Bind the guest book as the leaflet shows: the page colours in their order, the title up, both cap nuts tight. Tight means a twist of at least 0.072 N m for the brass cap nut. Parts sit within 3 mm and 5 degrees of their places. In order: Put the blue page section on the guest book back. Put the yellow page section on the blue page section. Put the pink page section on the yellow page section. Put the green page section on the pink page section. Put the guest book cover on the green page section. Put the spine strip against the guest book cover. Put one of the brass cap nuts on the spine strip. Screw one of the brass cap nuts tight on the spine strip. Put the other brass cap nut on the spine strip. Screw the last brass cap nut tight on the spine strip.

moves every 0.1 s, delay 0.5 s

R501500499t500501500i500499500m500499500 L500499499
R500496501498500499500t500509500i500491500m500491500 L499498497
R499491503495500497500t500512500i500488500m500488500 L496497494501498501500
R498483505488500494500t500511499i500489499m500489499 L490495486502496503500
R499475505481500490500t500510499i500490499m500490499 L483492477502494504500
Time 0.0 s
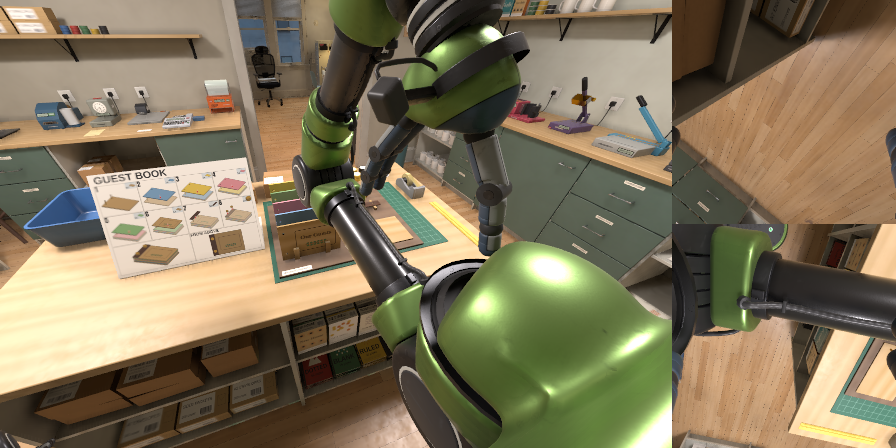C538 R523538305500600501435500576126t500425646i512574647m488574647e493557357 L336702266458588524555545430126t500575645i512426647m488426647e422658220 E460538

R501465502471501484500t500511500i500489500m500489500 L476488468503492506500
R504455498463501478500t500512500i500488500m500488500 L472484460503491508500
R506445494457501474500t500512500i500488500m500488500 L470482455504490509500
R508436489453500470500t500512500i500488500m500488500 L471480453504489510500
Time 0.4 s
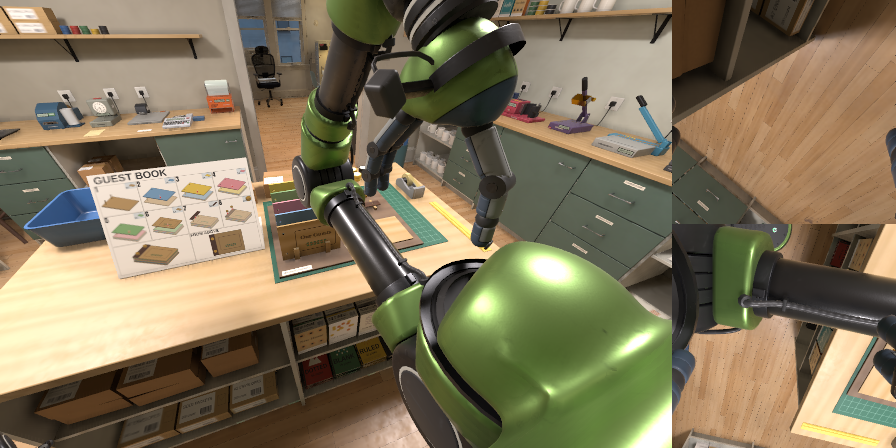C538 R523537306502600498435503576111t500435646i512563647m488563647e493557357 L336702265458588523555545430126t500575645i512426647m488426647e422658220 E460538

R507429490452500468500t500512500i500488500m500488500 L473479453504489510500
R503423494451500466500t500512500i500488500m500488500 L475478455503490510500
R495419506450500466500t500512500i500488500m500488500 L477477457503491510500
R486417518450500465500t500512500i500488500m500488500 L480477459502492511500
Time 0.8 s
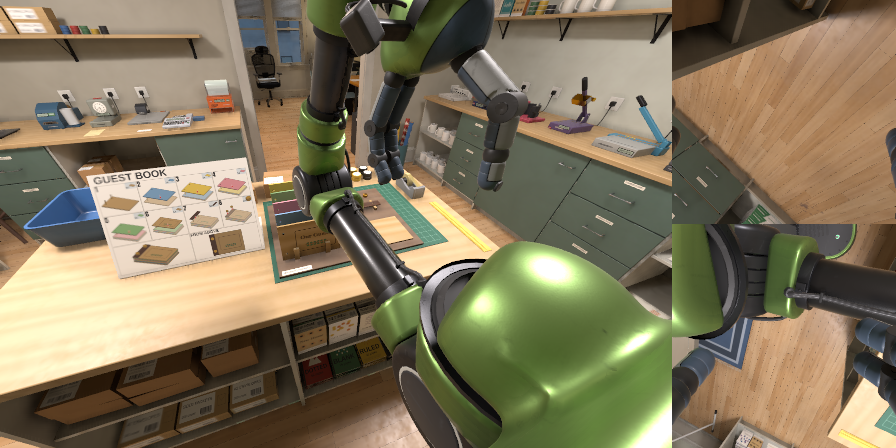C538 R524526306519593467440537570084t500449646i512550647m488550647e492562358 L328698255450584522558551436126t500575645i512426647m488426647e422658217 E460538

R475419533450499465500t500503500i500498500m500498500 L483477462502492511500
R466423546451499464500t500511497i500491498m500491498 L485477465502493511500
R457432558451499464500t500502500i500498500m500498500 L487476468502494511500
R449441568452499464500t500510497i500492498m500492498 L488475472502495511500
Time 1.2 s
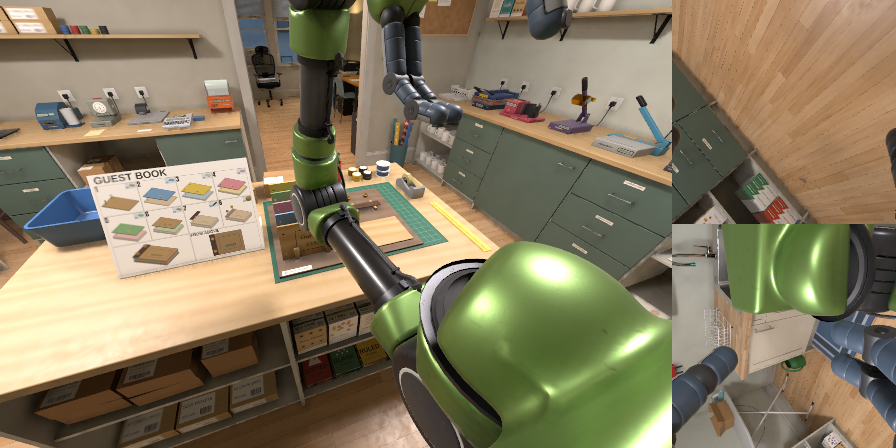C538 R526503302544554429461584539055t500463646i512536647m488536647e491572357 L319692241440577520559560445126t500575645i512426647m488426647e422659212 E460538

R442454576453498465500t500500501i500499501m500499501 L490475476502495511500
R437466582455498466500t500505499i500496499m500496499 L491474480502496510500
R437481580459498469500t500511497i500491498m500491498 L494477485501497509500
R442493573464499472500t500498501i500501501m500501501 L496480489501498508500
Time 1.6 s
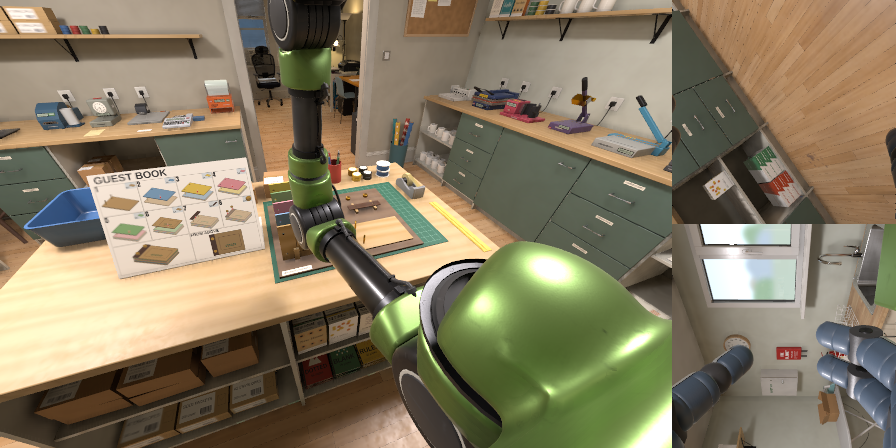C538 R519476312554492416497599489035t500474644i512526646m488526646e489583355 L313684229430569516556568452126t500575645i512426647m488426647e423660209 E460538

R447501566468499475500t500494502 L497484493501499507500
R446510565469498475500 L498487496501500505500
R441520570467498474500 L499490498500500504500
R437531572466498473500 L499493499500500503500
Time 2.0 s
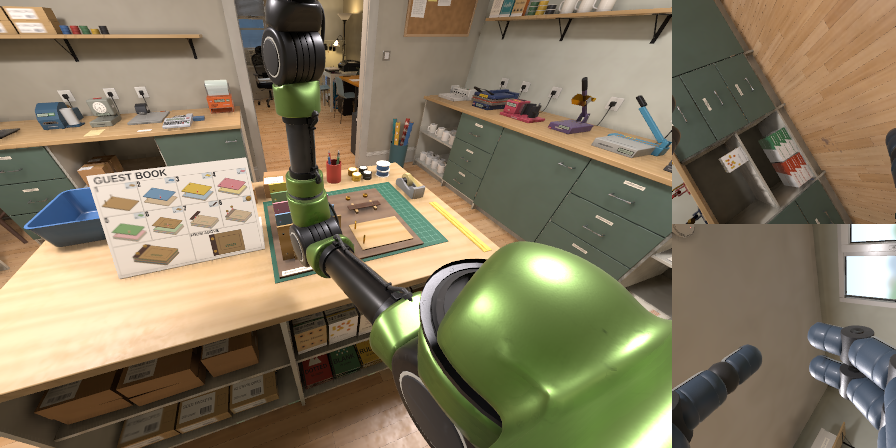C538 R500460335542436435532577445026t500479644i512522646m488522646e489594352 L310677222422561514550575456126t500575645i512426647m488426647e424660207 E460538

R437540572466498472500
R444544563469498474500
R453544552473498478500
R465537538479498483500
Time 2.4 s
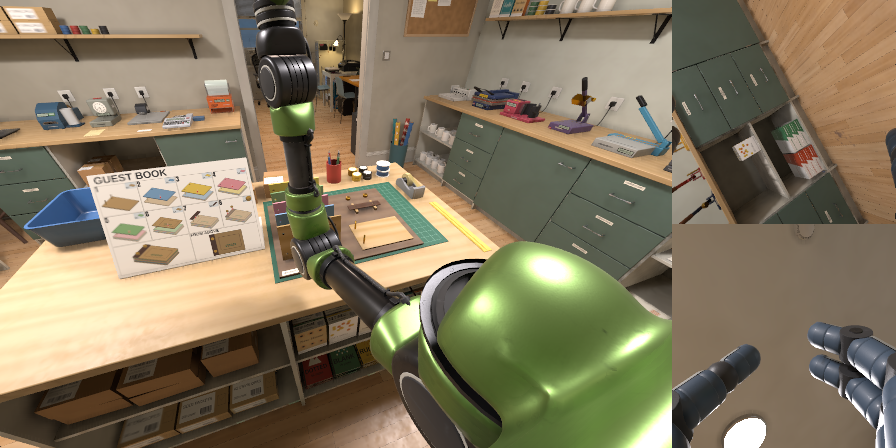C538 R482459358520409463550542424030t500476645i512523647m488523647e489601350 L309672220418555514545578457126t500575645i512426647m488426647e425661206 E460538

R476528525485499488500
R486517515491499492500
R493509507495500496500
hold
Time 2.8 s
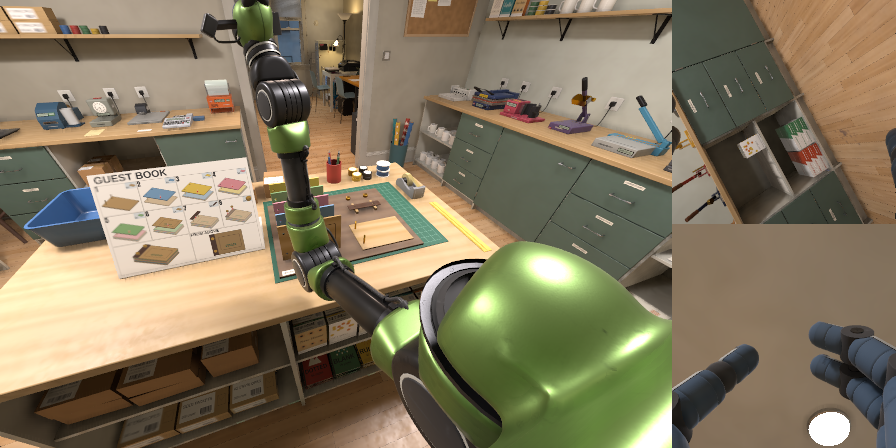C538 R461471381493400497557498418032t500475645i512524647m488524647e489608347 L308670219417553514543579457126t500575645i512426647m488426647e425661206 E460538

hold
hold
R502499499
hold
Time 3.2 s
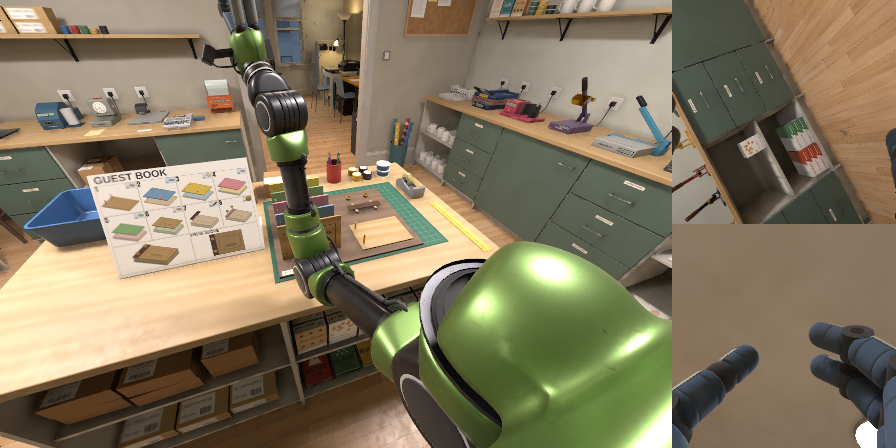C538 R453480390480403513557478421031t500475645i512524647m488524647e489612345 L308670219416553514543579457126t500575645i512426647m488426647e426661206 E460538

hold
R503498498 L502498499
R503498498
hold
hold
R502499499
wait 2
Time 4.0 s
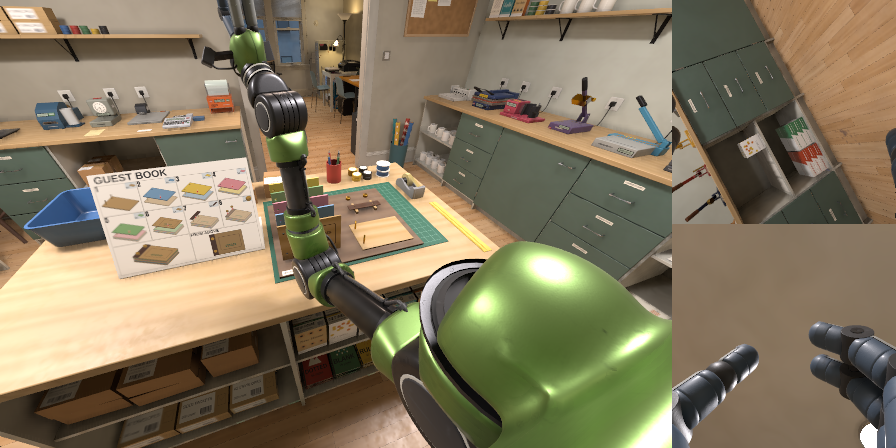C538 R452480390479403515556476421031t500475645i512524647m488524647e489612345 L308670219416553514543579457126t500575645i512426647m488426647e425661206 E460538

hold
R502496499e500497500 L501495500e499496500
R502491499e500492500 L501491500e499491500
R502485499e500486500 L501485500e499485500
R502479499e500480500 L501479499e499479500
R501474499e500475500 L501474499e498475500
R501468499e499470501 L500468499e497472501
R501465500e499467502 L500465500e496471501
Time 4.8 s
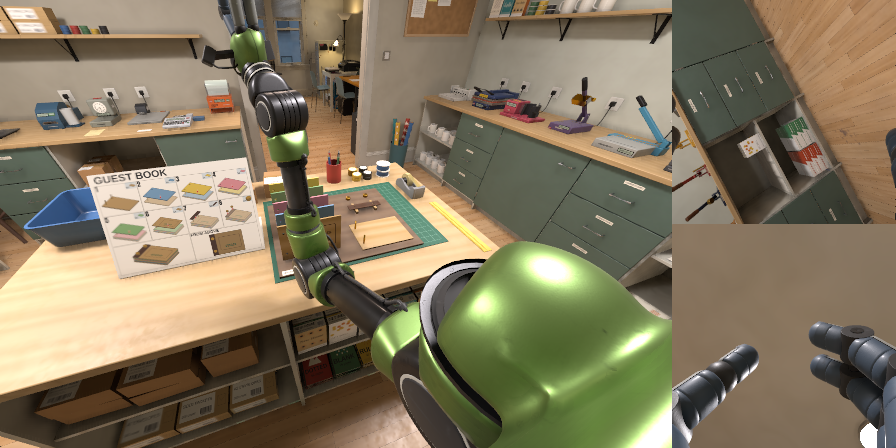C538 R453480390479403514556476421031t500475645i512524647m488524647e489612345 L309670219416553514543579457126t500575645i512426647m488426647e426661206 E460538

R501467499e499468502 L500466500e497471501
R502469499e500470501 L501469500e498471501
R502471499e500472500 L501471500e499471500
R502470499e500471500 L501471499e499471500
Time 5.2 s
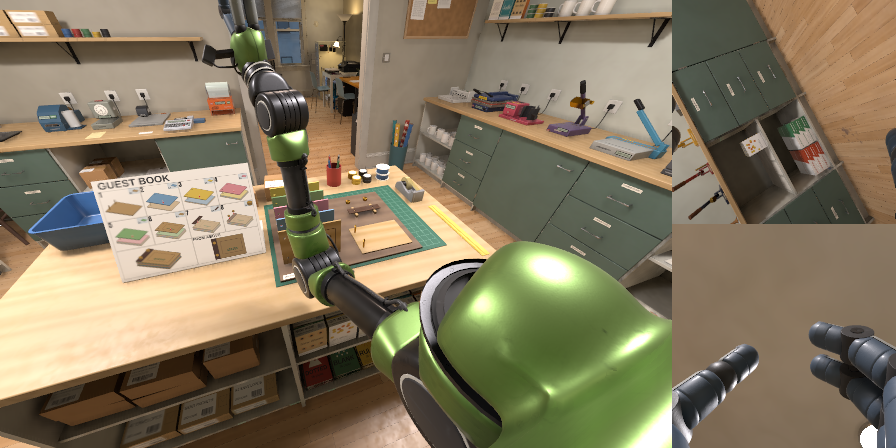C538 R453480390479403514556476421031t500475645i512524647m488524647e489612345 L309670219416553514543579457126t500575645i512426647m488426647e426661206 E460538

R502472499e500472500 L501472499e499471500
R501471499e500472500 L501471499e499471500
R501472499e500472500 L501471500e499471500
R501470499e500471500 L501470500e499471501
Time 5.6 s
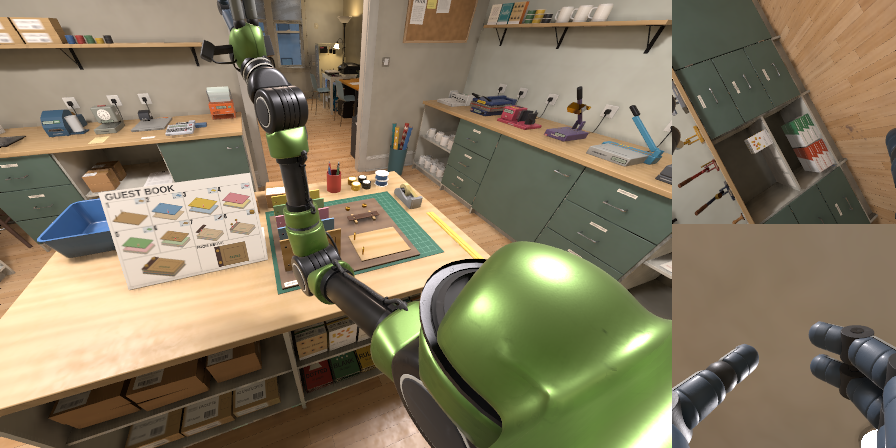C538 R453478390479403514556476421031t500475645i512524647m488524647e489610346 L309668219416553514543579457126t500575645i512426647m488426647e425661206 E460538

R502471499e500472500 L501471500e499471500
R502472499e500472500 L501471499e499471500
R502471500e500472500 L501471499e499471500
R502472500e500472500 L501471499e499471500
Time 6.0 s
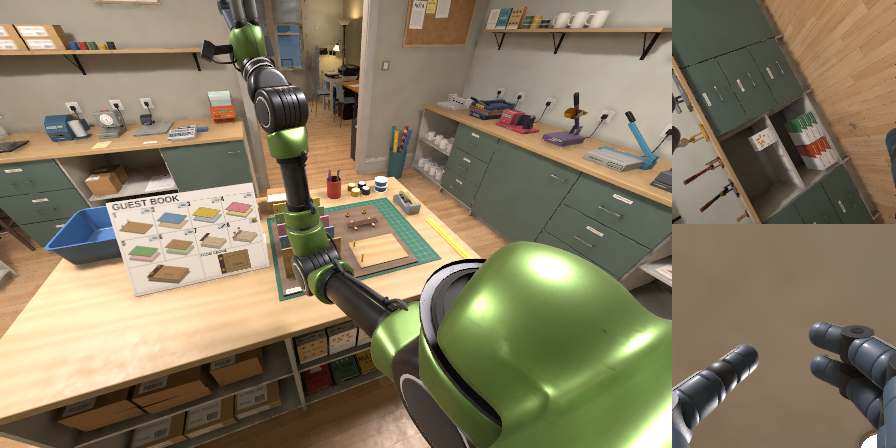C538 R453478390479403514556476421031t500475645i512524647m488524647e489610346 L309668219416553514543579457126t500575645i512426647m488426647e425661206 E460538

R501470499e500471500 L501470500e499471501
R501470499e500471500 L501470500e498471501
R501471499e500472500 L501471500e499471501
R502472499e500472500 L501471499e499471500
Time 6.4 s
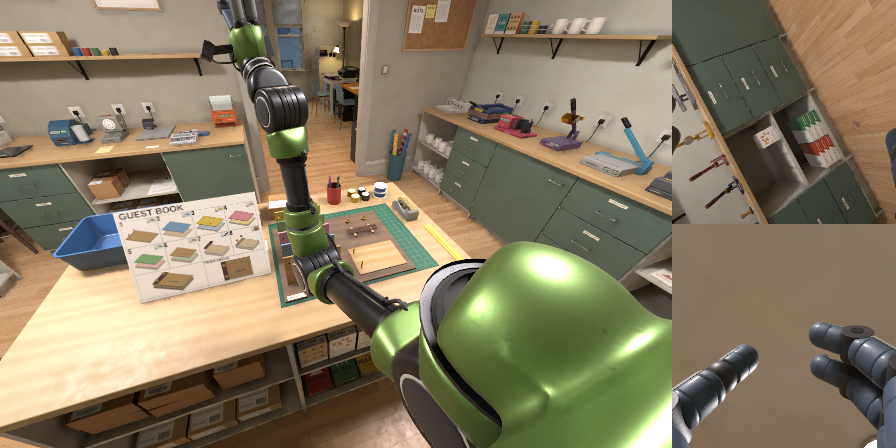C538 R453478390479403514556476421031t500475645i512524647m488524647e489610346 L309668219416553514543579457126t500575645i512426647m488426647e425661206 E460538

R502472499e500473500 L501472499e499471500
R502471499e500472500 L501471499e499471500
R502470499e500471500 L501471500e499471501
R502470499e500471500 L501470500e498471501
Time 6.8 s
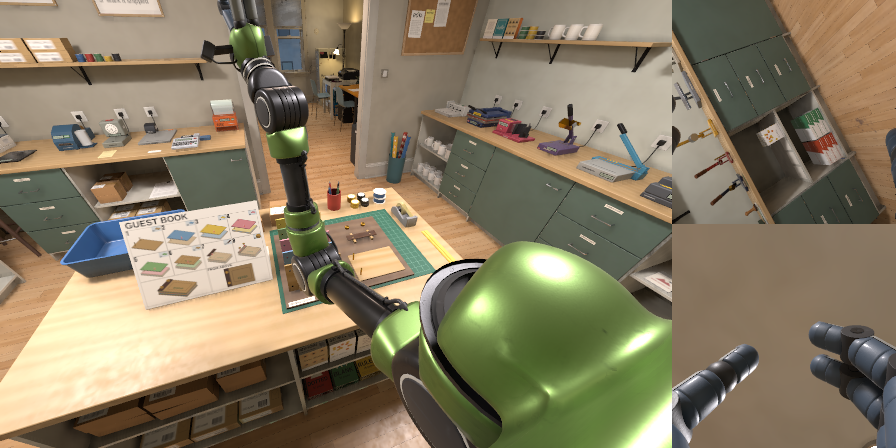C538 R453478390479403514556476421031t500475645i512524647m488524647e489610346 L309668219416553514543579457126t500575645i512426647m488426647e425661206 E460538

R501471499e500472500 L501470500e498471501
R501472499e500472500 L501471499e499471500
R501473499e501474499 L501473499e500471500
R502476499e501476498 L501476499e501471500
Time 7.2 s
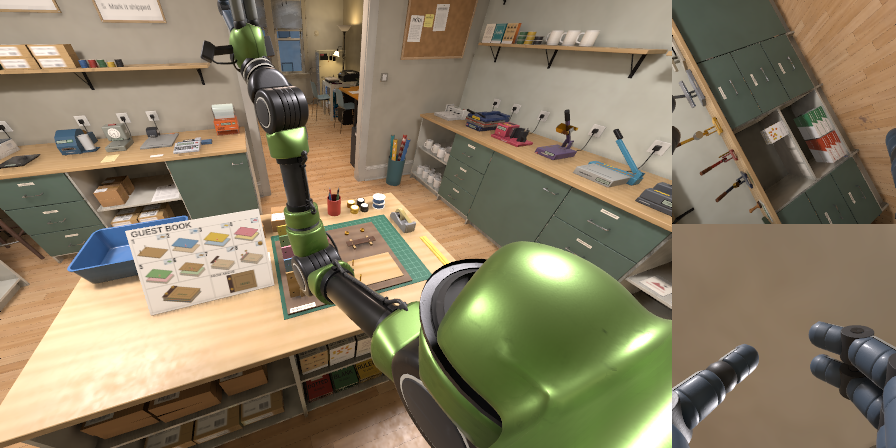C538 R453479390479403514556476421031t500475645i512524647m488524647e489610346 L309669219416553514543579457126t500575645i512426647m488426647e425661206 E460538

R502481499e502481498 L501481499e501476500
R502487499e501487498 L501486500e500483500
hold
L501496500
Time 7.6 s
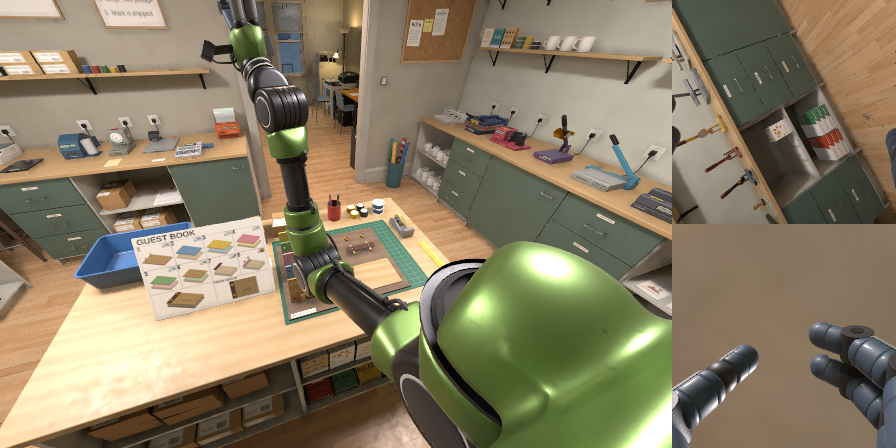C538 R453478390479403514556476421031t500475645i512524647m488524647e489610346 L309668219416553514543579457126t500575645i512426647m488426647e425661206 E460538

hold
hold
hold
hold
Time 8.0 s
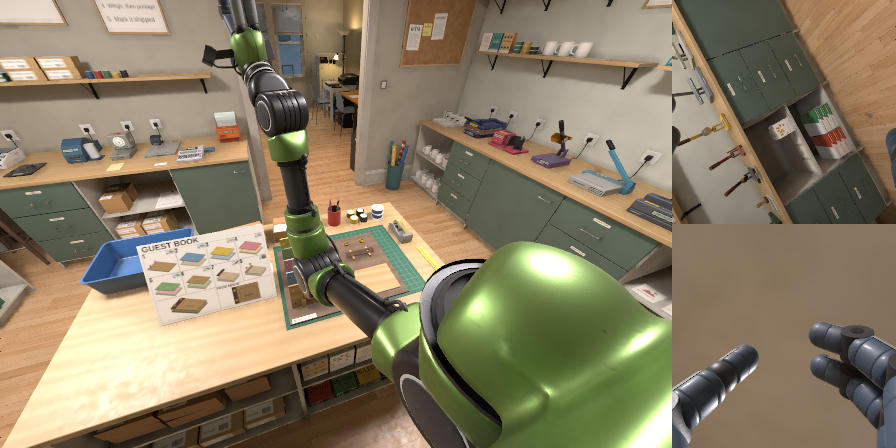C538 R453480390479403514556476421031t500475645i512524647m488524647e490612345 L309670219416553514543579457126t500575645i512426647m488426647e426661206 E460538

B501497499
B503491495
B505482491
B508474487
B510465483
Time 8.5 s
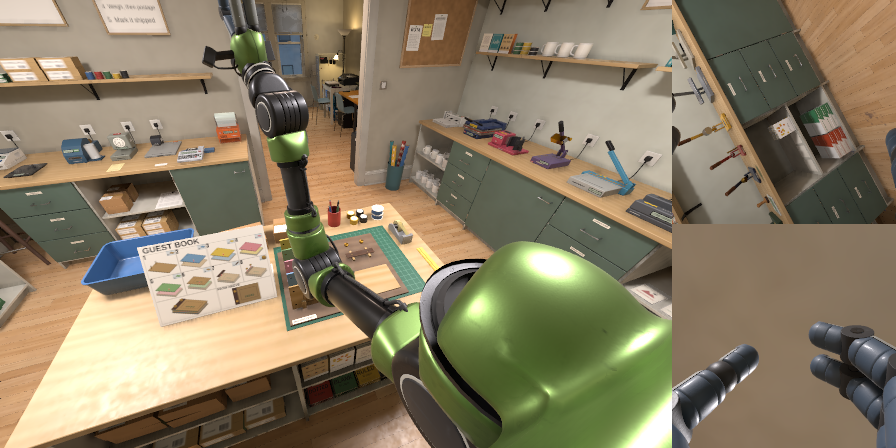C538 R453480390479403514556476421031t500475645i512524647m488524647e490612345 L309670219416553514543579457126t500575645i512426647m488426647e426661206 E460538

B512458479
B514451476
B516446473
B517441471
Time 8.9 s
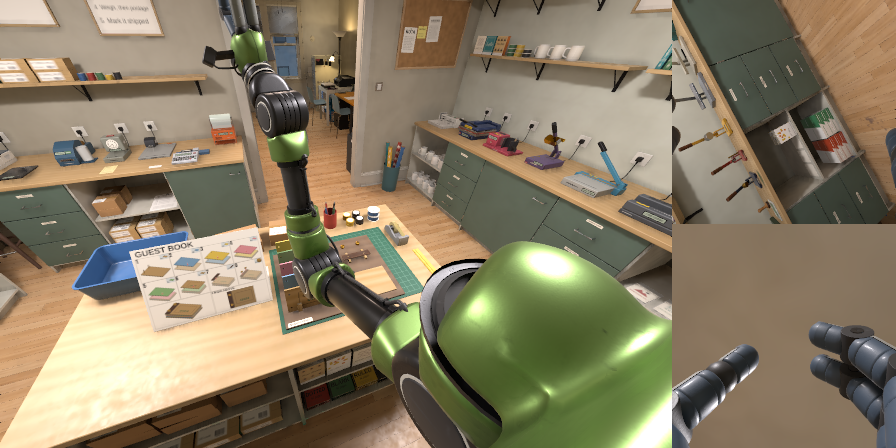C538 R453480390479403514556476421031t500475645i512524647m488524647e490612345 L309671220417553514544579457126t500575645i512426647m488426647e427661206 E460538

B517438469
B518435467
B518432466
B519431466
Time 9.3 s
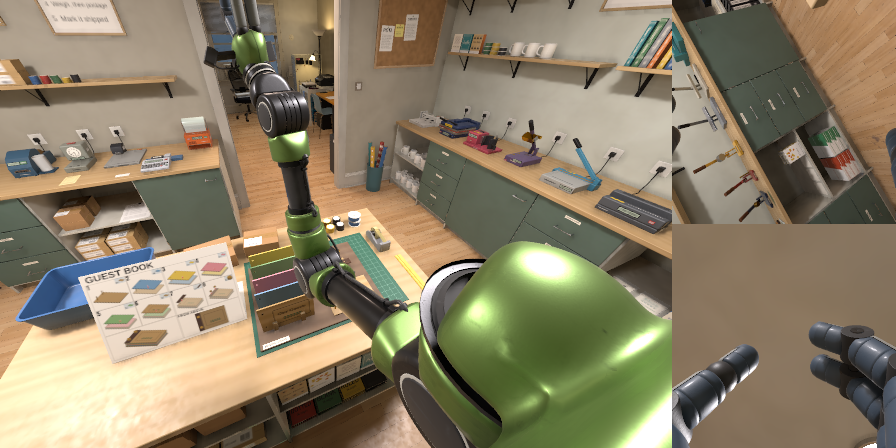C538 R453480390479403515556476421031t500475645i512524647m488524647e488612343 L309670220417553514543579457126t500575645i512426647m488426647e425661203 E460538

B519432466
B518435467
B517437468
B517441470
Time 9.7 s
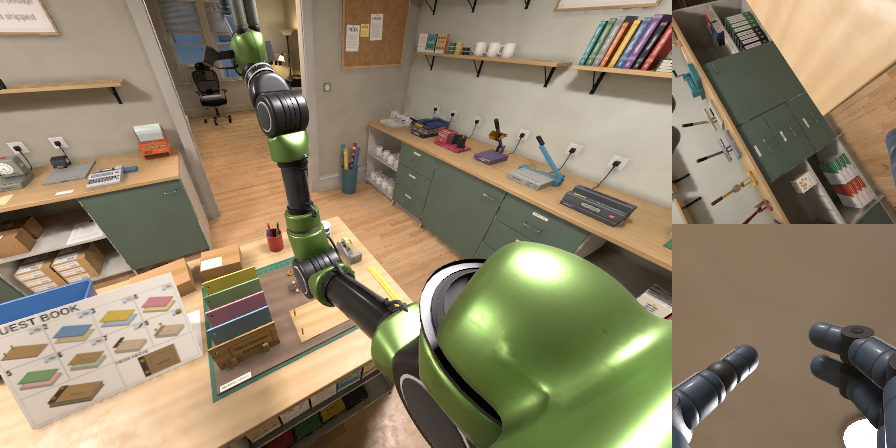C538 R453480390479403514556476421031t500475645i512524647m488524647e487612342 L309670219417553514543579457126t500575645i512426647m488426647e425661202 E460538

B516446473
B514452476
B512458479
B510466483
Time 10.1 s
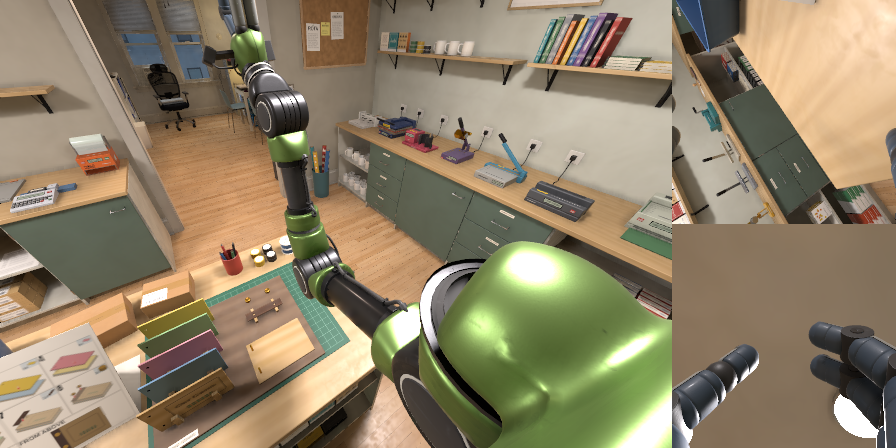C538 R453481390479403515556476421031t500475645i512524647m488524647e486612341 L309670219416553513543579457126t500575645i512426647m488426647e424661201 E460538

B508474487
B505482491
B503490495
hold
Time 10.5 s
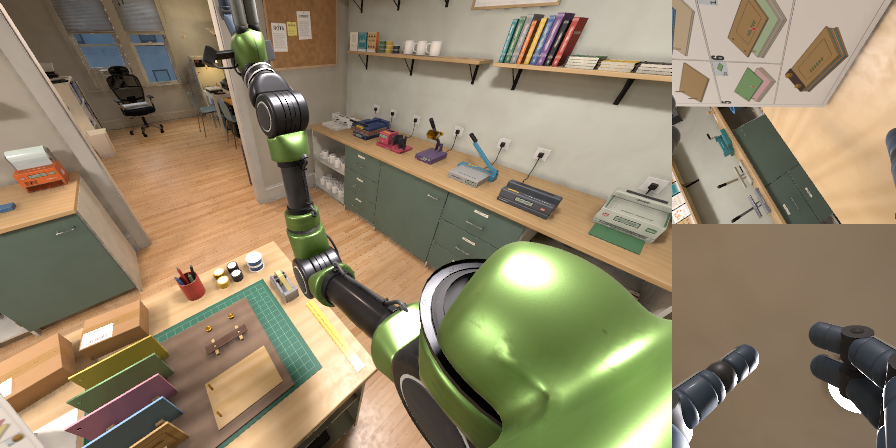C538 R453480390479403515556476421031t500475645i512524647m488524647e487612342 L309670219416553513543579457126t500575645i512426647m488426647e424661202 E460538

hold
hold
hold
hold
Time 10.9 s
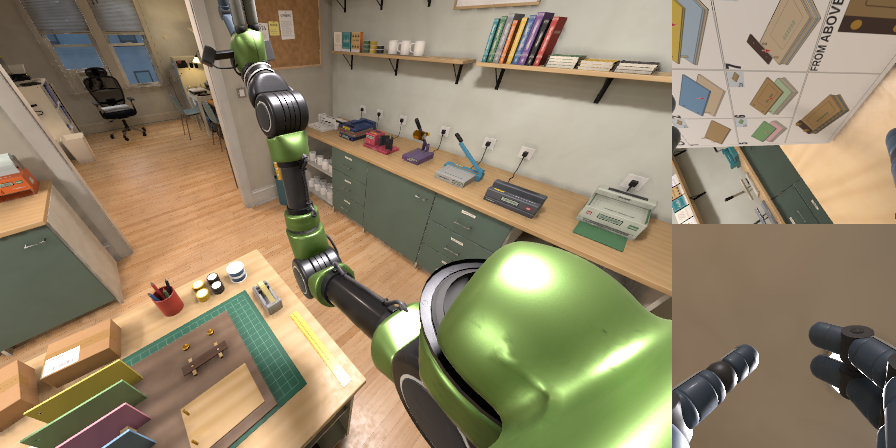C538 R453480390479403515556476421031t500475645i512524647m488524647e488612343 L308670218416553513543579457126t500575645i512426647m488426647e425661204 E460538

hold
hold
hold
hold
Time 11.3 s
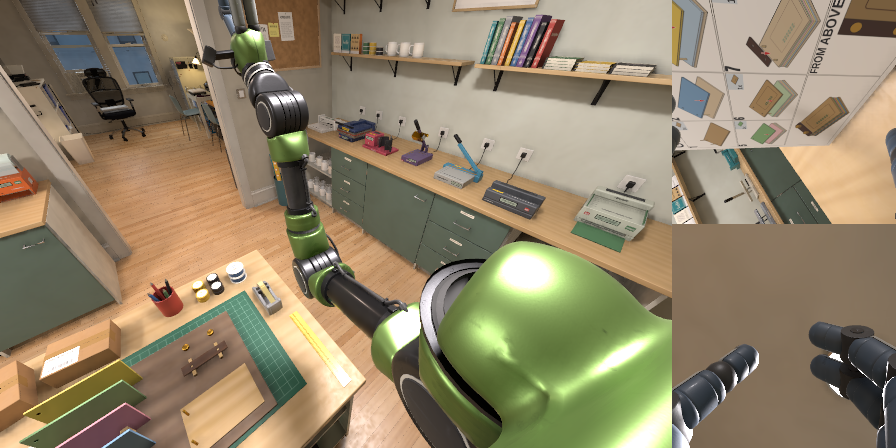C538 R453480390479403514556476421031t500475645i512524647m488524647e490612345 L309670219416553514543579457126t500575645i512426647m488426647e426661206 E460538

E502501
E516505
E543513
E577523
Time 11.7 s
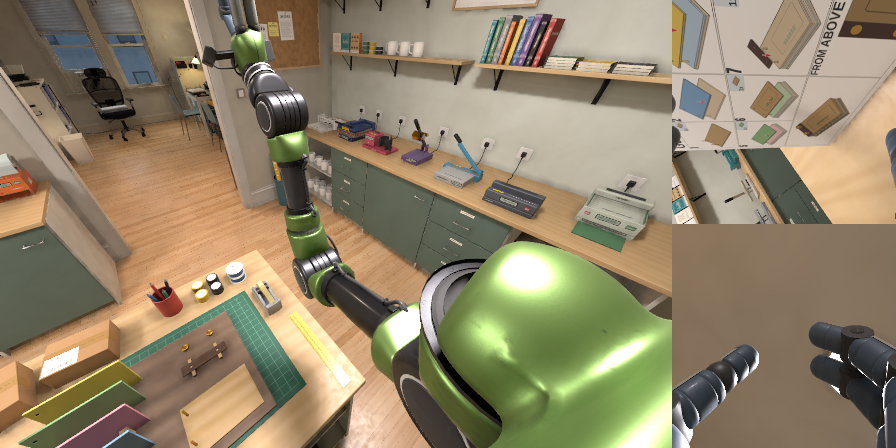C538 R453480390479403515556476421031t500475645i512524647m488524647e489612345 L309670219416553514543579457126t500575645i512426647m488426647e426661206 E460538

E608533
E632541
E644544
E643544
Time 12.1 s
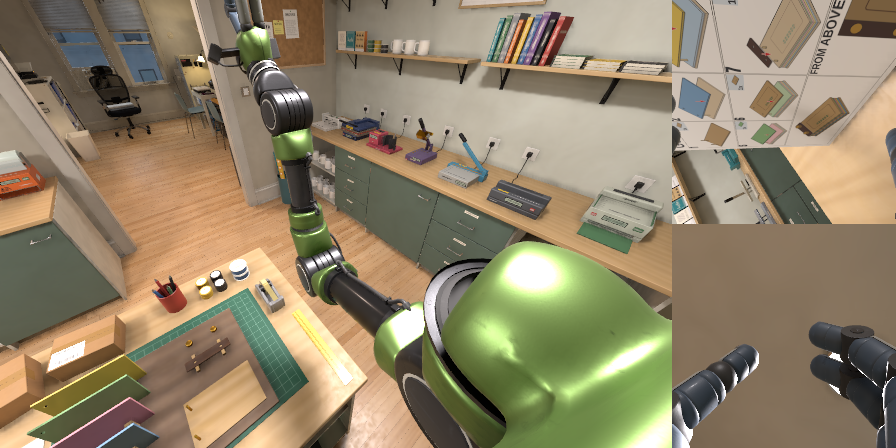C539 R458480391479403515554476419031t500475645i512524647m488524647e494612345 L308670226417553516542579455126t500575645i512426647m488426647e425661209 E462539

E629539
E603532
E568521
hold
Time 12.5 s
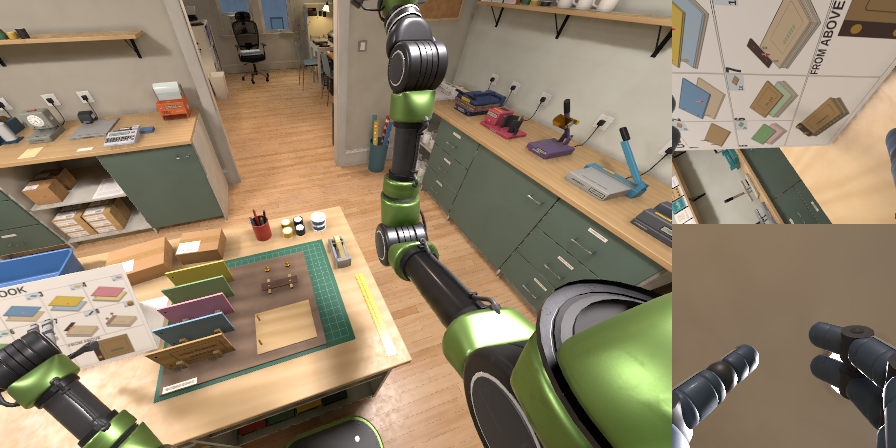C547 R535477395488403523512476404031t500475645i512524647m488524647e546609337 L327667312433553551518579441126t500575645i512426647m488426647e424658245 E488547

hold
hold
hold
hold
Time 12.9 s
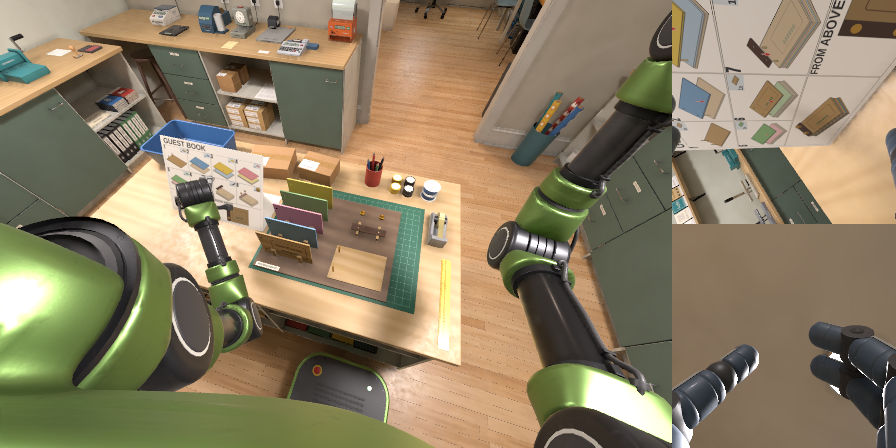C556 R613474356501403525461476411031t500475645i512524647m488524647e594606301 L393664391468553579486579441126t500575645i512426647m488426647e442655284 E519556

hold
R500500499
R498504502499500499500
R495511508497501498500
R490522517493501495500
R485533526490502493500
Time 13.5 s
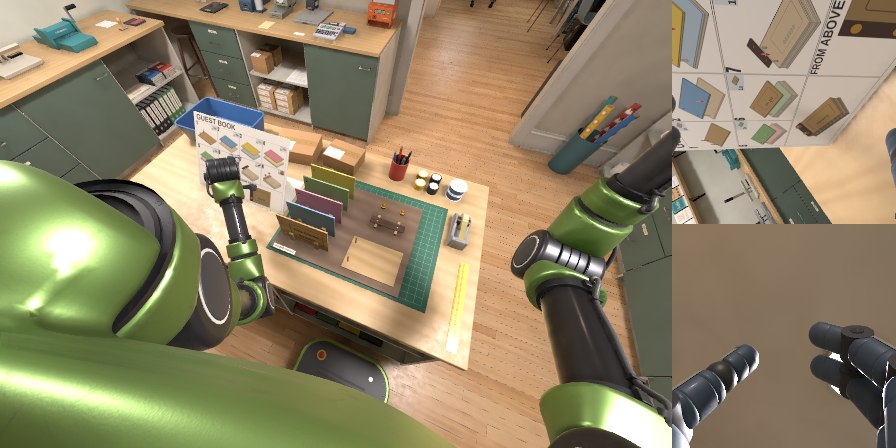C558 R623474347504403525454476414031t500475645i512524647m488524647e599605294 L406664400475553581481579442126t500575645i512426647m488426647e446654289 E524558

R477548536486502489500
R471561544483502486500
R465571547481501484500
R461576546481501482500
R457580542481500481500
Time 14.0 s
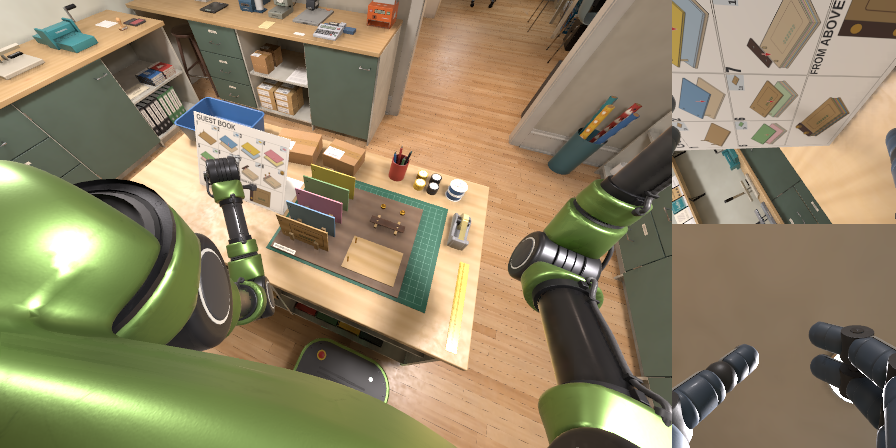C558 R622477349502404528453474415031t500475645i512524647m488524647e598607293 L406664400475553581481579442126t500575645i512426647m488426647e446654289 E524558

R455582538482499480500
R453584534482498480500
R452585530483497480500
R451586525484496479500
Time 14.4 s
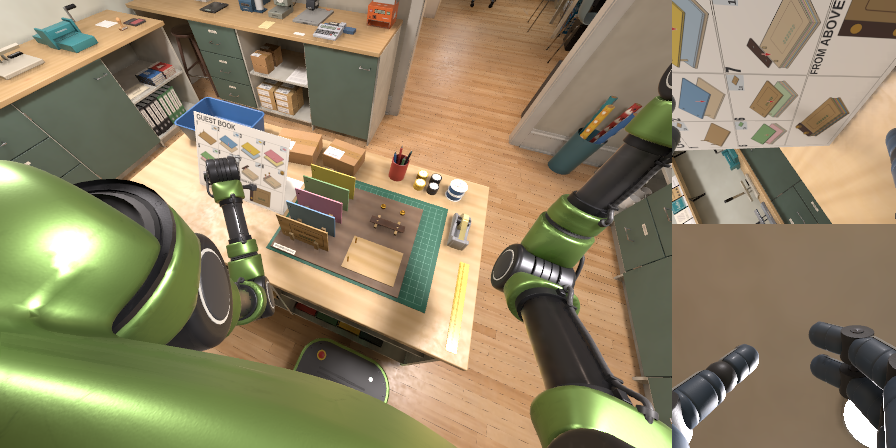C558 R614494363490411544447467421031t500475645i512524647m488524647e592616291 L406664400475553581481579442126t500575645i512426647m488426647e446654289 E524558

R450587520485495479500
R450587514486494478500
R449588509486493478500
R449588504487492478500
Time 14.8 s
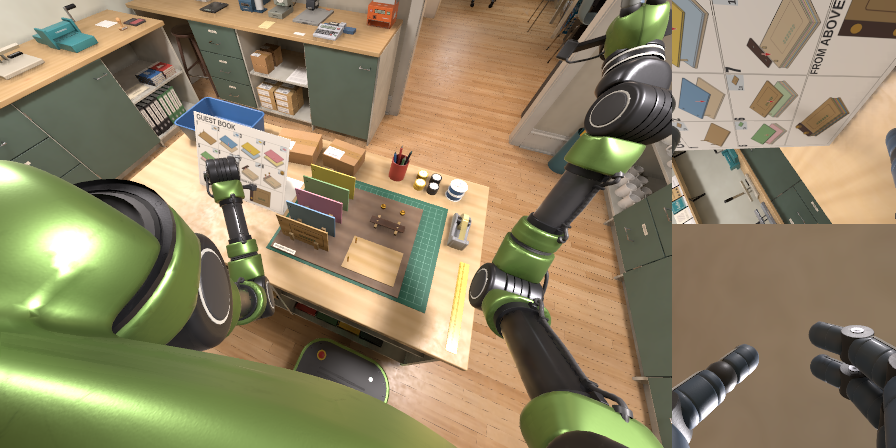C558 R599520376473425560440464428031t500475645i512524647m488524647e584627285 L406664400475553581481579442126t500575645i512426647m488426647e446654289 E524558

R448588500488492478500
R448588495489491478500
R448588490489490478500
R449587484490489478500
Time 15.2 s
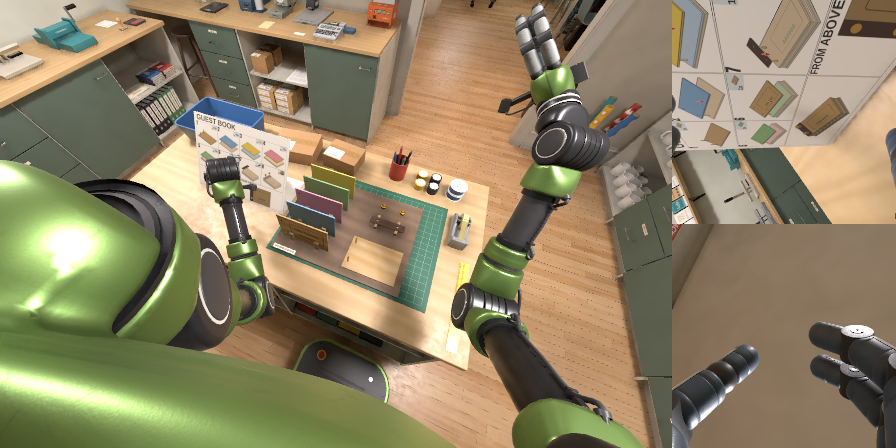C558 R583547384455444570435466431031t500475645i512524647m488524647e576636278 L406664400475553581481579442126t500575645i512426647m488426647e447654289 E524558

R450587480491488478500
R451586475492487478500
R452586470493487478500
R453585465494486478500
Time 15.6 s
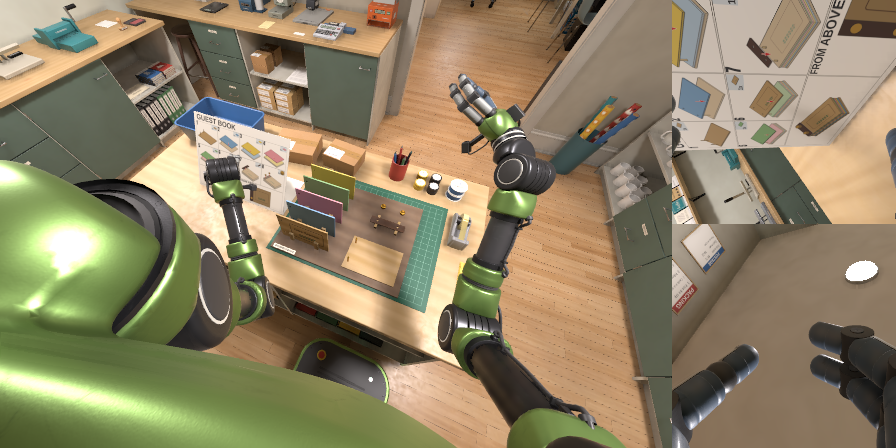C558 R567576386439466571434473430031t500475645i512524647m488524647e570644268 L406664400475553581481579442126t500575645i512426647m488426647e447654289 E524558

R454584461495485478500
R456582457496485478500
R458580455497484479500
R460575457497485481500
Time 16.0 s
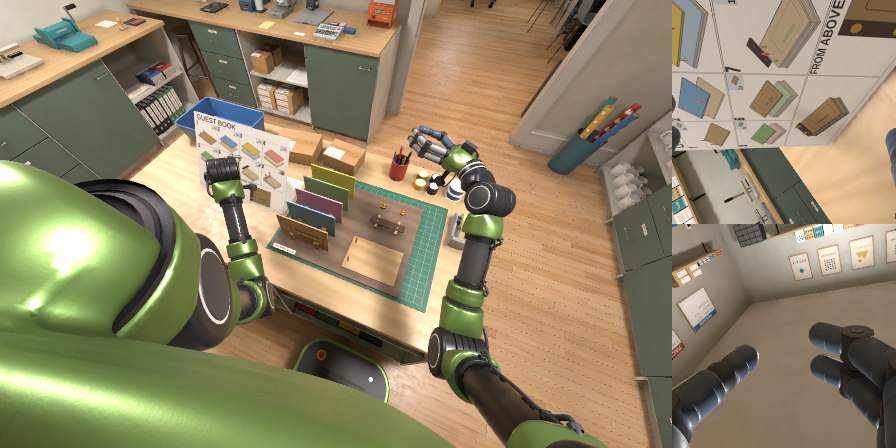C558 R550604381425489566437481425031t500475645i512524647m488524647e564650257 L406664400475553581481579442126t500575645i512426647m488426647e447654289 E524558

R461569462498486484500
R462562473499489487500
R463556484499491491500
R463549495
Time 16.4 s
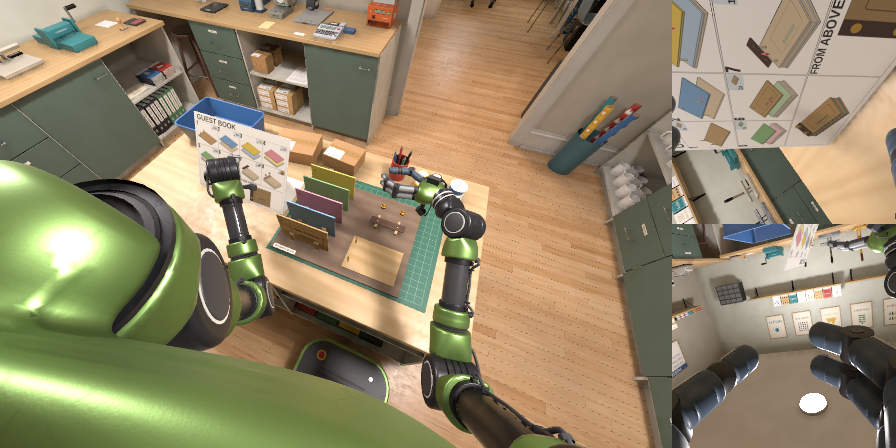C558 R535632370416512554445491417031t500475645i512524647m488524647e560655245 L406664400475553581481579442126t500575645i512426647m488426647e447654289 E524558

R464543503500497497500
R468536507
R472530507
R479522505500500499500
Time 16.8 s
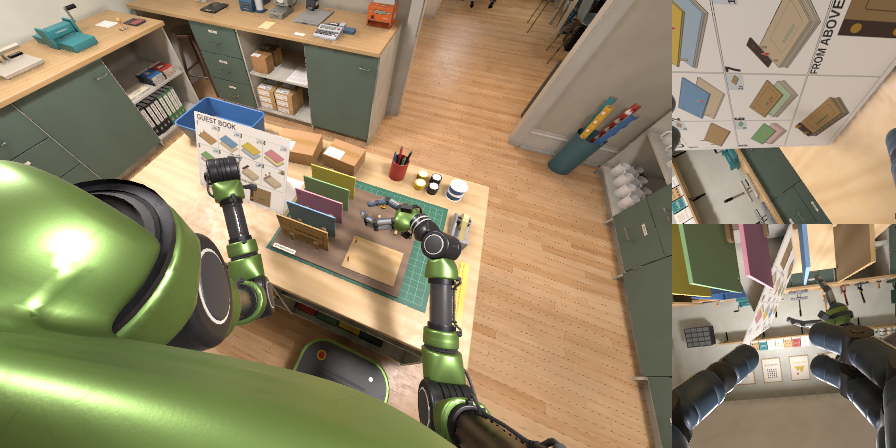C558 R523655358413529540457498410031t500475645i512524647m488524647e557657234 L406664400475553581481579442126t500575645i512426647m488426647e447654289 E524558

R486515502
R492508501
hold
hold
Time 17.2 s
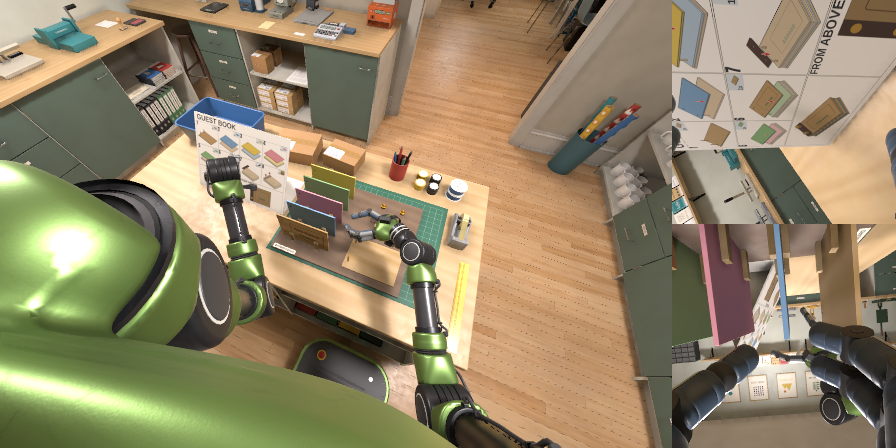C558 R511669357413534536462500408031t500475645i512524647m488524647e555657234 L406664400475553581481579442126t500575645i512426647m488426647e447654289 E524558

hold
hold
hold
hold
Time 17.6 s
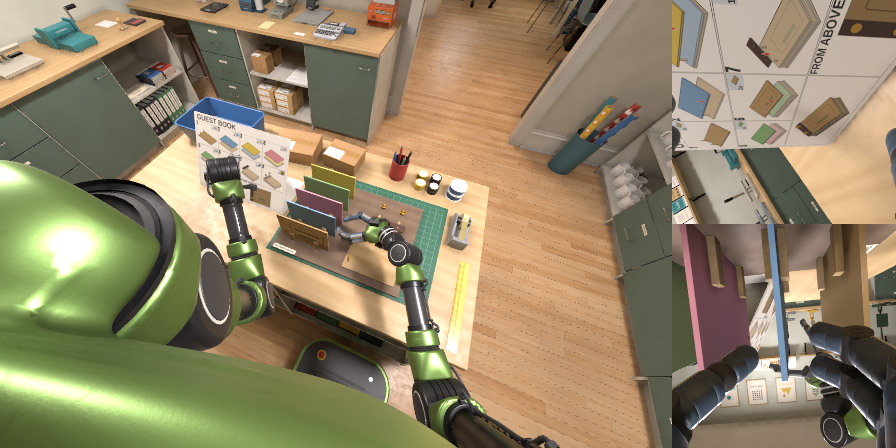C558 R506676359413534536462500408031t500475645i512524647m488524647e555657236 L406664400475553581481579442126t500575645i512426647m488426647e447654289 E524558

R501499499
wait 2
R495499501t500505500i500495500m500495500
R489499503
R480500506i500495500m500495500
R475500508t500505500i500494500m500494500
R476501508i500495500m500495500
R481501507t500505500i500494500m500494500
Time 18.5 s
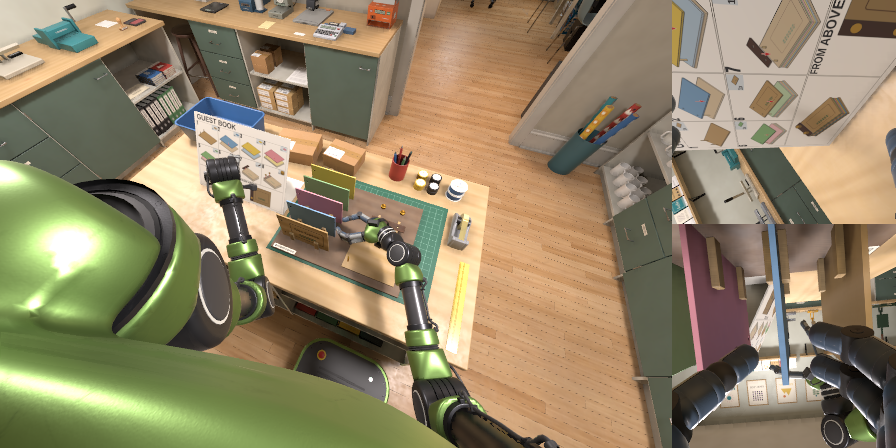C558 R505676359413534536462500408031t500475645i512524647m488524647e555657236 L406664400475553581481579442126t500575645i512426647m488426647e447654289 E524558

R489500504t500505500i500494500m500494500
Rt500505500i500494500m500494500
Rt500505500i500494500m500494500
R500499499t500505500i500494500m500494500
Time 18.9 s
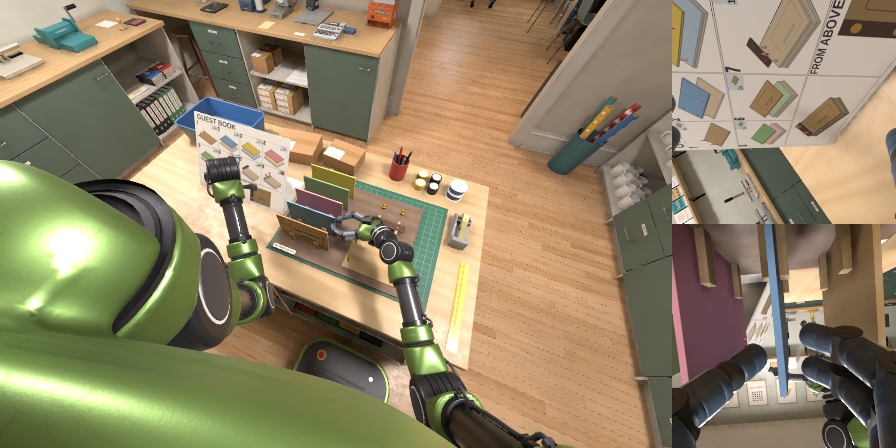C558 R499676361413534536462500408018t500482645i512517647m488517647e554656238 L406664400475553581481579442126t500575645i512426647m488426647e447654289 E524558

Rt500501500i500497500m500497500
Rt500508496i500494497m500493497
Rt500517491i500487493m500487493
Rt500523487i500483490m500482490
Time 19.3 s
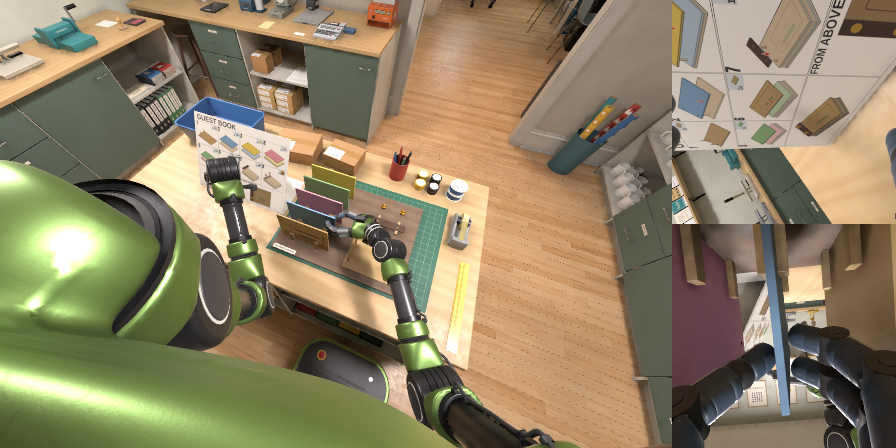C558 R495677363413534536462500408006t500487645i512510647m488510647e552656241 L406664400475553581481579442126t500575645i512426647m488426647e447654289 E524558

hold
R501498498i500483491m500482491
R501495498
R502490498
R503481498
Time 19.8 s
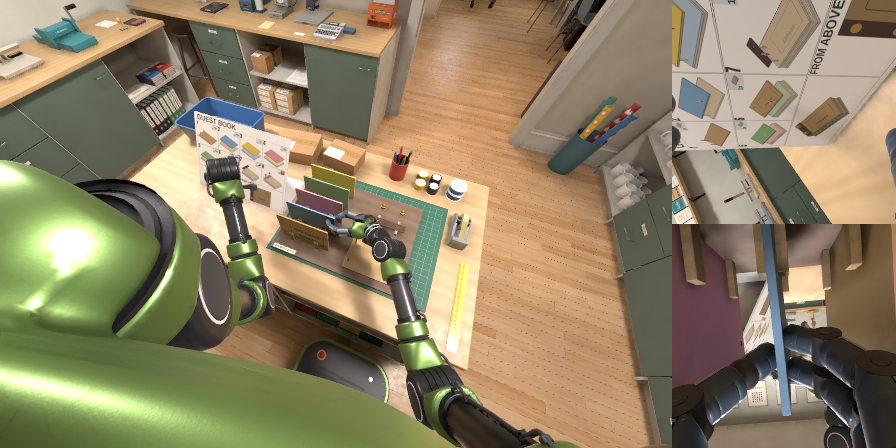C558 R495677363413534536462500408000t500490645i512507646m488507647e552656241 L406664400475553581481579442126t500575645i512426647m488426647e447654289 E524558

R506473496
R514466493
R524464489500501501500
R538467483499501502500
R550472477496500503500
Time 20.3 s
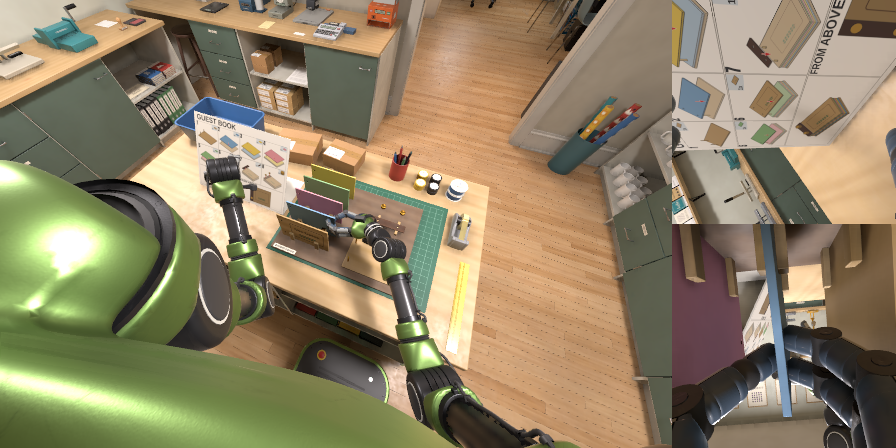C558 R495676363413534536462500408000t500491644i512506646m488507646e552656241 L406664400475553581481579442126t500575645i512426647m488426647e447654289 E524558

R561478473492499504500
R569484469488499506500
R574488468484499508500
R575492467481499510500
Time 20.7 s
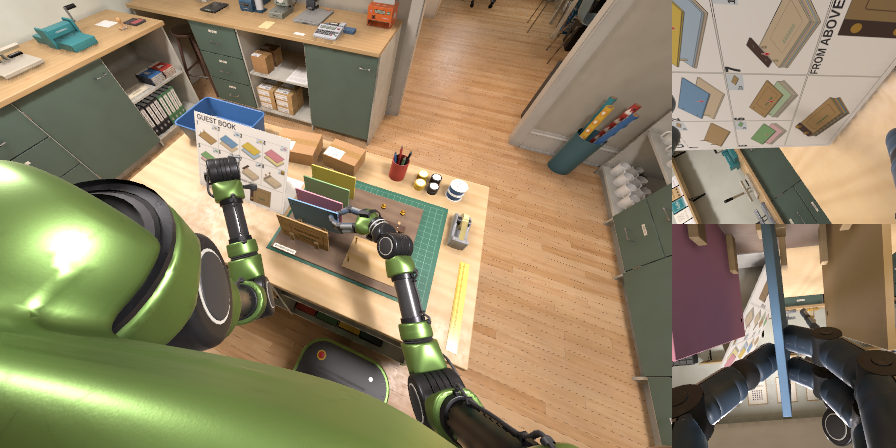C558 R499667362413534536461500408000t500491644i512507646m488507646e553656239 L406664400475553581481579442126t500575645i512426647m488426647e447654289 E524558

R571495469478498512500
R564498471476498513500
R554502476473498514500
R545505481470498515500
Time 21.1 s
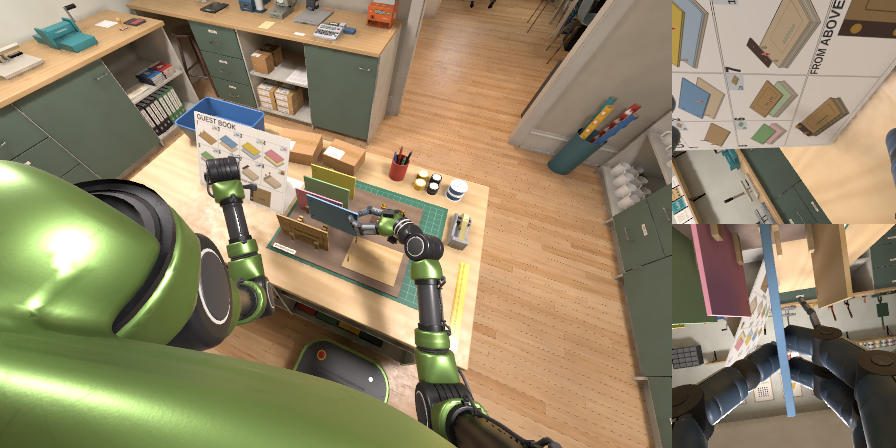C558 R516659355412534534461492408000t500491644i512507646m488507647e556657234 L406664400475553581481579442126t500575645i512426647m488426647e447654289 E524558

R537508485468498516500t500520489i500483492m500481490
R531510487467498516500
R528512488466498516500
R527513489466498516500
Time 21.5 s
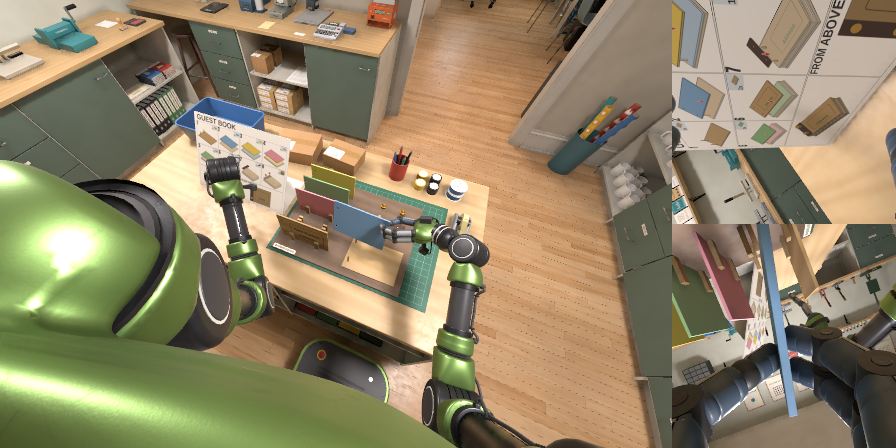C558 R539658345408531526464468412000t500491644i512507646m488507647e559657235 L406664400475553581481579442126t500575645i512426647m488426647e447654289 E524558

R525514490466498517500
R521517491466498517500t500519490i500481490m500480489
R516522494466498517500
R510527496466498516500
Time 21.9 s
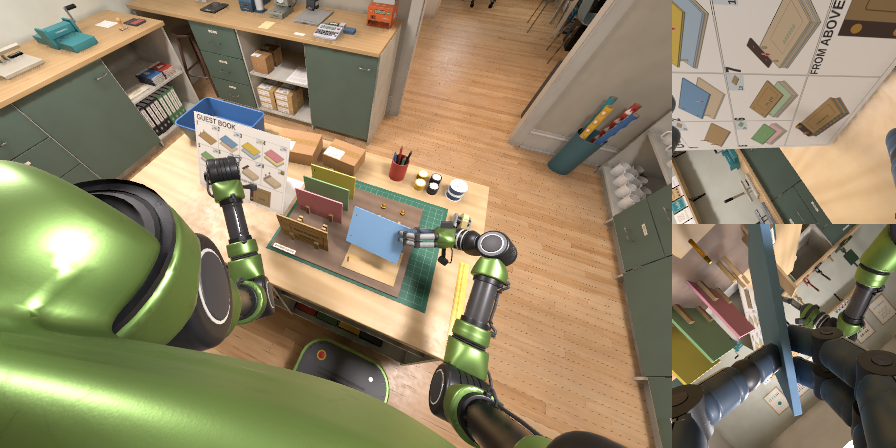C558 R551660340404522516473436428000t500492644i512507646m488507647e565655241 L406664400475553581481579442126t500575645i512426647m488426647e447654289 E524558

R504530498469498515500
R500529499472498513500
R498524499478498510500
R498517499484499507500
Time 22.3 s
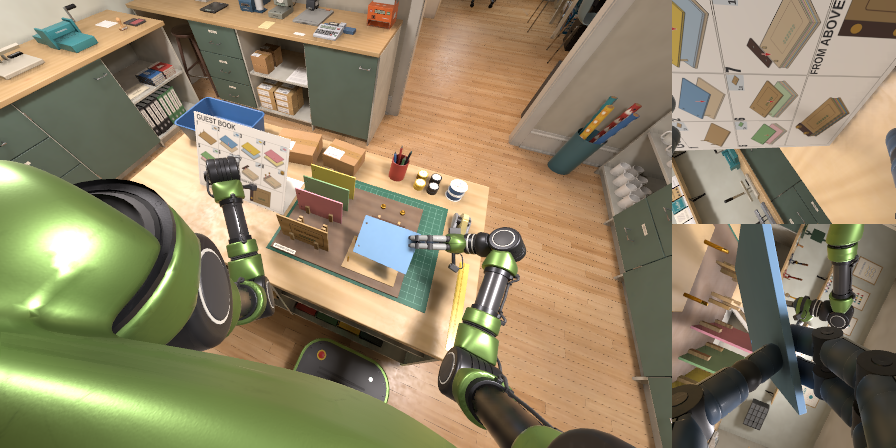C558 R559664337401509508488410457000t500492643i512508647m488507647e571652249 L406664400475553581481579442126t500575645i512426647m488426647e447654289 E524558

hold
R500504499496500502500
R500501498
hold
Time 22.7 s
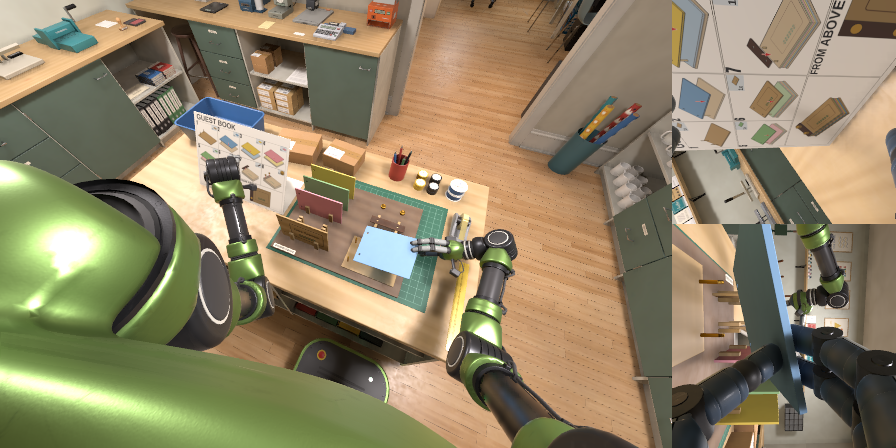C558 R561673336400494506505401491000t500492643i512508647m488507647e575649256 L406664400475553581481579442126t500575645i512426647m488426647e446654289 E524558

Rt500518491
hold
R499500499
R497502500500500501500
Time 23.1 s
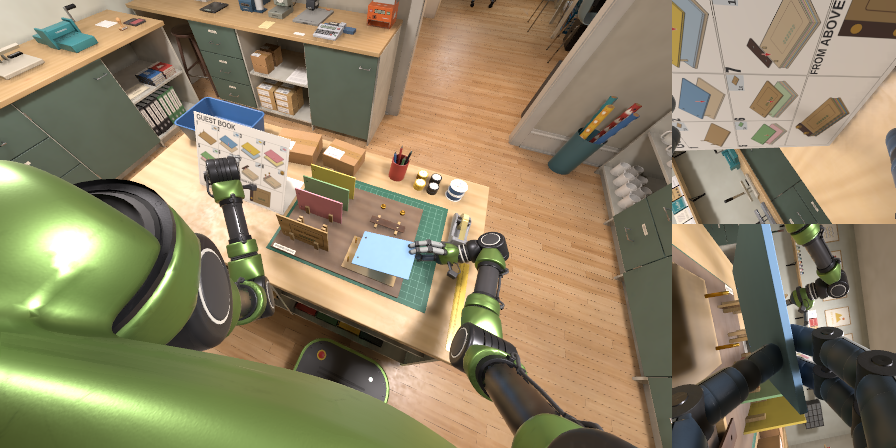C558 R561677336401489506511401504000t500492643i512508647m488507647e577647260 L406664400475553581481579442126t500575645i512426647m488426647e446654289 E524558

R494506502500500503500
R490510504501500505500
R487514506501500506500
R485515507501499507500
R485515507501500506500
R489514505501500505500
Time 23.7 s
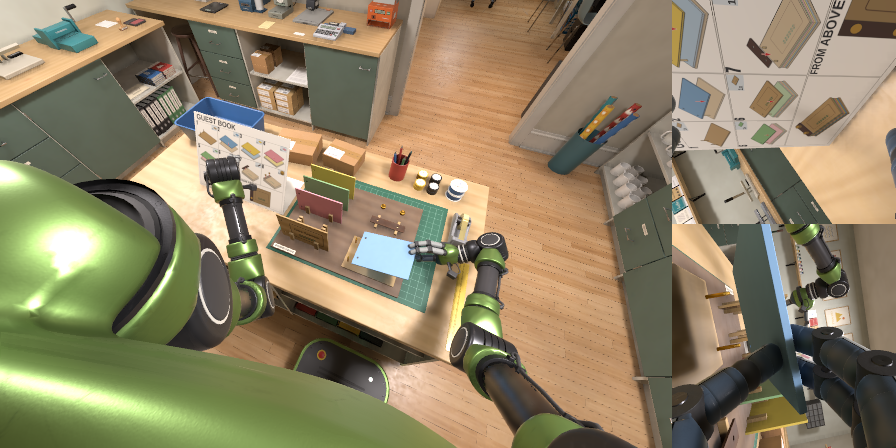C558 R561678336401489506512401505000t500492643i512508647m488507647e577647260 L406664400475553581481579442126t500575645i512426647m488426647e446654289 E524558

R493512502
R496510500500500501500
R498507499499500499500t500517492i500480489m500479488
R499505499498500497500
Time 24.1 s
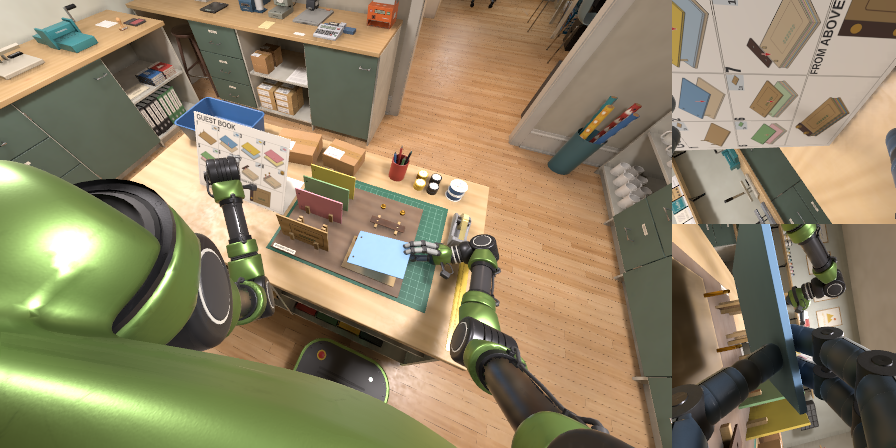C558 R557682338402483506517402504000t500492643i512508647m488507647e577645263 L406664400475553581481579442126t500575645i512426647m488426647e446654289 E524558

R499503499498500496500
hold
hold
R500499499
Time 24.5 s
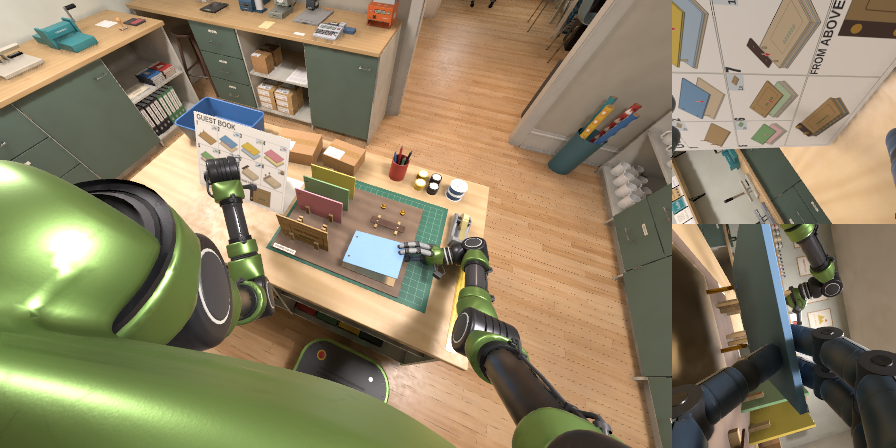C558 R554686340402479505522402504000t500492643i512508647m488507647e578643267 L406664400475553581481579442126t500575645i512426647m488426647e447654289 E524558

hold
hold
R500499499499500497500t500509496i500489495m500489494
R500499498498500494500t500501500i500499500m500499500
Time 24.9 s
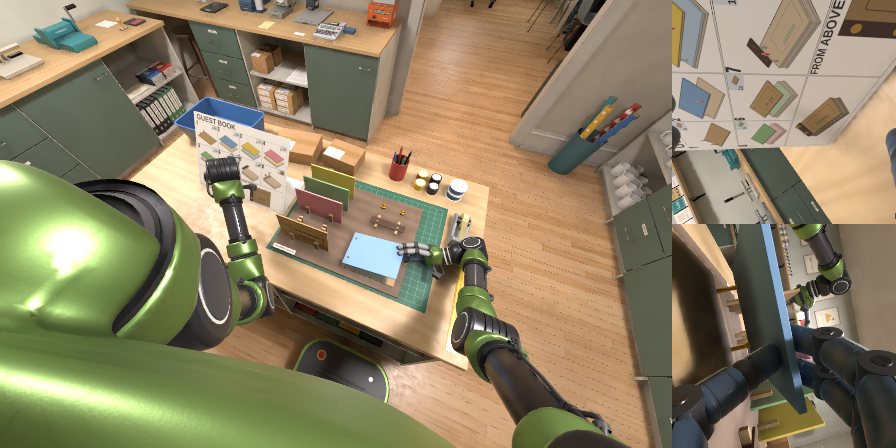C558 R554687340402482506518402505000t500492644i512508647m488507647e578643267 L406664400475553581481579442126t500575645i512426647m488426647e446654289 E524558

R501499498495500488500t500499500i500501500m500501500
R501498498493500483500t500497500i500503500m500502500
R501499498491500479500t500497499i500503499m500503499
R502500498490500477500t500492500i500510499m500510499
R503503498490500477500t500484501i500514500m500514500
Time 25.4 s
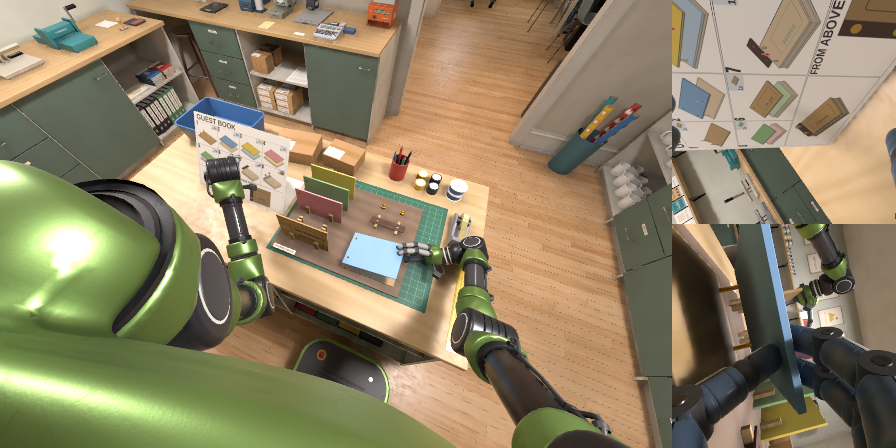C558 R554688340401484506516402506000t500491644i512508647m488508647e577643267 L406664400475553581481579442126t500575645i512426647m488426647e446654289 E524558

R505506498491500478500t500482501
R507510496491500480500t500485501
R508511495492500482500t500491500
R511510494494499486500
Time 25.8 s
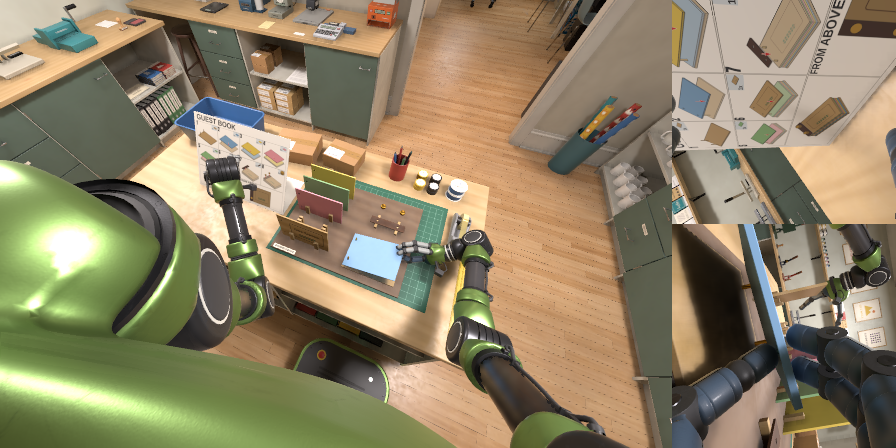C558 R554688340400503506498401514007t500487644i512511647m488511647e575646263 L406664400475553581481579442126t500575645i512426647m488426647e447654289 E524558

R513508493496499489500t500497501
R515505492500499491500
R514499492504498493500t500495502
R512488494513496493500t500499501
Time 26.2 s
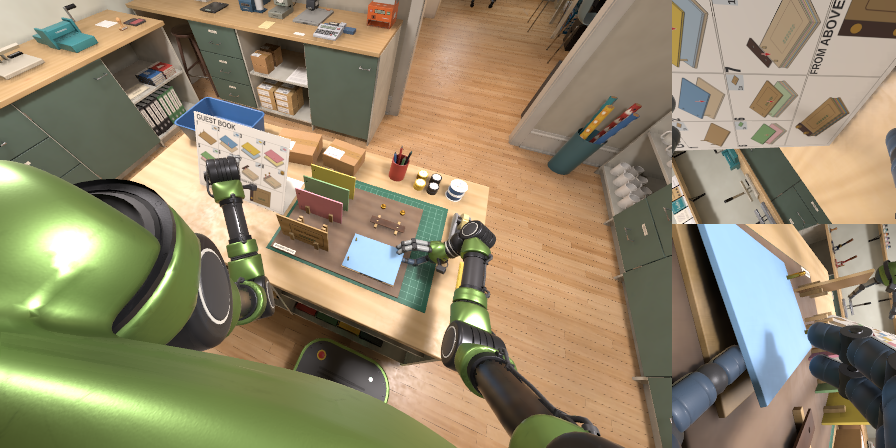C558 R556691339404527505475406524038t500468645i512524647m488524647e572647261 L406664400475553581481579442126t500575645i512426647m488426647e447654289 E524558

R510479497522494493500t500500501
R506473504529493492500t500504500
R503471513533492491500t500505500
R501473522534491491500t500504500
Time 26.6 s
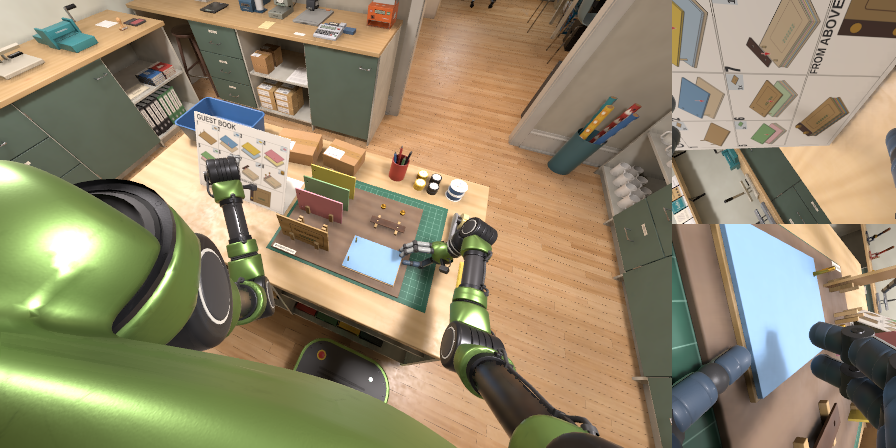C558 R560693338408539503463411526036t500470645i512524647m488524647e572648261 L406664400475553581481579442126t500575645i512426647m488426647e447654289 E524558

R500475528535491490500
R499477532535491490500
R497478535535491490500
R490480540534491491500
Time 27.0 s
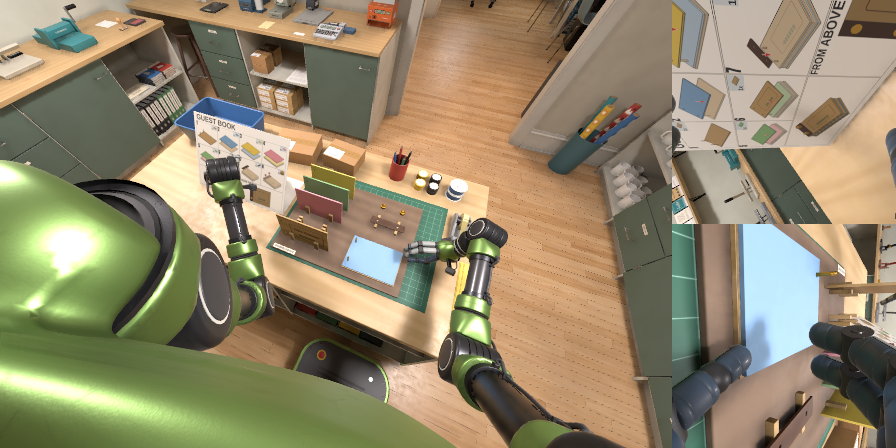C558 R562687338411545507455411504036t500471646i512524647m488524647e570650255 L406664400475553581481579442126t500575645i512426647m488426647e446654289 E524558

R481483545533492492500
R470487551531493492500
R461490556529494492500
R455492559528494492500
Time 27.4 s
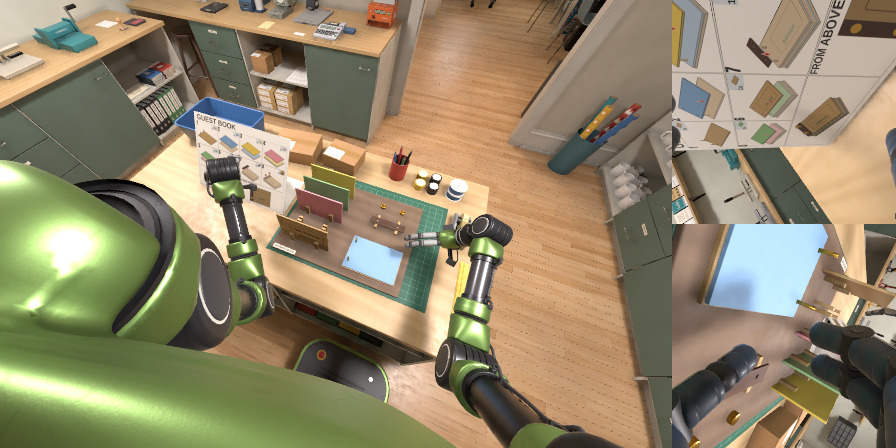C558 R562680347415550516448422466033t500474646i512524647m488524647e568652253 L406664400475553581481579442126t500575645i512426647m488426647e447654289 E524558

R452494560527494493500
R452494561527494493500
R452495561527494493500
R453494560526494493500
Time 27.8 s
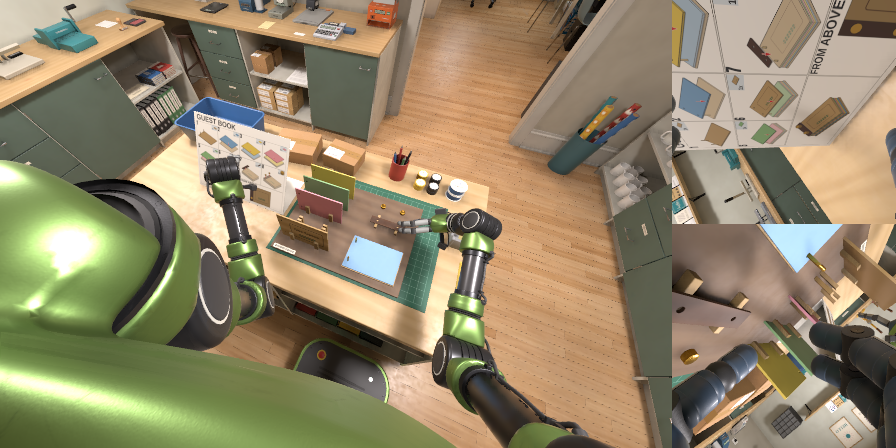C558 R556675362417550526446444437033t500474646i512524647m488524647e567651254 L406664400475553581481579442126t500575645i512426647m488426647e447654289 E524558

R455495556525495493500
R464495546521496495500
R473497534515497496500
R485498520509499498500
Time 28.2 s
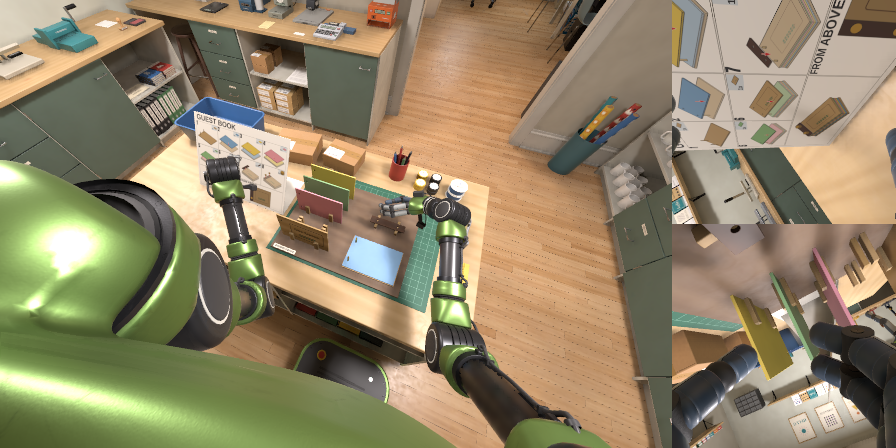C558 R542673381419548534449469420033t500474646i512524647m488524647e563648262 L406664400475553581481579442126t500575645i512426647m488426647e447654289 E524558

hold
hold
hold
hold
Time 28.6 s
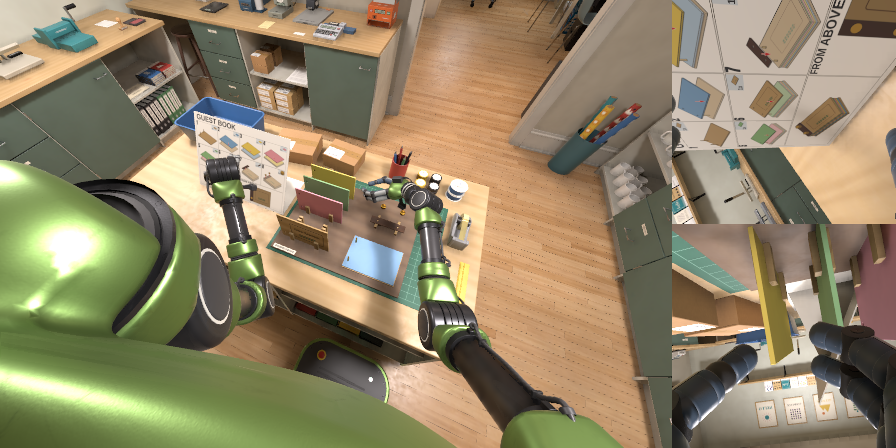C558 R528671398419544540453494412033t500474646i512524647m488524647e560643272 L406664400475553581481579442126t500575645i512426647m488426647e447654289 E524558

R500499499
R499499499t500505500i500495500m500495500
R494500502501500500500t500506500m500494500
R488502504t500506500i500495500m500494500
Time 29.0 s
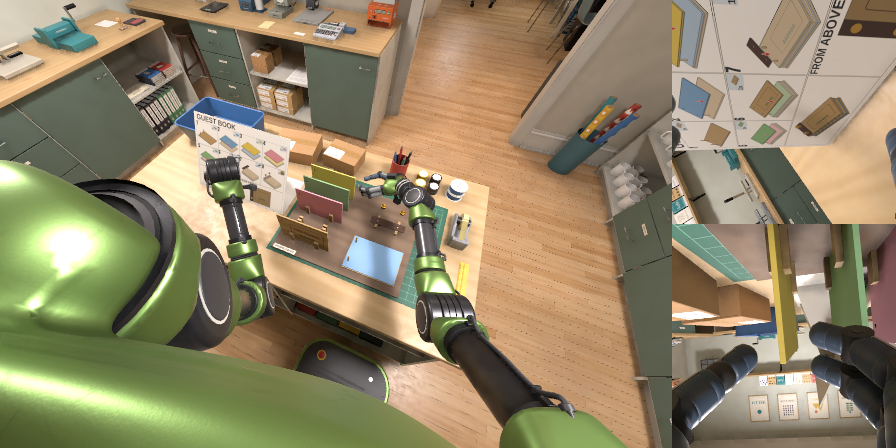C558 R525671402420542542453499411033t500474646i512524647m488524647e558640276 L406664400475553581481579442126t500575645i512426647m488426647e447654289 E524558

R479504508t500506500i500495500m500494500
R473506511t500506500i500495500m500494500
R473505511t500506500i500495500m500494500
R479503508t500506500i500494500m500494500
R487501504t500506500i500494500m500494500
Rt500501500i500494500m500494500
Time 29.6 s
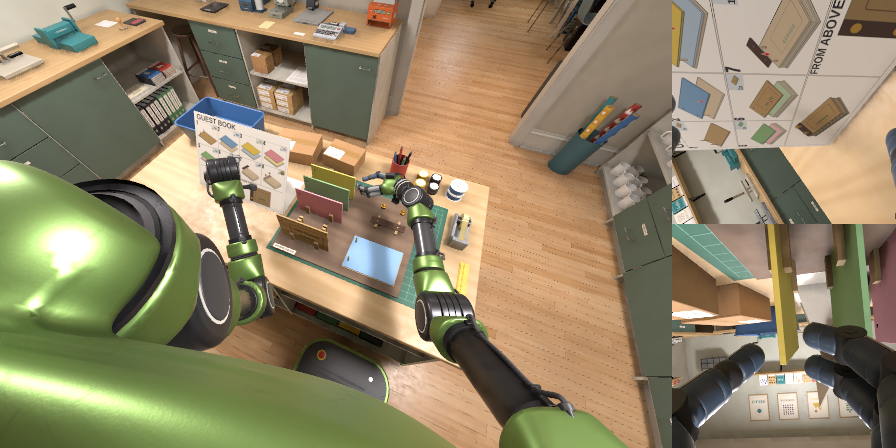C558 R524671403420542542453500412023t500480646i512520647m488519647e557639277 L406664400475553581481579442126t500575645i512426647m488426647e447654289 E524558

Rt500500499i500494499m500494499
R499499498i500494499m500499499
Rt500508497i500497498m500496498
Rt500517493i500492496m500490495
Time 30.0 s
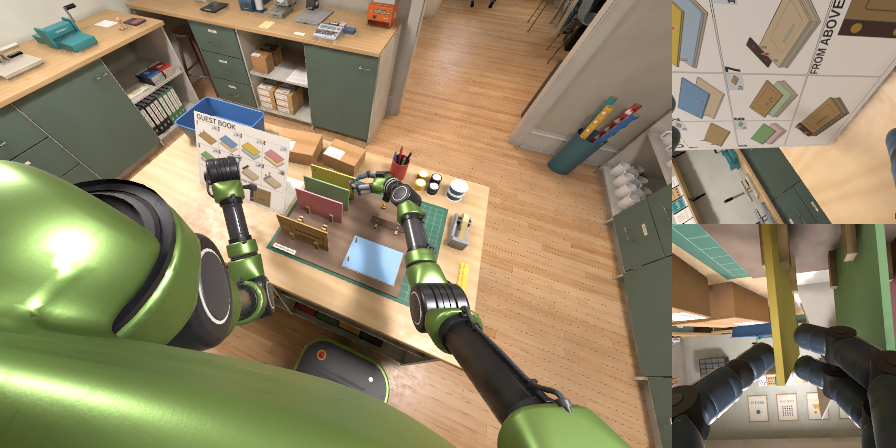C558 R516673407420542542454500411009t500487646i512514647m488513647e554636281 L406664400475553581481579442126t500575645i512426647m488426647e447654289 E524558

Rt500524488i500486493m500483492
Rt500524487i500484492m500481491
hold
Ri500484492
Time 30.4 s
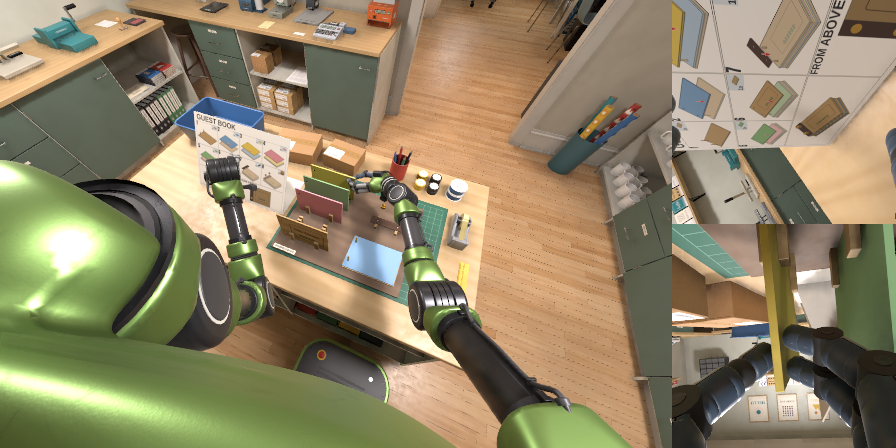C558 R514673407420542542453500412003t500487646i512507646m488508647e554635282 L406664400475553581481579442126t500575645i512426647m488426647e447654289 E524558

R501495498
R501489498
R503480497
R507469496
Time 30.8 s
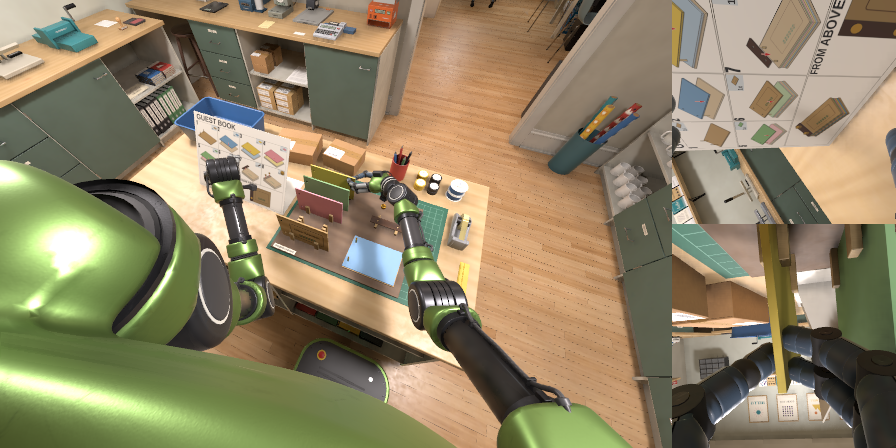C558 R514673407420542542453500411000t500491645i512506646m488507646e554635282 L406664400475553581481579442126t500575645i512426647m488426647e447654289 E524558

R516465491
R525462488
R539466482499500501500
R552472475496499503500
R563478468492499505500
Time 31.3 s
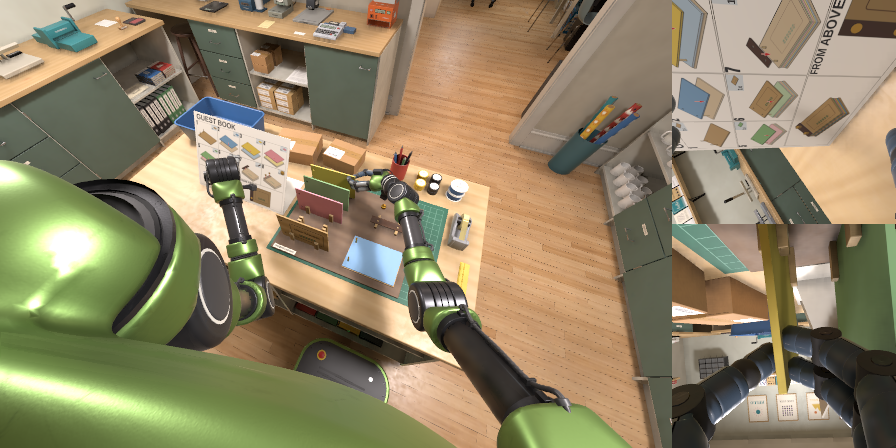C558 R514670407420542542454500411000t500491645i512506646m488508647e554636281 L406664399475553581481579442126t500575645i512426647m488426647e447654288 E524558

R569484463488499507500
R572488459483498510500
R572492457480498511500t500521489m500480490
R566496455477497513500
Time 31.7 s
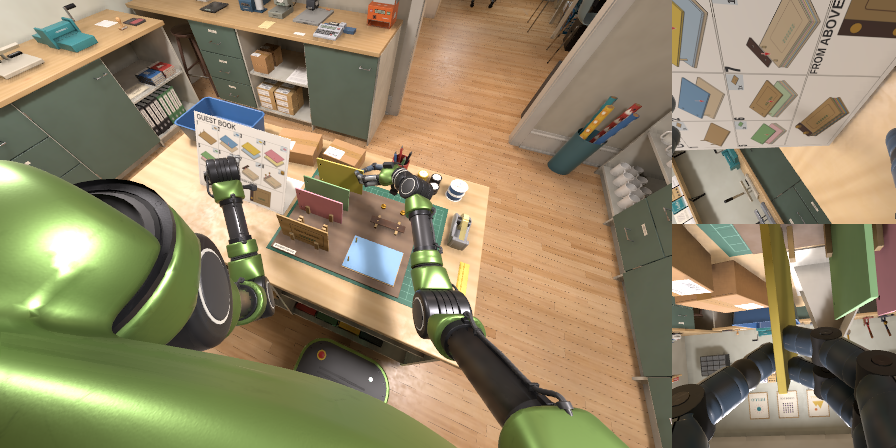C558 R523660404420542542453499412000t500491645i512506646m488508647e556639278 L406664400475553581481579442126t500575645i512426647m488426647e447654289 E524558

R557500454475497514500
R543505452472497516500
R531510450469497517500
R521514449467496518500i500483491
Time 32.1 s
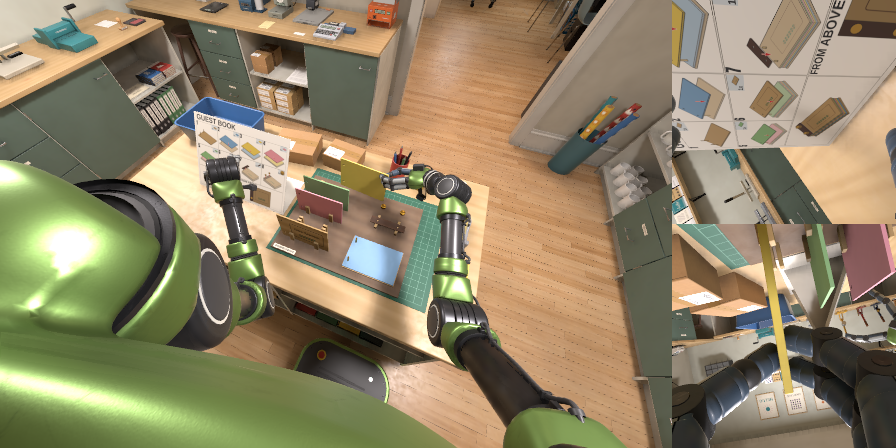C558 R544655393416542536455484412000t500491644i512507646m488508647e564642273 L406664400475553581481579442126t500575645i512426647m488426647e447654289 E524558

R515517448466496519500
R512519448466496519500
R510520449466496519500
R507522451466496519500
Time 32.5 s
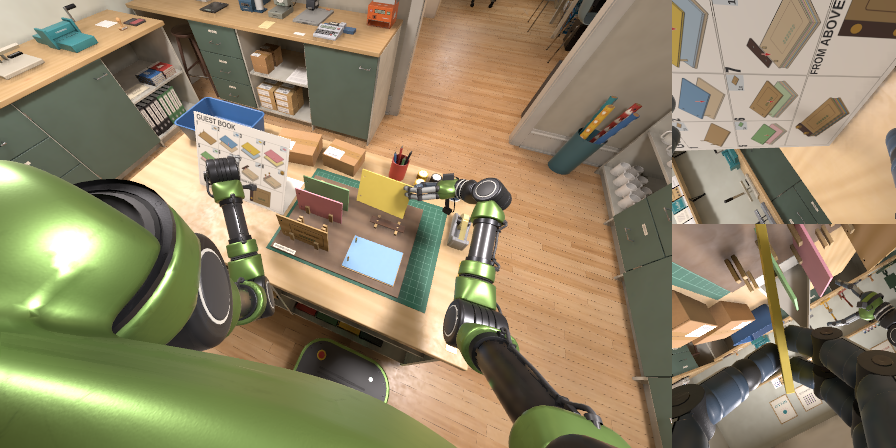C558 R561656379410537523461454420000t500491644i512507646m488508647e573641271 L406664400475553581481579442126t500575645i512426647m488426647e446654289 E524558

R504524453466496519500
R498527457466496518500
R494529462468497517500
R490530468470497516500
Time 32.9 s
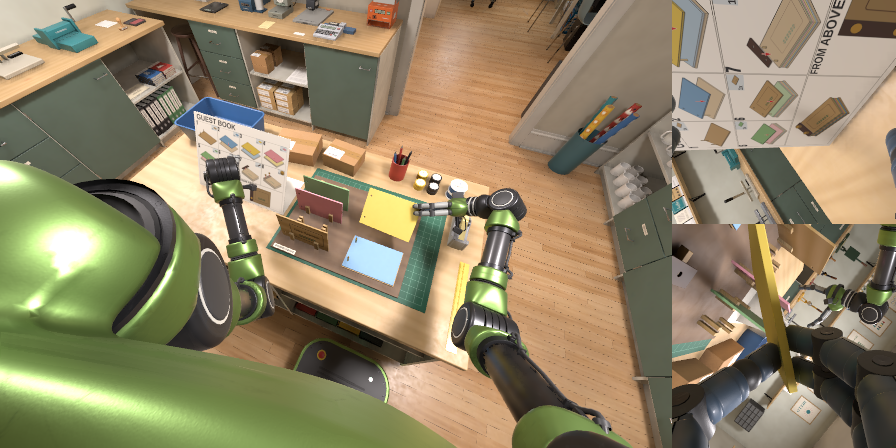C558 R566661363403524509475423442000t500491644i512507646m488508647e578641269 L406664400475553581481579442126t500575645i512426647m488426647e447654289 E524558

R488529473474497514500t500520490i500481490m500479489
R490523479479498511500
R492516485486498508500
R495509491491499505500
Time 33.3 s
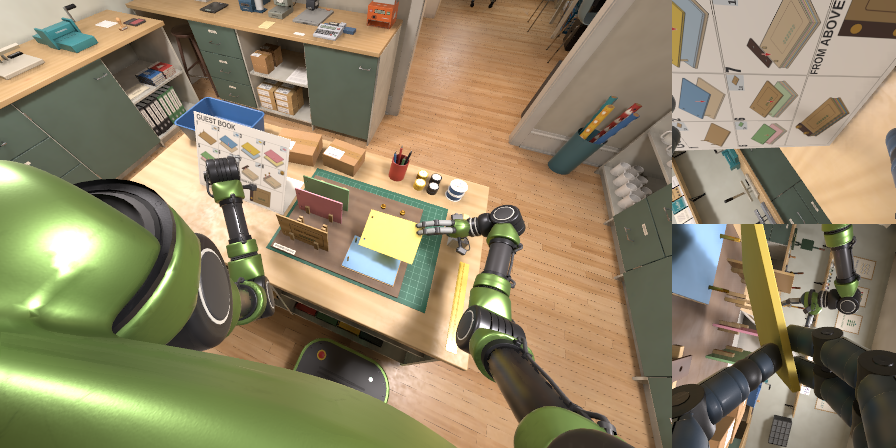C558 R567668349400506500494404474000t500492644i512507646m488508647e580642268 L406664400475553581481579442126t500575645i512426647m488426647e446654289 E524558

hold
R499501497
hold
hold
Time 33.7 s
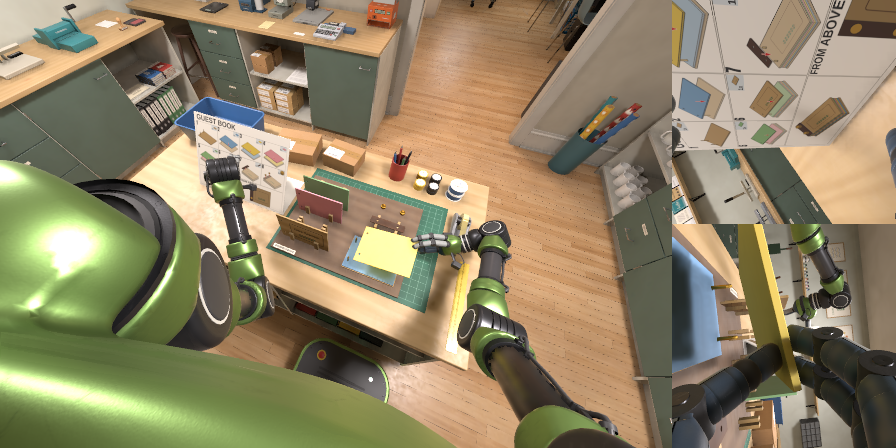C558 R564677341400491498509400501000t500492644i512507646m488508647e581641268 L406664400475553581481579442126t500575645i512426647m488426647e446654289 E524558

R496502500500500501500
R492506502500500502500
R487511505499500503500
R484514506498500504500
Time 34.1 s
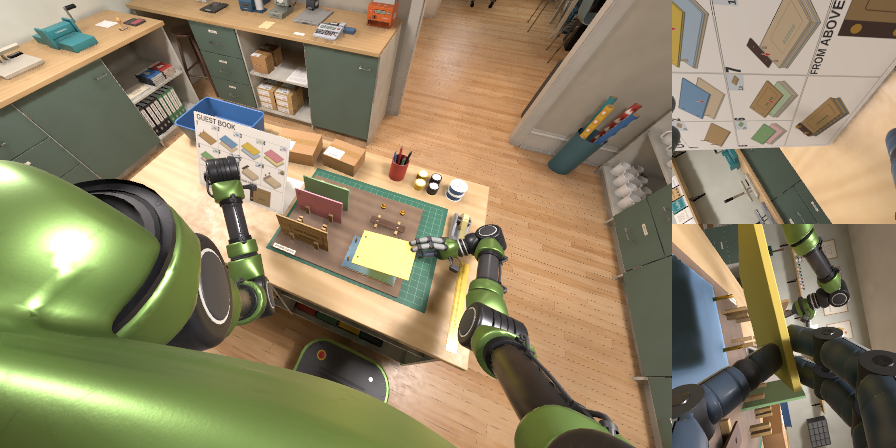C558 R563679339401488498512401507000t500492644i512507646m488508647e581641269 L406664400475553581481579442126t500575645i512426647m488426647e446654289 E524558

R484515506498500504500t500519491m500479488
R485515505498500503500
R490513503
R494511500499500500500
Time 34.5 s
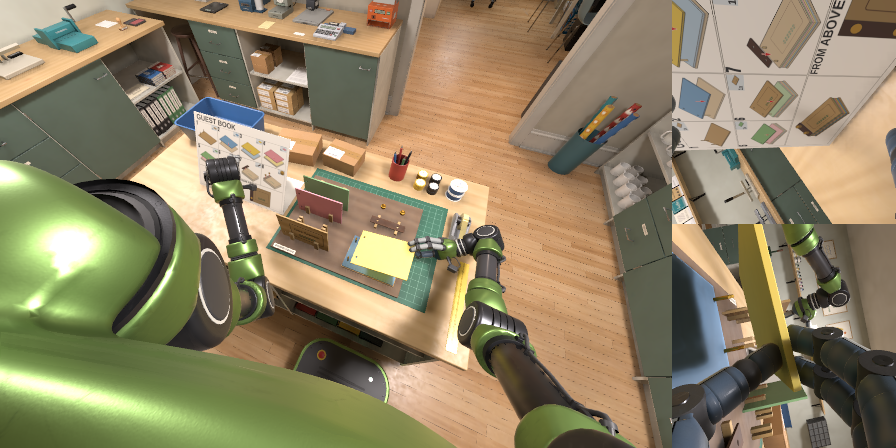C558 R561680340401487497513401507000t500492644i512507646m488508647e581640270 L406664400475553581481579442126t500575645i512426647m488426647e446654289 E524558

R497508499499500498500
R499505499499500497500
R499503499
hold
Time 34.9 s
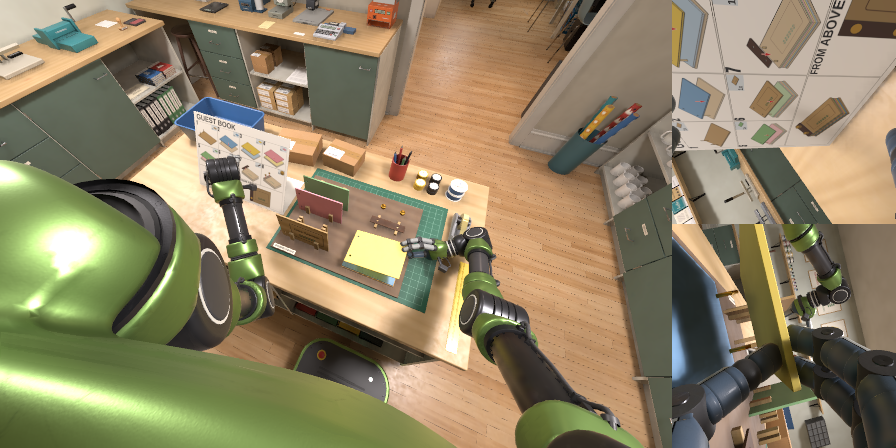C558 R557685342402483498517402509000t500492644i512507646m488508647e582636275 L406664400475553581481579442126t500575645i512426647m488426647e446654289 E524558

Ri500480489
R500499498
hold
hold
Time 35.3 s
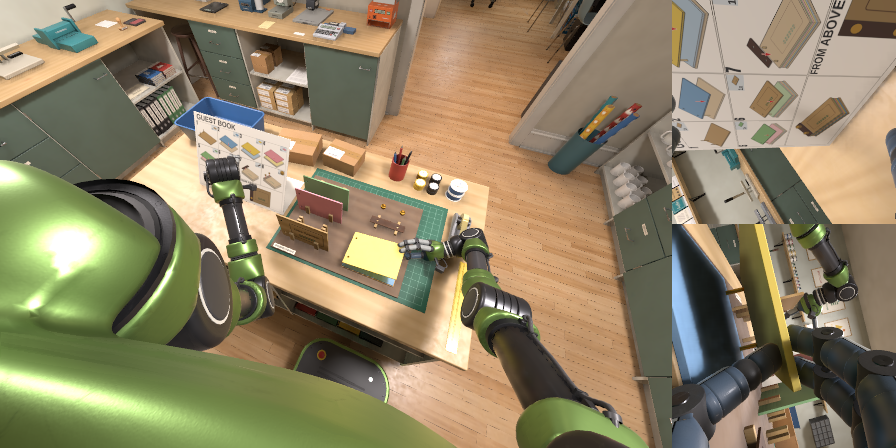C558 R556688343401485498515402510000t500492644i512507646m488508647e582634278 L406664400475553581481579442126t500575645i512426647m488426647e446654289 E524558

hold
hold
R499498497
hold
Rt500518492
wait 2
R500499498499500497500t500514494i500484492m500484492
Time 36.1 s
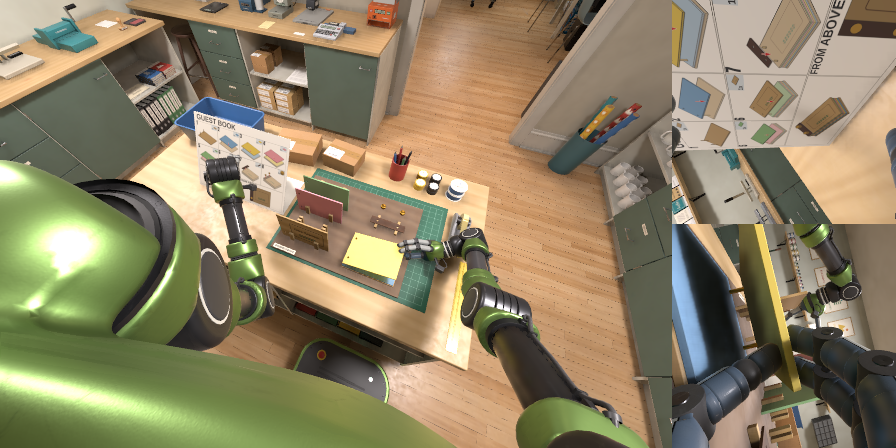C558 R556688343401486498514402511000t500492644i512507646m488508647e582634278 L406664400475553581481579442126t500575645i512426647m488426647e446654289 E524558

R500499498497500494500t500505498i500494497m500494497
R500499498495500488500t500499500i500501500m500501500
R501499498492500483500t500498500i500502500m500502500
R502499498491500478500t500497500i500503500m500502500
R503501497490500476500t500496500i500504500m500503500
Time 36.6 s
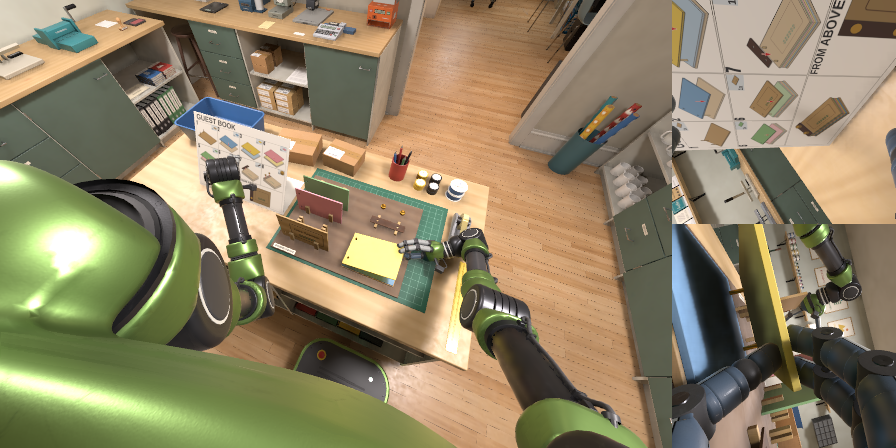C558 R555688342401486498514402511000t500491644i512507646m488508647e582635278 L406664400475553581481579442126t500575645i512426647m488426647e446654289 E524558

R505504496490500475500t500487500i500512500m500512499
R506507496490500476500t500483500i500513500m500513499
R509509495491500479500t500484499
R511508494493500483500t500489500m500505500
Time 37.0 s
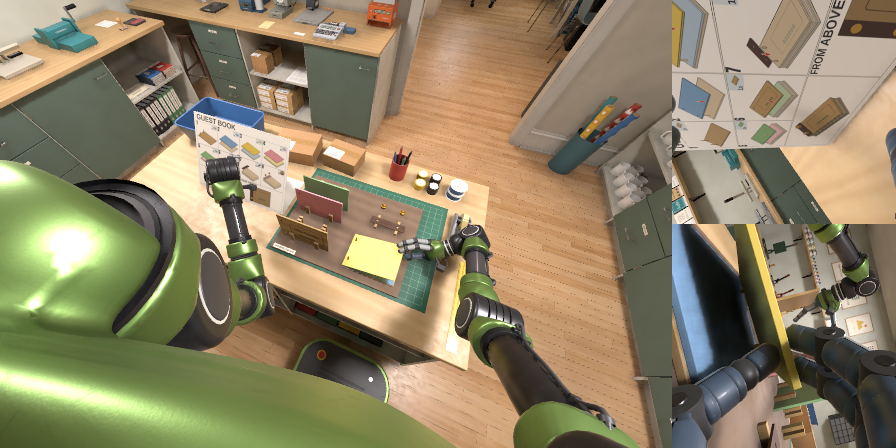C558 R555688342400496498504401515003t500489645i512509646m488510647e579639273 L406664400475553581481579442126t500575645i512426647m488426647e446654289 E524558

R514506493496500488500
R515504492500499492500
R514495493508498494500t500502501
R511487494517496495500t500505501
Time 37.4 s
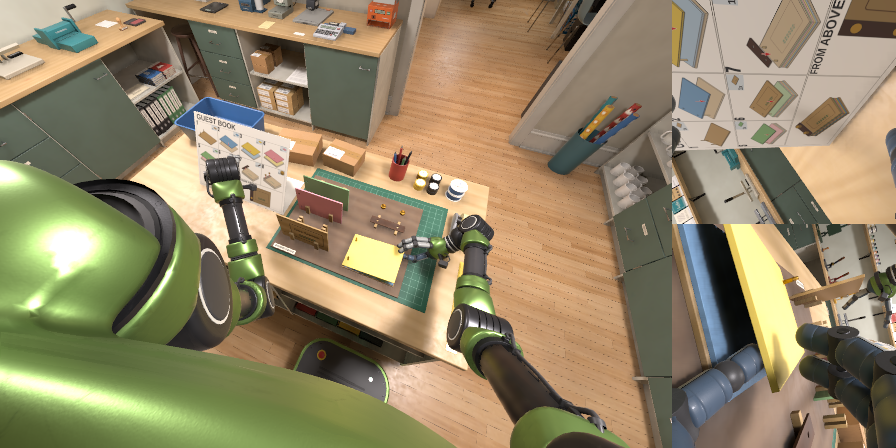C558 R557690342403522497478406526024t500477645i512518646m488519647e575643269 L406664400475553581481579442126t500575645i512426647m488426647e447654289 E524558

R507478496525494495500t500506500
R502474499531493495500t500504500
R497473502535492494500
R494475506536492494500
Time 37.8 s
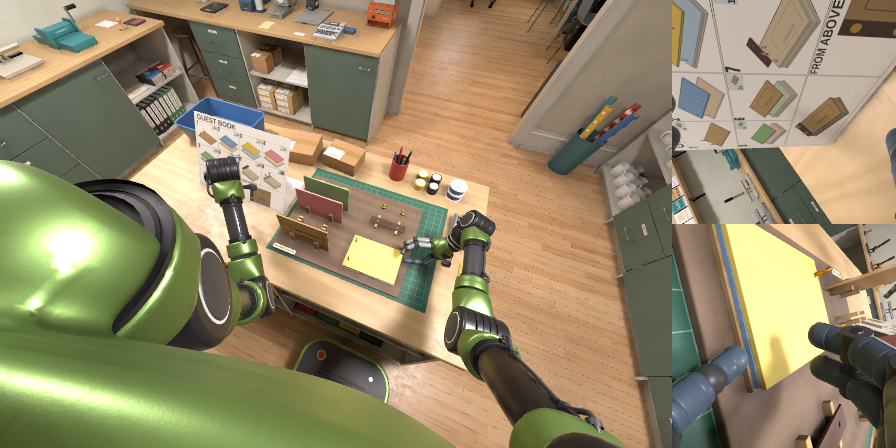C558 R561693340407537496463412531038t500468645i512523646m488524647e574643268 L406664400475553581481579442126t500575645i512426647m488426647e447654289 E524558

R492476508537492494500
R490478510536492495500
R486479512536493495500
R481482515536493495500
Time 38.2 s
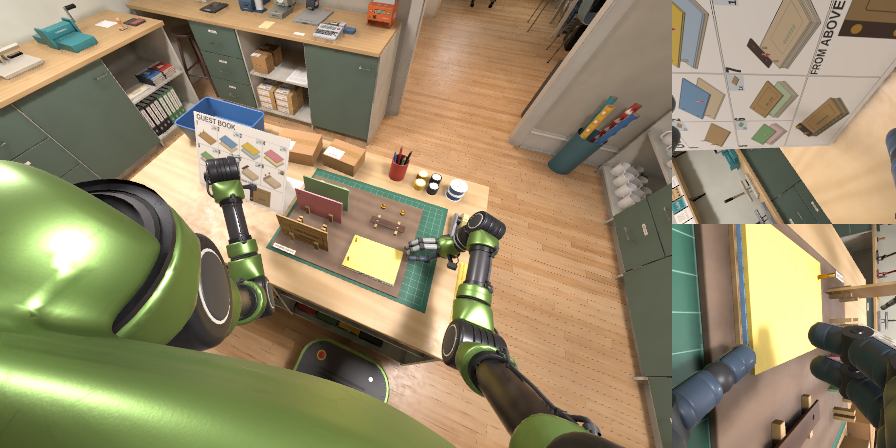C558 R563688339410543500457410509033t500474645i512523646m488524647e572648261 L406664400475553581481579442126t500575645i512426647m488426647e446654289 E524558

R469486520536493495500
R456490526535493495500
R445493532534493495500
R438495536534493495500
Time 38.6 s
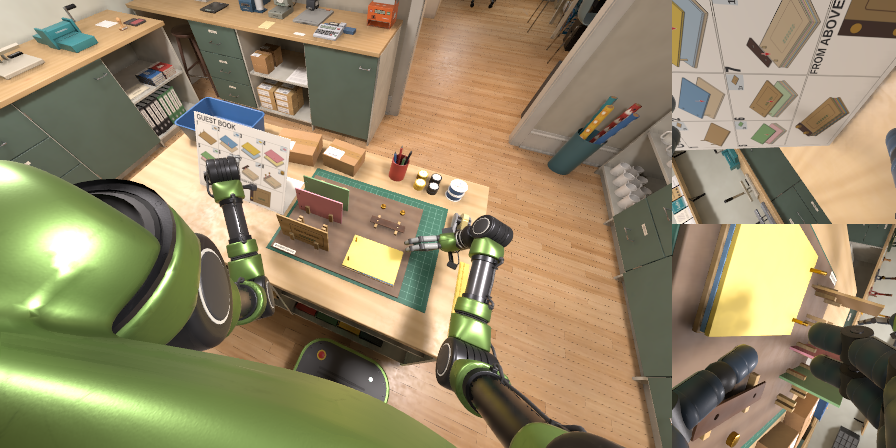C558 R561680342412547510453417470032t500475645i512523646m488524647e568652252 L406664400475553581481579442126t500575645i512426647m488426647e447654289 E524558

R434497537533494495500
R433498537533494495500
R434498537532494495500
R438498535531494496500
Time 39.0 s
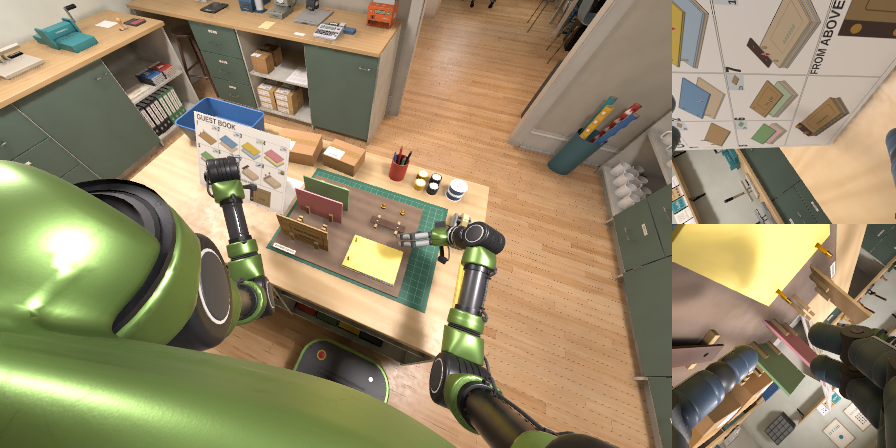C558 R553676349413546520453438437032t500475645i512523646m488524647e564654246 L406664400475553581481579442126t500575645i512426647m488426647e447654289 E524558

R448499529526495497500
R462500521519497498500
R477500513512499499500
R489499506506500499500
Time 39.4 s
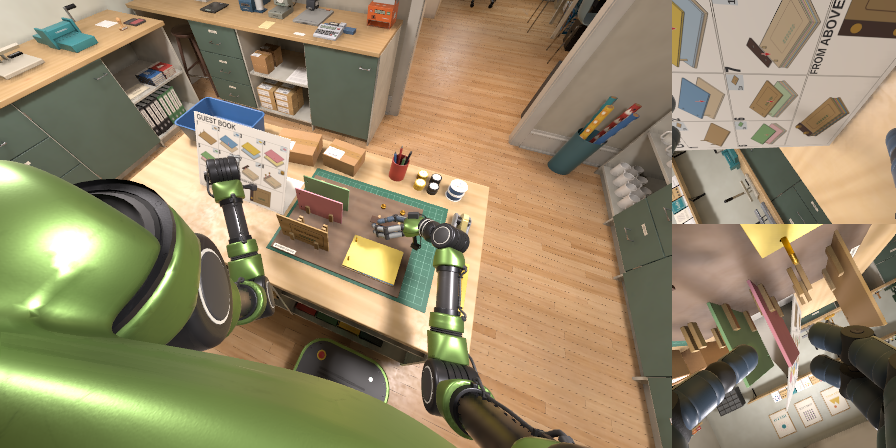C558 R533674360414542529456467416032t500475645i512524646m488524647e559655244 L406664400475553581481579442126t500575645i512426647m488426647e447654289 E524558

hold
hold
hold
hold
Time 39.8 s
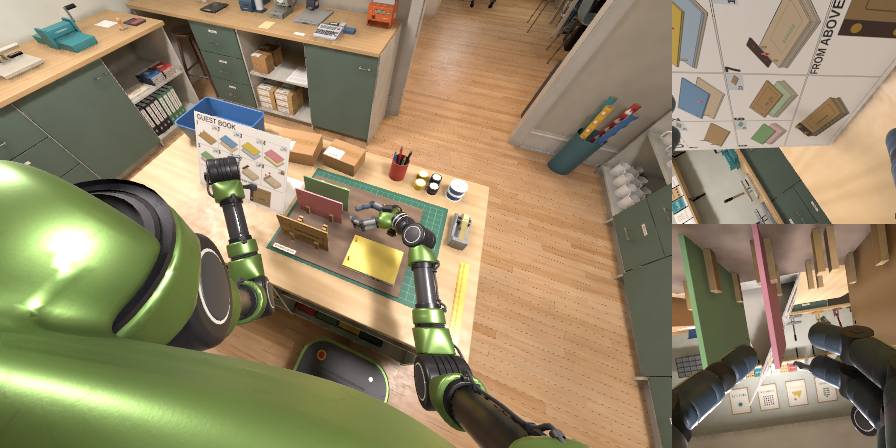C558 R515674370413536535461495408032t500475645i512524646m488524647e556654248 L406664400475553581481579442126t500575645i512426647m488426647e447654289 E524558

hold
R501500499
hold
hold
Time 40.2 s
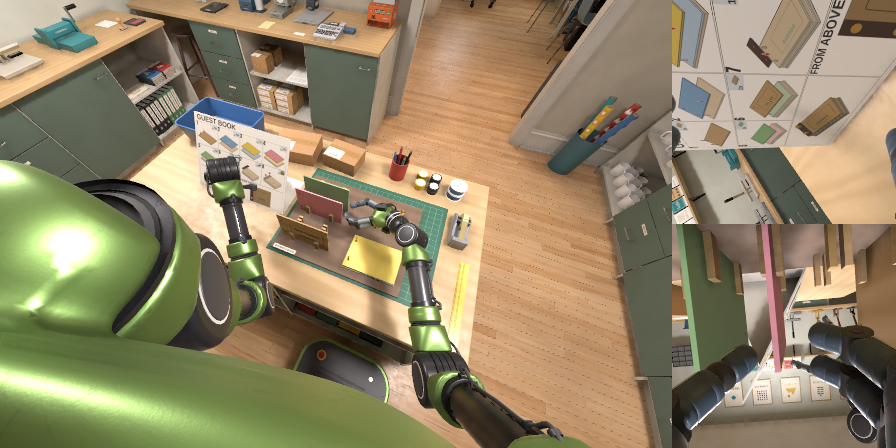C558 R512674372414535536461500408032t500475645i512524646m488524647e555654249 L406664400475553581481579442126t500575645i512426647m488426647e447654289 E524558

hold
R497500501t500505500i500496500m500495500
R493501503
R486503507500500501500t500505500i500496500m500495500
R481505510t500505500i500496500m500495500
R478505511t500505500i500496500m500495500
R477505510t500505500i500496500m500495500
R481503508t500505500i500496500m500495500
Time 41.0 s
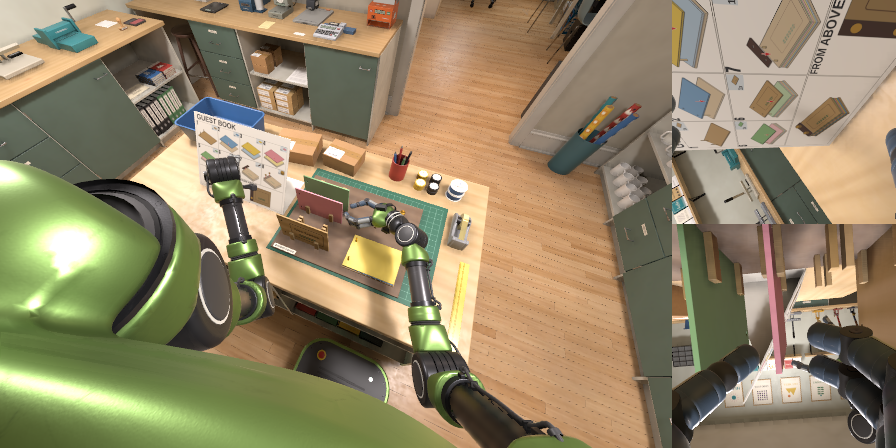C558 R512674373414535536461500408028t500477645i512522646m488522647e555654249 L406664400475553581481579442126t500575645i512426647m488426647e447654289 E524558

R485502505t500505500i500496500m500495500
Rt500505500i500496500m500495500
R496500500t500505500i500495500m500495500
Rt500499500i500495500m500495500
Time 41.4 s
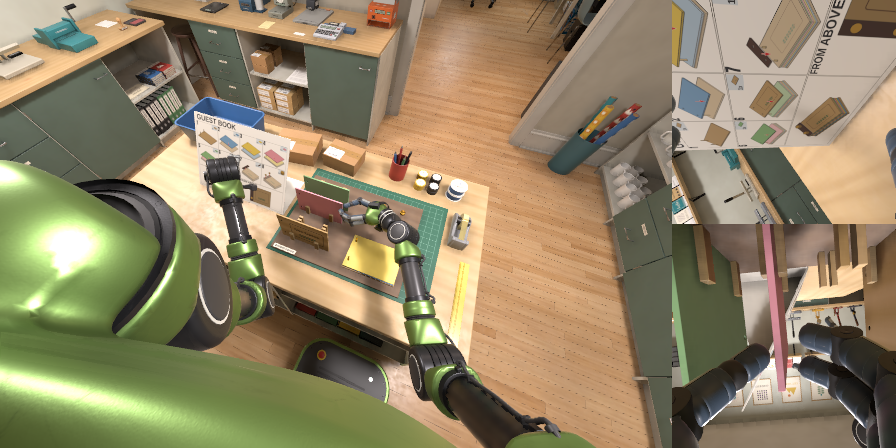C558 R506676376413534536461500408016t500483645i512517646m488516647e554653252 L406664400475553581481579442126t500575645i512426647m488426647e447654289 E524558

Rt500499500i500495500m500495500
Ri500495500m500500499
Ri500495500
Rt500510496i500495498m500492497
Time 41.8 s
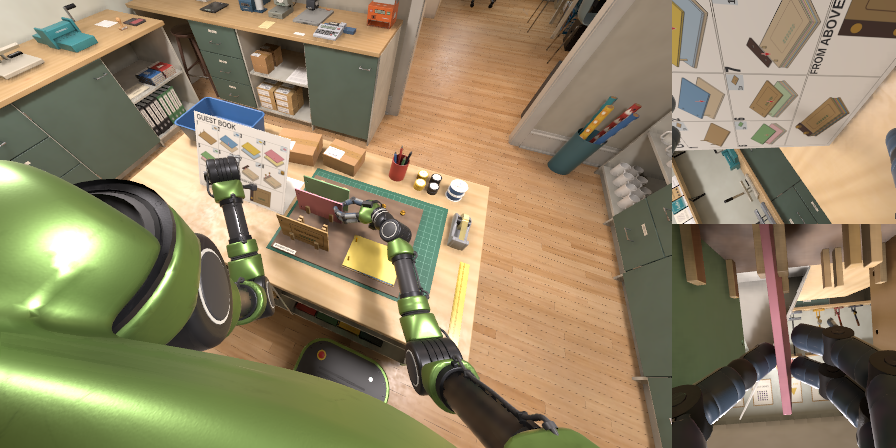C558 R502677378413534536461500408006t500488646i512513646m488510647e552652255 L406664400475553581481579442126t500575645i512426647m488426647e447654289 E524558

Rt500518491i500489494m500485494
Rt500524486i500484490m500480491
R501498499t500523487i500484491
R501495498t500522488
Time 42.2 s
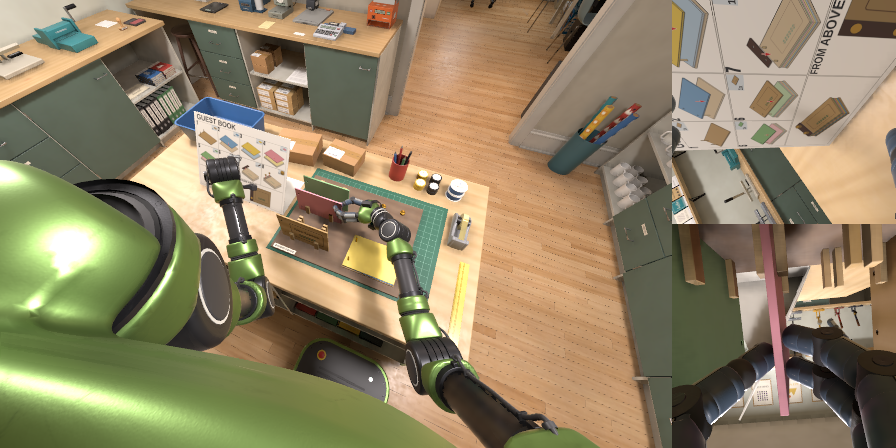C558 R501677378413534536461500408003t500487646i512507647m488508647e552652255 L406664400475553581481579442126t500575645i512426647m488426647e447654289 E524558

R502490498
R504481497
R506472496
R514466493
R523463489
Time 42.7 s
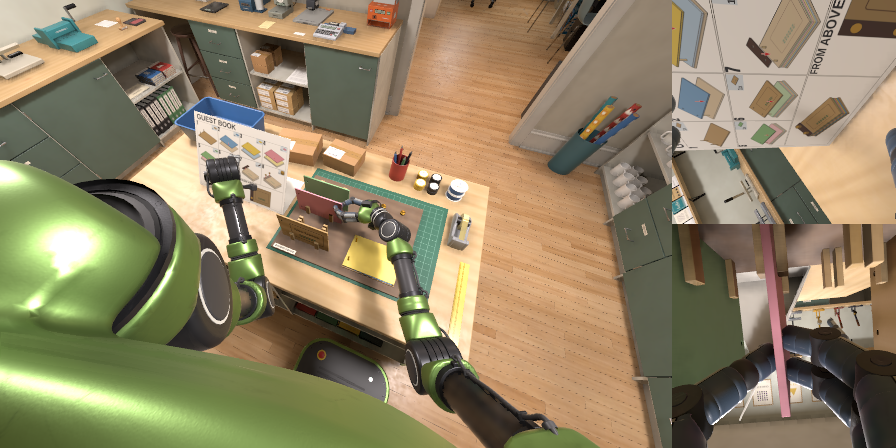C558 R501677378413534536461500408000t500490644i512506646m488506646e552652255 L406664400475553581481579442126t500575645i512426647m488426647e447654289 E524558

R538467483499500501500
R551472477497499502500
R562478471492499505500
R569484467488499507500m500481490
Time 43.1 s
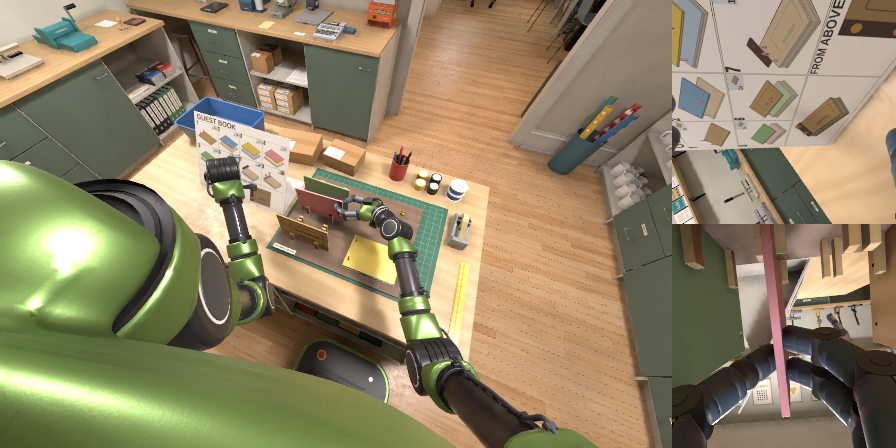C558 R502672378413534536461500408000t500490644i512506645m488506646e553652254 L406664400475553581481579442126t500575645i512426647m488426647e447654289 E524558

R572488465484499509500
R573492464481499510500
R569495464478498511500
R563498466475498512500
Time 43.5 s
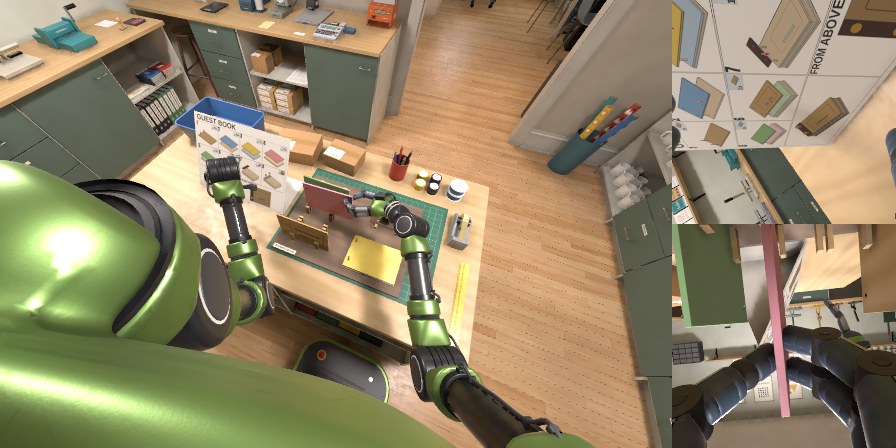C558 R512662374413534536461498408000t500490644i512506645m488506646e555653251 L406664400475553581481579442126t500575645i512426647m488426647e447654289 E524558

R552502468472498514500t500521489m500480489
R541507470470498515500
R532510472468498516500
R527512474467498517500
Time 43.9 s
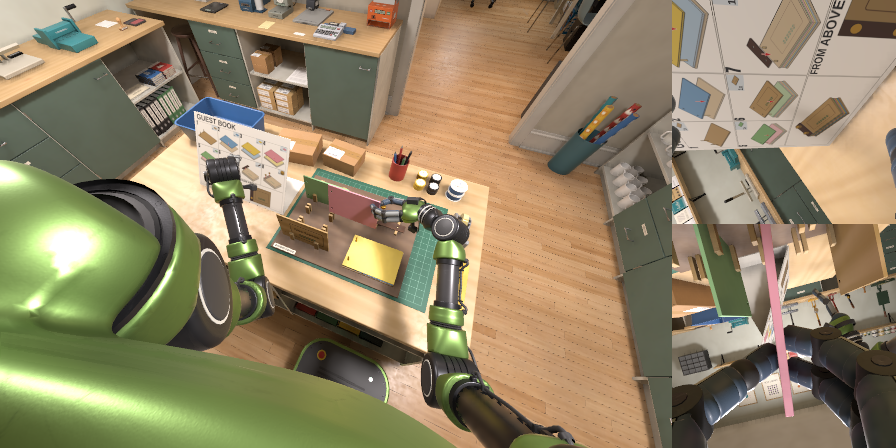C558 R534658364410532531462481409000t500490644i512506646m488506647e561654247 L406664400475553581481579442126t500575645i512426647m488426647e447654289 E524558

R524513475466498517500
R523514475466498517500
R520516476466498516500
R516519477466498516500
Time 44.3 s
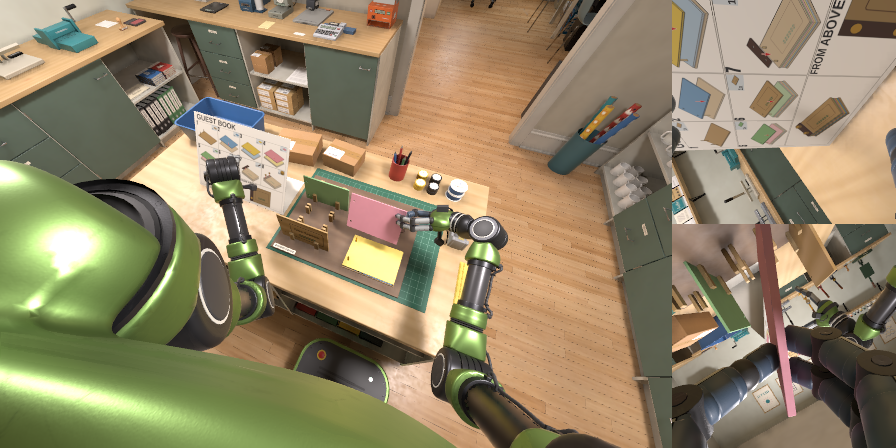C558 R551658354406527521468452418000t500490644i512506646m488506646e566653249 L406664400475553581481579442126t500575645i512426647m488426647e447654289 E524558

R511524480466498516500
R505528483467498517500t500520490m500479488
R500530486469498516500
R496529489472498514500
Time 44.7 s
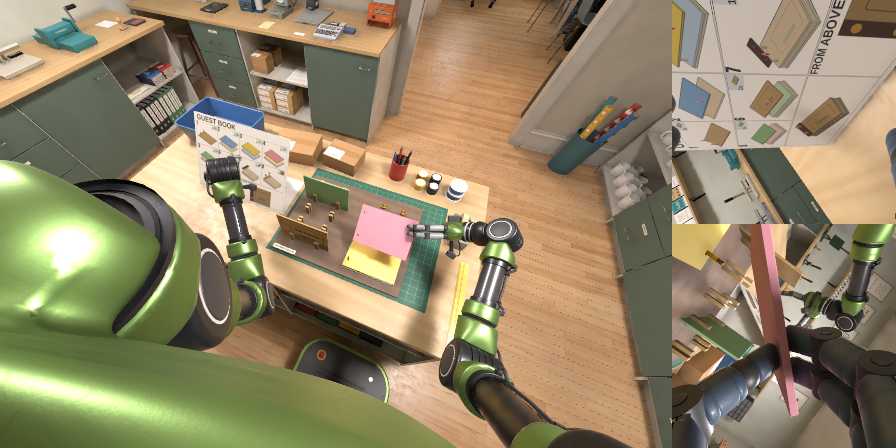C558 R559663346402516512481421441000t500490644i512506646m488506647e571651252 L406664400475553581481579442126t500575645i512426647m488426647e447654289 E524558

R495524492478498510500
R496517494484499507500
R497510496491499504500
hold
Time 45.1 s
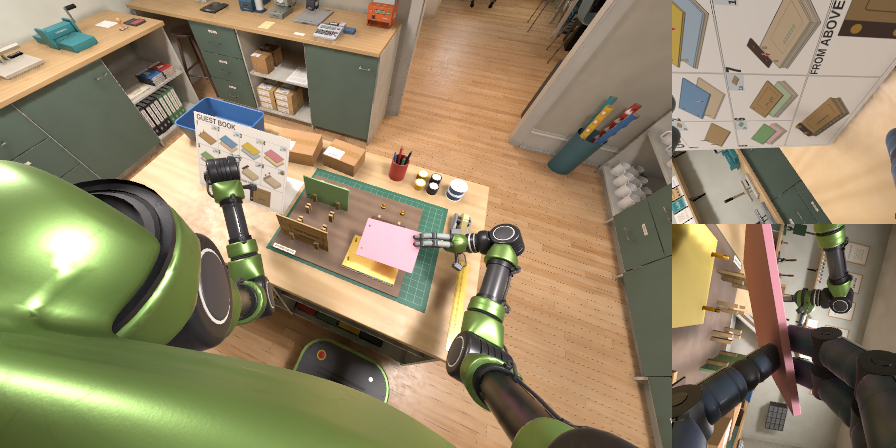C558 R563670340400501507497403474000t500491644i512507646m488506647e575649256 L406664400475553581481579442126t500575645i512426647m488426647e446654289 E524558

hold
hold
hold
R497501500
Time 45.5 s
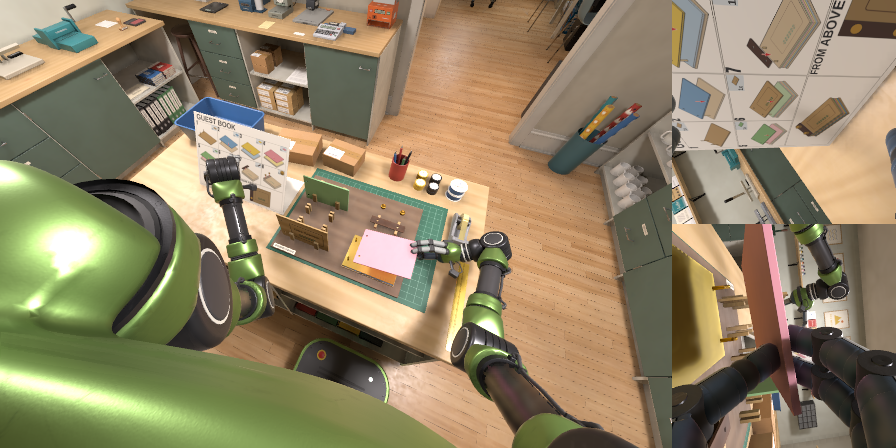C558 R562678337401490506510401501000t500491644i512507646m488506646e577647260 L406664400475553581481579442126t500575645i512426647m488426647e446654289 E524558

R494504501501501501500
R489507503t500519491m500478487
R485510505501501502500
R483512506502501502500
R483512506502501502500
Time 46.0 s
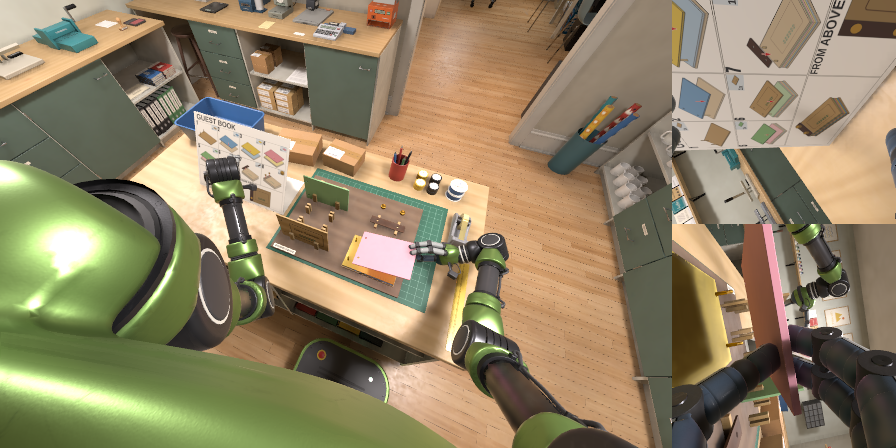C558 R562679337401489506512401505000t500491644i512507646m488506646e578646261 L406664400475553581481579442126t500575645i512426647m488426647e446654289 E524558

R488512504
R492510502
R496508500500501499500
R498506499499500498500
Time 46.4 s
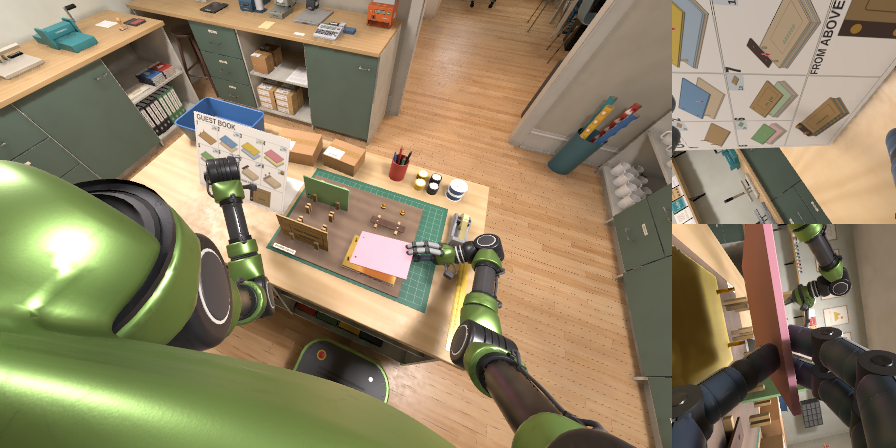C558 R559681338401488507513401504000t500490644i512507646m488506646e577646261 L406664400475553581481579442126t500575645i512426647m488426647e446654289 E524558

R499504499499500497500
R499503499499500497500
hold
hold
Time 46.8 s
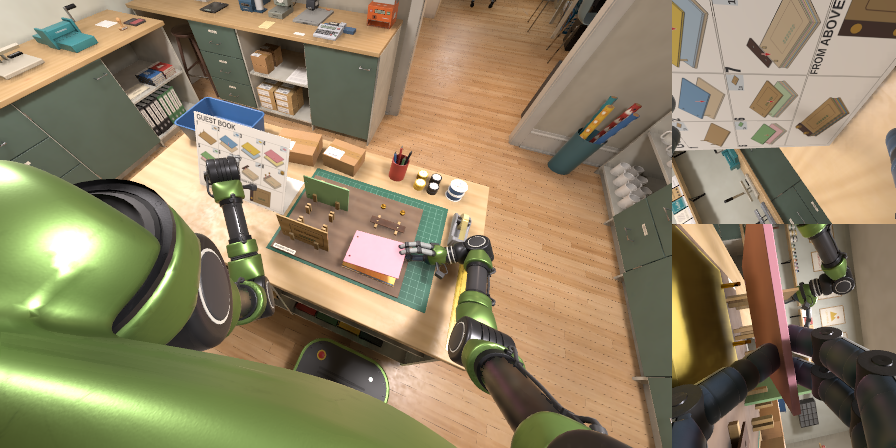C558 R555685340401486507514401502000t500490644i512507646m488506646e576646263 L406664400475553581481579442126t500575645i512426647m488426647e447654289 E524558

hold
hold
R501499499498500497500t500510496i500491496m500488494
R501499499497500493500t500501500i500499500m500499500
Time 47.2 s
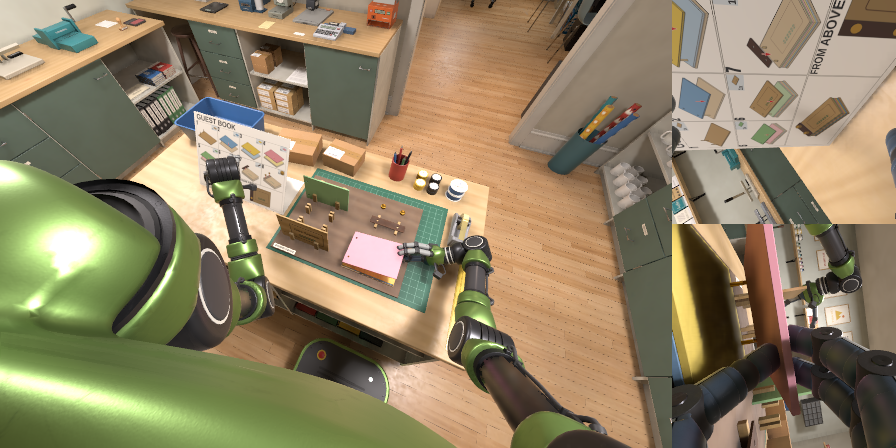C558 R554687340401489507512401503000t500490644i512507646m488506646e576646263 L406664400475553581481579442126t500575645i512426647m488426647e447654289 E524558

R501499498494500487500t500499500i500501500m500501500
R501500498492500482500t500497500i500502500m500502500
R503501497491500478500t500497499i500504499m500503499
R505504497490500475500t500492500i500510500m500511499
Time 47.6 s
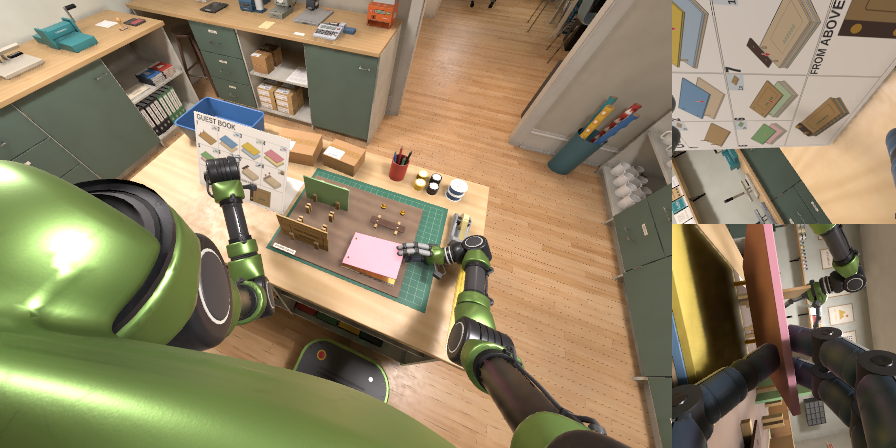C558 R554687340401490508510401504000t500490644i512507646m488506646e576646263 L406664400475553581481579442126t500575645i512426647m488426647e447654289 E524558

R508506496490500476500t500485500i500514500m500515500
R510508495490500477500t500484500
R513508493492500482500t500487500i500507500
R514507493495499487500t500491500
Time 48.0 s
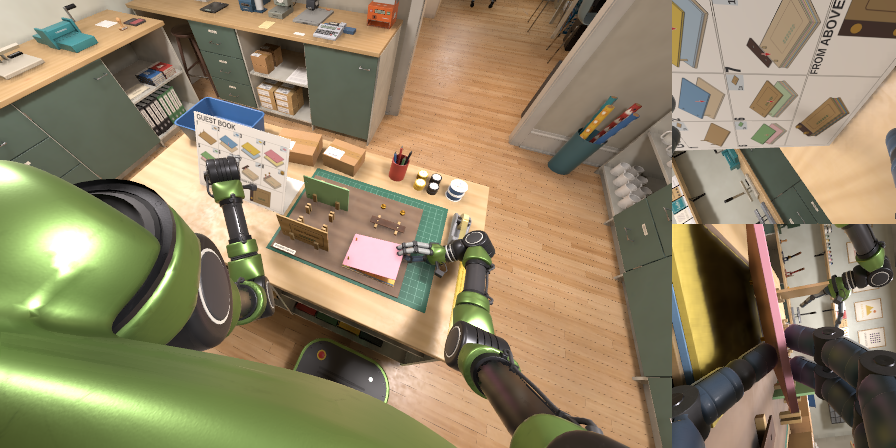C558 R554688340400505508496401510004t500487645i512509646m488509647e574647261 L406664400475553581481579442126t500575645i512426647m488426647e447654289 E524558

R515503492501499491500i500502500
R514495493508497494500t500499501
R511484495518495494500t500507501
R507476499527493494500t500508501
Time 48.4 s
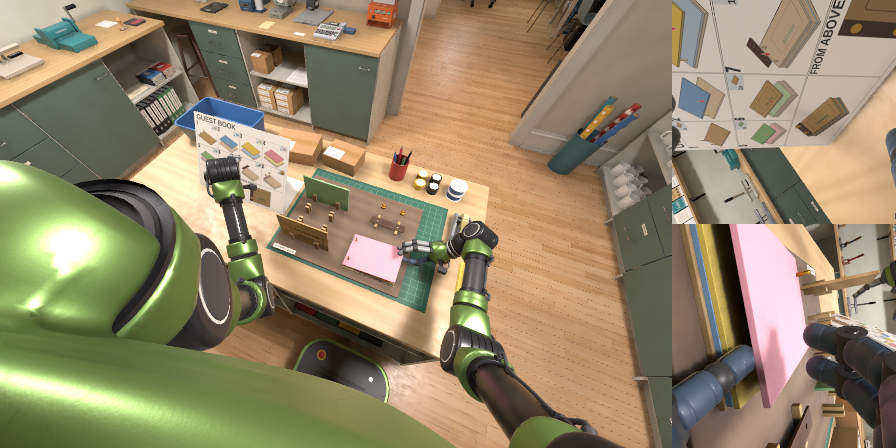C558 R557690339405531506471406520030t500475644i512522646m488522647e572648259 L406664400475553581481579442126t500575645i512426647m488426647e447654289 E524558

R502473505533492493500
R499473512536491493500
R497475518537491493500
R495477523538491492500
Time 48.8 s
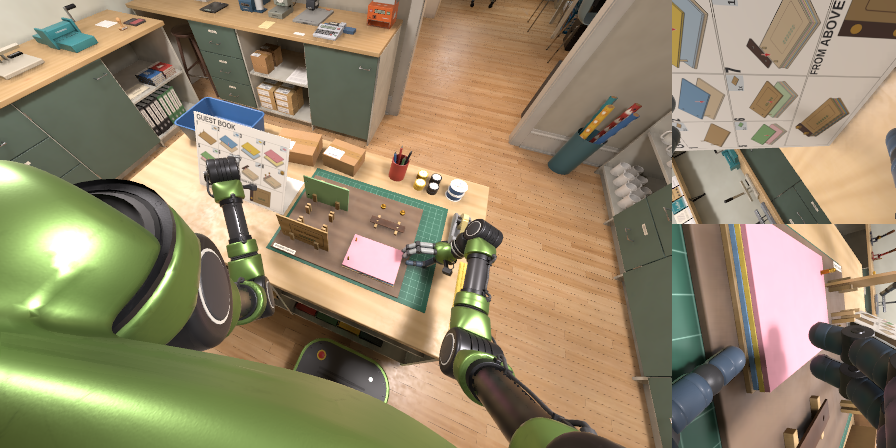C558 R561691337409540506461410518039t500468645i512524646m488524647e571649258 L406664400475553581481579442126t500575645i512426647m488426647e446654289 E524558

R492480527538491493500
R486482530537492493500
R475486536535492493500
R462490542533493493500
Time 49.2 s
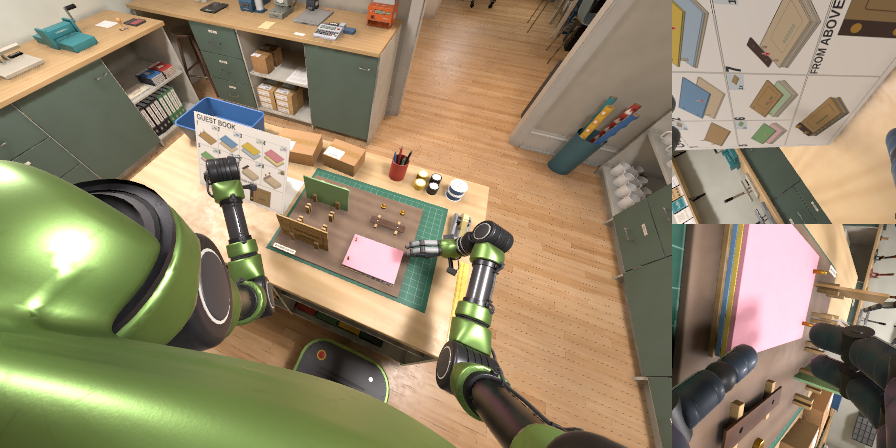C558 R562683340411544512455413483032t500474646i512524646m488524647e569652251 L406664400475553581481579442126t500575645i512426647m488426647e447654289 E524558

R452493548532493494500
R445496552531493494500
R442497555531493494500
R440498555531493494500
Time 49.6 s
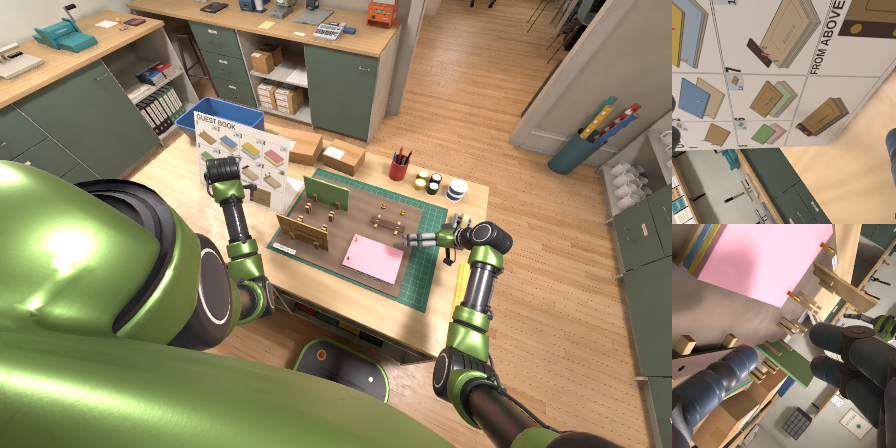C558 R559677348413544521452431446032t500475646i512524646m488524647e567653248 L406664400475553581481579442126t500575645i512426647m488426647e447654289 E524558

R440498554530494495500
R443498551529494495500
R453498542524496496500
R465499531518497496500
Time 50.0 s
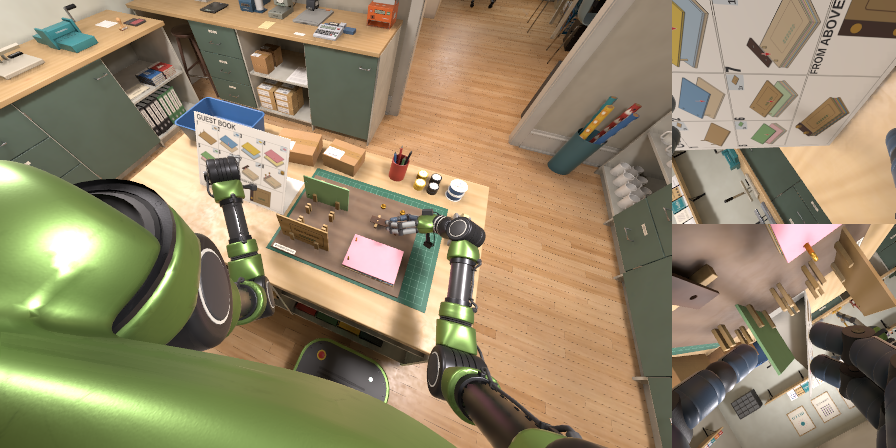C558 R545675364413542528454457422032t500475646i512524646m488524647e564653250 L406664400475553581481579442126t500575645i512426647m488426647e447654289 E524558

R479500518
R490500509
hold
hold
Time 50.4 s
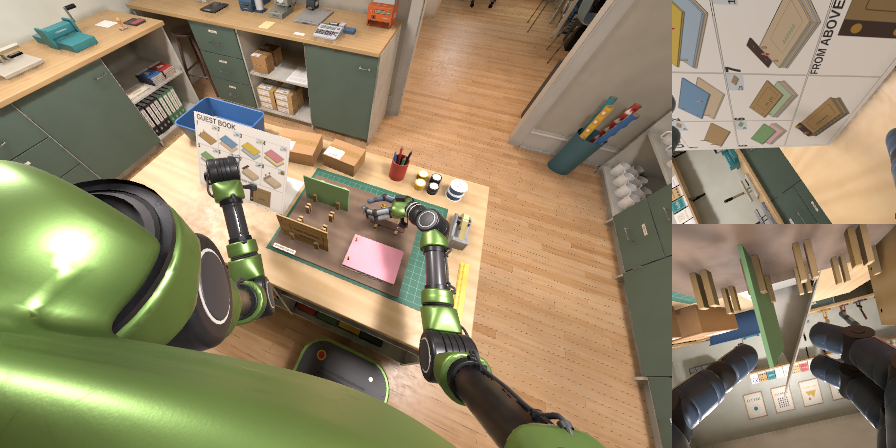C558 R526674381413537533460487409032t500475646i512524646m488524647e560650258 L406664400475553581481579442126t500575645i512426647m488426647e447654289 E524558

R500499499501500500500
hold
hold
hold
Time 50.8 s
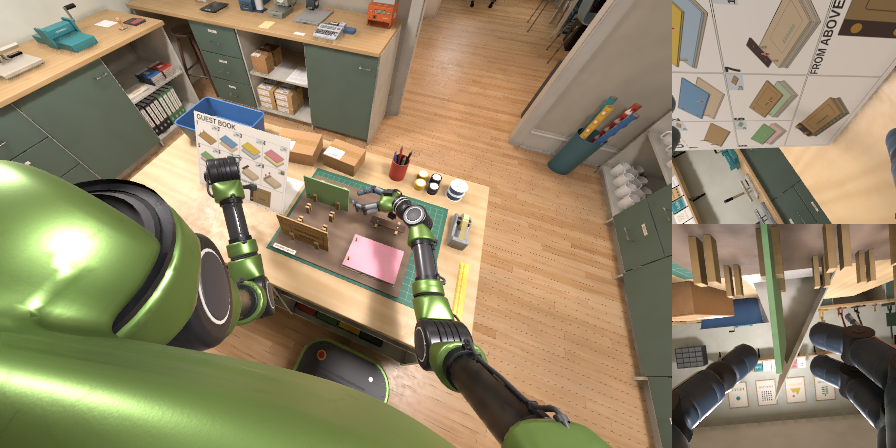C558 R519674387413535536462499408032t500475646i512524646m488524647e558648264 L406664400475553581481579442126t500575645i512426647m488426647e447654289 E524558

R495501501t500505500i500496500m500495500
R488502504500500501500t500506500
R479505509t500506500i500496500m500495500
R473506511t500506500i500496500m500495500
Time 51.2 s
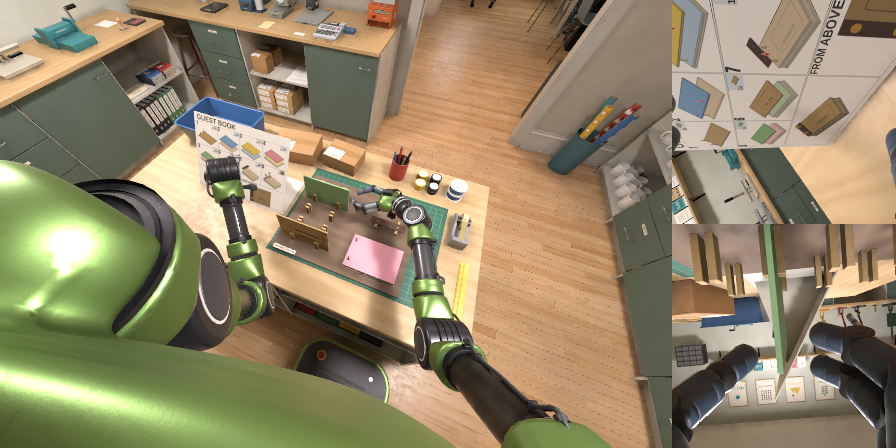C558 R519674388413535536462500408032t500475646i512524646m488524647e557647264 L406664400475553581481579442126t500575645i512426647m488426647e447654289 E524558

R474505511t500506500i500496500m500495500
R479503508t500506500i500496501m500495500
R487502504t500506500i500496501m500495500
Rt500506500i500495500m500495500
Rt500501500i500494500m500494500
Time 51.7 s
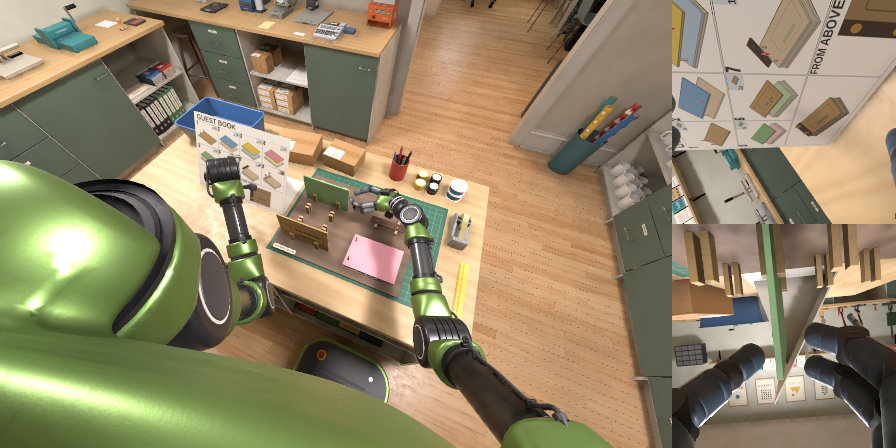C558 R516675389413534536462500408023t500480646i512521646m488519647e556647266 L406664400475553581481579442126t500575645i512426647m488426647e447654289 E524558

Rt500500499i500494499m500494499
Ri500494500m500494500
Ri500494500m500495500
R500499499i500495500m500501500
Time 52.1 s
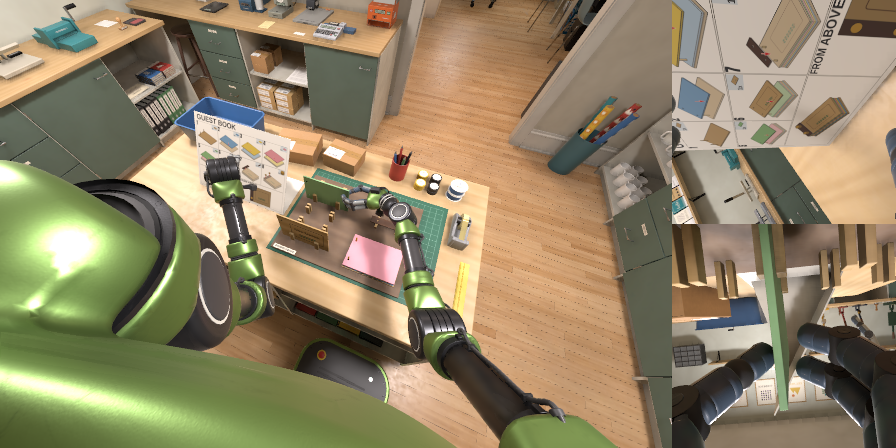C558 R509676392413534536462500408011t500487646i512516647m488514647e554644269 L406664400475553581481579442126t500575645i512426647m488426647e447654289 E524558

Rt500506498i500497498m500496498
Rt500515493i500492495m500490494
R500498499t500522488i500486491m500483491
R501495498t500523487i500484491m500481490
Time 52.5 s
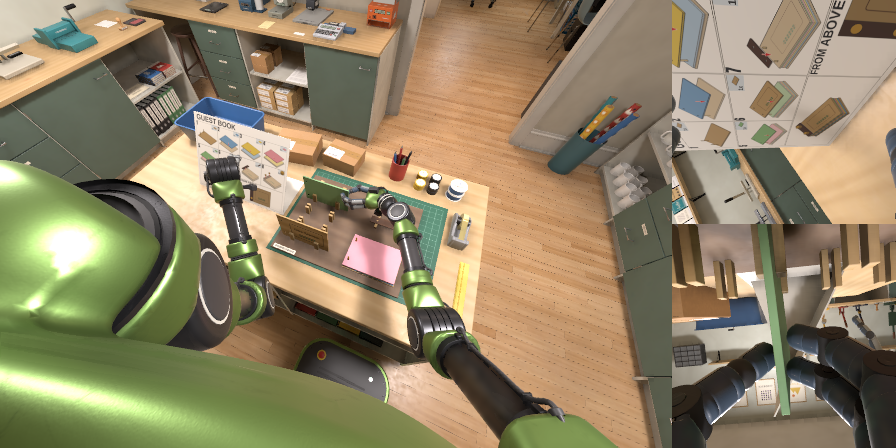C558 R508677392413534536462500408004t500487646i512510647m488508647e553644270 L406664400475553581481579442126t500575645i512426647m488426647e447654289 E524558

R502489498t500521489i500485492m500482491
R504480497
R507472495
R514466493
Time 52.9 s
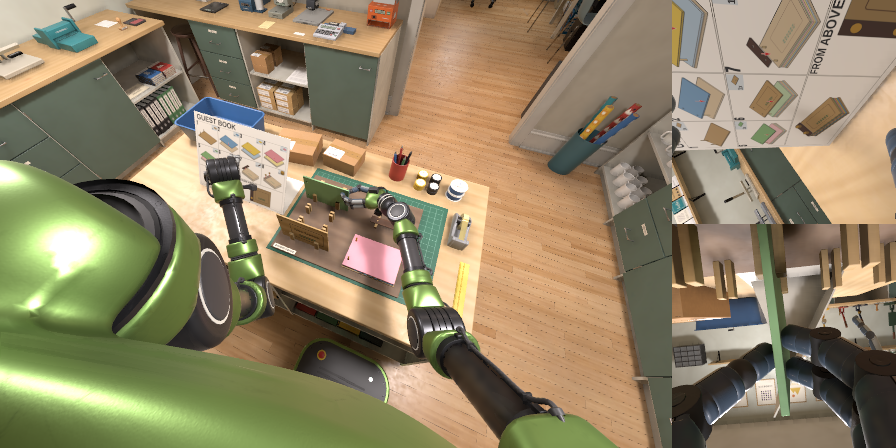C558 R508677392413534536462499408001t500489645i512506646m488507646e554644270 L406664400475553581481579442126t500575645i512426647m488426647e447654289 E524558

R523463489
R537466483499500501500
R550471476497500503500
R561478470492500505500
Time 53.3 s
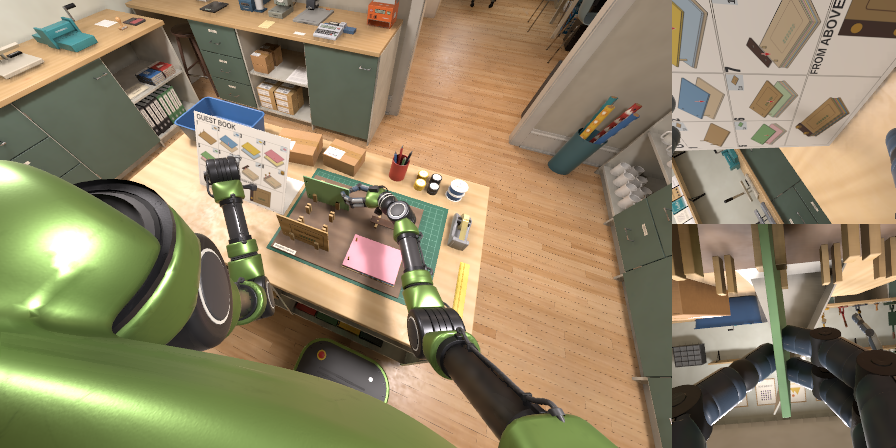C558 R508674392413534536462499408000t500490644i512506645m488506646e554644269 L406664400475553581481579442126t500575645i512426647m488426647e447654289 E524558

R568483466488499507500
R572488462484499508500
R573492460481498510500
R567495459478498511500i500485493m500481490
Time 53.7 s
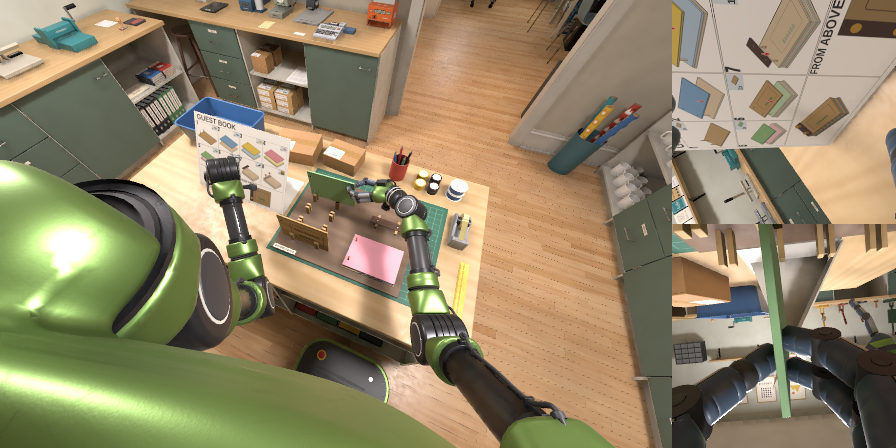C558 R514664390413534536461499408000t500490644i512506645m488506646e556646266 L406664400475553581481579442126t500575645i512426647m488426647e447654289 E524558

R560498460475498513500
R548502460472498514500
R537506460470498515500
R526509460468498516500
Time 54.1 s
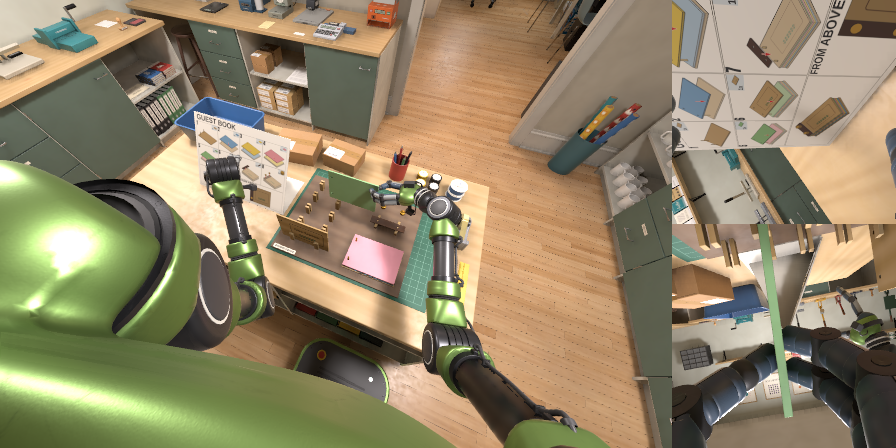C558 R534658381411533533462487409000t500490644i512506645m488506646e562649261 L406664400475553581481579442126t500575645i512426647m488426647e447654289 E524558

R520511460467498516500
R517512460466498517500
R515513461466498517500
R513515462466498517500
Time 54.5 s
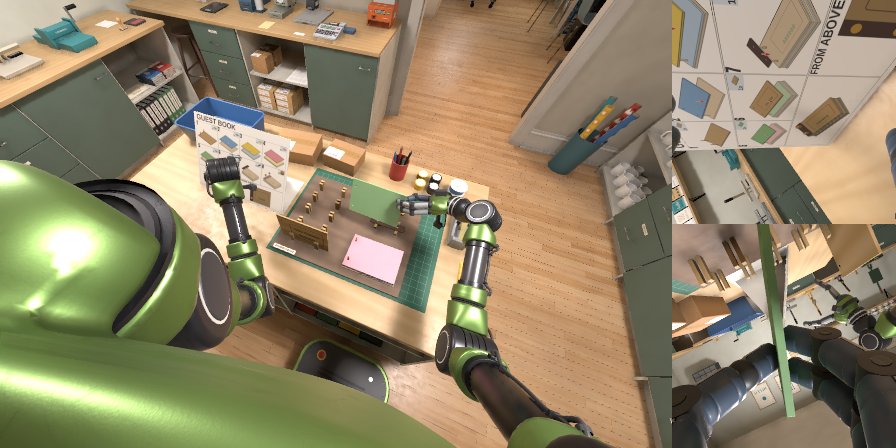C558 R554658368407529524466460415000t500490644i512506646m488506646e570649259 L406664400475553581481579442126t500575645i512426647m488426647e447654289 E524558

R510518463466497517500
R505523466466497517500
R499527470466497517500
R494529475468498516500
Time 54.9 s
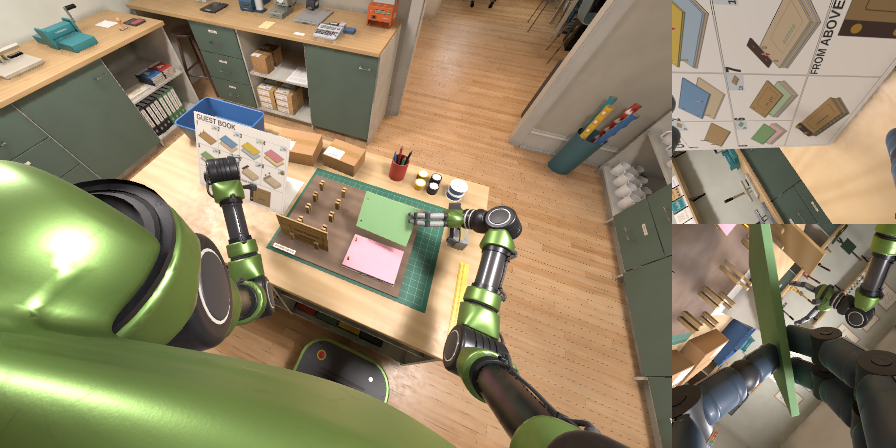C558 R561661356403519514476428434000t500490644i512507646m488506646e574648259 L406664400475553581481579442126t500575645i512426647m488426647e447654289 E524558

R492529479472498514500t500519491i500483491m500480489
R492524484478498511500
R494518488484499507500
R496510493491499504500
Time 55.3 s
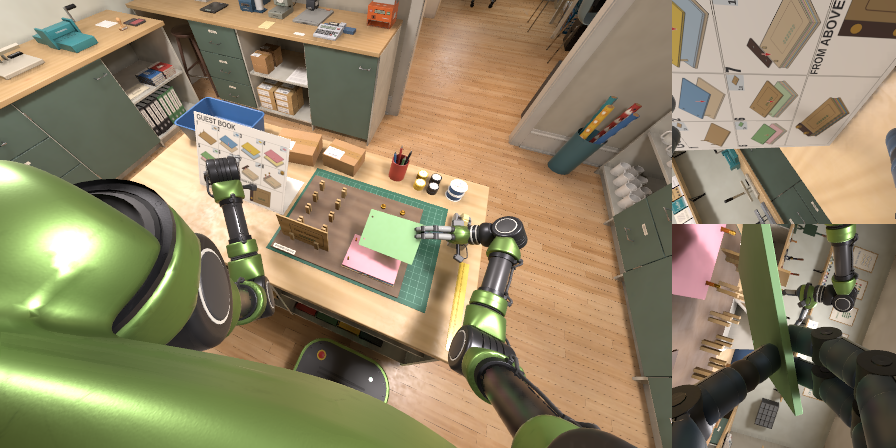C558 R565667345400505507492407465000t500491644i512507646m488506646e576648258 L406664400475553581481579442126t500575645i512426647m488426647e446654289 E524558

hold
R499501498
hold
hold
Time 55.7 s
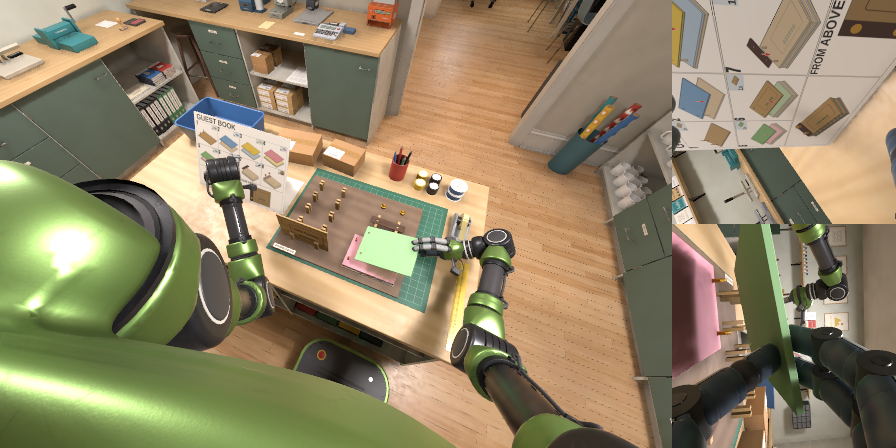C558 R563675338401492506508400497000t500491643i512507646m488507646e577647259 L406664400475553581481579442126t500575645i512426647m488426647e446654289 E524558

R496501500500500501500
R492503502
R486507505500500502500
R482509507500500503500
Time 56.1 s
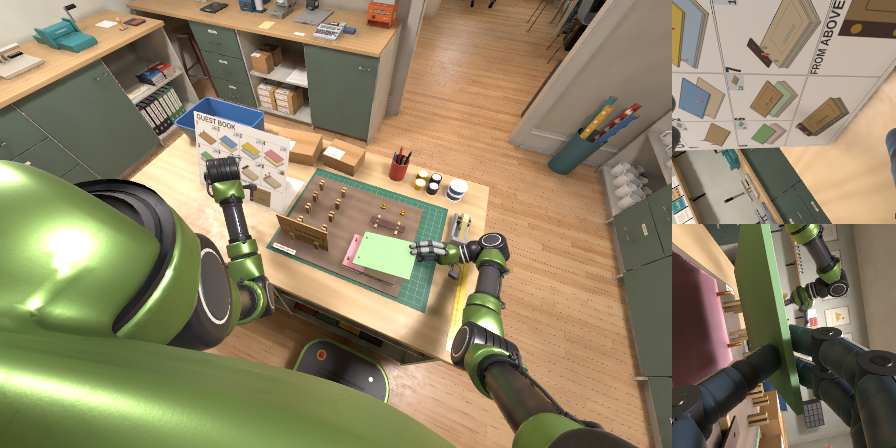C558 R562678336401489506512401505000t500491644i512507646m488507646e578647260 L406664400475553581481579442126t500575645i512426647m488426647e446654289 E524558

R481510507500500503500
R483510506500500503500
R489510504t500518491i500482490m500479488
R494509502
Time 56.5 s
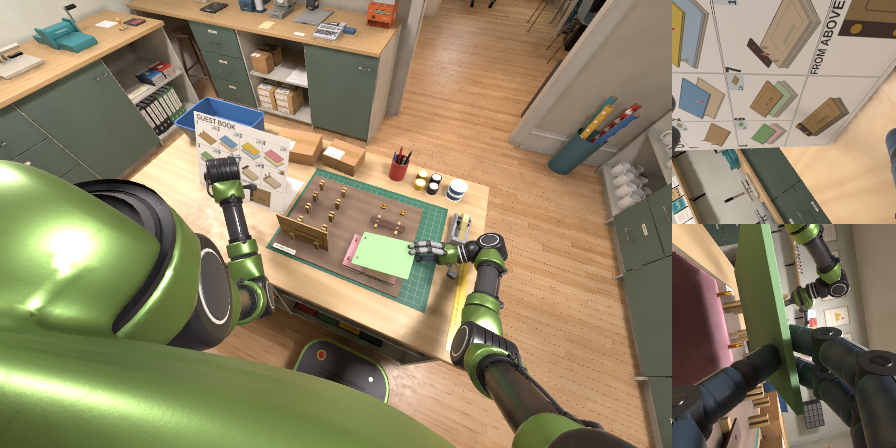C558 R560679337401488506512401505000t500491644i512507646m488507646e577647260 L406664400475553581481579442126t500575645i512426647m488426647e446654289 E524558

R497507500500500499500
R499504499
hold
R500500499499500499500
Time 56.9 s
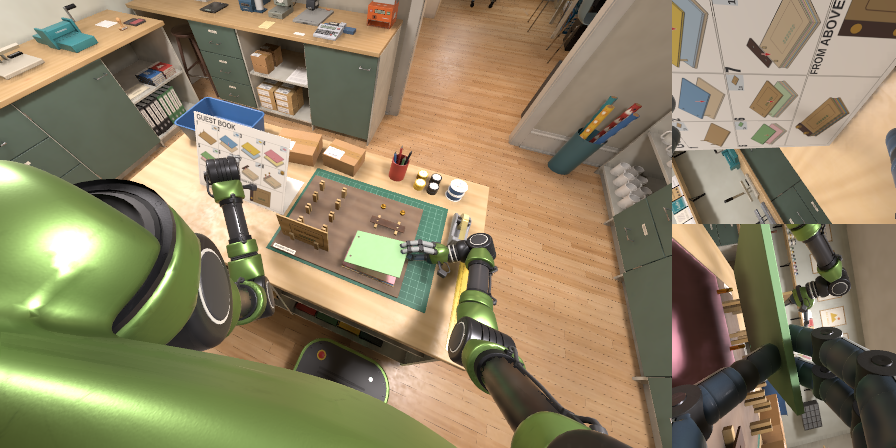C558 R555682339401485506515401505000t500491644i512507646m488507646e576646263 L406664400475553581481579442126t500575645i512426647m488426647e447654289 E524558

hold
hold
hold
R500499498501500502500
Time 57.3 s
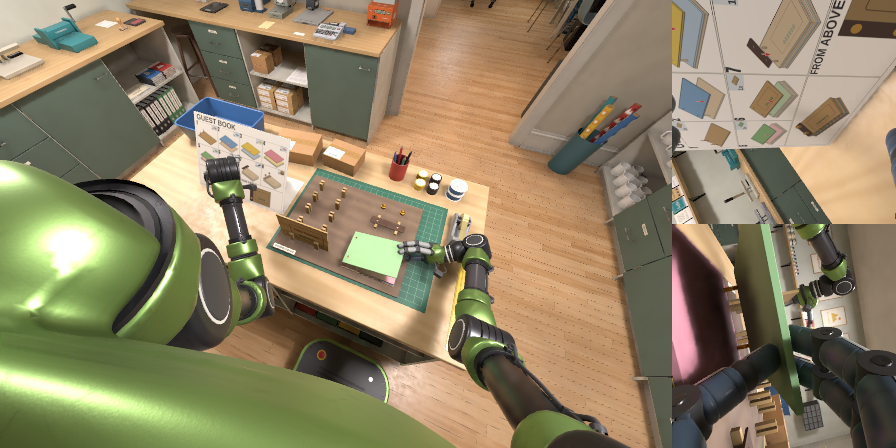C558 R554684340401486506515401505000t500491643i512507646m488506646e576645264 L406664400475553581481579442126t500575645i512426647m488426647e446654289 E524558

R501498498502500503500t500517492
R504496497502500504500
R507494496502500505500
R513493493
R517493491501500503500
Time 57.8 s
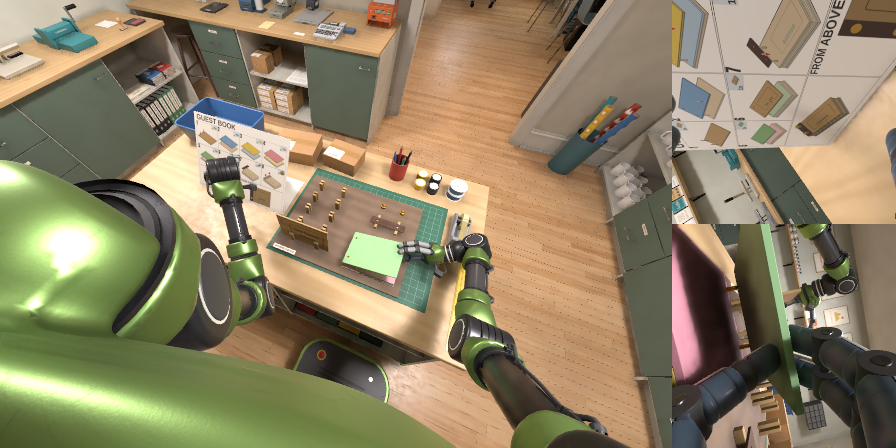C558 R554685340401487506514401506000t500491643i512507646m488506646e576645264 L406664400475553581481579442126t500575645i512426647m488426647e447654289 E524558

R517494491
R515495492
hold
R505498496
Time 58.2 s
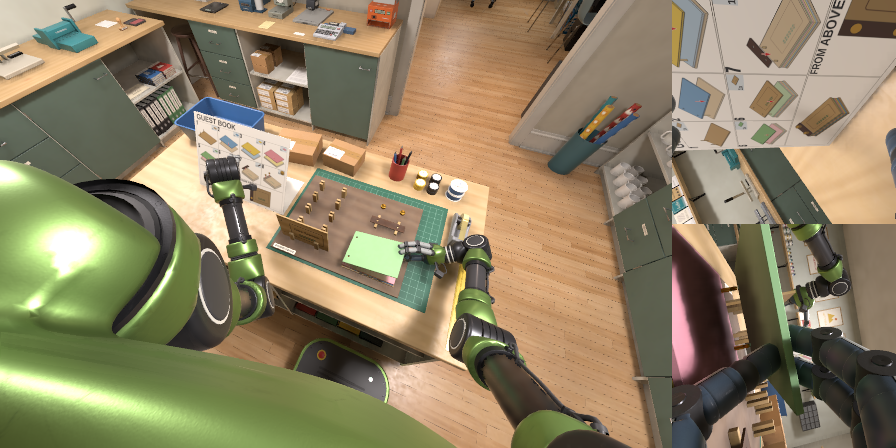C558 R555684339402483506517402505000t500491644i512507646m488506646e577645264 L406664400475553581481579442126t500575645i512426647m488426647e447654289 E524558

Rm500478487
hold
hold
R497499500
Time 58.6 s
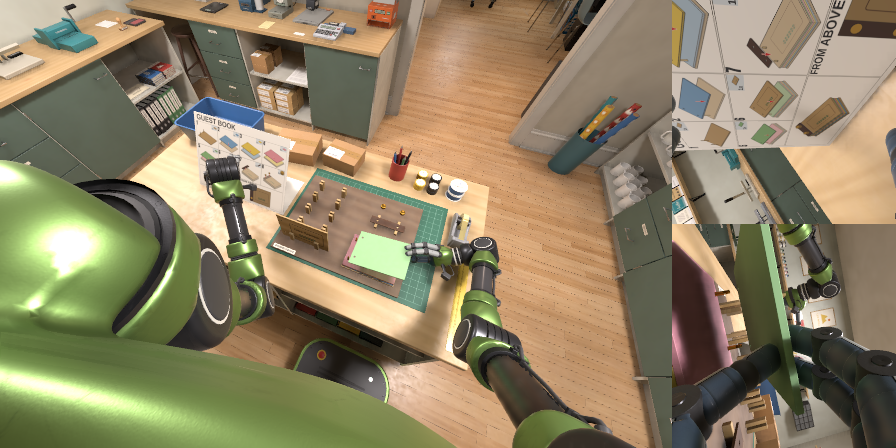C558 R560682337402481506519402504000t500491644i512507646m488506646e579645264 L406664400475553581481579442126t500575645i512426647m488426647e446654289 E524558

R493499502500500499500
R487499505500500498500
R483500507500500497500
R483501507
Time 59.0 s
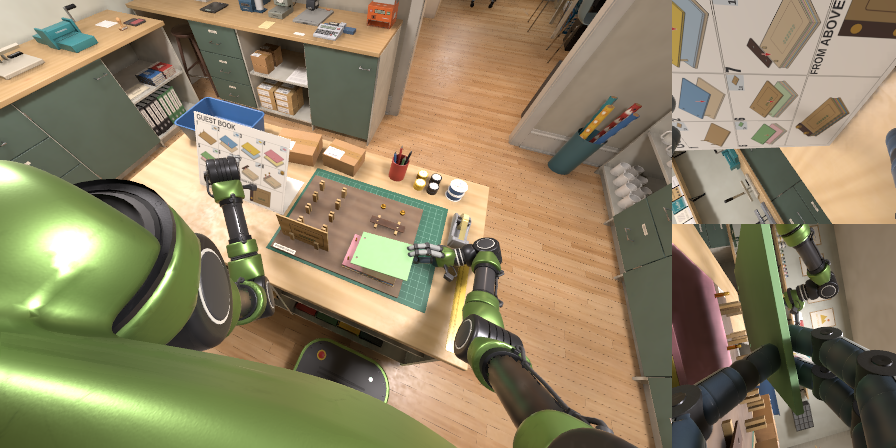C558 R561682337402481505519402504000t500491644i512507646m488506646e579645263 L406664400475553581481579442126t500575645i512426647m488426647e446654289 E524558

R485503505500500498500
R491504503
R495505501500500499500t500516493
R498505500500500499500
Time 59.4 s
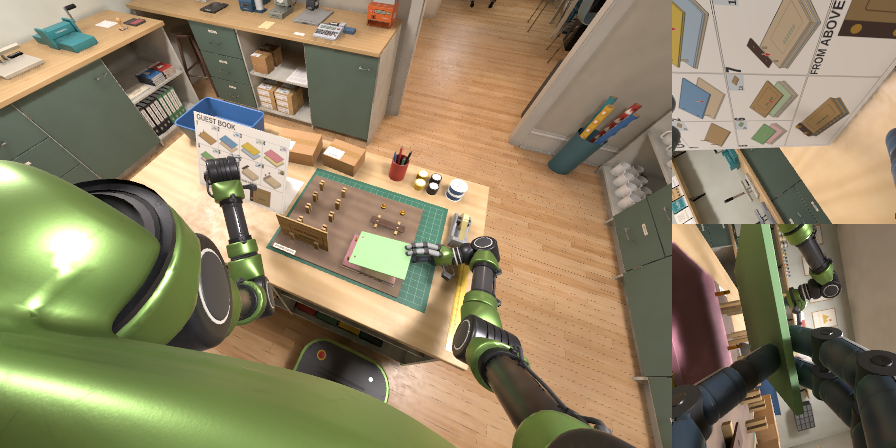C558 R559682338402482506518402504000t500491644i512507646m488506646e578645263 L406664400475553581481579442126t500575645i512426647m488426647e446654289 E524558

R499503499499500498500
hold
hold
hold
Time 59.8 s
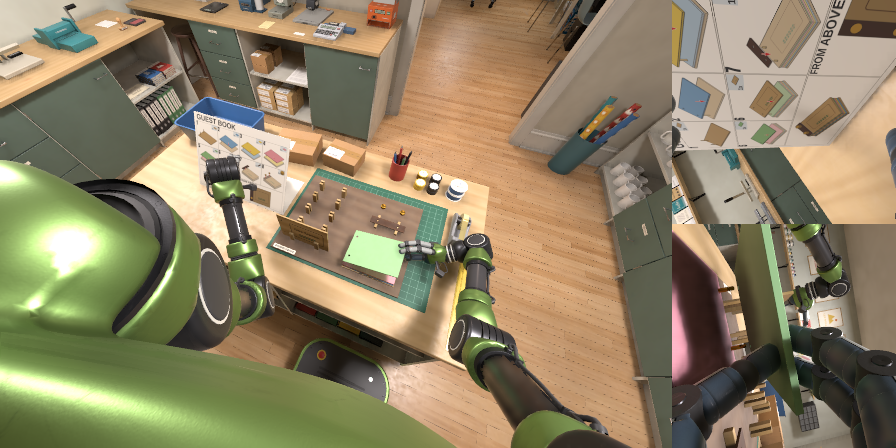C558 R554683340401484505516401504000t500491644i512507646m488506646e576645264 L406664400475553581481579442126t500575645i512426647m488426647e447654289 E524558

hold
R501499499501500502500
R501498498502500503500
R504496497502500504500
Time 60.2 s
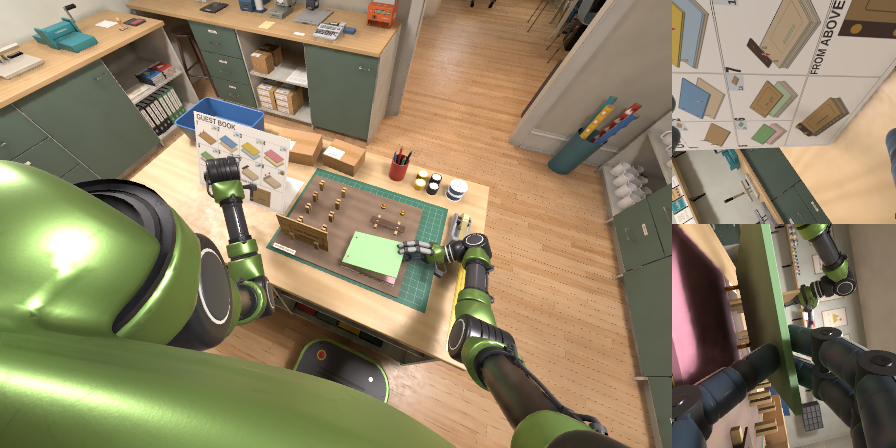C558 R554684340401486505514401505000t500490644i512507646m488506646e576645264 L406664400475553581481579442126t500575645i512426647m488426647e446654289 E524558

R507495496502500504500
R513494493502500504500
R517493491
R517493491
R515494492
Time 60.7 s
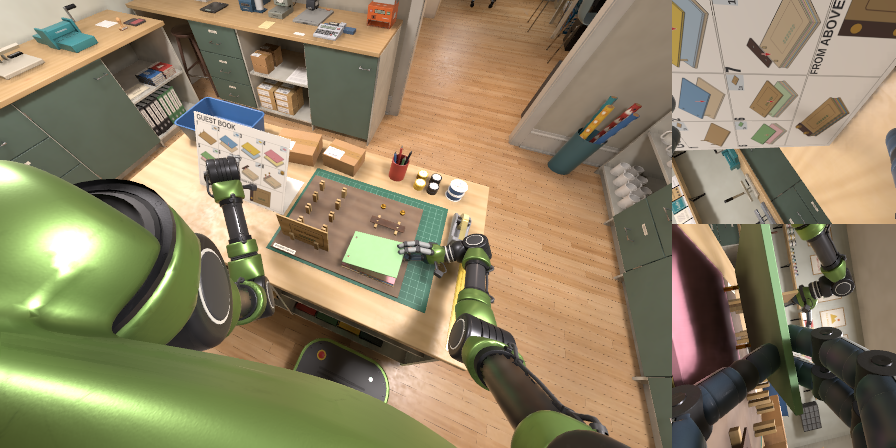C558 R554684340401485505515401504000t500490644i512507646m488506646e576645264 L406664400475553581481579442126t500575645i512426647m488426647e447654289 E524558

hold
R505498496
Rt500516493i500481489m500477486
hold
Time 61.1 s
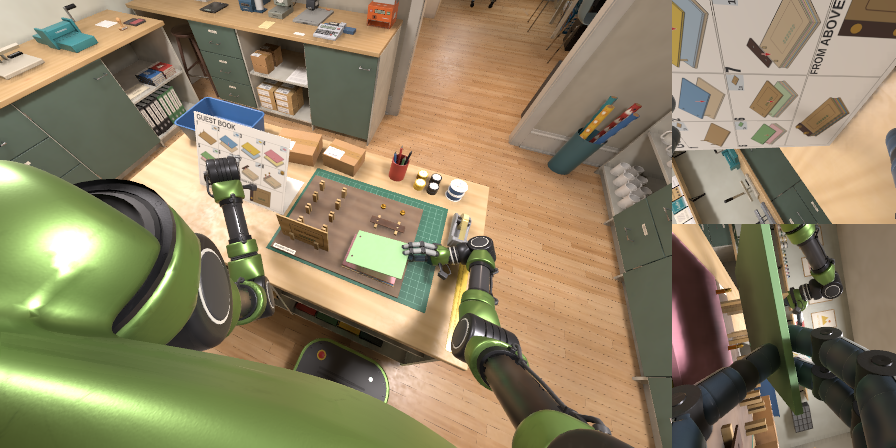C558 R558682338402481505519402502000t500490644i512507646m488506646e578645264 L406664400475553581481579442126t500575645i512426647m488426647e447654289 E524558

hold
R497499501
R493499502499500499500
R487500505499499498500
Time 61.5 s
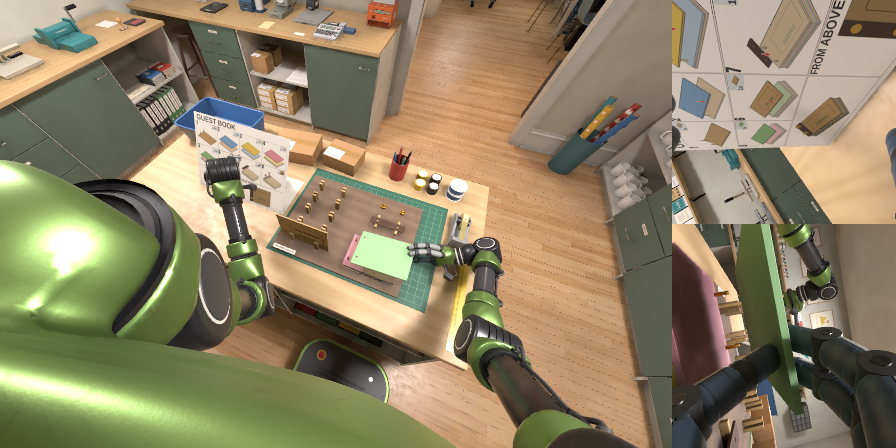C558 R561682337402481505519402502000t500490644i512507646m488506646e579645263 L406664400475553581481579442126t500575645i512426647m488426647e446654289 E524558

R483500506499499497500
R483501506499499497500
R485503505499500497500
R490505503
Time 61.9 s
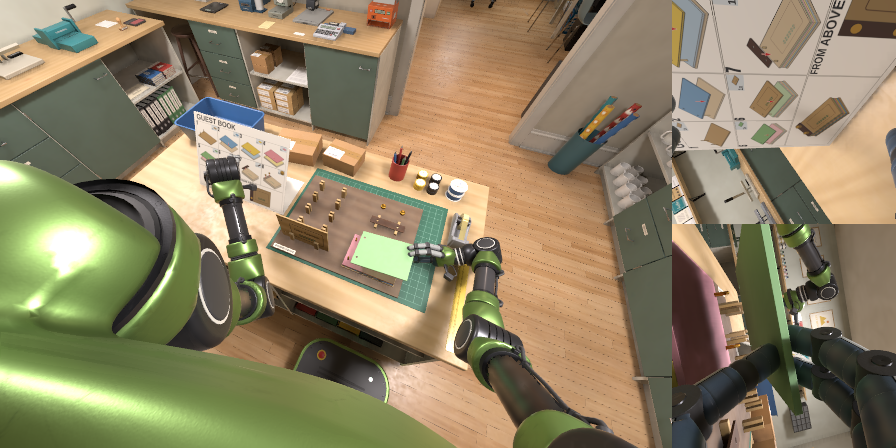C558 R561682337402481505519402502000t500490644i512507646m488506646e579645263 L406664400475553581481579442126t500575645i512426647m488426647e446654289 E524558

R495506501
R498505500
R500504499499500500500
hold
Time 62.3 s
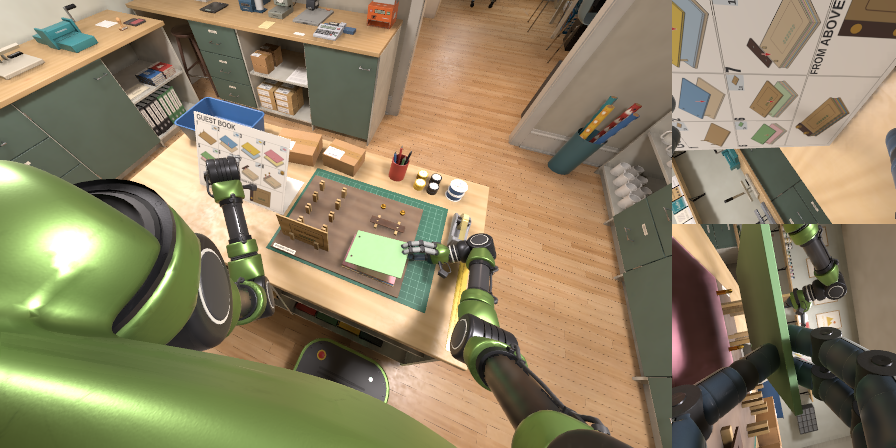C558 R556682339401484504516401504000t500490644i512507646m488506646e577645264 L406664400475553581481579442126t500575645i512426647m488426647e447654289 E524558

hold
R500500499
hold
hold
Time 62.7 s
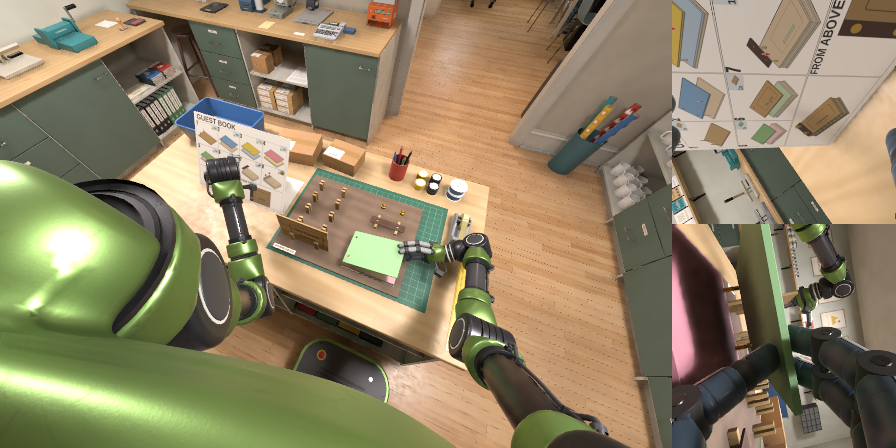C558 R554684340401486505515401504000t500490644i512507646m488506646e576645264 L406664400475553581481579442126t500575645i512426647m488426647e447654289 E524558

hold
R500498498501500501500
R501497498501500502500
R503496497502500503500t500515494
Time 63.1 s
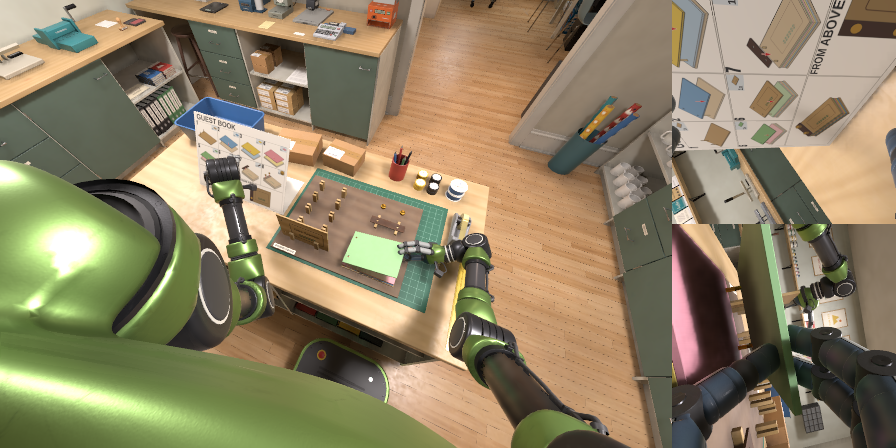C558 R554685340401486505514401505000t500490644i512507646m488506646e577645265 L406664400475553581481579442126t500575645i512426647m488426647e447654289 E524558

R507495495502500504500
R513493493
R517493491
R517493491
R515494492500500501500
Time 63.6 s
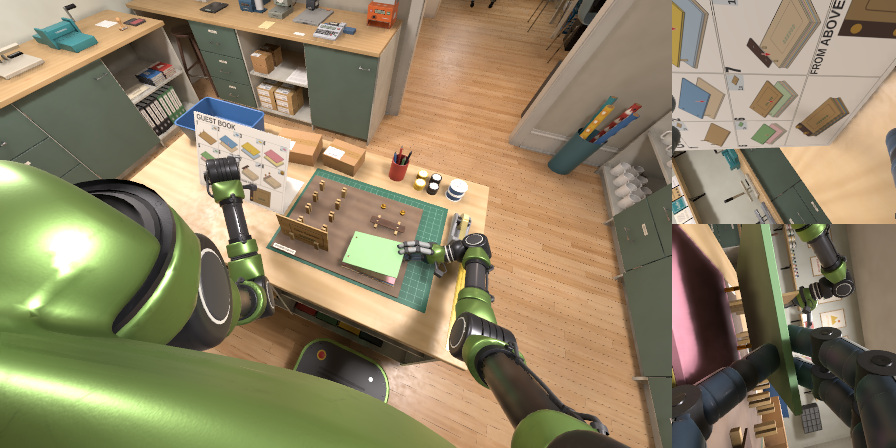C558 R554684340401485505515401504000t500490644i512507646m488506646e577644265 L406664400475553581481579442126t500575645i512426647m488426647e447654289 E524558

hold
hold
R502498498
hold
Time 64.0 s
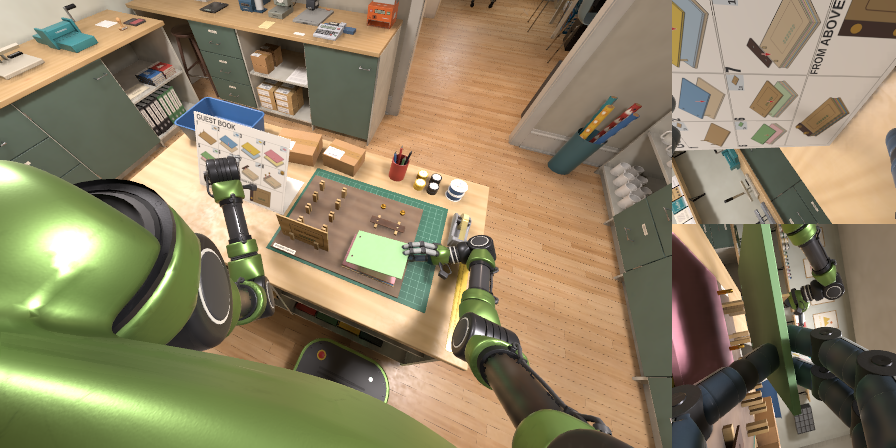C558 R558682338402482504518402503000t500490644i512506646m488506646e578644264 L406664400475553581481579442126t500575645i512426647m488426647e447654289 E524558

hold
hold
R497500500
R493500502501500499500
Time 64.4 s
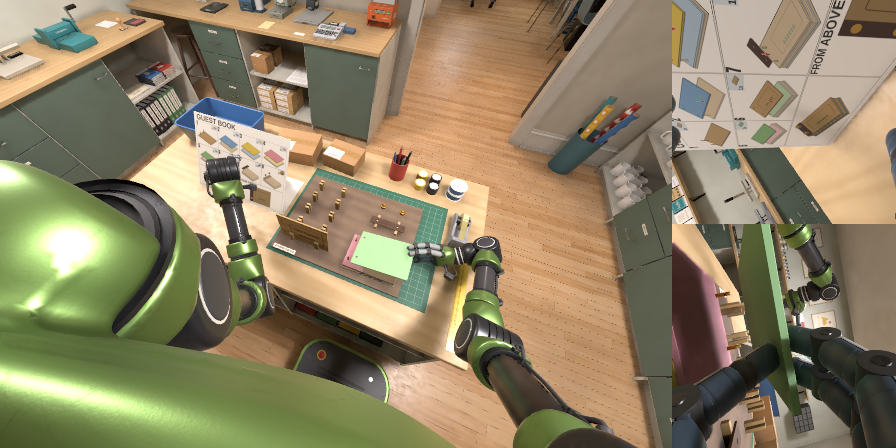C558 R561682337402482504519402503000t500490644i512506646m488506646e579644264 L406664400475553581481579442126t500575645i512426647m488426647e446654289 E524558

R487501504500500498500
R483502506500500497500
R483503506500500497500
R486504505
R491505503500500498500
R495506501
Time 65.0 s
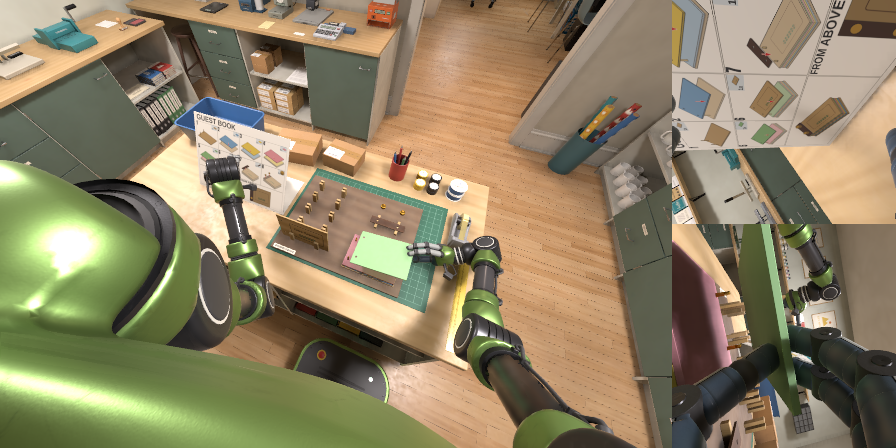C558 R560682337402482504518402503000t500490644i512506646m488506646e579644264 L406664400475553581481579442126t500575645i512426647m488426647e446654289 E524558

R498505500
R499503499500501499500
hold
hold
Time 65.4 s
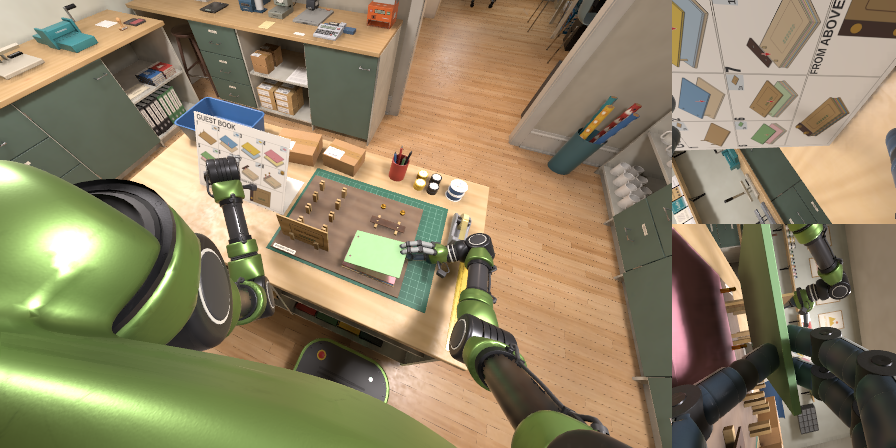C558 R555683339401485504515401503000t500490644i512506646m488506646e577645264 L406664400475553581481579442126t500575645i512426647m488426647e447654289 E524558

R500500498500500499500
hold
hold
R500499499m500477485
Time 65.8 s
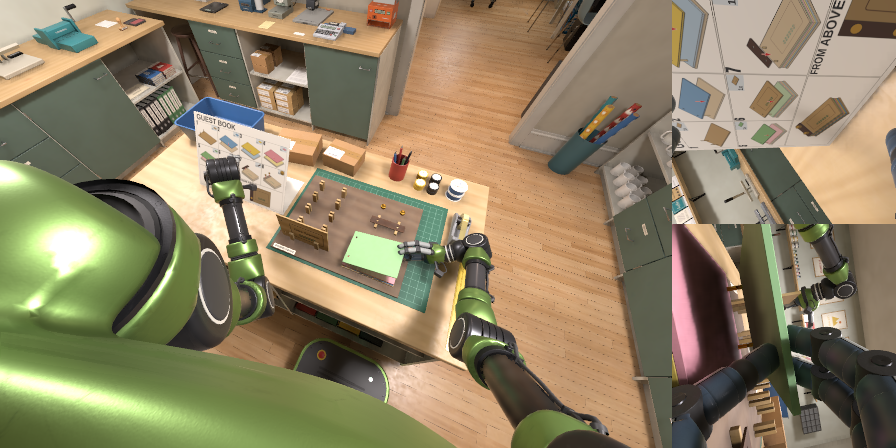C558 R554685340401487505514401503000t500490644i512506646m488506646e576645264 L406664400475553581481579442126t500575645i512426647m488426647e446654289 E524558

R500499499500500501500
R500498499500500502500
R501497498501500503500
R504496497502500504500
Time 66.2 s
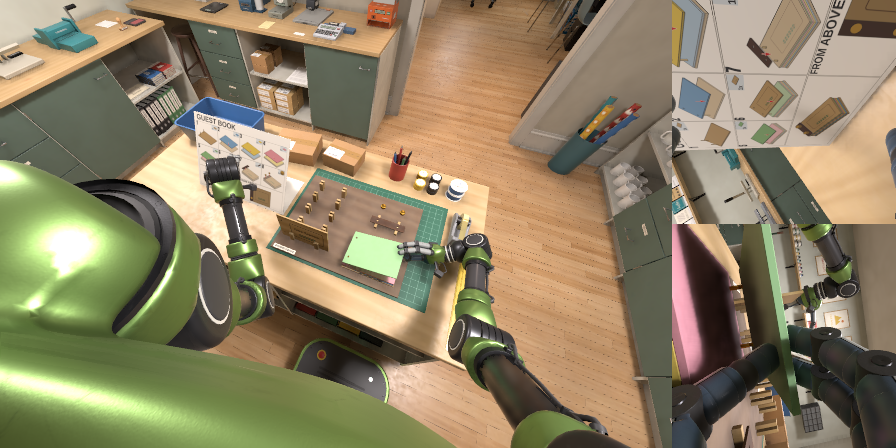C558 R554685340401488505512401503000t500490644i512506646m488506646e576645264 L406664400475553581481579442126t500575645i512426647m488426647e447654289 E524558

R508494495502500504500
R513492494
R517491492
R517492492
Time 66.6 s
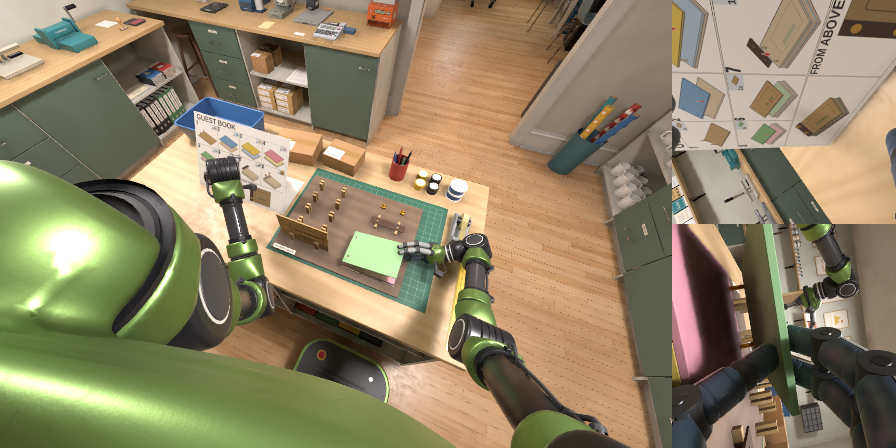C558 R554685340401487505513401503000t500490644i512506646m488505646e576645264 L406664400475553581481579442126t500575645i512426647m488426647e447654289 E524558

R514493492
R509496494
hold
hold
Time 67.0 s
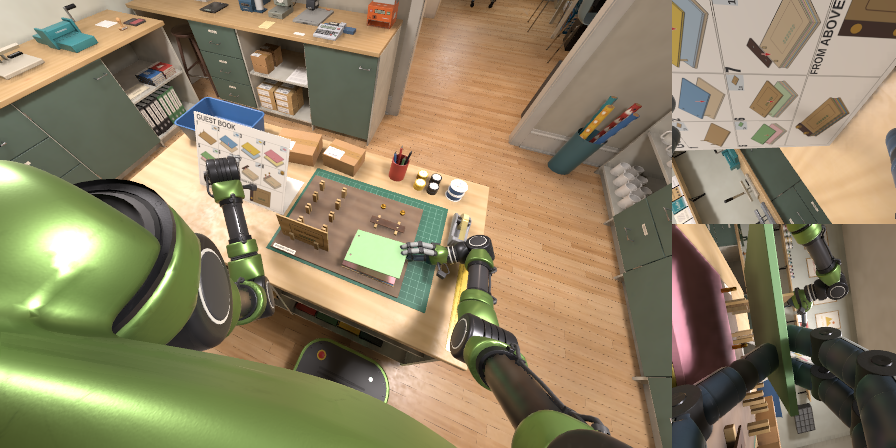C558 R557683339401484505517401502000t500490644i512506646m488505645e577645264 L406664400475553581481579442126t500575645i512426647m488426647e447654289 E524558

hold
hold
R496499501500500499500
R492500502500499498500
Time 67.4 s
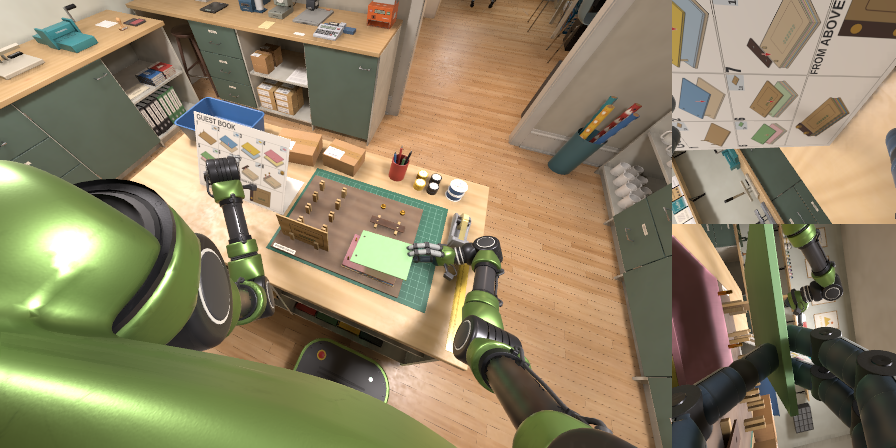C558 R561682337401483505517401502000t500490644i512506646m488505645e579645263 L406664400475553581481579442126t500575645i512426647m488426647e446654289 E524558

R486502505501499497500
R482504506501499496500
R483505506
R487506504500499497500
R493506502
R497506500
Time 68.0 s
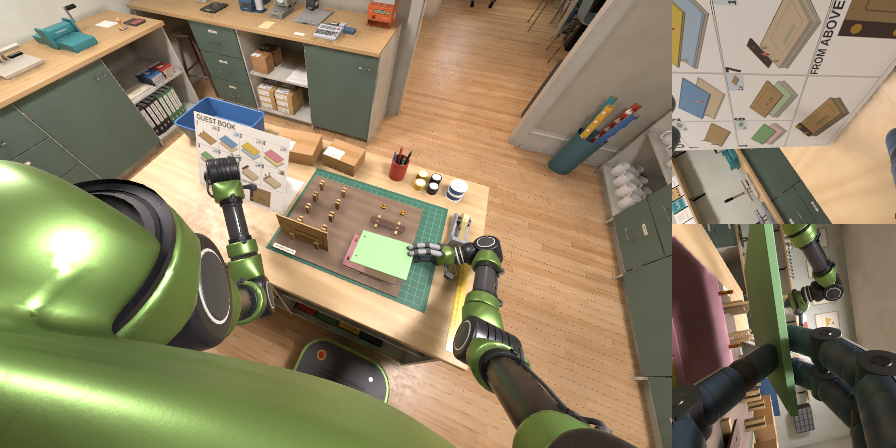C558 R560682337401484504516401502000t500490644i512506646m488505645e578645263 L406664400475553581481579442126t500575645i512426647m488426647e446654289 E524558

R499505500500500498500
R500504499499501498500
hold
hold
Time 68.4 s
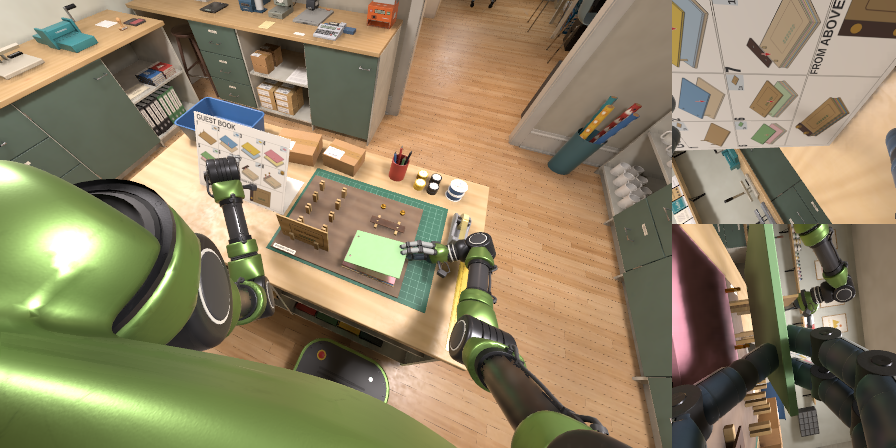C558 R555683339401488503512401501000t500490644i512506646m488505645e576645264 L406664400475553581481579442126t500575645i512426647m488426647e447654289 E524558

R500499499
hold
hold
hold
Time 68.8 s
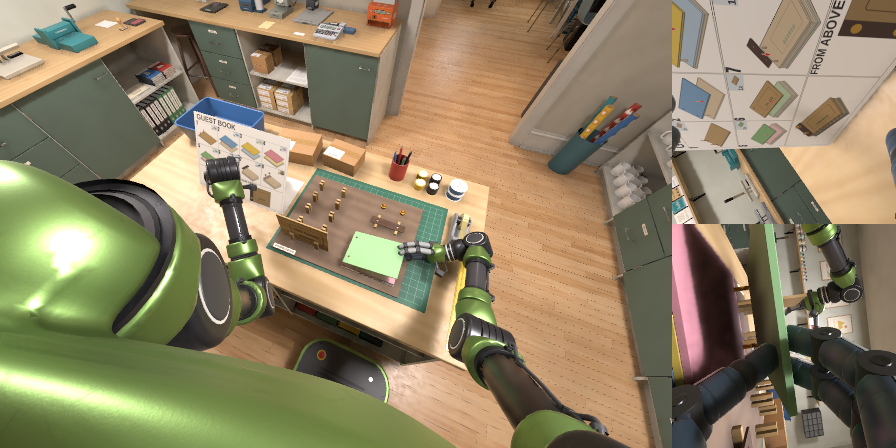C558 R554685340401490503510401501000t500490644i512506646m488505645e576645264 L406664400475553581481579442126t500575645i512426647m488426647e446654289 E524558

hold
R499499498501499499500
R499500498
R499501498501500498500
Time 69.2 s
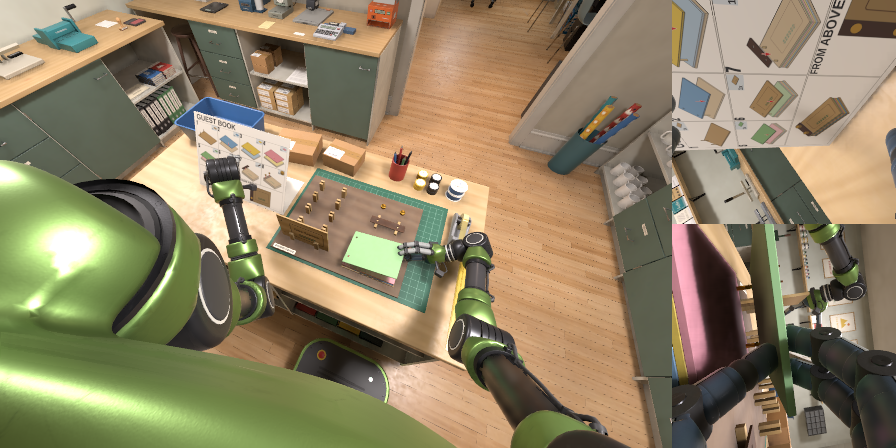C558 R554686340400491504509400502000t500490644i512506646m488505645e576645264 L406664400475553581481579442126t500575645i512426647m488426647e447654289 E524558

R499501498500500497500
R499501498
R500500499500500498500
R500500499
R500500499
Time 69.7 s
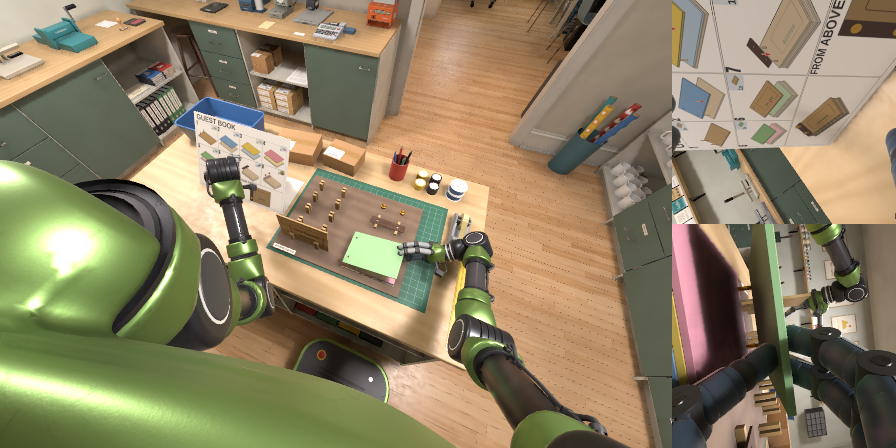C558 R554686340400492503508400502000t500490644i512506646m488505645e576645264 L406664400475553581481579442126t500575645i512426647m488426647e447654289 E524558

hold
hold
hold
R500499498499500497500t500508497i500490495m500488494
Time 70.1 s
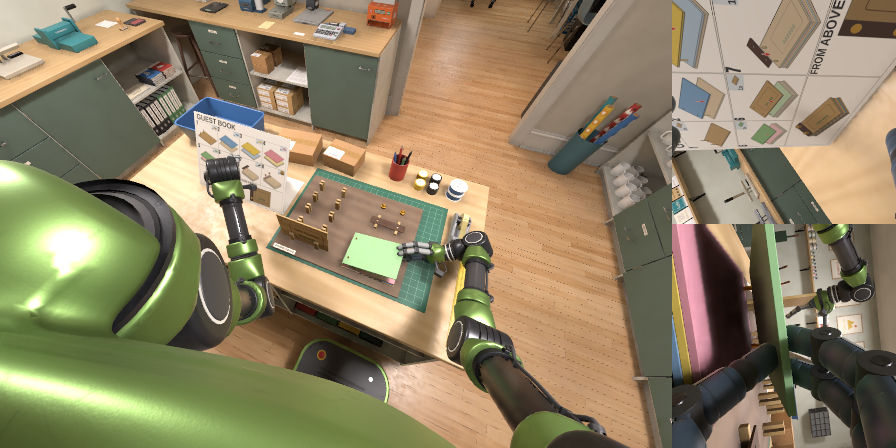C558 R554686340400495503505400502000t500490644i512506646m488505645e575646263 L406664400475553581481579442126t500575645i512426647m488426647e447654289 E524558

R501499498498500494500t500501500i500499500m500499500
R501500498495500488500t500499500i500502500m500501500
R502500498493500483500t500497500i500503500m500502500
R503502498491500479500t500496499i500504499m500503499
R505503497490500477500t500492500i500510500m500510500
R508505496490500478500t500486500i500514500m500515500
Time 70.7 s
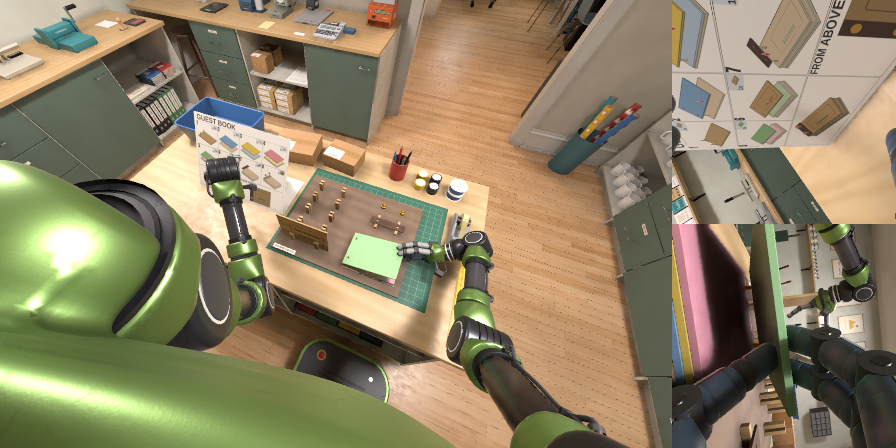C558 R554687340400496503504400502000t500489644i512506646m488505645e575646263 L406664400475553581481579442126t500575645i512426647m488426647e447654289 E524558

R511506494491500480500t500485501i500512501m500513501
R513506494494500484500t500488500
R515505492496499488500t500490500
R515501492502499492500t500490501m500502500
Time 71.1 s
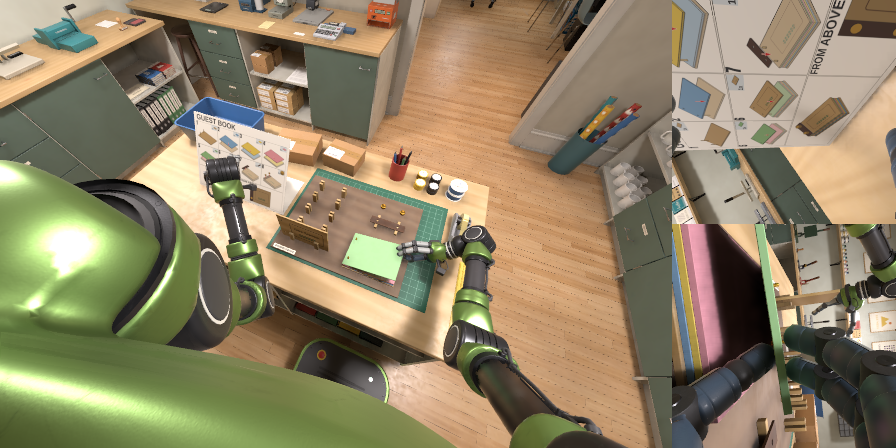C558 R554687339401512503489401508006t500486645i512509646m488508646e573647261 L406664400475553581481579442126t500575645i512426647m488426647e447654289 E524558

R513493493509497495500t500498501i500501500
R509483494519496495500t500506501
R504476494527494495500t500508500
R497474493533493494500
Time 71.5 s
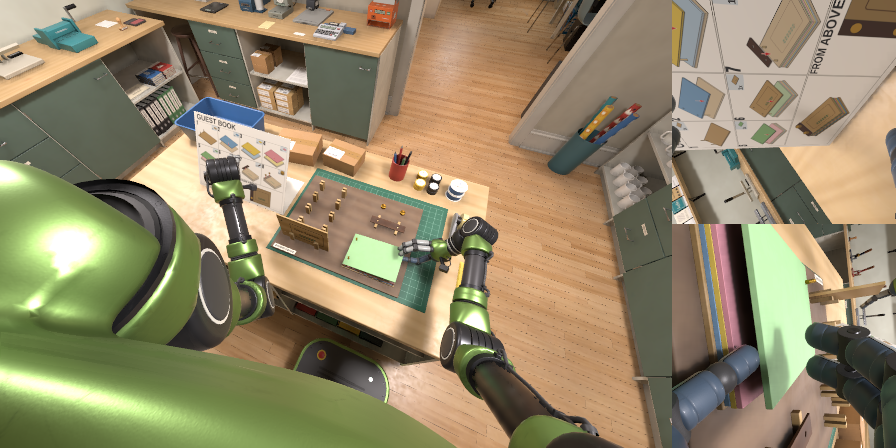C558 R558689338406534501467407517029t500475644i512522646m488522646e572648261 L406664400475553581481579442126t500575645i512426647m488426647e447654289 E524558

R491475492535492493500
R485478492536492493500t500501500
R482480493537492494500
R477482493537492494500
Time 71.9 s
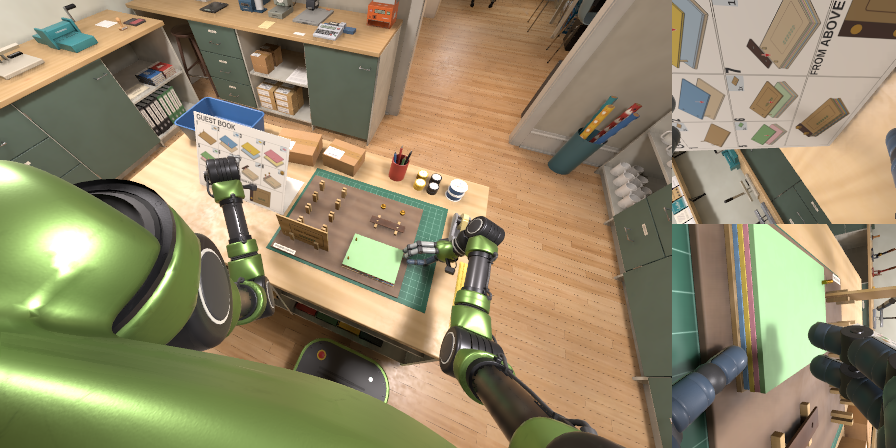C558 R562689336409541502459409510037t500469645i512524647m488524646e571649257 L406664400475553581481579442126t500575645i512426647m488426647e446654289 E524558

R471484495536492494500
R459487499535493494500
R446490504533493495500
R435493508532493495500
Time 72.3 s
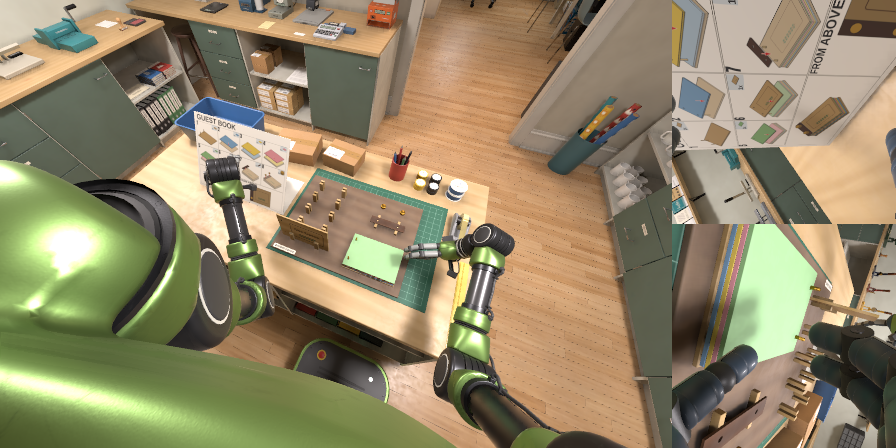C558 R560681335412545510454415475032t500475645i512524647m488524646e566654246 L406664400475553581481579442126t500575645i512426647m488426647e447654289 E524558

R428495510531494495500
R424496512531494495500
R423497512530494495500
R424497512530494496500
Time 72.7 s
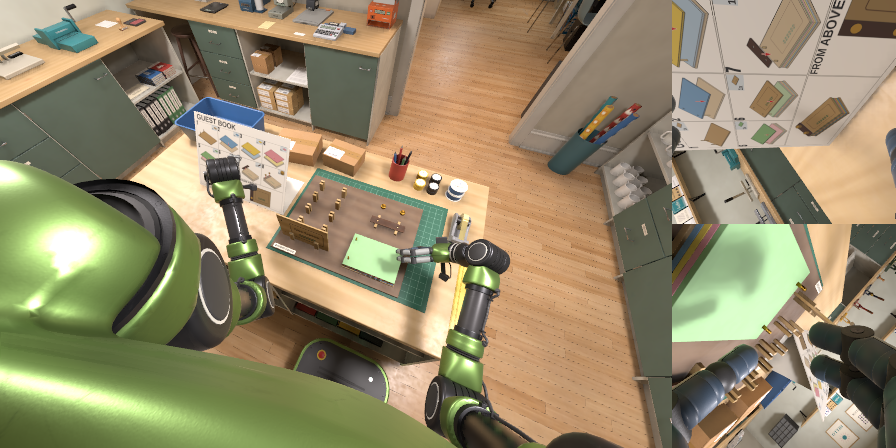C558 R551676334413546520452435440032t500475645i512524647m488524646e560657233 L406664400475553581481579442126t500575645i512426647m488426647e447654289 E524558

R428498511528494496500
R441498509524495497500
R456499506518497498500
R474499503511498499500
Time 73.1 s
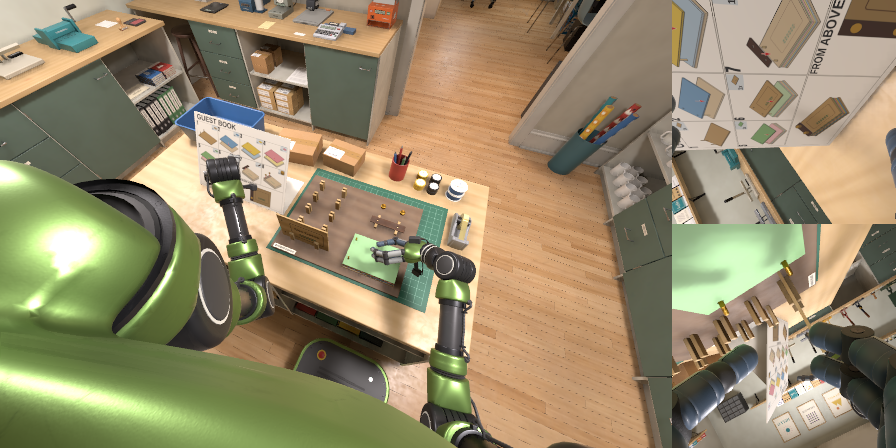C558 R530674337414543528455463419032t500475645i512524647m488524646e556658223 L406664400475553581481579442126t500575645i512426647m488426647e447654289 E524558

hold
hold
R498500499
hold
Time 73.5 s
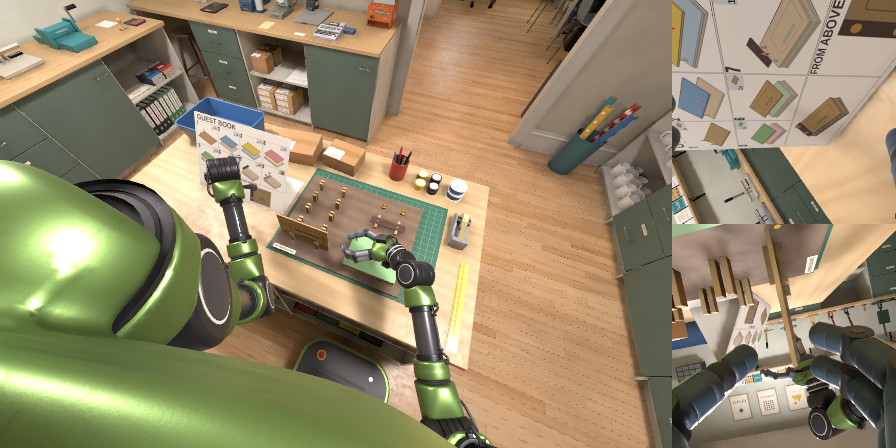C558 R507673342414537534460491409032t500475645i512524647m488524646e556658220 L406664400475553581481579442126t500575645i512426647m488426647e447654289 E524558

hold
R497500500t500504500i500496500m500496500
R493502502i500495500m500495500
R487504506t500505500i500495500
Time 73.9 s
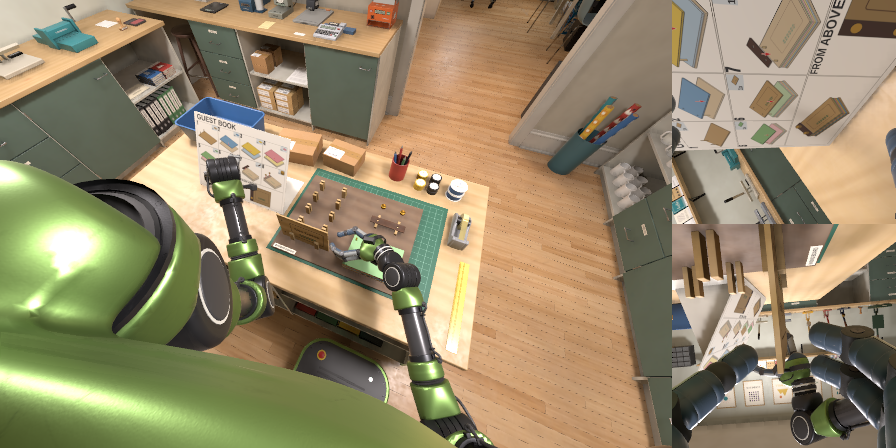C558 R501673343414535536461500408032t500475645i512524647m488524646e556658220 L406664400475553581481579442126t500575645i512426647m488426647e447654289 E524558

R481505509t500505500i500495500m500495500
R478506510t500505500i500495500m500495500
R477506509t500505500i500495500m500495500
R481504507t500505500i500495500m500495500
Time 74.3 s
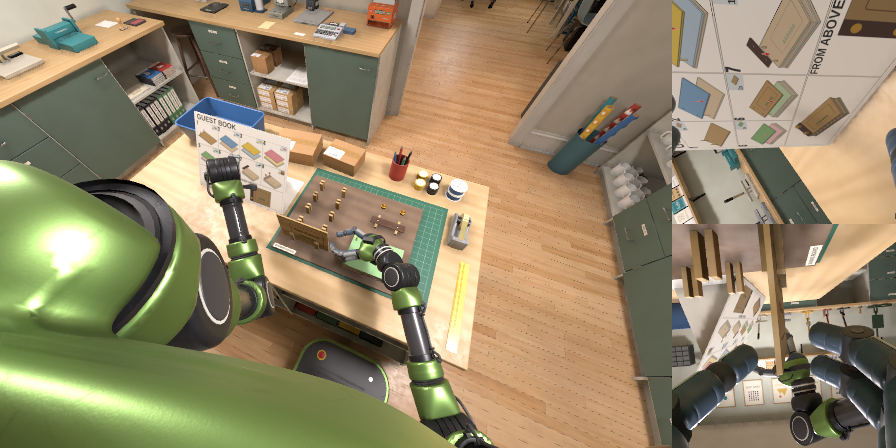C558 R500673343413535536461500408031t500476645i512523647m488523646e556658220 L406664400475553581481579442126t500575645i512426647m488426647e447654289 E524558

R486502505t500505500i500495500m500495500
Rt500505500i500495500m500495500
Rt500499500i500495500m500495500
R499499500t500499500i500495500m500495500
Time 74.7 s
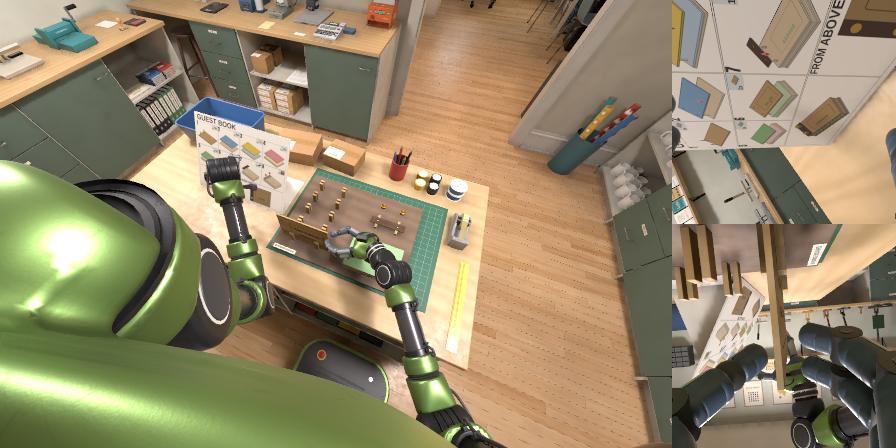C558 R495675345413535536462500408018t500482645i512517647m488517647e555658224 L406664400475553581481579442126t500575645i512426647m488426647e447654289 E524558

Ri500495500m500495500
R500499499t500501500i500499500m500499500
Rt500510496i500493497m500494497
Rt500519491i500487493m500488493
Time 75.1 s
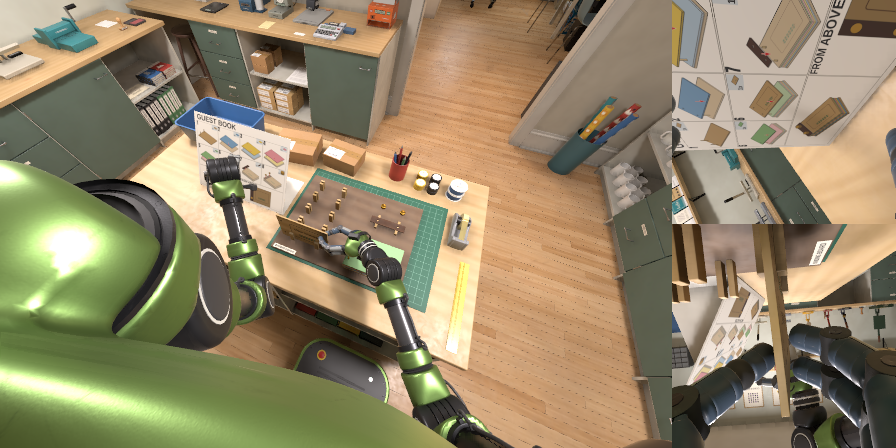C558 R490676347413535536462500408007t500487645i512511647m488511647e554658227 L406664400475553581481579442126t500575645i512426647m488426647e447654289 E524558

Rt500523487i500483490m500483490
Rt500521489i500483491
Rm500484492
R501495498
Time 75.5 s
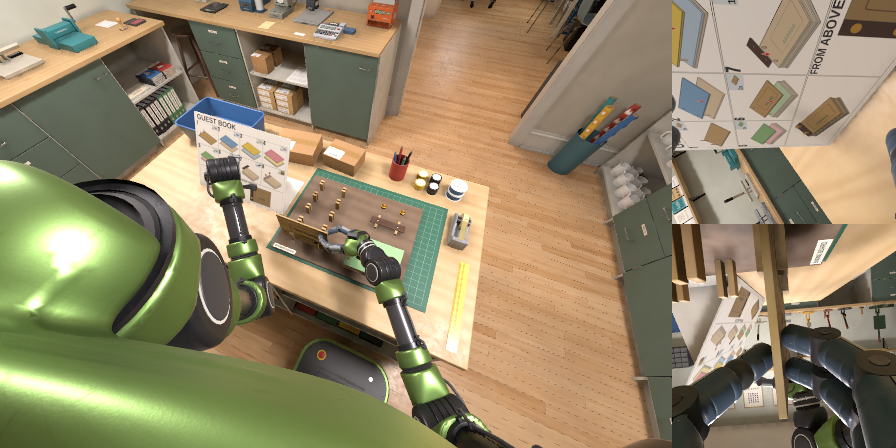C558 R489676348413535536461500408004t500486646i512507647m488507647e554658227 L406664400475553581481579442126t500575645i512426647m488426647e447654289 E524558

R502490498
R503481498
R506473497
R514466493
R524464489500500501500
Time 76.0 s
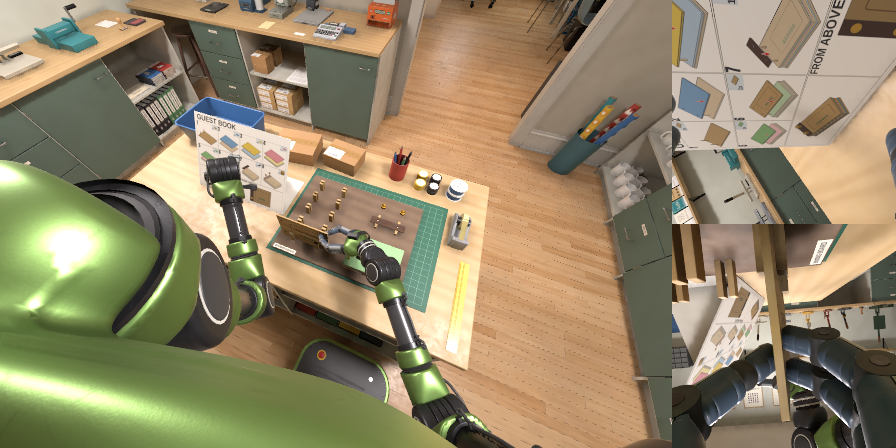C558 R489676348413535536462500408000t500490644i512505646m488506645e554657227 L406664400475553581481579442126t500575645i512426647m488426647e447654289 E524558

R538466483499500502500
R550472478496500503500
R562479474492500504500
R569484471488499506500
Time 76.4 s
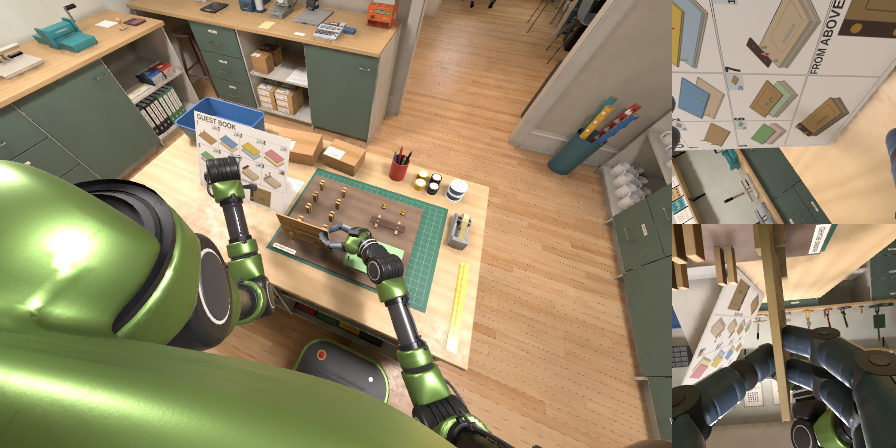C558 R490671347413535536461500408000t500490644i512505646m488506646e554658227 L406664400475553581481579442126t500575645i512426647m488426647e447654289 E524558

R574488470485499508500
R576491470481499510500
R573494474478499512500
R568498478475498513500
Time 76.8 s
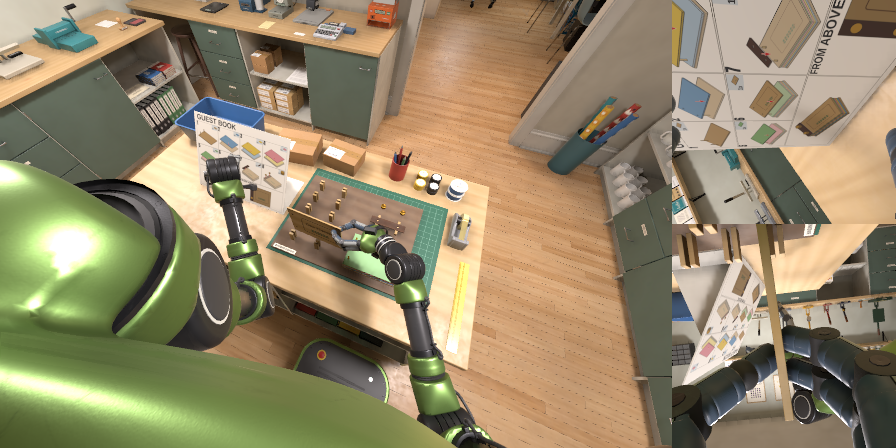C558 R502661343413534536461497408000t500490644i512505646m488506646e556658223 L406664400475553581481579442126t500575645i512426647m488426647e447654289 E524558

R559502486473498514500
R551506492470498515500m500483491
R543509498468498516500
R538510501467498516500
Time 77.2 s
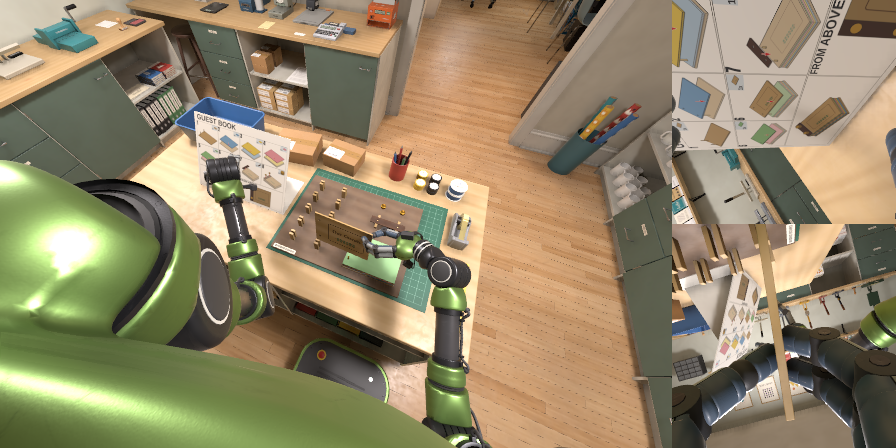C558 R525657334410533530462478410000t500490644i512505646m488506646e555658219 L406664400475553581481579442126t500575645i512426647m488426647e447654289 E524558

R536512503466498516500
R535512503466498516500
R532514504466498516500
R529517505466498516500
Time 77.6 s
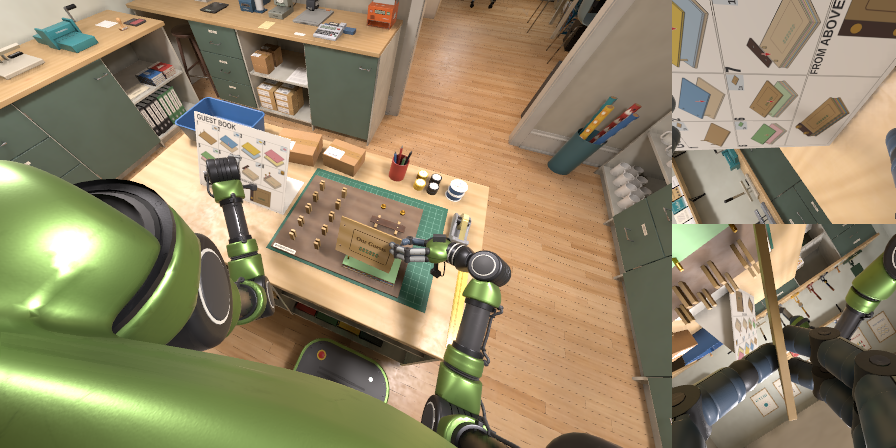C558 R543658330406526520469448421000t500490644i512505646m488506646e557658226 L406664400475553581481579442126t500575645i512426647m488426647e447654289 E524558

R522522507466498517500
R517527509467498516500
R510530510469498515500
R505529510472498513500
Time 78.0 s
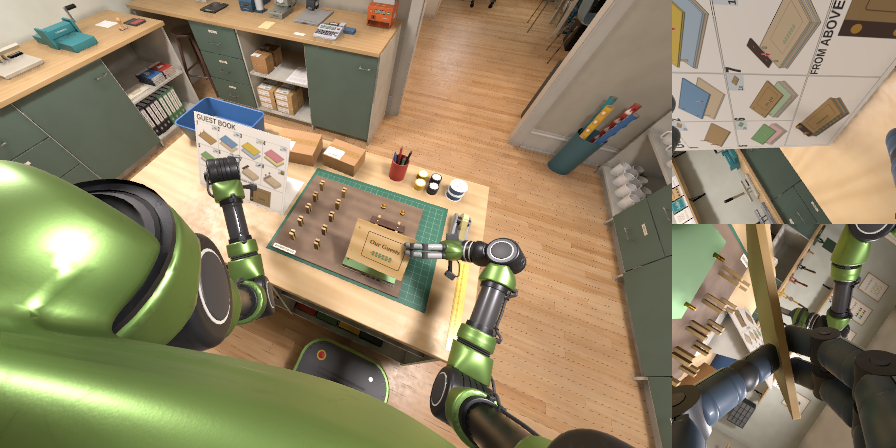C558 R555662331402514510482418445000t500490644i512506646m488506646e565656239 L406664400475553581481579442126t500575645i512426647m488426647e447654289 E524558

R501524507478499510500
R500517505484499507500
R500510502t500519491i500482490m500482490
hold
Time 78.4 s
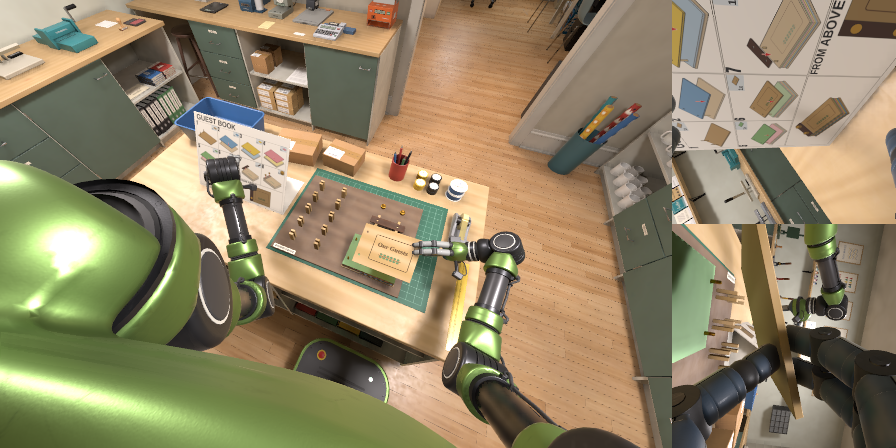C558 R562669333400499506500402479000t500490643i512506646m488507646e572652250 L406664400475553581481579442126t500575645i512426647m488426647e446654289 E524558

hold
hold
hold
R496502500499500501500
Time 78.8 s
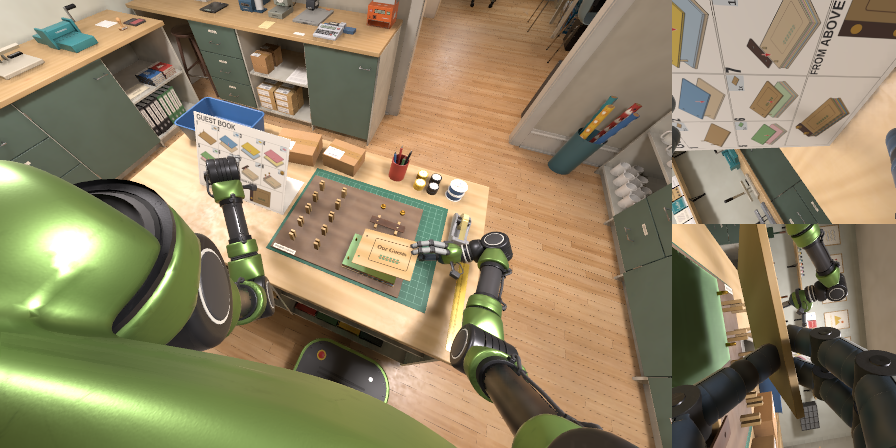C558 R562676336401489505511401502000t500490643i512506646m488507646e577647259 L406664400475553581481579442126t500575645i512426647m488426647e446654289 E524558

R491505502
R485508505498500501500
R482511507498500501500
R481512508
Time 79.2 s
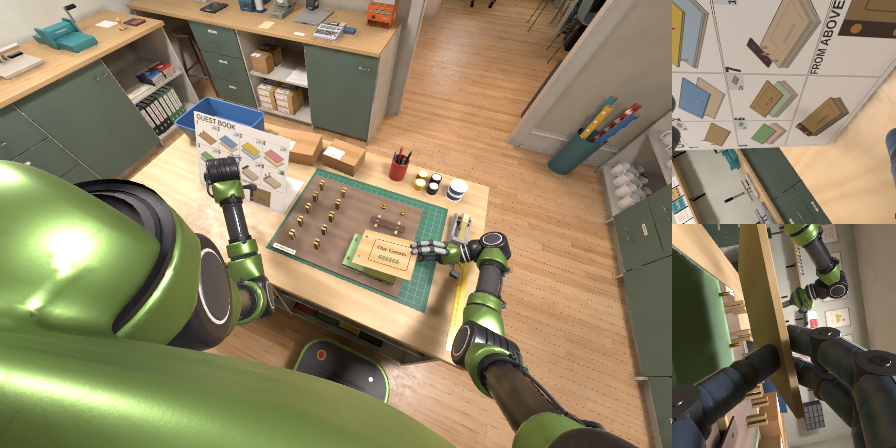C558 R562677336401489505511401505000t500490643i512506646m488507646e578646260 L406664400475553581481579442126t500575645i512426647m488426647e446654289 E524558

R483512506499500501500
R489511504499500501500
R494510501
R498507500499500499500
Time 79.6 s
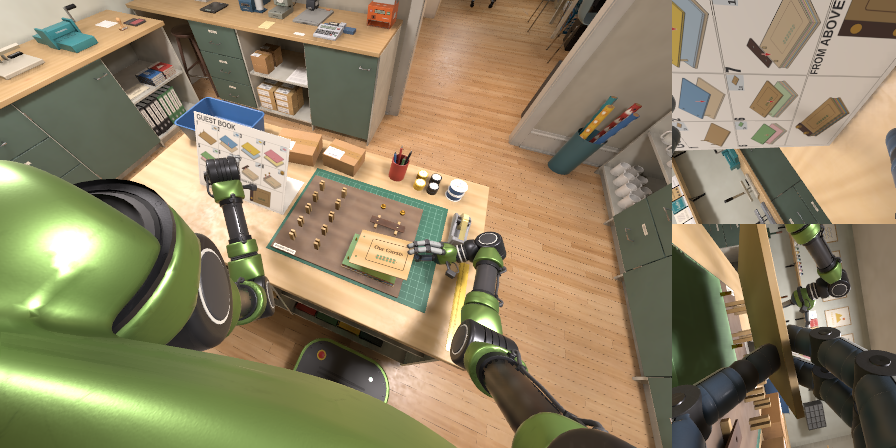C558 R560679338401488506512401506000t500490643i512506646m488507646e577646261 L406664400475553581481579442126t500575645i512426647m488426647e446654289 E524558

R499504499
Rt500518492i500481490m500481490
hold
hold
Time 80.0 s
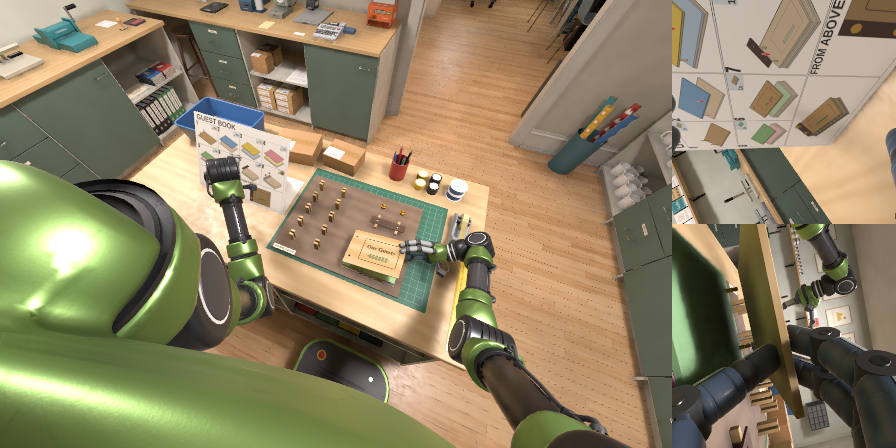C558 R555683340401487505513401508000t500490643i512506646m488507646e576645263 L406664400475553581481579442126t500575645i512426647m488426647e447654289 E524558

R500499499499500497500t500514494i500485493m500486493
R501499499497500493500t500505498i500495498m500495498
R501499499495500487500t500499500i500501500m500501500
R501500498493500482500t500498500i500502500m500502500
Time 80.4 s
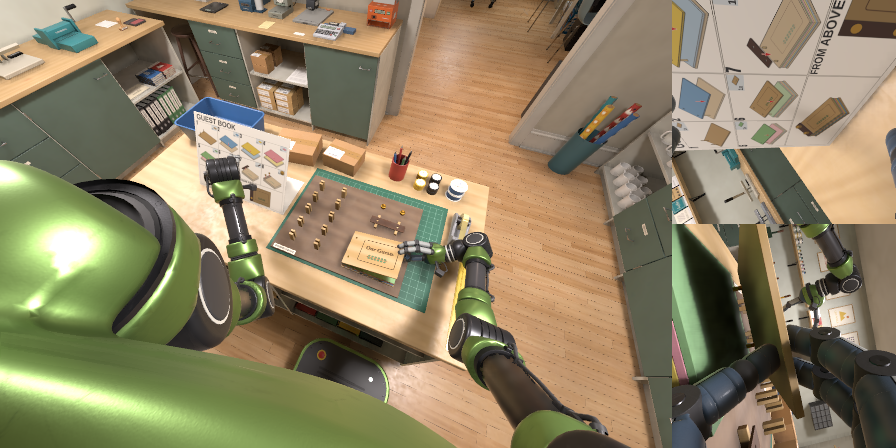C558 R554685340401488506512401508000t500490644i512506646m488506646e576645264 L406664400475553581481579442126t500575645i512426647m488426647e446654289 E524558

R502502497491500478500t500497500i500503500m500503500
R504503497490500476500t500496500i500504500m500504500
R507505496490500476500t500486501i500515500m500514500
R510507495490500477500t500475500i500520500m500521500
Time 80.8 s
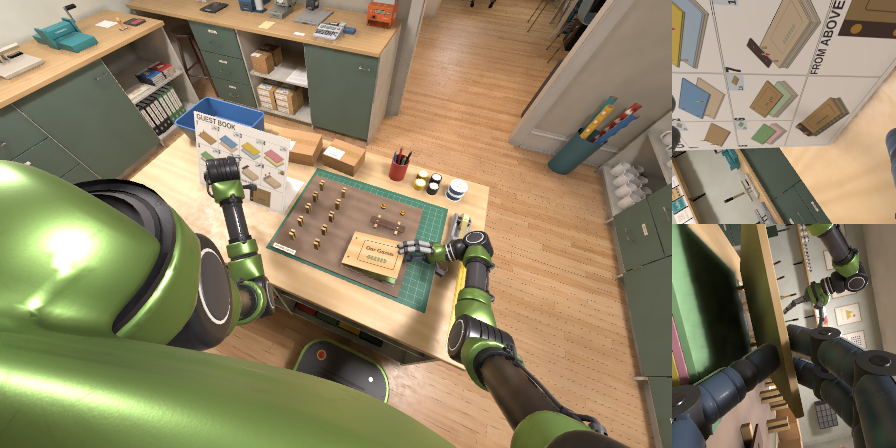C558 R554685340400493506508401510000t500490644i512507647m488507646e576645264 L406664400475553581481579442126t500575645i512426647m488426647e446654289 E524558

R513508493492500481500t500470499i500522500m500522500
R514506493494499485500t500475498
R516503492498496488500t500474500i500509500
R515495496503491489500t500493501
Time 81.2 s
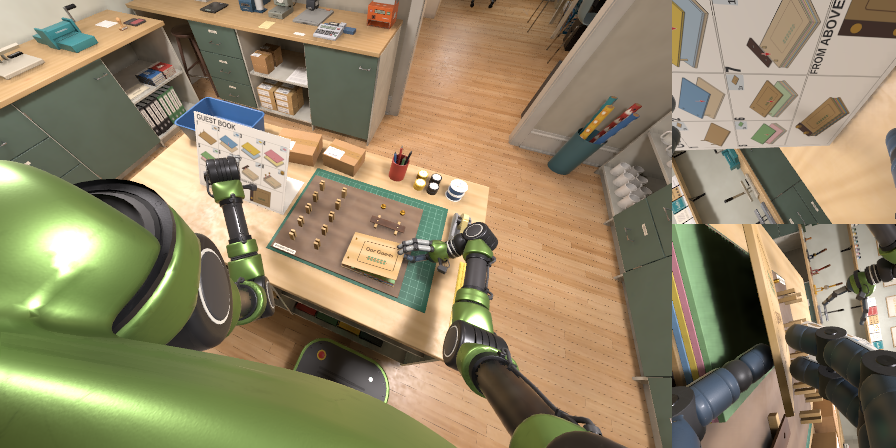C558 R555686340402517505485403519009t500485644i512511647m488511647e573647261 L406664400475553581481579442126t500575645i512426647m488426647e447654289 E524558

R511482504511482484500t500509502
R505474512517472478500t500513502
R496473527523464473500t500509501
R488477540526459469500
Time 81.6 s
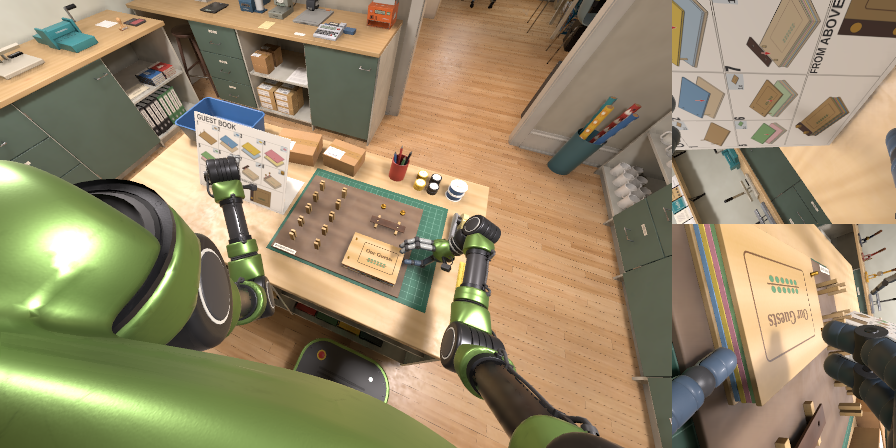C558 R559689338407537503465410527060t500456644i512533647m488534647e572648261 L406664400475553581481579442126t500575645i512426647m488426647e447654289 E524558

R481483550527456468500
R478487555528455467500
R477491556528455467500
R476496554529456467500
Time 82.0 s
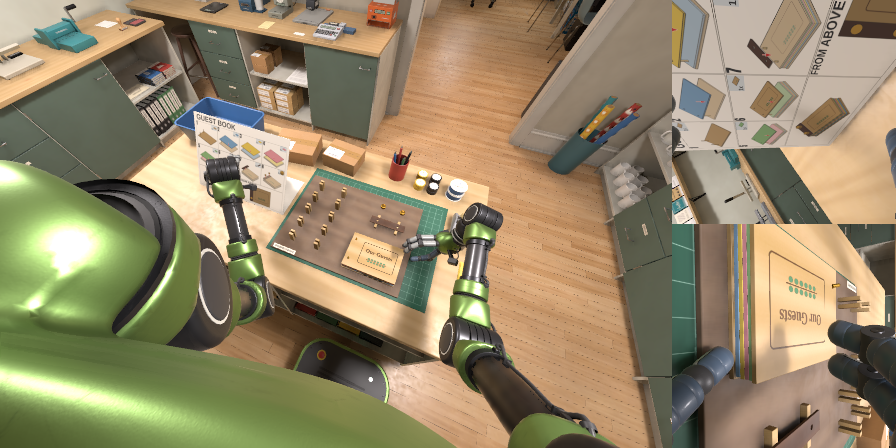C558 R562684339416554491446416508058t500461646i512535647m488535647e571647263 L406664400475553581481579442126t500575645i512426647m488426647e446654289 E524558

R476507549528458468500
R478517542526461471500
R482522532521468476500
R487520522516477483500
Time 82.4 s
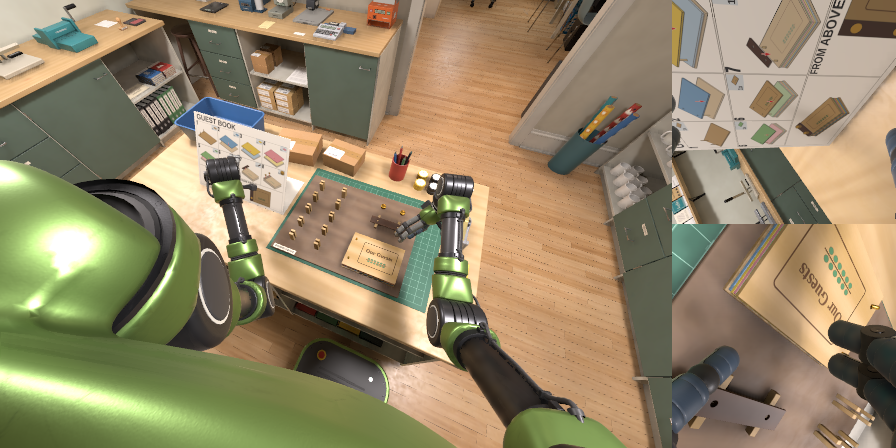C558 R558680354448582478430444456056t500463646i512536647m488536647e564642273 L406664400475553581481579442126t500575645i512426647m488426647e447654289 E524558

R492514512510486490500
hold
hold
R500501499
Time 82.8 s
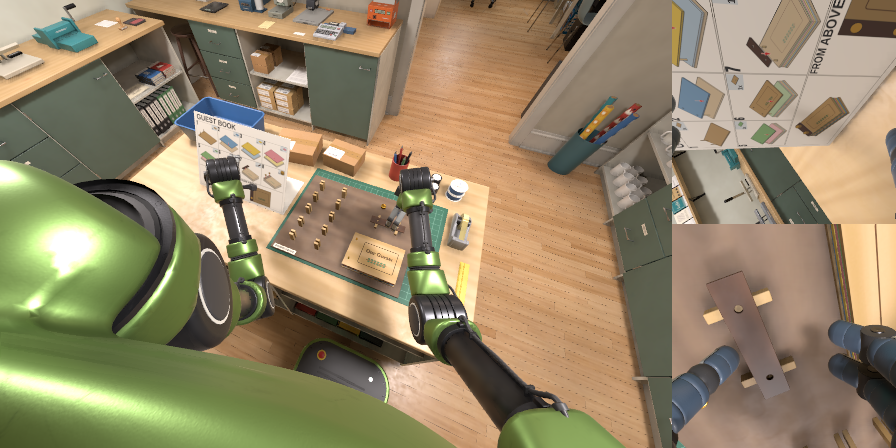C558 R551683370487599489447484417056t500463646i512536647m488536647e554640276 L406664400475553581481579442126t500575645i512426647m488426647e447654289 E524558

hold
hold
R501506499501500500500t500505500i500495500m500495500
R501512499
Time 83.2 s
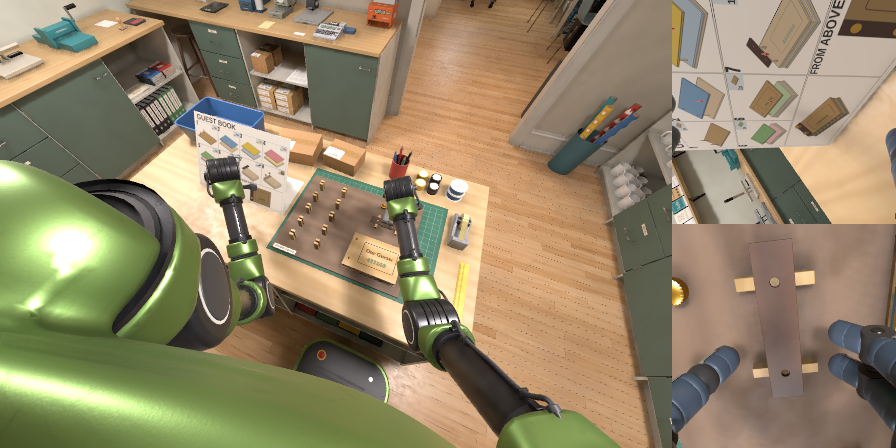C558 R549687375499600499461499408056t500463646i512536647m488536647e551642273 L406664400475553581481579442126t500575645i512426647m488426647e447654289 E524558

R501521499t500505500i500495500m500495500
R500525499501500500500t500506500i500494500m500495500
R500523499t500506500i500494500m500495500
R500518498t500506500i500494500m500495500
R500510498t500506500i500494500m500495500
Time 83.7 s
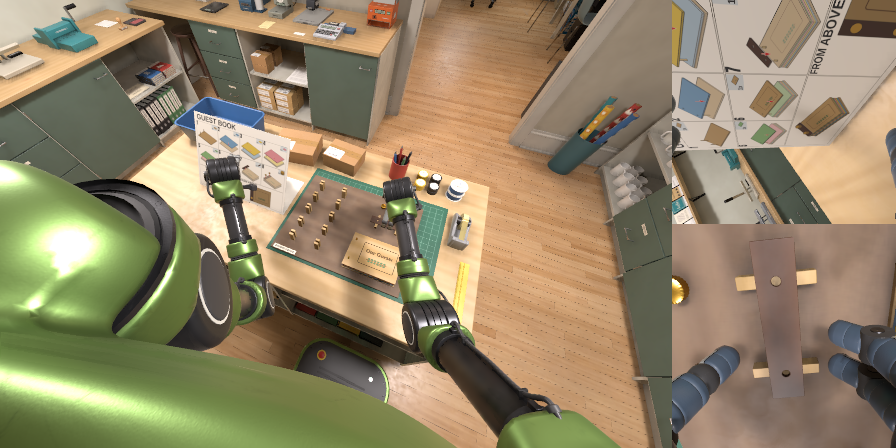C558 R549687375500600500461499408054t500464646i512535647m488535647e551642273 L406664400475553581481579442126t500575645i512426647m488426647e447654289 E524558

Rt500506500i500494500m500495500
Rt500506500i500494500m500495500
Rt500506500i500494500m500495500
Rt500501499i500499499m500495500
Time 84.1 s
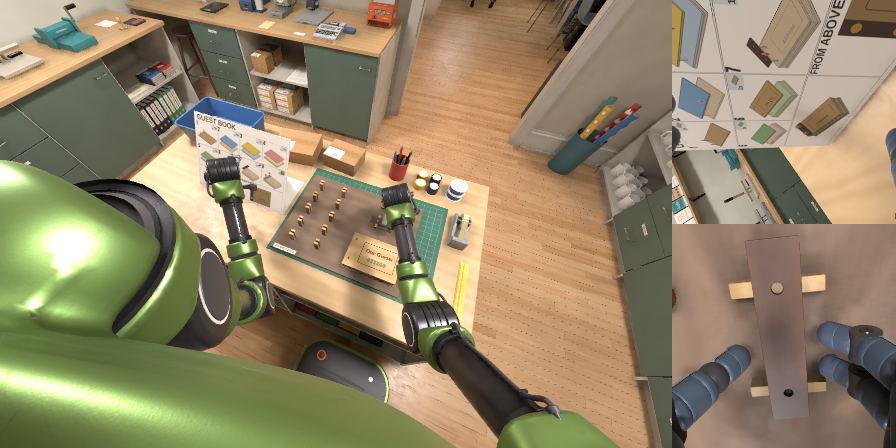C558 R549694375500600500461500408040t500471646i512528647m488528647e551643272 L406664400475553581481579442126t500575645i512426647m488426647e447654289 E524558

Rt500505498i500496498m500498499
R501500499t500509497i500493498m500495498
Rt500513495i500490497m500493497
Rm500492497
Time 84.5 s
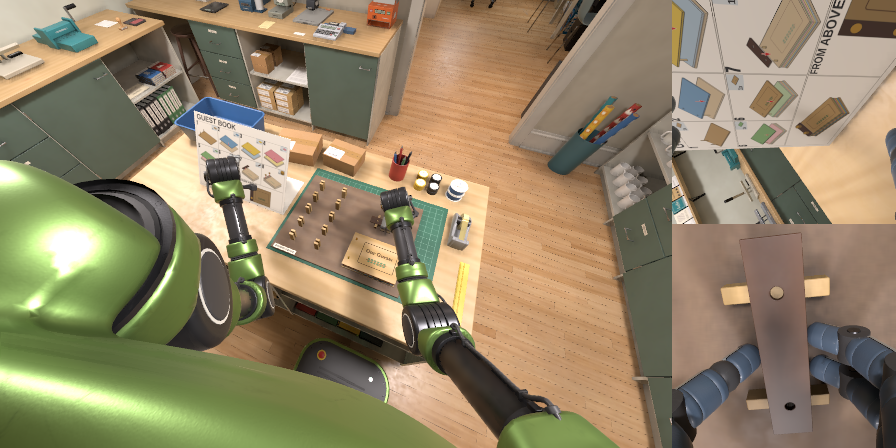C558 R549697375500600501461500408028t500477646i512522647m488523647e551643272 L406664400475553581481579442126t500575645i512426647m488426647e447654289 E524558

R500495499t500512496e500495502 L501495499e500496501
R500488499t500511497e500488502 L501488499e500489501
R500479499m500491498e500480502 L501478499e500480502
R501470498e500474501 L500470498e499474503
R501466498e500471501 L500466498e499471503
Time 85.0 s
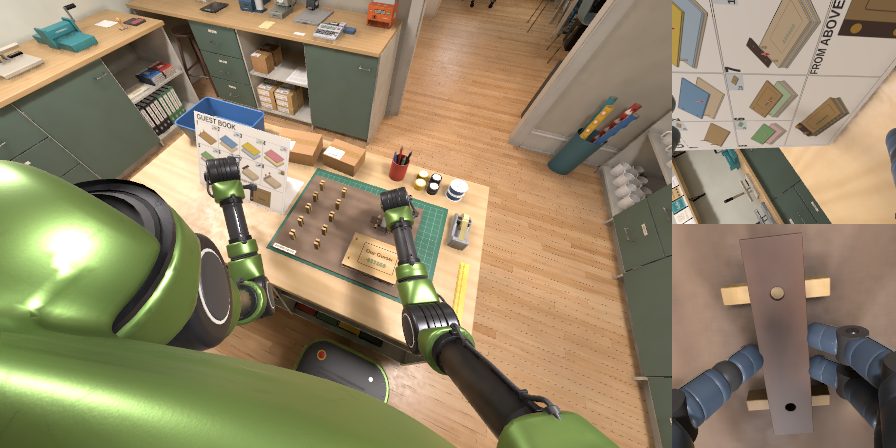C558 R549697375500600501461500408025t500479645i512521647m488522646e551643272 L406664400475553581481579442126t500575645i512426647m488426647e447654289 E524558

R501466498e500470502 L500465498e499470503
R500469498e500470502 L501468499e500470502
R500470499e500470502 L501469499e500470502
R500470499e500470502 L501470499e500471501
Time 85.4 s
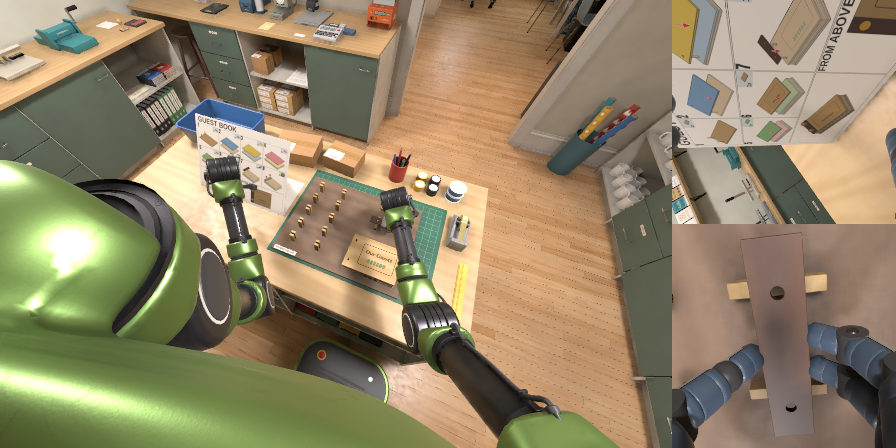C558 R549697375500600501461500408025t500479645i512521647m488522646e551644272 L406663400475553581481579442126t500575645i512426647m488426647e447655289 E524558

R500470499e500470502 L500470499e500471501
R501470499e500470502 L500470498e500471501
R501473498e500470502 L500473498e500471500
R501480498e500473502 L501480498e501474498
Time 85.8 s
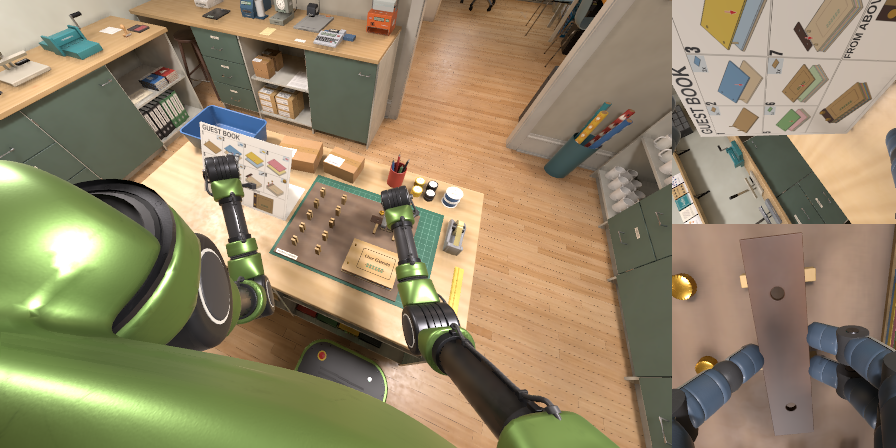C558 R549696375500600501461500408025t500479645i512521647m488522647e551644272 L406662400475553581481579442126t500575645i512426647m488426647e447655289 E524558

hold
hold
hold
hold
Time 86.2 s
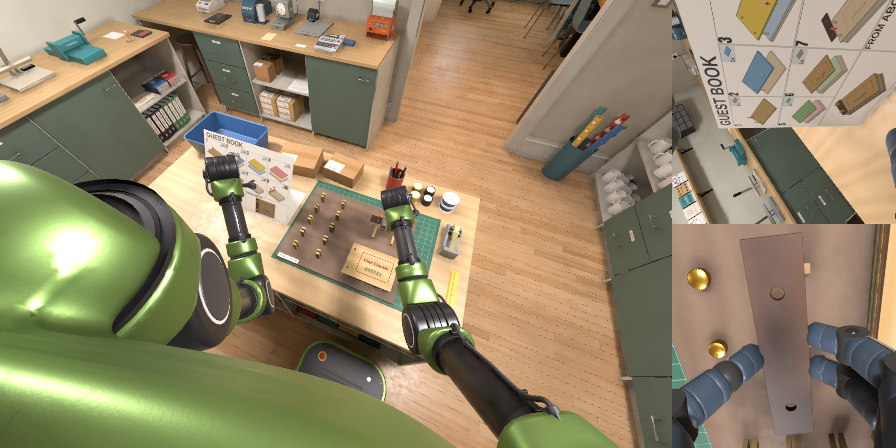C558 R549695375500600501461500408025t500479645i512521647m488522647e551644272 L406662400475553581481579442126t500575645i512426647m488426647e447655289 E524558

R496500495500506500500
R490502490500514499500
R480507481500528498500
R471510473501540498500 L500498498
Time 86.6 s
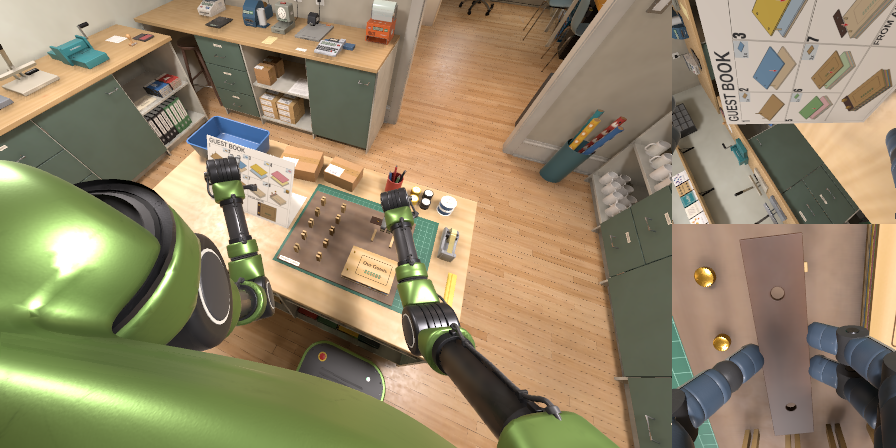C558 R549698375500600501461500408025t500479645i512521647m488522647e551643272 L406664400475553581481579442126t500575645i512426647m488426647e447654289 E524558

R464513467501550497500
R460514464501555496500
R459515463501558496500
R459515462501559496500
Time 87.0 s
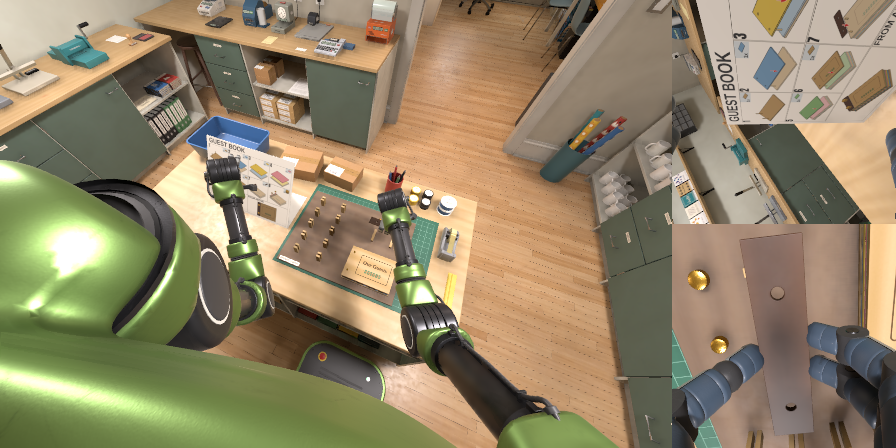C558 R547698373500600500453500411025t500479645i512521647m488522647e550643271 L406664400475553581481579442126t500575645i512426647m488426647e447654289 E524558

R462516462501557496500
R465517463501554496500
R472518466500547497500
R479518470500540497500
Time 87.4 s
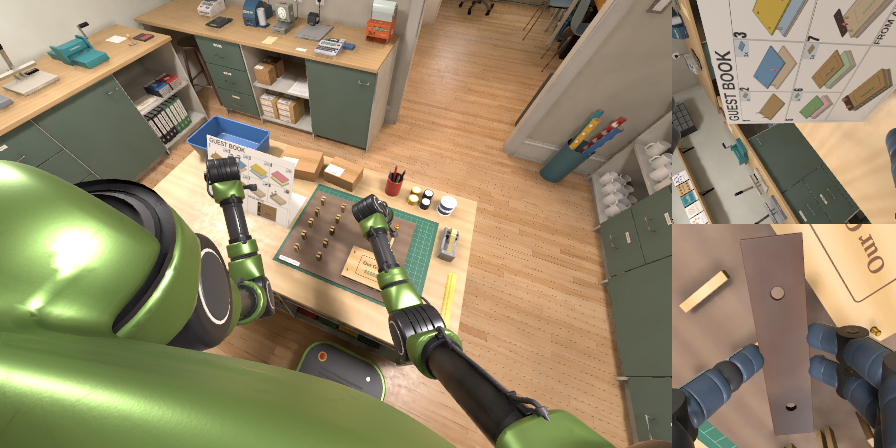C558 R536703364502600500415502447025t500479645i512521647m488522647e544643270 L406664400475553581481579442126t500575645i512426647m488426647e447654289 E524558

R487516476499529498500
R492511483499520499500
R496507489499512500500
hold
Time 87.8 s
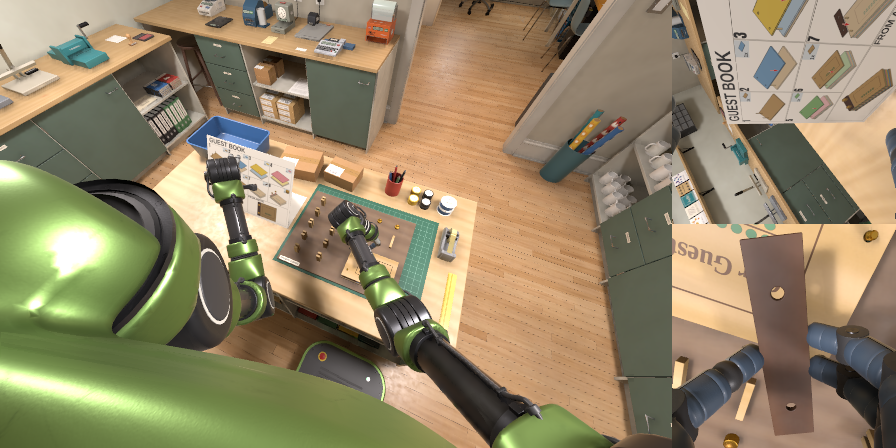C558 R524708352505600500400505505025t500479645i512521647m488522647e536640273 L407664400475553581481579442126t500575645i512426647m488426647e447654289 E524558

hold
hold
hold
hold
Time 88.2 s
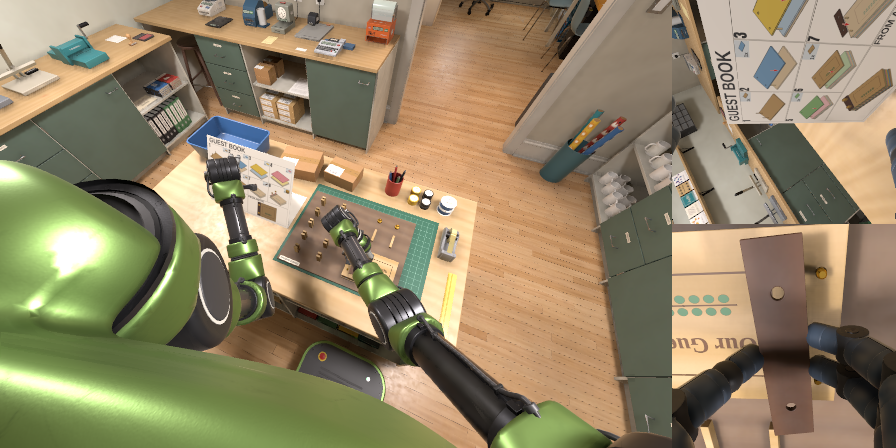C558 R520713345507600498407508536025t500479645i512521647m488522647e533637275 L407664400475553581481579442126t500575645i512426647m488426647e447654289 E524558

R498499500
R494500501
R489502503
R487503504501500501500
R488504503
R491505502
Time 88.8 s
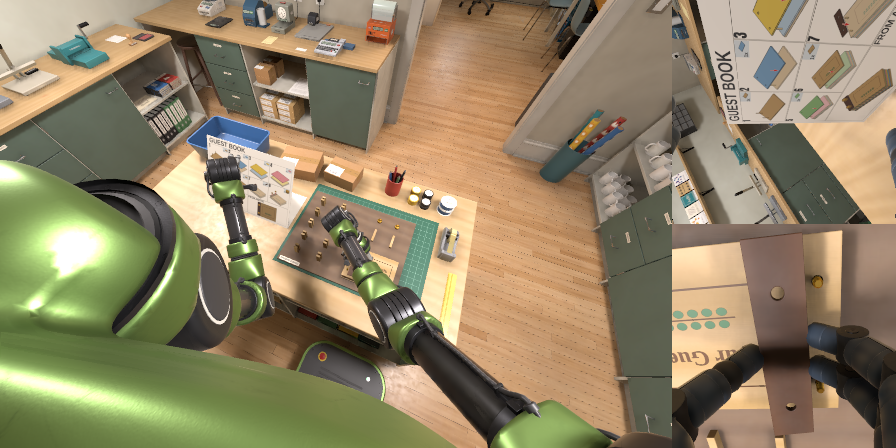C558 R519714345507600497408507539025t500479645i512521647m488522647e532636276 L407664400475553581481579442126t500575645i512426647m488426647e447654289 E524558

R495506500
R498505500
R500505499500501500500
R501504499
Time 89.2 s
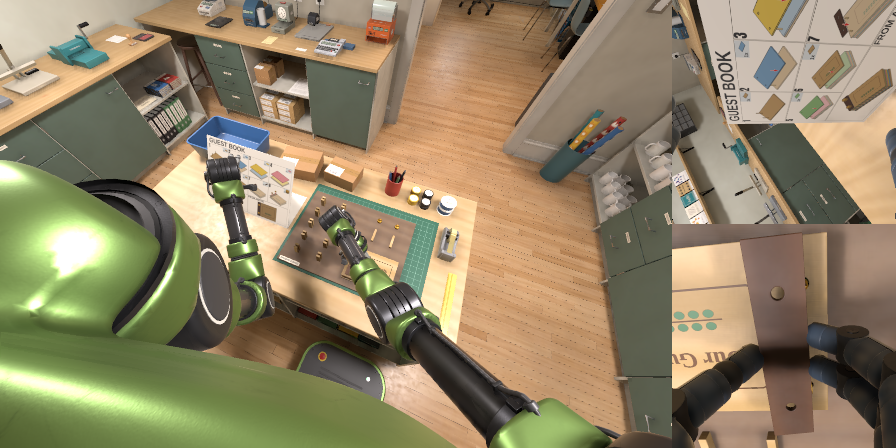C558 R516715346507600497408507539025t500479645i512521647m488522647e530634279 L407664400475553581481579442126t500575645i512426647m488426647e447654289 E524558

hold
hold
hold
hold
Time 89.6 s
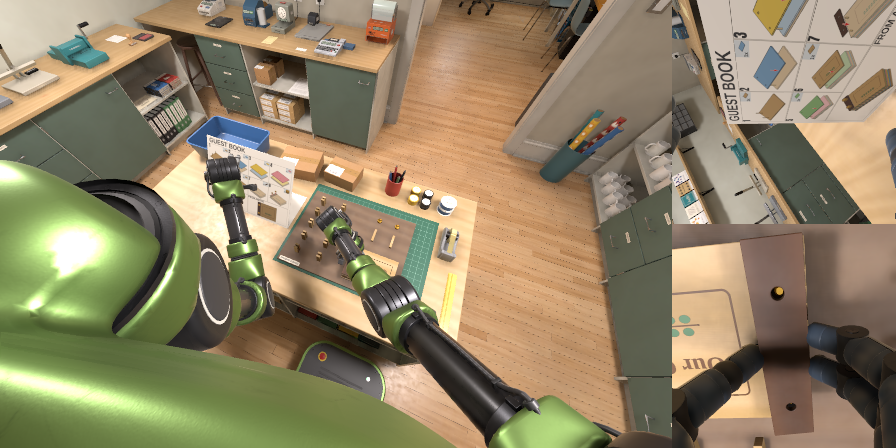C558 R514717347506600498408506539025t500479645i512521647m488522647e529631281 L407664400475553581481579442126t500575645i512426647m488426647e447654289 E524558

hold
hold
hold
R501499497
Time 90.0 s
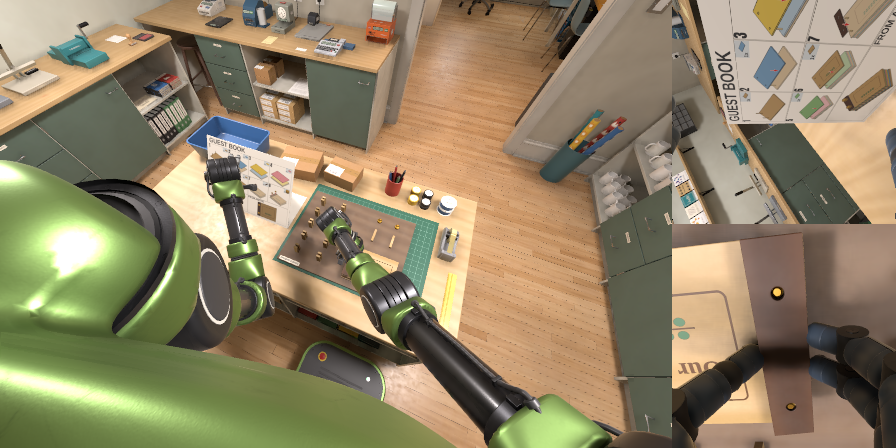C558 R514718347506600497408507540025t500479645i512521647m488522647e528630282 L407664400475553581481579442126t500575645i512426647m488426647e447654289 E524558

Rt500510497m500490497
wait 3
Rt500505499i500495499m500495499
Rt500501500i500499500m500500501
Rt500499500i500502500m500502500
Rt500497500i500503500m500503500
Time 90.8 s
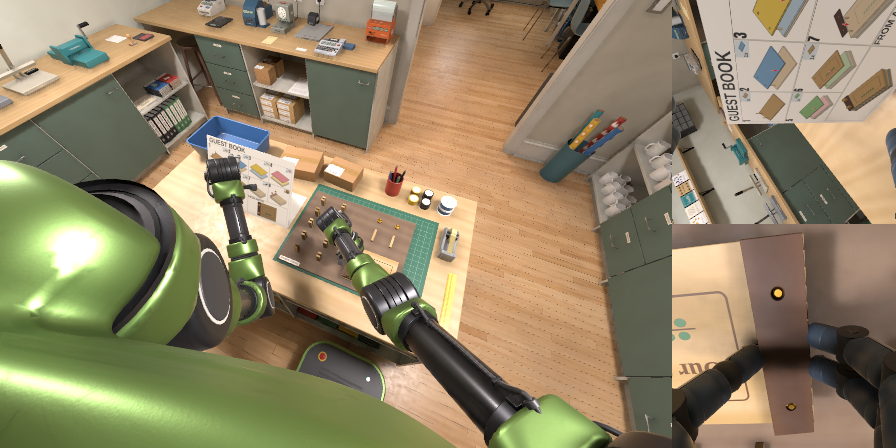C558 R514718346506600497408507540025t500479645i512521647m488522647e528630282 L407664400475553581481579442126t500575645i512426647m488426647e447654289 E524558

Rt500496499i500503499m500503499
Rt500494500i500504500m500504500
Ri500503500m500502500
Rm500501500
R501496499
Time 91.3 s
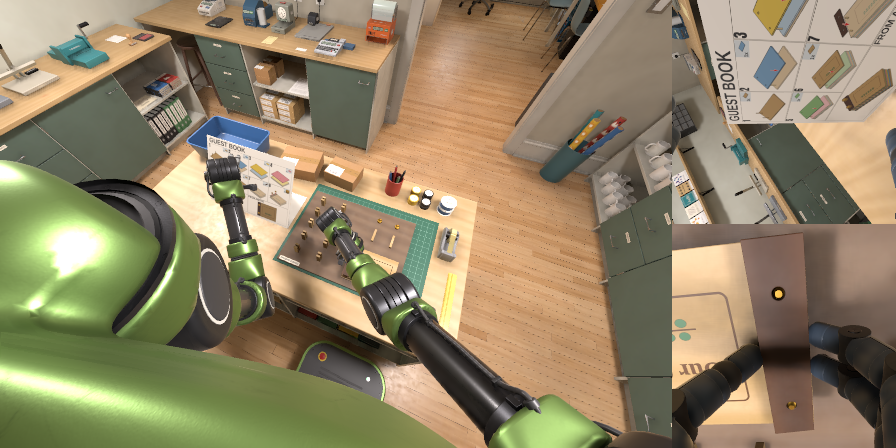C558 R514718346506600497408507540028t500478646i512523647m488524647e528630282 L407664400475553581481579442126t500575645i512426647m488426647e447654289 E524558

R501492499
R503485501500496500500
R507477504500488501500
R516474512499474503500
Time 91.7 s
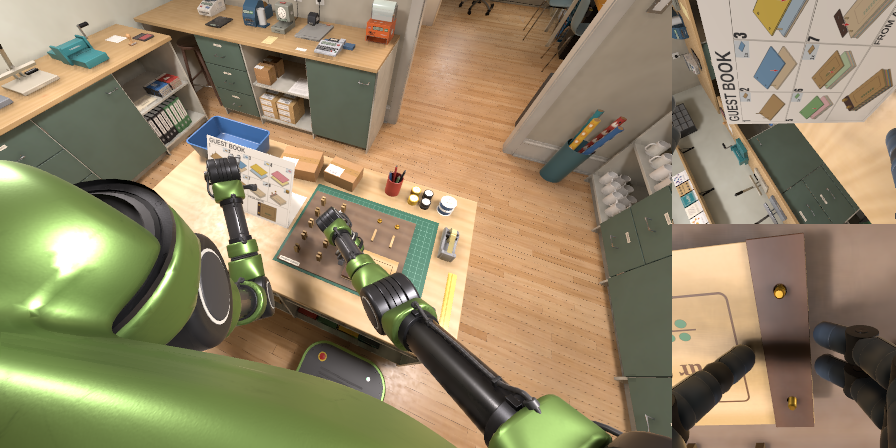C558 R514718346506600497408507540037t500472645i512527647m488527647e528630282 L407664400475553581481579442126t500575645i512426647m488426647e447654289 E524558

R528476520499457504500
R538480528498443505500
R546482534498435506500
R553483540498436505500
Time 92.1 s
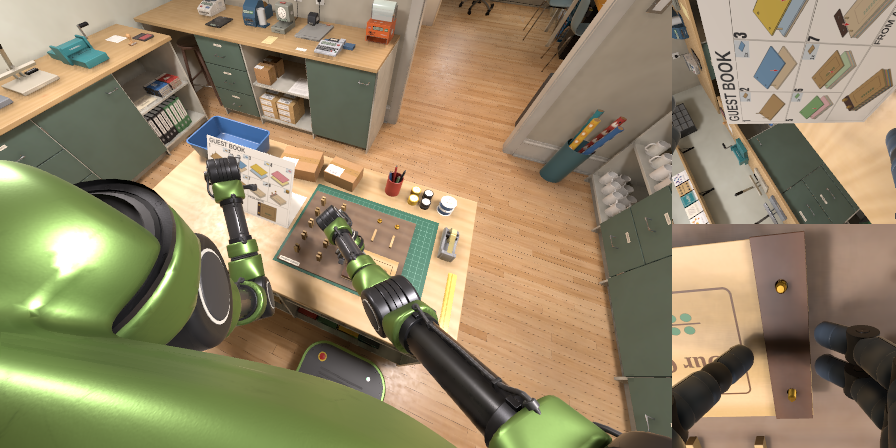C558 R514715347506600497408506538038t500472645i512527647m488527647e529631281 L407664400475553581481579442126t500575645i512426647m488426647e447654289 E524558

R560483546499442504500
R565484551500449504500
R568484555500455504500
R568484556501459504500
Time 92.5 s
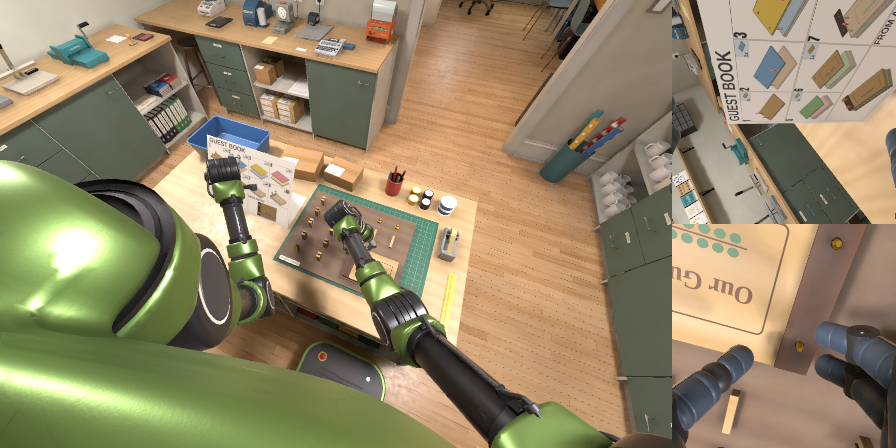C558 R522708354501600497400501493038t500472645i512527647m488527647e534638275 L407664400475553581481579442126t500575645i512426647m488426647e447654289 E524558

R568484556501461504500
R561485549501466503500
R550487539501473503500
R534491526501482502500
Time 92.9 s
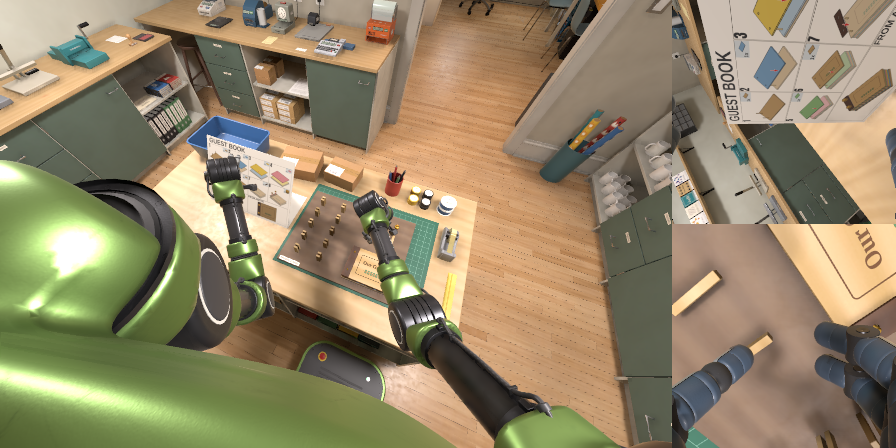C558 R540704368498600494423495436038t500472646i512527647m488527647e543640275 L407664400475553581481579442126t500575645i512426647m488426647e447654289 E524558

R519494514
R508497505501495501500
hold
R501499498
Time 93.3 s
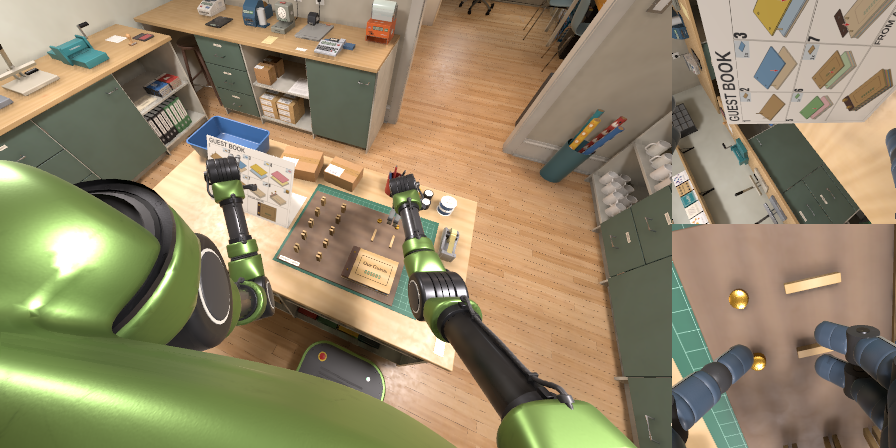C558 R559699385498600492455492411038t500472646i512527647m488527647e553632286 L406664400475553581481579442126t500575645i512426647m488426647e447654288 E524558

hold
hold
R501501498 L501501499
R501507498e500507502 L501507499e500508502
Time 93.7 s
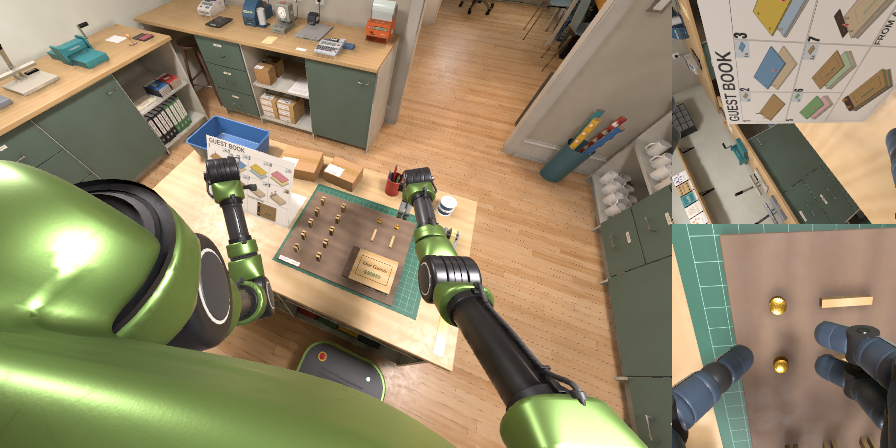C558 R566698391497600492467492406038t500472646i512527647m488527647e558625292 L406664400475553581481579442126t500575645i512426647m488426647e447654288 E524558

R500517498e500515502 L500517498e500517502
R500526498e500522503 L500526498e500525501
R500533499e500524504 L500532499e500528499
R501532499e500525504 L501532499e500529500
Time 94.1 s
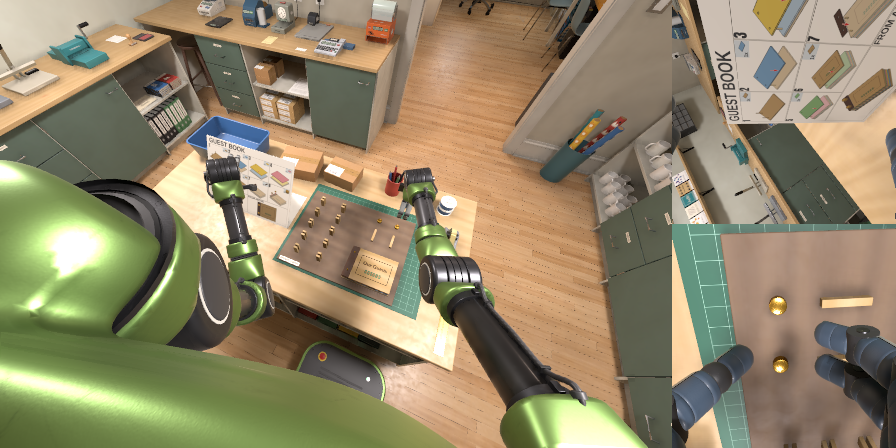C558 R566698391497600492467492406038t500472646i512527647m488527647e558625293 L406664400475553581481579442126t500575645i512426647m488426647e447654288 E524558

R501530499e500526503 L501531499e500529500
R501526498e500528501 L501526498e500529502
R500519498e500527500 L501519498e499526504
R500510498e500517500
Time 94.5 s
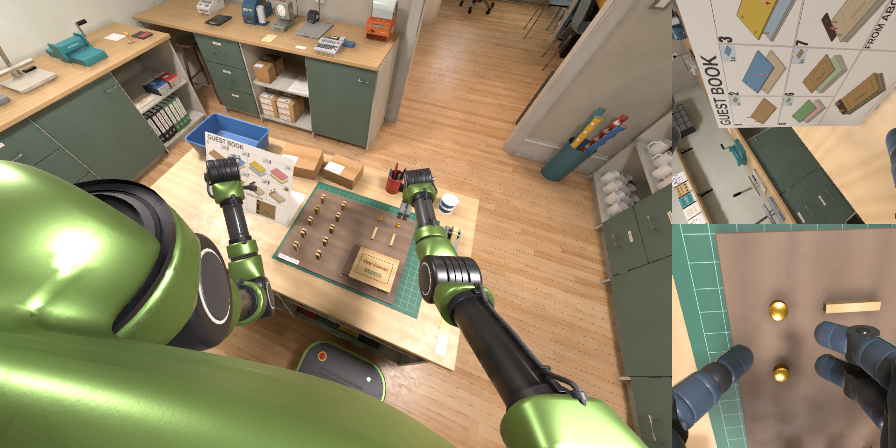C558 R566698391497600492467492406038t500472646i512527647m488527647e559624293 L406664400475553581481579442126t500575645i512426647m488426647e447653288 E524558

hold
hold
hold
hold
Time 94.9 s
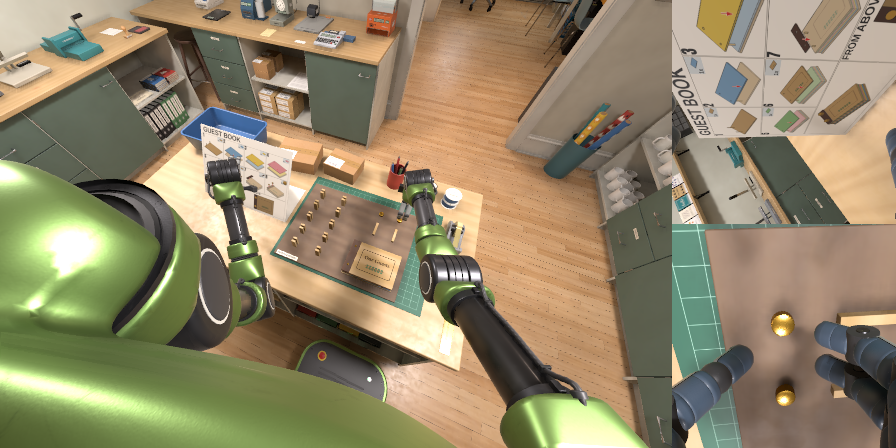C558 R566699391497600492467492406038t500472646i512527647m488527647e559623293 L406665400475553581481579442126t500575645i512426647m488426647e447653288 E524558

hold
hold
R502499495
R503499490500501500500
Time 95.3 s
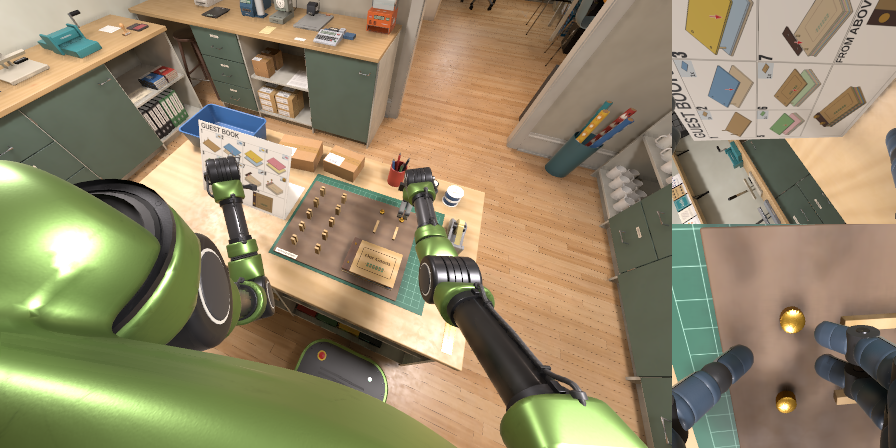C558 R566697391497600492467492406038t500472646i512527647m488527647e558625292 L406664400475553581481579442126t500575645i512426647m488426647e447654289 E524558

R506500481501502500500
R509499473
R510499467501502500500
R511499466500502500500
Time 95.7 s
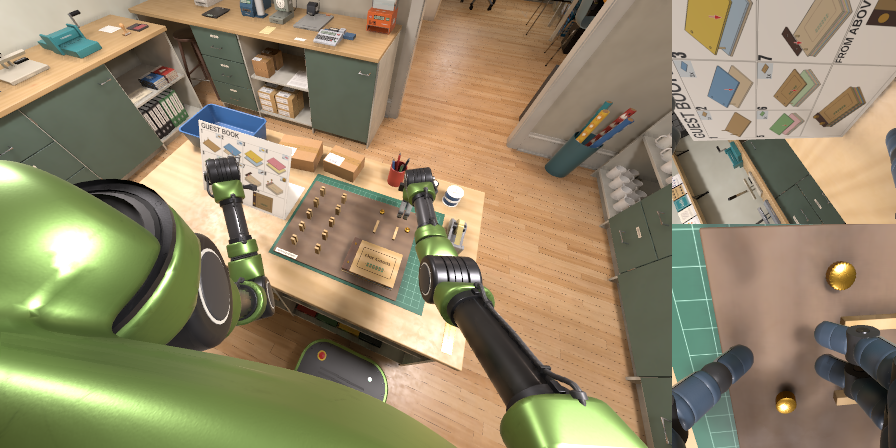C558 R566697391497600492467492406038t500472646i512527647m488527647e558625293 L406664400475553581481579442126t500575645i512426647m488426647e447654289 E524558

R509500471500502500500
R507500478
L500499499
R502499493
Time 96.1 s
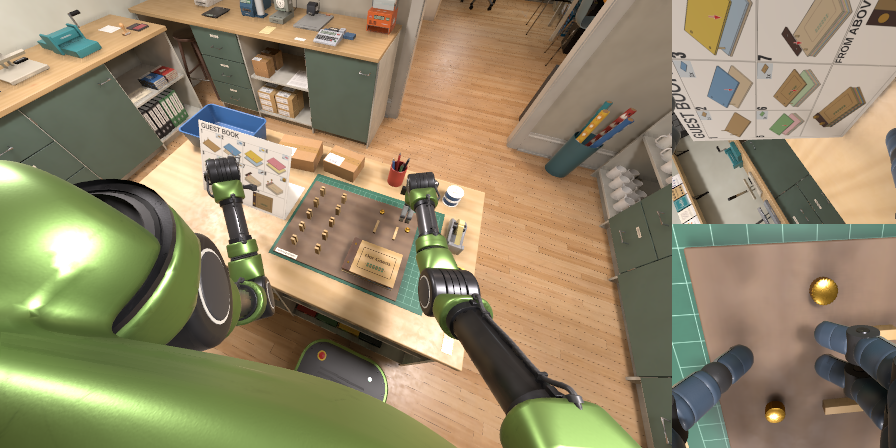C558 R568698385497600493465493406038t500472646i512527647m488527647e559631287 L406664400475553581481579442126t500575645i512426647m488426647e447654288 E524558

hold
hold
hold
R501505498500501500500t500504500i500495500m500495500
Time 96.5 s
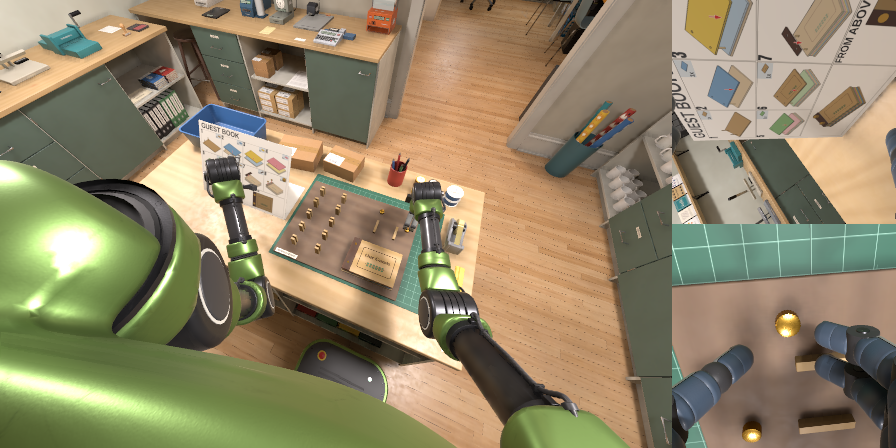C558 R570698377497600494464493407038t500472646i512527647m488527647e560639278 L406664400475553581481579442126t500575645i512426647m488426647e447654289 E524558

R501512498t500505500i500494500
R500519498t500505500i500494500m500494500
R500523498499500499500t500505500i500494500m500494500
R500521499t500505500i500494500m500494500
R501517498t500505500i500494500m500494500
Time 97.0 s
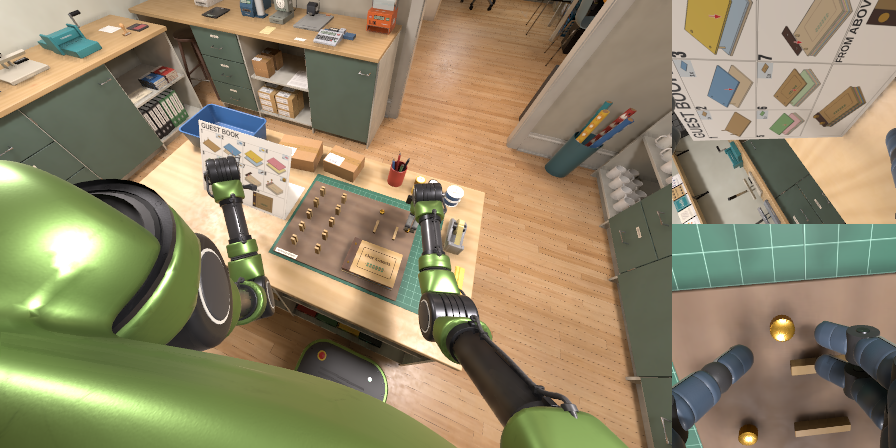C558 R571698376497600493464493407038t500472646i512527647m488527647e560640277 L406664400475553581481579442126t500575645i512426647m488426647e447654289 E524558

Rt500505500i500494500m500494500
R500505498t500505500i500494500m500494500
Rt500505500i500494500m500494500
R500500499t500500499i500494500m500499500
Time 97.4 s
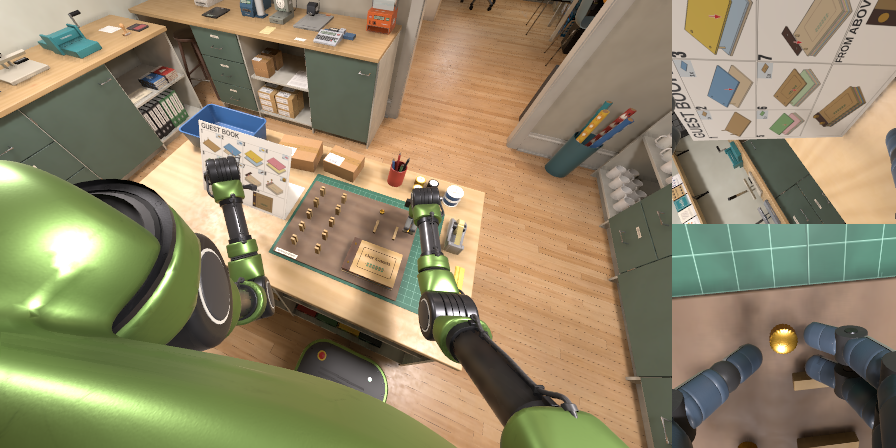C558 R571703376497600493463492407024t500478645i512520647m488520647e560640277 L406664400475553581481579442126t500575645i512426647m488426647e447654289 E524558

Rt500503499i500497499m500497499
Rt500508497i500494497m500493497
Rt500511496m500492496
Ri500494497
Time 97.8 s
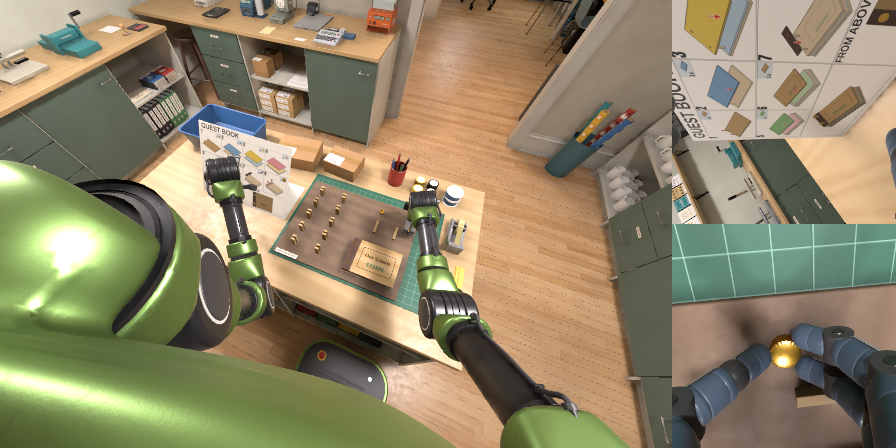C558 R571707376498600492463492407012t500484646i512513647m488514647e560639278 L406664400475553581481579442126t500575645i512426647m488426647e447654289 E524558

Rm500492497
R501494498i500493497e500494501 L500493498e500494501
R501486498m500491497e500486501 L500485498e500486501
R501475498e500478501 L501475499e500478502
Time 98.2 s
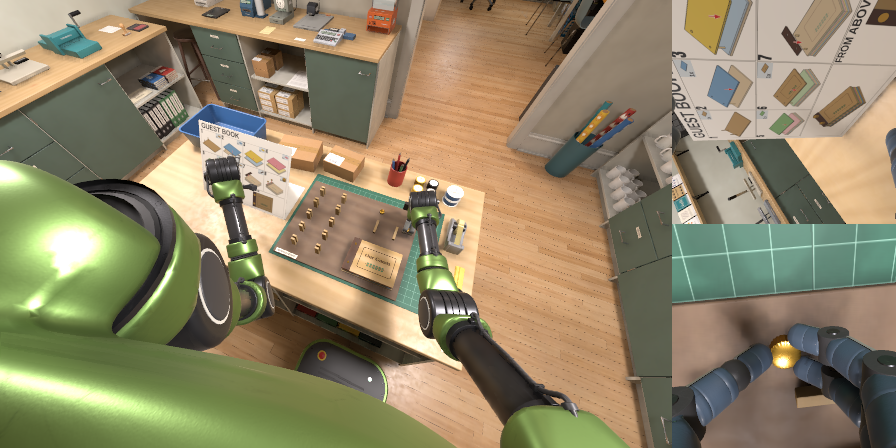C558 R571707376498600492463492407010t500484645i512511647m488513647e560639278 L406664400475553581481579442126t500575645i512426647m488426647e447654289 E524558

R500468499e500473501 L501468499e499473503
R500466499e500472501 L501466499e499471503
R500468499t500510496e500471501 L500468498e500471503
R500473498i500493497m500490496e500471501 L500472498e500472501
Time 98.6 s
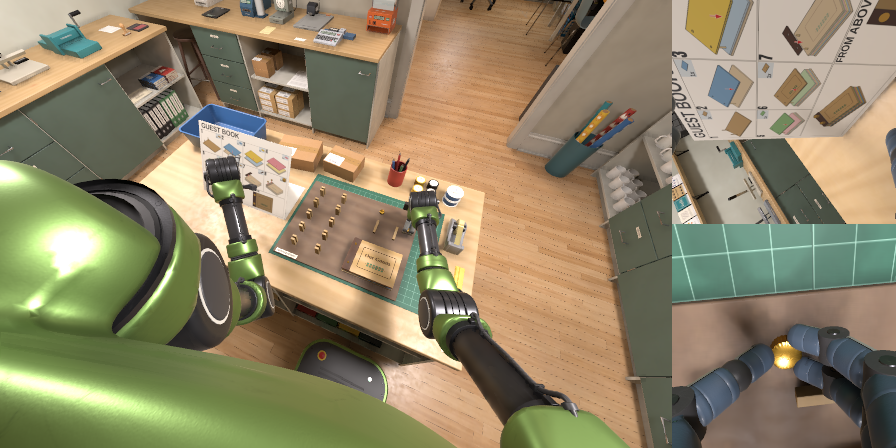C558 R571707376498600492463492407009t500485645i512511647m488513647e560639278 L406664400475553581481579442126t500575645i512426647m488426647e447655289 E524558

R501481498e501473502 L500480499e501475499
Ri500492497 L501489499
Rt500511496
Rm500489496
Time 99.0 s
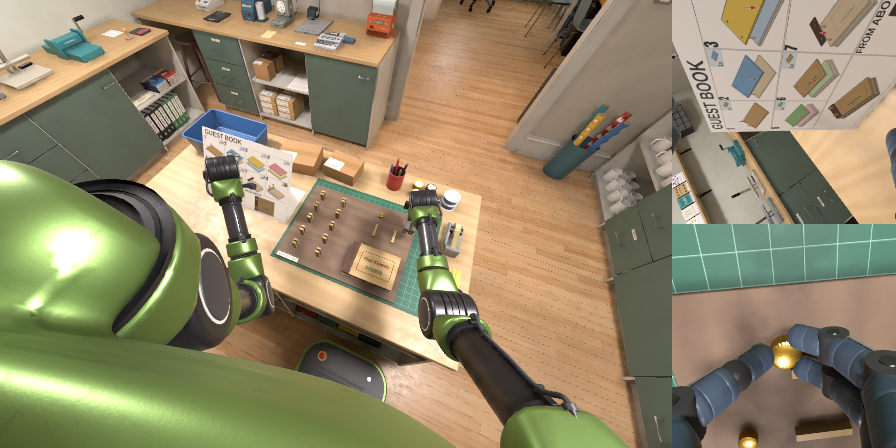C558 R571705376498600493463492407009t500485645i512511646m488513647e560640277 L406662400475553581481579442126t500575645i512426647m488426647e447655289 E524558

R500498499
R500498499
Ri500491497
Rt500512496
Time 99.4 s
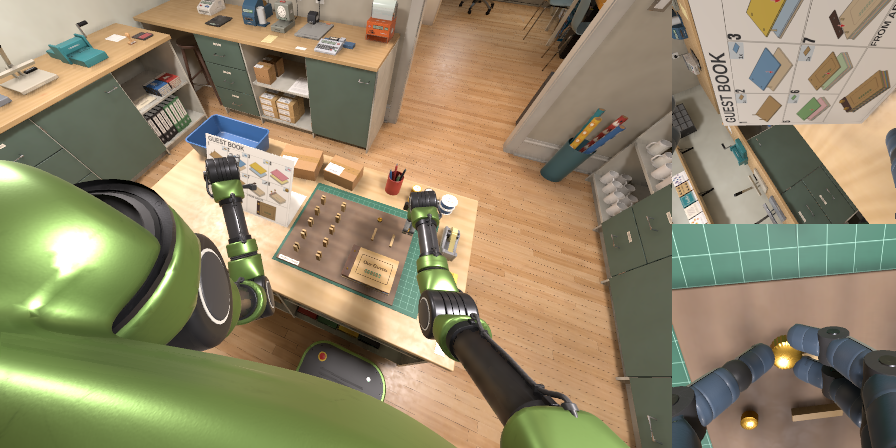C558 R571707376498600492463492407009t500485645i512511646m488513647e560639278 L406664400475553581481579442126t500575645i512426647m488426647e447654289 E524558

R495499497i500491496m500488495
R488499494501499500500
R472498489501498500500
R455498484501496500500
R440497479500495501500
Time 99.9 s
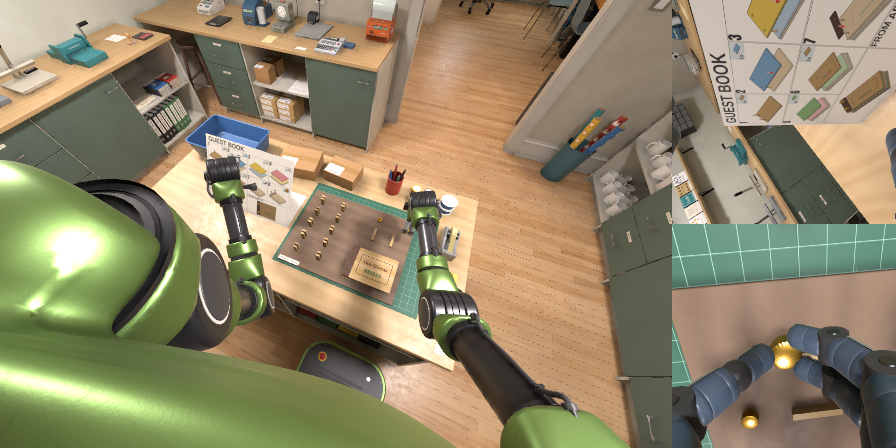C558 R571707376498600492463492407009t500485645i512511647m488513647e560639278 L406664400475553581481579442126t500575645i512426647m488426647e447654289 E524558

R430497476500494501500
R425497474500493501500
R424497474500493500500
R426498474500493500500
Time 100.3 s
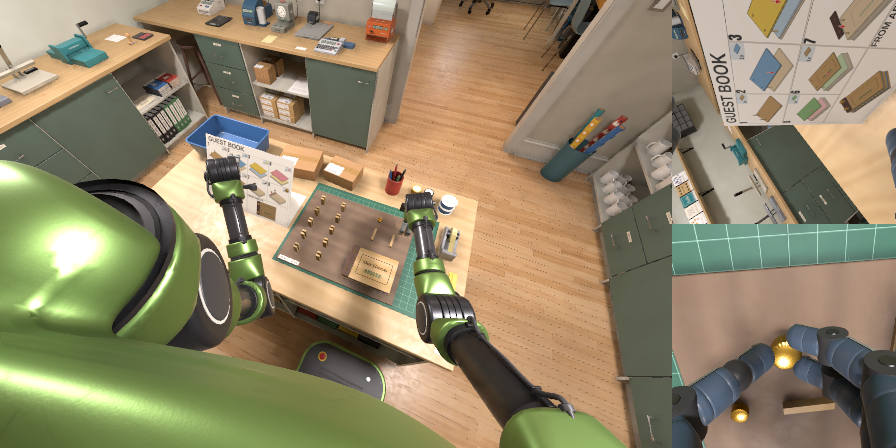C558 R565707374498600493464493407009t500485645i512510646m488512647e558640276 L406664400475553581481579442126t500575645i512426647m488426647e447654289 E524558

R430500475500494501500
R440504478500495501500
R450507482500496501500
R464509486500497500500
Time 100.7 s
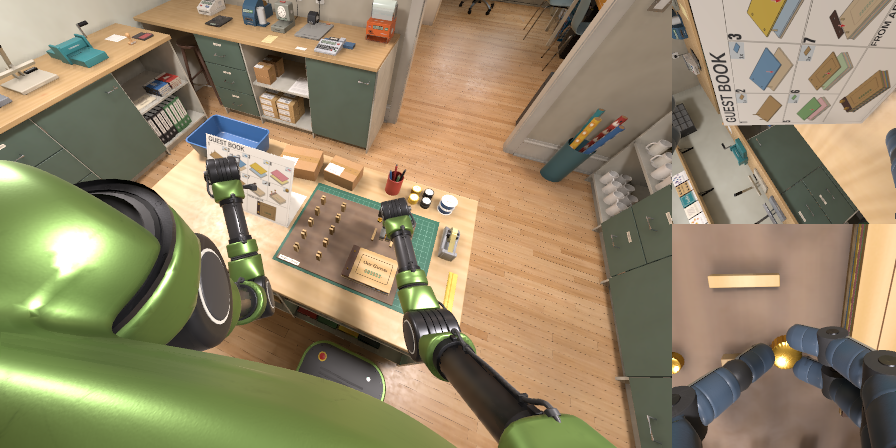C558 R544706367498600493470493405009t500485645i512510646m488512647e551645269 L406664400475553581481579442126t500575645i512426647m488426647e447654289 E524558

R475508490
R486506494
R493503496500499501500
hold
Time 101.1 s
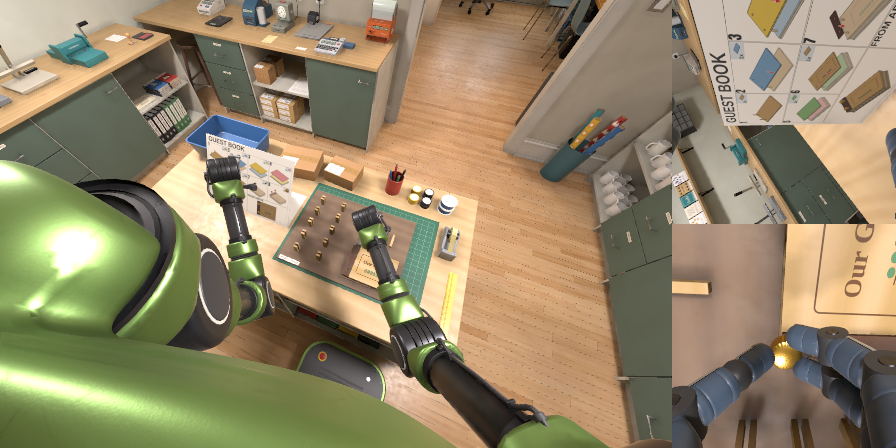C558 R523707360498600493477493403009t500485645i512510646m488512647e545647263 L407664400475553581481579442126t500575645i512426647m488426647e447654289 E524558

hold
hold
R501499499
R503500499500499500500
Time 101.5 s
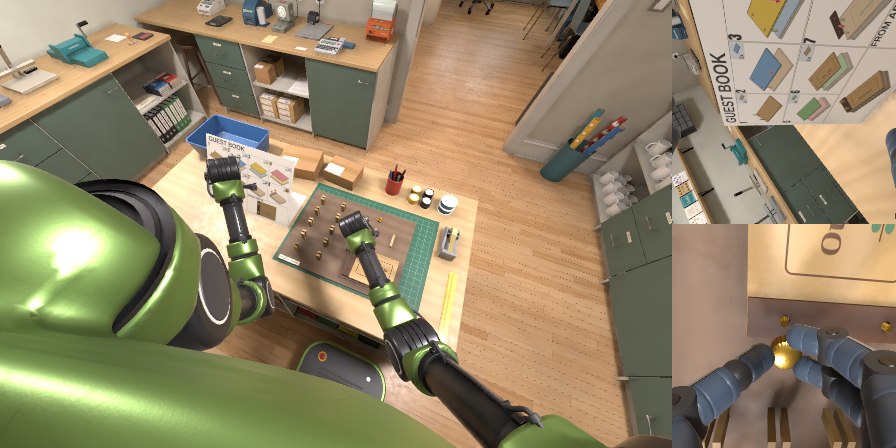C558 R515710357498600493478493403009t500485645i512510646m488512647e541647262 L407664400475553581481579442126t500575645i512426647m488426647e447654289 E524558

R505501498500498500500
R508503497500497500500
R510504496500496500500
R509505497
R507506498500497499500
R504506498
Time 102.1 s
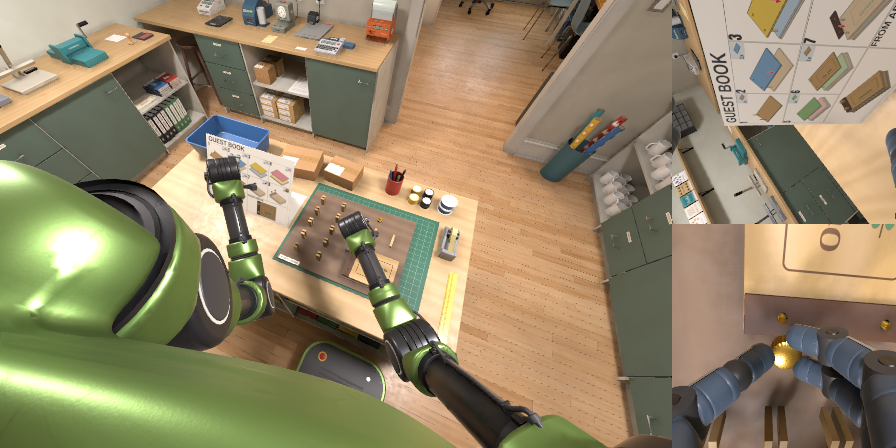C558 R514710357498600493479493402009t500485645i512510646m488512647e541647262 L407664400475553581481579442126t500575645i512426647m488426647e447654289 E524558

R502506498
R501504499
R501503499
R501502499
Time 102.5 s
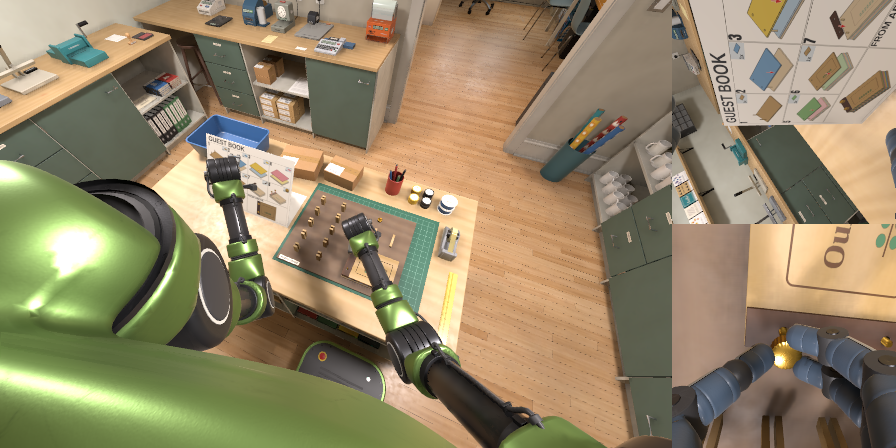C558 R517711357498600493483493402009t500485645i512510646m488512647e543648261 L407664400475553581481579442126t500575645i512426647m488426647e447654289 E524558

hold
hold
R501501498500513500500t500509497i500494498m500491497
R501500498500529500500t500503499i500498499m500497499
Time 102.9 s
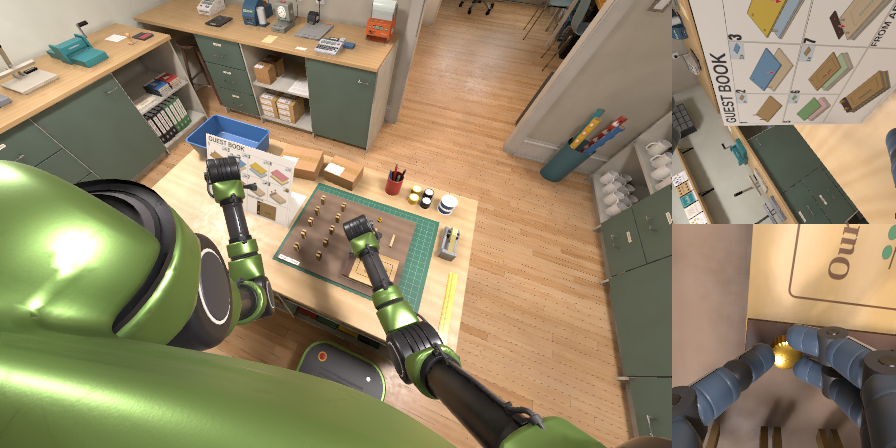C558 R518713357499600492484492402009t500486645i512510646m488513647e543648261 L407664400475553581481579442126t500575645i512426647m488426647e447654289 E524558

R501500497500549500500t500499500i500501500m500501500
R502500496500564500500
R502500496500574499500
R501499496500578499500m500499500
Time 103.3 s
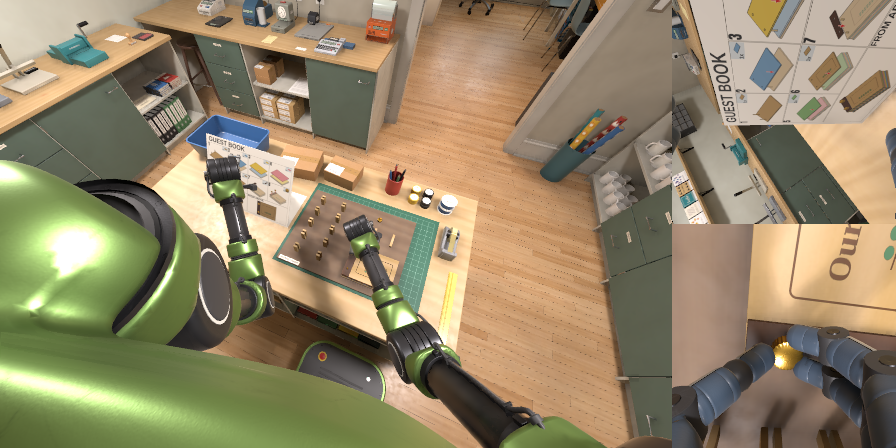C558 R518714357499600493484493401009t500486645i512511646m488513647e543648261 L407664400475553581481579442126t500575645i512426647m488426647e447654289 E524558

R501499496500580498500
R501499496500581498500t500503499
R501499496499581498500
R501499496499581498500t500504499
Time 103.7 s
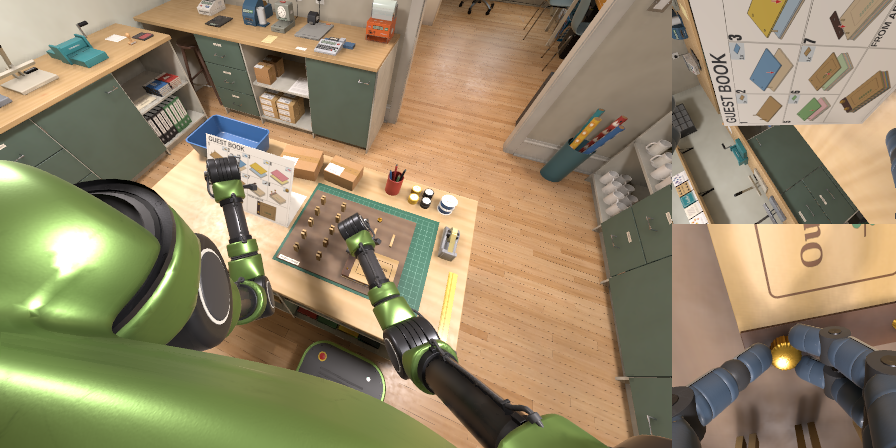C558 R518714356495600493446492416012t500484646i512512646m488514647e540646264 L407664400475553581481579442126t500575645i512426647m488426647e447654289 E524558

R501498496499581498500
R501498495498581498500t500504499
R500498496498581499500t500504499i500499500m500499499
R500498496498581500500t500504499
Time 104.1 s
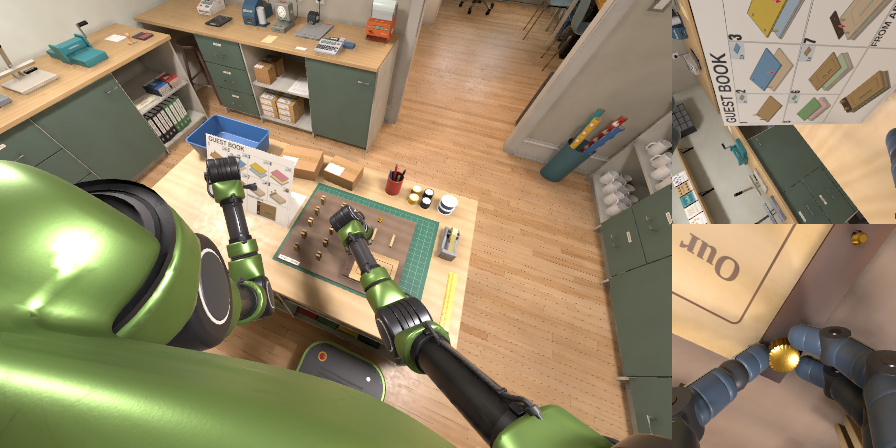C558 R518714356491600499402491485013t500483646i512512646m488514647e536639274 L407664400475553581481579442126t500575645i512426647m488426647e447654289 E524558

R500498496498581500500t500504499m500498499
R500498497498581500500
R500498497499581500500m500497499
R500498498499581501500i500498499
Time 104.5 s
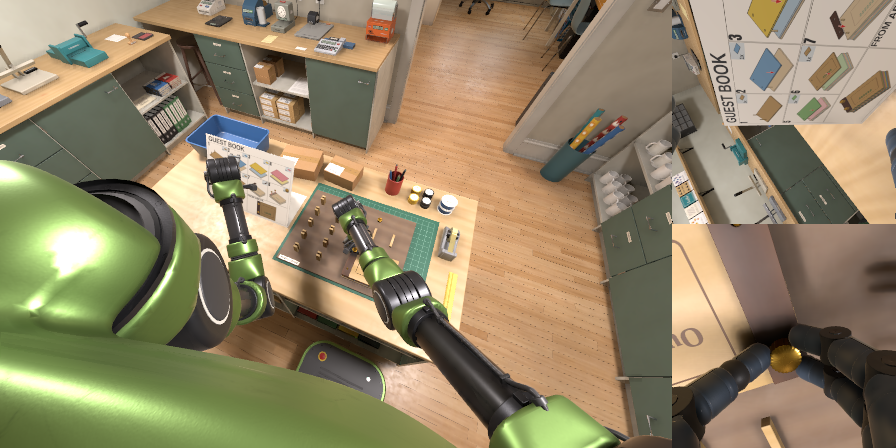C558 R517714355494600507425491565012t500484645i512512646m488514647e534630285 L407664400475553581481579442126t500575645i512426647m488426647e447654289 E524558

R500498498499581501500
R500499498499581501500m500496499
R500499498500581501500
R501499498500581501500i500497499
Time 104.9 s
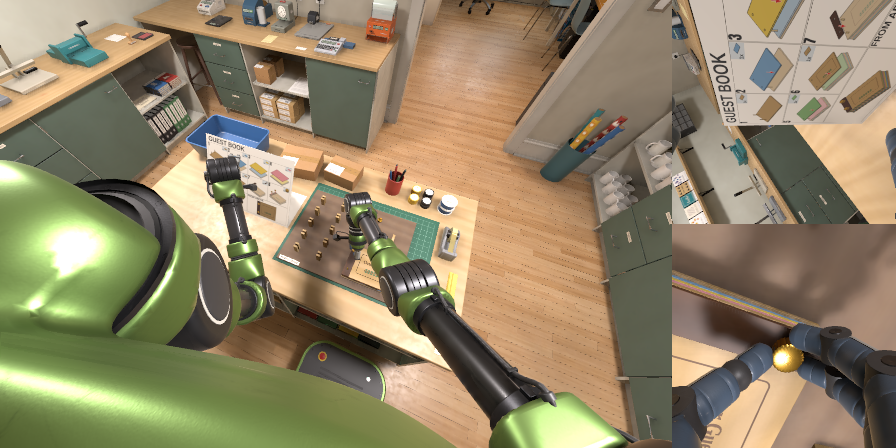C558 R517714355501600509502491600011t500485645i512512647m488515647e538627289 L407664400475553581481579442126t500575645i512426647m488426647e447654289 E524558

R501498498501581501500m500496499
R501499498501581501500
R501499499502581501500i500497499m500496499
R501499499502578500500m500496499
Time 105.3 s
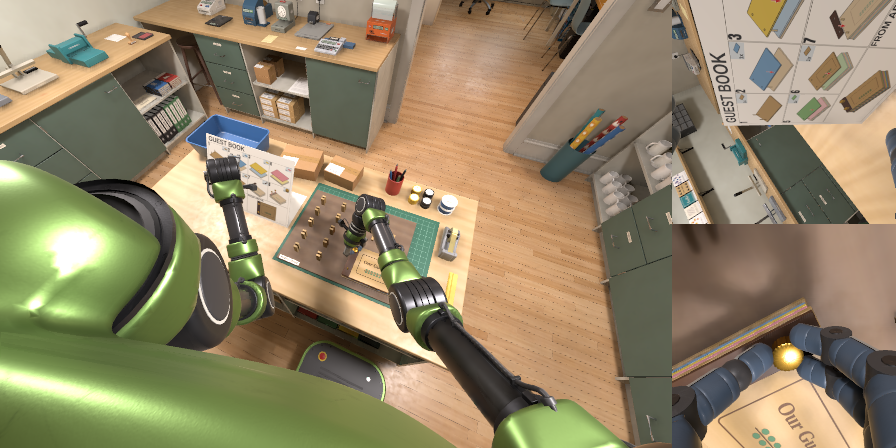C558 R517714355507600505578491562011t500485645i512512647m488515647e544635281 L407664400475553581481579442126t500575645i512426647m488426647e447654289 E524558

R500498500502569500500t500504498
R500498500503556500500
R500498500503537500500t500505498
R500498500i500497498m500496498
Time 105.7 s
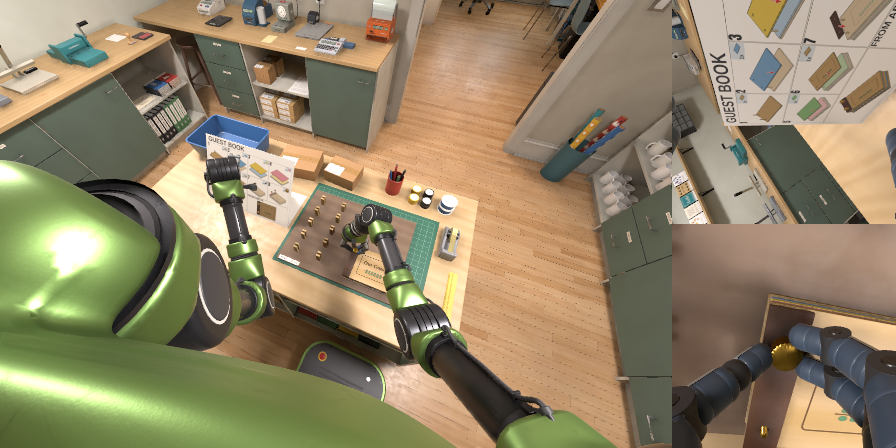C558 R518714355509600497598491480011t500485645i512512647m488514647e547644269 L407664400475553581481579442126t500575645i512426647m488426647e447654289 E524558

R500498500502509500500m500495498
hold
Ri500496499
hold
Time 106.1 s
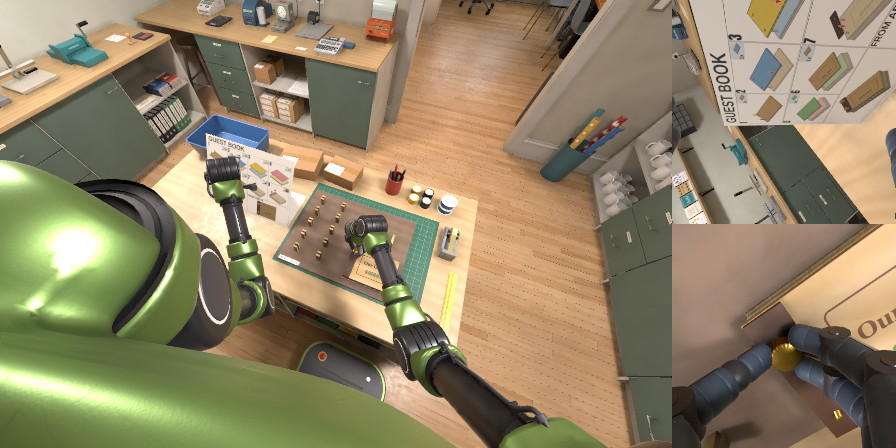C558 R518714355504600492556491418011t500485645i512512647m488514647e546648261 L406664400475553581481579442126t500575645i512426647m488426647e447654289 E524558

Rt500499499i500501499m500499498
Rt500496499i500506499m500503498
Rt500494500i500507499m500503498
Ri500507500m500503499
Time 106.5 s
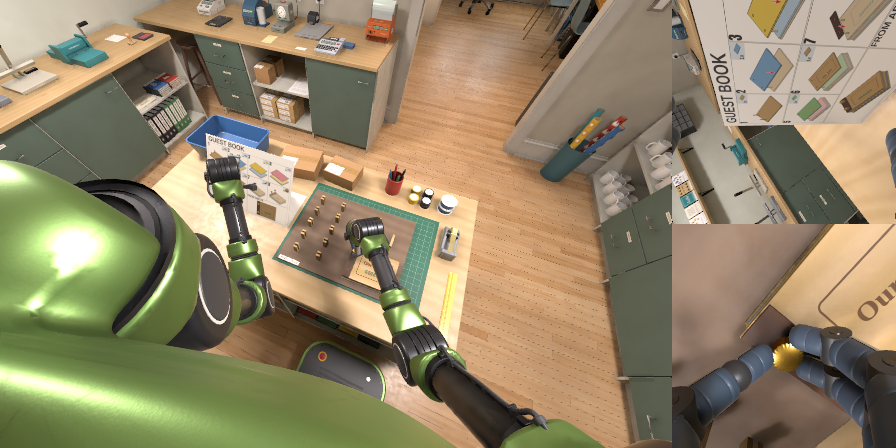C558 R518714356503600493541493409011t500485645i512512646m488514647e546649260 L406664400475553581481579442126t500575645i512426647m488426647e447654289 E524558

R501500498t500497501i500504501m500503500
Rm500502501
R501500498499499500500
R501498498500494500500m500501501
R500497498500486500500
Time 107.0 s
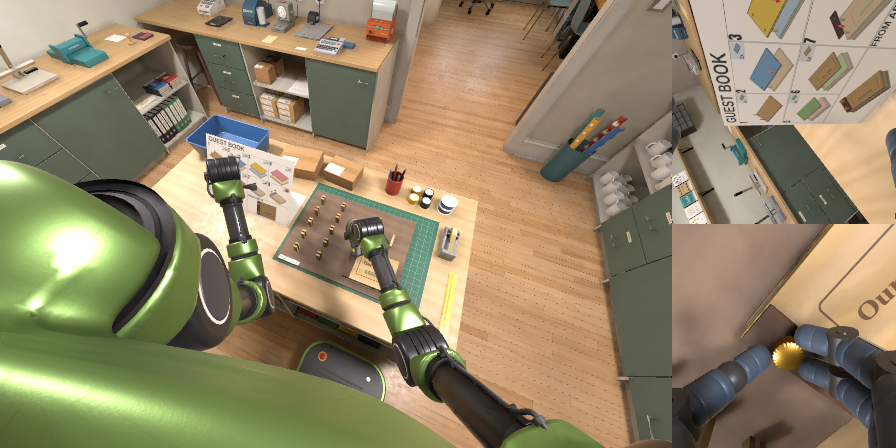C558 R518714356503600494540493409018t500482644i512516645m488517645e546649260 L406664400475553581481579442126t500575645i512426647m488426647e447654289 E524558

R500496498500467500500
R499496497500449500500
R498496497500433501500
R498498497500424501500
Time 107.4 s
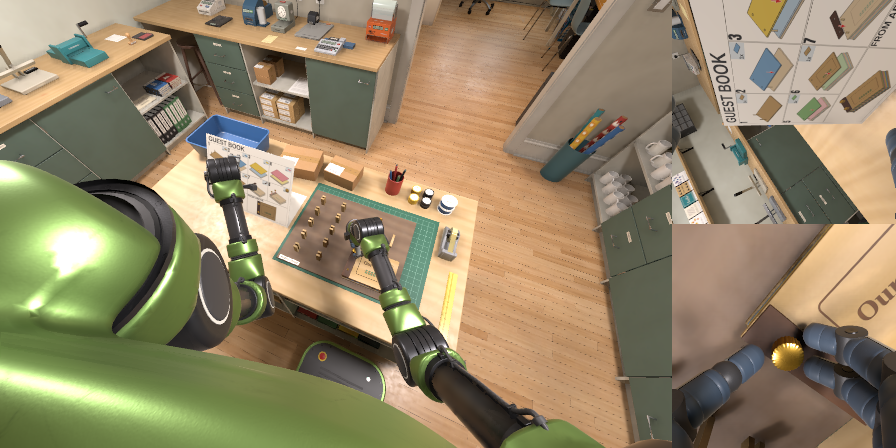C558 R518714356503600493541493409024t500479645i512520646m488520646e546649260 L407664400475553581481579442126t500575645i512426647m488426647e447654289 E524558

R498498498500420502500
R499498498500418502500
R499498498500417502500
R500498497499417502500
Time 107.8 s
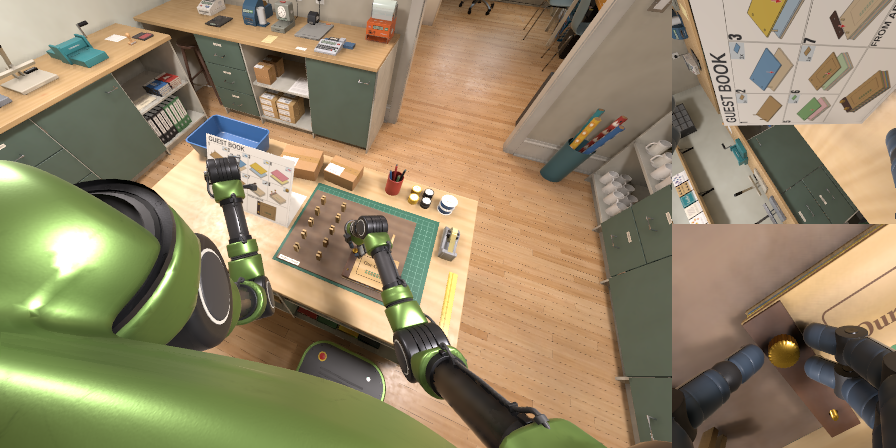C558 R518713355506600494570491430024t500479645i512520646m488520646e546649261 L407664400475553581481579442126t500575645i512426647m488426647e447654289 E524558

R500498497499417502500
R501498496498417501500
R501498496498418501500
R502498496498418500500
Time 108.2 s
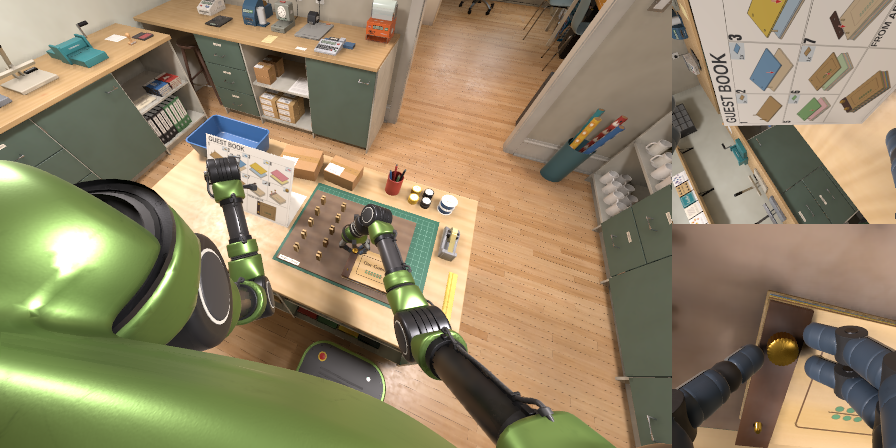C558 R518713355509600501599491507024t500479645i512520646m488520646e546644269 L406664400475553581481579442126t500575645i512426647m488426647e447654289 E524558

R502498496498418500500
R503497496499417499500
R503498497499417499500
R503498498499417499500
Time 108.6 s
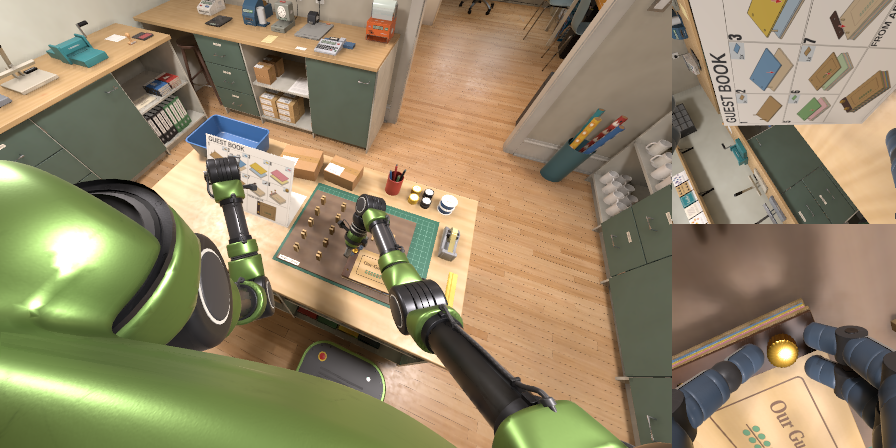C558 R518713355505600508556491582024t500479645i512520646m488520646e543635281 L406664400475553581481579442126t500575645i512426647m488426647e447654289 E524558

R503498499500417499500
R503498500500417498500
R503498500501417498500
R503498500501417498500
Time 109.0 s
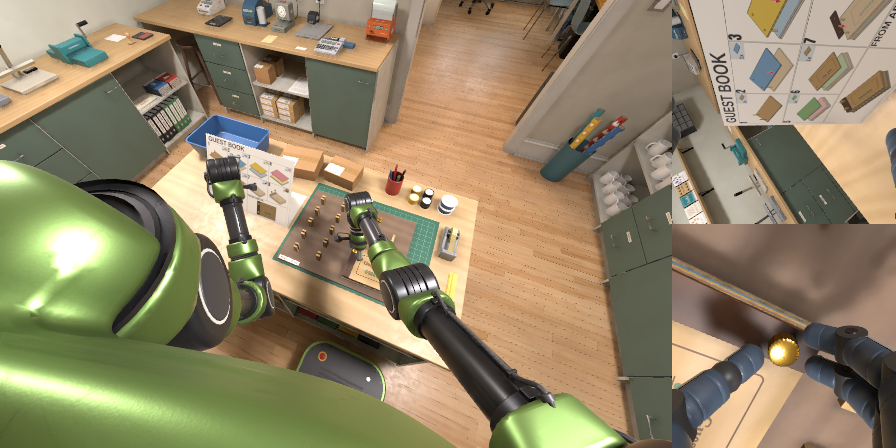C558 R518713355497600508471491595024t500479645i512520646m488520646e538628287 L407664400475553581481579442126t500575645i512426647m488426647e447654289 E524558

R502497500501416499500
R501497500501416499500
R501496501502417499500
R501496501502418500500
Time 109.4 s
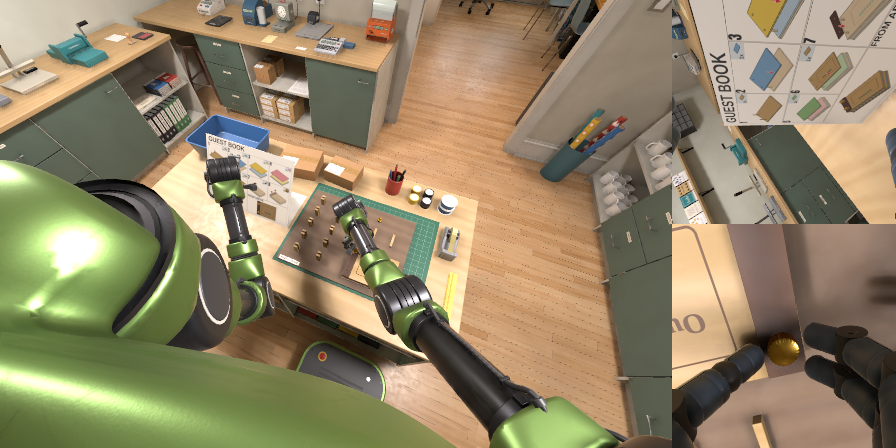C558 R518713355491600503408491538024t500479645i512520646m488520646e535633282 L407664400475553581481579442126t500575645i512426647m488426647e447654289 E524558

R501496501503427500500
R501496501503440500500
R500497501503460500500
R501498500502478501500
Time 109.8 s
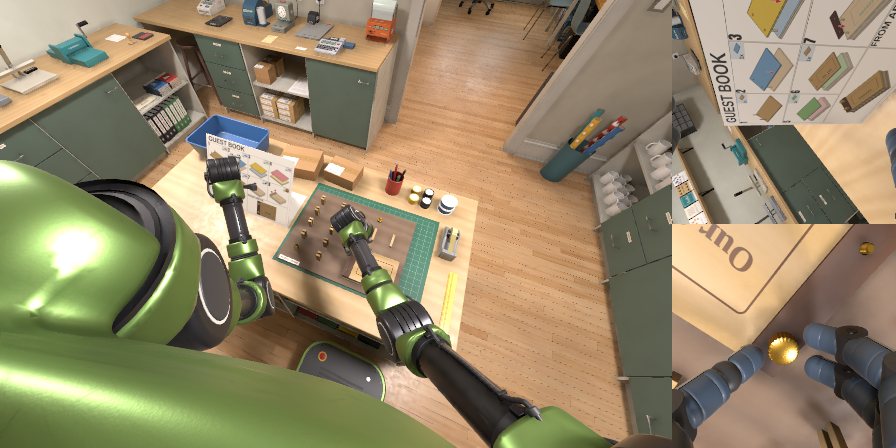C558 R518712355492600494413490451024t500479645i512520646m488520646e537642271 L407664400475553581481579442126t500575645i512426647m488426647e447654289 E524558

hold
hold
R500499499
hold
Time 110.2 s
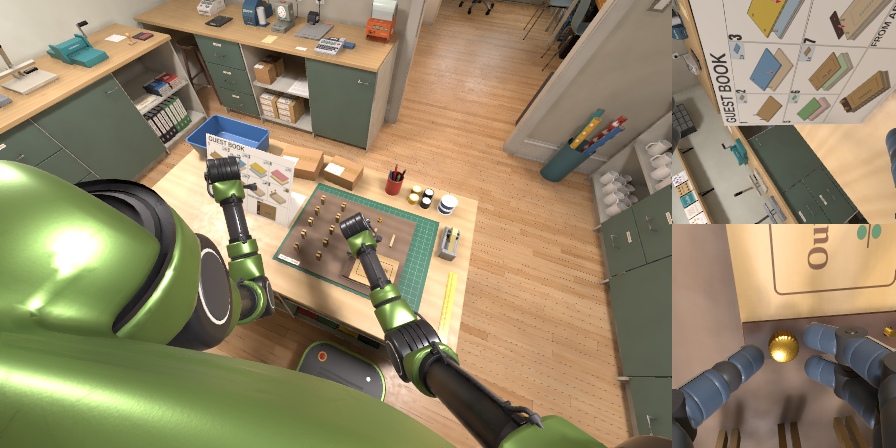C558 R518712355498600491471491405024t500479645i512520646m488520646e542648262 L407664400475553581481579442126t500575645i512426647m488426647e447654289 E524558

hold
hold
Rt500506500i500495500m500495500
R500500499t500509500
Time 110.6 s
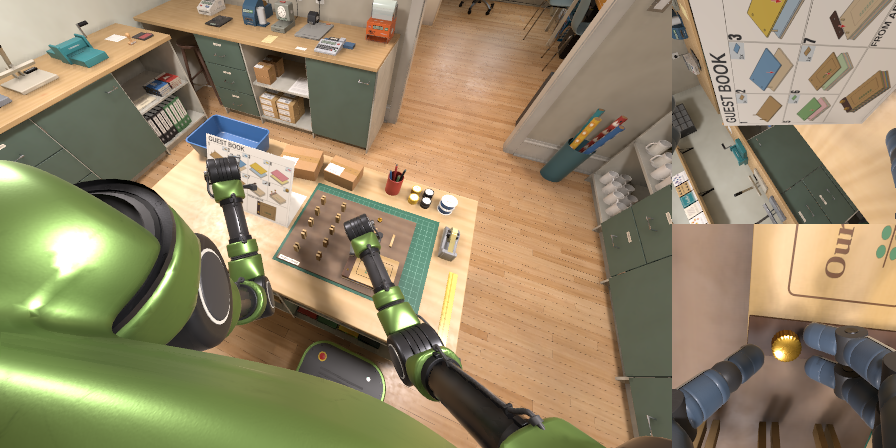C558 R518711356499600492484492402024t500479645i512520646m488520646e543649260 L407664400475553581481579442126t500575645i512426647m488426647e447654289 E524558

R500501499t500504500i500495500
Rt500504500i500495500m500495500
R501502499i500495500m500495500
R501503499500502500500t500502499i500499499m500499499
R501503499500513500500t500508497i500494498m500495498
R502502498500528499500t500501500i500499500m500499500
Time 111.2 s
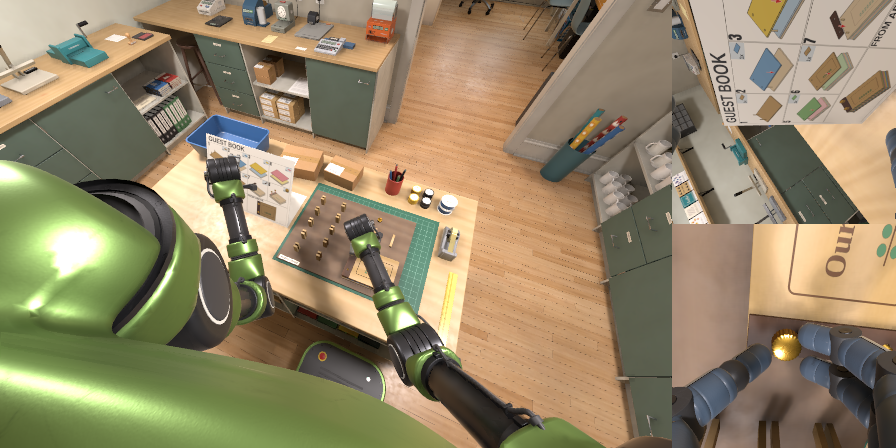C558 R518711356498600493484492402014t500485645i512517646m488516646e543648260 L407664400475553581481579442126t500575645i512426647m488426647e447654289 E524558

R502501497500547499500t500504499i500496499m500496499
R503502497500563499500t500503499
R503502497500573499500
R503502496500578499500
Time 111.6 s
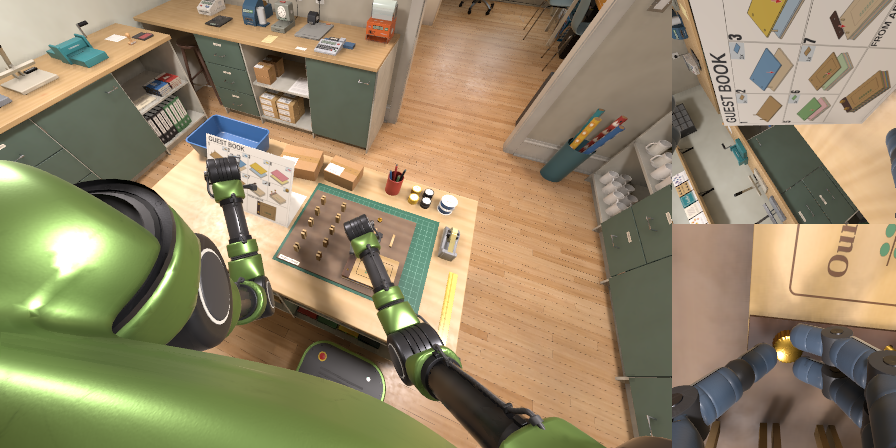C558 R518712356498600493483492402008t500487645i512513646m488513646e543648260 L407664400475553581481579442126t500575645i512426647m488426647e447654289 E524558

R502501496500580498500
R502501495500581498500
R501501495500581498500i500498500m500498500
R501501495499581498500
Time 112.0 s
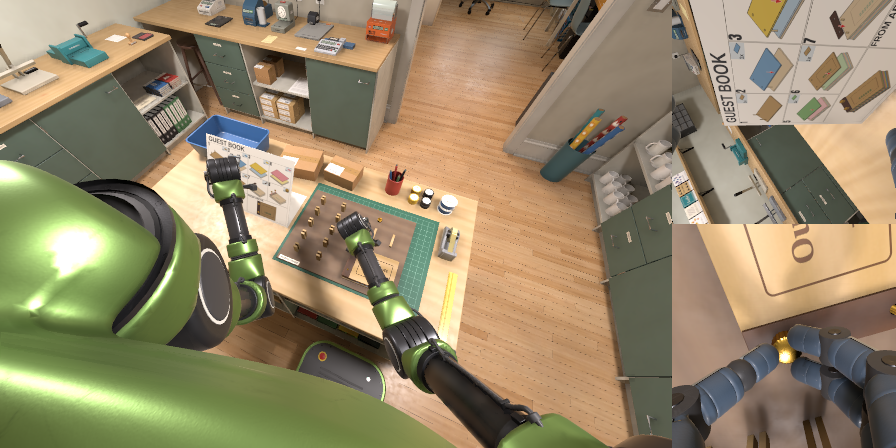C558 R518712356494600494438491422006t500488645i512511646m488511646e541647264 L407664400475553581481579442126t500575645i512426647m488426647e447654289 E524558

R500501495499581499500
R500501495498581499500
R499501496498581499500
R499501496498581500500
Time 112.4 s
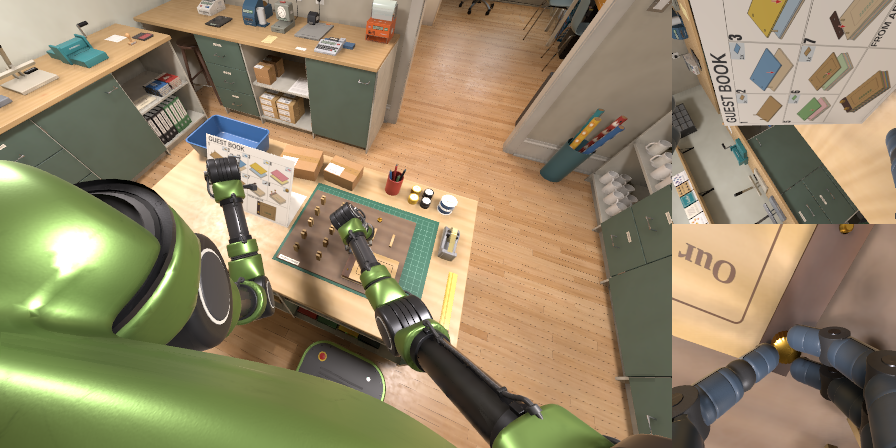C558 R518712355491600500401491496005t500488644i512511645m488511645e536640273 L407664400475553581481579442126t500575645i512426647m488426647e447654289 E524558

R498501496498581500500
R498501497499581500500
R498501498499581500500
R498501498499581501500m500498499
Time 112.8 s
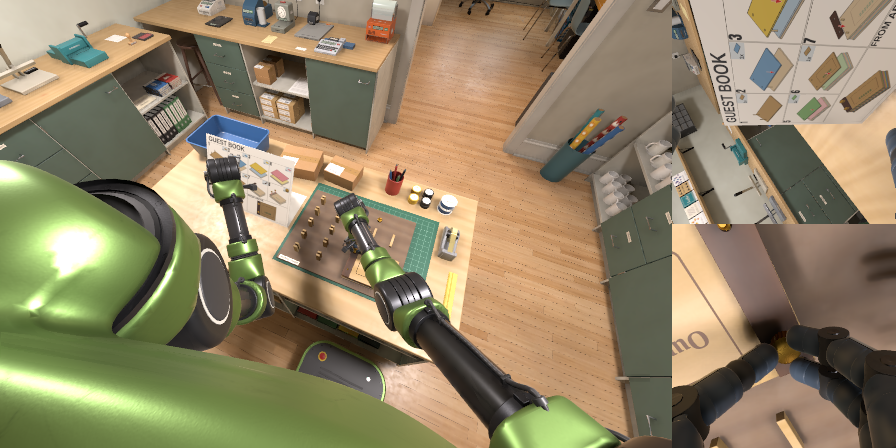C558 R518712355494600507433491573005t500488644i512510646m488510646e535631284 L407664400475553581481579442126t500575645i512426647m488426647e447654289 E524558

R498502499499581501500
R498502499499582502500
R498502500500582502500
R499502500500582502500
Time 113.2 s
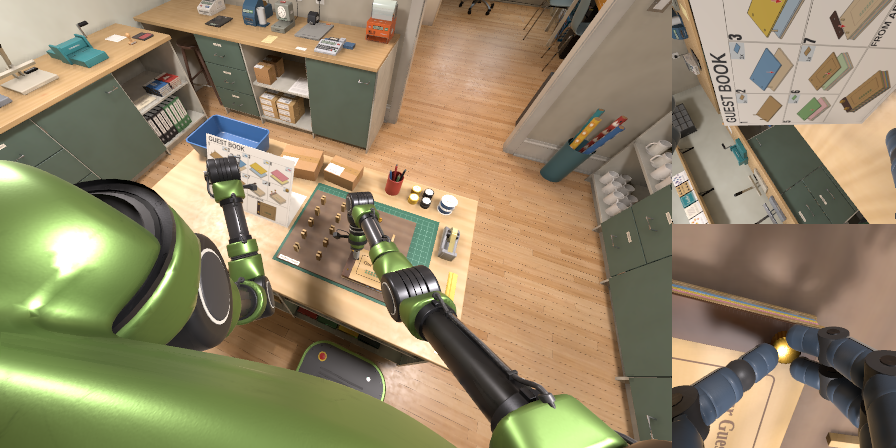C558 R518712355502600509512491599005t500488645i512510646m488510646e539629287 L407664400475553581481579442126t500575645i512426647m488426647e447654289 E524558

R500502501500581501500
R500502501501581501500
R501502501501581501500
R502502500502579501500
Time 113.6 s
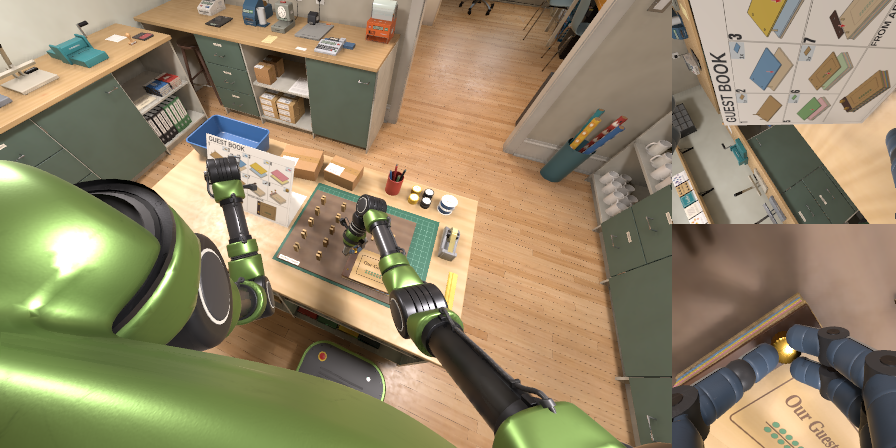C558 R517712355508600504584491554005t500488644i512510646m488511646e544637280 L407664400475553581481579442126t500575645i512426647m488426647e447654289 E524558

R502502500502570501500
R501501500502557501500
R501501500502538501500
hold
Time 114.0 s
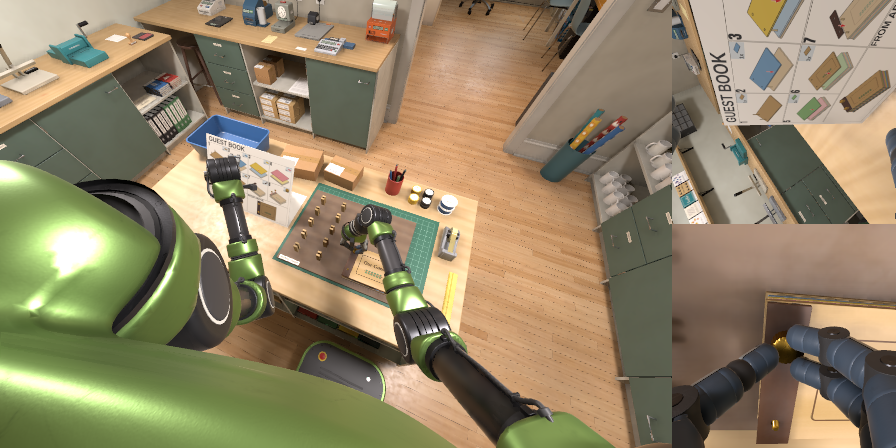C558 R517712356509600496595490470005t500488644i512510646m488511646e546644269 L407664400475553581481579442126t500575645i512426647m488426647e447654289 E524558

hold
hold
hold
hold
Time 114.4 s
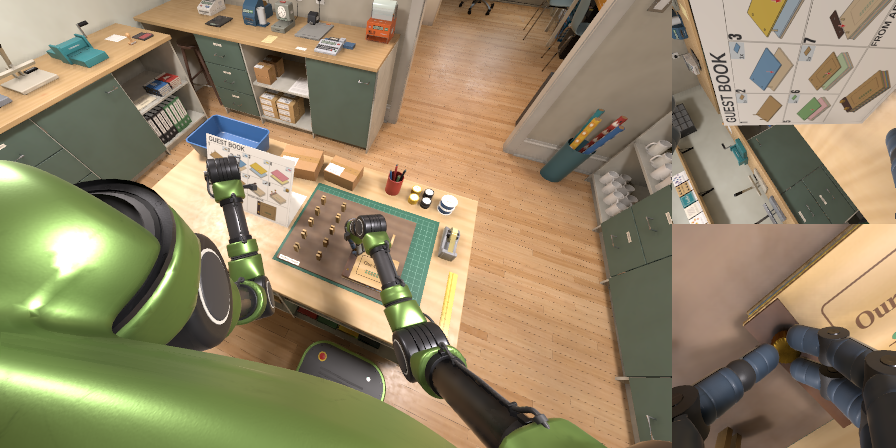C558 R517712356504600492551492414005t500488644i512511646m488511646e546648261 L407664400475553581481579442126t500575645i512426647m488426647e447654289 E524558

R500500499500494500500t500502499
R501498498500486500500t500501500i500499500m500499500
R500498497500467500500t500499500i500501500m500501500
R500499496500448500500t500497500i500502500m500503500
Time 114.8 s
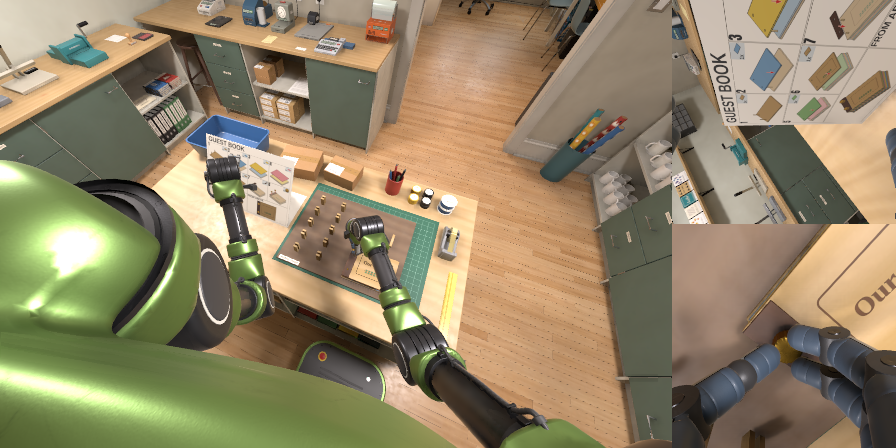C558 R517712356502600493541493409005t500489644i512511646m488511646e546649260 L407664400475553581481579442126t500575645i512426647m488426647e447654289 E524558

R499500496500433500500t500496500i500504500m500504500
R499501496500424501500t500495500i500505500m500505500
R499501497500420502500t500493501i500506500m500506500
R499501498500418503500t500492501i500505500
R500499499500418503500t500493501
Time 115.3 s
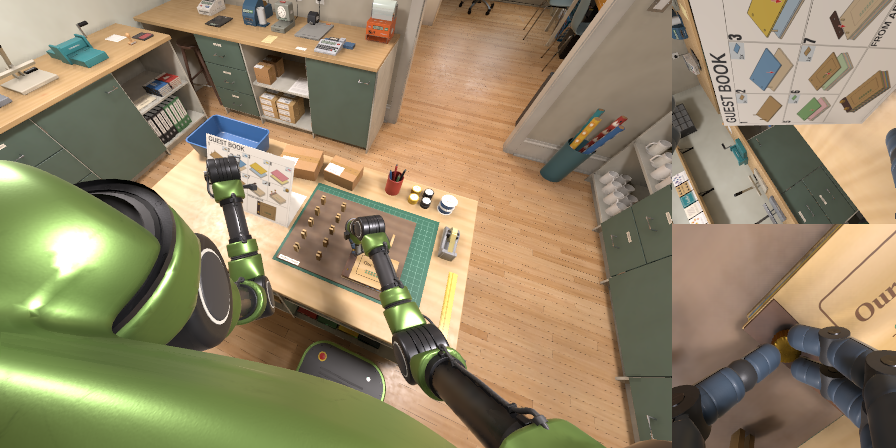C558 R517712356504600493552492415005t500489644i512511646m488511646e546649261 L407664400475553581481579442126t500575645i512426647m488426647e447654289 E524558

R500498498500417503500t500498501m500502501
R500498497499417502500
R500498496499417501500t500502500i500501500
R501497497499418501500
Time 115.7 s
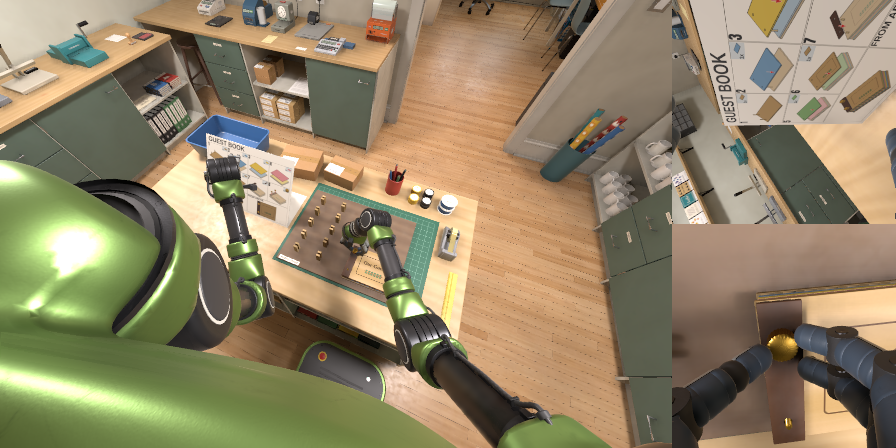C558 R517713355509600497596490475016t500483644i512516646m488516646e547646267 L407664400475553581481579442126t500575645i512426647m488426647e447654289 E524558

R502497497499418500500
R502498497498418500500
R503498497499417499500
R503498498499417499500
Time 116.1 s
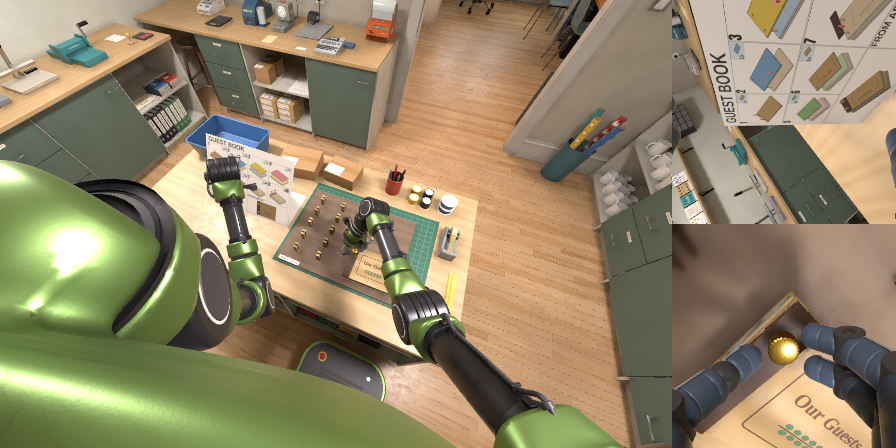C558 R518713355507600506580491559025t500478646i512519646m488520647e545638278 L406664400475553581481579442126t500575645i512426647m488426647e447654289 E524558

R503498499500417499500
R503498499500417499500
R503498500500417499500
R503498500501417498500
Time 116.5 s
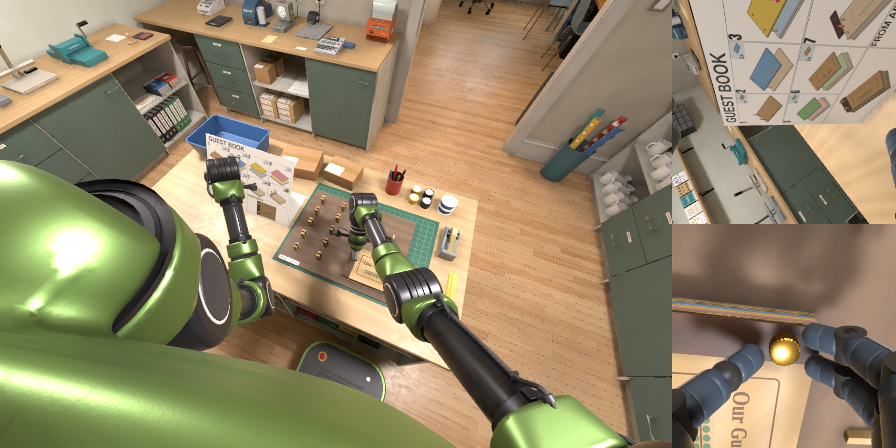C558 R518713355500600509504491599024t500479645i512520646m488520647e539629287 L407664400475553581481579442126t500575645i512426647m488426647e447654289 E524558

R503498501501417498500
R502497500502416499500
R501497501502416499500
R501497501502417499500
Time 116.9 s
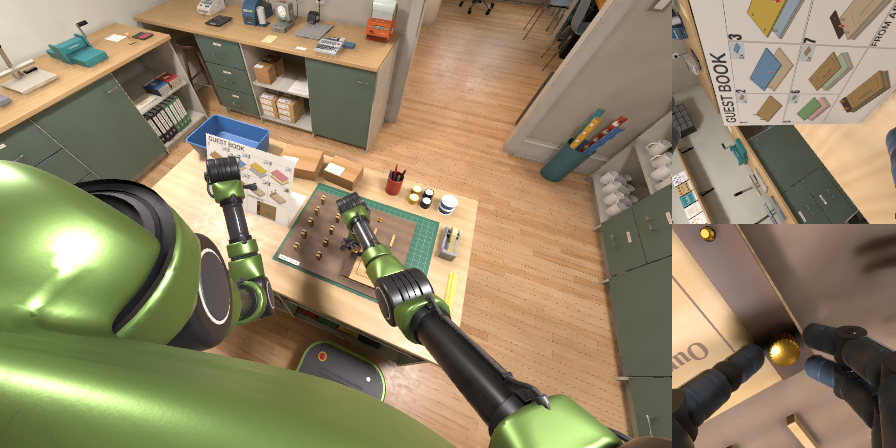C558 R518713355492600505425491566024t500479645i512520646m488520647e535631284 L407664400475553581481579442126t500575645i512426647m488426647e447654289 E524558

R500497501502418500500
R501496501503427500500
R501496502503440500500
R500496502503460500500
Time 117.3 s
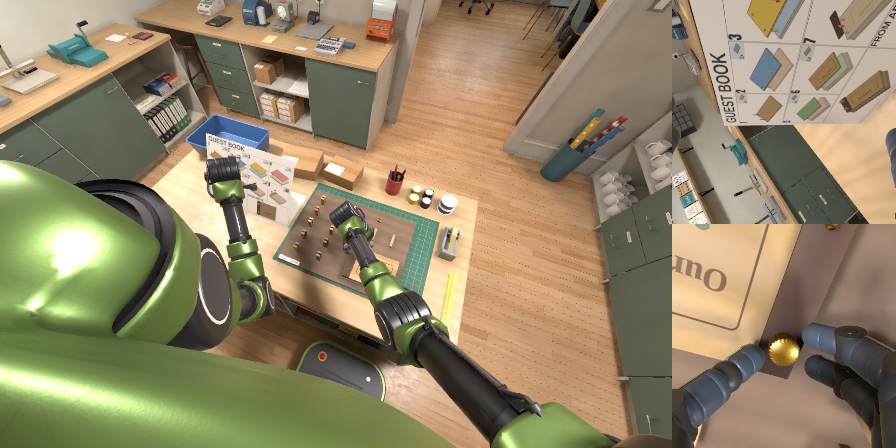C558 R518713355491600497402491483024t500479645i512520646m488520647e536640273 L407664400475553581481579442126t500575645i512426647m488426647e447654289 E524558

R500497501502478500500
R500498500
hold
hold
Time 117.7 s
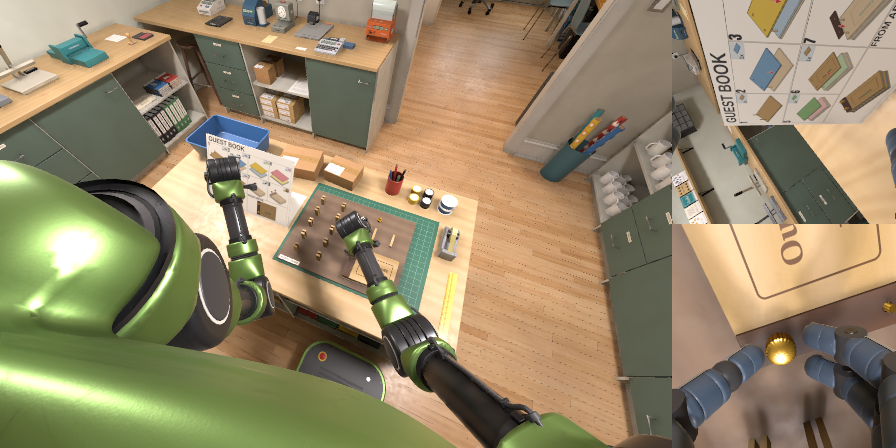C558 R518712355496600491451490413024t500479645i512520646m488520647e541647263 L407664400475553581481579442126t500575645i512426647m488426647e447654289 E524558

hold
R501500499t500502500i500498501m500497500
R501500500t500505500i500496501m500494500
R501501500i500495500
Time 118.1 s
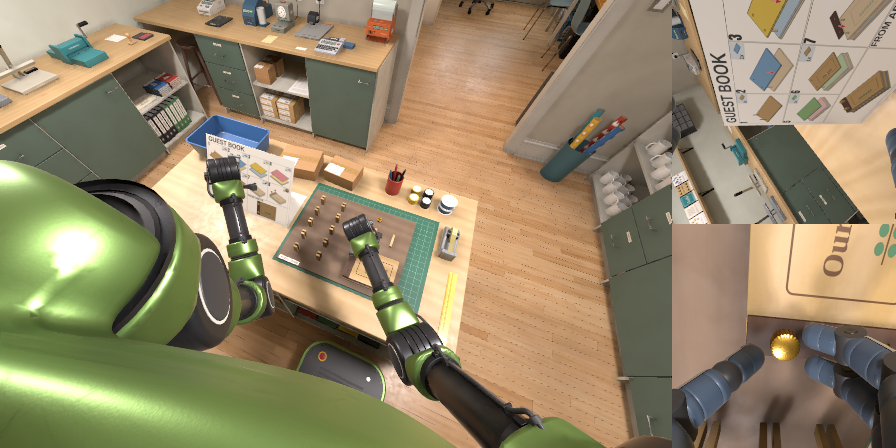C558 R518711356499600492483492402024t500479645i512520646m488520647e543648260 L407664400475553581481579442126t500575645i512426647m488426647e447654289 E524558

Rt500505500i500494500m500494500
R501502499t500505500i500494500m500495500
R501503499500502500500t500503499i500497499m500497499
R501503498500513500500t500509497i500493497m500493497
R502502498500528500500t500509496i500493497m500492497
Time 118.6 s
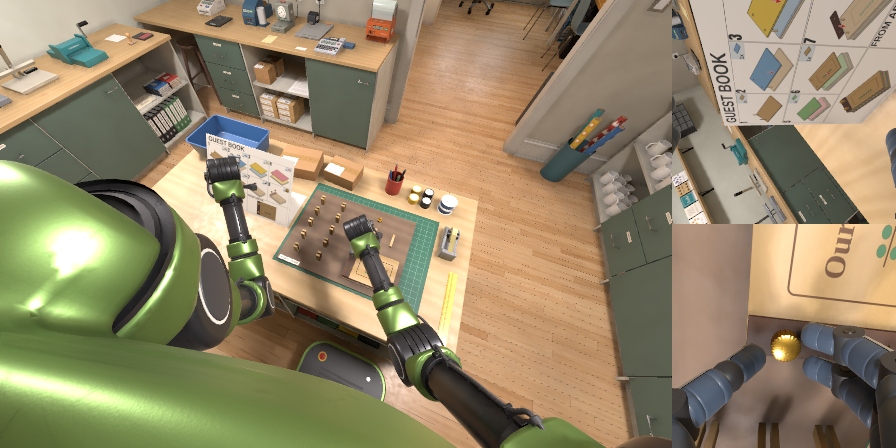C558 R518712356499600493484493402020t500481645i512519647m488518647e543648260 L407664400475553581481579442126t500575645i512426647m488426647e447654289 E524558

R502502497500547500500t500504499i500497499m500495499
R503502497500563500500
R503502497500573499500t500502499i500497499m500495498
R503502497500578499500t500503499m500494498
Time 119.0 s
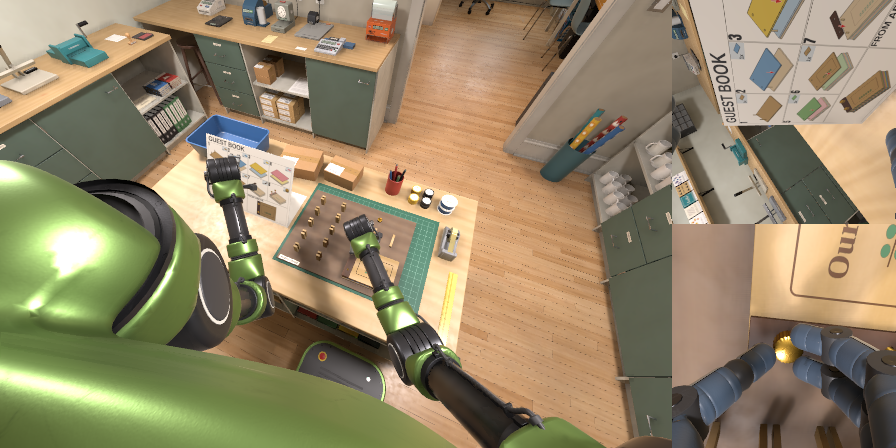C558 R518712356499600493484493402009t500487645i512512647m488512647e543648260 L407664400475553581481579442126t500575645i512426647m488426647e447654289 E524558

R502502496500580498500t500504499i500496499
R502502496500581498500t500505499m500493498
R501502496500581498500t500506498i500495498m500492497
R501502496499581498500
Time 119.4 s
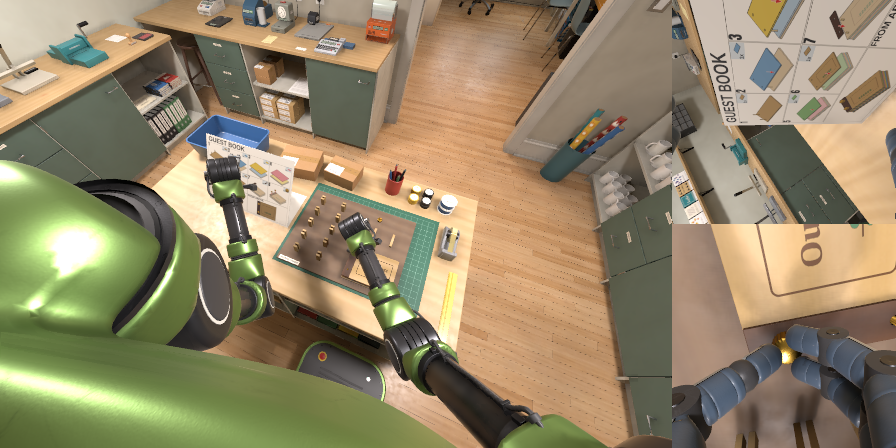C558 R518712356495600493446492416003t500490644i512510645m488511647e541647264 L407664400475553581481579442126t500575645i512426647m488426647e447654289 E524558

R500502496499581498500t500505498m500493497
R500502496498581499500t500503500i500496499
R500502496498581499500m500494498
R500502496499581500500
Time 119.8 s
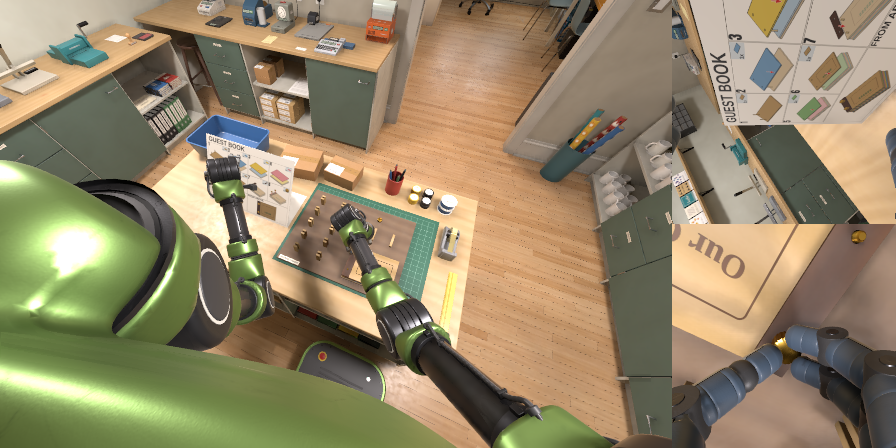C558 R518712356491600499402491485003t500490643i512510646m488511646e536640273 L407664400475553581481579442126t500575645i512426647m488426647e447654290 E524558

R499503496499582500500
R499503497499582500500t500502500i500497499m500495498
R499503497499581500500t500501500i500498499m500496498
R498503498499581501500i500499499m500497498
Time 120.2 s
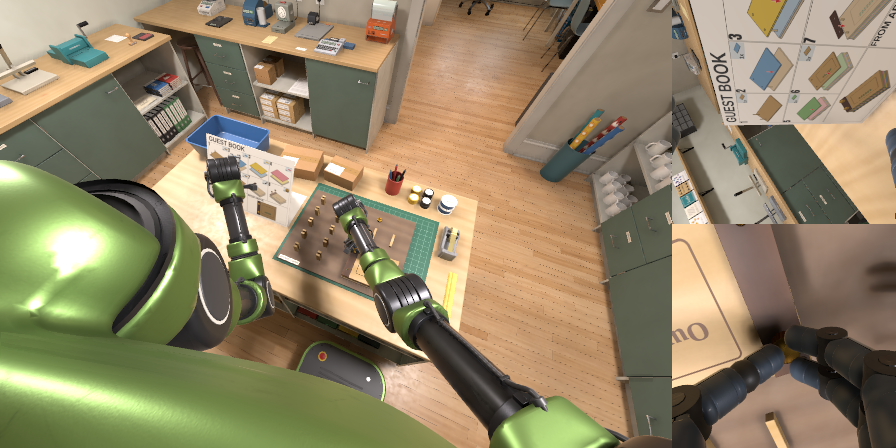C558 R518712355494600506425491565001t500491643i512509645m488510646e535631284 L407664400475553581481579442126t500575645i512426647m488426647e447654290 E524558

R499503499499581501500t500500501m500497499
R499503499499582501500
R499503500500582501500
R499503500500582501500
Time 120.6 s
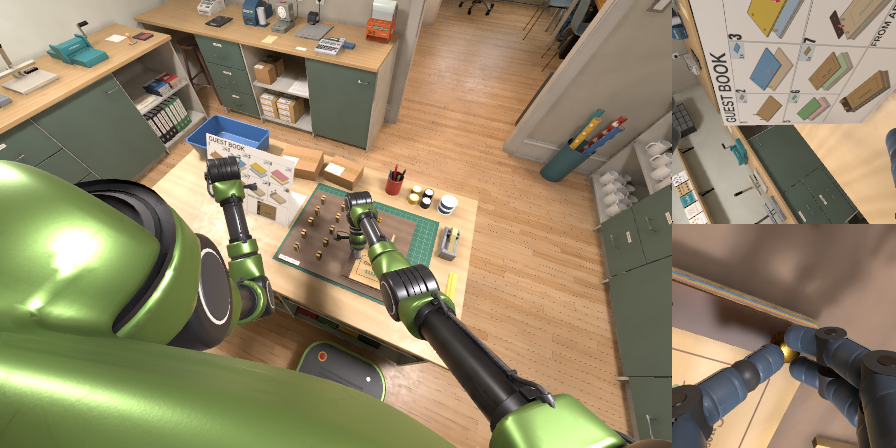C558 R518712355501600509502491600001t500491643i512509646m488510646e539629287 L407664400475553581481579442126t500575645i512426647m488426647e447654289 E524558

R500503500501581501500
R501503500501581501500
R501503500501581501500t500499501i500499500m500497499
R502504500501579501500m500498499
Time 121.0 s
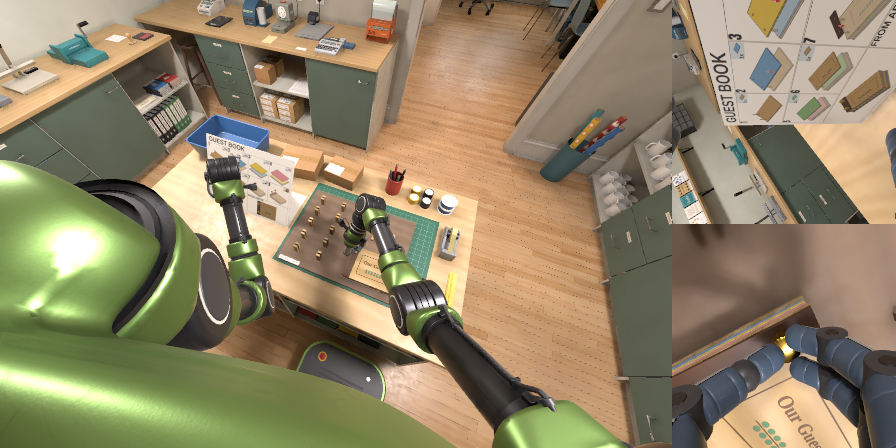C558 R517712355507600505577491563001t500491643i512509646m488510646e544636280 L407664400475553581481579442126t500575645i512426647m488426647e447654289 E524558

R502504500502570501500t500498501
R501503500502557500500i500500499
R501503500502538500500i500501500
hold
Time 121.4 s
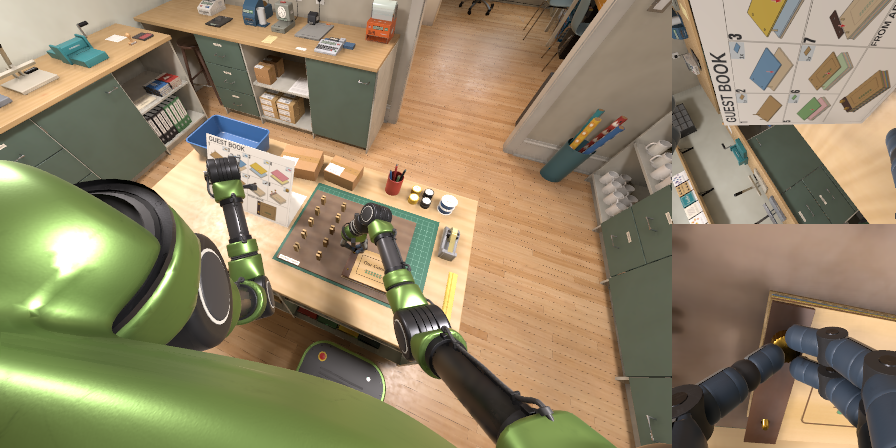C558 R517712356509600498598491481001t500492643i512510646m488510647e547645269 L407664400475553581481579442126t500575645i512426647m488426647e447654289 E524558

Rt500498501i500499500
Rt500499501m500497499
hold
hold
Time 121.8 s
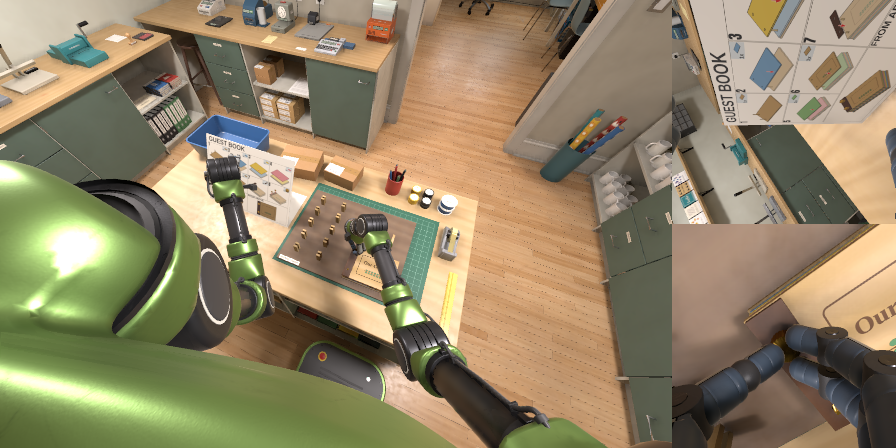C558 R518712356504600493556492418001t500492643i512510646m488510646e546648262 L407664400475553581481579442126t500575645i512426647m488426647e447654289 E524558

R501500498500494500500
R500498498500486500500t500495501i500500499m500499499
R500498497500467500500t500490502i500505500m500505500
R500499496500449500500t500487502i500509501m500509500
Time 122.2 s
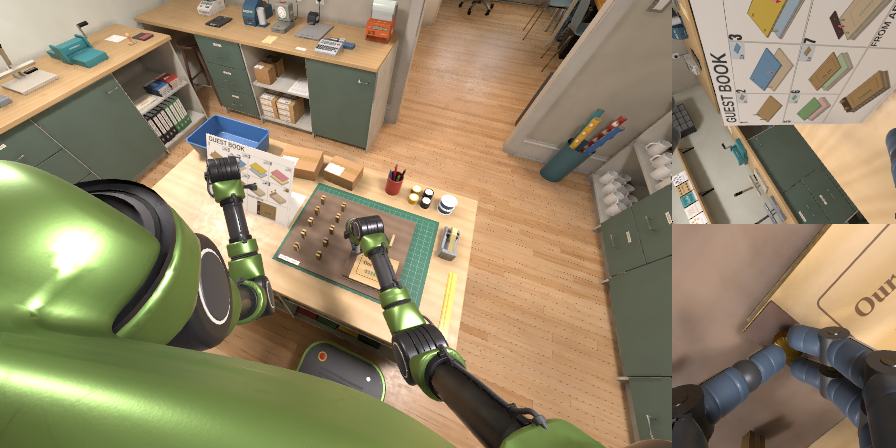C558 R517712357503600493541493409001t500492643i512511646m488511647e546649261 L407664400475553581481579442126t500575645i512426647m488426647e447654290 E524558

R500500496500433500500t500489502
R499500497500424501500t500494501
R499500498500420502500t500498500
R498500498500418503500
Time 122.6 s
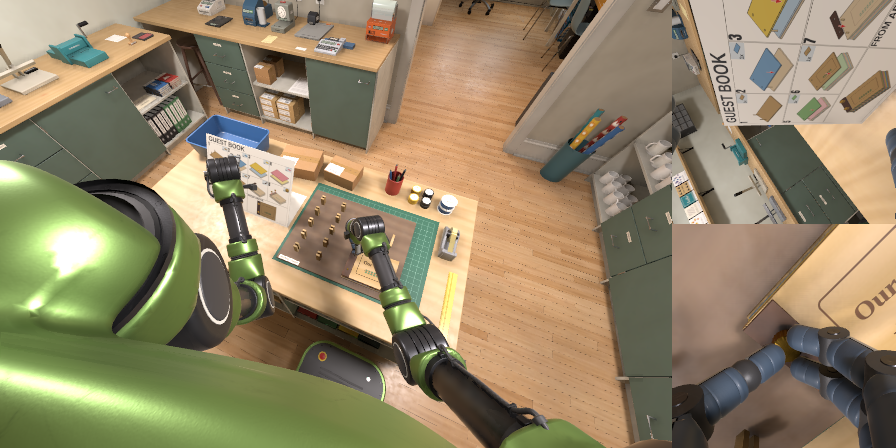C558 R517712356504600493548492412003t500491643i512511646m488511646e546649260 L407664400475553581481579442126t500575645i512426647m488426647e447654289 E524558

R499499498500417503500i500501500
R499499497499417502500
R500498497499417502500
R501498496498417501500
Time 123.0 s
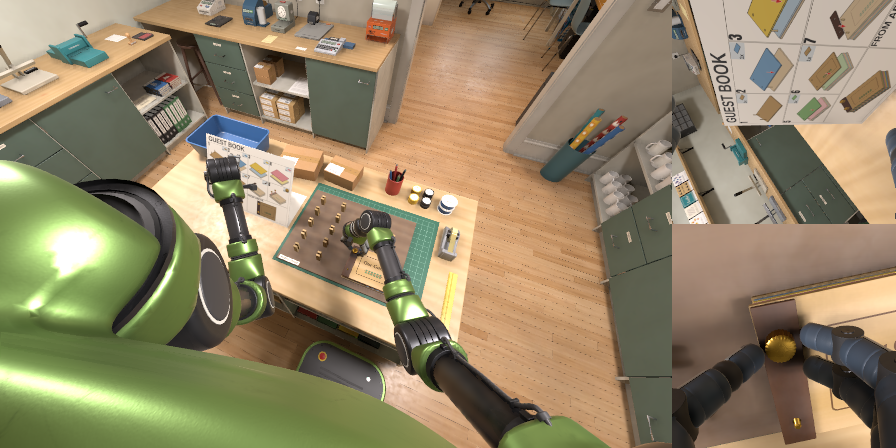C558 R518713355509600497593490464023t500479646i512519647m488519646e547647264 L406664400475553581481579442126t500575645i512426647m488426647e447654289 E524558

R501497496498417501500
R502498496498418500500
R502498496499418500500
R503498497499417500500
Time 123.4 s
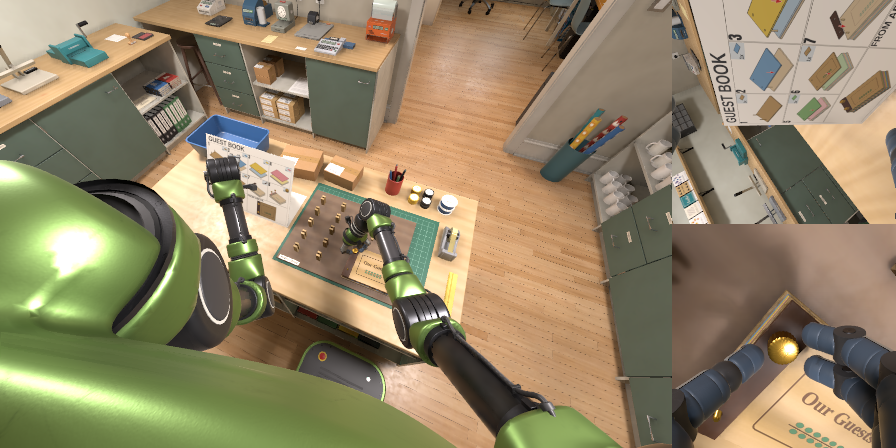C558 R518713355508600505586491550024t500479645i512520647m488520646e545640275 L406664400475553581481579442126t500575645i512426647m488426647e447654289 E524558

R503498497499417499500
R503498498499417499500
R503498499500417498500
R503498500500417498500
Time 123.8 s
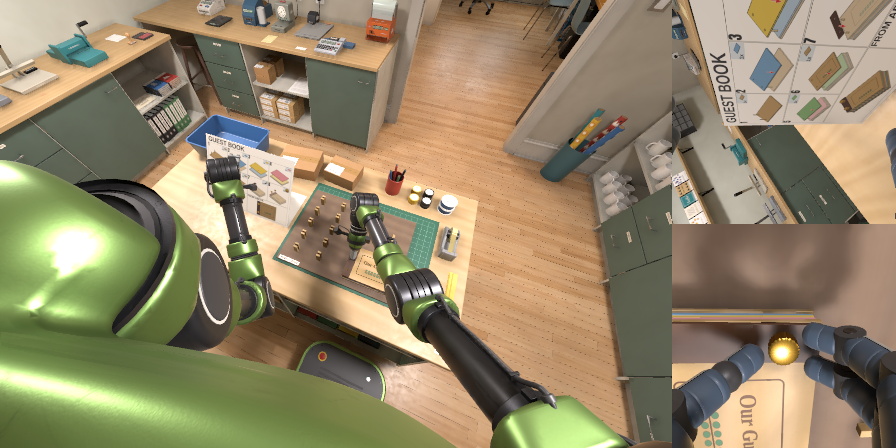C558 R518713355501600509515491598024t500479645i512520647m488520646e541630286 L407664400475553581481579442126t500575645i512426647m488426647e447654289 E524558

R503498500501417498500
R503498500501417499500
R502498500501417499500
R502497501502417499500
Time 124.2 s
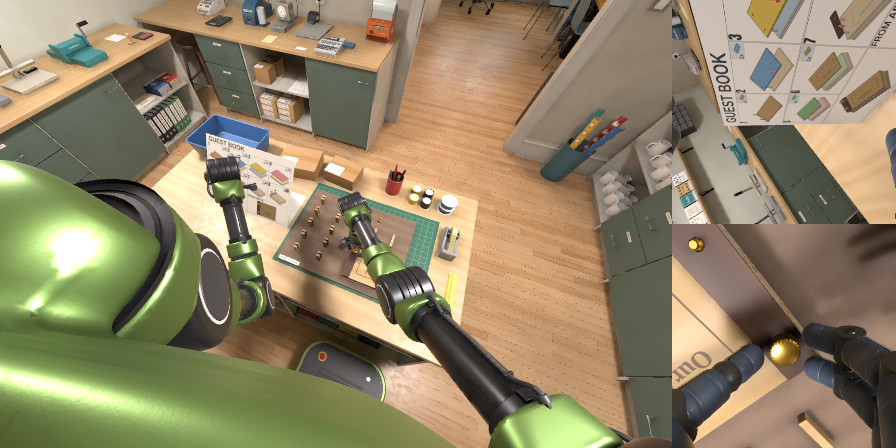C558 R518713355493600506433491574024t500479645i512520647m488520646e536629286 L407664400475553581481579442126t500575645i512426647m488426647e447654289 E524558

R501497501502417499500
R501497501502417500500
R501497501502427500500
R501497501503440500500
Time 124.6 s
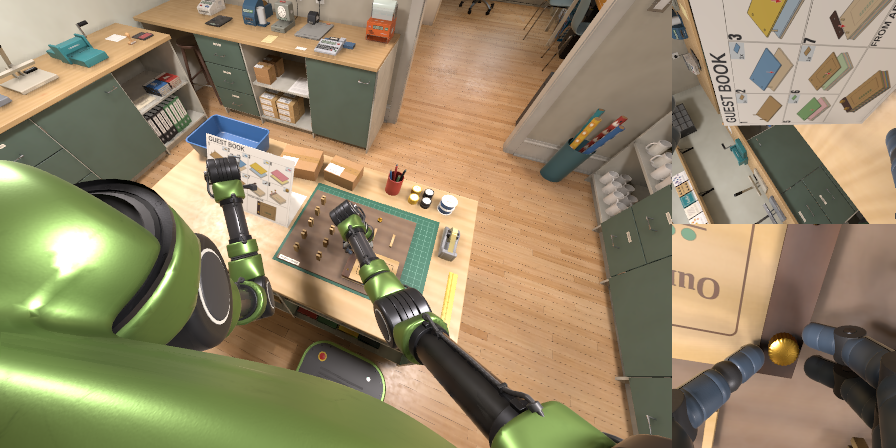C558 R518713355491600499401491494024t500479645i512520647m488520646e536637276 L407664400475553581481579442126t500575645i512426647m488426647e447654289 E524558

R500497501503460500500
hold
R500498500502490501500
hold
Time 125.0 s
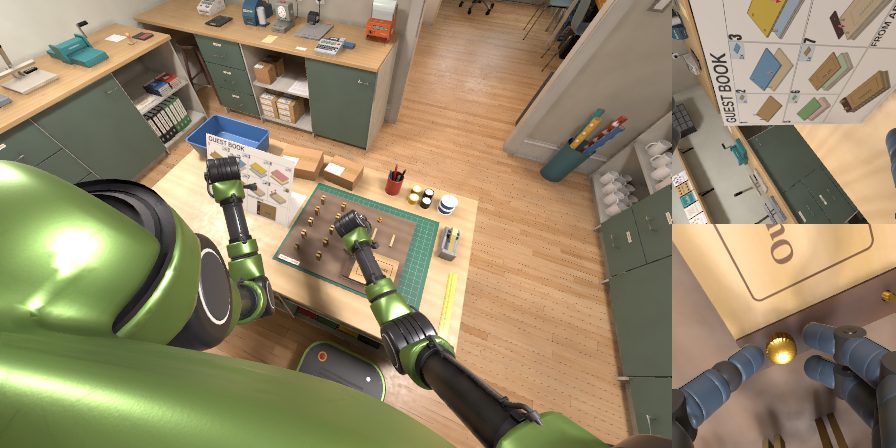C558 R518712355495600491443490419024t500479645i512520647m488520646e540645265 L407664400475553581481579442126t500575645i512426647m488426647e447654289 E524558

hold
R501499499500500500500
hold
hold
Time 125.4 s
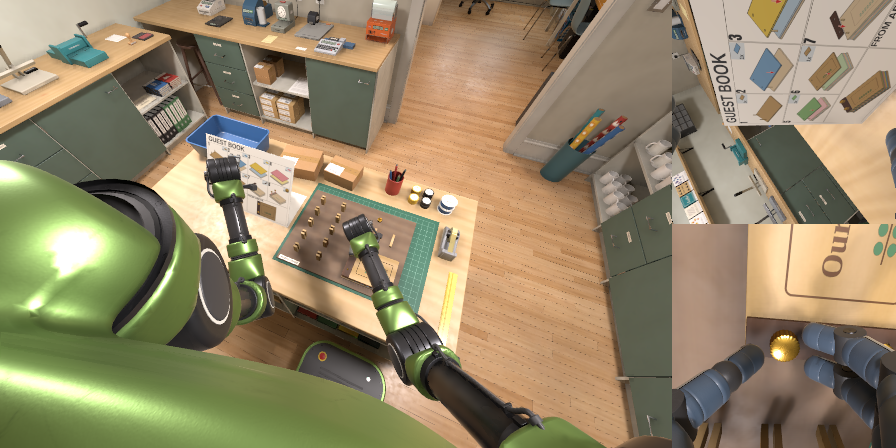C558 R518712356499600492482492402024t500479645i512520647m488520646e543648260 L407664400475553581481579442126t500575645i512426647m488426647e447654289 E524558

R500500499t500502500i500497500m500498500
R500500500t500504500i500495500m500495500
R500501500t500504500i500495500
Rt500504500i500495500m500495500
R500502499t500504500i500495500m500495500
R500503498500502500500t500504500
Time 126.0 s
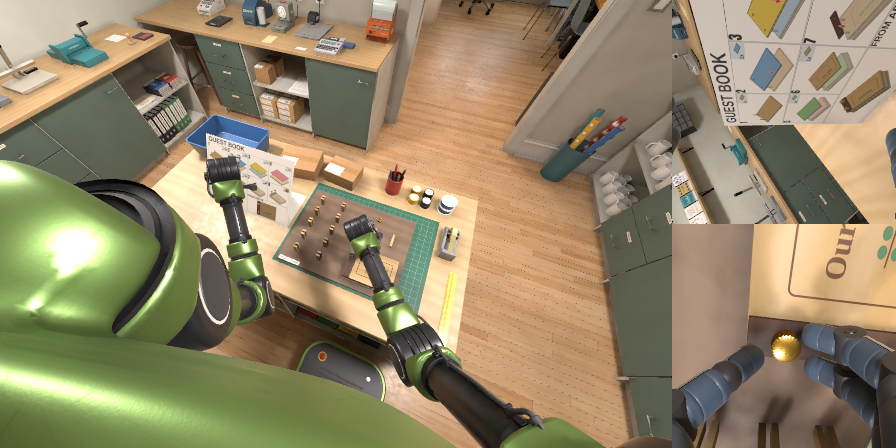C558 R518712356499600493484493402024t500479645i512520647m488520646e543649260 L407664400475553581481579442126t500575645i512426647m488426647e447654289 E524558

R501503498500513500500t500502499i500498499m500499499
R502502498500528500500t500507498i500494498m500495498
R503502498500547500500t500507497i500494498m500494498
R503501498500563500500t500504498i500496499m500496499
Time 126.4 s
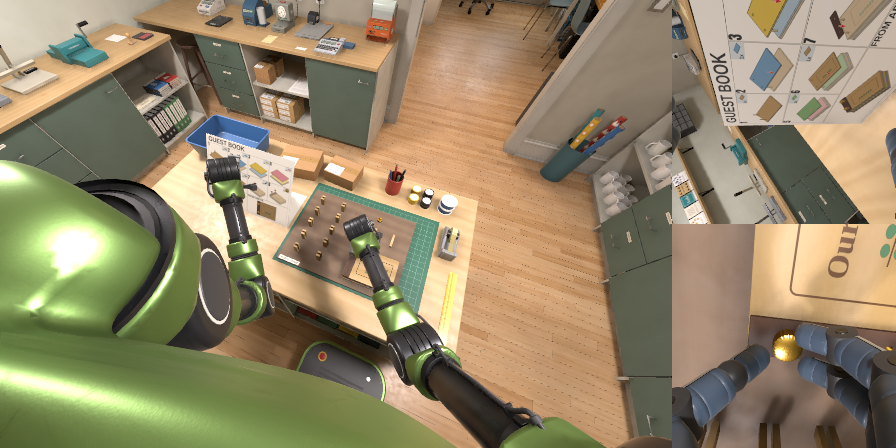C558 R518712356499600493484493402015t500483645i512515647m488515646e543648260 L407664400475553581481579442126t500575645i512426647m488426647e447654289 E524558

R503501497500574499500t500503499
R503501497500579498500i500497499
R502501496500580498500t500504499
R502501496500581498500
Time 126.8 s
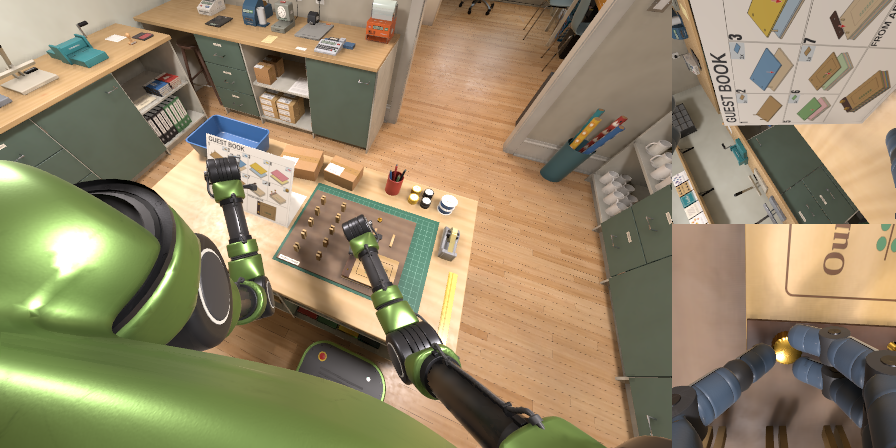C558 R518713356498600492473492404008t500486645i512511646m488512646e542648261 L407664400475553581481579442126t500575645i512426647m488426647e447654289 E524558

R502501496500581498500
R501501496499581498500
R501501495499581498500
R500501495498581498500
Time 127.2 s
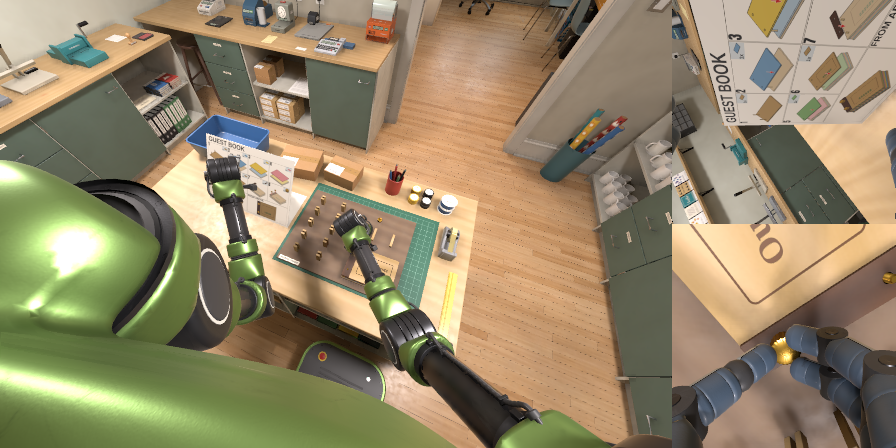C558 R518713356492600495417491445006t500487644i512510646m488511646e538644268 L407664400475553581481579442126t500575645i512426647m488426647e447654289 E524558

R500501495498581499500
R499501496498581499500
R499501496498581500500
R498501497499581500500
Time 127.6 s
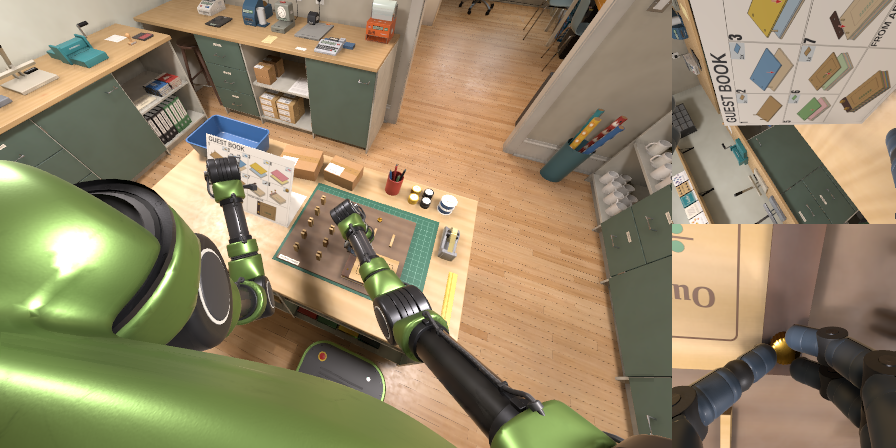C558 R518713355491600503404491528006t500487645i512510646m488510645e535635279 L407664400475553581481579442126t500575645i512426647m488426647e447654289 E524558

R498501497499581501500
R498501498499581501500
R498501498499582501500
R498501499499582501500
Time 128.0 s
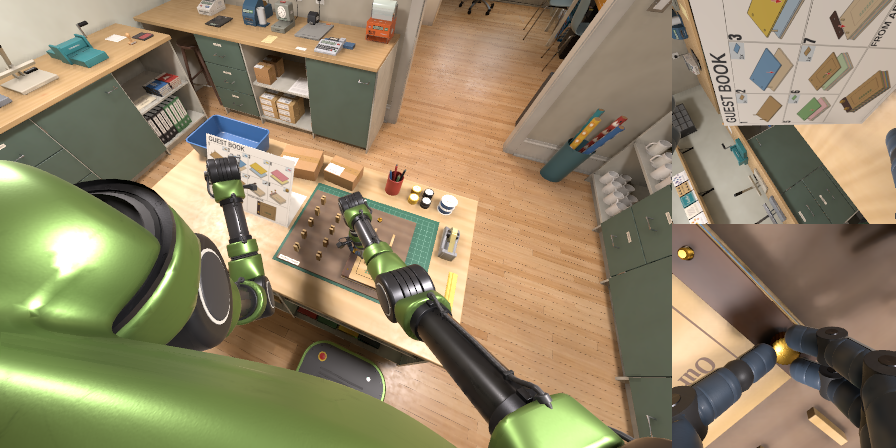C558 R518713355497600508460491591006t500487645i512509646m488510645e536628288 L407664400475553581481579442126t500575645i512426647m488426647e447654289 E524558

R498501499500582501500
R499501500500581502500
R499501500501581502500
R500501500501581502500
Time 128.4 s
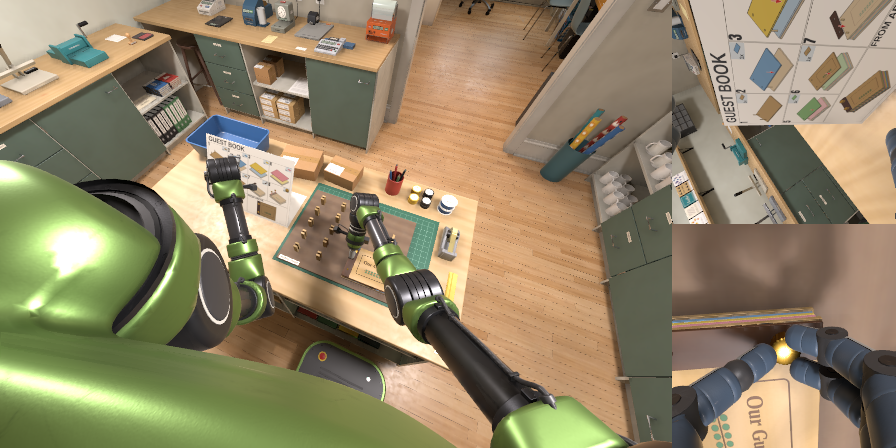C558 R517713355505600508543491590006t500487645i512510646m488510645e541632285 L407664400475553581481579442126t500575645i512426647m488426647e447654289 E524558

R501501500501581501500
R501501501501579501500
R501501500502570501500
R501501500502557501500
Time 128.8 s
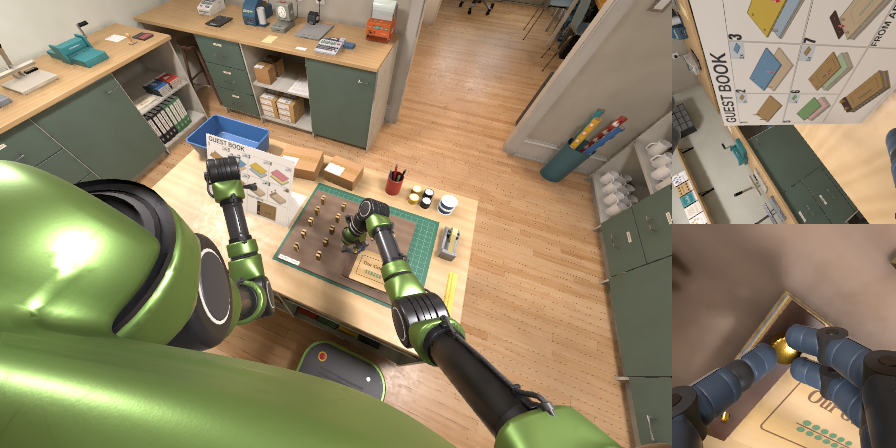C558 R517713355510600502597490524006t500487644i512510646m488511646e546641274 L406664400475553581481579442126t500575645i512426647m488426647e447654289 E524558

R500501500502538501500
hold
hold
hold
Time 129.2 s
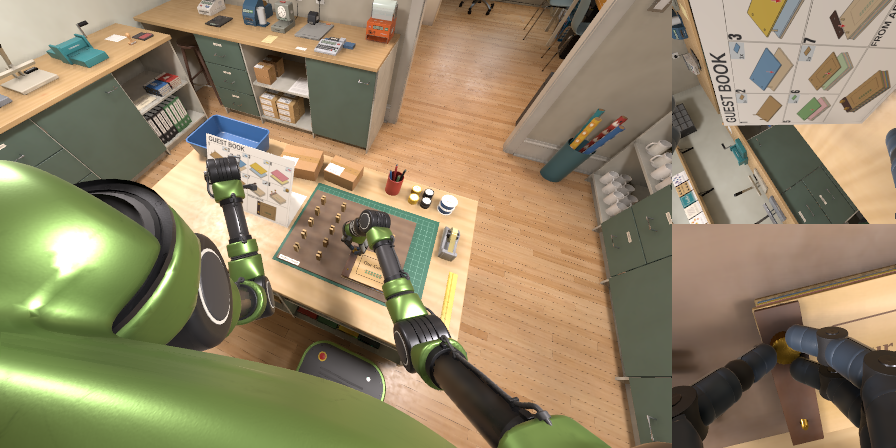C558 R517713356507600494581490442006t500487645i512510646m488510646e546647264 L407664400475553581481579442126t500575645i512426647m488426647e447654289 E524558

Rt500503499i500496499
hold
R500501499i500496499
R500500499501494500500t500500499i500499499m500499500
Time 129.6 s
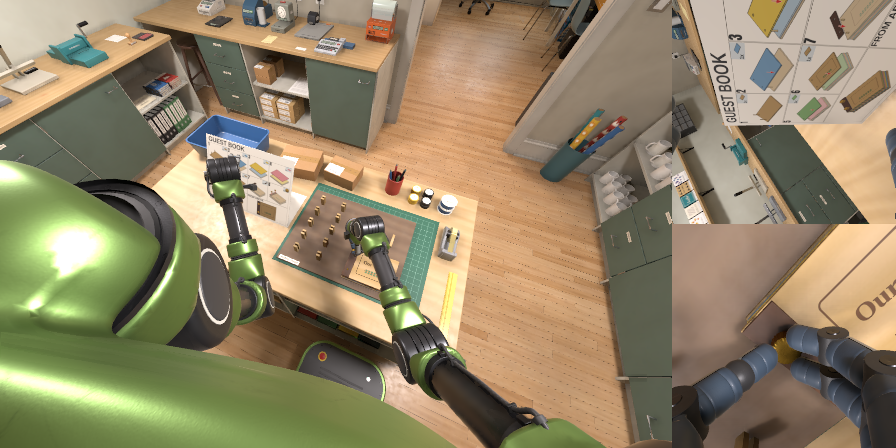C558 R517713356503600493543492410006t500487644i512510646m488511646e546649261 L407664400475553581481579442126t500575645i512426647m488426647e447654289 E524558

R501498498500486500500t500495501i500505500m500505501
R500498497500467500500t500491501i500509500m500508500
R500498496500449500500t500491502i500509501m500509501
R499499497500433501500t500495500
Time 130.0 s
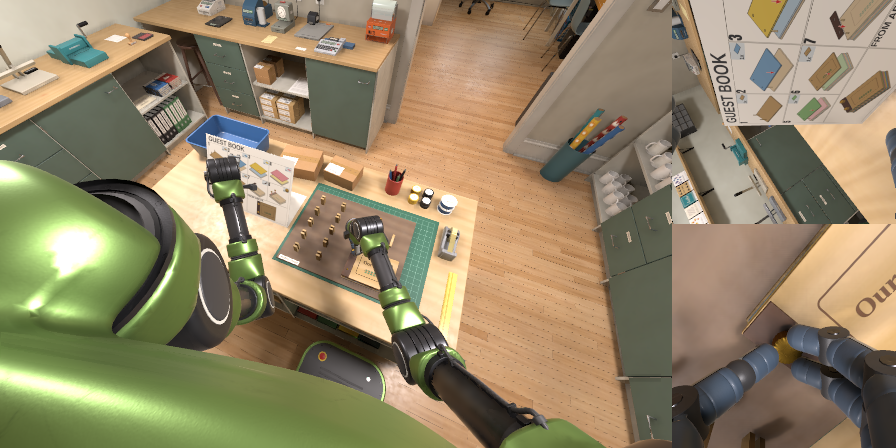C558 R517713356503600493541492409006t500488644i512511646m488511646e545649261 L406664400475553581481579442126t500575645i512426647m488426647e447654289 E524558

R499499497500425502500t500498500i500502500m500502500
R499498498501420502500
R499498498500418503500
R499498498500417502500
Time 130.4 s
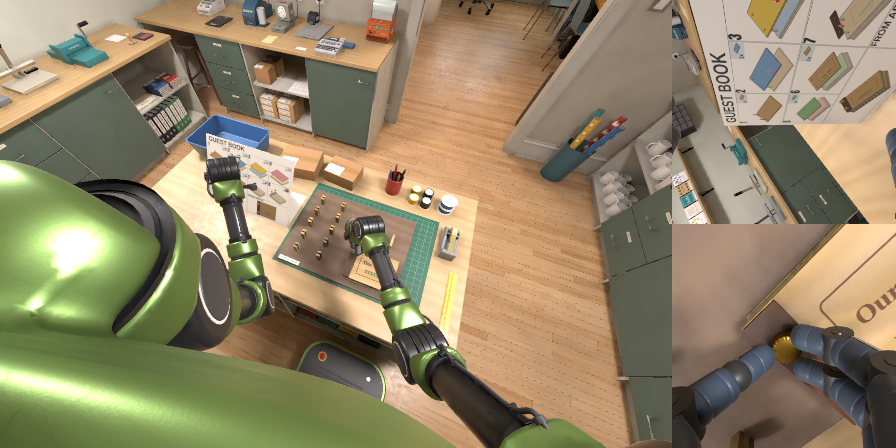C558 R517713356504600493552492415014t500484645i512515646m488515646e546649261 L406664400475553581481579442126t500575645i512426647m488426647e447654289 E524558

R499498498499417502500
R500498497499417502500
R501498496499417502500
R502498496498417501500
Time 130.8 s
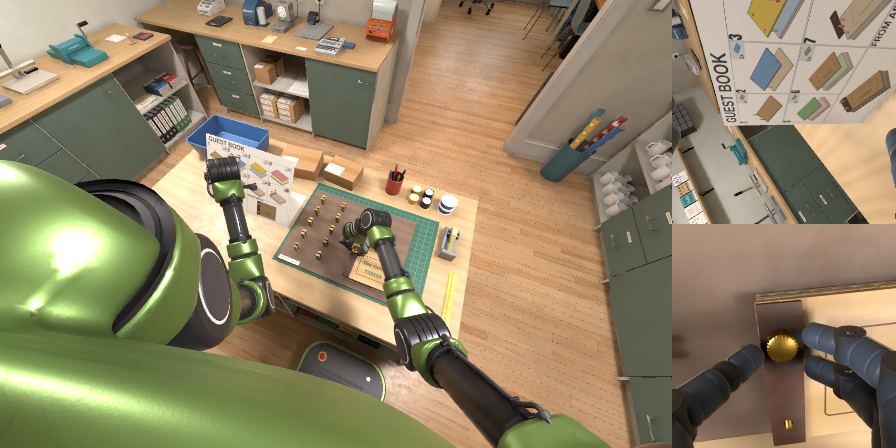C558 R517713355509600497596491474024t500479645i512520647m488520646e547646267 L407664400475553581481579442126t500575645i512426647m488426647e447654289 E524558

R502498496498418500500
R502497496498418500500
R502497497499417499500
R503498497499417499500
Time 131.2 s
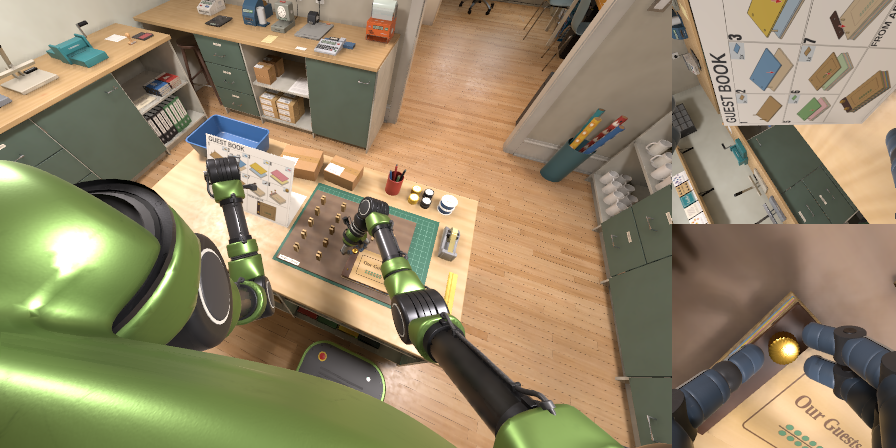C558 R517713355507600506580491559024t500479645i512520647m488520646e544637279 L406664400475553581481579442126t500575645i512426647m488426647e447654289 E524558

R503498498500417499500
R503499499500417499500
R504499500500417499500
R503499500501417498500
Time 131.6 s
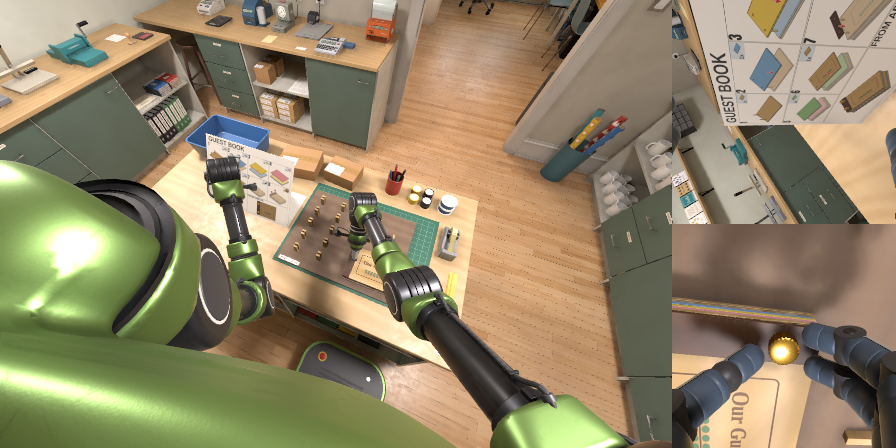C558 R518713355500600509504491600024t500479645i512520647m488520646e539629287 L407664400475553581481579442126t500575645i512426647m488426647e447654289 E524558

R503498500501417498500
R502498500502417499500
R502497501502417499500
R501498501502417499500
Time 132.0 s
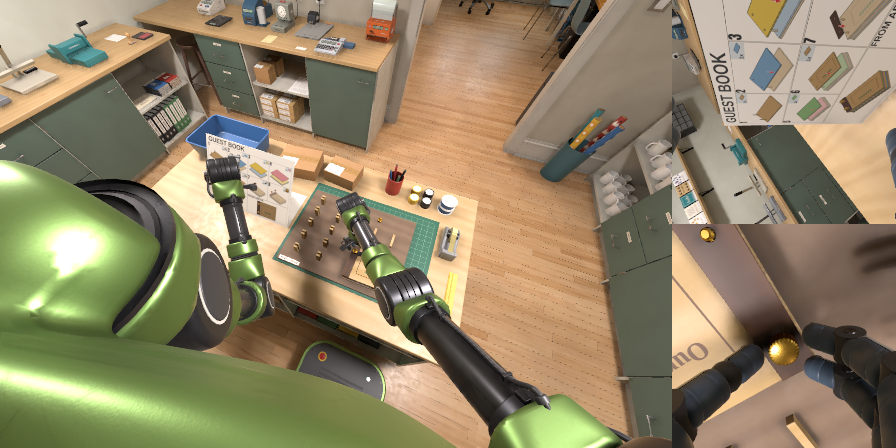C558 R518713355492600505425491566024t500479645i512520646m488520646e535630284 L407664400475553581481579442126t500575645i512426647m488426647e447654289 E524558

R501498501502417500500
R501497501503427500500
R501496502503440500500
R500496502503460500500
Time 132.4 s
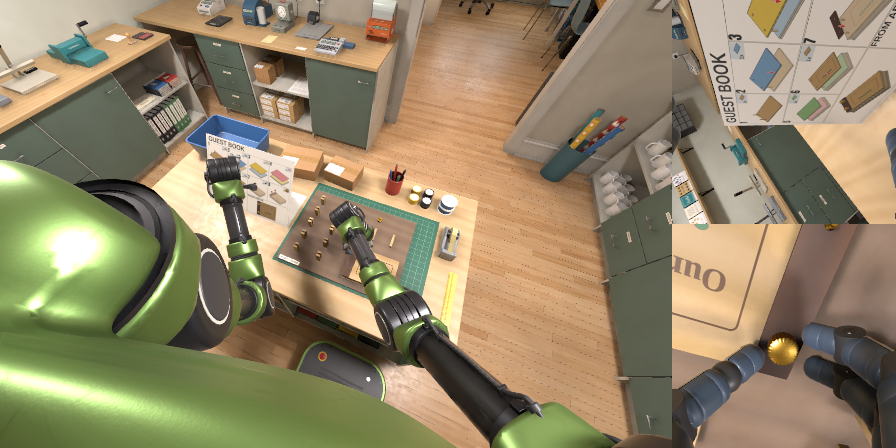C558 R518713355491600497402490483024t500479645i512520646m488520646e536639273 L407664400475553581481579442126t500575645i512426647m488426647e447654289 E524558

R500498501502477500500
hold
hold
R501499498
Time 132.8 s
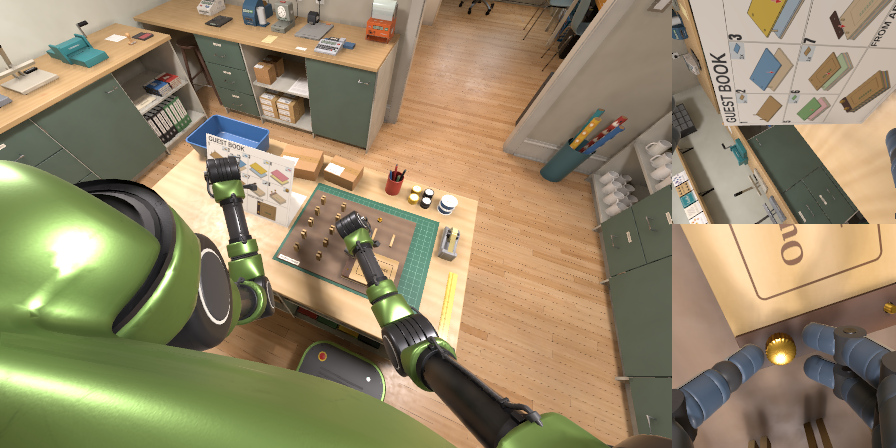C558 R518713355496599491451490414024t500479645i512520646m488520646e541647263 L407664400475553581481579442126t500575645i512426647m488426647e447654289 E524558

R501499498
Rt500502500i500498500m500498500
Rt500504500i500495500m500496500
R501500499t500504500m500496500
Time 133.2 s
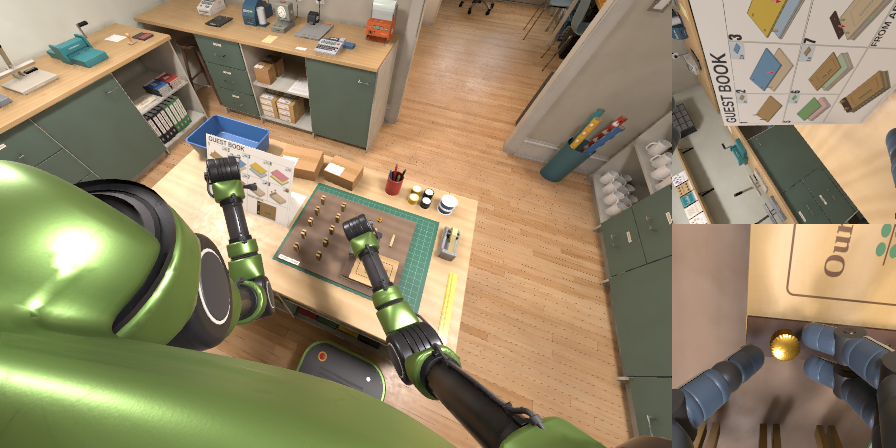C558 R518712356499600492484492402024t500479645i512520646m488520646e543648261 L407664400475553581481579442126t500575645i512426647m488426647e447654289 E524558

Rt500504500i500495500m500496500
R500501499t500504500i500495500m500496500
R500502499t500504500m500496500
R500503499500501500500t500501500i500499500m500499500
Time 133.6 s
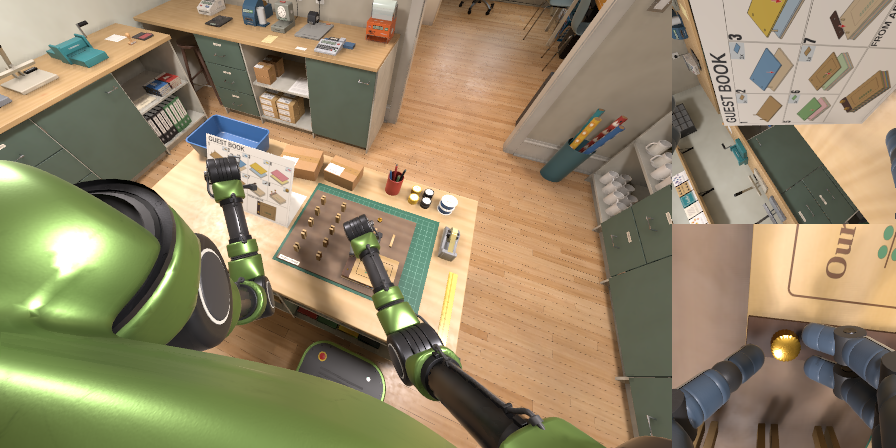C558 R518712356499600492485492401023t500479645i512519646m488519646e543648260 L407664400475553581481579442126t500575645i512426647m488426647e447654289 E524558

R501503499500514500500t500507497i500495498m500495498
R502502498500530500500t500501500i500499500m500499500
R503501497500550500500t500504499i500496499m500497499
R503501497500565500500
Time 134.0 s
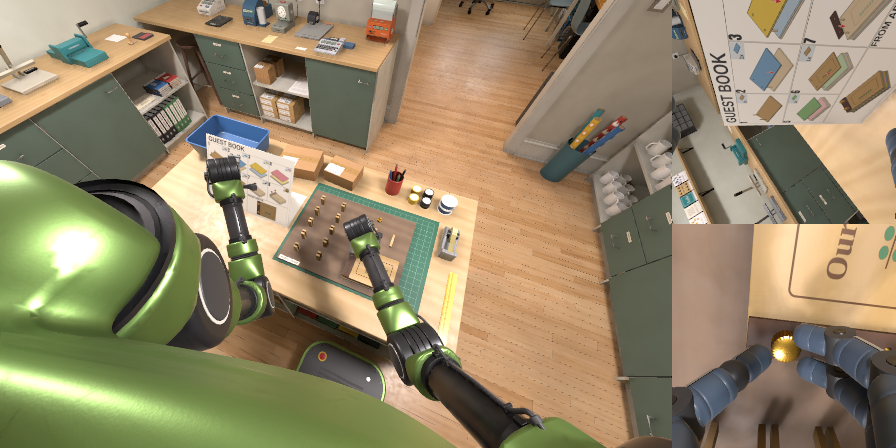C558 R518712356499600492484492402013t500484645i512514647m488515646e543648260 L407664400475553581481579442126t500575645i512426647m488426647e447654289 E524558

R503501497500576499500
R503501496500581498500
R502501496500583498500
R502501496500583497500
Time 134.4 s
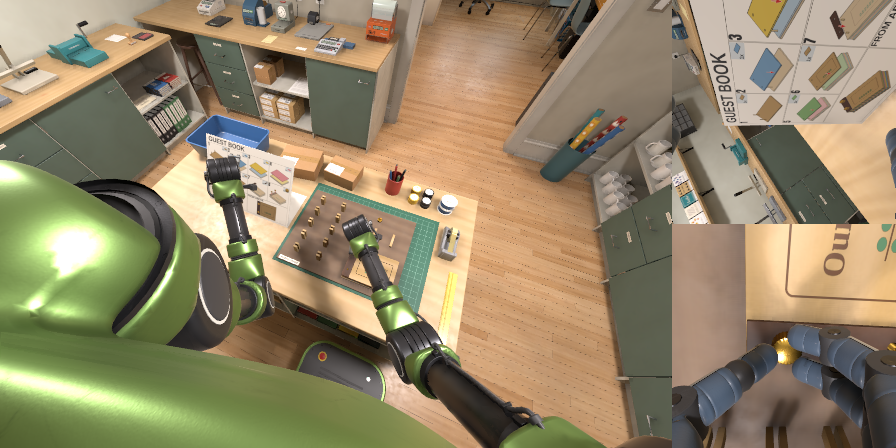C558 R518713356498600492473492404007t500487644i512511646m488512646e542648261 L407664400475553581481579442126t500575645i512426647m488426647e447654289 E524558

R502501495500583498500
R501501495499583498500
R501501495499583498500
R500501495498583499500
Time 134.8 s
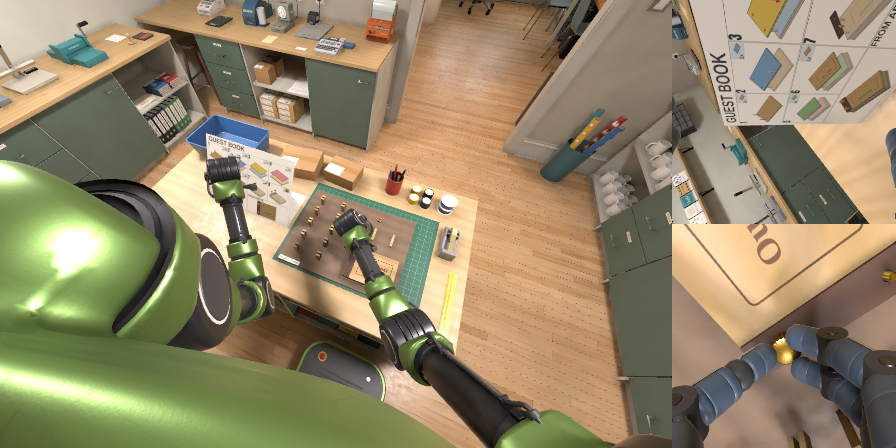C558 R518713356492600495415491447006t500487645i512510646m488511646e538643268 L407664400475553581481579442126t500575645i512426647m488426647e447654289 E524558

R500501496498583499500
R499501496498583500500
R499501496498583500500
R499501497498583500500
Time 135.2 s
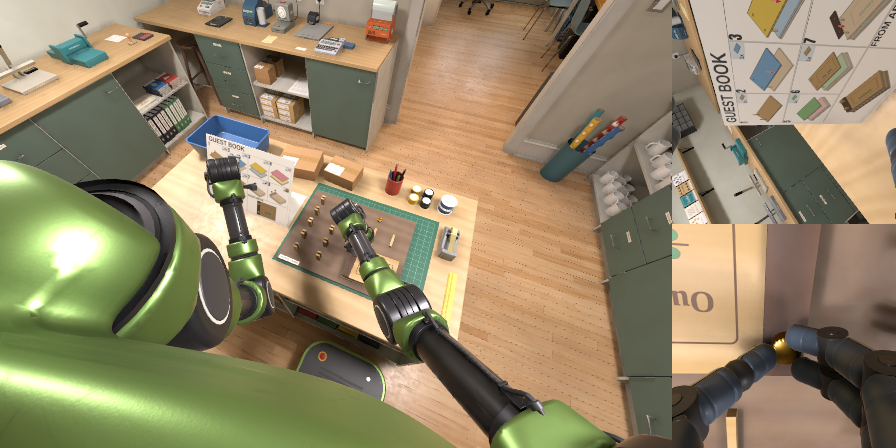C558 R518713355491600504406491533006t500487645i512510646m488511646e535635280 L407664400475553581481579442126t500575645i512426647m488426647e447654289 E524558

R499501497498576501500
R499501497499567501500
R500501497499548501500
R500501497499529501500m500496499
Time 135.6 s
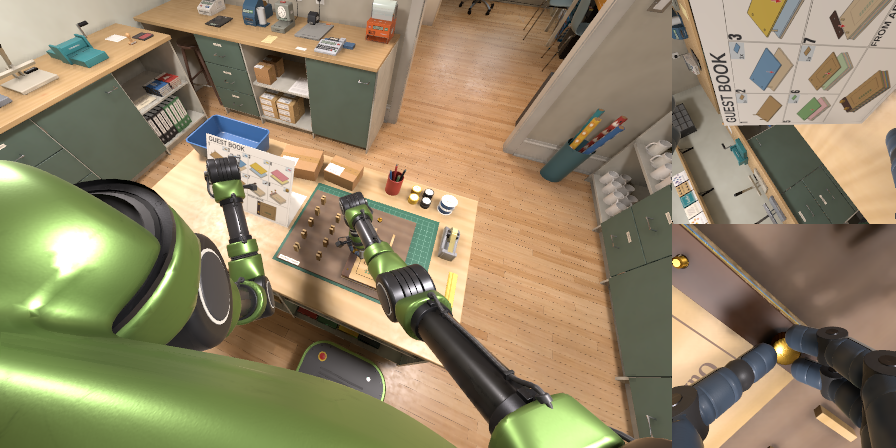C558 R518713355498600509467491594006t500487645i512510646m488511646e537628288 L407664400475553581481579442126t500575645i512426647m488426647e447654289 E524558

hold
Rt500503499m500496499
hold
hold
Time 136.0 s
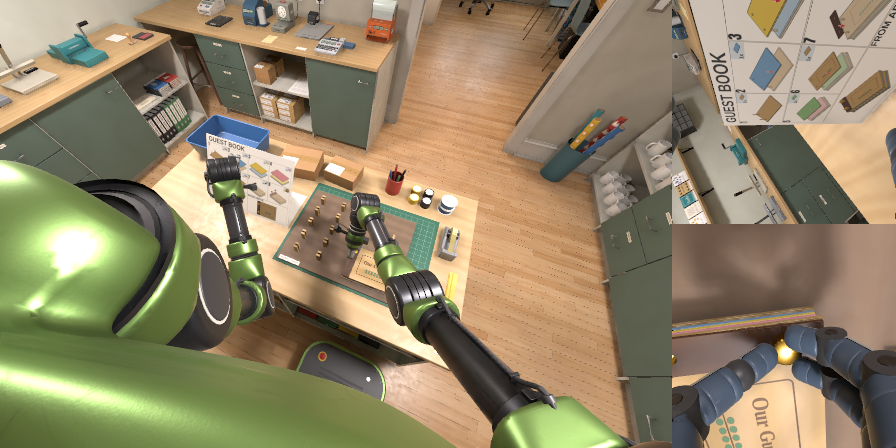C558 R517713355505600507547491588006t500488645i512509646m488512646e542632285 L407664400475553581481579442126t500575645i512426647m488426647e447654289 E524558

R501500497500495500500
R501498498500487500500t500501500i500499500m500498500
R502498498500475500500t500499500i500501500m500501500
R503499497500465501500t500497500i500502500m500502500
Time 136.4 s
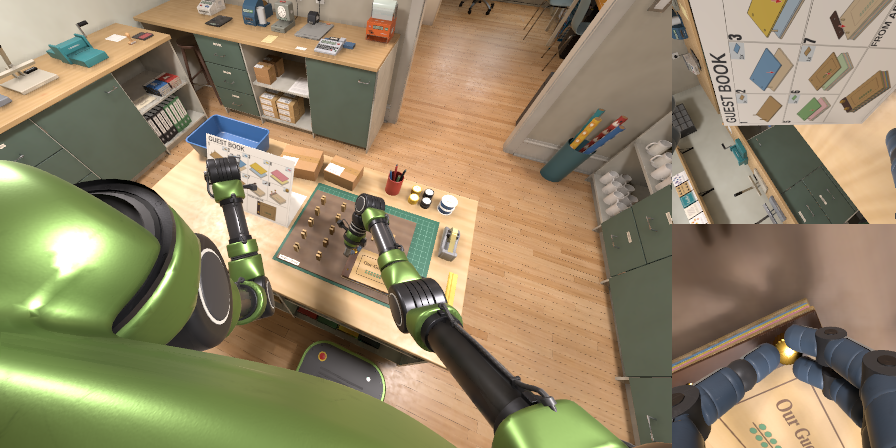C558 R517713355505600506567492574005t500489644i512509646m488512646e543635282 L407664400475553581481579442126t500575645i512426647m488426647e447654289 E524558

R503501497500459501500t500496500i500503500m500504500
R503502497500456501500t500495500i500504500m500505500
R502504497500456500500t500492501i500509500m500505500
R502504498499459500500t500492501i500510500m500504500
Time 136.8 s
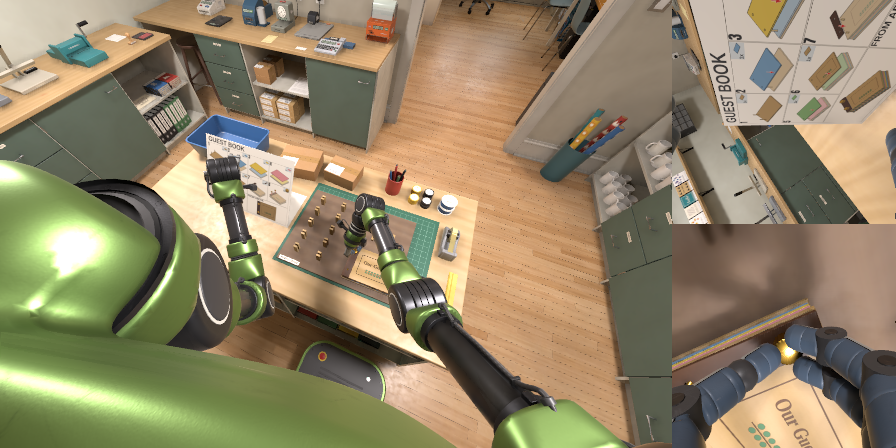C558 R517713355505600506564492577004t500489644i512509646m488512646e543634282 L407664400475553581481579442126t500575645i512426647m488426647e447654289 E524558

R502503498499470499500t500495501i500509500
Rt500499501i500503501
R501500497t500500501i500499501
hold
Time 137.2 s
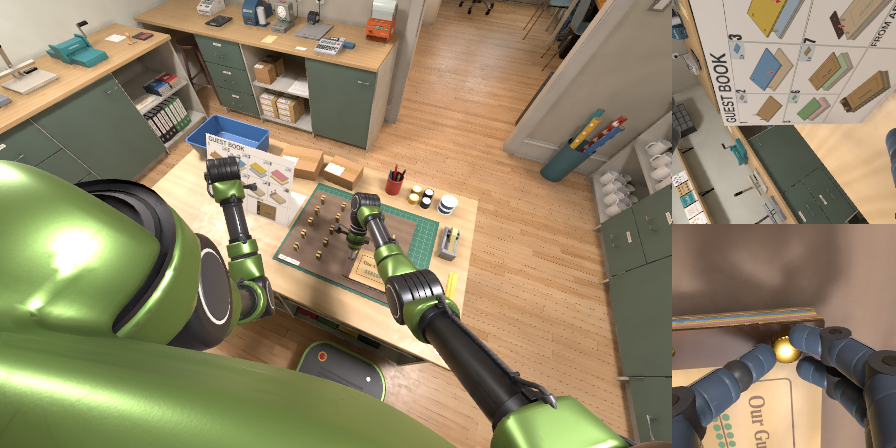C558 R518713354502600508529492596011t500486644i512512646m488515646e541630286 L407664400475553581481579442126t500575645i512426647m488426647e447654289 E524558

hold
Rt500498500
Rt500504500i500495499m500497500
R501501499i500494499m500496500
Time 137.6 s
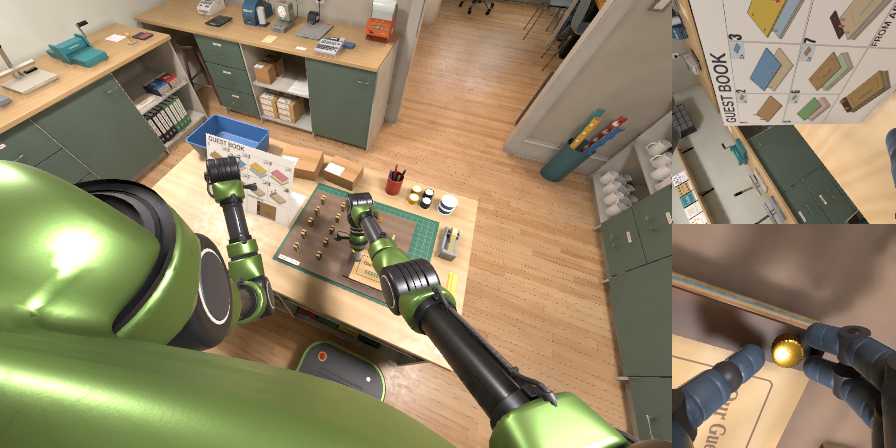C558 R518714354500600507493493599024t500479645i512522646m488519646e538626290 L407664400475553581481579442126t500575645i512426647m488426647e447654289 E524558

Rt500504500
R500501500501500501500t500504500i500496500m500496500
Rt500501500i500499500m500501500
Rt500505498i500497499m500497499
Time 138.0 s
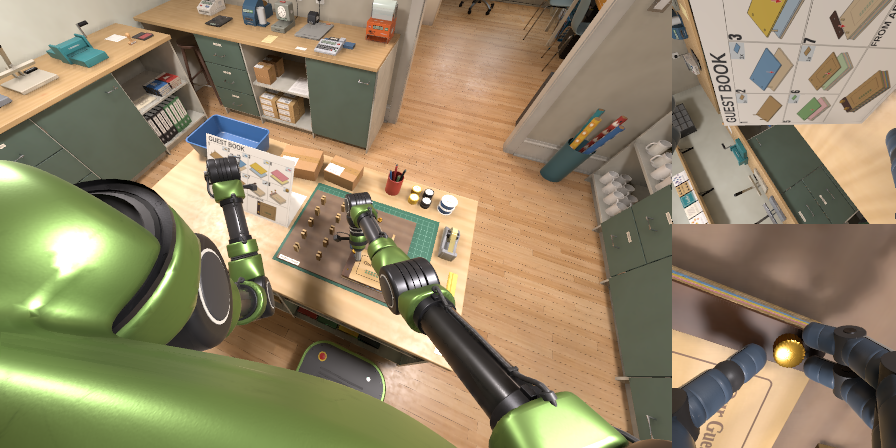C558 R518714354500600507490493599022t500480645i512520647m488519646e538626290 L407664400475553581481579442126t500575645i512426647m488426647e447654289 E524558

R500500498501502500500t500511495i500492497m500493497
R500501498501513500500t500515493i500488495m500489496
R500501499500526500500t500515493m500489496
R500501499500541500500t500515494i500489496m500488496
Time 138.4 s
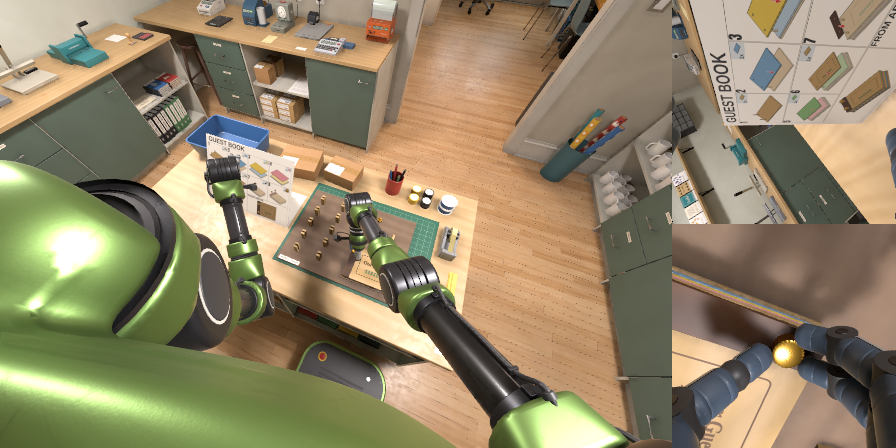C558 R518715355500600507490493599014t500484645i512515647m488515646e537625291 L407664400475553581481579442126t500575645i512426647m488426647e447654289 E524558

R499501500500553500500t500515494i500489496
R499501500500557500500m500487495
R500501500500557500500
R500501500500554500500t500514494i500490496
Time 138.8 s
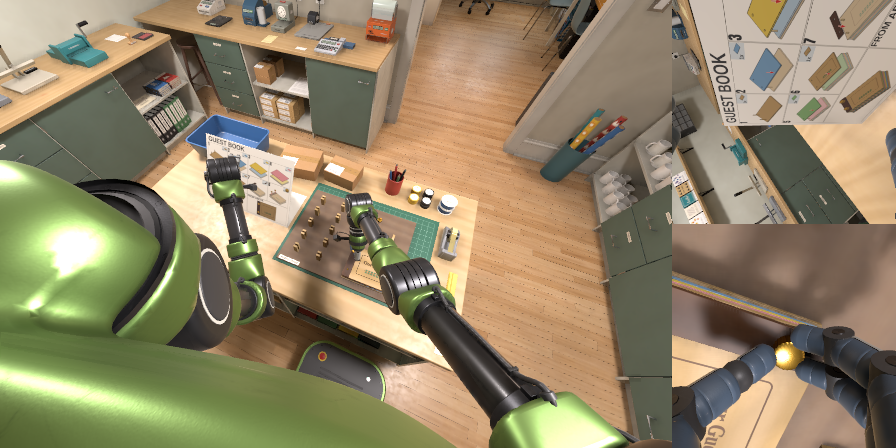C558 R518715354500600507496493600009t500487644i512512645m488514645e538626290 L407664400475553581481579442126t500575645i512426647m488426647e447654289 E524558

R500501499500553500500
R500501499500553500500
R500501499501553501500
R500501499501553501500
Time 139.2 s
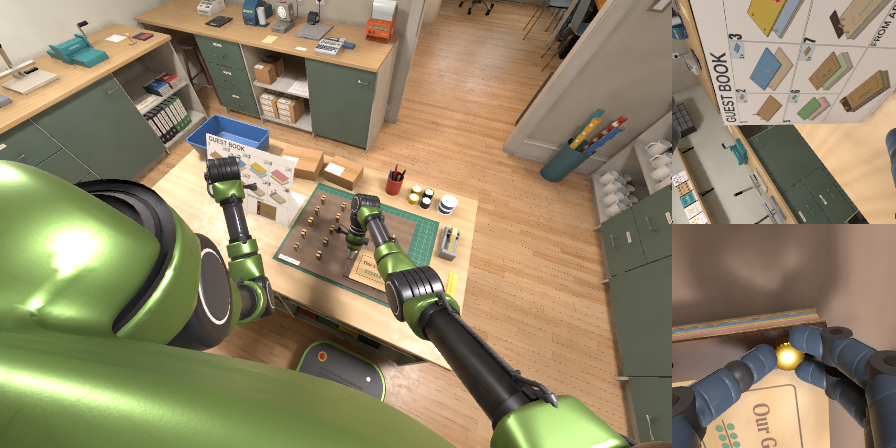C558 R517715355504600507547492588008t500487643i512512645m488514646e541630287 L407664400475553581481579442126t500575645i512426647m488426647e447654289 E524558

R501501499501553501500
R501501499500553500500t500513495i500491497m500488495
R501501499500550500500
R501501499500537500500
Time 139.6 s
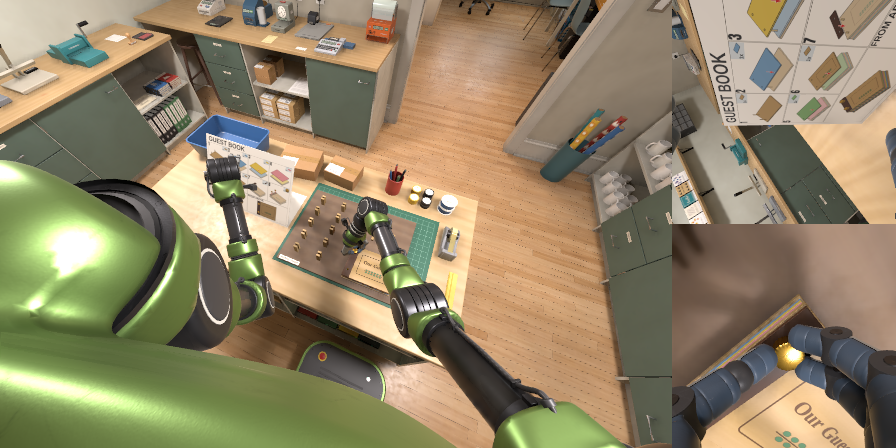C558 R517715355507600503587492549008t500487643i512512645m488514646e544636280 L407664400475553581481579442126t500575645i512426647m488426647e447654289 E524558

hold
Rt500512495i500494497
Ri500496498m500486494
hold
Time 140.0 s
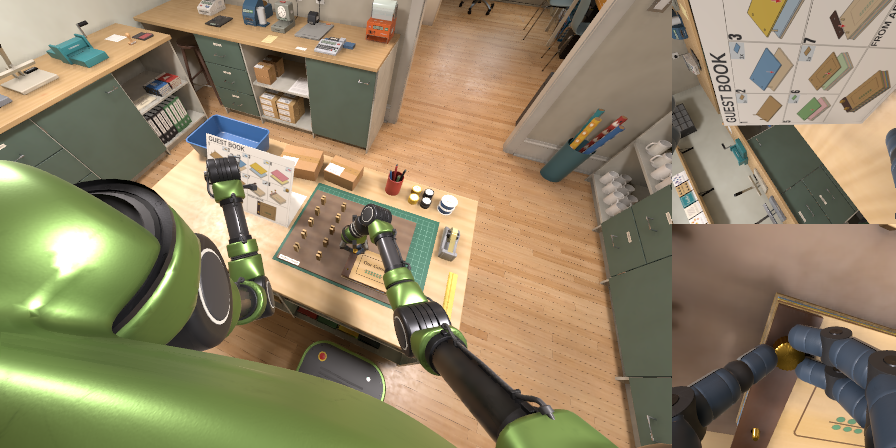C558 R517715356508600499600492495008t500487643i512511645m488514646e546643272 L407664400475553581481579442126t500575645i512426647m488426647e447654289 E524558

Rt500511496i500497499
R500501497500502501500m500488496
R500501497500510500500t500509497i500498499m500489496
R500501497500518500500t500508497
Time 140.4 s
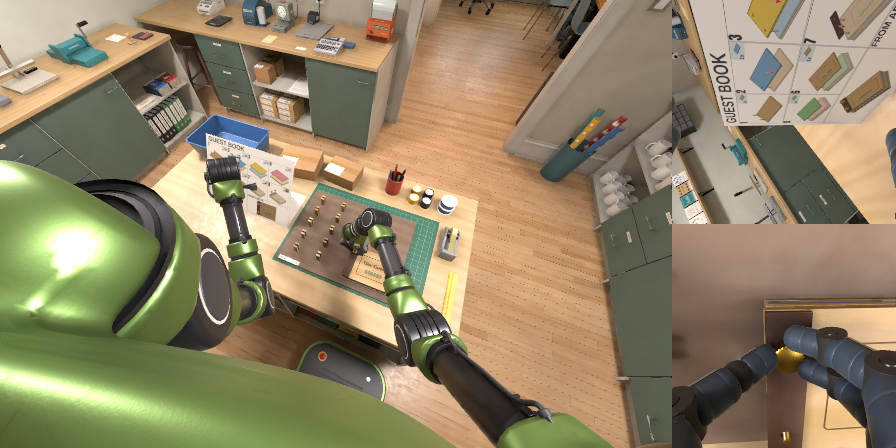C558 R517715356507600498595492471007t500487644i512509645m488515646e547645267 L407664400475553581481579442126t500575645i512426647m488426647e447654289 E524558

R500501497500517500500i500499499
R500501497500512500500t500507498i500499500
hold
Rm500489496
hold
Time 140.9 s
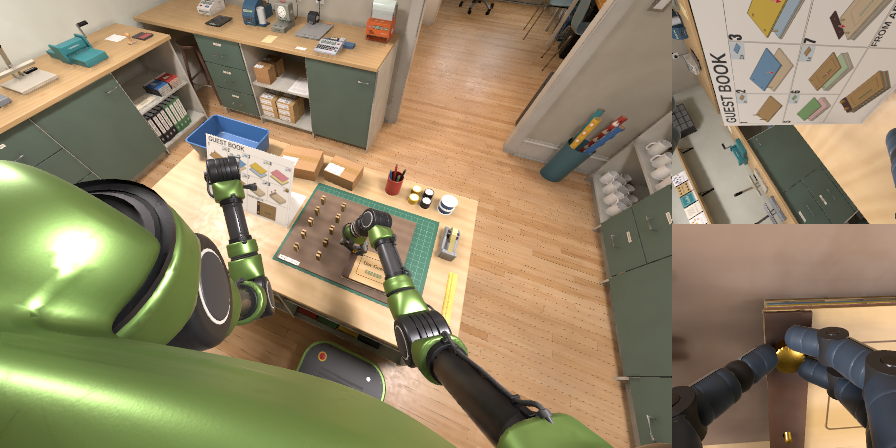C558 R517715356507600498595492468008t500487644i512509645m488515646e547645267 L407664400475553581481579442126t500575645i512426647m488426647e447654289 E524558

Rt500506498
Rt500505498i500498499m500492497
Rt500502499i500499500m500497499
R501500498t500499500i500501500m500501500
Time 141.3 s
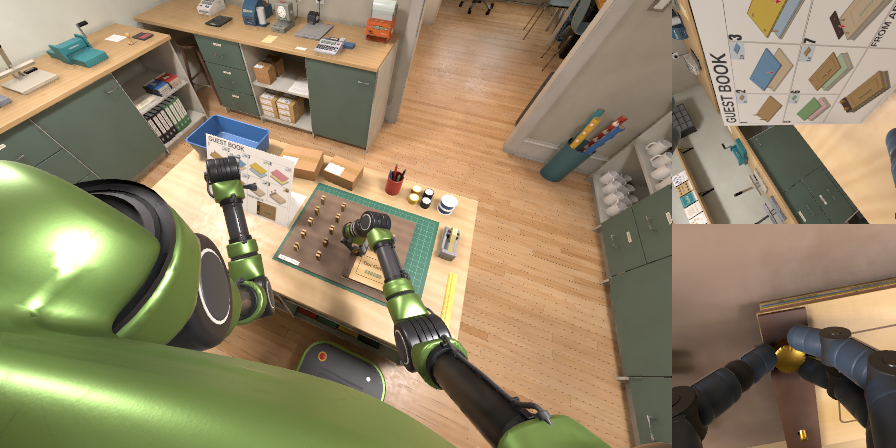C558 R517715356507600497589492455009t500487644i512511645m488515646e547646265 L406664400475553581481579442126t500575645i512426647m488426647e447654289 E524558

Rt500498500i500502500m500502500
Rt500497500i500504500m500503500
Rt500496500i500505500m500504500
Rt500487501i500514501m500512501
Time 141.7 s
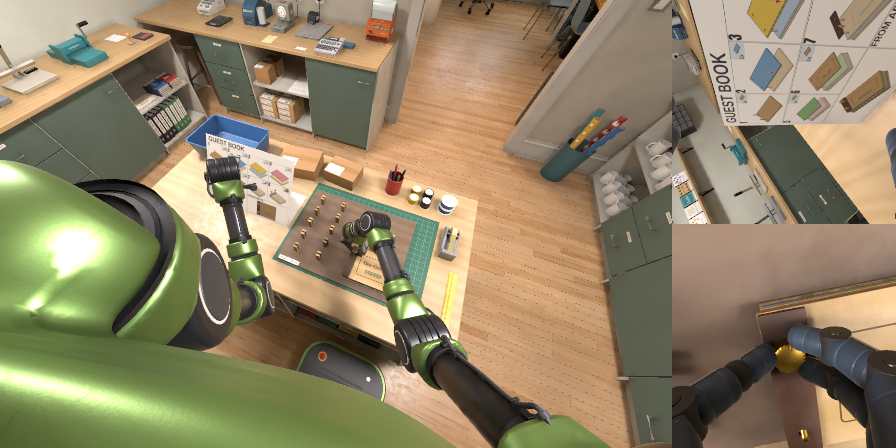C558 R517715356507600497589492454009t500487644i512511645m488515646e547646265 L406664400475553581481579442126t500575645i512426647m488426647e447654289 E524558

Rt500489501i500516501m500514501
Ri500516501
Ri500505500m500502500
Ri500499500m500498500
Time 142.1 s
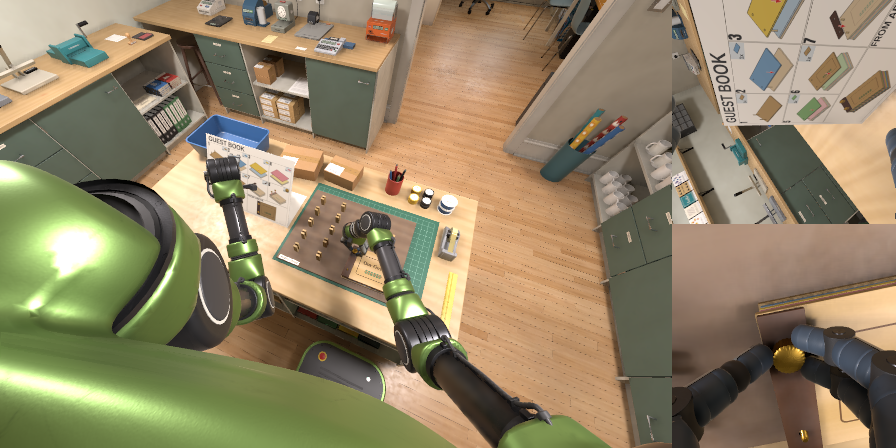C558 R517715356507600496588492454014t500484644i512514645m488517646e547647265 L407664400475553581481579442126t500575645i512426647m488426647e447654289 E524558

R500498499t500499500m500497500
hold
R500497499
R501496499i500499500
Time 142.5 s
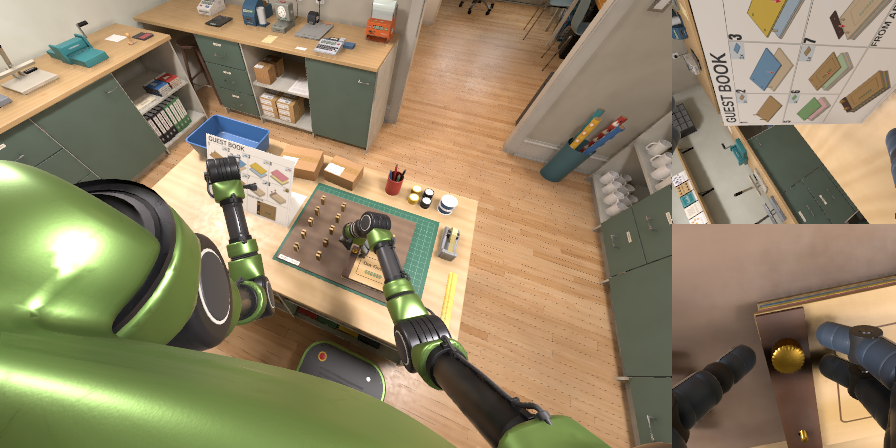C558 R517715356507600496588492454040t500473645i512530647m488530647e547647265 L407664400475553581481579442126t500575645i512426647m488426647e447654289 E524558

R501494499
R501492499500498500500
R500491498500488500500
R500491497500474500500
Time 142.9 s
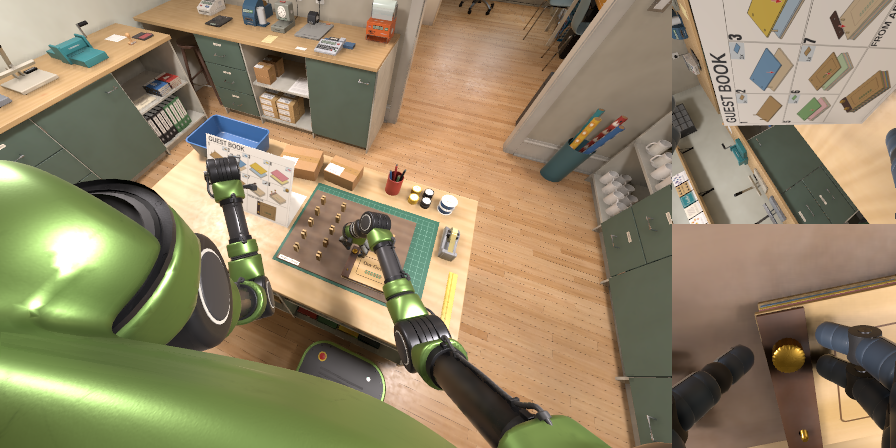C558 R517715356507600496588492454038t500472645i512528646m488528647e547647265 L407664400475553581481579442126t500575645i512426647m488426647e447654289 E524558

R501494497500454501500
R501496496500437501500
R501498496500425501500
R500498497499420501500
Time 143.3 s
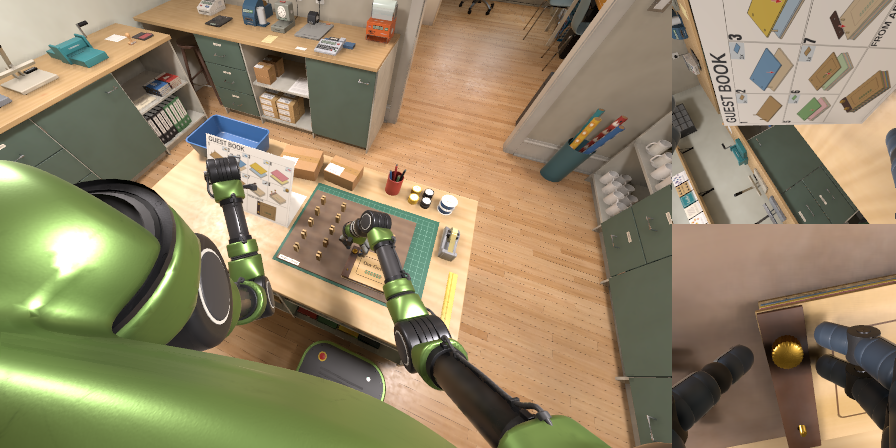C558 R517714356507600496589492455038t500472645i512527646m488527647e547647265 L407664400475553581481579442126t500575645i512426647m488426647e447654289 E524558

R500498497499418501500
R500498496498418501500
R500498496498418501500
R501498496498418501500
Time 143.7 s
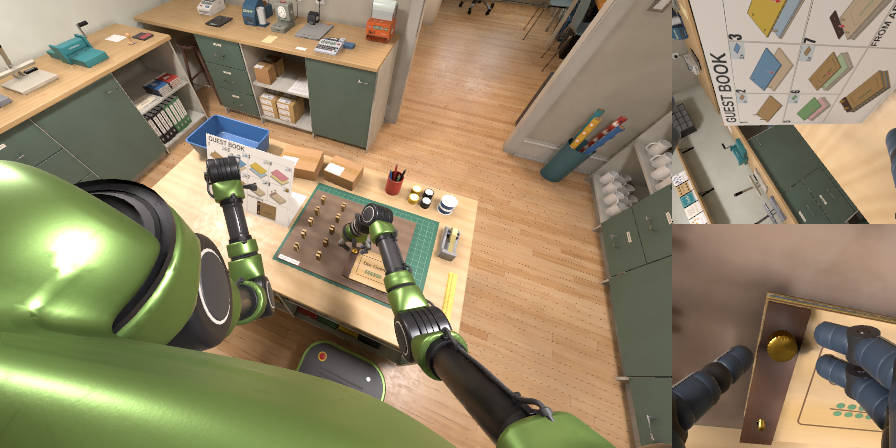C558 R518712355509600501600491503038t500472645i512527646m488527647e547644269 L407664400475553581481579442126t500575645i512426647m488426647e447654289 E524558

R502498496498418501500
R502498496499418500500
R503498497499417499500
R502498497499420499500
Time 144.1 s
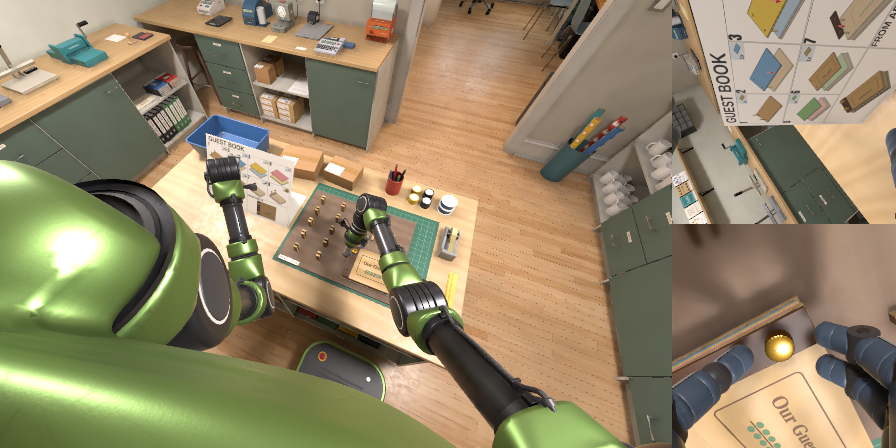C558 R518712355506600507561491579038t500472645i512527646m488527647e544636280 L406664400475553581481579442126t500575645i512426647m488426647e447654289 E524558

R503497497499433499500
R503495498499447499500
R504491502500449499500
R507484508501444499500
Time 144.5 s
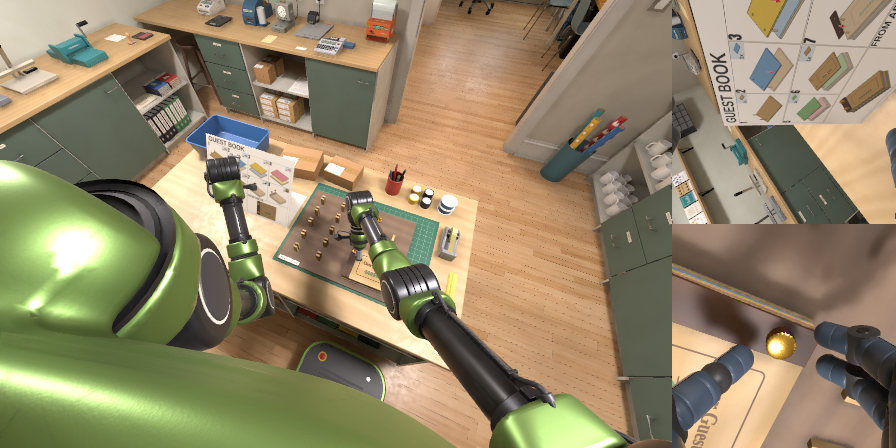C558 R518712355497600509478491597038t500472645i512527646m488527647e538628287 L407664400475553581481579442126t500575645i512426647m488426647e447654289 E524558

R514473518501436500500
R522461529501432500500
R531455541501431499500
R538455550501432499500
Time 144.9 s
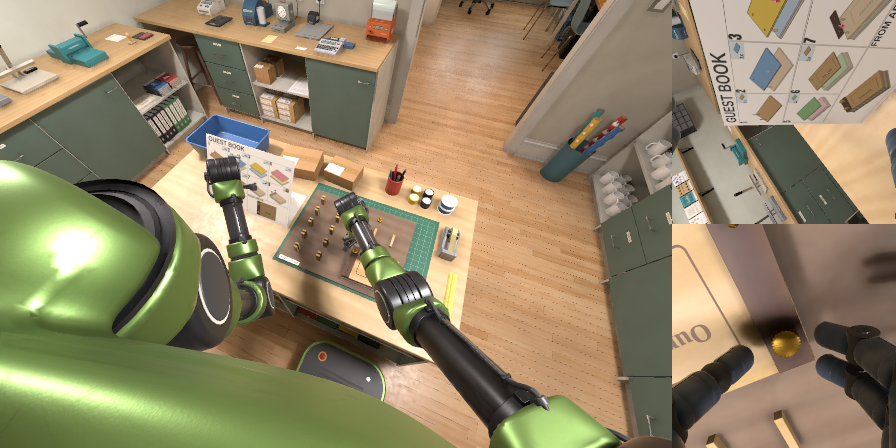C558 R519711355493600504419492558038t500472645i512527646m488527647e535631284 L407664400475553581481579442126t500575645i512426647m488426647e447654289 E524558

R543460558501434499500
R546465564501436499500
R547469566501438499500
R545472564502442500500
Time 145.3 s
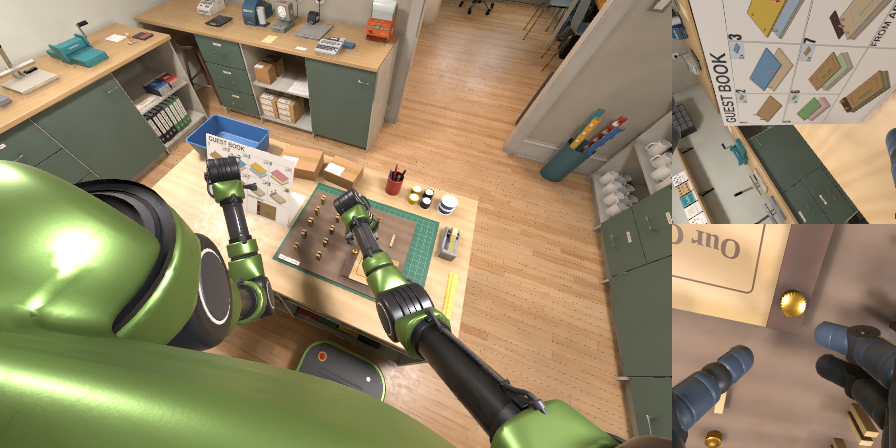C558 R522703362491600500401491495038t500472645i512527646m488527647e537636279 L407664400475553581481579442126t500575645i512426647m488426647e447654289 E524558

R538477554502453500500
R529483540503465501500
R518489523502479501500
R509494510502489501500
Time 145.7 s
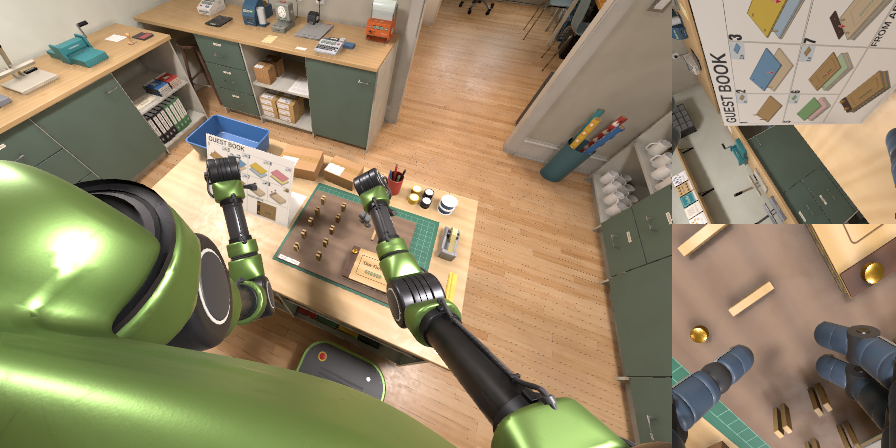C558 R535691380494600493428491431038t500472645i512527646m488527647e542632284 L407664400475553581481579442126t500575645i512426647m488426647e447654289 E524558

hold
hold
hold
hold
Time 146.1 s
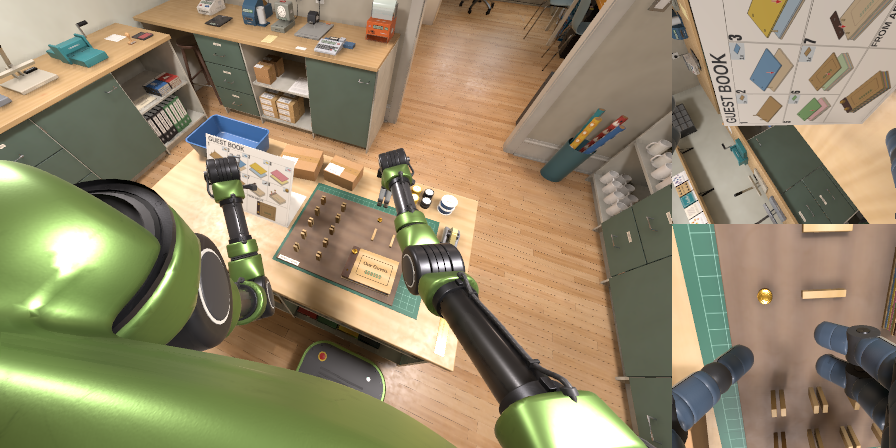C558 R546684396498600492471492405038t500472645i512527646m488527647e549620296 L406664400475553581481579442126t500575645i512426647m488426647e447654288 E524558

hold
R501503498e500500503 L501503498e500503501
R501509498e500506503 L500509498e500510501
R501518498e500514503 L500518498e500518501
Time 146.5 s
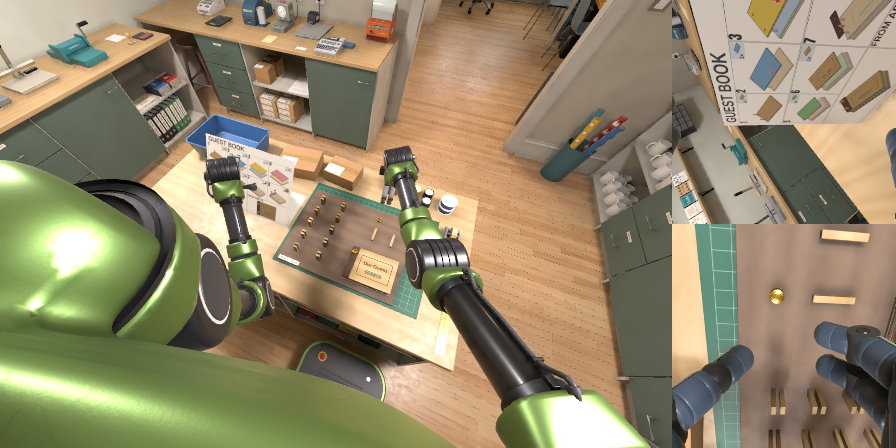C558 R547683398498600493477493403038t500472645i512527646m488527647e550617298 L406664400475553581481579442126t500575645i512426647m488426647e447654289 E524558

R500526498e500519503 L500527498e500524500
R500531498e500522504 L501531499e500527500
R500530498e500523503 L501530499e500528500
R501528498e500524503 L501528499e500528501
R501526498e500525502 L501527498e500528501
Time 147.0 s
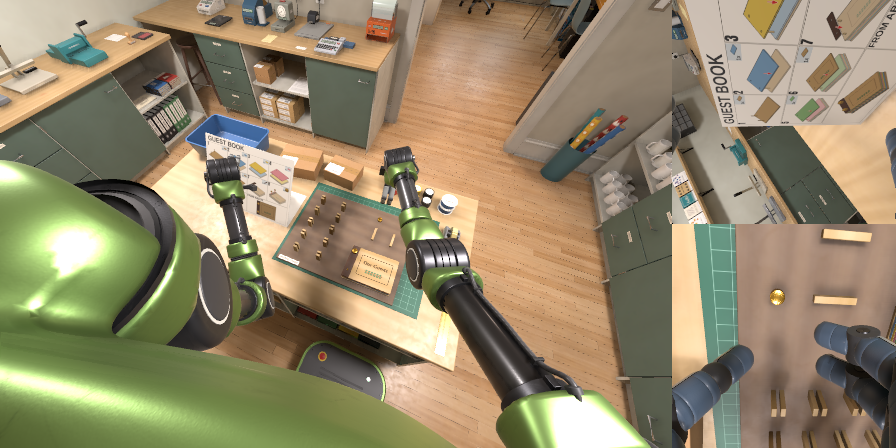C558 R547684398498600493477493403038t500472645i512527646m488527647e550617299 L406664400475553581481579442126t500575645i512426647m488426647e447654288 E524558

R501527498e500525503 L501527498e500528501
R500527498e500525502 L500527498e500528502
R500527498e500525502 L500526499e500528502
R500526498e500525502 L500526499e500528502
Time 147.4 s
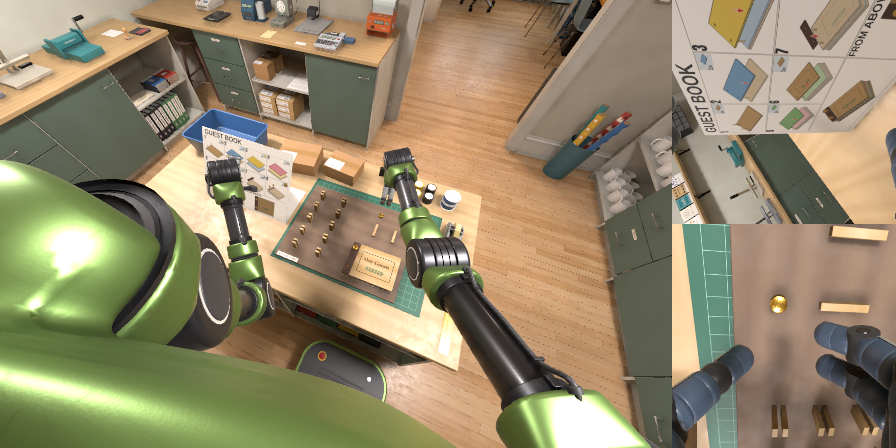C558 R547685398498600493477493403038t500472645i512527646m488527647e550616299 L406665400475553581481579442126t500575645i512426647m488426647e447653288 E524558

R501526498e500525502 L501526499e500528502
R501523498e500526502 L501523498e499527503
R501516498e500522501 L501516498e499523504
hold
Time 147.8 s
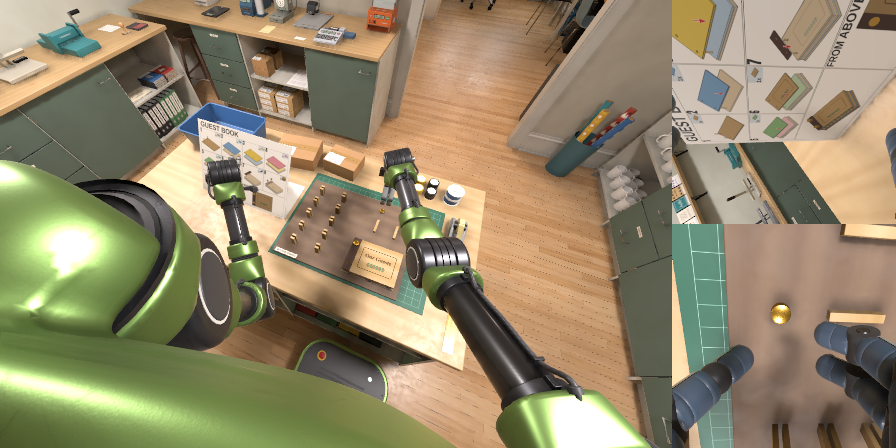C558 R547685398498600493477493403038t500472645i512527646m488527647e550616299 L406665400475553581481579442126t500575645i512426647m488426647e447653288 E524558

hold
R500500498
hold
hold
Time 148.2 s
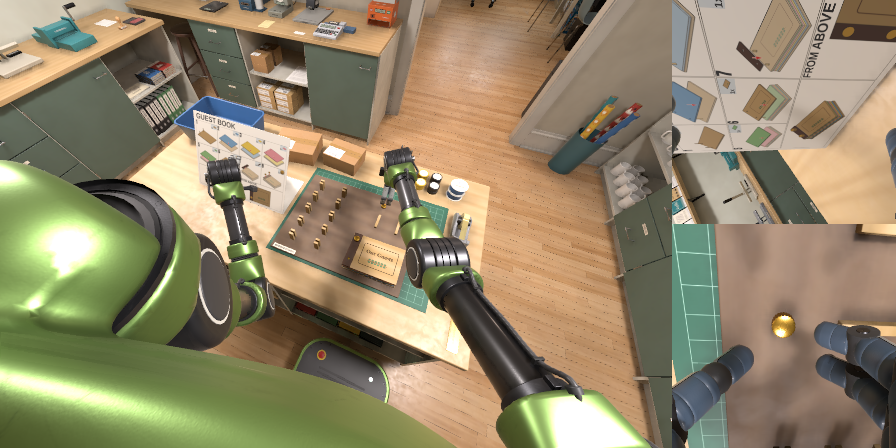C558 R547685398498600493477493403038t500472645i512527646m488527647e550616299 L406665400475553581481579442126t500575645i512426647m488426647e447653288 E524558

R500505498t500504500i500495500m500495500
R500511497
R500519497t500504500i500495500m500495500
R500524496t500504500i500495500m500495500
R500522497t500504500i500495500m500495500
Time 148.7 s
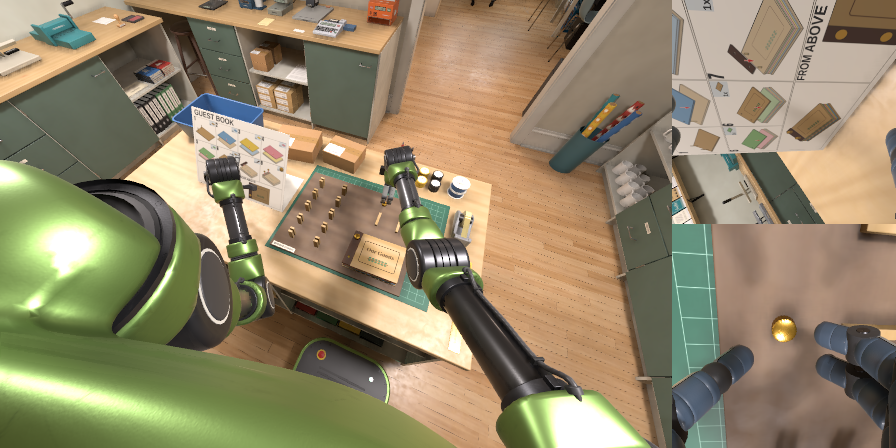C558 R547683398498600493477493403038t500472645i512527646m488527647e550617299 L406664400475553581481579442126t500575645i512426647m488426647e447654289 E524558

R500517497t500504500i500495500m500495500
R500510498500500500500t500504500i500495500m500495500
Rt500504500i500495500m500495500
Rt500504500i500495500m500495500
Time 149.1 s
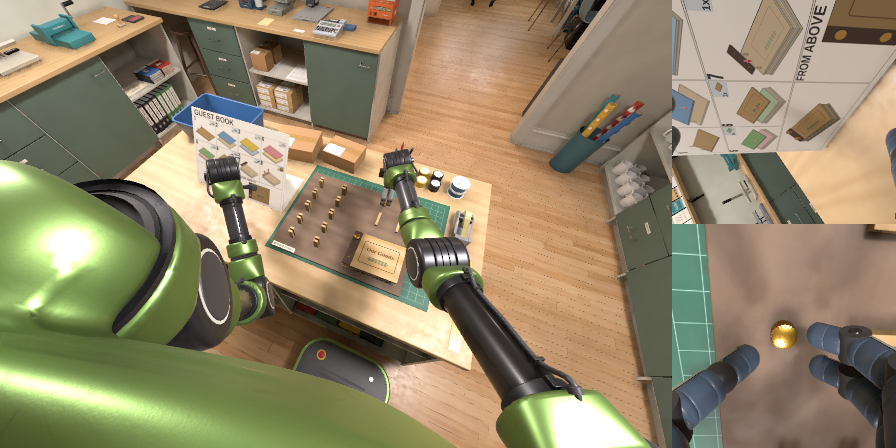C558 R547687398498600493477493403029t500476645i512522646m488522647e550617299 L406664400475553581481579442126t500575645i512426647m488426647e447654289 E524558

Rt500504500i500495500m500495500
Rt500504500i500495500m500495500
Rt500501500i500499500m500499500
Rt500505498i500496498m500497498
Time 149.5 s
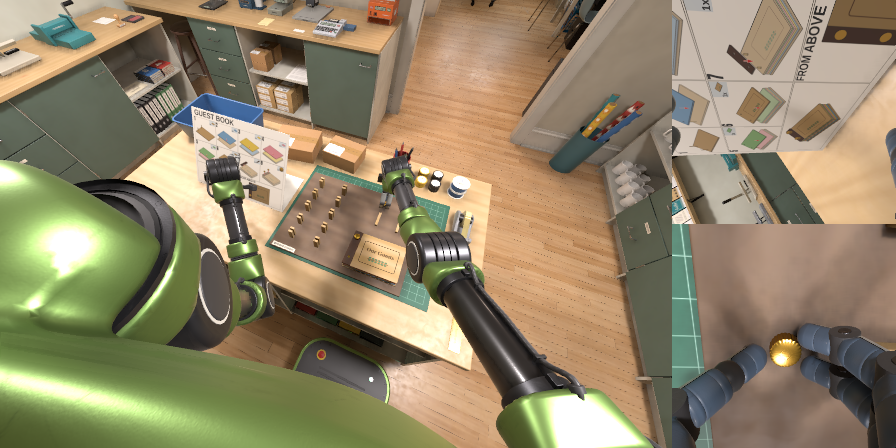C558 R547693398498600493477493403018t500481645i512516646m488517647e550614301 L406664400475553581481579442126t500575645i512426647m488426647e447654288 E524558

Rt500510496i500493497m500493497
Rt500513495i500490496m500490496
R501496497t500512495e500495502 L500496499
R501490497i500490496e500489502 L500490499e500491502
R501482497e500481502 L500482499e500483502
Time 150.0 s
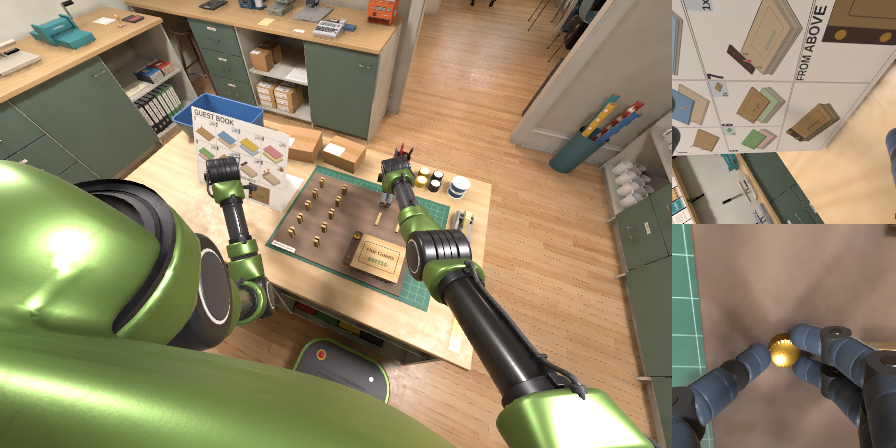C558 R547693398498600493477493403012t500483646i512513647m488513647e550613301 L406664400475553581481579442126t500575645i512426647m488426647e447654289 E524558

R501474497e500474502 L501474498e500476502
R500467497e500472500 L501467498e499472503
R500464497e500472500 L501465498e499470503
R500464497e500471500 L500465499e499470504
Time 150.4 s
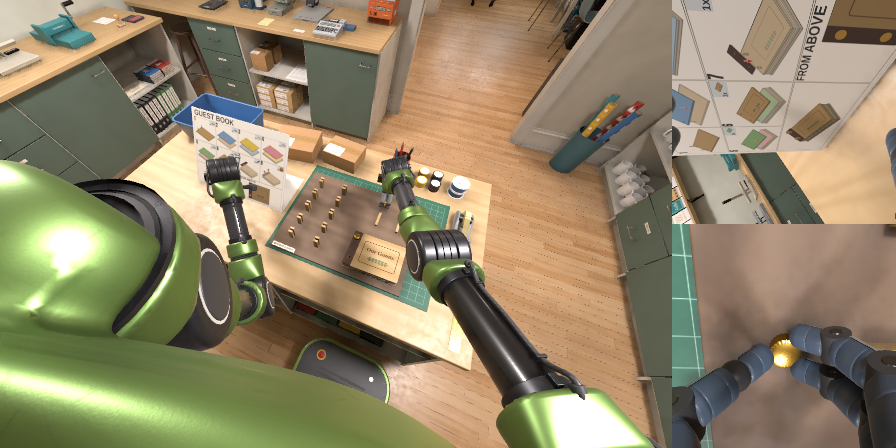C558 R547693398498600493477492403009t500485645i512512647m488511646e550613301 L406664400475553581481579442126t500575645i512426647m488426647e447654288 E524558

R501467498e500469501 L500467499e499470503
R501468498e500468502 L500468499e500471502
R501469498e500467502 L501469499e500471502
R501469498e500467502 L501470498e500471501
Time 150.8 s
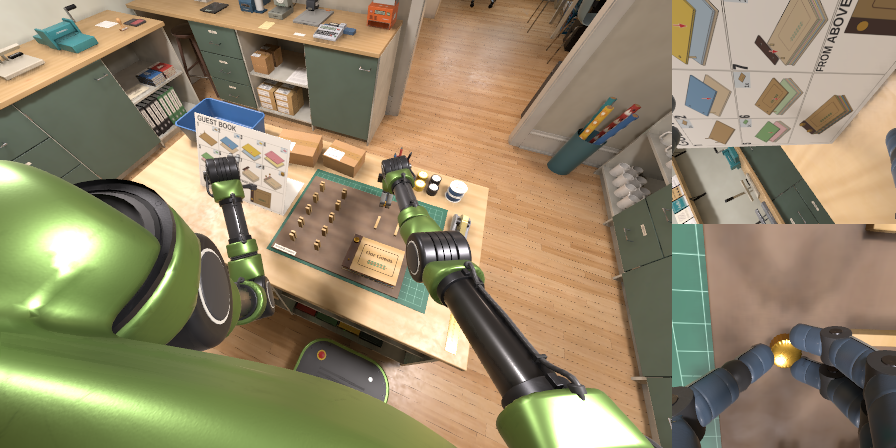C558 R547692398498600493477492403009t500485644i512512647m488511646e550615301 L406663399475553581481579442126t500575645i512426647m488426647e447655289 E524558

R500469497e500467502 L501470498e500471501
R500470497e500466503 L501471498e500470501
R500470497e500465503 L500470499e500470501
R501469498e500465503 L500470499e500470502
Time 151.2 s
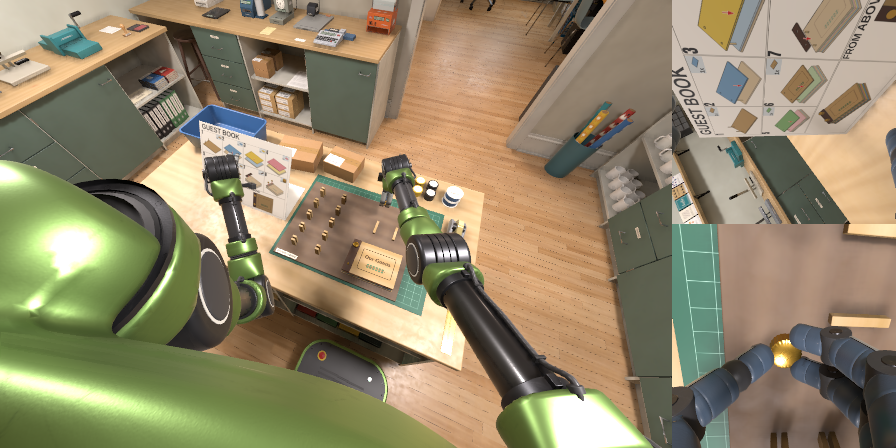C558 R547691398498600493477492403009t500485644i512512647m488511646e550616300 L406662400475553581481579442126t500575645i512426647m488426647e447655289 E524558

R501469498e500466503 L500470499e500470502
R501469498e500467503 L501470498e500470501
R501472497e500465504 L501472498e500471500
R500478497e500464506 L501478498e501473499
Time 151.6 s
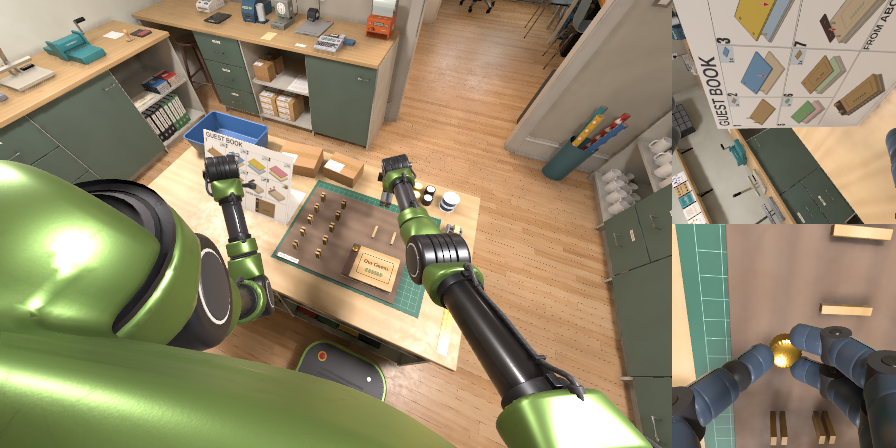C558 R547691398498600493477492403009t500485644i512512647m488511646e550616300 L406662400475553581481579442126t500575645i512426647m488426647e447655289 E524558

R500485497e500473506 L501486498
Ri500489495m500492497e500484505
hold
R501498498 L500497499
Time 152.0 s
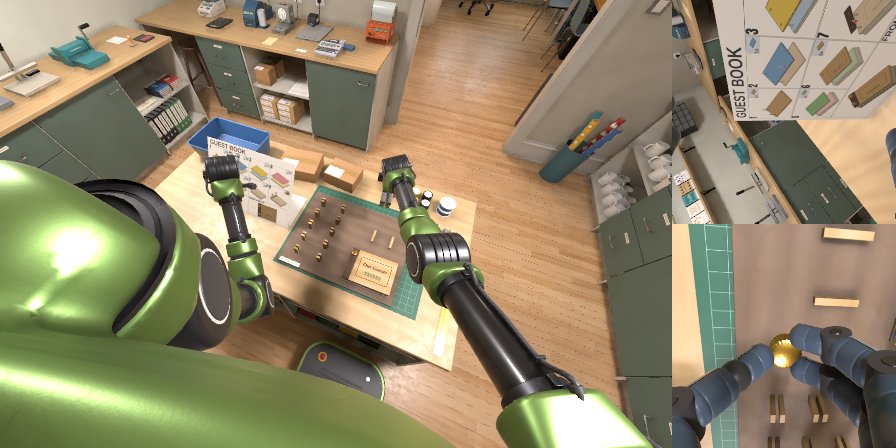C558 R547692398498600493477492403009t500485644i512512647m488511646e550616300 L406662400475553581481579442126t500575645i512426647m488426647e447655289 E524558

hold
hold
hold
R496501490500499500500
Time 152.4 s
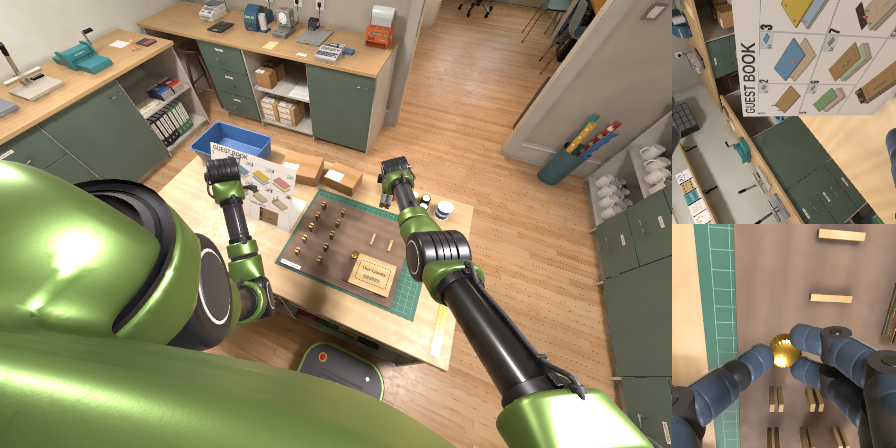C558 R547693398498600493477492403009t500485644i512512646m488511646e550614301 L406664400475553581481579442126t500575645i512426647m488426647e447654288 E524558

R489506481
R478513465500498500500
R469519451500497500500
R462524440500496500500
R458526433500496500500
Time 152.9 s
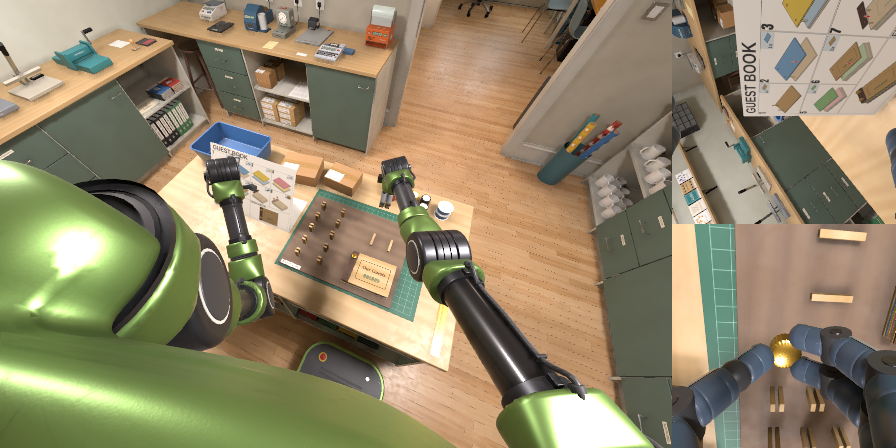C558 R547693398498600493477492403009t500485644i512512646m488511646e550613301 L406664400475553581481579442126t500575645i512426647m488426647e447654288 E524558

R456528431500496500500
R456528431500496500500
R456529431
R456529432499497500500
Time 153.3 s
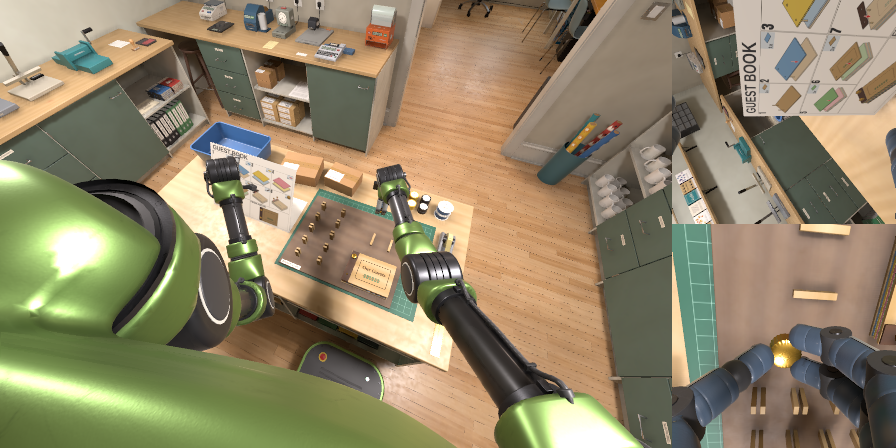C558 R542697390498600493479492403009t500485644i512512646m488511646e548626291 L406664399475553581481579442126t500575645i512426647m488426647e447654288 E524558

R458528435499496501500
R462526440
R468522449500497501500 L501499498
R474518459500498500500
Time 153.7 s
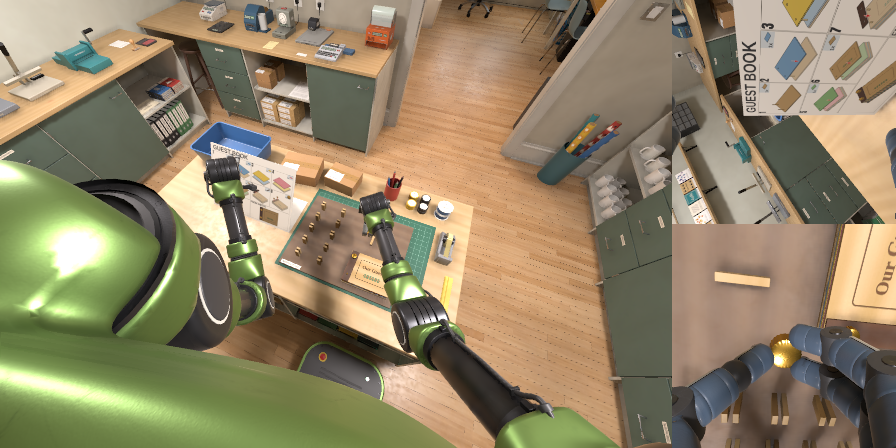C558 R528706370499600493483493402009t500485644i512512646m488511646e545643271 L406664400475553581481579442126t500575645i512426647m488426647e447654289 E524558

R481514470
R487510479
hold
hold
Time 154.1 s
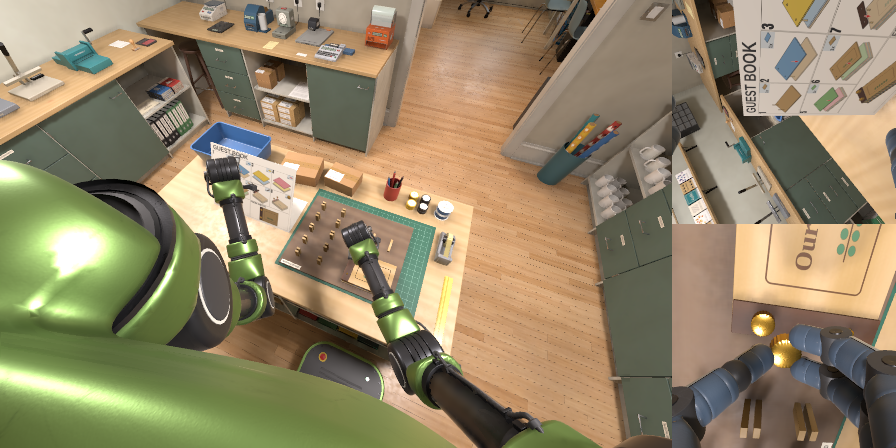C558 R515715350499600493487493401009t500485644i512512646m488511646e543651255 L406664400475553581481579442126t500575645i512426647m488426647e447654289 E524558

hold
hold
R503501498500498501500
R506503497500496501500
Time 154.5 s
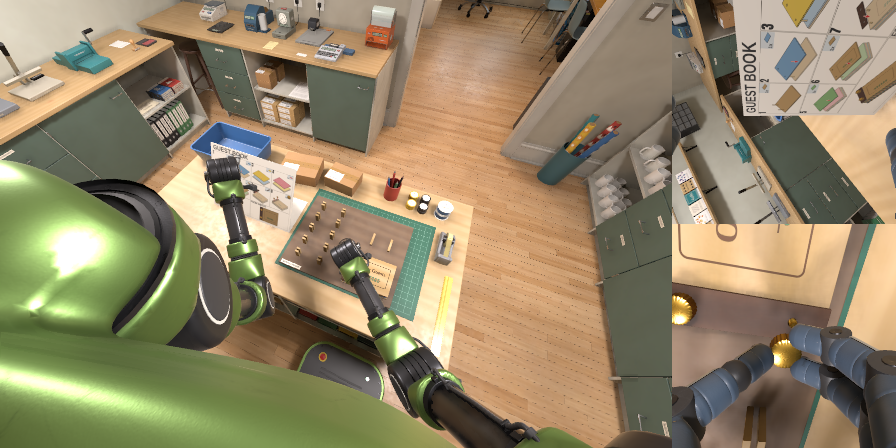C558 R508720339499600493488493401009t500485644i512512646m488511646e544653248 L407664400475553581481579442126t500575645i512426647m488426647e447654289 E524558

R509505497500495501500
R509506497500495500500
R507507497
R504507498
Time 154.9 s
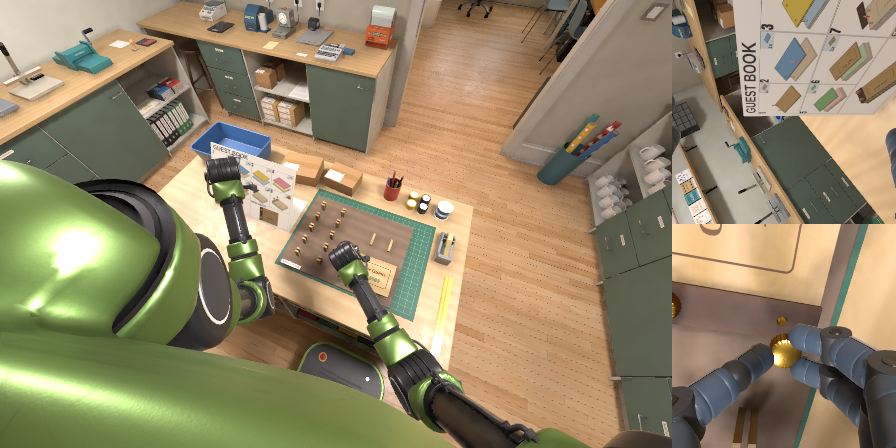C558 R507721338499600493488493401009t500485644i512512646m488511646e544653247 L407664400475553581481579442126t500575645i512426647m488426647e447654289 E524558

R502506499
R501505499
hold
hold
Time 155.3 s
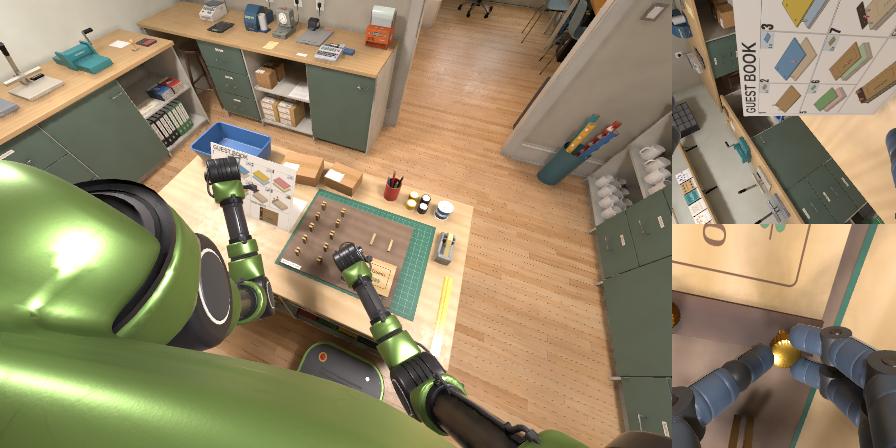C558 R509723337499600492493492401009t500485644i512512646m488511646e545654246 L407664400475553581481579442126t500575645i512426647m488426647e447654289 E524558

hold
R501500498500513500500t500508498i500491497m500494498
R501500498500528500500t500503499i500497499m500498499
R501500498500548500500t500501500i500499500m500499500
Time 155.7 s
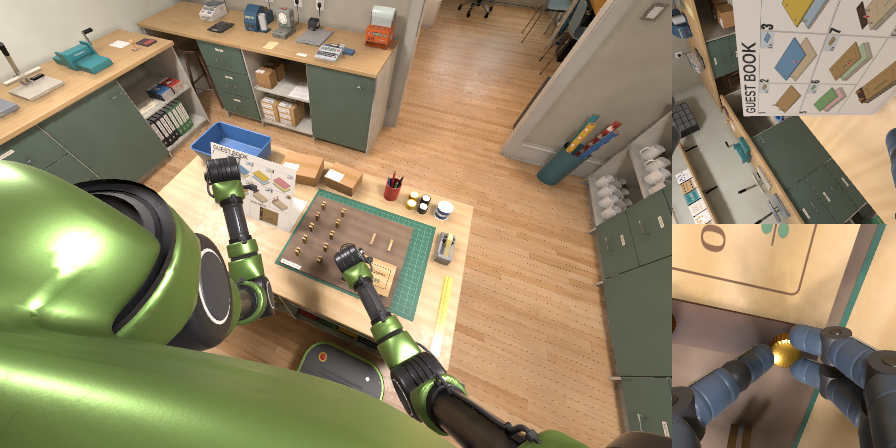C558 R510725337499600492494492400009t500485644i512512646m488511646e545654246 L407664400475553581481579442126t500575645i512426647m488426647e447654289 E524558

R501500498500563500500
R501500499500574499500i500499500m500499500
R502500499500579498500
R501500499500580498500
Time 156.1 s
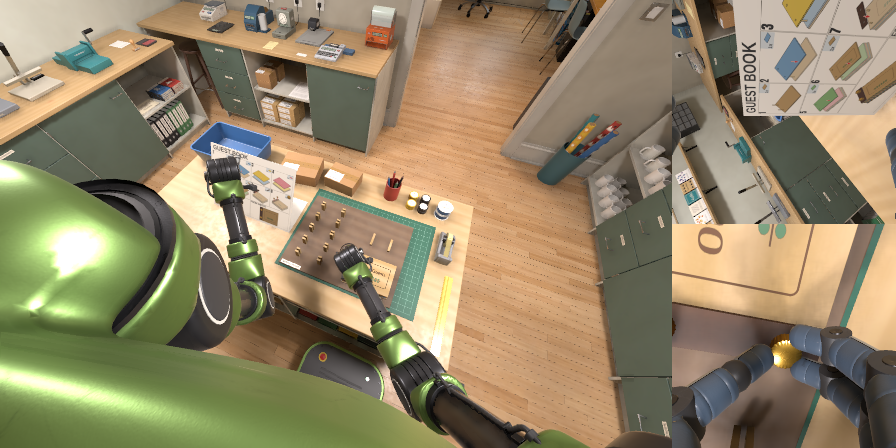C558 R510725337499600492488492401009t500485645i512512646m488511646e545654246 L406664400475553581481579442126t500575645i512426647m488426647e447654289 E524558

R501499498500580498500
R500499498500580498500t500504499
R500499498500581498500t500505498
R499499498499581499500m500498499
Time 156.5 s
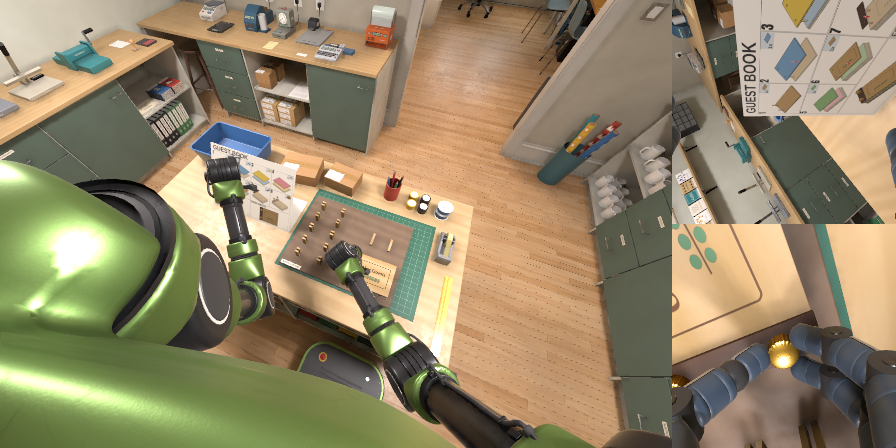C558 R510725337493600494430491429011t500483645i512512647m488511646e541652250 L406664400475553581481579442126t500575645i512426647m488426647e447654289 E524558

R499499498499581499500t500506498i500498499
R499498498498580500500
R498498498498580500500t500506498
R498498498498580500500t500507498
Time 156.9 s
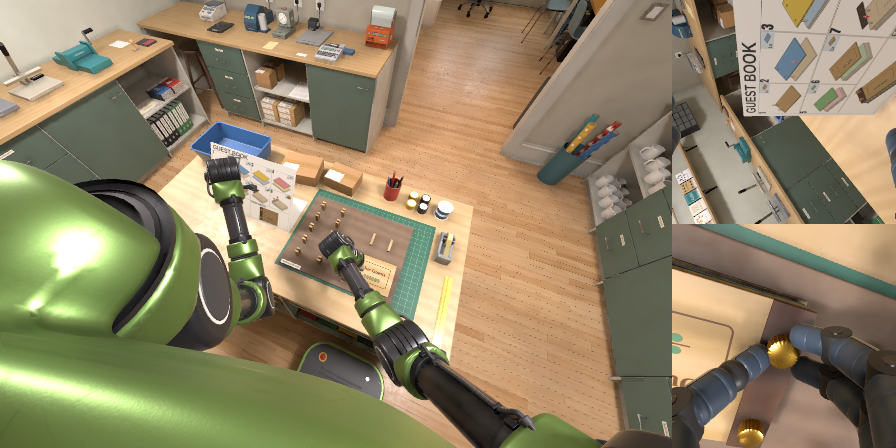C558 R510725337491600502401491508012t500483645i512512647m488511646e536647261 L406664400475553581481579442126t500575645i512426647m488426647e447654289 E524558

R498498498499581500500i500497499
R498498499499581501500t500507498
R498499499500581501500t500507498
R499499499500581501500i500496499
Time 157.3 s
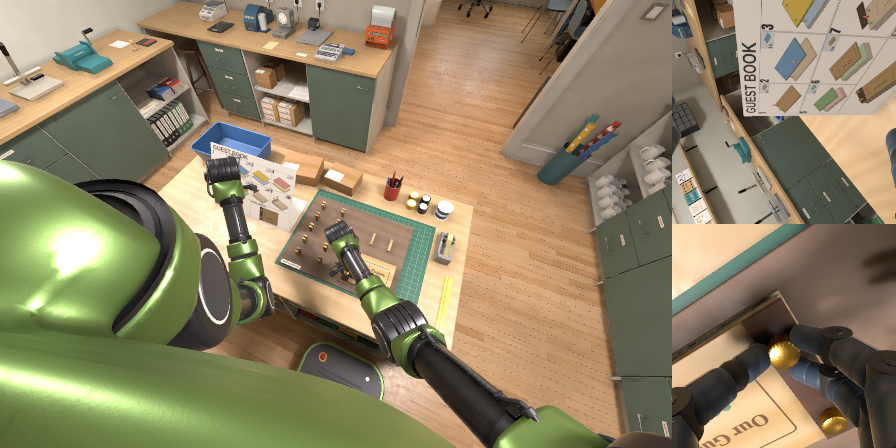C558 R510725337496600508442491581011t500484645i512513646m488511646e534641270 L406664400475553581481579442126t500575645i512426647m488426647e447654289 E524558

R499498500500581501500t500507497m500497499
R499498500500581502500
R500499500500581502500t500507497i500495498
R500499500501581502500t500507497i500494498m500496499
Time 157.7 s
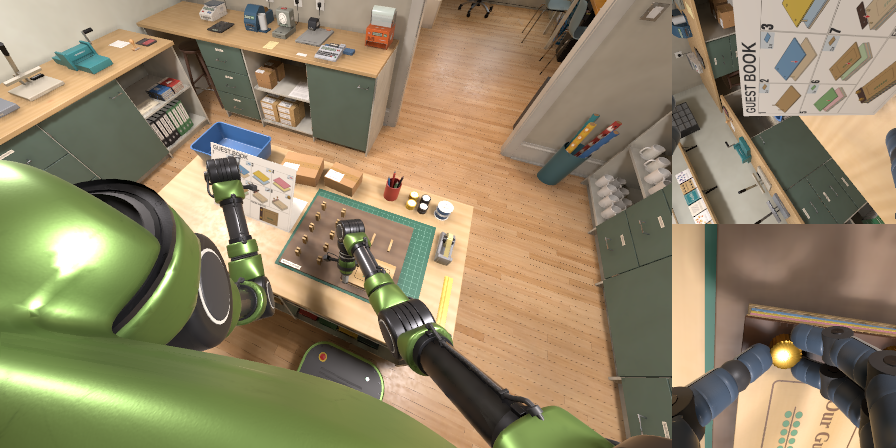C558 R509725337504600508524491597010t500485645i512513647m488511646e538641271 L407664400475553581481579442126t500575645i512426647m488426647e447654289 E524558

R501499500501581501500
R501499500502579501500t500508497i500494498
R501499500502577501500i500494498
R500498500502568501500i500493498
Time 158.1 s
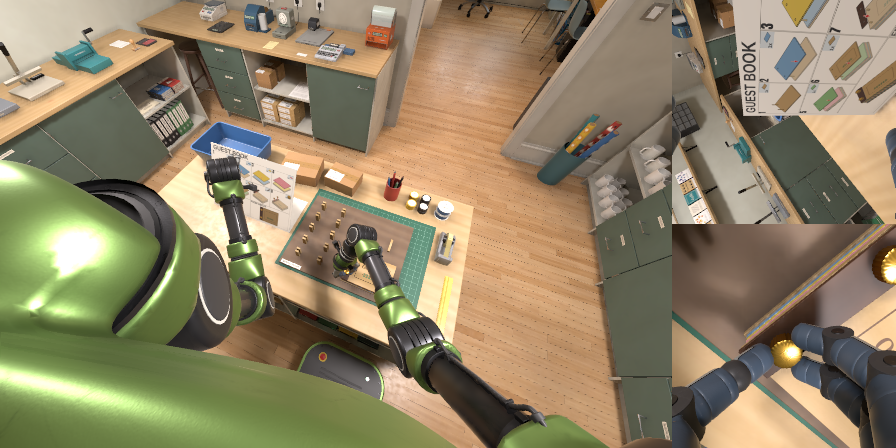C558 R509725337509600503590491543010t500485644i512513647m488511646e544647263 L407664400475553581481579442126t500575645i512426647m488426647e447654289 E524558

R500498500502557501500m500496499
R499498500502538500500
R499499500502521500500t500509497
Ri500492497
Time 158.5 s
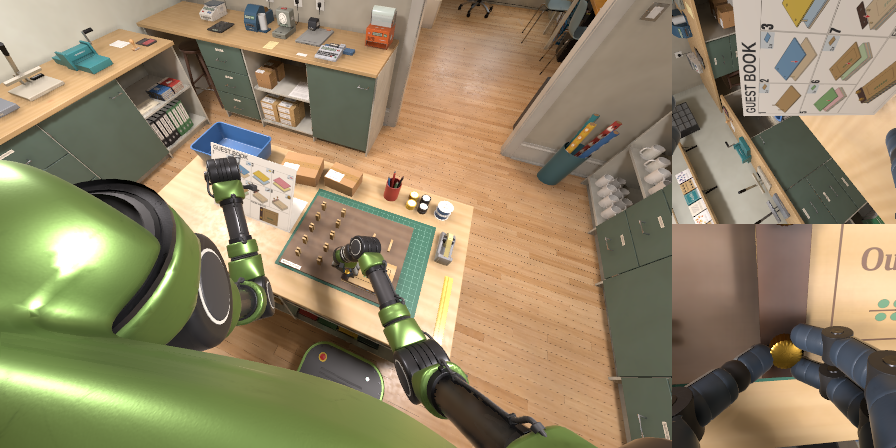C558 R509725337508600495591490460010t500485644i512513647m488511646e547652252 L407664400475553581481579442126t500575645i512426647m488426647e447654289 E524558

Rt500508498m500495498
Ri500491496
hold
Rt500505498i500493496m500498498
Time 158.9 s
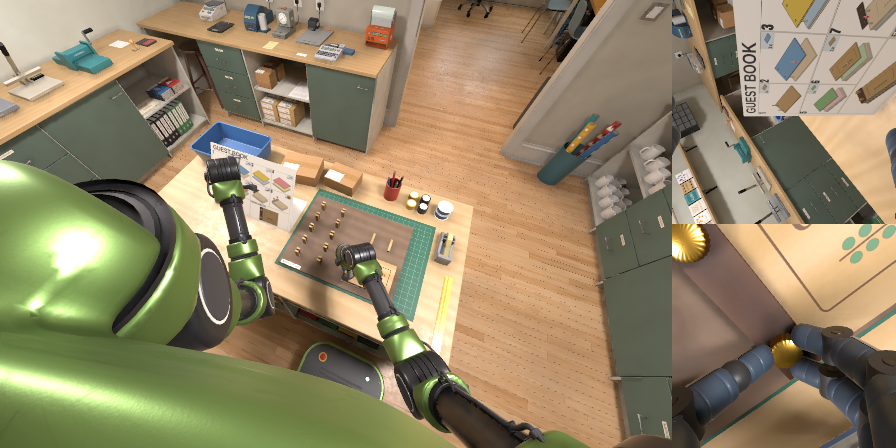C558 R509725337503600492554491416010t500485644i512513647m488511647e547654247 L406664400475553581481579442126t500575645i512426647m488426647e447654289 E524558

Rt500500498i500497497m500502498
Rt500499498i500498497m500503498
Rt500498498i500498497m500503498
Rt500498499i500498498m500503500
Rt500497500i500499498
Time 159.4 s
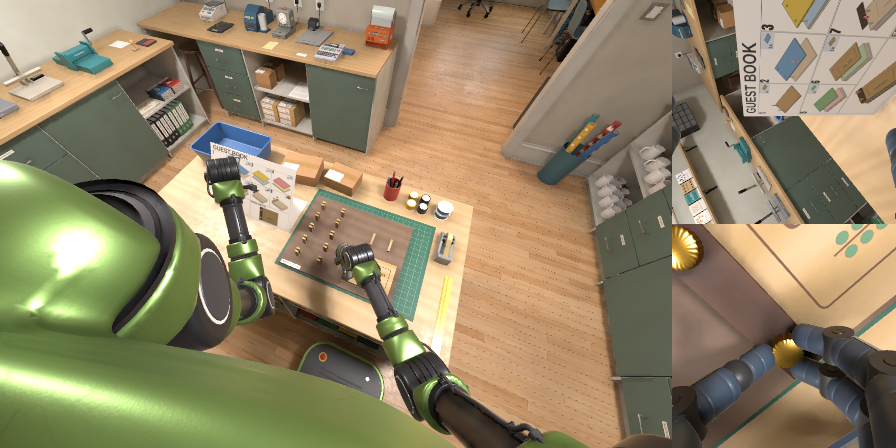C558 R509725338503600493549492413010t500486645i512514647m488511647e546654246 L406664400475553581481579442126t500575645i512426647m488426647e447654289 E524558

Rt500497501i500499499m500502501
Rt500499501m500501501
Rt500500501i500499500
R501498498500495500500t500500501
R501497498500488500500i500499501
R501496498500470500500i500500501
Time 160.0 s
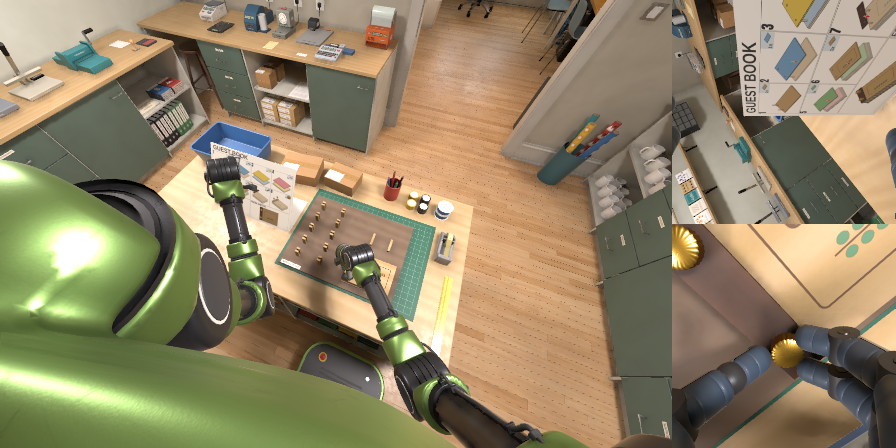C558 R509725338503600493550492414016t500482643i512516644m488516645e547654246 L406664400475553581481579442126t500575645i512426647m488426647e447654289 E524558

R501496498500453500500
R500497498500437500500
R500498498500427501500t500499501i500503501m500503501
R499498498500421502500t500498501
R499498498500418503500
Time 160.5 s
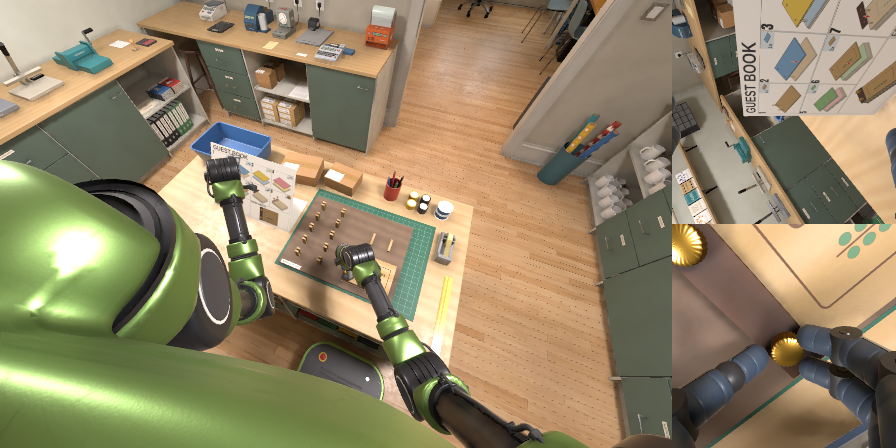C558 R509725337504600493554492416018t500481644i512516645m488517646e547654246 L406664400475553581481579442126t500575645i512426647m488426647e447654289 E524558

R499498498500417503500i500502500
R499498497499417502500m500501500
R500498497499417501500
R501498496499417501500
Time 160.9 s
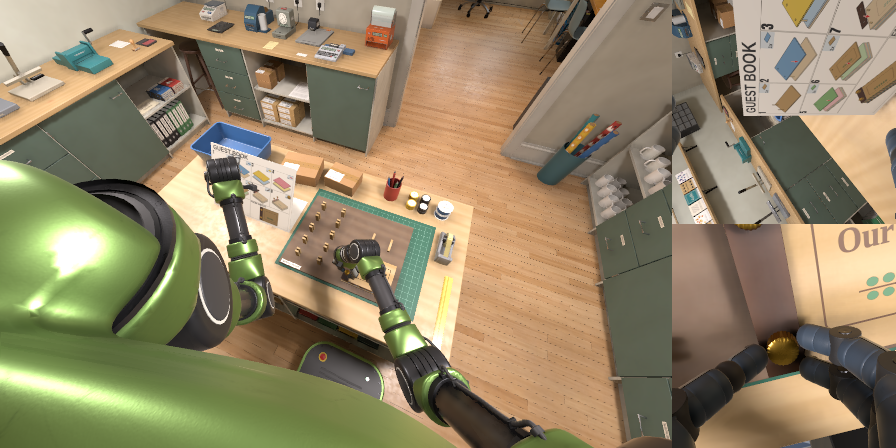C558 R510724337509600496591490459019t500481645i512517646m488517646e547653250 L407664400475553581481579442126t500575645i512426647m488426647e447654289 E524558

R502498496498417500500
R503498497498418500500
R503498497498418499500
R503499498499418499500
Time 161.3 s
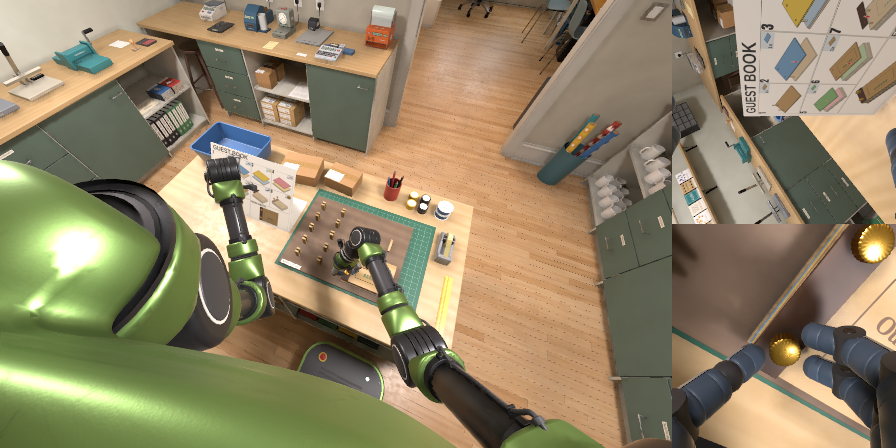C558 R510724337508600504589491545023t500479645i512520646m488519647e545648261 L406664400475553581481579442126t500575645i512426647m488426647e447654289 E524558

R503499498499417499500
R503499498499417499500
R503499498500417499500
R503499499500417499500
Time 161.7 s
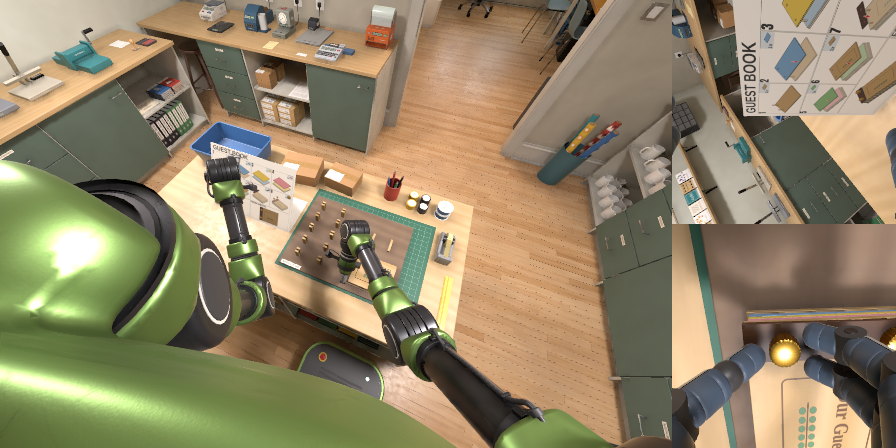C558 R510724337502600509521491597023t500479645i512520646m488520647e540643270 L407664400475553581481579442126t500575645i512426647m488426647e447654289 E524558

R503498500501417498500
R502498501501417498500
R502497501501417499500
R501497501501417499500
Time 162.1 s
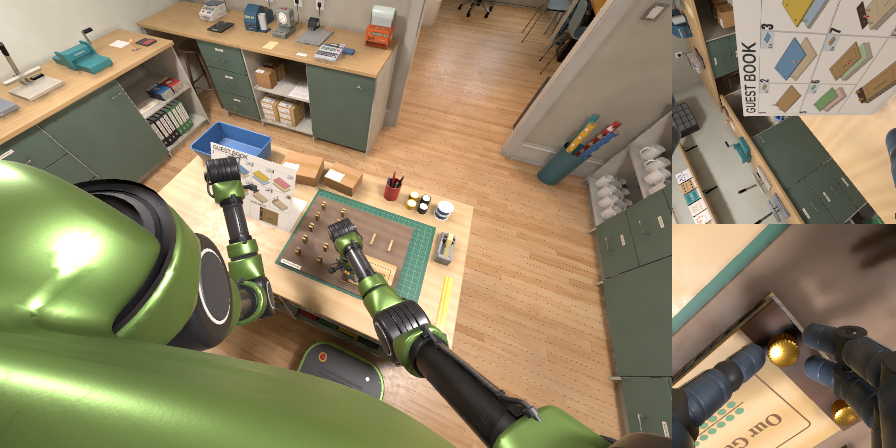C558 R510724337494600507437491577023t500479645i512520646m488520647e535642270 L407664400475553581481579442126t500575645i512426647m488426647e447654289 E524558

R501496500502416500500
R500496500502417500500
R500496501503425500500
R500496502503437500500
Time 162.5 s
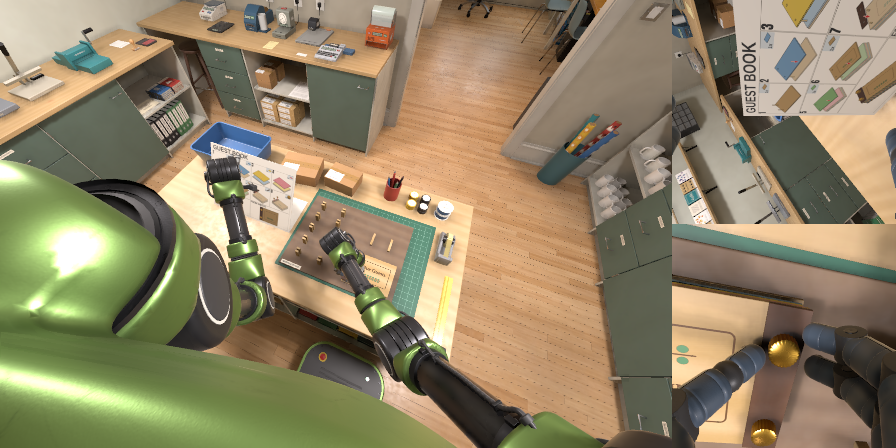C558 R510724337491600500400491500023t500479645i512520646m488520647e536646261 L407664400475553581481579442126t500575645i512426647m488426647e447654289 E524558

R500497502503456501500
R500498501502474501500
hold
hold
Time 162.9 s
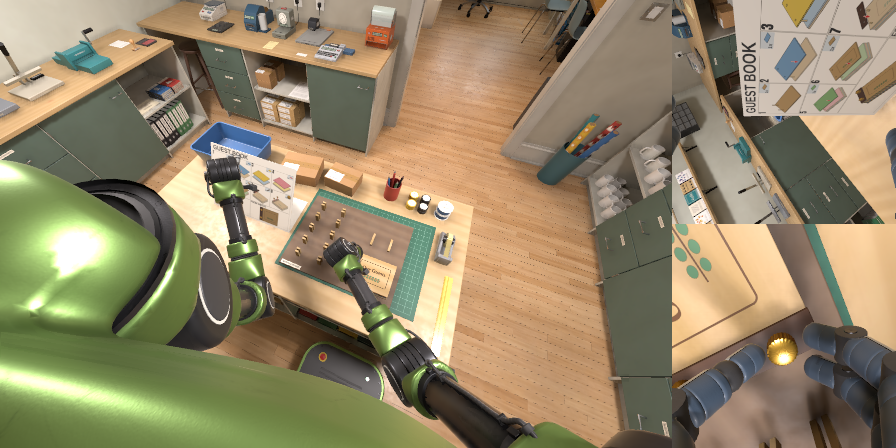C558 R510724337494599492439490422023t500479645i512520646m488520647e541652251 L407664400475553581481579442126t500575645i512426647m488426647e447654289 E524558

hold
R501499498
Rt500501500m500499500
Rt500505500i500495500m500495500
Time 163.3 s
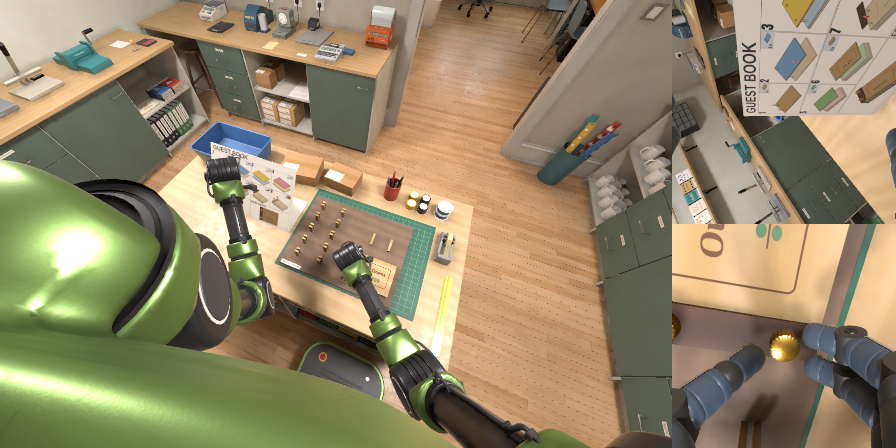C558 R510723338499600492490492401023t500479645i512520646m488520647e545654246 L406664400475553581481579442126t500575645i512426647m488426647e447654289 E524558

R501500499
Rt500505500m500495500
R501501500t500505500i500495500m500494500
R501502499i500495500
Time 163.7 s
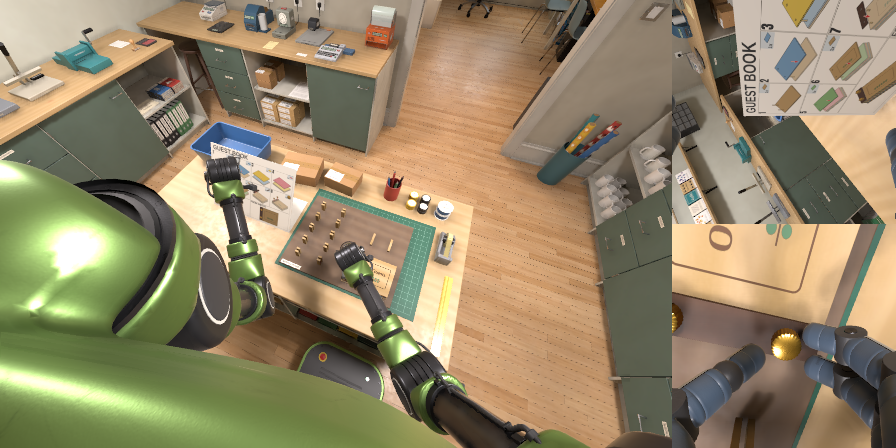C558 R510723338499600492494492400023t500479645i512520646m488520647e545654246 L407664400475553581481579442126t500575645i512426647m488426647e447654289 E524558

R500503499t500503499i500498499m500497499
R501503498500508500500t500505498i500497499m500496498
R501503498500521500500t500501500i500499500m500499500
R502503497500540499500i500501500m500499500
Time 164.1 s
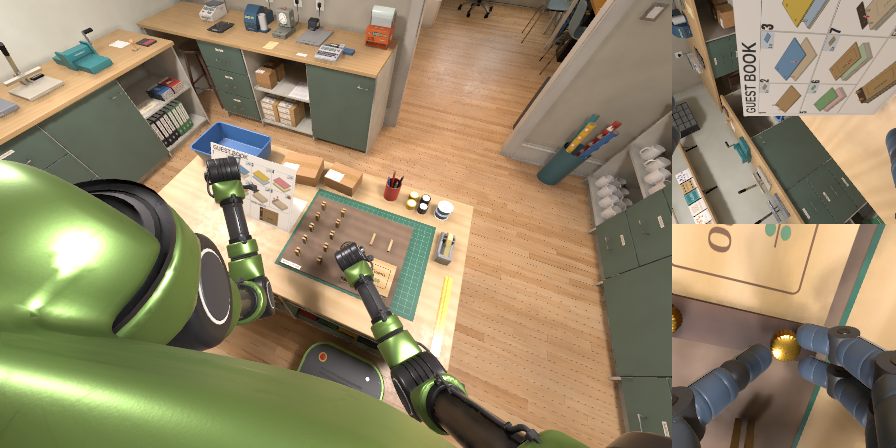C558 R510723338499600492494492400014t500484645i512516646m488515647e545654246 L407664400475553581481579442126t500575645i512426647m488426647e447654289 E524558

R503503497500558499500t500503499i500499500m500497499
R503502497500570499500t500505498i500498499m500496499
R503502496500577499500
R503502496500580499500
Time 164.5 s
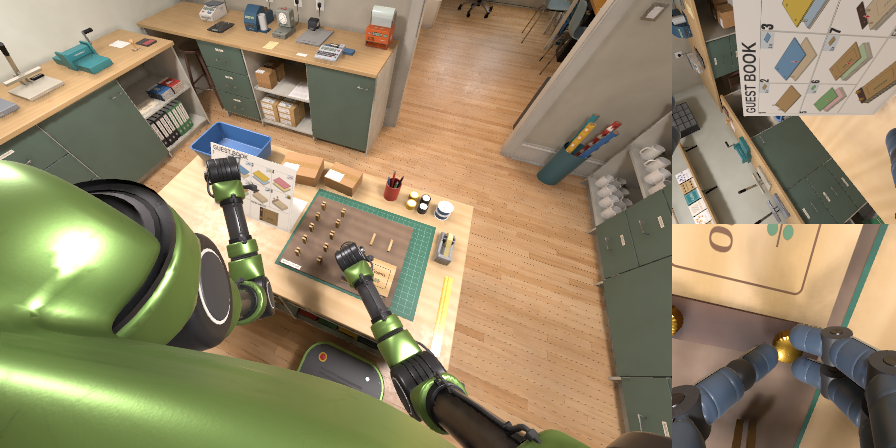C558 R510723338499600492493492401006t500488645i512512646m488511646e545654246 L407664400475553581481579442126t500575645i512426647m488426647e447654289 E524558

R502502495500581498500
R502502495500581498500
R501502495499581498500
R500502495499581498500
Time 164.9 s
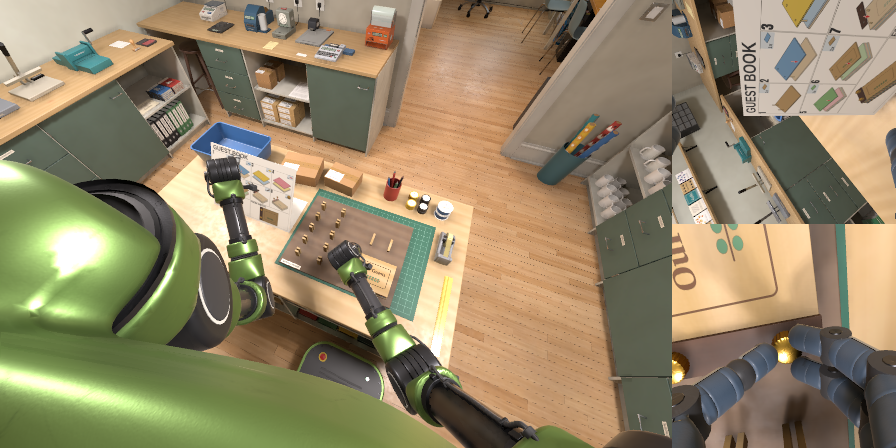C558 R510724338494600493445491417006t500488645i512511646m488511646e542652250 L406664400475553581481579442126t500575645i512426647m488426647e447654289 E524558

R500502495498581498500
R499502495498581499500
R499502496498581499500
R498502496498581500500
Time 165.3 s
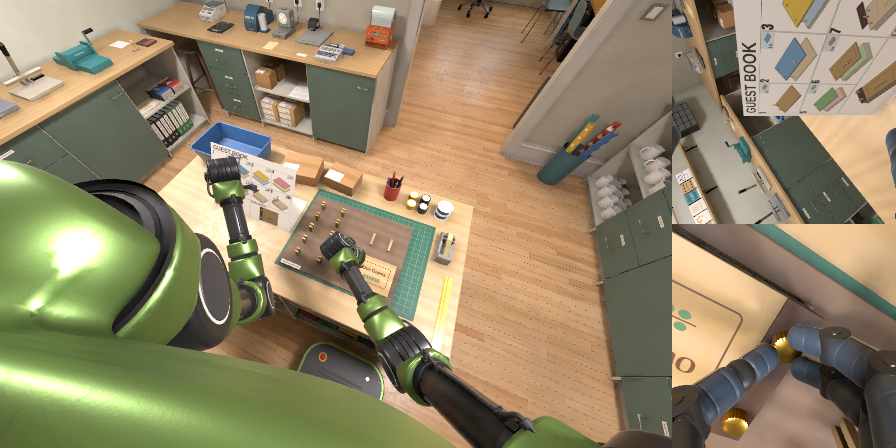C558 R511724337490600500401491488006t500488645i512511645m488511646e537648259 L406664400475553581481579442126t500575645i512426647m488426647e447654289 E524558

R498502497498581500500
R498502497498581500500
R498502498499581501500
R498502499499581501500
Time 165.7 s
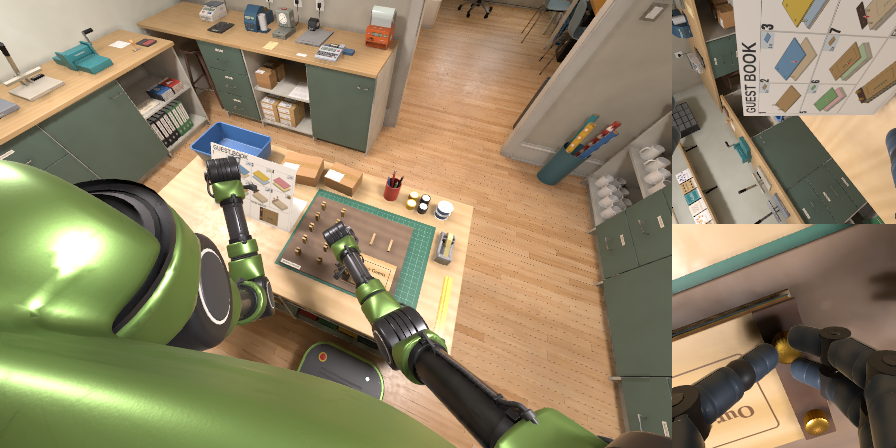C558 R510724337494600507427491568006t500488645i512511645m488511646e535643269 L406664400475553581481579442126t500575645i512426647m488426647e447654289 E524558

R498502499499581501500
R498502500499582501500
R499502500500582501500
R500502500500582501500
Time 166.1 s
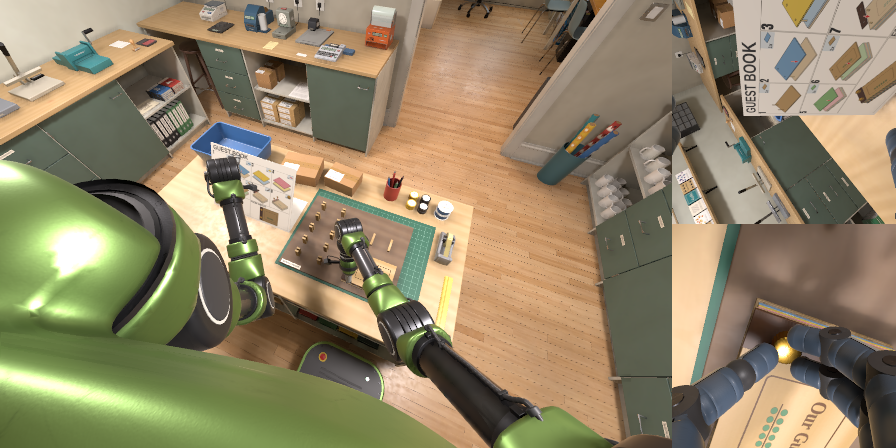C558 R510724337502600509505491599006t500488645i512511645m488511646e538642271 L407664400475553581481579442126t500575645i512426647m488426647e447654289 E524558

R500502500501581501500
R501502500501580501500
R501502500501579501500
R502502500502573501500
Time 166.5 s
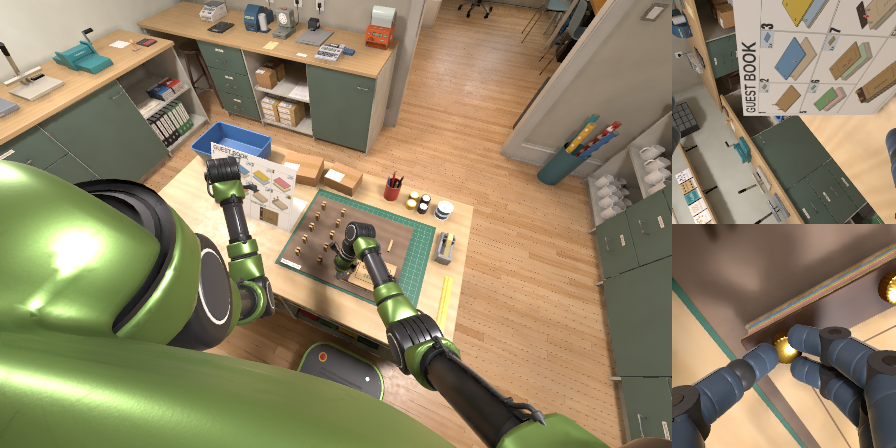C558 R509724337508600505579491561006t500488645i512511645m488511646e543647264 L407664400475553581481579442126t500575645i512426647m488426647e447654289 E524558

R502502500502563501500
R501502500502547501500
R501502499502528501500
hold
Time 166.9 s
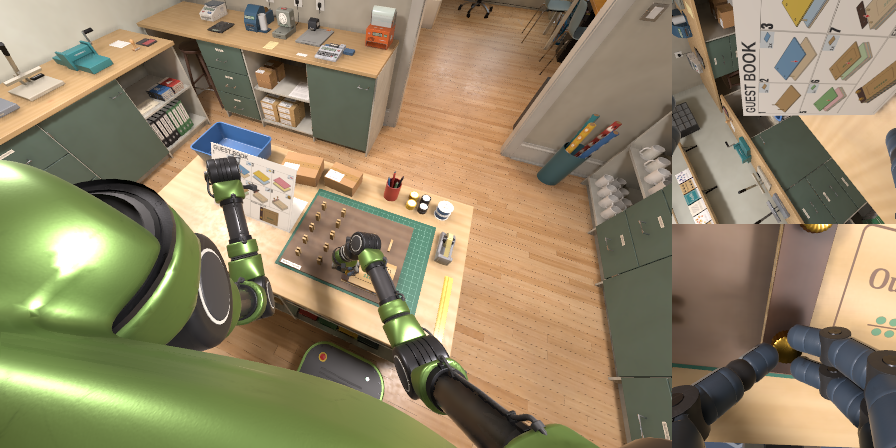C558 R509724337509600497597490478006t500488645i512511645m488511646e547652253 L407664400475553581481579442126t500575645i512426647m488426647e447654289 E524558

hold
hold
hold
hold
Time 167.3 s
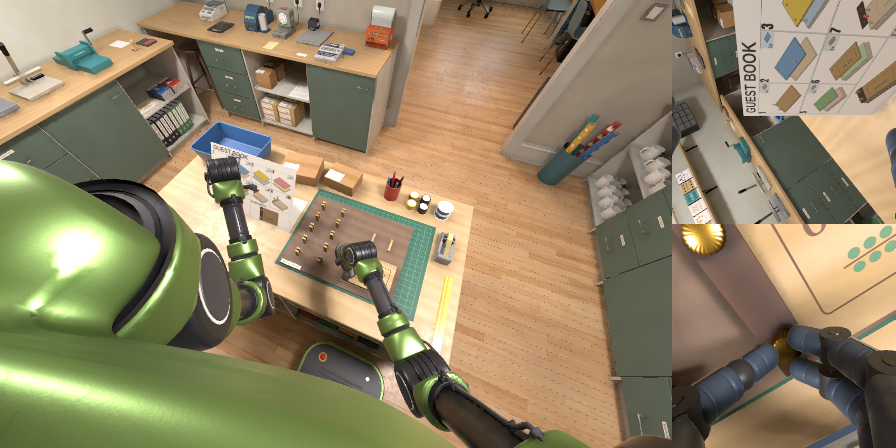C558 R510724338504600492559491420006t500488645i512511645m488511646e547654247 L407664400475553581481579442126t500575645i512426647m488426647e447654289 E524558

R500500498500495500500t500502499m500498499
R500498498500486500500t500499500i500499500m500499500
R500498497500468500500t500498500i500502500m500502500
R500499496500450500500t500497500i500503500m500503500
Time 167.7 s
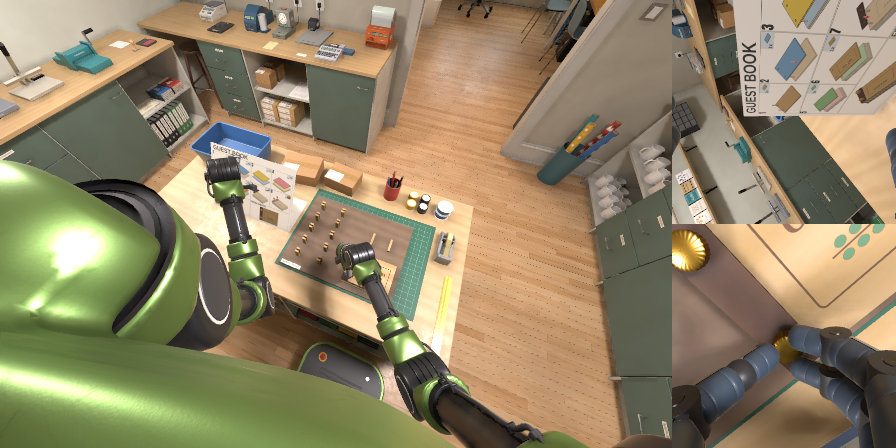C558 R509724338503600493550493414006t500488645i512511646m488511646e547654246 L407664400475553581481579442126t500575645i512426647m488426647e447654289 E524558

R500500496500435500500t500497500i500505500m500505500
R500501496500426501500t500494500i500506500m500508500
R499501497500421502500t500494500
R499501498500419502500t500494500i500504501
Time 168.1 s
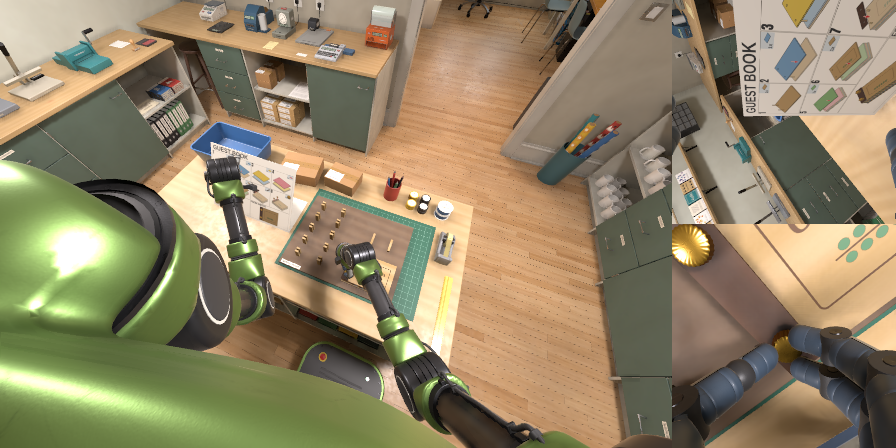C558 R509723338504600493556492418007t500487645i512511646m488511646e547654246 L406664400475553581481579442126t500575645i512426647m488426647e447654289 E524558

R499499499500418503500t500498500
R499498498499417502500
R500498497499417502500
R501498497499417501500
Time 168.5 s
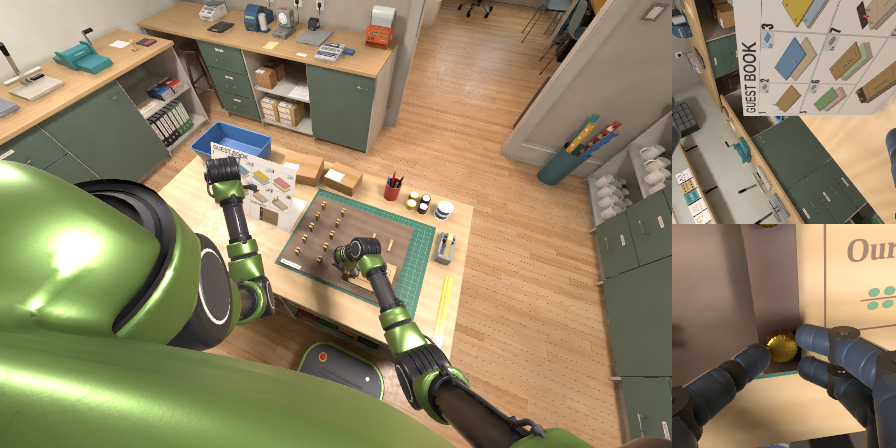C558 R510724337509600497595490472018t500481645i512517646m488517646e547653250 L407664400475553581481579442126t500575645i512426647m488426647e447654289 E524558

R502498497498417500500
R503498497498417500500
R503498498499417499500
R503498498499418499500
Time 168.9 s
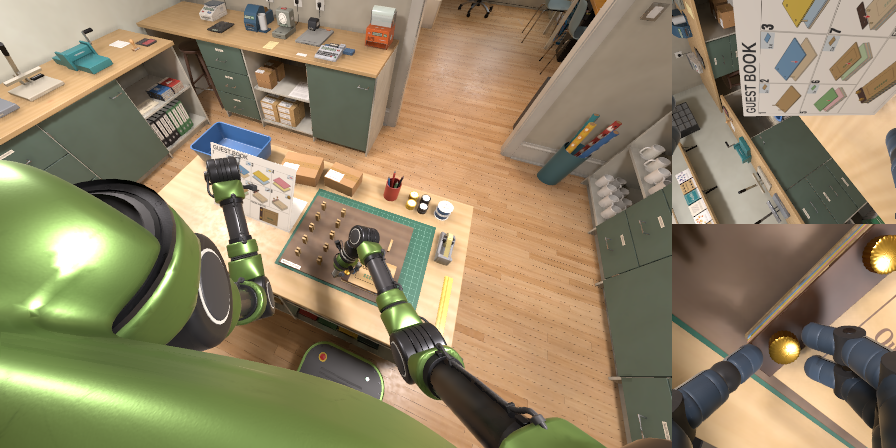C558 R510724336507600505582491556024t500478645i512519646m488520646e544648261 L406664400475553581481579442126t500575645i512426647m488426647e447654289 E524558

R503498499499418499500
R503498499499417499500
R502499500500417499500
R503499500500417499500
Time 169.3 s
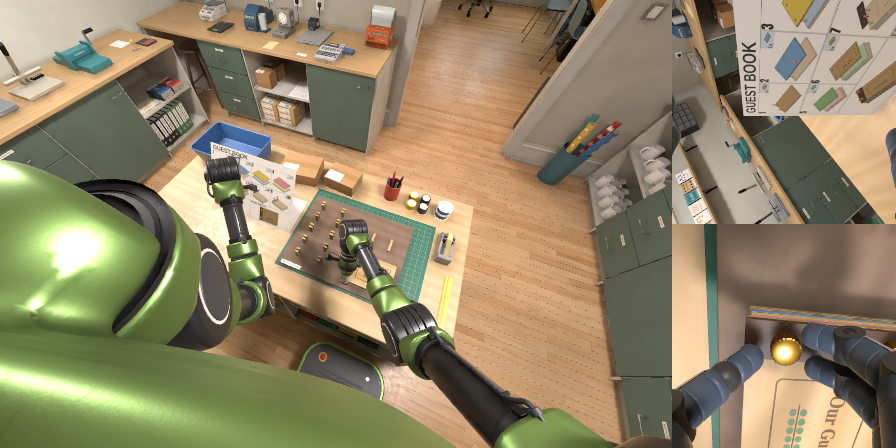C558 R510724336500600509507491599024t500478645i512519646m488520646e539643270 L407664400475553581481579442126t500575645i512426647m488426647e447654289 E524558

R502498500501417499500
R502498501501417499500
R502497501502417499500
R501497501502416499500
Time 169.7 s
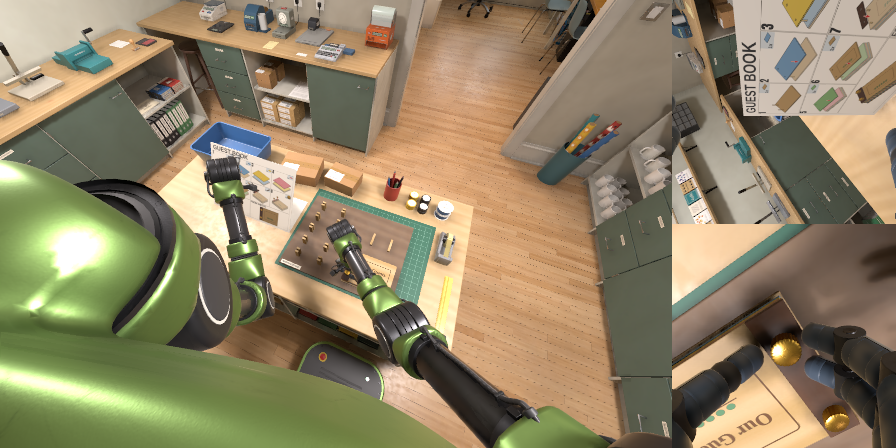C558 R510724336493600506427491568024t500478645i512519646m488520646e535642270 L407664400475553581481579442126t500575645i512426647m488426647e447654289 E524558

R501497501502416499500
R500497501502417500500
R500496501503426501500
R499496502503439501500
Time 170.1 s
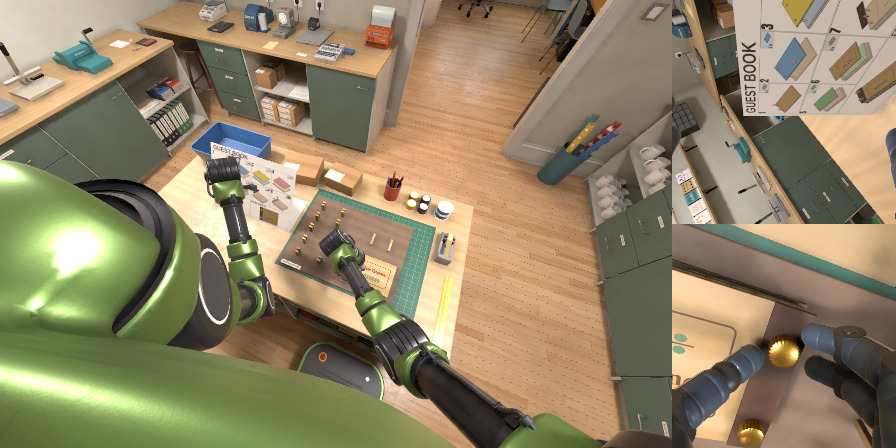C558 R510724337490600498401490486024t500478645i512519646m488520646e536647261 L407664400475553581481579442126t500575645i512426647m488426647e447654289 E524558

R500496502503458501500
hold
R500498500502489501500
hold
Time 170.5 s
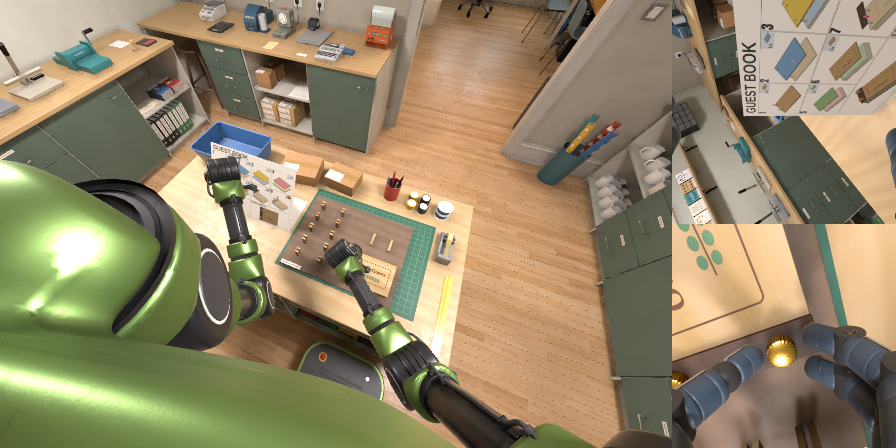C558 R510724337496599491449490414024t500478645i512519646m488520646e541652251 L407664400475553581481579442126t500575645i512426647m488426647e447654289 E524558

hold
R501499499500500500500
hold
hold
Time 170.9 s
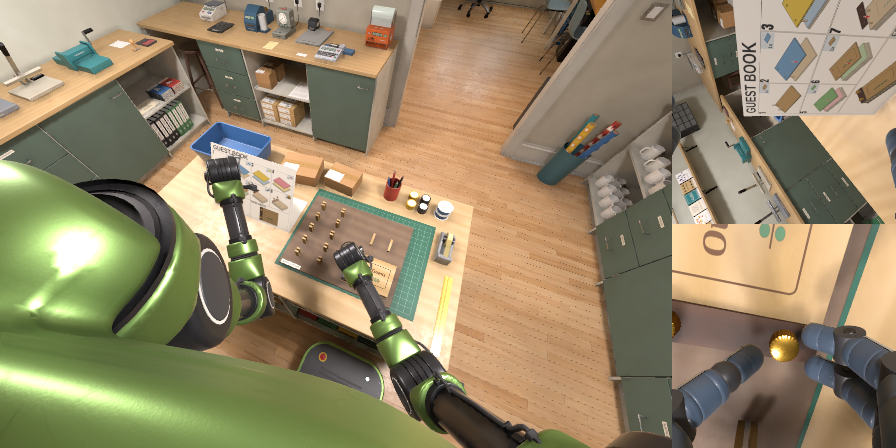C558 R510723338499600492492492401024t500478645i512519646m488520646e545654246 L406664400475553581481579442126t500575645i512426647m488426647e447654289 E524558

R500500500i500499500m500499500
Rt500509500i500495500m500496500
R500501500
R500502500t500504500i500495500m500496500
R500503499t500503500i500495500m500496500
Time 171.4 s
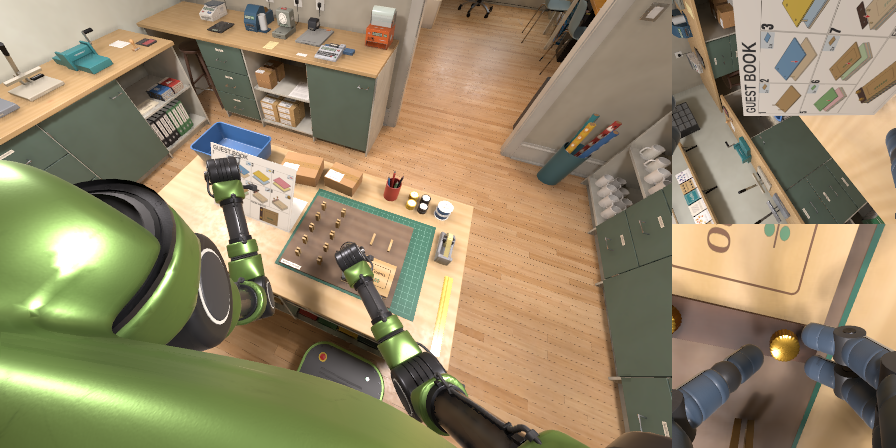C558 R510723338499600492494492400024t500478645i512519646m488520646e545654246 L407664400475553581481579442126t500575645i512426647m488426647e447654289 E524558

R500503499500502500500m500496500
R501503498500513500500t500501500i500499500m500498500
R502502498500528500500t500503499i500497499m500498499
R502502498500547500500t500504498i500496499m500497499
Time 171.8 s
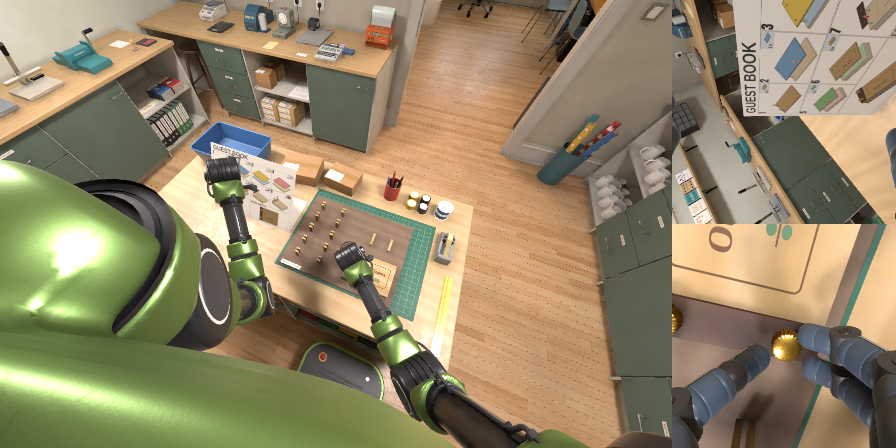C558 R510723338499600492494492400015t500484645i512516647m488517646e545654246 L407664400475553581481579442126t500575645i512426647m488426647e447654289 E524558

R503501497500563499500t500505498i500496499
R503501497500573499500
R503501497501579499500
R502501496501581498500
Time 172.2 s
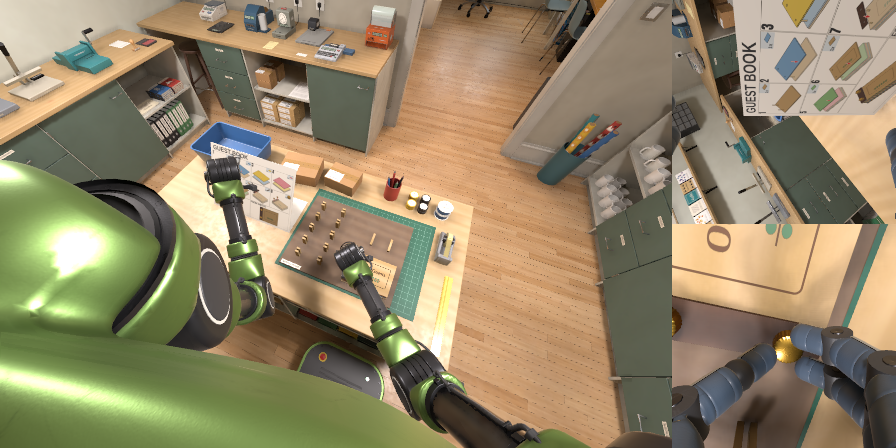C558 R510724338499600492491492401009t500487645i512513647m488514646e544654247 L407664400475553581481579442126t500575645i512426647m488426647e447654289 E524558

R502501496500581498500
R501501496500581498500
R501501496499581498500
R500501496499581498500
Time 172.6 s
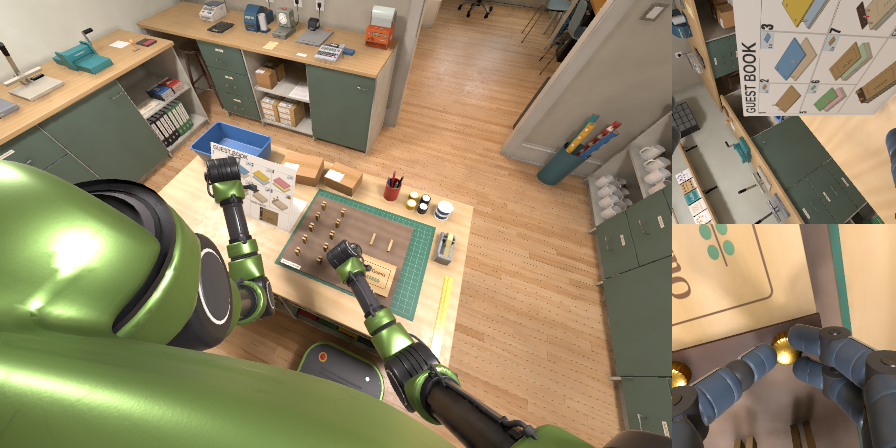C558 R510724338494600493438491422008t500487645i512511646m488512646e541652251 L406664400475553581481579442126t500575645i512426647m488426647e447654289 E524558

R499501496498581499500
R499501496498581499500
R499501496498581499500
R498501497498581499500
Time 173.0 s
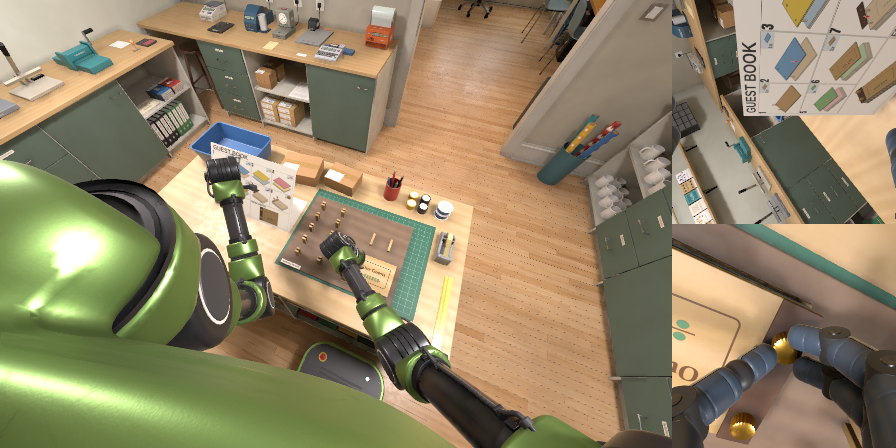C558 R510724338491600501400491497008t500487645i512511646m488512646e536647261 L406664400475553581481579442126t500575645i512426647m488426647e447654289 E524558

R498501497499581500500
R498501498499581500500
R498501498499581501500
R498501499499581501500
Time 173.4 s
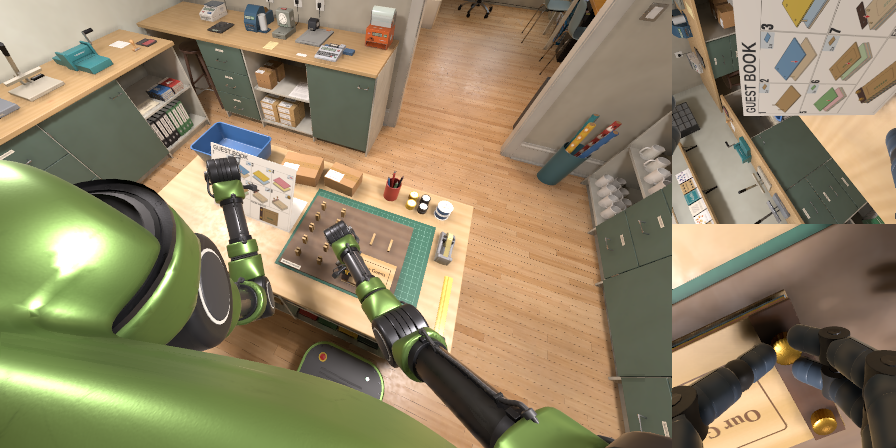C558 R510724337494600508434491574008t500486645i512511646m488512646e535642270 L407664400475553581481579442126t500575645i512426647m488426647e447654289 E524558

R498501499499581501500
R498501500499582501500
R499501500500582501500
R499501501500582501500
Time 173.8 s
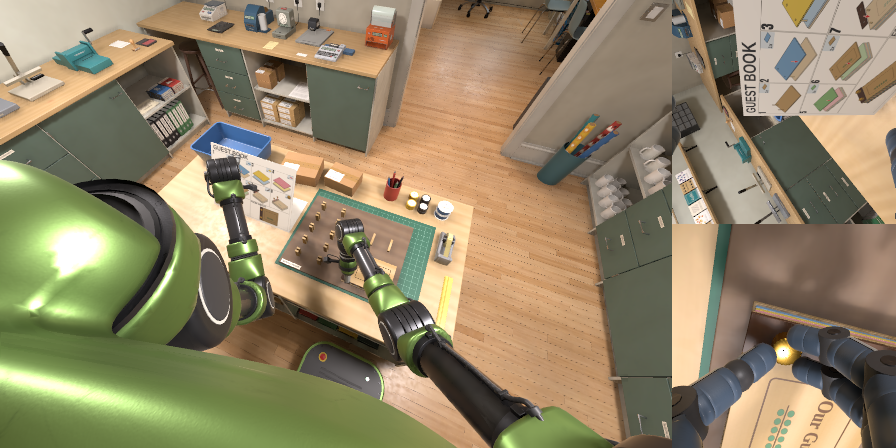C558 R510724337502600509513491599008t500487645i512511646m488512646e539642270 L407664400475553581481579442126t500575645i512426647m488426647e447654289 E524558

R500501501501581501500
R501501501501580501500
R501501500502577501500
R501501500502569501500
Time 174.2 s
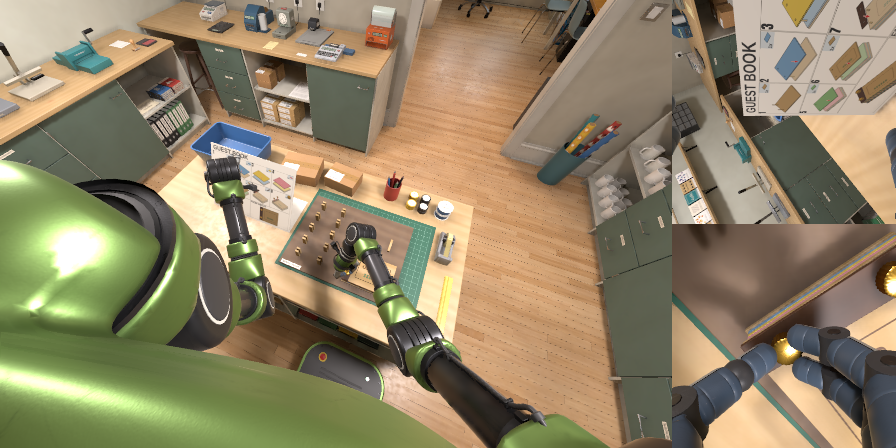C558 R509724337509600504584491553007t500487645i512511646m488512646e544647263 L407664400475553581481579442126t500575645i512426647m488426647e447654289 E524558

R501501500503557501500
R500501500502539501500
hold
hold
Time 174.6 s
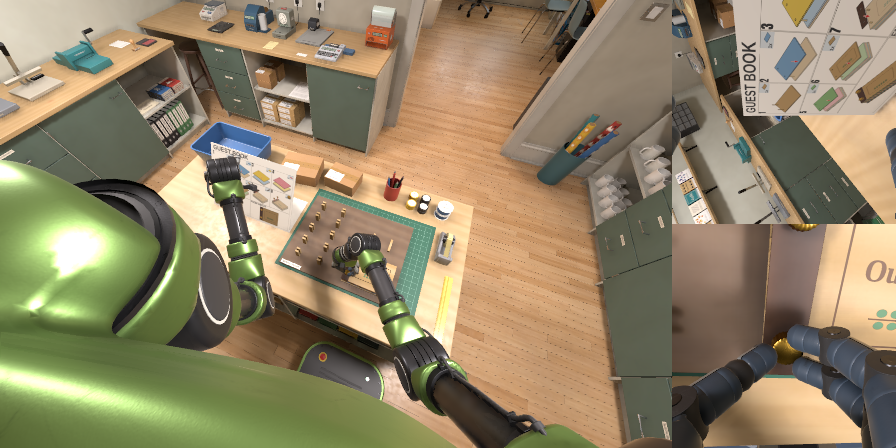C558 R509724338509599496595490470007t500487645i512511646m488512646e546652253 L407664400475553581481579442126t500575645i512426647m488426647e447654289 E524558

hold
hold
hold
R500500498501495500500i500497499
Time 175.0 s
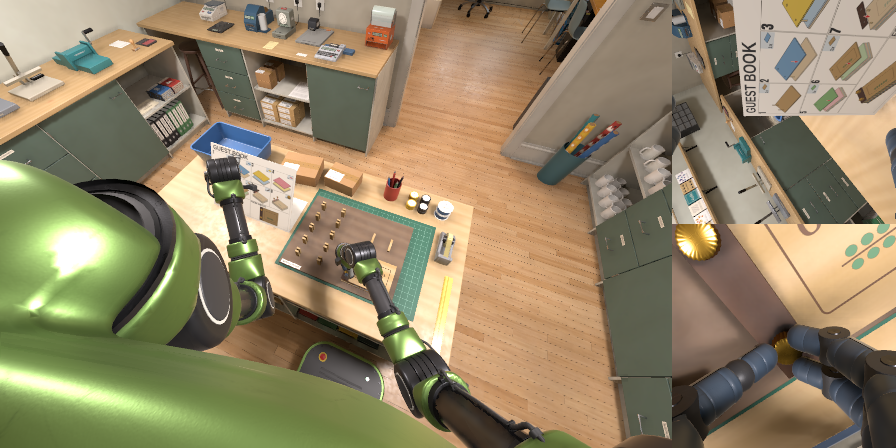C558 R509724338504600492556491418007t500487645i512511646m488512646e547654247 L407664400475553581481579442126t500575645i512426647m488426647e447654289 E524558

R500498498500486500500t500501500i500499500m500499500
R500498497500468500500t500499500i500501500m500501500
R500499496500450501500t500497500i500502500m500503500
R500500495500435501500t500496500i500504500m500504500
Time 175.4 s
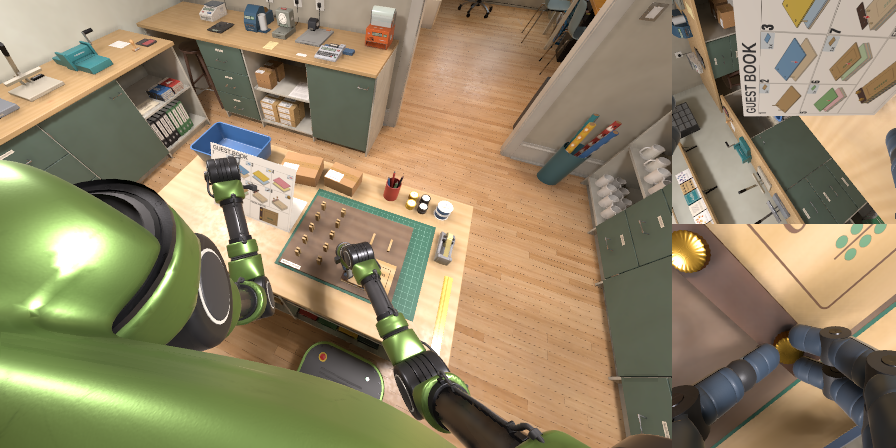C558 R509724338503600493550492414007t500488644i512512646m488513646e546654247 L406664400475553581481579442126t500575645i512426647m488426647e447654289 E524558

R499500496500426502500t500496500i500505500m500505500
R499500497500421502500t500494500i500506500m500505500
R499500498500419502500t500494501
R499499498500418502500t500494501
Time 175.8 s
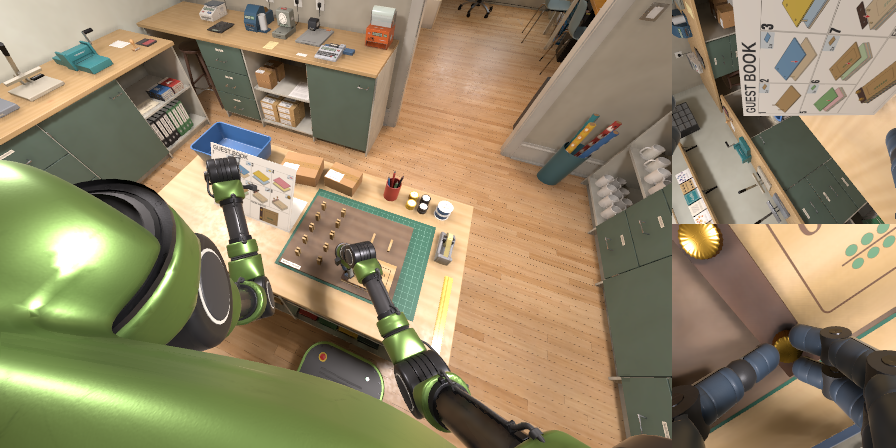C558 R509724338506600493565491425007t500488644i512512646m488513646e547654247 L406664400475553581481579442126t500575645i512426647m488426647e447654289 E524558

R499498498499417502500t500498501
R500498498499417502500i500501500
R501498497499417501500t500501500
R502498497498417501500m500501501
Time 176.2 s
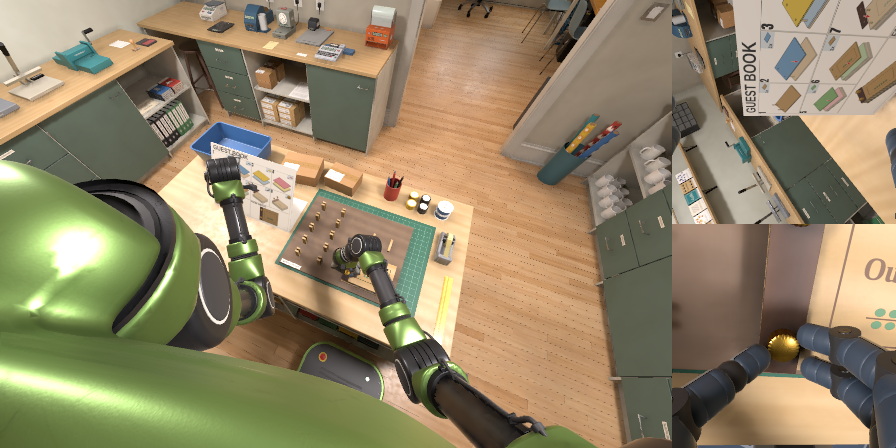C558 R510724337509600499599491493019t500482644i512518646m488518646e547652253 L407664400475553581481579442126t500575645i512426647m488426647e447654289 E524558

R503498497498417500500
R503498498498417500500
R503498498499418499500
R502498499500418499500
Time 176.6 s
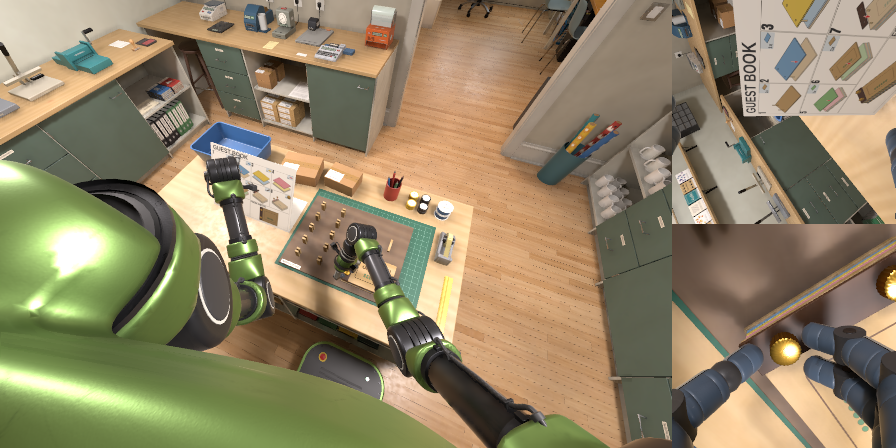C558 R510725337506600507568491573024t500478646i512520646m488519646e543647264 L406664400475553581481579442126t500575645i512426647m488426647e447654289 E524558

R503498498500417499500
R503498499500417499500
R503499500500417498500
R502498501501417498500
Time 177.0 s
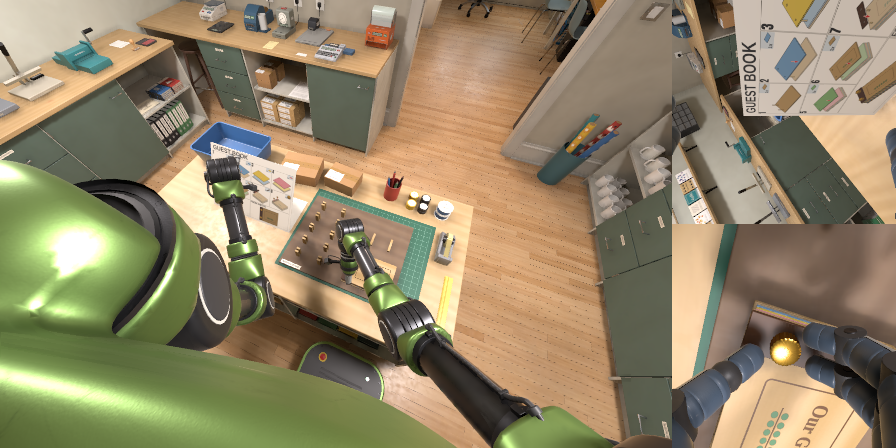C558 R510724337498600509485491599024t500479645i512520646m488521647e538642271 L407664400475553581481579442126t500575645i512426647m488426647e447654289 E524558

R502498501501417499500
R502498501501417499500
R501498501501417499500
R500497501502416500500
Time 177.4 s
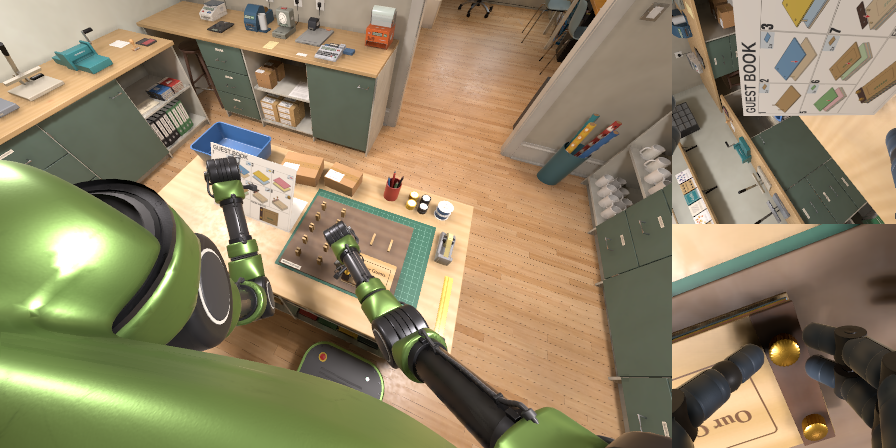C558 R510724337492600504414491550024t500479645i512520646m488521647e535643268 L407664400475553581481579442126t500575645i512426647m488426647e447654289 E524558

R499497501502417500500
R500497501503426501500
R500496502503438501500
R500496502503458501500
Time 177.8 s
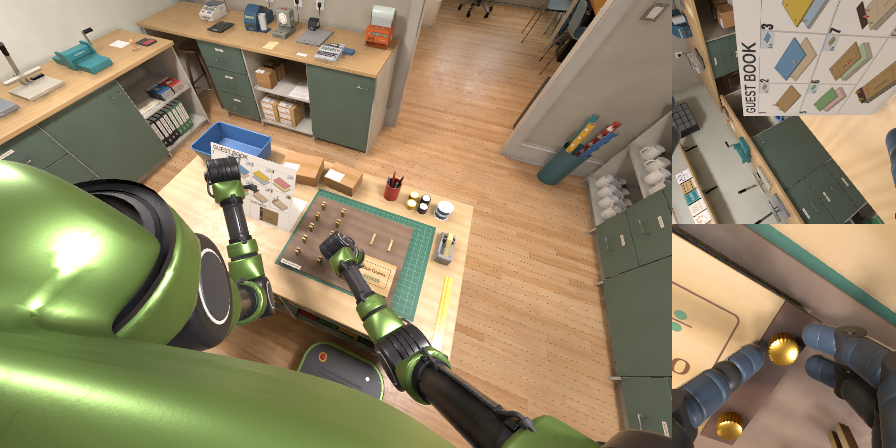C558 R510724337491600496407491465024t500479645i512520646m488521647e537648259 L407664400475553581481579442126t500575645i512426647m488426647e447654289 E524558

R500497501503476501500
hold
hold
hold
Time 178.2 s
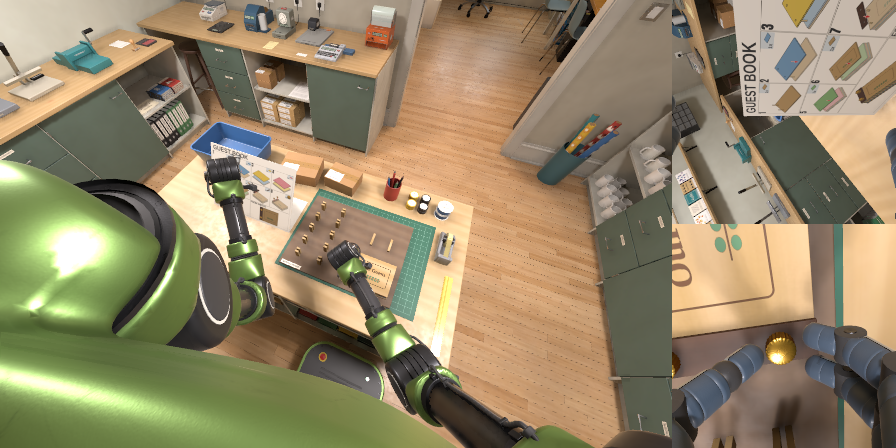C558 R510724337497600491466490406024t500479645i512520646m488521647e542653249 L407664400475553581481579442126t500575645i512426647m488426647e447654289 E524558

R501500499500500500500
hold
hold
Rt500502500i500499500m500497500
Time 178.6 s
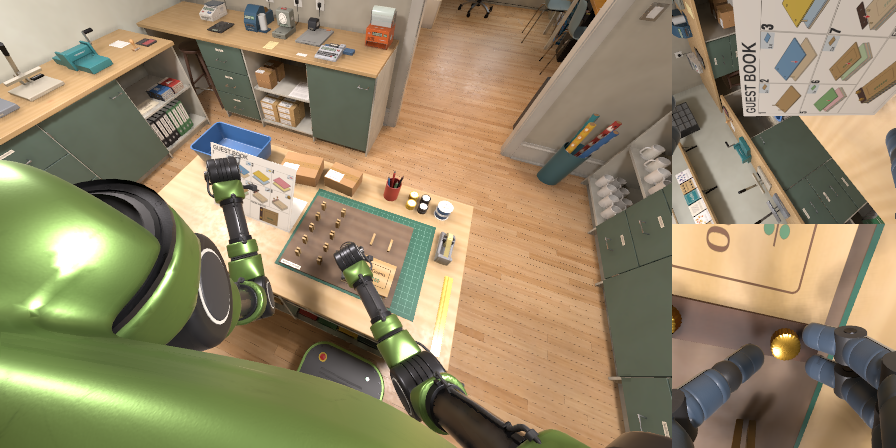C558 R510723338499600493494493400024t500479645i512520646m488521647e545654246 L406664400475553581481579442126t500575645i512426647m488426647e447654289 E524558

R500500500t500505500i500495500m500494500
hold
R501501499t500505500i500495500m500494499
R501502499t500505500i500495500m500495500
R501503498500502500500t500501500i500499500m500499500
R501503499500513500500t500506498i500496499m500495499
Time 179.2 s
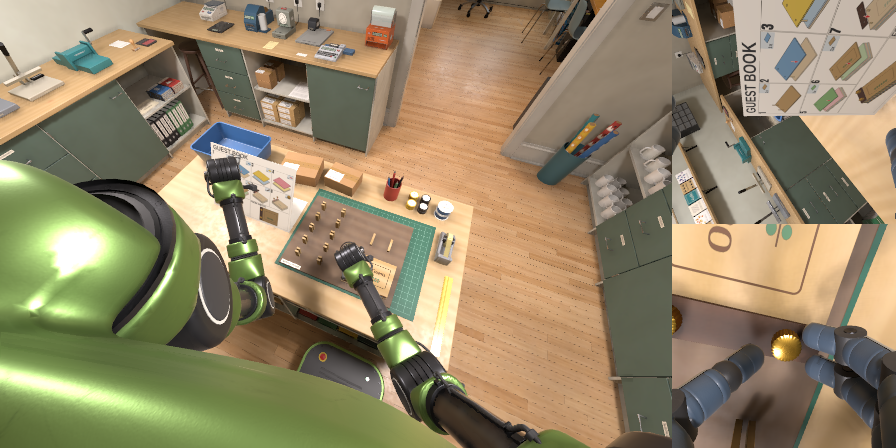C558 R510723338499600493494493400024t500479645i512520646m488520647e545654246 L407664400475553581481579442126t500575645i512426647m488426647e447654289 E524558

R502502498500528500500m500495498
R502502498500547500500i500496499
R503502497500563500500
R503501497500573499500
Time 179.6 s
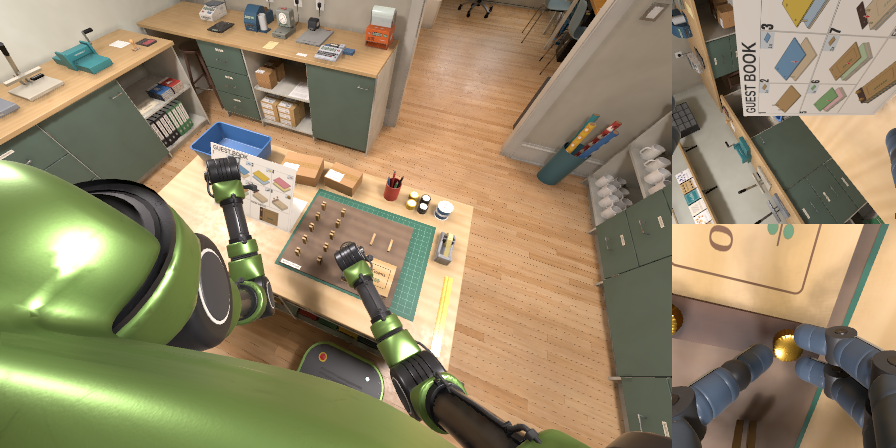C558 R510724338499600493494492400011t500485645i512514647m488513647e545654246 L407664400475553581481579442126t500575645i512426647m488426647e447654289 E524558

R503501496500578498500
R502501496500580498500
R502501496500581498500
R501501495500581498500
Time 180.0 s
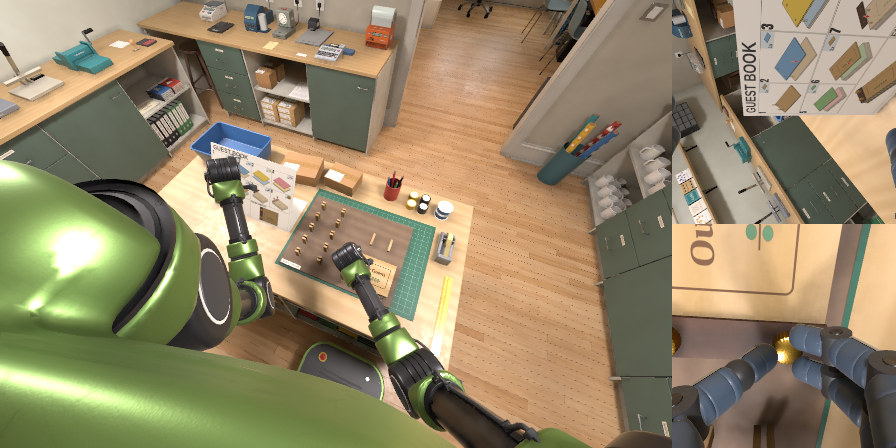C558 R510724338497600492471492405007t500487645i512512646m488512646e544653248 L407664400475553581481579442126t500575645i512426647m488426647e447654289 E524558

R501501495499581498500
R500501495499581498500
R500501495498581499500
R499501496498581499500
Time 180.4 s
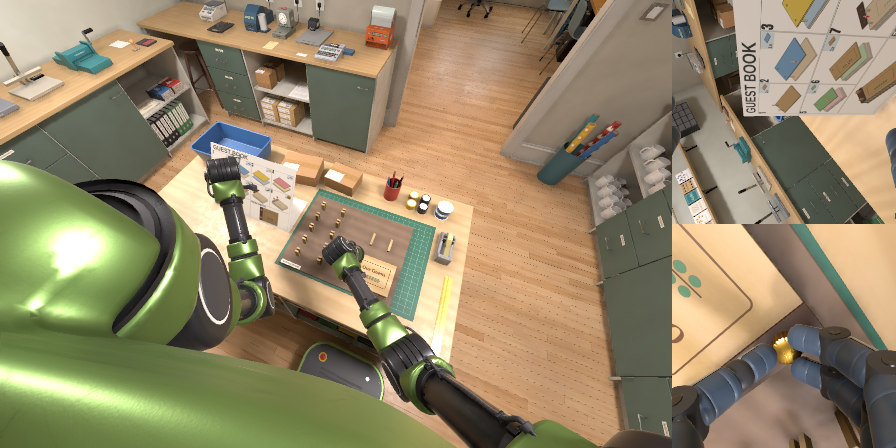C558 R510724338491600497411491455007t500487645i512511646m488511646e538650256 L407664400475553581481579442126t500575645i512426647m488426647e447654289 E524558

R498501496498581499500
R498501496498581500500
R498501497498581500500
R497501498499581501500
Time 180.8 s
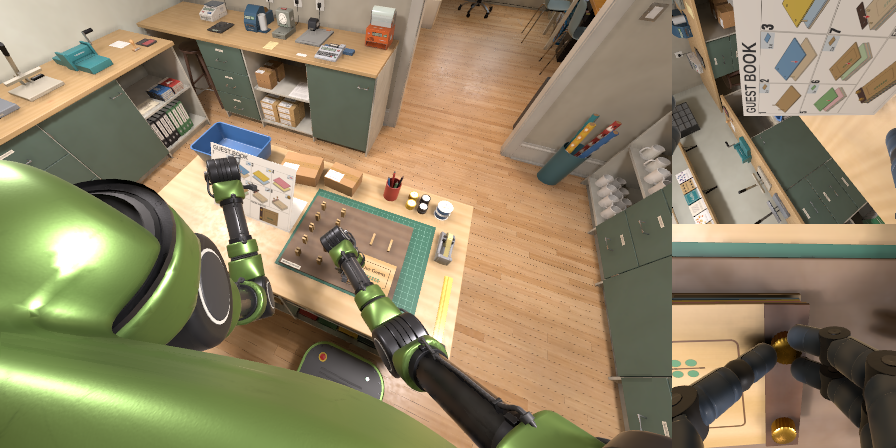C558 R510724337492600505408491539007t500487645i512511646m488511646e535644266 L407664400475553581481579442126t500575645i512426647m488426647e447654289 E524558

R497501498499581501500
R497501499499581501500
R498501499499582501500
R498501500499582501500
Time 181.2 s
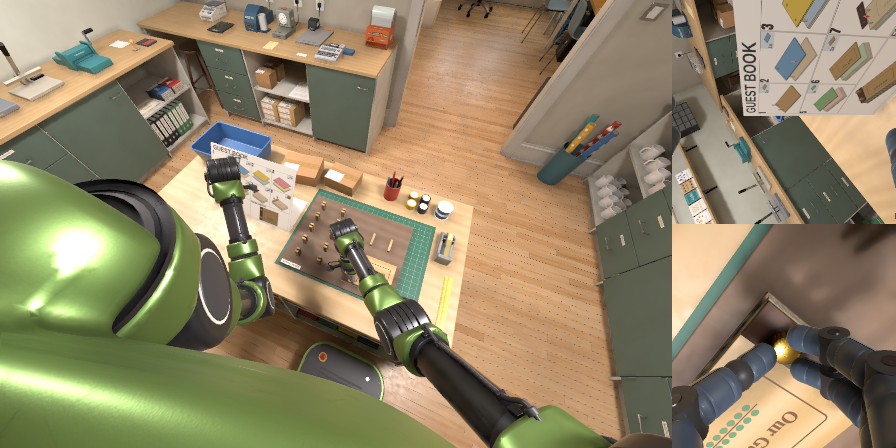C558 R510724337499600509471491595007t500487645i512511646m488511646e536641271 L407664400475553581481579442126t500575645i512426647m488426647e447654289 E524558

R499501501500582501500
R499501501501581501500
R500501501501581501500
R500501501502580501500
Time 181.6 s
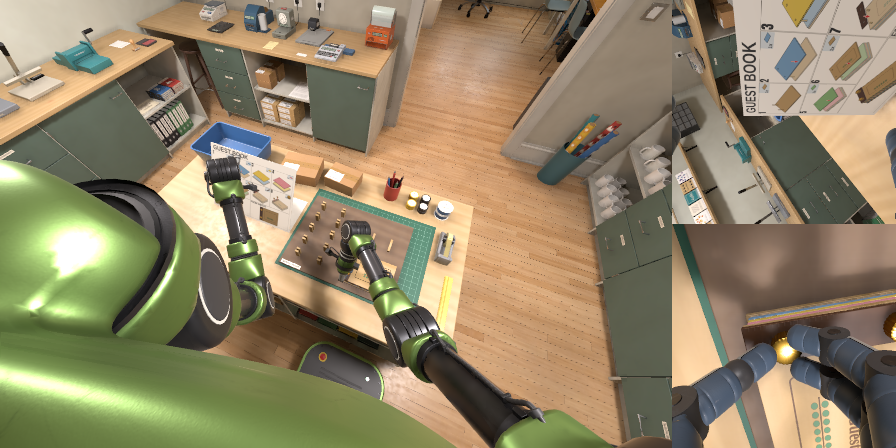C558 R509724337506600507554491584007t500487645i512511646m488511646e541645268 L407664400475553581481579442126t500575645i512426647m488426647e447654289 E524558

R501501501502578501500
R501501501502569502500
R501501500502557502500
R501501500502538501500
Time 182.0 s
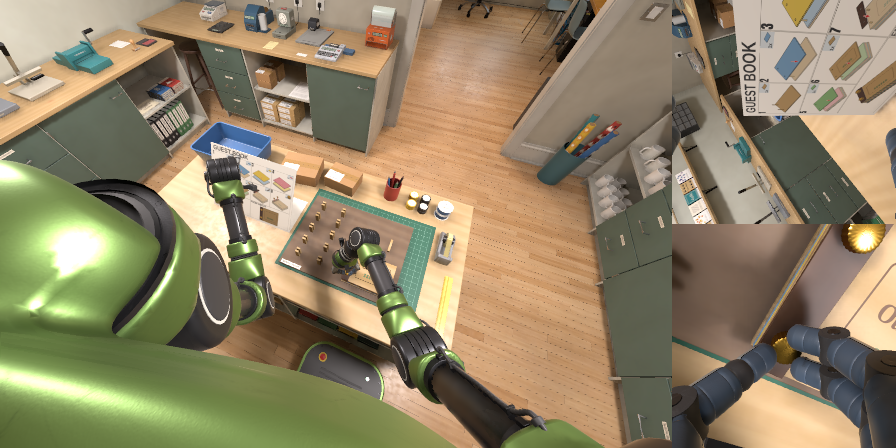C558 R509724337510600500599490512007t500487645i512511646m488511646e545650258 L407664400475553581481579442126t500575645i512426647m488426647e447654289 E524558

R500501500502521500500
hold
R500501499501504500500
Ri500496499m500495499
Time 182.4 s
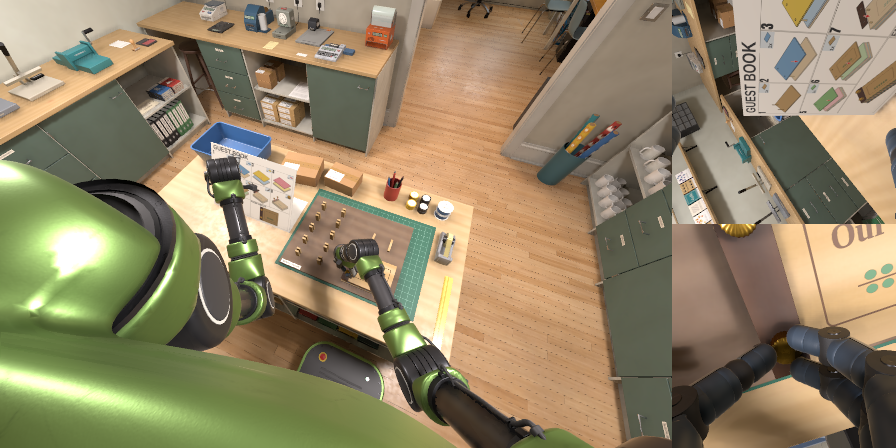C558 R509724338507600493575490435007t500487645i512511646m488511646e547653249 L407664400475553581481579442126t500575645i512426647m488426647e447654289 E524558

Rt500505498i500496498m500494498
Ri500495498m500493498
R500501499500499500500m500494498
R500500498500494500500t500501500i500498500m500498500
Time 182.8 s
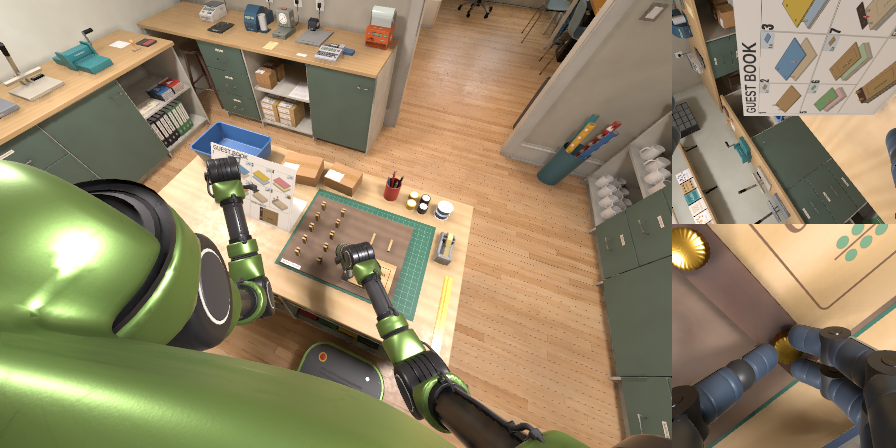C558 R509724338503600493551492414007t500488645i512511646m488511646e547654247 L407664400475553581481579442126t500575645i512426647m488426647e447654289 E524558

R500498498500487500500t500499500i500501500m500501500
R500498497500470500500t500497500i500502500m500502500
R500499496500453500500t500496500i500504500m500504500
R500499496500437501500t500495500i500505500m500505500
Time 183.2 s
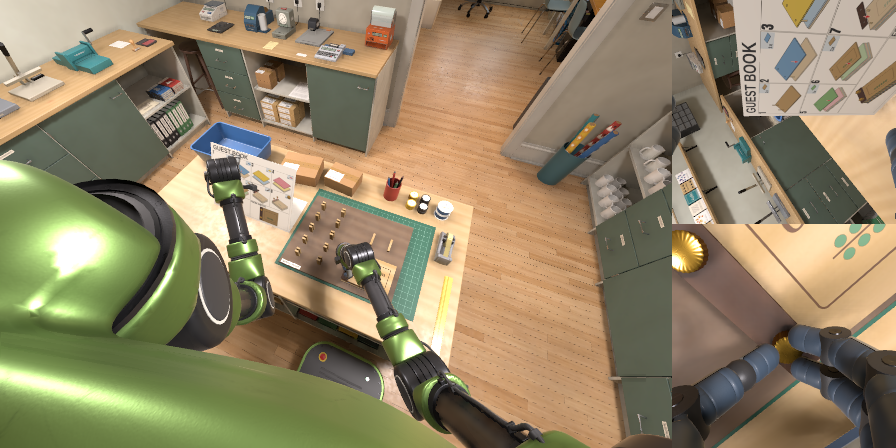C558 R509724338503600493549492413006t500488644i512511646m488511646e547654247 L406664400475553581481579442126t500575645i512426647m488426647e447654289 E524558

R499499497500427502500t500493500i500506500m500507500
R499499498500421502500t500494501
R499499498500418503500t500495501
R499499498500417503500t500499501i500502501
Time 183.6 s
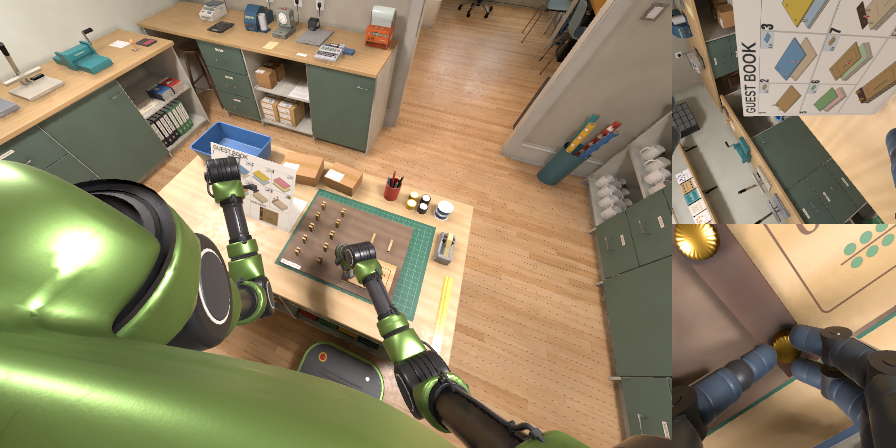C558 R509724338505600493564491424009t500486644i512513646m488512646e547654247 L406664400475553581481579442126t500575645i512426647m488426647e447654289 E524558

R499498498499417502500
R500498498499417502500i500501500
R501498497499417501500t500501500
R502498497499417501500
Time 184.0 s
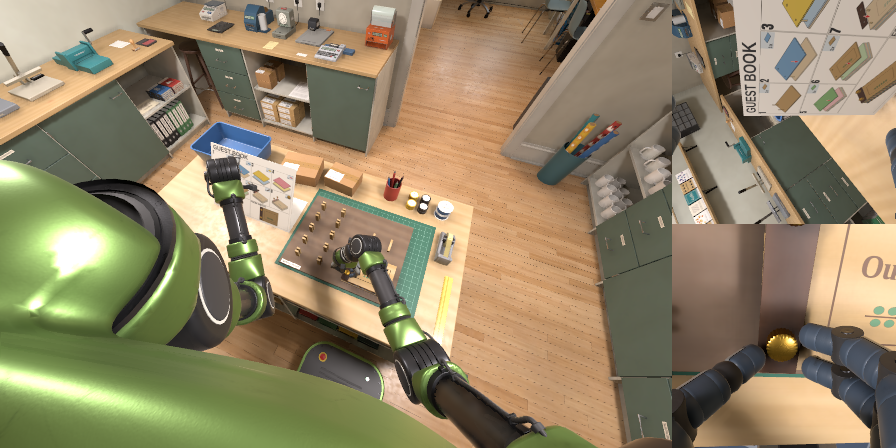C558 R510724337510600498599490490023t500479645i512518646m488519646e546652253 L406664400475553581481579442126t500575645i512426647m488426647e447654289 E524558

R502498497498418500500
R502498497498418499500
R502498498499418499500
R503498498499417499500
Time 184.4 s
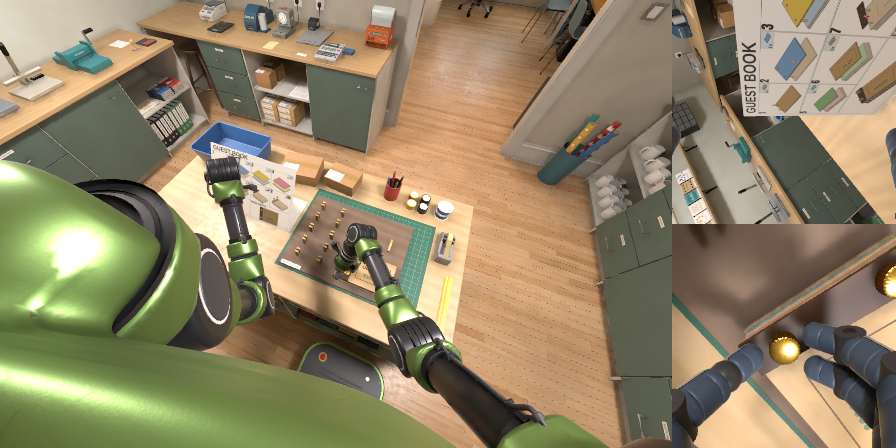C558 R510724337506600506569491572024t500478646i512520647m488520646e543647263 L406664400475553581481579442126t500575645i512426647m488426647e447654289 E524558

R503498499499417499500
R503499499500417499500
R503499500500417499500
R503499500501417499500
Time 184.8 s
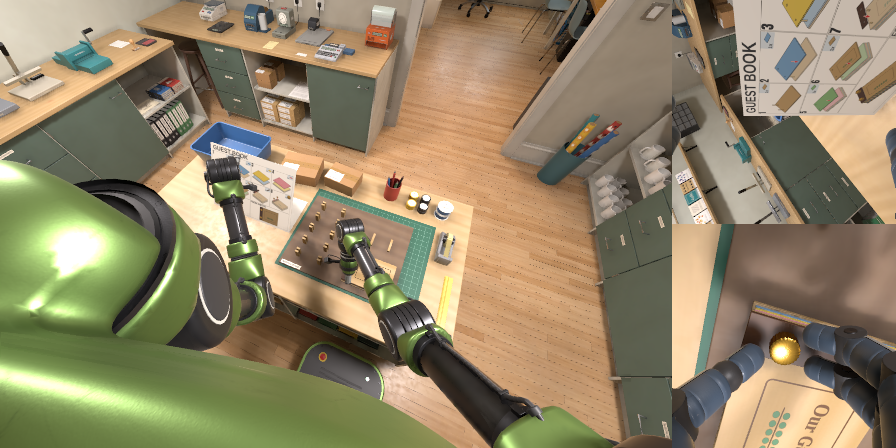C558 R510724337499600509488491599024t500479646i512520646m488520646e538642271 L407664400475553581481579442126t500575645i512426647m488426647e447654289 E524558

R502498500501417499500
R502498500501417499500
R501498501502416499500
R500498501502416499500
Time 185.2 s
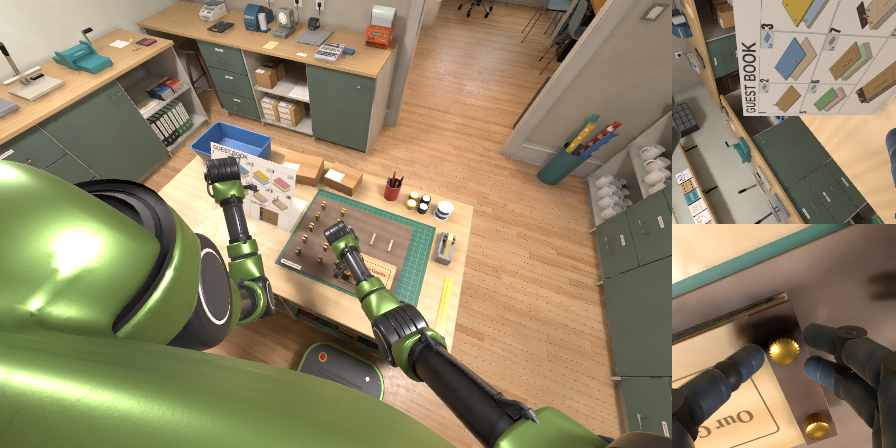C558 R510724337492600504415491552024t500479646i512520646m488520646e535642269 L407664400475553581481579442126t500575645i512426647m488426647e447654289 E524558

R500498501502417500500
R500497501503425500500
R500497502503437501500
R500497502503456501500
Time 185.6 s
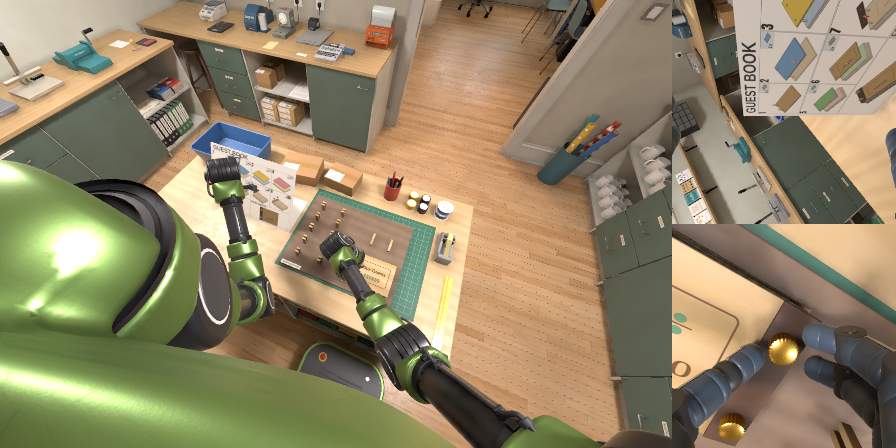C558 R510724337491600496406490467024t500479646i512520646m488520646e537648259 L407664400475553581481579442126t500575645i512426647m488426647e447654289 E524558

R500497501502474501500
hold
hold
hold
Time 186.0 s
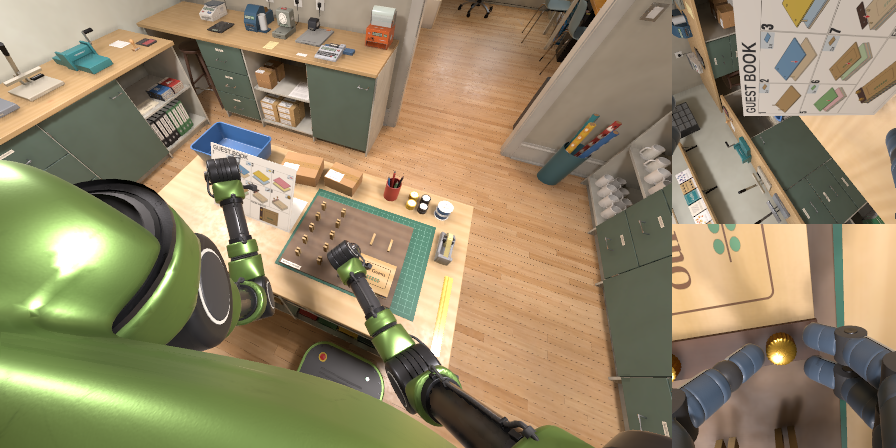C558 R510724337497600491465490407024t500479646i512520646m488520646e542652249 L407664400475553581481579442126t500575645i512426647m488426647e447654289 E524558

hold
Rt500501500
R501500499t500505500i500496500m500496500
R501500500t500505500
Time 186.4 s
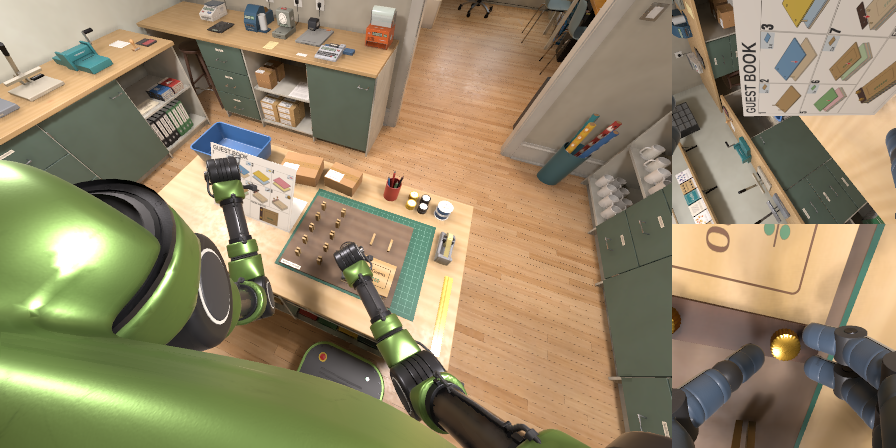C558 R510723338499600492494492400024t500479646i512520646m488520646e545654246 L406664400475553581481579442126t500575645i512426647m488426647e447654289 E524558

R501501500t500505500i500496500m500496500
R500501500t500505500i500496500m500496500
R500503499t500504500i500496500m500496500
R500503499500503500500i500496500m500496500
R501503498500513500500t500503499i500499500m500499500
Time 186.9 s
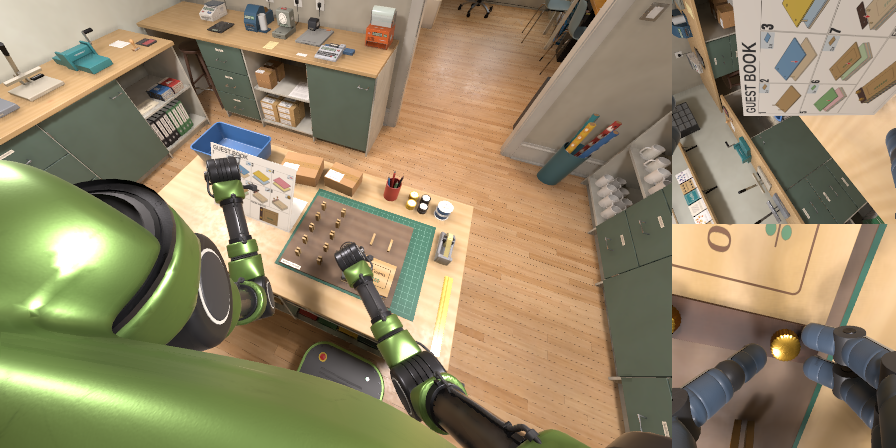C558 R510723338499600492495492400020t500481646i512518646m488518646e545654246 L407664400475553581481579442126t500575645i512426647m488426647e447654289 E524558

R502502498500528500500t500506498i500497499m500498499
R502502497500547500500
R503502497500563499500t500506498i500497499m500497499
R503502496500573499500
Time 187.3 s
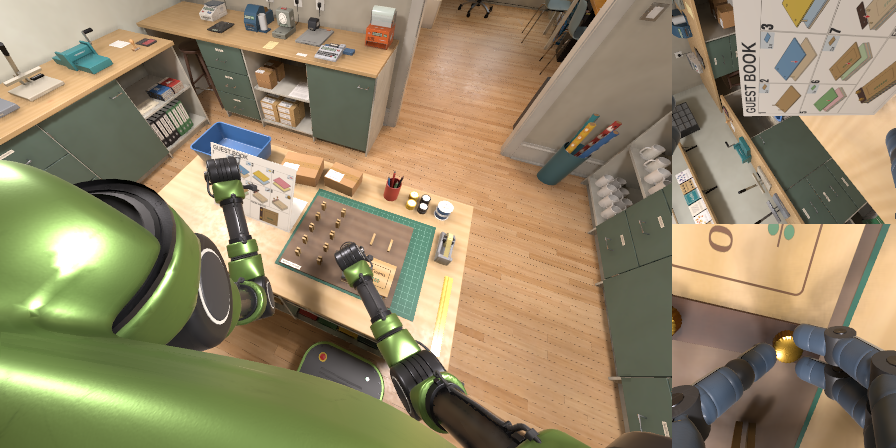C558 R510724338499600492494492400010t500487646i512514646m488513646e545654246 L407664400475553581481579442126t500575645i512426647m488426647e447654289 E524558

R503501496501578498500
R502501495501579498500
R501501495500580498500
R501501495500580498500
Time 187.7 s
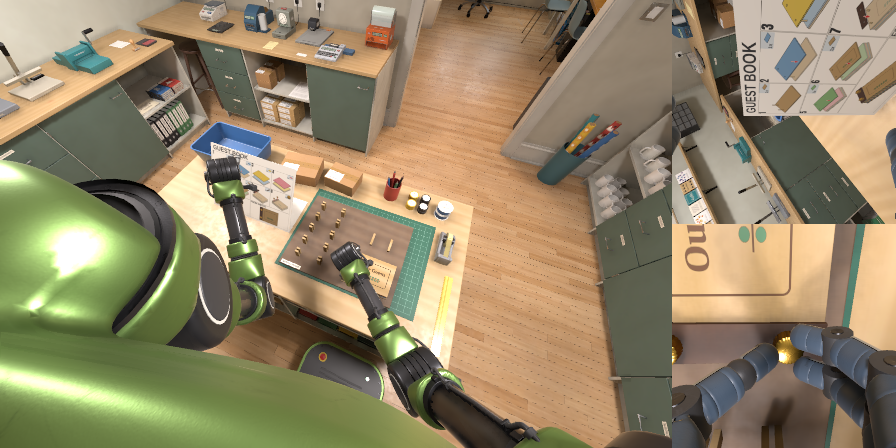C558 R510724338496600492463491407007t500488645i512512646m488513646e543653248 L406664400475553581481579442126t500575645i512426647m488426647e447654289 E524558

R500501495499580498500
R500501495499580499500
R499501496498580499500
R498501496498581499500
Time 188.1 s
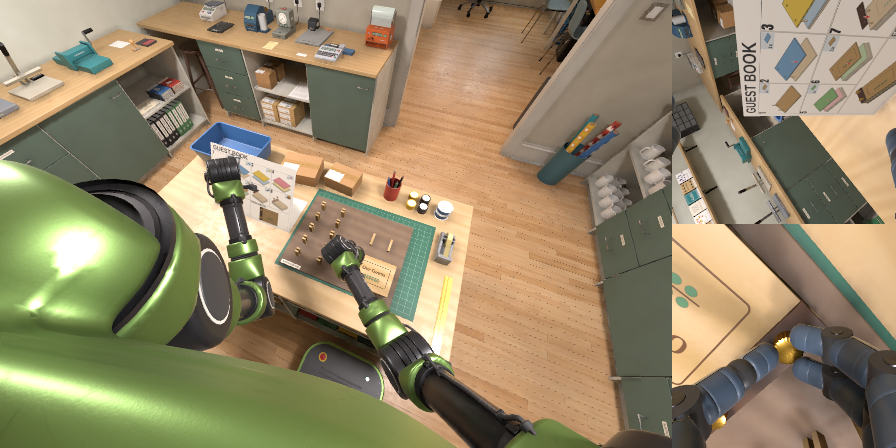C558 R510724338491600498407491464007t500488645i512512646m488512646e538650256 L406664400475553581481579442126t500575645i512426647m488426647e447654289 E524558

R498501497498581499500
R498501497499580500500
R498501498499580500500
R498501498499580500500
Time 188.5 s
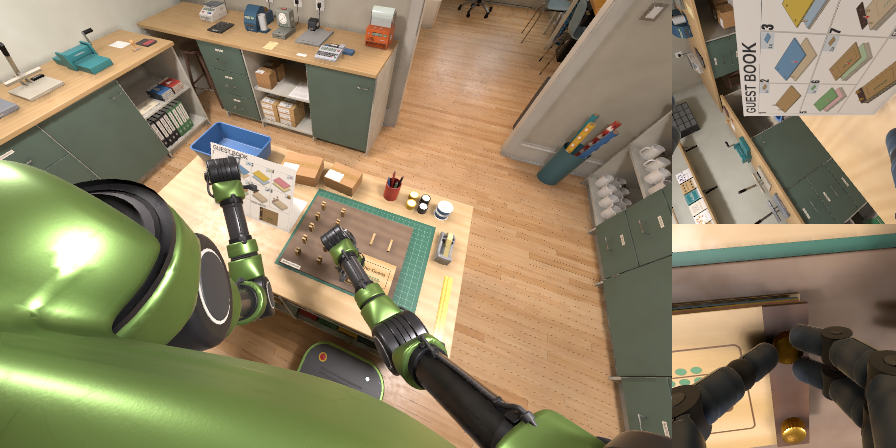C558 R510725337492600506412491547007t500488645i512512646m488512646e535644266 L406664400475553581481579442126t500575645i512426647m488426647e447654289 E524558

R498501499499581501500
R498501500499581501500
R498501500499581501500
R499501500499581501500
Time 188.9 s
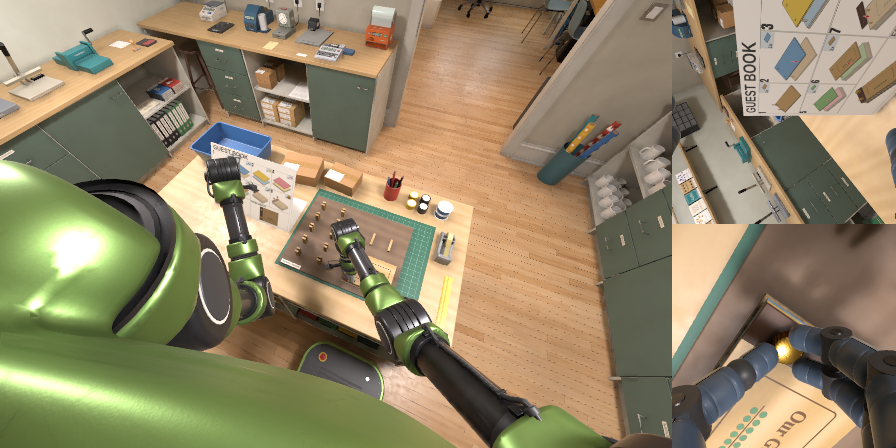C558 R510725337499600509479491597007t500488645i512512646m488512646e536641272 L406664400475553581481579442126t500575645i512426647m488426647e447654289 E524558

R499501501500579501500
R500501500500570502500
R500501500501557502500
R500501499501538502500
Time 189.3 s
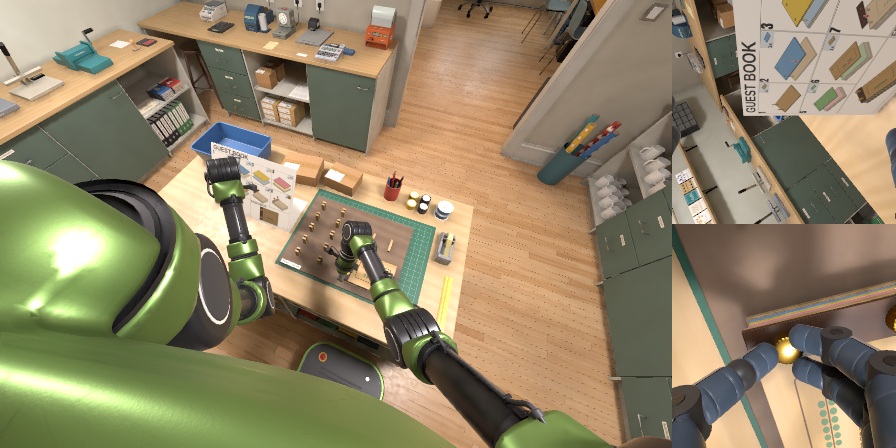C558 R509725337506600507560491579007t500488645i512512646m488512646e541644268 L407664400475553581481579442126t500575645i512426647m488426647e447654289 E524558

hold
Rm500496499
Rm500497499
hold
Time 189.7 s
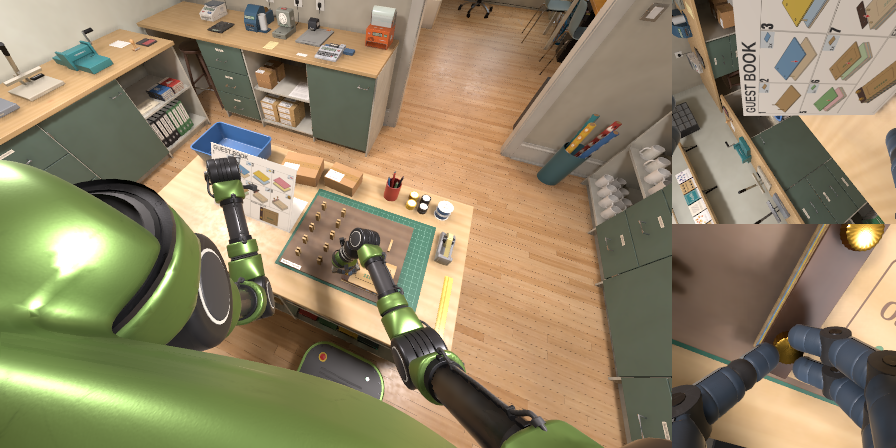C558 R509724337509600500599491511006t500489645i512511646m488512646e545650259 L407664400475553581481579442126t500575645i512426647m488426647e447654289 E524558

Rm500496499
Rt500502499m500497499
R500500498499495500500t500501500i500499500m500499500
R500498498499486500500t500499500i500501500m500501500
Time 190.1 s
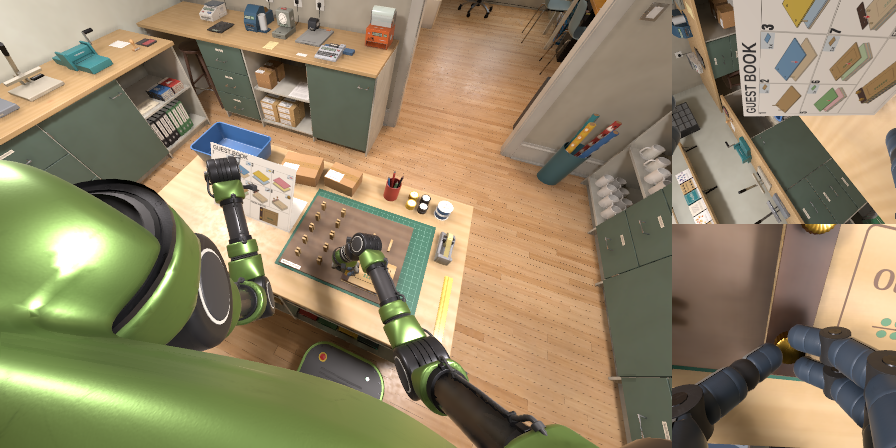C558 R509724338507600499599493487005t500490645i512511646m488513646e546651254 L407664400475553581481579442126t500575645i512426647m488426647e447654289 E524558

R501498497500467500500t500497500i500502500m500502500
R503499496500448500500t500496500i500504500m500504500
R503501496500435500500t500495500i500505500m500505500
R502502496500430501500t500491500i500506500m500505500
R501504496499436501500t500490501
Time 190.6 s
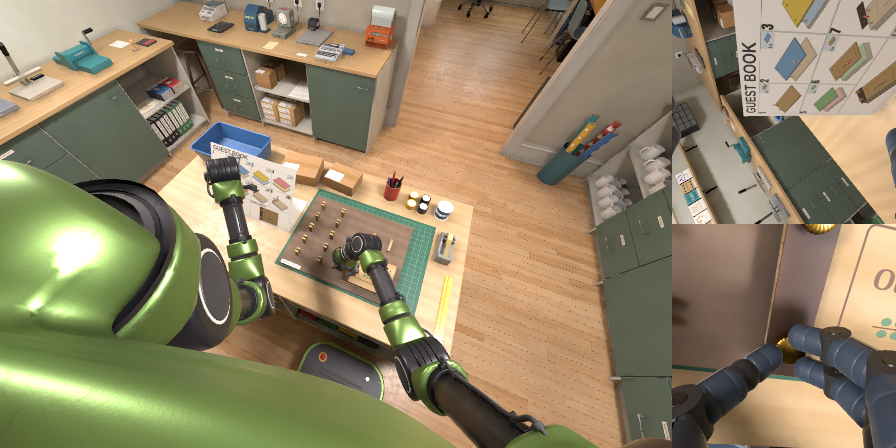C558 R509724338507600499599493489005t500490644i512511646m488513646e546651254 L406664400475553581481579442126t500575645i512426647m488426647e447654289 E524558

R500504496499447501500t500491501i500503501
R500503497499465501500t500498501
Rt500501500
R501501498499492500500t500502500
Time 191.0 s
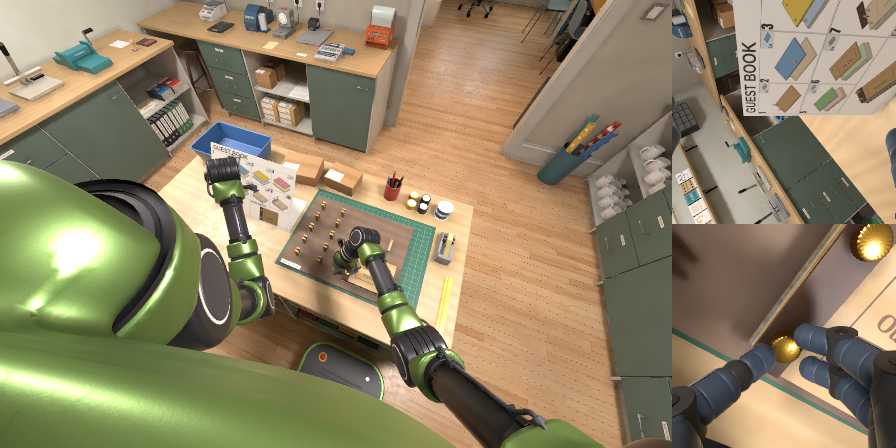C558 R509724337508600503591491541014t500485645i512516646m488517646e545649259 L407664400475553581481579442126t500575645i512426647m488426647e447654289 E524558

hold
hold
hold
R502501500t500503501i500495500m500497501
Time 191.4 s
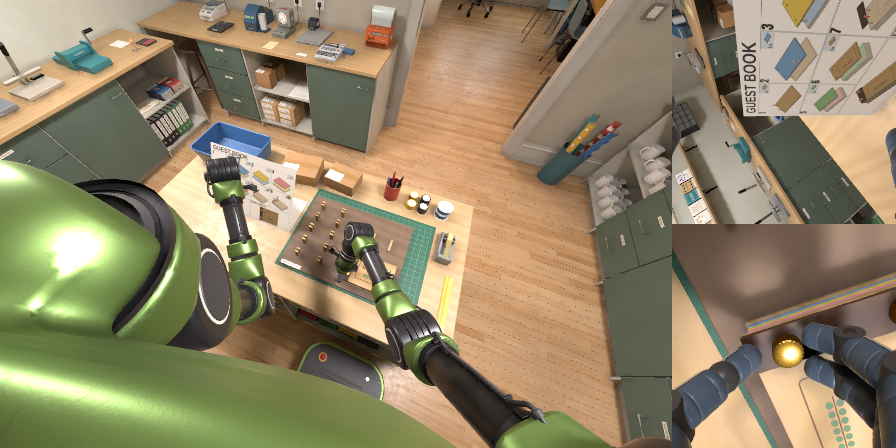C558 R509726336504600506556492582025t500478645i512520647m488520646e542645267 L407664400475553581481579442126t500575645i512426647m488426647e447654289 E524558

Rt500504501m500496501
Rt500504500i500494499m500496500
R502502500t500506500i500496500m500494500
Rt500503499i500497499m500498499
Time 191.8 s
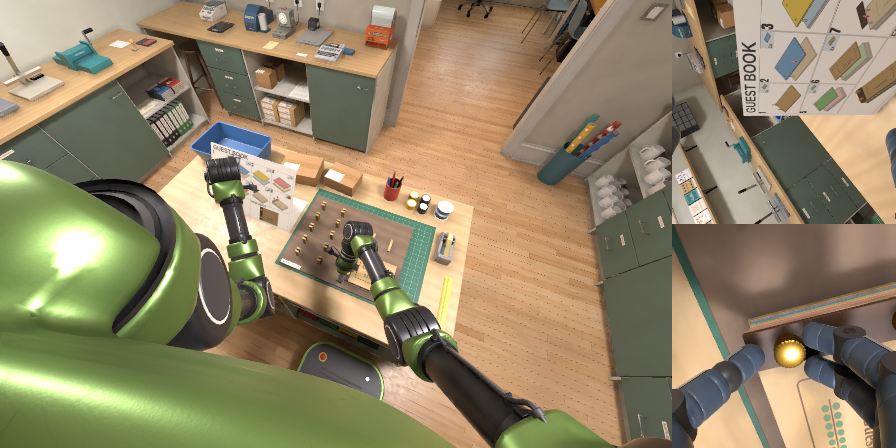C558 R509726336504600506552493585024t500479645i512520647m488520646e541644269 L407664400475553581481579442126t500575645i512426647m488426647e447654289 E524558

R502501500501503500500t500505498i500495498m500496498
R501502500501516499500t500507496i500493497m500494497
R500502500501530499500t500508496i500493497
R500502500501541499500t500508497i500493498m500494498
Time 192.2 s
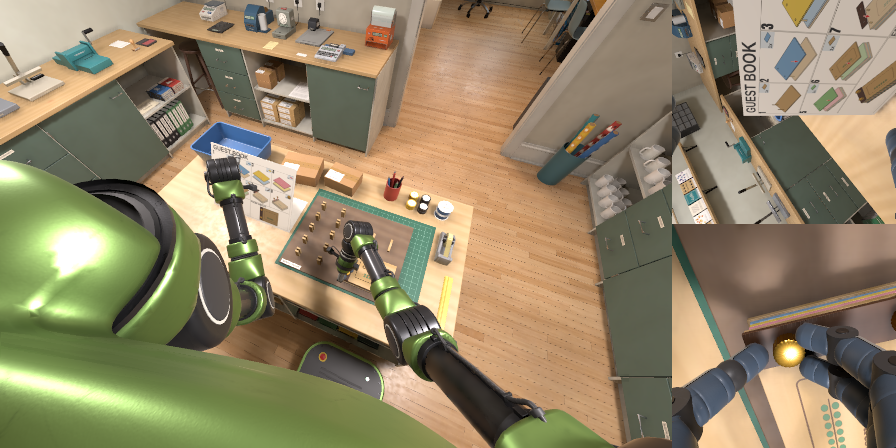C558 R510726337504600505552493585017t500482646i512516647m488516647e541644269 L407664400475553581481579442126t500575645i512426647m488426647e447654289 E524558

R500502500501546500500
R500502500501548500500
R500502501500549500500
R500502501500550500500
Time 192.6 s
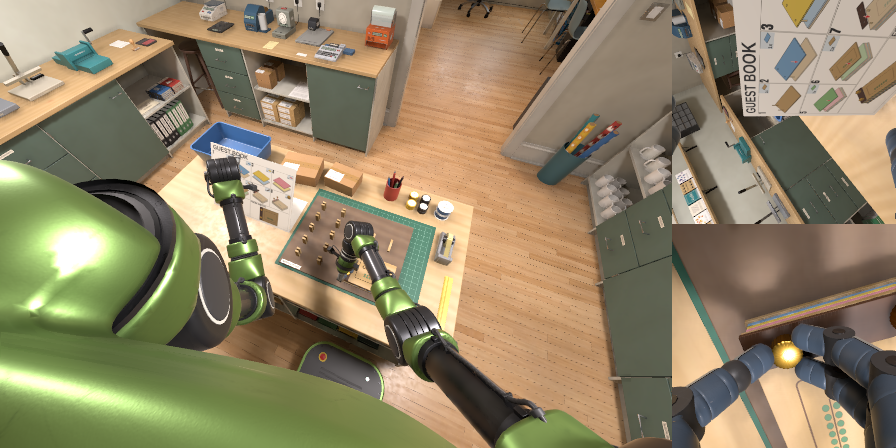C558 R510726337505600505558493581011t500485644i512513646m488514646e542644269 L407664400475553581481579442126t500575645i512426647m488426647e447654289 E524558

R501502501500550500500
R501502501501550500500
R501502500501548500500
R501502499501535501500i500496498m500492497
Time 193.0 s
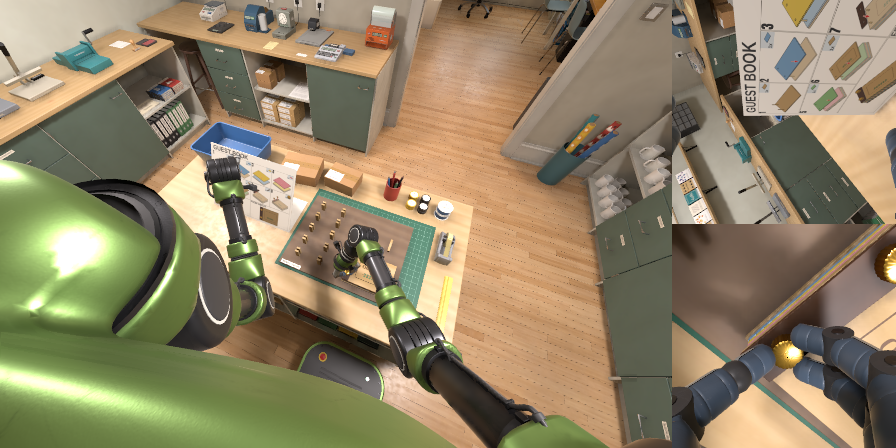C558 R509726337508600503589492546010t500486644i512513646m488513645e544647264 L407664400475553581481579442126t500575645i512426647m488426647e447654289 E524558

R501502498501521501500
hold
hold
hold
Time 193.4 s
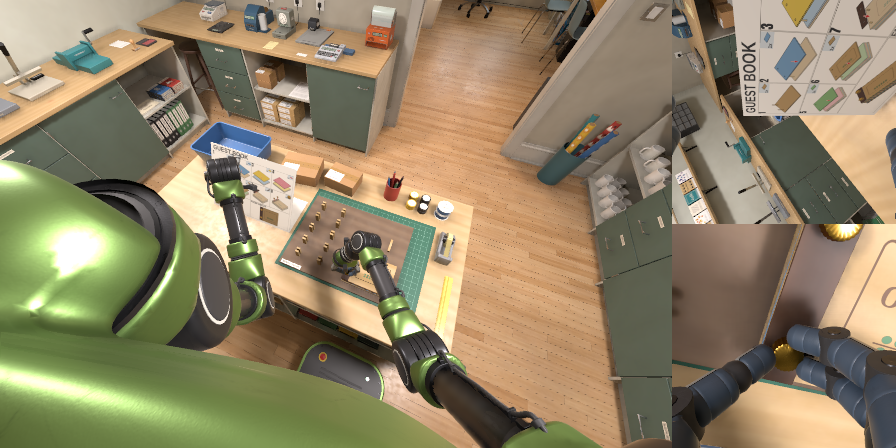C558 R509726338508600498600492495009t500486643i512510645m488515646e546650257 L407664400475553581481579442126t500575645i512426647m488426647e447654289 E524558

hold
R501502498500511500500
R501502498500519500500
R501502498500519500500i500498499
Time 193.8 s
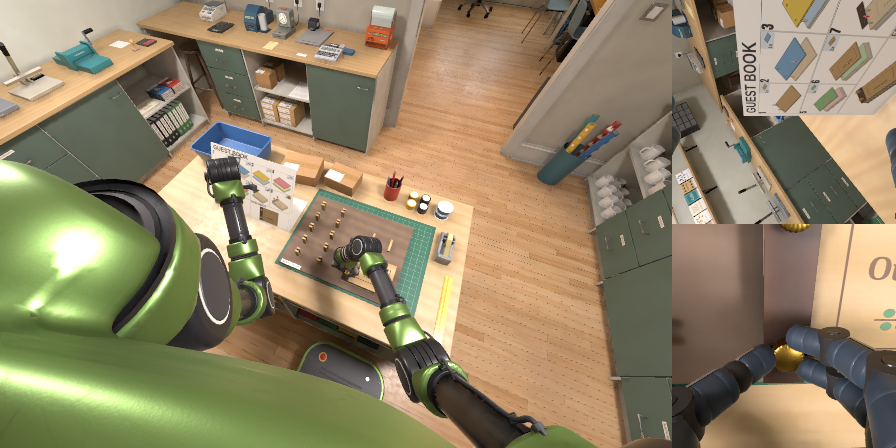C558 R509726338507600497596492473009t500486643i512510645m488515646e547652253 L407664400475553581481579442126t500575645i512426647m488426647e447654289 E524558

hold
hold
hold
hold
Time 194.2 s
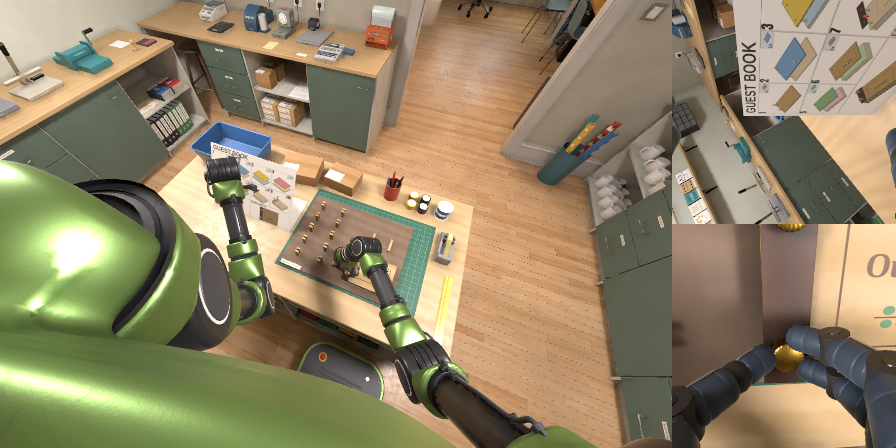C558 R509726338507600497594492468009t500486644i512510645m488515646e547652253 L407664400475553581481579442126t500575645i512426647m488426647e447654289 E524558

Rt500507498m500490496
Rt500505498i500500501m500492497
R500500497t500502499i500500501m500497499
Rt500499500i500501500m500501500
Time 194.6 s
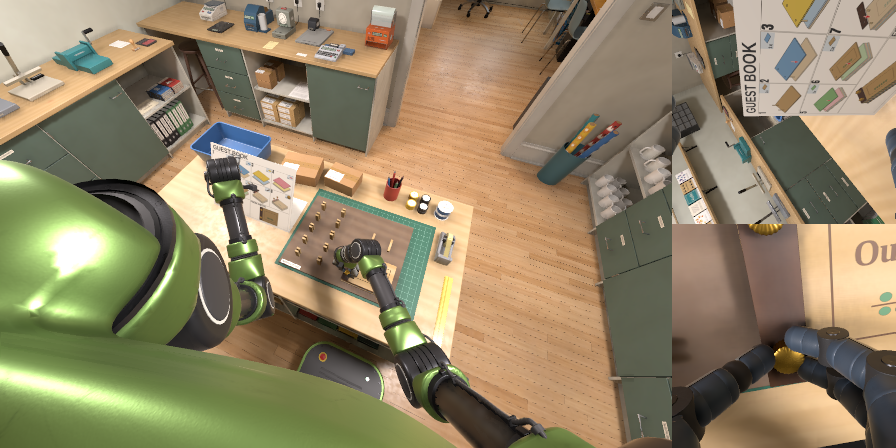C558 R509726338507600496589492456009t500486644i512509644m488515646e547653251 L406664400475553581481579442126t500575645i512426647m488426647e447654289 E524558

R500499498t500498500i500502499m500502500
Rt500497500i500504500m500503500
R500498498t500496500i500506500m500504500
R500496498t500487501i500519501m500512500
R500493499t500479501i500525501m500519500
R501490499t500477501i500527501m500521500
R505483497i500517501m500515500
R511477493500498500500
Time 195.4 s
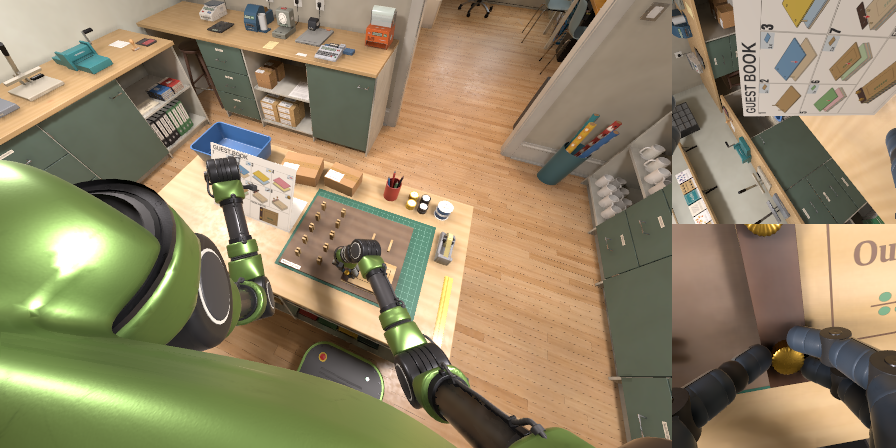C558 R509726338507600496589492456015t500483644i512511644m488518646e547653251 L406664400475553581481579442126t500575645i512426647m488426647e447654289 E524558

R525473486500495500500
R539471478500492500500
R555472469500489500500
R566472463500486500500
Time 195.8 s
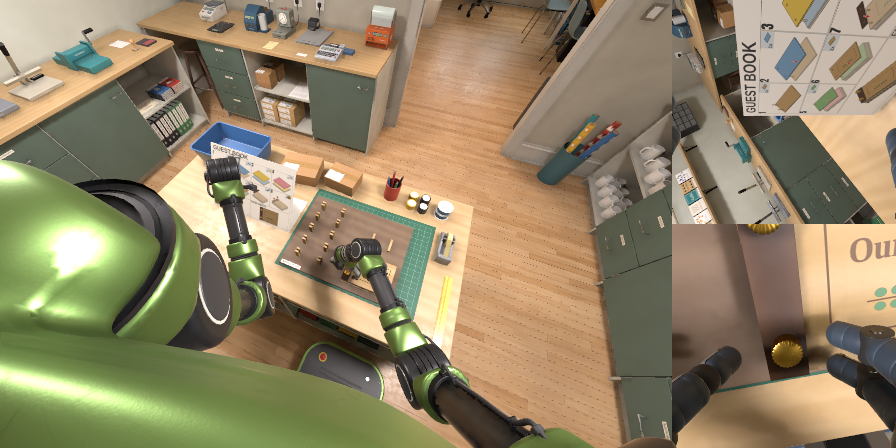C558 R509724338506600496589492455059t500461645i512538646m488537646e547653250 L406664400475553581481579442126t500575645i512426647m488426647e447654289 E524558

R572473459500485500500
R574474458500484500500
R571475459499485500500
R566477462499486499500
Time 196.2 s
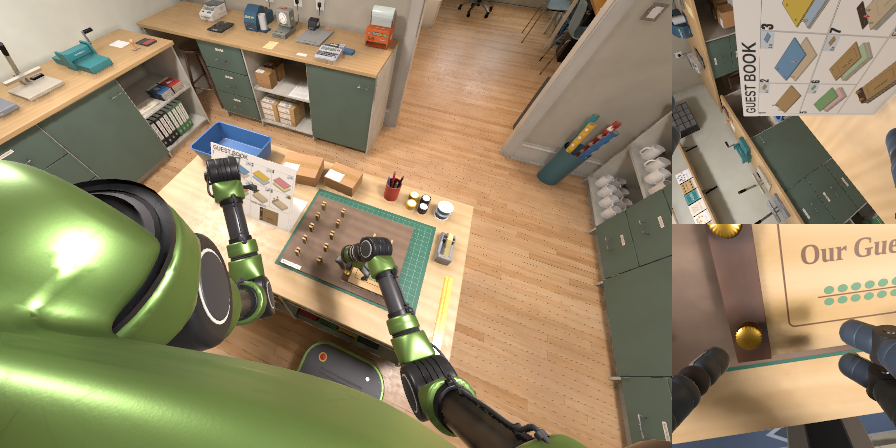C558 R518716334507600497591493460069t500456645i512542646m488542646e550654245 L407664400475553581481579442126t500575645i512426647m488426647e447654289 E524558

R553482469499489499500
R539487477499492499500
R523492486
R512496493
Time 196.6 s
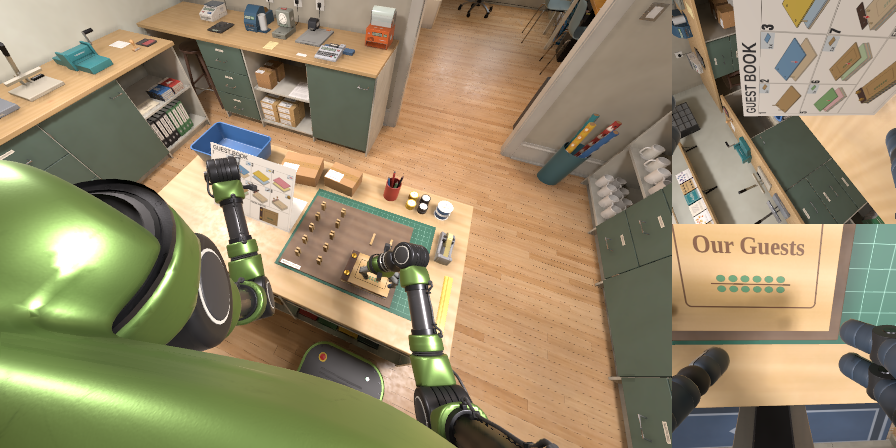C558 R540708322507600498597493475069t500456645i512542646m488542646e555657233 L406664400475553581481579442126t500575645i512426647m488426647e447654289 E524558

R505498497500499500500
hold
hold
hold
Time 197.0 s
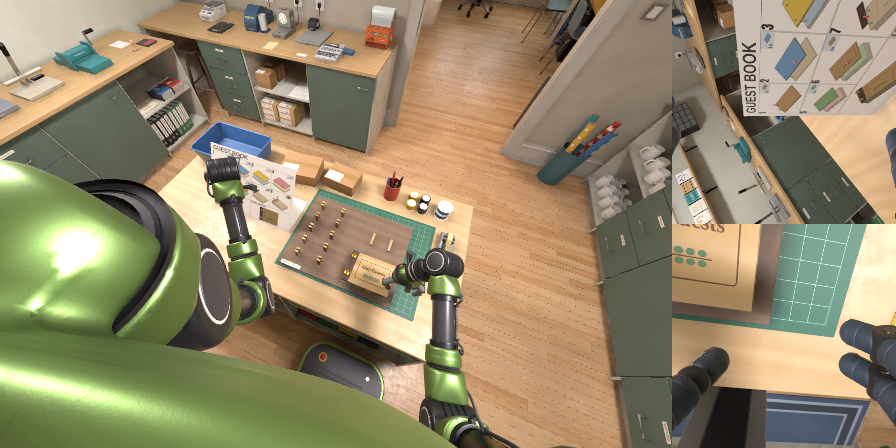C558 R556703313507600499599493486069t500456645i512542646m488542646e556658226 L406664400475553581481579442126t500575645i512426647m488426647e447654289 E524558

hold
hold
hold
hold
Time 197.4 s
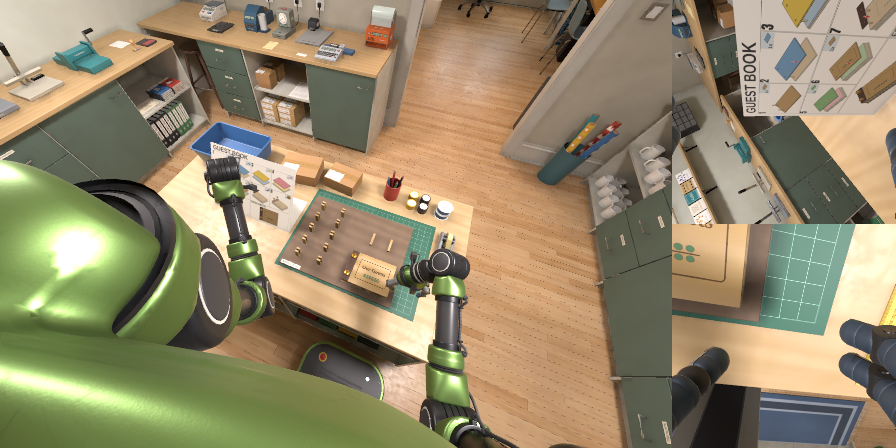C558 R558702312507600499599493488069t500456645i512542646m488542646e556658226 L406664400475553581481579442126t500575645i512426647m488426647e447654289 E524558

hold
hold
hold
hold
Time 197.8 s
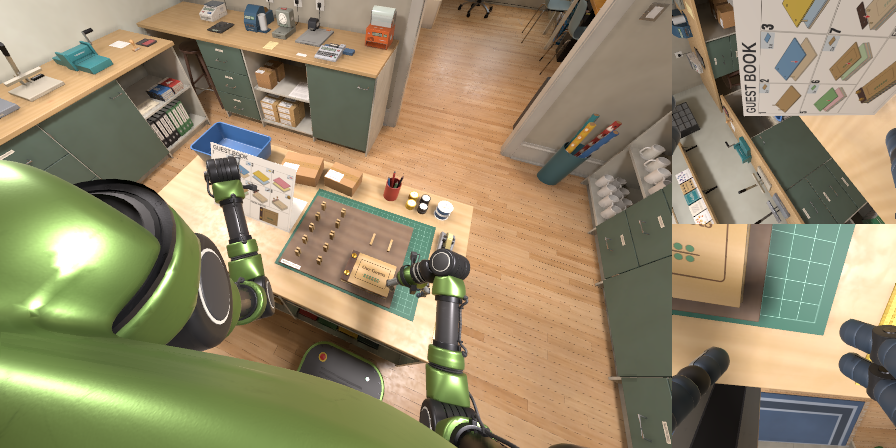C558 R558702312507600499599493488069t500456645i512542646m488542646e556658226 L406664400475553581481579442126t500575645i512426647m488426647e447654289 E524558

hold
hold
hold
hold
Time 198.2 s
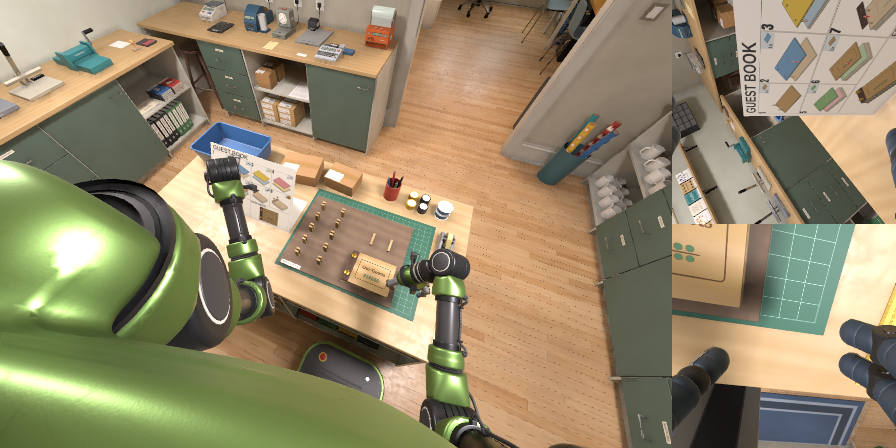C558 R558702312507600499599493488069t500456645i512542646m488542646e556658226 L406664400475553581481579442126t500575645i512426647m488426647e447654289 E524558

done
